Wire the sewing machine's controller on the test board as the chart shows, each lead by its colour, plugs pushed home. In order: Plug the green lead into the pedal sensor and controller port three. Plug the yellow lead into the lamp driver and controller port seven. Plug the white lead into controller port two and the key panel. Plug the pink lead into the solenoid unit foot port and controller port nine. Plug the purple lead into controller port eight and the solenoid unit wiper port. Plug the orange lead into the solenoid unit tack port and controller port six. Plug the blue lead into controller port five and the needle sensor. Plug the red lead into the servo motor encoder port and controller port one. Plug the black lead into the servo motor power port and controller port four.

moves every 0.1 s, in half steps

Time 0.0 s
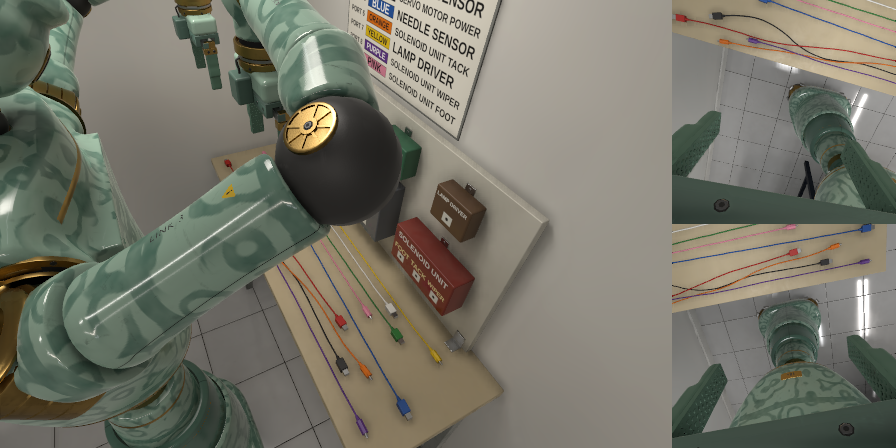C544 R476581375500600500550500413110e501540308 L432589456501600500550500413110e363555468

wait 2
L502502501
L504504501500502497500
L508506503502502494500
R498498499 L512510507503502492500
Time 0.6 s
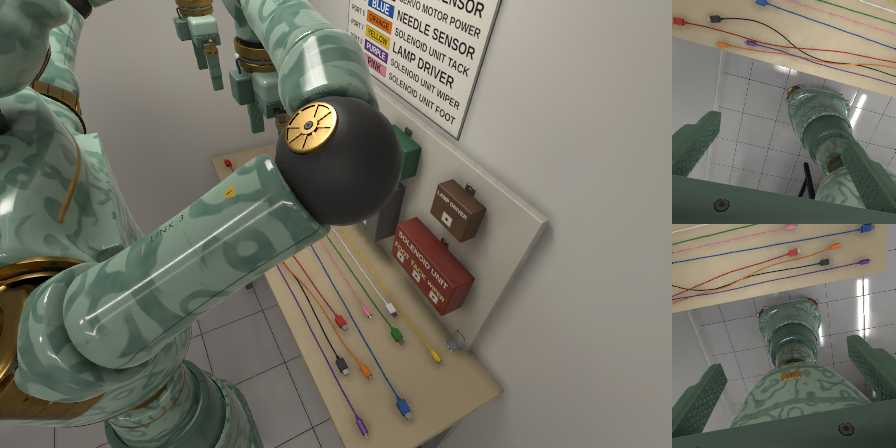C544 R476582375500600500550500413110e501540308 L433590457503600501549499413110e363556468

L516514509503504492500
L520516510504506491500e496506502
L523520513505506486500e494508501
L528520516508508483500e493512502
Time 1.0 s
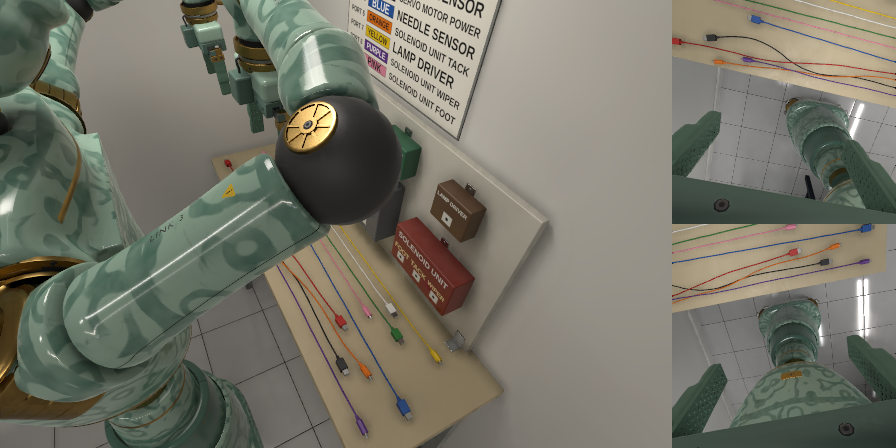C544 R476581375500600500550500413110e500540308 L437593459510599504546499411110e363557469

L531522519509510482500
L536520522510512480500
L539522525514514478500
L542520527517518475500
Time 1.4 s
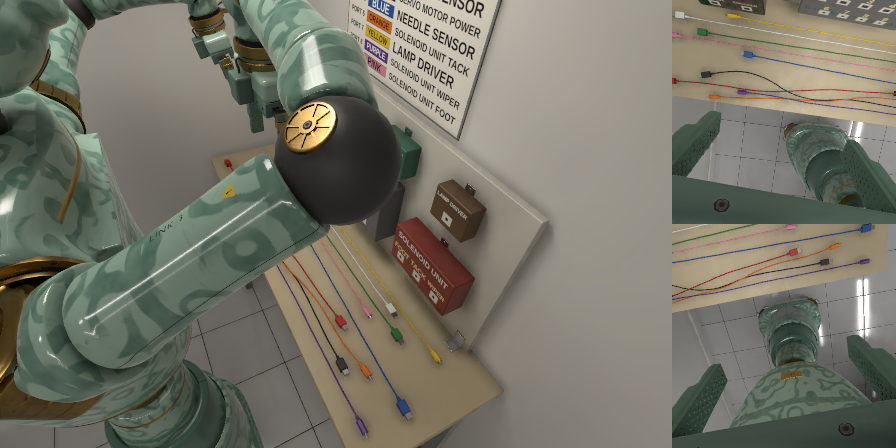C544 R476581375500600500550500413110e500540308 L445598464523597510538500408110e362562470

L547518528521520473500e488520503
L550514531525524471500
L551508532529528469500
L551502532533530467500
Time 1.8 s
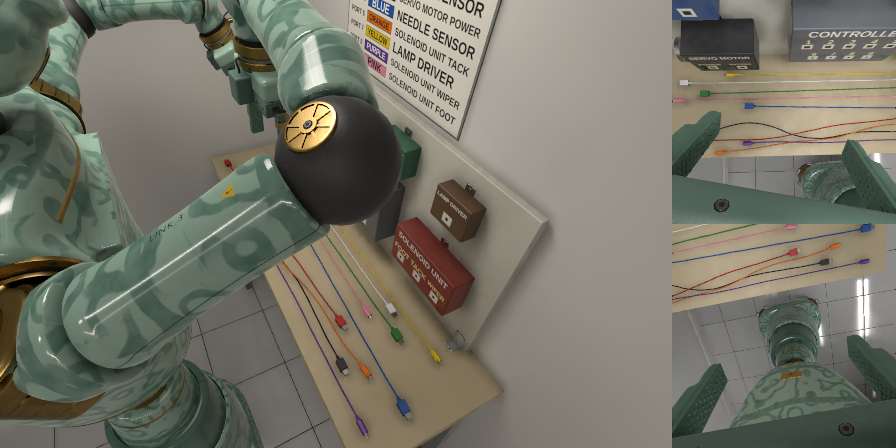C544 R476581375500600500550500413110e501540308 L455602471544588520523511403110e360566471

L551496529538534466500
L552488525544538466500
L548478519551540466500
L544470511558544467500
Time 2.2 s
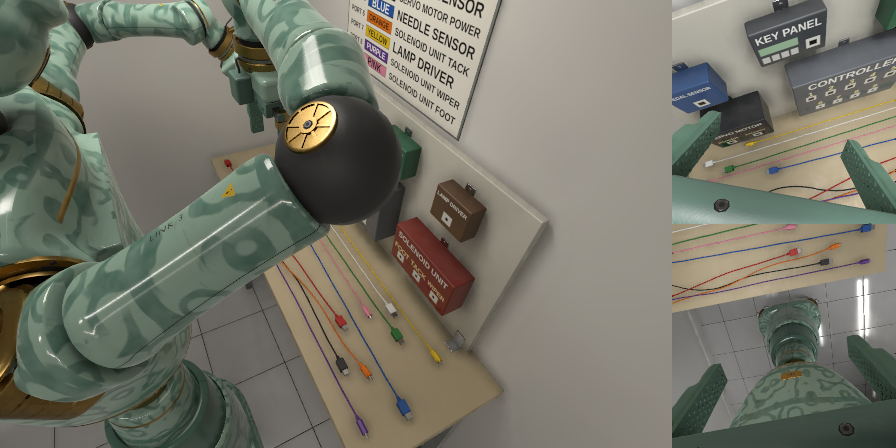C544 R476581375500600500550500413110e501540308 L466600477568567530503538408110e357572471

L540462503563546467500
L535454494569548470500
L531448483578548471500
L523444470583548473500
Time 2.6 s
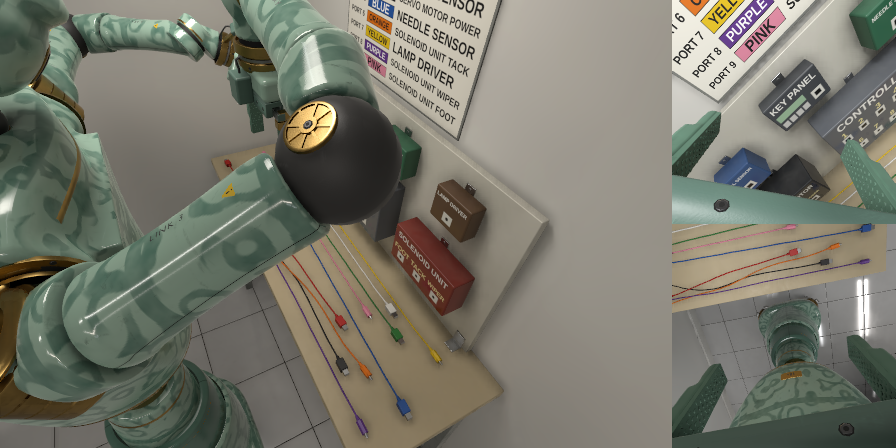C544 R476581375500600500550500413110e501540308 L473591476589536529488579440110e353576470

L517444458588548474500
L509446449594546476500
L502454438598546477500
L494466430603546478500
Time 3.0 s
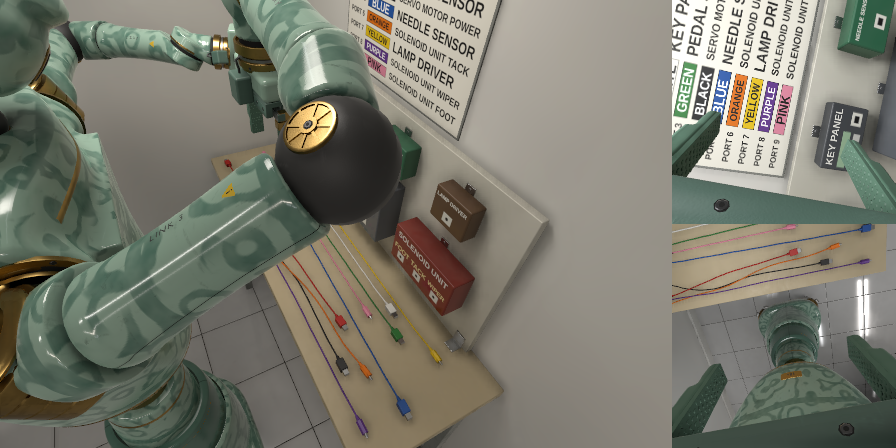C544 R476581375500600500550500413110e501540308 L476581466599507511492599507110e350579469

L486482423606546480500
L480500421606544483500
L472518421607544486500
L467538424605544488500
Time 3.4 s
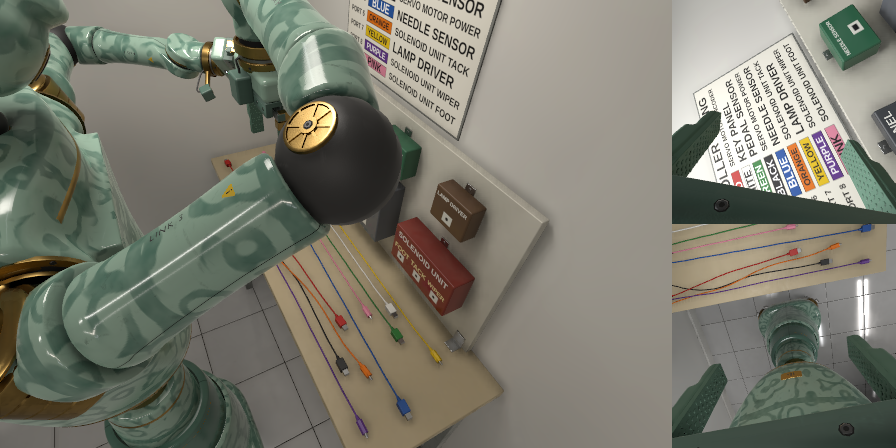C544 R476581375500600500550500413110e501540308 L473581450598500480515566574110e347581468

L462554431604544489500
L459570441602546492500
L454584455601546497500
L451594472598544500500
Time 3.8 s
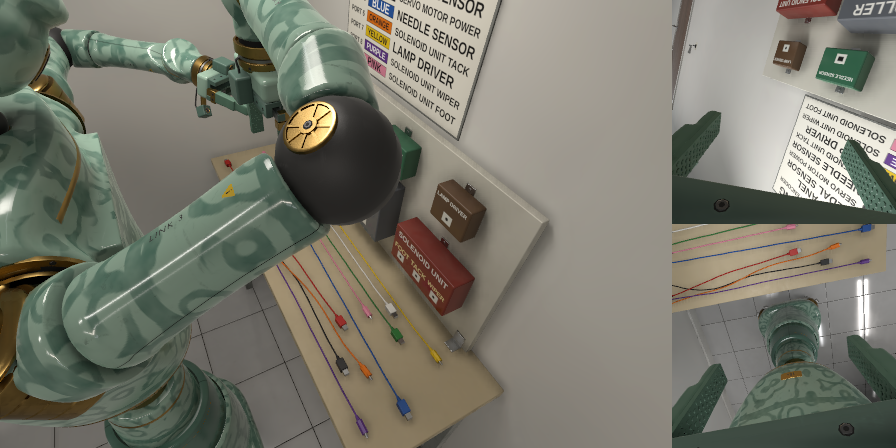C544 R476581375500600500550500413110e501540308 L465595438588520457544499590110e344582467

L449598488594544502500
L445600503589544505500
L444598517587544509500
L443592532581542512500
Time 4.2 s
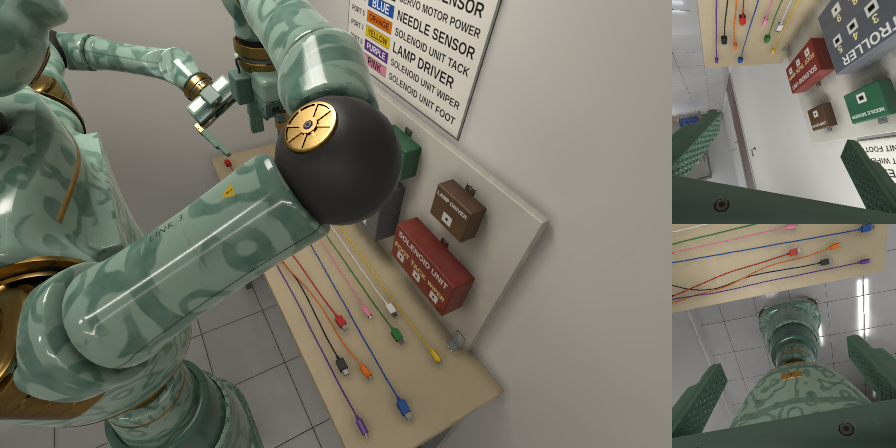C544 R476581375500600500550500413110e501540308 L453616437573553456568451554110e341582465

L442586543576540516500
L441578553572536518500
L442566559568534520500
L445556561563532520500
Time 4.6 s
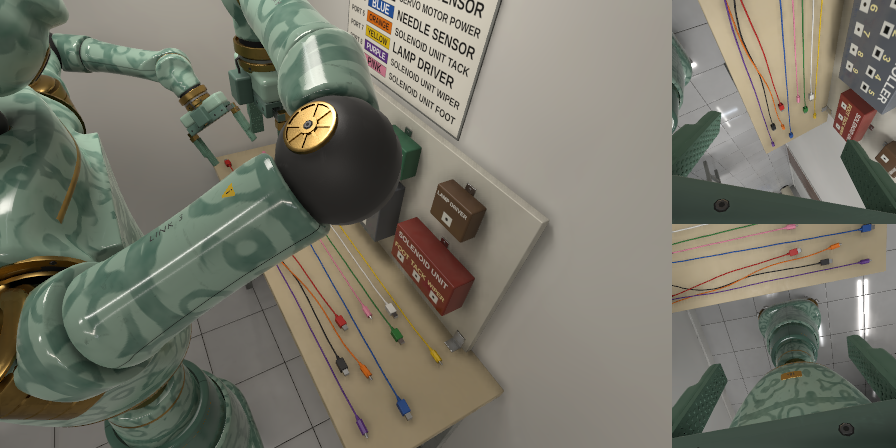C544 R476581375500600500550500413110e501540308 L441632448555579474583444504110e339582464

L449546564557528521500
L450536565551526522500
L451528563547522524500
L455520559543520523500e498504496
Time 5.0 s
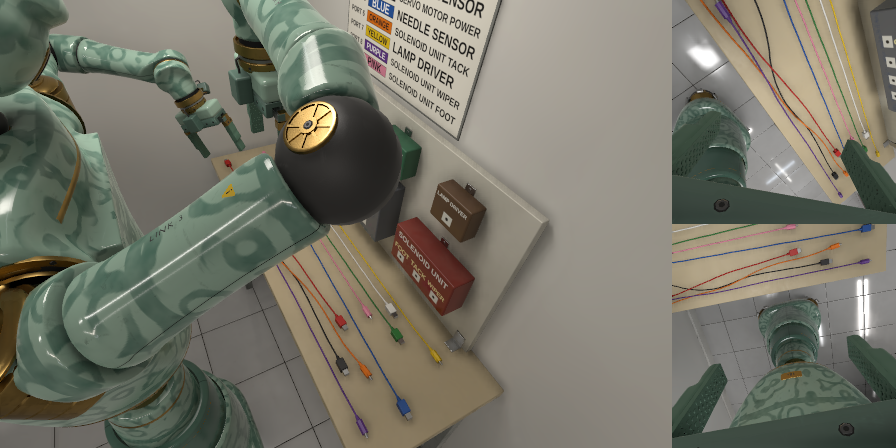C544 R476581375500600500550500413110e501540308 L430641461538592498588463470110e337582463

L460514555538516519500e496506495
L464508550534514518500e496504495
L466504544529512518500e498500496
L471502538523510515500e500498497
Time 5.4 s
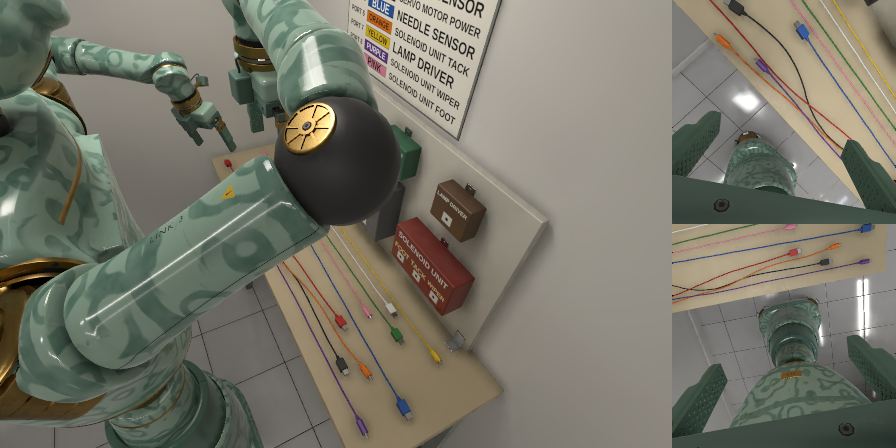C544 R476581375500600500550500413110e500540308 L422643472526595517587485453110e336583462

L477500530520508513500e500500497
L482498524517506511500e500500500
L485498519513504510500e500500500
L490498513508502506500e500500500
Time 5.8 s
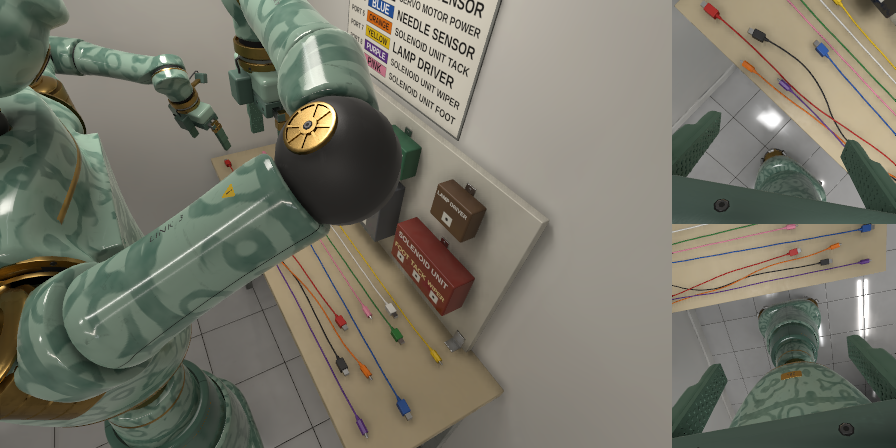C544 R476581375500600500550500413110e500540308 L418643477519594527585498448110e336583462

L495498506
L496500502502500501500
hold
hold
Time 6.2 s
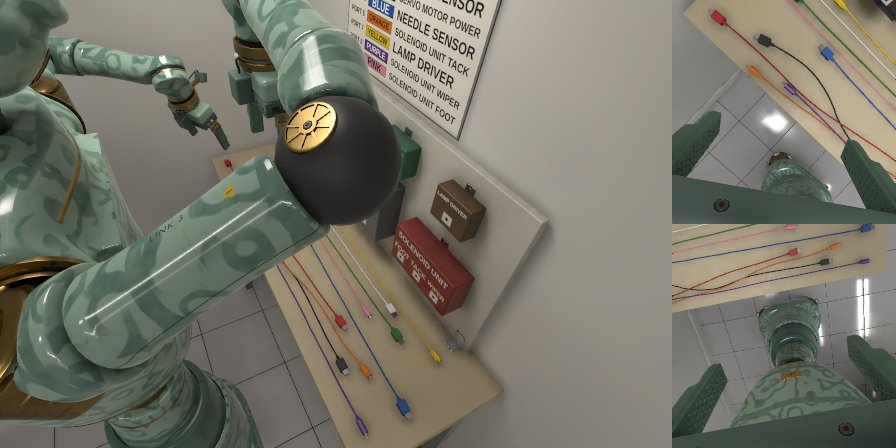C544 R476581375500600500550500413110e501540308 L417643478518594529585500448110e336583462

R501500498500500500460 L501498498500500500460
R503506492500500500460 L500498497500500500460
R511514483501502498460 L500498497500500500460
R529530469502508494500 L507496498500500500460
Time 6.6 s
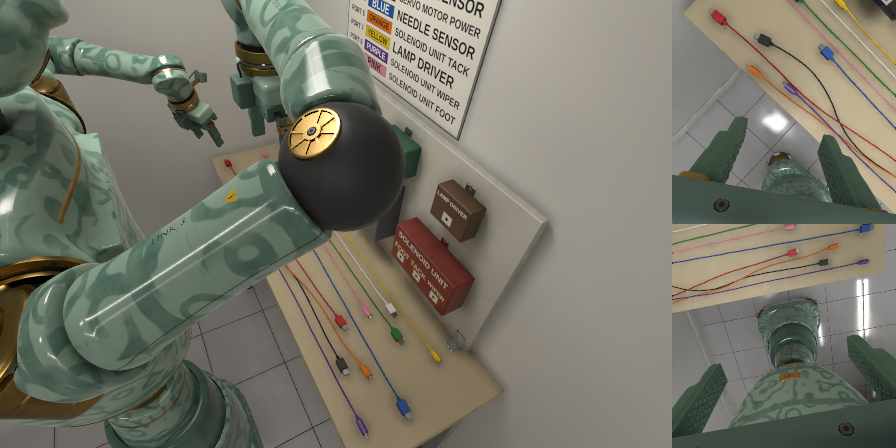C544 R477583374500600500550500413110e502541306 L417643478518594529585500448066e336583462

R546544457501514488500 L518492499500500500467
R559554447502516484500 L527490501503498500500
R567560443503518482460 L532490504504498498500
R569560440503520482463 L532490504505496496500
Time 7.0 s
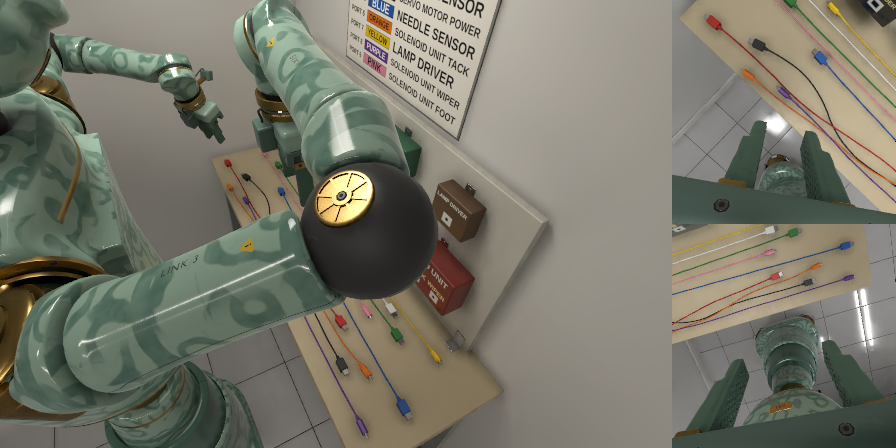C544 R489594364511599502539498408054e506546294 L422641478518593531586500448033e340583465

R567560438503520482500 L533488503505496496500
R569560437503518482500 L533488503505496496500
R567558436503518482500 L535488504507496498500
R567558433503520482500 L535490504508496496500
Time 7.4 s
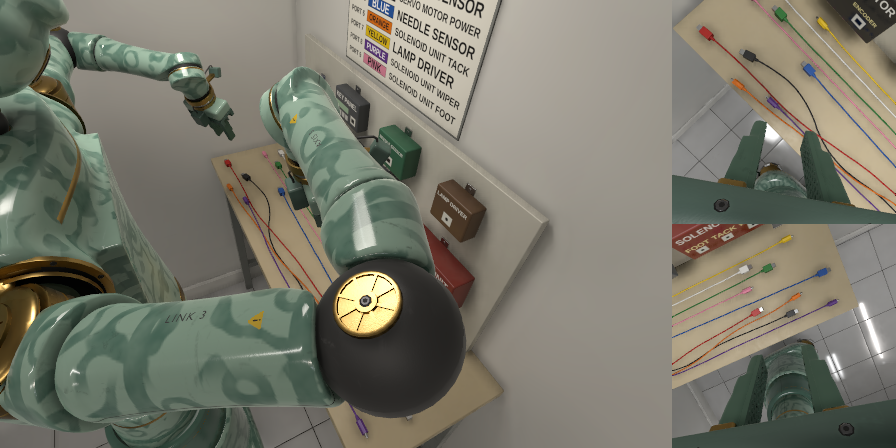C544 R503607351523597503526497403033e509553279 L430639479519592535587500451033e347582468

R564558433502520481500 L534492501506496495500
R563560435502520481500 L534496501505498496500
R561562436503520482500 L533500503505498496500
R560566438503520482500 L532506504507496498500
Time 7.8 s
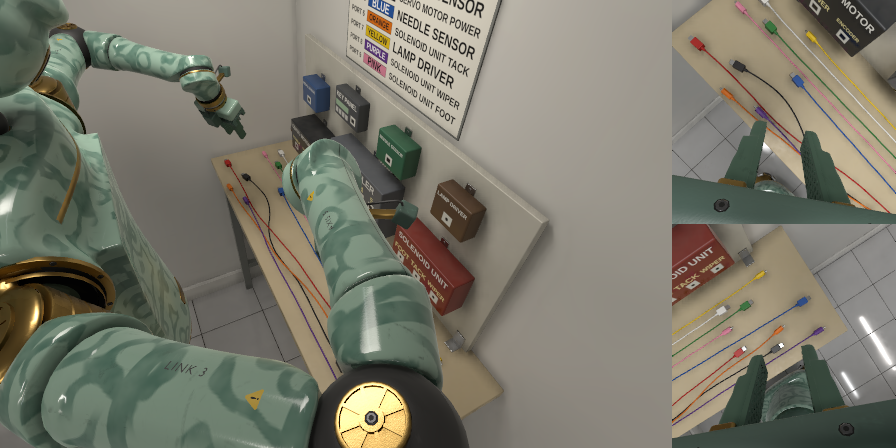C544 R517620337535594501511497401033e508561265 L437638480521590539588500453033e355582471

R562568439503518482500 L530512503507496498500
R559570442502518481500 L526520502505496496500
R555572444502518481500 L519526502505496496500
R545570454503514487500 L509524502505498496500
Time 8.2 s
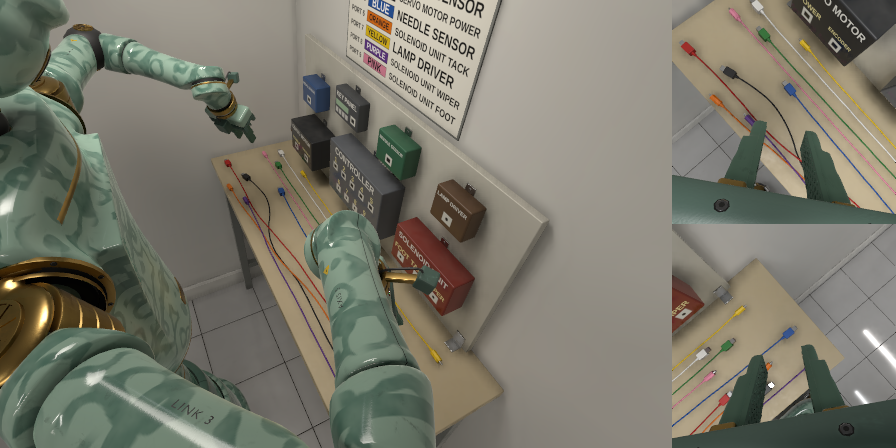C544 R530635325547588498497499400033e506570256 L443642480521588544590500456033e361583472

R537564465502510491500 L502518501
R520546480 L500510500501500498500
R508526493 L500508500
R500510500
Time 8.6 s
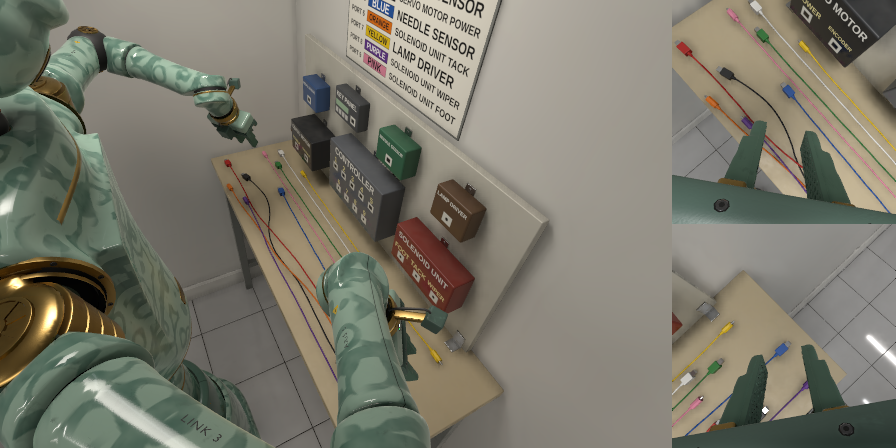C544 R535645321550587496492500400033e505575253 L443645480522587545590500456033e362584472

R500504500
hold
hold
B500501500
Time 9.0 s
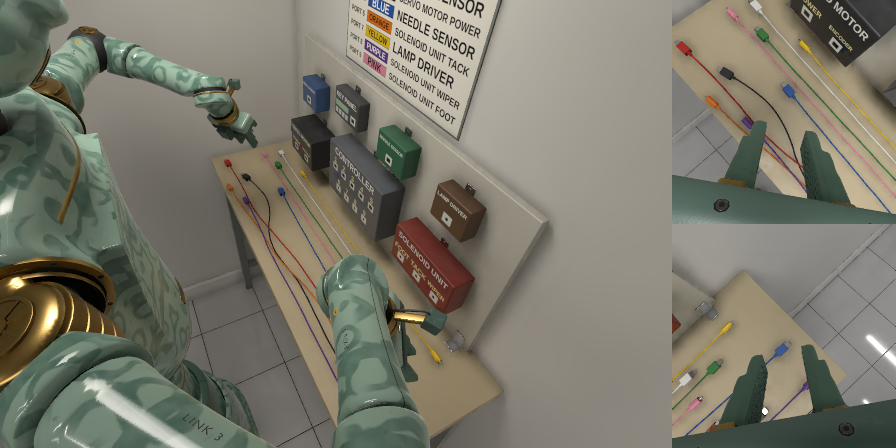C544 R535646321550587496492500400033e505576253 L443645480522587545590500456033e362584472

B502508499
B507521496
B511534493
B514546492
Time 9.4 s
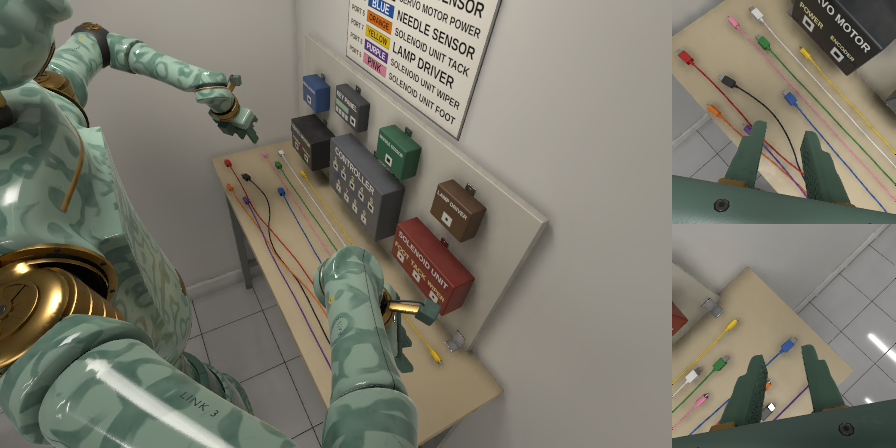C544 R533646327550587496491500400033e503576260 L443645487522586545589500455033e362584481

B517553491
B518556490
B517554490
B515547491
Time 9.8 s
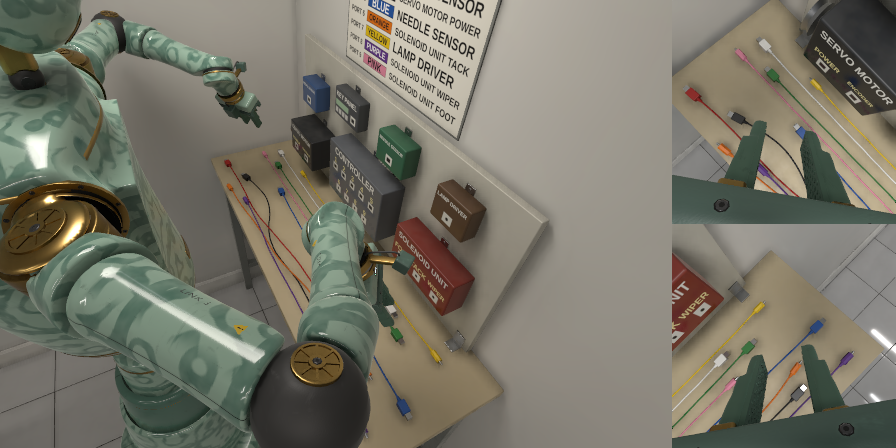C544 R528645347549587494489500401033e496576281 L442646510523587544588500453033e361584505

B512536493
R499500494 B507523496
L500496493
hold
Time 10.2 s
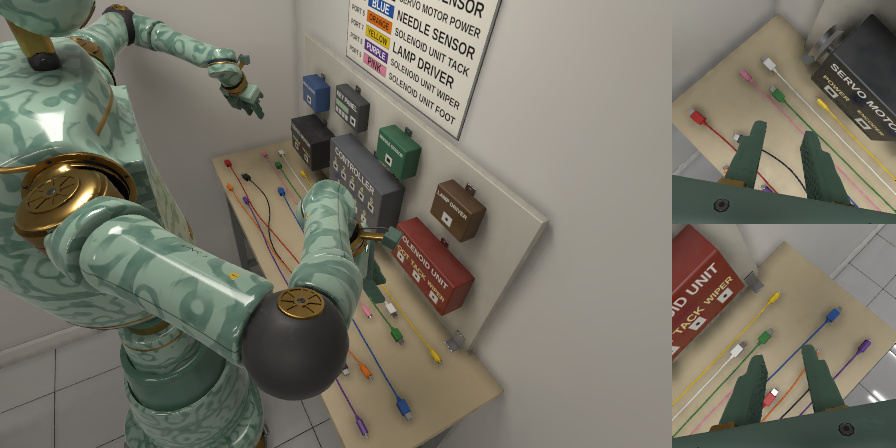C544 R525645357549587493487499401033e493576290 L442646521524587543587500452033e361584516

hold
hold
hold
hold
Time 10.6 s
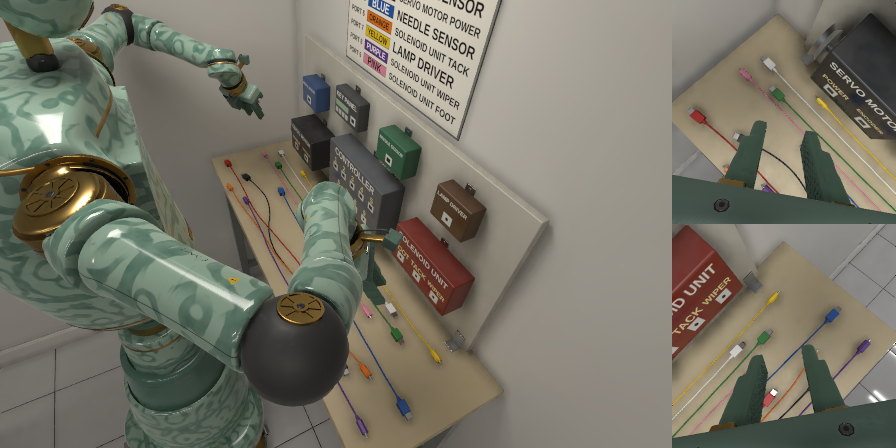C544 R525645356549587494487500401033e493576290 L442646520524587544588500452033e361584516

hold
hold
R500506500e501510498 L500506500e500512500
R499520502e501530498 L499522502e500530500
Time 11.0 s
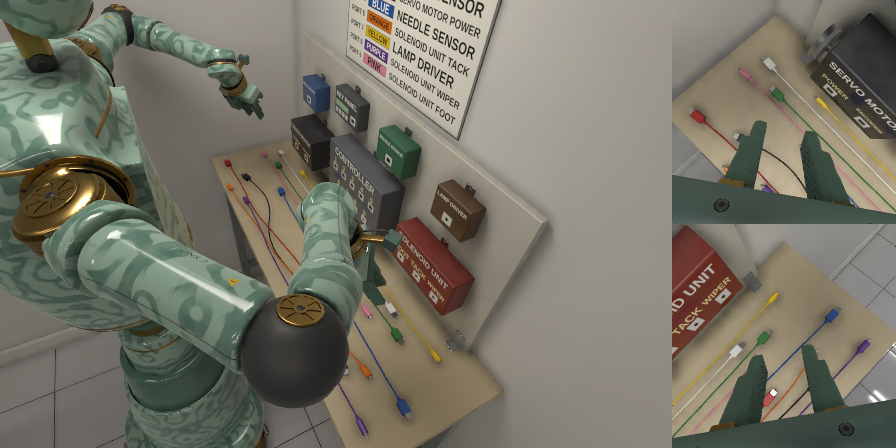C544 R525646356549587494487500401033e493576290 L442646520524587544588500452033e361585516

R500538500e502548497 L500538500e499548502
R500550500e504558498 L500548500e499558502
R500558500e506566499 L500558500e501564503
R500552500e506562499 L500554500e501560503
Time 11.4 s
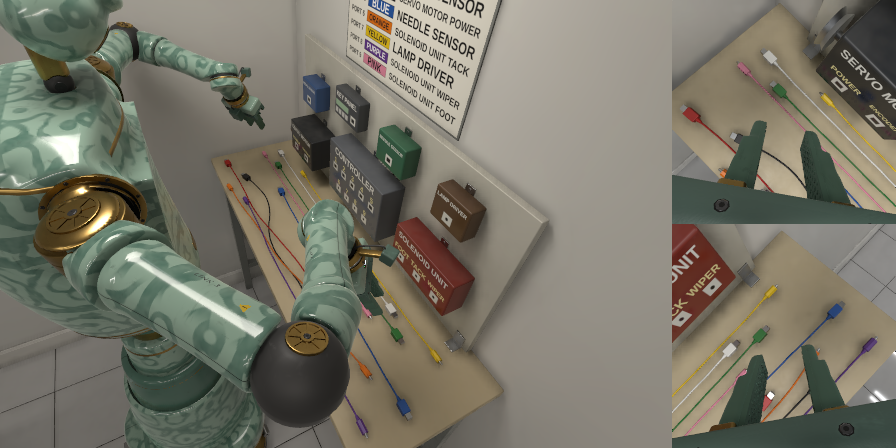C544 R525656356549587494487500401033e494588290 L442656520524587544588500452033e361596516

R500546500e505558496 L500546500500500500500e501556503
R500544500e505556496 L500542500e501552503
R498546499e505558496 L500546500e501554503
R498540499e505558496 L500540500e499552502
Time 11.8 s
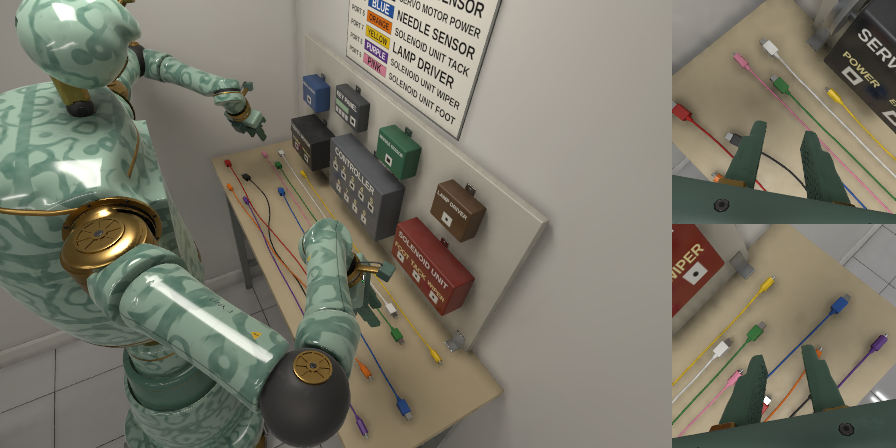C544 R525666356549587494487500401033e495600289 L442666520524587544588500452033e361608517

R500528500e503552495 L498528499e496548502
Re501532496 Le499526502
R498502499
R498498499
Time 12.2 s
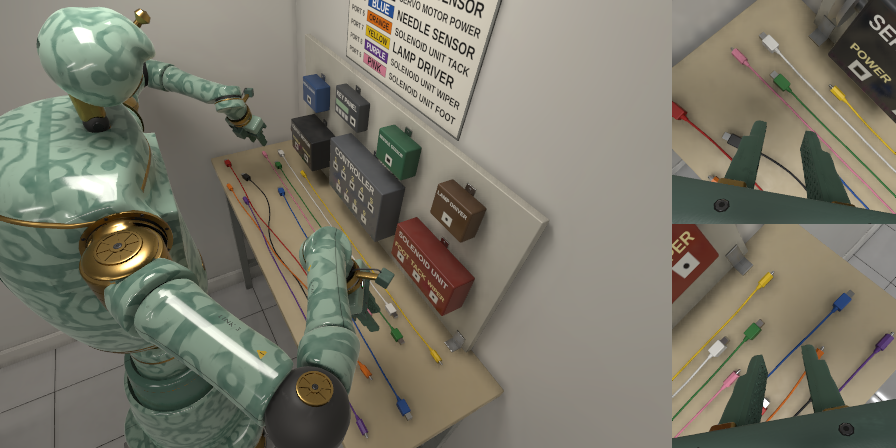C544 R526670356549587494487500401033e495607288 L442670520524587544588500452033e360614517

hold
hold
E500499
E497484
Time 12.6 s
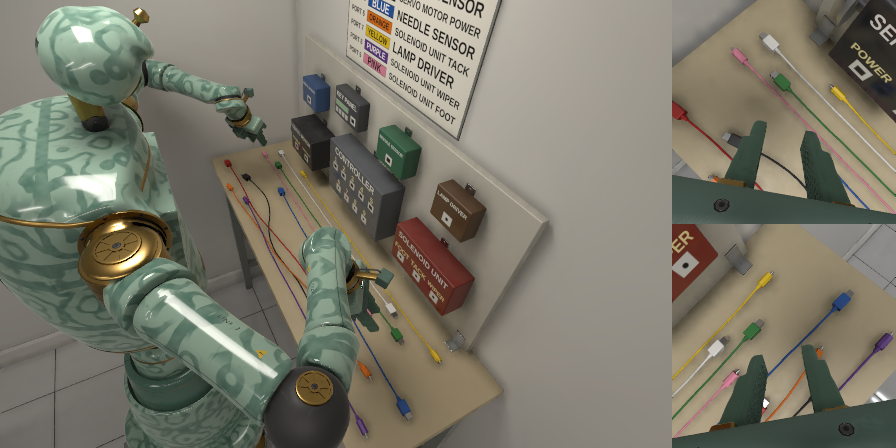C544 R525670356549587494487500401033e495607288 L442670520524587544588500452033e360614517

E491455
E485421
E480395
E478385
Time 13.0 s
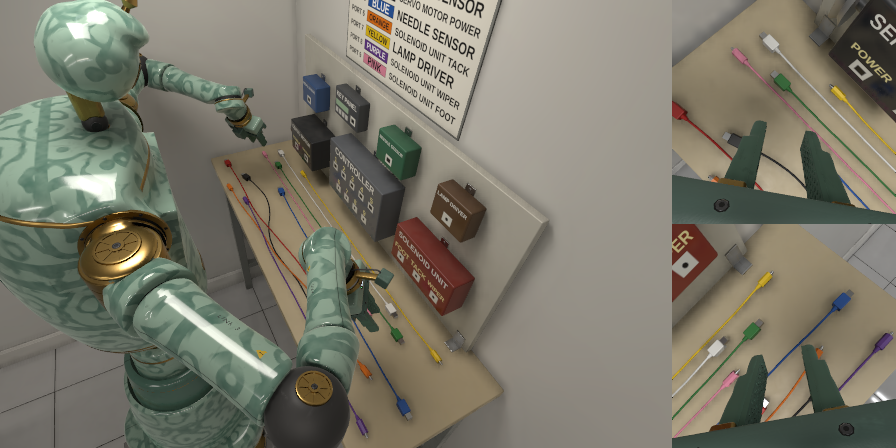C544 R525670356549587494487500401033e495607288 L442670520524587544588500452033e360614517

E480396
E486426
hold
hold
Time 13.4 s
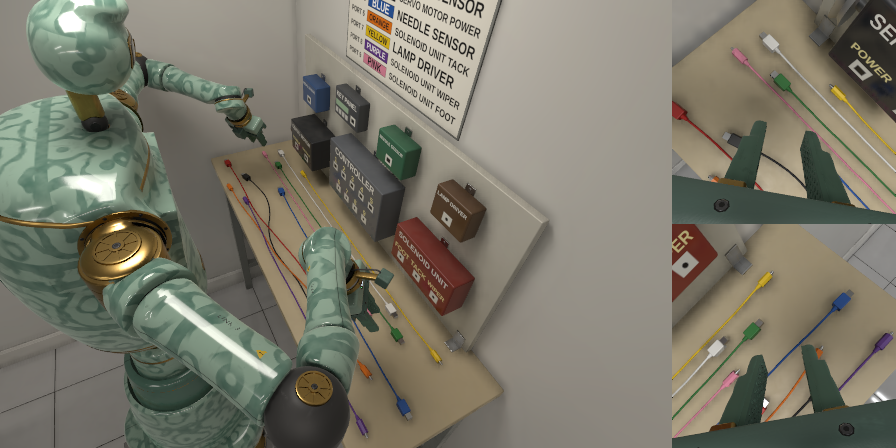C544 R525670356549587494487500401033e495607288 L442670520524587544588500452033e360614517

hold
hold
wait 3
E500510
E500535
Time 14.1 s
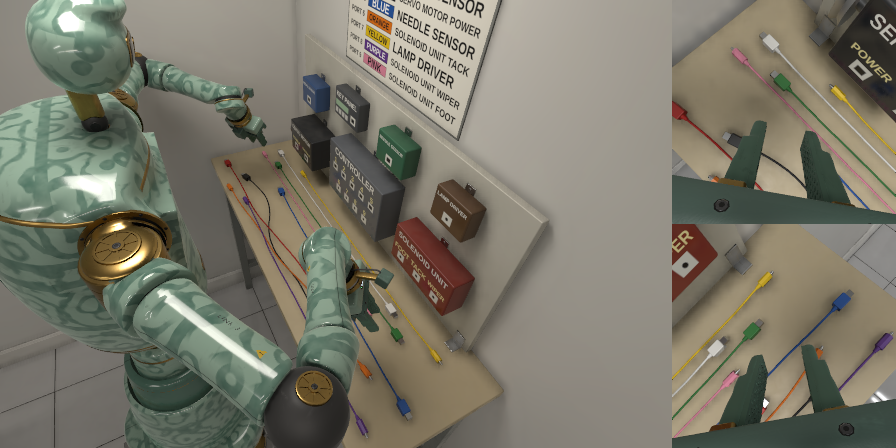C544 R525670356549587494487500401033e495607288 L442670520524587544588500452033e360614517

E500569
E500599
E500615
E501611
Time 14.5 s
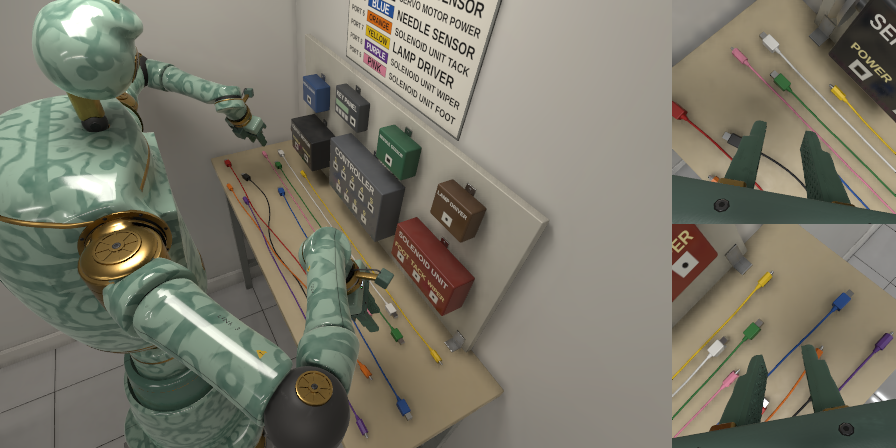C544 R525670356549587494487500401033e495607288 L442670520524587544588500452033e360614517

E501588
E500553
hold
hold
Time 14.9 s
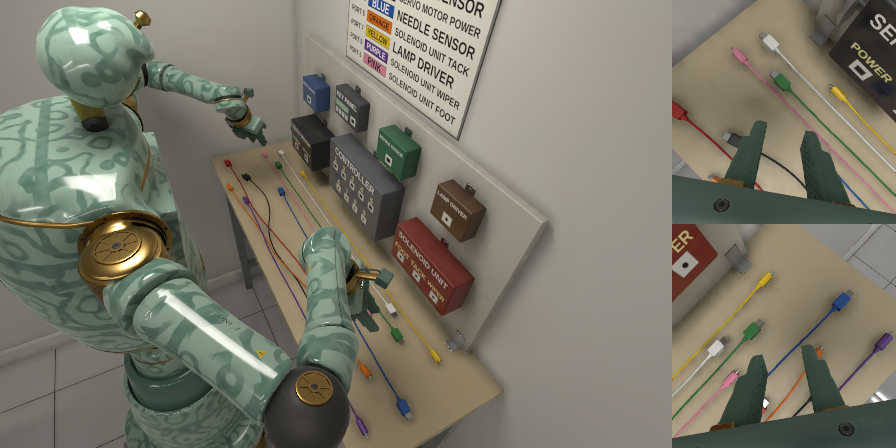C544 R525670356549587494487500401033e495607288 L442670520524587544588500452033e360614517

hold
hold
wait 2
R492502498500502500500 L495500497
R484508496500508500500 L488504498
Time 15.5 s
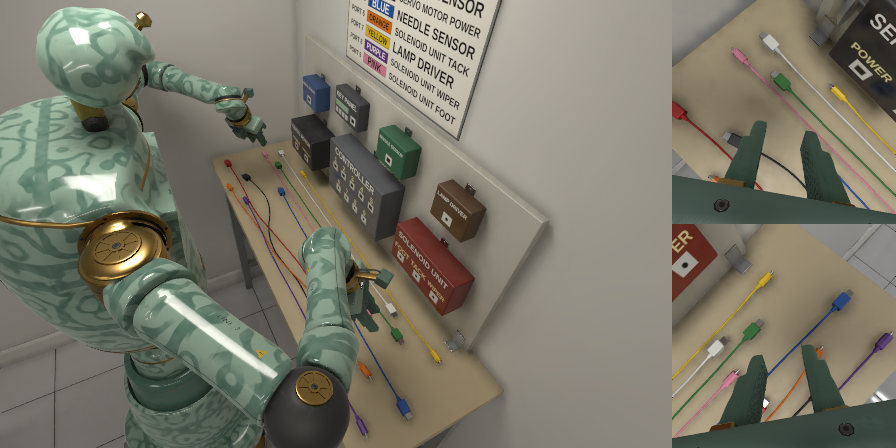C544 R525670356549587493487500401033e495607288 L442670520524587544588500452033e360614517

R478526504500518500500e518502530 L480520508500494500500
R481540515500526500500e532496551 L479536523500488500500
R501546528500534500500e541502573 L494546537500484500500
R526542536500538500500e540506579 L512546547500482500500
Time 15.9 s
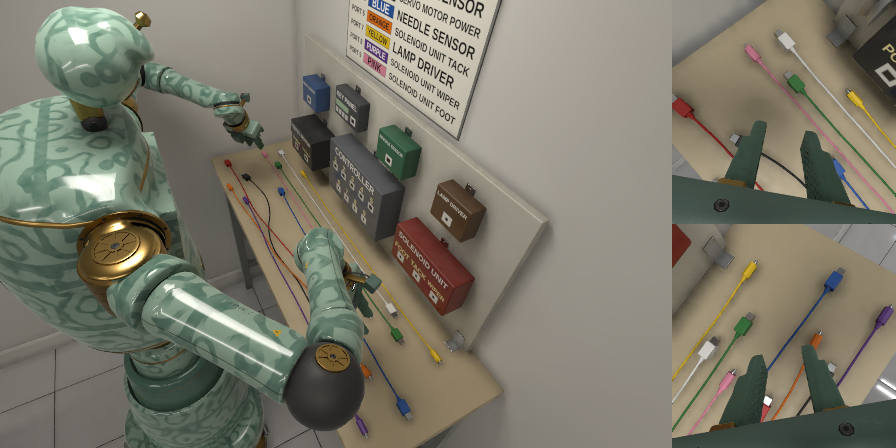C544 R522677358547587485469500405033e501608298 L439677524521587545591500458033e359615517

R544534537500538500500e534502586 L528540551501480498500
R555526533500538500500e528492580 L538534549501482498500
R558522528501538498500 L540534545500482500500
R559524526501540498500 L542538545500482500500
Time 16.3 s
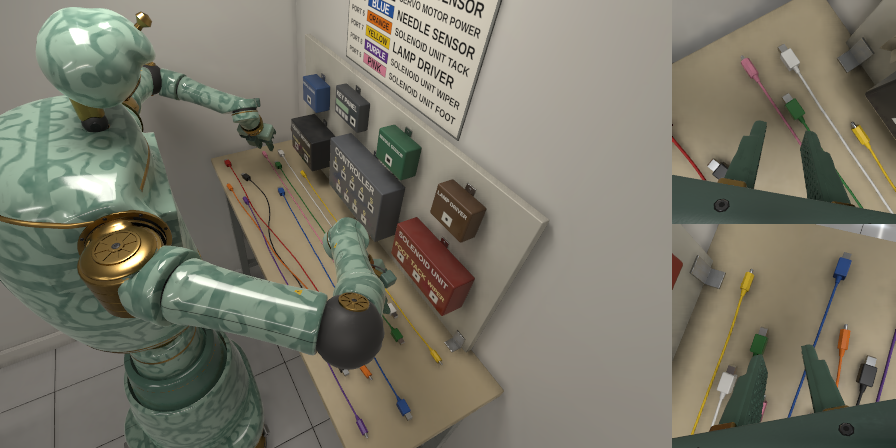C544 R533684366541587472444500417033e507608314 L446685535514587548596500471033e368620518

R555536520500540500500 L540542541501482498500
R549544514500538500500e508524563 L533548535501482498500
R534550509501534498500e504526556 L520548522501486498500
R519550503501530498500e500534543 L509544509500490500500e528516494
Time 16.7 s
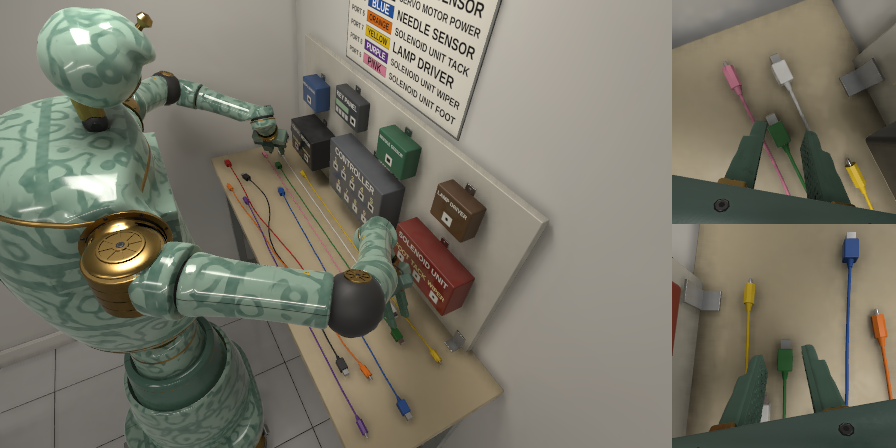C544 R543693369531587461422499437033e509613328 L452695542509587549599500483033e378627517

R505542498501518498500 L502530501500494500500
R501528498 L501516498
R498514499500500500500 L498508499
R498502499500500500500
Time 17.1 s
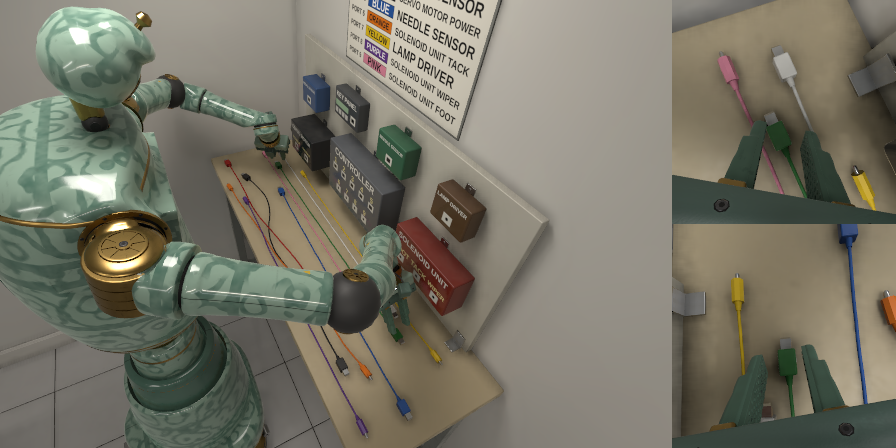C544 R544699369528587459417500444033e508618331 L453700542507587549599500486033e380628516

L500500500
hold
R500500500 L500500500500500500509
R500510500500506500500 L498508499500498500500
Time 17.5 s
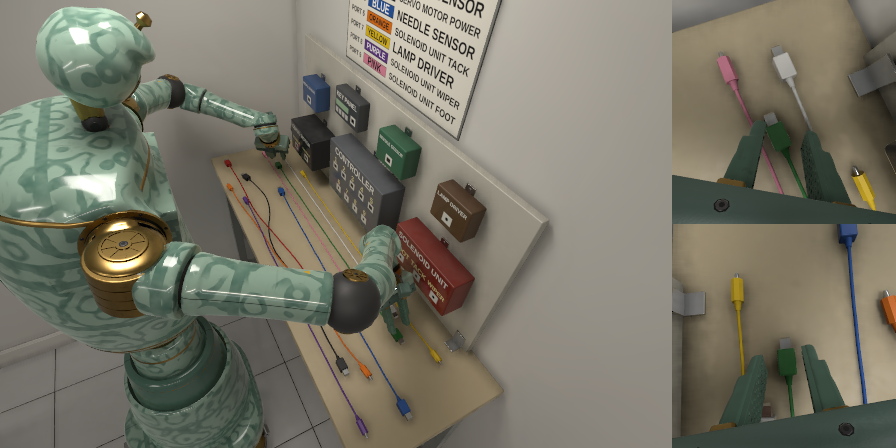C544 R544699369528587459417500444033e508618331 L453700543507587549599500486042e380628516

R498522499500514500500 L497520501
R498532499500516500500 L497530501500498500500
R500534500500512500500 L500534500e511510497
R500528500500506500500 L500528500500498500500e511506497
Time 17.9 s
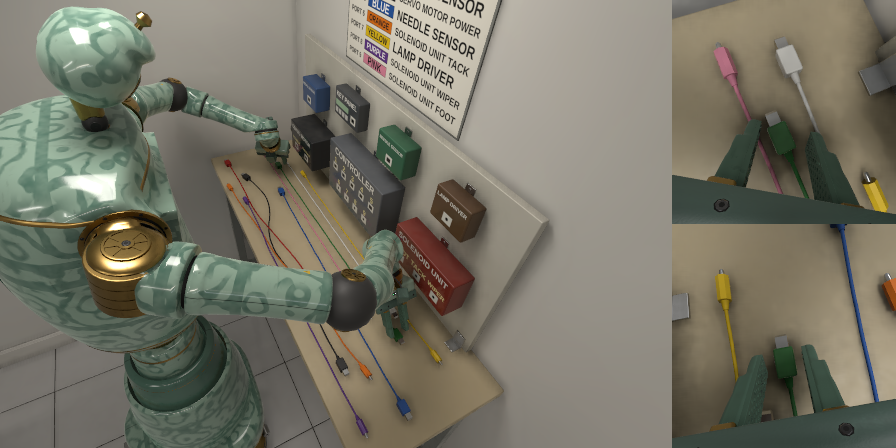C544 R544706369524587456412499452033e507623334 L453706543506587549599500487042e382631515

R500520500 L500518500
R498510499 L498508499
hold
hold
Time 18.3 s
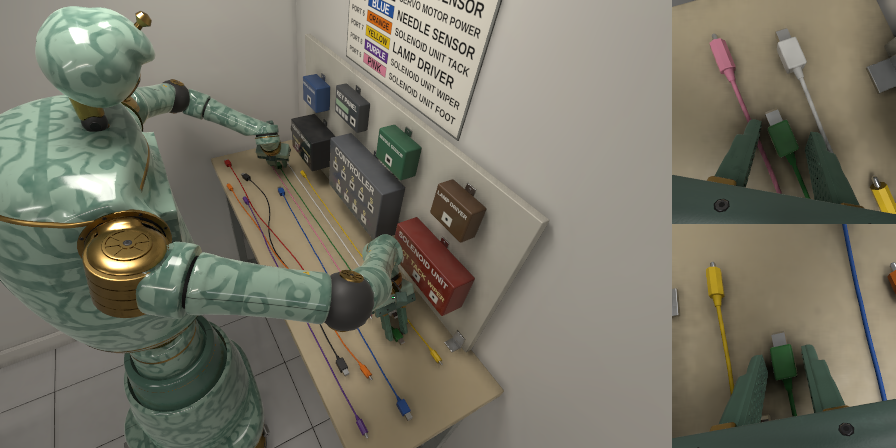C544 R544708369523587456412500453033e507625335 L453708543506587549599500488042e383631515

hold
hold
hold
R500498500
L498498499
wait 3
R498498499500500500467 L500500500501500498460
L500500500501500498460
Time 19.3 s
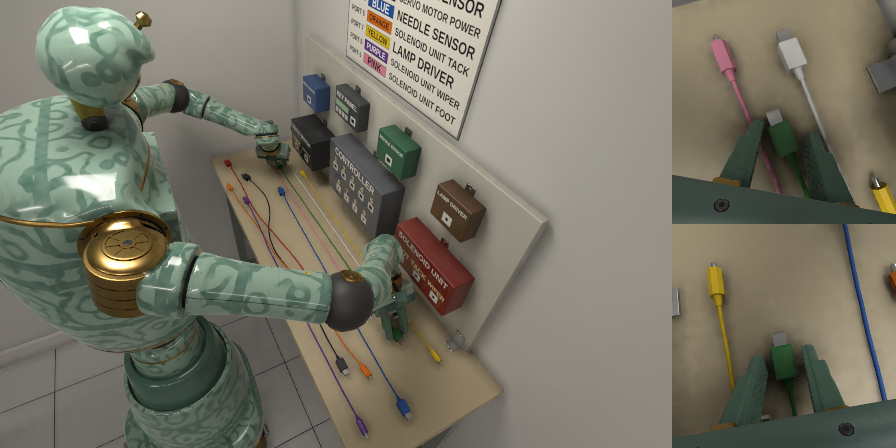C544 R544708369523587456412500453022e507625335 L453708543506587550599500488026e383631515

L498498499500500500490
L498498499500500500491
L500498500500500500491
L500500500500500500491
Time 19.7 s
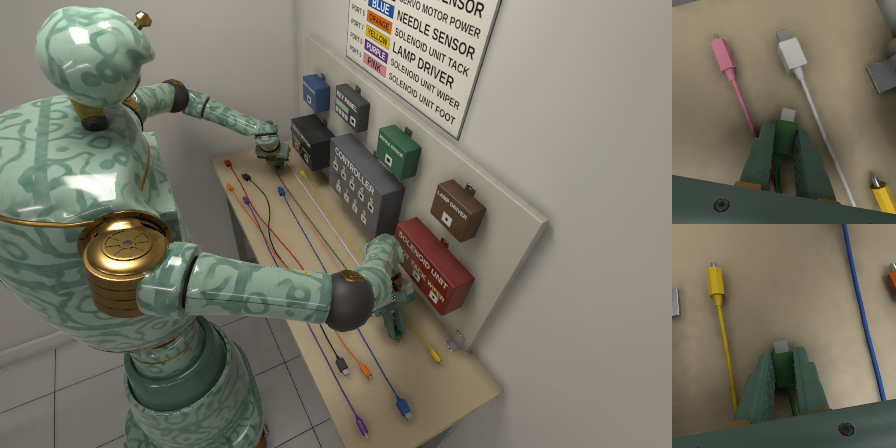C544 R544708369523587456412500453018e507625335 L452708543506587550599499488018e382631515

hold
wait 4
R499490502 L499490497
R497478505 L500478496
R494456508 L504456493
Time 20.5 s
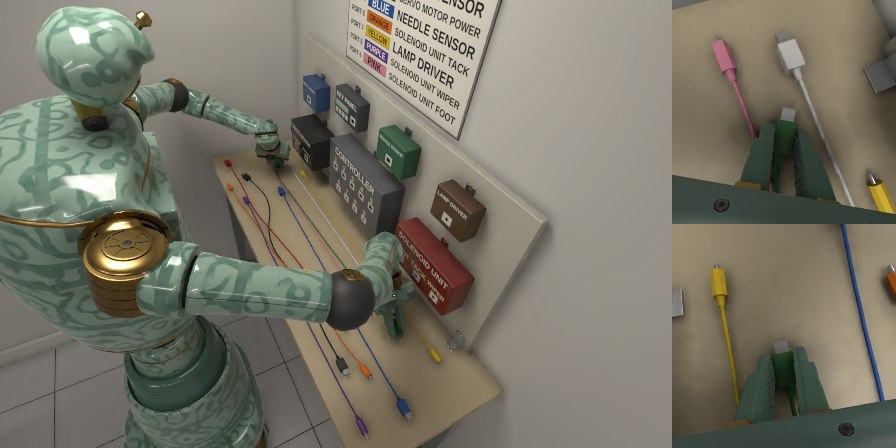C544 R544706370523587456412500453018e507623335 L453706542507587550599499488018e382630515

R491438509 L503436490
R488414505 L501414489
R483402502500502500500 L499404488
R474410511500500500500 L501414480
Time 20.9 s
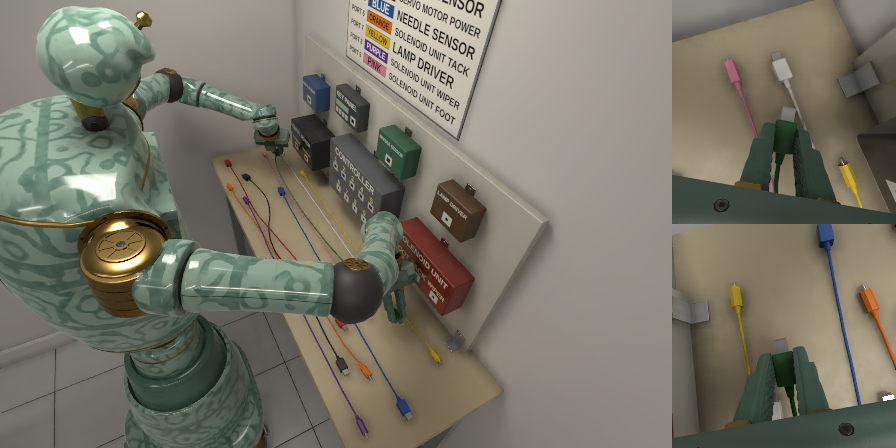C544 R542690371524587456412500453018e509612332 L453690540507587549599499488018e379623517

R470428523499496502500 L505434473501502503500
R469432529499484502500 L510448472501512503500
R472428533499470502500e499454497 L509452473500522500500
R467424533500464500500e497456492 L503450477500528500500
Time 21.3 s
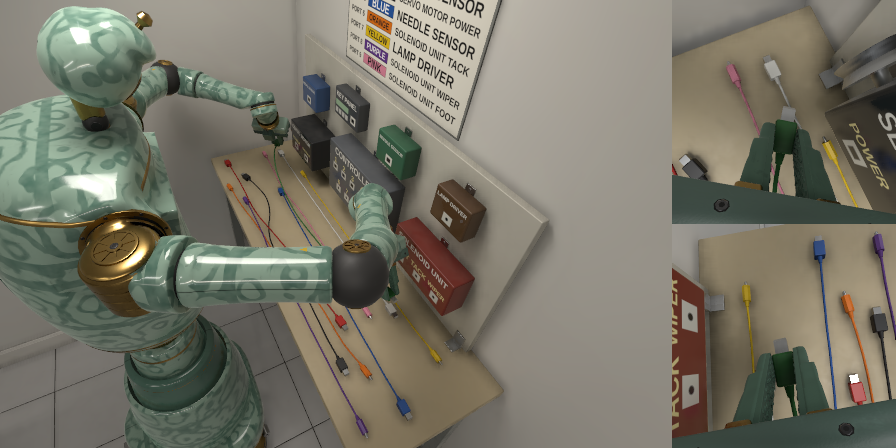C544 R536674377529587459418500442018e509602331 L455678534510587549598500480018e378619518

R465426533500462500500e496454495 L499450481500528500500
R462434539500462500500e495454506 L498450486500528500500
R457444548499462502500 L498452486500528500500
R453456556499462502500 L498450486500526500500
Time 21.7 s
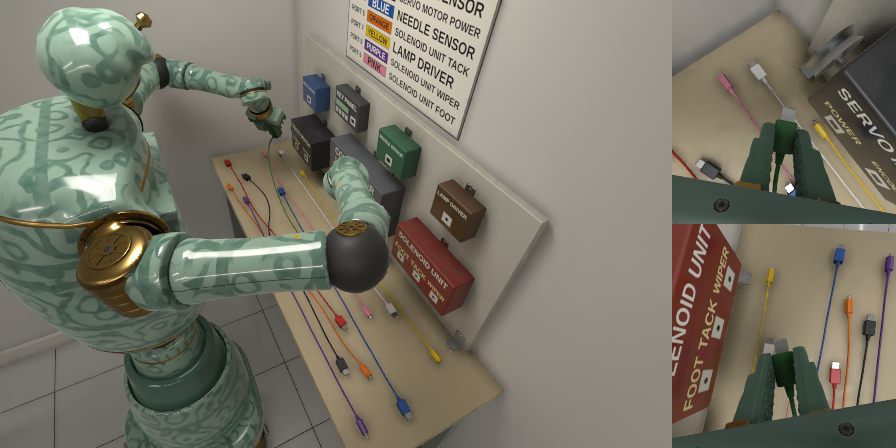C544 R527660385539587469438500422018e508593332 L455667531520586546592500460018e373614519

R449468564500462500500 L500452487500526500500
R448482570500462500500 L503454486500526500500
R449492573502462501500 L506456485500526500500
R450498575502460501500 L508456484499524502500
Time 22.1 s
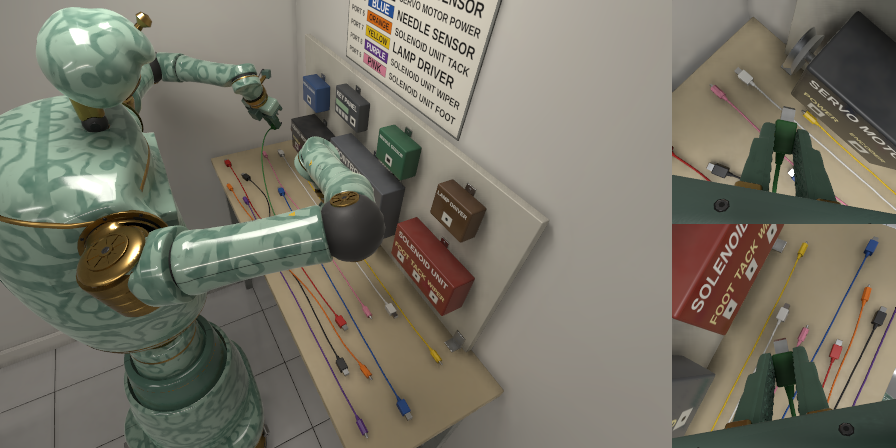C544 R516656399546586480462500408018e507588342 L455657528529586542582500443018e369611519

R450504573502460501500 L510456480499524502500
R453508577500462500500 L514458482500524500500
R455510578500462500500e490512554 L515460485500524500500
R458510580502462501500e489516551 L518460487498524499500
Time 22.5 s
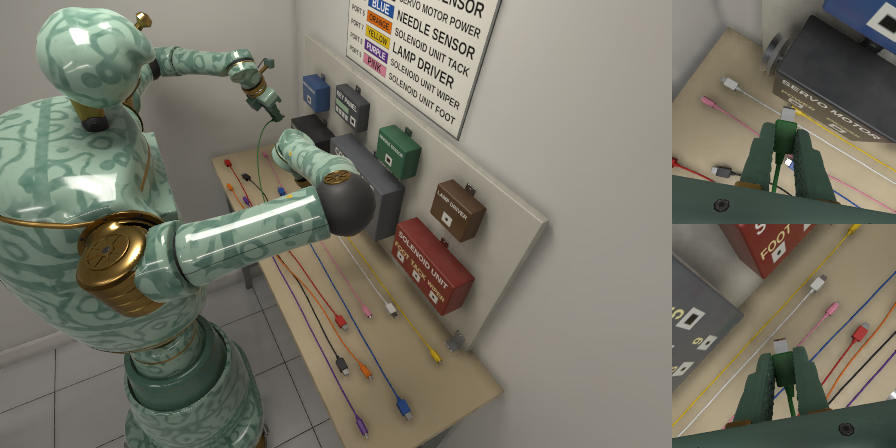C544 R506657415550586494489499401018e505589354 L458649524535587536571501430018e368608519

R460512581502460501500e488518550 L520460488498524499500
R466514584502460501500e486518549 L523464490500522500500
R474510585502460501500e484520548 L525464495500522500500
R483510588500462500500 L528470499500522500500
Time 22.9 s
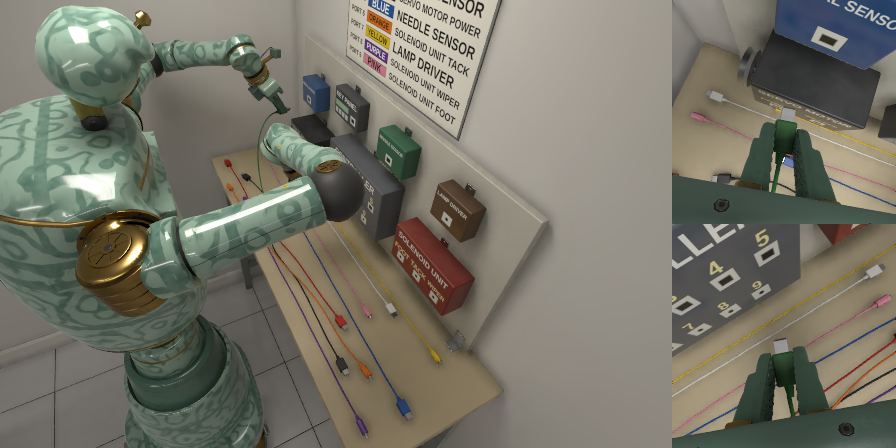C544 R499660433549587508517499402018e501593364 L463641522540587529558500419018e371607519

R493510587501462498500 L530476502500522500500
R512504576503464499500 L533484506501518498500
R526502559502468501500 L529492509501514498500
R531500536502480501500 L521498507500510500500
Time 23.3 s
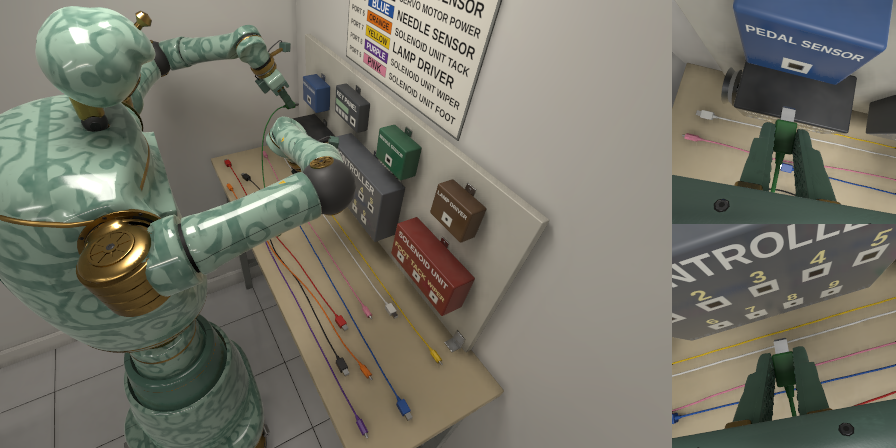C544 R500661449545587520542499409018e499596371 L469637524544587523547500412018e375606519

R525500517 L514500507500504500500
R513498505
R504498500 L500498500
hold
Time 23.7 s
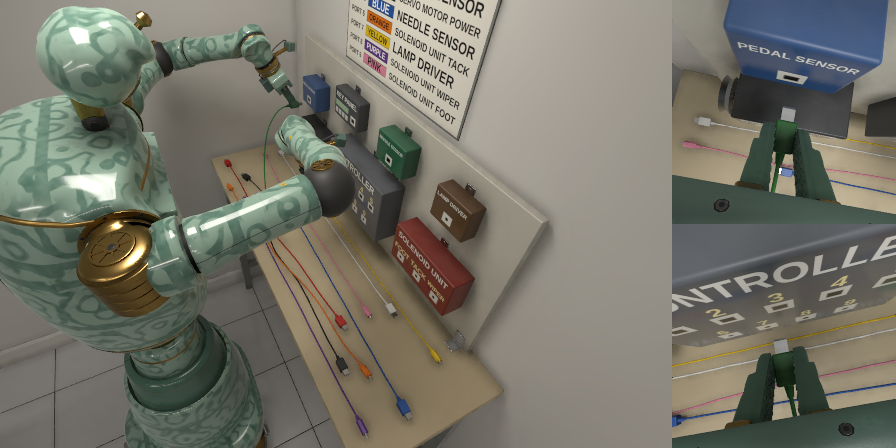C544 R503661451545587523545500411018e499597371 L471637525545587523545500411018e377606519

hold
hold
R509496500 L506496505
R517494502 L512494511
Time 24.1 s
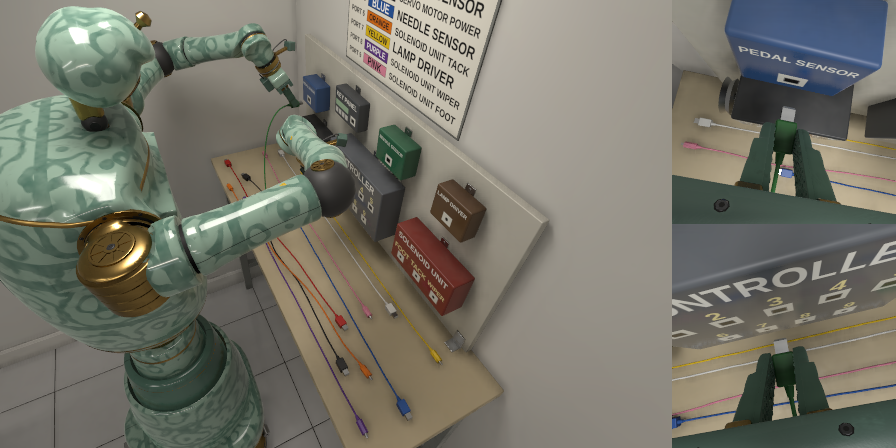C544 R505661452545587522545500411018e499597371 L472637526545587523545500411018e377606519

R523494503 L518494514
R522496505 L519494516e516490499
R521496507 L519494515e516486499
R517498507 L518496509e516488499
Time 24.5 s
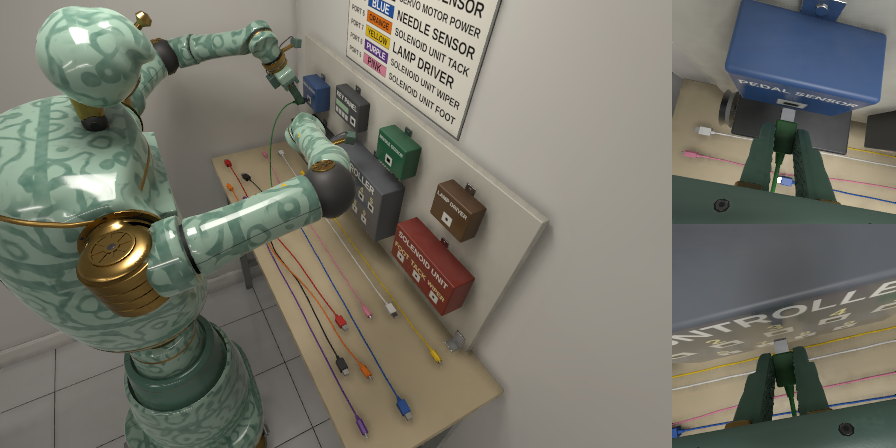C544 R509660453545587522545500411018e499597371 L476636529544587523545500411018e381605519

R515498506 L514500507e512492499
R511498506 L511498506e507492499
L506498505
hold
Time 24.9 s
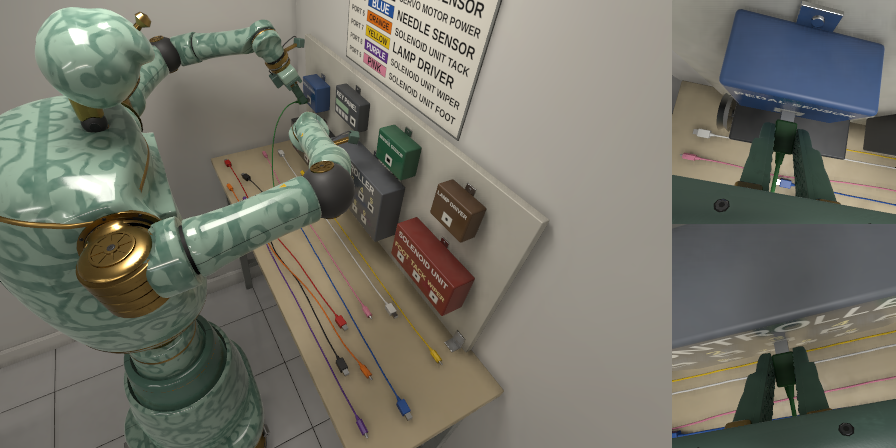C544 R511660454544587522545500411018e499598371 L478636529544587522545500411018e383603519

hold
R502498501
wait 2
R507498504 L507498504
R512498506 L512498506
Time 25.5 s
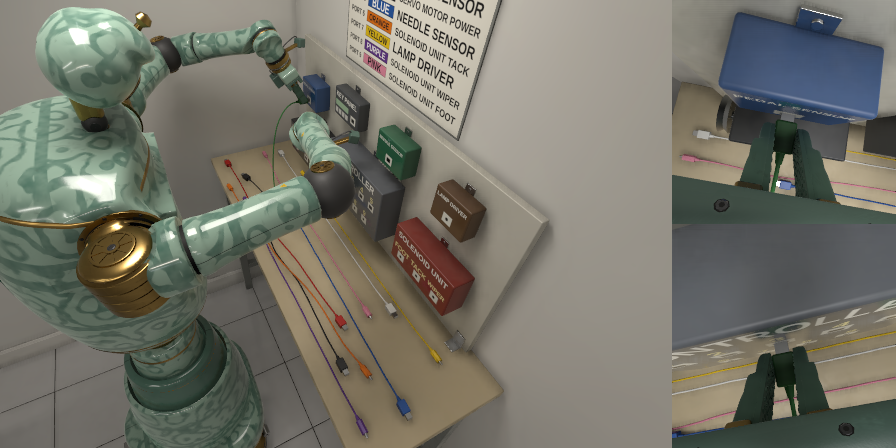C544 R511660454544587522545500411018e499598371 L478636529544587522545500411018e383603519

R516498508 L516500508e510490498
R520498510 L519500512e510488498
R520498510 L519500512e510490498
R520498510 L518500509
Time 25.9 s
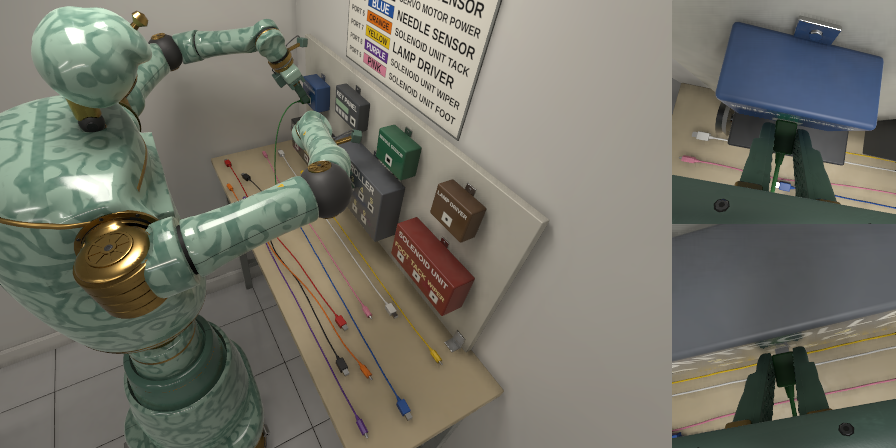C544 R512660454543587522545500411018e498599372 L480636530543587522545500411018e385601519

R520498510 L515500510
hold
R512498506 L508500506
R507498504 L503500504
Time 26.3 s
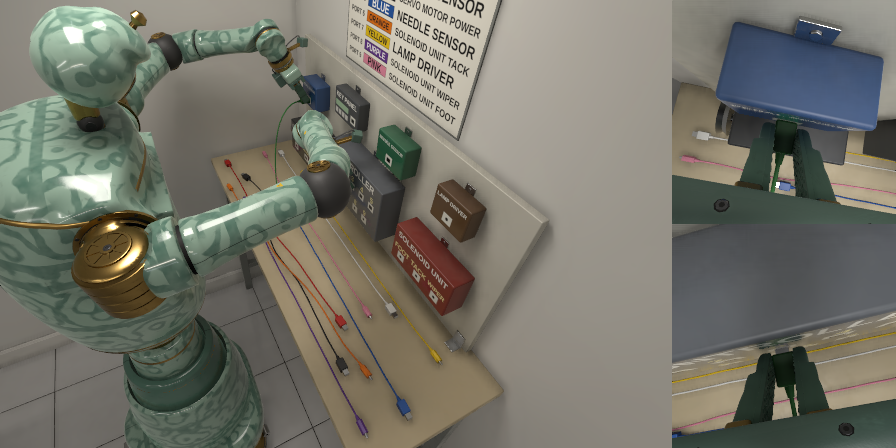C544 R512660454543588521545500411018e498599372 L480636530543587522545500411018e385601519

R505498503
L504500502
hold
hold
R504498502501500498510
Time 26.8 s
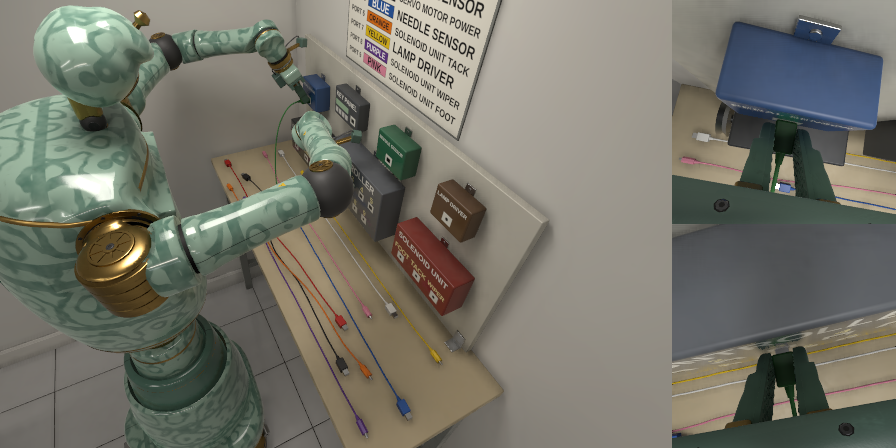C544 R512660454544587522545500411018e498598372 L480636530544587522545500411018e384601519

R500498500501500498507
R496498498
R493500496
R493500496
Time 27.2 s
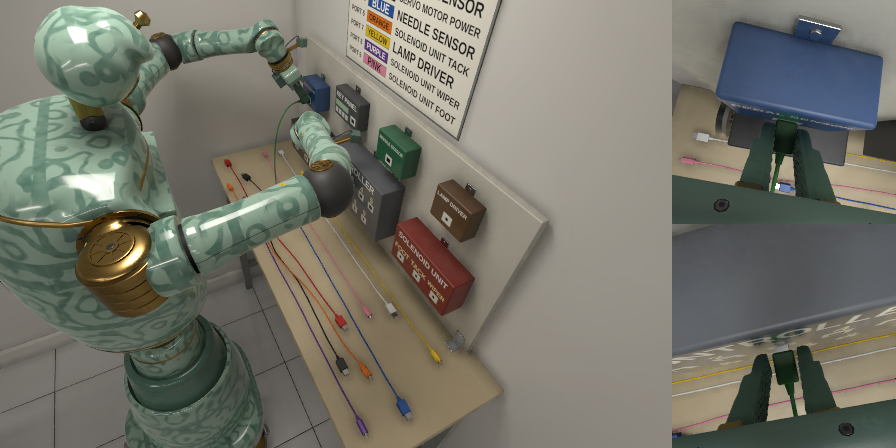C544 R512660454545587522545500411025e499598372 L480636530544587522545500411018e384601519

R493500496
R495500497
hold
hold
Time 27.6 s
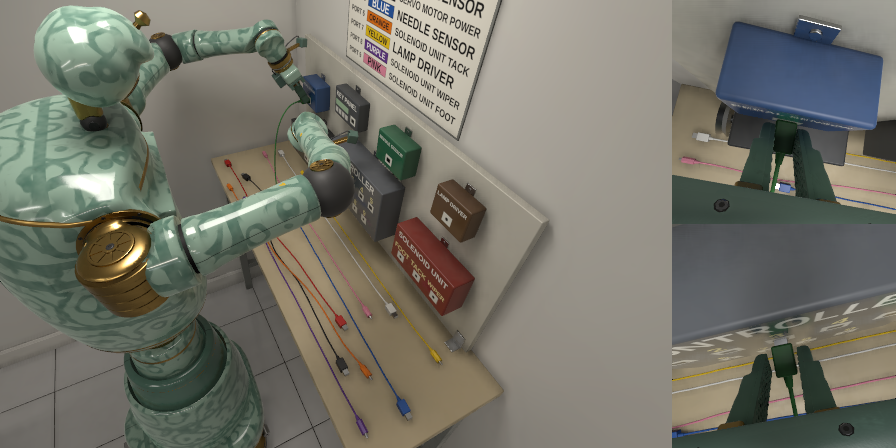C544 R510660453545587522545500411025e499598371 L480636530544587522545500411018e384601519

hold
hold
R500500500500500500475
hold
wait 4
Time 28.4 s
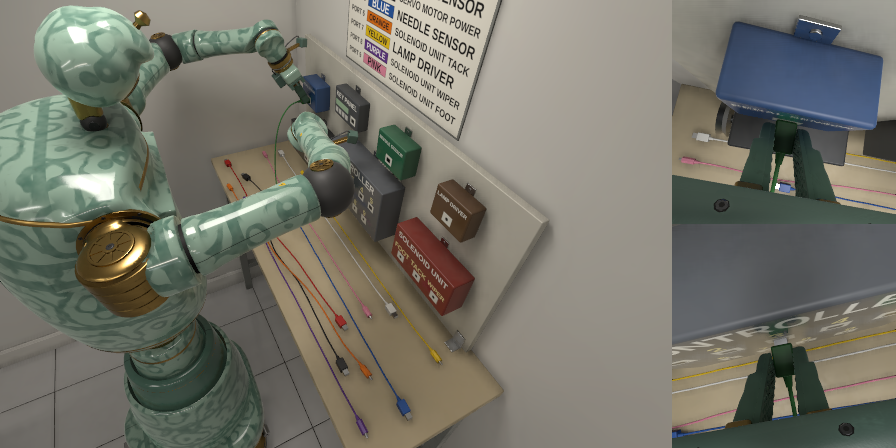C544 R510660453545587522545500411018e499598371 L480636530544587522545500411018e384601519

R505500503
R511500506
R515500506
R519500507
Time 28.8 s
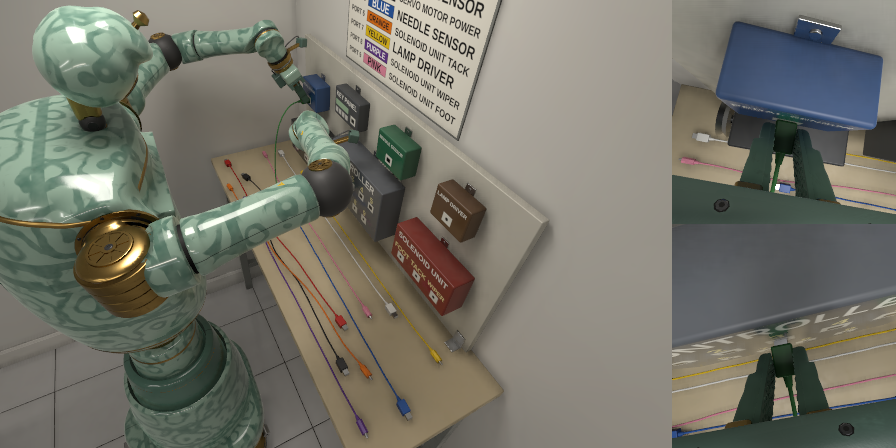C544 R511660454544587522545500411018e498598372 L480636530544587523545500411018e384601519

R519500507
hold
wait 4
R512500506
R514500507
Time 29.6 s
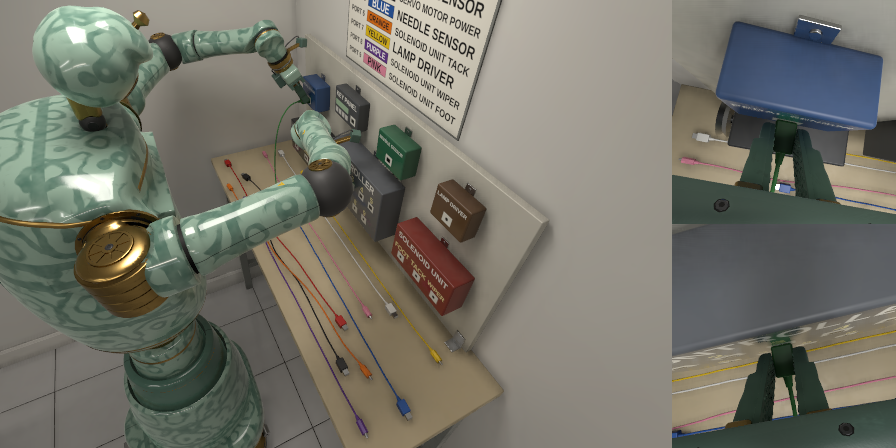C544 R511660454543588521545500411018e498598372 L480636530544587523545500411018e384601519

R516500508
R519502507
hold
hold
R511502506e503510499
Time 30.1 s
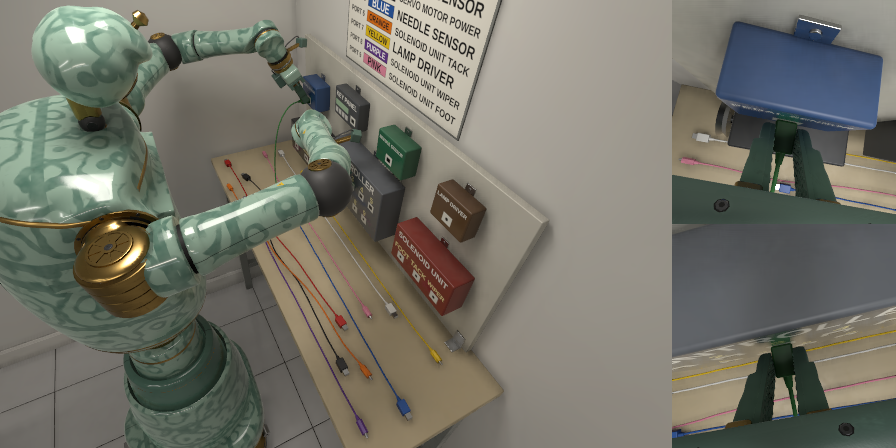C544 R512660454543588521545500411018e498598372 L480636530544587523545500411018e384601519

R504502502
R502502501
hold
hold
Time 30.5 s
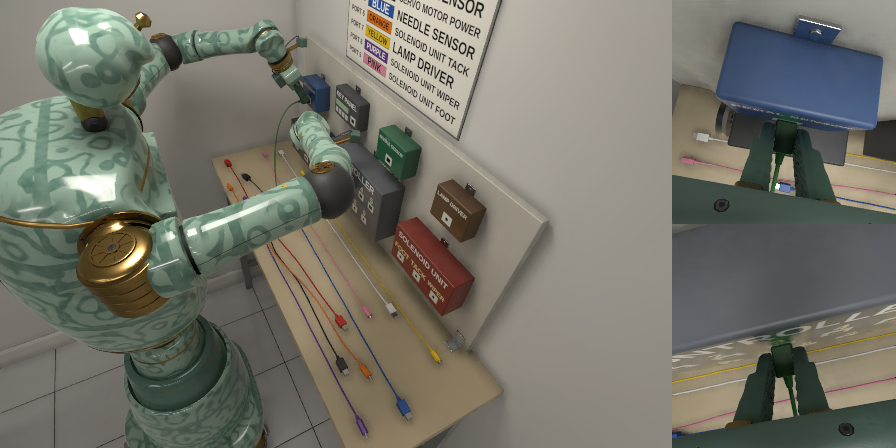C544 R512660454544587522545500411018e499599371 L480636530544587522545500411018e384601519

R502500501501500498511 L502500501501500498511
R500500500 L502498501
R498498499 L498500499500500500500
R495496497 L495498497
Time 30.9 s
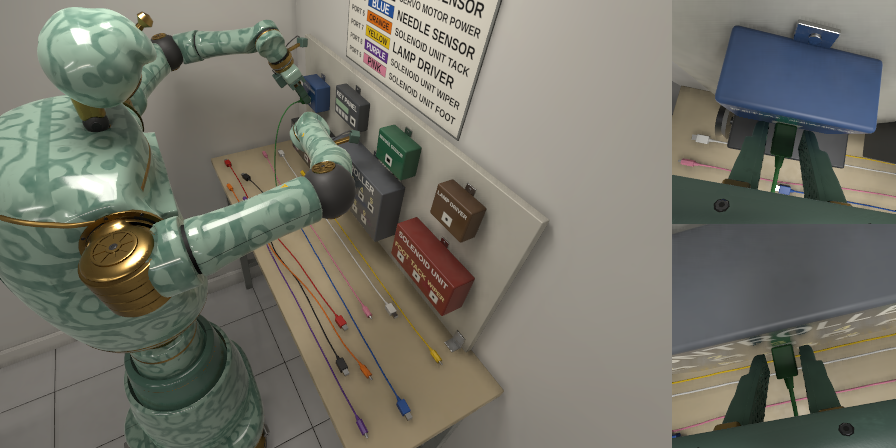C544 R512660454545586522545500411029e499599371 L480636530545587523545500411029e384601519

R491494495 L491496495
R489492492499500502500 L486494493
R476486476 L469484486
R469480457500498500500 L449476480
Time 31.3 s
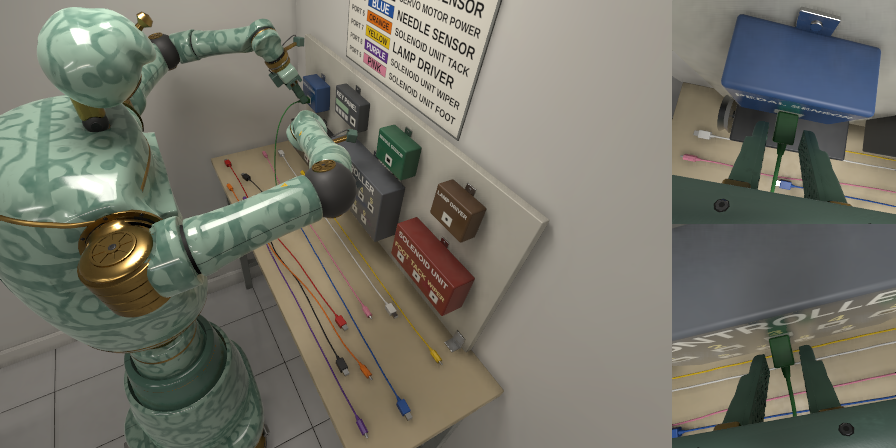C544 R509659452544587522545500411029e499597370 L477635529545587523545500411029e381601519

R485484429501496498500 L426472486499500497500
R511494404502496496500 L411482499499502493500
R529510396502494496500 L415516512499502488500
R539524399501494498500 L428552521498502487500
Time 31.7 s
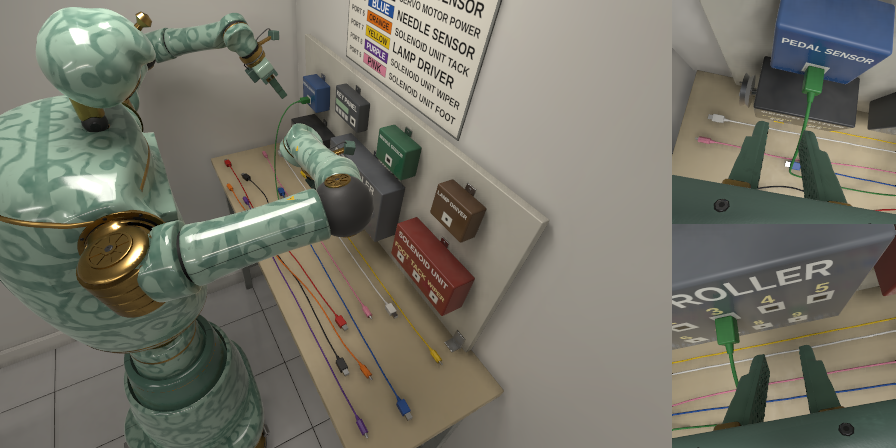C544 R510657434546585525548500412029e506593353 L460632528549584522544498410029e363603518

R547538405501494498500e522528397 L444580525496502487500
R550546409502494496500 L458592525497502485500
R552550412502494496500 L469596520498502483500
R553550415502494496500 L477598513498502483500
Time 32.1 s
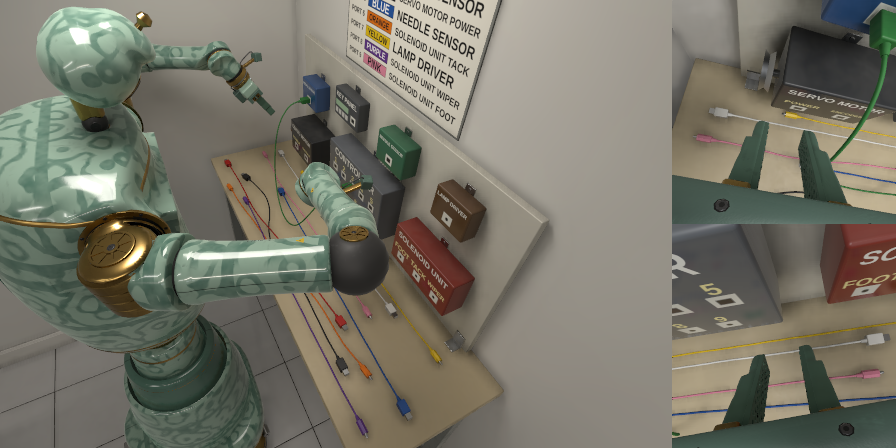C544 R520666415546584529552500415029e509599331 L451651534558579520543492410029e347606514

R553552415502494496500 L487602507497502485500
R553552415502494496500 L499604502497502485500
R555552416502494496500 L514600490499502484500
R557550417502494496500 L528596476499500484500
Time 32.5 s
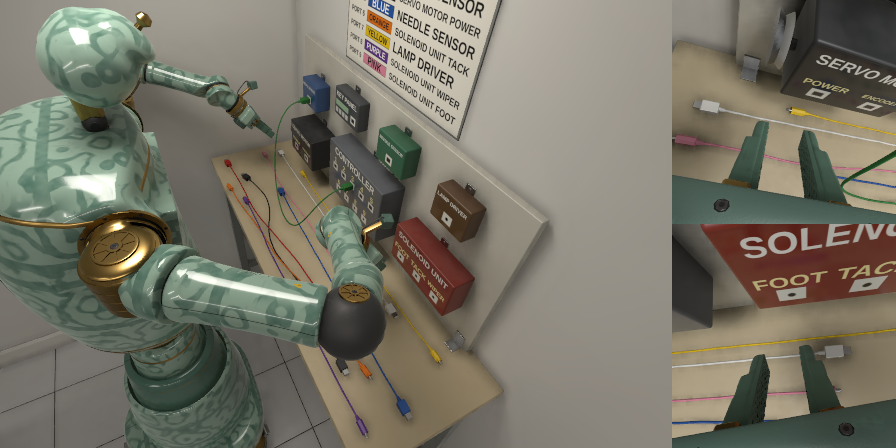C544 R532677398547582532556500417029e506606312 L451672534567572518540486409029e346608513

R556550419502492496500 L545586460499500484500
R552550421502494496500 L555570450498502486500
R542540436502496496500 L551548454498502487500
R530528455502496496500 L541530465499502493500e532542503
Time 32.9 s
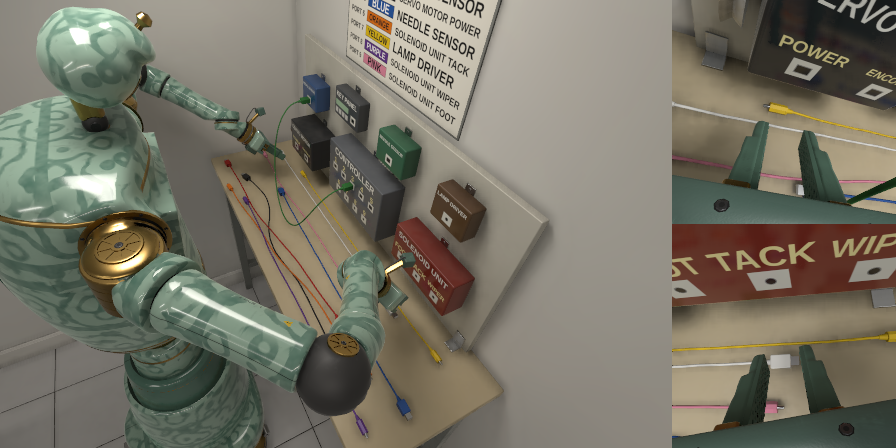C544 R543687382547580536560500420029e501611299 L461688525574565517537481409029e357615516

R523520465 L534522473500502496500e518552496
R522520466501498498500 L532520474500500496500e510562489
R527526465501496498500 L536520474e512568486
R536536458501496498500 L545528469e525578482
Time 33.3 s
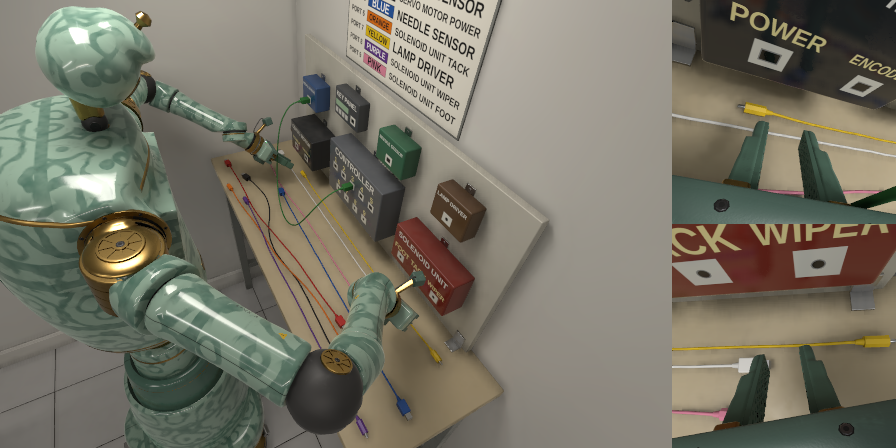C544 R549692375548579538562500421029e499613295 L468692520576563516536480409029e361627515

R538538461501498498500 L549528471e531572480
R526530480501498498500 L536522483e525548486
R512516499 L520512497
R503506504
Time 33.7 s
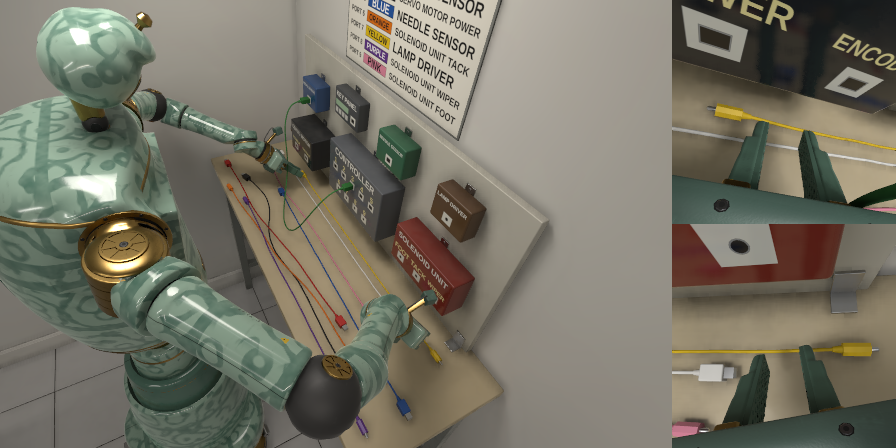C544 R554699370548579539563500422029e499616296 L476698516576563516536480409029e366638512

hold
hold
R512512506 L515510506
R528526515 L533524515
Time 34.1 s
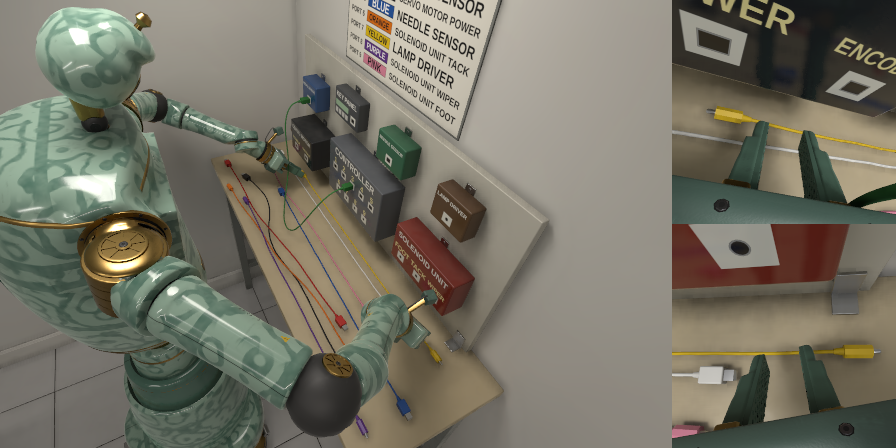C544 R555700371548579539563500422029e500616297 L477698517576563516536480409029e367639512

R540538519 L548536525498500499500
R540540519 L551540527
R523532512 L534534518
R504520502500502500500 L509524505
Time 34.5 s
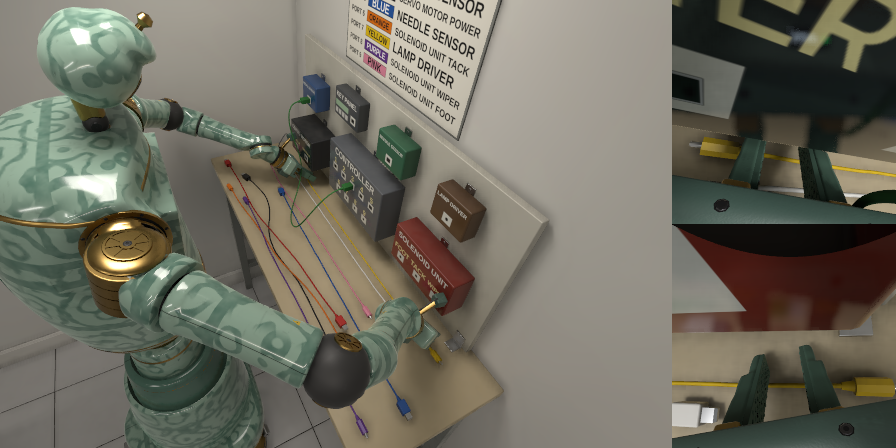C544 R563708375548579539563500422029e503621306 L486706521576563515536479409029e377644510

R476508485498510504500 L480512492498502508500
R457506475495518506500 L461504480493504517500
R439506466492522511500 L447502472492506525500
R434504466490524515500 L436502467490506528500
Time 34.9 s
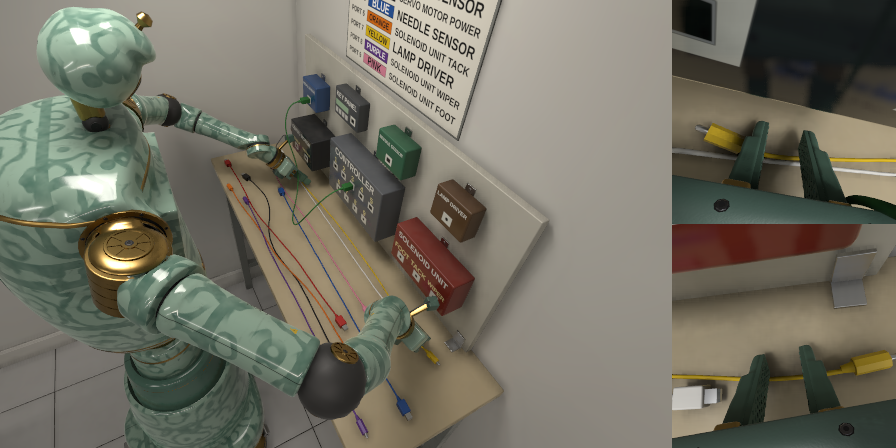C544 R556708372549581532554501416029e501621302 L480708518570571512536479409029e375640512

R445502471490520515500 L433502465489506530500
R463496481492514511500 L436500467488506528500
R483478489497512505500 L456494477492506520500
R497462496499514502500 L476482490494504511500
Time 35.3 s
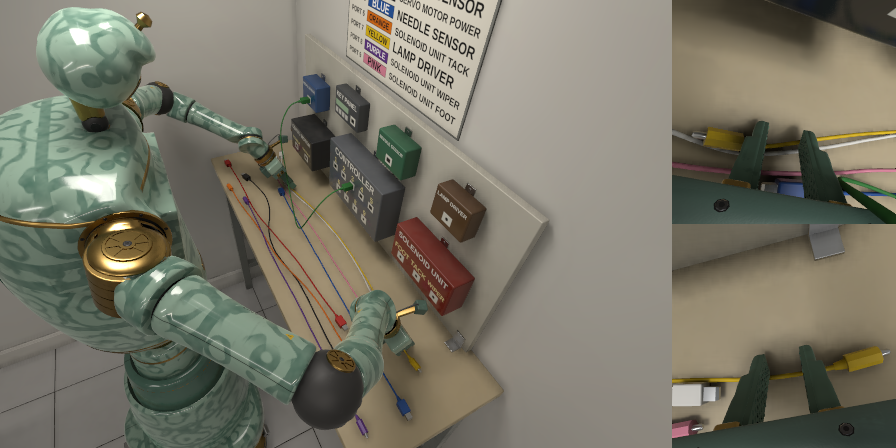C544 R548707367545586522544500410029e500619299 L468707512556582504536480409029e371633515

R504462497500524500500 L492456503497502505500
R505470496500534500500 L497436510499498502500
R504474493500538500500 L498448512501484503500
R505474491500540500500 L496474512502468505500
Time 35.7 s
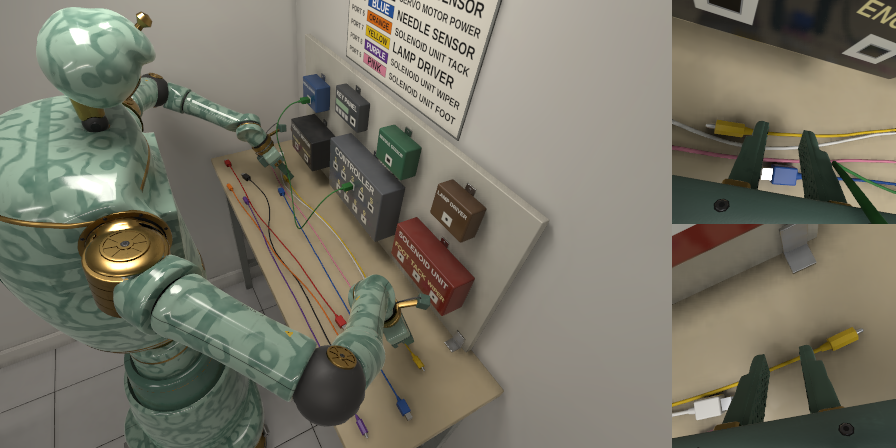C544 R549700366549587512523501403029e501617300 L467697513554584505540480411029e369627516

R504476488498540499500 L495490509502462505500
R504478488498540499500 L495494509502460505500
R505478487500540500500 L494494508502460505500
R507480483500540500500 L493492510502460505500
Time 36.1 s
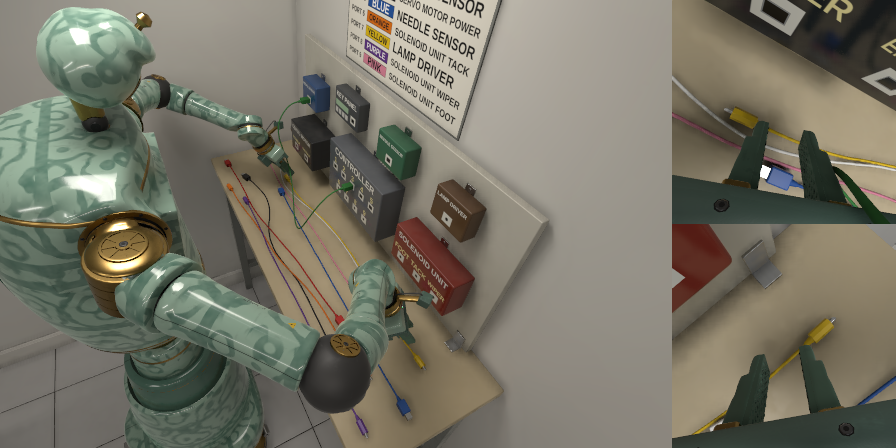C544 R550696363550587497494500400029e503615303 L466696515547586520565482426029e371629516

R506482480500540500500e509486521 L491492509502460505500
R507484479498540499500e509486521 L491494509503460506500
R508486477498540499500 L491496509503460506500e531500501
R508490477500540500500 L492496507501460507500e537482506
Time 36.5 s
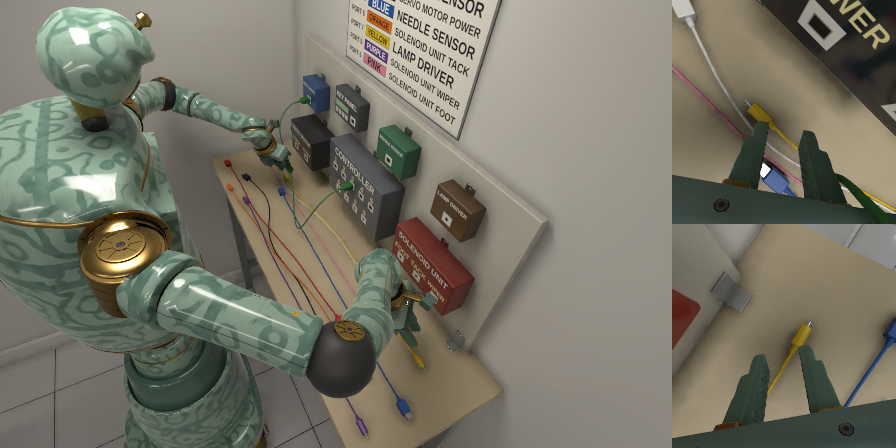C544 R551692359547587483465500406029e504613307 L464695517536587534584486447029e376630516

R508492475500540500500 L491496509501460507500e543468509
R508496475500540500500 L488496510503462506500e544468507
R508502477500540500500 L486496509503462506500e541474503
R506506476498540499500 L487498507502460505500e538484500
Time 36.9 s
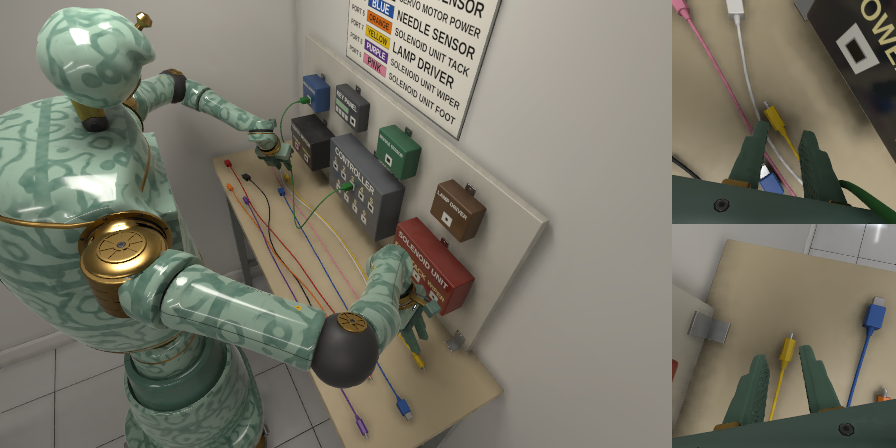C544 R553692354540587470439500420029e505613310 L462694519521588543596490473029e384624517

R505510478498540499500 L490502506501460507500e540492496
R503514481500540500500 L490506506501460507500e539498493
R500518487501538498500 L489506503501460507500e539494493
R497522492501538498500 L490506502502462505500e544484494
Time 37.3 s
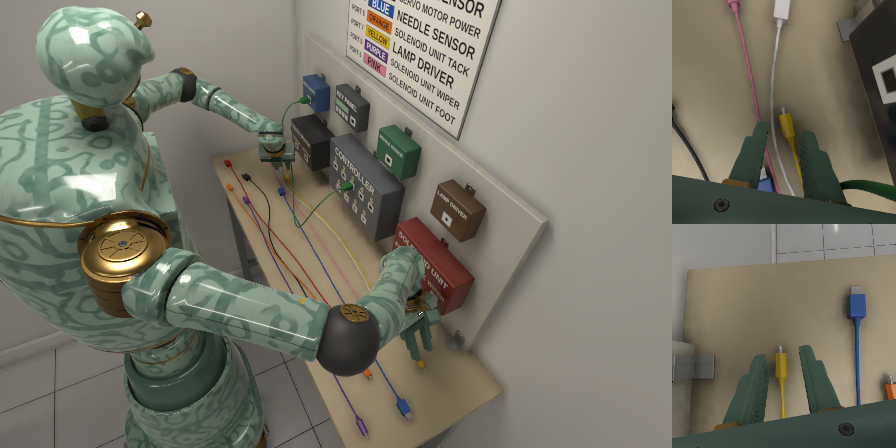C544 R554695350529587460419500441029e506616314 L460695520504588547600494503029e393623516

R497524496498530499500 L491508500503462506500e549480492
R496524498500518500500 L494508499502460505500e550480490
R496516498500508500500 L494506499501460507500e549482487
L492506498501462507500e543486486
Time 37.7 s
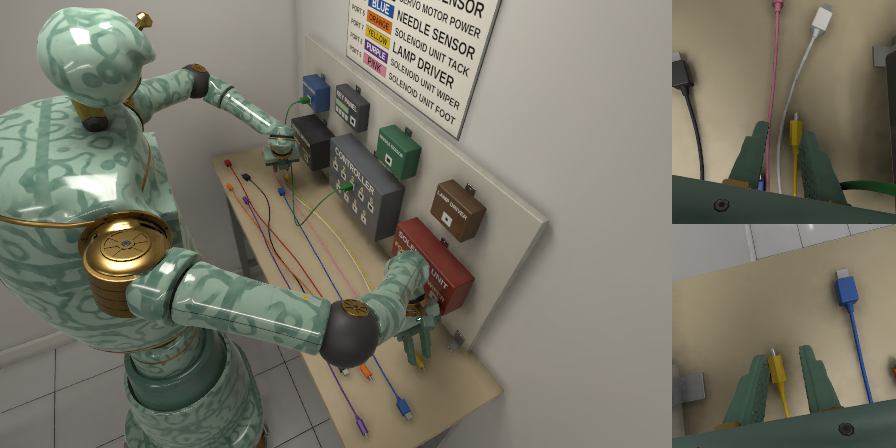C544 R554700350523587456411500455029e507620319 L458697520486587547595498531029e403619514

L495512497502472505500e536492487
L495518497501482503500e525498491
L498512499e512502495
R500498500
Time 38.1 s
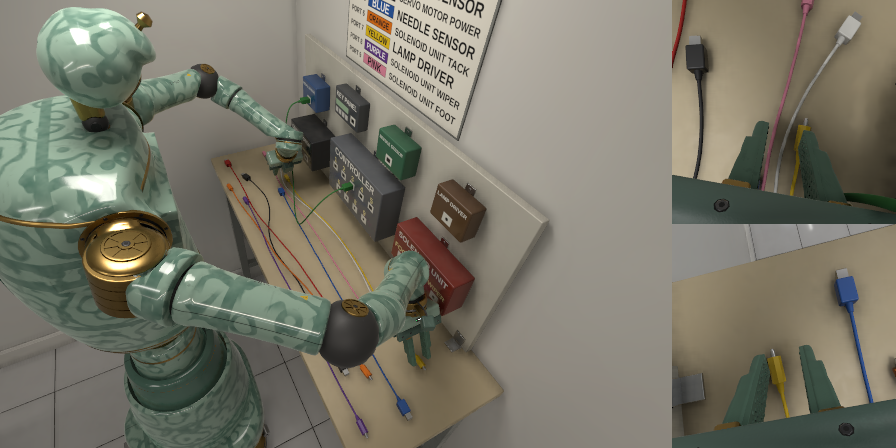C544 R554700350523587455411500455029e507620319 L458700520477587545589500545029e408618512

hold
hold
R502502501500496500506 L502502501500506500510
R503504504500490500500 L503504504500516500500
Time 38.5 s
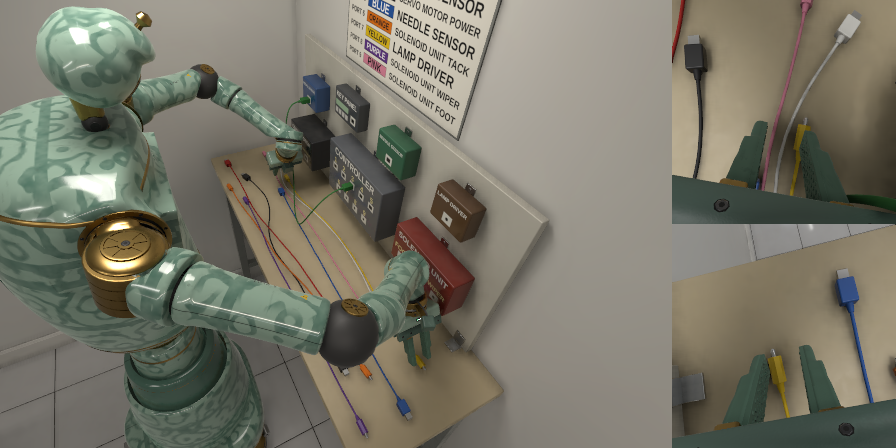C544 R554700350523587456411500454033e507620319 L458700520478587545590500543039e408618512

R503506504500484500500 L506506505500526500500
R504508505500480500500 L508506506500532500500
R504510505500478500500 L510506507501534498500
R504512505500478500500 L511508506499536497500
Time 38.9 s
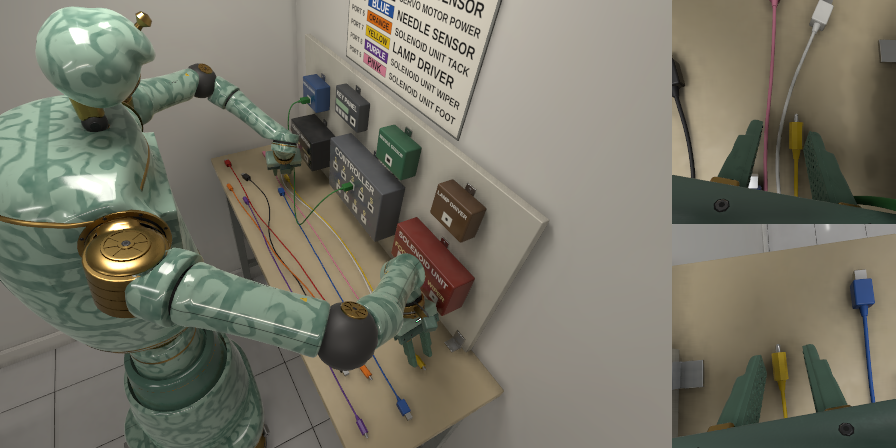C544 R555702351529587459418500442035e506620318 L459701522488586549597500523039e406618513

R504510505500478500500 L509508505498536499500
R503510506500478500500 L509508505500536500500
R503512506500480500500 L511508506500536500500
R504514505500484500500 L509508505500534500500
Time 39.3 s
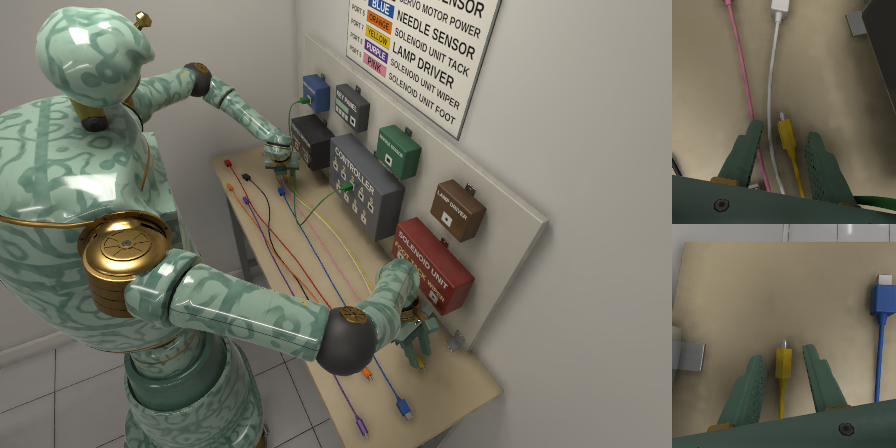C544 R556704352535586464428500430035e506621316 L462703523501587550600500497039e402618514

R503516504500490500500 L505514503500526500500
R500516500 L504520502500518500500
R500514500 L502520501
R500510500 L500516500
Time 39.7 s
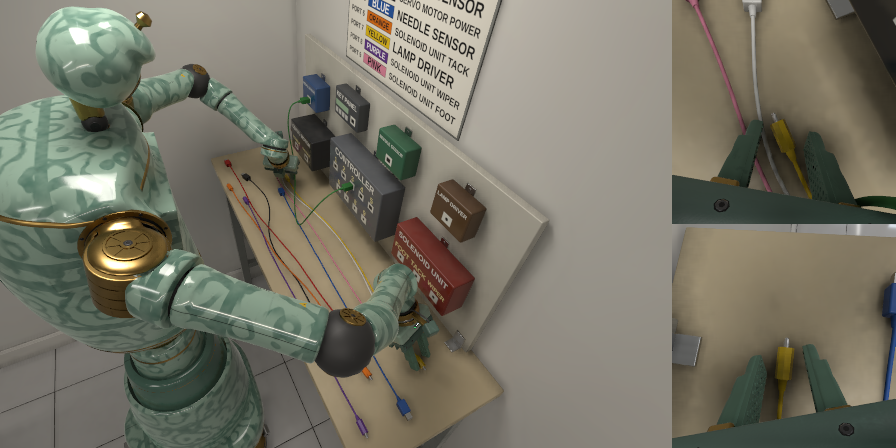C544 R556708352536586465431500427035e506623317 L463707523508587549599501483039e401619514

R498506499 L500508500
R498502499
hold
hold
L499498497
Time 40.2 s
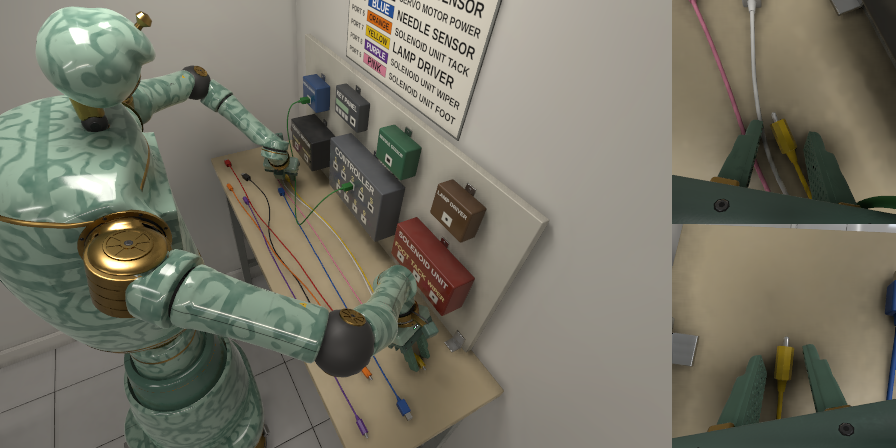C544 R556709353536586465431500427035e506624317 L463708523508587549599500483039e401620514

L500496496
hold
hold
hold
R500498500500500500465 L500498500500500500461
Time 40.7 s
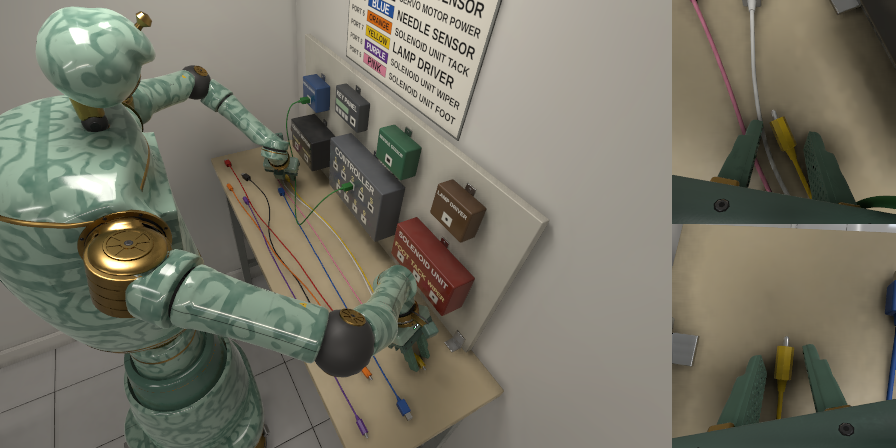C544 R556709353536586465431500427035e506624317 L463708523508587549599500483039e401620514

hold
hold
hold
hold
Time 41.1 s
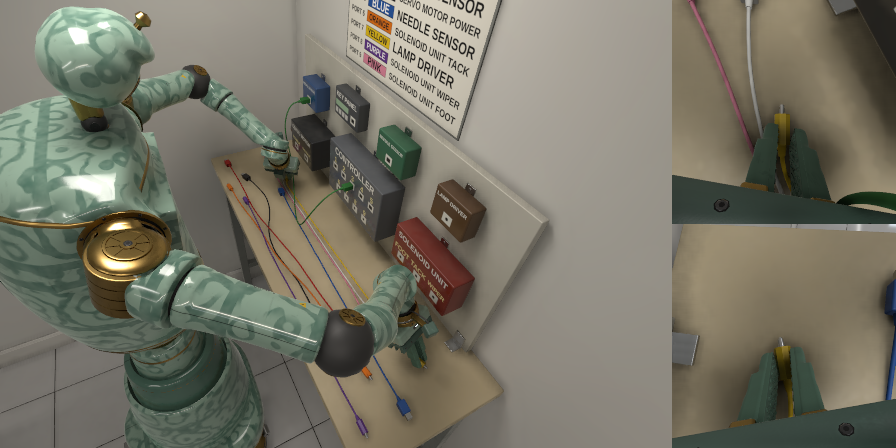C544 R556708353536587465431500427013e506624317 L463707523508586550599500483013e401620514

hold
hold
hold
hold
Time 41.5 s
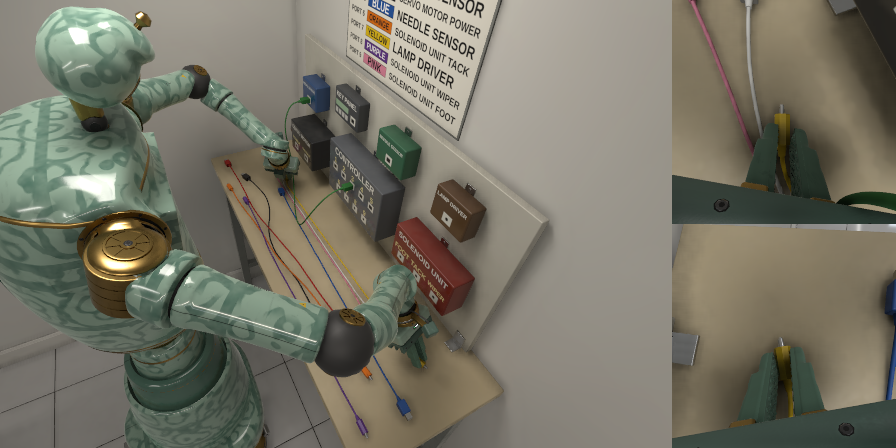C544 R556708353536587465431500427013e506624317 L463707523508587549599500483013e401620514

hold
L500500500
hold
hold
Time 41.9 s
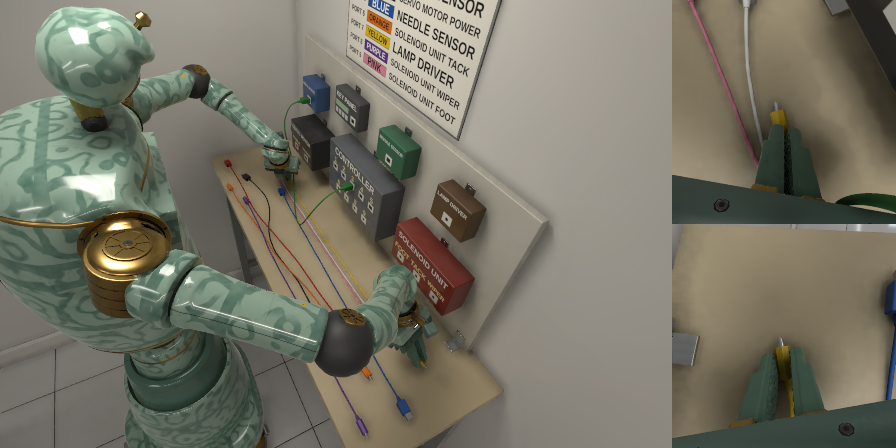C544 R556708352536586465431500427013e506624317 L463706522508587549599500483000e401619514

hold
R499500502
L498506504500500500522
R497500505
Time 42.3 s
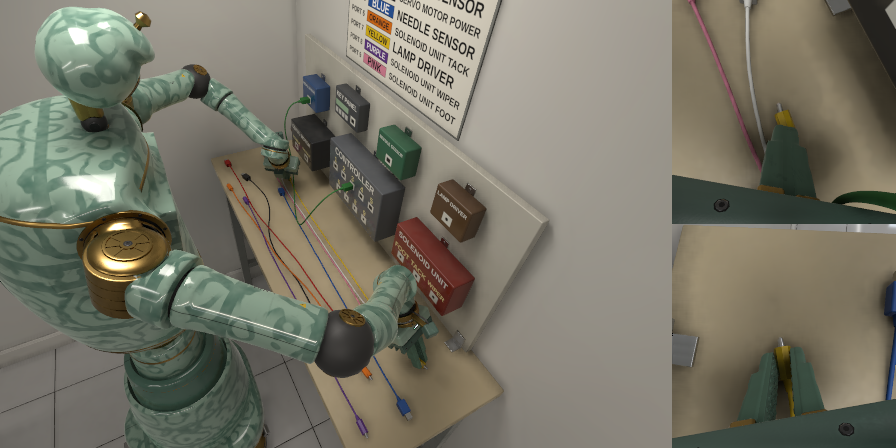C544 R556708352537586465431500427013e506624317 L463706522509586550599500483001e401619514

R496500507
R496498507 L498508504
R497498505502500501500 L495512504
L495514504
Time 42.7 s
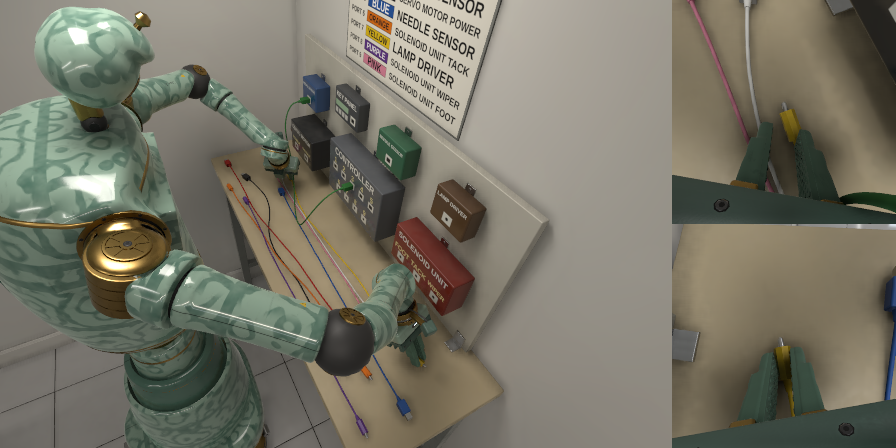C544 R556708353536587466431500427013e506624318 L463707522509586550598500483022e401620514

L495516504
hold
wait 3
R501500503
R503500504
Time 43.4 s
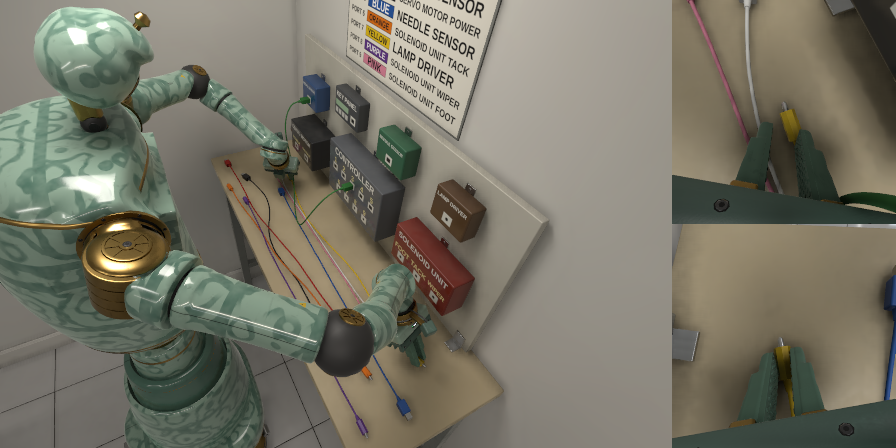C544 R556708353536587466431500427013e506624318 L463707522510586550598499483022e401620514

hold
hold
hold
L495502504498500504516
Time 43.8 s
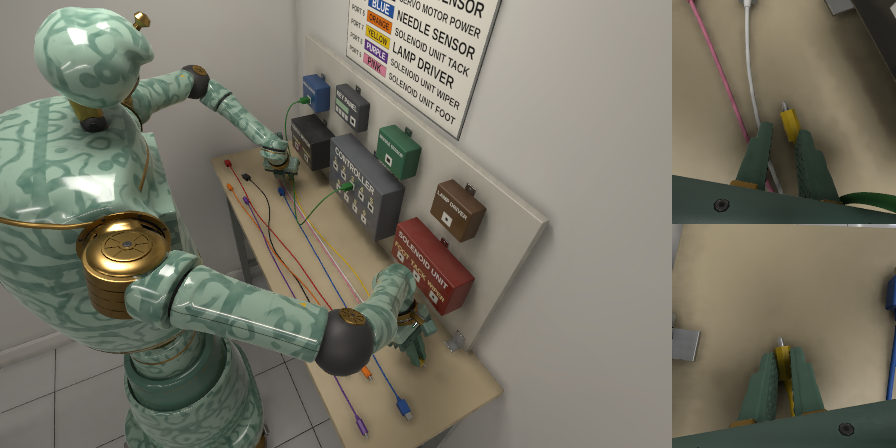C544 R556708354536587466431500427013e506624318 L463707522510586550598499483024e401620514

L495492504
L500486504
L500484500
L498488499
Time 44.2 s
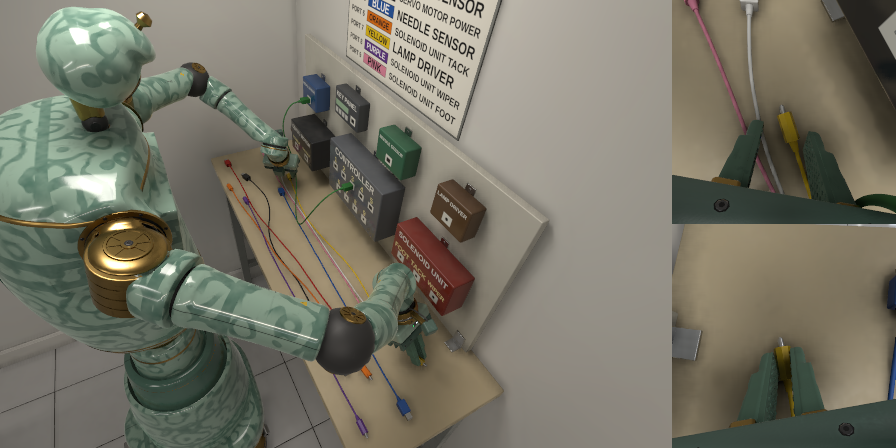C544 R556708354536587466431500427013e506624318 L463704523508587549598500483038e400618515

hold
hold
hold
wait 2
R496498503 L503504511500500500505
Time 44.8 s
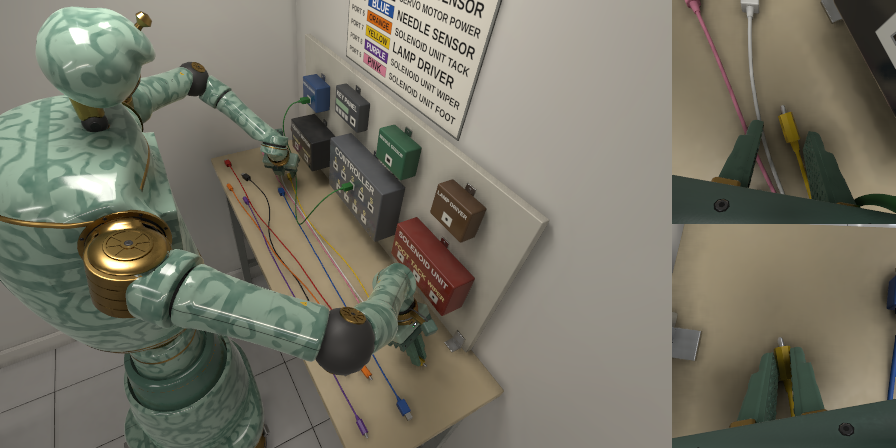C544 R556708354536587466431500427013e506624318 L463704523508587549598500483038e400618515

L505510521
R498500504 L502516517
L499518506
L498514499
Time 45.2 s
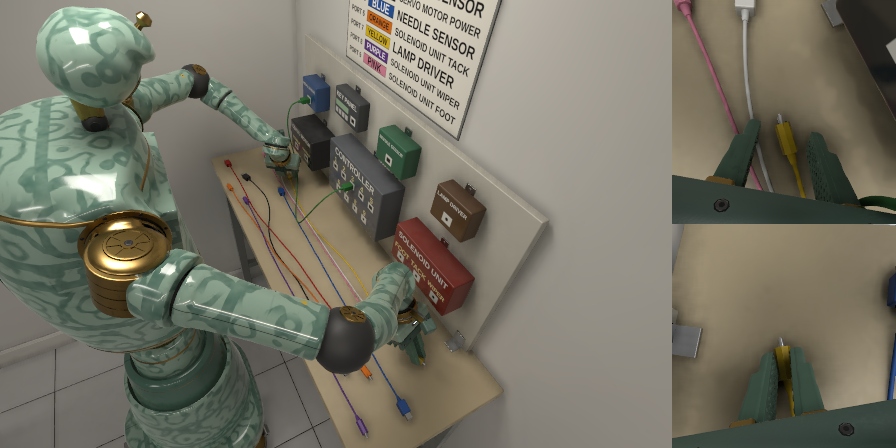C544 R556708355536587466431500427013e506624318 L464707526508587549598501483043e401620514

L498510499
L500504500
hold
hold
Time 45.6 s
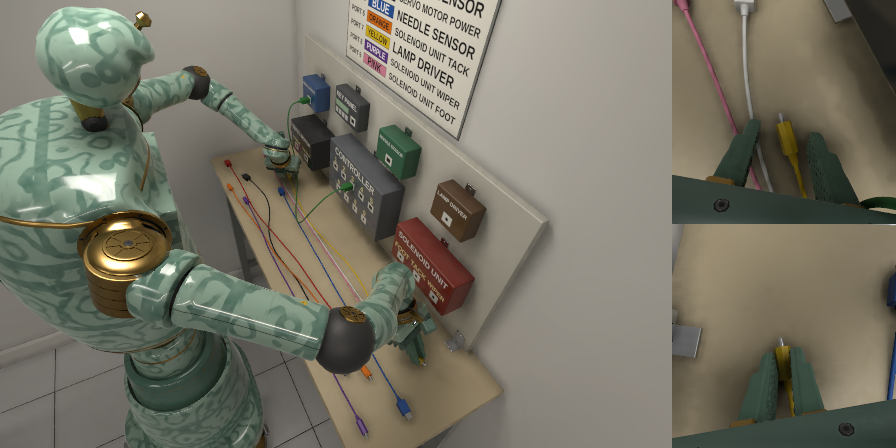C544 R556708354536587466431500427013e506624318 L464708526508587549598500483043e401620514

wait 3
R498500499
hold
hold
L500500500501500498460
L500500500501500498460
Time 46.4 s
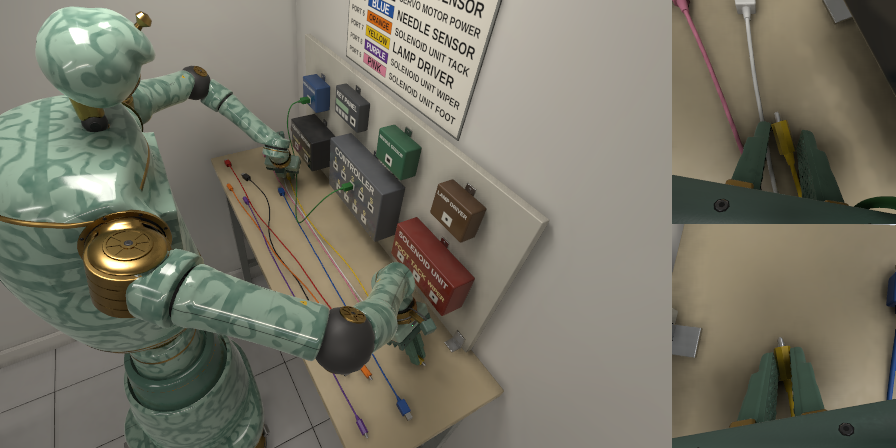C544 R555708354536587466431500427013e506624318 L464708526509586550598500483015e401620514

L498500499500500500474
hold
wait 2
R497490501 L499494497
R495478504 L500480496
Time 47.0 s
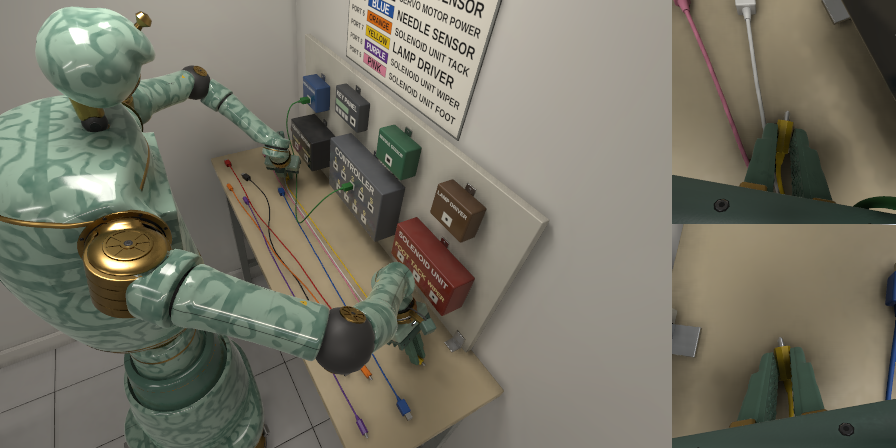C544 R555708355536587466431500427013e506623318 L464708526508587549598500483014e401620514

R492458507 L500458491
R481442506 L493442483
R459432492 L471430474
R438430477 L448428466
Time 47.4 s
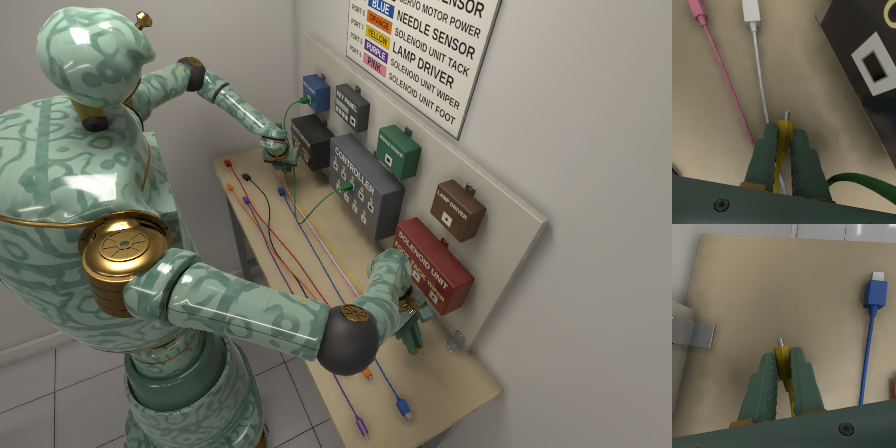C544 R551697355537587466432500427013e506616313 L462697522509587549598500482014e397614516

R417440464 L428438460
R406454456 L417456457
R402472451 L410472456
R401480453 L410480453e450474505
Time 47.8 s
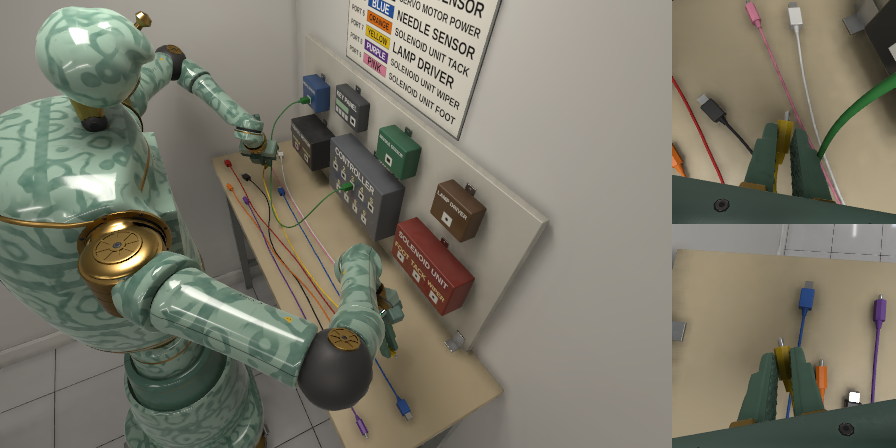C544 R532687346537586466432501427013e502609300 L445687513509587549598500482014e384608519

R408482461 L418480453e472456501
R419476474500500500500 L436474453e496444498
R446460504500492500500 L480458456e525448495
R473444531499480502500 L521440459499502502500
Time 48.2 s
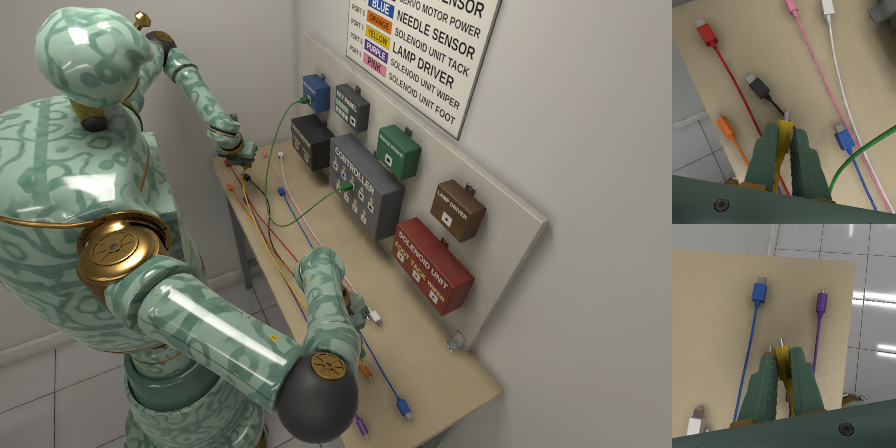C544 R516681341538586467434501425013e498606292 L434681503509586549598499482014e382598519

R495432540499472502500 L552430469498514499500
R504424536499466502500 L568430474497526494500
R508420533500464500500 L576440474493534492500
R512420533500464500500 L584454469493538492500
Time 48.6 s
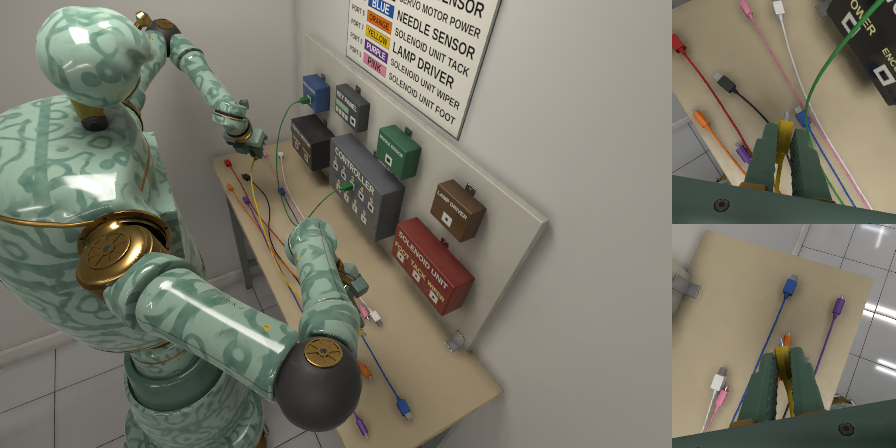C544 R516666349544587477453500412013e497599292 L447667497519587545594496467014e387591517

R516424533500464500500 L589470463494538490500
R518426534500464500500 L592482453492538489500
R517426536500466500500 L589490445492538489500
R521426538500466500500 L585494441492538489500
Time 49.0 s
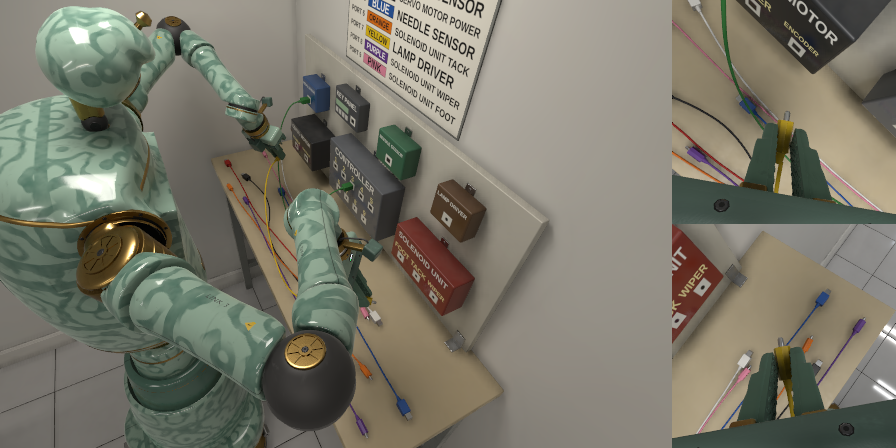C544 R519650356549586489477500403013e495592291 L466662488535587533582488443014e396589515

R523430542500464500500 L584494438492538489500
R529434544500464500500 L583492435492538489500
R532438546502466501500 L580492433492538489500
R536442548502466501500 L578496432492538489500
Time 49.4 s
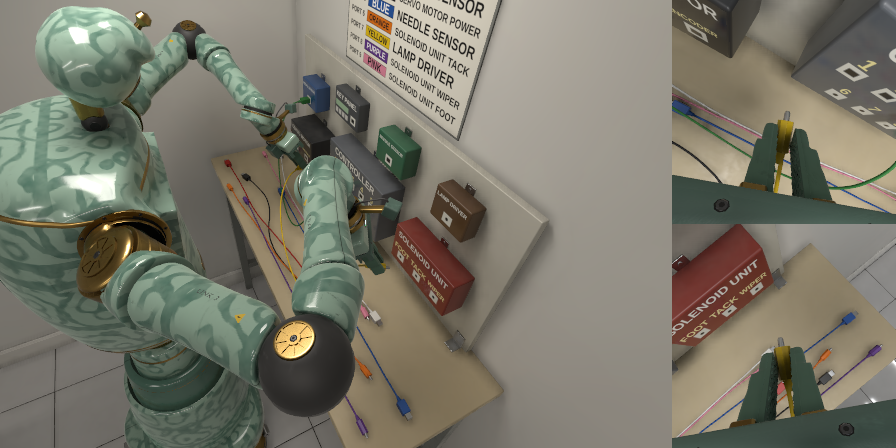C544 R525636366550587501503500400013e495587292 L483660474548586518562480424014e407591512

R542448549501464498500 L576504431492536489500
R548456547501464498500 L572518431493530492500
R555468547500466500500 L558542440496518495500
R558478544500468500500 L543562452
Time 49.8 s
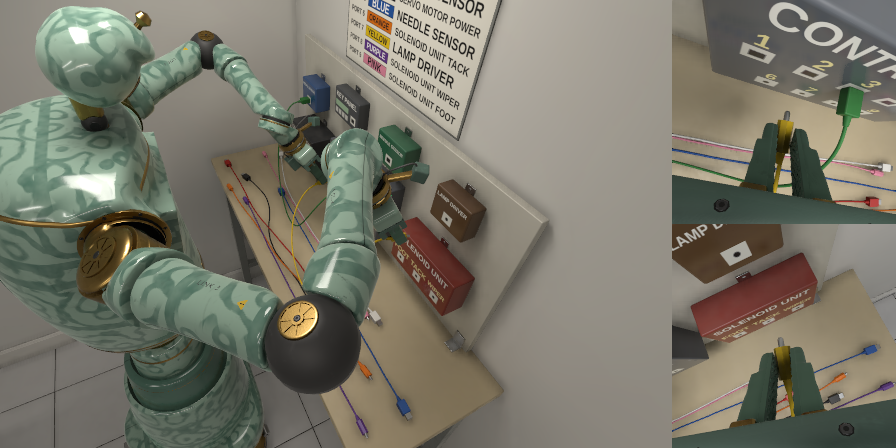C544 R535626376548587514529500404013e497584297 L498664461554584504544475414014e419596506

R555496538501470498500 L525566466499502497500
R547510531501476498500 L515558476
R533514519501486498500 L507542486
R520510510 L503526490
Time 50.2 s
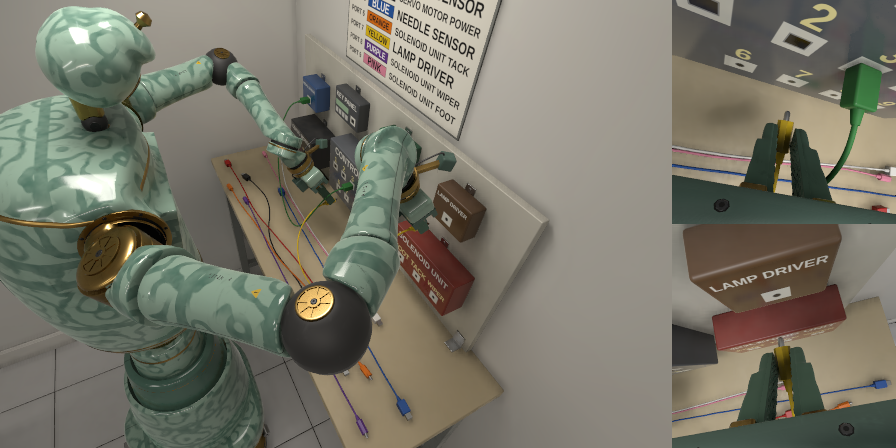C544 R545627383545587522545500411013e500586301 L503676455555583503543474414014e426603502

R507506504 L500512496
R500502500500500500500
hold
L498500499
R500500500 L500500500
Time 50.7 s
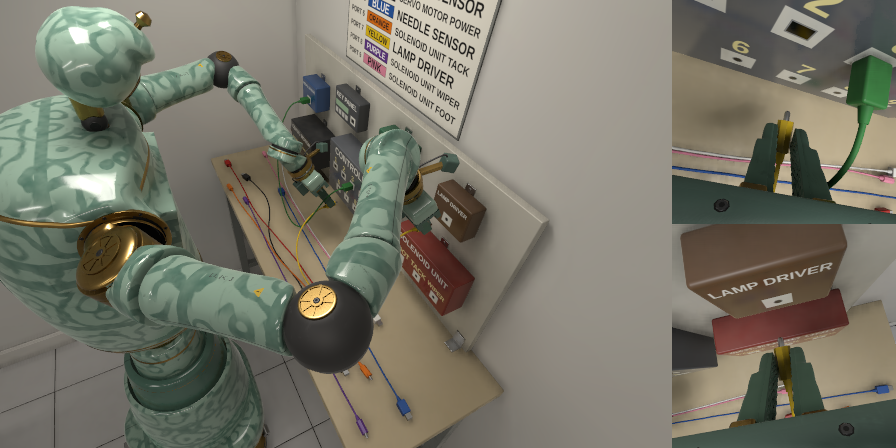C544 R546628384545587523545500411013e500586302 L503678455555583503543474414014e426605502

R506498501 L504498505
R514496503 L511496510
R522494505 L518494514
R527494505 L521494516
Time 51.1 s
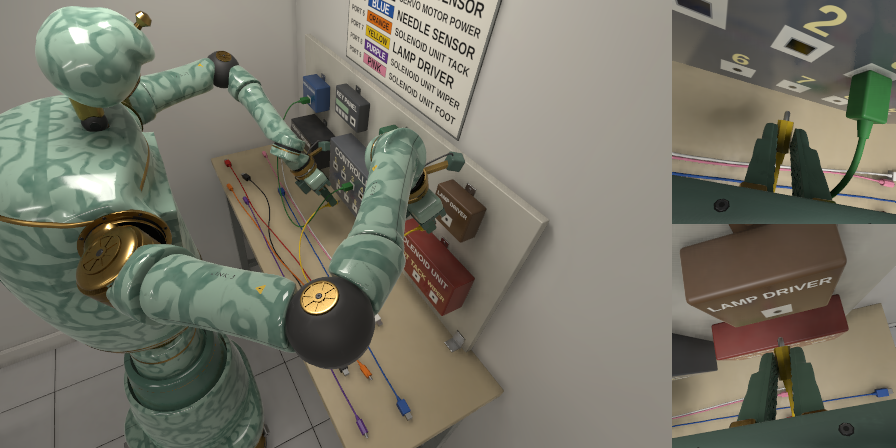C544 R549627384545587522545500411013e501586303 L505677456555583503543474414014e426604502

R524496506 L518496514
R517498507 L515498510
R512498506 L512500506
R511498506 L511500506
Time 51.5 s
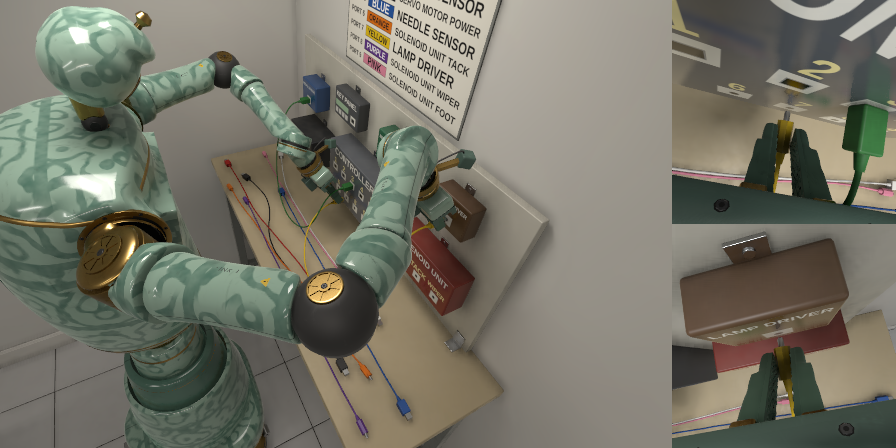C544 R553627386545587522545500411013e502586306 L509677459555583503543474414014e427605501

R512498504 L511498506
R512498506 L512498506
R517500507 L517500511
R519500507 L519500512
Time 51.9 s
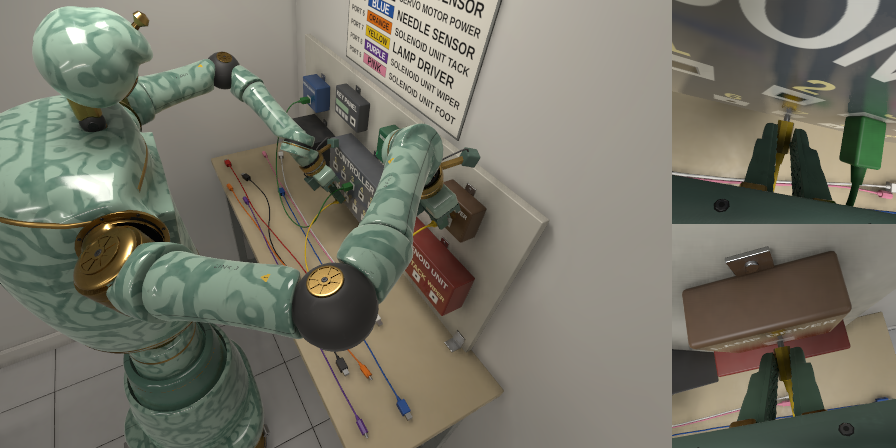C544 R555626386544587522545500411013e502586308 L510677459555584502543474414014e428605500

R520500508 L521500511
R522500509 L523498512
hold
hold
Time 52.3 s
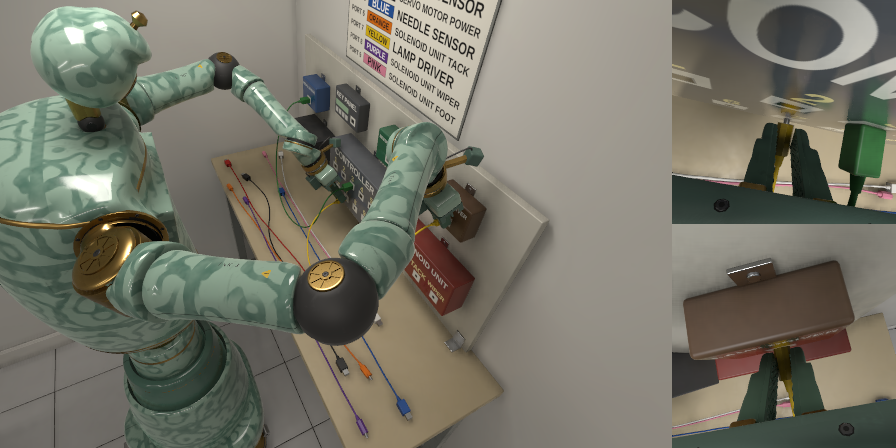C544 R556626387543587522545500411013e503586309 L511677460554584502543474414014e428605500

R508500502 L511498508
R502500501 L506498505
L504498505
R502500501
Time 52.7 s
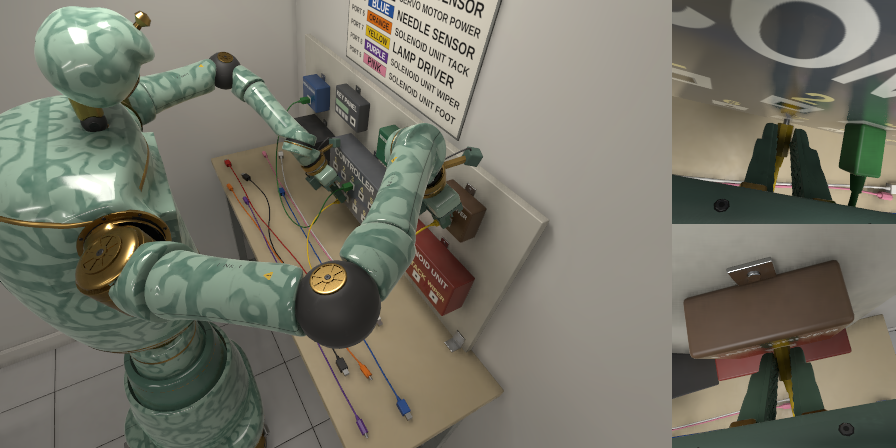C544 R556626387544587522545500411013e503586308 L511677460555584502543474414014e428605500

hold
hold
L500500500
L492500494
L482502486
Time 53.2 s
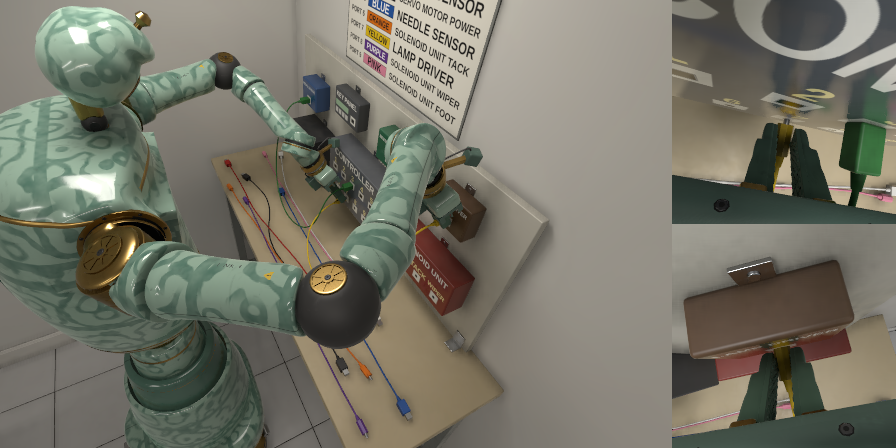C544 R556626387544587522545500411013e502586308 L511677460556583503544474414014e428605500

L473504479
L476502481
L482502486
L490502493
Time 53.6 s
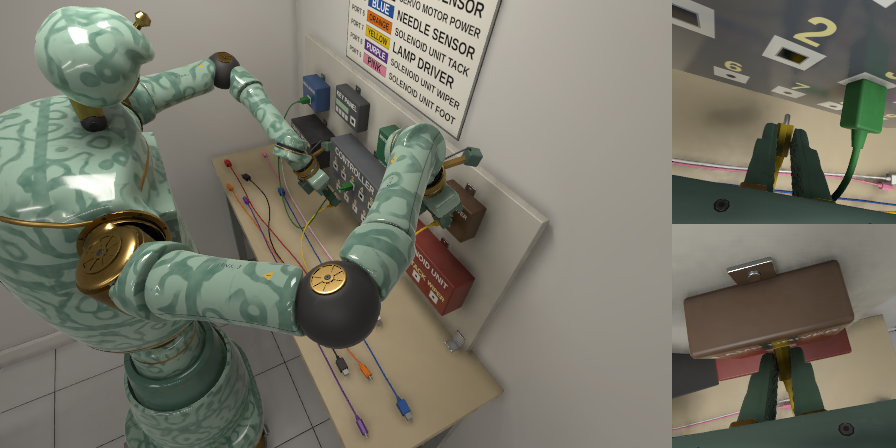C544 R556626387545587522545500411013e502586308 L506677456556583503543474414014e427605501

hold
hold
hold
L503496506
L509494514
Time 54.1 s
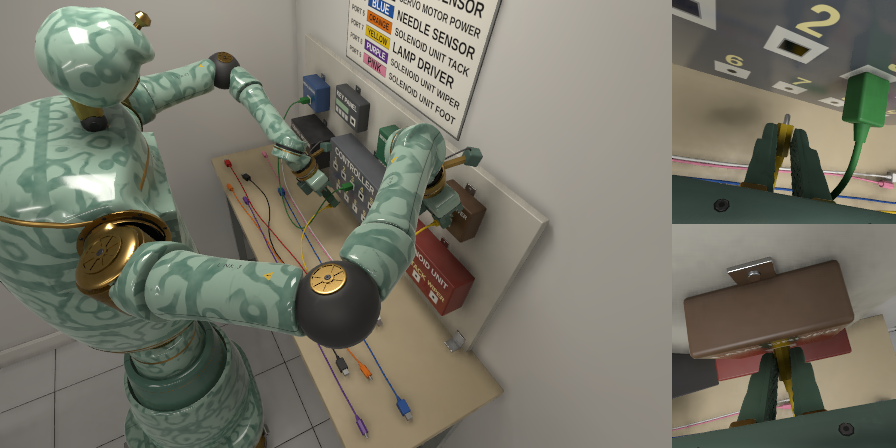C544 R556626387545587522545500411013e502586308 L506678456555583503543474414014e427605501

L516494517
L519494516
L518496514
L517498511
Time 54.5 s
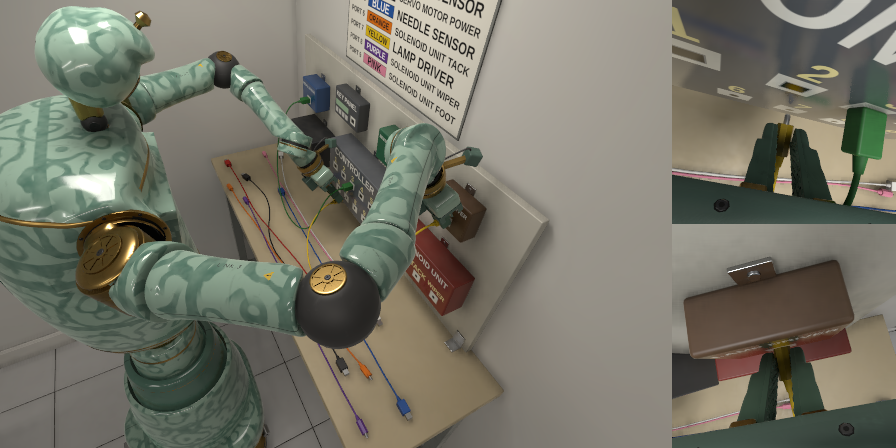C544 R556626387545587522545500411013e502586308 L509677459555583503543474414014e427604501

L514500507
L512498506
L510498507
hold
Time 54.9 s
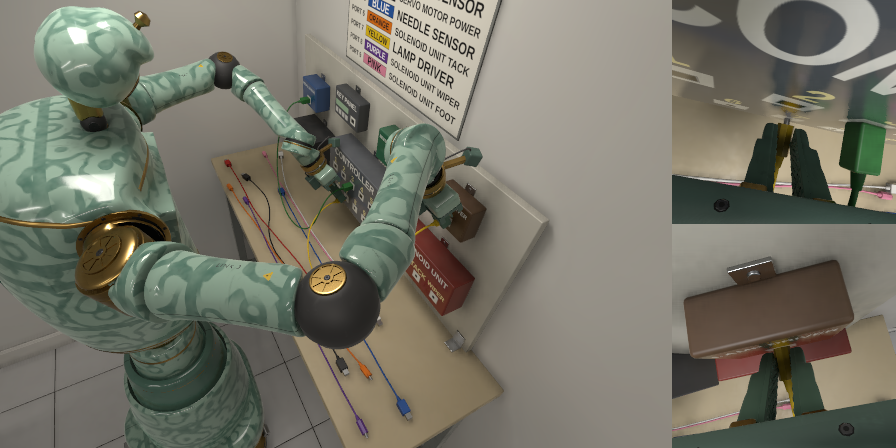C544 R556626387545587523545500411013e502586308 L511677460555584502543474414014e428605500

hold
L502498501e504492497
L498498499
hold
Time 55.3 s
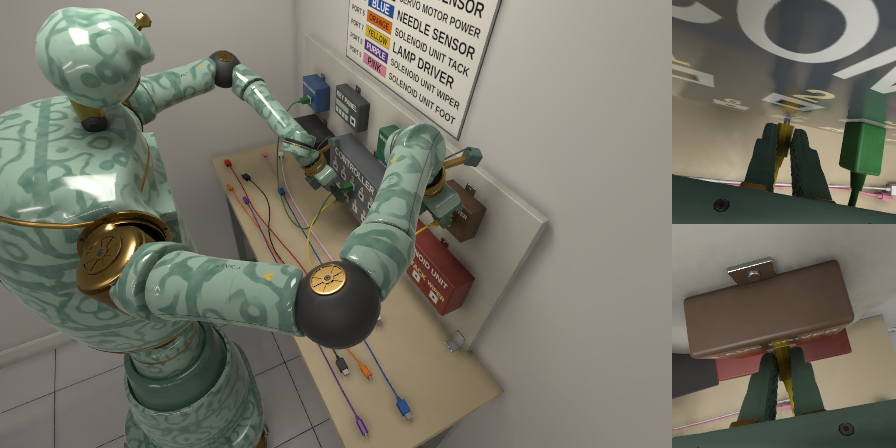C544 R556626387545587522545500411013e502586308 L511677460555583503543474414014e428604500

hold
L504498500
L508498502
L509498505500500500500
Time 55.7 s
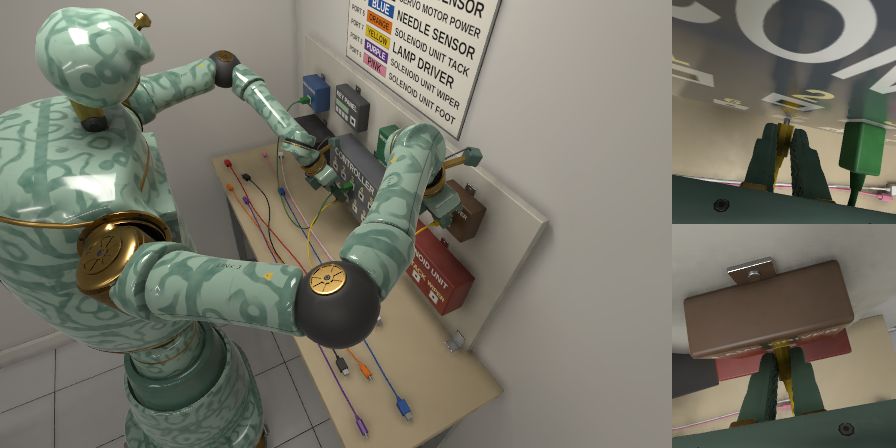C544 R556626387545587522545500411013e503586308 L511677460555584503544474414014e428604500

hold
hold
L502498501
L497496501
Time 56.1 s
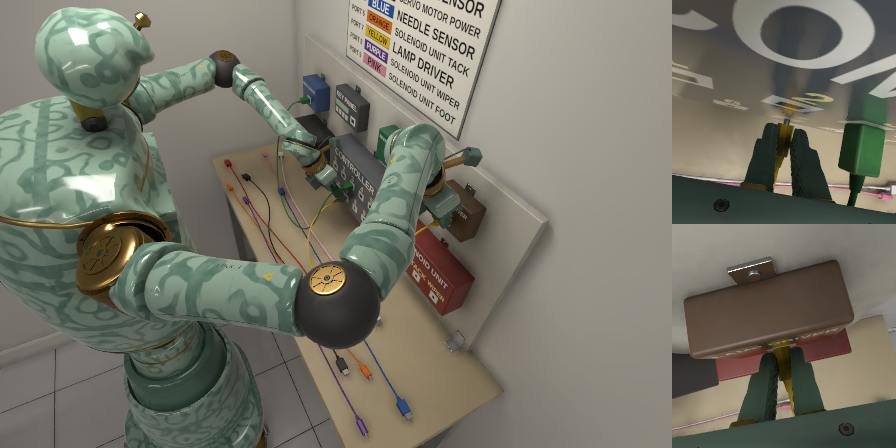C544 R556626387545587522545500411013e502586308 L511677460554584503544474414014e428604500

hold
hold
L504496502
L507496504
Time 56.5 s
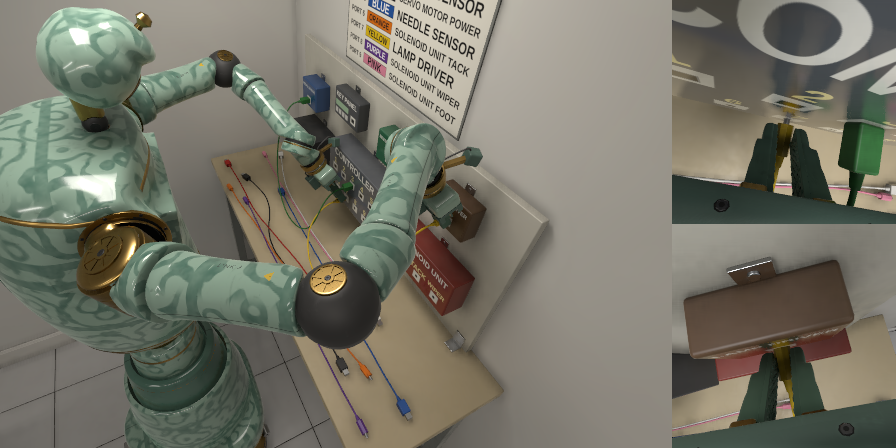C544 R556626387545587522545500411013e502586308 L511676460555584503544474414014e428603500

L509496505
hold
hold
L503498504
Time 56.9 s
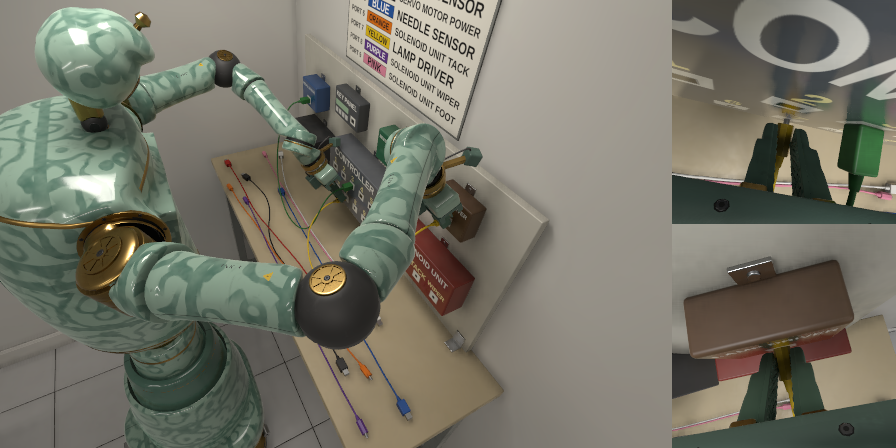C544 R556626387545587523545500411013e502586308 L511676460554584502544474414014e428603500

L497500501
L497502501
hold
L504504502
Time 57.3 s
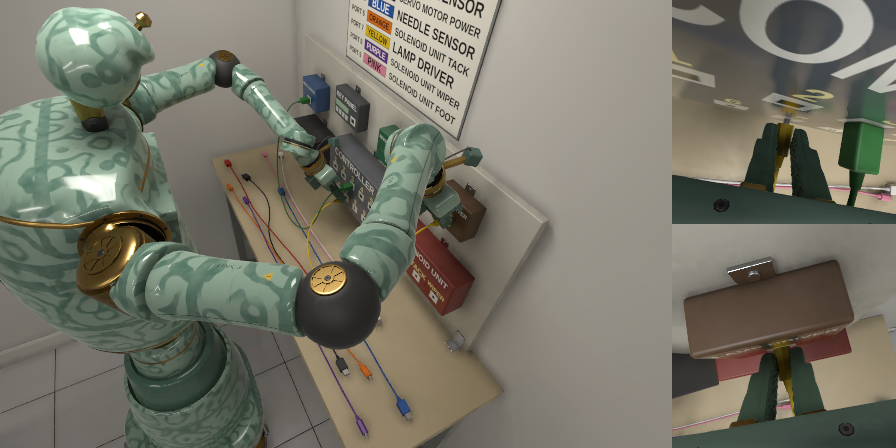C544 R556626387545587523545500411013e502586308 L511676460556583503543474414014e428604500

L507504504
L508502506
hold
hold
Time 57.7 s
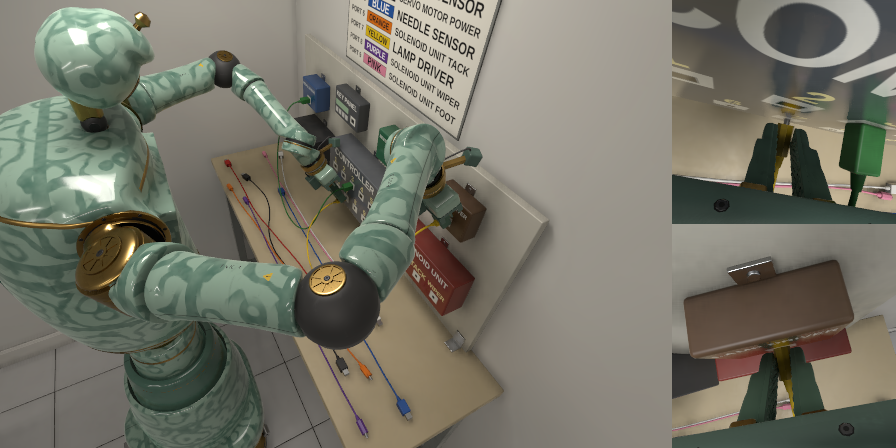C544 R556626387545587523545500411013e503586308 L511677460555584502543474414014e428604500

L503500504
L496498503
hold
L496498503
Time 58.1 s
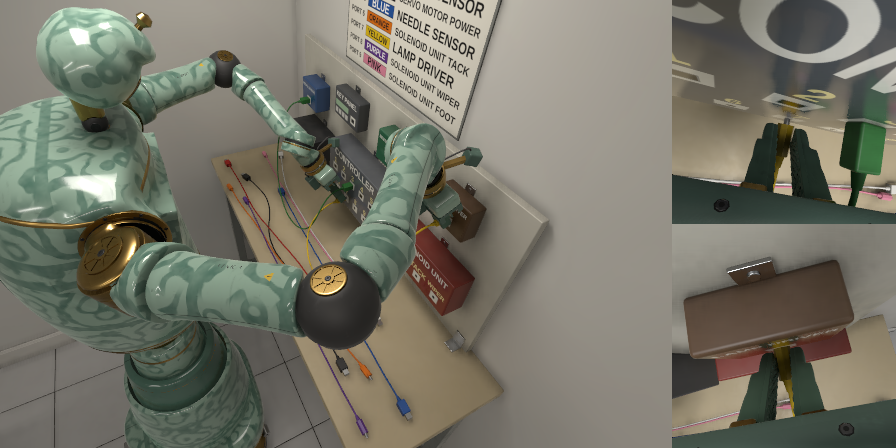C544 R556626387544587523545500411013e502586308 L511677460555583502543474414014e428604500

L502498505
L505498507
L507498508
hold
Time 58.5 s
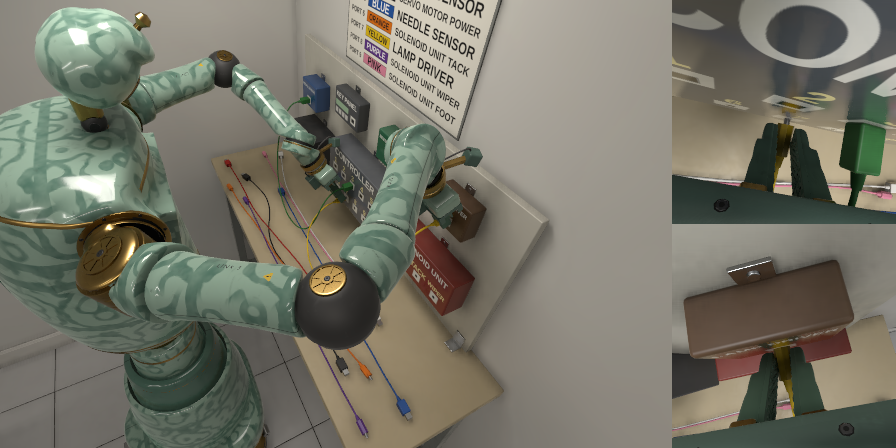C544 R556626387545587523545500411013e502586308 L511677460555584502543474414014e428604500

hold
L503498504
L498496499
hold
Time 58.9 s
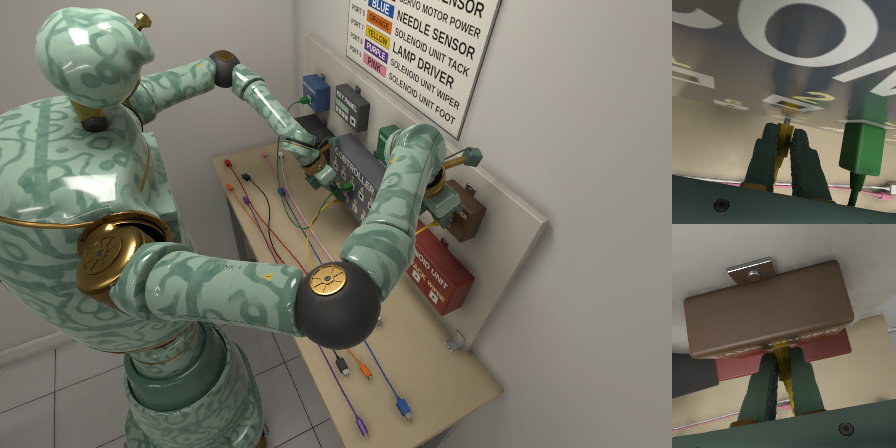C544 R556626387545587523545500411013e502586308 L511677460555584503543474414014e428604500

L499494497
L504496500
L510496503
hold
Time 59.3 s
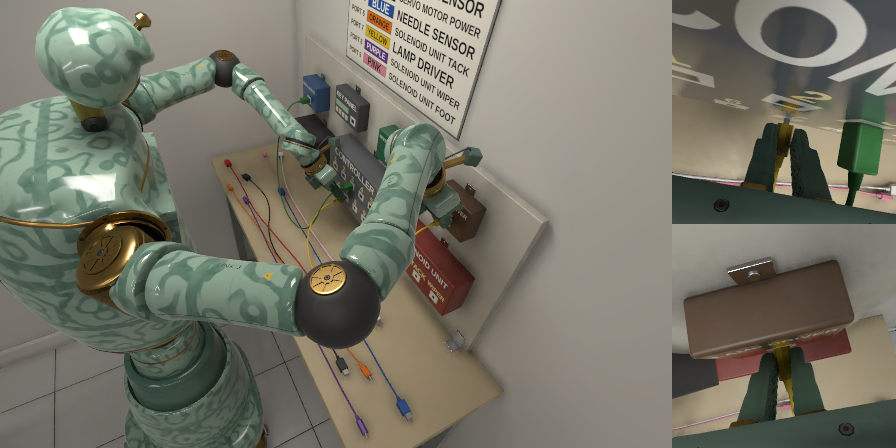C544 R556626387545587522545500411013e503586308 L511676460554584503544474414014e428603500

hold
hold
L504500500
L499502497
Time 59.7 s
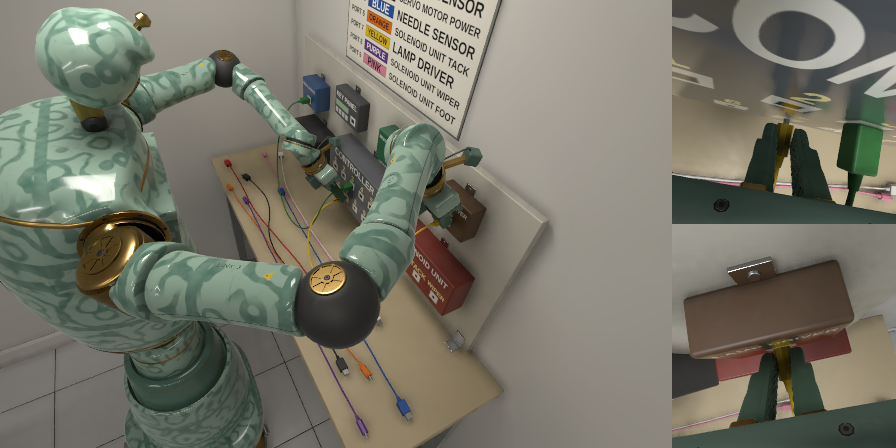C544 R556626387545587522545500411013e502586308 L511676460555584503544474414014e428603500

L499504497
hold
L504504500
L508504502
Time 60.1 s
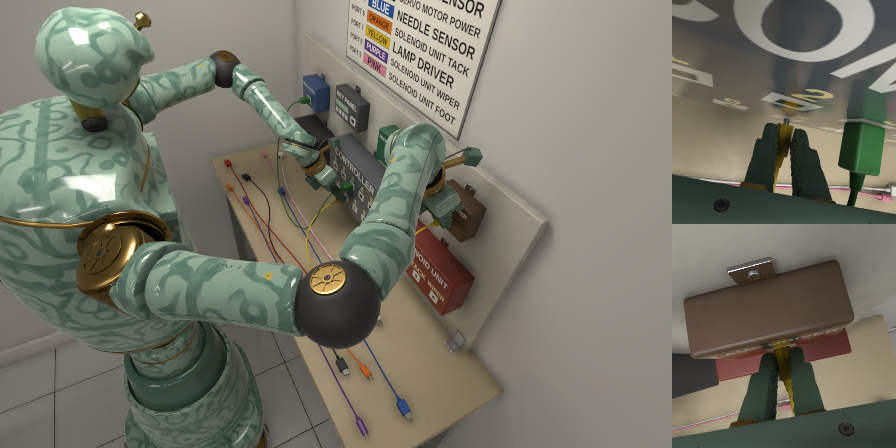C544 R556626387545587522545500411013e502586308 L511677460555584503544474414014e428604500

L510502503
hold
hold
L503498504
L496496503
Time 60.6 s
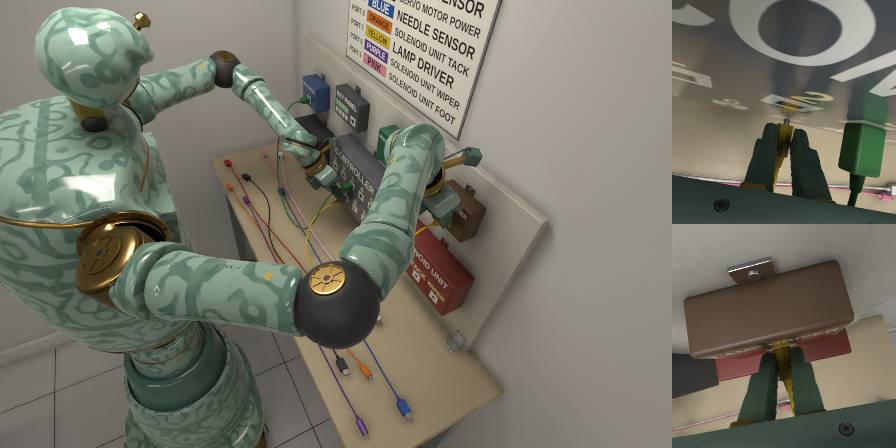C544 R556626387545587522545500411013e502586308 L511677460554584503544474414014e428604500

L495494502
L495494504
L502496505
L507496508
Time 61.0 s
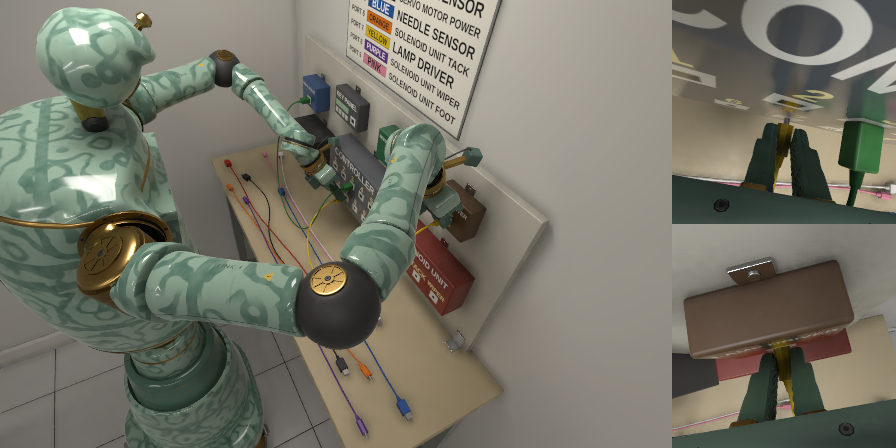C544 R556626387545587523545500411013e502586308 L510676460555584502543474414014e428603501

hold
L507498508
hold
hold
L502500505
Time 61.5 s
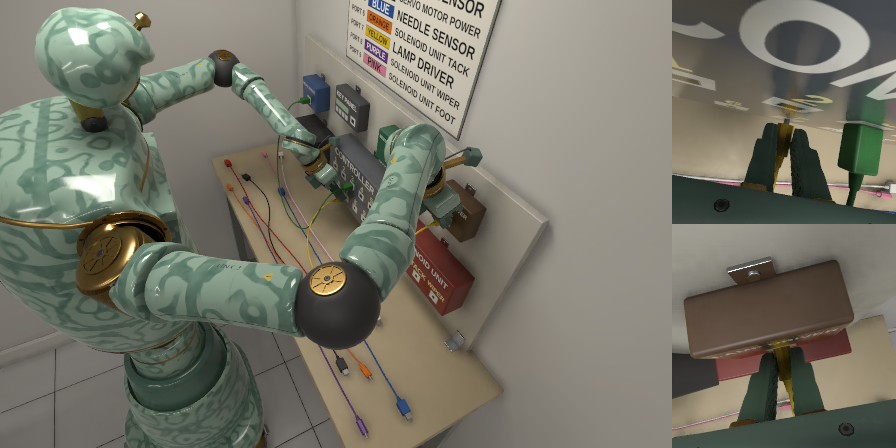C544 R556626387545587523545500411013e502586308 L511676460554584502543474414014e428603500

L496504503
hold
L496506503
L502506505
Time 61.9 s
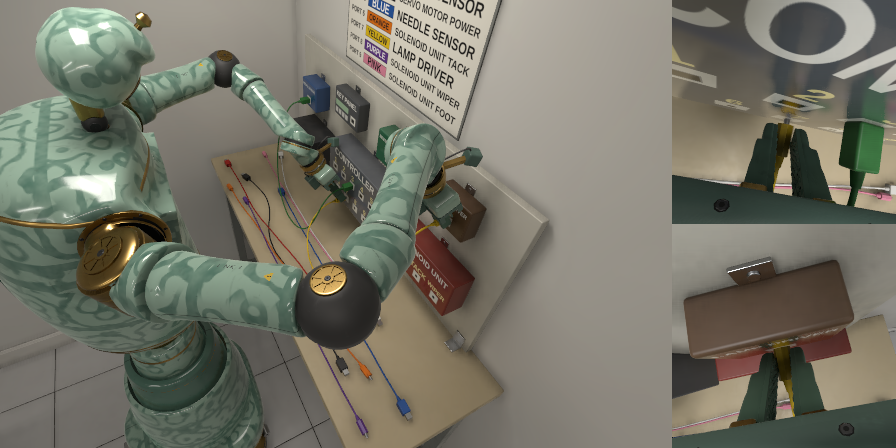C544 R556626387545587523545500411013e502586308 L511676460556583502543474414014e428604501

L505506507
L507504508
hold
hold
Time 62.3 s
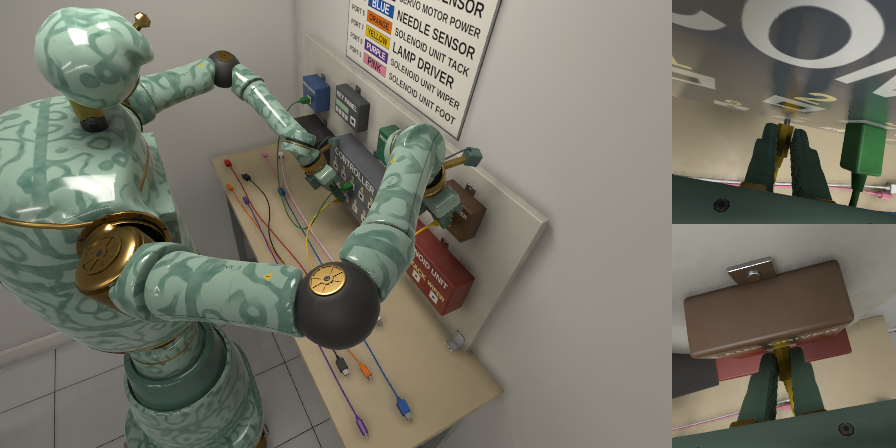C544 R556626387545587523545500411013e502586308 L511677460555584502543474414014e428604500

L503500504
L498500499
L498498495
L500498496
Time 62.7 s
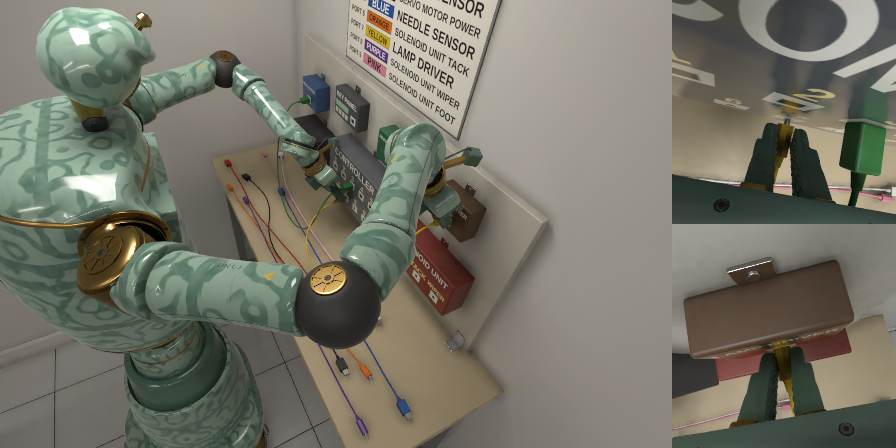C544 R556626387545587522545500411013e502586308 L511677460555583503544474414014e428604500

L504498497
L509498500
L511498501
hold
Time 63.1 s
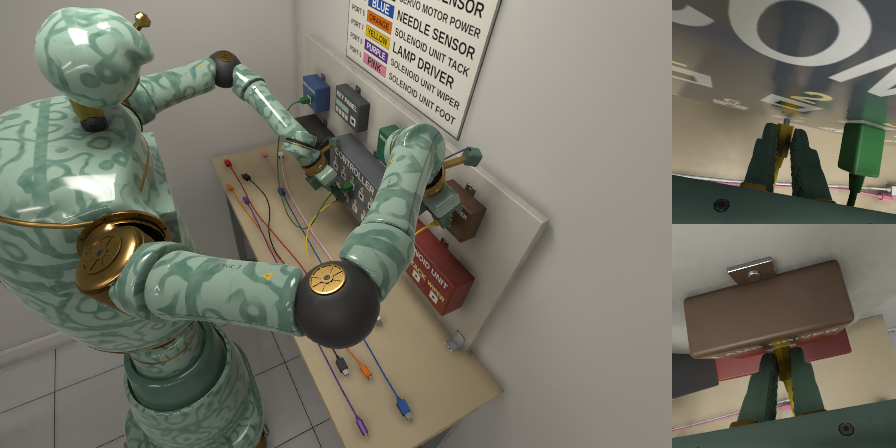C544 R556626387545587522545500411013e502586308 L511677460554584503544475414014e429604500

hold
L502496501
L498494499
L496492500
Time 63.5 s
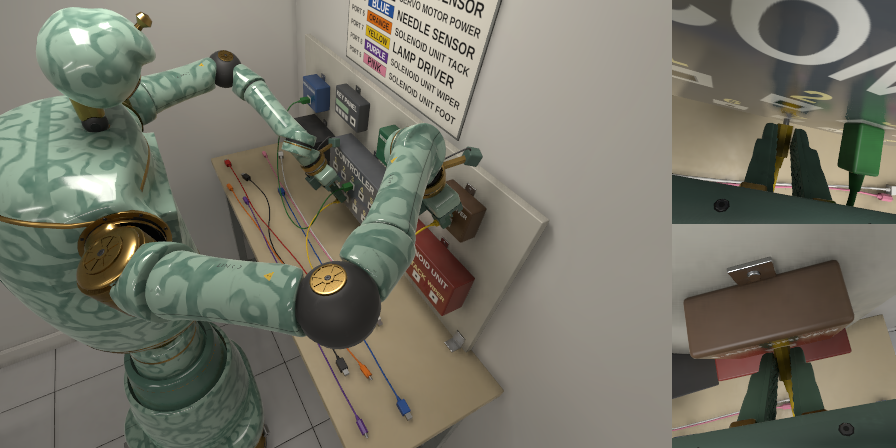C544 R556626387545587522545500411013e502586308 L511676460555584503544474414014e428604500

L497492501
L504494502
L509496505
hold
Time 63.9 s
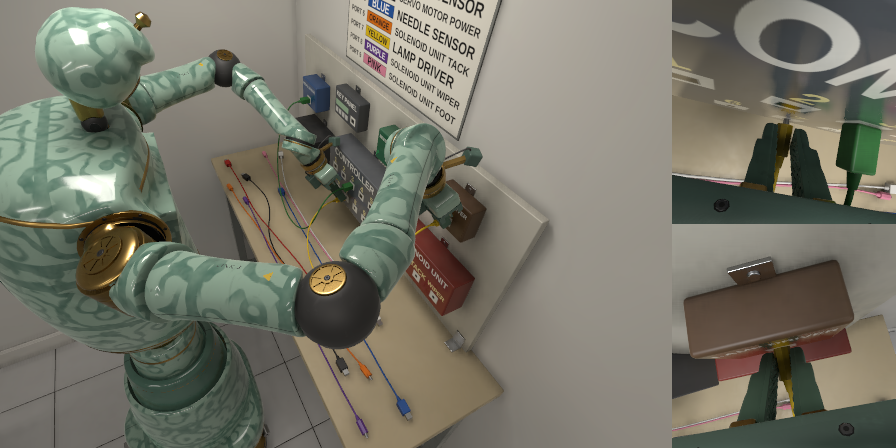C544 R556626387545587523545500411013e502586308 L511676460554584502544474414014e428603500

hold
hold
L504502502
L498506499
L498508499
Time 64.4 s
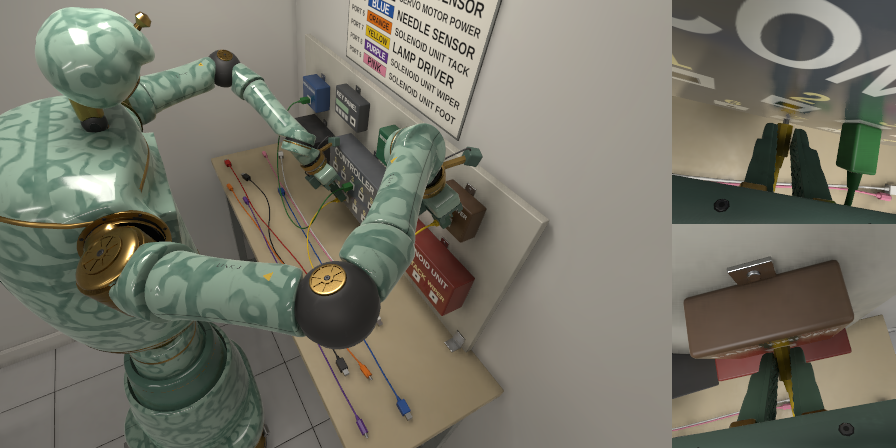C544 R556626387545587522545500411013e502586308 L511676460555583503544474414014e428603500

L498510499
L504506502
L506504505
L508502506
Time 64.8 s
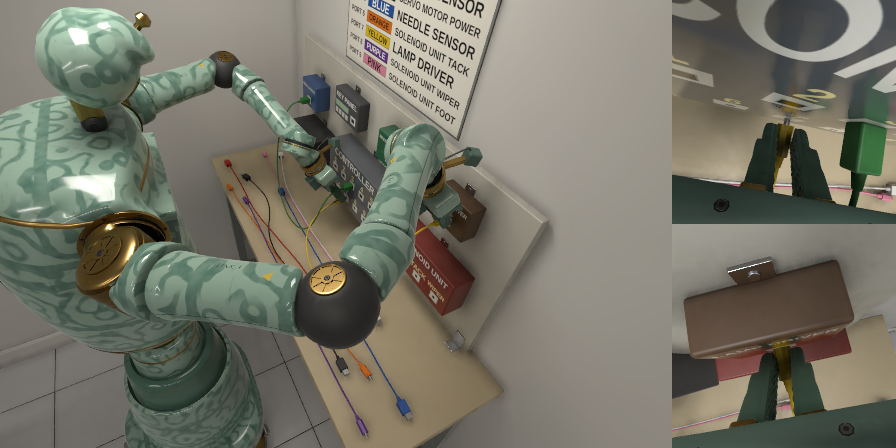C544 R556626387545587523545500411013e502586308 L511677460555583502543474414014e428604500

hold
hold
L499502502
L492502498500500500500
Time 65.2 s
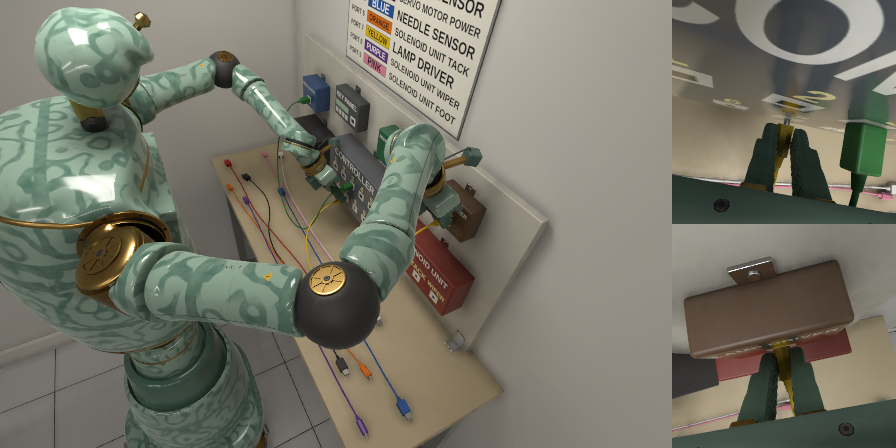C544 R556626387545587523545500411013e502586308 L511677460555583502543474414014e428604500

L487502495495502509500
L484500492493504519500
L491498495493504517500
L498498499495502509500
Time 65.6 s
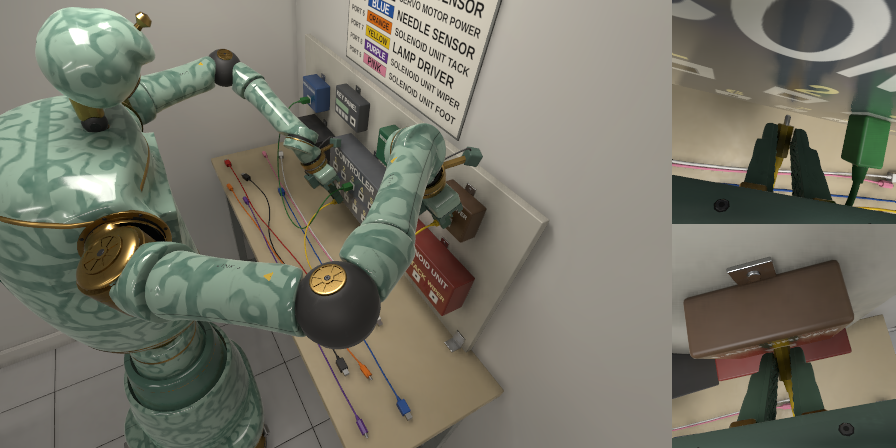C544 R556626387545587523545500411013e502586308 L509677459548588498544474414014e428603500

L505498503
L511500506
L512500506
L511500506
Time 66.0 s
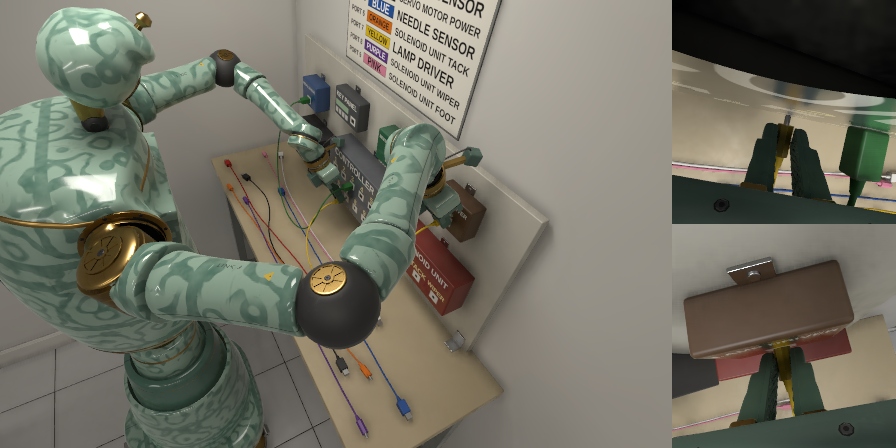C544 R556626387545587522545500411013e502586308 L510677459547588497544474414014e429603500

L509498505
hold
hold
L506500505498502504500
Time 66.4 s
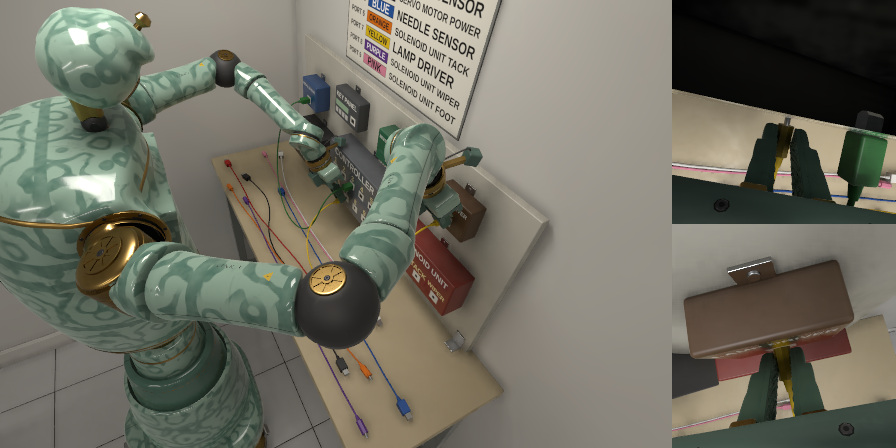C544 R556626387545587523545500411013e502586308 L511677460546589497544474414014e429603499

L506498505495504509500
L509498505495502509500
L511498506
L512500506500500500500
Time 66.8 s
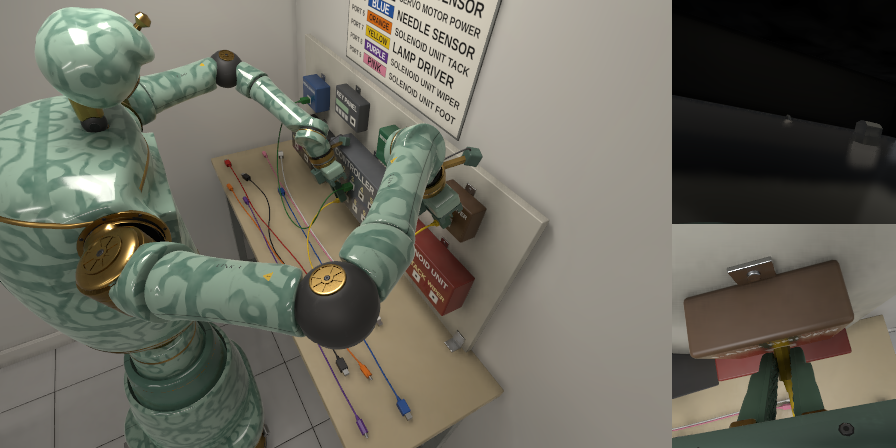C544 R556626387545587523545500411013e502586308 L511677460541591493544474414014e430603498

L514500507
hold
L513500509
hold
hold
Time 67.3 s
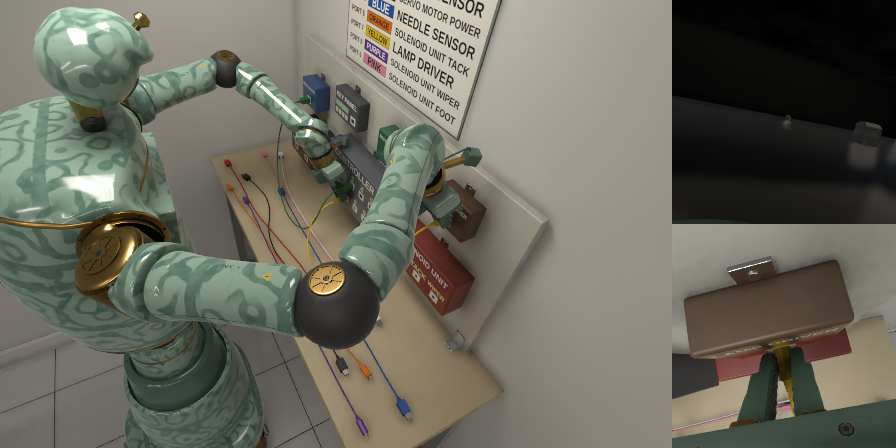C544 R556626387545586523545500411013e503586308 L511677460541591494544474414014e430603498

L511500508507496486500
L511498508513494475500
L511496506511494479500
L512496506
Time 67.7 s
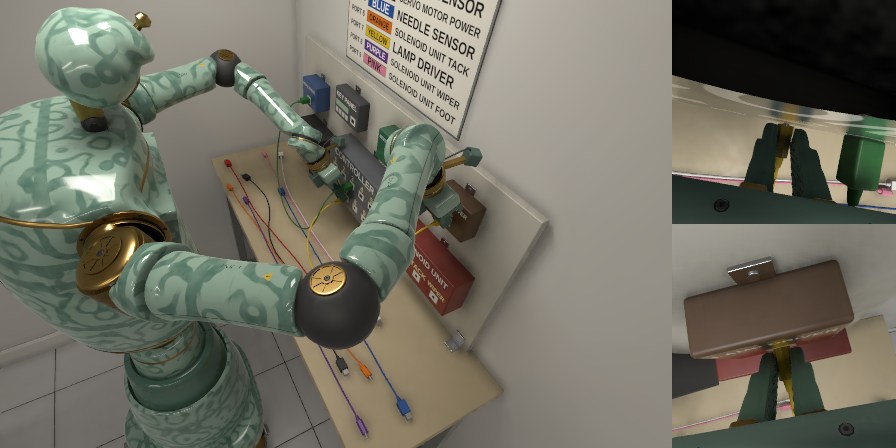C544 R556626387545587523545500411013e502586308 L512677460550586500544475414014e429603499

L512496506501498494500
hold
hold
L513496509
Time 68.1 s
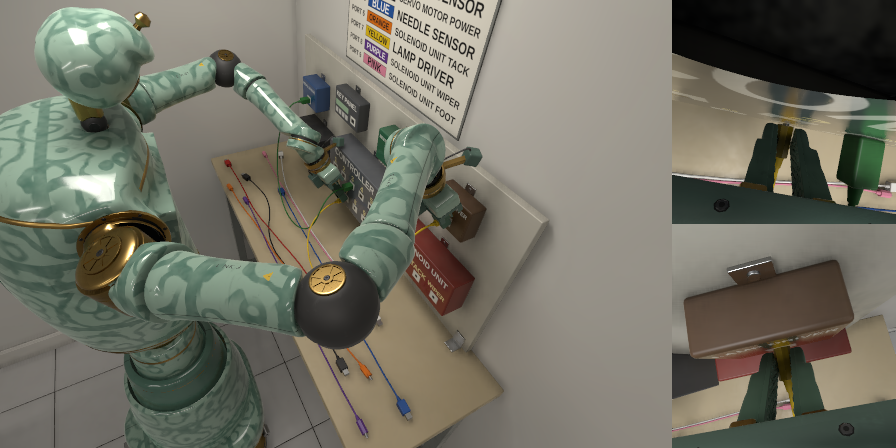C544 R556626387545587523545500411013e502586308 L512677460551586500544474414014e429603499

L515494510
L519494512
L517494511
L517496511
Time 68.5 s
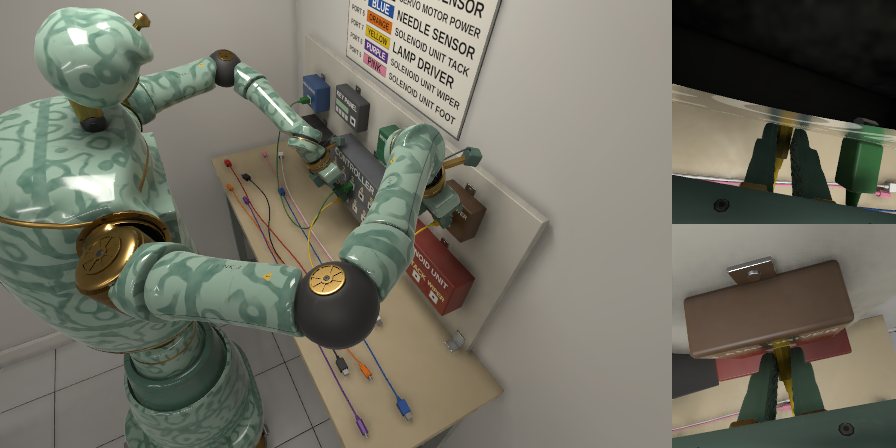C544 R556626387545586523545500411013e503586308 L512676461551586500544474414014e429603499

hold
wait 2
L510496507
L503496504
hold
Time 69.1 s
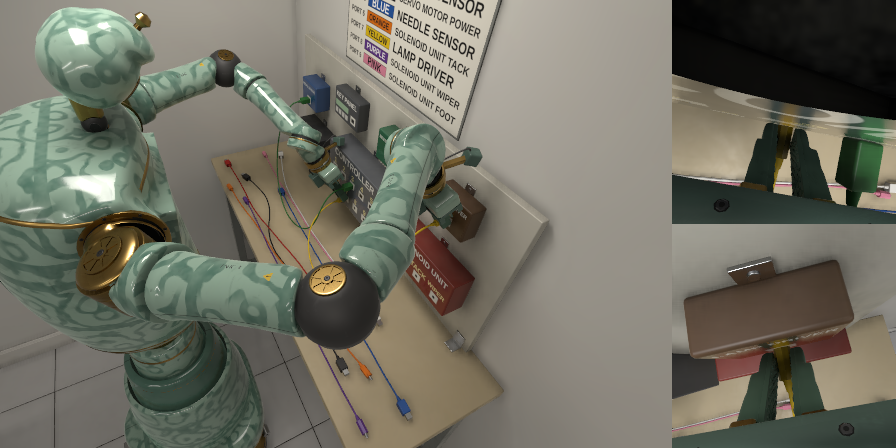C544 R556626387545587523545500411013e502586308 L512676461552586500544474414014e429603499

L503496504
hold
hold
R501500498500500500511 L501494503501500498511
hold
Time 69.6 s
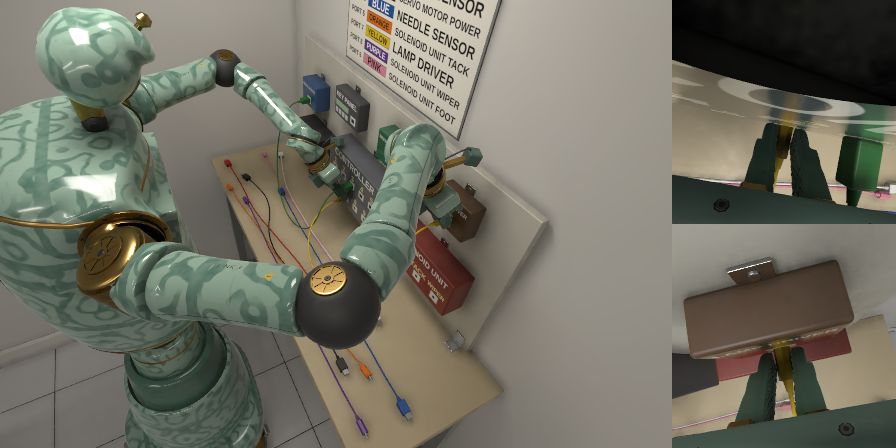C544 R556626387545587523545500411025e502586308 L512676461552585500544474414014e429603500

R496498498 L498492504
hold
R490494497 L494488503
R483492493 L487482502500498500500
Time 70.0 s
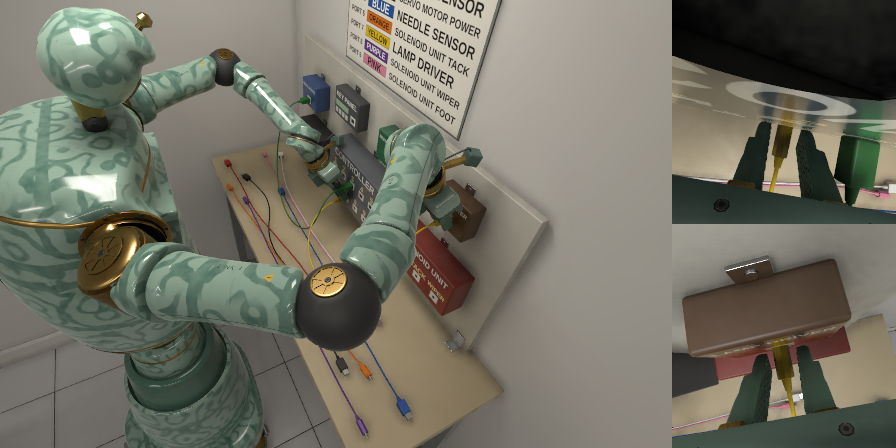C544 R555626387545587523545500411024e502586308 L512675461552585500543474414025e428602500

R466486487500504500500 L478470502
R448480478500512500500 L468456506
R430482470500524500500 L445442519
R419492469500534500500 L424438533
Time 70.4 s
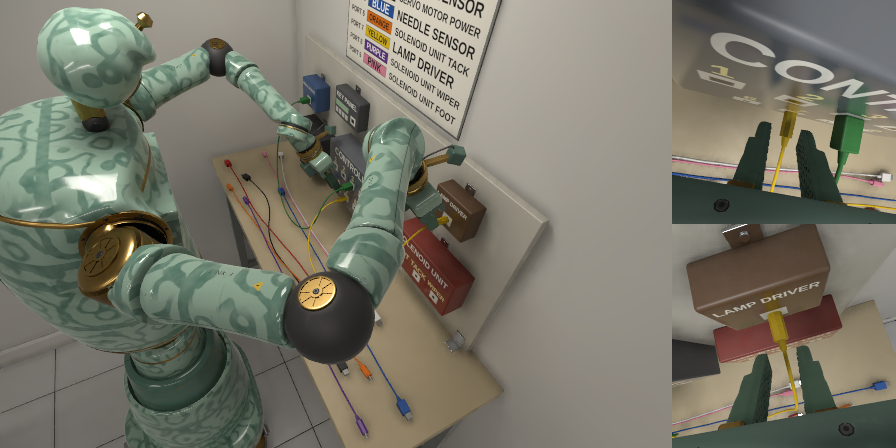C544 R546623382547587519537500407024e499584303 L505667463552585501544474414025e422596504

R417510468500538500500 L416442544
R422528468500540500500 L412452551
R429546468499540502500 L411460555
R434556466499540502500 L409466558
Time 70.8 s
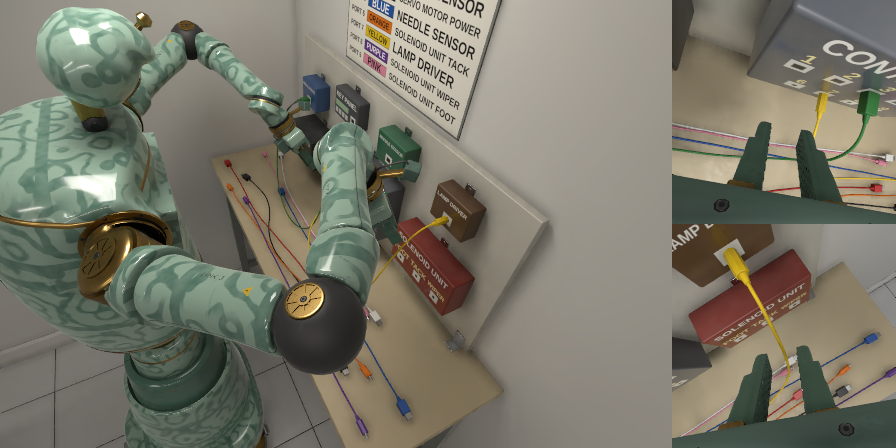C544 R530629375550586505510500400024e498582300 L487656473553585501544473414025e401591514

R441562467499540502500 L407472562501498503500e383494525
R447568468499540502500 L407478566503494504500
R452572471500540500500 L409484570504486505500
R456576472500538500500 L410490573506480505500
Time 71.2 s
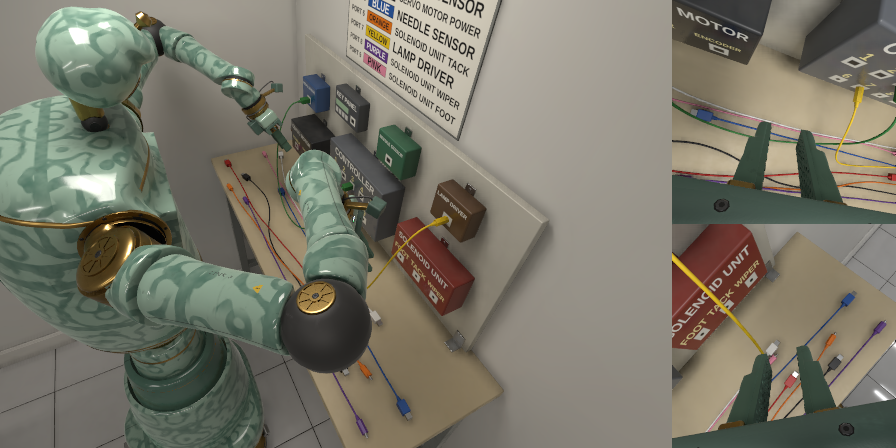C544 R518643369549587491481501402024e500586302 L467651487552586504548475416025e376592518

R459578474500538500500 L413500576507476508500
R463580476499540502500 L415510580507474508500
R465582477499540502500 L422524585507474508500
R469582482500538500500 L429534589510474507500
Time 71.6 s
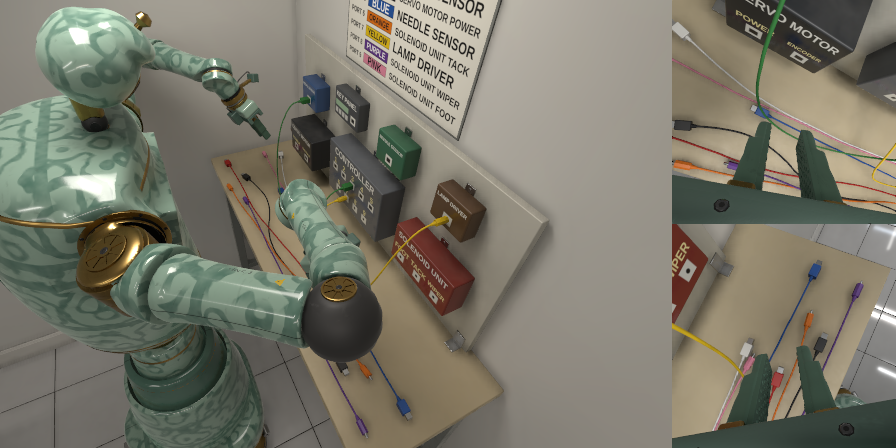C544 R511660363544587477453500412024e504593308 L450653503546587516563481425025e355601516

R473584486500538500500 L441546591510474507500
R478586491500538500500e515544544 L454556593508474506500
R487588500500538500500e514550543 L471564595507474508500
R497586510500538500500e510558546 L487568595507474508500
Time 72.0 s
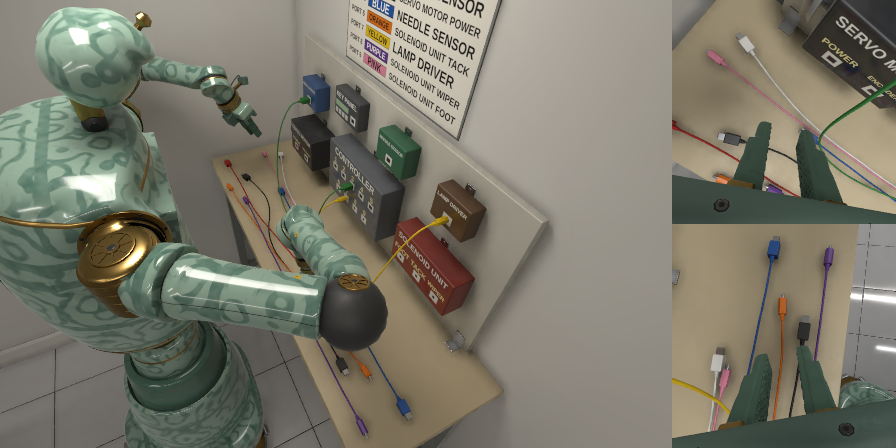C544 R506678362536586465430500428024e508604317 L440664522538588529576488437025e347608514

R511580522500538500500e508552549 L503570594508474506500
R526572532500536500500e505544552 L515570591508474506500e561490521
R547558545500528500500 L525570590508474506500
R565546552502518501500 L534570586508476506500
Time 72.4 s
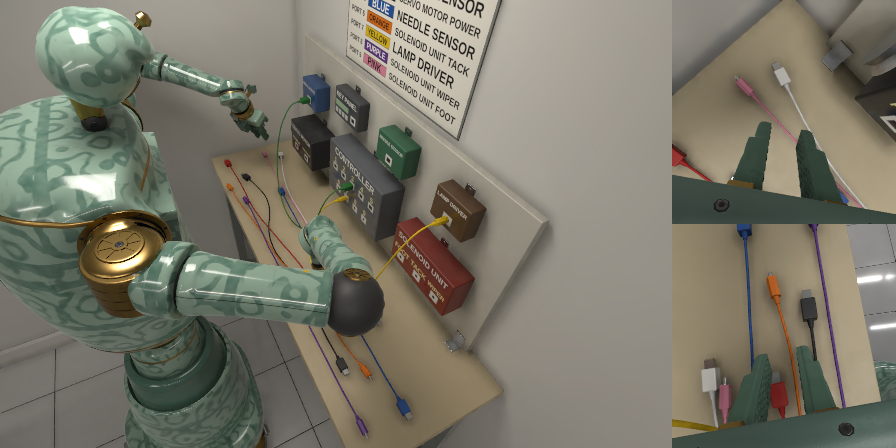C544 R512694369526586456414500448024e509614329 L442679542527588539587494451025e359606517

R571530550 L541568582509476505500
R567516544 L542570576508478506500
R561508539 L535566559505486503500
R551506531501498498500 L527560539504494502500
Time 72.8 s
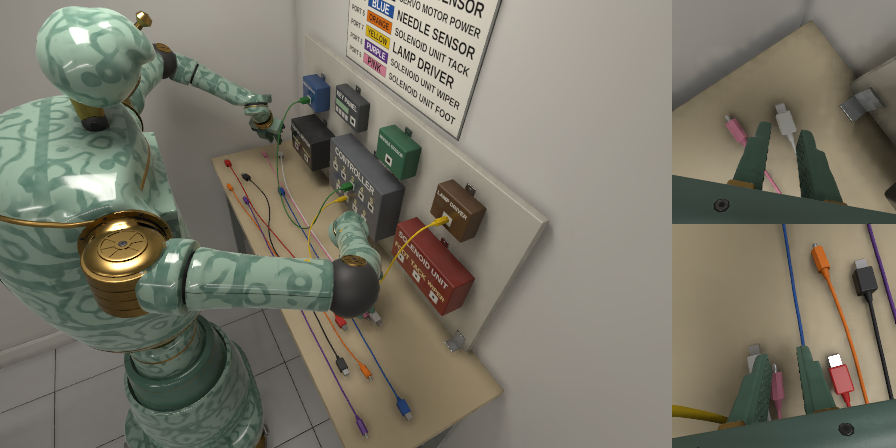C544 R526699378523587456412499452024e508618338 L451693557518587546593500464025e379609519

R538502522 L512546520
R524500515 L503528506
R512500506 L500512500501500498500
R504498502
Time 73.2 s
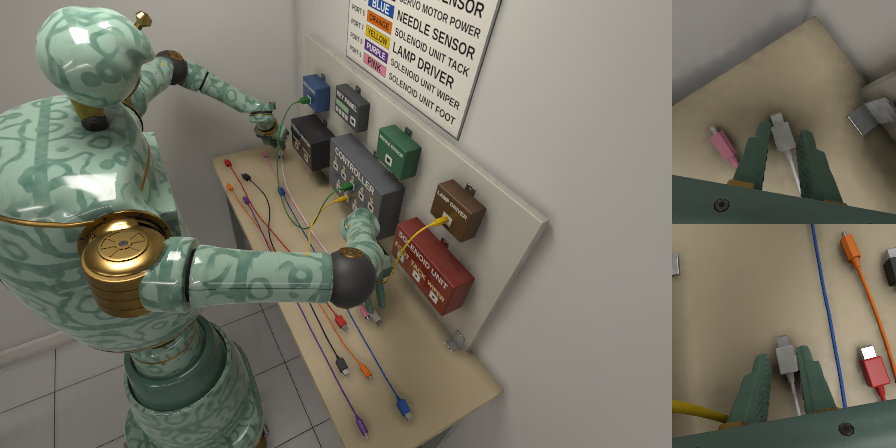C544 R531700382524587456413500451024e508619342 L452699560517587547594500465025e384612519

hold
hold
R503504490500500500503 L500504500500496500515
R507510481 L500508500500494500500
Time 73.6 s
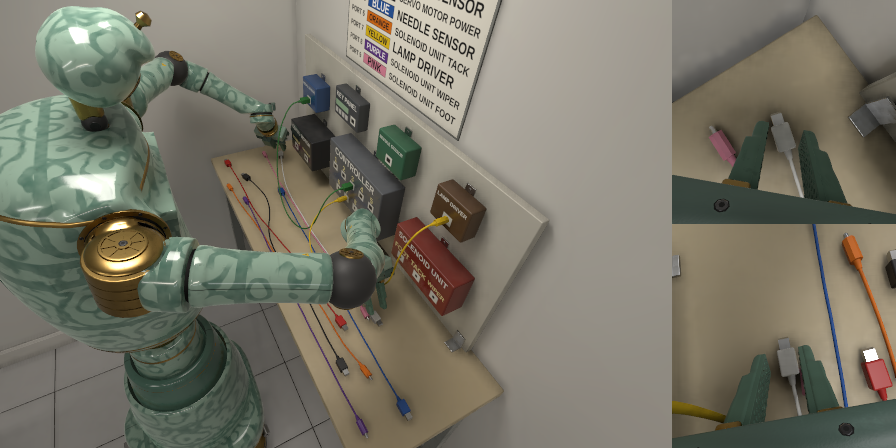C544 R532700381524587456413500451027e508619342 L453700560517587547594500467040e385612519

R511518474 L501510498500490500500
R512524472 L503512499500488500500
R507530479 L503516499500488500500
R502530492 L501516498500490500500
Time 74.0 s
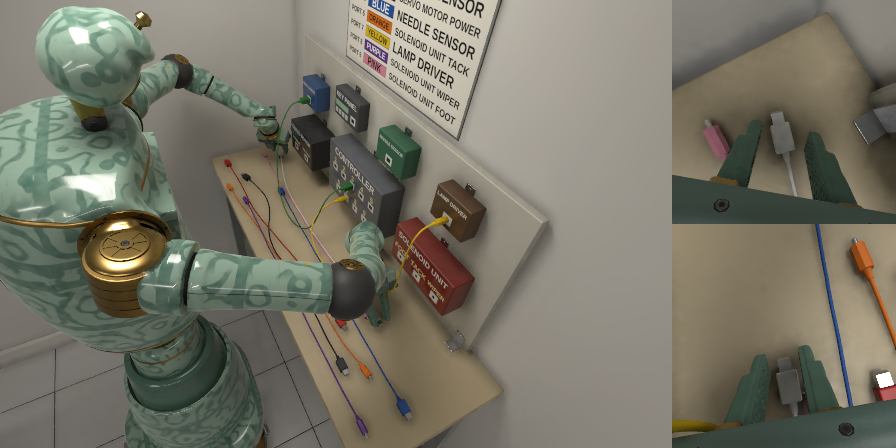C544 R534706376524587456413500451027e507621339 L453703560513587548597500474040e388614518

R495522504 L501514498
R494510512 L498512499
R489502517 L498512499
R487500520 L500512500
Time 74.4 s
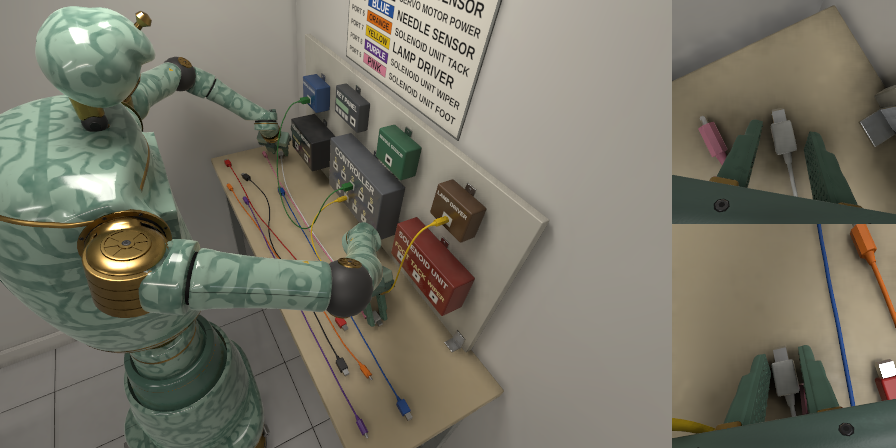C544 R532708379524587456413500451027e507624341 L453706560512587548597500475040e390616518

R488500519 L500510500
R494500512 L498506499500498500500
R496500507 L498502499
hold
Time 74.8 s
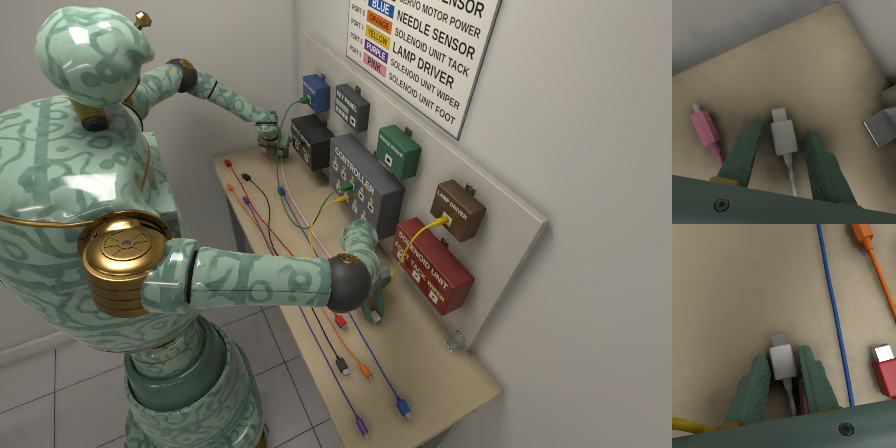C544 R531708381524587456413500451027e506624344 L453708559512587548597500476040e391617517

R498500499
hold
hold
hold
R500500500500500500473 L500500500500500500460
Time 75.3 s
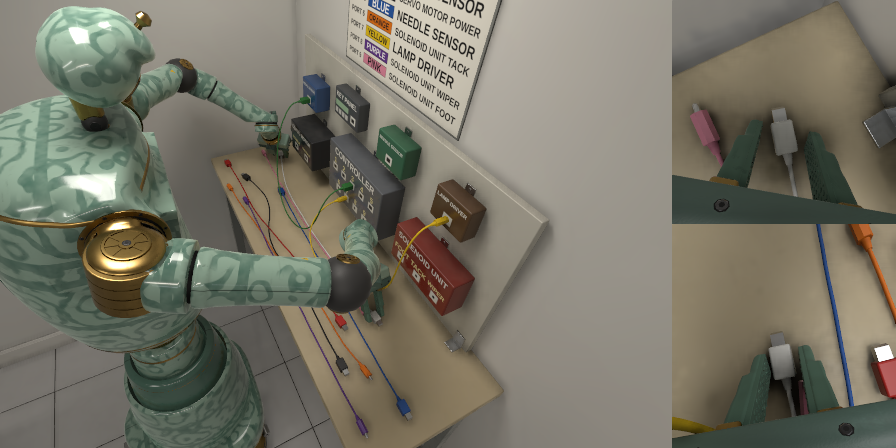C544 R531708381524587456413500451027e506624343 L453708560512587548597500476040e391617517

hold
hold
R498498499 L498498499
hold
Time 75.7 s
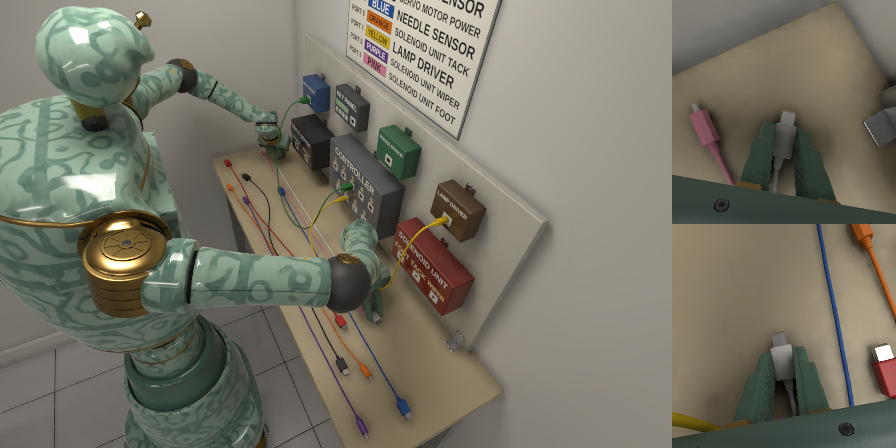C544 R531708381524587456413500451018e506624344 L453708559512587548597500476018e391617517

hold
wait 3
R499490502 L501490498
R498478504 L500478496
R491456504 L497458489
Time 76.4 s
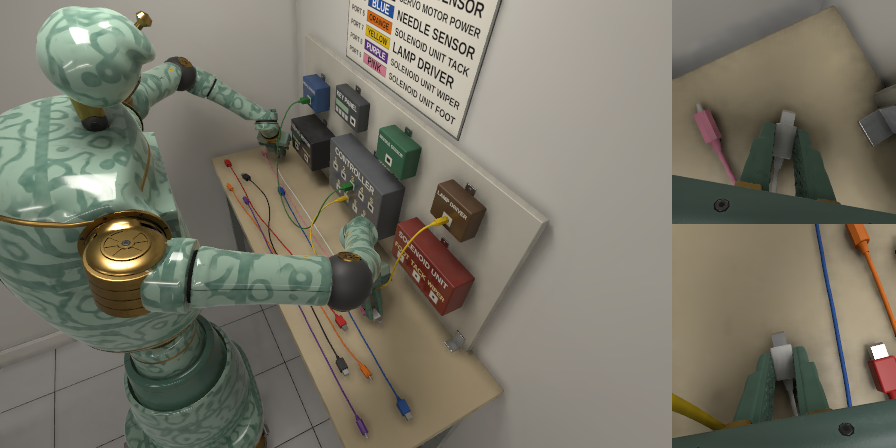C544 R531705382524587456413500451018e507623343 L453705559512587548597500476018e390616518

R482440504e509466487 L490440481
R467430494 L465430473
R449430480 L438430463
R435440473 L418440455500500500500
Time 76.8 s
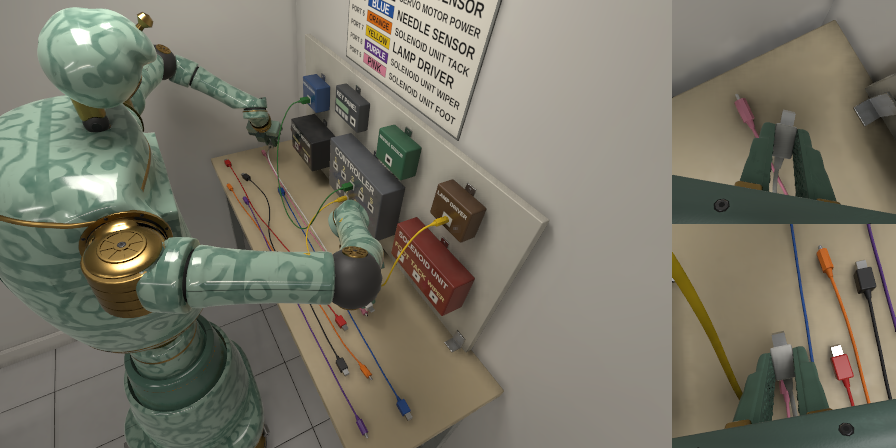C544 R523691380525587457413501451018e509614338 L444691552513587548597499476018e377609519

R427456467 L405456448
R425472463 L401472448
R425482463499502502500 L401482448
R427482471 L408482447
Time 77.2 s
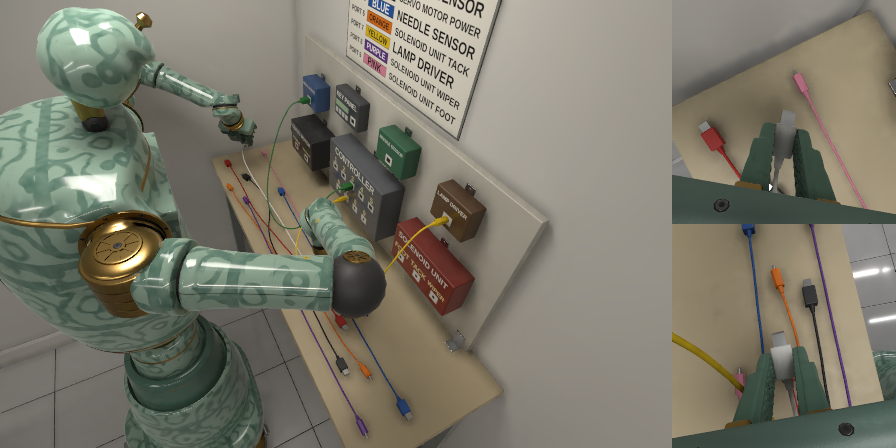C544 R507685373525587457413500451018e509609332 L424685541512587548597500476018e353609516

R434476484500500500500 L425478450
R452458509500490500500 L465464455502502501500
R473440531499480502500e500464527 L503448459502506501500
R487424543499470502500e497450532 L526434471499516502500
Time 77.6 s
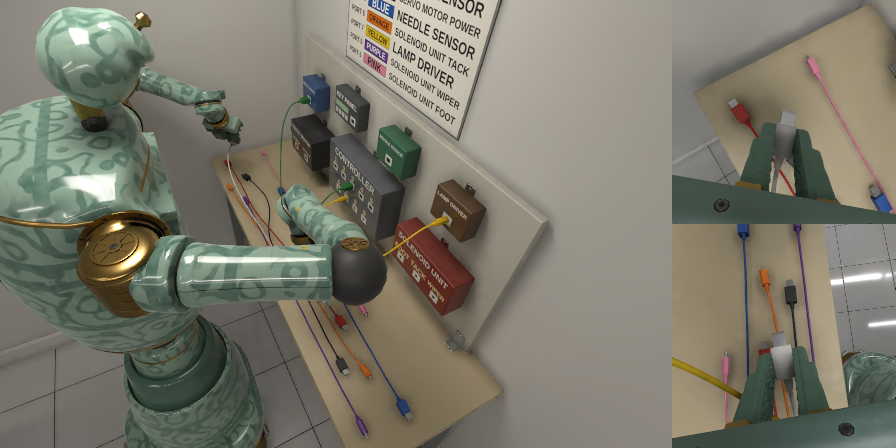C544 R499675375529587459418500442018e509604334 L419677532514586548596500473018e342610511

R490418545500464500500e495440527 L532426478499524502500
R487422552500460500500 L533422481500526500500
R484430561500460500500 L536422483500526500500
R480444573500460500500 L541428483500526500500
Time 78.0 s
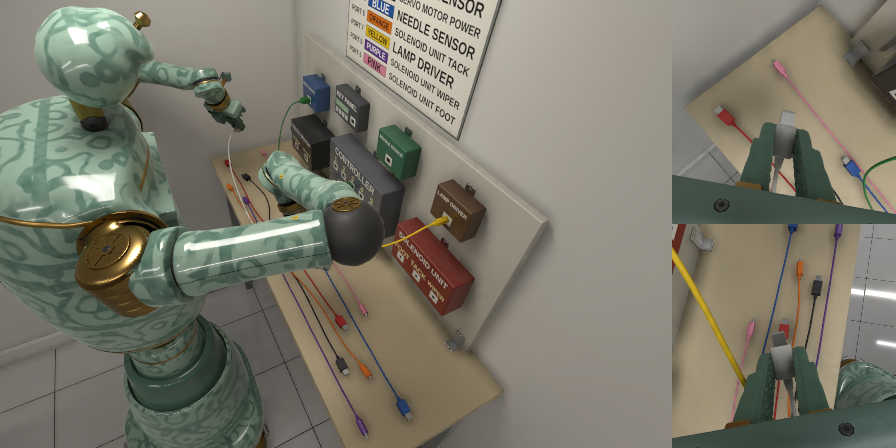C544 R496660387539587469438500421018e507592341 L426660528522587545589500455018e342609511

R480456582500460500500 L543434482500526500500
R479466588500460500500 L546438481500526500500
R477476592500460500500 L548440478500524500500
R478482594502460501500e480492564 L549442476500524500500
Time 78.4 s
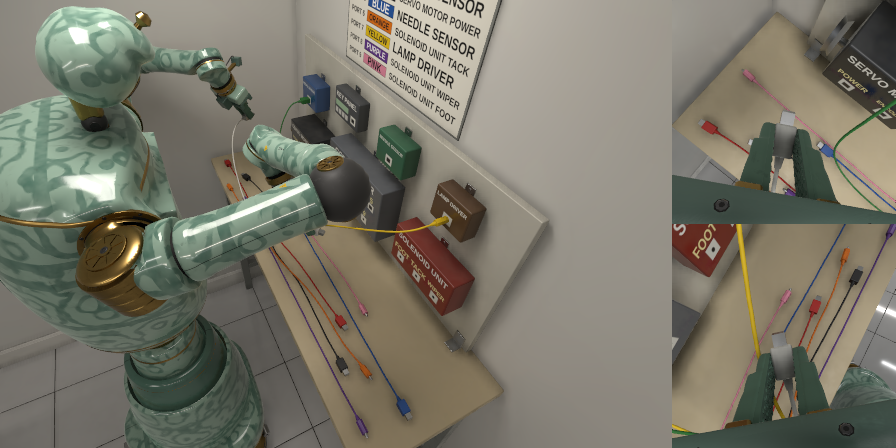C544 R491653406547586481464499407018e503585355 L436647524530587540580500440018e348606514

R480488595502460501500e481500558 L550446474500524500500
R481494596502460501500 L550448474500524500500
R486498596502460501500 L549450471500522500500
R489502598502460501500e490502528 L547452470501522498500e541470508
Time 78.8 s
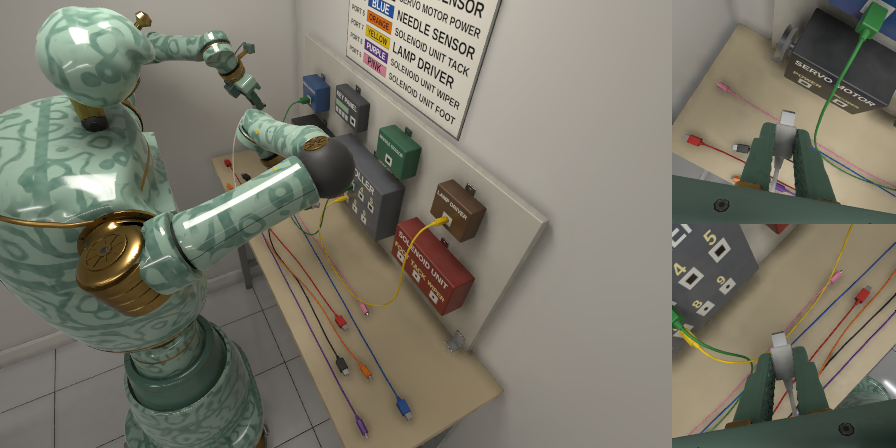C544 R487652426549587495492499400018e498585368 L447636518536587534568500427018e357601517

R494506598502460501500e478514547 L546456468501522498500e538468504
R501512598501460498500e480522543 L547456466500522500500
R508518597501460498500e482528538 L545460465500522500500
R519520593503458499500e489536530 L546462463498522499500
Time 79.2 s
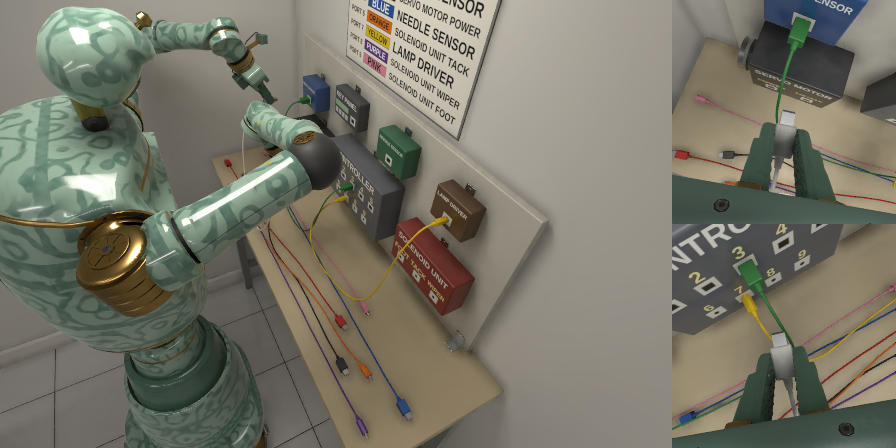C544 R488655447549587509521499402018e493589378 L457628511541587528556501417018e365594518

R526524588502460501500e492540523 L544466460498522499500
R536528570502464501500e498538512 L536474460500518500500
R540528553503470499500 L528482463501514498500
R533524528503482499500 L517492473
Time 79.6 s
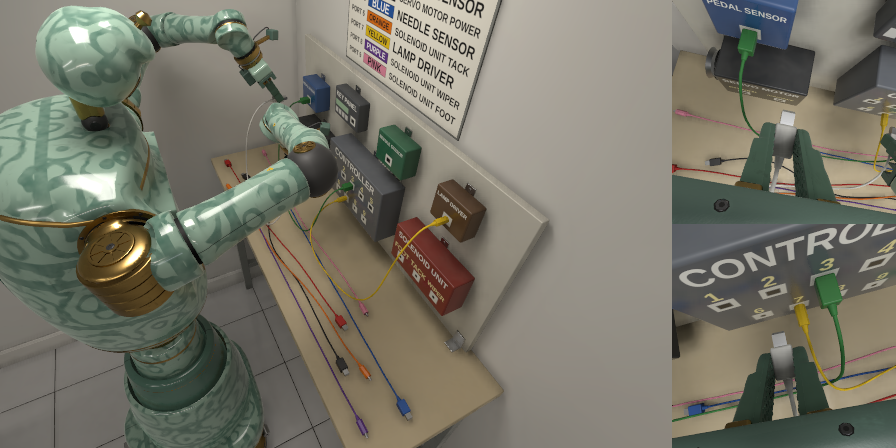C544 R494660461545587521543499410018e491596382 L464623503545586523545500411018e373590518

R523516512503492499500 L507498483
R513508505 L502500492
R504504500500500500500
R501500498
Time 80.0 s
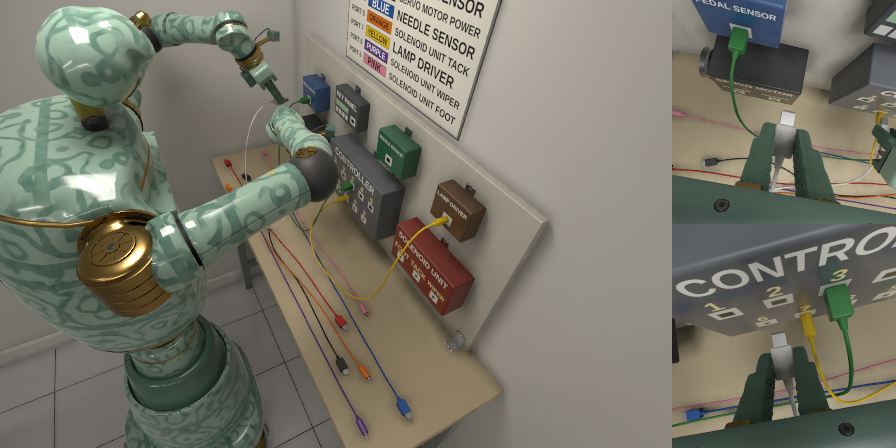C544 R497662462544587522545500411018e492598381 L465623501545586523545500411018e375589518

hold
hold
R509496500
R518494500
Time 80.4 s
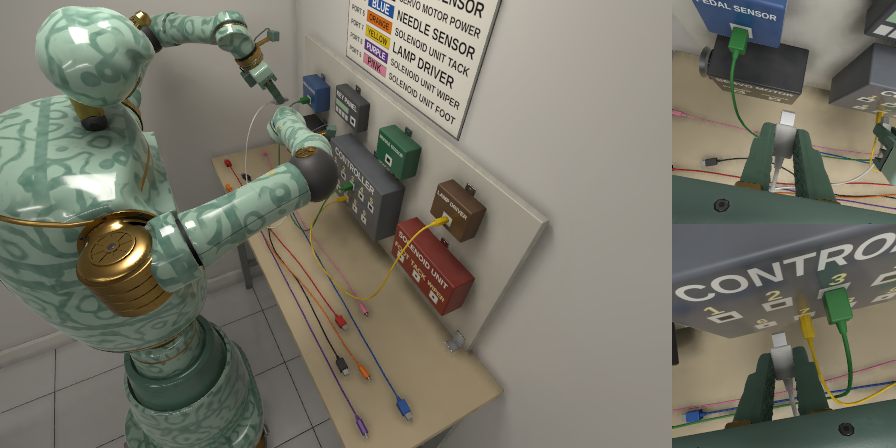C544 R498662462544587522545500411018e492598381 L465623502545586523545500411018e375589518

R523494503
R522496505
R521498507
R519498507
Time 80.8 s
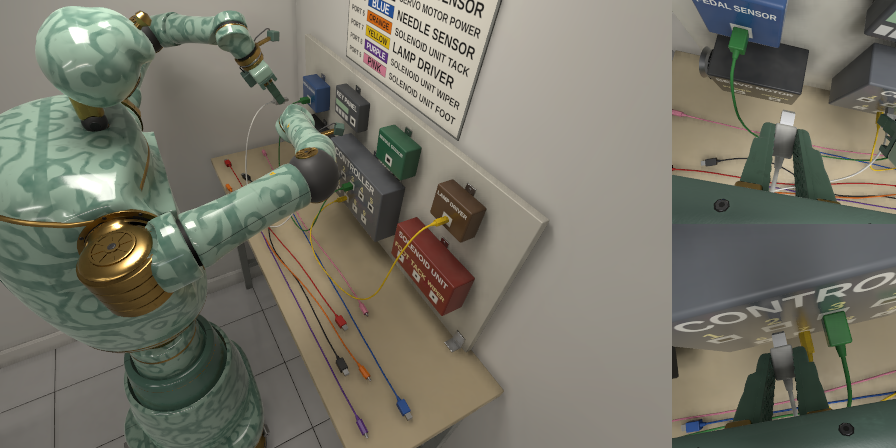C544 R503661463544587522545500411018e492599381 L465623502545586523545500411018e375589518

R515498506
R509500505
R505498503
R504498502
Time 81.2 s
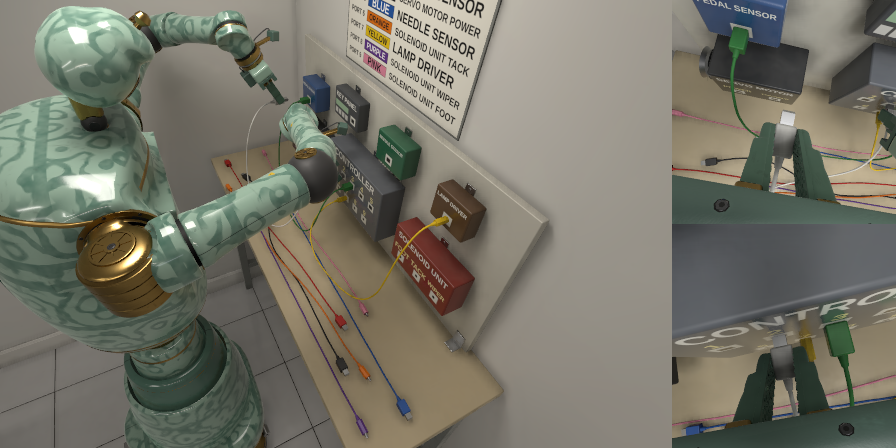C544 R504661464544587522545500411018e492599382 L464623501545586523545500411018e375589518

hold
hold
hold
hold
hold
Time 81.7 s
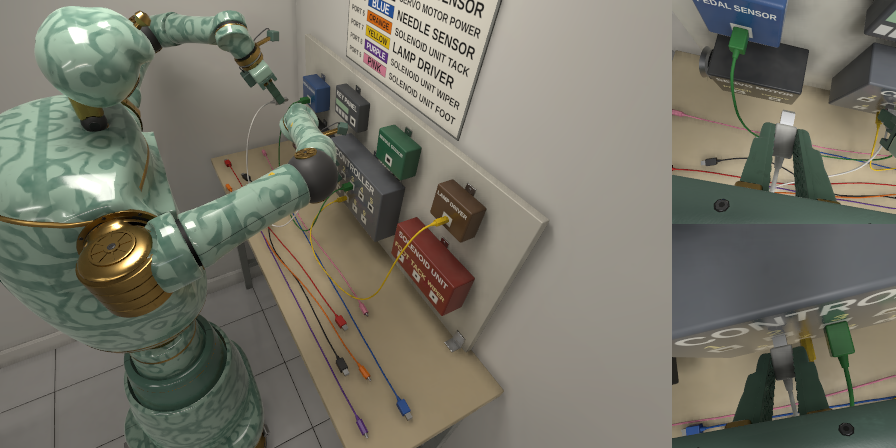C544 R504661464544587522545500411018e492599382 L464623501545586523545500411018e375589518

R509498505
R514498507
R516498508
R517498507
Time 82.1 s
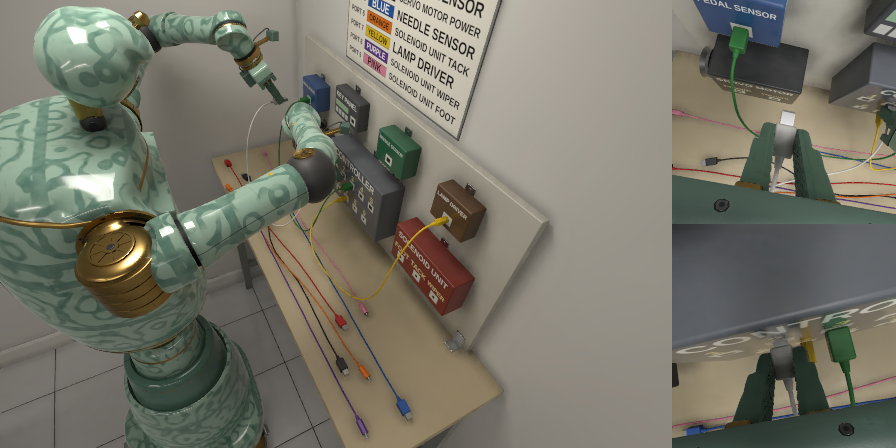C544 R505661465543588521545500411018e491600382 L464623501545586523545500411018e375589518

R520498508
R522498509
L502500501
hold
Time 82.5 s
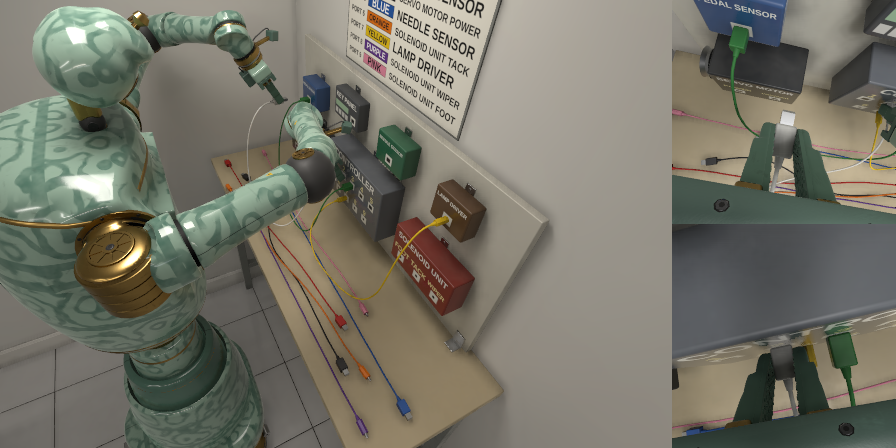C544 R506661465543588522545500411018e491600383 L464623501545586523545500411018e375589518

R507498504
R502498501
hold
R502498501
hold
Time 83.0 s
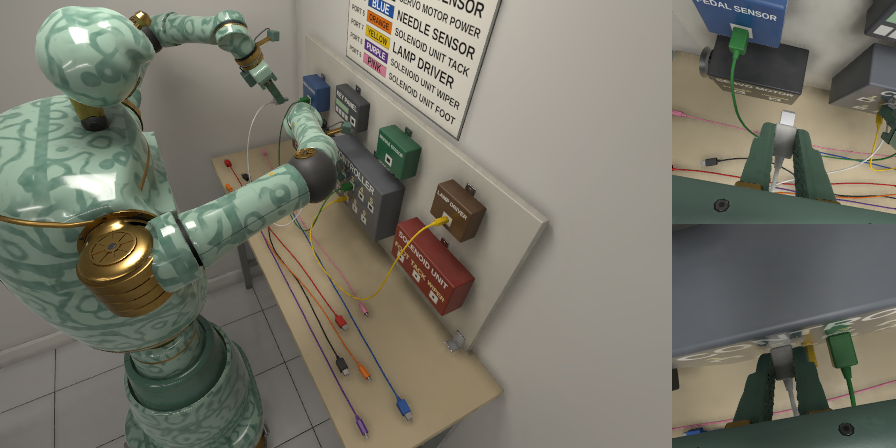C544 R506661465544587522545500411018e492600382 L464623502545586523545500411018e375589518

hold
R500498500501500498511 L501500498
R498498499
L500500496
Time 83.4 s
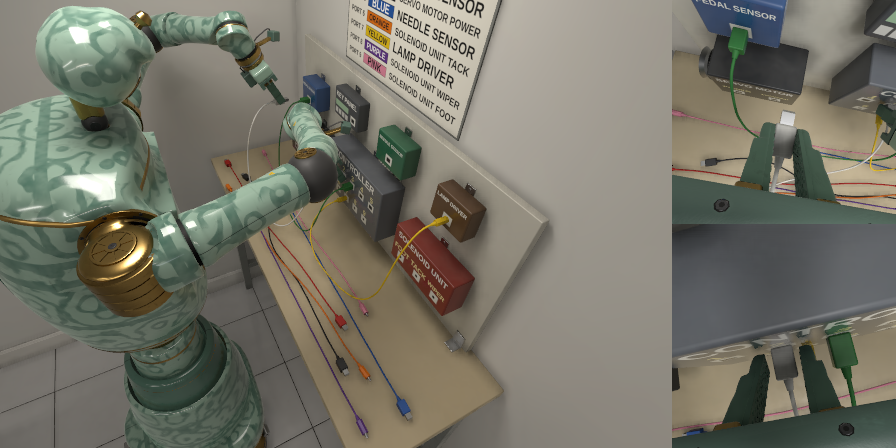C544 R506661465544587522545500411029e492599382 L465623501545586523545500411018e375589518

R495498497 L499498493
R491496495 L503498490
R487492491499500502500 L508498484
R474484475 L527496462
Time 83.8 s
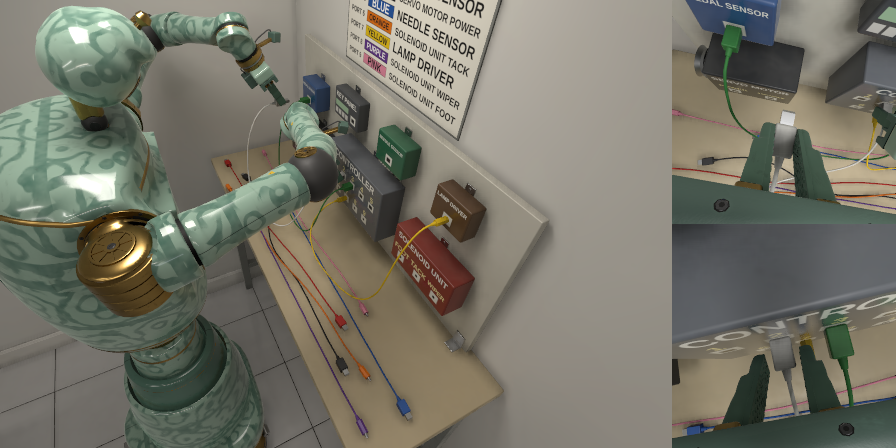C544 R504660464544587522545500411029e492598382 L466623499545586523545500411018e377589517

R464474456 L548494437
R469470425e534470443 L566492421
R483472399 L574492414
R496478385500500500500 L580490415500502500500
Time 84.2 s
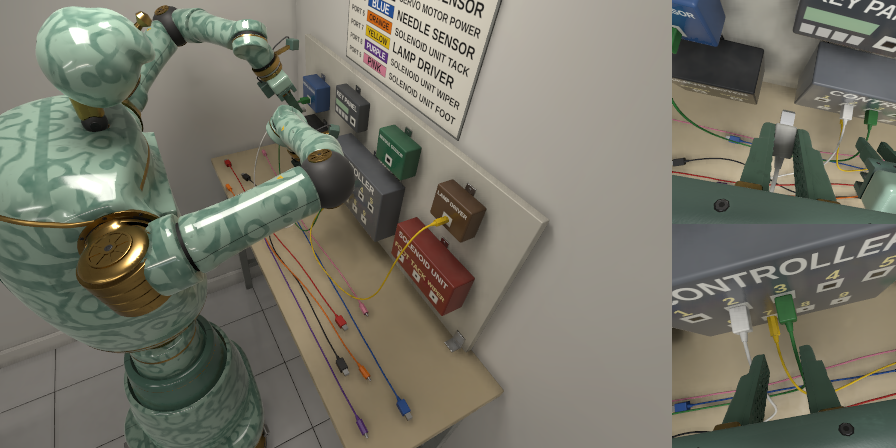C544 R499654447544587523545500411029e498592370 L480622482544587523545501411018e395583514

R504482385 L584492422
R511488384 L590500432
R514494386 L591508446498500499500
R517496394500502500500 L575516474
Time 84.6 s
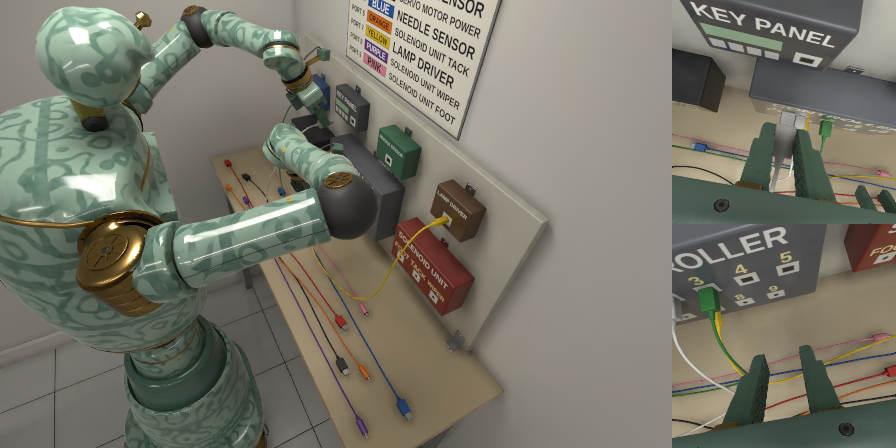C544 R501652423544587523545500411029e505587349 L499622469544587523545500411018e416579503

R518496410e511498409 L552520500
R513498441e506502440 L528514510
R507500470e501502467 L511506508
R505500487e500502487 L502502505
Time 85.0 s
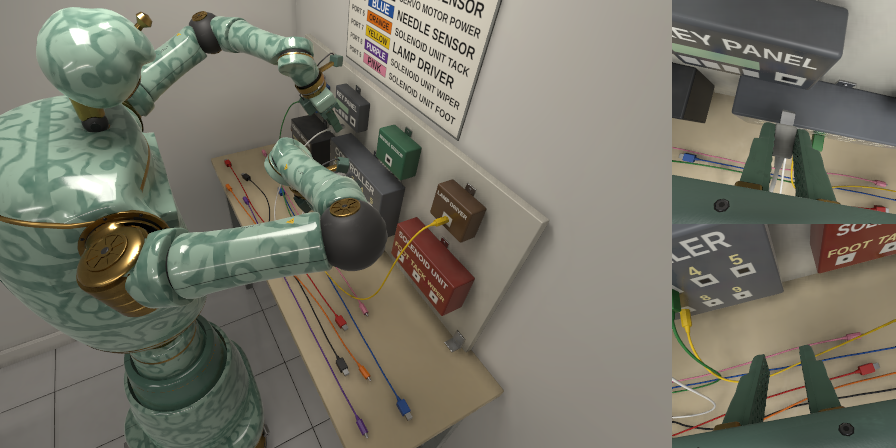C544 R504652413545586523545501411029e507587335 L505625471544587522545500411018e422581500

hold
hold
L500498500
hold
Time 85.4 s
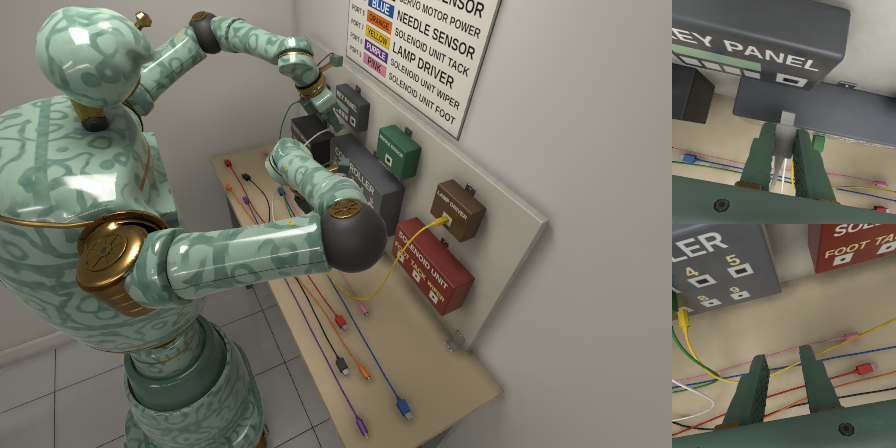C544 R504652412545587523545500411029e507587335 L505625471544587522545500411018e422582501

hold
hold
hold
hold
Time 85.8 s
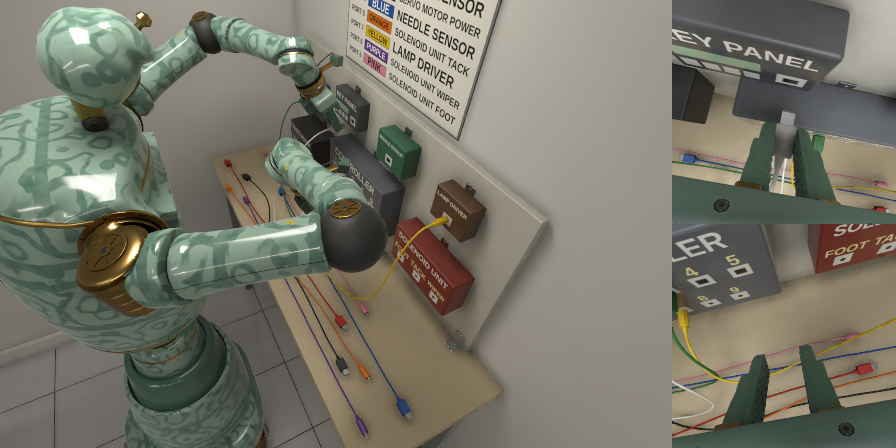C544 R504652412545587523545500411029e507587335 L505625471544587522545500411018e422582501

L504496505
L510494512
L515494515
L517494515
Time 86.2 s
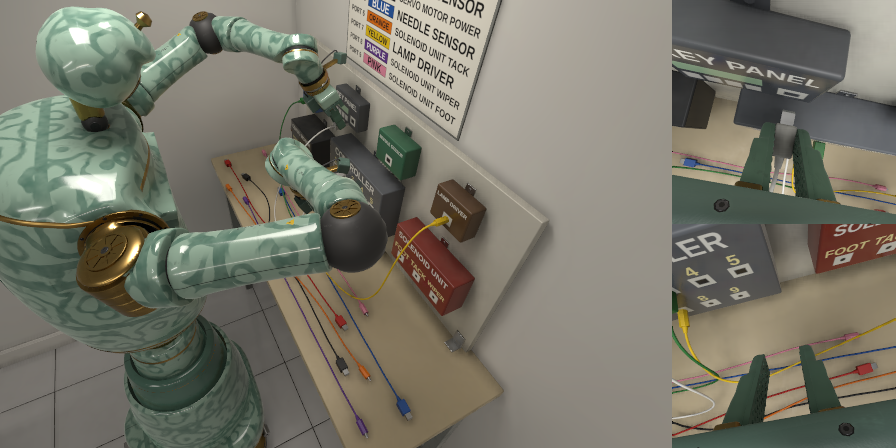C544 R504652412545587523545500411029e507587335 L507624473544587522545500411018e422582500

L519496512
L516498508
L512500506
L511498506
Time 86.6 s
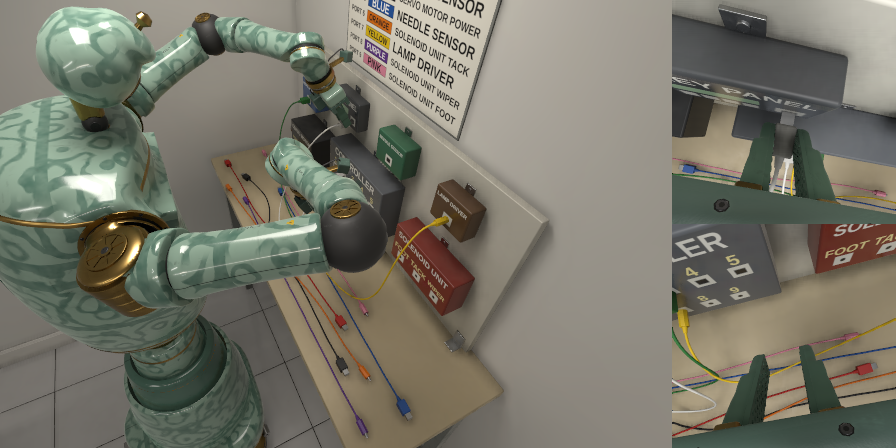C544 R504652412545587523545500411029e507587335 L510624475544587522545500411018e424582499

hold
hold
hold
hold
L507500504
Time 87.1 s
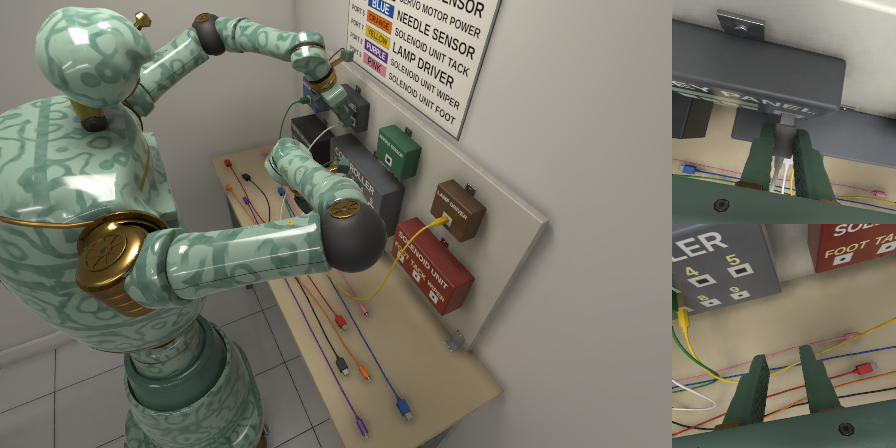C544 R504652412545587523545500411029e507587335 L511624475544587522545500411018e424582499

L512500506
L516500508
L516500508
L518500509
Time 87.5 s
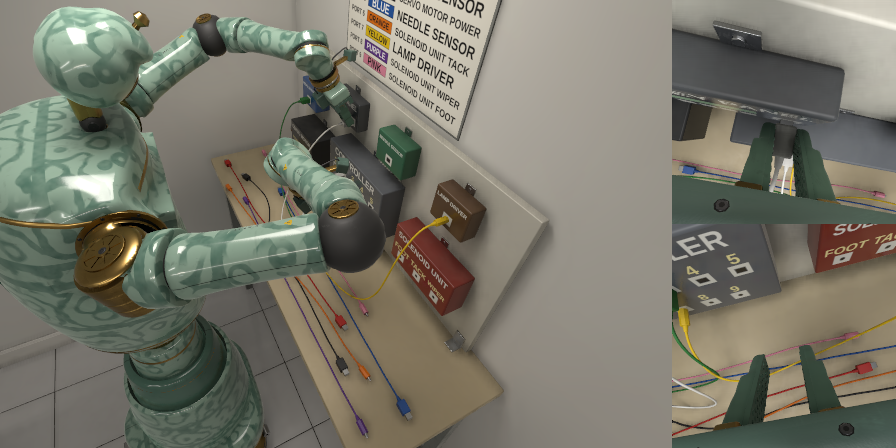C544 R504652412545586523545500411029e507587335 L512624476543587522545500411018e425582498

L520500510
hold
hold
L506500505
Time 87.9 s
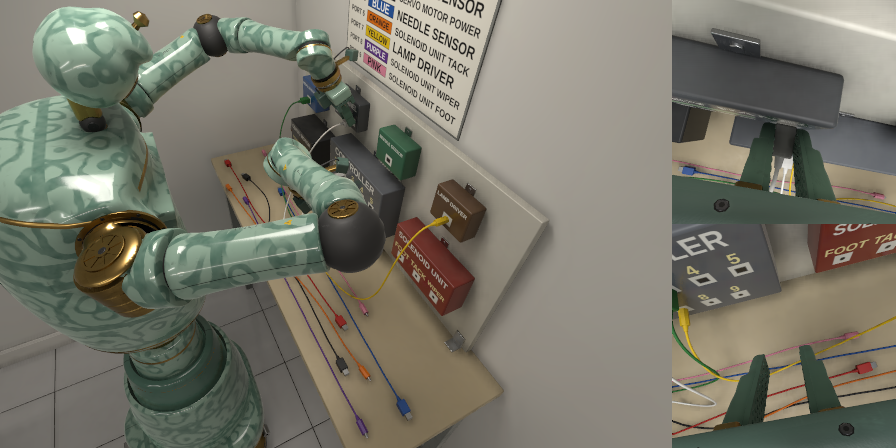C544 R504652412545586523545500411029e507587335 L513624476543588522545500411018e426582497

L499500502
hold
L500500500
hold
L500500500
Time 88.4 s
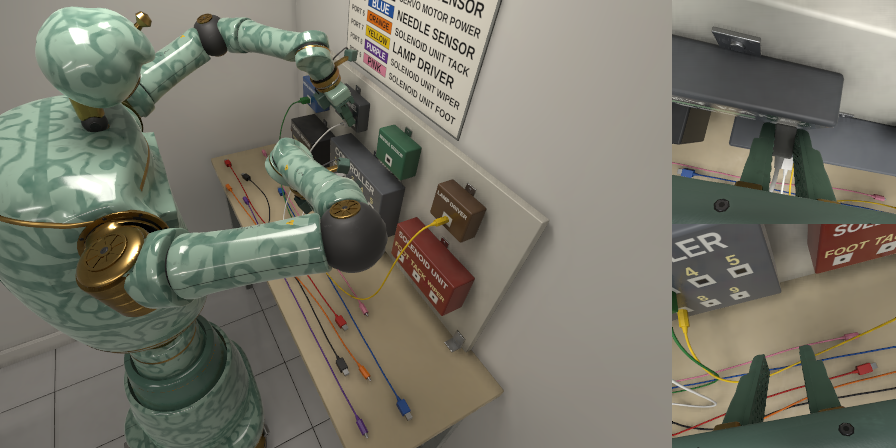C544 R504652412545587523545500411029e507587335 L513624476544587522545500411018e425582498

hold
hold
R501500494 L498500499500500500511
R502504488500502500500
R499510477500510500500 L496498498
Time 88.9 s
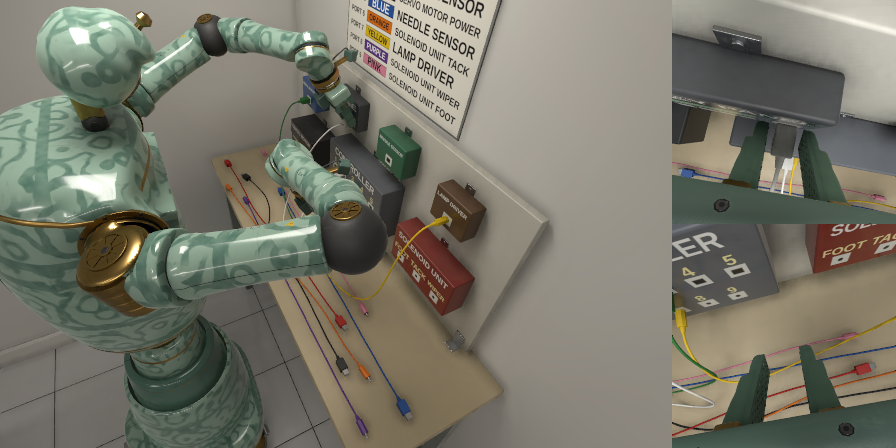C544 R505652411545587522544500410029e507587334 L513624476544587522545500411029e425582498

R494520468500520500500 L495496497
R491526461500526500500 L491494495
R488530458500528500500 L485492494
R488532458500528500500 L466482491
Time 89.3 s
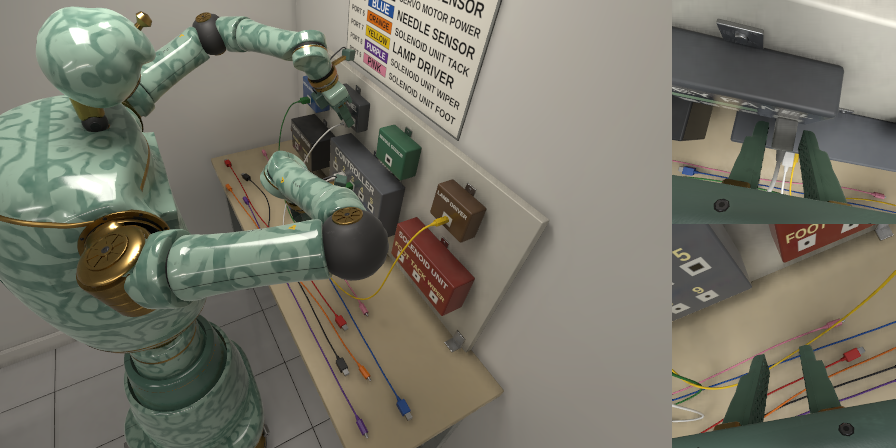C544 R503658404548587515529501404029e507589333 L511623476544587522545500411029e424581499

R488532458498530499500 L445472494
R486532457498530499500 L424466512
R485534459500530500500 L409466536
R485534459500528500500 L404476554499492502500
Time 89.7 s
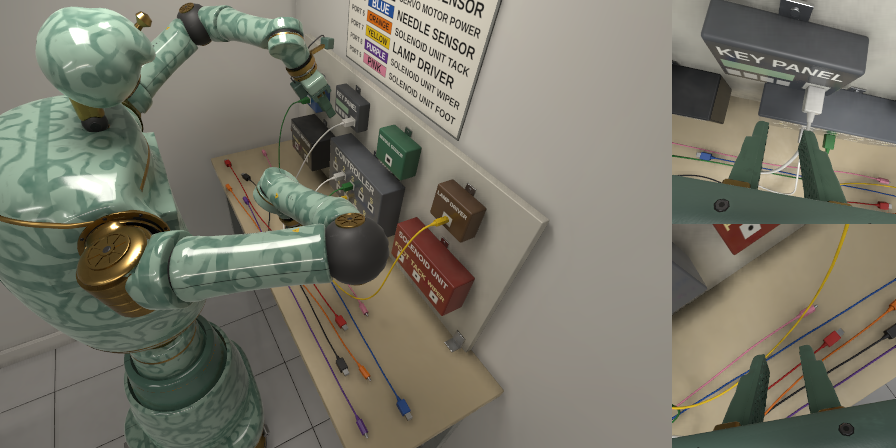C544 R501665395550587504507501400029e508592334 L497617478545587522545500411029e412578505

R487534460498528499500 L406490564501482503500
R490534459500528500500 L409506570501472503500
R490536459500530500500 L413518576500466500500
R490536459500530500500e501512507 L418532579500462500500
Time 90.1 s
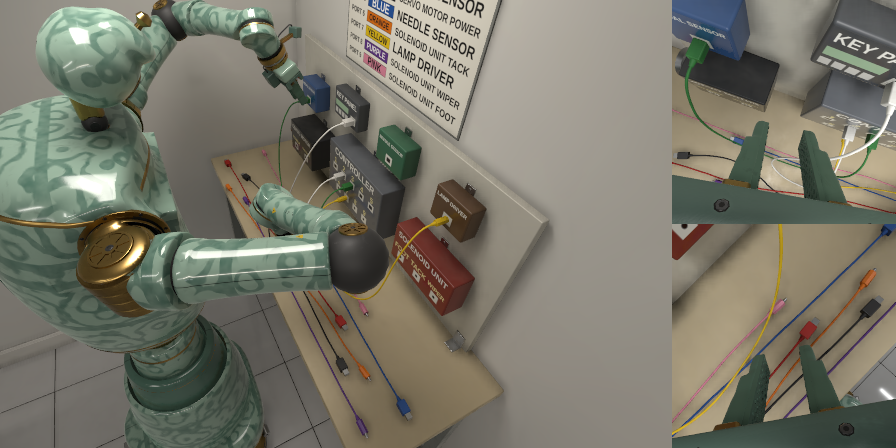C544 R499672386550587494486501401029e509597334 L478617492540587530560500420029e394579513

R489536460498528499500 L423542579501462503500
R491536461498528499500 L427550579501462503500
R493538461499530502500 L433556578501462503500
R497538462500530500500 L435562577500462500500
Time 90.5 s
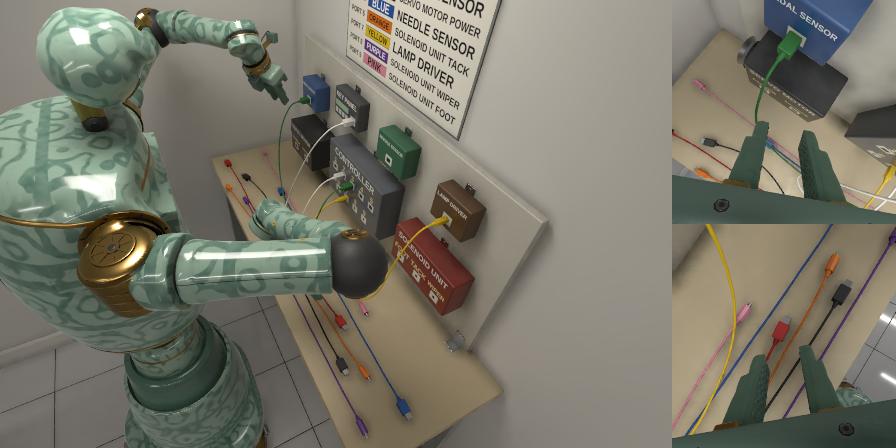C544 R497680378547587483465500406029e509602334 L463627509530587539579500439029e380586517

R499540463500528500500 L438564576500462500500
R504540466500528500500 L442566576502462501500
R510540467500530500500 L444570572502464501500
R521538473500530500500 L449572573502464501500
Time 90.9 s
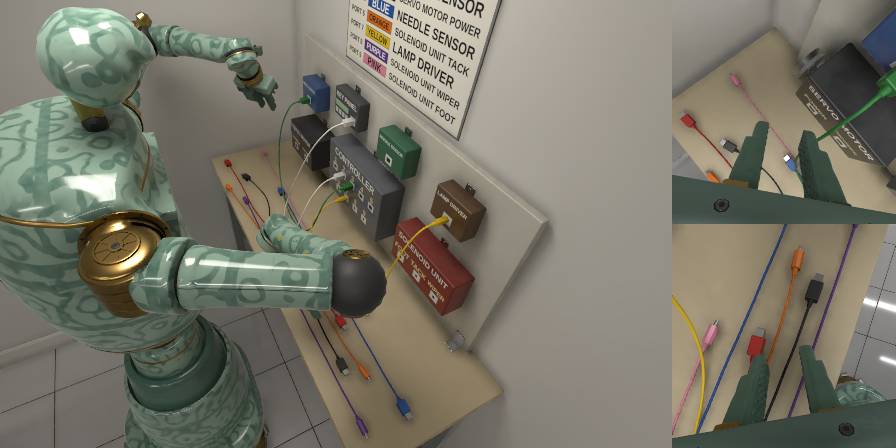C544 R498689371542587473446500416029e509608331 L450642525519587546593500462029e370595518

R529534479500528500500 L450574573500462500500
R535530489500528500500 L454576571500462500500
R539524498500528500500 L457578570502464501500
R543518509500528500500 L462582568502464501500
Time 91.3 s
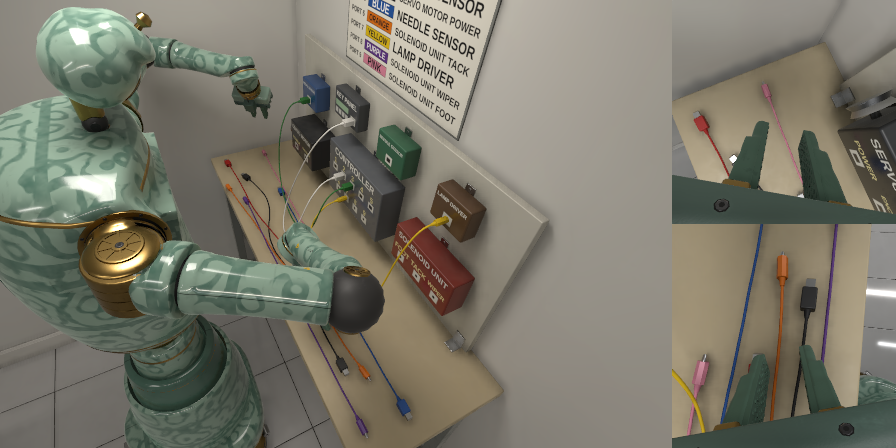C544 R505696368535587465429500429029e509613328 L441658540505587549599500488029e366601519

R545514521500524500500 L468584567500464500500
R549512539500514500500 L476588564501464498500
R552510552 L484592561501464498500
R545506553 L494596555500464500500
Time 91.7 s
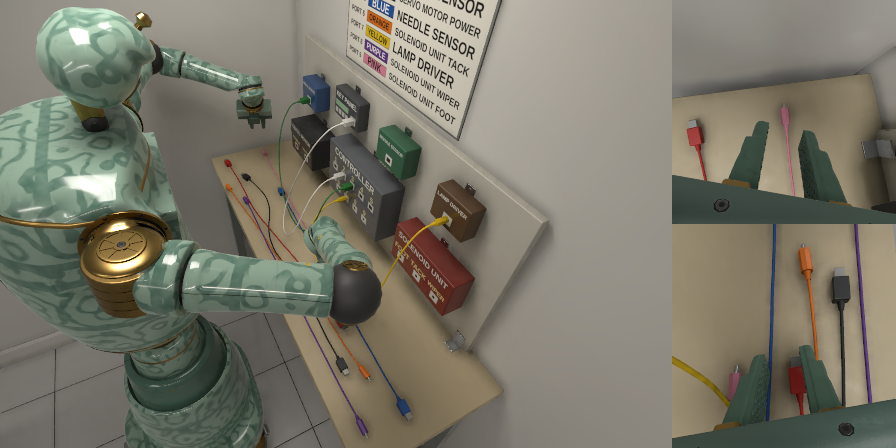C544 R516699376530587460421499438029e509616334 L435677554492587549599500515029e371606519

R536504548 L503596547500464500500
R528502542 L508588531503470499500
R524502537501500498500e495512531 L509574518503476499500
R517500527 L506550505501486498500
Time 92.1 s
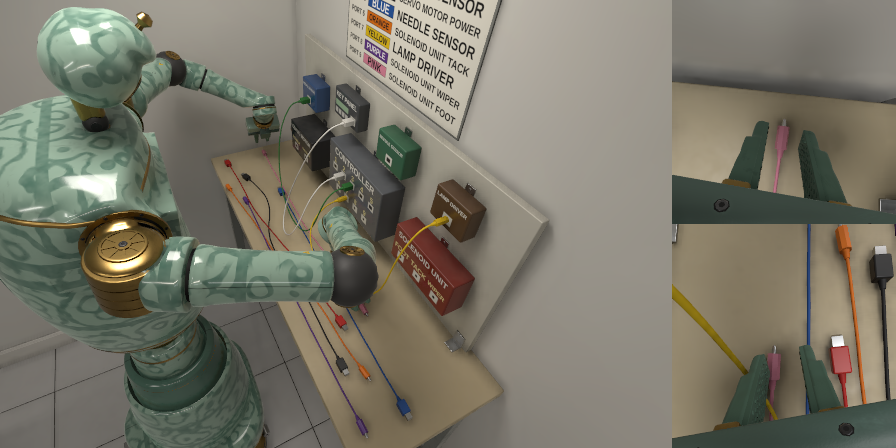C544 R522699385530587460421499438029e508618342 L435695562481586547593500537029e385614519

R511500517 L504530500
hold
L501502498
R500500500
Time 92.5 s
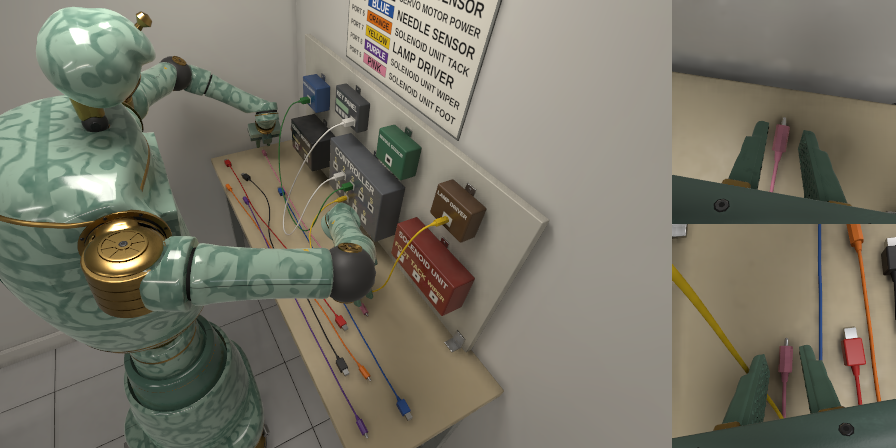C544 R524699387531587461422500438029e507618344 L436699562481586546592500539029e387616518

hold
hold
hold
R498504499500506500500 L501506498500498500500
R501510498500516500500 L502514496
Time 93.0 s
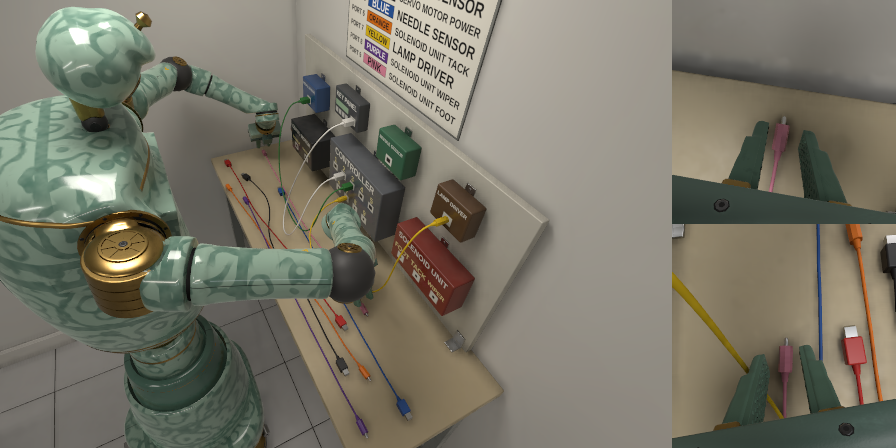C544 R524700387530587460420500440029e507619345 L436700562480586546592500540029e387616518

R503516499500526500500 L503522495500496500500
R503522499500530500500 L503526495500496500500
R500526500500526500500 L502526496
R499526497500516500500 L501522498
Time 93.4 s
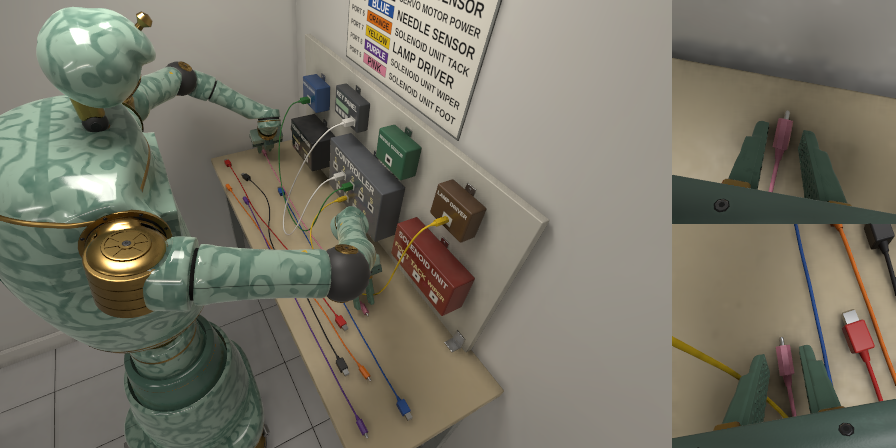C544 R525705387521587455410499457029e506623348 L437706561479586546591500541029e390619517

R498524499500508500500 L501518498
R498518499 L500510500500500500500
R500510500 L498506499
hold
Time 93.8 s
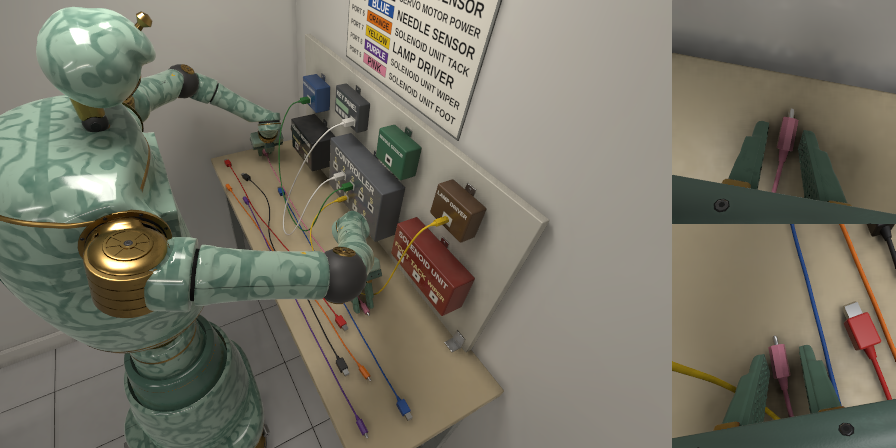C544 R524708387520587454409499459029e505626349 L437708561479586546591500541029e391621517

hold
R498498499
hold
R500498500501500498471 L500498500500500500471
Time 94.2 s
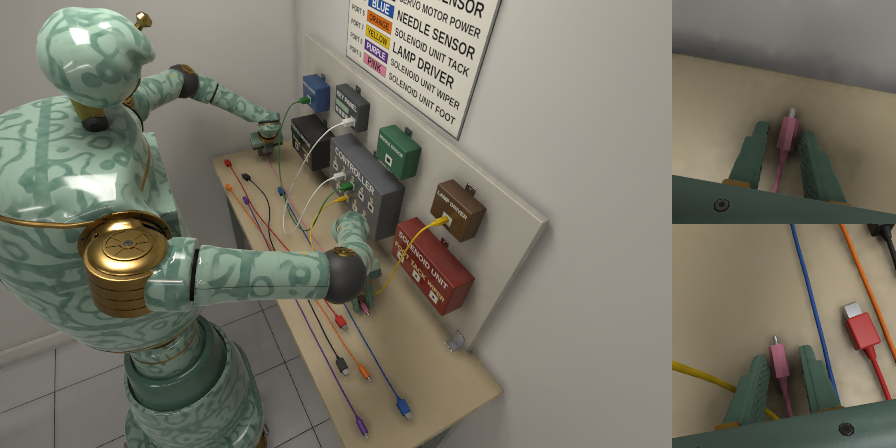C544 R524708387520587454409500459029e505626349 L437708561479586546591500541029e391621517

hold
hold
hold
hold
hold
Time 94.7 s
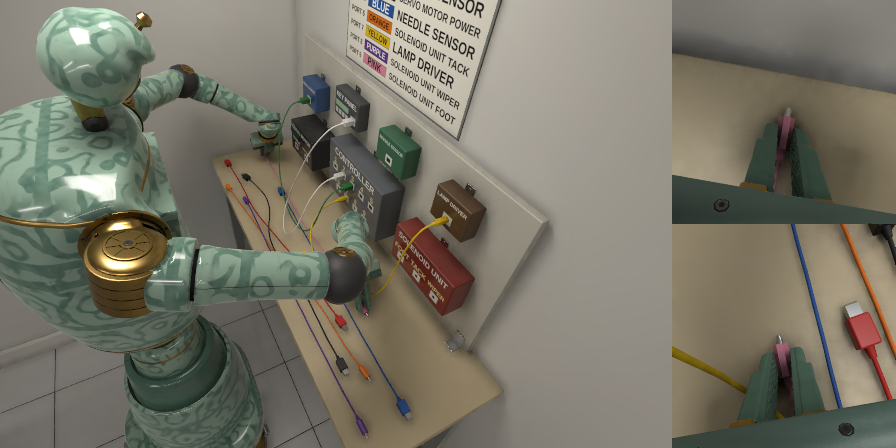C544 R524708388521587455409500459014e505626349 L437708561479586546591500541013e391621517

R498490499 L498490499
R497478501 L499478497
R495456502 L496458495
R488440498 L491442491
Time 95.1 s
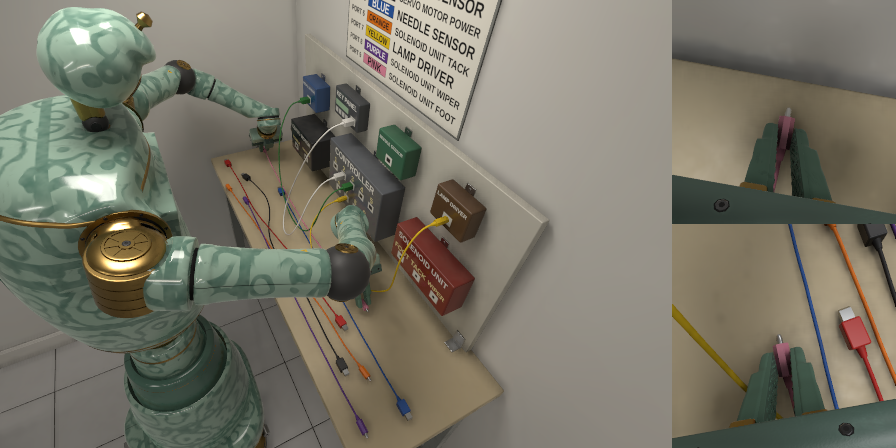C544 R524702388521587455409501458014e506623348 L437702561479586546591500541013e389618518

R467426490 L471428478
R446424479 L447424468
R426438468e509466466 L425436459
R417456461e505480464 L411456454
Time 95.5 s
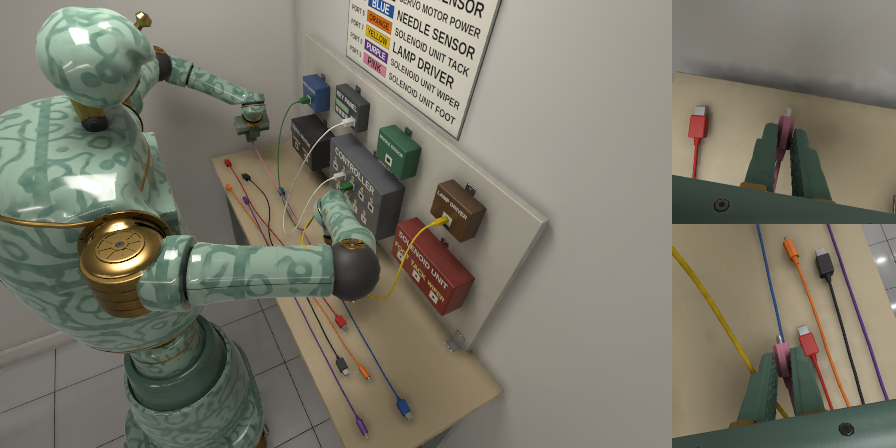C544 R512688383522587455409501458014e508613342 L425688554480587546591499541013e374610519

R411470458e504488471 L406470451
R413474464e503492481 L415472451
R438470490499494502500 L455462452
R469462520499486502500 L503446454499500502500
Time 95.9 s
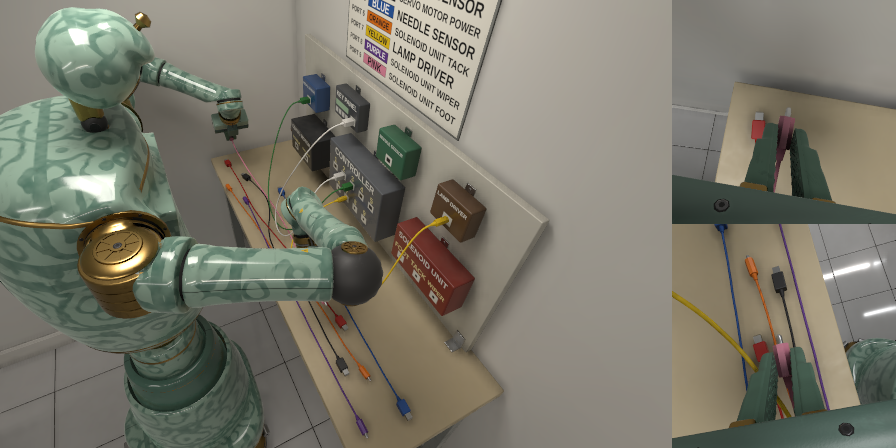C544 R497682378523587456411501455014e509611338 L412681543480587546591499541013e355608516

R491460531499474502500 L537428456499510502500
R500460525499466502500 L552418457499520502500
R505460516500464500500 L555418450500528500500
R509460514500462500500 L560426441500532500500
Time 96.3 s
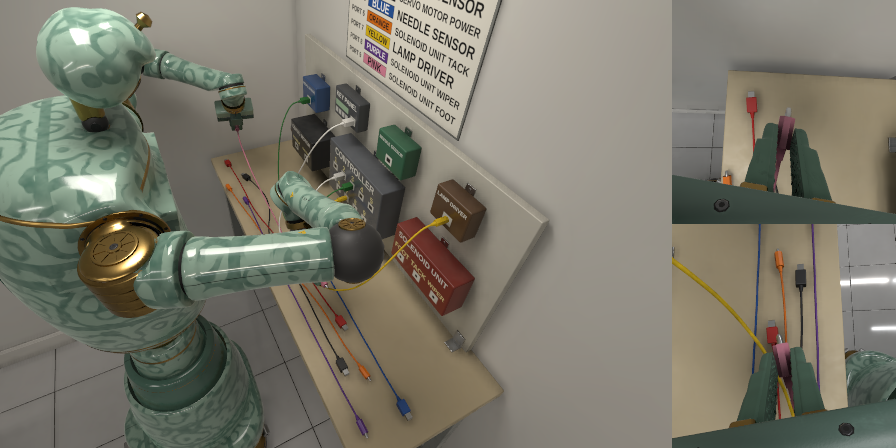C544 R497674383532587462424500435014e509603342 L423664533487587548596499526013e358606517

R515462515500462500500 L564440429500534500500e549468510
R518462514500462500500 L566452421500534500500e559466508
R519462515500462500500 L562462415500534500500e565474505
R520464517500462500500 L559474409499534502500e575478503
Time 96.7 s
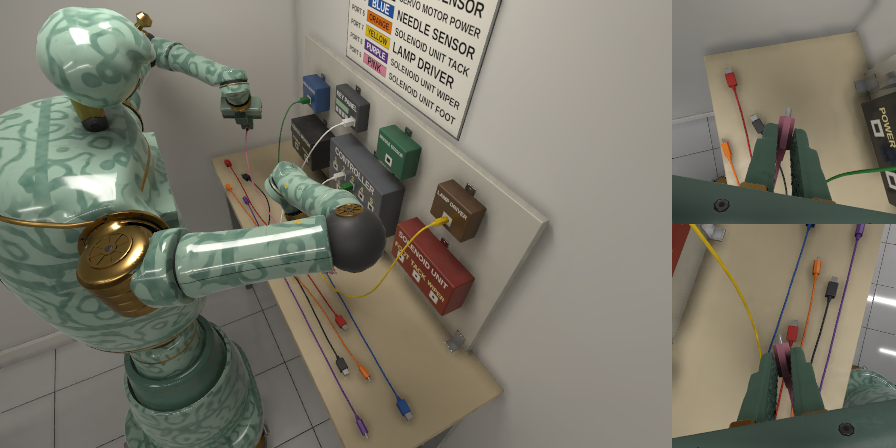C544 R501666386542587472445500416014e508594341 L436655516499586550600500502013e370600519

R524466519500462500500 L558482406500534500500
R526470520500462500500 L559488404498534499500
R528474524500462500500 L560492403498534499500
R530478525500462500500 L558498402498534499500
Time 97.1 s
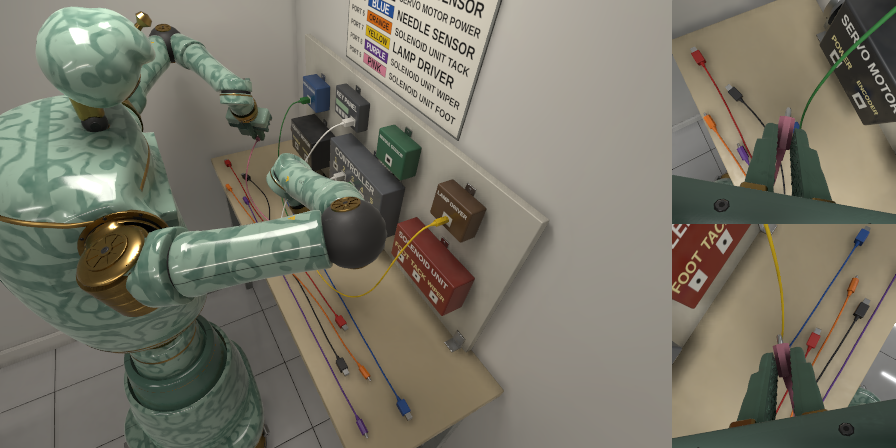C544 R506660391548587485470499404014e507588337 L449652496511586549597500478013e387595518

R533482524500462500500e499496472 L557502399498536499500
R533486524502462501500 L557504399497536501500
R534490525502462501500 L557506399497534501500e596490462
R536490526501462498500 L559508400498534499500e593484456
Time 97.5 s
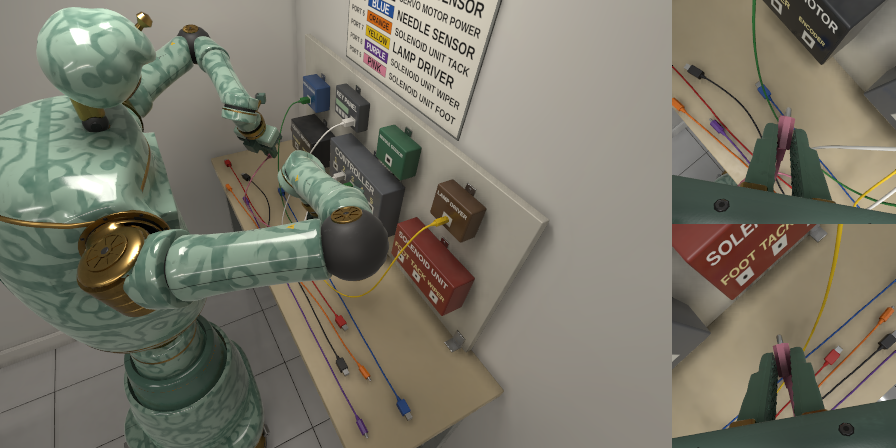C544 R514657397550587499498500400014e507587332 L461653475523586545589501454013e408593512

R534494525501462498500 L559512400498536499500
R535498523500462500500 L559516400498536499500
R536500521500462500500 L560518398498534499500
R535504520502462501500 L561522401498534499500e575506438
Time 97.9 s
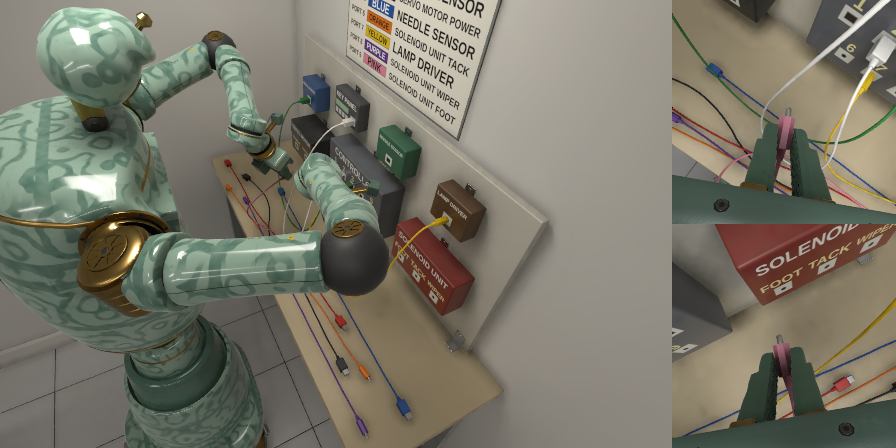C544 R521657402548587512526499403014e507589327 L473657455533586538575501434013e426592500

R535508518502462501500 L563528404498536499500e566508438
R536518514500464500500 L565534410498536499500
R536544501500478500500 L569548428496536500500
R536566487500492500500 L572562452496534500500e530542468
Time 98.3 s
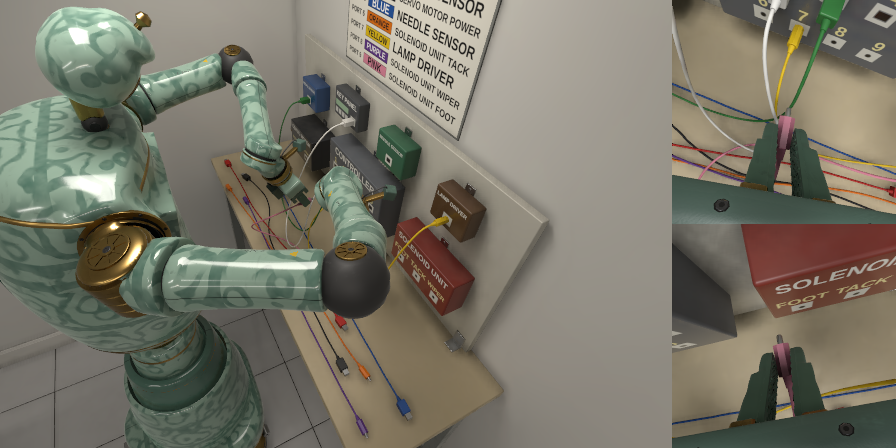C544 R529663403544587522545500411014e507594322 L487665438541587528556501417013e439596488

R526568480 L564568486498528499500e515536485
R514558478 L549560510499520497500e501532503
R505540482 L530538507496512498500
R503524490 L517514493
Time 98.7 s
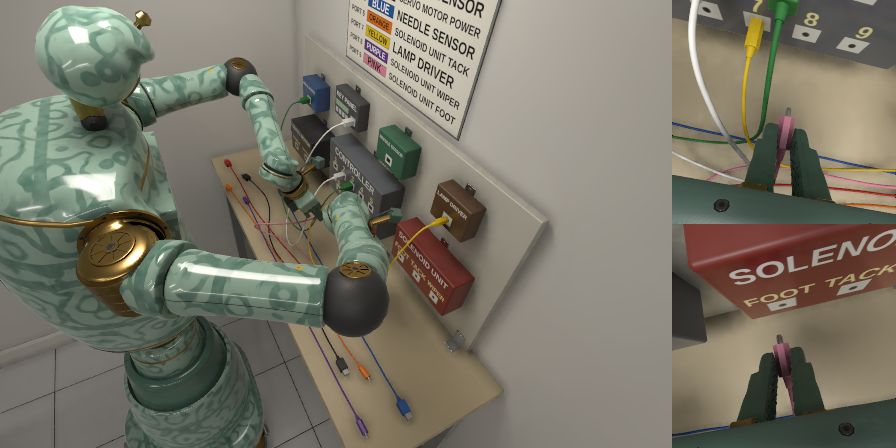C544 R533674400544587522545500411014e508601320 L497675438544587522545500411013e441602486

R501512494 L507502490
hold
hold
hold
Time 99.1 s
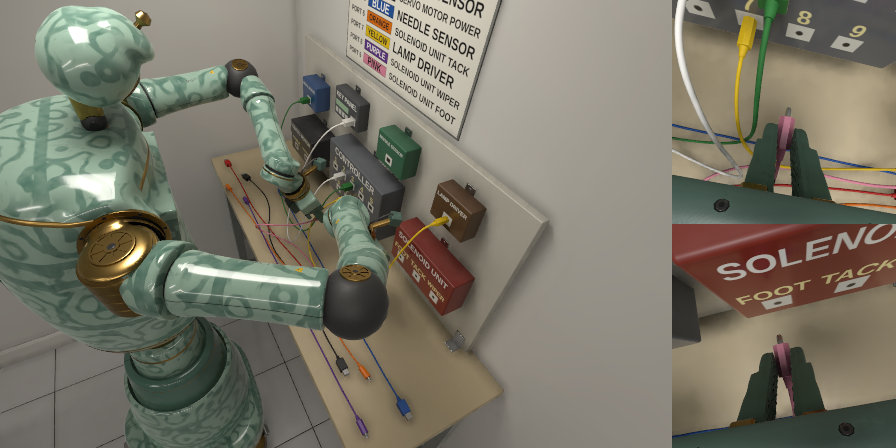C544 R533675399544587522545500411014e508601319 L497675437545587522545500411013e441603485

hold
hold
hold
R508496502
R521494504
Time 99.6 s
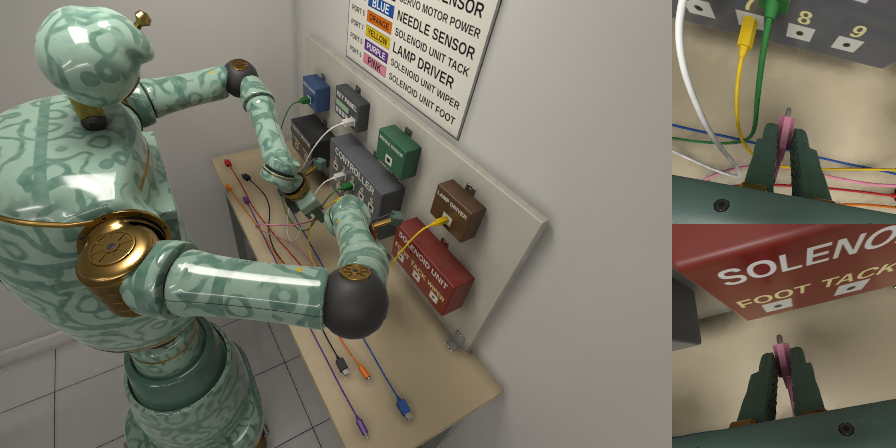C544 R534675400545587522545500411014e508601320 L497675437544587522545500411013e441603485

R527494505
R526494507
R520496508
R514498507501498498500
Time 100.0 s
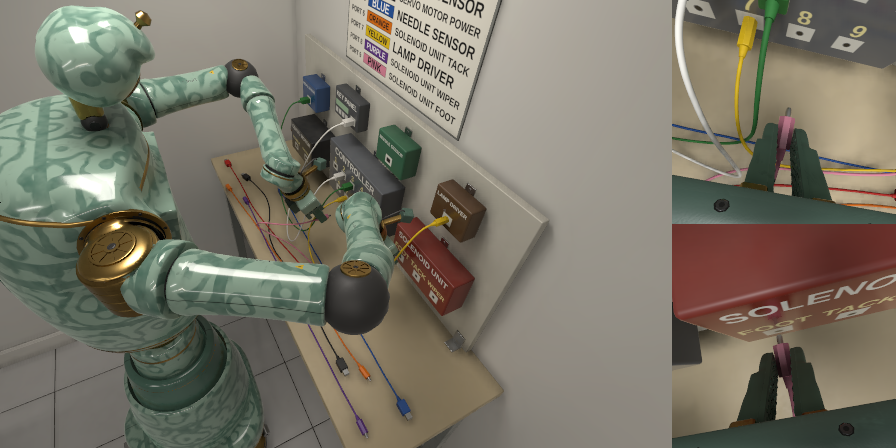C544 R539674401544587522545500411014e508601321 L497675437544587522545500411013e441603485

R513500505
R512498506
R516498508
R518500509 L500500500
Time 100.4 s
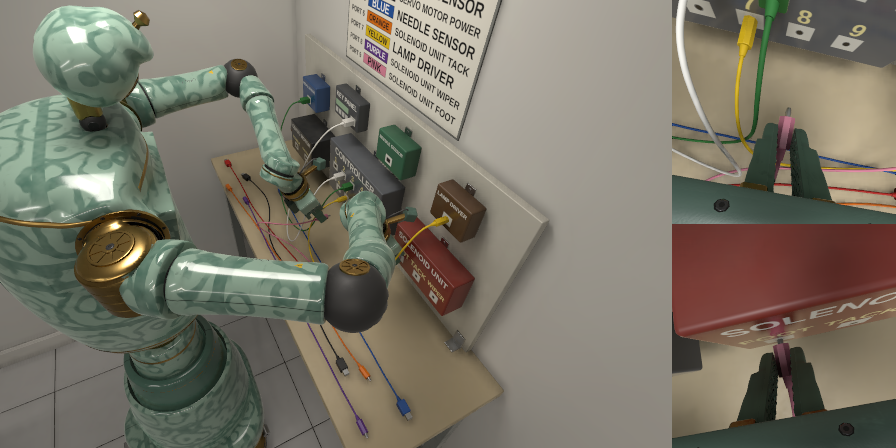C544 R541674402544587522545500411014e508602322 L497675437545587522545500411013e441603485

R520500510
R521500511
hold
hold
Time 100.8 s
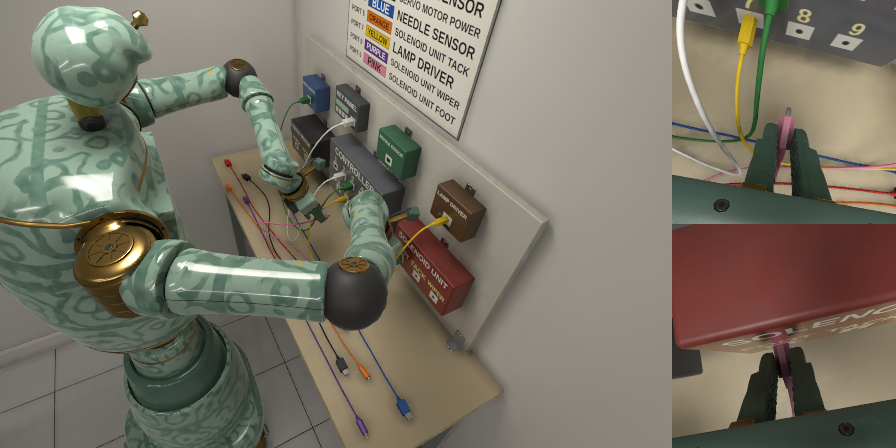C544 R542674402543587522545500411014e508602323 L497675437545587522545500411013e441603485

R507498504
R502498501
R500498500
hold
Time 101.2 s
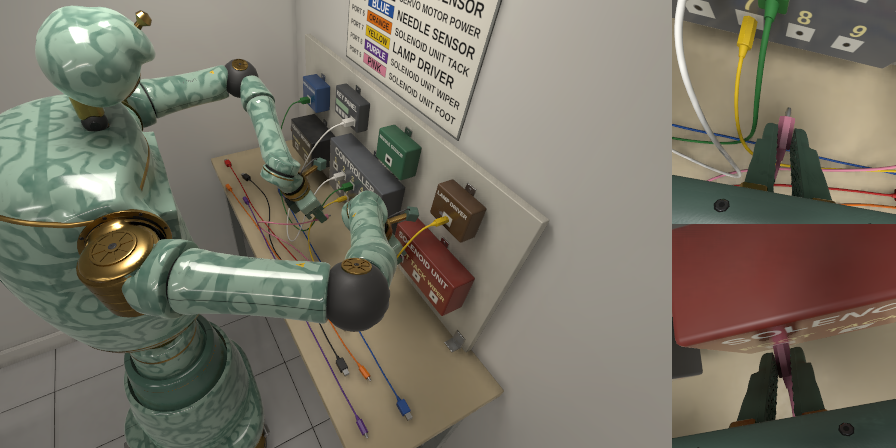C544 R542674402544587522545500411014e508602322 L497675437544587522545500411013e441603485

hold
R500498500500500500511 L504498493
L514496482
R498498499 L539492468
R495498497 L561492462
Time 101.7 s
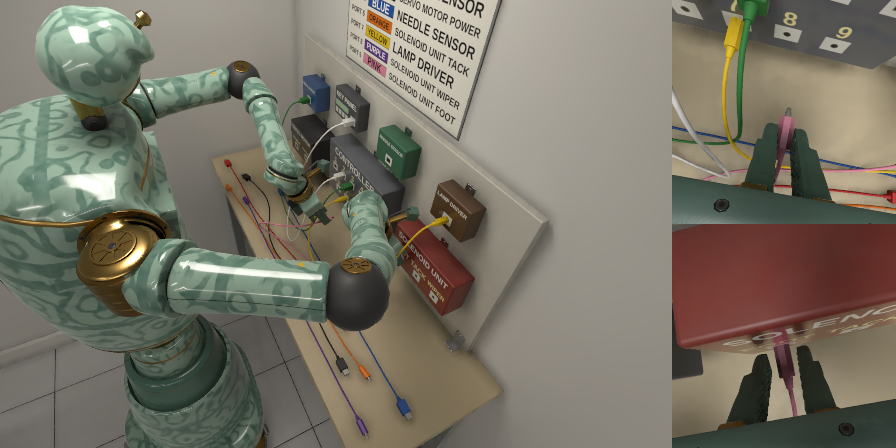C544 R542674403544587522545500411025e508602322 L501675434544587522545500411013e444603481

R491496495 L571504476501500498500
R486492493 L568518495
R466480487 L546520506
R446468479 L525512508
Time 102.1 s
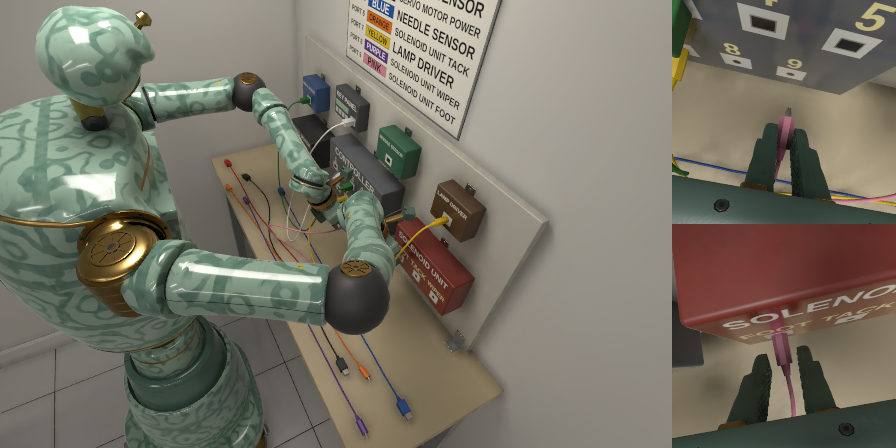C544 R538672401544587522545500411025e508600320 L514677432544587523545500411013e448607473

R425456466 L509504505
R415450456
R413456441
R421464427
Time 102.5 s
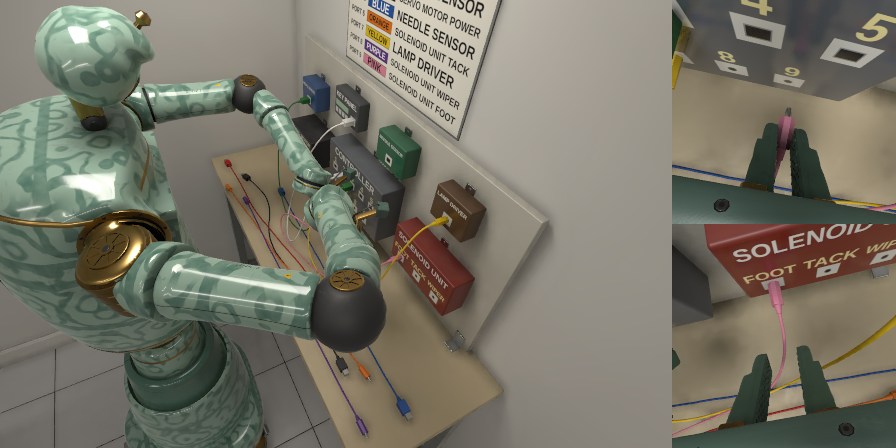C544 R522663391545587523546500411025e505594310 L516678432545586522545500411013e448607473

R437472418
R455480418500502500500
R479490437
R495496461
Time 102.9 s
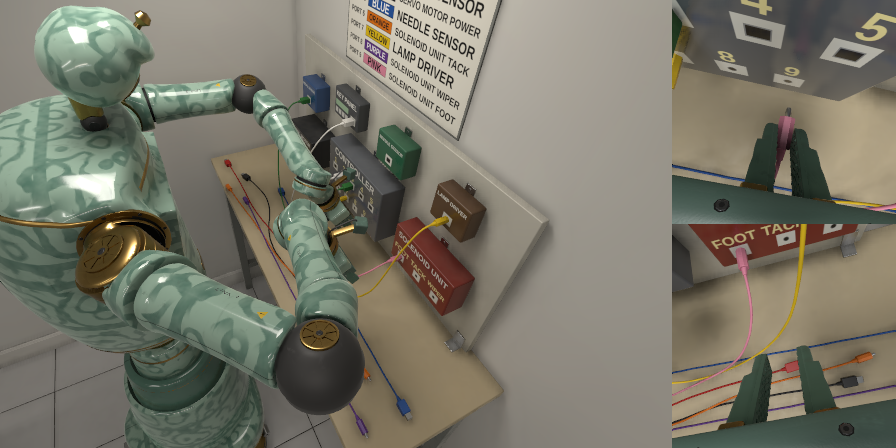C544 R512659376545586523545500411025e497594294 L515678432545586522545500411013e448607473

R500500482499500502500
hold
R499498497
hold
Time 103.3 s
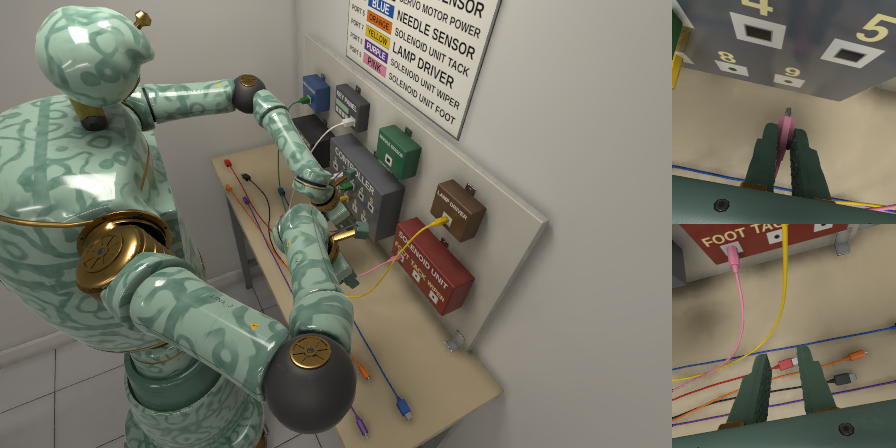C544 R513659373545586523545500411025e496594291 L516678432545586522545500411013e448607473

hold
hold
L503496506
L509492514
L515492519
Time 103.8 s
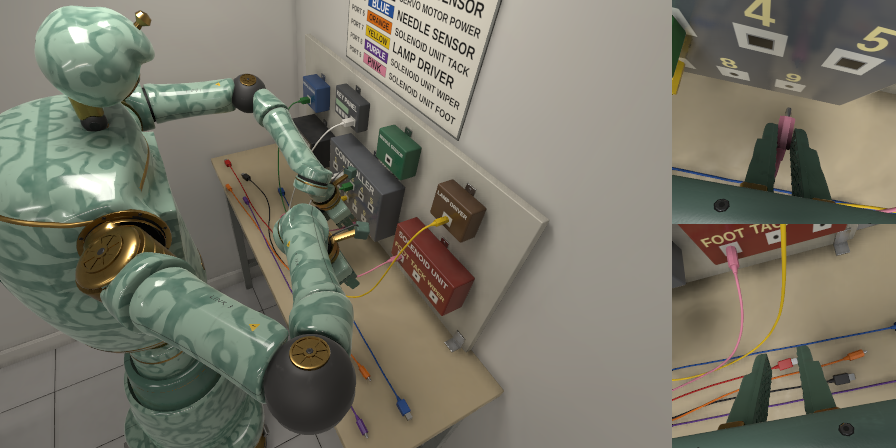C544 R513659373545587523545500411025e496594291 L516677433545586523545500411013e448607474

L516494517
L515498510
L512498506
L513500505
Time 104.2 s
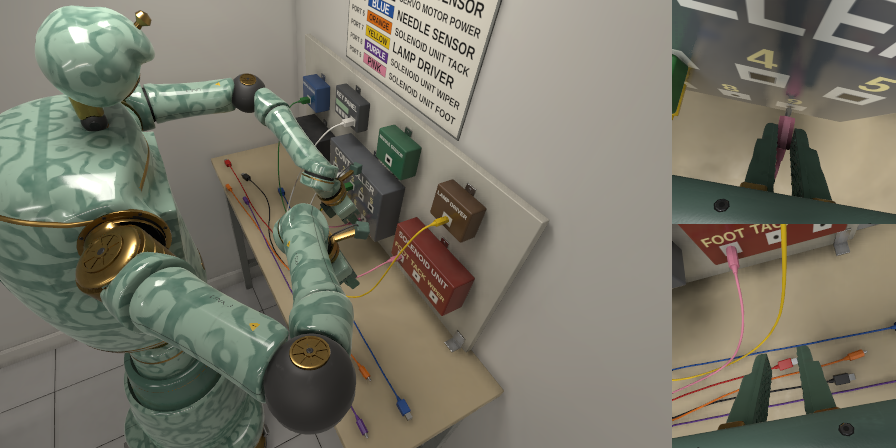C544 R513659373545587523545500411025e496594291 L520677436545587522545500411013e448607474

L514500507
L516500508
L520500510
L521500511
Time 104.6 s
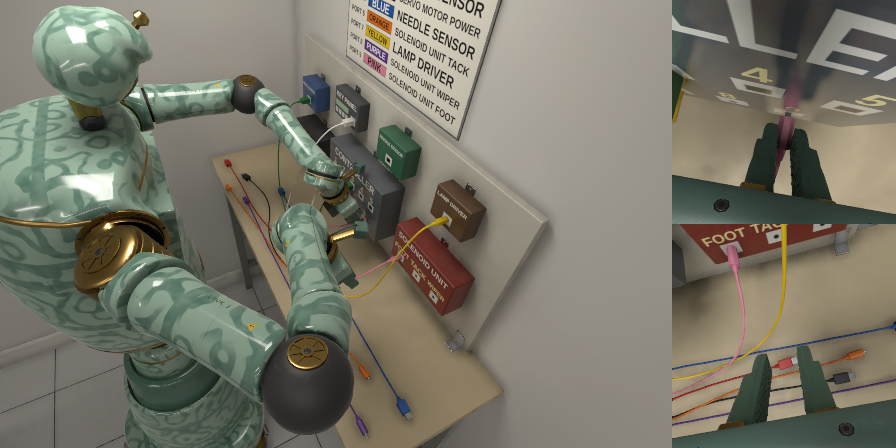C544 R512658373545586523545500411025e496594291 L521677437544587522545500411013e448608473

L521498511
hold
hold
L509498505
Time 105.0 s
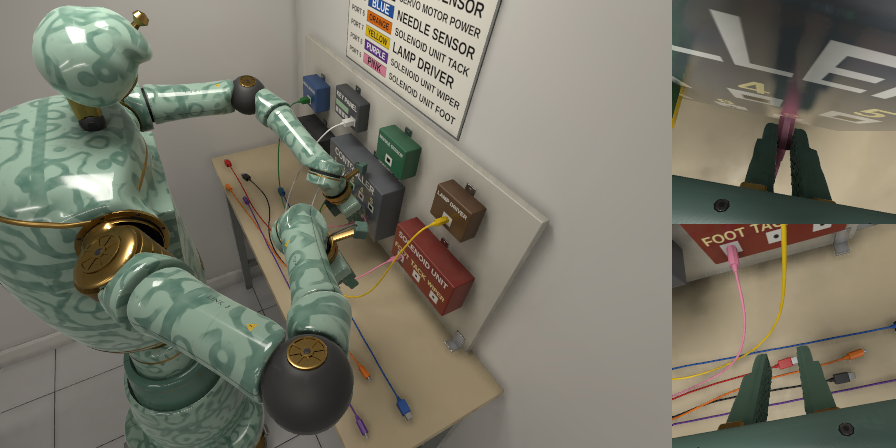C544 R512658373545586523545500411025e496594291 L522677437543588522546500411013e448608473

L503498504
L501498503
hold
hold
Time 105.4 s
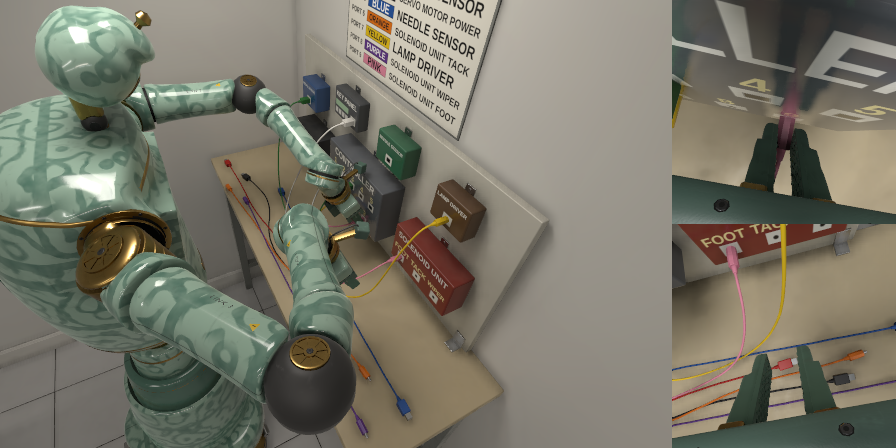C544 R513659373545587523545500411025e496594291 L522677437544587522545500411013e448607473

R503500495 L502498501503500499511
R506502488500504500500 L500498500
R510504476500512500500 L498498499
R512508468500520500500 L495496497
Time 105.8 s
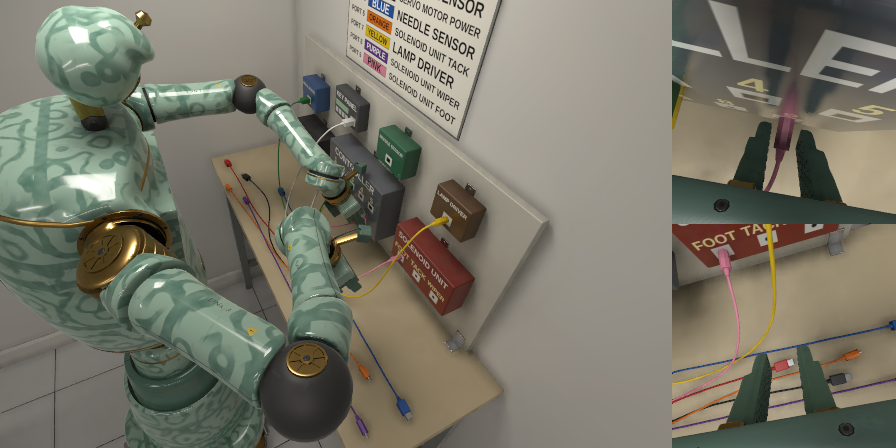C544 R514659371545587521542500409025e495595289 L522676437544587523545501411024e448607473

R514512460500526500500 L490494497
R516514456500530500500 L485492494497500501500e497500510
R514516456500532500500 L468480488497492501500e497490510
R512516455498532499500 L447464484500484500500
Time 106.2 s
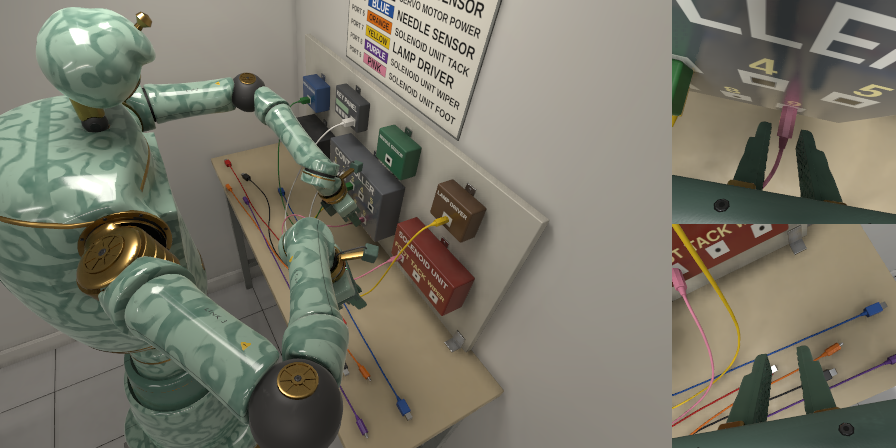C544 R517662362548587511522501402025e492598285 L518674436544587523547500412024e448606475

R511516454498530499500 L430442488502474501500
R509518453500530500500 L417430495502466501500
R506518454500532500500 L410428507502460501500
R505518455498532499500 L407432519502458501500
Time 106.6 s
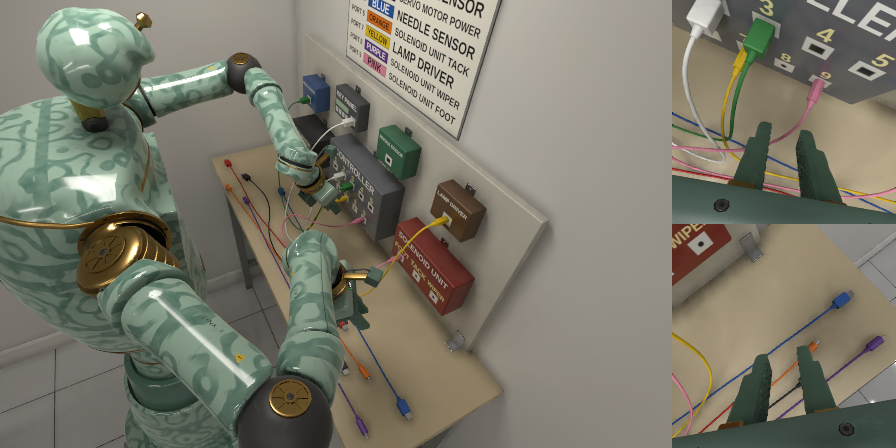C544 R520666352550587500500500400025e490600282 L502661434538587532565499424024e446594476

R503520456498530499500 L404444533501458503500
R501522455500530500500 L402456546501460503500e468466540
R501522455500532500500e492504489 L404474558502460501500
R500522457498532499500 L408490569502458501500
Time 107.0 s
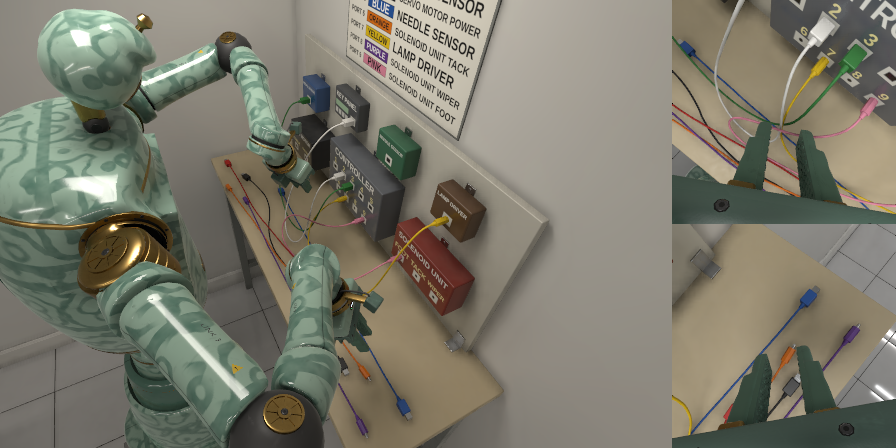C544 R520671343548587489477500403025e488602280 L482652443528587542584499446024e439586484

R499522459498530499500 L410506577501458503500
R497526458500530500500 L413520581501458503500
R499526459500530500500 L417528581502458501500
R499528459498532499500 L420534580502458501500e448530556
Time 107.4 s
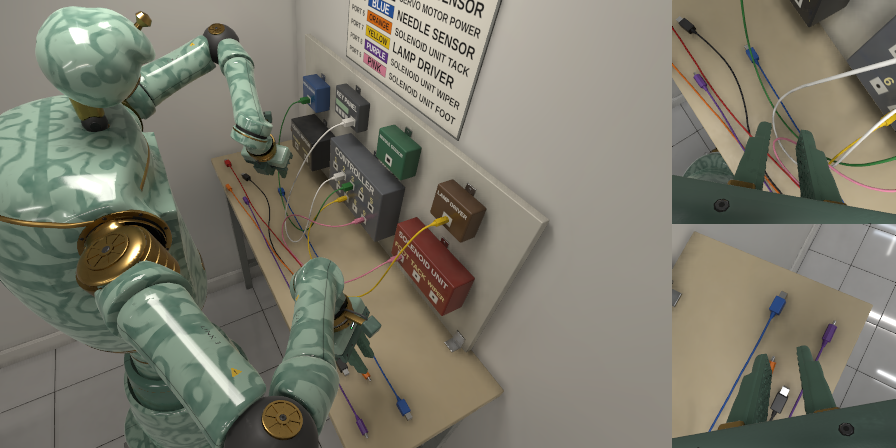C544 R521676334545587478456500410025e487604278 L465656459514587548596499473024e429586496

R500530462498532499500e503502499 L425542578501460503500
R499530463500530500500e503500504 L428550578501460503500
R501528464500530500500 L430554574502460501500
R499532463500530500500 L431560568500460500500
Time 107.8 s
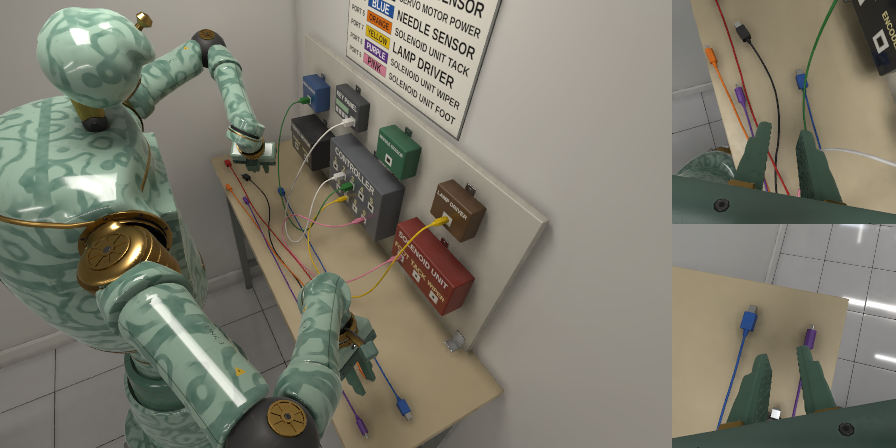C544 R521683326539587468437500422025e487605278 L450666476499587550600500501024e416594508

R500534466500530500500 L435568561500460500500
R499536468498530499500 L437576555502460501500
R500536470498532499500 L443584545502460501500
R500538475500530500500 L448588534500460500500
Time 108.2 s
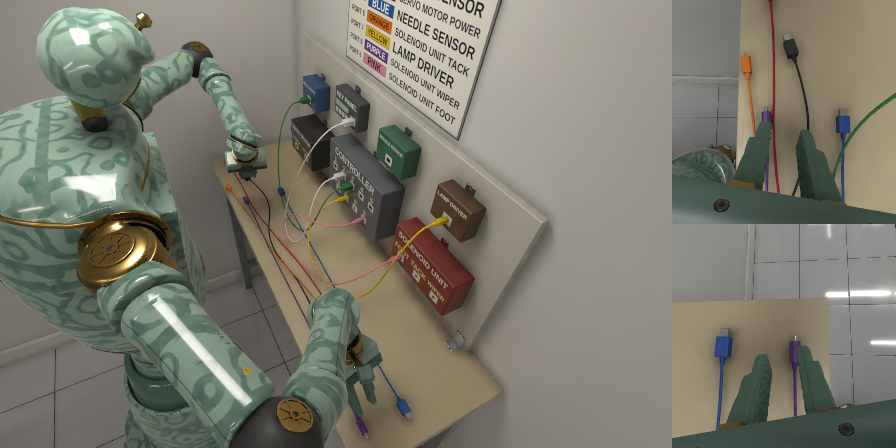C544 R521691319531586460421500439025e488607280 L437682488485587548595500530024e405605514

R498538483500528500500 L460584520500468500500
R498534490500524500500 L475574509500476500500
R498528495500514500500 L487552502500486500500
R499520497 L496530500
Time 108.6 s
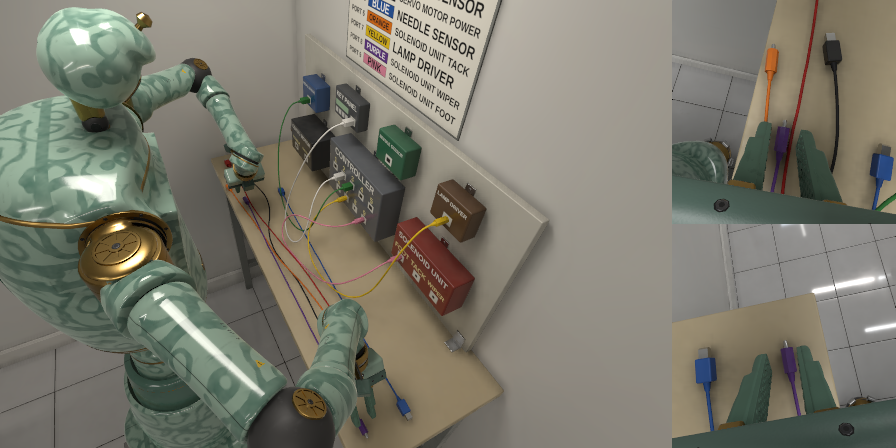C544 R521698317523586455412500453025e491610283 L431698491476586544588500548024e402616515

L501512498
hold
L500500500
hold
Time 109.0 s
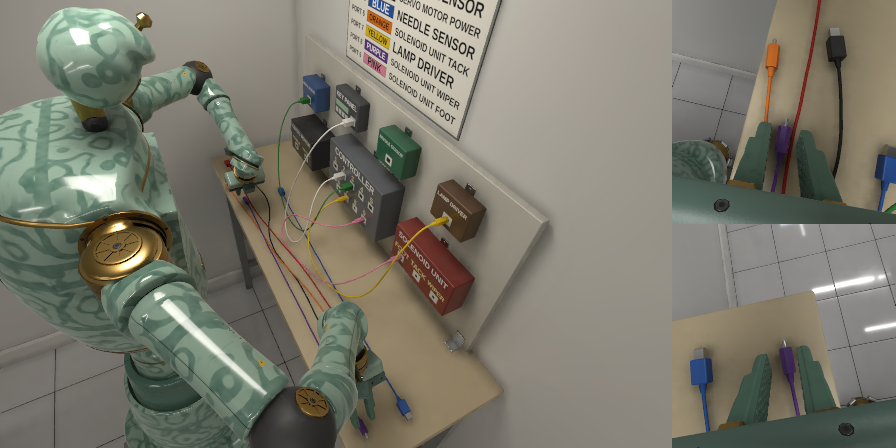C544 R521699317523586456412500453025e492610284 L431699491476586544588500548024e403617514

R498502499500502500505 L498500499500500500506
R500510500 L503508499500498500500
R499522502500502500500 L505520498500496500500
R499532502 L508532497
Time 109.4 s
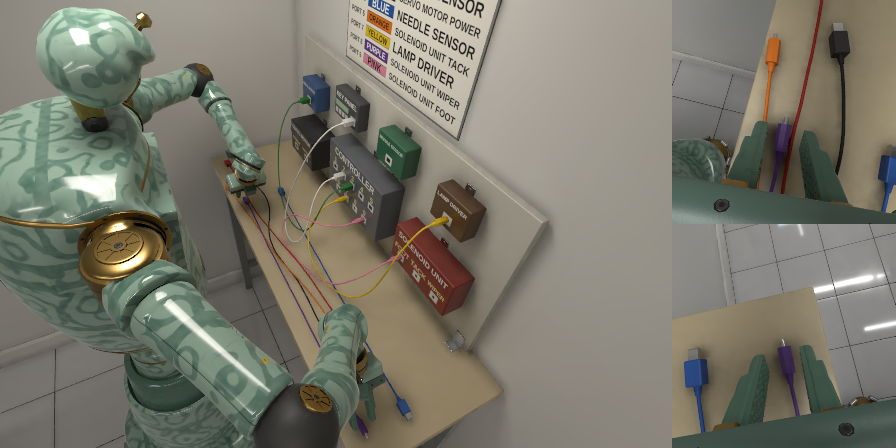C544 R521703317523586455411500454030e492611285 L431702491475586544587500549030e404618514

R500536500501502498500 L506536497500496500500
R500530500 L504530497
R500520500 L500520500
L498510499
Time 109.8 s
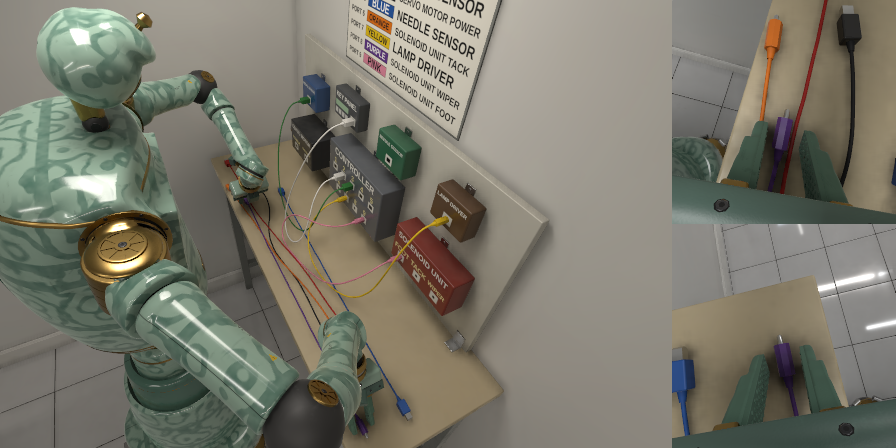C544 R521708317523586455411500455030e494614287 L432708490474586543586500551030e405622512

L498504499
hold
R498500499
hold
R499502497 L499500502
L499502502
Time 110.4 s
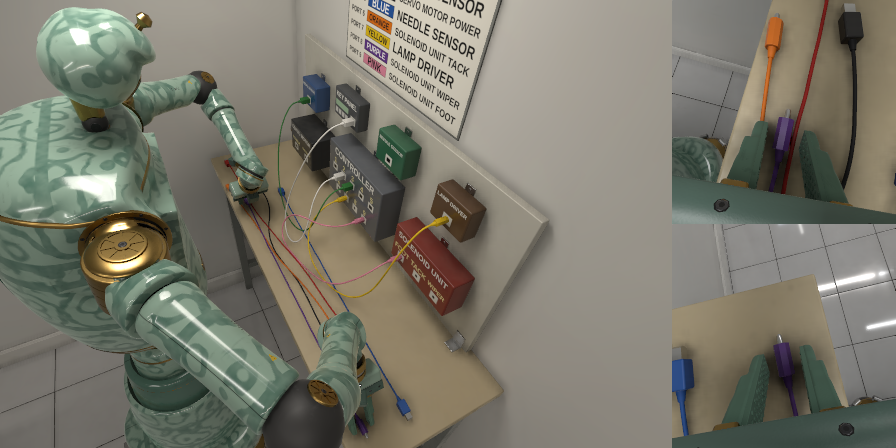C544 R521709317523587455411500455030e494615287 L432709490474586543586500551030e405623512

hold
L497500501
hold
hold
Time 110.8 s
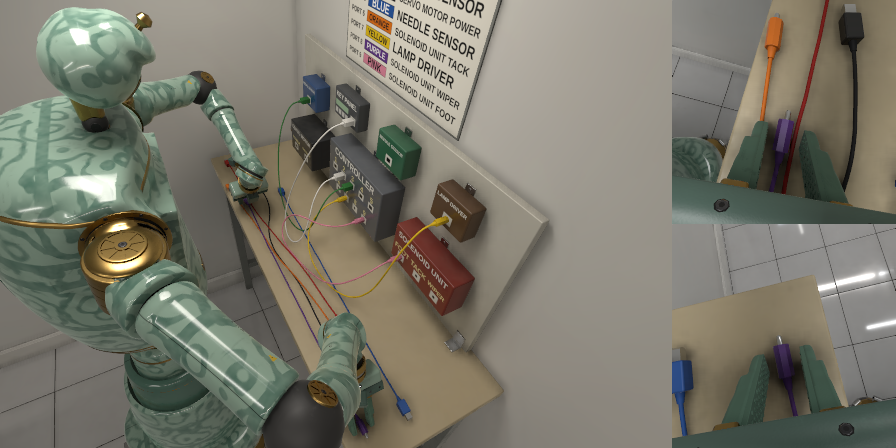C544 R521709317523587455411500455030e494615287 L432709491474586543586500551030e405623512

hold
L500500500
R500500500500500500470 L500500500500500500470
hold
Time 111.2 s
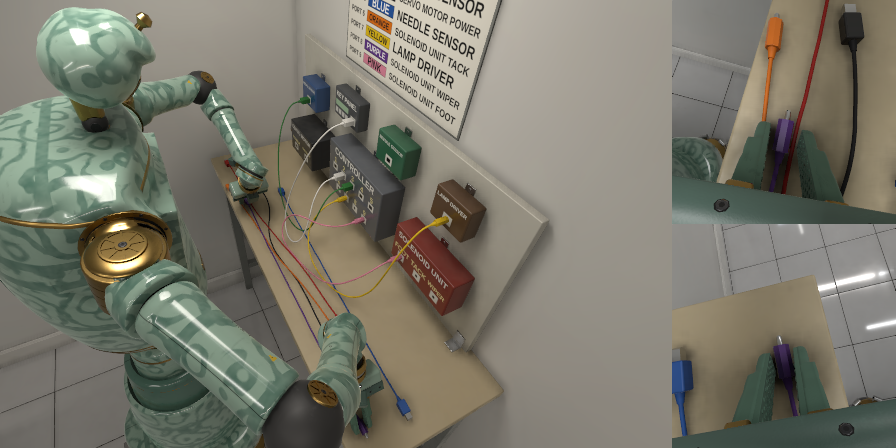C544 R521709317523587455411500455014e494615287 L432709491474586543586500551014e405623512

hold
hold
hold
hold
R500490500 L500490500
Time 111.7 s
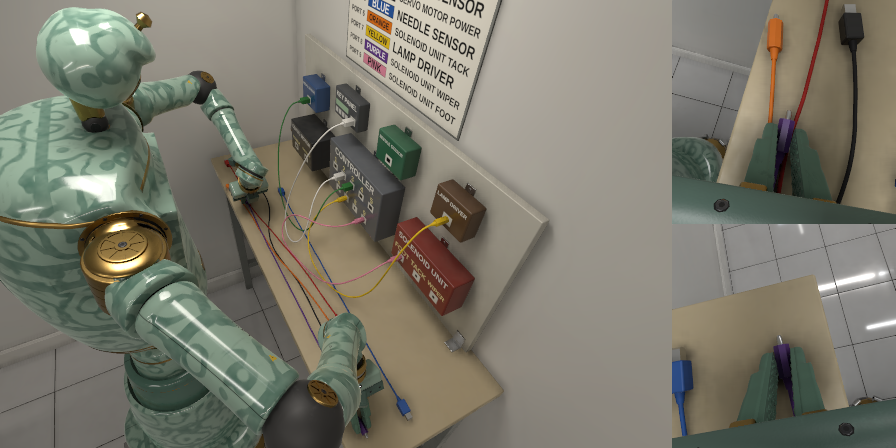C544 R521709317523587455411500455014e494615287 L432709491474586543586500551014e405623512

R497478501 L501478498
R496458503 L499458497
R495440504 L498438495
R492416503 L495416493e488456510
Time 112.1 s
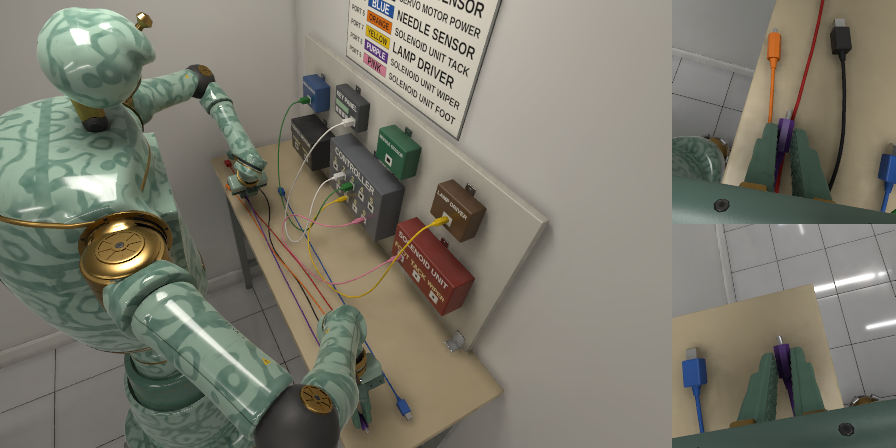C544 R520701317523587456411501455014e492611284 L432700490475587543586500550014e404618514

R485404503 L489404487
R475414509 L488412476
R471432517498498499500 L495428466502502501500
R482446522497486501500 L516428470503516504500
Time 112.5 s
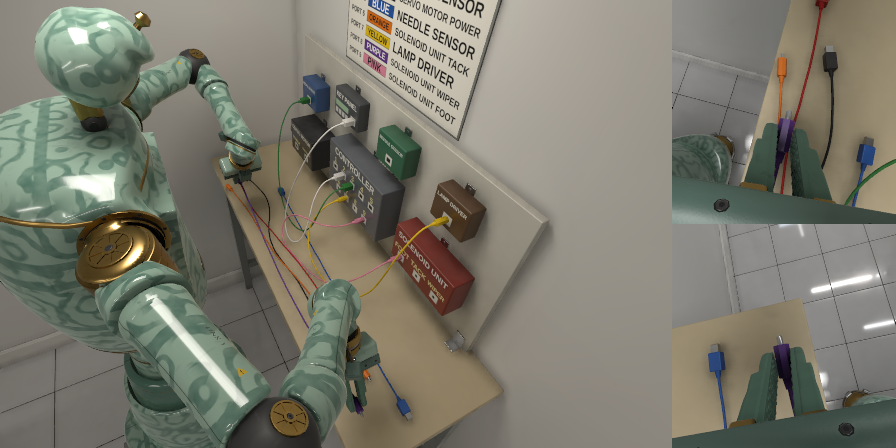C544 R516683319524586456411501454014e487606279 L430683485475587543587500550014e404608515

R496450525499474502500 L536418478503528508500
R508450524500468500500 L547414484503536508500
R514450521500468500500 L549416483503538508500
R521452520500468500500 L552420478502538505500
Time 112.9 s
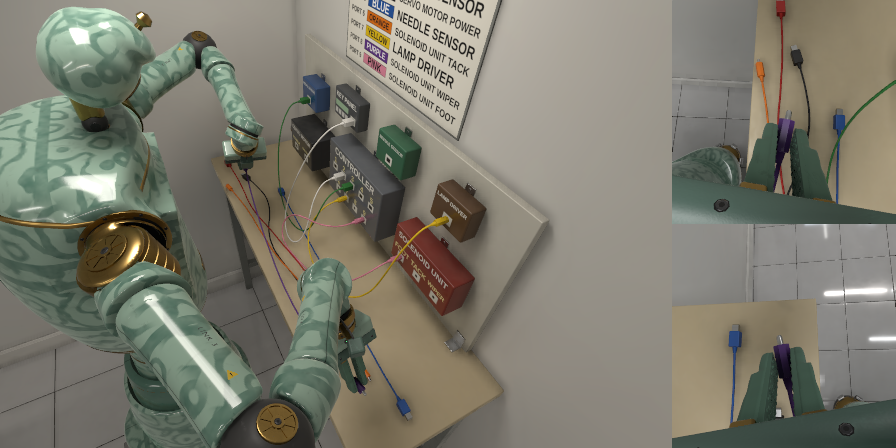C544 R516673324532586461423500436014e486603277 L439665481482585550596504528014e412594510

R526454520500466500500 L557426469502536505500
R531460523500466500500 L561436457503536506500
R534464525500468500500 L563446447503536506500e556462448
R539472529500468500500 L565458437501538507500
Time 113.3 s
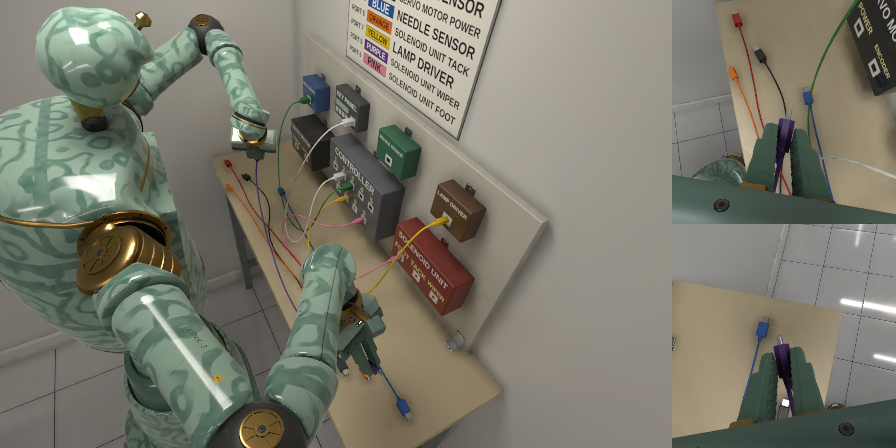C544 R523664329540586470441500420014e484601276 L452651472493583555600508501014e421583501

R540478532500466500500e506486505 L563470431501538507500
R542484533500466500500e508488506 L561478426502538505500
R542488533502468501500e507492508 L560484423502536505500
R542494533502468501500e510496512 L561492421500538504500
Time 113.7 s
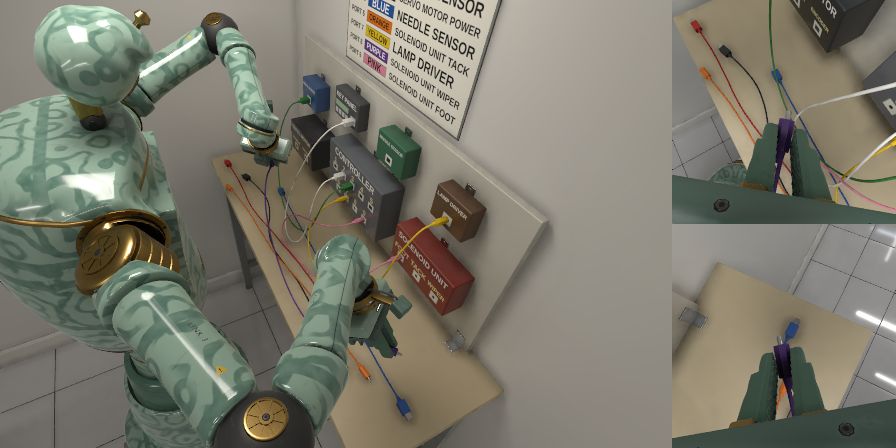C544 R531661336546587480461500408014e486599278 L465646456503582557596513475014e434578487

R542496536501468498500e509494514 L564496421500538504500
R540500536501468498500 L564500421500538504500
R538504536500468500500 L563504422502538505500
R538506536500468500500 L567508424502538505500
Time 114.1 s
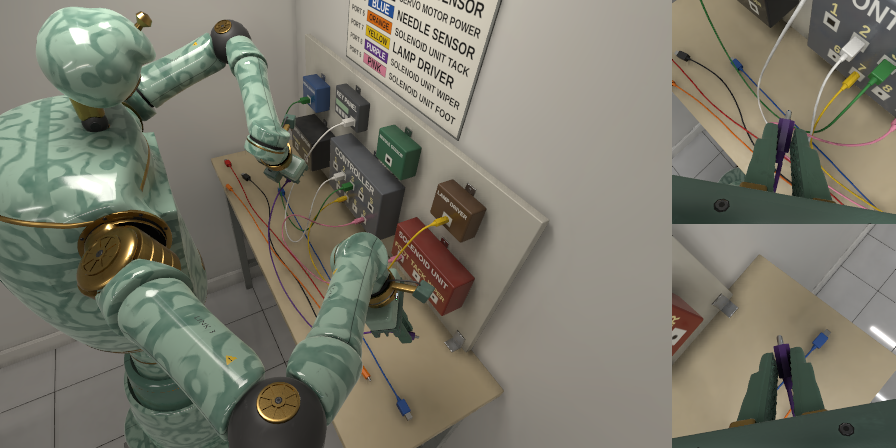C544 R540661343549587491484499401014e489597281 L479645440515582555585518450014e443577472

R538510536500468500500 L571512429500538504500
R535512536502468501500 L578518441500538504500e528528451
R532514537503468499500 L585526458500538504500e523534465
R527518539501470498500 L584536490500538504500
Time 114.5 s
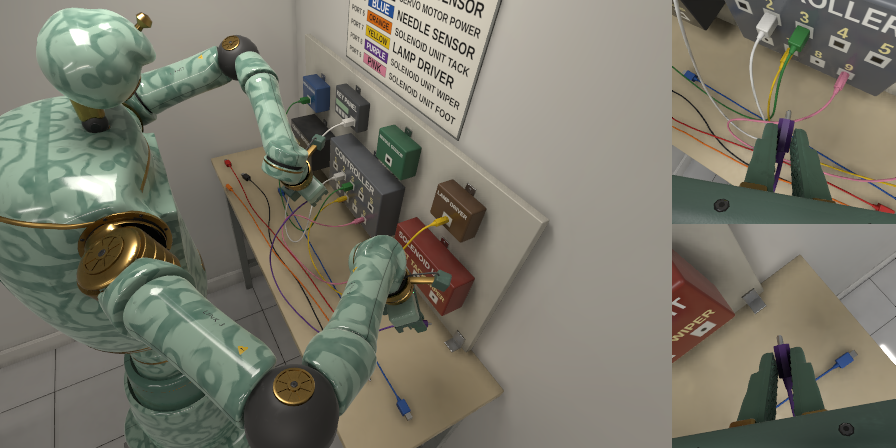C544 R548663351550587503507500400014e492598285 L495649427525582551567523430014e449582460

R520522540500470500500 L578542523500538504500
R512526542500468500500 L564552551500536504500
R506526544500468500500 L548560563500532504500
R498526542502470501500 L527570557499520502500
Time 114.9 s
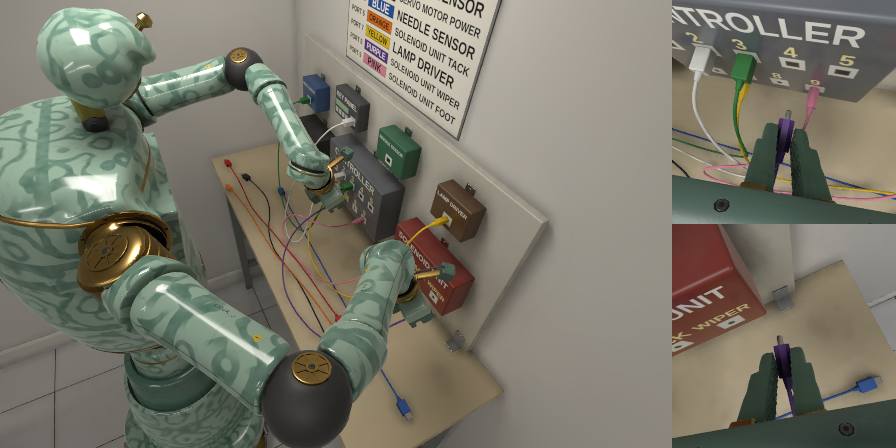C544 R551668360548587514529499404014e495599289 L509659435534583544546526415014e449589466

R490526540502472501500 L511574544
R487526538500478500500 L499570529e501554521
R487524534500486500500 L494560520
R489518526 L495542513
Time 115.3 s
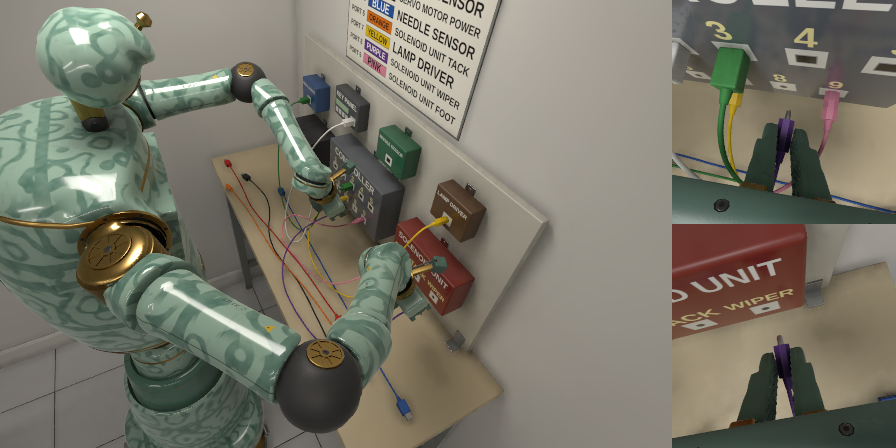C544 R549674368545587522544500410014e498601293 L510674442535583543543526414014e449599470

R493510517 L495526509
L496512503
hold
R498498499
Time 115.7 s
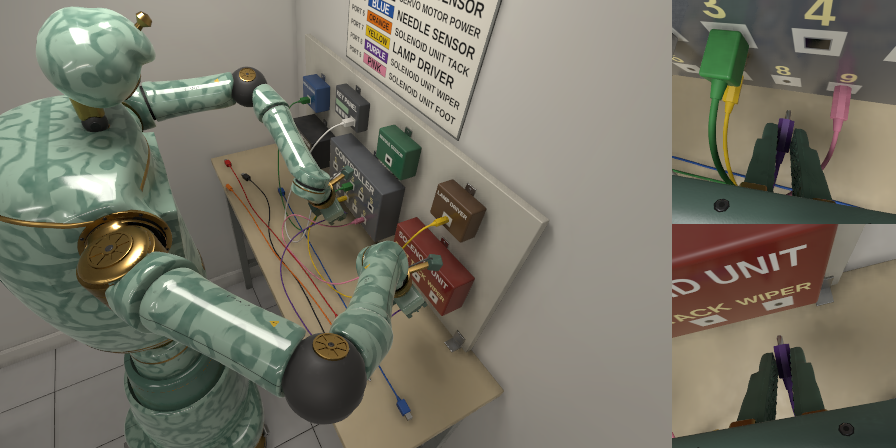C544 R548675370545587522545500411014e499601295 L510677443535583543543526414014e449602471

hold
R500498500 L501498503
R509496500 L506496510
R519494503 L512494515
R524494506 L516494517
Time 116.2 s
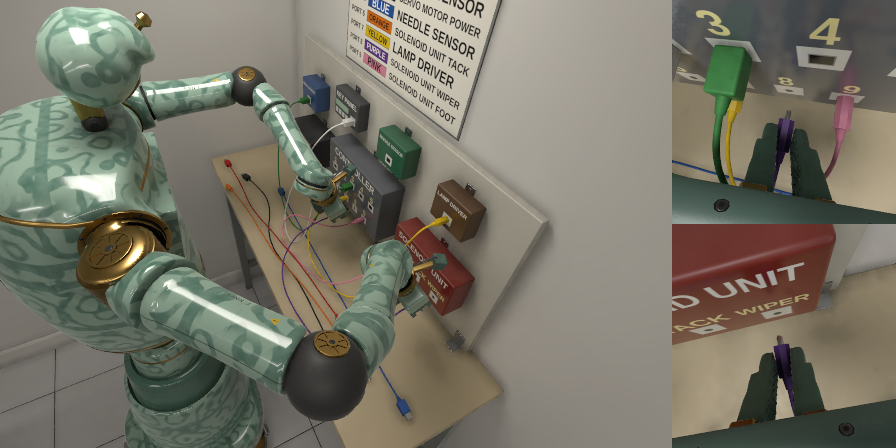C544 R551675371545587522545500411014e500601296 L511677445535583543543526414014e449602472

R526494507 L519496516
R521496507 L516498513
R515498506 L514498507
R512498506 L512498506
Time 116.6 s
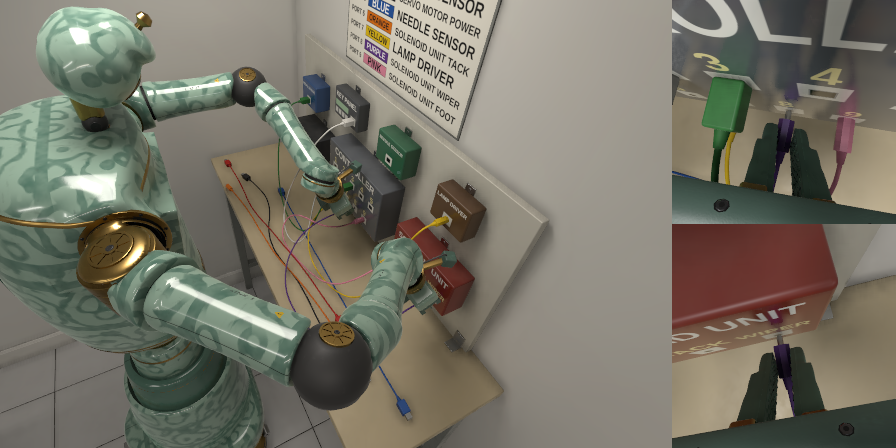C544 R555674372545587522545500411014e501601298 L515676447535583543544526414014e449602472

R511498508 L514498507
R516498508 L516498508
R518498509501498498500 L520498510
R518500509 L521498511
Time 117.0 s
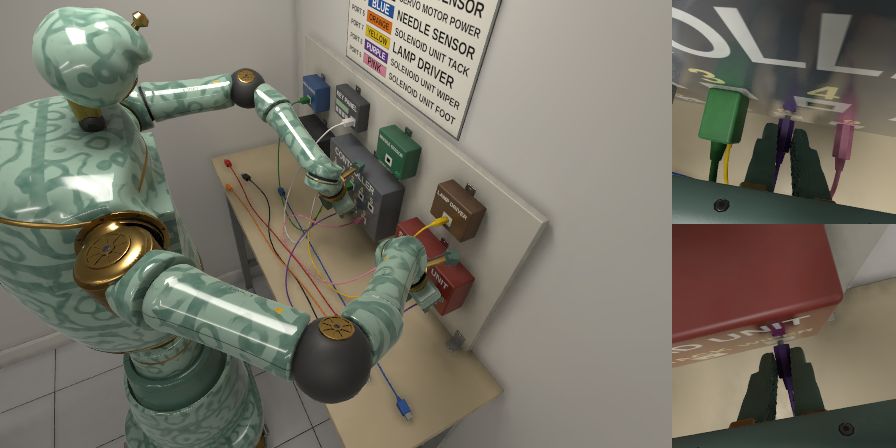C544 R556674373543587522545500411014e502601300 L516676448534584542543526414014e449603471

R520500508 L522498509
L518500509
hold
R505498503 L509500505
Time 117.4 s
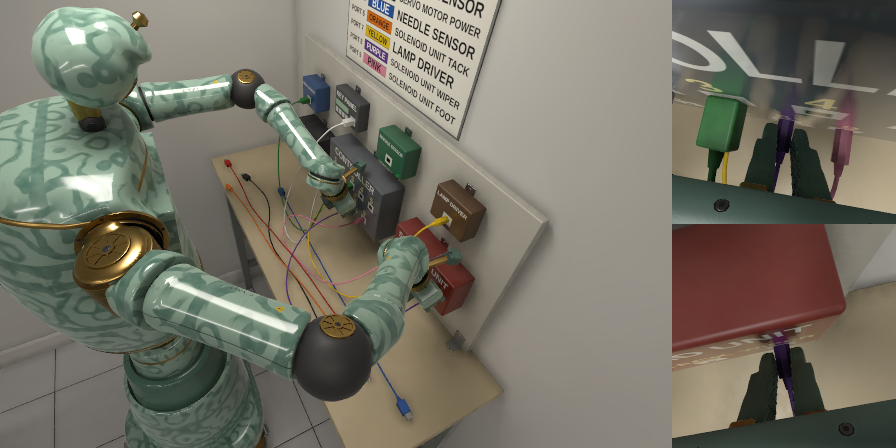C544 R557674373544587522545500411014e502601301 L517676448534584542544526414014e449603471

R500498500 L504500502
L502498501
hold
hold
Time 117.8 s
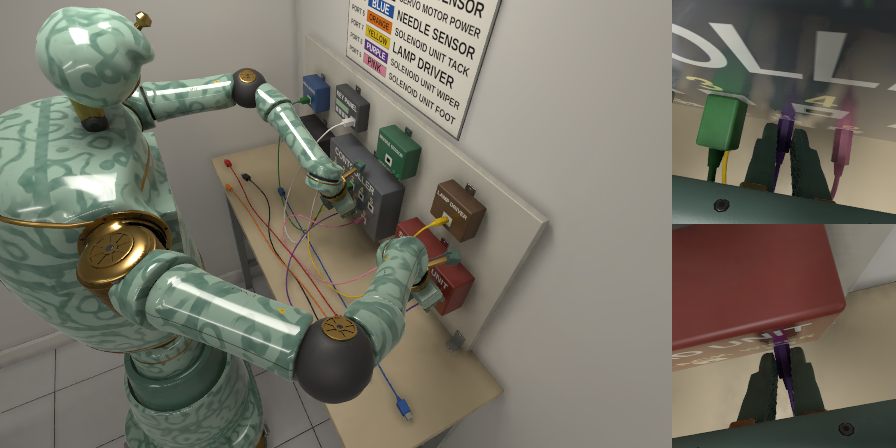C544 R557674373544587523545500411014e502601300 L517676448535584542544526414014e449602471

R500498500501500498511 L502498501501500498511
R498498499 L502496501
R495498497
R495498497 L496496498
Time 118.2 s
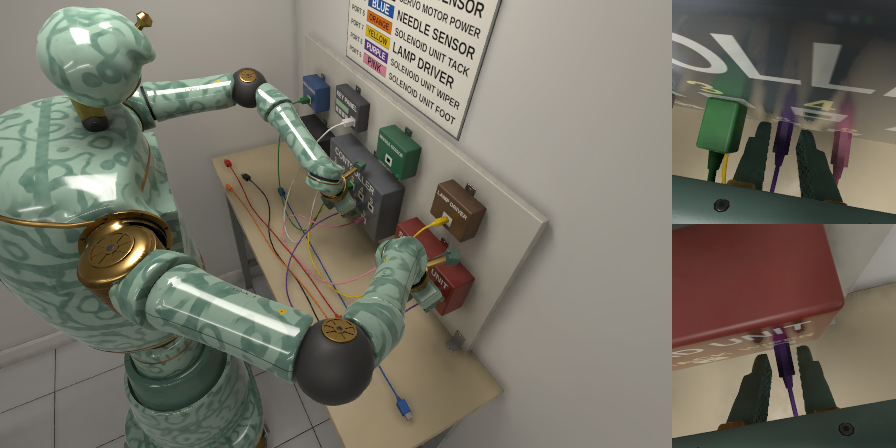C544 R557674373545586523545500411025e502601300 L517676449535583543544526414025e449602471

R493496496e501490503 L496492495
R489494494499500502500e497490496 L493486492
R477486488 L490472484499500502500
R467478476500502500500 L484456474
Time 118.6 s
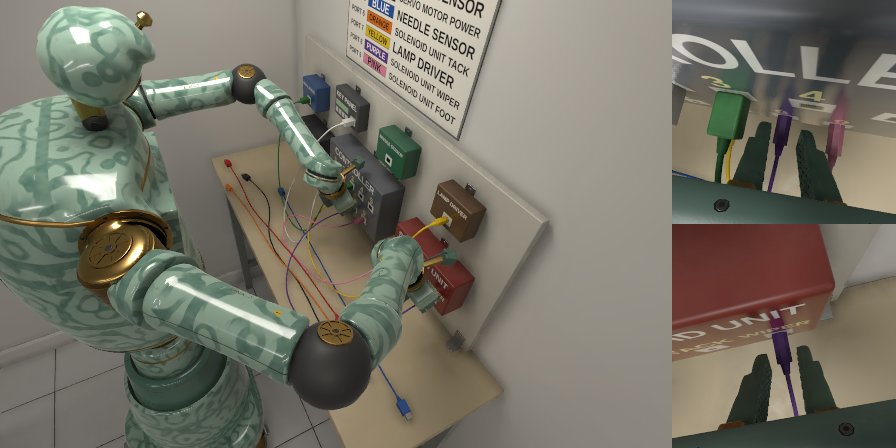C544 R554672371544587523545500411025e501600298 L516672446535584542544526414025e449600471

R473472461500508500500 L472442463500496500500
R486470450500518500500 L459432458501492498500
R494478447500526500500 L437438469499480497500e493454496
R495488450500530500500 L416452488498468495500
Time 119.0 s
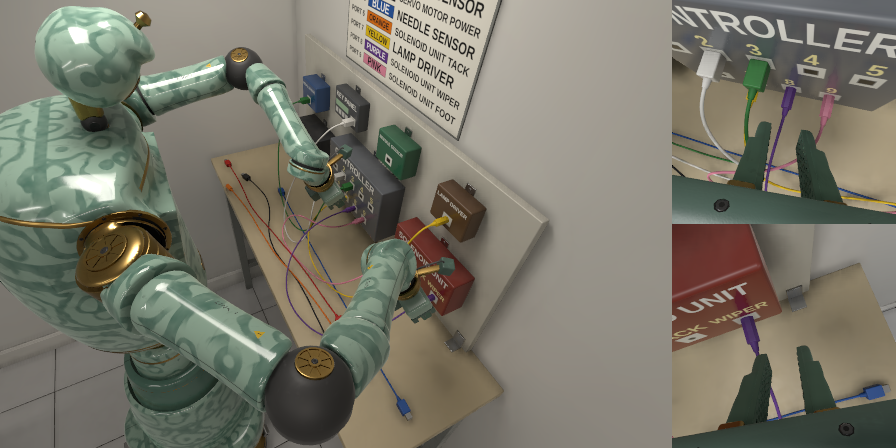C544 R551667361547587516532500405025e496598290 L505659439532583545552524418025e448590469

R493496453500532500500 L404476515498462495500
R487504455498532499500 L404496538498460495500
R482510457498532499500 L406510555498460495500
R478512459500532500500 L410518564500460496500
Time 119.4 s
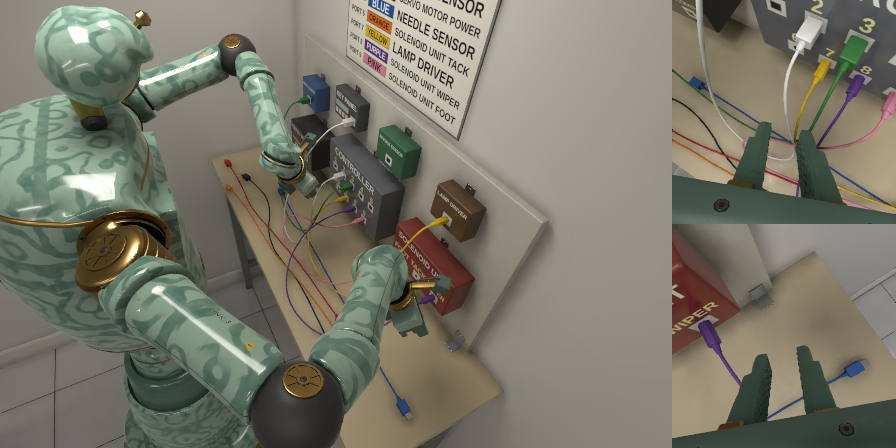C544 R548669351550587505509500400025e493599286 L486659447523583551574520435025e444585476

R476514460500532500500 L415524568500460496500e470514559
R475518462500532500500 L418526570498460495500e465524563
R473520466499532502500 L420530571498460495500
R472522472497532501500 L422530572498460495500
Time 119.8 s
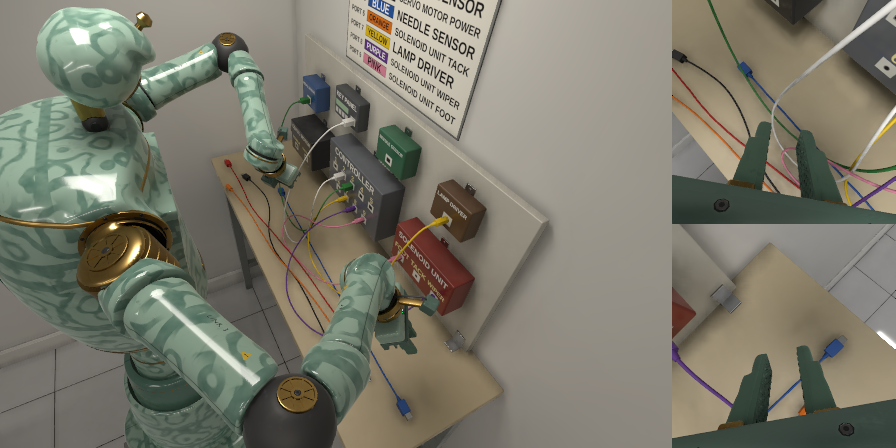C544 R543672344549587493486500401025e491601283 L469665461512583555590515458025e436589489

R469524473498532499500 L422532572498462495500
R467526476500532500500 L423534570498462495500
R467528481500532500500 L424534569498462495500
R468528488500532500500e515502519 L425534567498460495500e436532554
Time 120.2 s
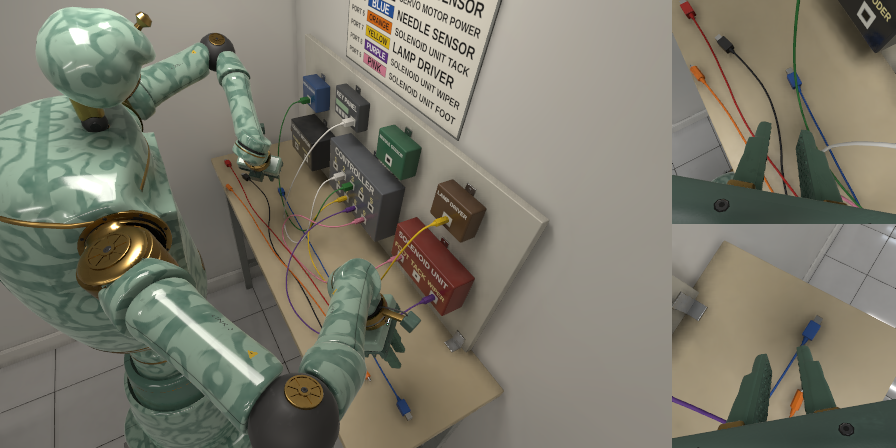C544 R536678339547587482463500407025e492603284 L453672476500583555598510484025e425594502

R466530496500532500500e521502529 L426534568498462495500e427534554
R466530500498532499500 L426536568500462496500
R469532507498532499500 L426536565499462493500
R471532512500532500500 L425536562499462493500
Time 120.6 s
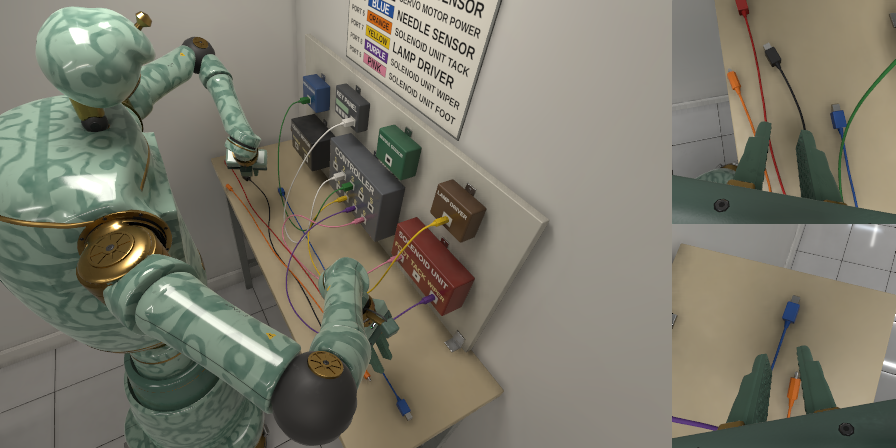C544 R530685340541586471442500418025e497604291 L437680490489584552599506512025e408600513

R473530517500532500500 L422540559498462495500
R474530520500532500500 L423542557498462495500
R477532522500532500500 L424544555498462495500
R481534519500532500500 L428546551498464495500
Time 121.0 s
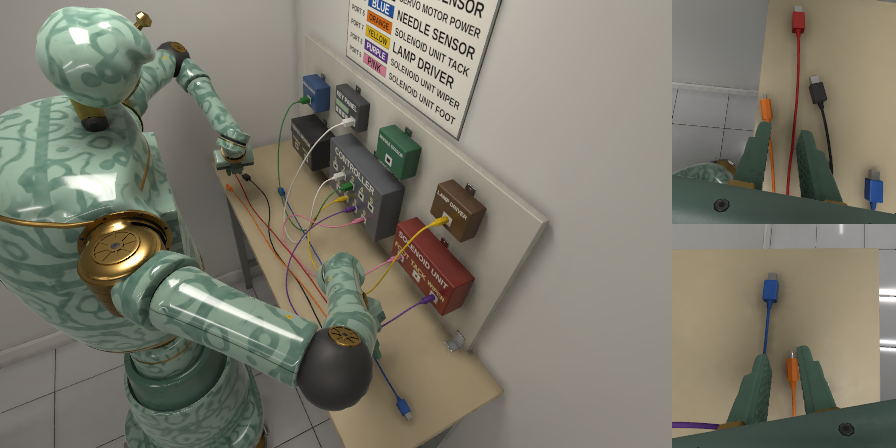C544 R525692344533586462425500434025e502608301 L421689503478586547592502539025e388606519

R486534513500528500500 L442552538500468496500
R492534507500524500500 L458552523500474496500
R497528501 L480540512500484496500
R498520499 L494526503
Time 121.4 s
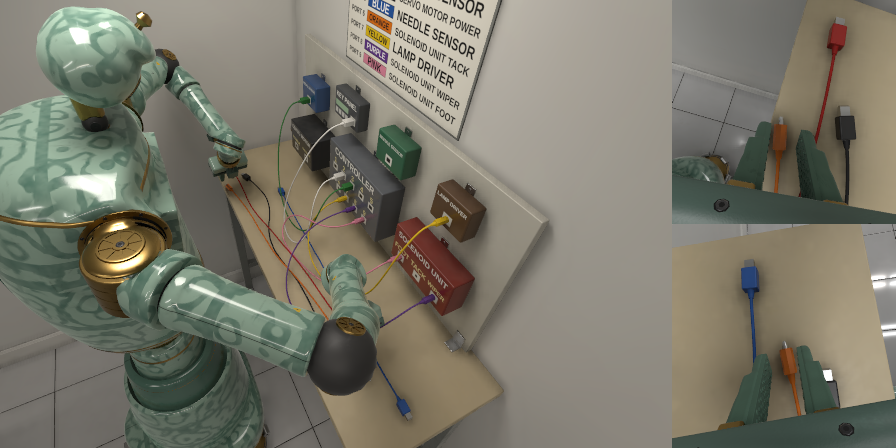C544 R523699345527586457416500446025e504613307 L414699507474587543585500553025e379611519

hold
R500502500 L501502498500500500500
hold
hold
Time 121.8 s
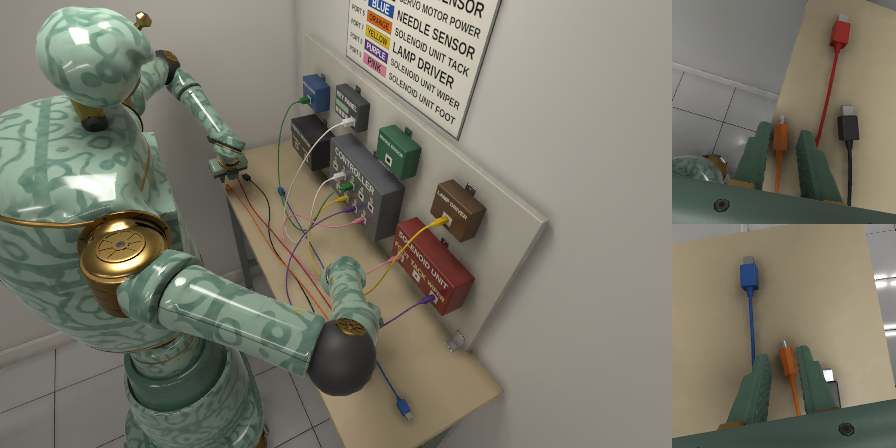C544 R523700345527586458416500445025e504614307 L414700507474587542585500553025e380612519

R498510499500500500505 L501510498500500500507
R498522499 L501522498500498500500
R500532500 L503532499
R499536502 L503536499500496500500
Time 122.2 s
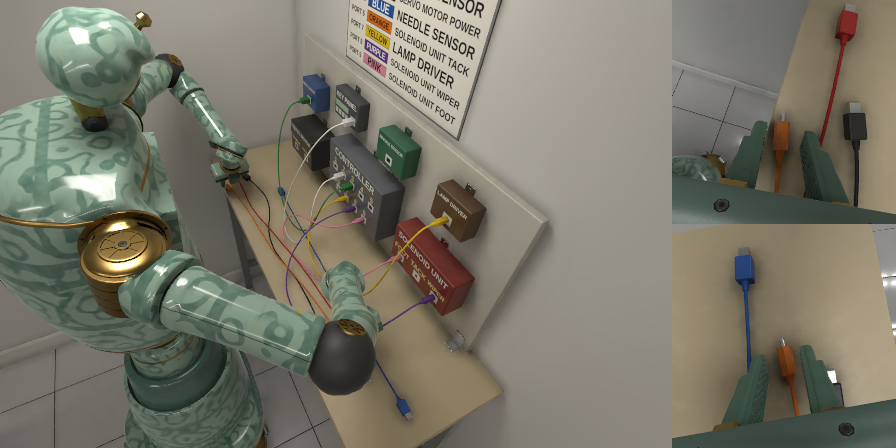C544 R523705346527586458416500445030e504616308 L414705507473587542584500554032e382614519

R498530499 L501530498
R500520500 L500520500
R500508500
L498502499
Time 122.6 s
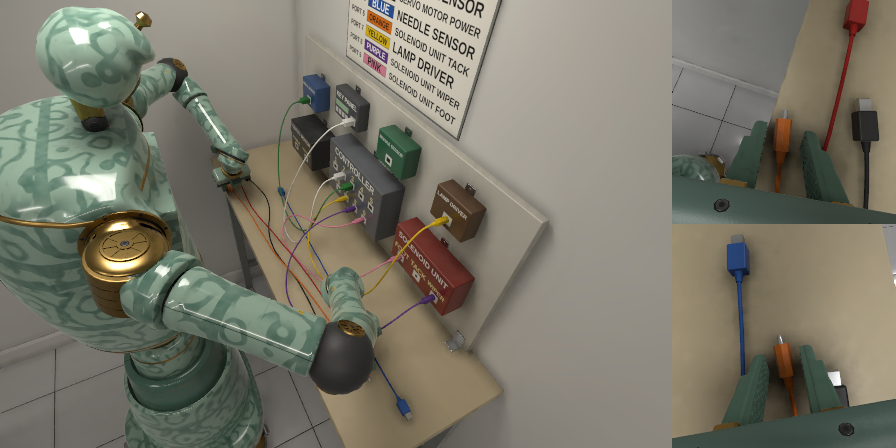C544 R523709346527586458416500445030e504619310 L415709507472586542583500555032e384617518

hold
hold
R500500500500500500470 L500500500500500500468
hold
hold
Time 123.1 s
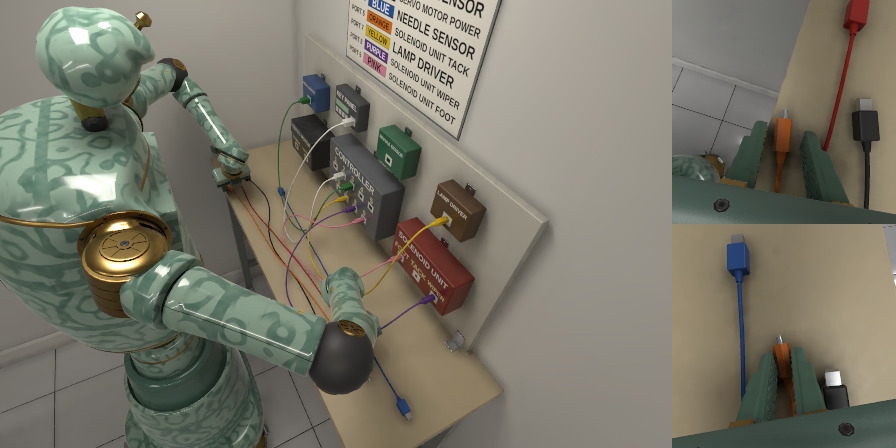C544 R523709346527586458416500445014e504619310 L414709507472587542583500555032e384617518

hold
hold
hold
hold
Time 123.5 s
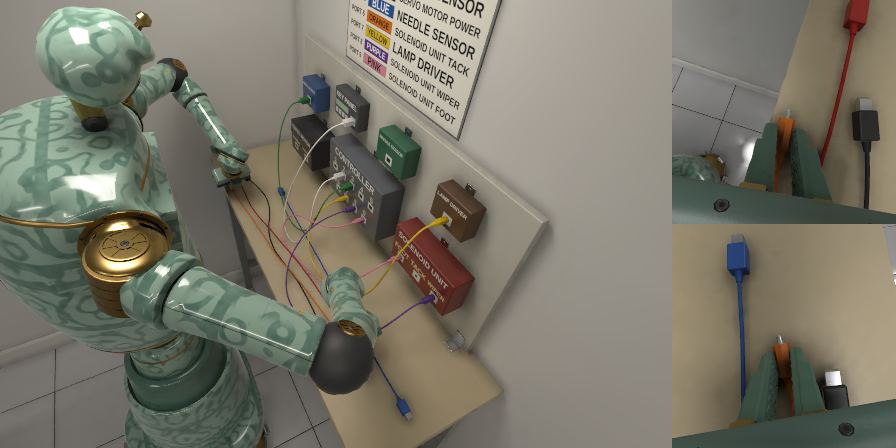C544 R523709346527586458416500445014e504619310 L415709507472587542583500555014e384617518

hold
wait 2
R498490499 L499488497
R497476501 L499476497
R495456502 L499456497
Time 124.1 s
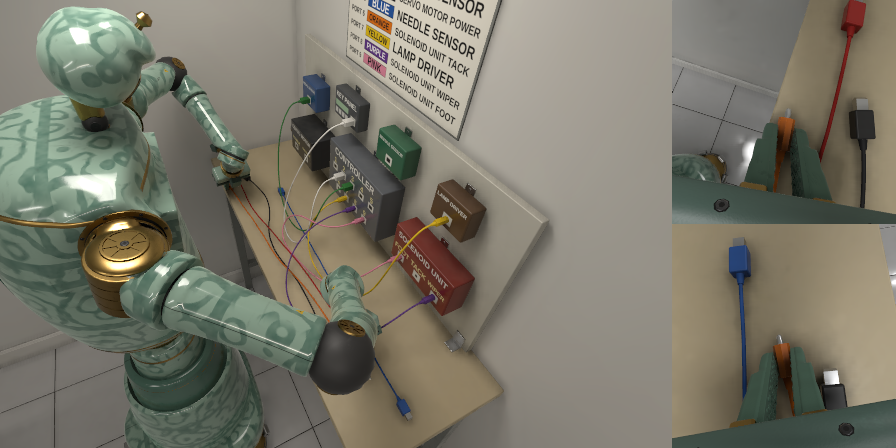C544 R523706346527586458416500445014e504618309 L415707507473587542583500555014e383616519

R488438501 L501438498
R473422491 L501422498
R452416480500502500500 L499416497
R428432465500502500500 L499432497
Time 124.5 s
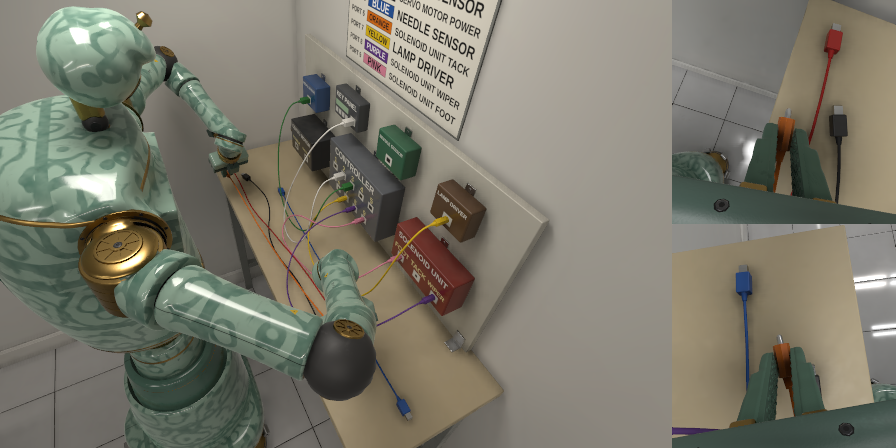C544 R518691344528587459416501445014e503609303 L415692506473587542583500555014e378609519

R417452461 L501450498
R432460483 L509456487500504500500
R460458513499498502500 L523450474500508500500
R489452526499488502500 L538444479501520498500
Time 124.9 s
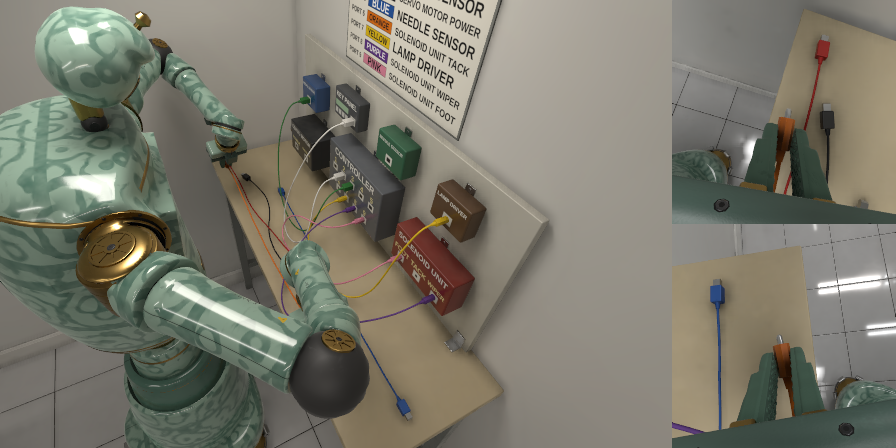C544 R504682341528587459417501445014e501604298 L417681503475587542585499553014e378604519

R512448524499476502500 L547442493500530496500
R525446517500470500500 L550442499498536495500
R531448514500468500500 L552442500497538494500
R535454511500468500500 L556444497497540492500
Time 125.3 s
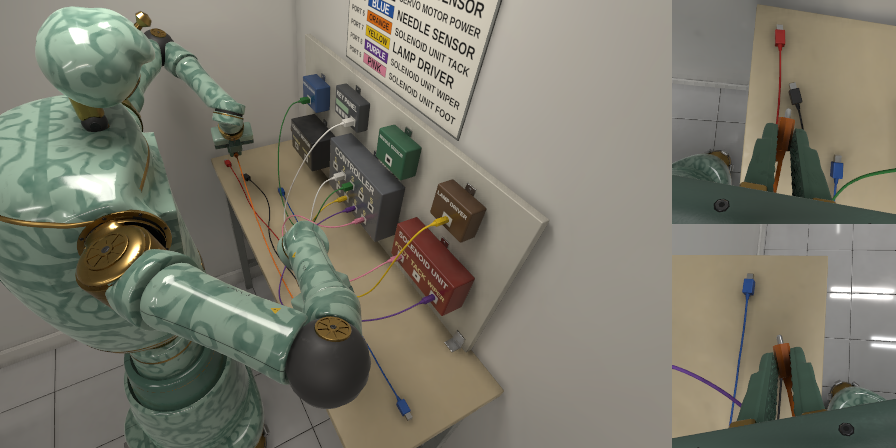C544 R508671345535587465430500429014e500597297 L428669502489588546595496530014e380598519

R540456510500468500500 L557446494499540493500
R543460509501468498500 L557450487499538493500
R545464510501468498500 L558452479499538493500
R547470509498468499500 L557458469497538492500
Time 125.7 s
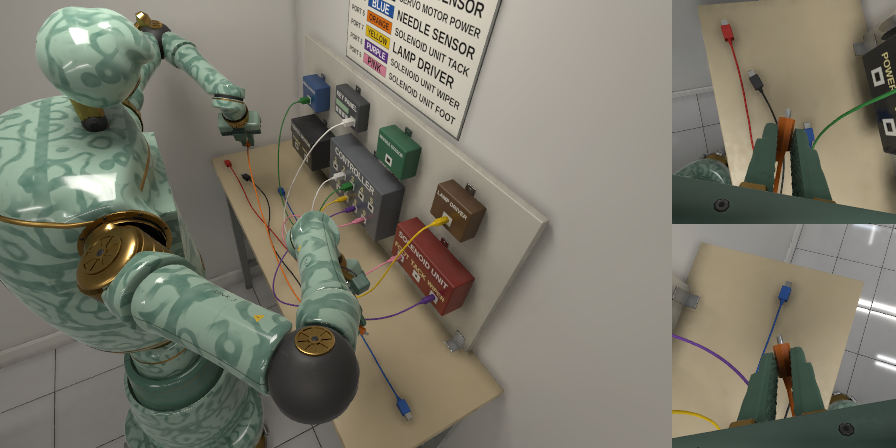C544 R517662347543587474448500415014e496593292 L440658499507589546600492502014e381593518

R551474511498470499500 L557464460497538494500
R552484513500470500500 L554470452497538494500
R552492513501470498500 L553476446499538493500
R553500516501470498500 L551482441497538492500
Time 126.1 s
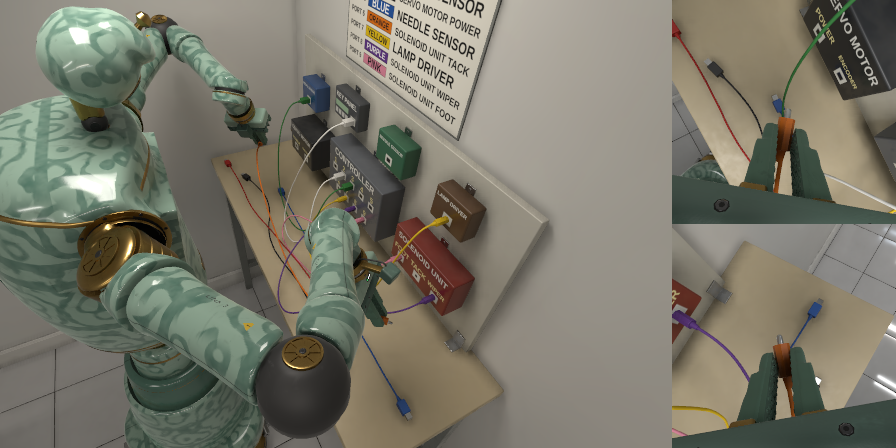C544 R528659350547587484468500405014e494592289 L452651490523588541596487475014e388589517

R550506521500470500500 L548486437497540494500
R544512528500470500500 L547492436497540494500
R540514532503470499500 L547496436497538492500
R535516536503470499500 L546502434497538492500
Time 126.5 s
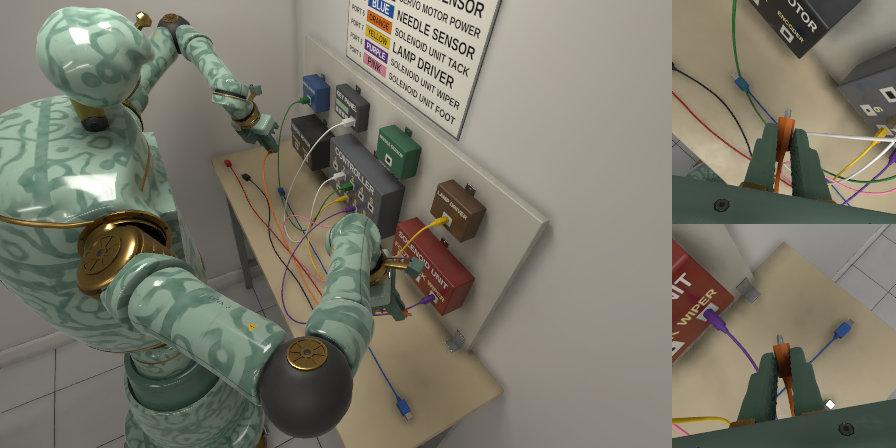C544 R538661355550587495490500401014e495594290 L462649476537587531584482449014e397588514

R529518540500470500500 L544508433497538494500
R522518545500470500500 L544516437497538494500
R517516549500472500500 L547526445497538494500
R510518550502472501500 L546540459496540491500
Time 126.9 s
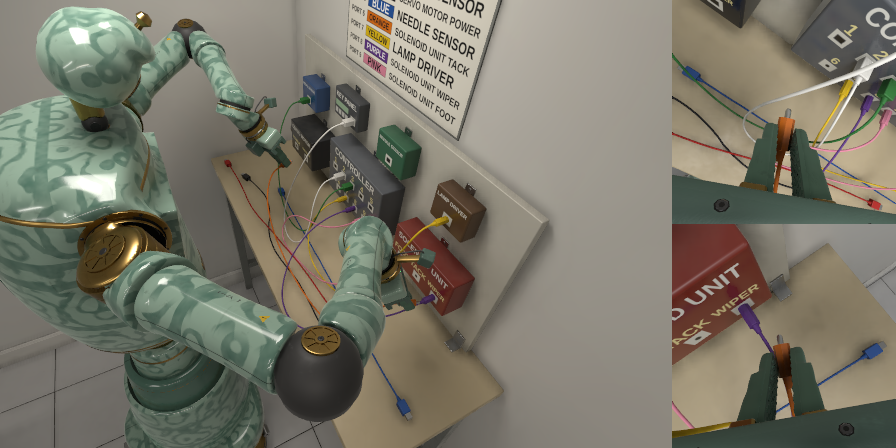C544 R543664364550587505511499401014e498595295 L472652463548586519567479429014e406590512

R505518550503472499500 L548550473496538491500
R499520549501472498500 L548560494497534494500
R496522547500472500500 L550566508497528496500
R492524545500472500500 L556566518497516496500
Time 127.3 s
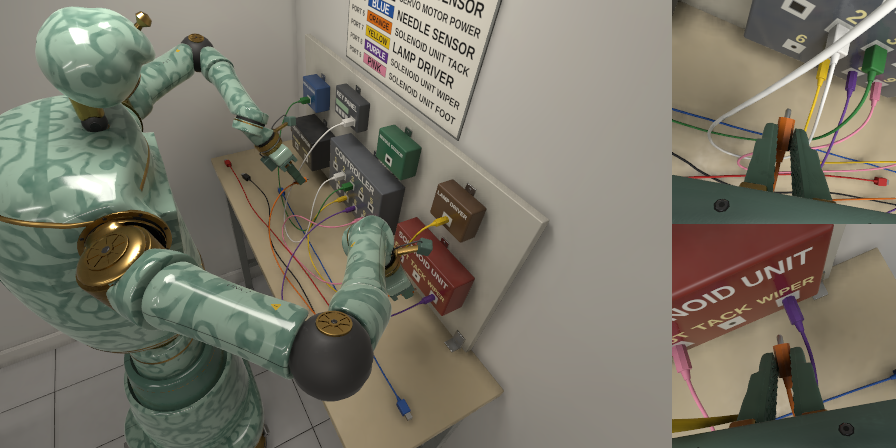C544 R544669375548586515531500405014e501597300 L483664461554584504546475415014e409600512

R488524541502474501500 L561562521499506497500
R487524538502480501500 L558552519
R488522532500488500500 L547542513
R492516525 L533528510
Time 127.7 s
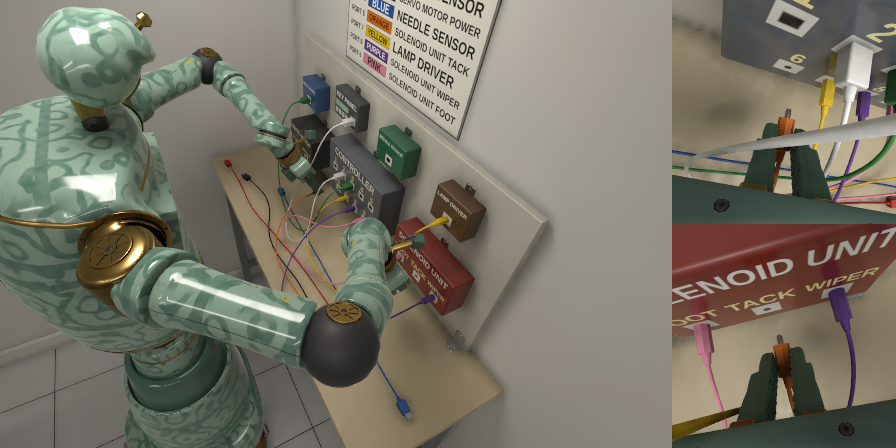C544 R542674383545586522544500410014e504600305 L495675464555584502543474413014e414607510

R493510517 L520518508
hold
L501504503
hold
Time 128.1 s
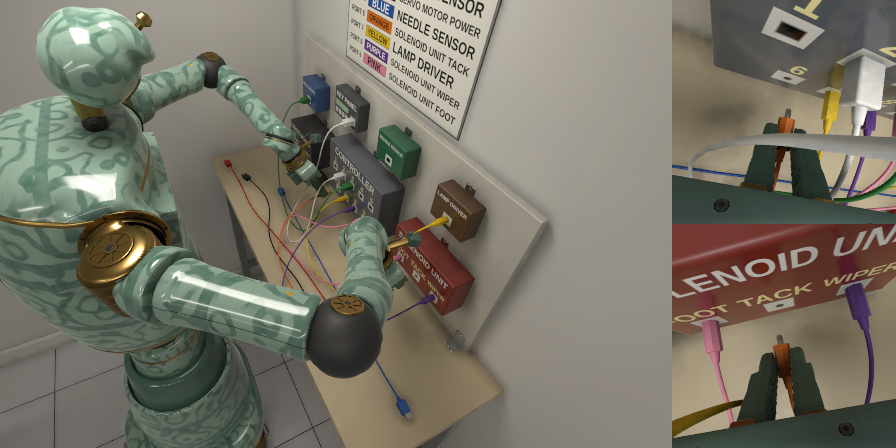C544 R541675385545586522545500411014e504600307 L498677465555583503543474414014e416608509

hold
R509496500 L504496509
R520494501 L510494516
R525494504 L518494518
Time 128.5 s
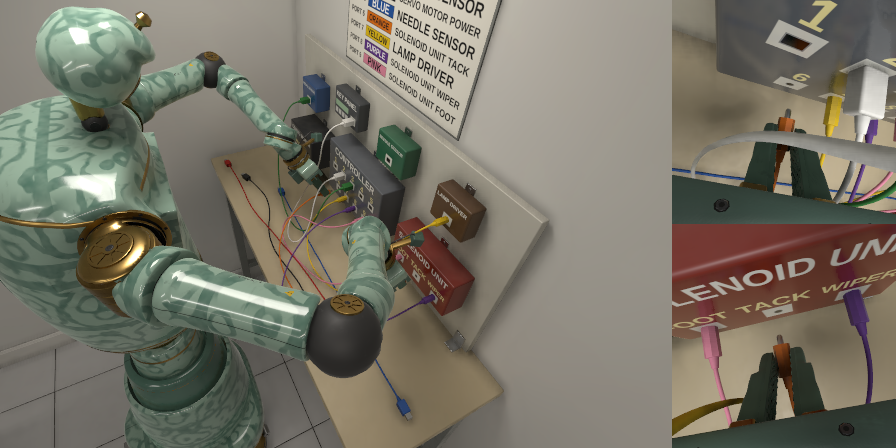C544 R543675385545586522545500410014e505600307 L499677467555584503543474414014e416608509

R524496506 L520496517
R521498507 L518498514
R515498506 L513498509
R513498505 L512498506
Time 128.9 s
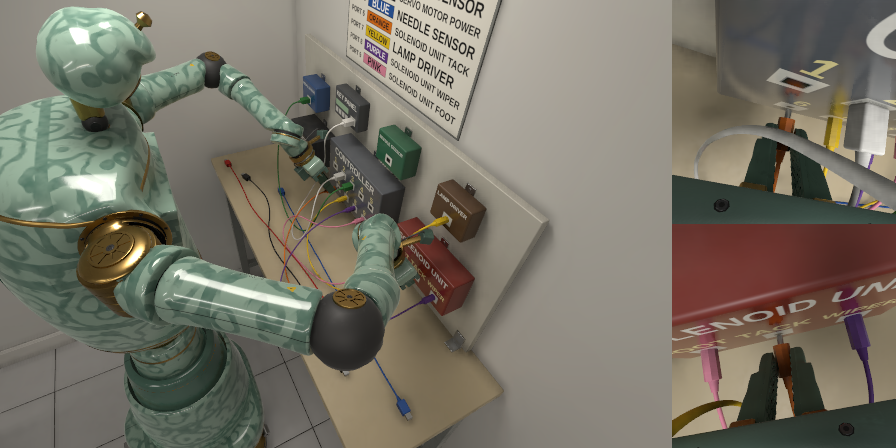C544 R547674387545586522545500411014e505600309 L503677470555584503543474414014e416608509

R515500506 L513498505
R517500507 L516500508
R520500508501500498500 L518500509
R522500509 L520500510
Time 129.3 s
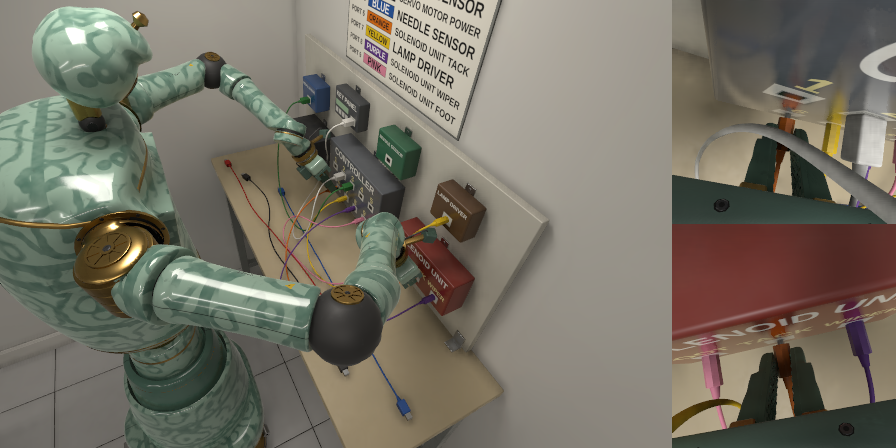C544 R549674387544587522545500411014e506600311 L504677470554584502543474414014e418608508

R522500509 L521500511
R519500507
R515500506
R510500503 L505498503
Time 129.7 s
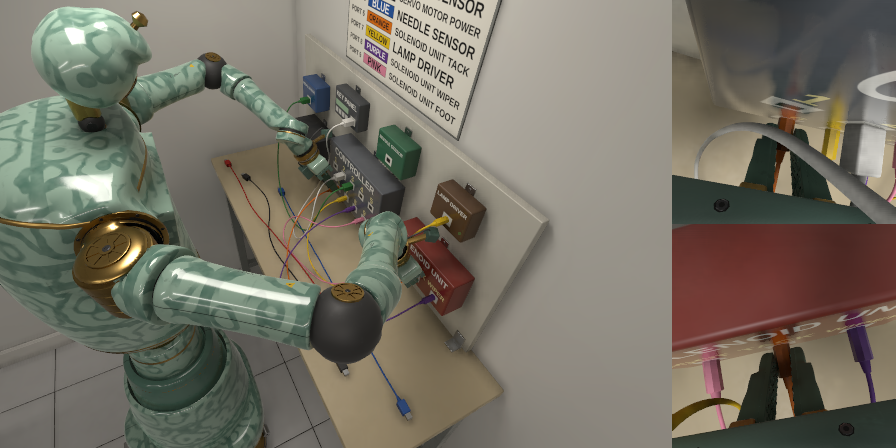C544 R550674388544587522545500411014e506600311 L505677471554584502543474414014e418608507

R504500500 L500498500
R503500499
L500498500
hold
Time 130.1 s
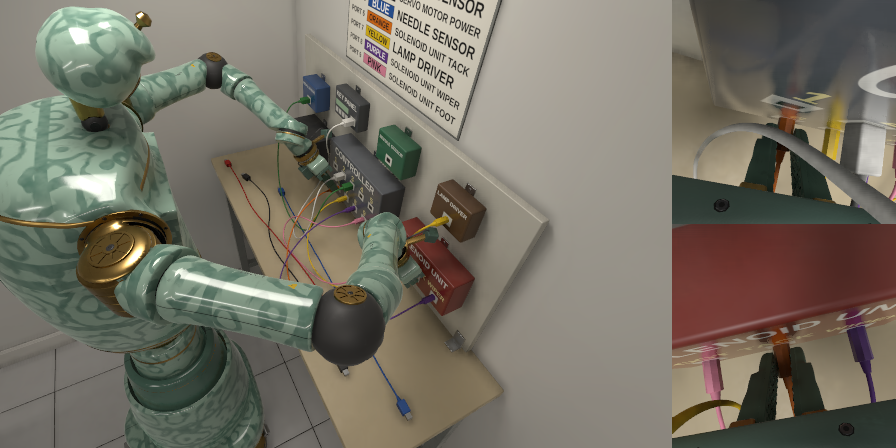C544 R550674388545587523545500411014e506600310 L505677471555584503543474414014e418608508

hold
R503498499501500498511 L500498500500500500511
L498496499
R499498497
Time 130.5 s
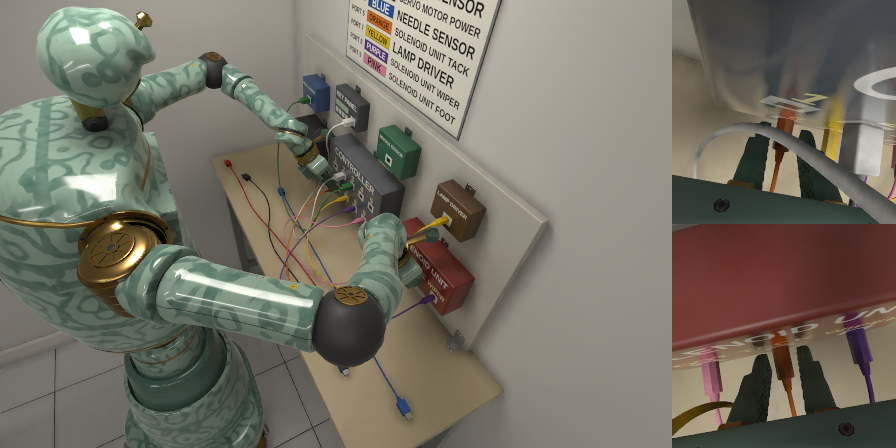C544 R550674388545586523545500411025e506601310 L505676471555584502543474414025e418608508

R496496498 L494496499
R496494495 L491494500
R495492493499500502500 L488490498
R491486482 L474480493
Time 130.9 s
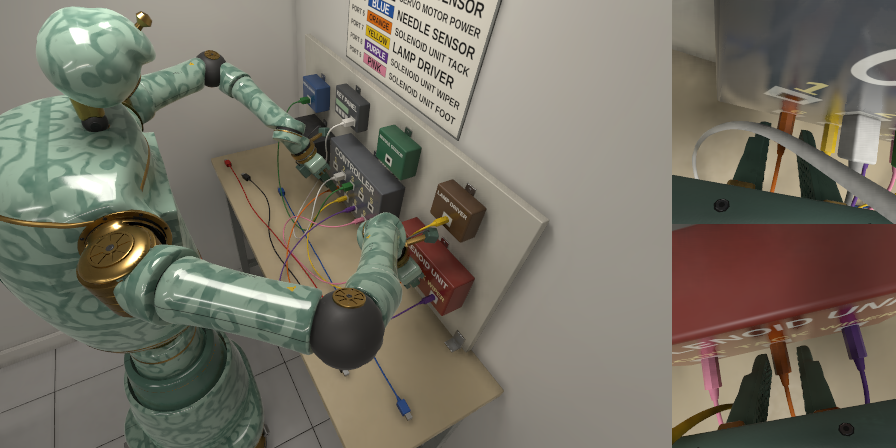C544 R549673387545587523545500411025e505600309 L503675471555584502543474414025e417607509

R486476470500502500500 L459470488
R485472459500508500500 L439464482
R488472453500516500500 L425468475500498500500
R494476452500524500500 L426486473501486503500e483480507
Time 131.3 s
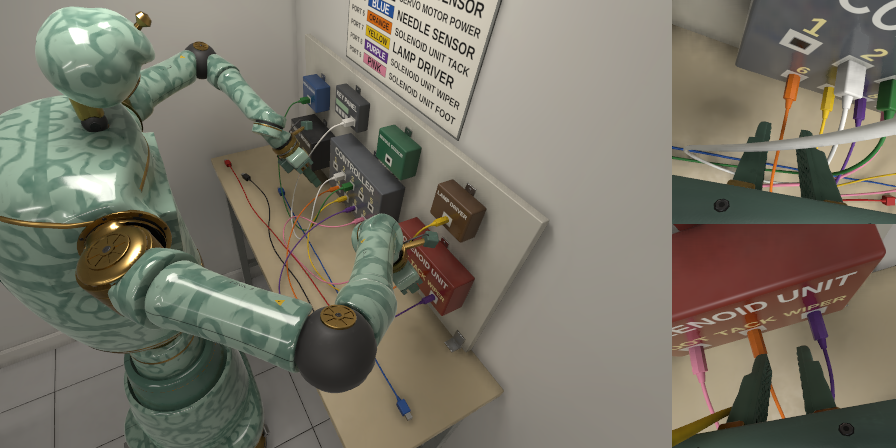C544 R547668378546586519538500407025e502598302 L490668466555583503545474414025e410603512

R497484453500528500500 L432506474502472505500
R501488451500530500500 L439518475503464508500
R502492449500530500500 L440526476503462508500
R504494450500530500500 L440528478503462508500
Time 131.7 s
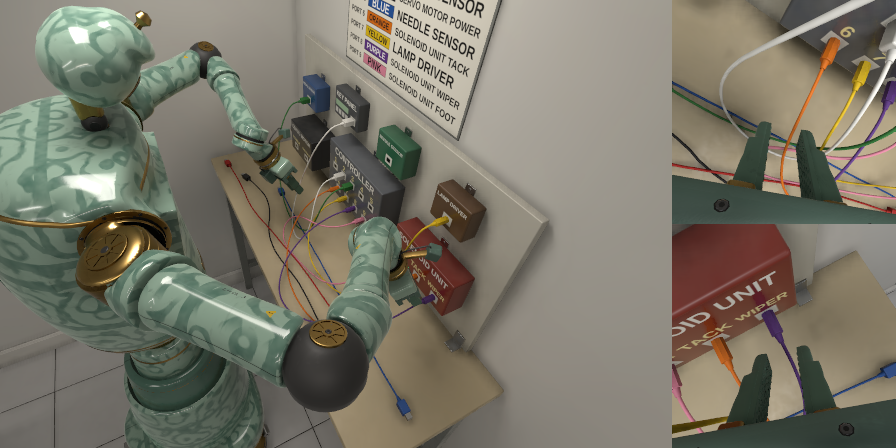C544 R547665367549586510517501402025e499596296 L477673461548586518566478428025e413602510

R504496450499532502500 L440528480503462508500
R504498450497532501500 L439528486504462509500
R504500450498530499500 L437528492505462507500
R505502451500530500500 L434522502503464506500e528496481
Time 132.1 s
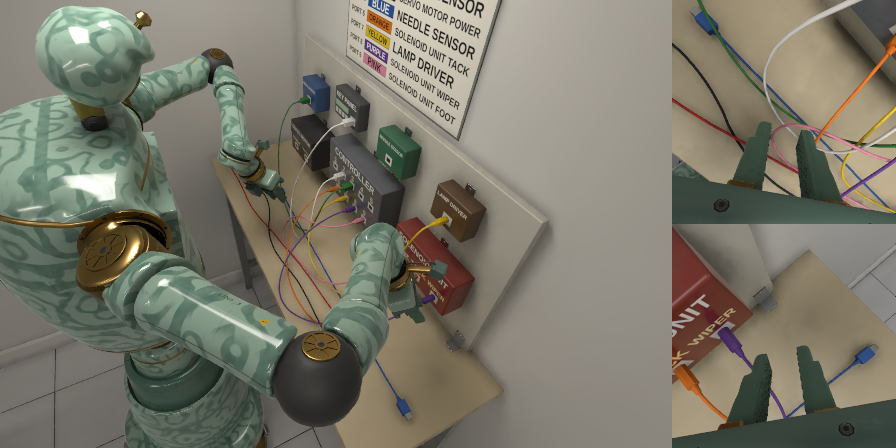C544 R548665357550587498495501400025e498597293 L464679459537587531584483449025e421605506

R504502450500530500500e492496489 L434514513503464508500e514488490
R504506450498530499500 L439506531503462508500
R502508454498530499500 L446500544503462508500
R500512453500530500500 L452498554503462508500
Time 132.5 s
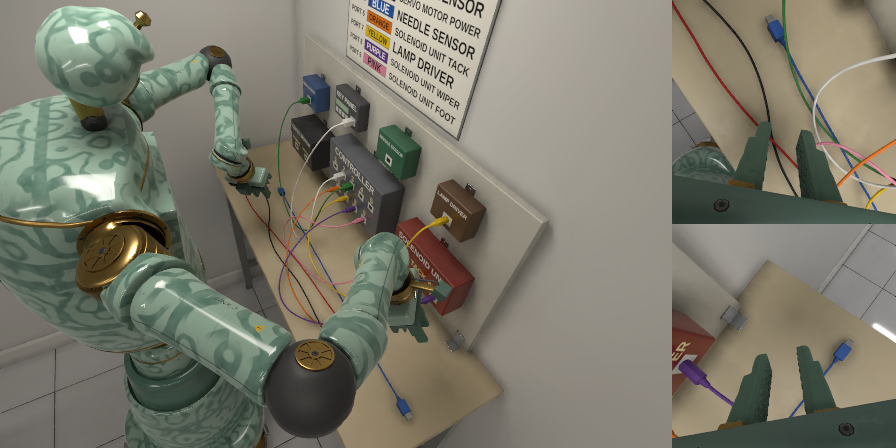C544 R549667347548587487473500404025e496597290 L452680466523589540596488473025e420603506

R498516452500530500500 L461496558503462508500
R497522453500530500500 L466500561503464508500
R496526460498530499500 L470504561505464507500
R494528463498530499500 L472512562505462507500
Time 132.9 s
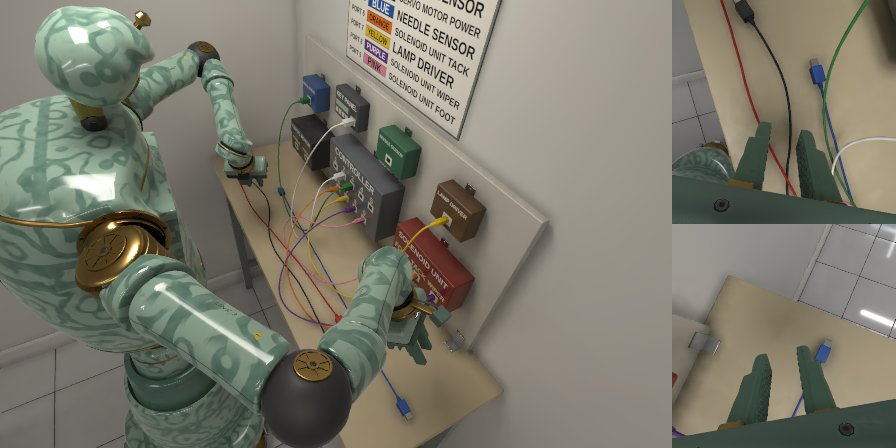C544 R549672338544587477453500412025e495599289 L445680479506588546600493500025e411602511

R492532467500530500500 L478518560503462506500
R491536470500530500500 L479528557503462508500
R489538474500530500500 L482534552503464508500
R491540479500530500500 L486540549503464506500
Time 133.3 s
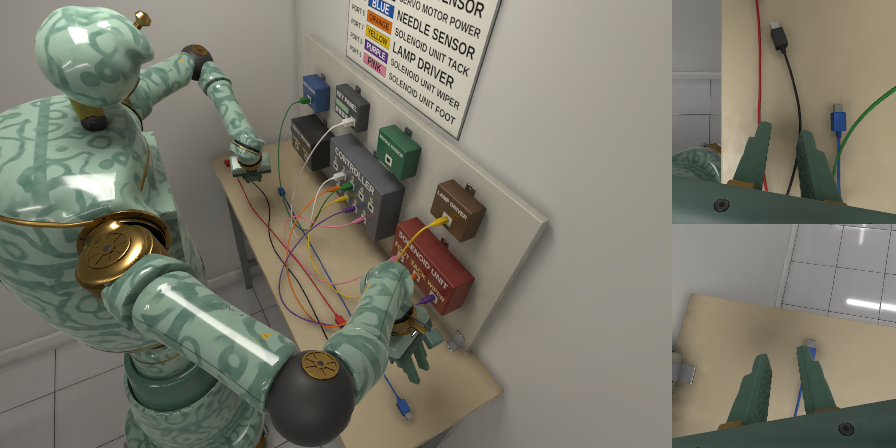C544 R547680331538587468434501425025e496602290 L441687491488588547596498527025e406606514

R490542481500530500500 L493546548503466506500
R488542485498530499500 L506560553503478504500
R487542486498530499500 L526570554
R489542487500530500500 L549558541500498500500
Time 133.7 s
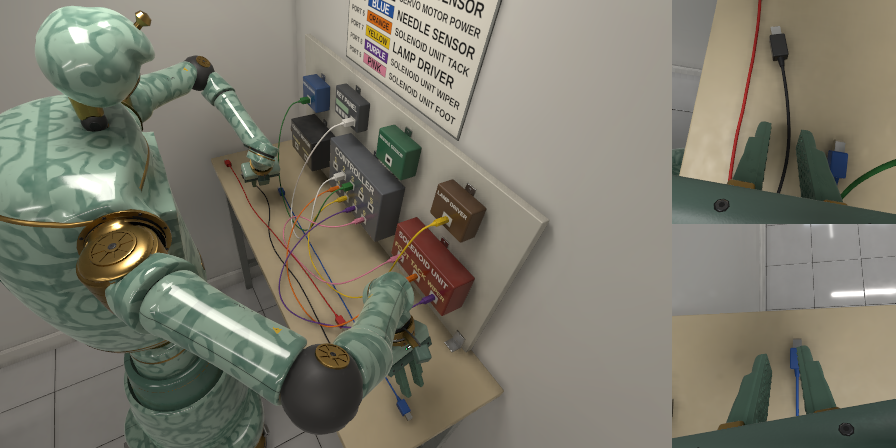C544 R545689328530586459419500441025e499606294 L443700502479586546592501540025e405613514

R489542490500528500500 L569534523
R493542492500526500500 L573514507
R494538495500522500500 L564504499
R496528498500514500500 L544500498
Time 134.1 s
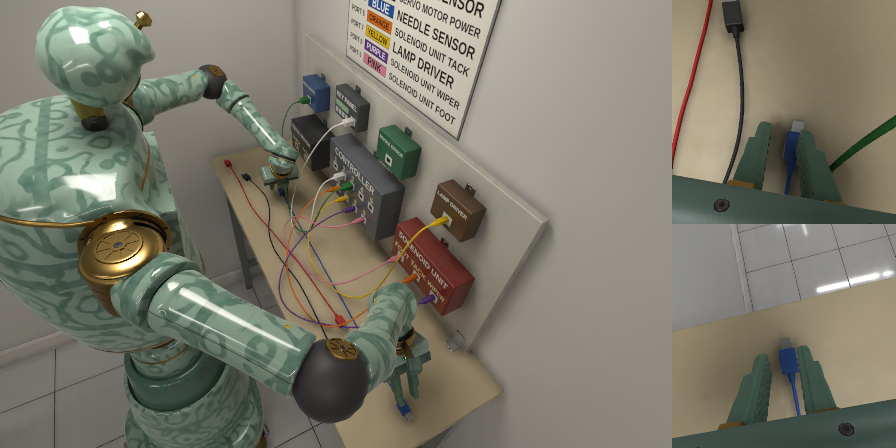C544 R543698327522586455410500457025e501610298 L457703504479586546591501541025e414617509

R497518501 L528500499
R498508499
hold
L500498500
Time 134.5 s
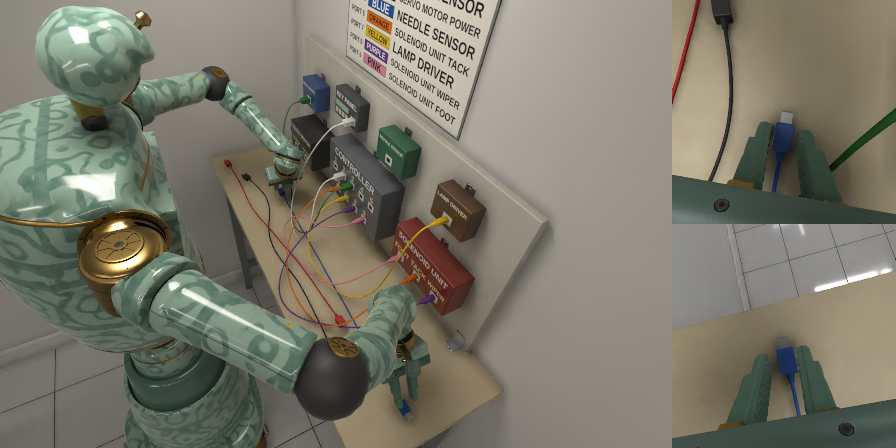C544 R543700327521587455410500457025e501612299 L460703504480587546592500540025e417617507

hold
R500502500500500500508 L500500500500500500508
R498510499 L500506500500498500500
R498520499500502500500 L500512500500494500500
R498530499 L501518498
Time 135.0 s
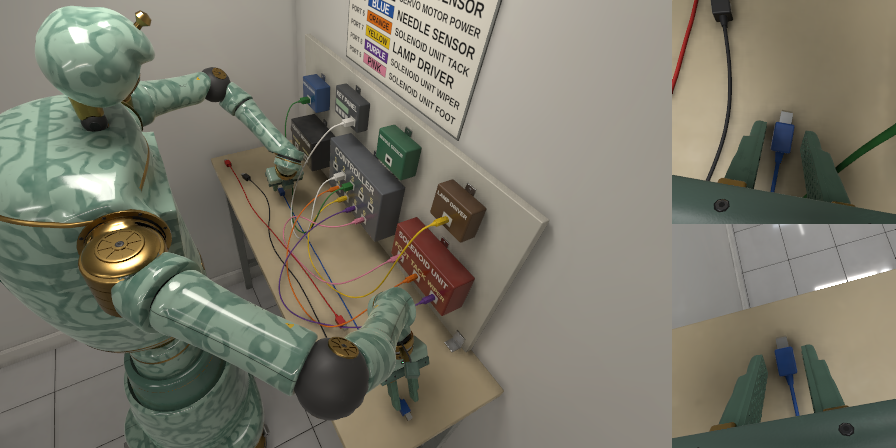C544 R543702327521587454409500458033e502613300 L460704504479587545591500542033e417618507

R500534500 L501520498
R500528500 L500518500
R498518499 L500512500
R497508501
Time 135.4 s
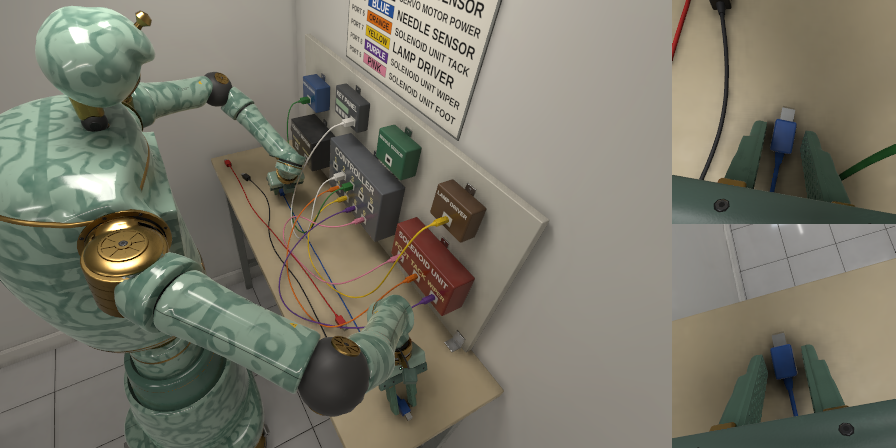C544 R543708327521587454409500458033e502617302 L460708504478587545591500543033e418621506

hold
R500500500
hold
hold
R500498500500500500467 L498500499500498500467
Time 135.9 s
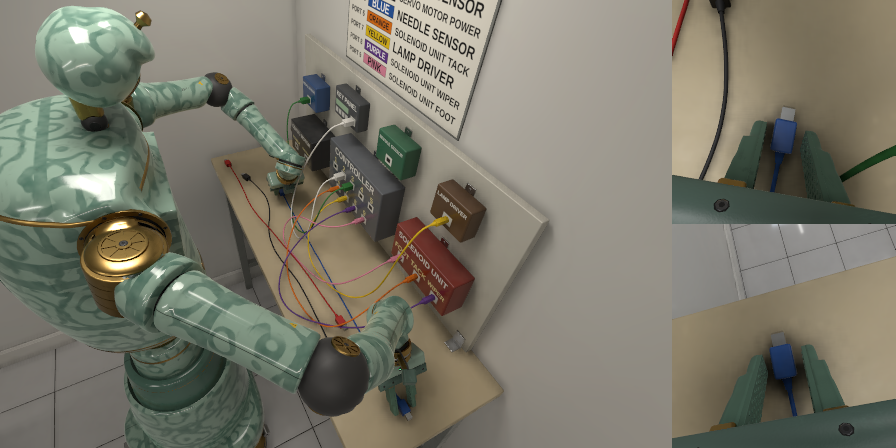C544 R543708327521587455409500458033e502617302 L460708504478587545591500543030e418621506

hold
hold
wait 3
R497490501 L500490500
R497478501 L498478499
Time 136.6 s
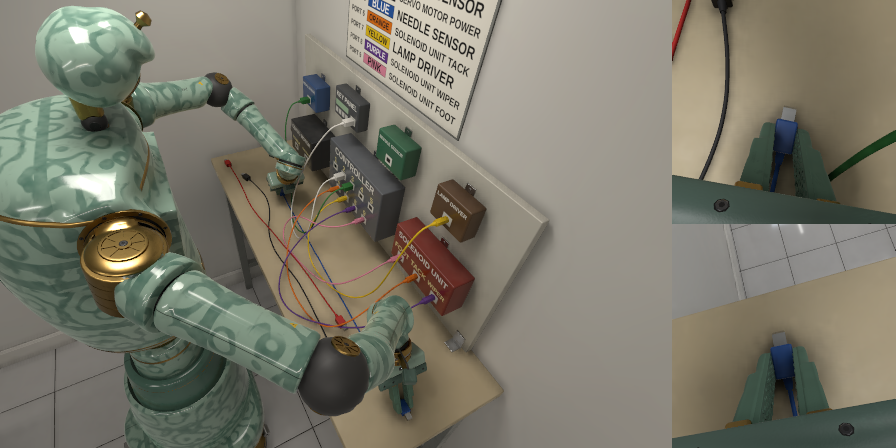C544 R543708327521587454409500458018e502616302 L460708504478587545590500543018e418620506

R495456502 L496458495
R487438500 L489440490e485470515
R469426491 L468426479500500500500e473458522
R449426480 L442426468
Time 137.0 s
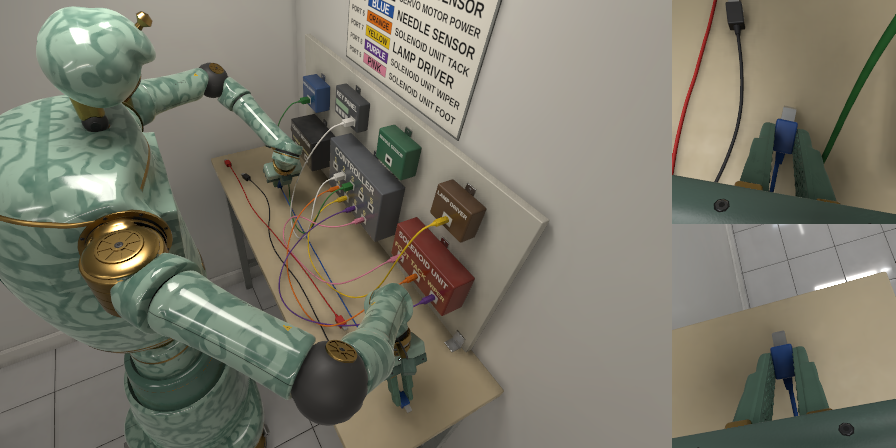C544 R540696327521587455409500458018e500610296 L457696501479587545590500543018e415614509

R433440469500502500500 L420438458
R422458464 L405456453
R418472462 L400470450
R419478465499500502500 L404476450
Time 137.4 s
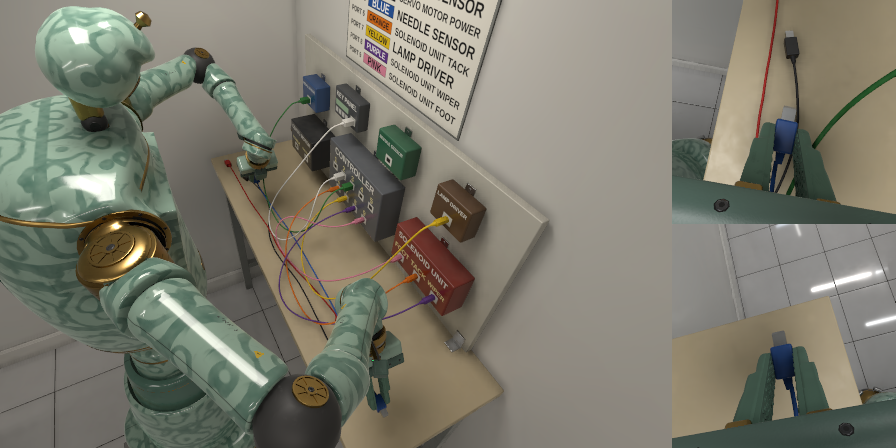C544 R525686320521587455409501458018e491605283 L439686491479587545590499543018e406607514

R435472486499498502500 L436468451501502503500
R455460513499494502500 L476454451501508503500
R483448527500480500500 L512434459500520500500
R500440530500468500500 L531418467500532500500
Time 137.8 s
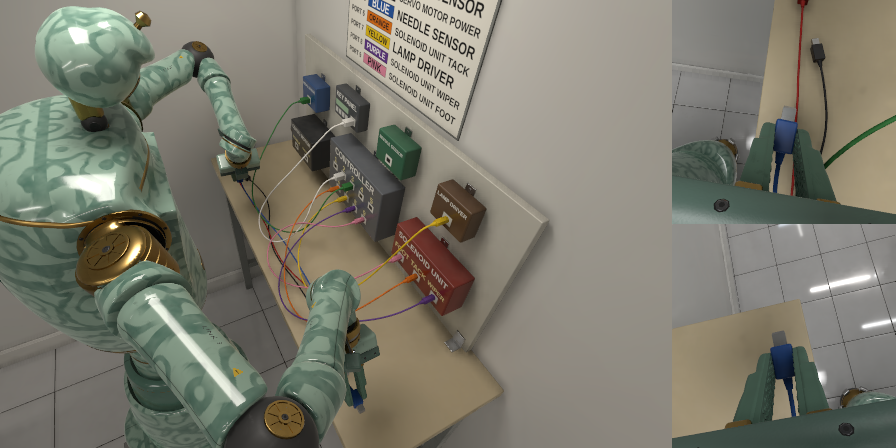C544 R515678320524587457413501452018e487604278 L433677482483587547593499536018e407602513

R509436527500462500500 L537412468500538500500
R514434525500462500500 L544416464502538501500
R519436528500462500500e491492495 L553426458502538501500e539450468
R521436529500460500500 L562438451499538502500
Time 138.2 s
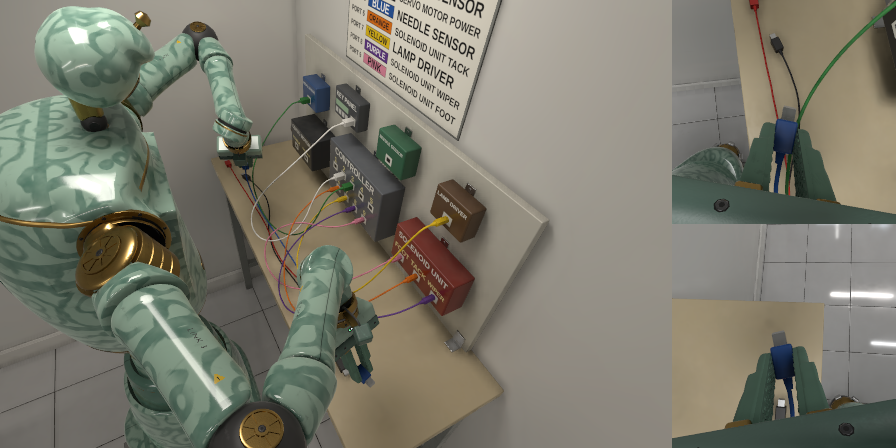C544 R518665326535587465429501429018e484601276 L442659474496586550600499509018e414589508

R523438530500460500500 L569454441499538502500
R522438532500462500500 L571466433500538500500
R522440536500462500500e498470504 L573478430499540497500
R522442541500460500500 L575488429498540499500
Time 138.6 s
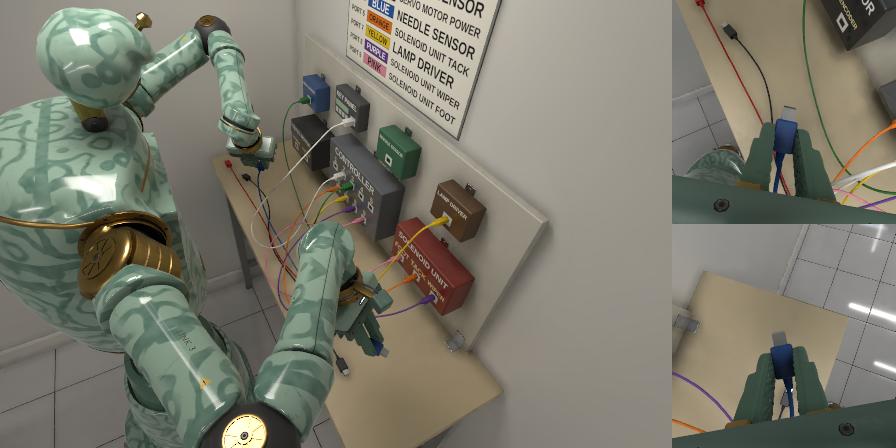C544 R523652333544587477452500412018e483597275 L457651460509586549598500481018e426582497

R521442542500460500500 L577496430498538499500
R522446545500460500500 L578500428498538499500e550508447
R522448548500462500500 L580504429499540497500
R521450551501462498500 L581508432499540497500
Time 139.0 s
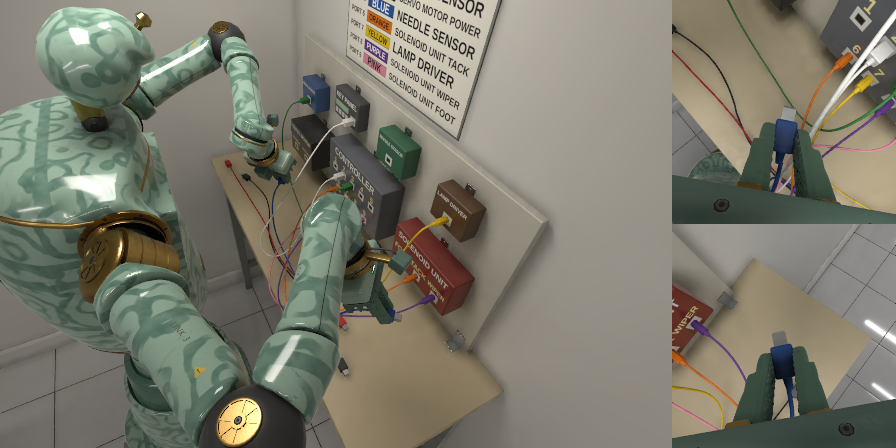C544 R527640342549587490480500402018e484592277 L473651445522586545589501454018e437582485

R519452555501460498500 L583510435498538499500
R516454556502460501500 L584514438498538499500
R515456558502460501500 L589516442498540499500
R513458561500460500500 L592518449496540498500
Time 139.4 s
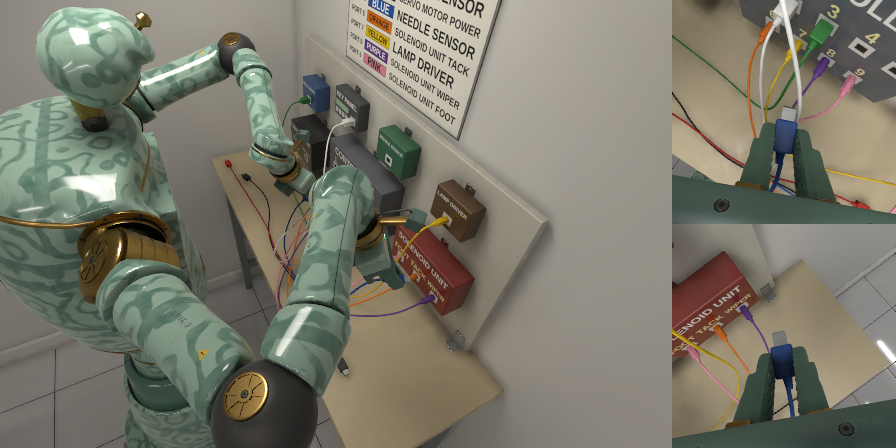C544 R531630354550587504509500400018e487588281 L491653432534587537573501432018e444585475

R507462565501462498500 L594520459496540498500
R502468566503462499500 L593524469499538497500e519544481
R492476563502464501500e512478524 L584526485499534497500e514544490
R487484556500468500500 L572528499499528497500
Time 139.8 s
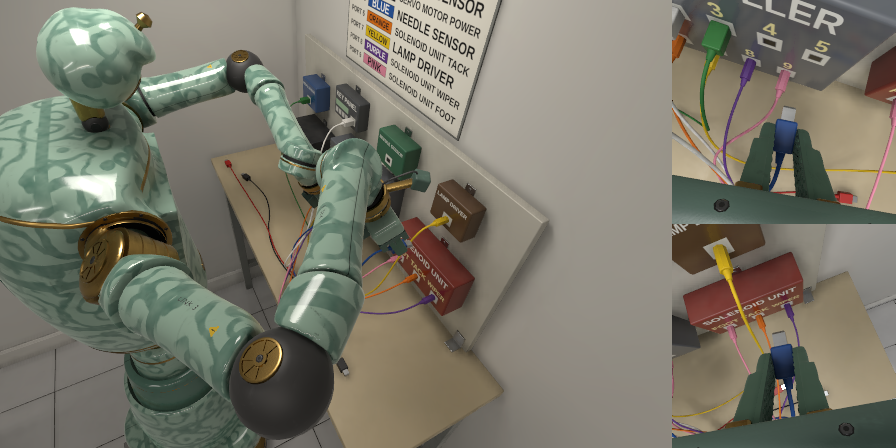C544 R531624368547587518536500407018e490583287 L510658425542587526552501415018e449593469

R485490542500478500500 L548522507499518497500
R487496525 L527514509
R494498512 L510506507
L503502504
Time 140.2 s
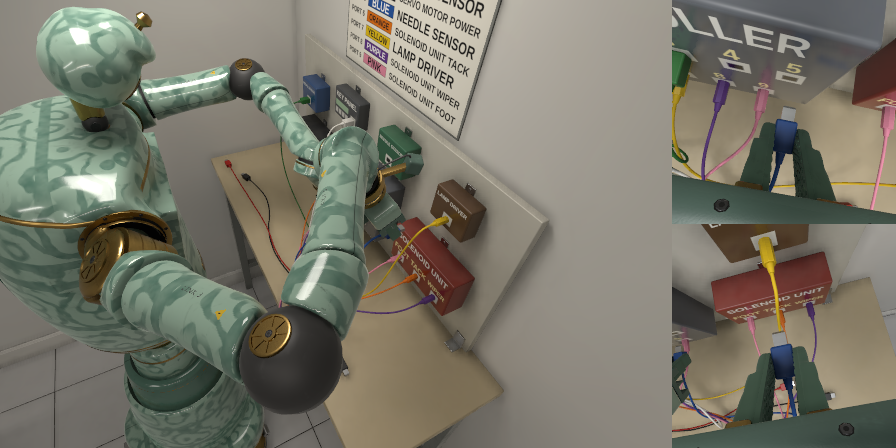C544 R529623374545587522545500410018e492581291 L517661426545586523545500411018e449596469

hold
R498500499500498500500
hold
hold
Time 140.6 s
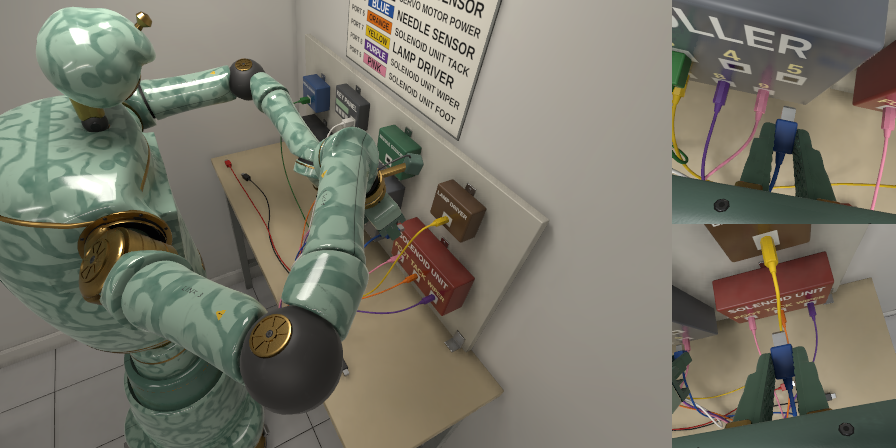C544 R529623374544587523545500411018e492581291 L517661426545586523545500411018e449596469

R498498499 L505498507
L511496513
L515494515
L516494513
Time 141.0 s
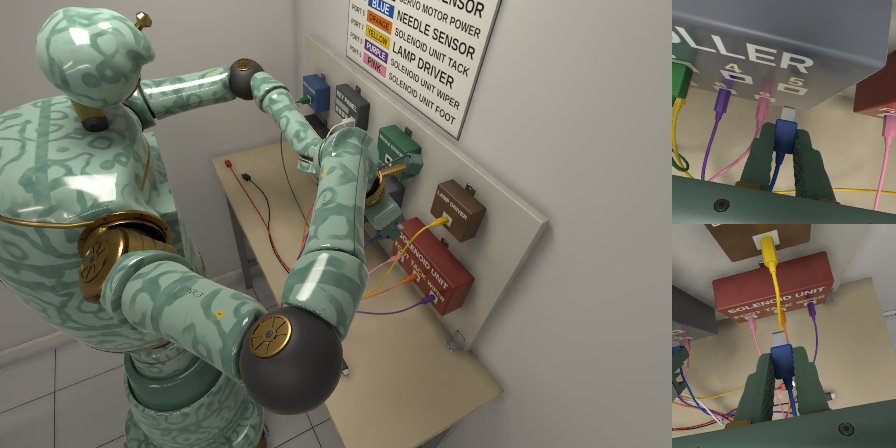C544 R529623374544587523545500411018e492581290 L519661429545586523545500411018e449596470

L519496512
L518498509
L514500507
L509500505
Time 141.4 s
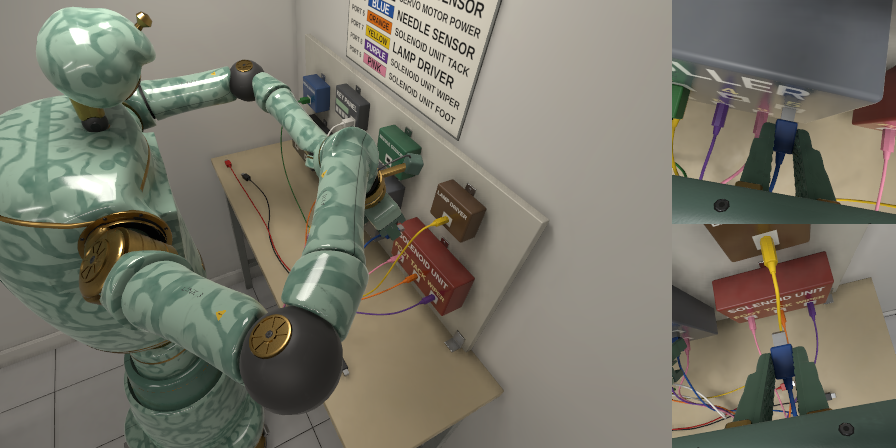C544 R529623374544587523545500411018e492581290 L523660431545586523545500411018e449597469

L505498503
hold
hold
L509498505
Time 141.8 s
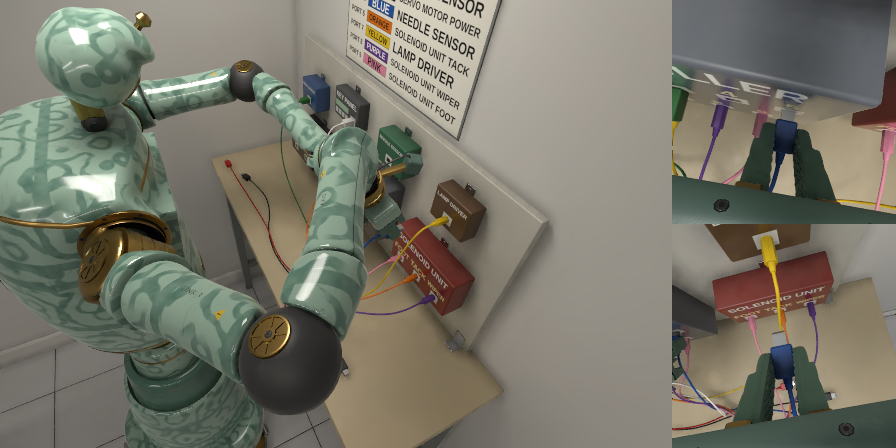C544 R529623374544587523545500411018e492581290 L523660431545587523545500411018e450597469

L514498507
L516500508
L518500509
L520500510
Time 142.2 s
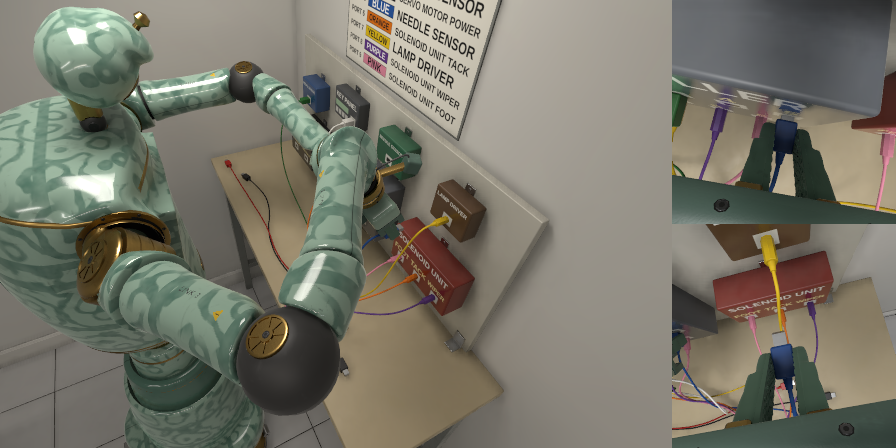C544 R528622374545587523545500411018e492581290 L525660431544587523545500411018e450598468

L521500511
hold
hold
L509500505
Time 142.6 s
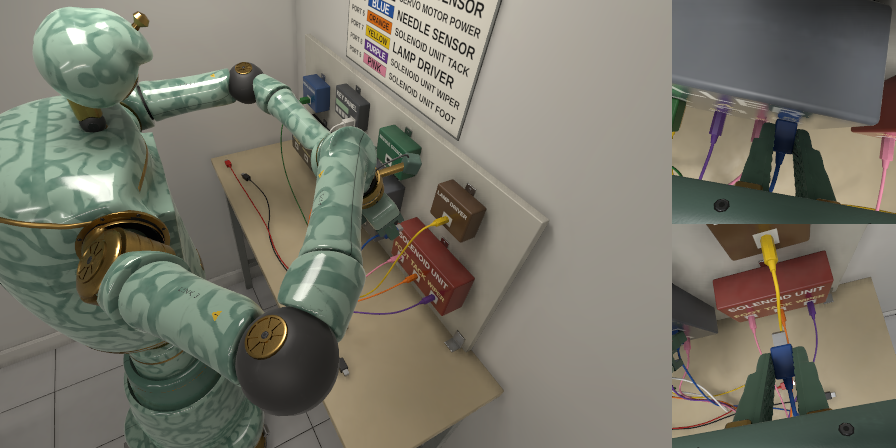C544 R528622374545587523545500411018e492581290 L525660432544587523546500411018e450598468

L502500501
hold
hold
hold
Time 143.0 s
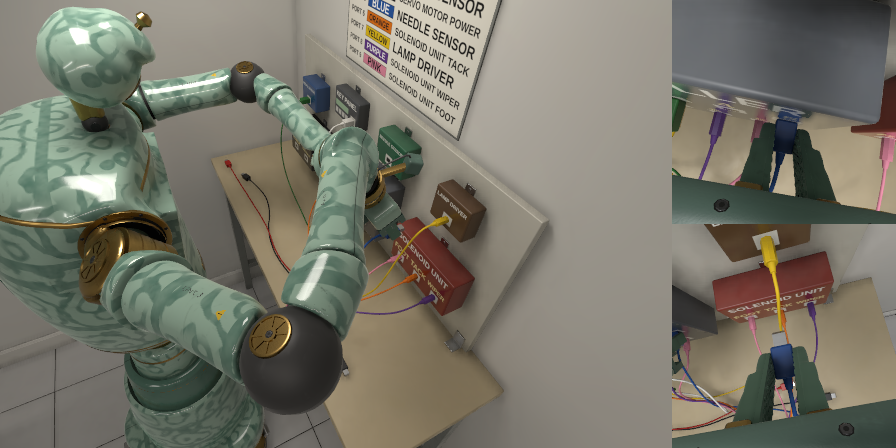C544 R529623374544587523545500411018e492581290 L525660432545587523545500411018e450597468

L500498500500502500511
R499500502
R498498504 L498498499
R495498504 L495498497
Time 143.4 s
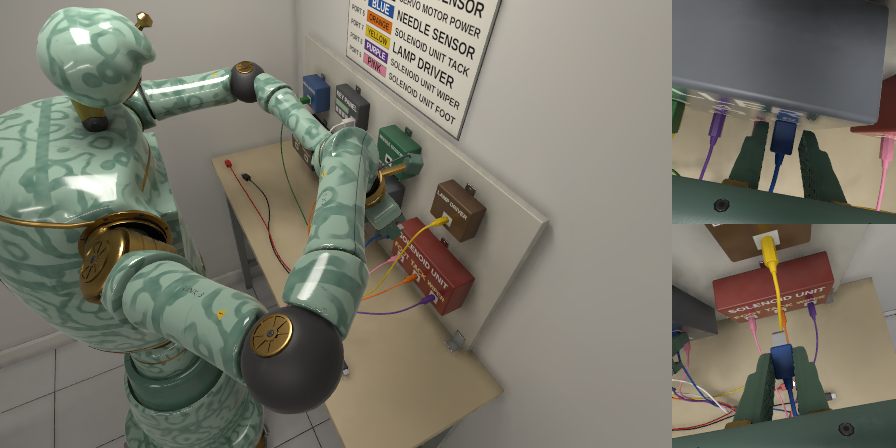C544 R529623375544587523545500411018e492581291 L526660432545587523545500411029e450597468

R494498508 L490494497
R491498518 L485492494500498500500
R481496544 L465484489
R473494574 L441476487
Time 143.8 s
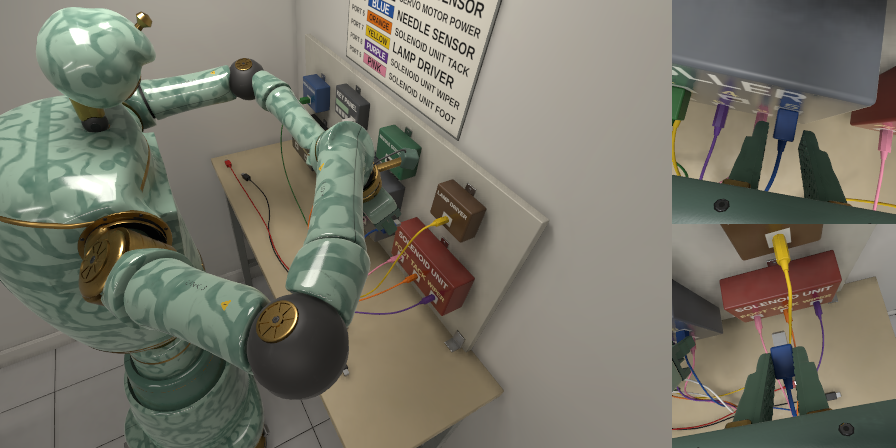C544 R527622379544587523545500411018e494579295 L522659430545587523545500411029e449595469

R464490596501500498500 L415472499e476468542
R460486608 L396474513500500500500e466468557
R461488610 L392478534e455470569
R465490610 L398482553e446472573
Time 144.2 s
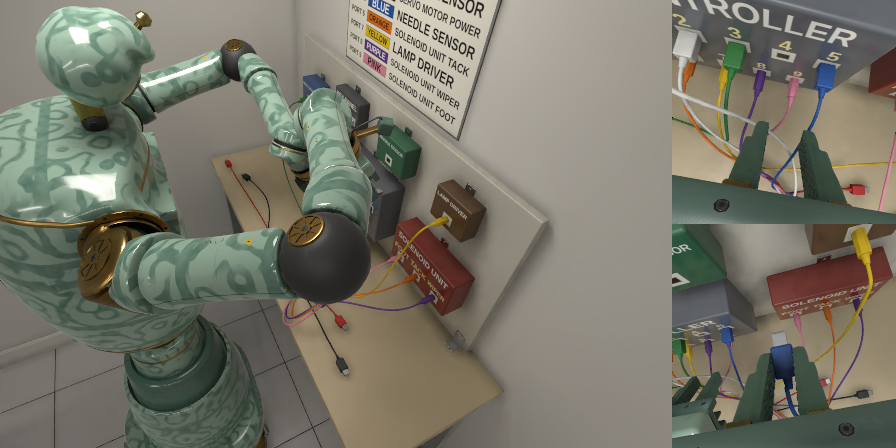C544 R519620401545587522545500411018e499571316 L502653432546586523545500411029e442588481

R475496613 L411490571e437486582
R487500612 L423494586e430492583
R506514596 L434502596
R526518572 L445498597499500502500
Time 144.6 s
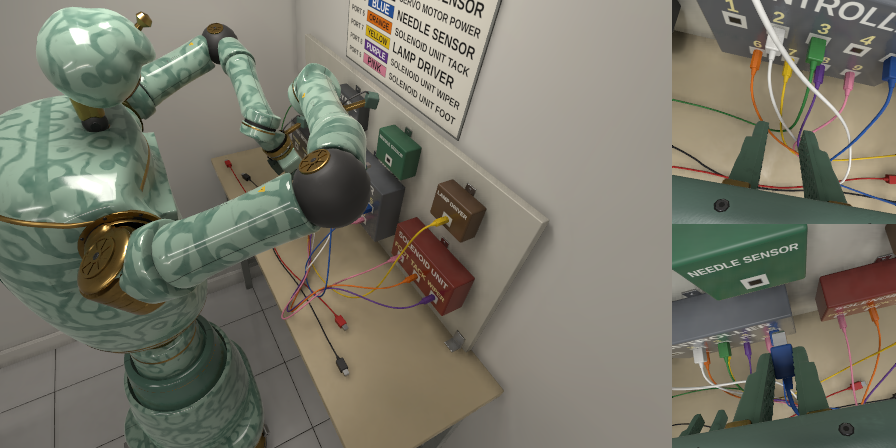C544 R516621423544587522545500411018e500570339 L486652449546586522545499411029e427586498

R529520540 L453498582
R523512516 L463496562
R513504505 L479498536
L491500518
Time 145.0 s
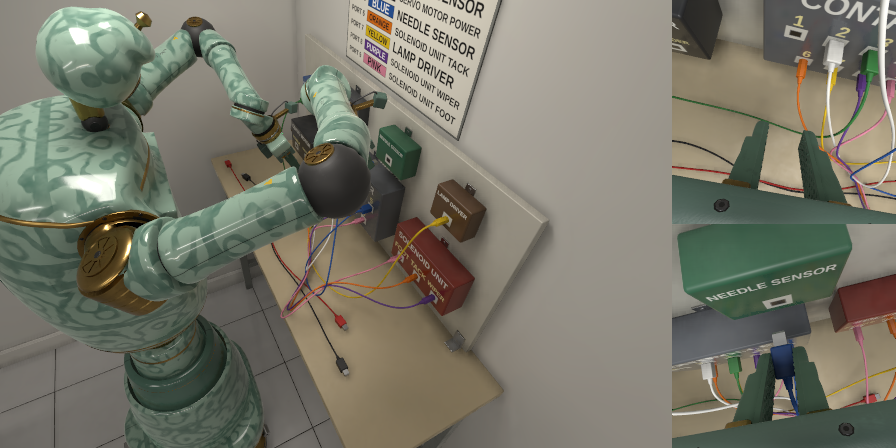C544 R521624429545587523545500411018e501572344 L478652463545586522545499411029e413587508

R501500498
hold
hold
R507498499
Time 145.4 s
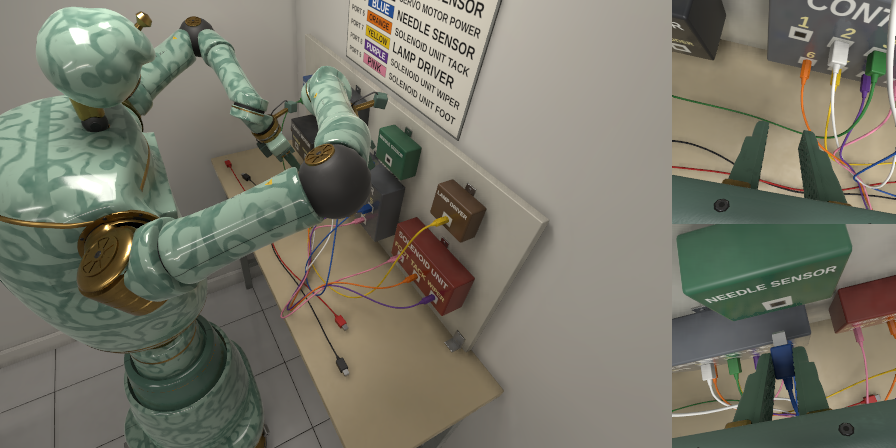C544 R521624429545586523545500411018e501572344 L478652464545587522545500411029e412587508

R515496501
R521496504
R522498505
R520498506
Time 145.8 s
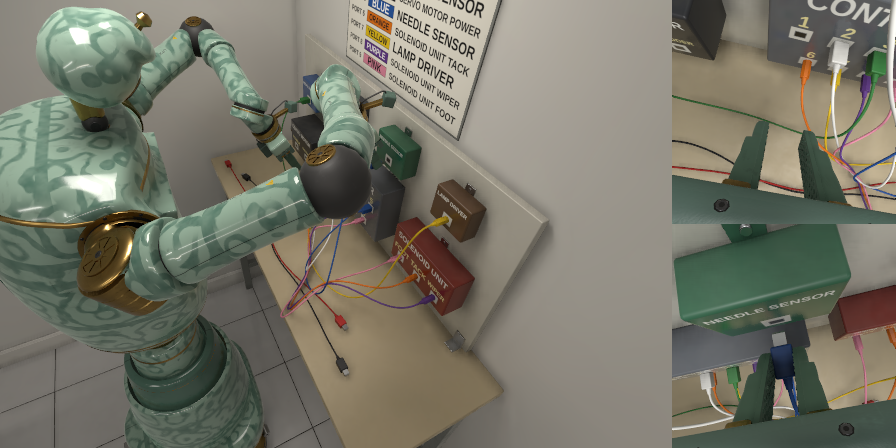C544 R525624430544587523545500411018e501573345 L478652464545587522545500411029e412587508

R517498507
R514498507
R511498506
R505498503
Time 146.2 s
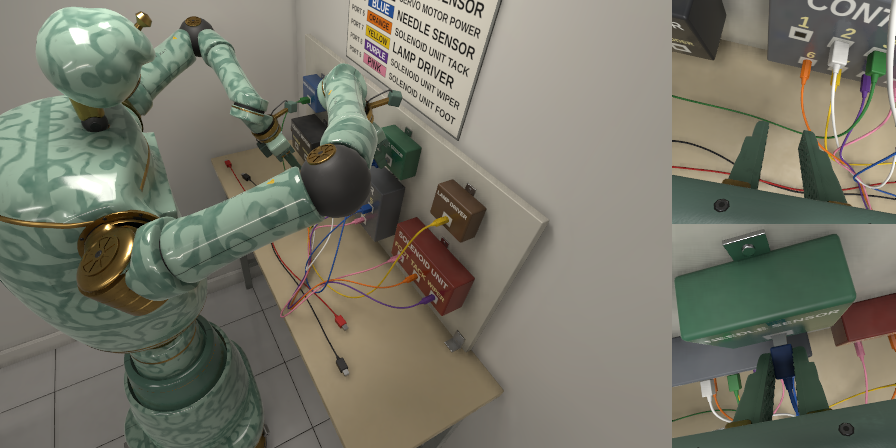C544 R528624431544587523545500411018e501574346 L478652464545587522545500411029e412587508

hold
hold
R507498504
R512498506
R517498507
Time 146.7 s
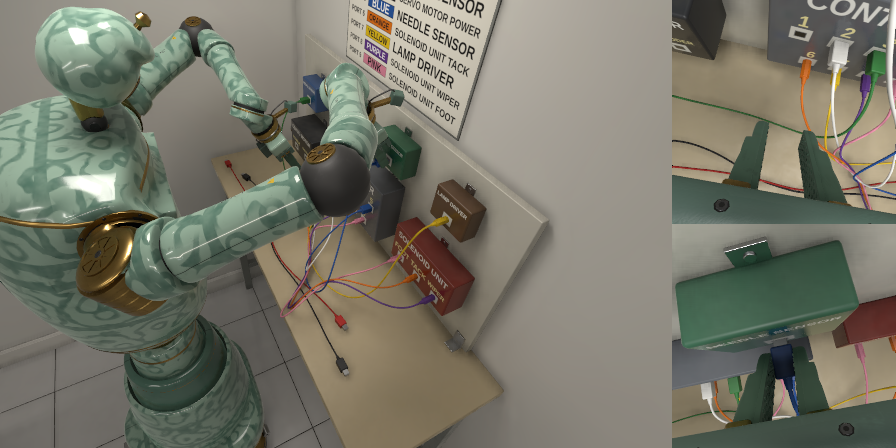C544 R529624432544587523545500411018e501574347 L478652464545587522545500411029e412587508

R517498507
R519498507
R520498508
hold
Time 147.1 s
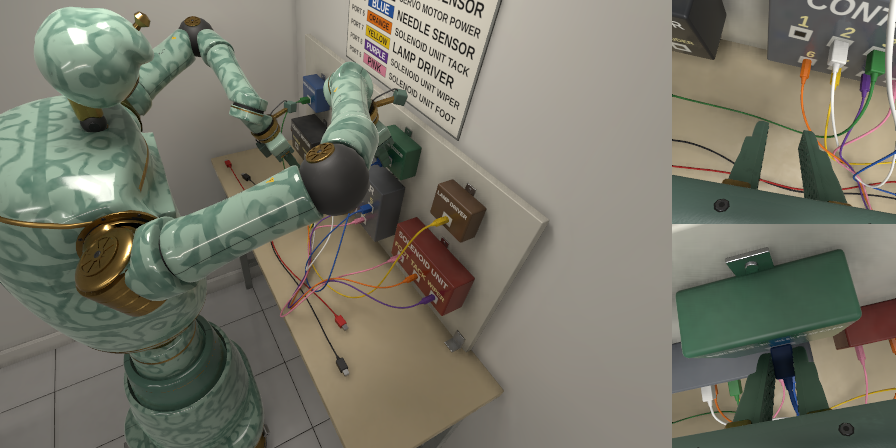C544 R530624433543587522545500411018e501575348 L478652464545586522545500411029e412587508

hold
R506498501
R500498500
R500498500502502496500
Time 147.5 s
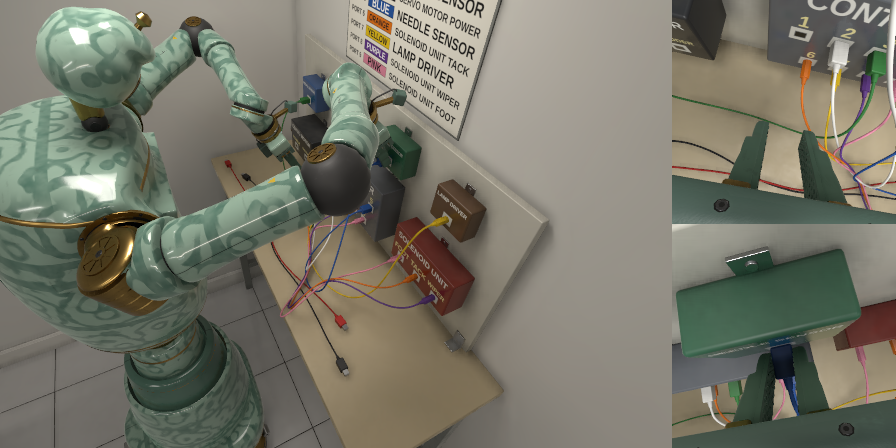C544 R530624433544587523545500411018e501574347 L478652464545587522545500411029e412587508

hold
hold
hold
R498496499500500500511 L495500506500498500504
L490502515500496500500
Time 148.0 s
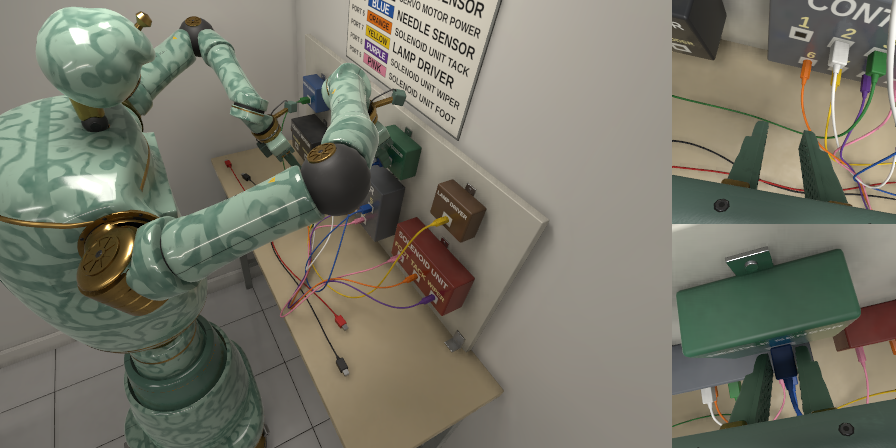C544 R530624433545587523545500411029e501574347 L478652464545587523546500411033e412587509

R496498498 L478508529500488500500
R495498497 L468516544500478500500
R491496495 L458522555500472500500
R486490493501502498500 L452526561500470500500
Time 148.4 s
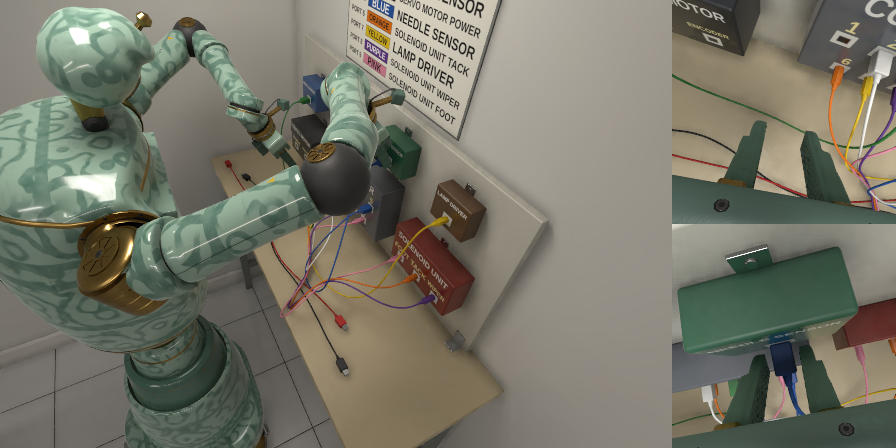C544 R529624432545587523545500411029e501574347 L472655473541587528557499418033e405589512

R470476480501508498500 L450524562500468500500
R456462463500516500500 L448524561502468501500
R451454438499526502500 L448522561502468501500
R455456418499534502500 L448520561500466500500
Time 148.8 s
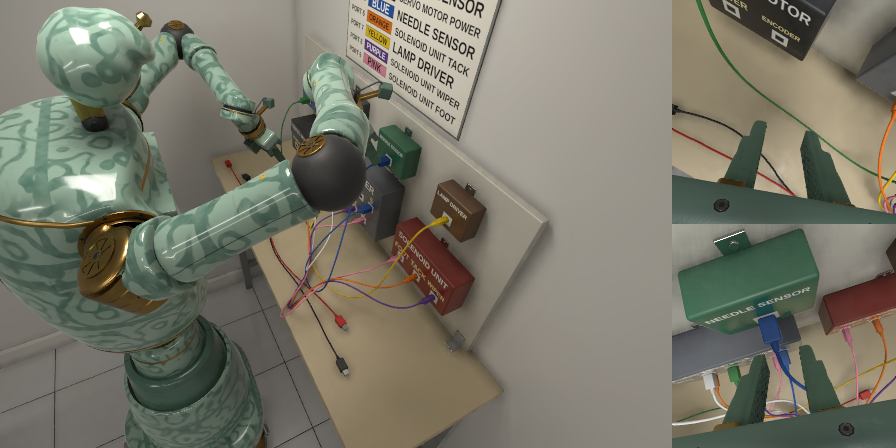C544 R522617424547586518535500406029e498567342 L461661486534587537574500433033e395592516

R458484404500538500500 L448520561500466500500
R460520400500540500500 L445518562502468501500
R464550405499542502500 L444516561502468501500
R469568412499542502500 L444514559502468501500
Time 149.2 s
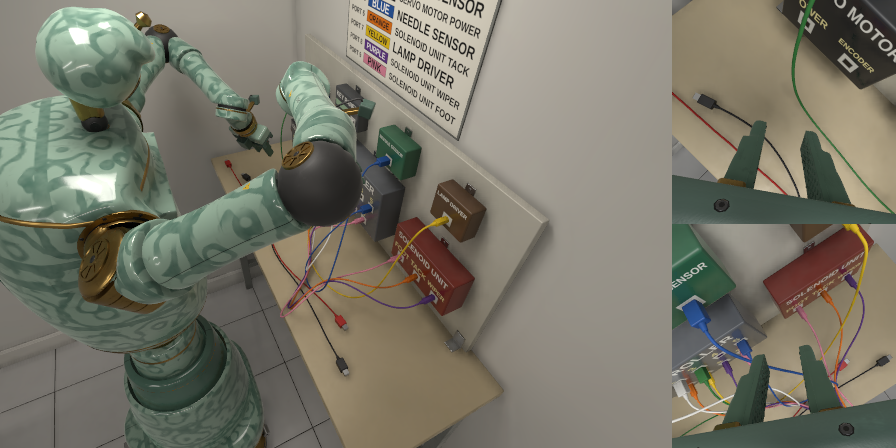C544 R513619405551586505507501400029e497564331 L450665499524587543588499453033e382596519

R470580419497540501500 L444514559502468501500
R470586423497540501500 L444512559502466501500
R473588427499540502500 L442512560500466500500
R473590430499540502500 L443514558500468500500
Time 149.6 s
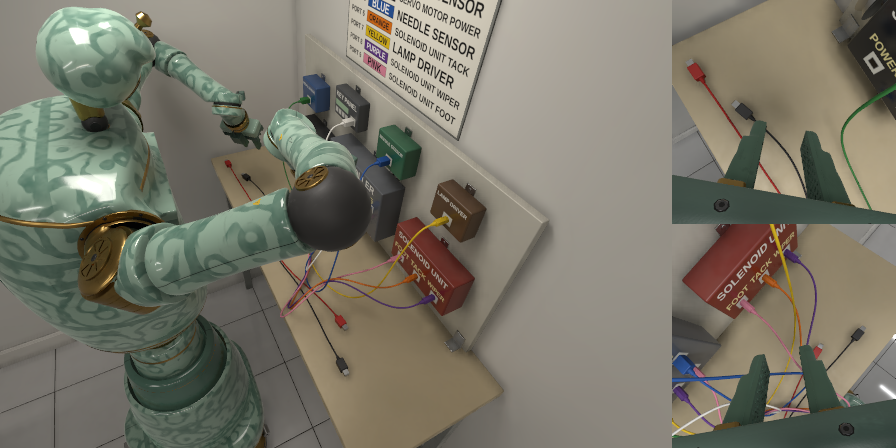C544 R508637388550586490478501402029e500570327 L438668512513587548597499475033e369600519

R473592434499540502500 L442516555502468501500
R474594437499540502500 L442518555502468501500
R477596441500538500500e525566500 L442522555502468501500
R477598445500538500500 L444528552502466501500
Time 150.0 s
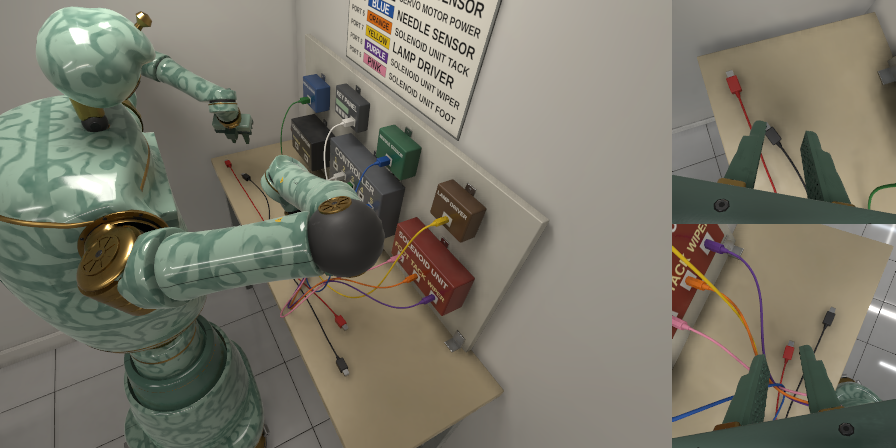C544 R503657375544587476451501413029e505581327 L425672524501587550600500498033e358605517

R481600450500540500500 L447534549502466501500
R484602453500540500500 L450542548500468500500
R487604460500538500500 L452548545500468500500
R494606468500536500500 L455552540500468500500
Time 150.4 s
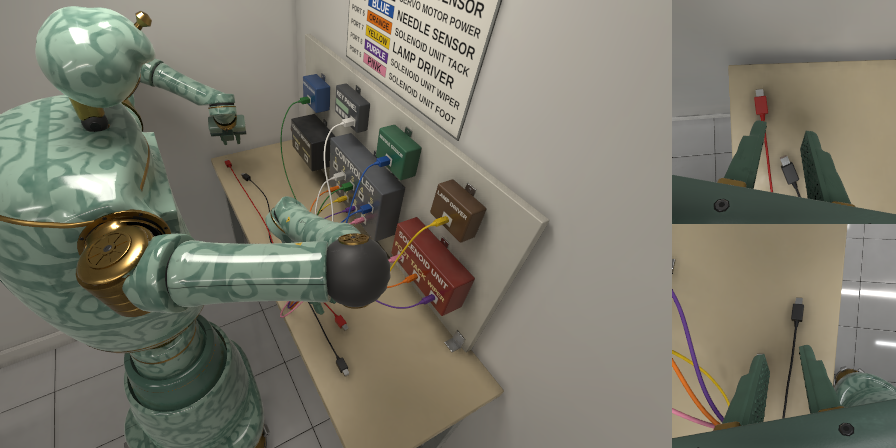C544 R500679366535587464428501430029e509597327 L414681534489587548597500522033e353607516

R512600486500528500500 L459558535502468501500
R530590507500518500500 L464562531502468501500
R539562525 L473560522500472500500
R540532532 L483554511500478500500
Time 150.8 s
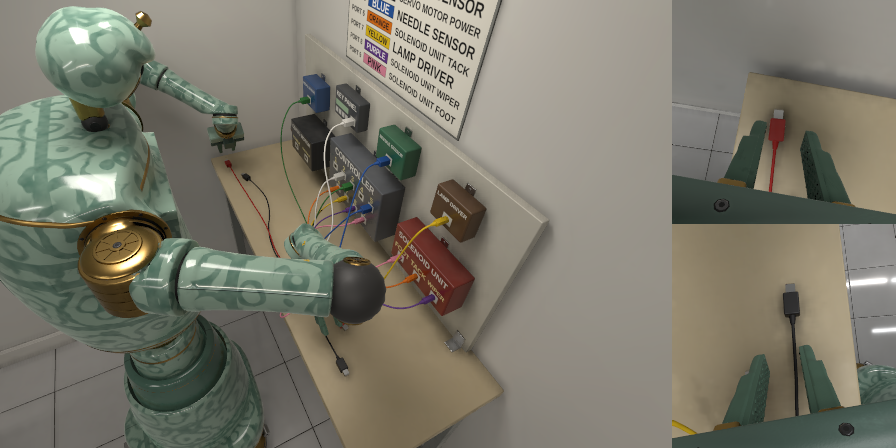C544 R505697366529586459418500442029e509611331 L407694541478587545590500544033e357609517

R531512527 L494538503500486500500
R520508517 L498524499
R510504507
R503500504
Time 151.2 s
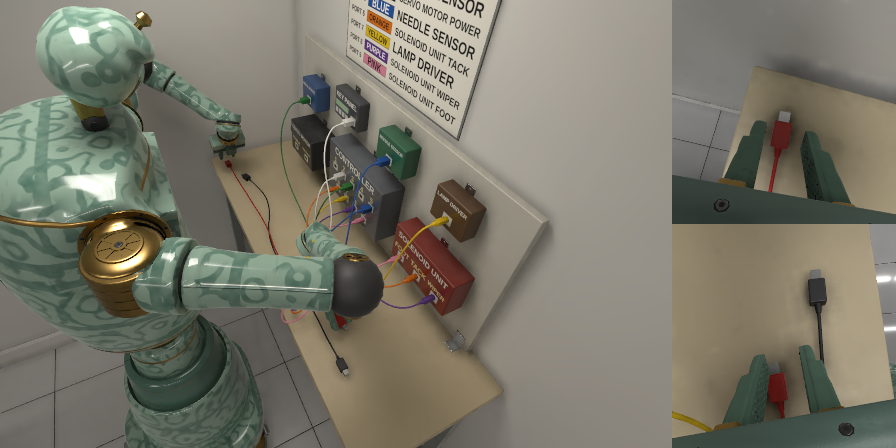C544 R510700370529586459419500442029e509612334 L406700542475586544587500549033e361610518

hold
L500500500
R500500500500500500504 Le494504499
R499504506500502500500 L500506500
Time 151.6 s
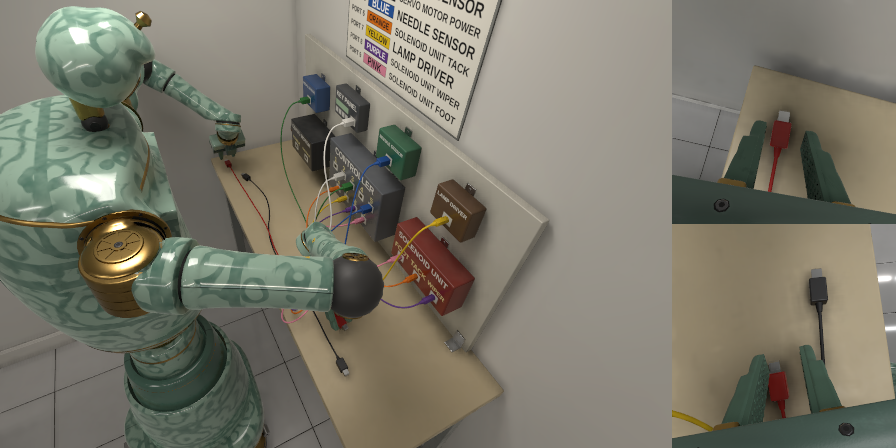C544 R510700370530587460419500442033e509612334 L406700542475587544587500549033e361610518

R498508517 L497514501500498500500
R497516528500502500500 L499522502500496500500
R497522532500504500500 L497528501500496500500
R498526526 L498526499
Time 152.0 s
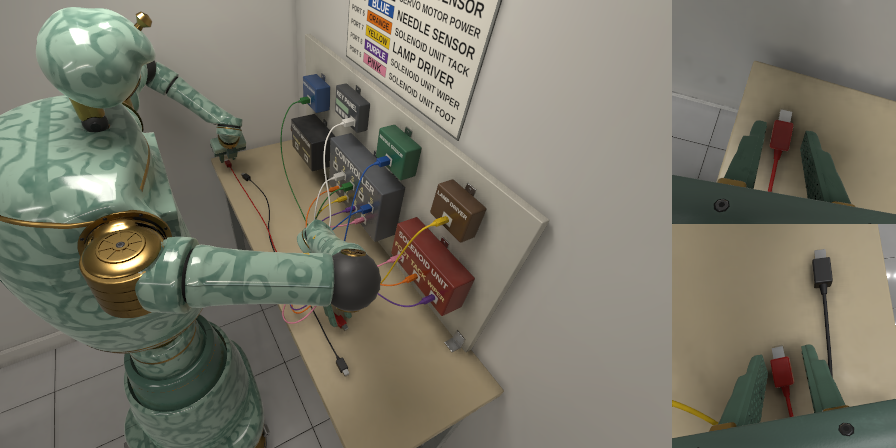C544 R509703375528587459417500444033e508616339 L406704542474587543586500551033e363611518

R498524517 L498522499
R499522506 L500516500
R499516502 L500512500
hold
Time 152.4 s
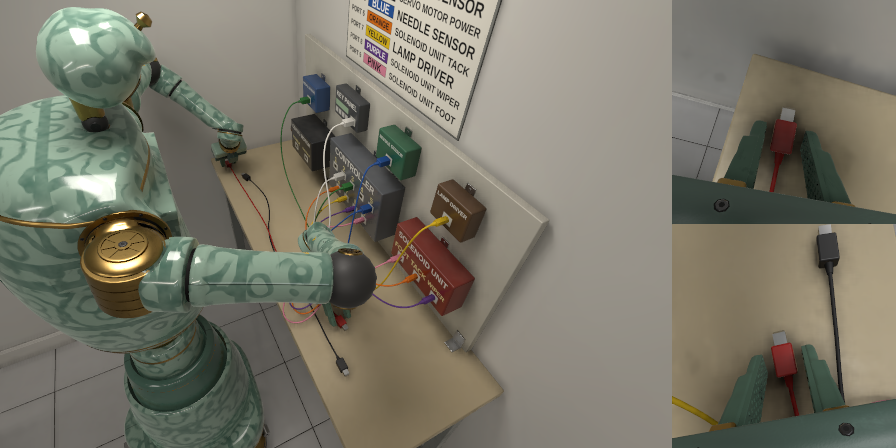C544 R509708378528587459417500444033e508619342 L406708542474586543586500551033e366613518

R498502499
hold
hold
R501500498
R501502498
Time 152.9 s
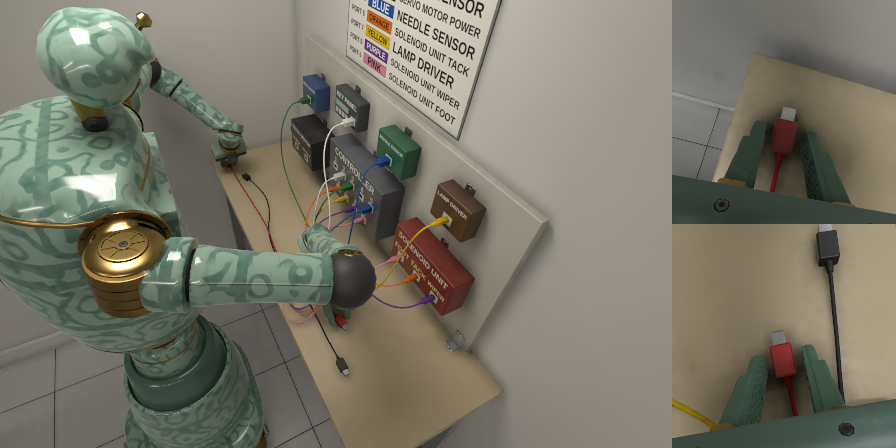C544 R509708378528587459417500444033e508619342 L406708542474587543586500551033e366613518

L498500499500498500500
hold
hold
L500498500
R500498500500500500467 L500498500500500500467
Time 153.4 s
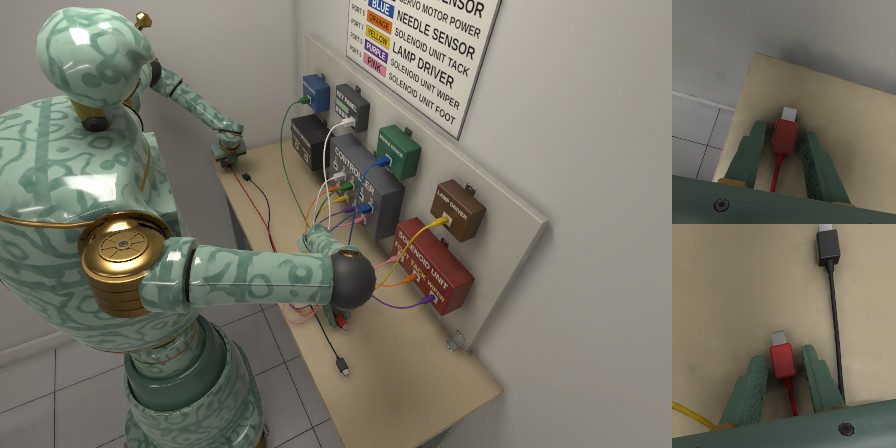C544 R509708378528587459417500444033e508620342 L406708542474587543586500552033e366613518

hold
hold
hold
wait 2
R498490499 L501490498
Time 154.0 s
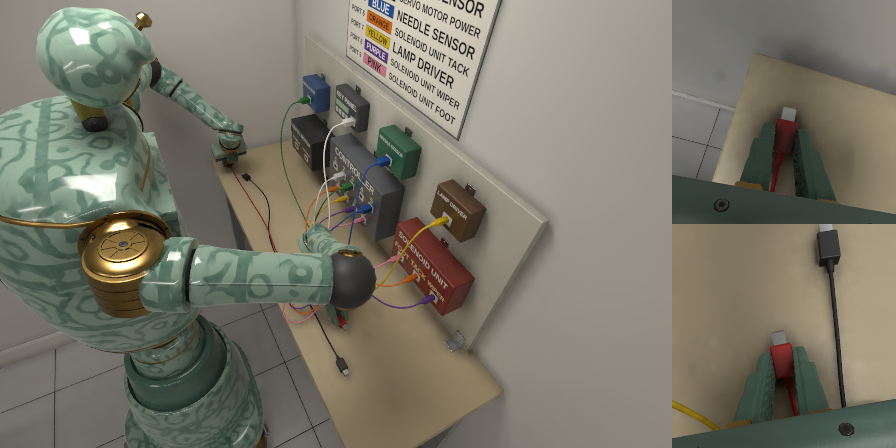C544 R509708378528587459417500444018e508619342 L406708542474587543586500552018e366613518

R498476499e502490492 L501476498
R492456498500504500500 L500456496
R480442494500508500500 L500442496
R456442484500514500500 L499444497
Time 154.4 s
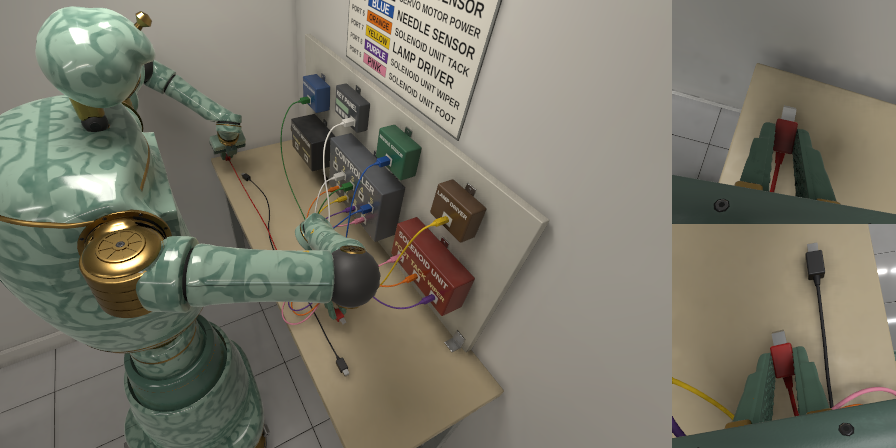C544 R506698377527587458415501447018e508615340 L406699541474587543586500552018e361610518

R433454469500522500500 L498454499
R414468457499524502500 L497468496
R407480454497524501500 L497480496
R402486454497522501500 L497486496
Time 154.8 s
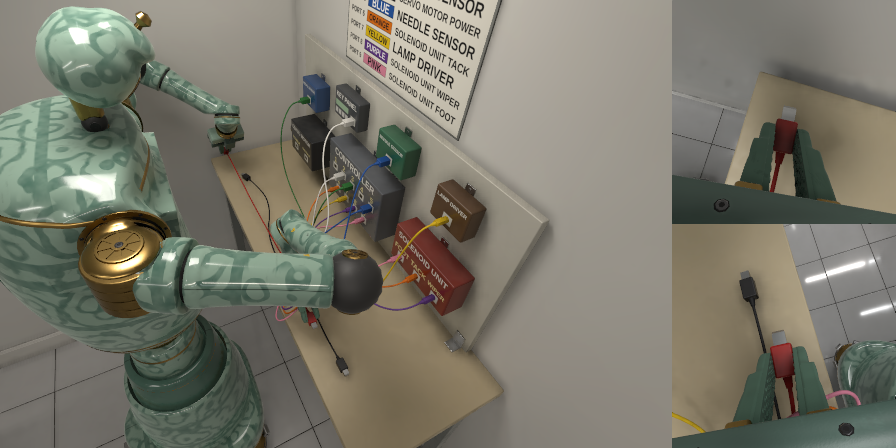C544 R489692368520587454408501461018e509613336 L405693541474587543586500552018e357609517

R401488455500518500500 L499486497
R404486459500516500500e497530494 L500484496
R412478461499516502500 L499476493
R434452475 L501452494
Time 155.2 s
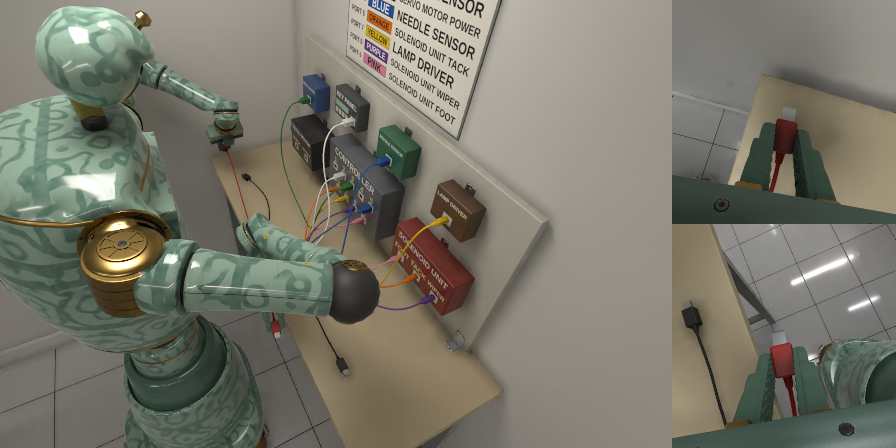C544 R470688360515587453404501472018e508618335 L405689540474587543586500552018e355609516

R459430488 L501428494
R477434497 L500434496
R488454498 L500456496
R494478499 L501478498
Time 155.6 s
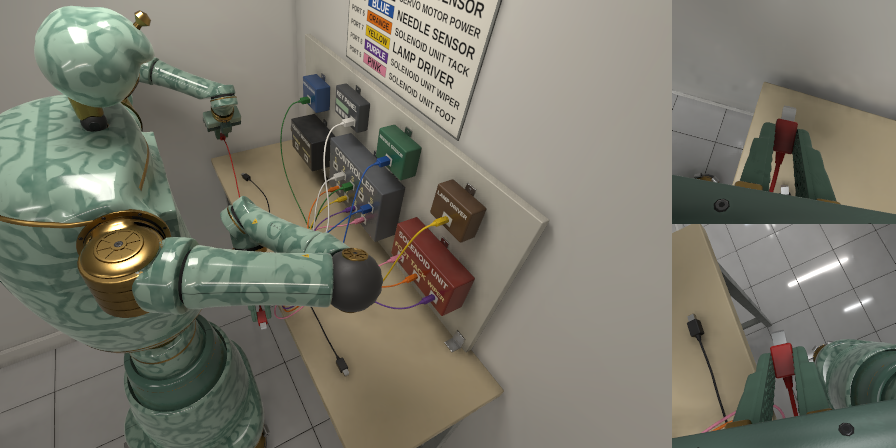C544 R466676359514587453404501472018e509612336 L406677539474587542586500552018e351608515

hold
hold
L500500500
hold
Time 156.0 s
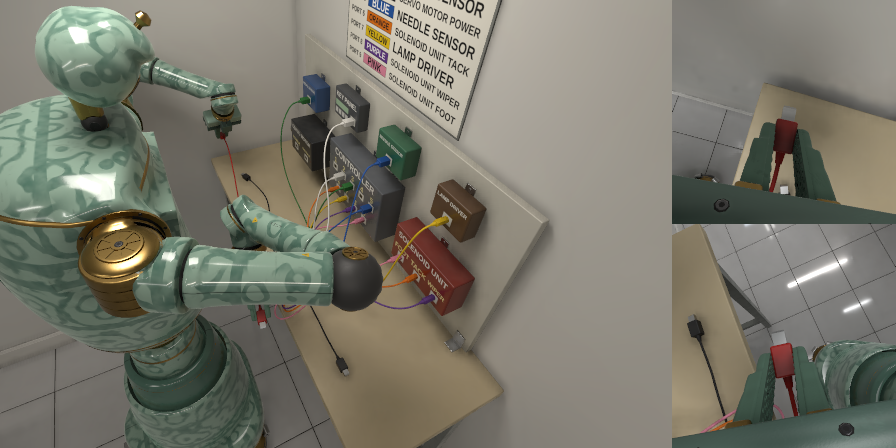C544 R466676359514587452404500472018e509612336 L406676539474587543585500552018e351608515

R500498500 L501498498
R498492504 L501494494
R494486511 L506488488500502500500
R492474520500494500500 L514476478500508500500
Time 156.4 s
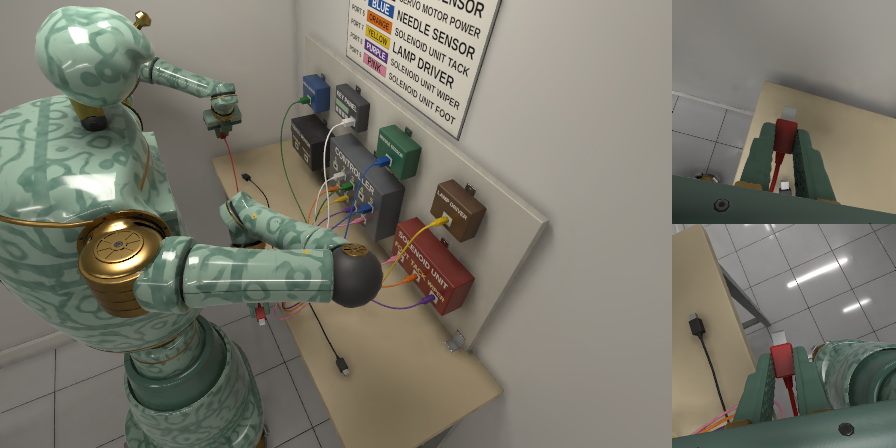C544 R465674361514587452404500471018e509611338 L407675537474587543586500551018e351607515

R491464529500486500500 L521466473500518500500
R497456537500476500500 L529458475500528500500
R504454540500470500500 L536454478500534500500
R511456544500466500500 L542452479500538500500
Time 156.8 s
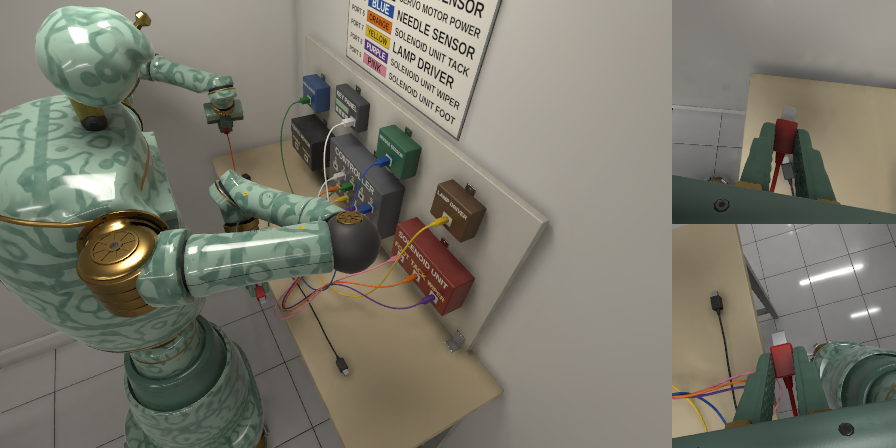C544 R465665369523587456411500454018e508604347 L414666532484587547595500532018e352606515

R514460548500464500500e489452539 L545454478500538500500
R516466551500464500500 L544458476500538500500
R520470553500464500500 L546460472500538500500
R521474556500464500500 L546466468498540499500
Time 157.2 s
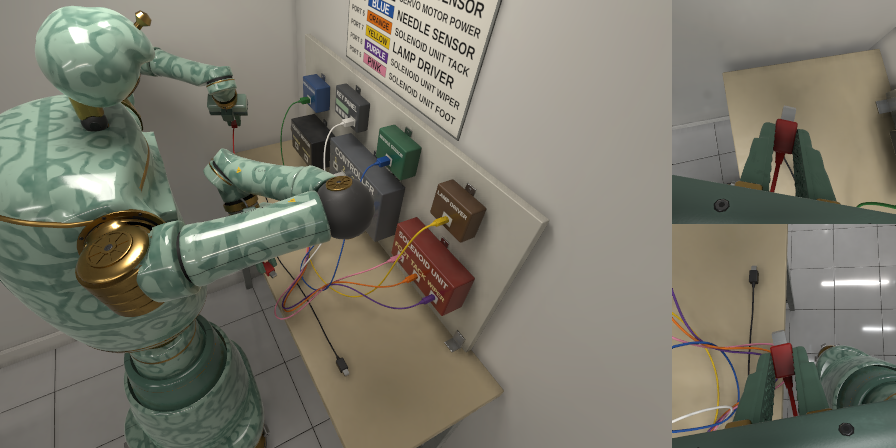C544 R468658379534587463426500433018e505593355 L424657526498587550600500504018e354604516

R521478558500464500500 L548470464498540499500
R520484560503464499500 L548478460500538500500
R523486559503466499500 L548484455501538498500
R523490559500466500500 L549490453498538499500
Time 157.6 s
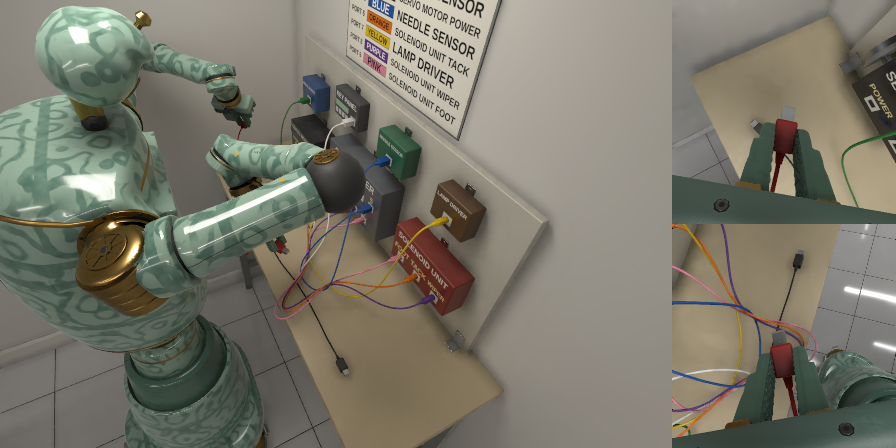C544 R473655392542587473446500416018e501585360 L434653517512586549597500476018e359602517

R520490560500464500500 L549492453498540499500e530484507
R520492562501464498500 L550496456500538500500
R520494562503464499500e490492515 L552502457500538500500
R519496564502464501500 L555506459498540499500
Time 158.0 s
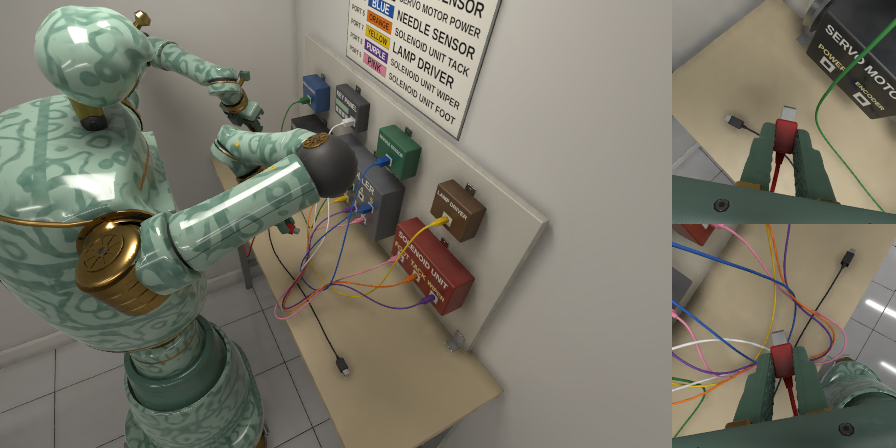C544 R477653405548587485469500405018e498581364 L445653508525587544586501449018e367599519

R517496563500464500500 L558510462498540499500
R516496565500464500500 L559512470498538499500
R514498564502464501500 L559516474499538497500
R512500563503464499500 L560520480499540497500
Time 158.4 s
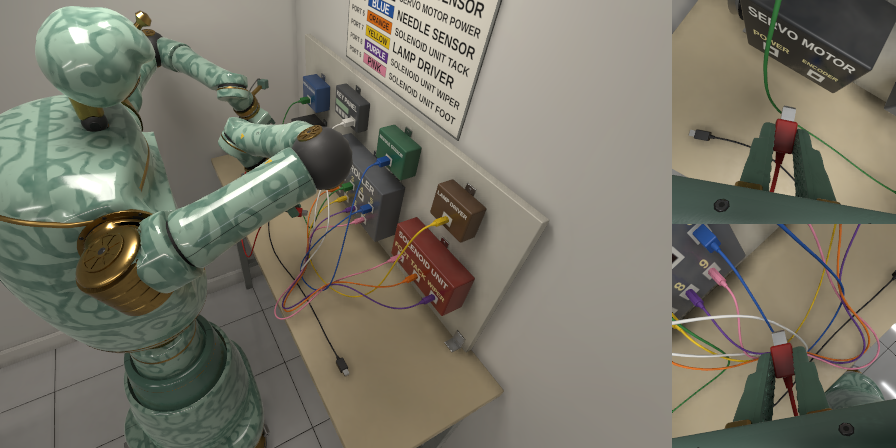C544 R480653419550587497495500400018e496580367 L458656502536587535569500427018e375599519

R510500564501464498500 L560524484498540499500
R504500565500464500500 L557532491498538499500e524504501
R502500566502464501500 L550540499499536497500
R498500564502464501500 L538558513501524498500
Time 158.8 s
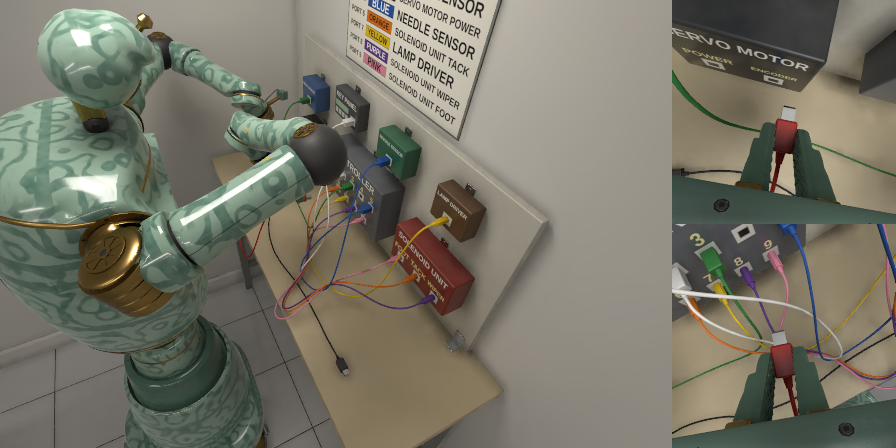C544 R482653433549587510521500402018e495581371 L469663501544586524547500412018e381601519

R494500563500464500500 L522576523500510500500
R490502558500466500500 L505576525
R487502552502472501500 L492560523
R488500536502482501500 L489540517
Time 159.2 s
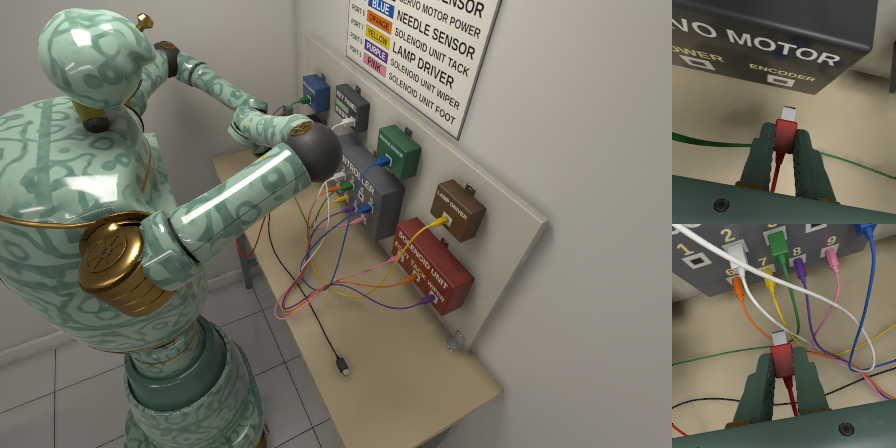C544 R480654445545587521542500409018e493583375 L471678506545587523545500411018e383606519

R489498521500490500500 L493526510
R493498510 L497512505
Re504510502 L497504501500500500500
hold
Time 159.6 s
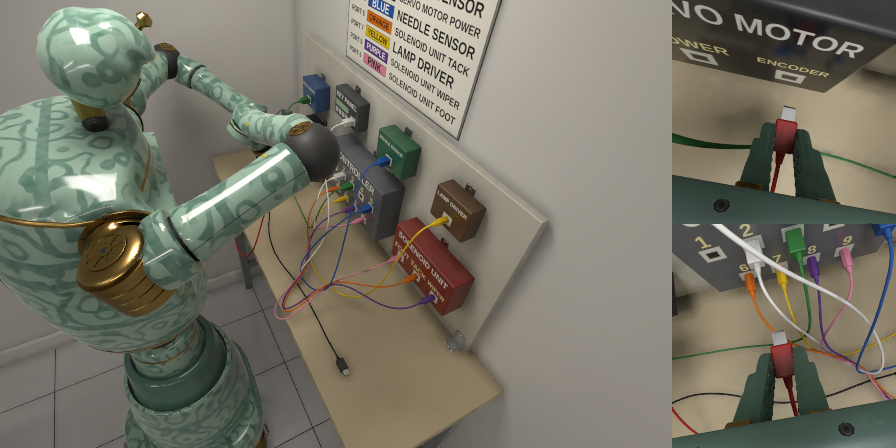C544 R478653447545587522545500411018e492584377 L470680507545587523545500411018e382608519

hold
hold
R500500500
L500498500
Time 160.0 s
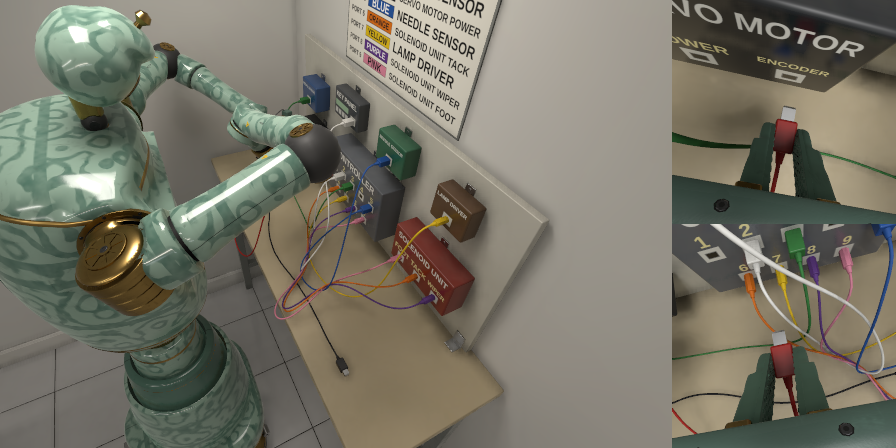C544 R479654447545587522545500411018e492585377 L470680507545587523545500411018e382607519

hold
hold
L506496505
L511496513
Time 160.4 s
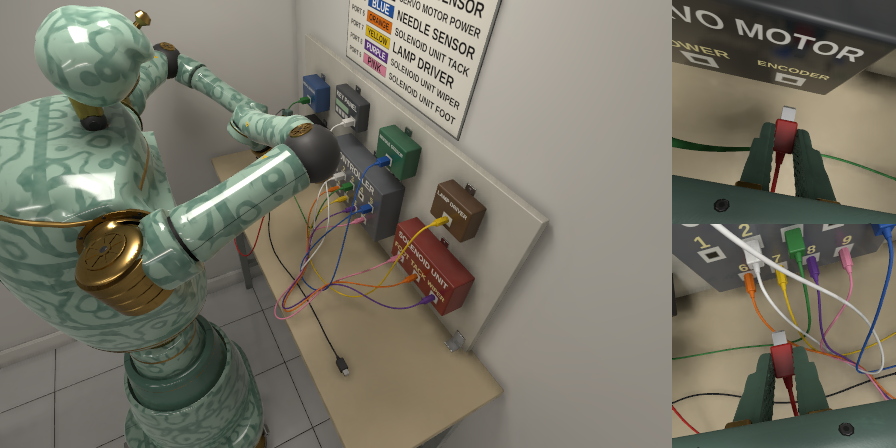C544 R479654447545587522545499411018e492585377 L471680507545587523545500411018e382607519

L517494515
L519496516
L519496512
L518498509
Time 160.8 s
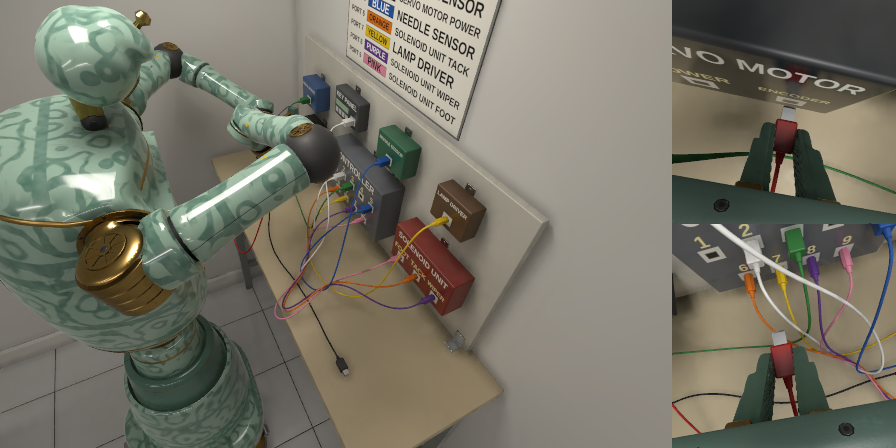C544 R479654447545587522545499411018e492585377 L475679510545587522545500411018e385607519

L514498507
L511498506
hold
hold
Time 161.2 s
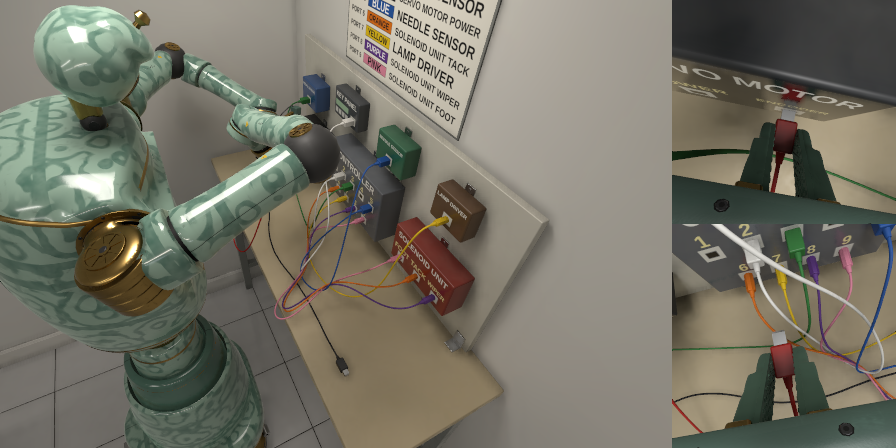C544 R478653447545587522545499411018e492585377 L476679511544587522545500411018e386607519

L504500502
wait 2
L509500505
L514500507
L516500508
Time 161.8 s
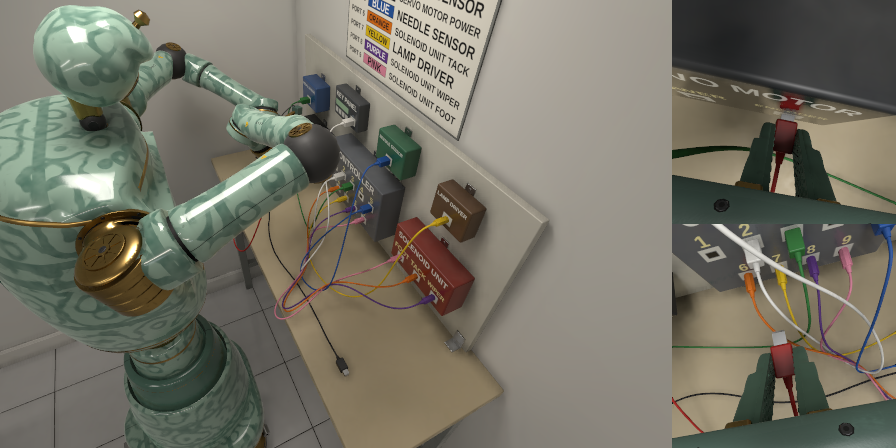C544 R478653447545587522545500411018e492585377 L477679512544587522545500411018e387607519

L516500508
L520500510
L520500510
hold
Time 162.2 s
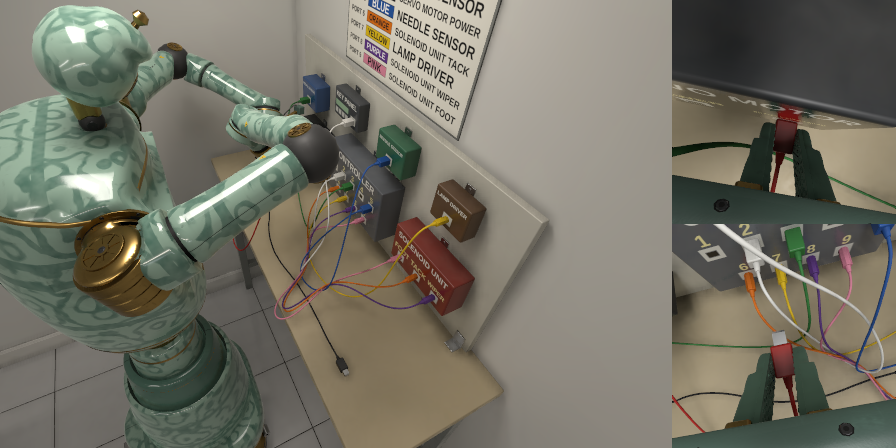C544 R478653447545587522545500411018e492585377 L478679512544587522545500411018e389607518

hold
L509500505
L502500501
hold
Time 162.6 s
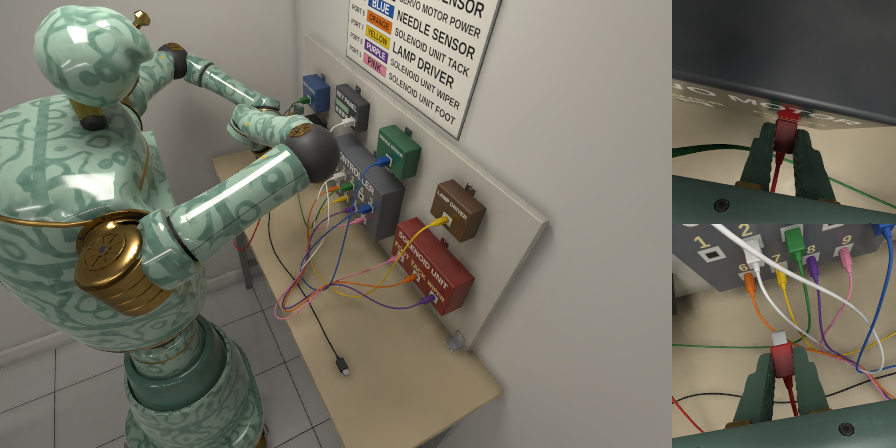C544 R479654447545587522545499411018e492585377 L478679512544587523545500411018e388607518

hold
hold
hold
L502498501501500498511
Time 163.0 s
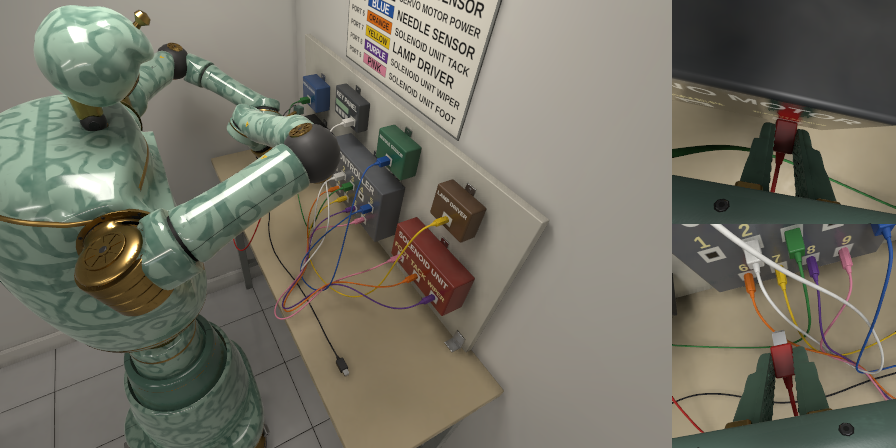C544 R478653447545587522545499411018e492585377 L478679512544587523545500411019e388607519

R501500503 L500498500
L497498496
R498498504 L496496495
R496498503 L493494496
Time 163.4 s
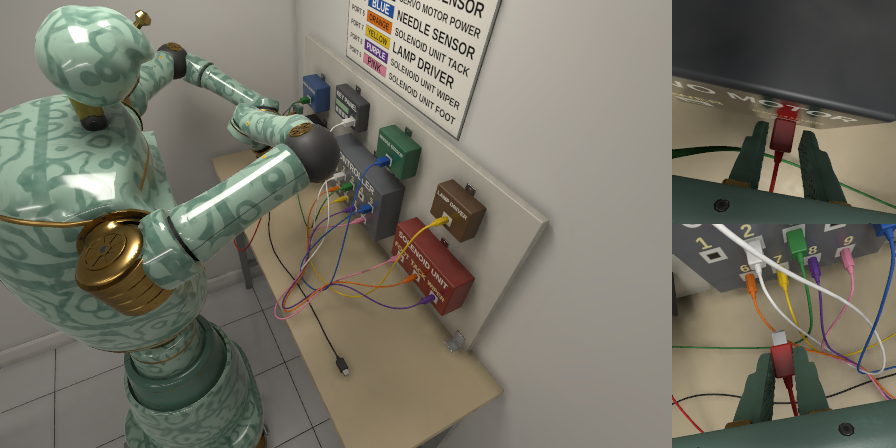C544 R479653448545587522545499411018e492585377 L478679512545586523545500411029e388607519

R498498504 L488490494499500502500
L479480484499496502500
R499500502 L471470474500488500500
R499500502 L468470463500476500500
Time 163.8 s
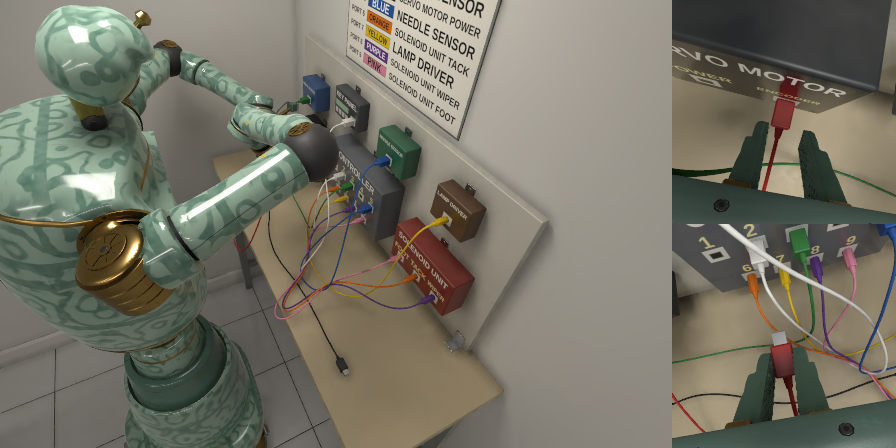C544 R478654448545587522545499411018e492585378 L473674508543587525551500414029e385605519

R498498504 L469474459500466500500
L469480455502460501500
R501498503 L464486456502458501500
R501500503 L455492465500458500500
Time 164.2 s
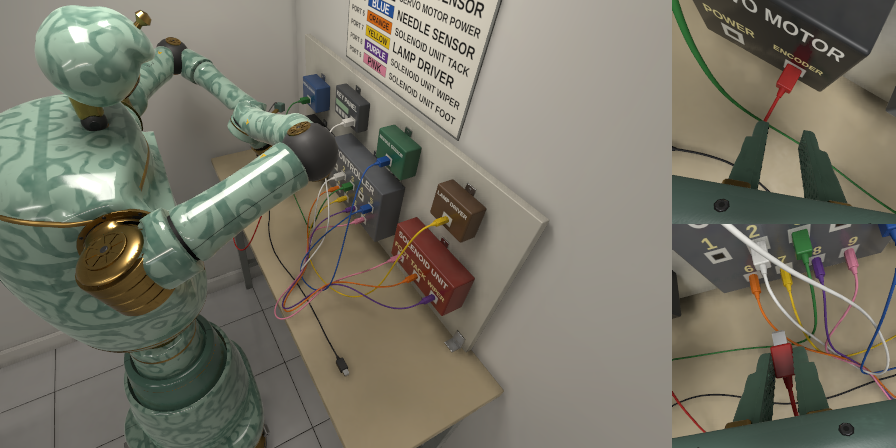C544 R479653449545587522545500411018e491585378 L466670499535586536573500431029e389603518

R498500504 L446496479500460500500
L439502495501460503500
R498498504 L438506511501460503500
L439510518500458500500
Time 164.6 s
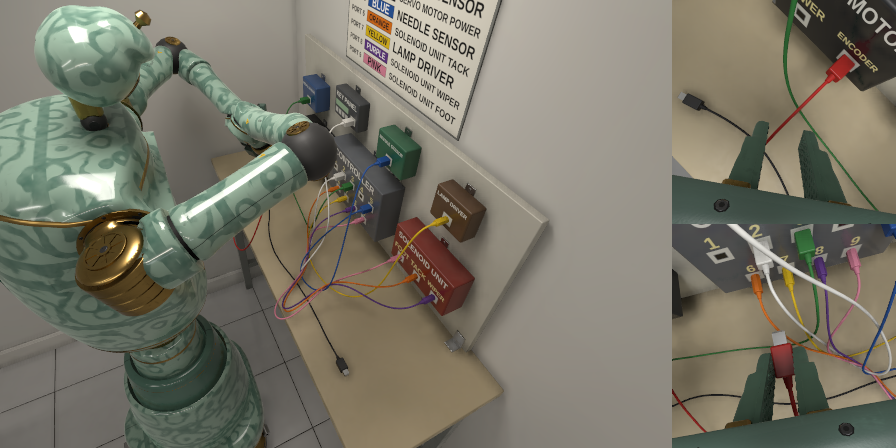C544 R478653450545587522545500411018e491585379 L454671499523587545589500455029e388603518

R498498504 L441512523500458500500
R498498504 L442514529499460502500
L446516530501460503500
R498500495 L448518531502460501500
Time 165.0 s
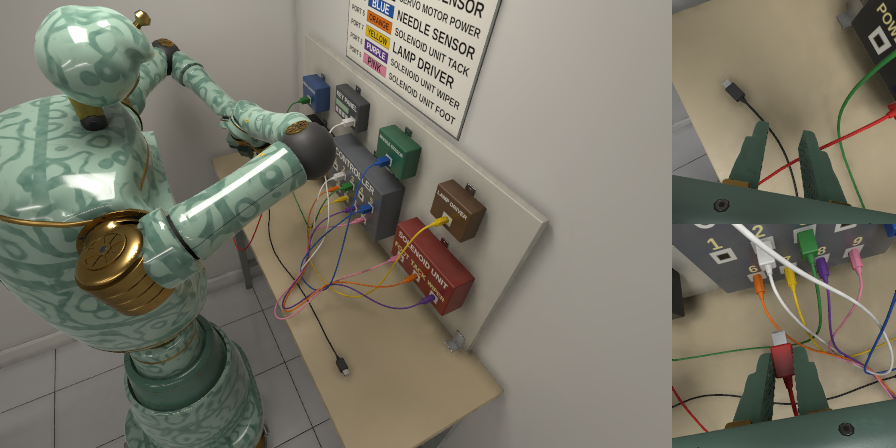C544 R478653451545587522545500411018e490585379 L442675505508587549599500483029e383605519

R498500495 L451520533502460501500
R497494528 L455524535500460500500
R495488570 L459530535500460500500
R503490598 L465534536500460500500
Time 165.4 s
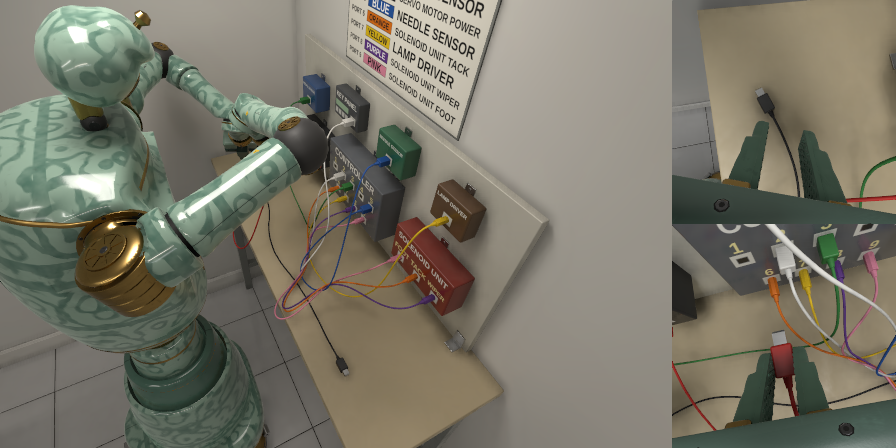C544 R478652459545587521544499410018e487586384 L433680512494587549599500513029e378607519

R519498607 L470536536500460500500
R539512599 L475540534500460500500
R551526579 L479542532500460500500
R550536530e498550512 L485546528502460501500
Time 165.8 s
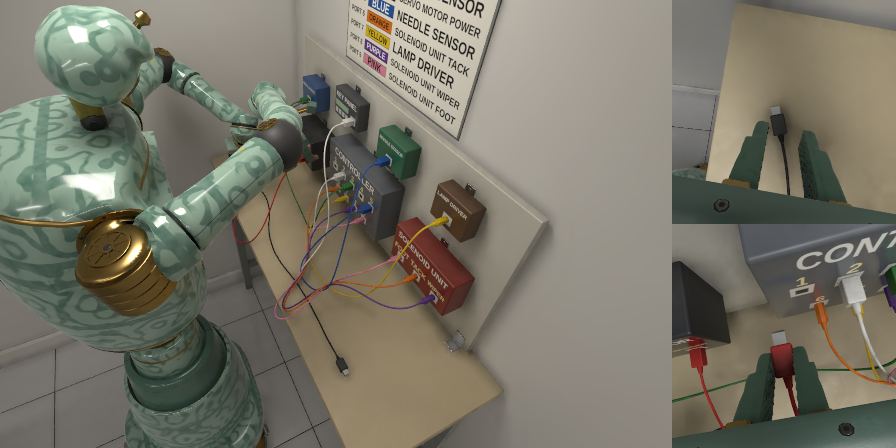C544 R486656478544587521544499410018e476594396 L428689520480587545591500541029e377611519

R541538485e532534483 L488548523502462501500
R531530467e538516475 L494544512500470500500
R518518473e525504479 L496536503500478500500
R505510487 L496526500500488500500
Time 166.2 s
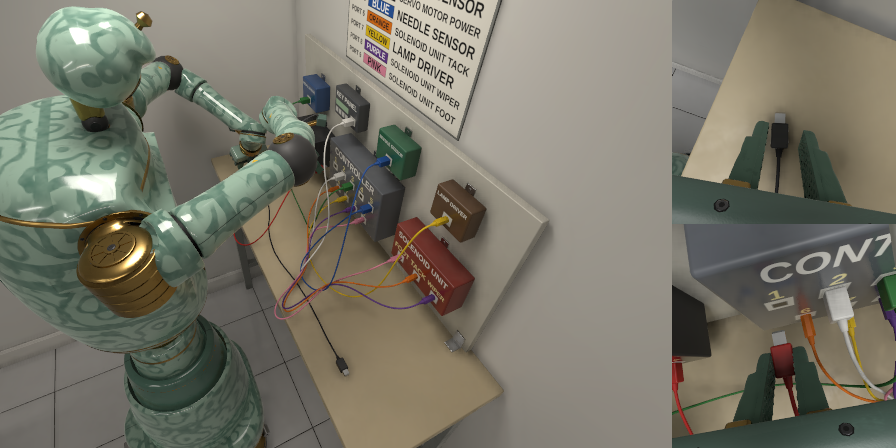C544 R491661473545587522545500411018e482598392 L426698522470586540581500559029e381616519

L498516499
R501500498
hold
hold
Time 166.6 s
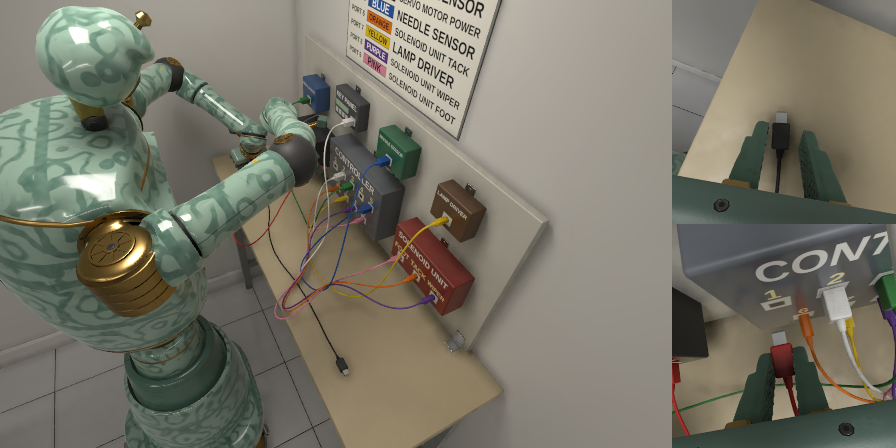C544 R491662473545587522545500411018e483598391 L426700522470587540580500559029e382617518

hold
R508496502
R517494502 L500500500
R521494504
R522496505
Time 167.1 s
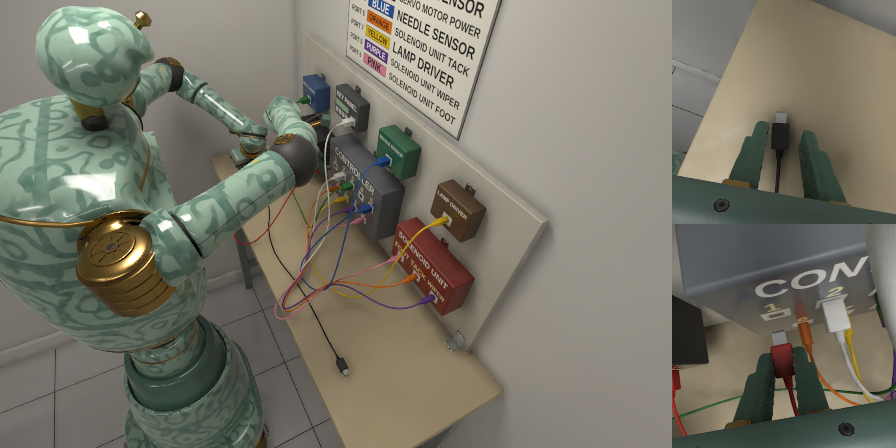C544 R494661473545587522545500411018e483598391 L426700523470587540580500559029e382617518

R521496507
R519498507
R514498507501500498500
R511498506
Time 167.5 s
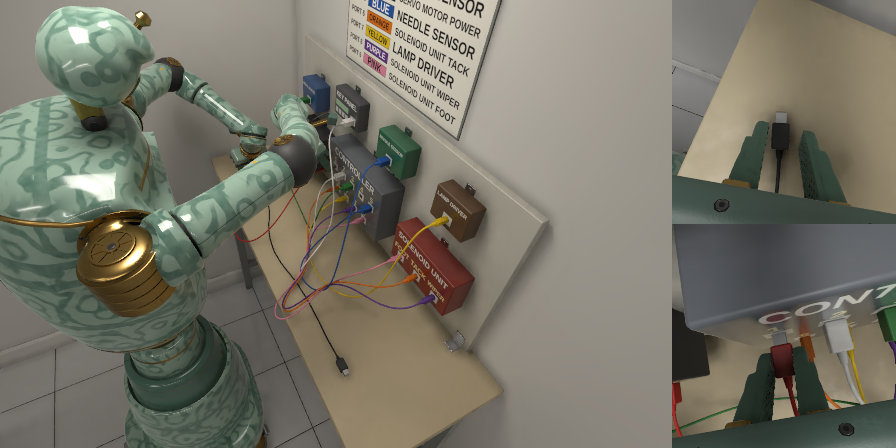C544 R498661475544587522545500411018e482599392 L426700522470587540580500559029e382617518

hold
hold
R504498500
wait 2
R508498502
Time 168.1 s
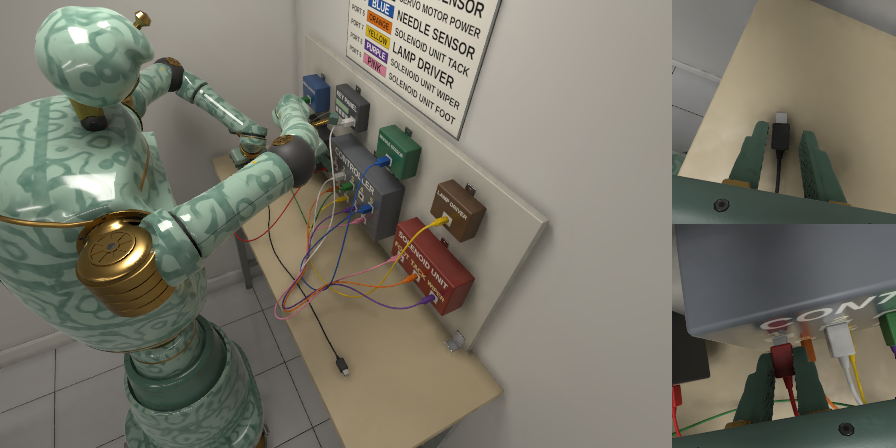C544 R499661475545587522545500411018e482600392 L426700522470587540580500559029e382617518

R513498505
R517498507
R520498508
R522500509
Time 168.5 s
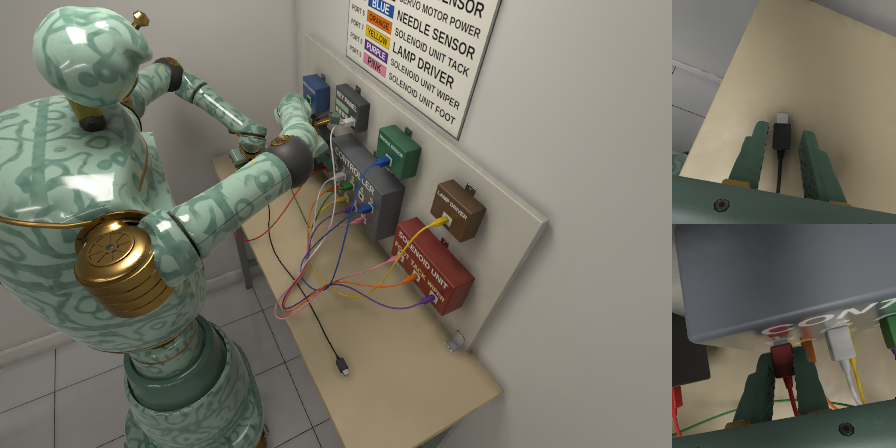C544 R500661476544587522545500411018e481600393 L426700522470587540580500559029e382617518

R522500509
hold
hold
R512500504
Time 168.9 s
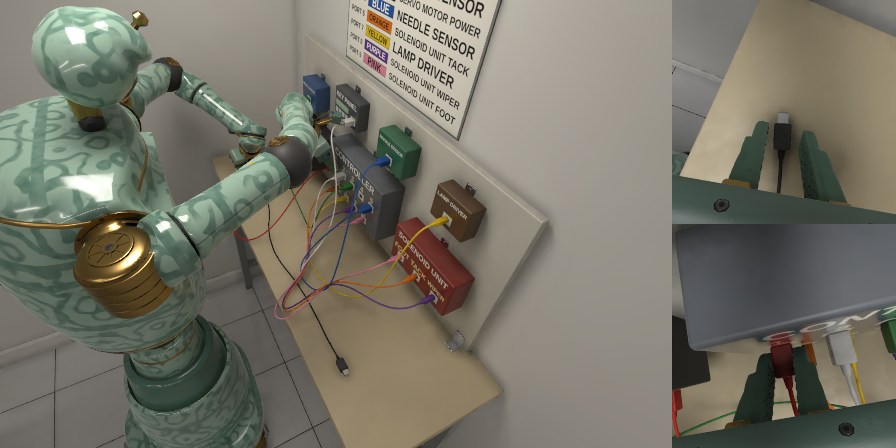C544 R500661476544587522545500411018e481601393 L426700522470587540580500559029e382617518

R506500501
hold
R506498501
hold
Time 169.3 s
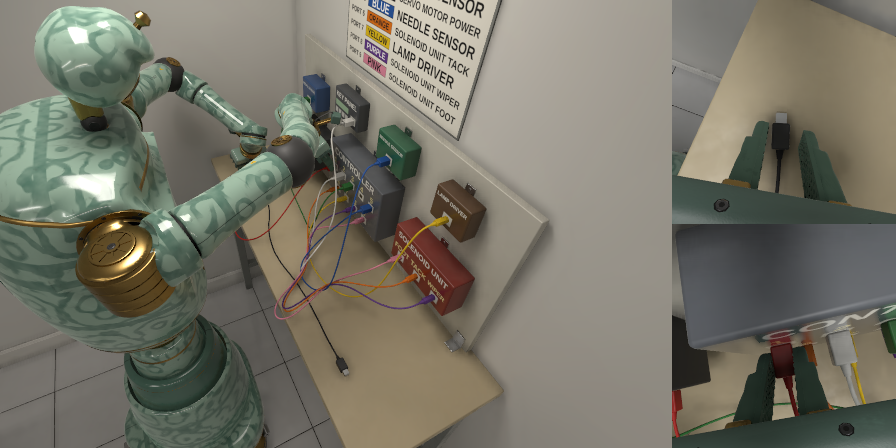C544 R500661476544587522545500411018e481600393 L426700522470587540580500559029e382617518

hold
R504498500501500498511
R504498502
R497500501
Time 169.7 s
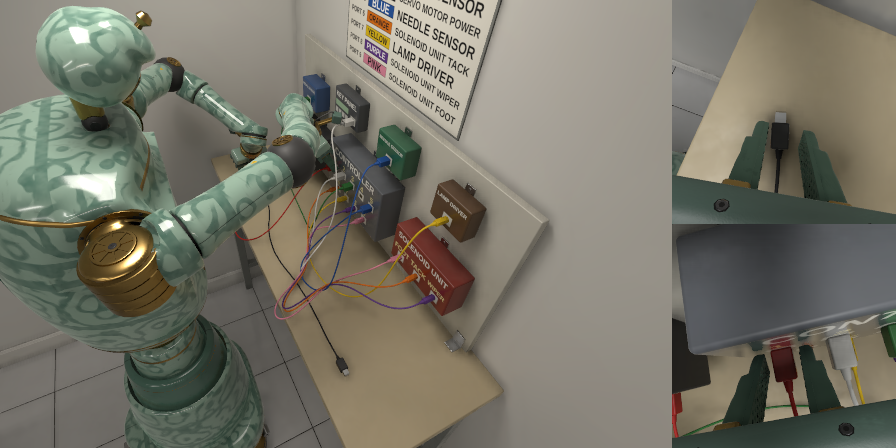C544 R501661477545587522545500411029e481600393 L426700523470587540580500559029e382617518

R494498499
R490496497
R484494496
R464486490
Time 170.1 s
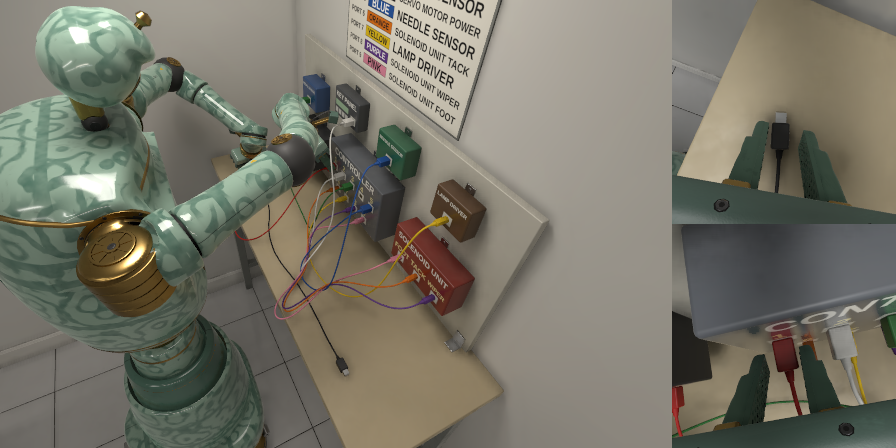C544 R498660476545586522545500411029e481599393 L426700523470587540580500559029e382617518

R445476480499502502500
R437476452499514502500
R442480420500528500500
R459490397500536500500e530462459
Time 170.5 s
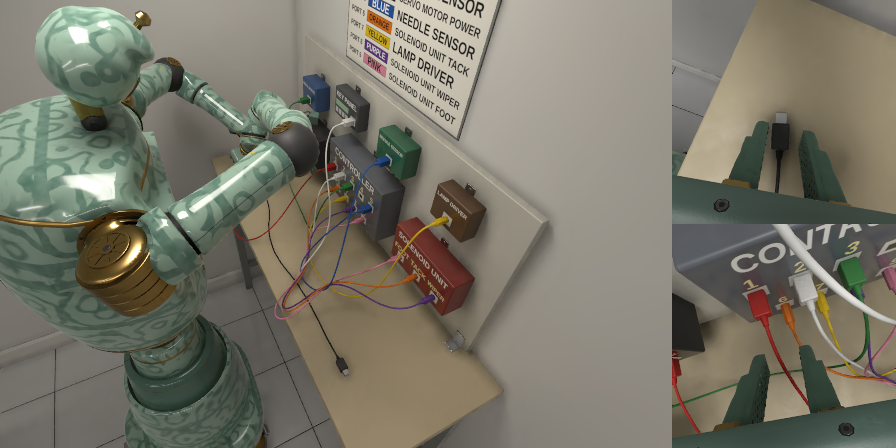C544 R486656464547586517533500406029e483591389 L426700523470587540580500559029e382617518

R474498385500538500500e534472457
R488508381499538502500e537484454
R497512381499538502500 Le502496501
R503520382497538501500
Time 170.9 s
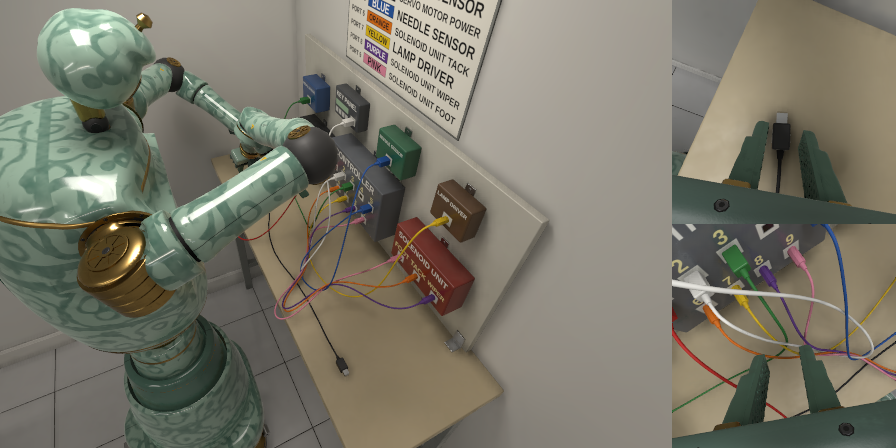C544 R484657440550587505507501400029e491587379 L426700523470587540581500559029e382617519

R507520382497538501500
R510526381497538501500
R514528383498540499500
R515530384498540499500e536518440
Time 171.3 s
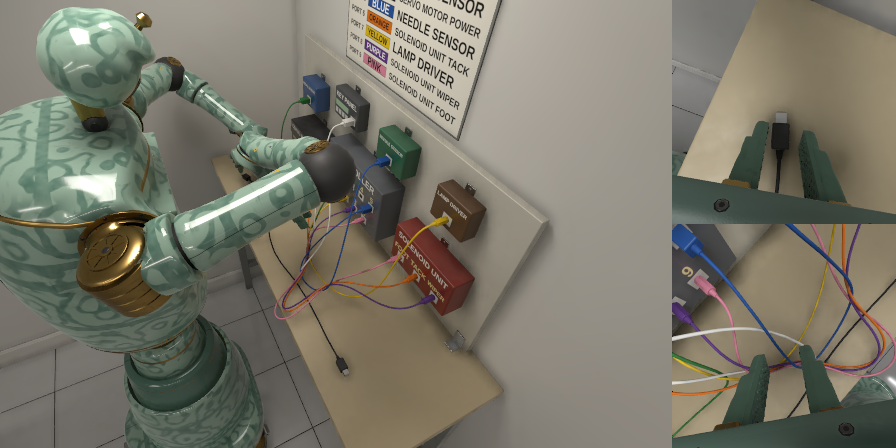C544 R486663415549586491480501402029e498587368 L426700522470587540580500559029e382616519

R517530385499538502500
R520532384499538502500
R523536386497538501500
R526538390498538499500
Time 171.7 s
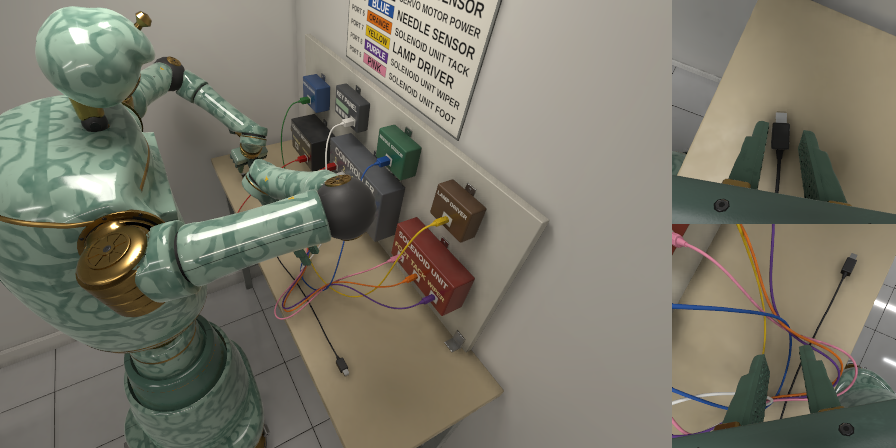C544 R491670392545587478455501411029e505591353 L426700522470587540580500559029e382616519

R527540392498538499500
R529540393498538499500e518534410
R534542396499538502500
R538548400500538500500
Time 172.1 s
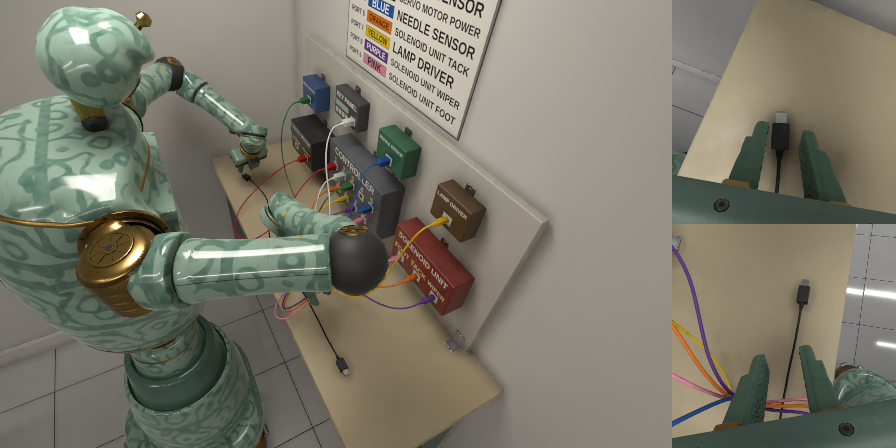C544 R498679370536587467432500427029e509598334 L426700522470587540580500559029e382616519

R540552406498536499500
R543556412498536499500
R546560420498536499500
R539562439498532499500
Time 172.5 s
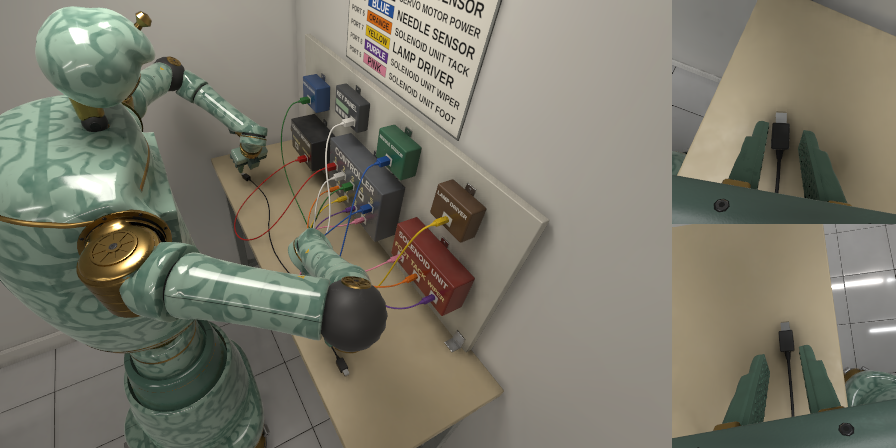C544 R508691353526587457415500447029e508605317 L426700522470587540580500559029e382616519

R525558461500526500500
R512544481501514498500
R505528496
R500512500500500500500
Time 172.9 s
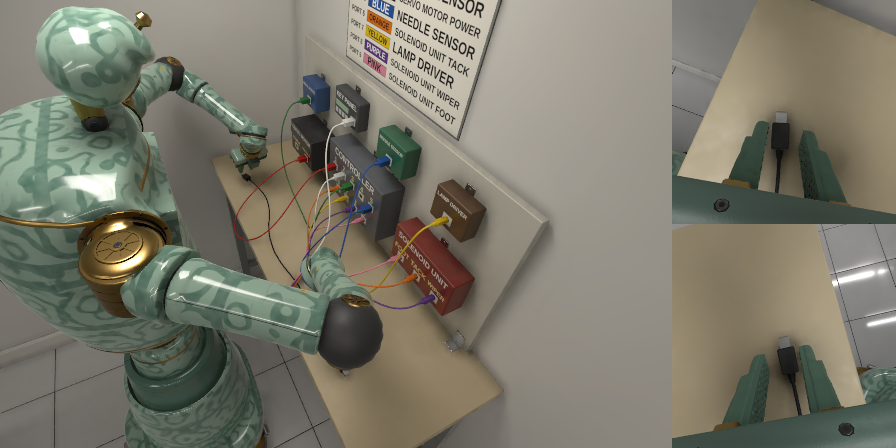C544 R510700349523586455411500455029e507611314 L426700522470587540580500559029e382616519

hold
hold
R498510499501500498504 L498510499500502500507
R498522499 L500520500500506500500
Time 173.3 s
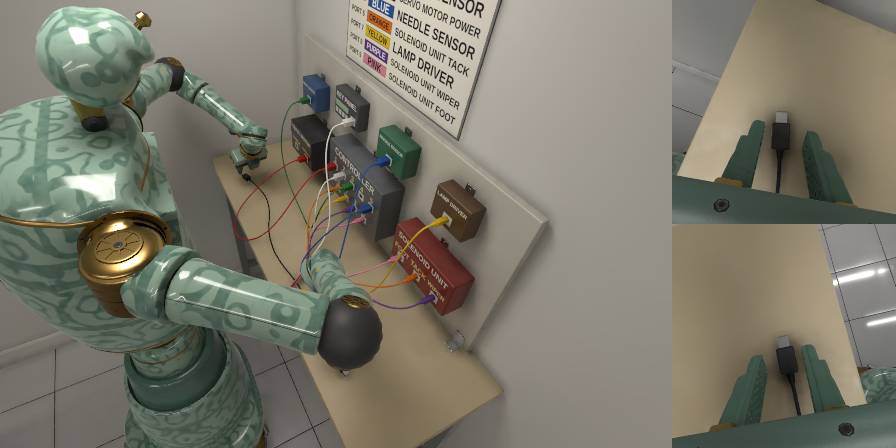C544 R510701349523587455411500455033e507612315 L426701522471587541581500559036e383617518

R499530497500500500500 L500530500500508500500
R501534498 L500534500500506500500
R498530499 L500528500
R498520499 L498520499
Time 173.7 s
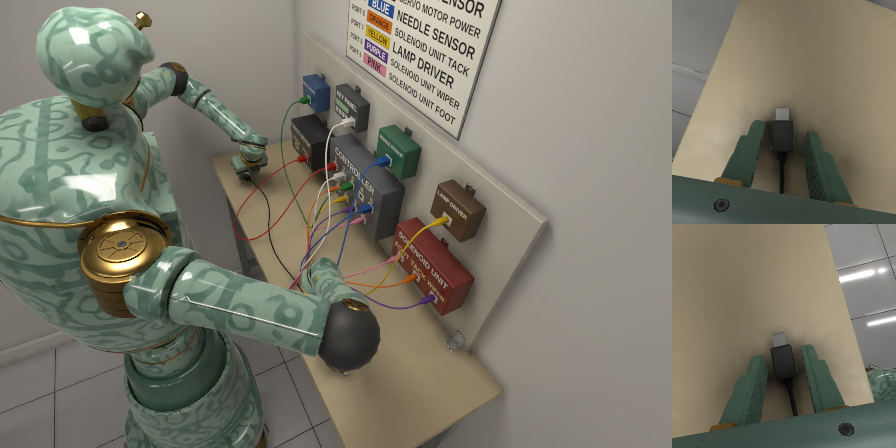C544 R510708349523587455411500455033e507616316 L426708523472586542583500556036e384620518

hold
hold
L500500500
hold
R500500500500500500467 L500500500500502500464
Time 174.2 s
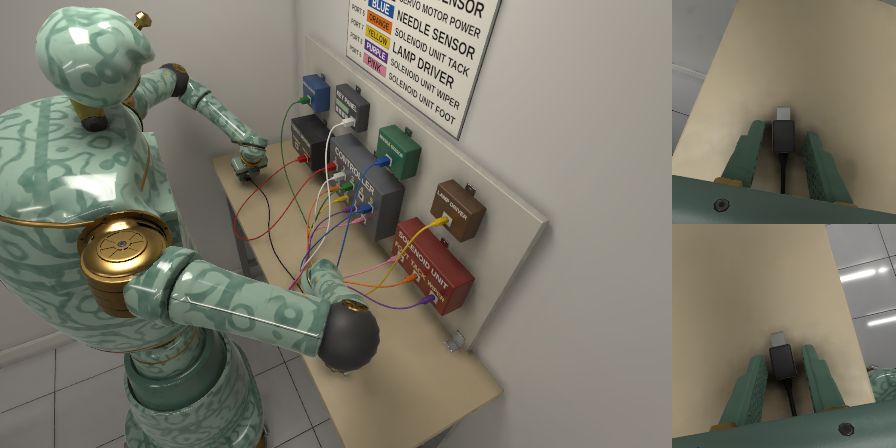C544 R510708349523587455411500455033e507617316 L426708523472587542583500556036e384620518

hold
hold
hold
hold
hold
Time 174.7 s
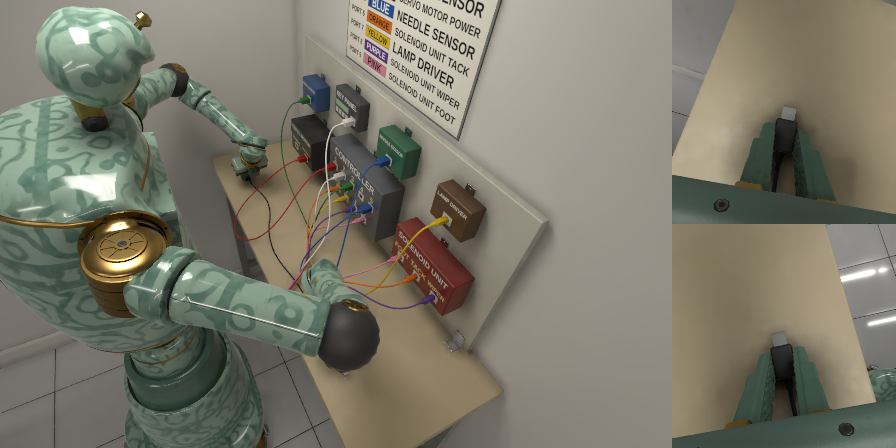C544 R510709349523587455411500455018e507617316 L426708523472586542584500555018e384620518

R499488502 L499488497
R496476503 L499476497
R487456502500504500500 L496458495500498500500
R474442502500510500500 L486444493500496500500
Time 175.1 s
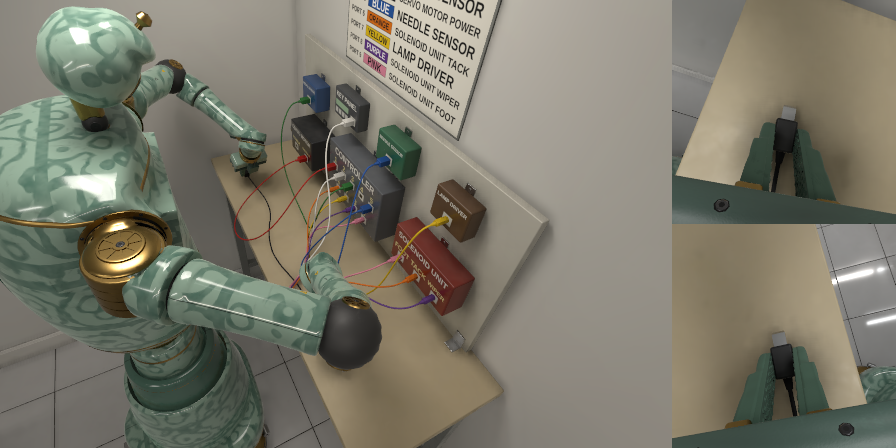C544 R508702350522587455410501457018e507614316 L426702522472587542583500556018e383618518

R449442498500520500500 L464444490500490500500
R423452492500528500500 L445454489500482500500
R406468485500534500500 L430468486499476502500
R403478483499536502500 L427478484499474502500
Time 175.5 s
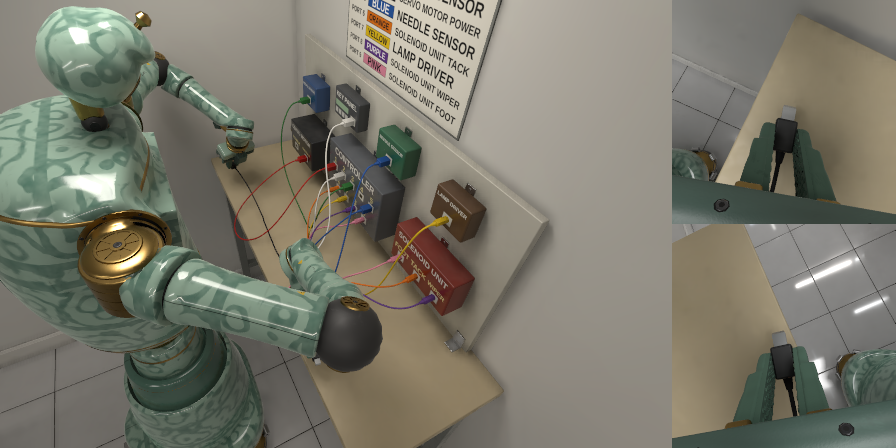C544 R492693348513587452403501476018e507611313 L414694519468587537575500566018e372613519

R409486484499538502500 L428484483501474503500
R419484487499538502500 L432484483502476501500
R429474490499534502500 L442472486500480500500
R445462494500528500500 L455460488500484500500
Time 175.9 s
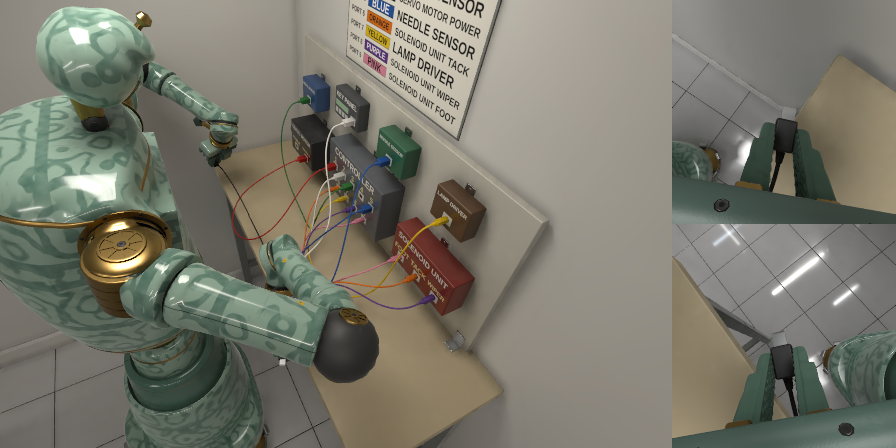C544 R476688345500587451400500501018e506615311 L401689516462587532564500577018e360611517

R463460497500518500500 L473458491499490502500
R479464501497510501500 L487464495501494503500
R492480503497506501500 L496478498
Re499506497
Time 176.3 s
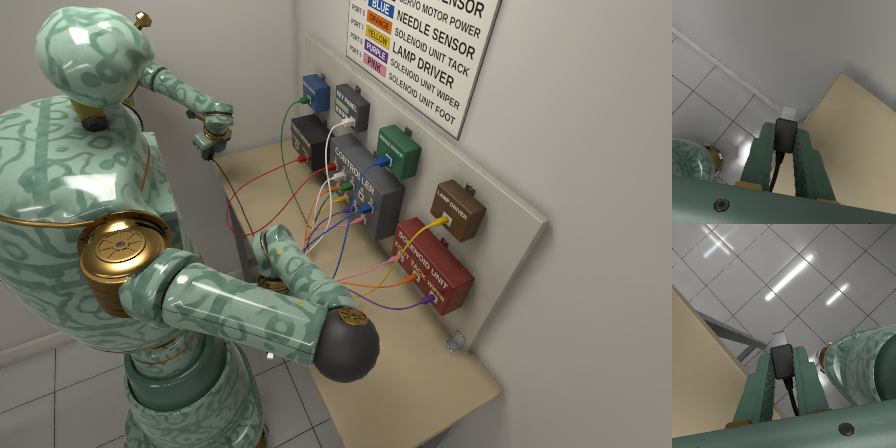C544 R473683345496586450400500508018e506613311 L398683515460587530561500579018e355610516

hold
R501500498
hold
hold
R493496505500496500500 L494498512
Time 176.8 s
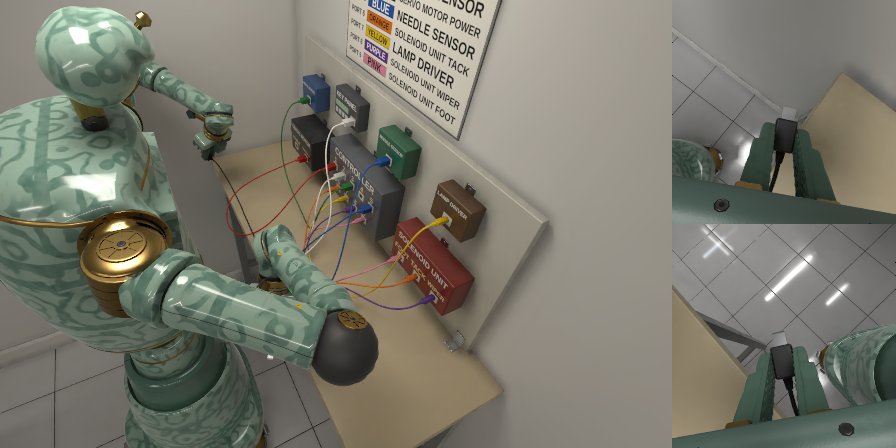C544 R473683345496586450400500508018e505614310 L399683515460587531561500579018e355610516

R485492512500494500500 L490494528500502500500
R474488525500490500500 L482488552
R464482538502486501500 L476482571500504500500
R458472546502482501500 L479472579500506500500
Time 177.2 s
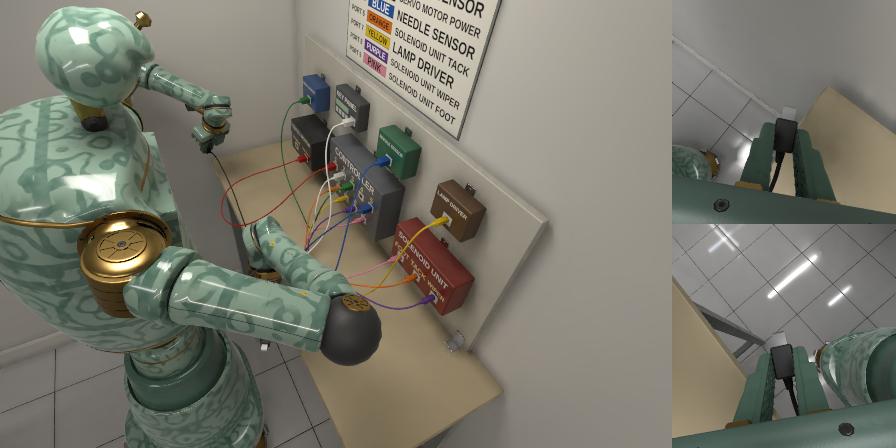C544 R468680350500587450400500501018e507615319 L395681525461587531562500578018e349609514

R455464547500480500500 L485466576501506498500
R466470539500484500500 L490470558503504499500
R477480526500490500500 L494478537502504501500
R489490512 L497488519
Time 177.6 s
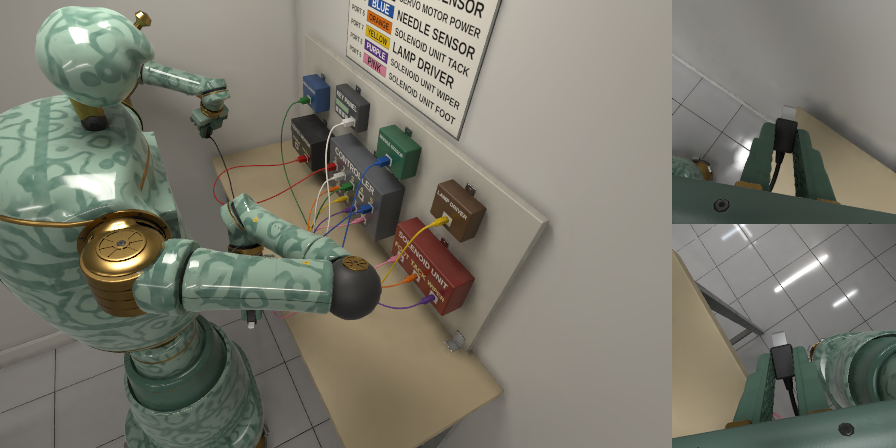C544 R461674358506587450401501489018e509615335 L393675537462587532565500576018e344608512

hold
hold
hold
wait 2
L499500497
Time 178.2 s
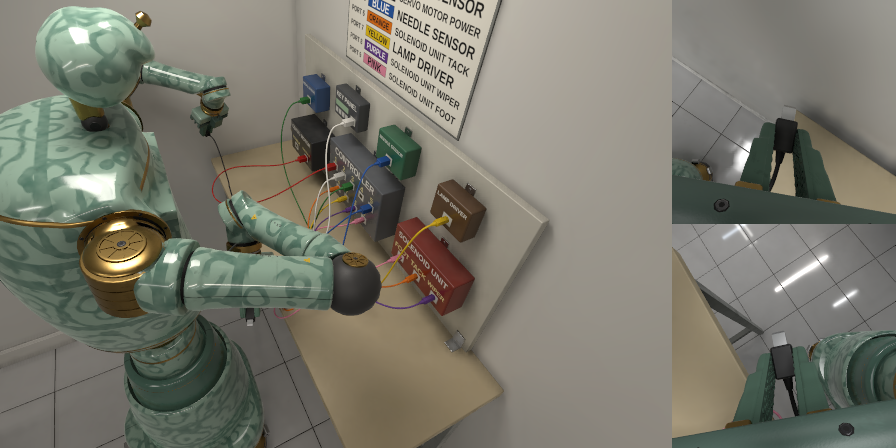C544 R460674359506587450401501489018e509615336 L392674538462587532565500576018e344608512

hold
hold
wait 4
R497494505 L507496495
R498486512 L515494488500502500500
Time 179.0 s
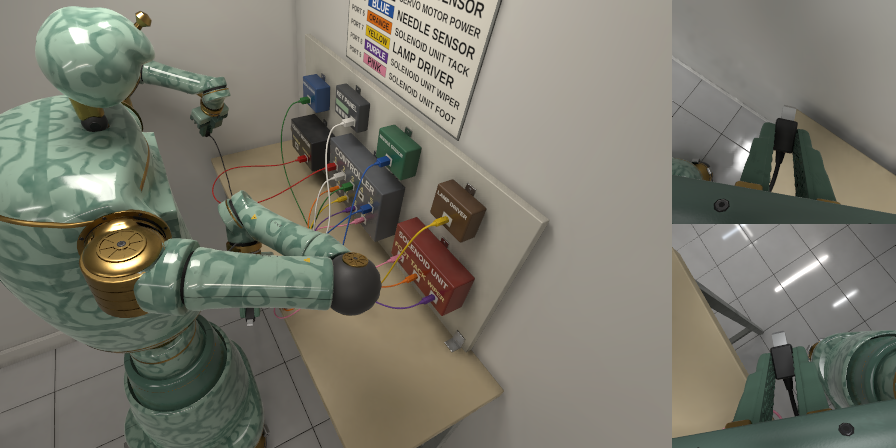C544 R460674359506587450401501489018e509615337 L393674538462587532565500576018e344608512

R500476525500494500500 L524492485500510500500
R502468535500486500500 L529492483500520500500
R507462542500476500500 L534492486500530500500
R513460545500466500500 L539492491500538500500
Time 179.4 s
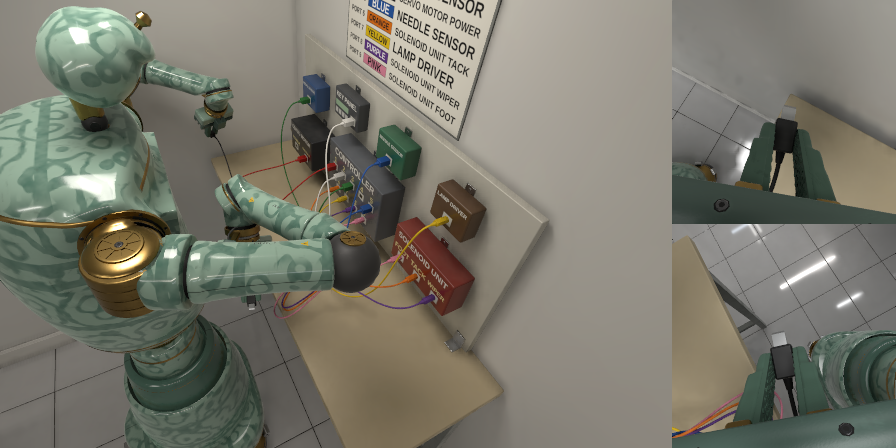C544 R461667366511587451402501479018e508609345 L399673535467586538575500566018e347608514

R519460546500462500500 L541494494498540499500
R522462548500462500500 L542496497499540497500
R524464549500464500500 L543498500501540498500
R525466551500462500500 L542500502500540500500
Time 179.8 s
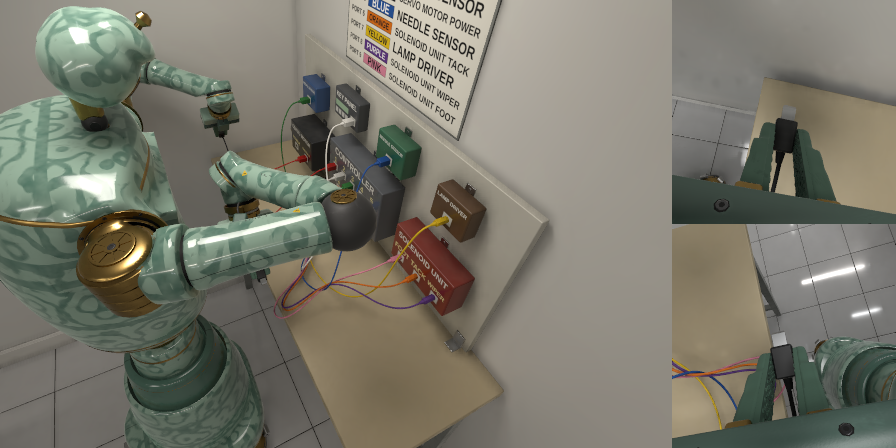C544 R465659376524586456412501453018e506596354 L408672534479587545591500542018e349608514

R527470552502462501500e483452525 L541500503500538500500
R529474553502462501500e483458520 L543500504501538498500
R530478554501462498500e487460516 L544500503501540498500
R530480554501462498500 L543502504498540499500
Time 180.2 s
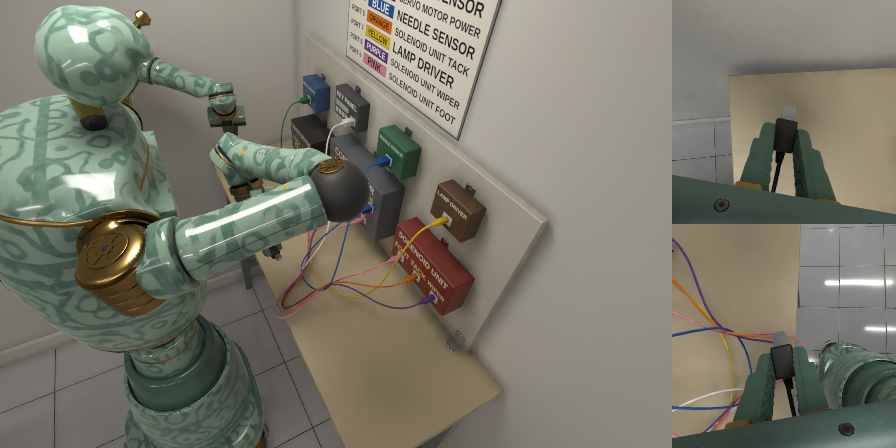C544 R471654387535587464428500431018e502587359 L417672535493586550599500515018e351608515

R532484555500462500500 L543500504498540499500
R534486556500462500500 L544500503500540500500
R535490554500462500500 L542500502501540498500
R535492554503464499500 L542498502499540497500
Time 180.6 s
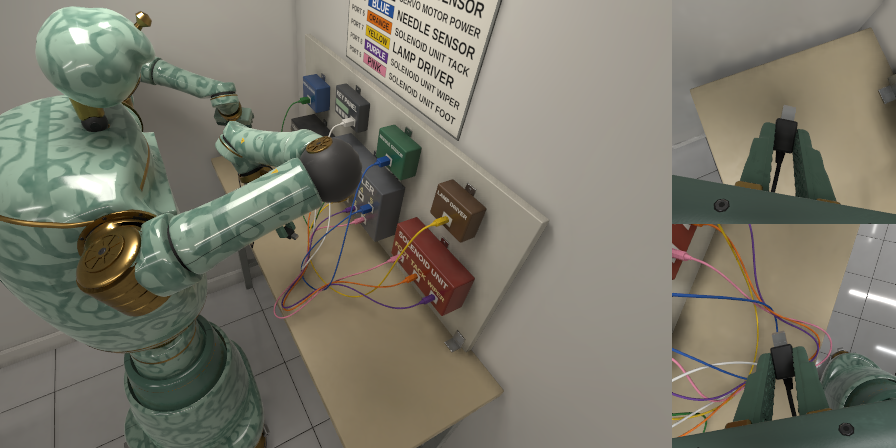C544 R478651399543586474450500414018e499580361 L426673536507587550599500485018e352608515

R537494555503464499500 L543498500499540497500
R537494555500462500500 L543498500500538500500
R537496555500462500500 L543498500500538500500
R538498553502462501500 L544498498500540500500
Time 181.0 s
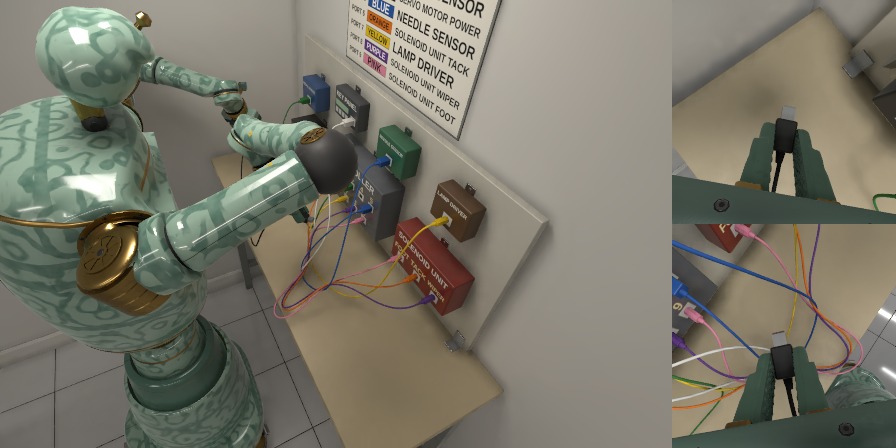C544 R486650411548587487475500403018e498577362 L436672536521587545591500458018e354608516

R538498553503462499500 L542498497501540498500
R539498552501462498500e507512495 L541498494499540497500
R539502552500462500500e507514495 L541500494498540499500e511492506
R539506552500462500500e508512493 L540500492500540500500
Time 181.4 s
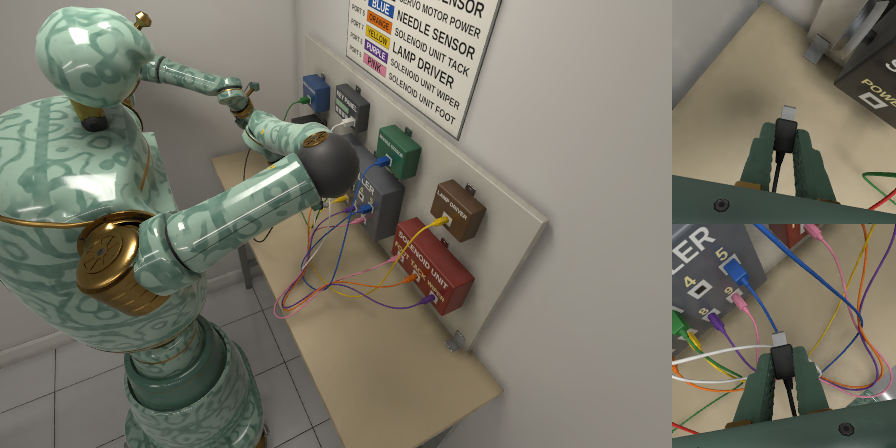C544 R494650422550587501502500400018e499579361 L445673535533587537575500433018e356608517

R539508552502462501500e507514495 L541500490501538498500
R538512549502462501500e509520496 L538506484500538500500
R535520545502462501500e513528493 L538512479498538499500
R535530541501464498500e514536494 L537516472498534499500e512502504
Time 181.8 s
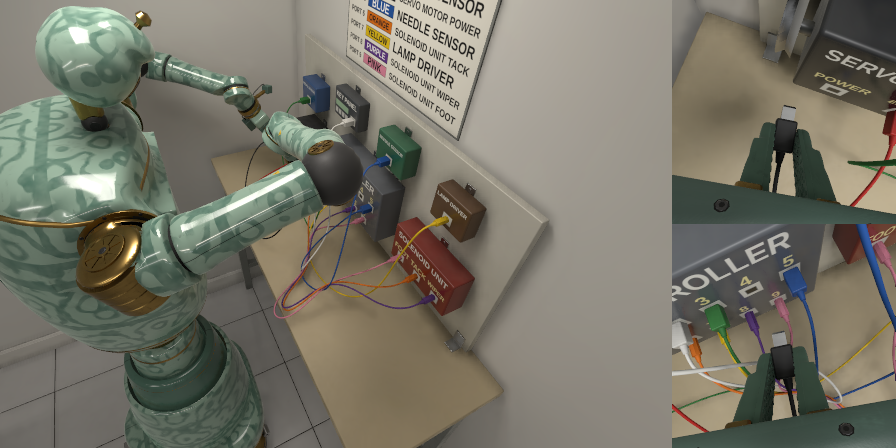C544 R502653433547587515530500405018e500583361 L453674533543587526553500415018e360607518

R531538532501470498500 L535526464500520500500e529510506
R524538524502478501500 L531528462e539504507
R518532514 L521524468e531502505
R511522508 L513512480e517504502
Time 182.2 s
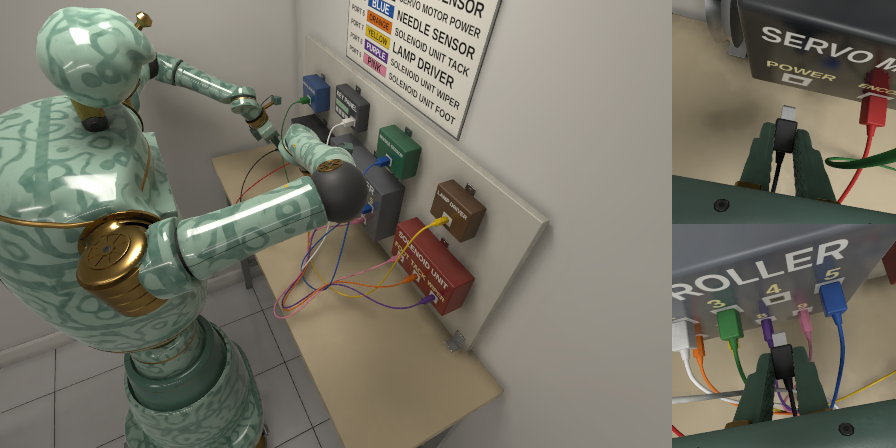C544 R508660439544587522545500411018e503590360 L460679526545587523545500411018e367609519

R503510504 L504506488
hold
hold
hold
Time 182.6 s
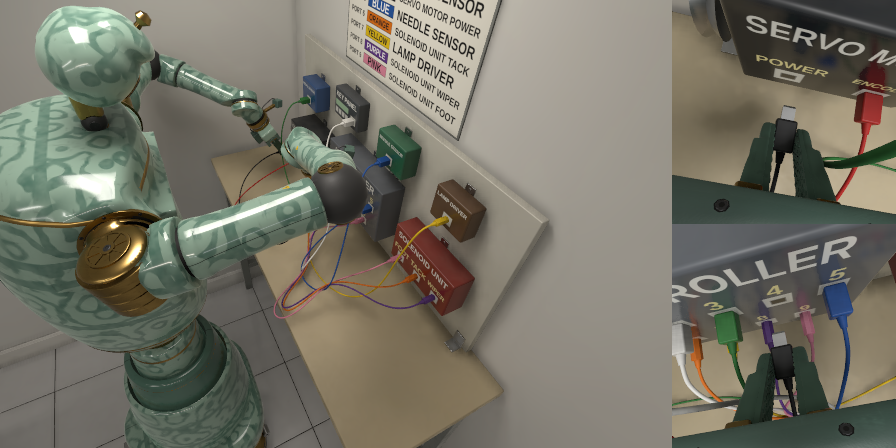C544 R508662440544587523545500411018e503591361 L461680524545587523545500411018e368609519

hold
L499498502
hold
hold
hold
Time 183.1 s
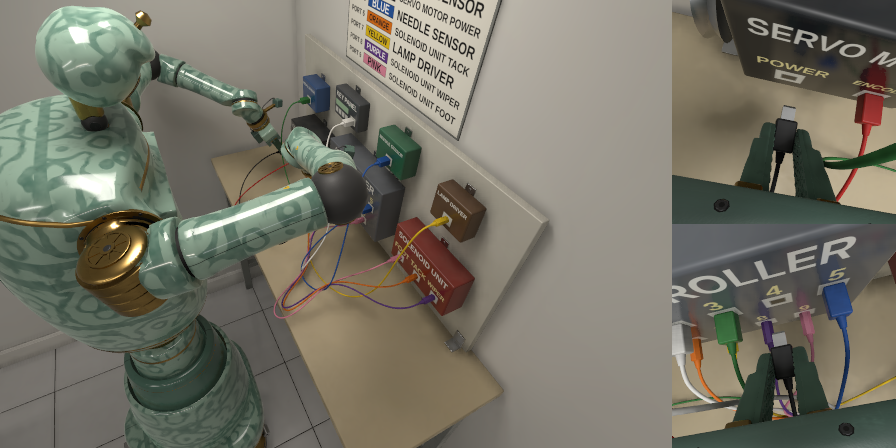C544 R508662440544587523545500411018e503591361 L461680524545587523546500411018e368609519

R508496502 L503496506
R517494502 L509494514500502500500
R523494503500498500500 L517494515
R524496506 L521494516
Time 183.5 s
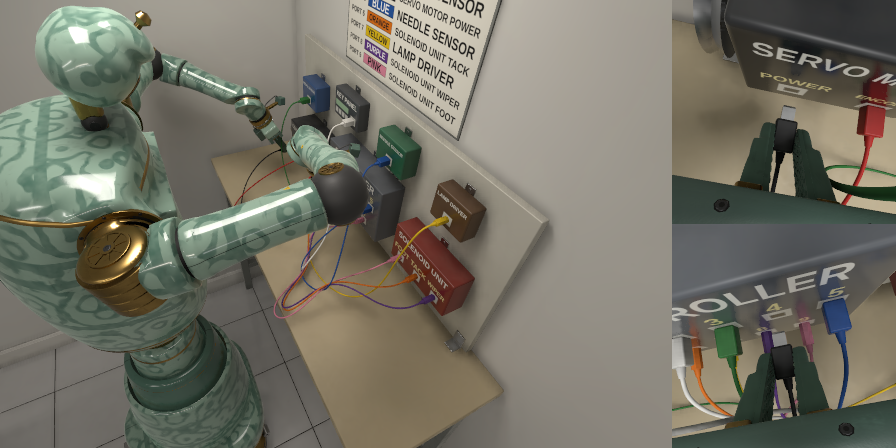C544 R512661440544587523546500411018e503591360 L463679527545587522545500411018e369609519

R521498507 L520496513
R519498507 L517498511
R514498507 L514500507
R511498506 L512498504
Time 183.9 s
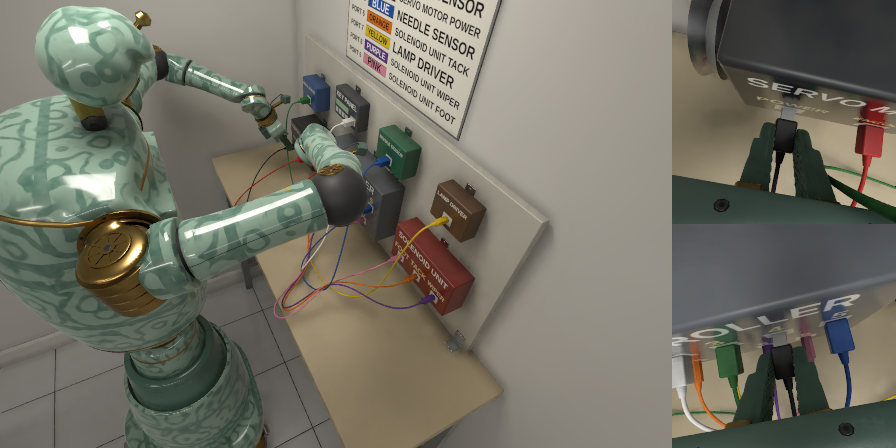C544 R515661442544587523545500411018e503592361 L466679529545587522545500411018e373609519

hold
R504498502501500498500 L505498503501500498500
hold
hold
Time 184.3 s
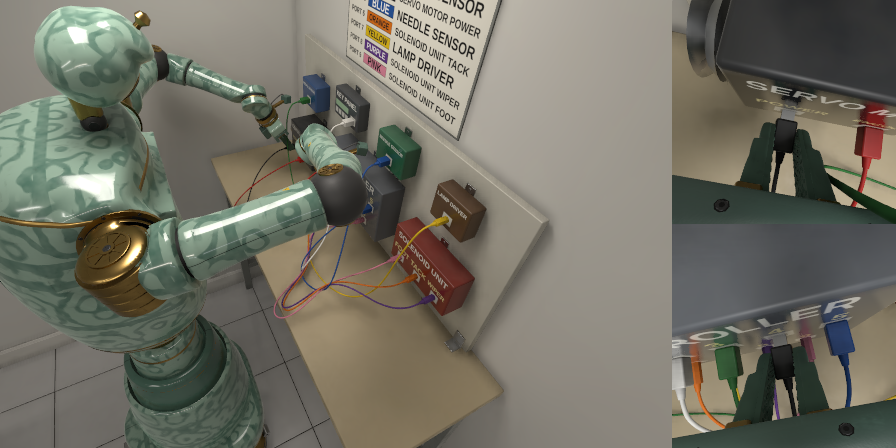C544 R516661442544587523545500411018e503592361 L467679529544587522545500411018e373609519

R509498505 L509498505
R514498507 L514498507
R516498508 L516498508
R516498508 L518500509
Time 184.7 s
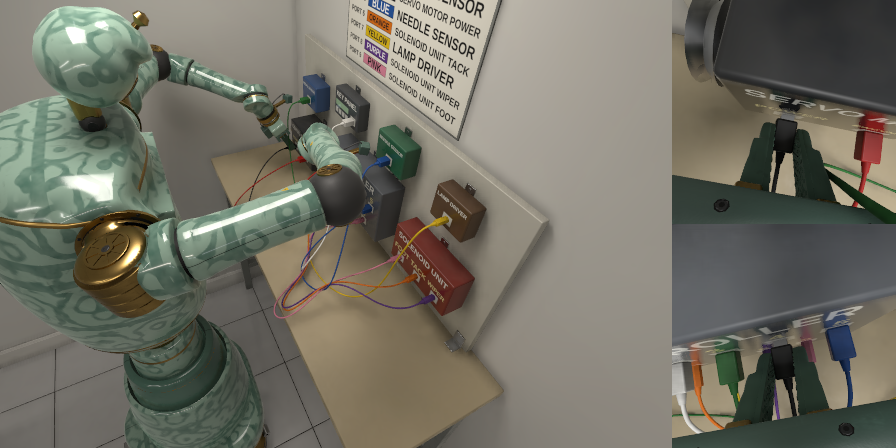C544 R517661442544587522545500411018e503593361 L468679530544587522545500411018e375609519

R520498510 L520500510
R521498511 L521500511
hold
R518500509
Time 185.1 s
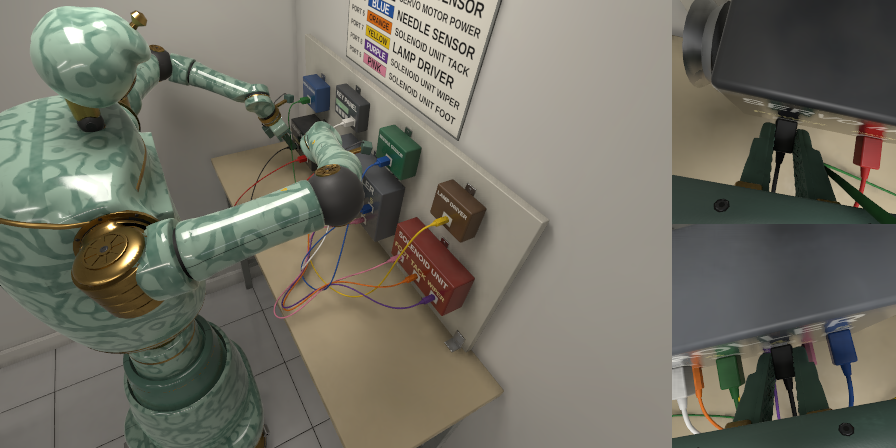C544 R518661443543587522545500411018e502593362 L468679530544587522545500411018e376609519

R509500505 L509500505
R499498502 L504500502
L502498501
R500498500
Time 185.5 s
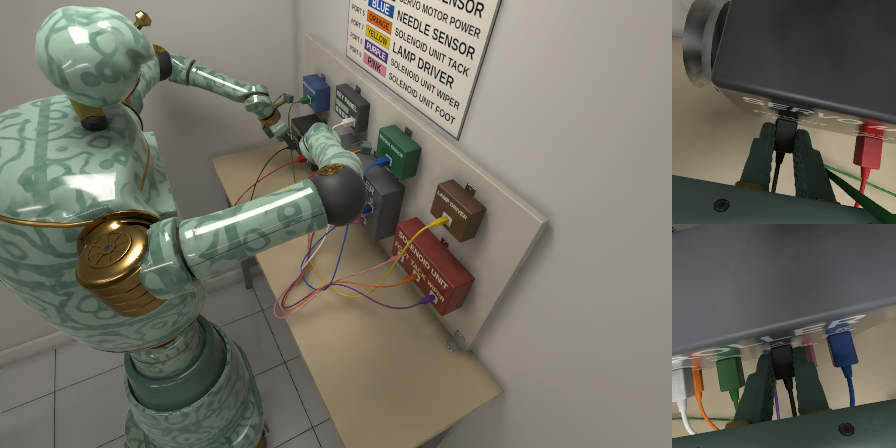C544 R518661443544587523545500411018e503593362 L468679530544587522545500411018e375609519

L504498502
hold
R500498500500500500511 L504498502501500498511
hold
R498496499 L500498500
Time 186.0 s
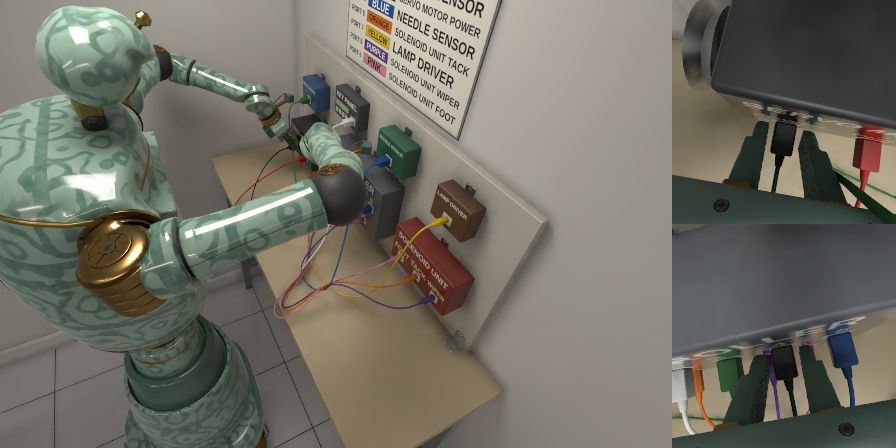C544 R518661443544587523545500411029e503592361 L469679531545586523545500411029e375609519

R496496498 L495498497
R497494496
R496492495 L496498500
R494486495 L494498499
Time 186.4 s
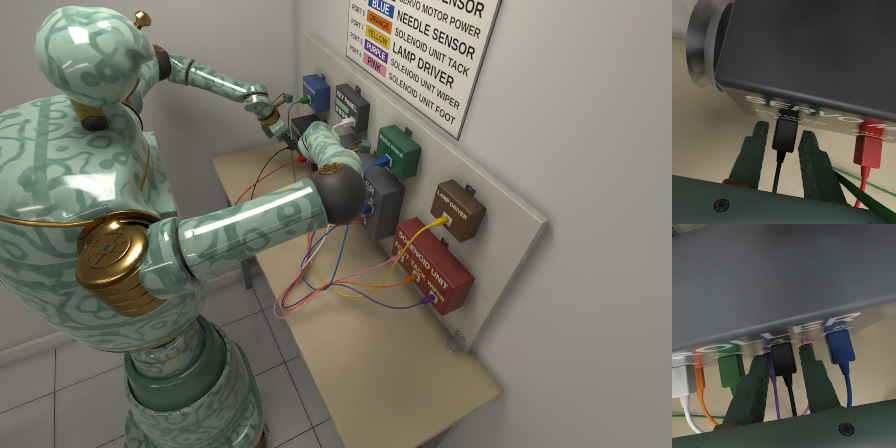C544 R517659443544587523546500411029e503592361 L468679530545586523545500411029e374609519

R486470488 L488492496499500502500
R473454479500502500500 L480486494
R452442466500506500500 L472480492
R437436452500510500500 L468478492
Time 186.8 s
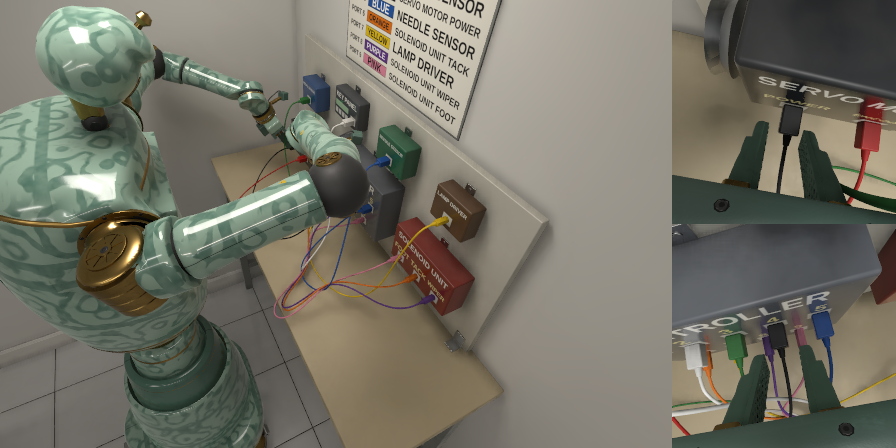C544 R510650437545587522543500410029e502585358 L464676529544587522545500411029e370608519

R430442434500512500500 L462476496
R436454419500514500500 L455478499
R455466404499514502500 L451478504500496500500
R477476393499512502500 L452478506500490500500
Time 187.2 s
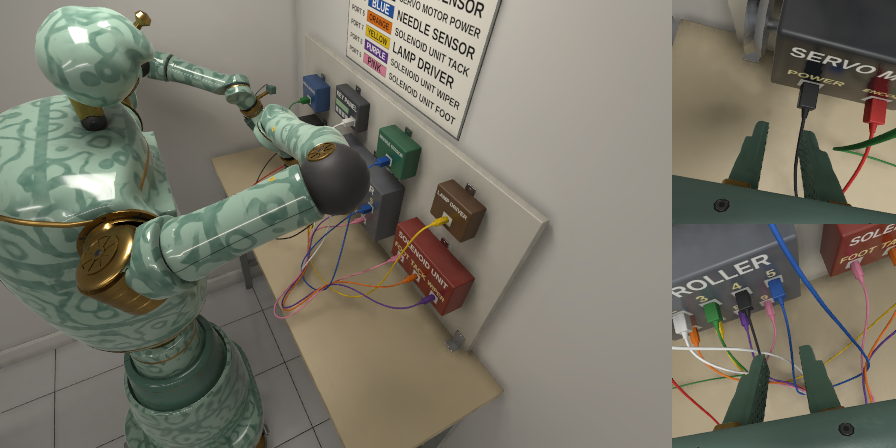C544 R499641420547586518535501406029e501574347 L454671530544587523547500412029e361607518

R496486387499512502500e506490406 L452478502500486500500
R510492386497514501500e505500399 L453478496500484500500
R522496385497514501500e498504391 L453476491500482500500
R530498387498514499500 L454476489500482500500
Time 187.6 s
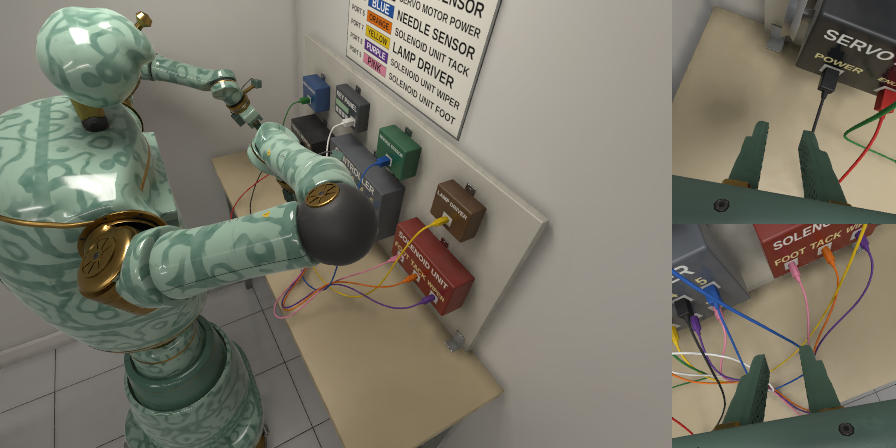C544 R502639396548586514527501404029e502573326 L444667529541586528557499418029e351607515

R536500388498514499500 L452478488500482500500
R539502390497512501500 L452480488500482500500
R537504398499510502500 L455484490502482501500
R533506411499510502500 L462488491502484501500
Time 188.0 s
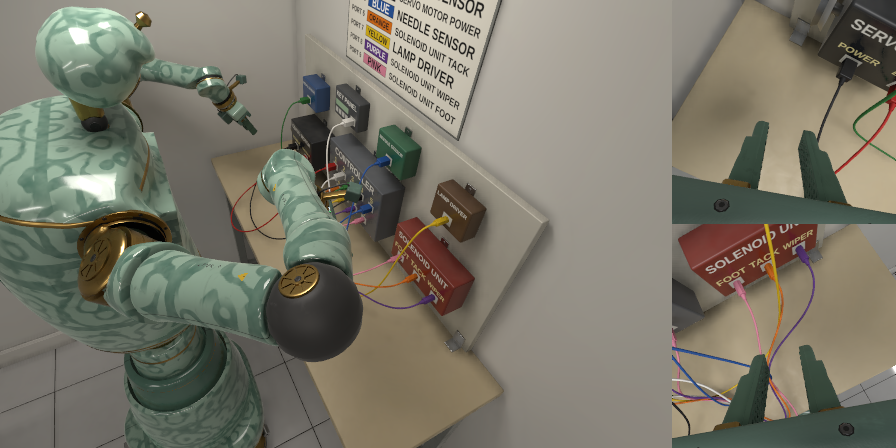C544 R510639374549587511519501402029e497578301 L434663526538586534567500426029e343607512

R520504436 L472494492
R506502463 L484498496499496502500
R501500485
hold
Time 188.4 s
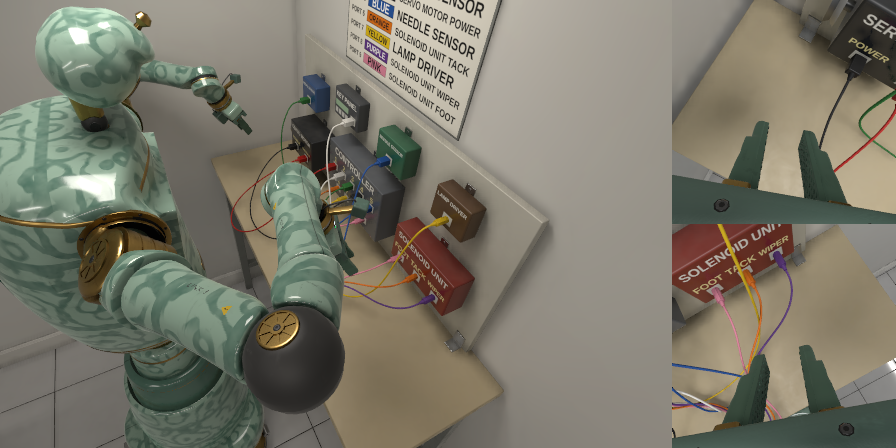C544 R511640367549587509517501402029e492582291 L431662526536587535570500428029e340607510

L500500500
hold
hold
R498500499
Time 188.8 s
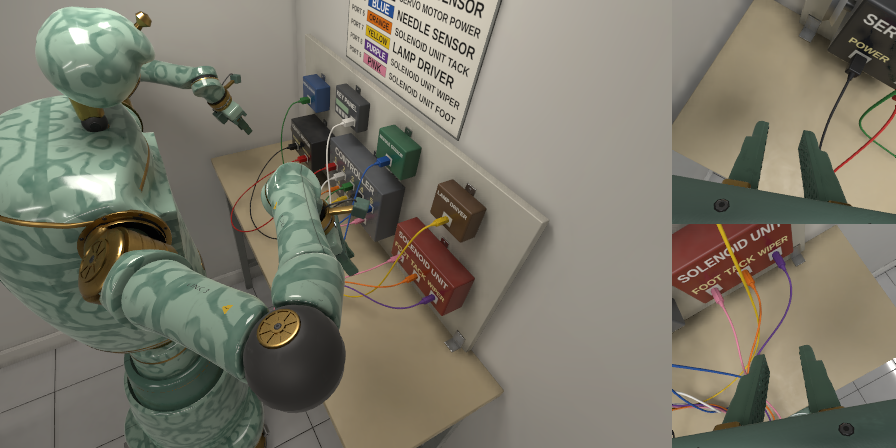C544 R511640367549587509517500401029e492582291 L431662526536587535569500428029e340607510

hold
hold
hold
hold
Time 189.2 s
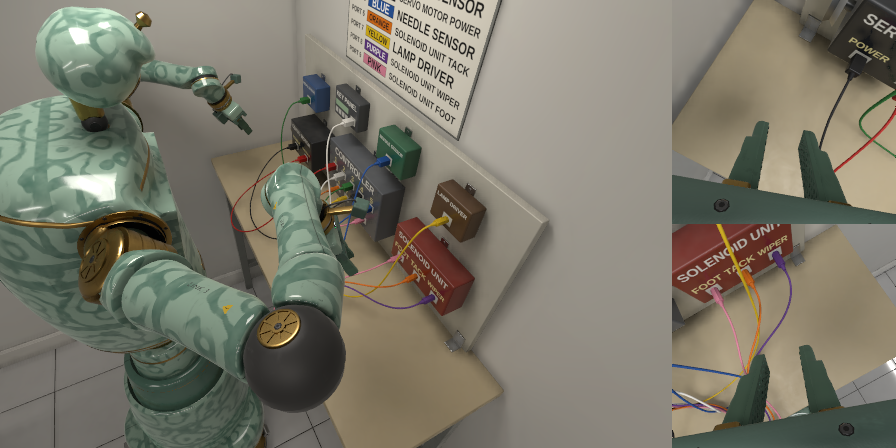C544 R511640367549587509517500401029e492582291 L431662526536587535569500428029e340607510

done
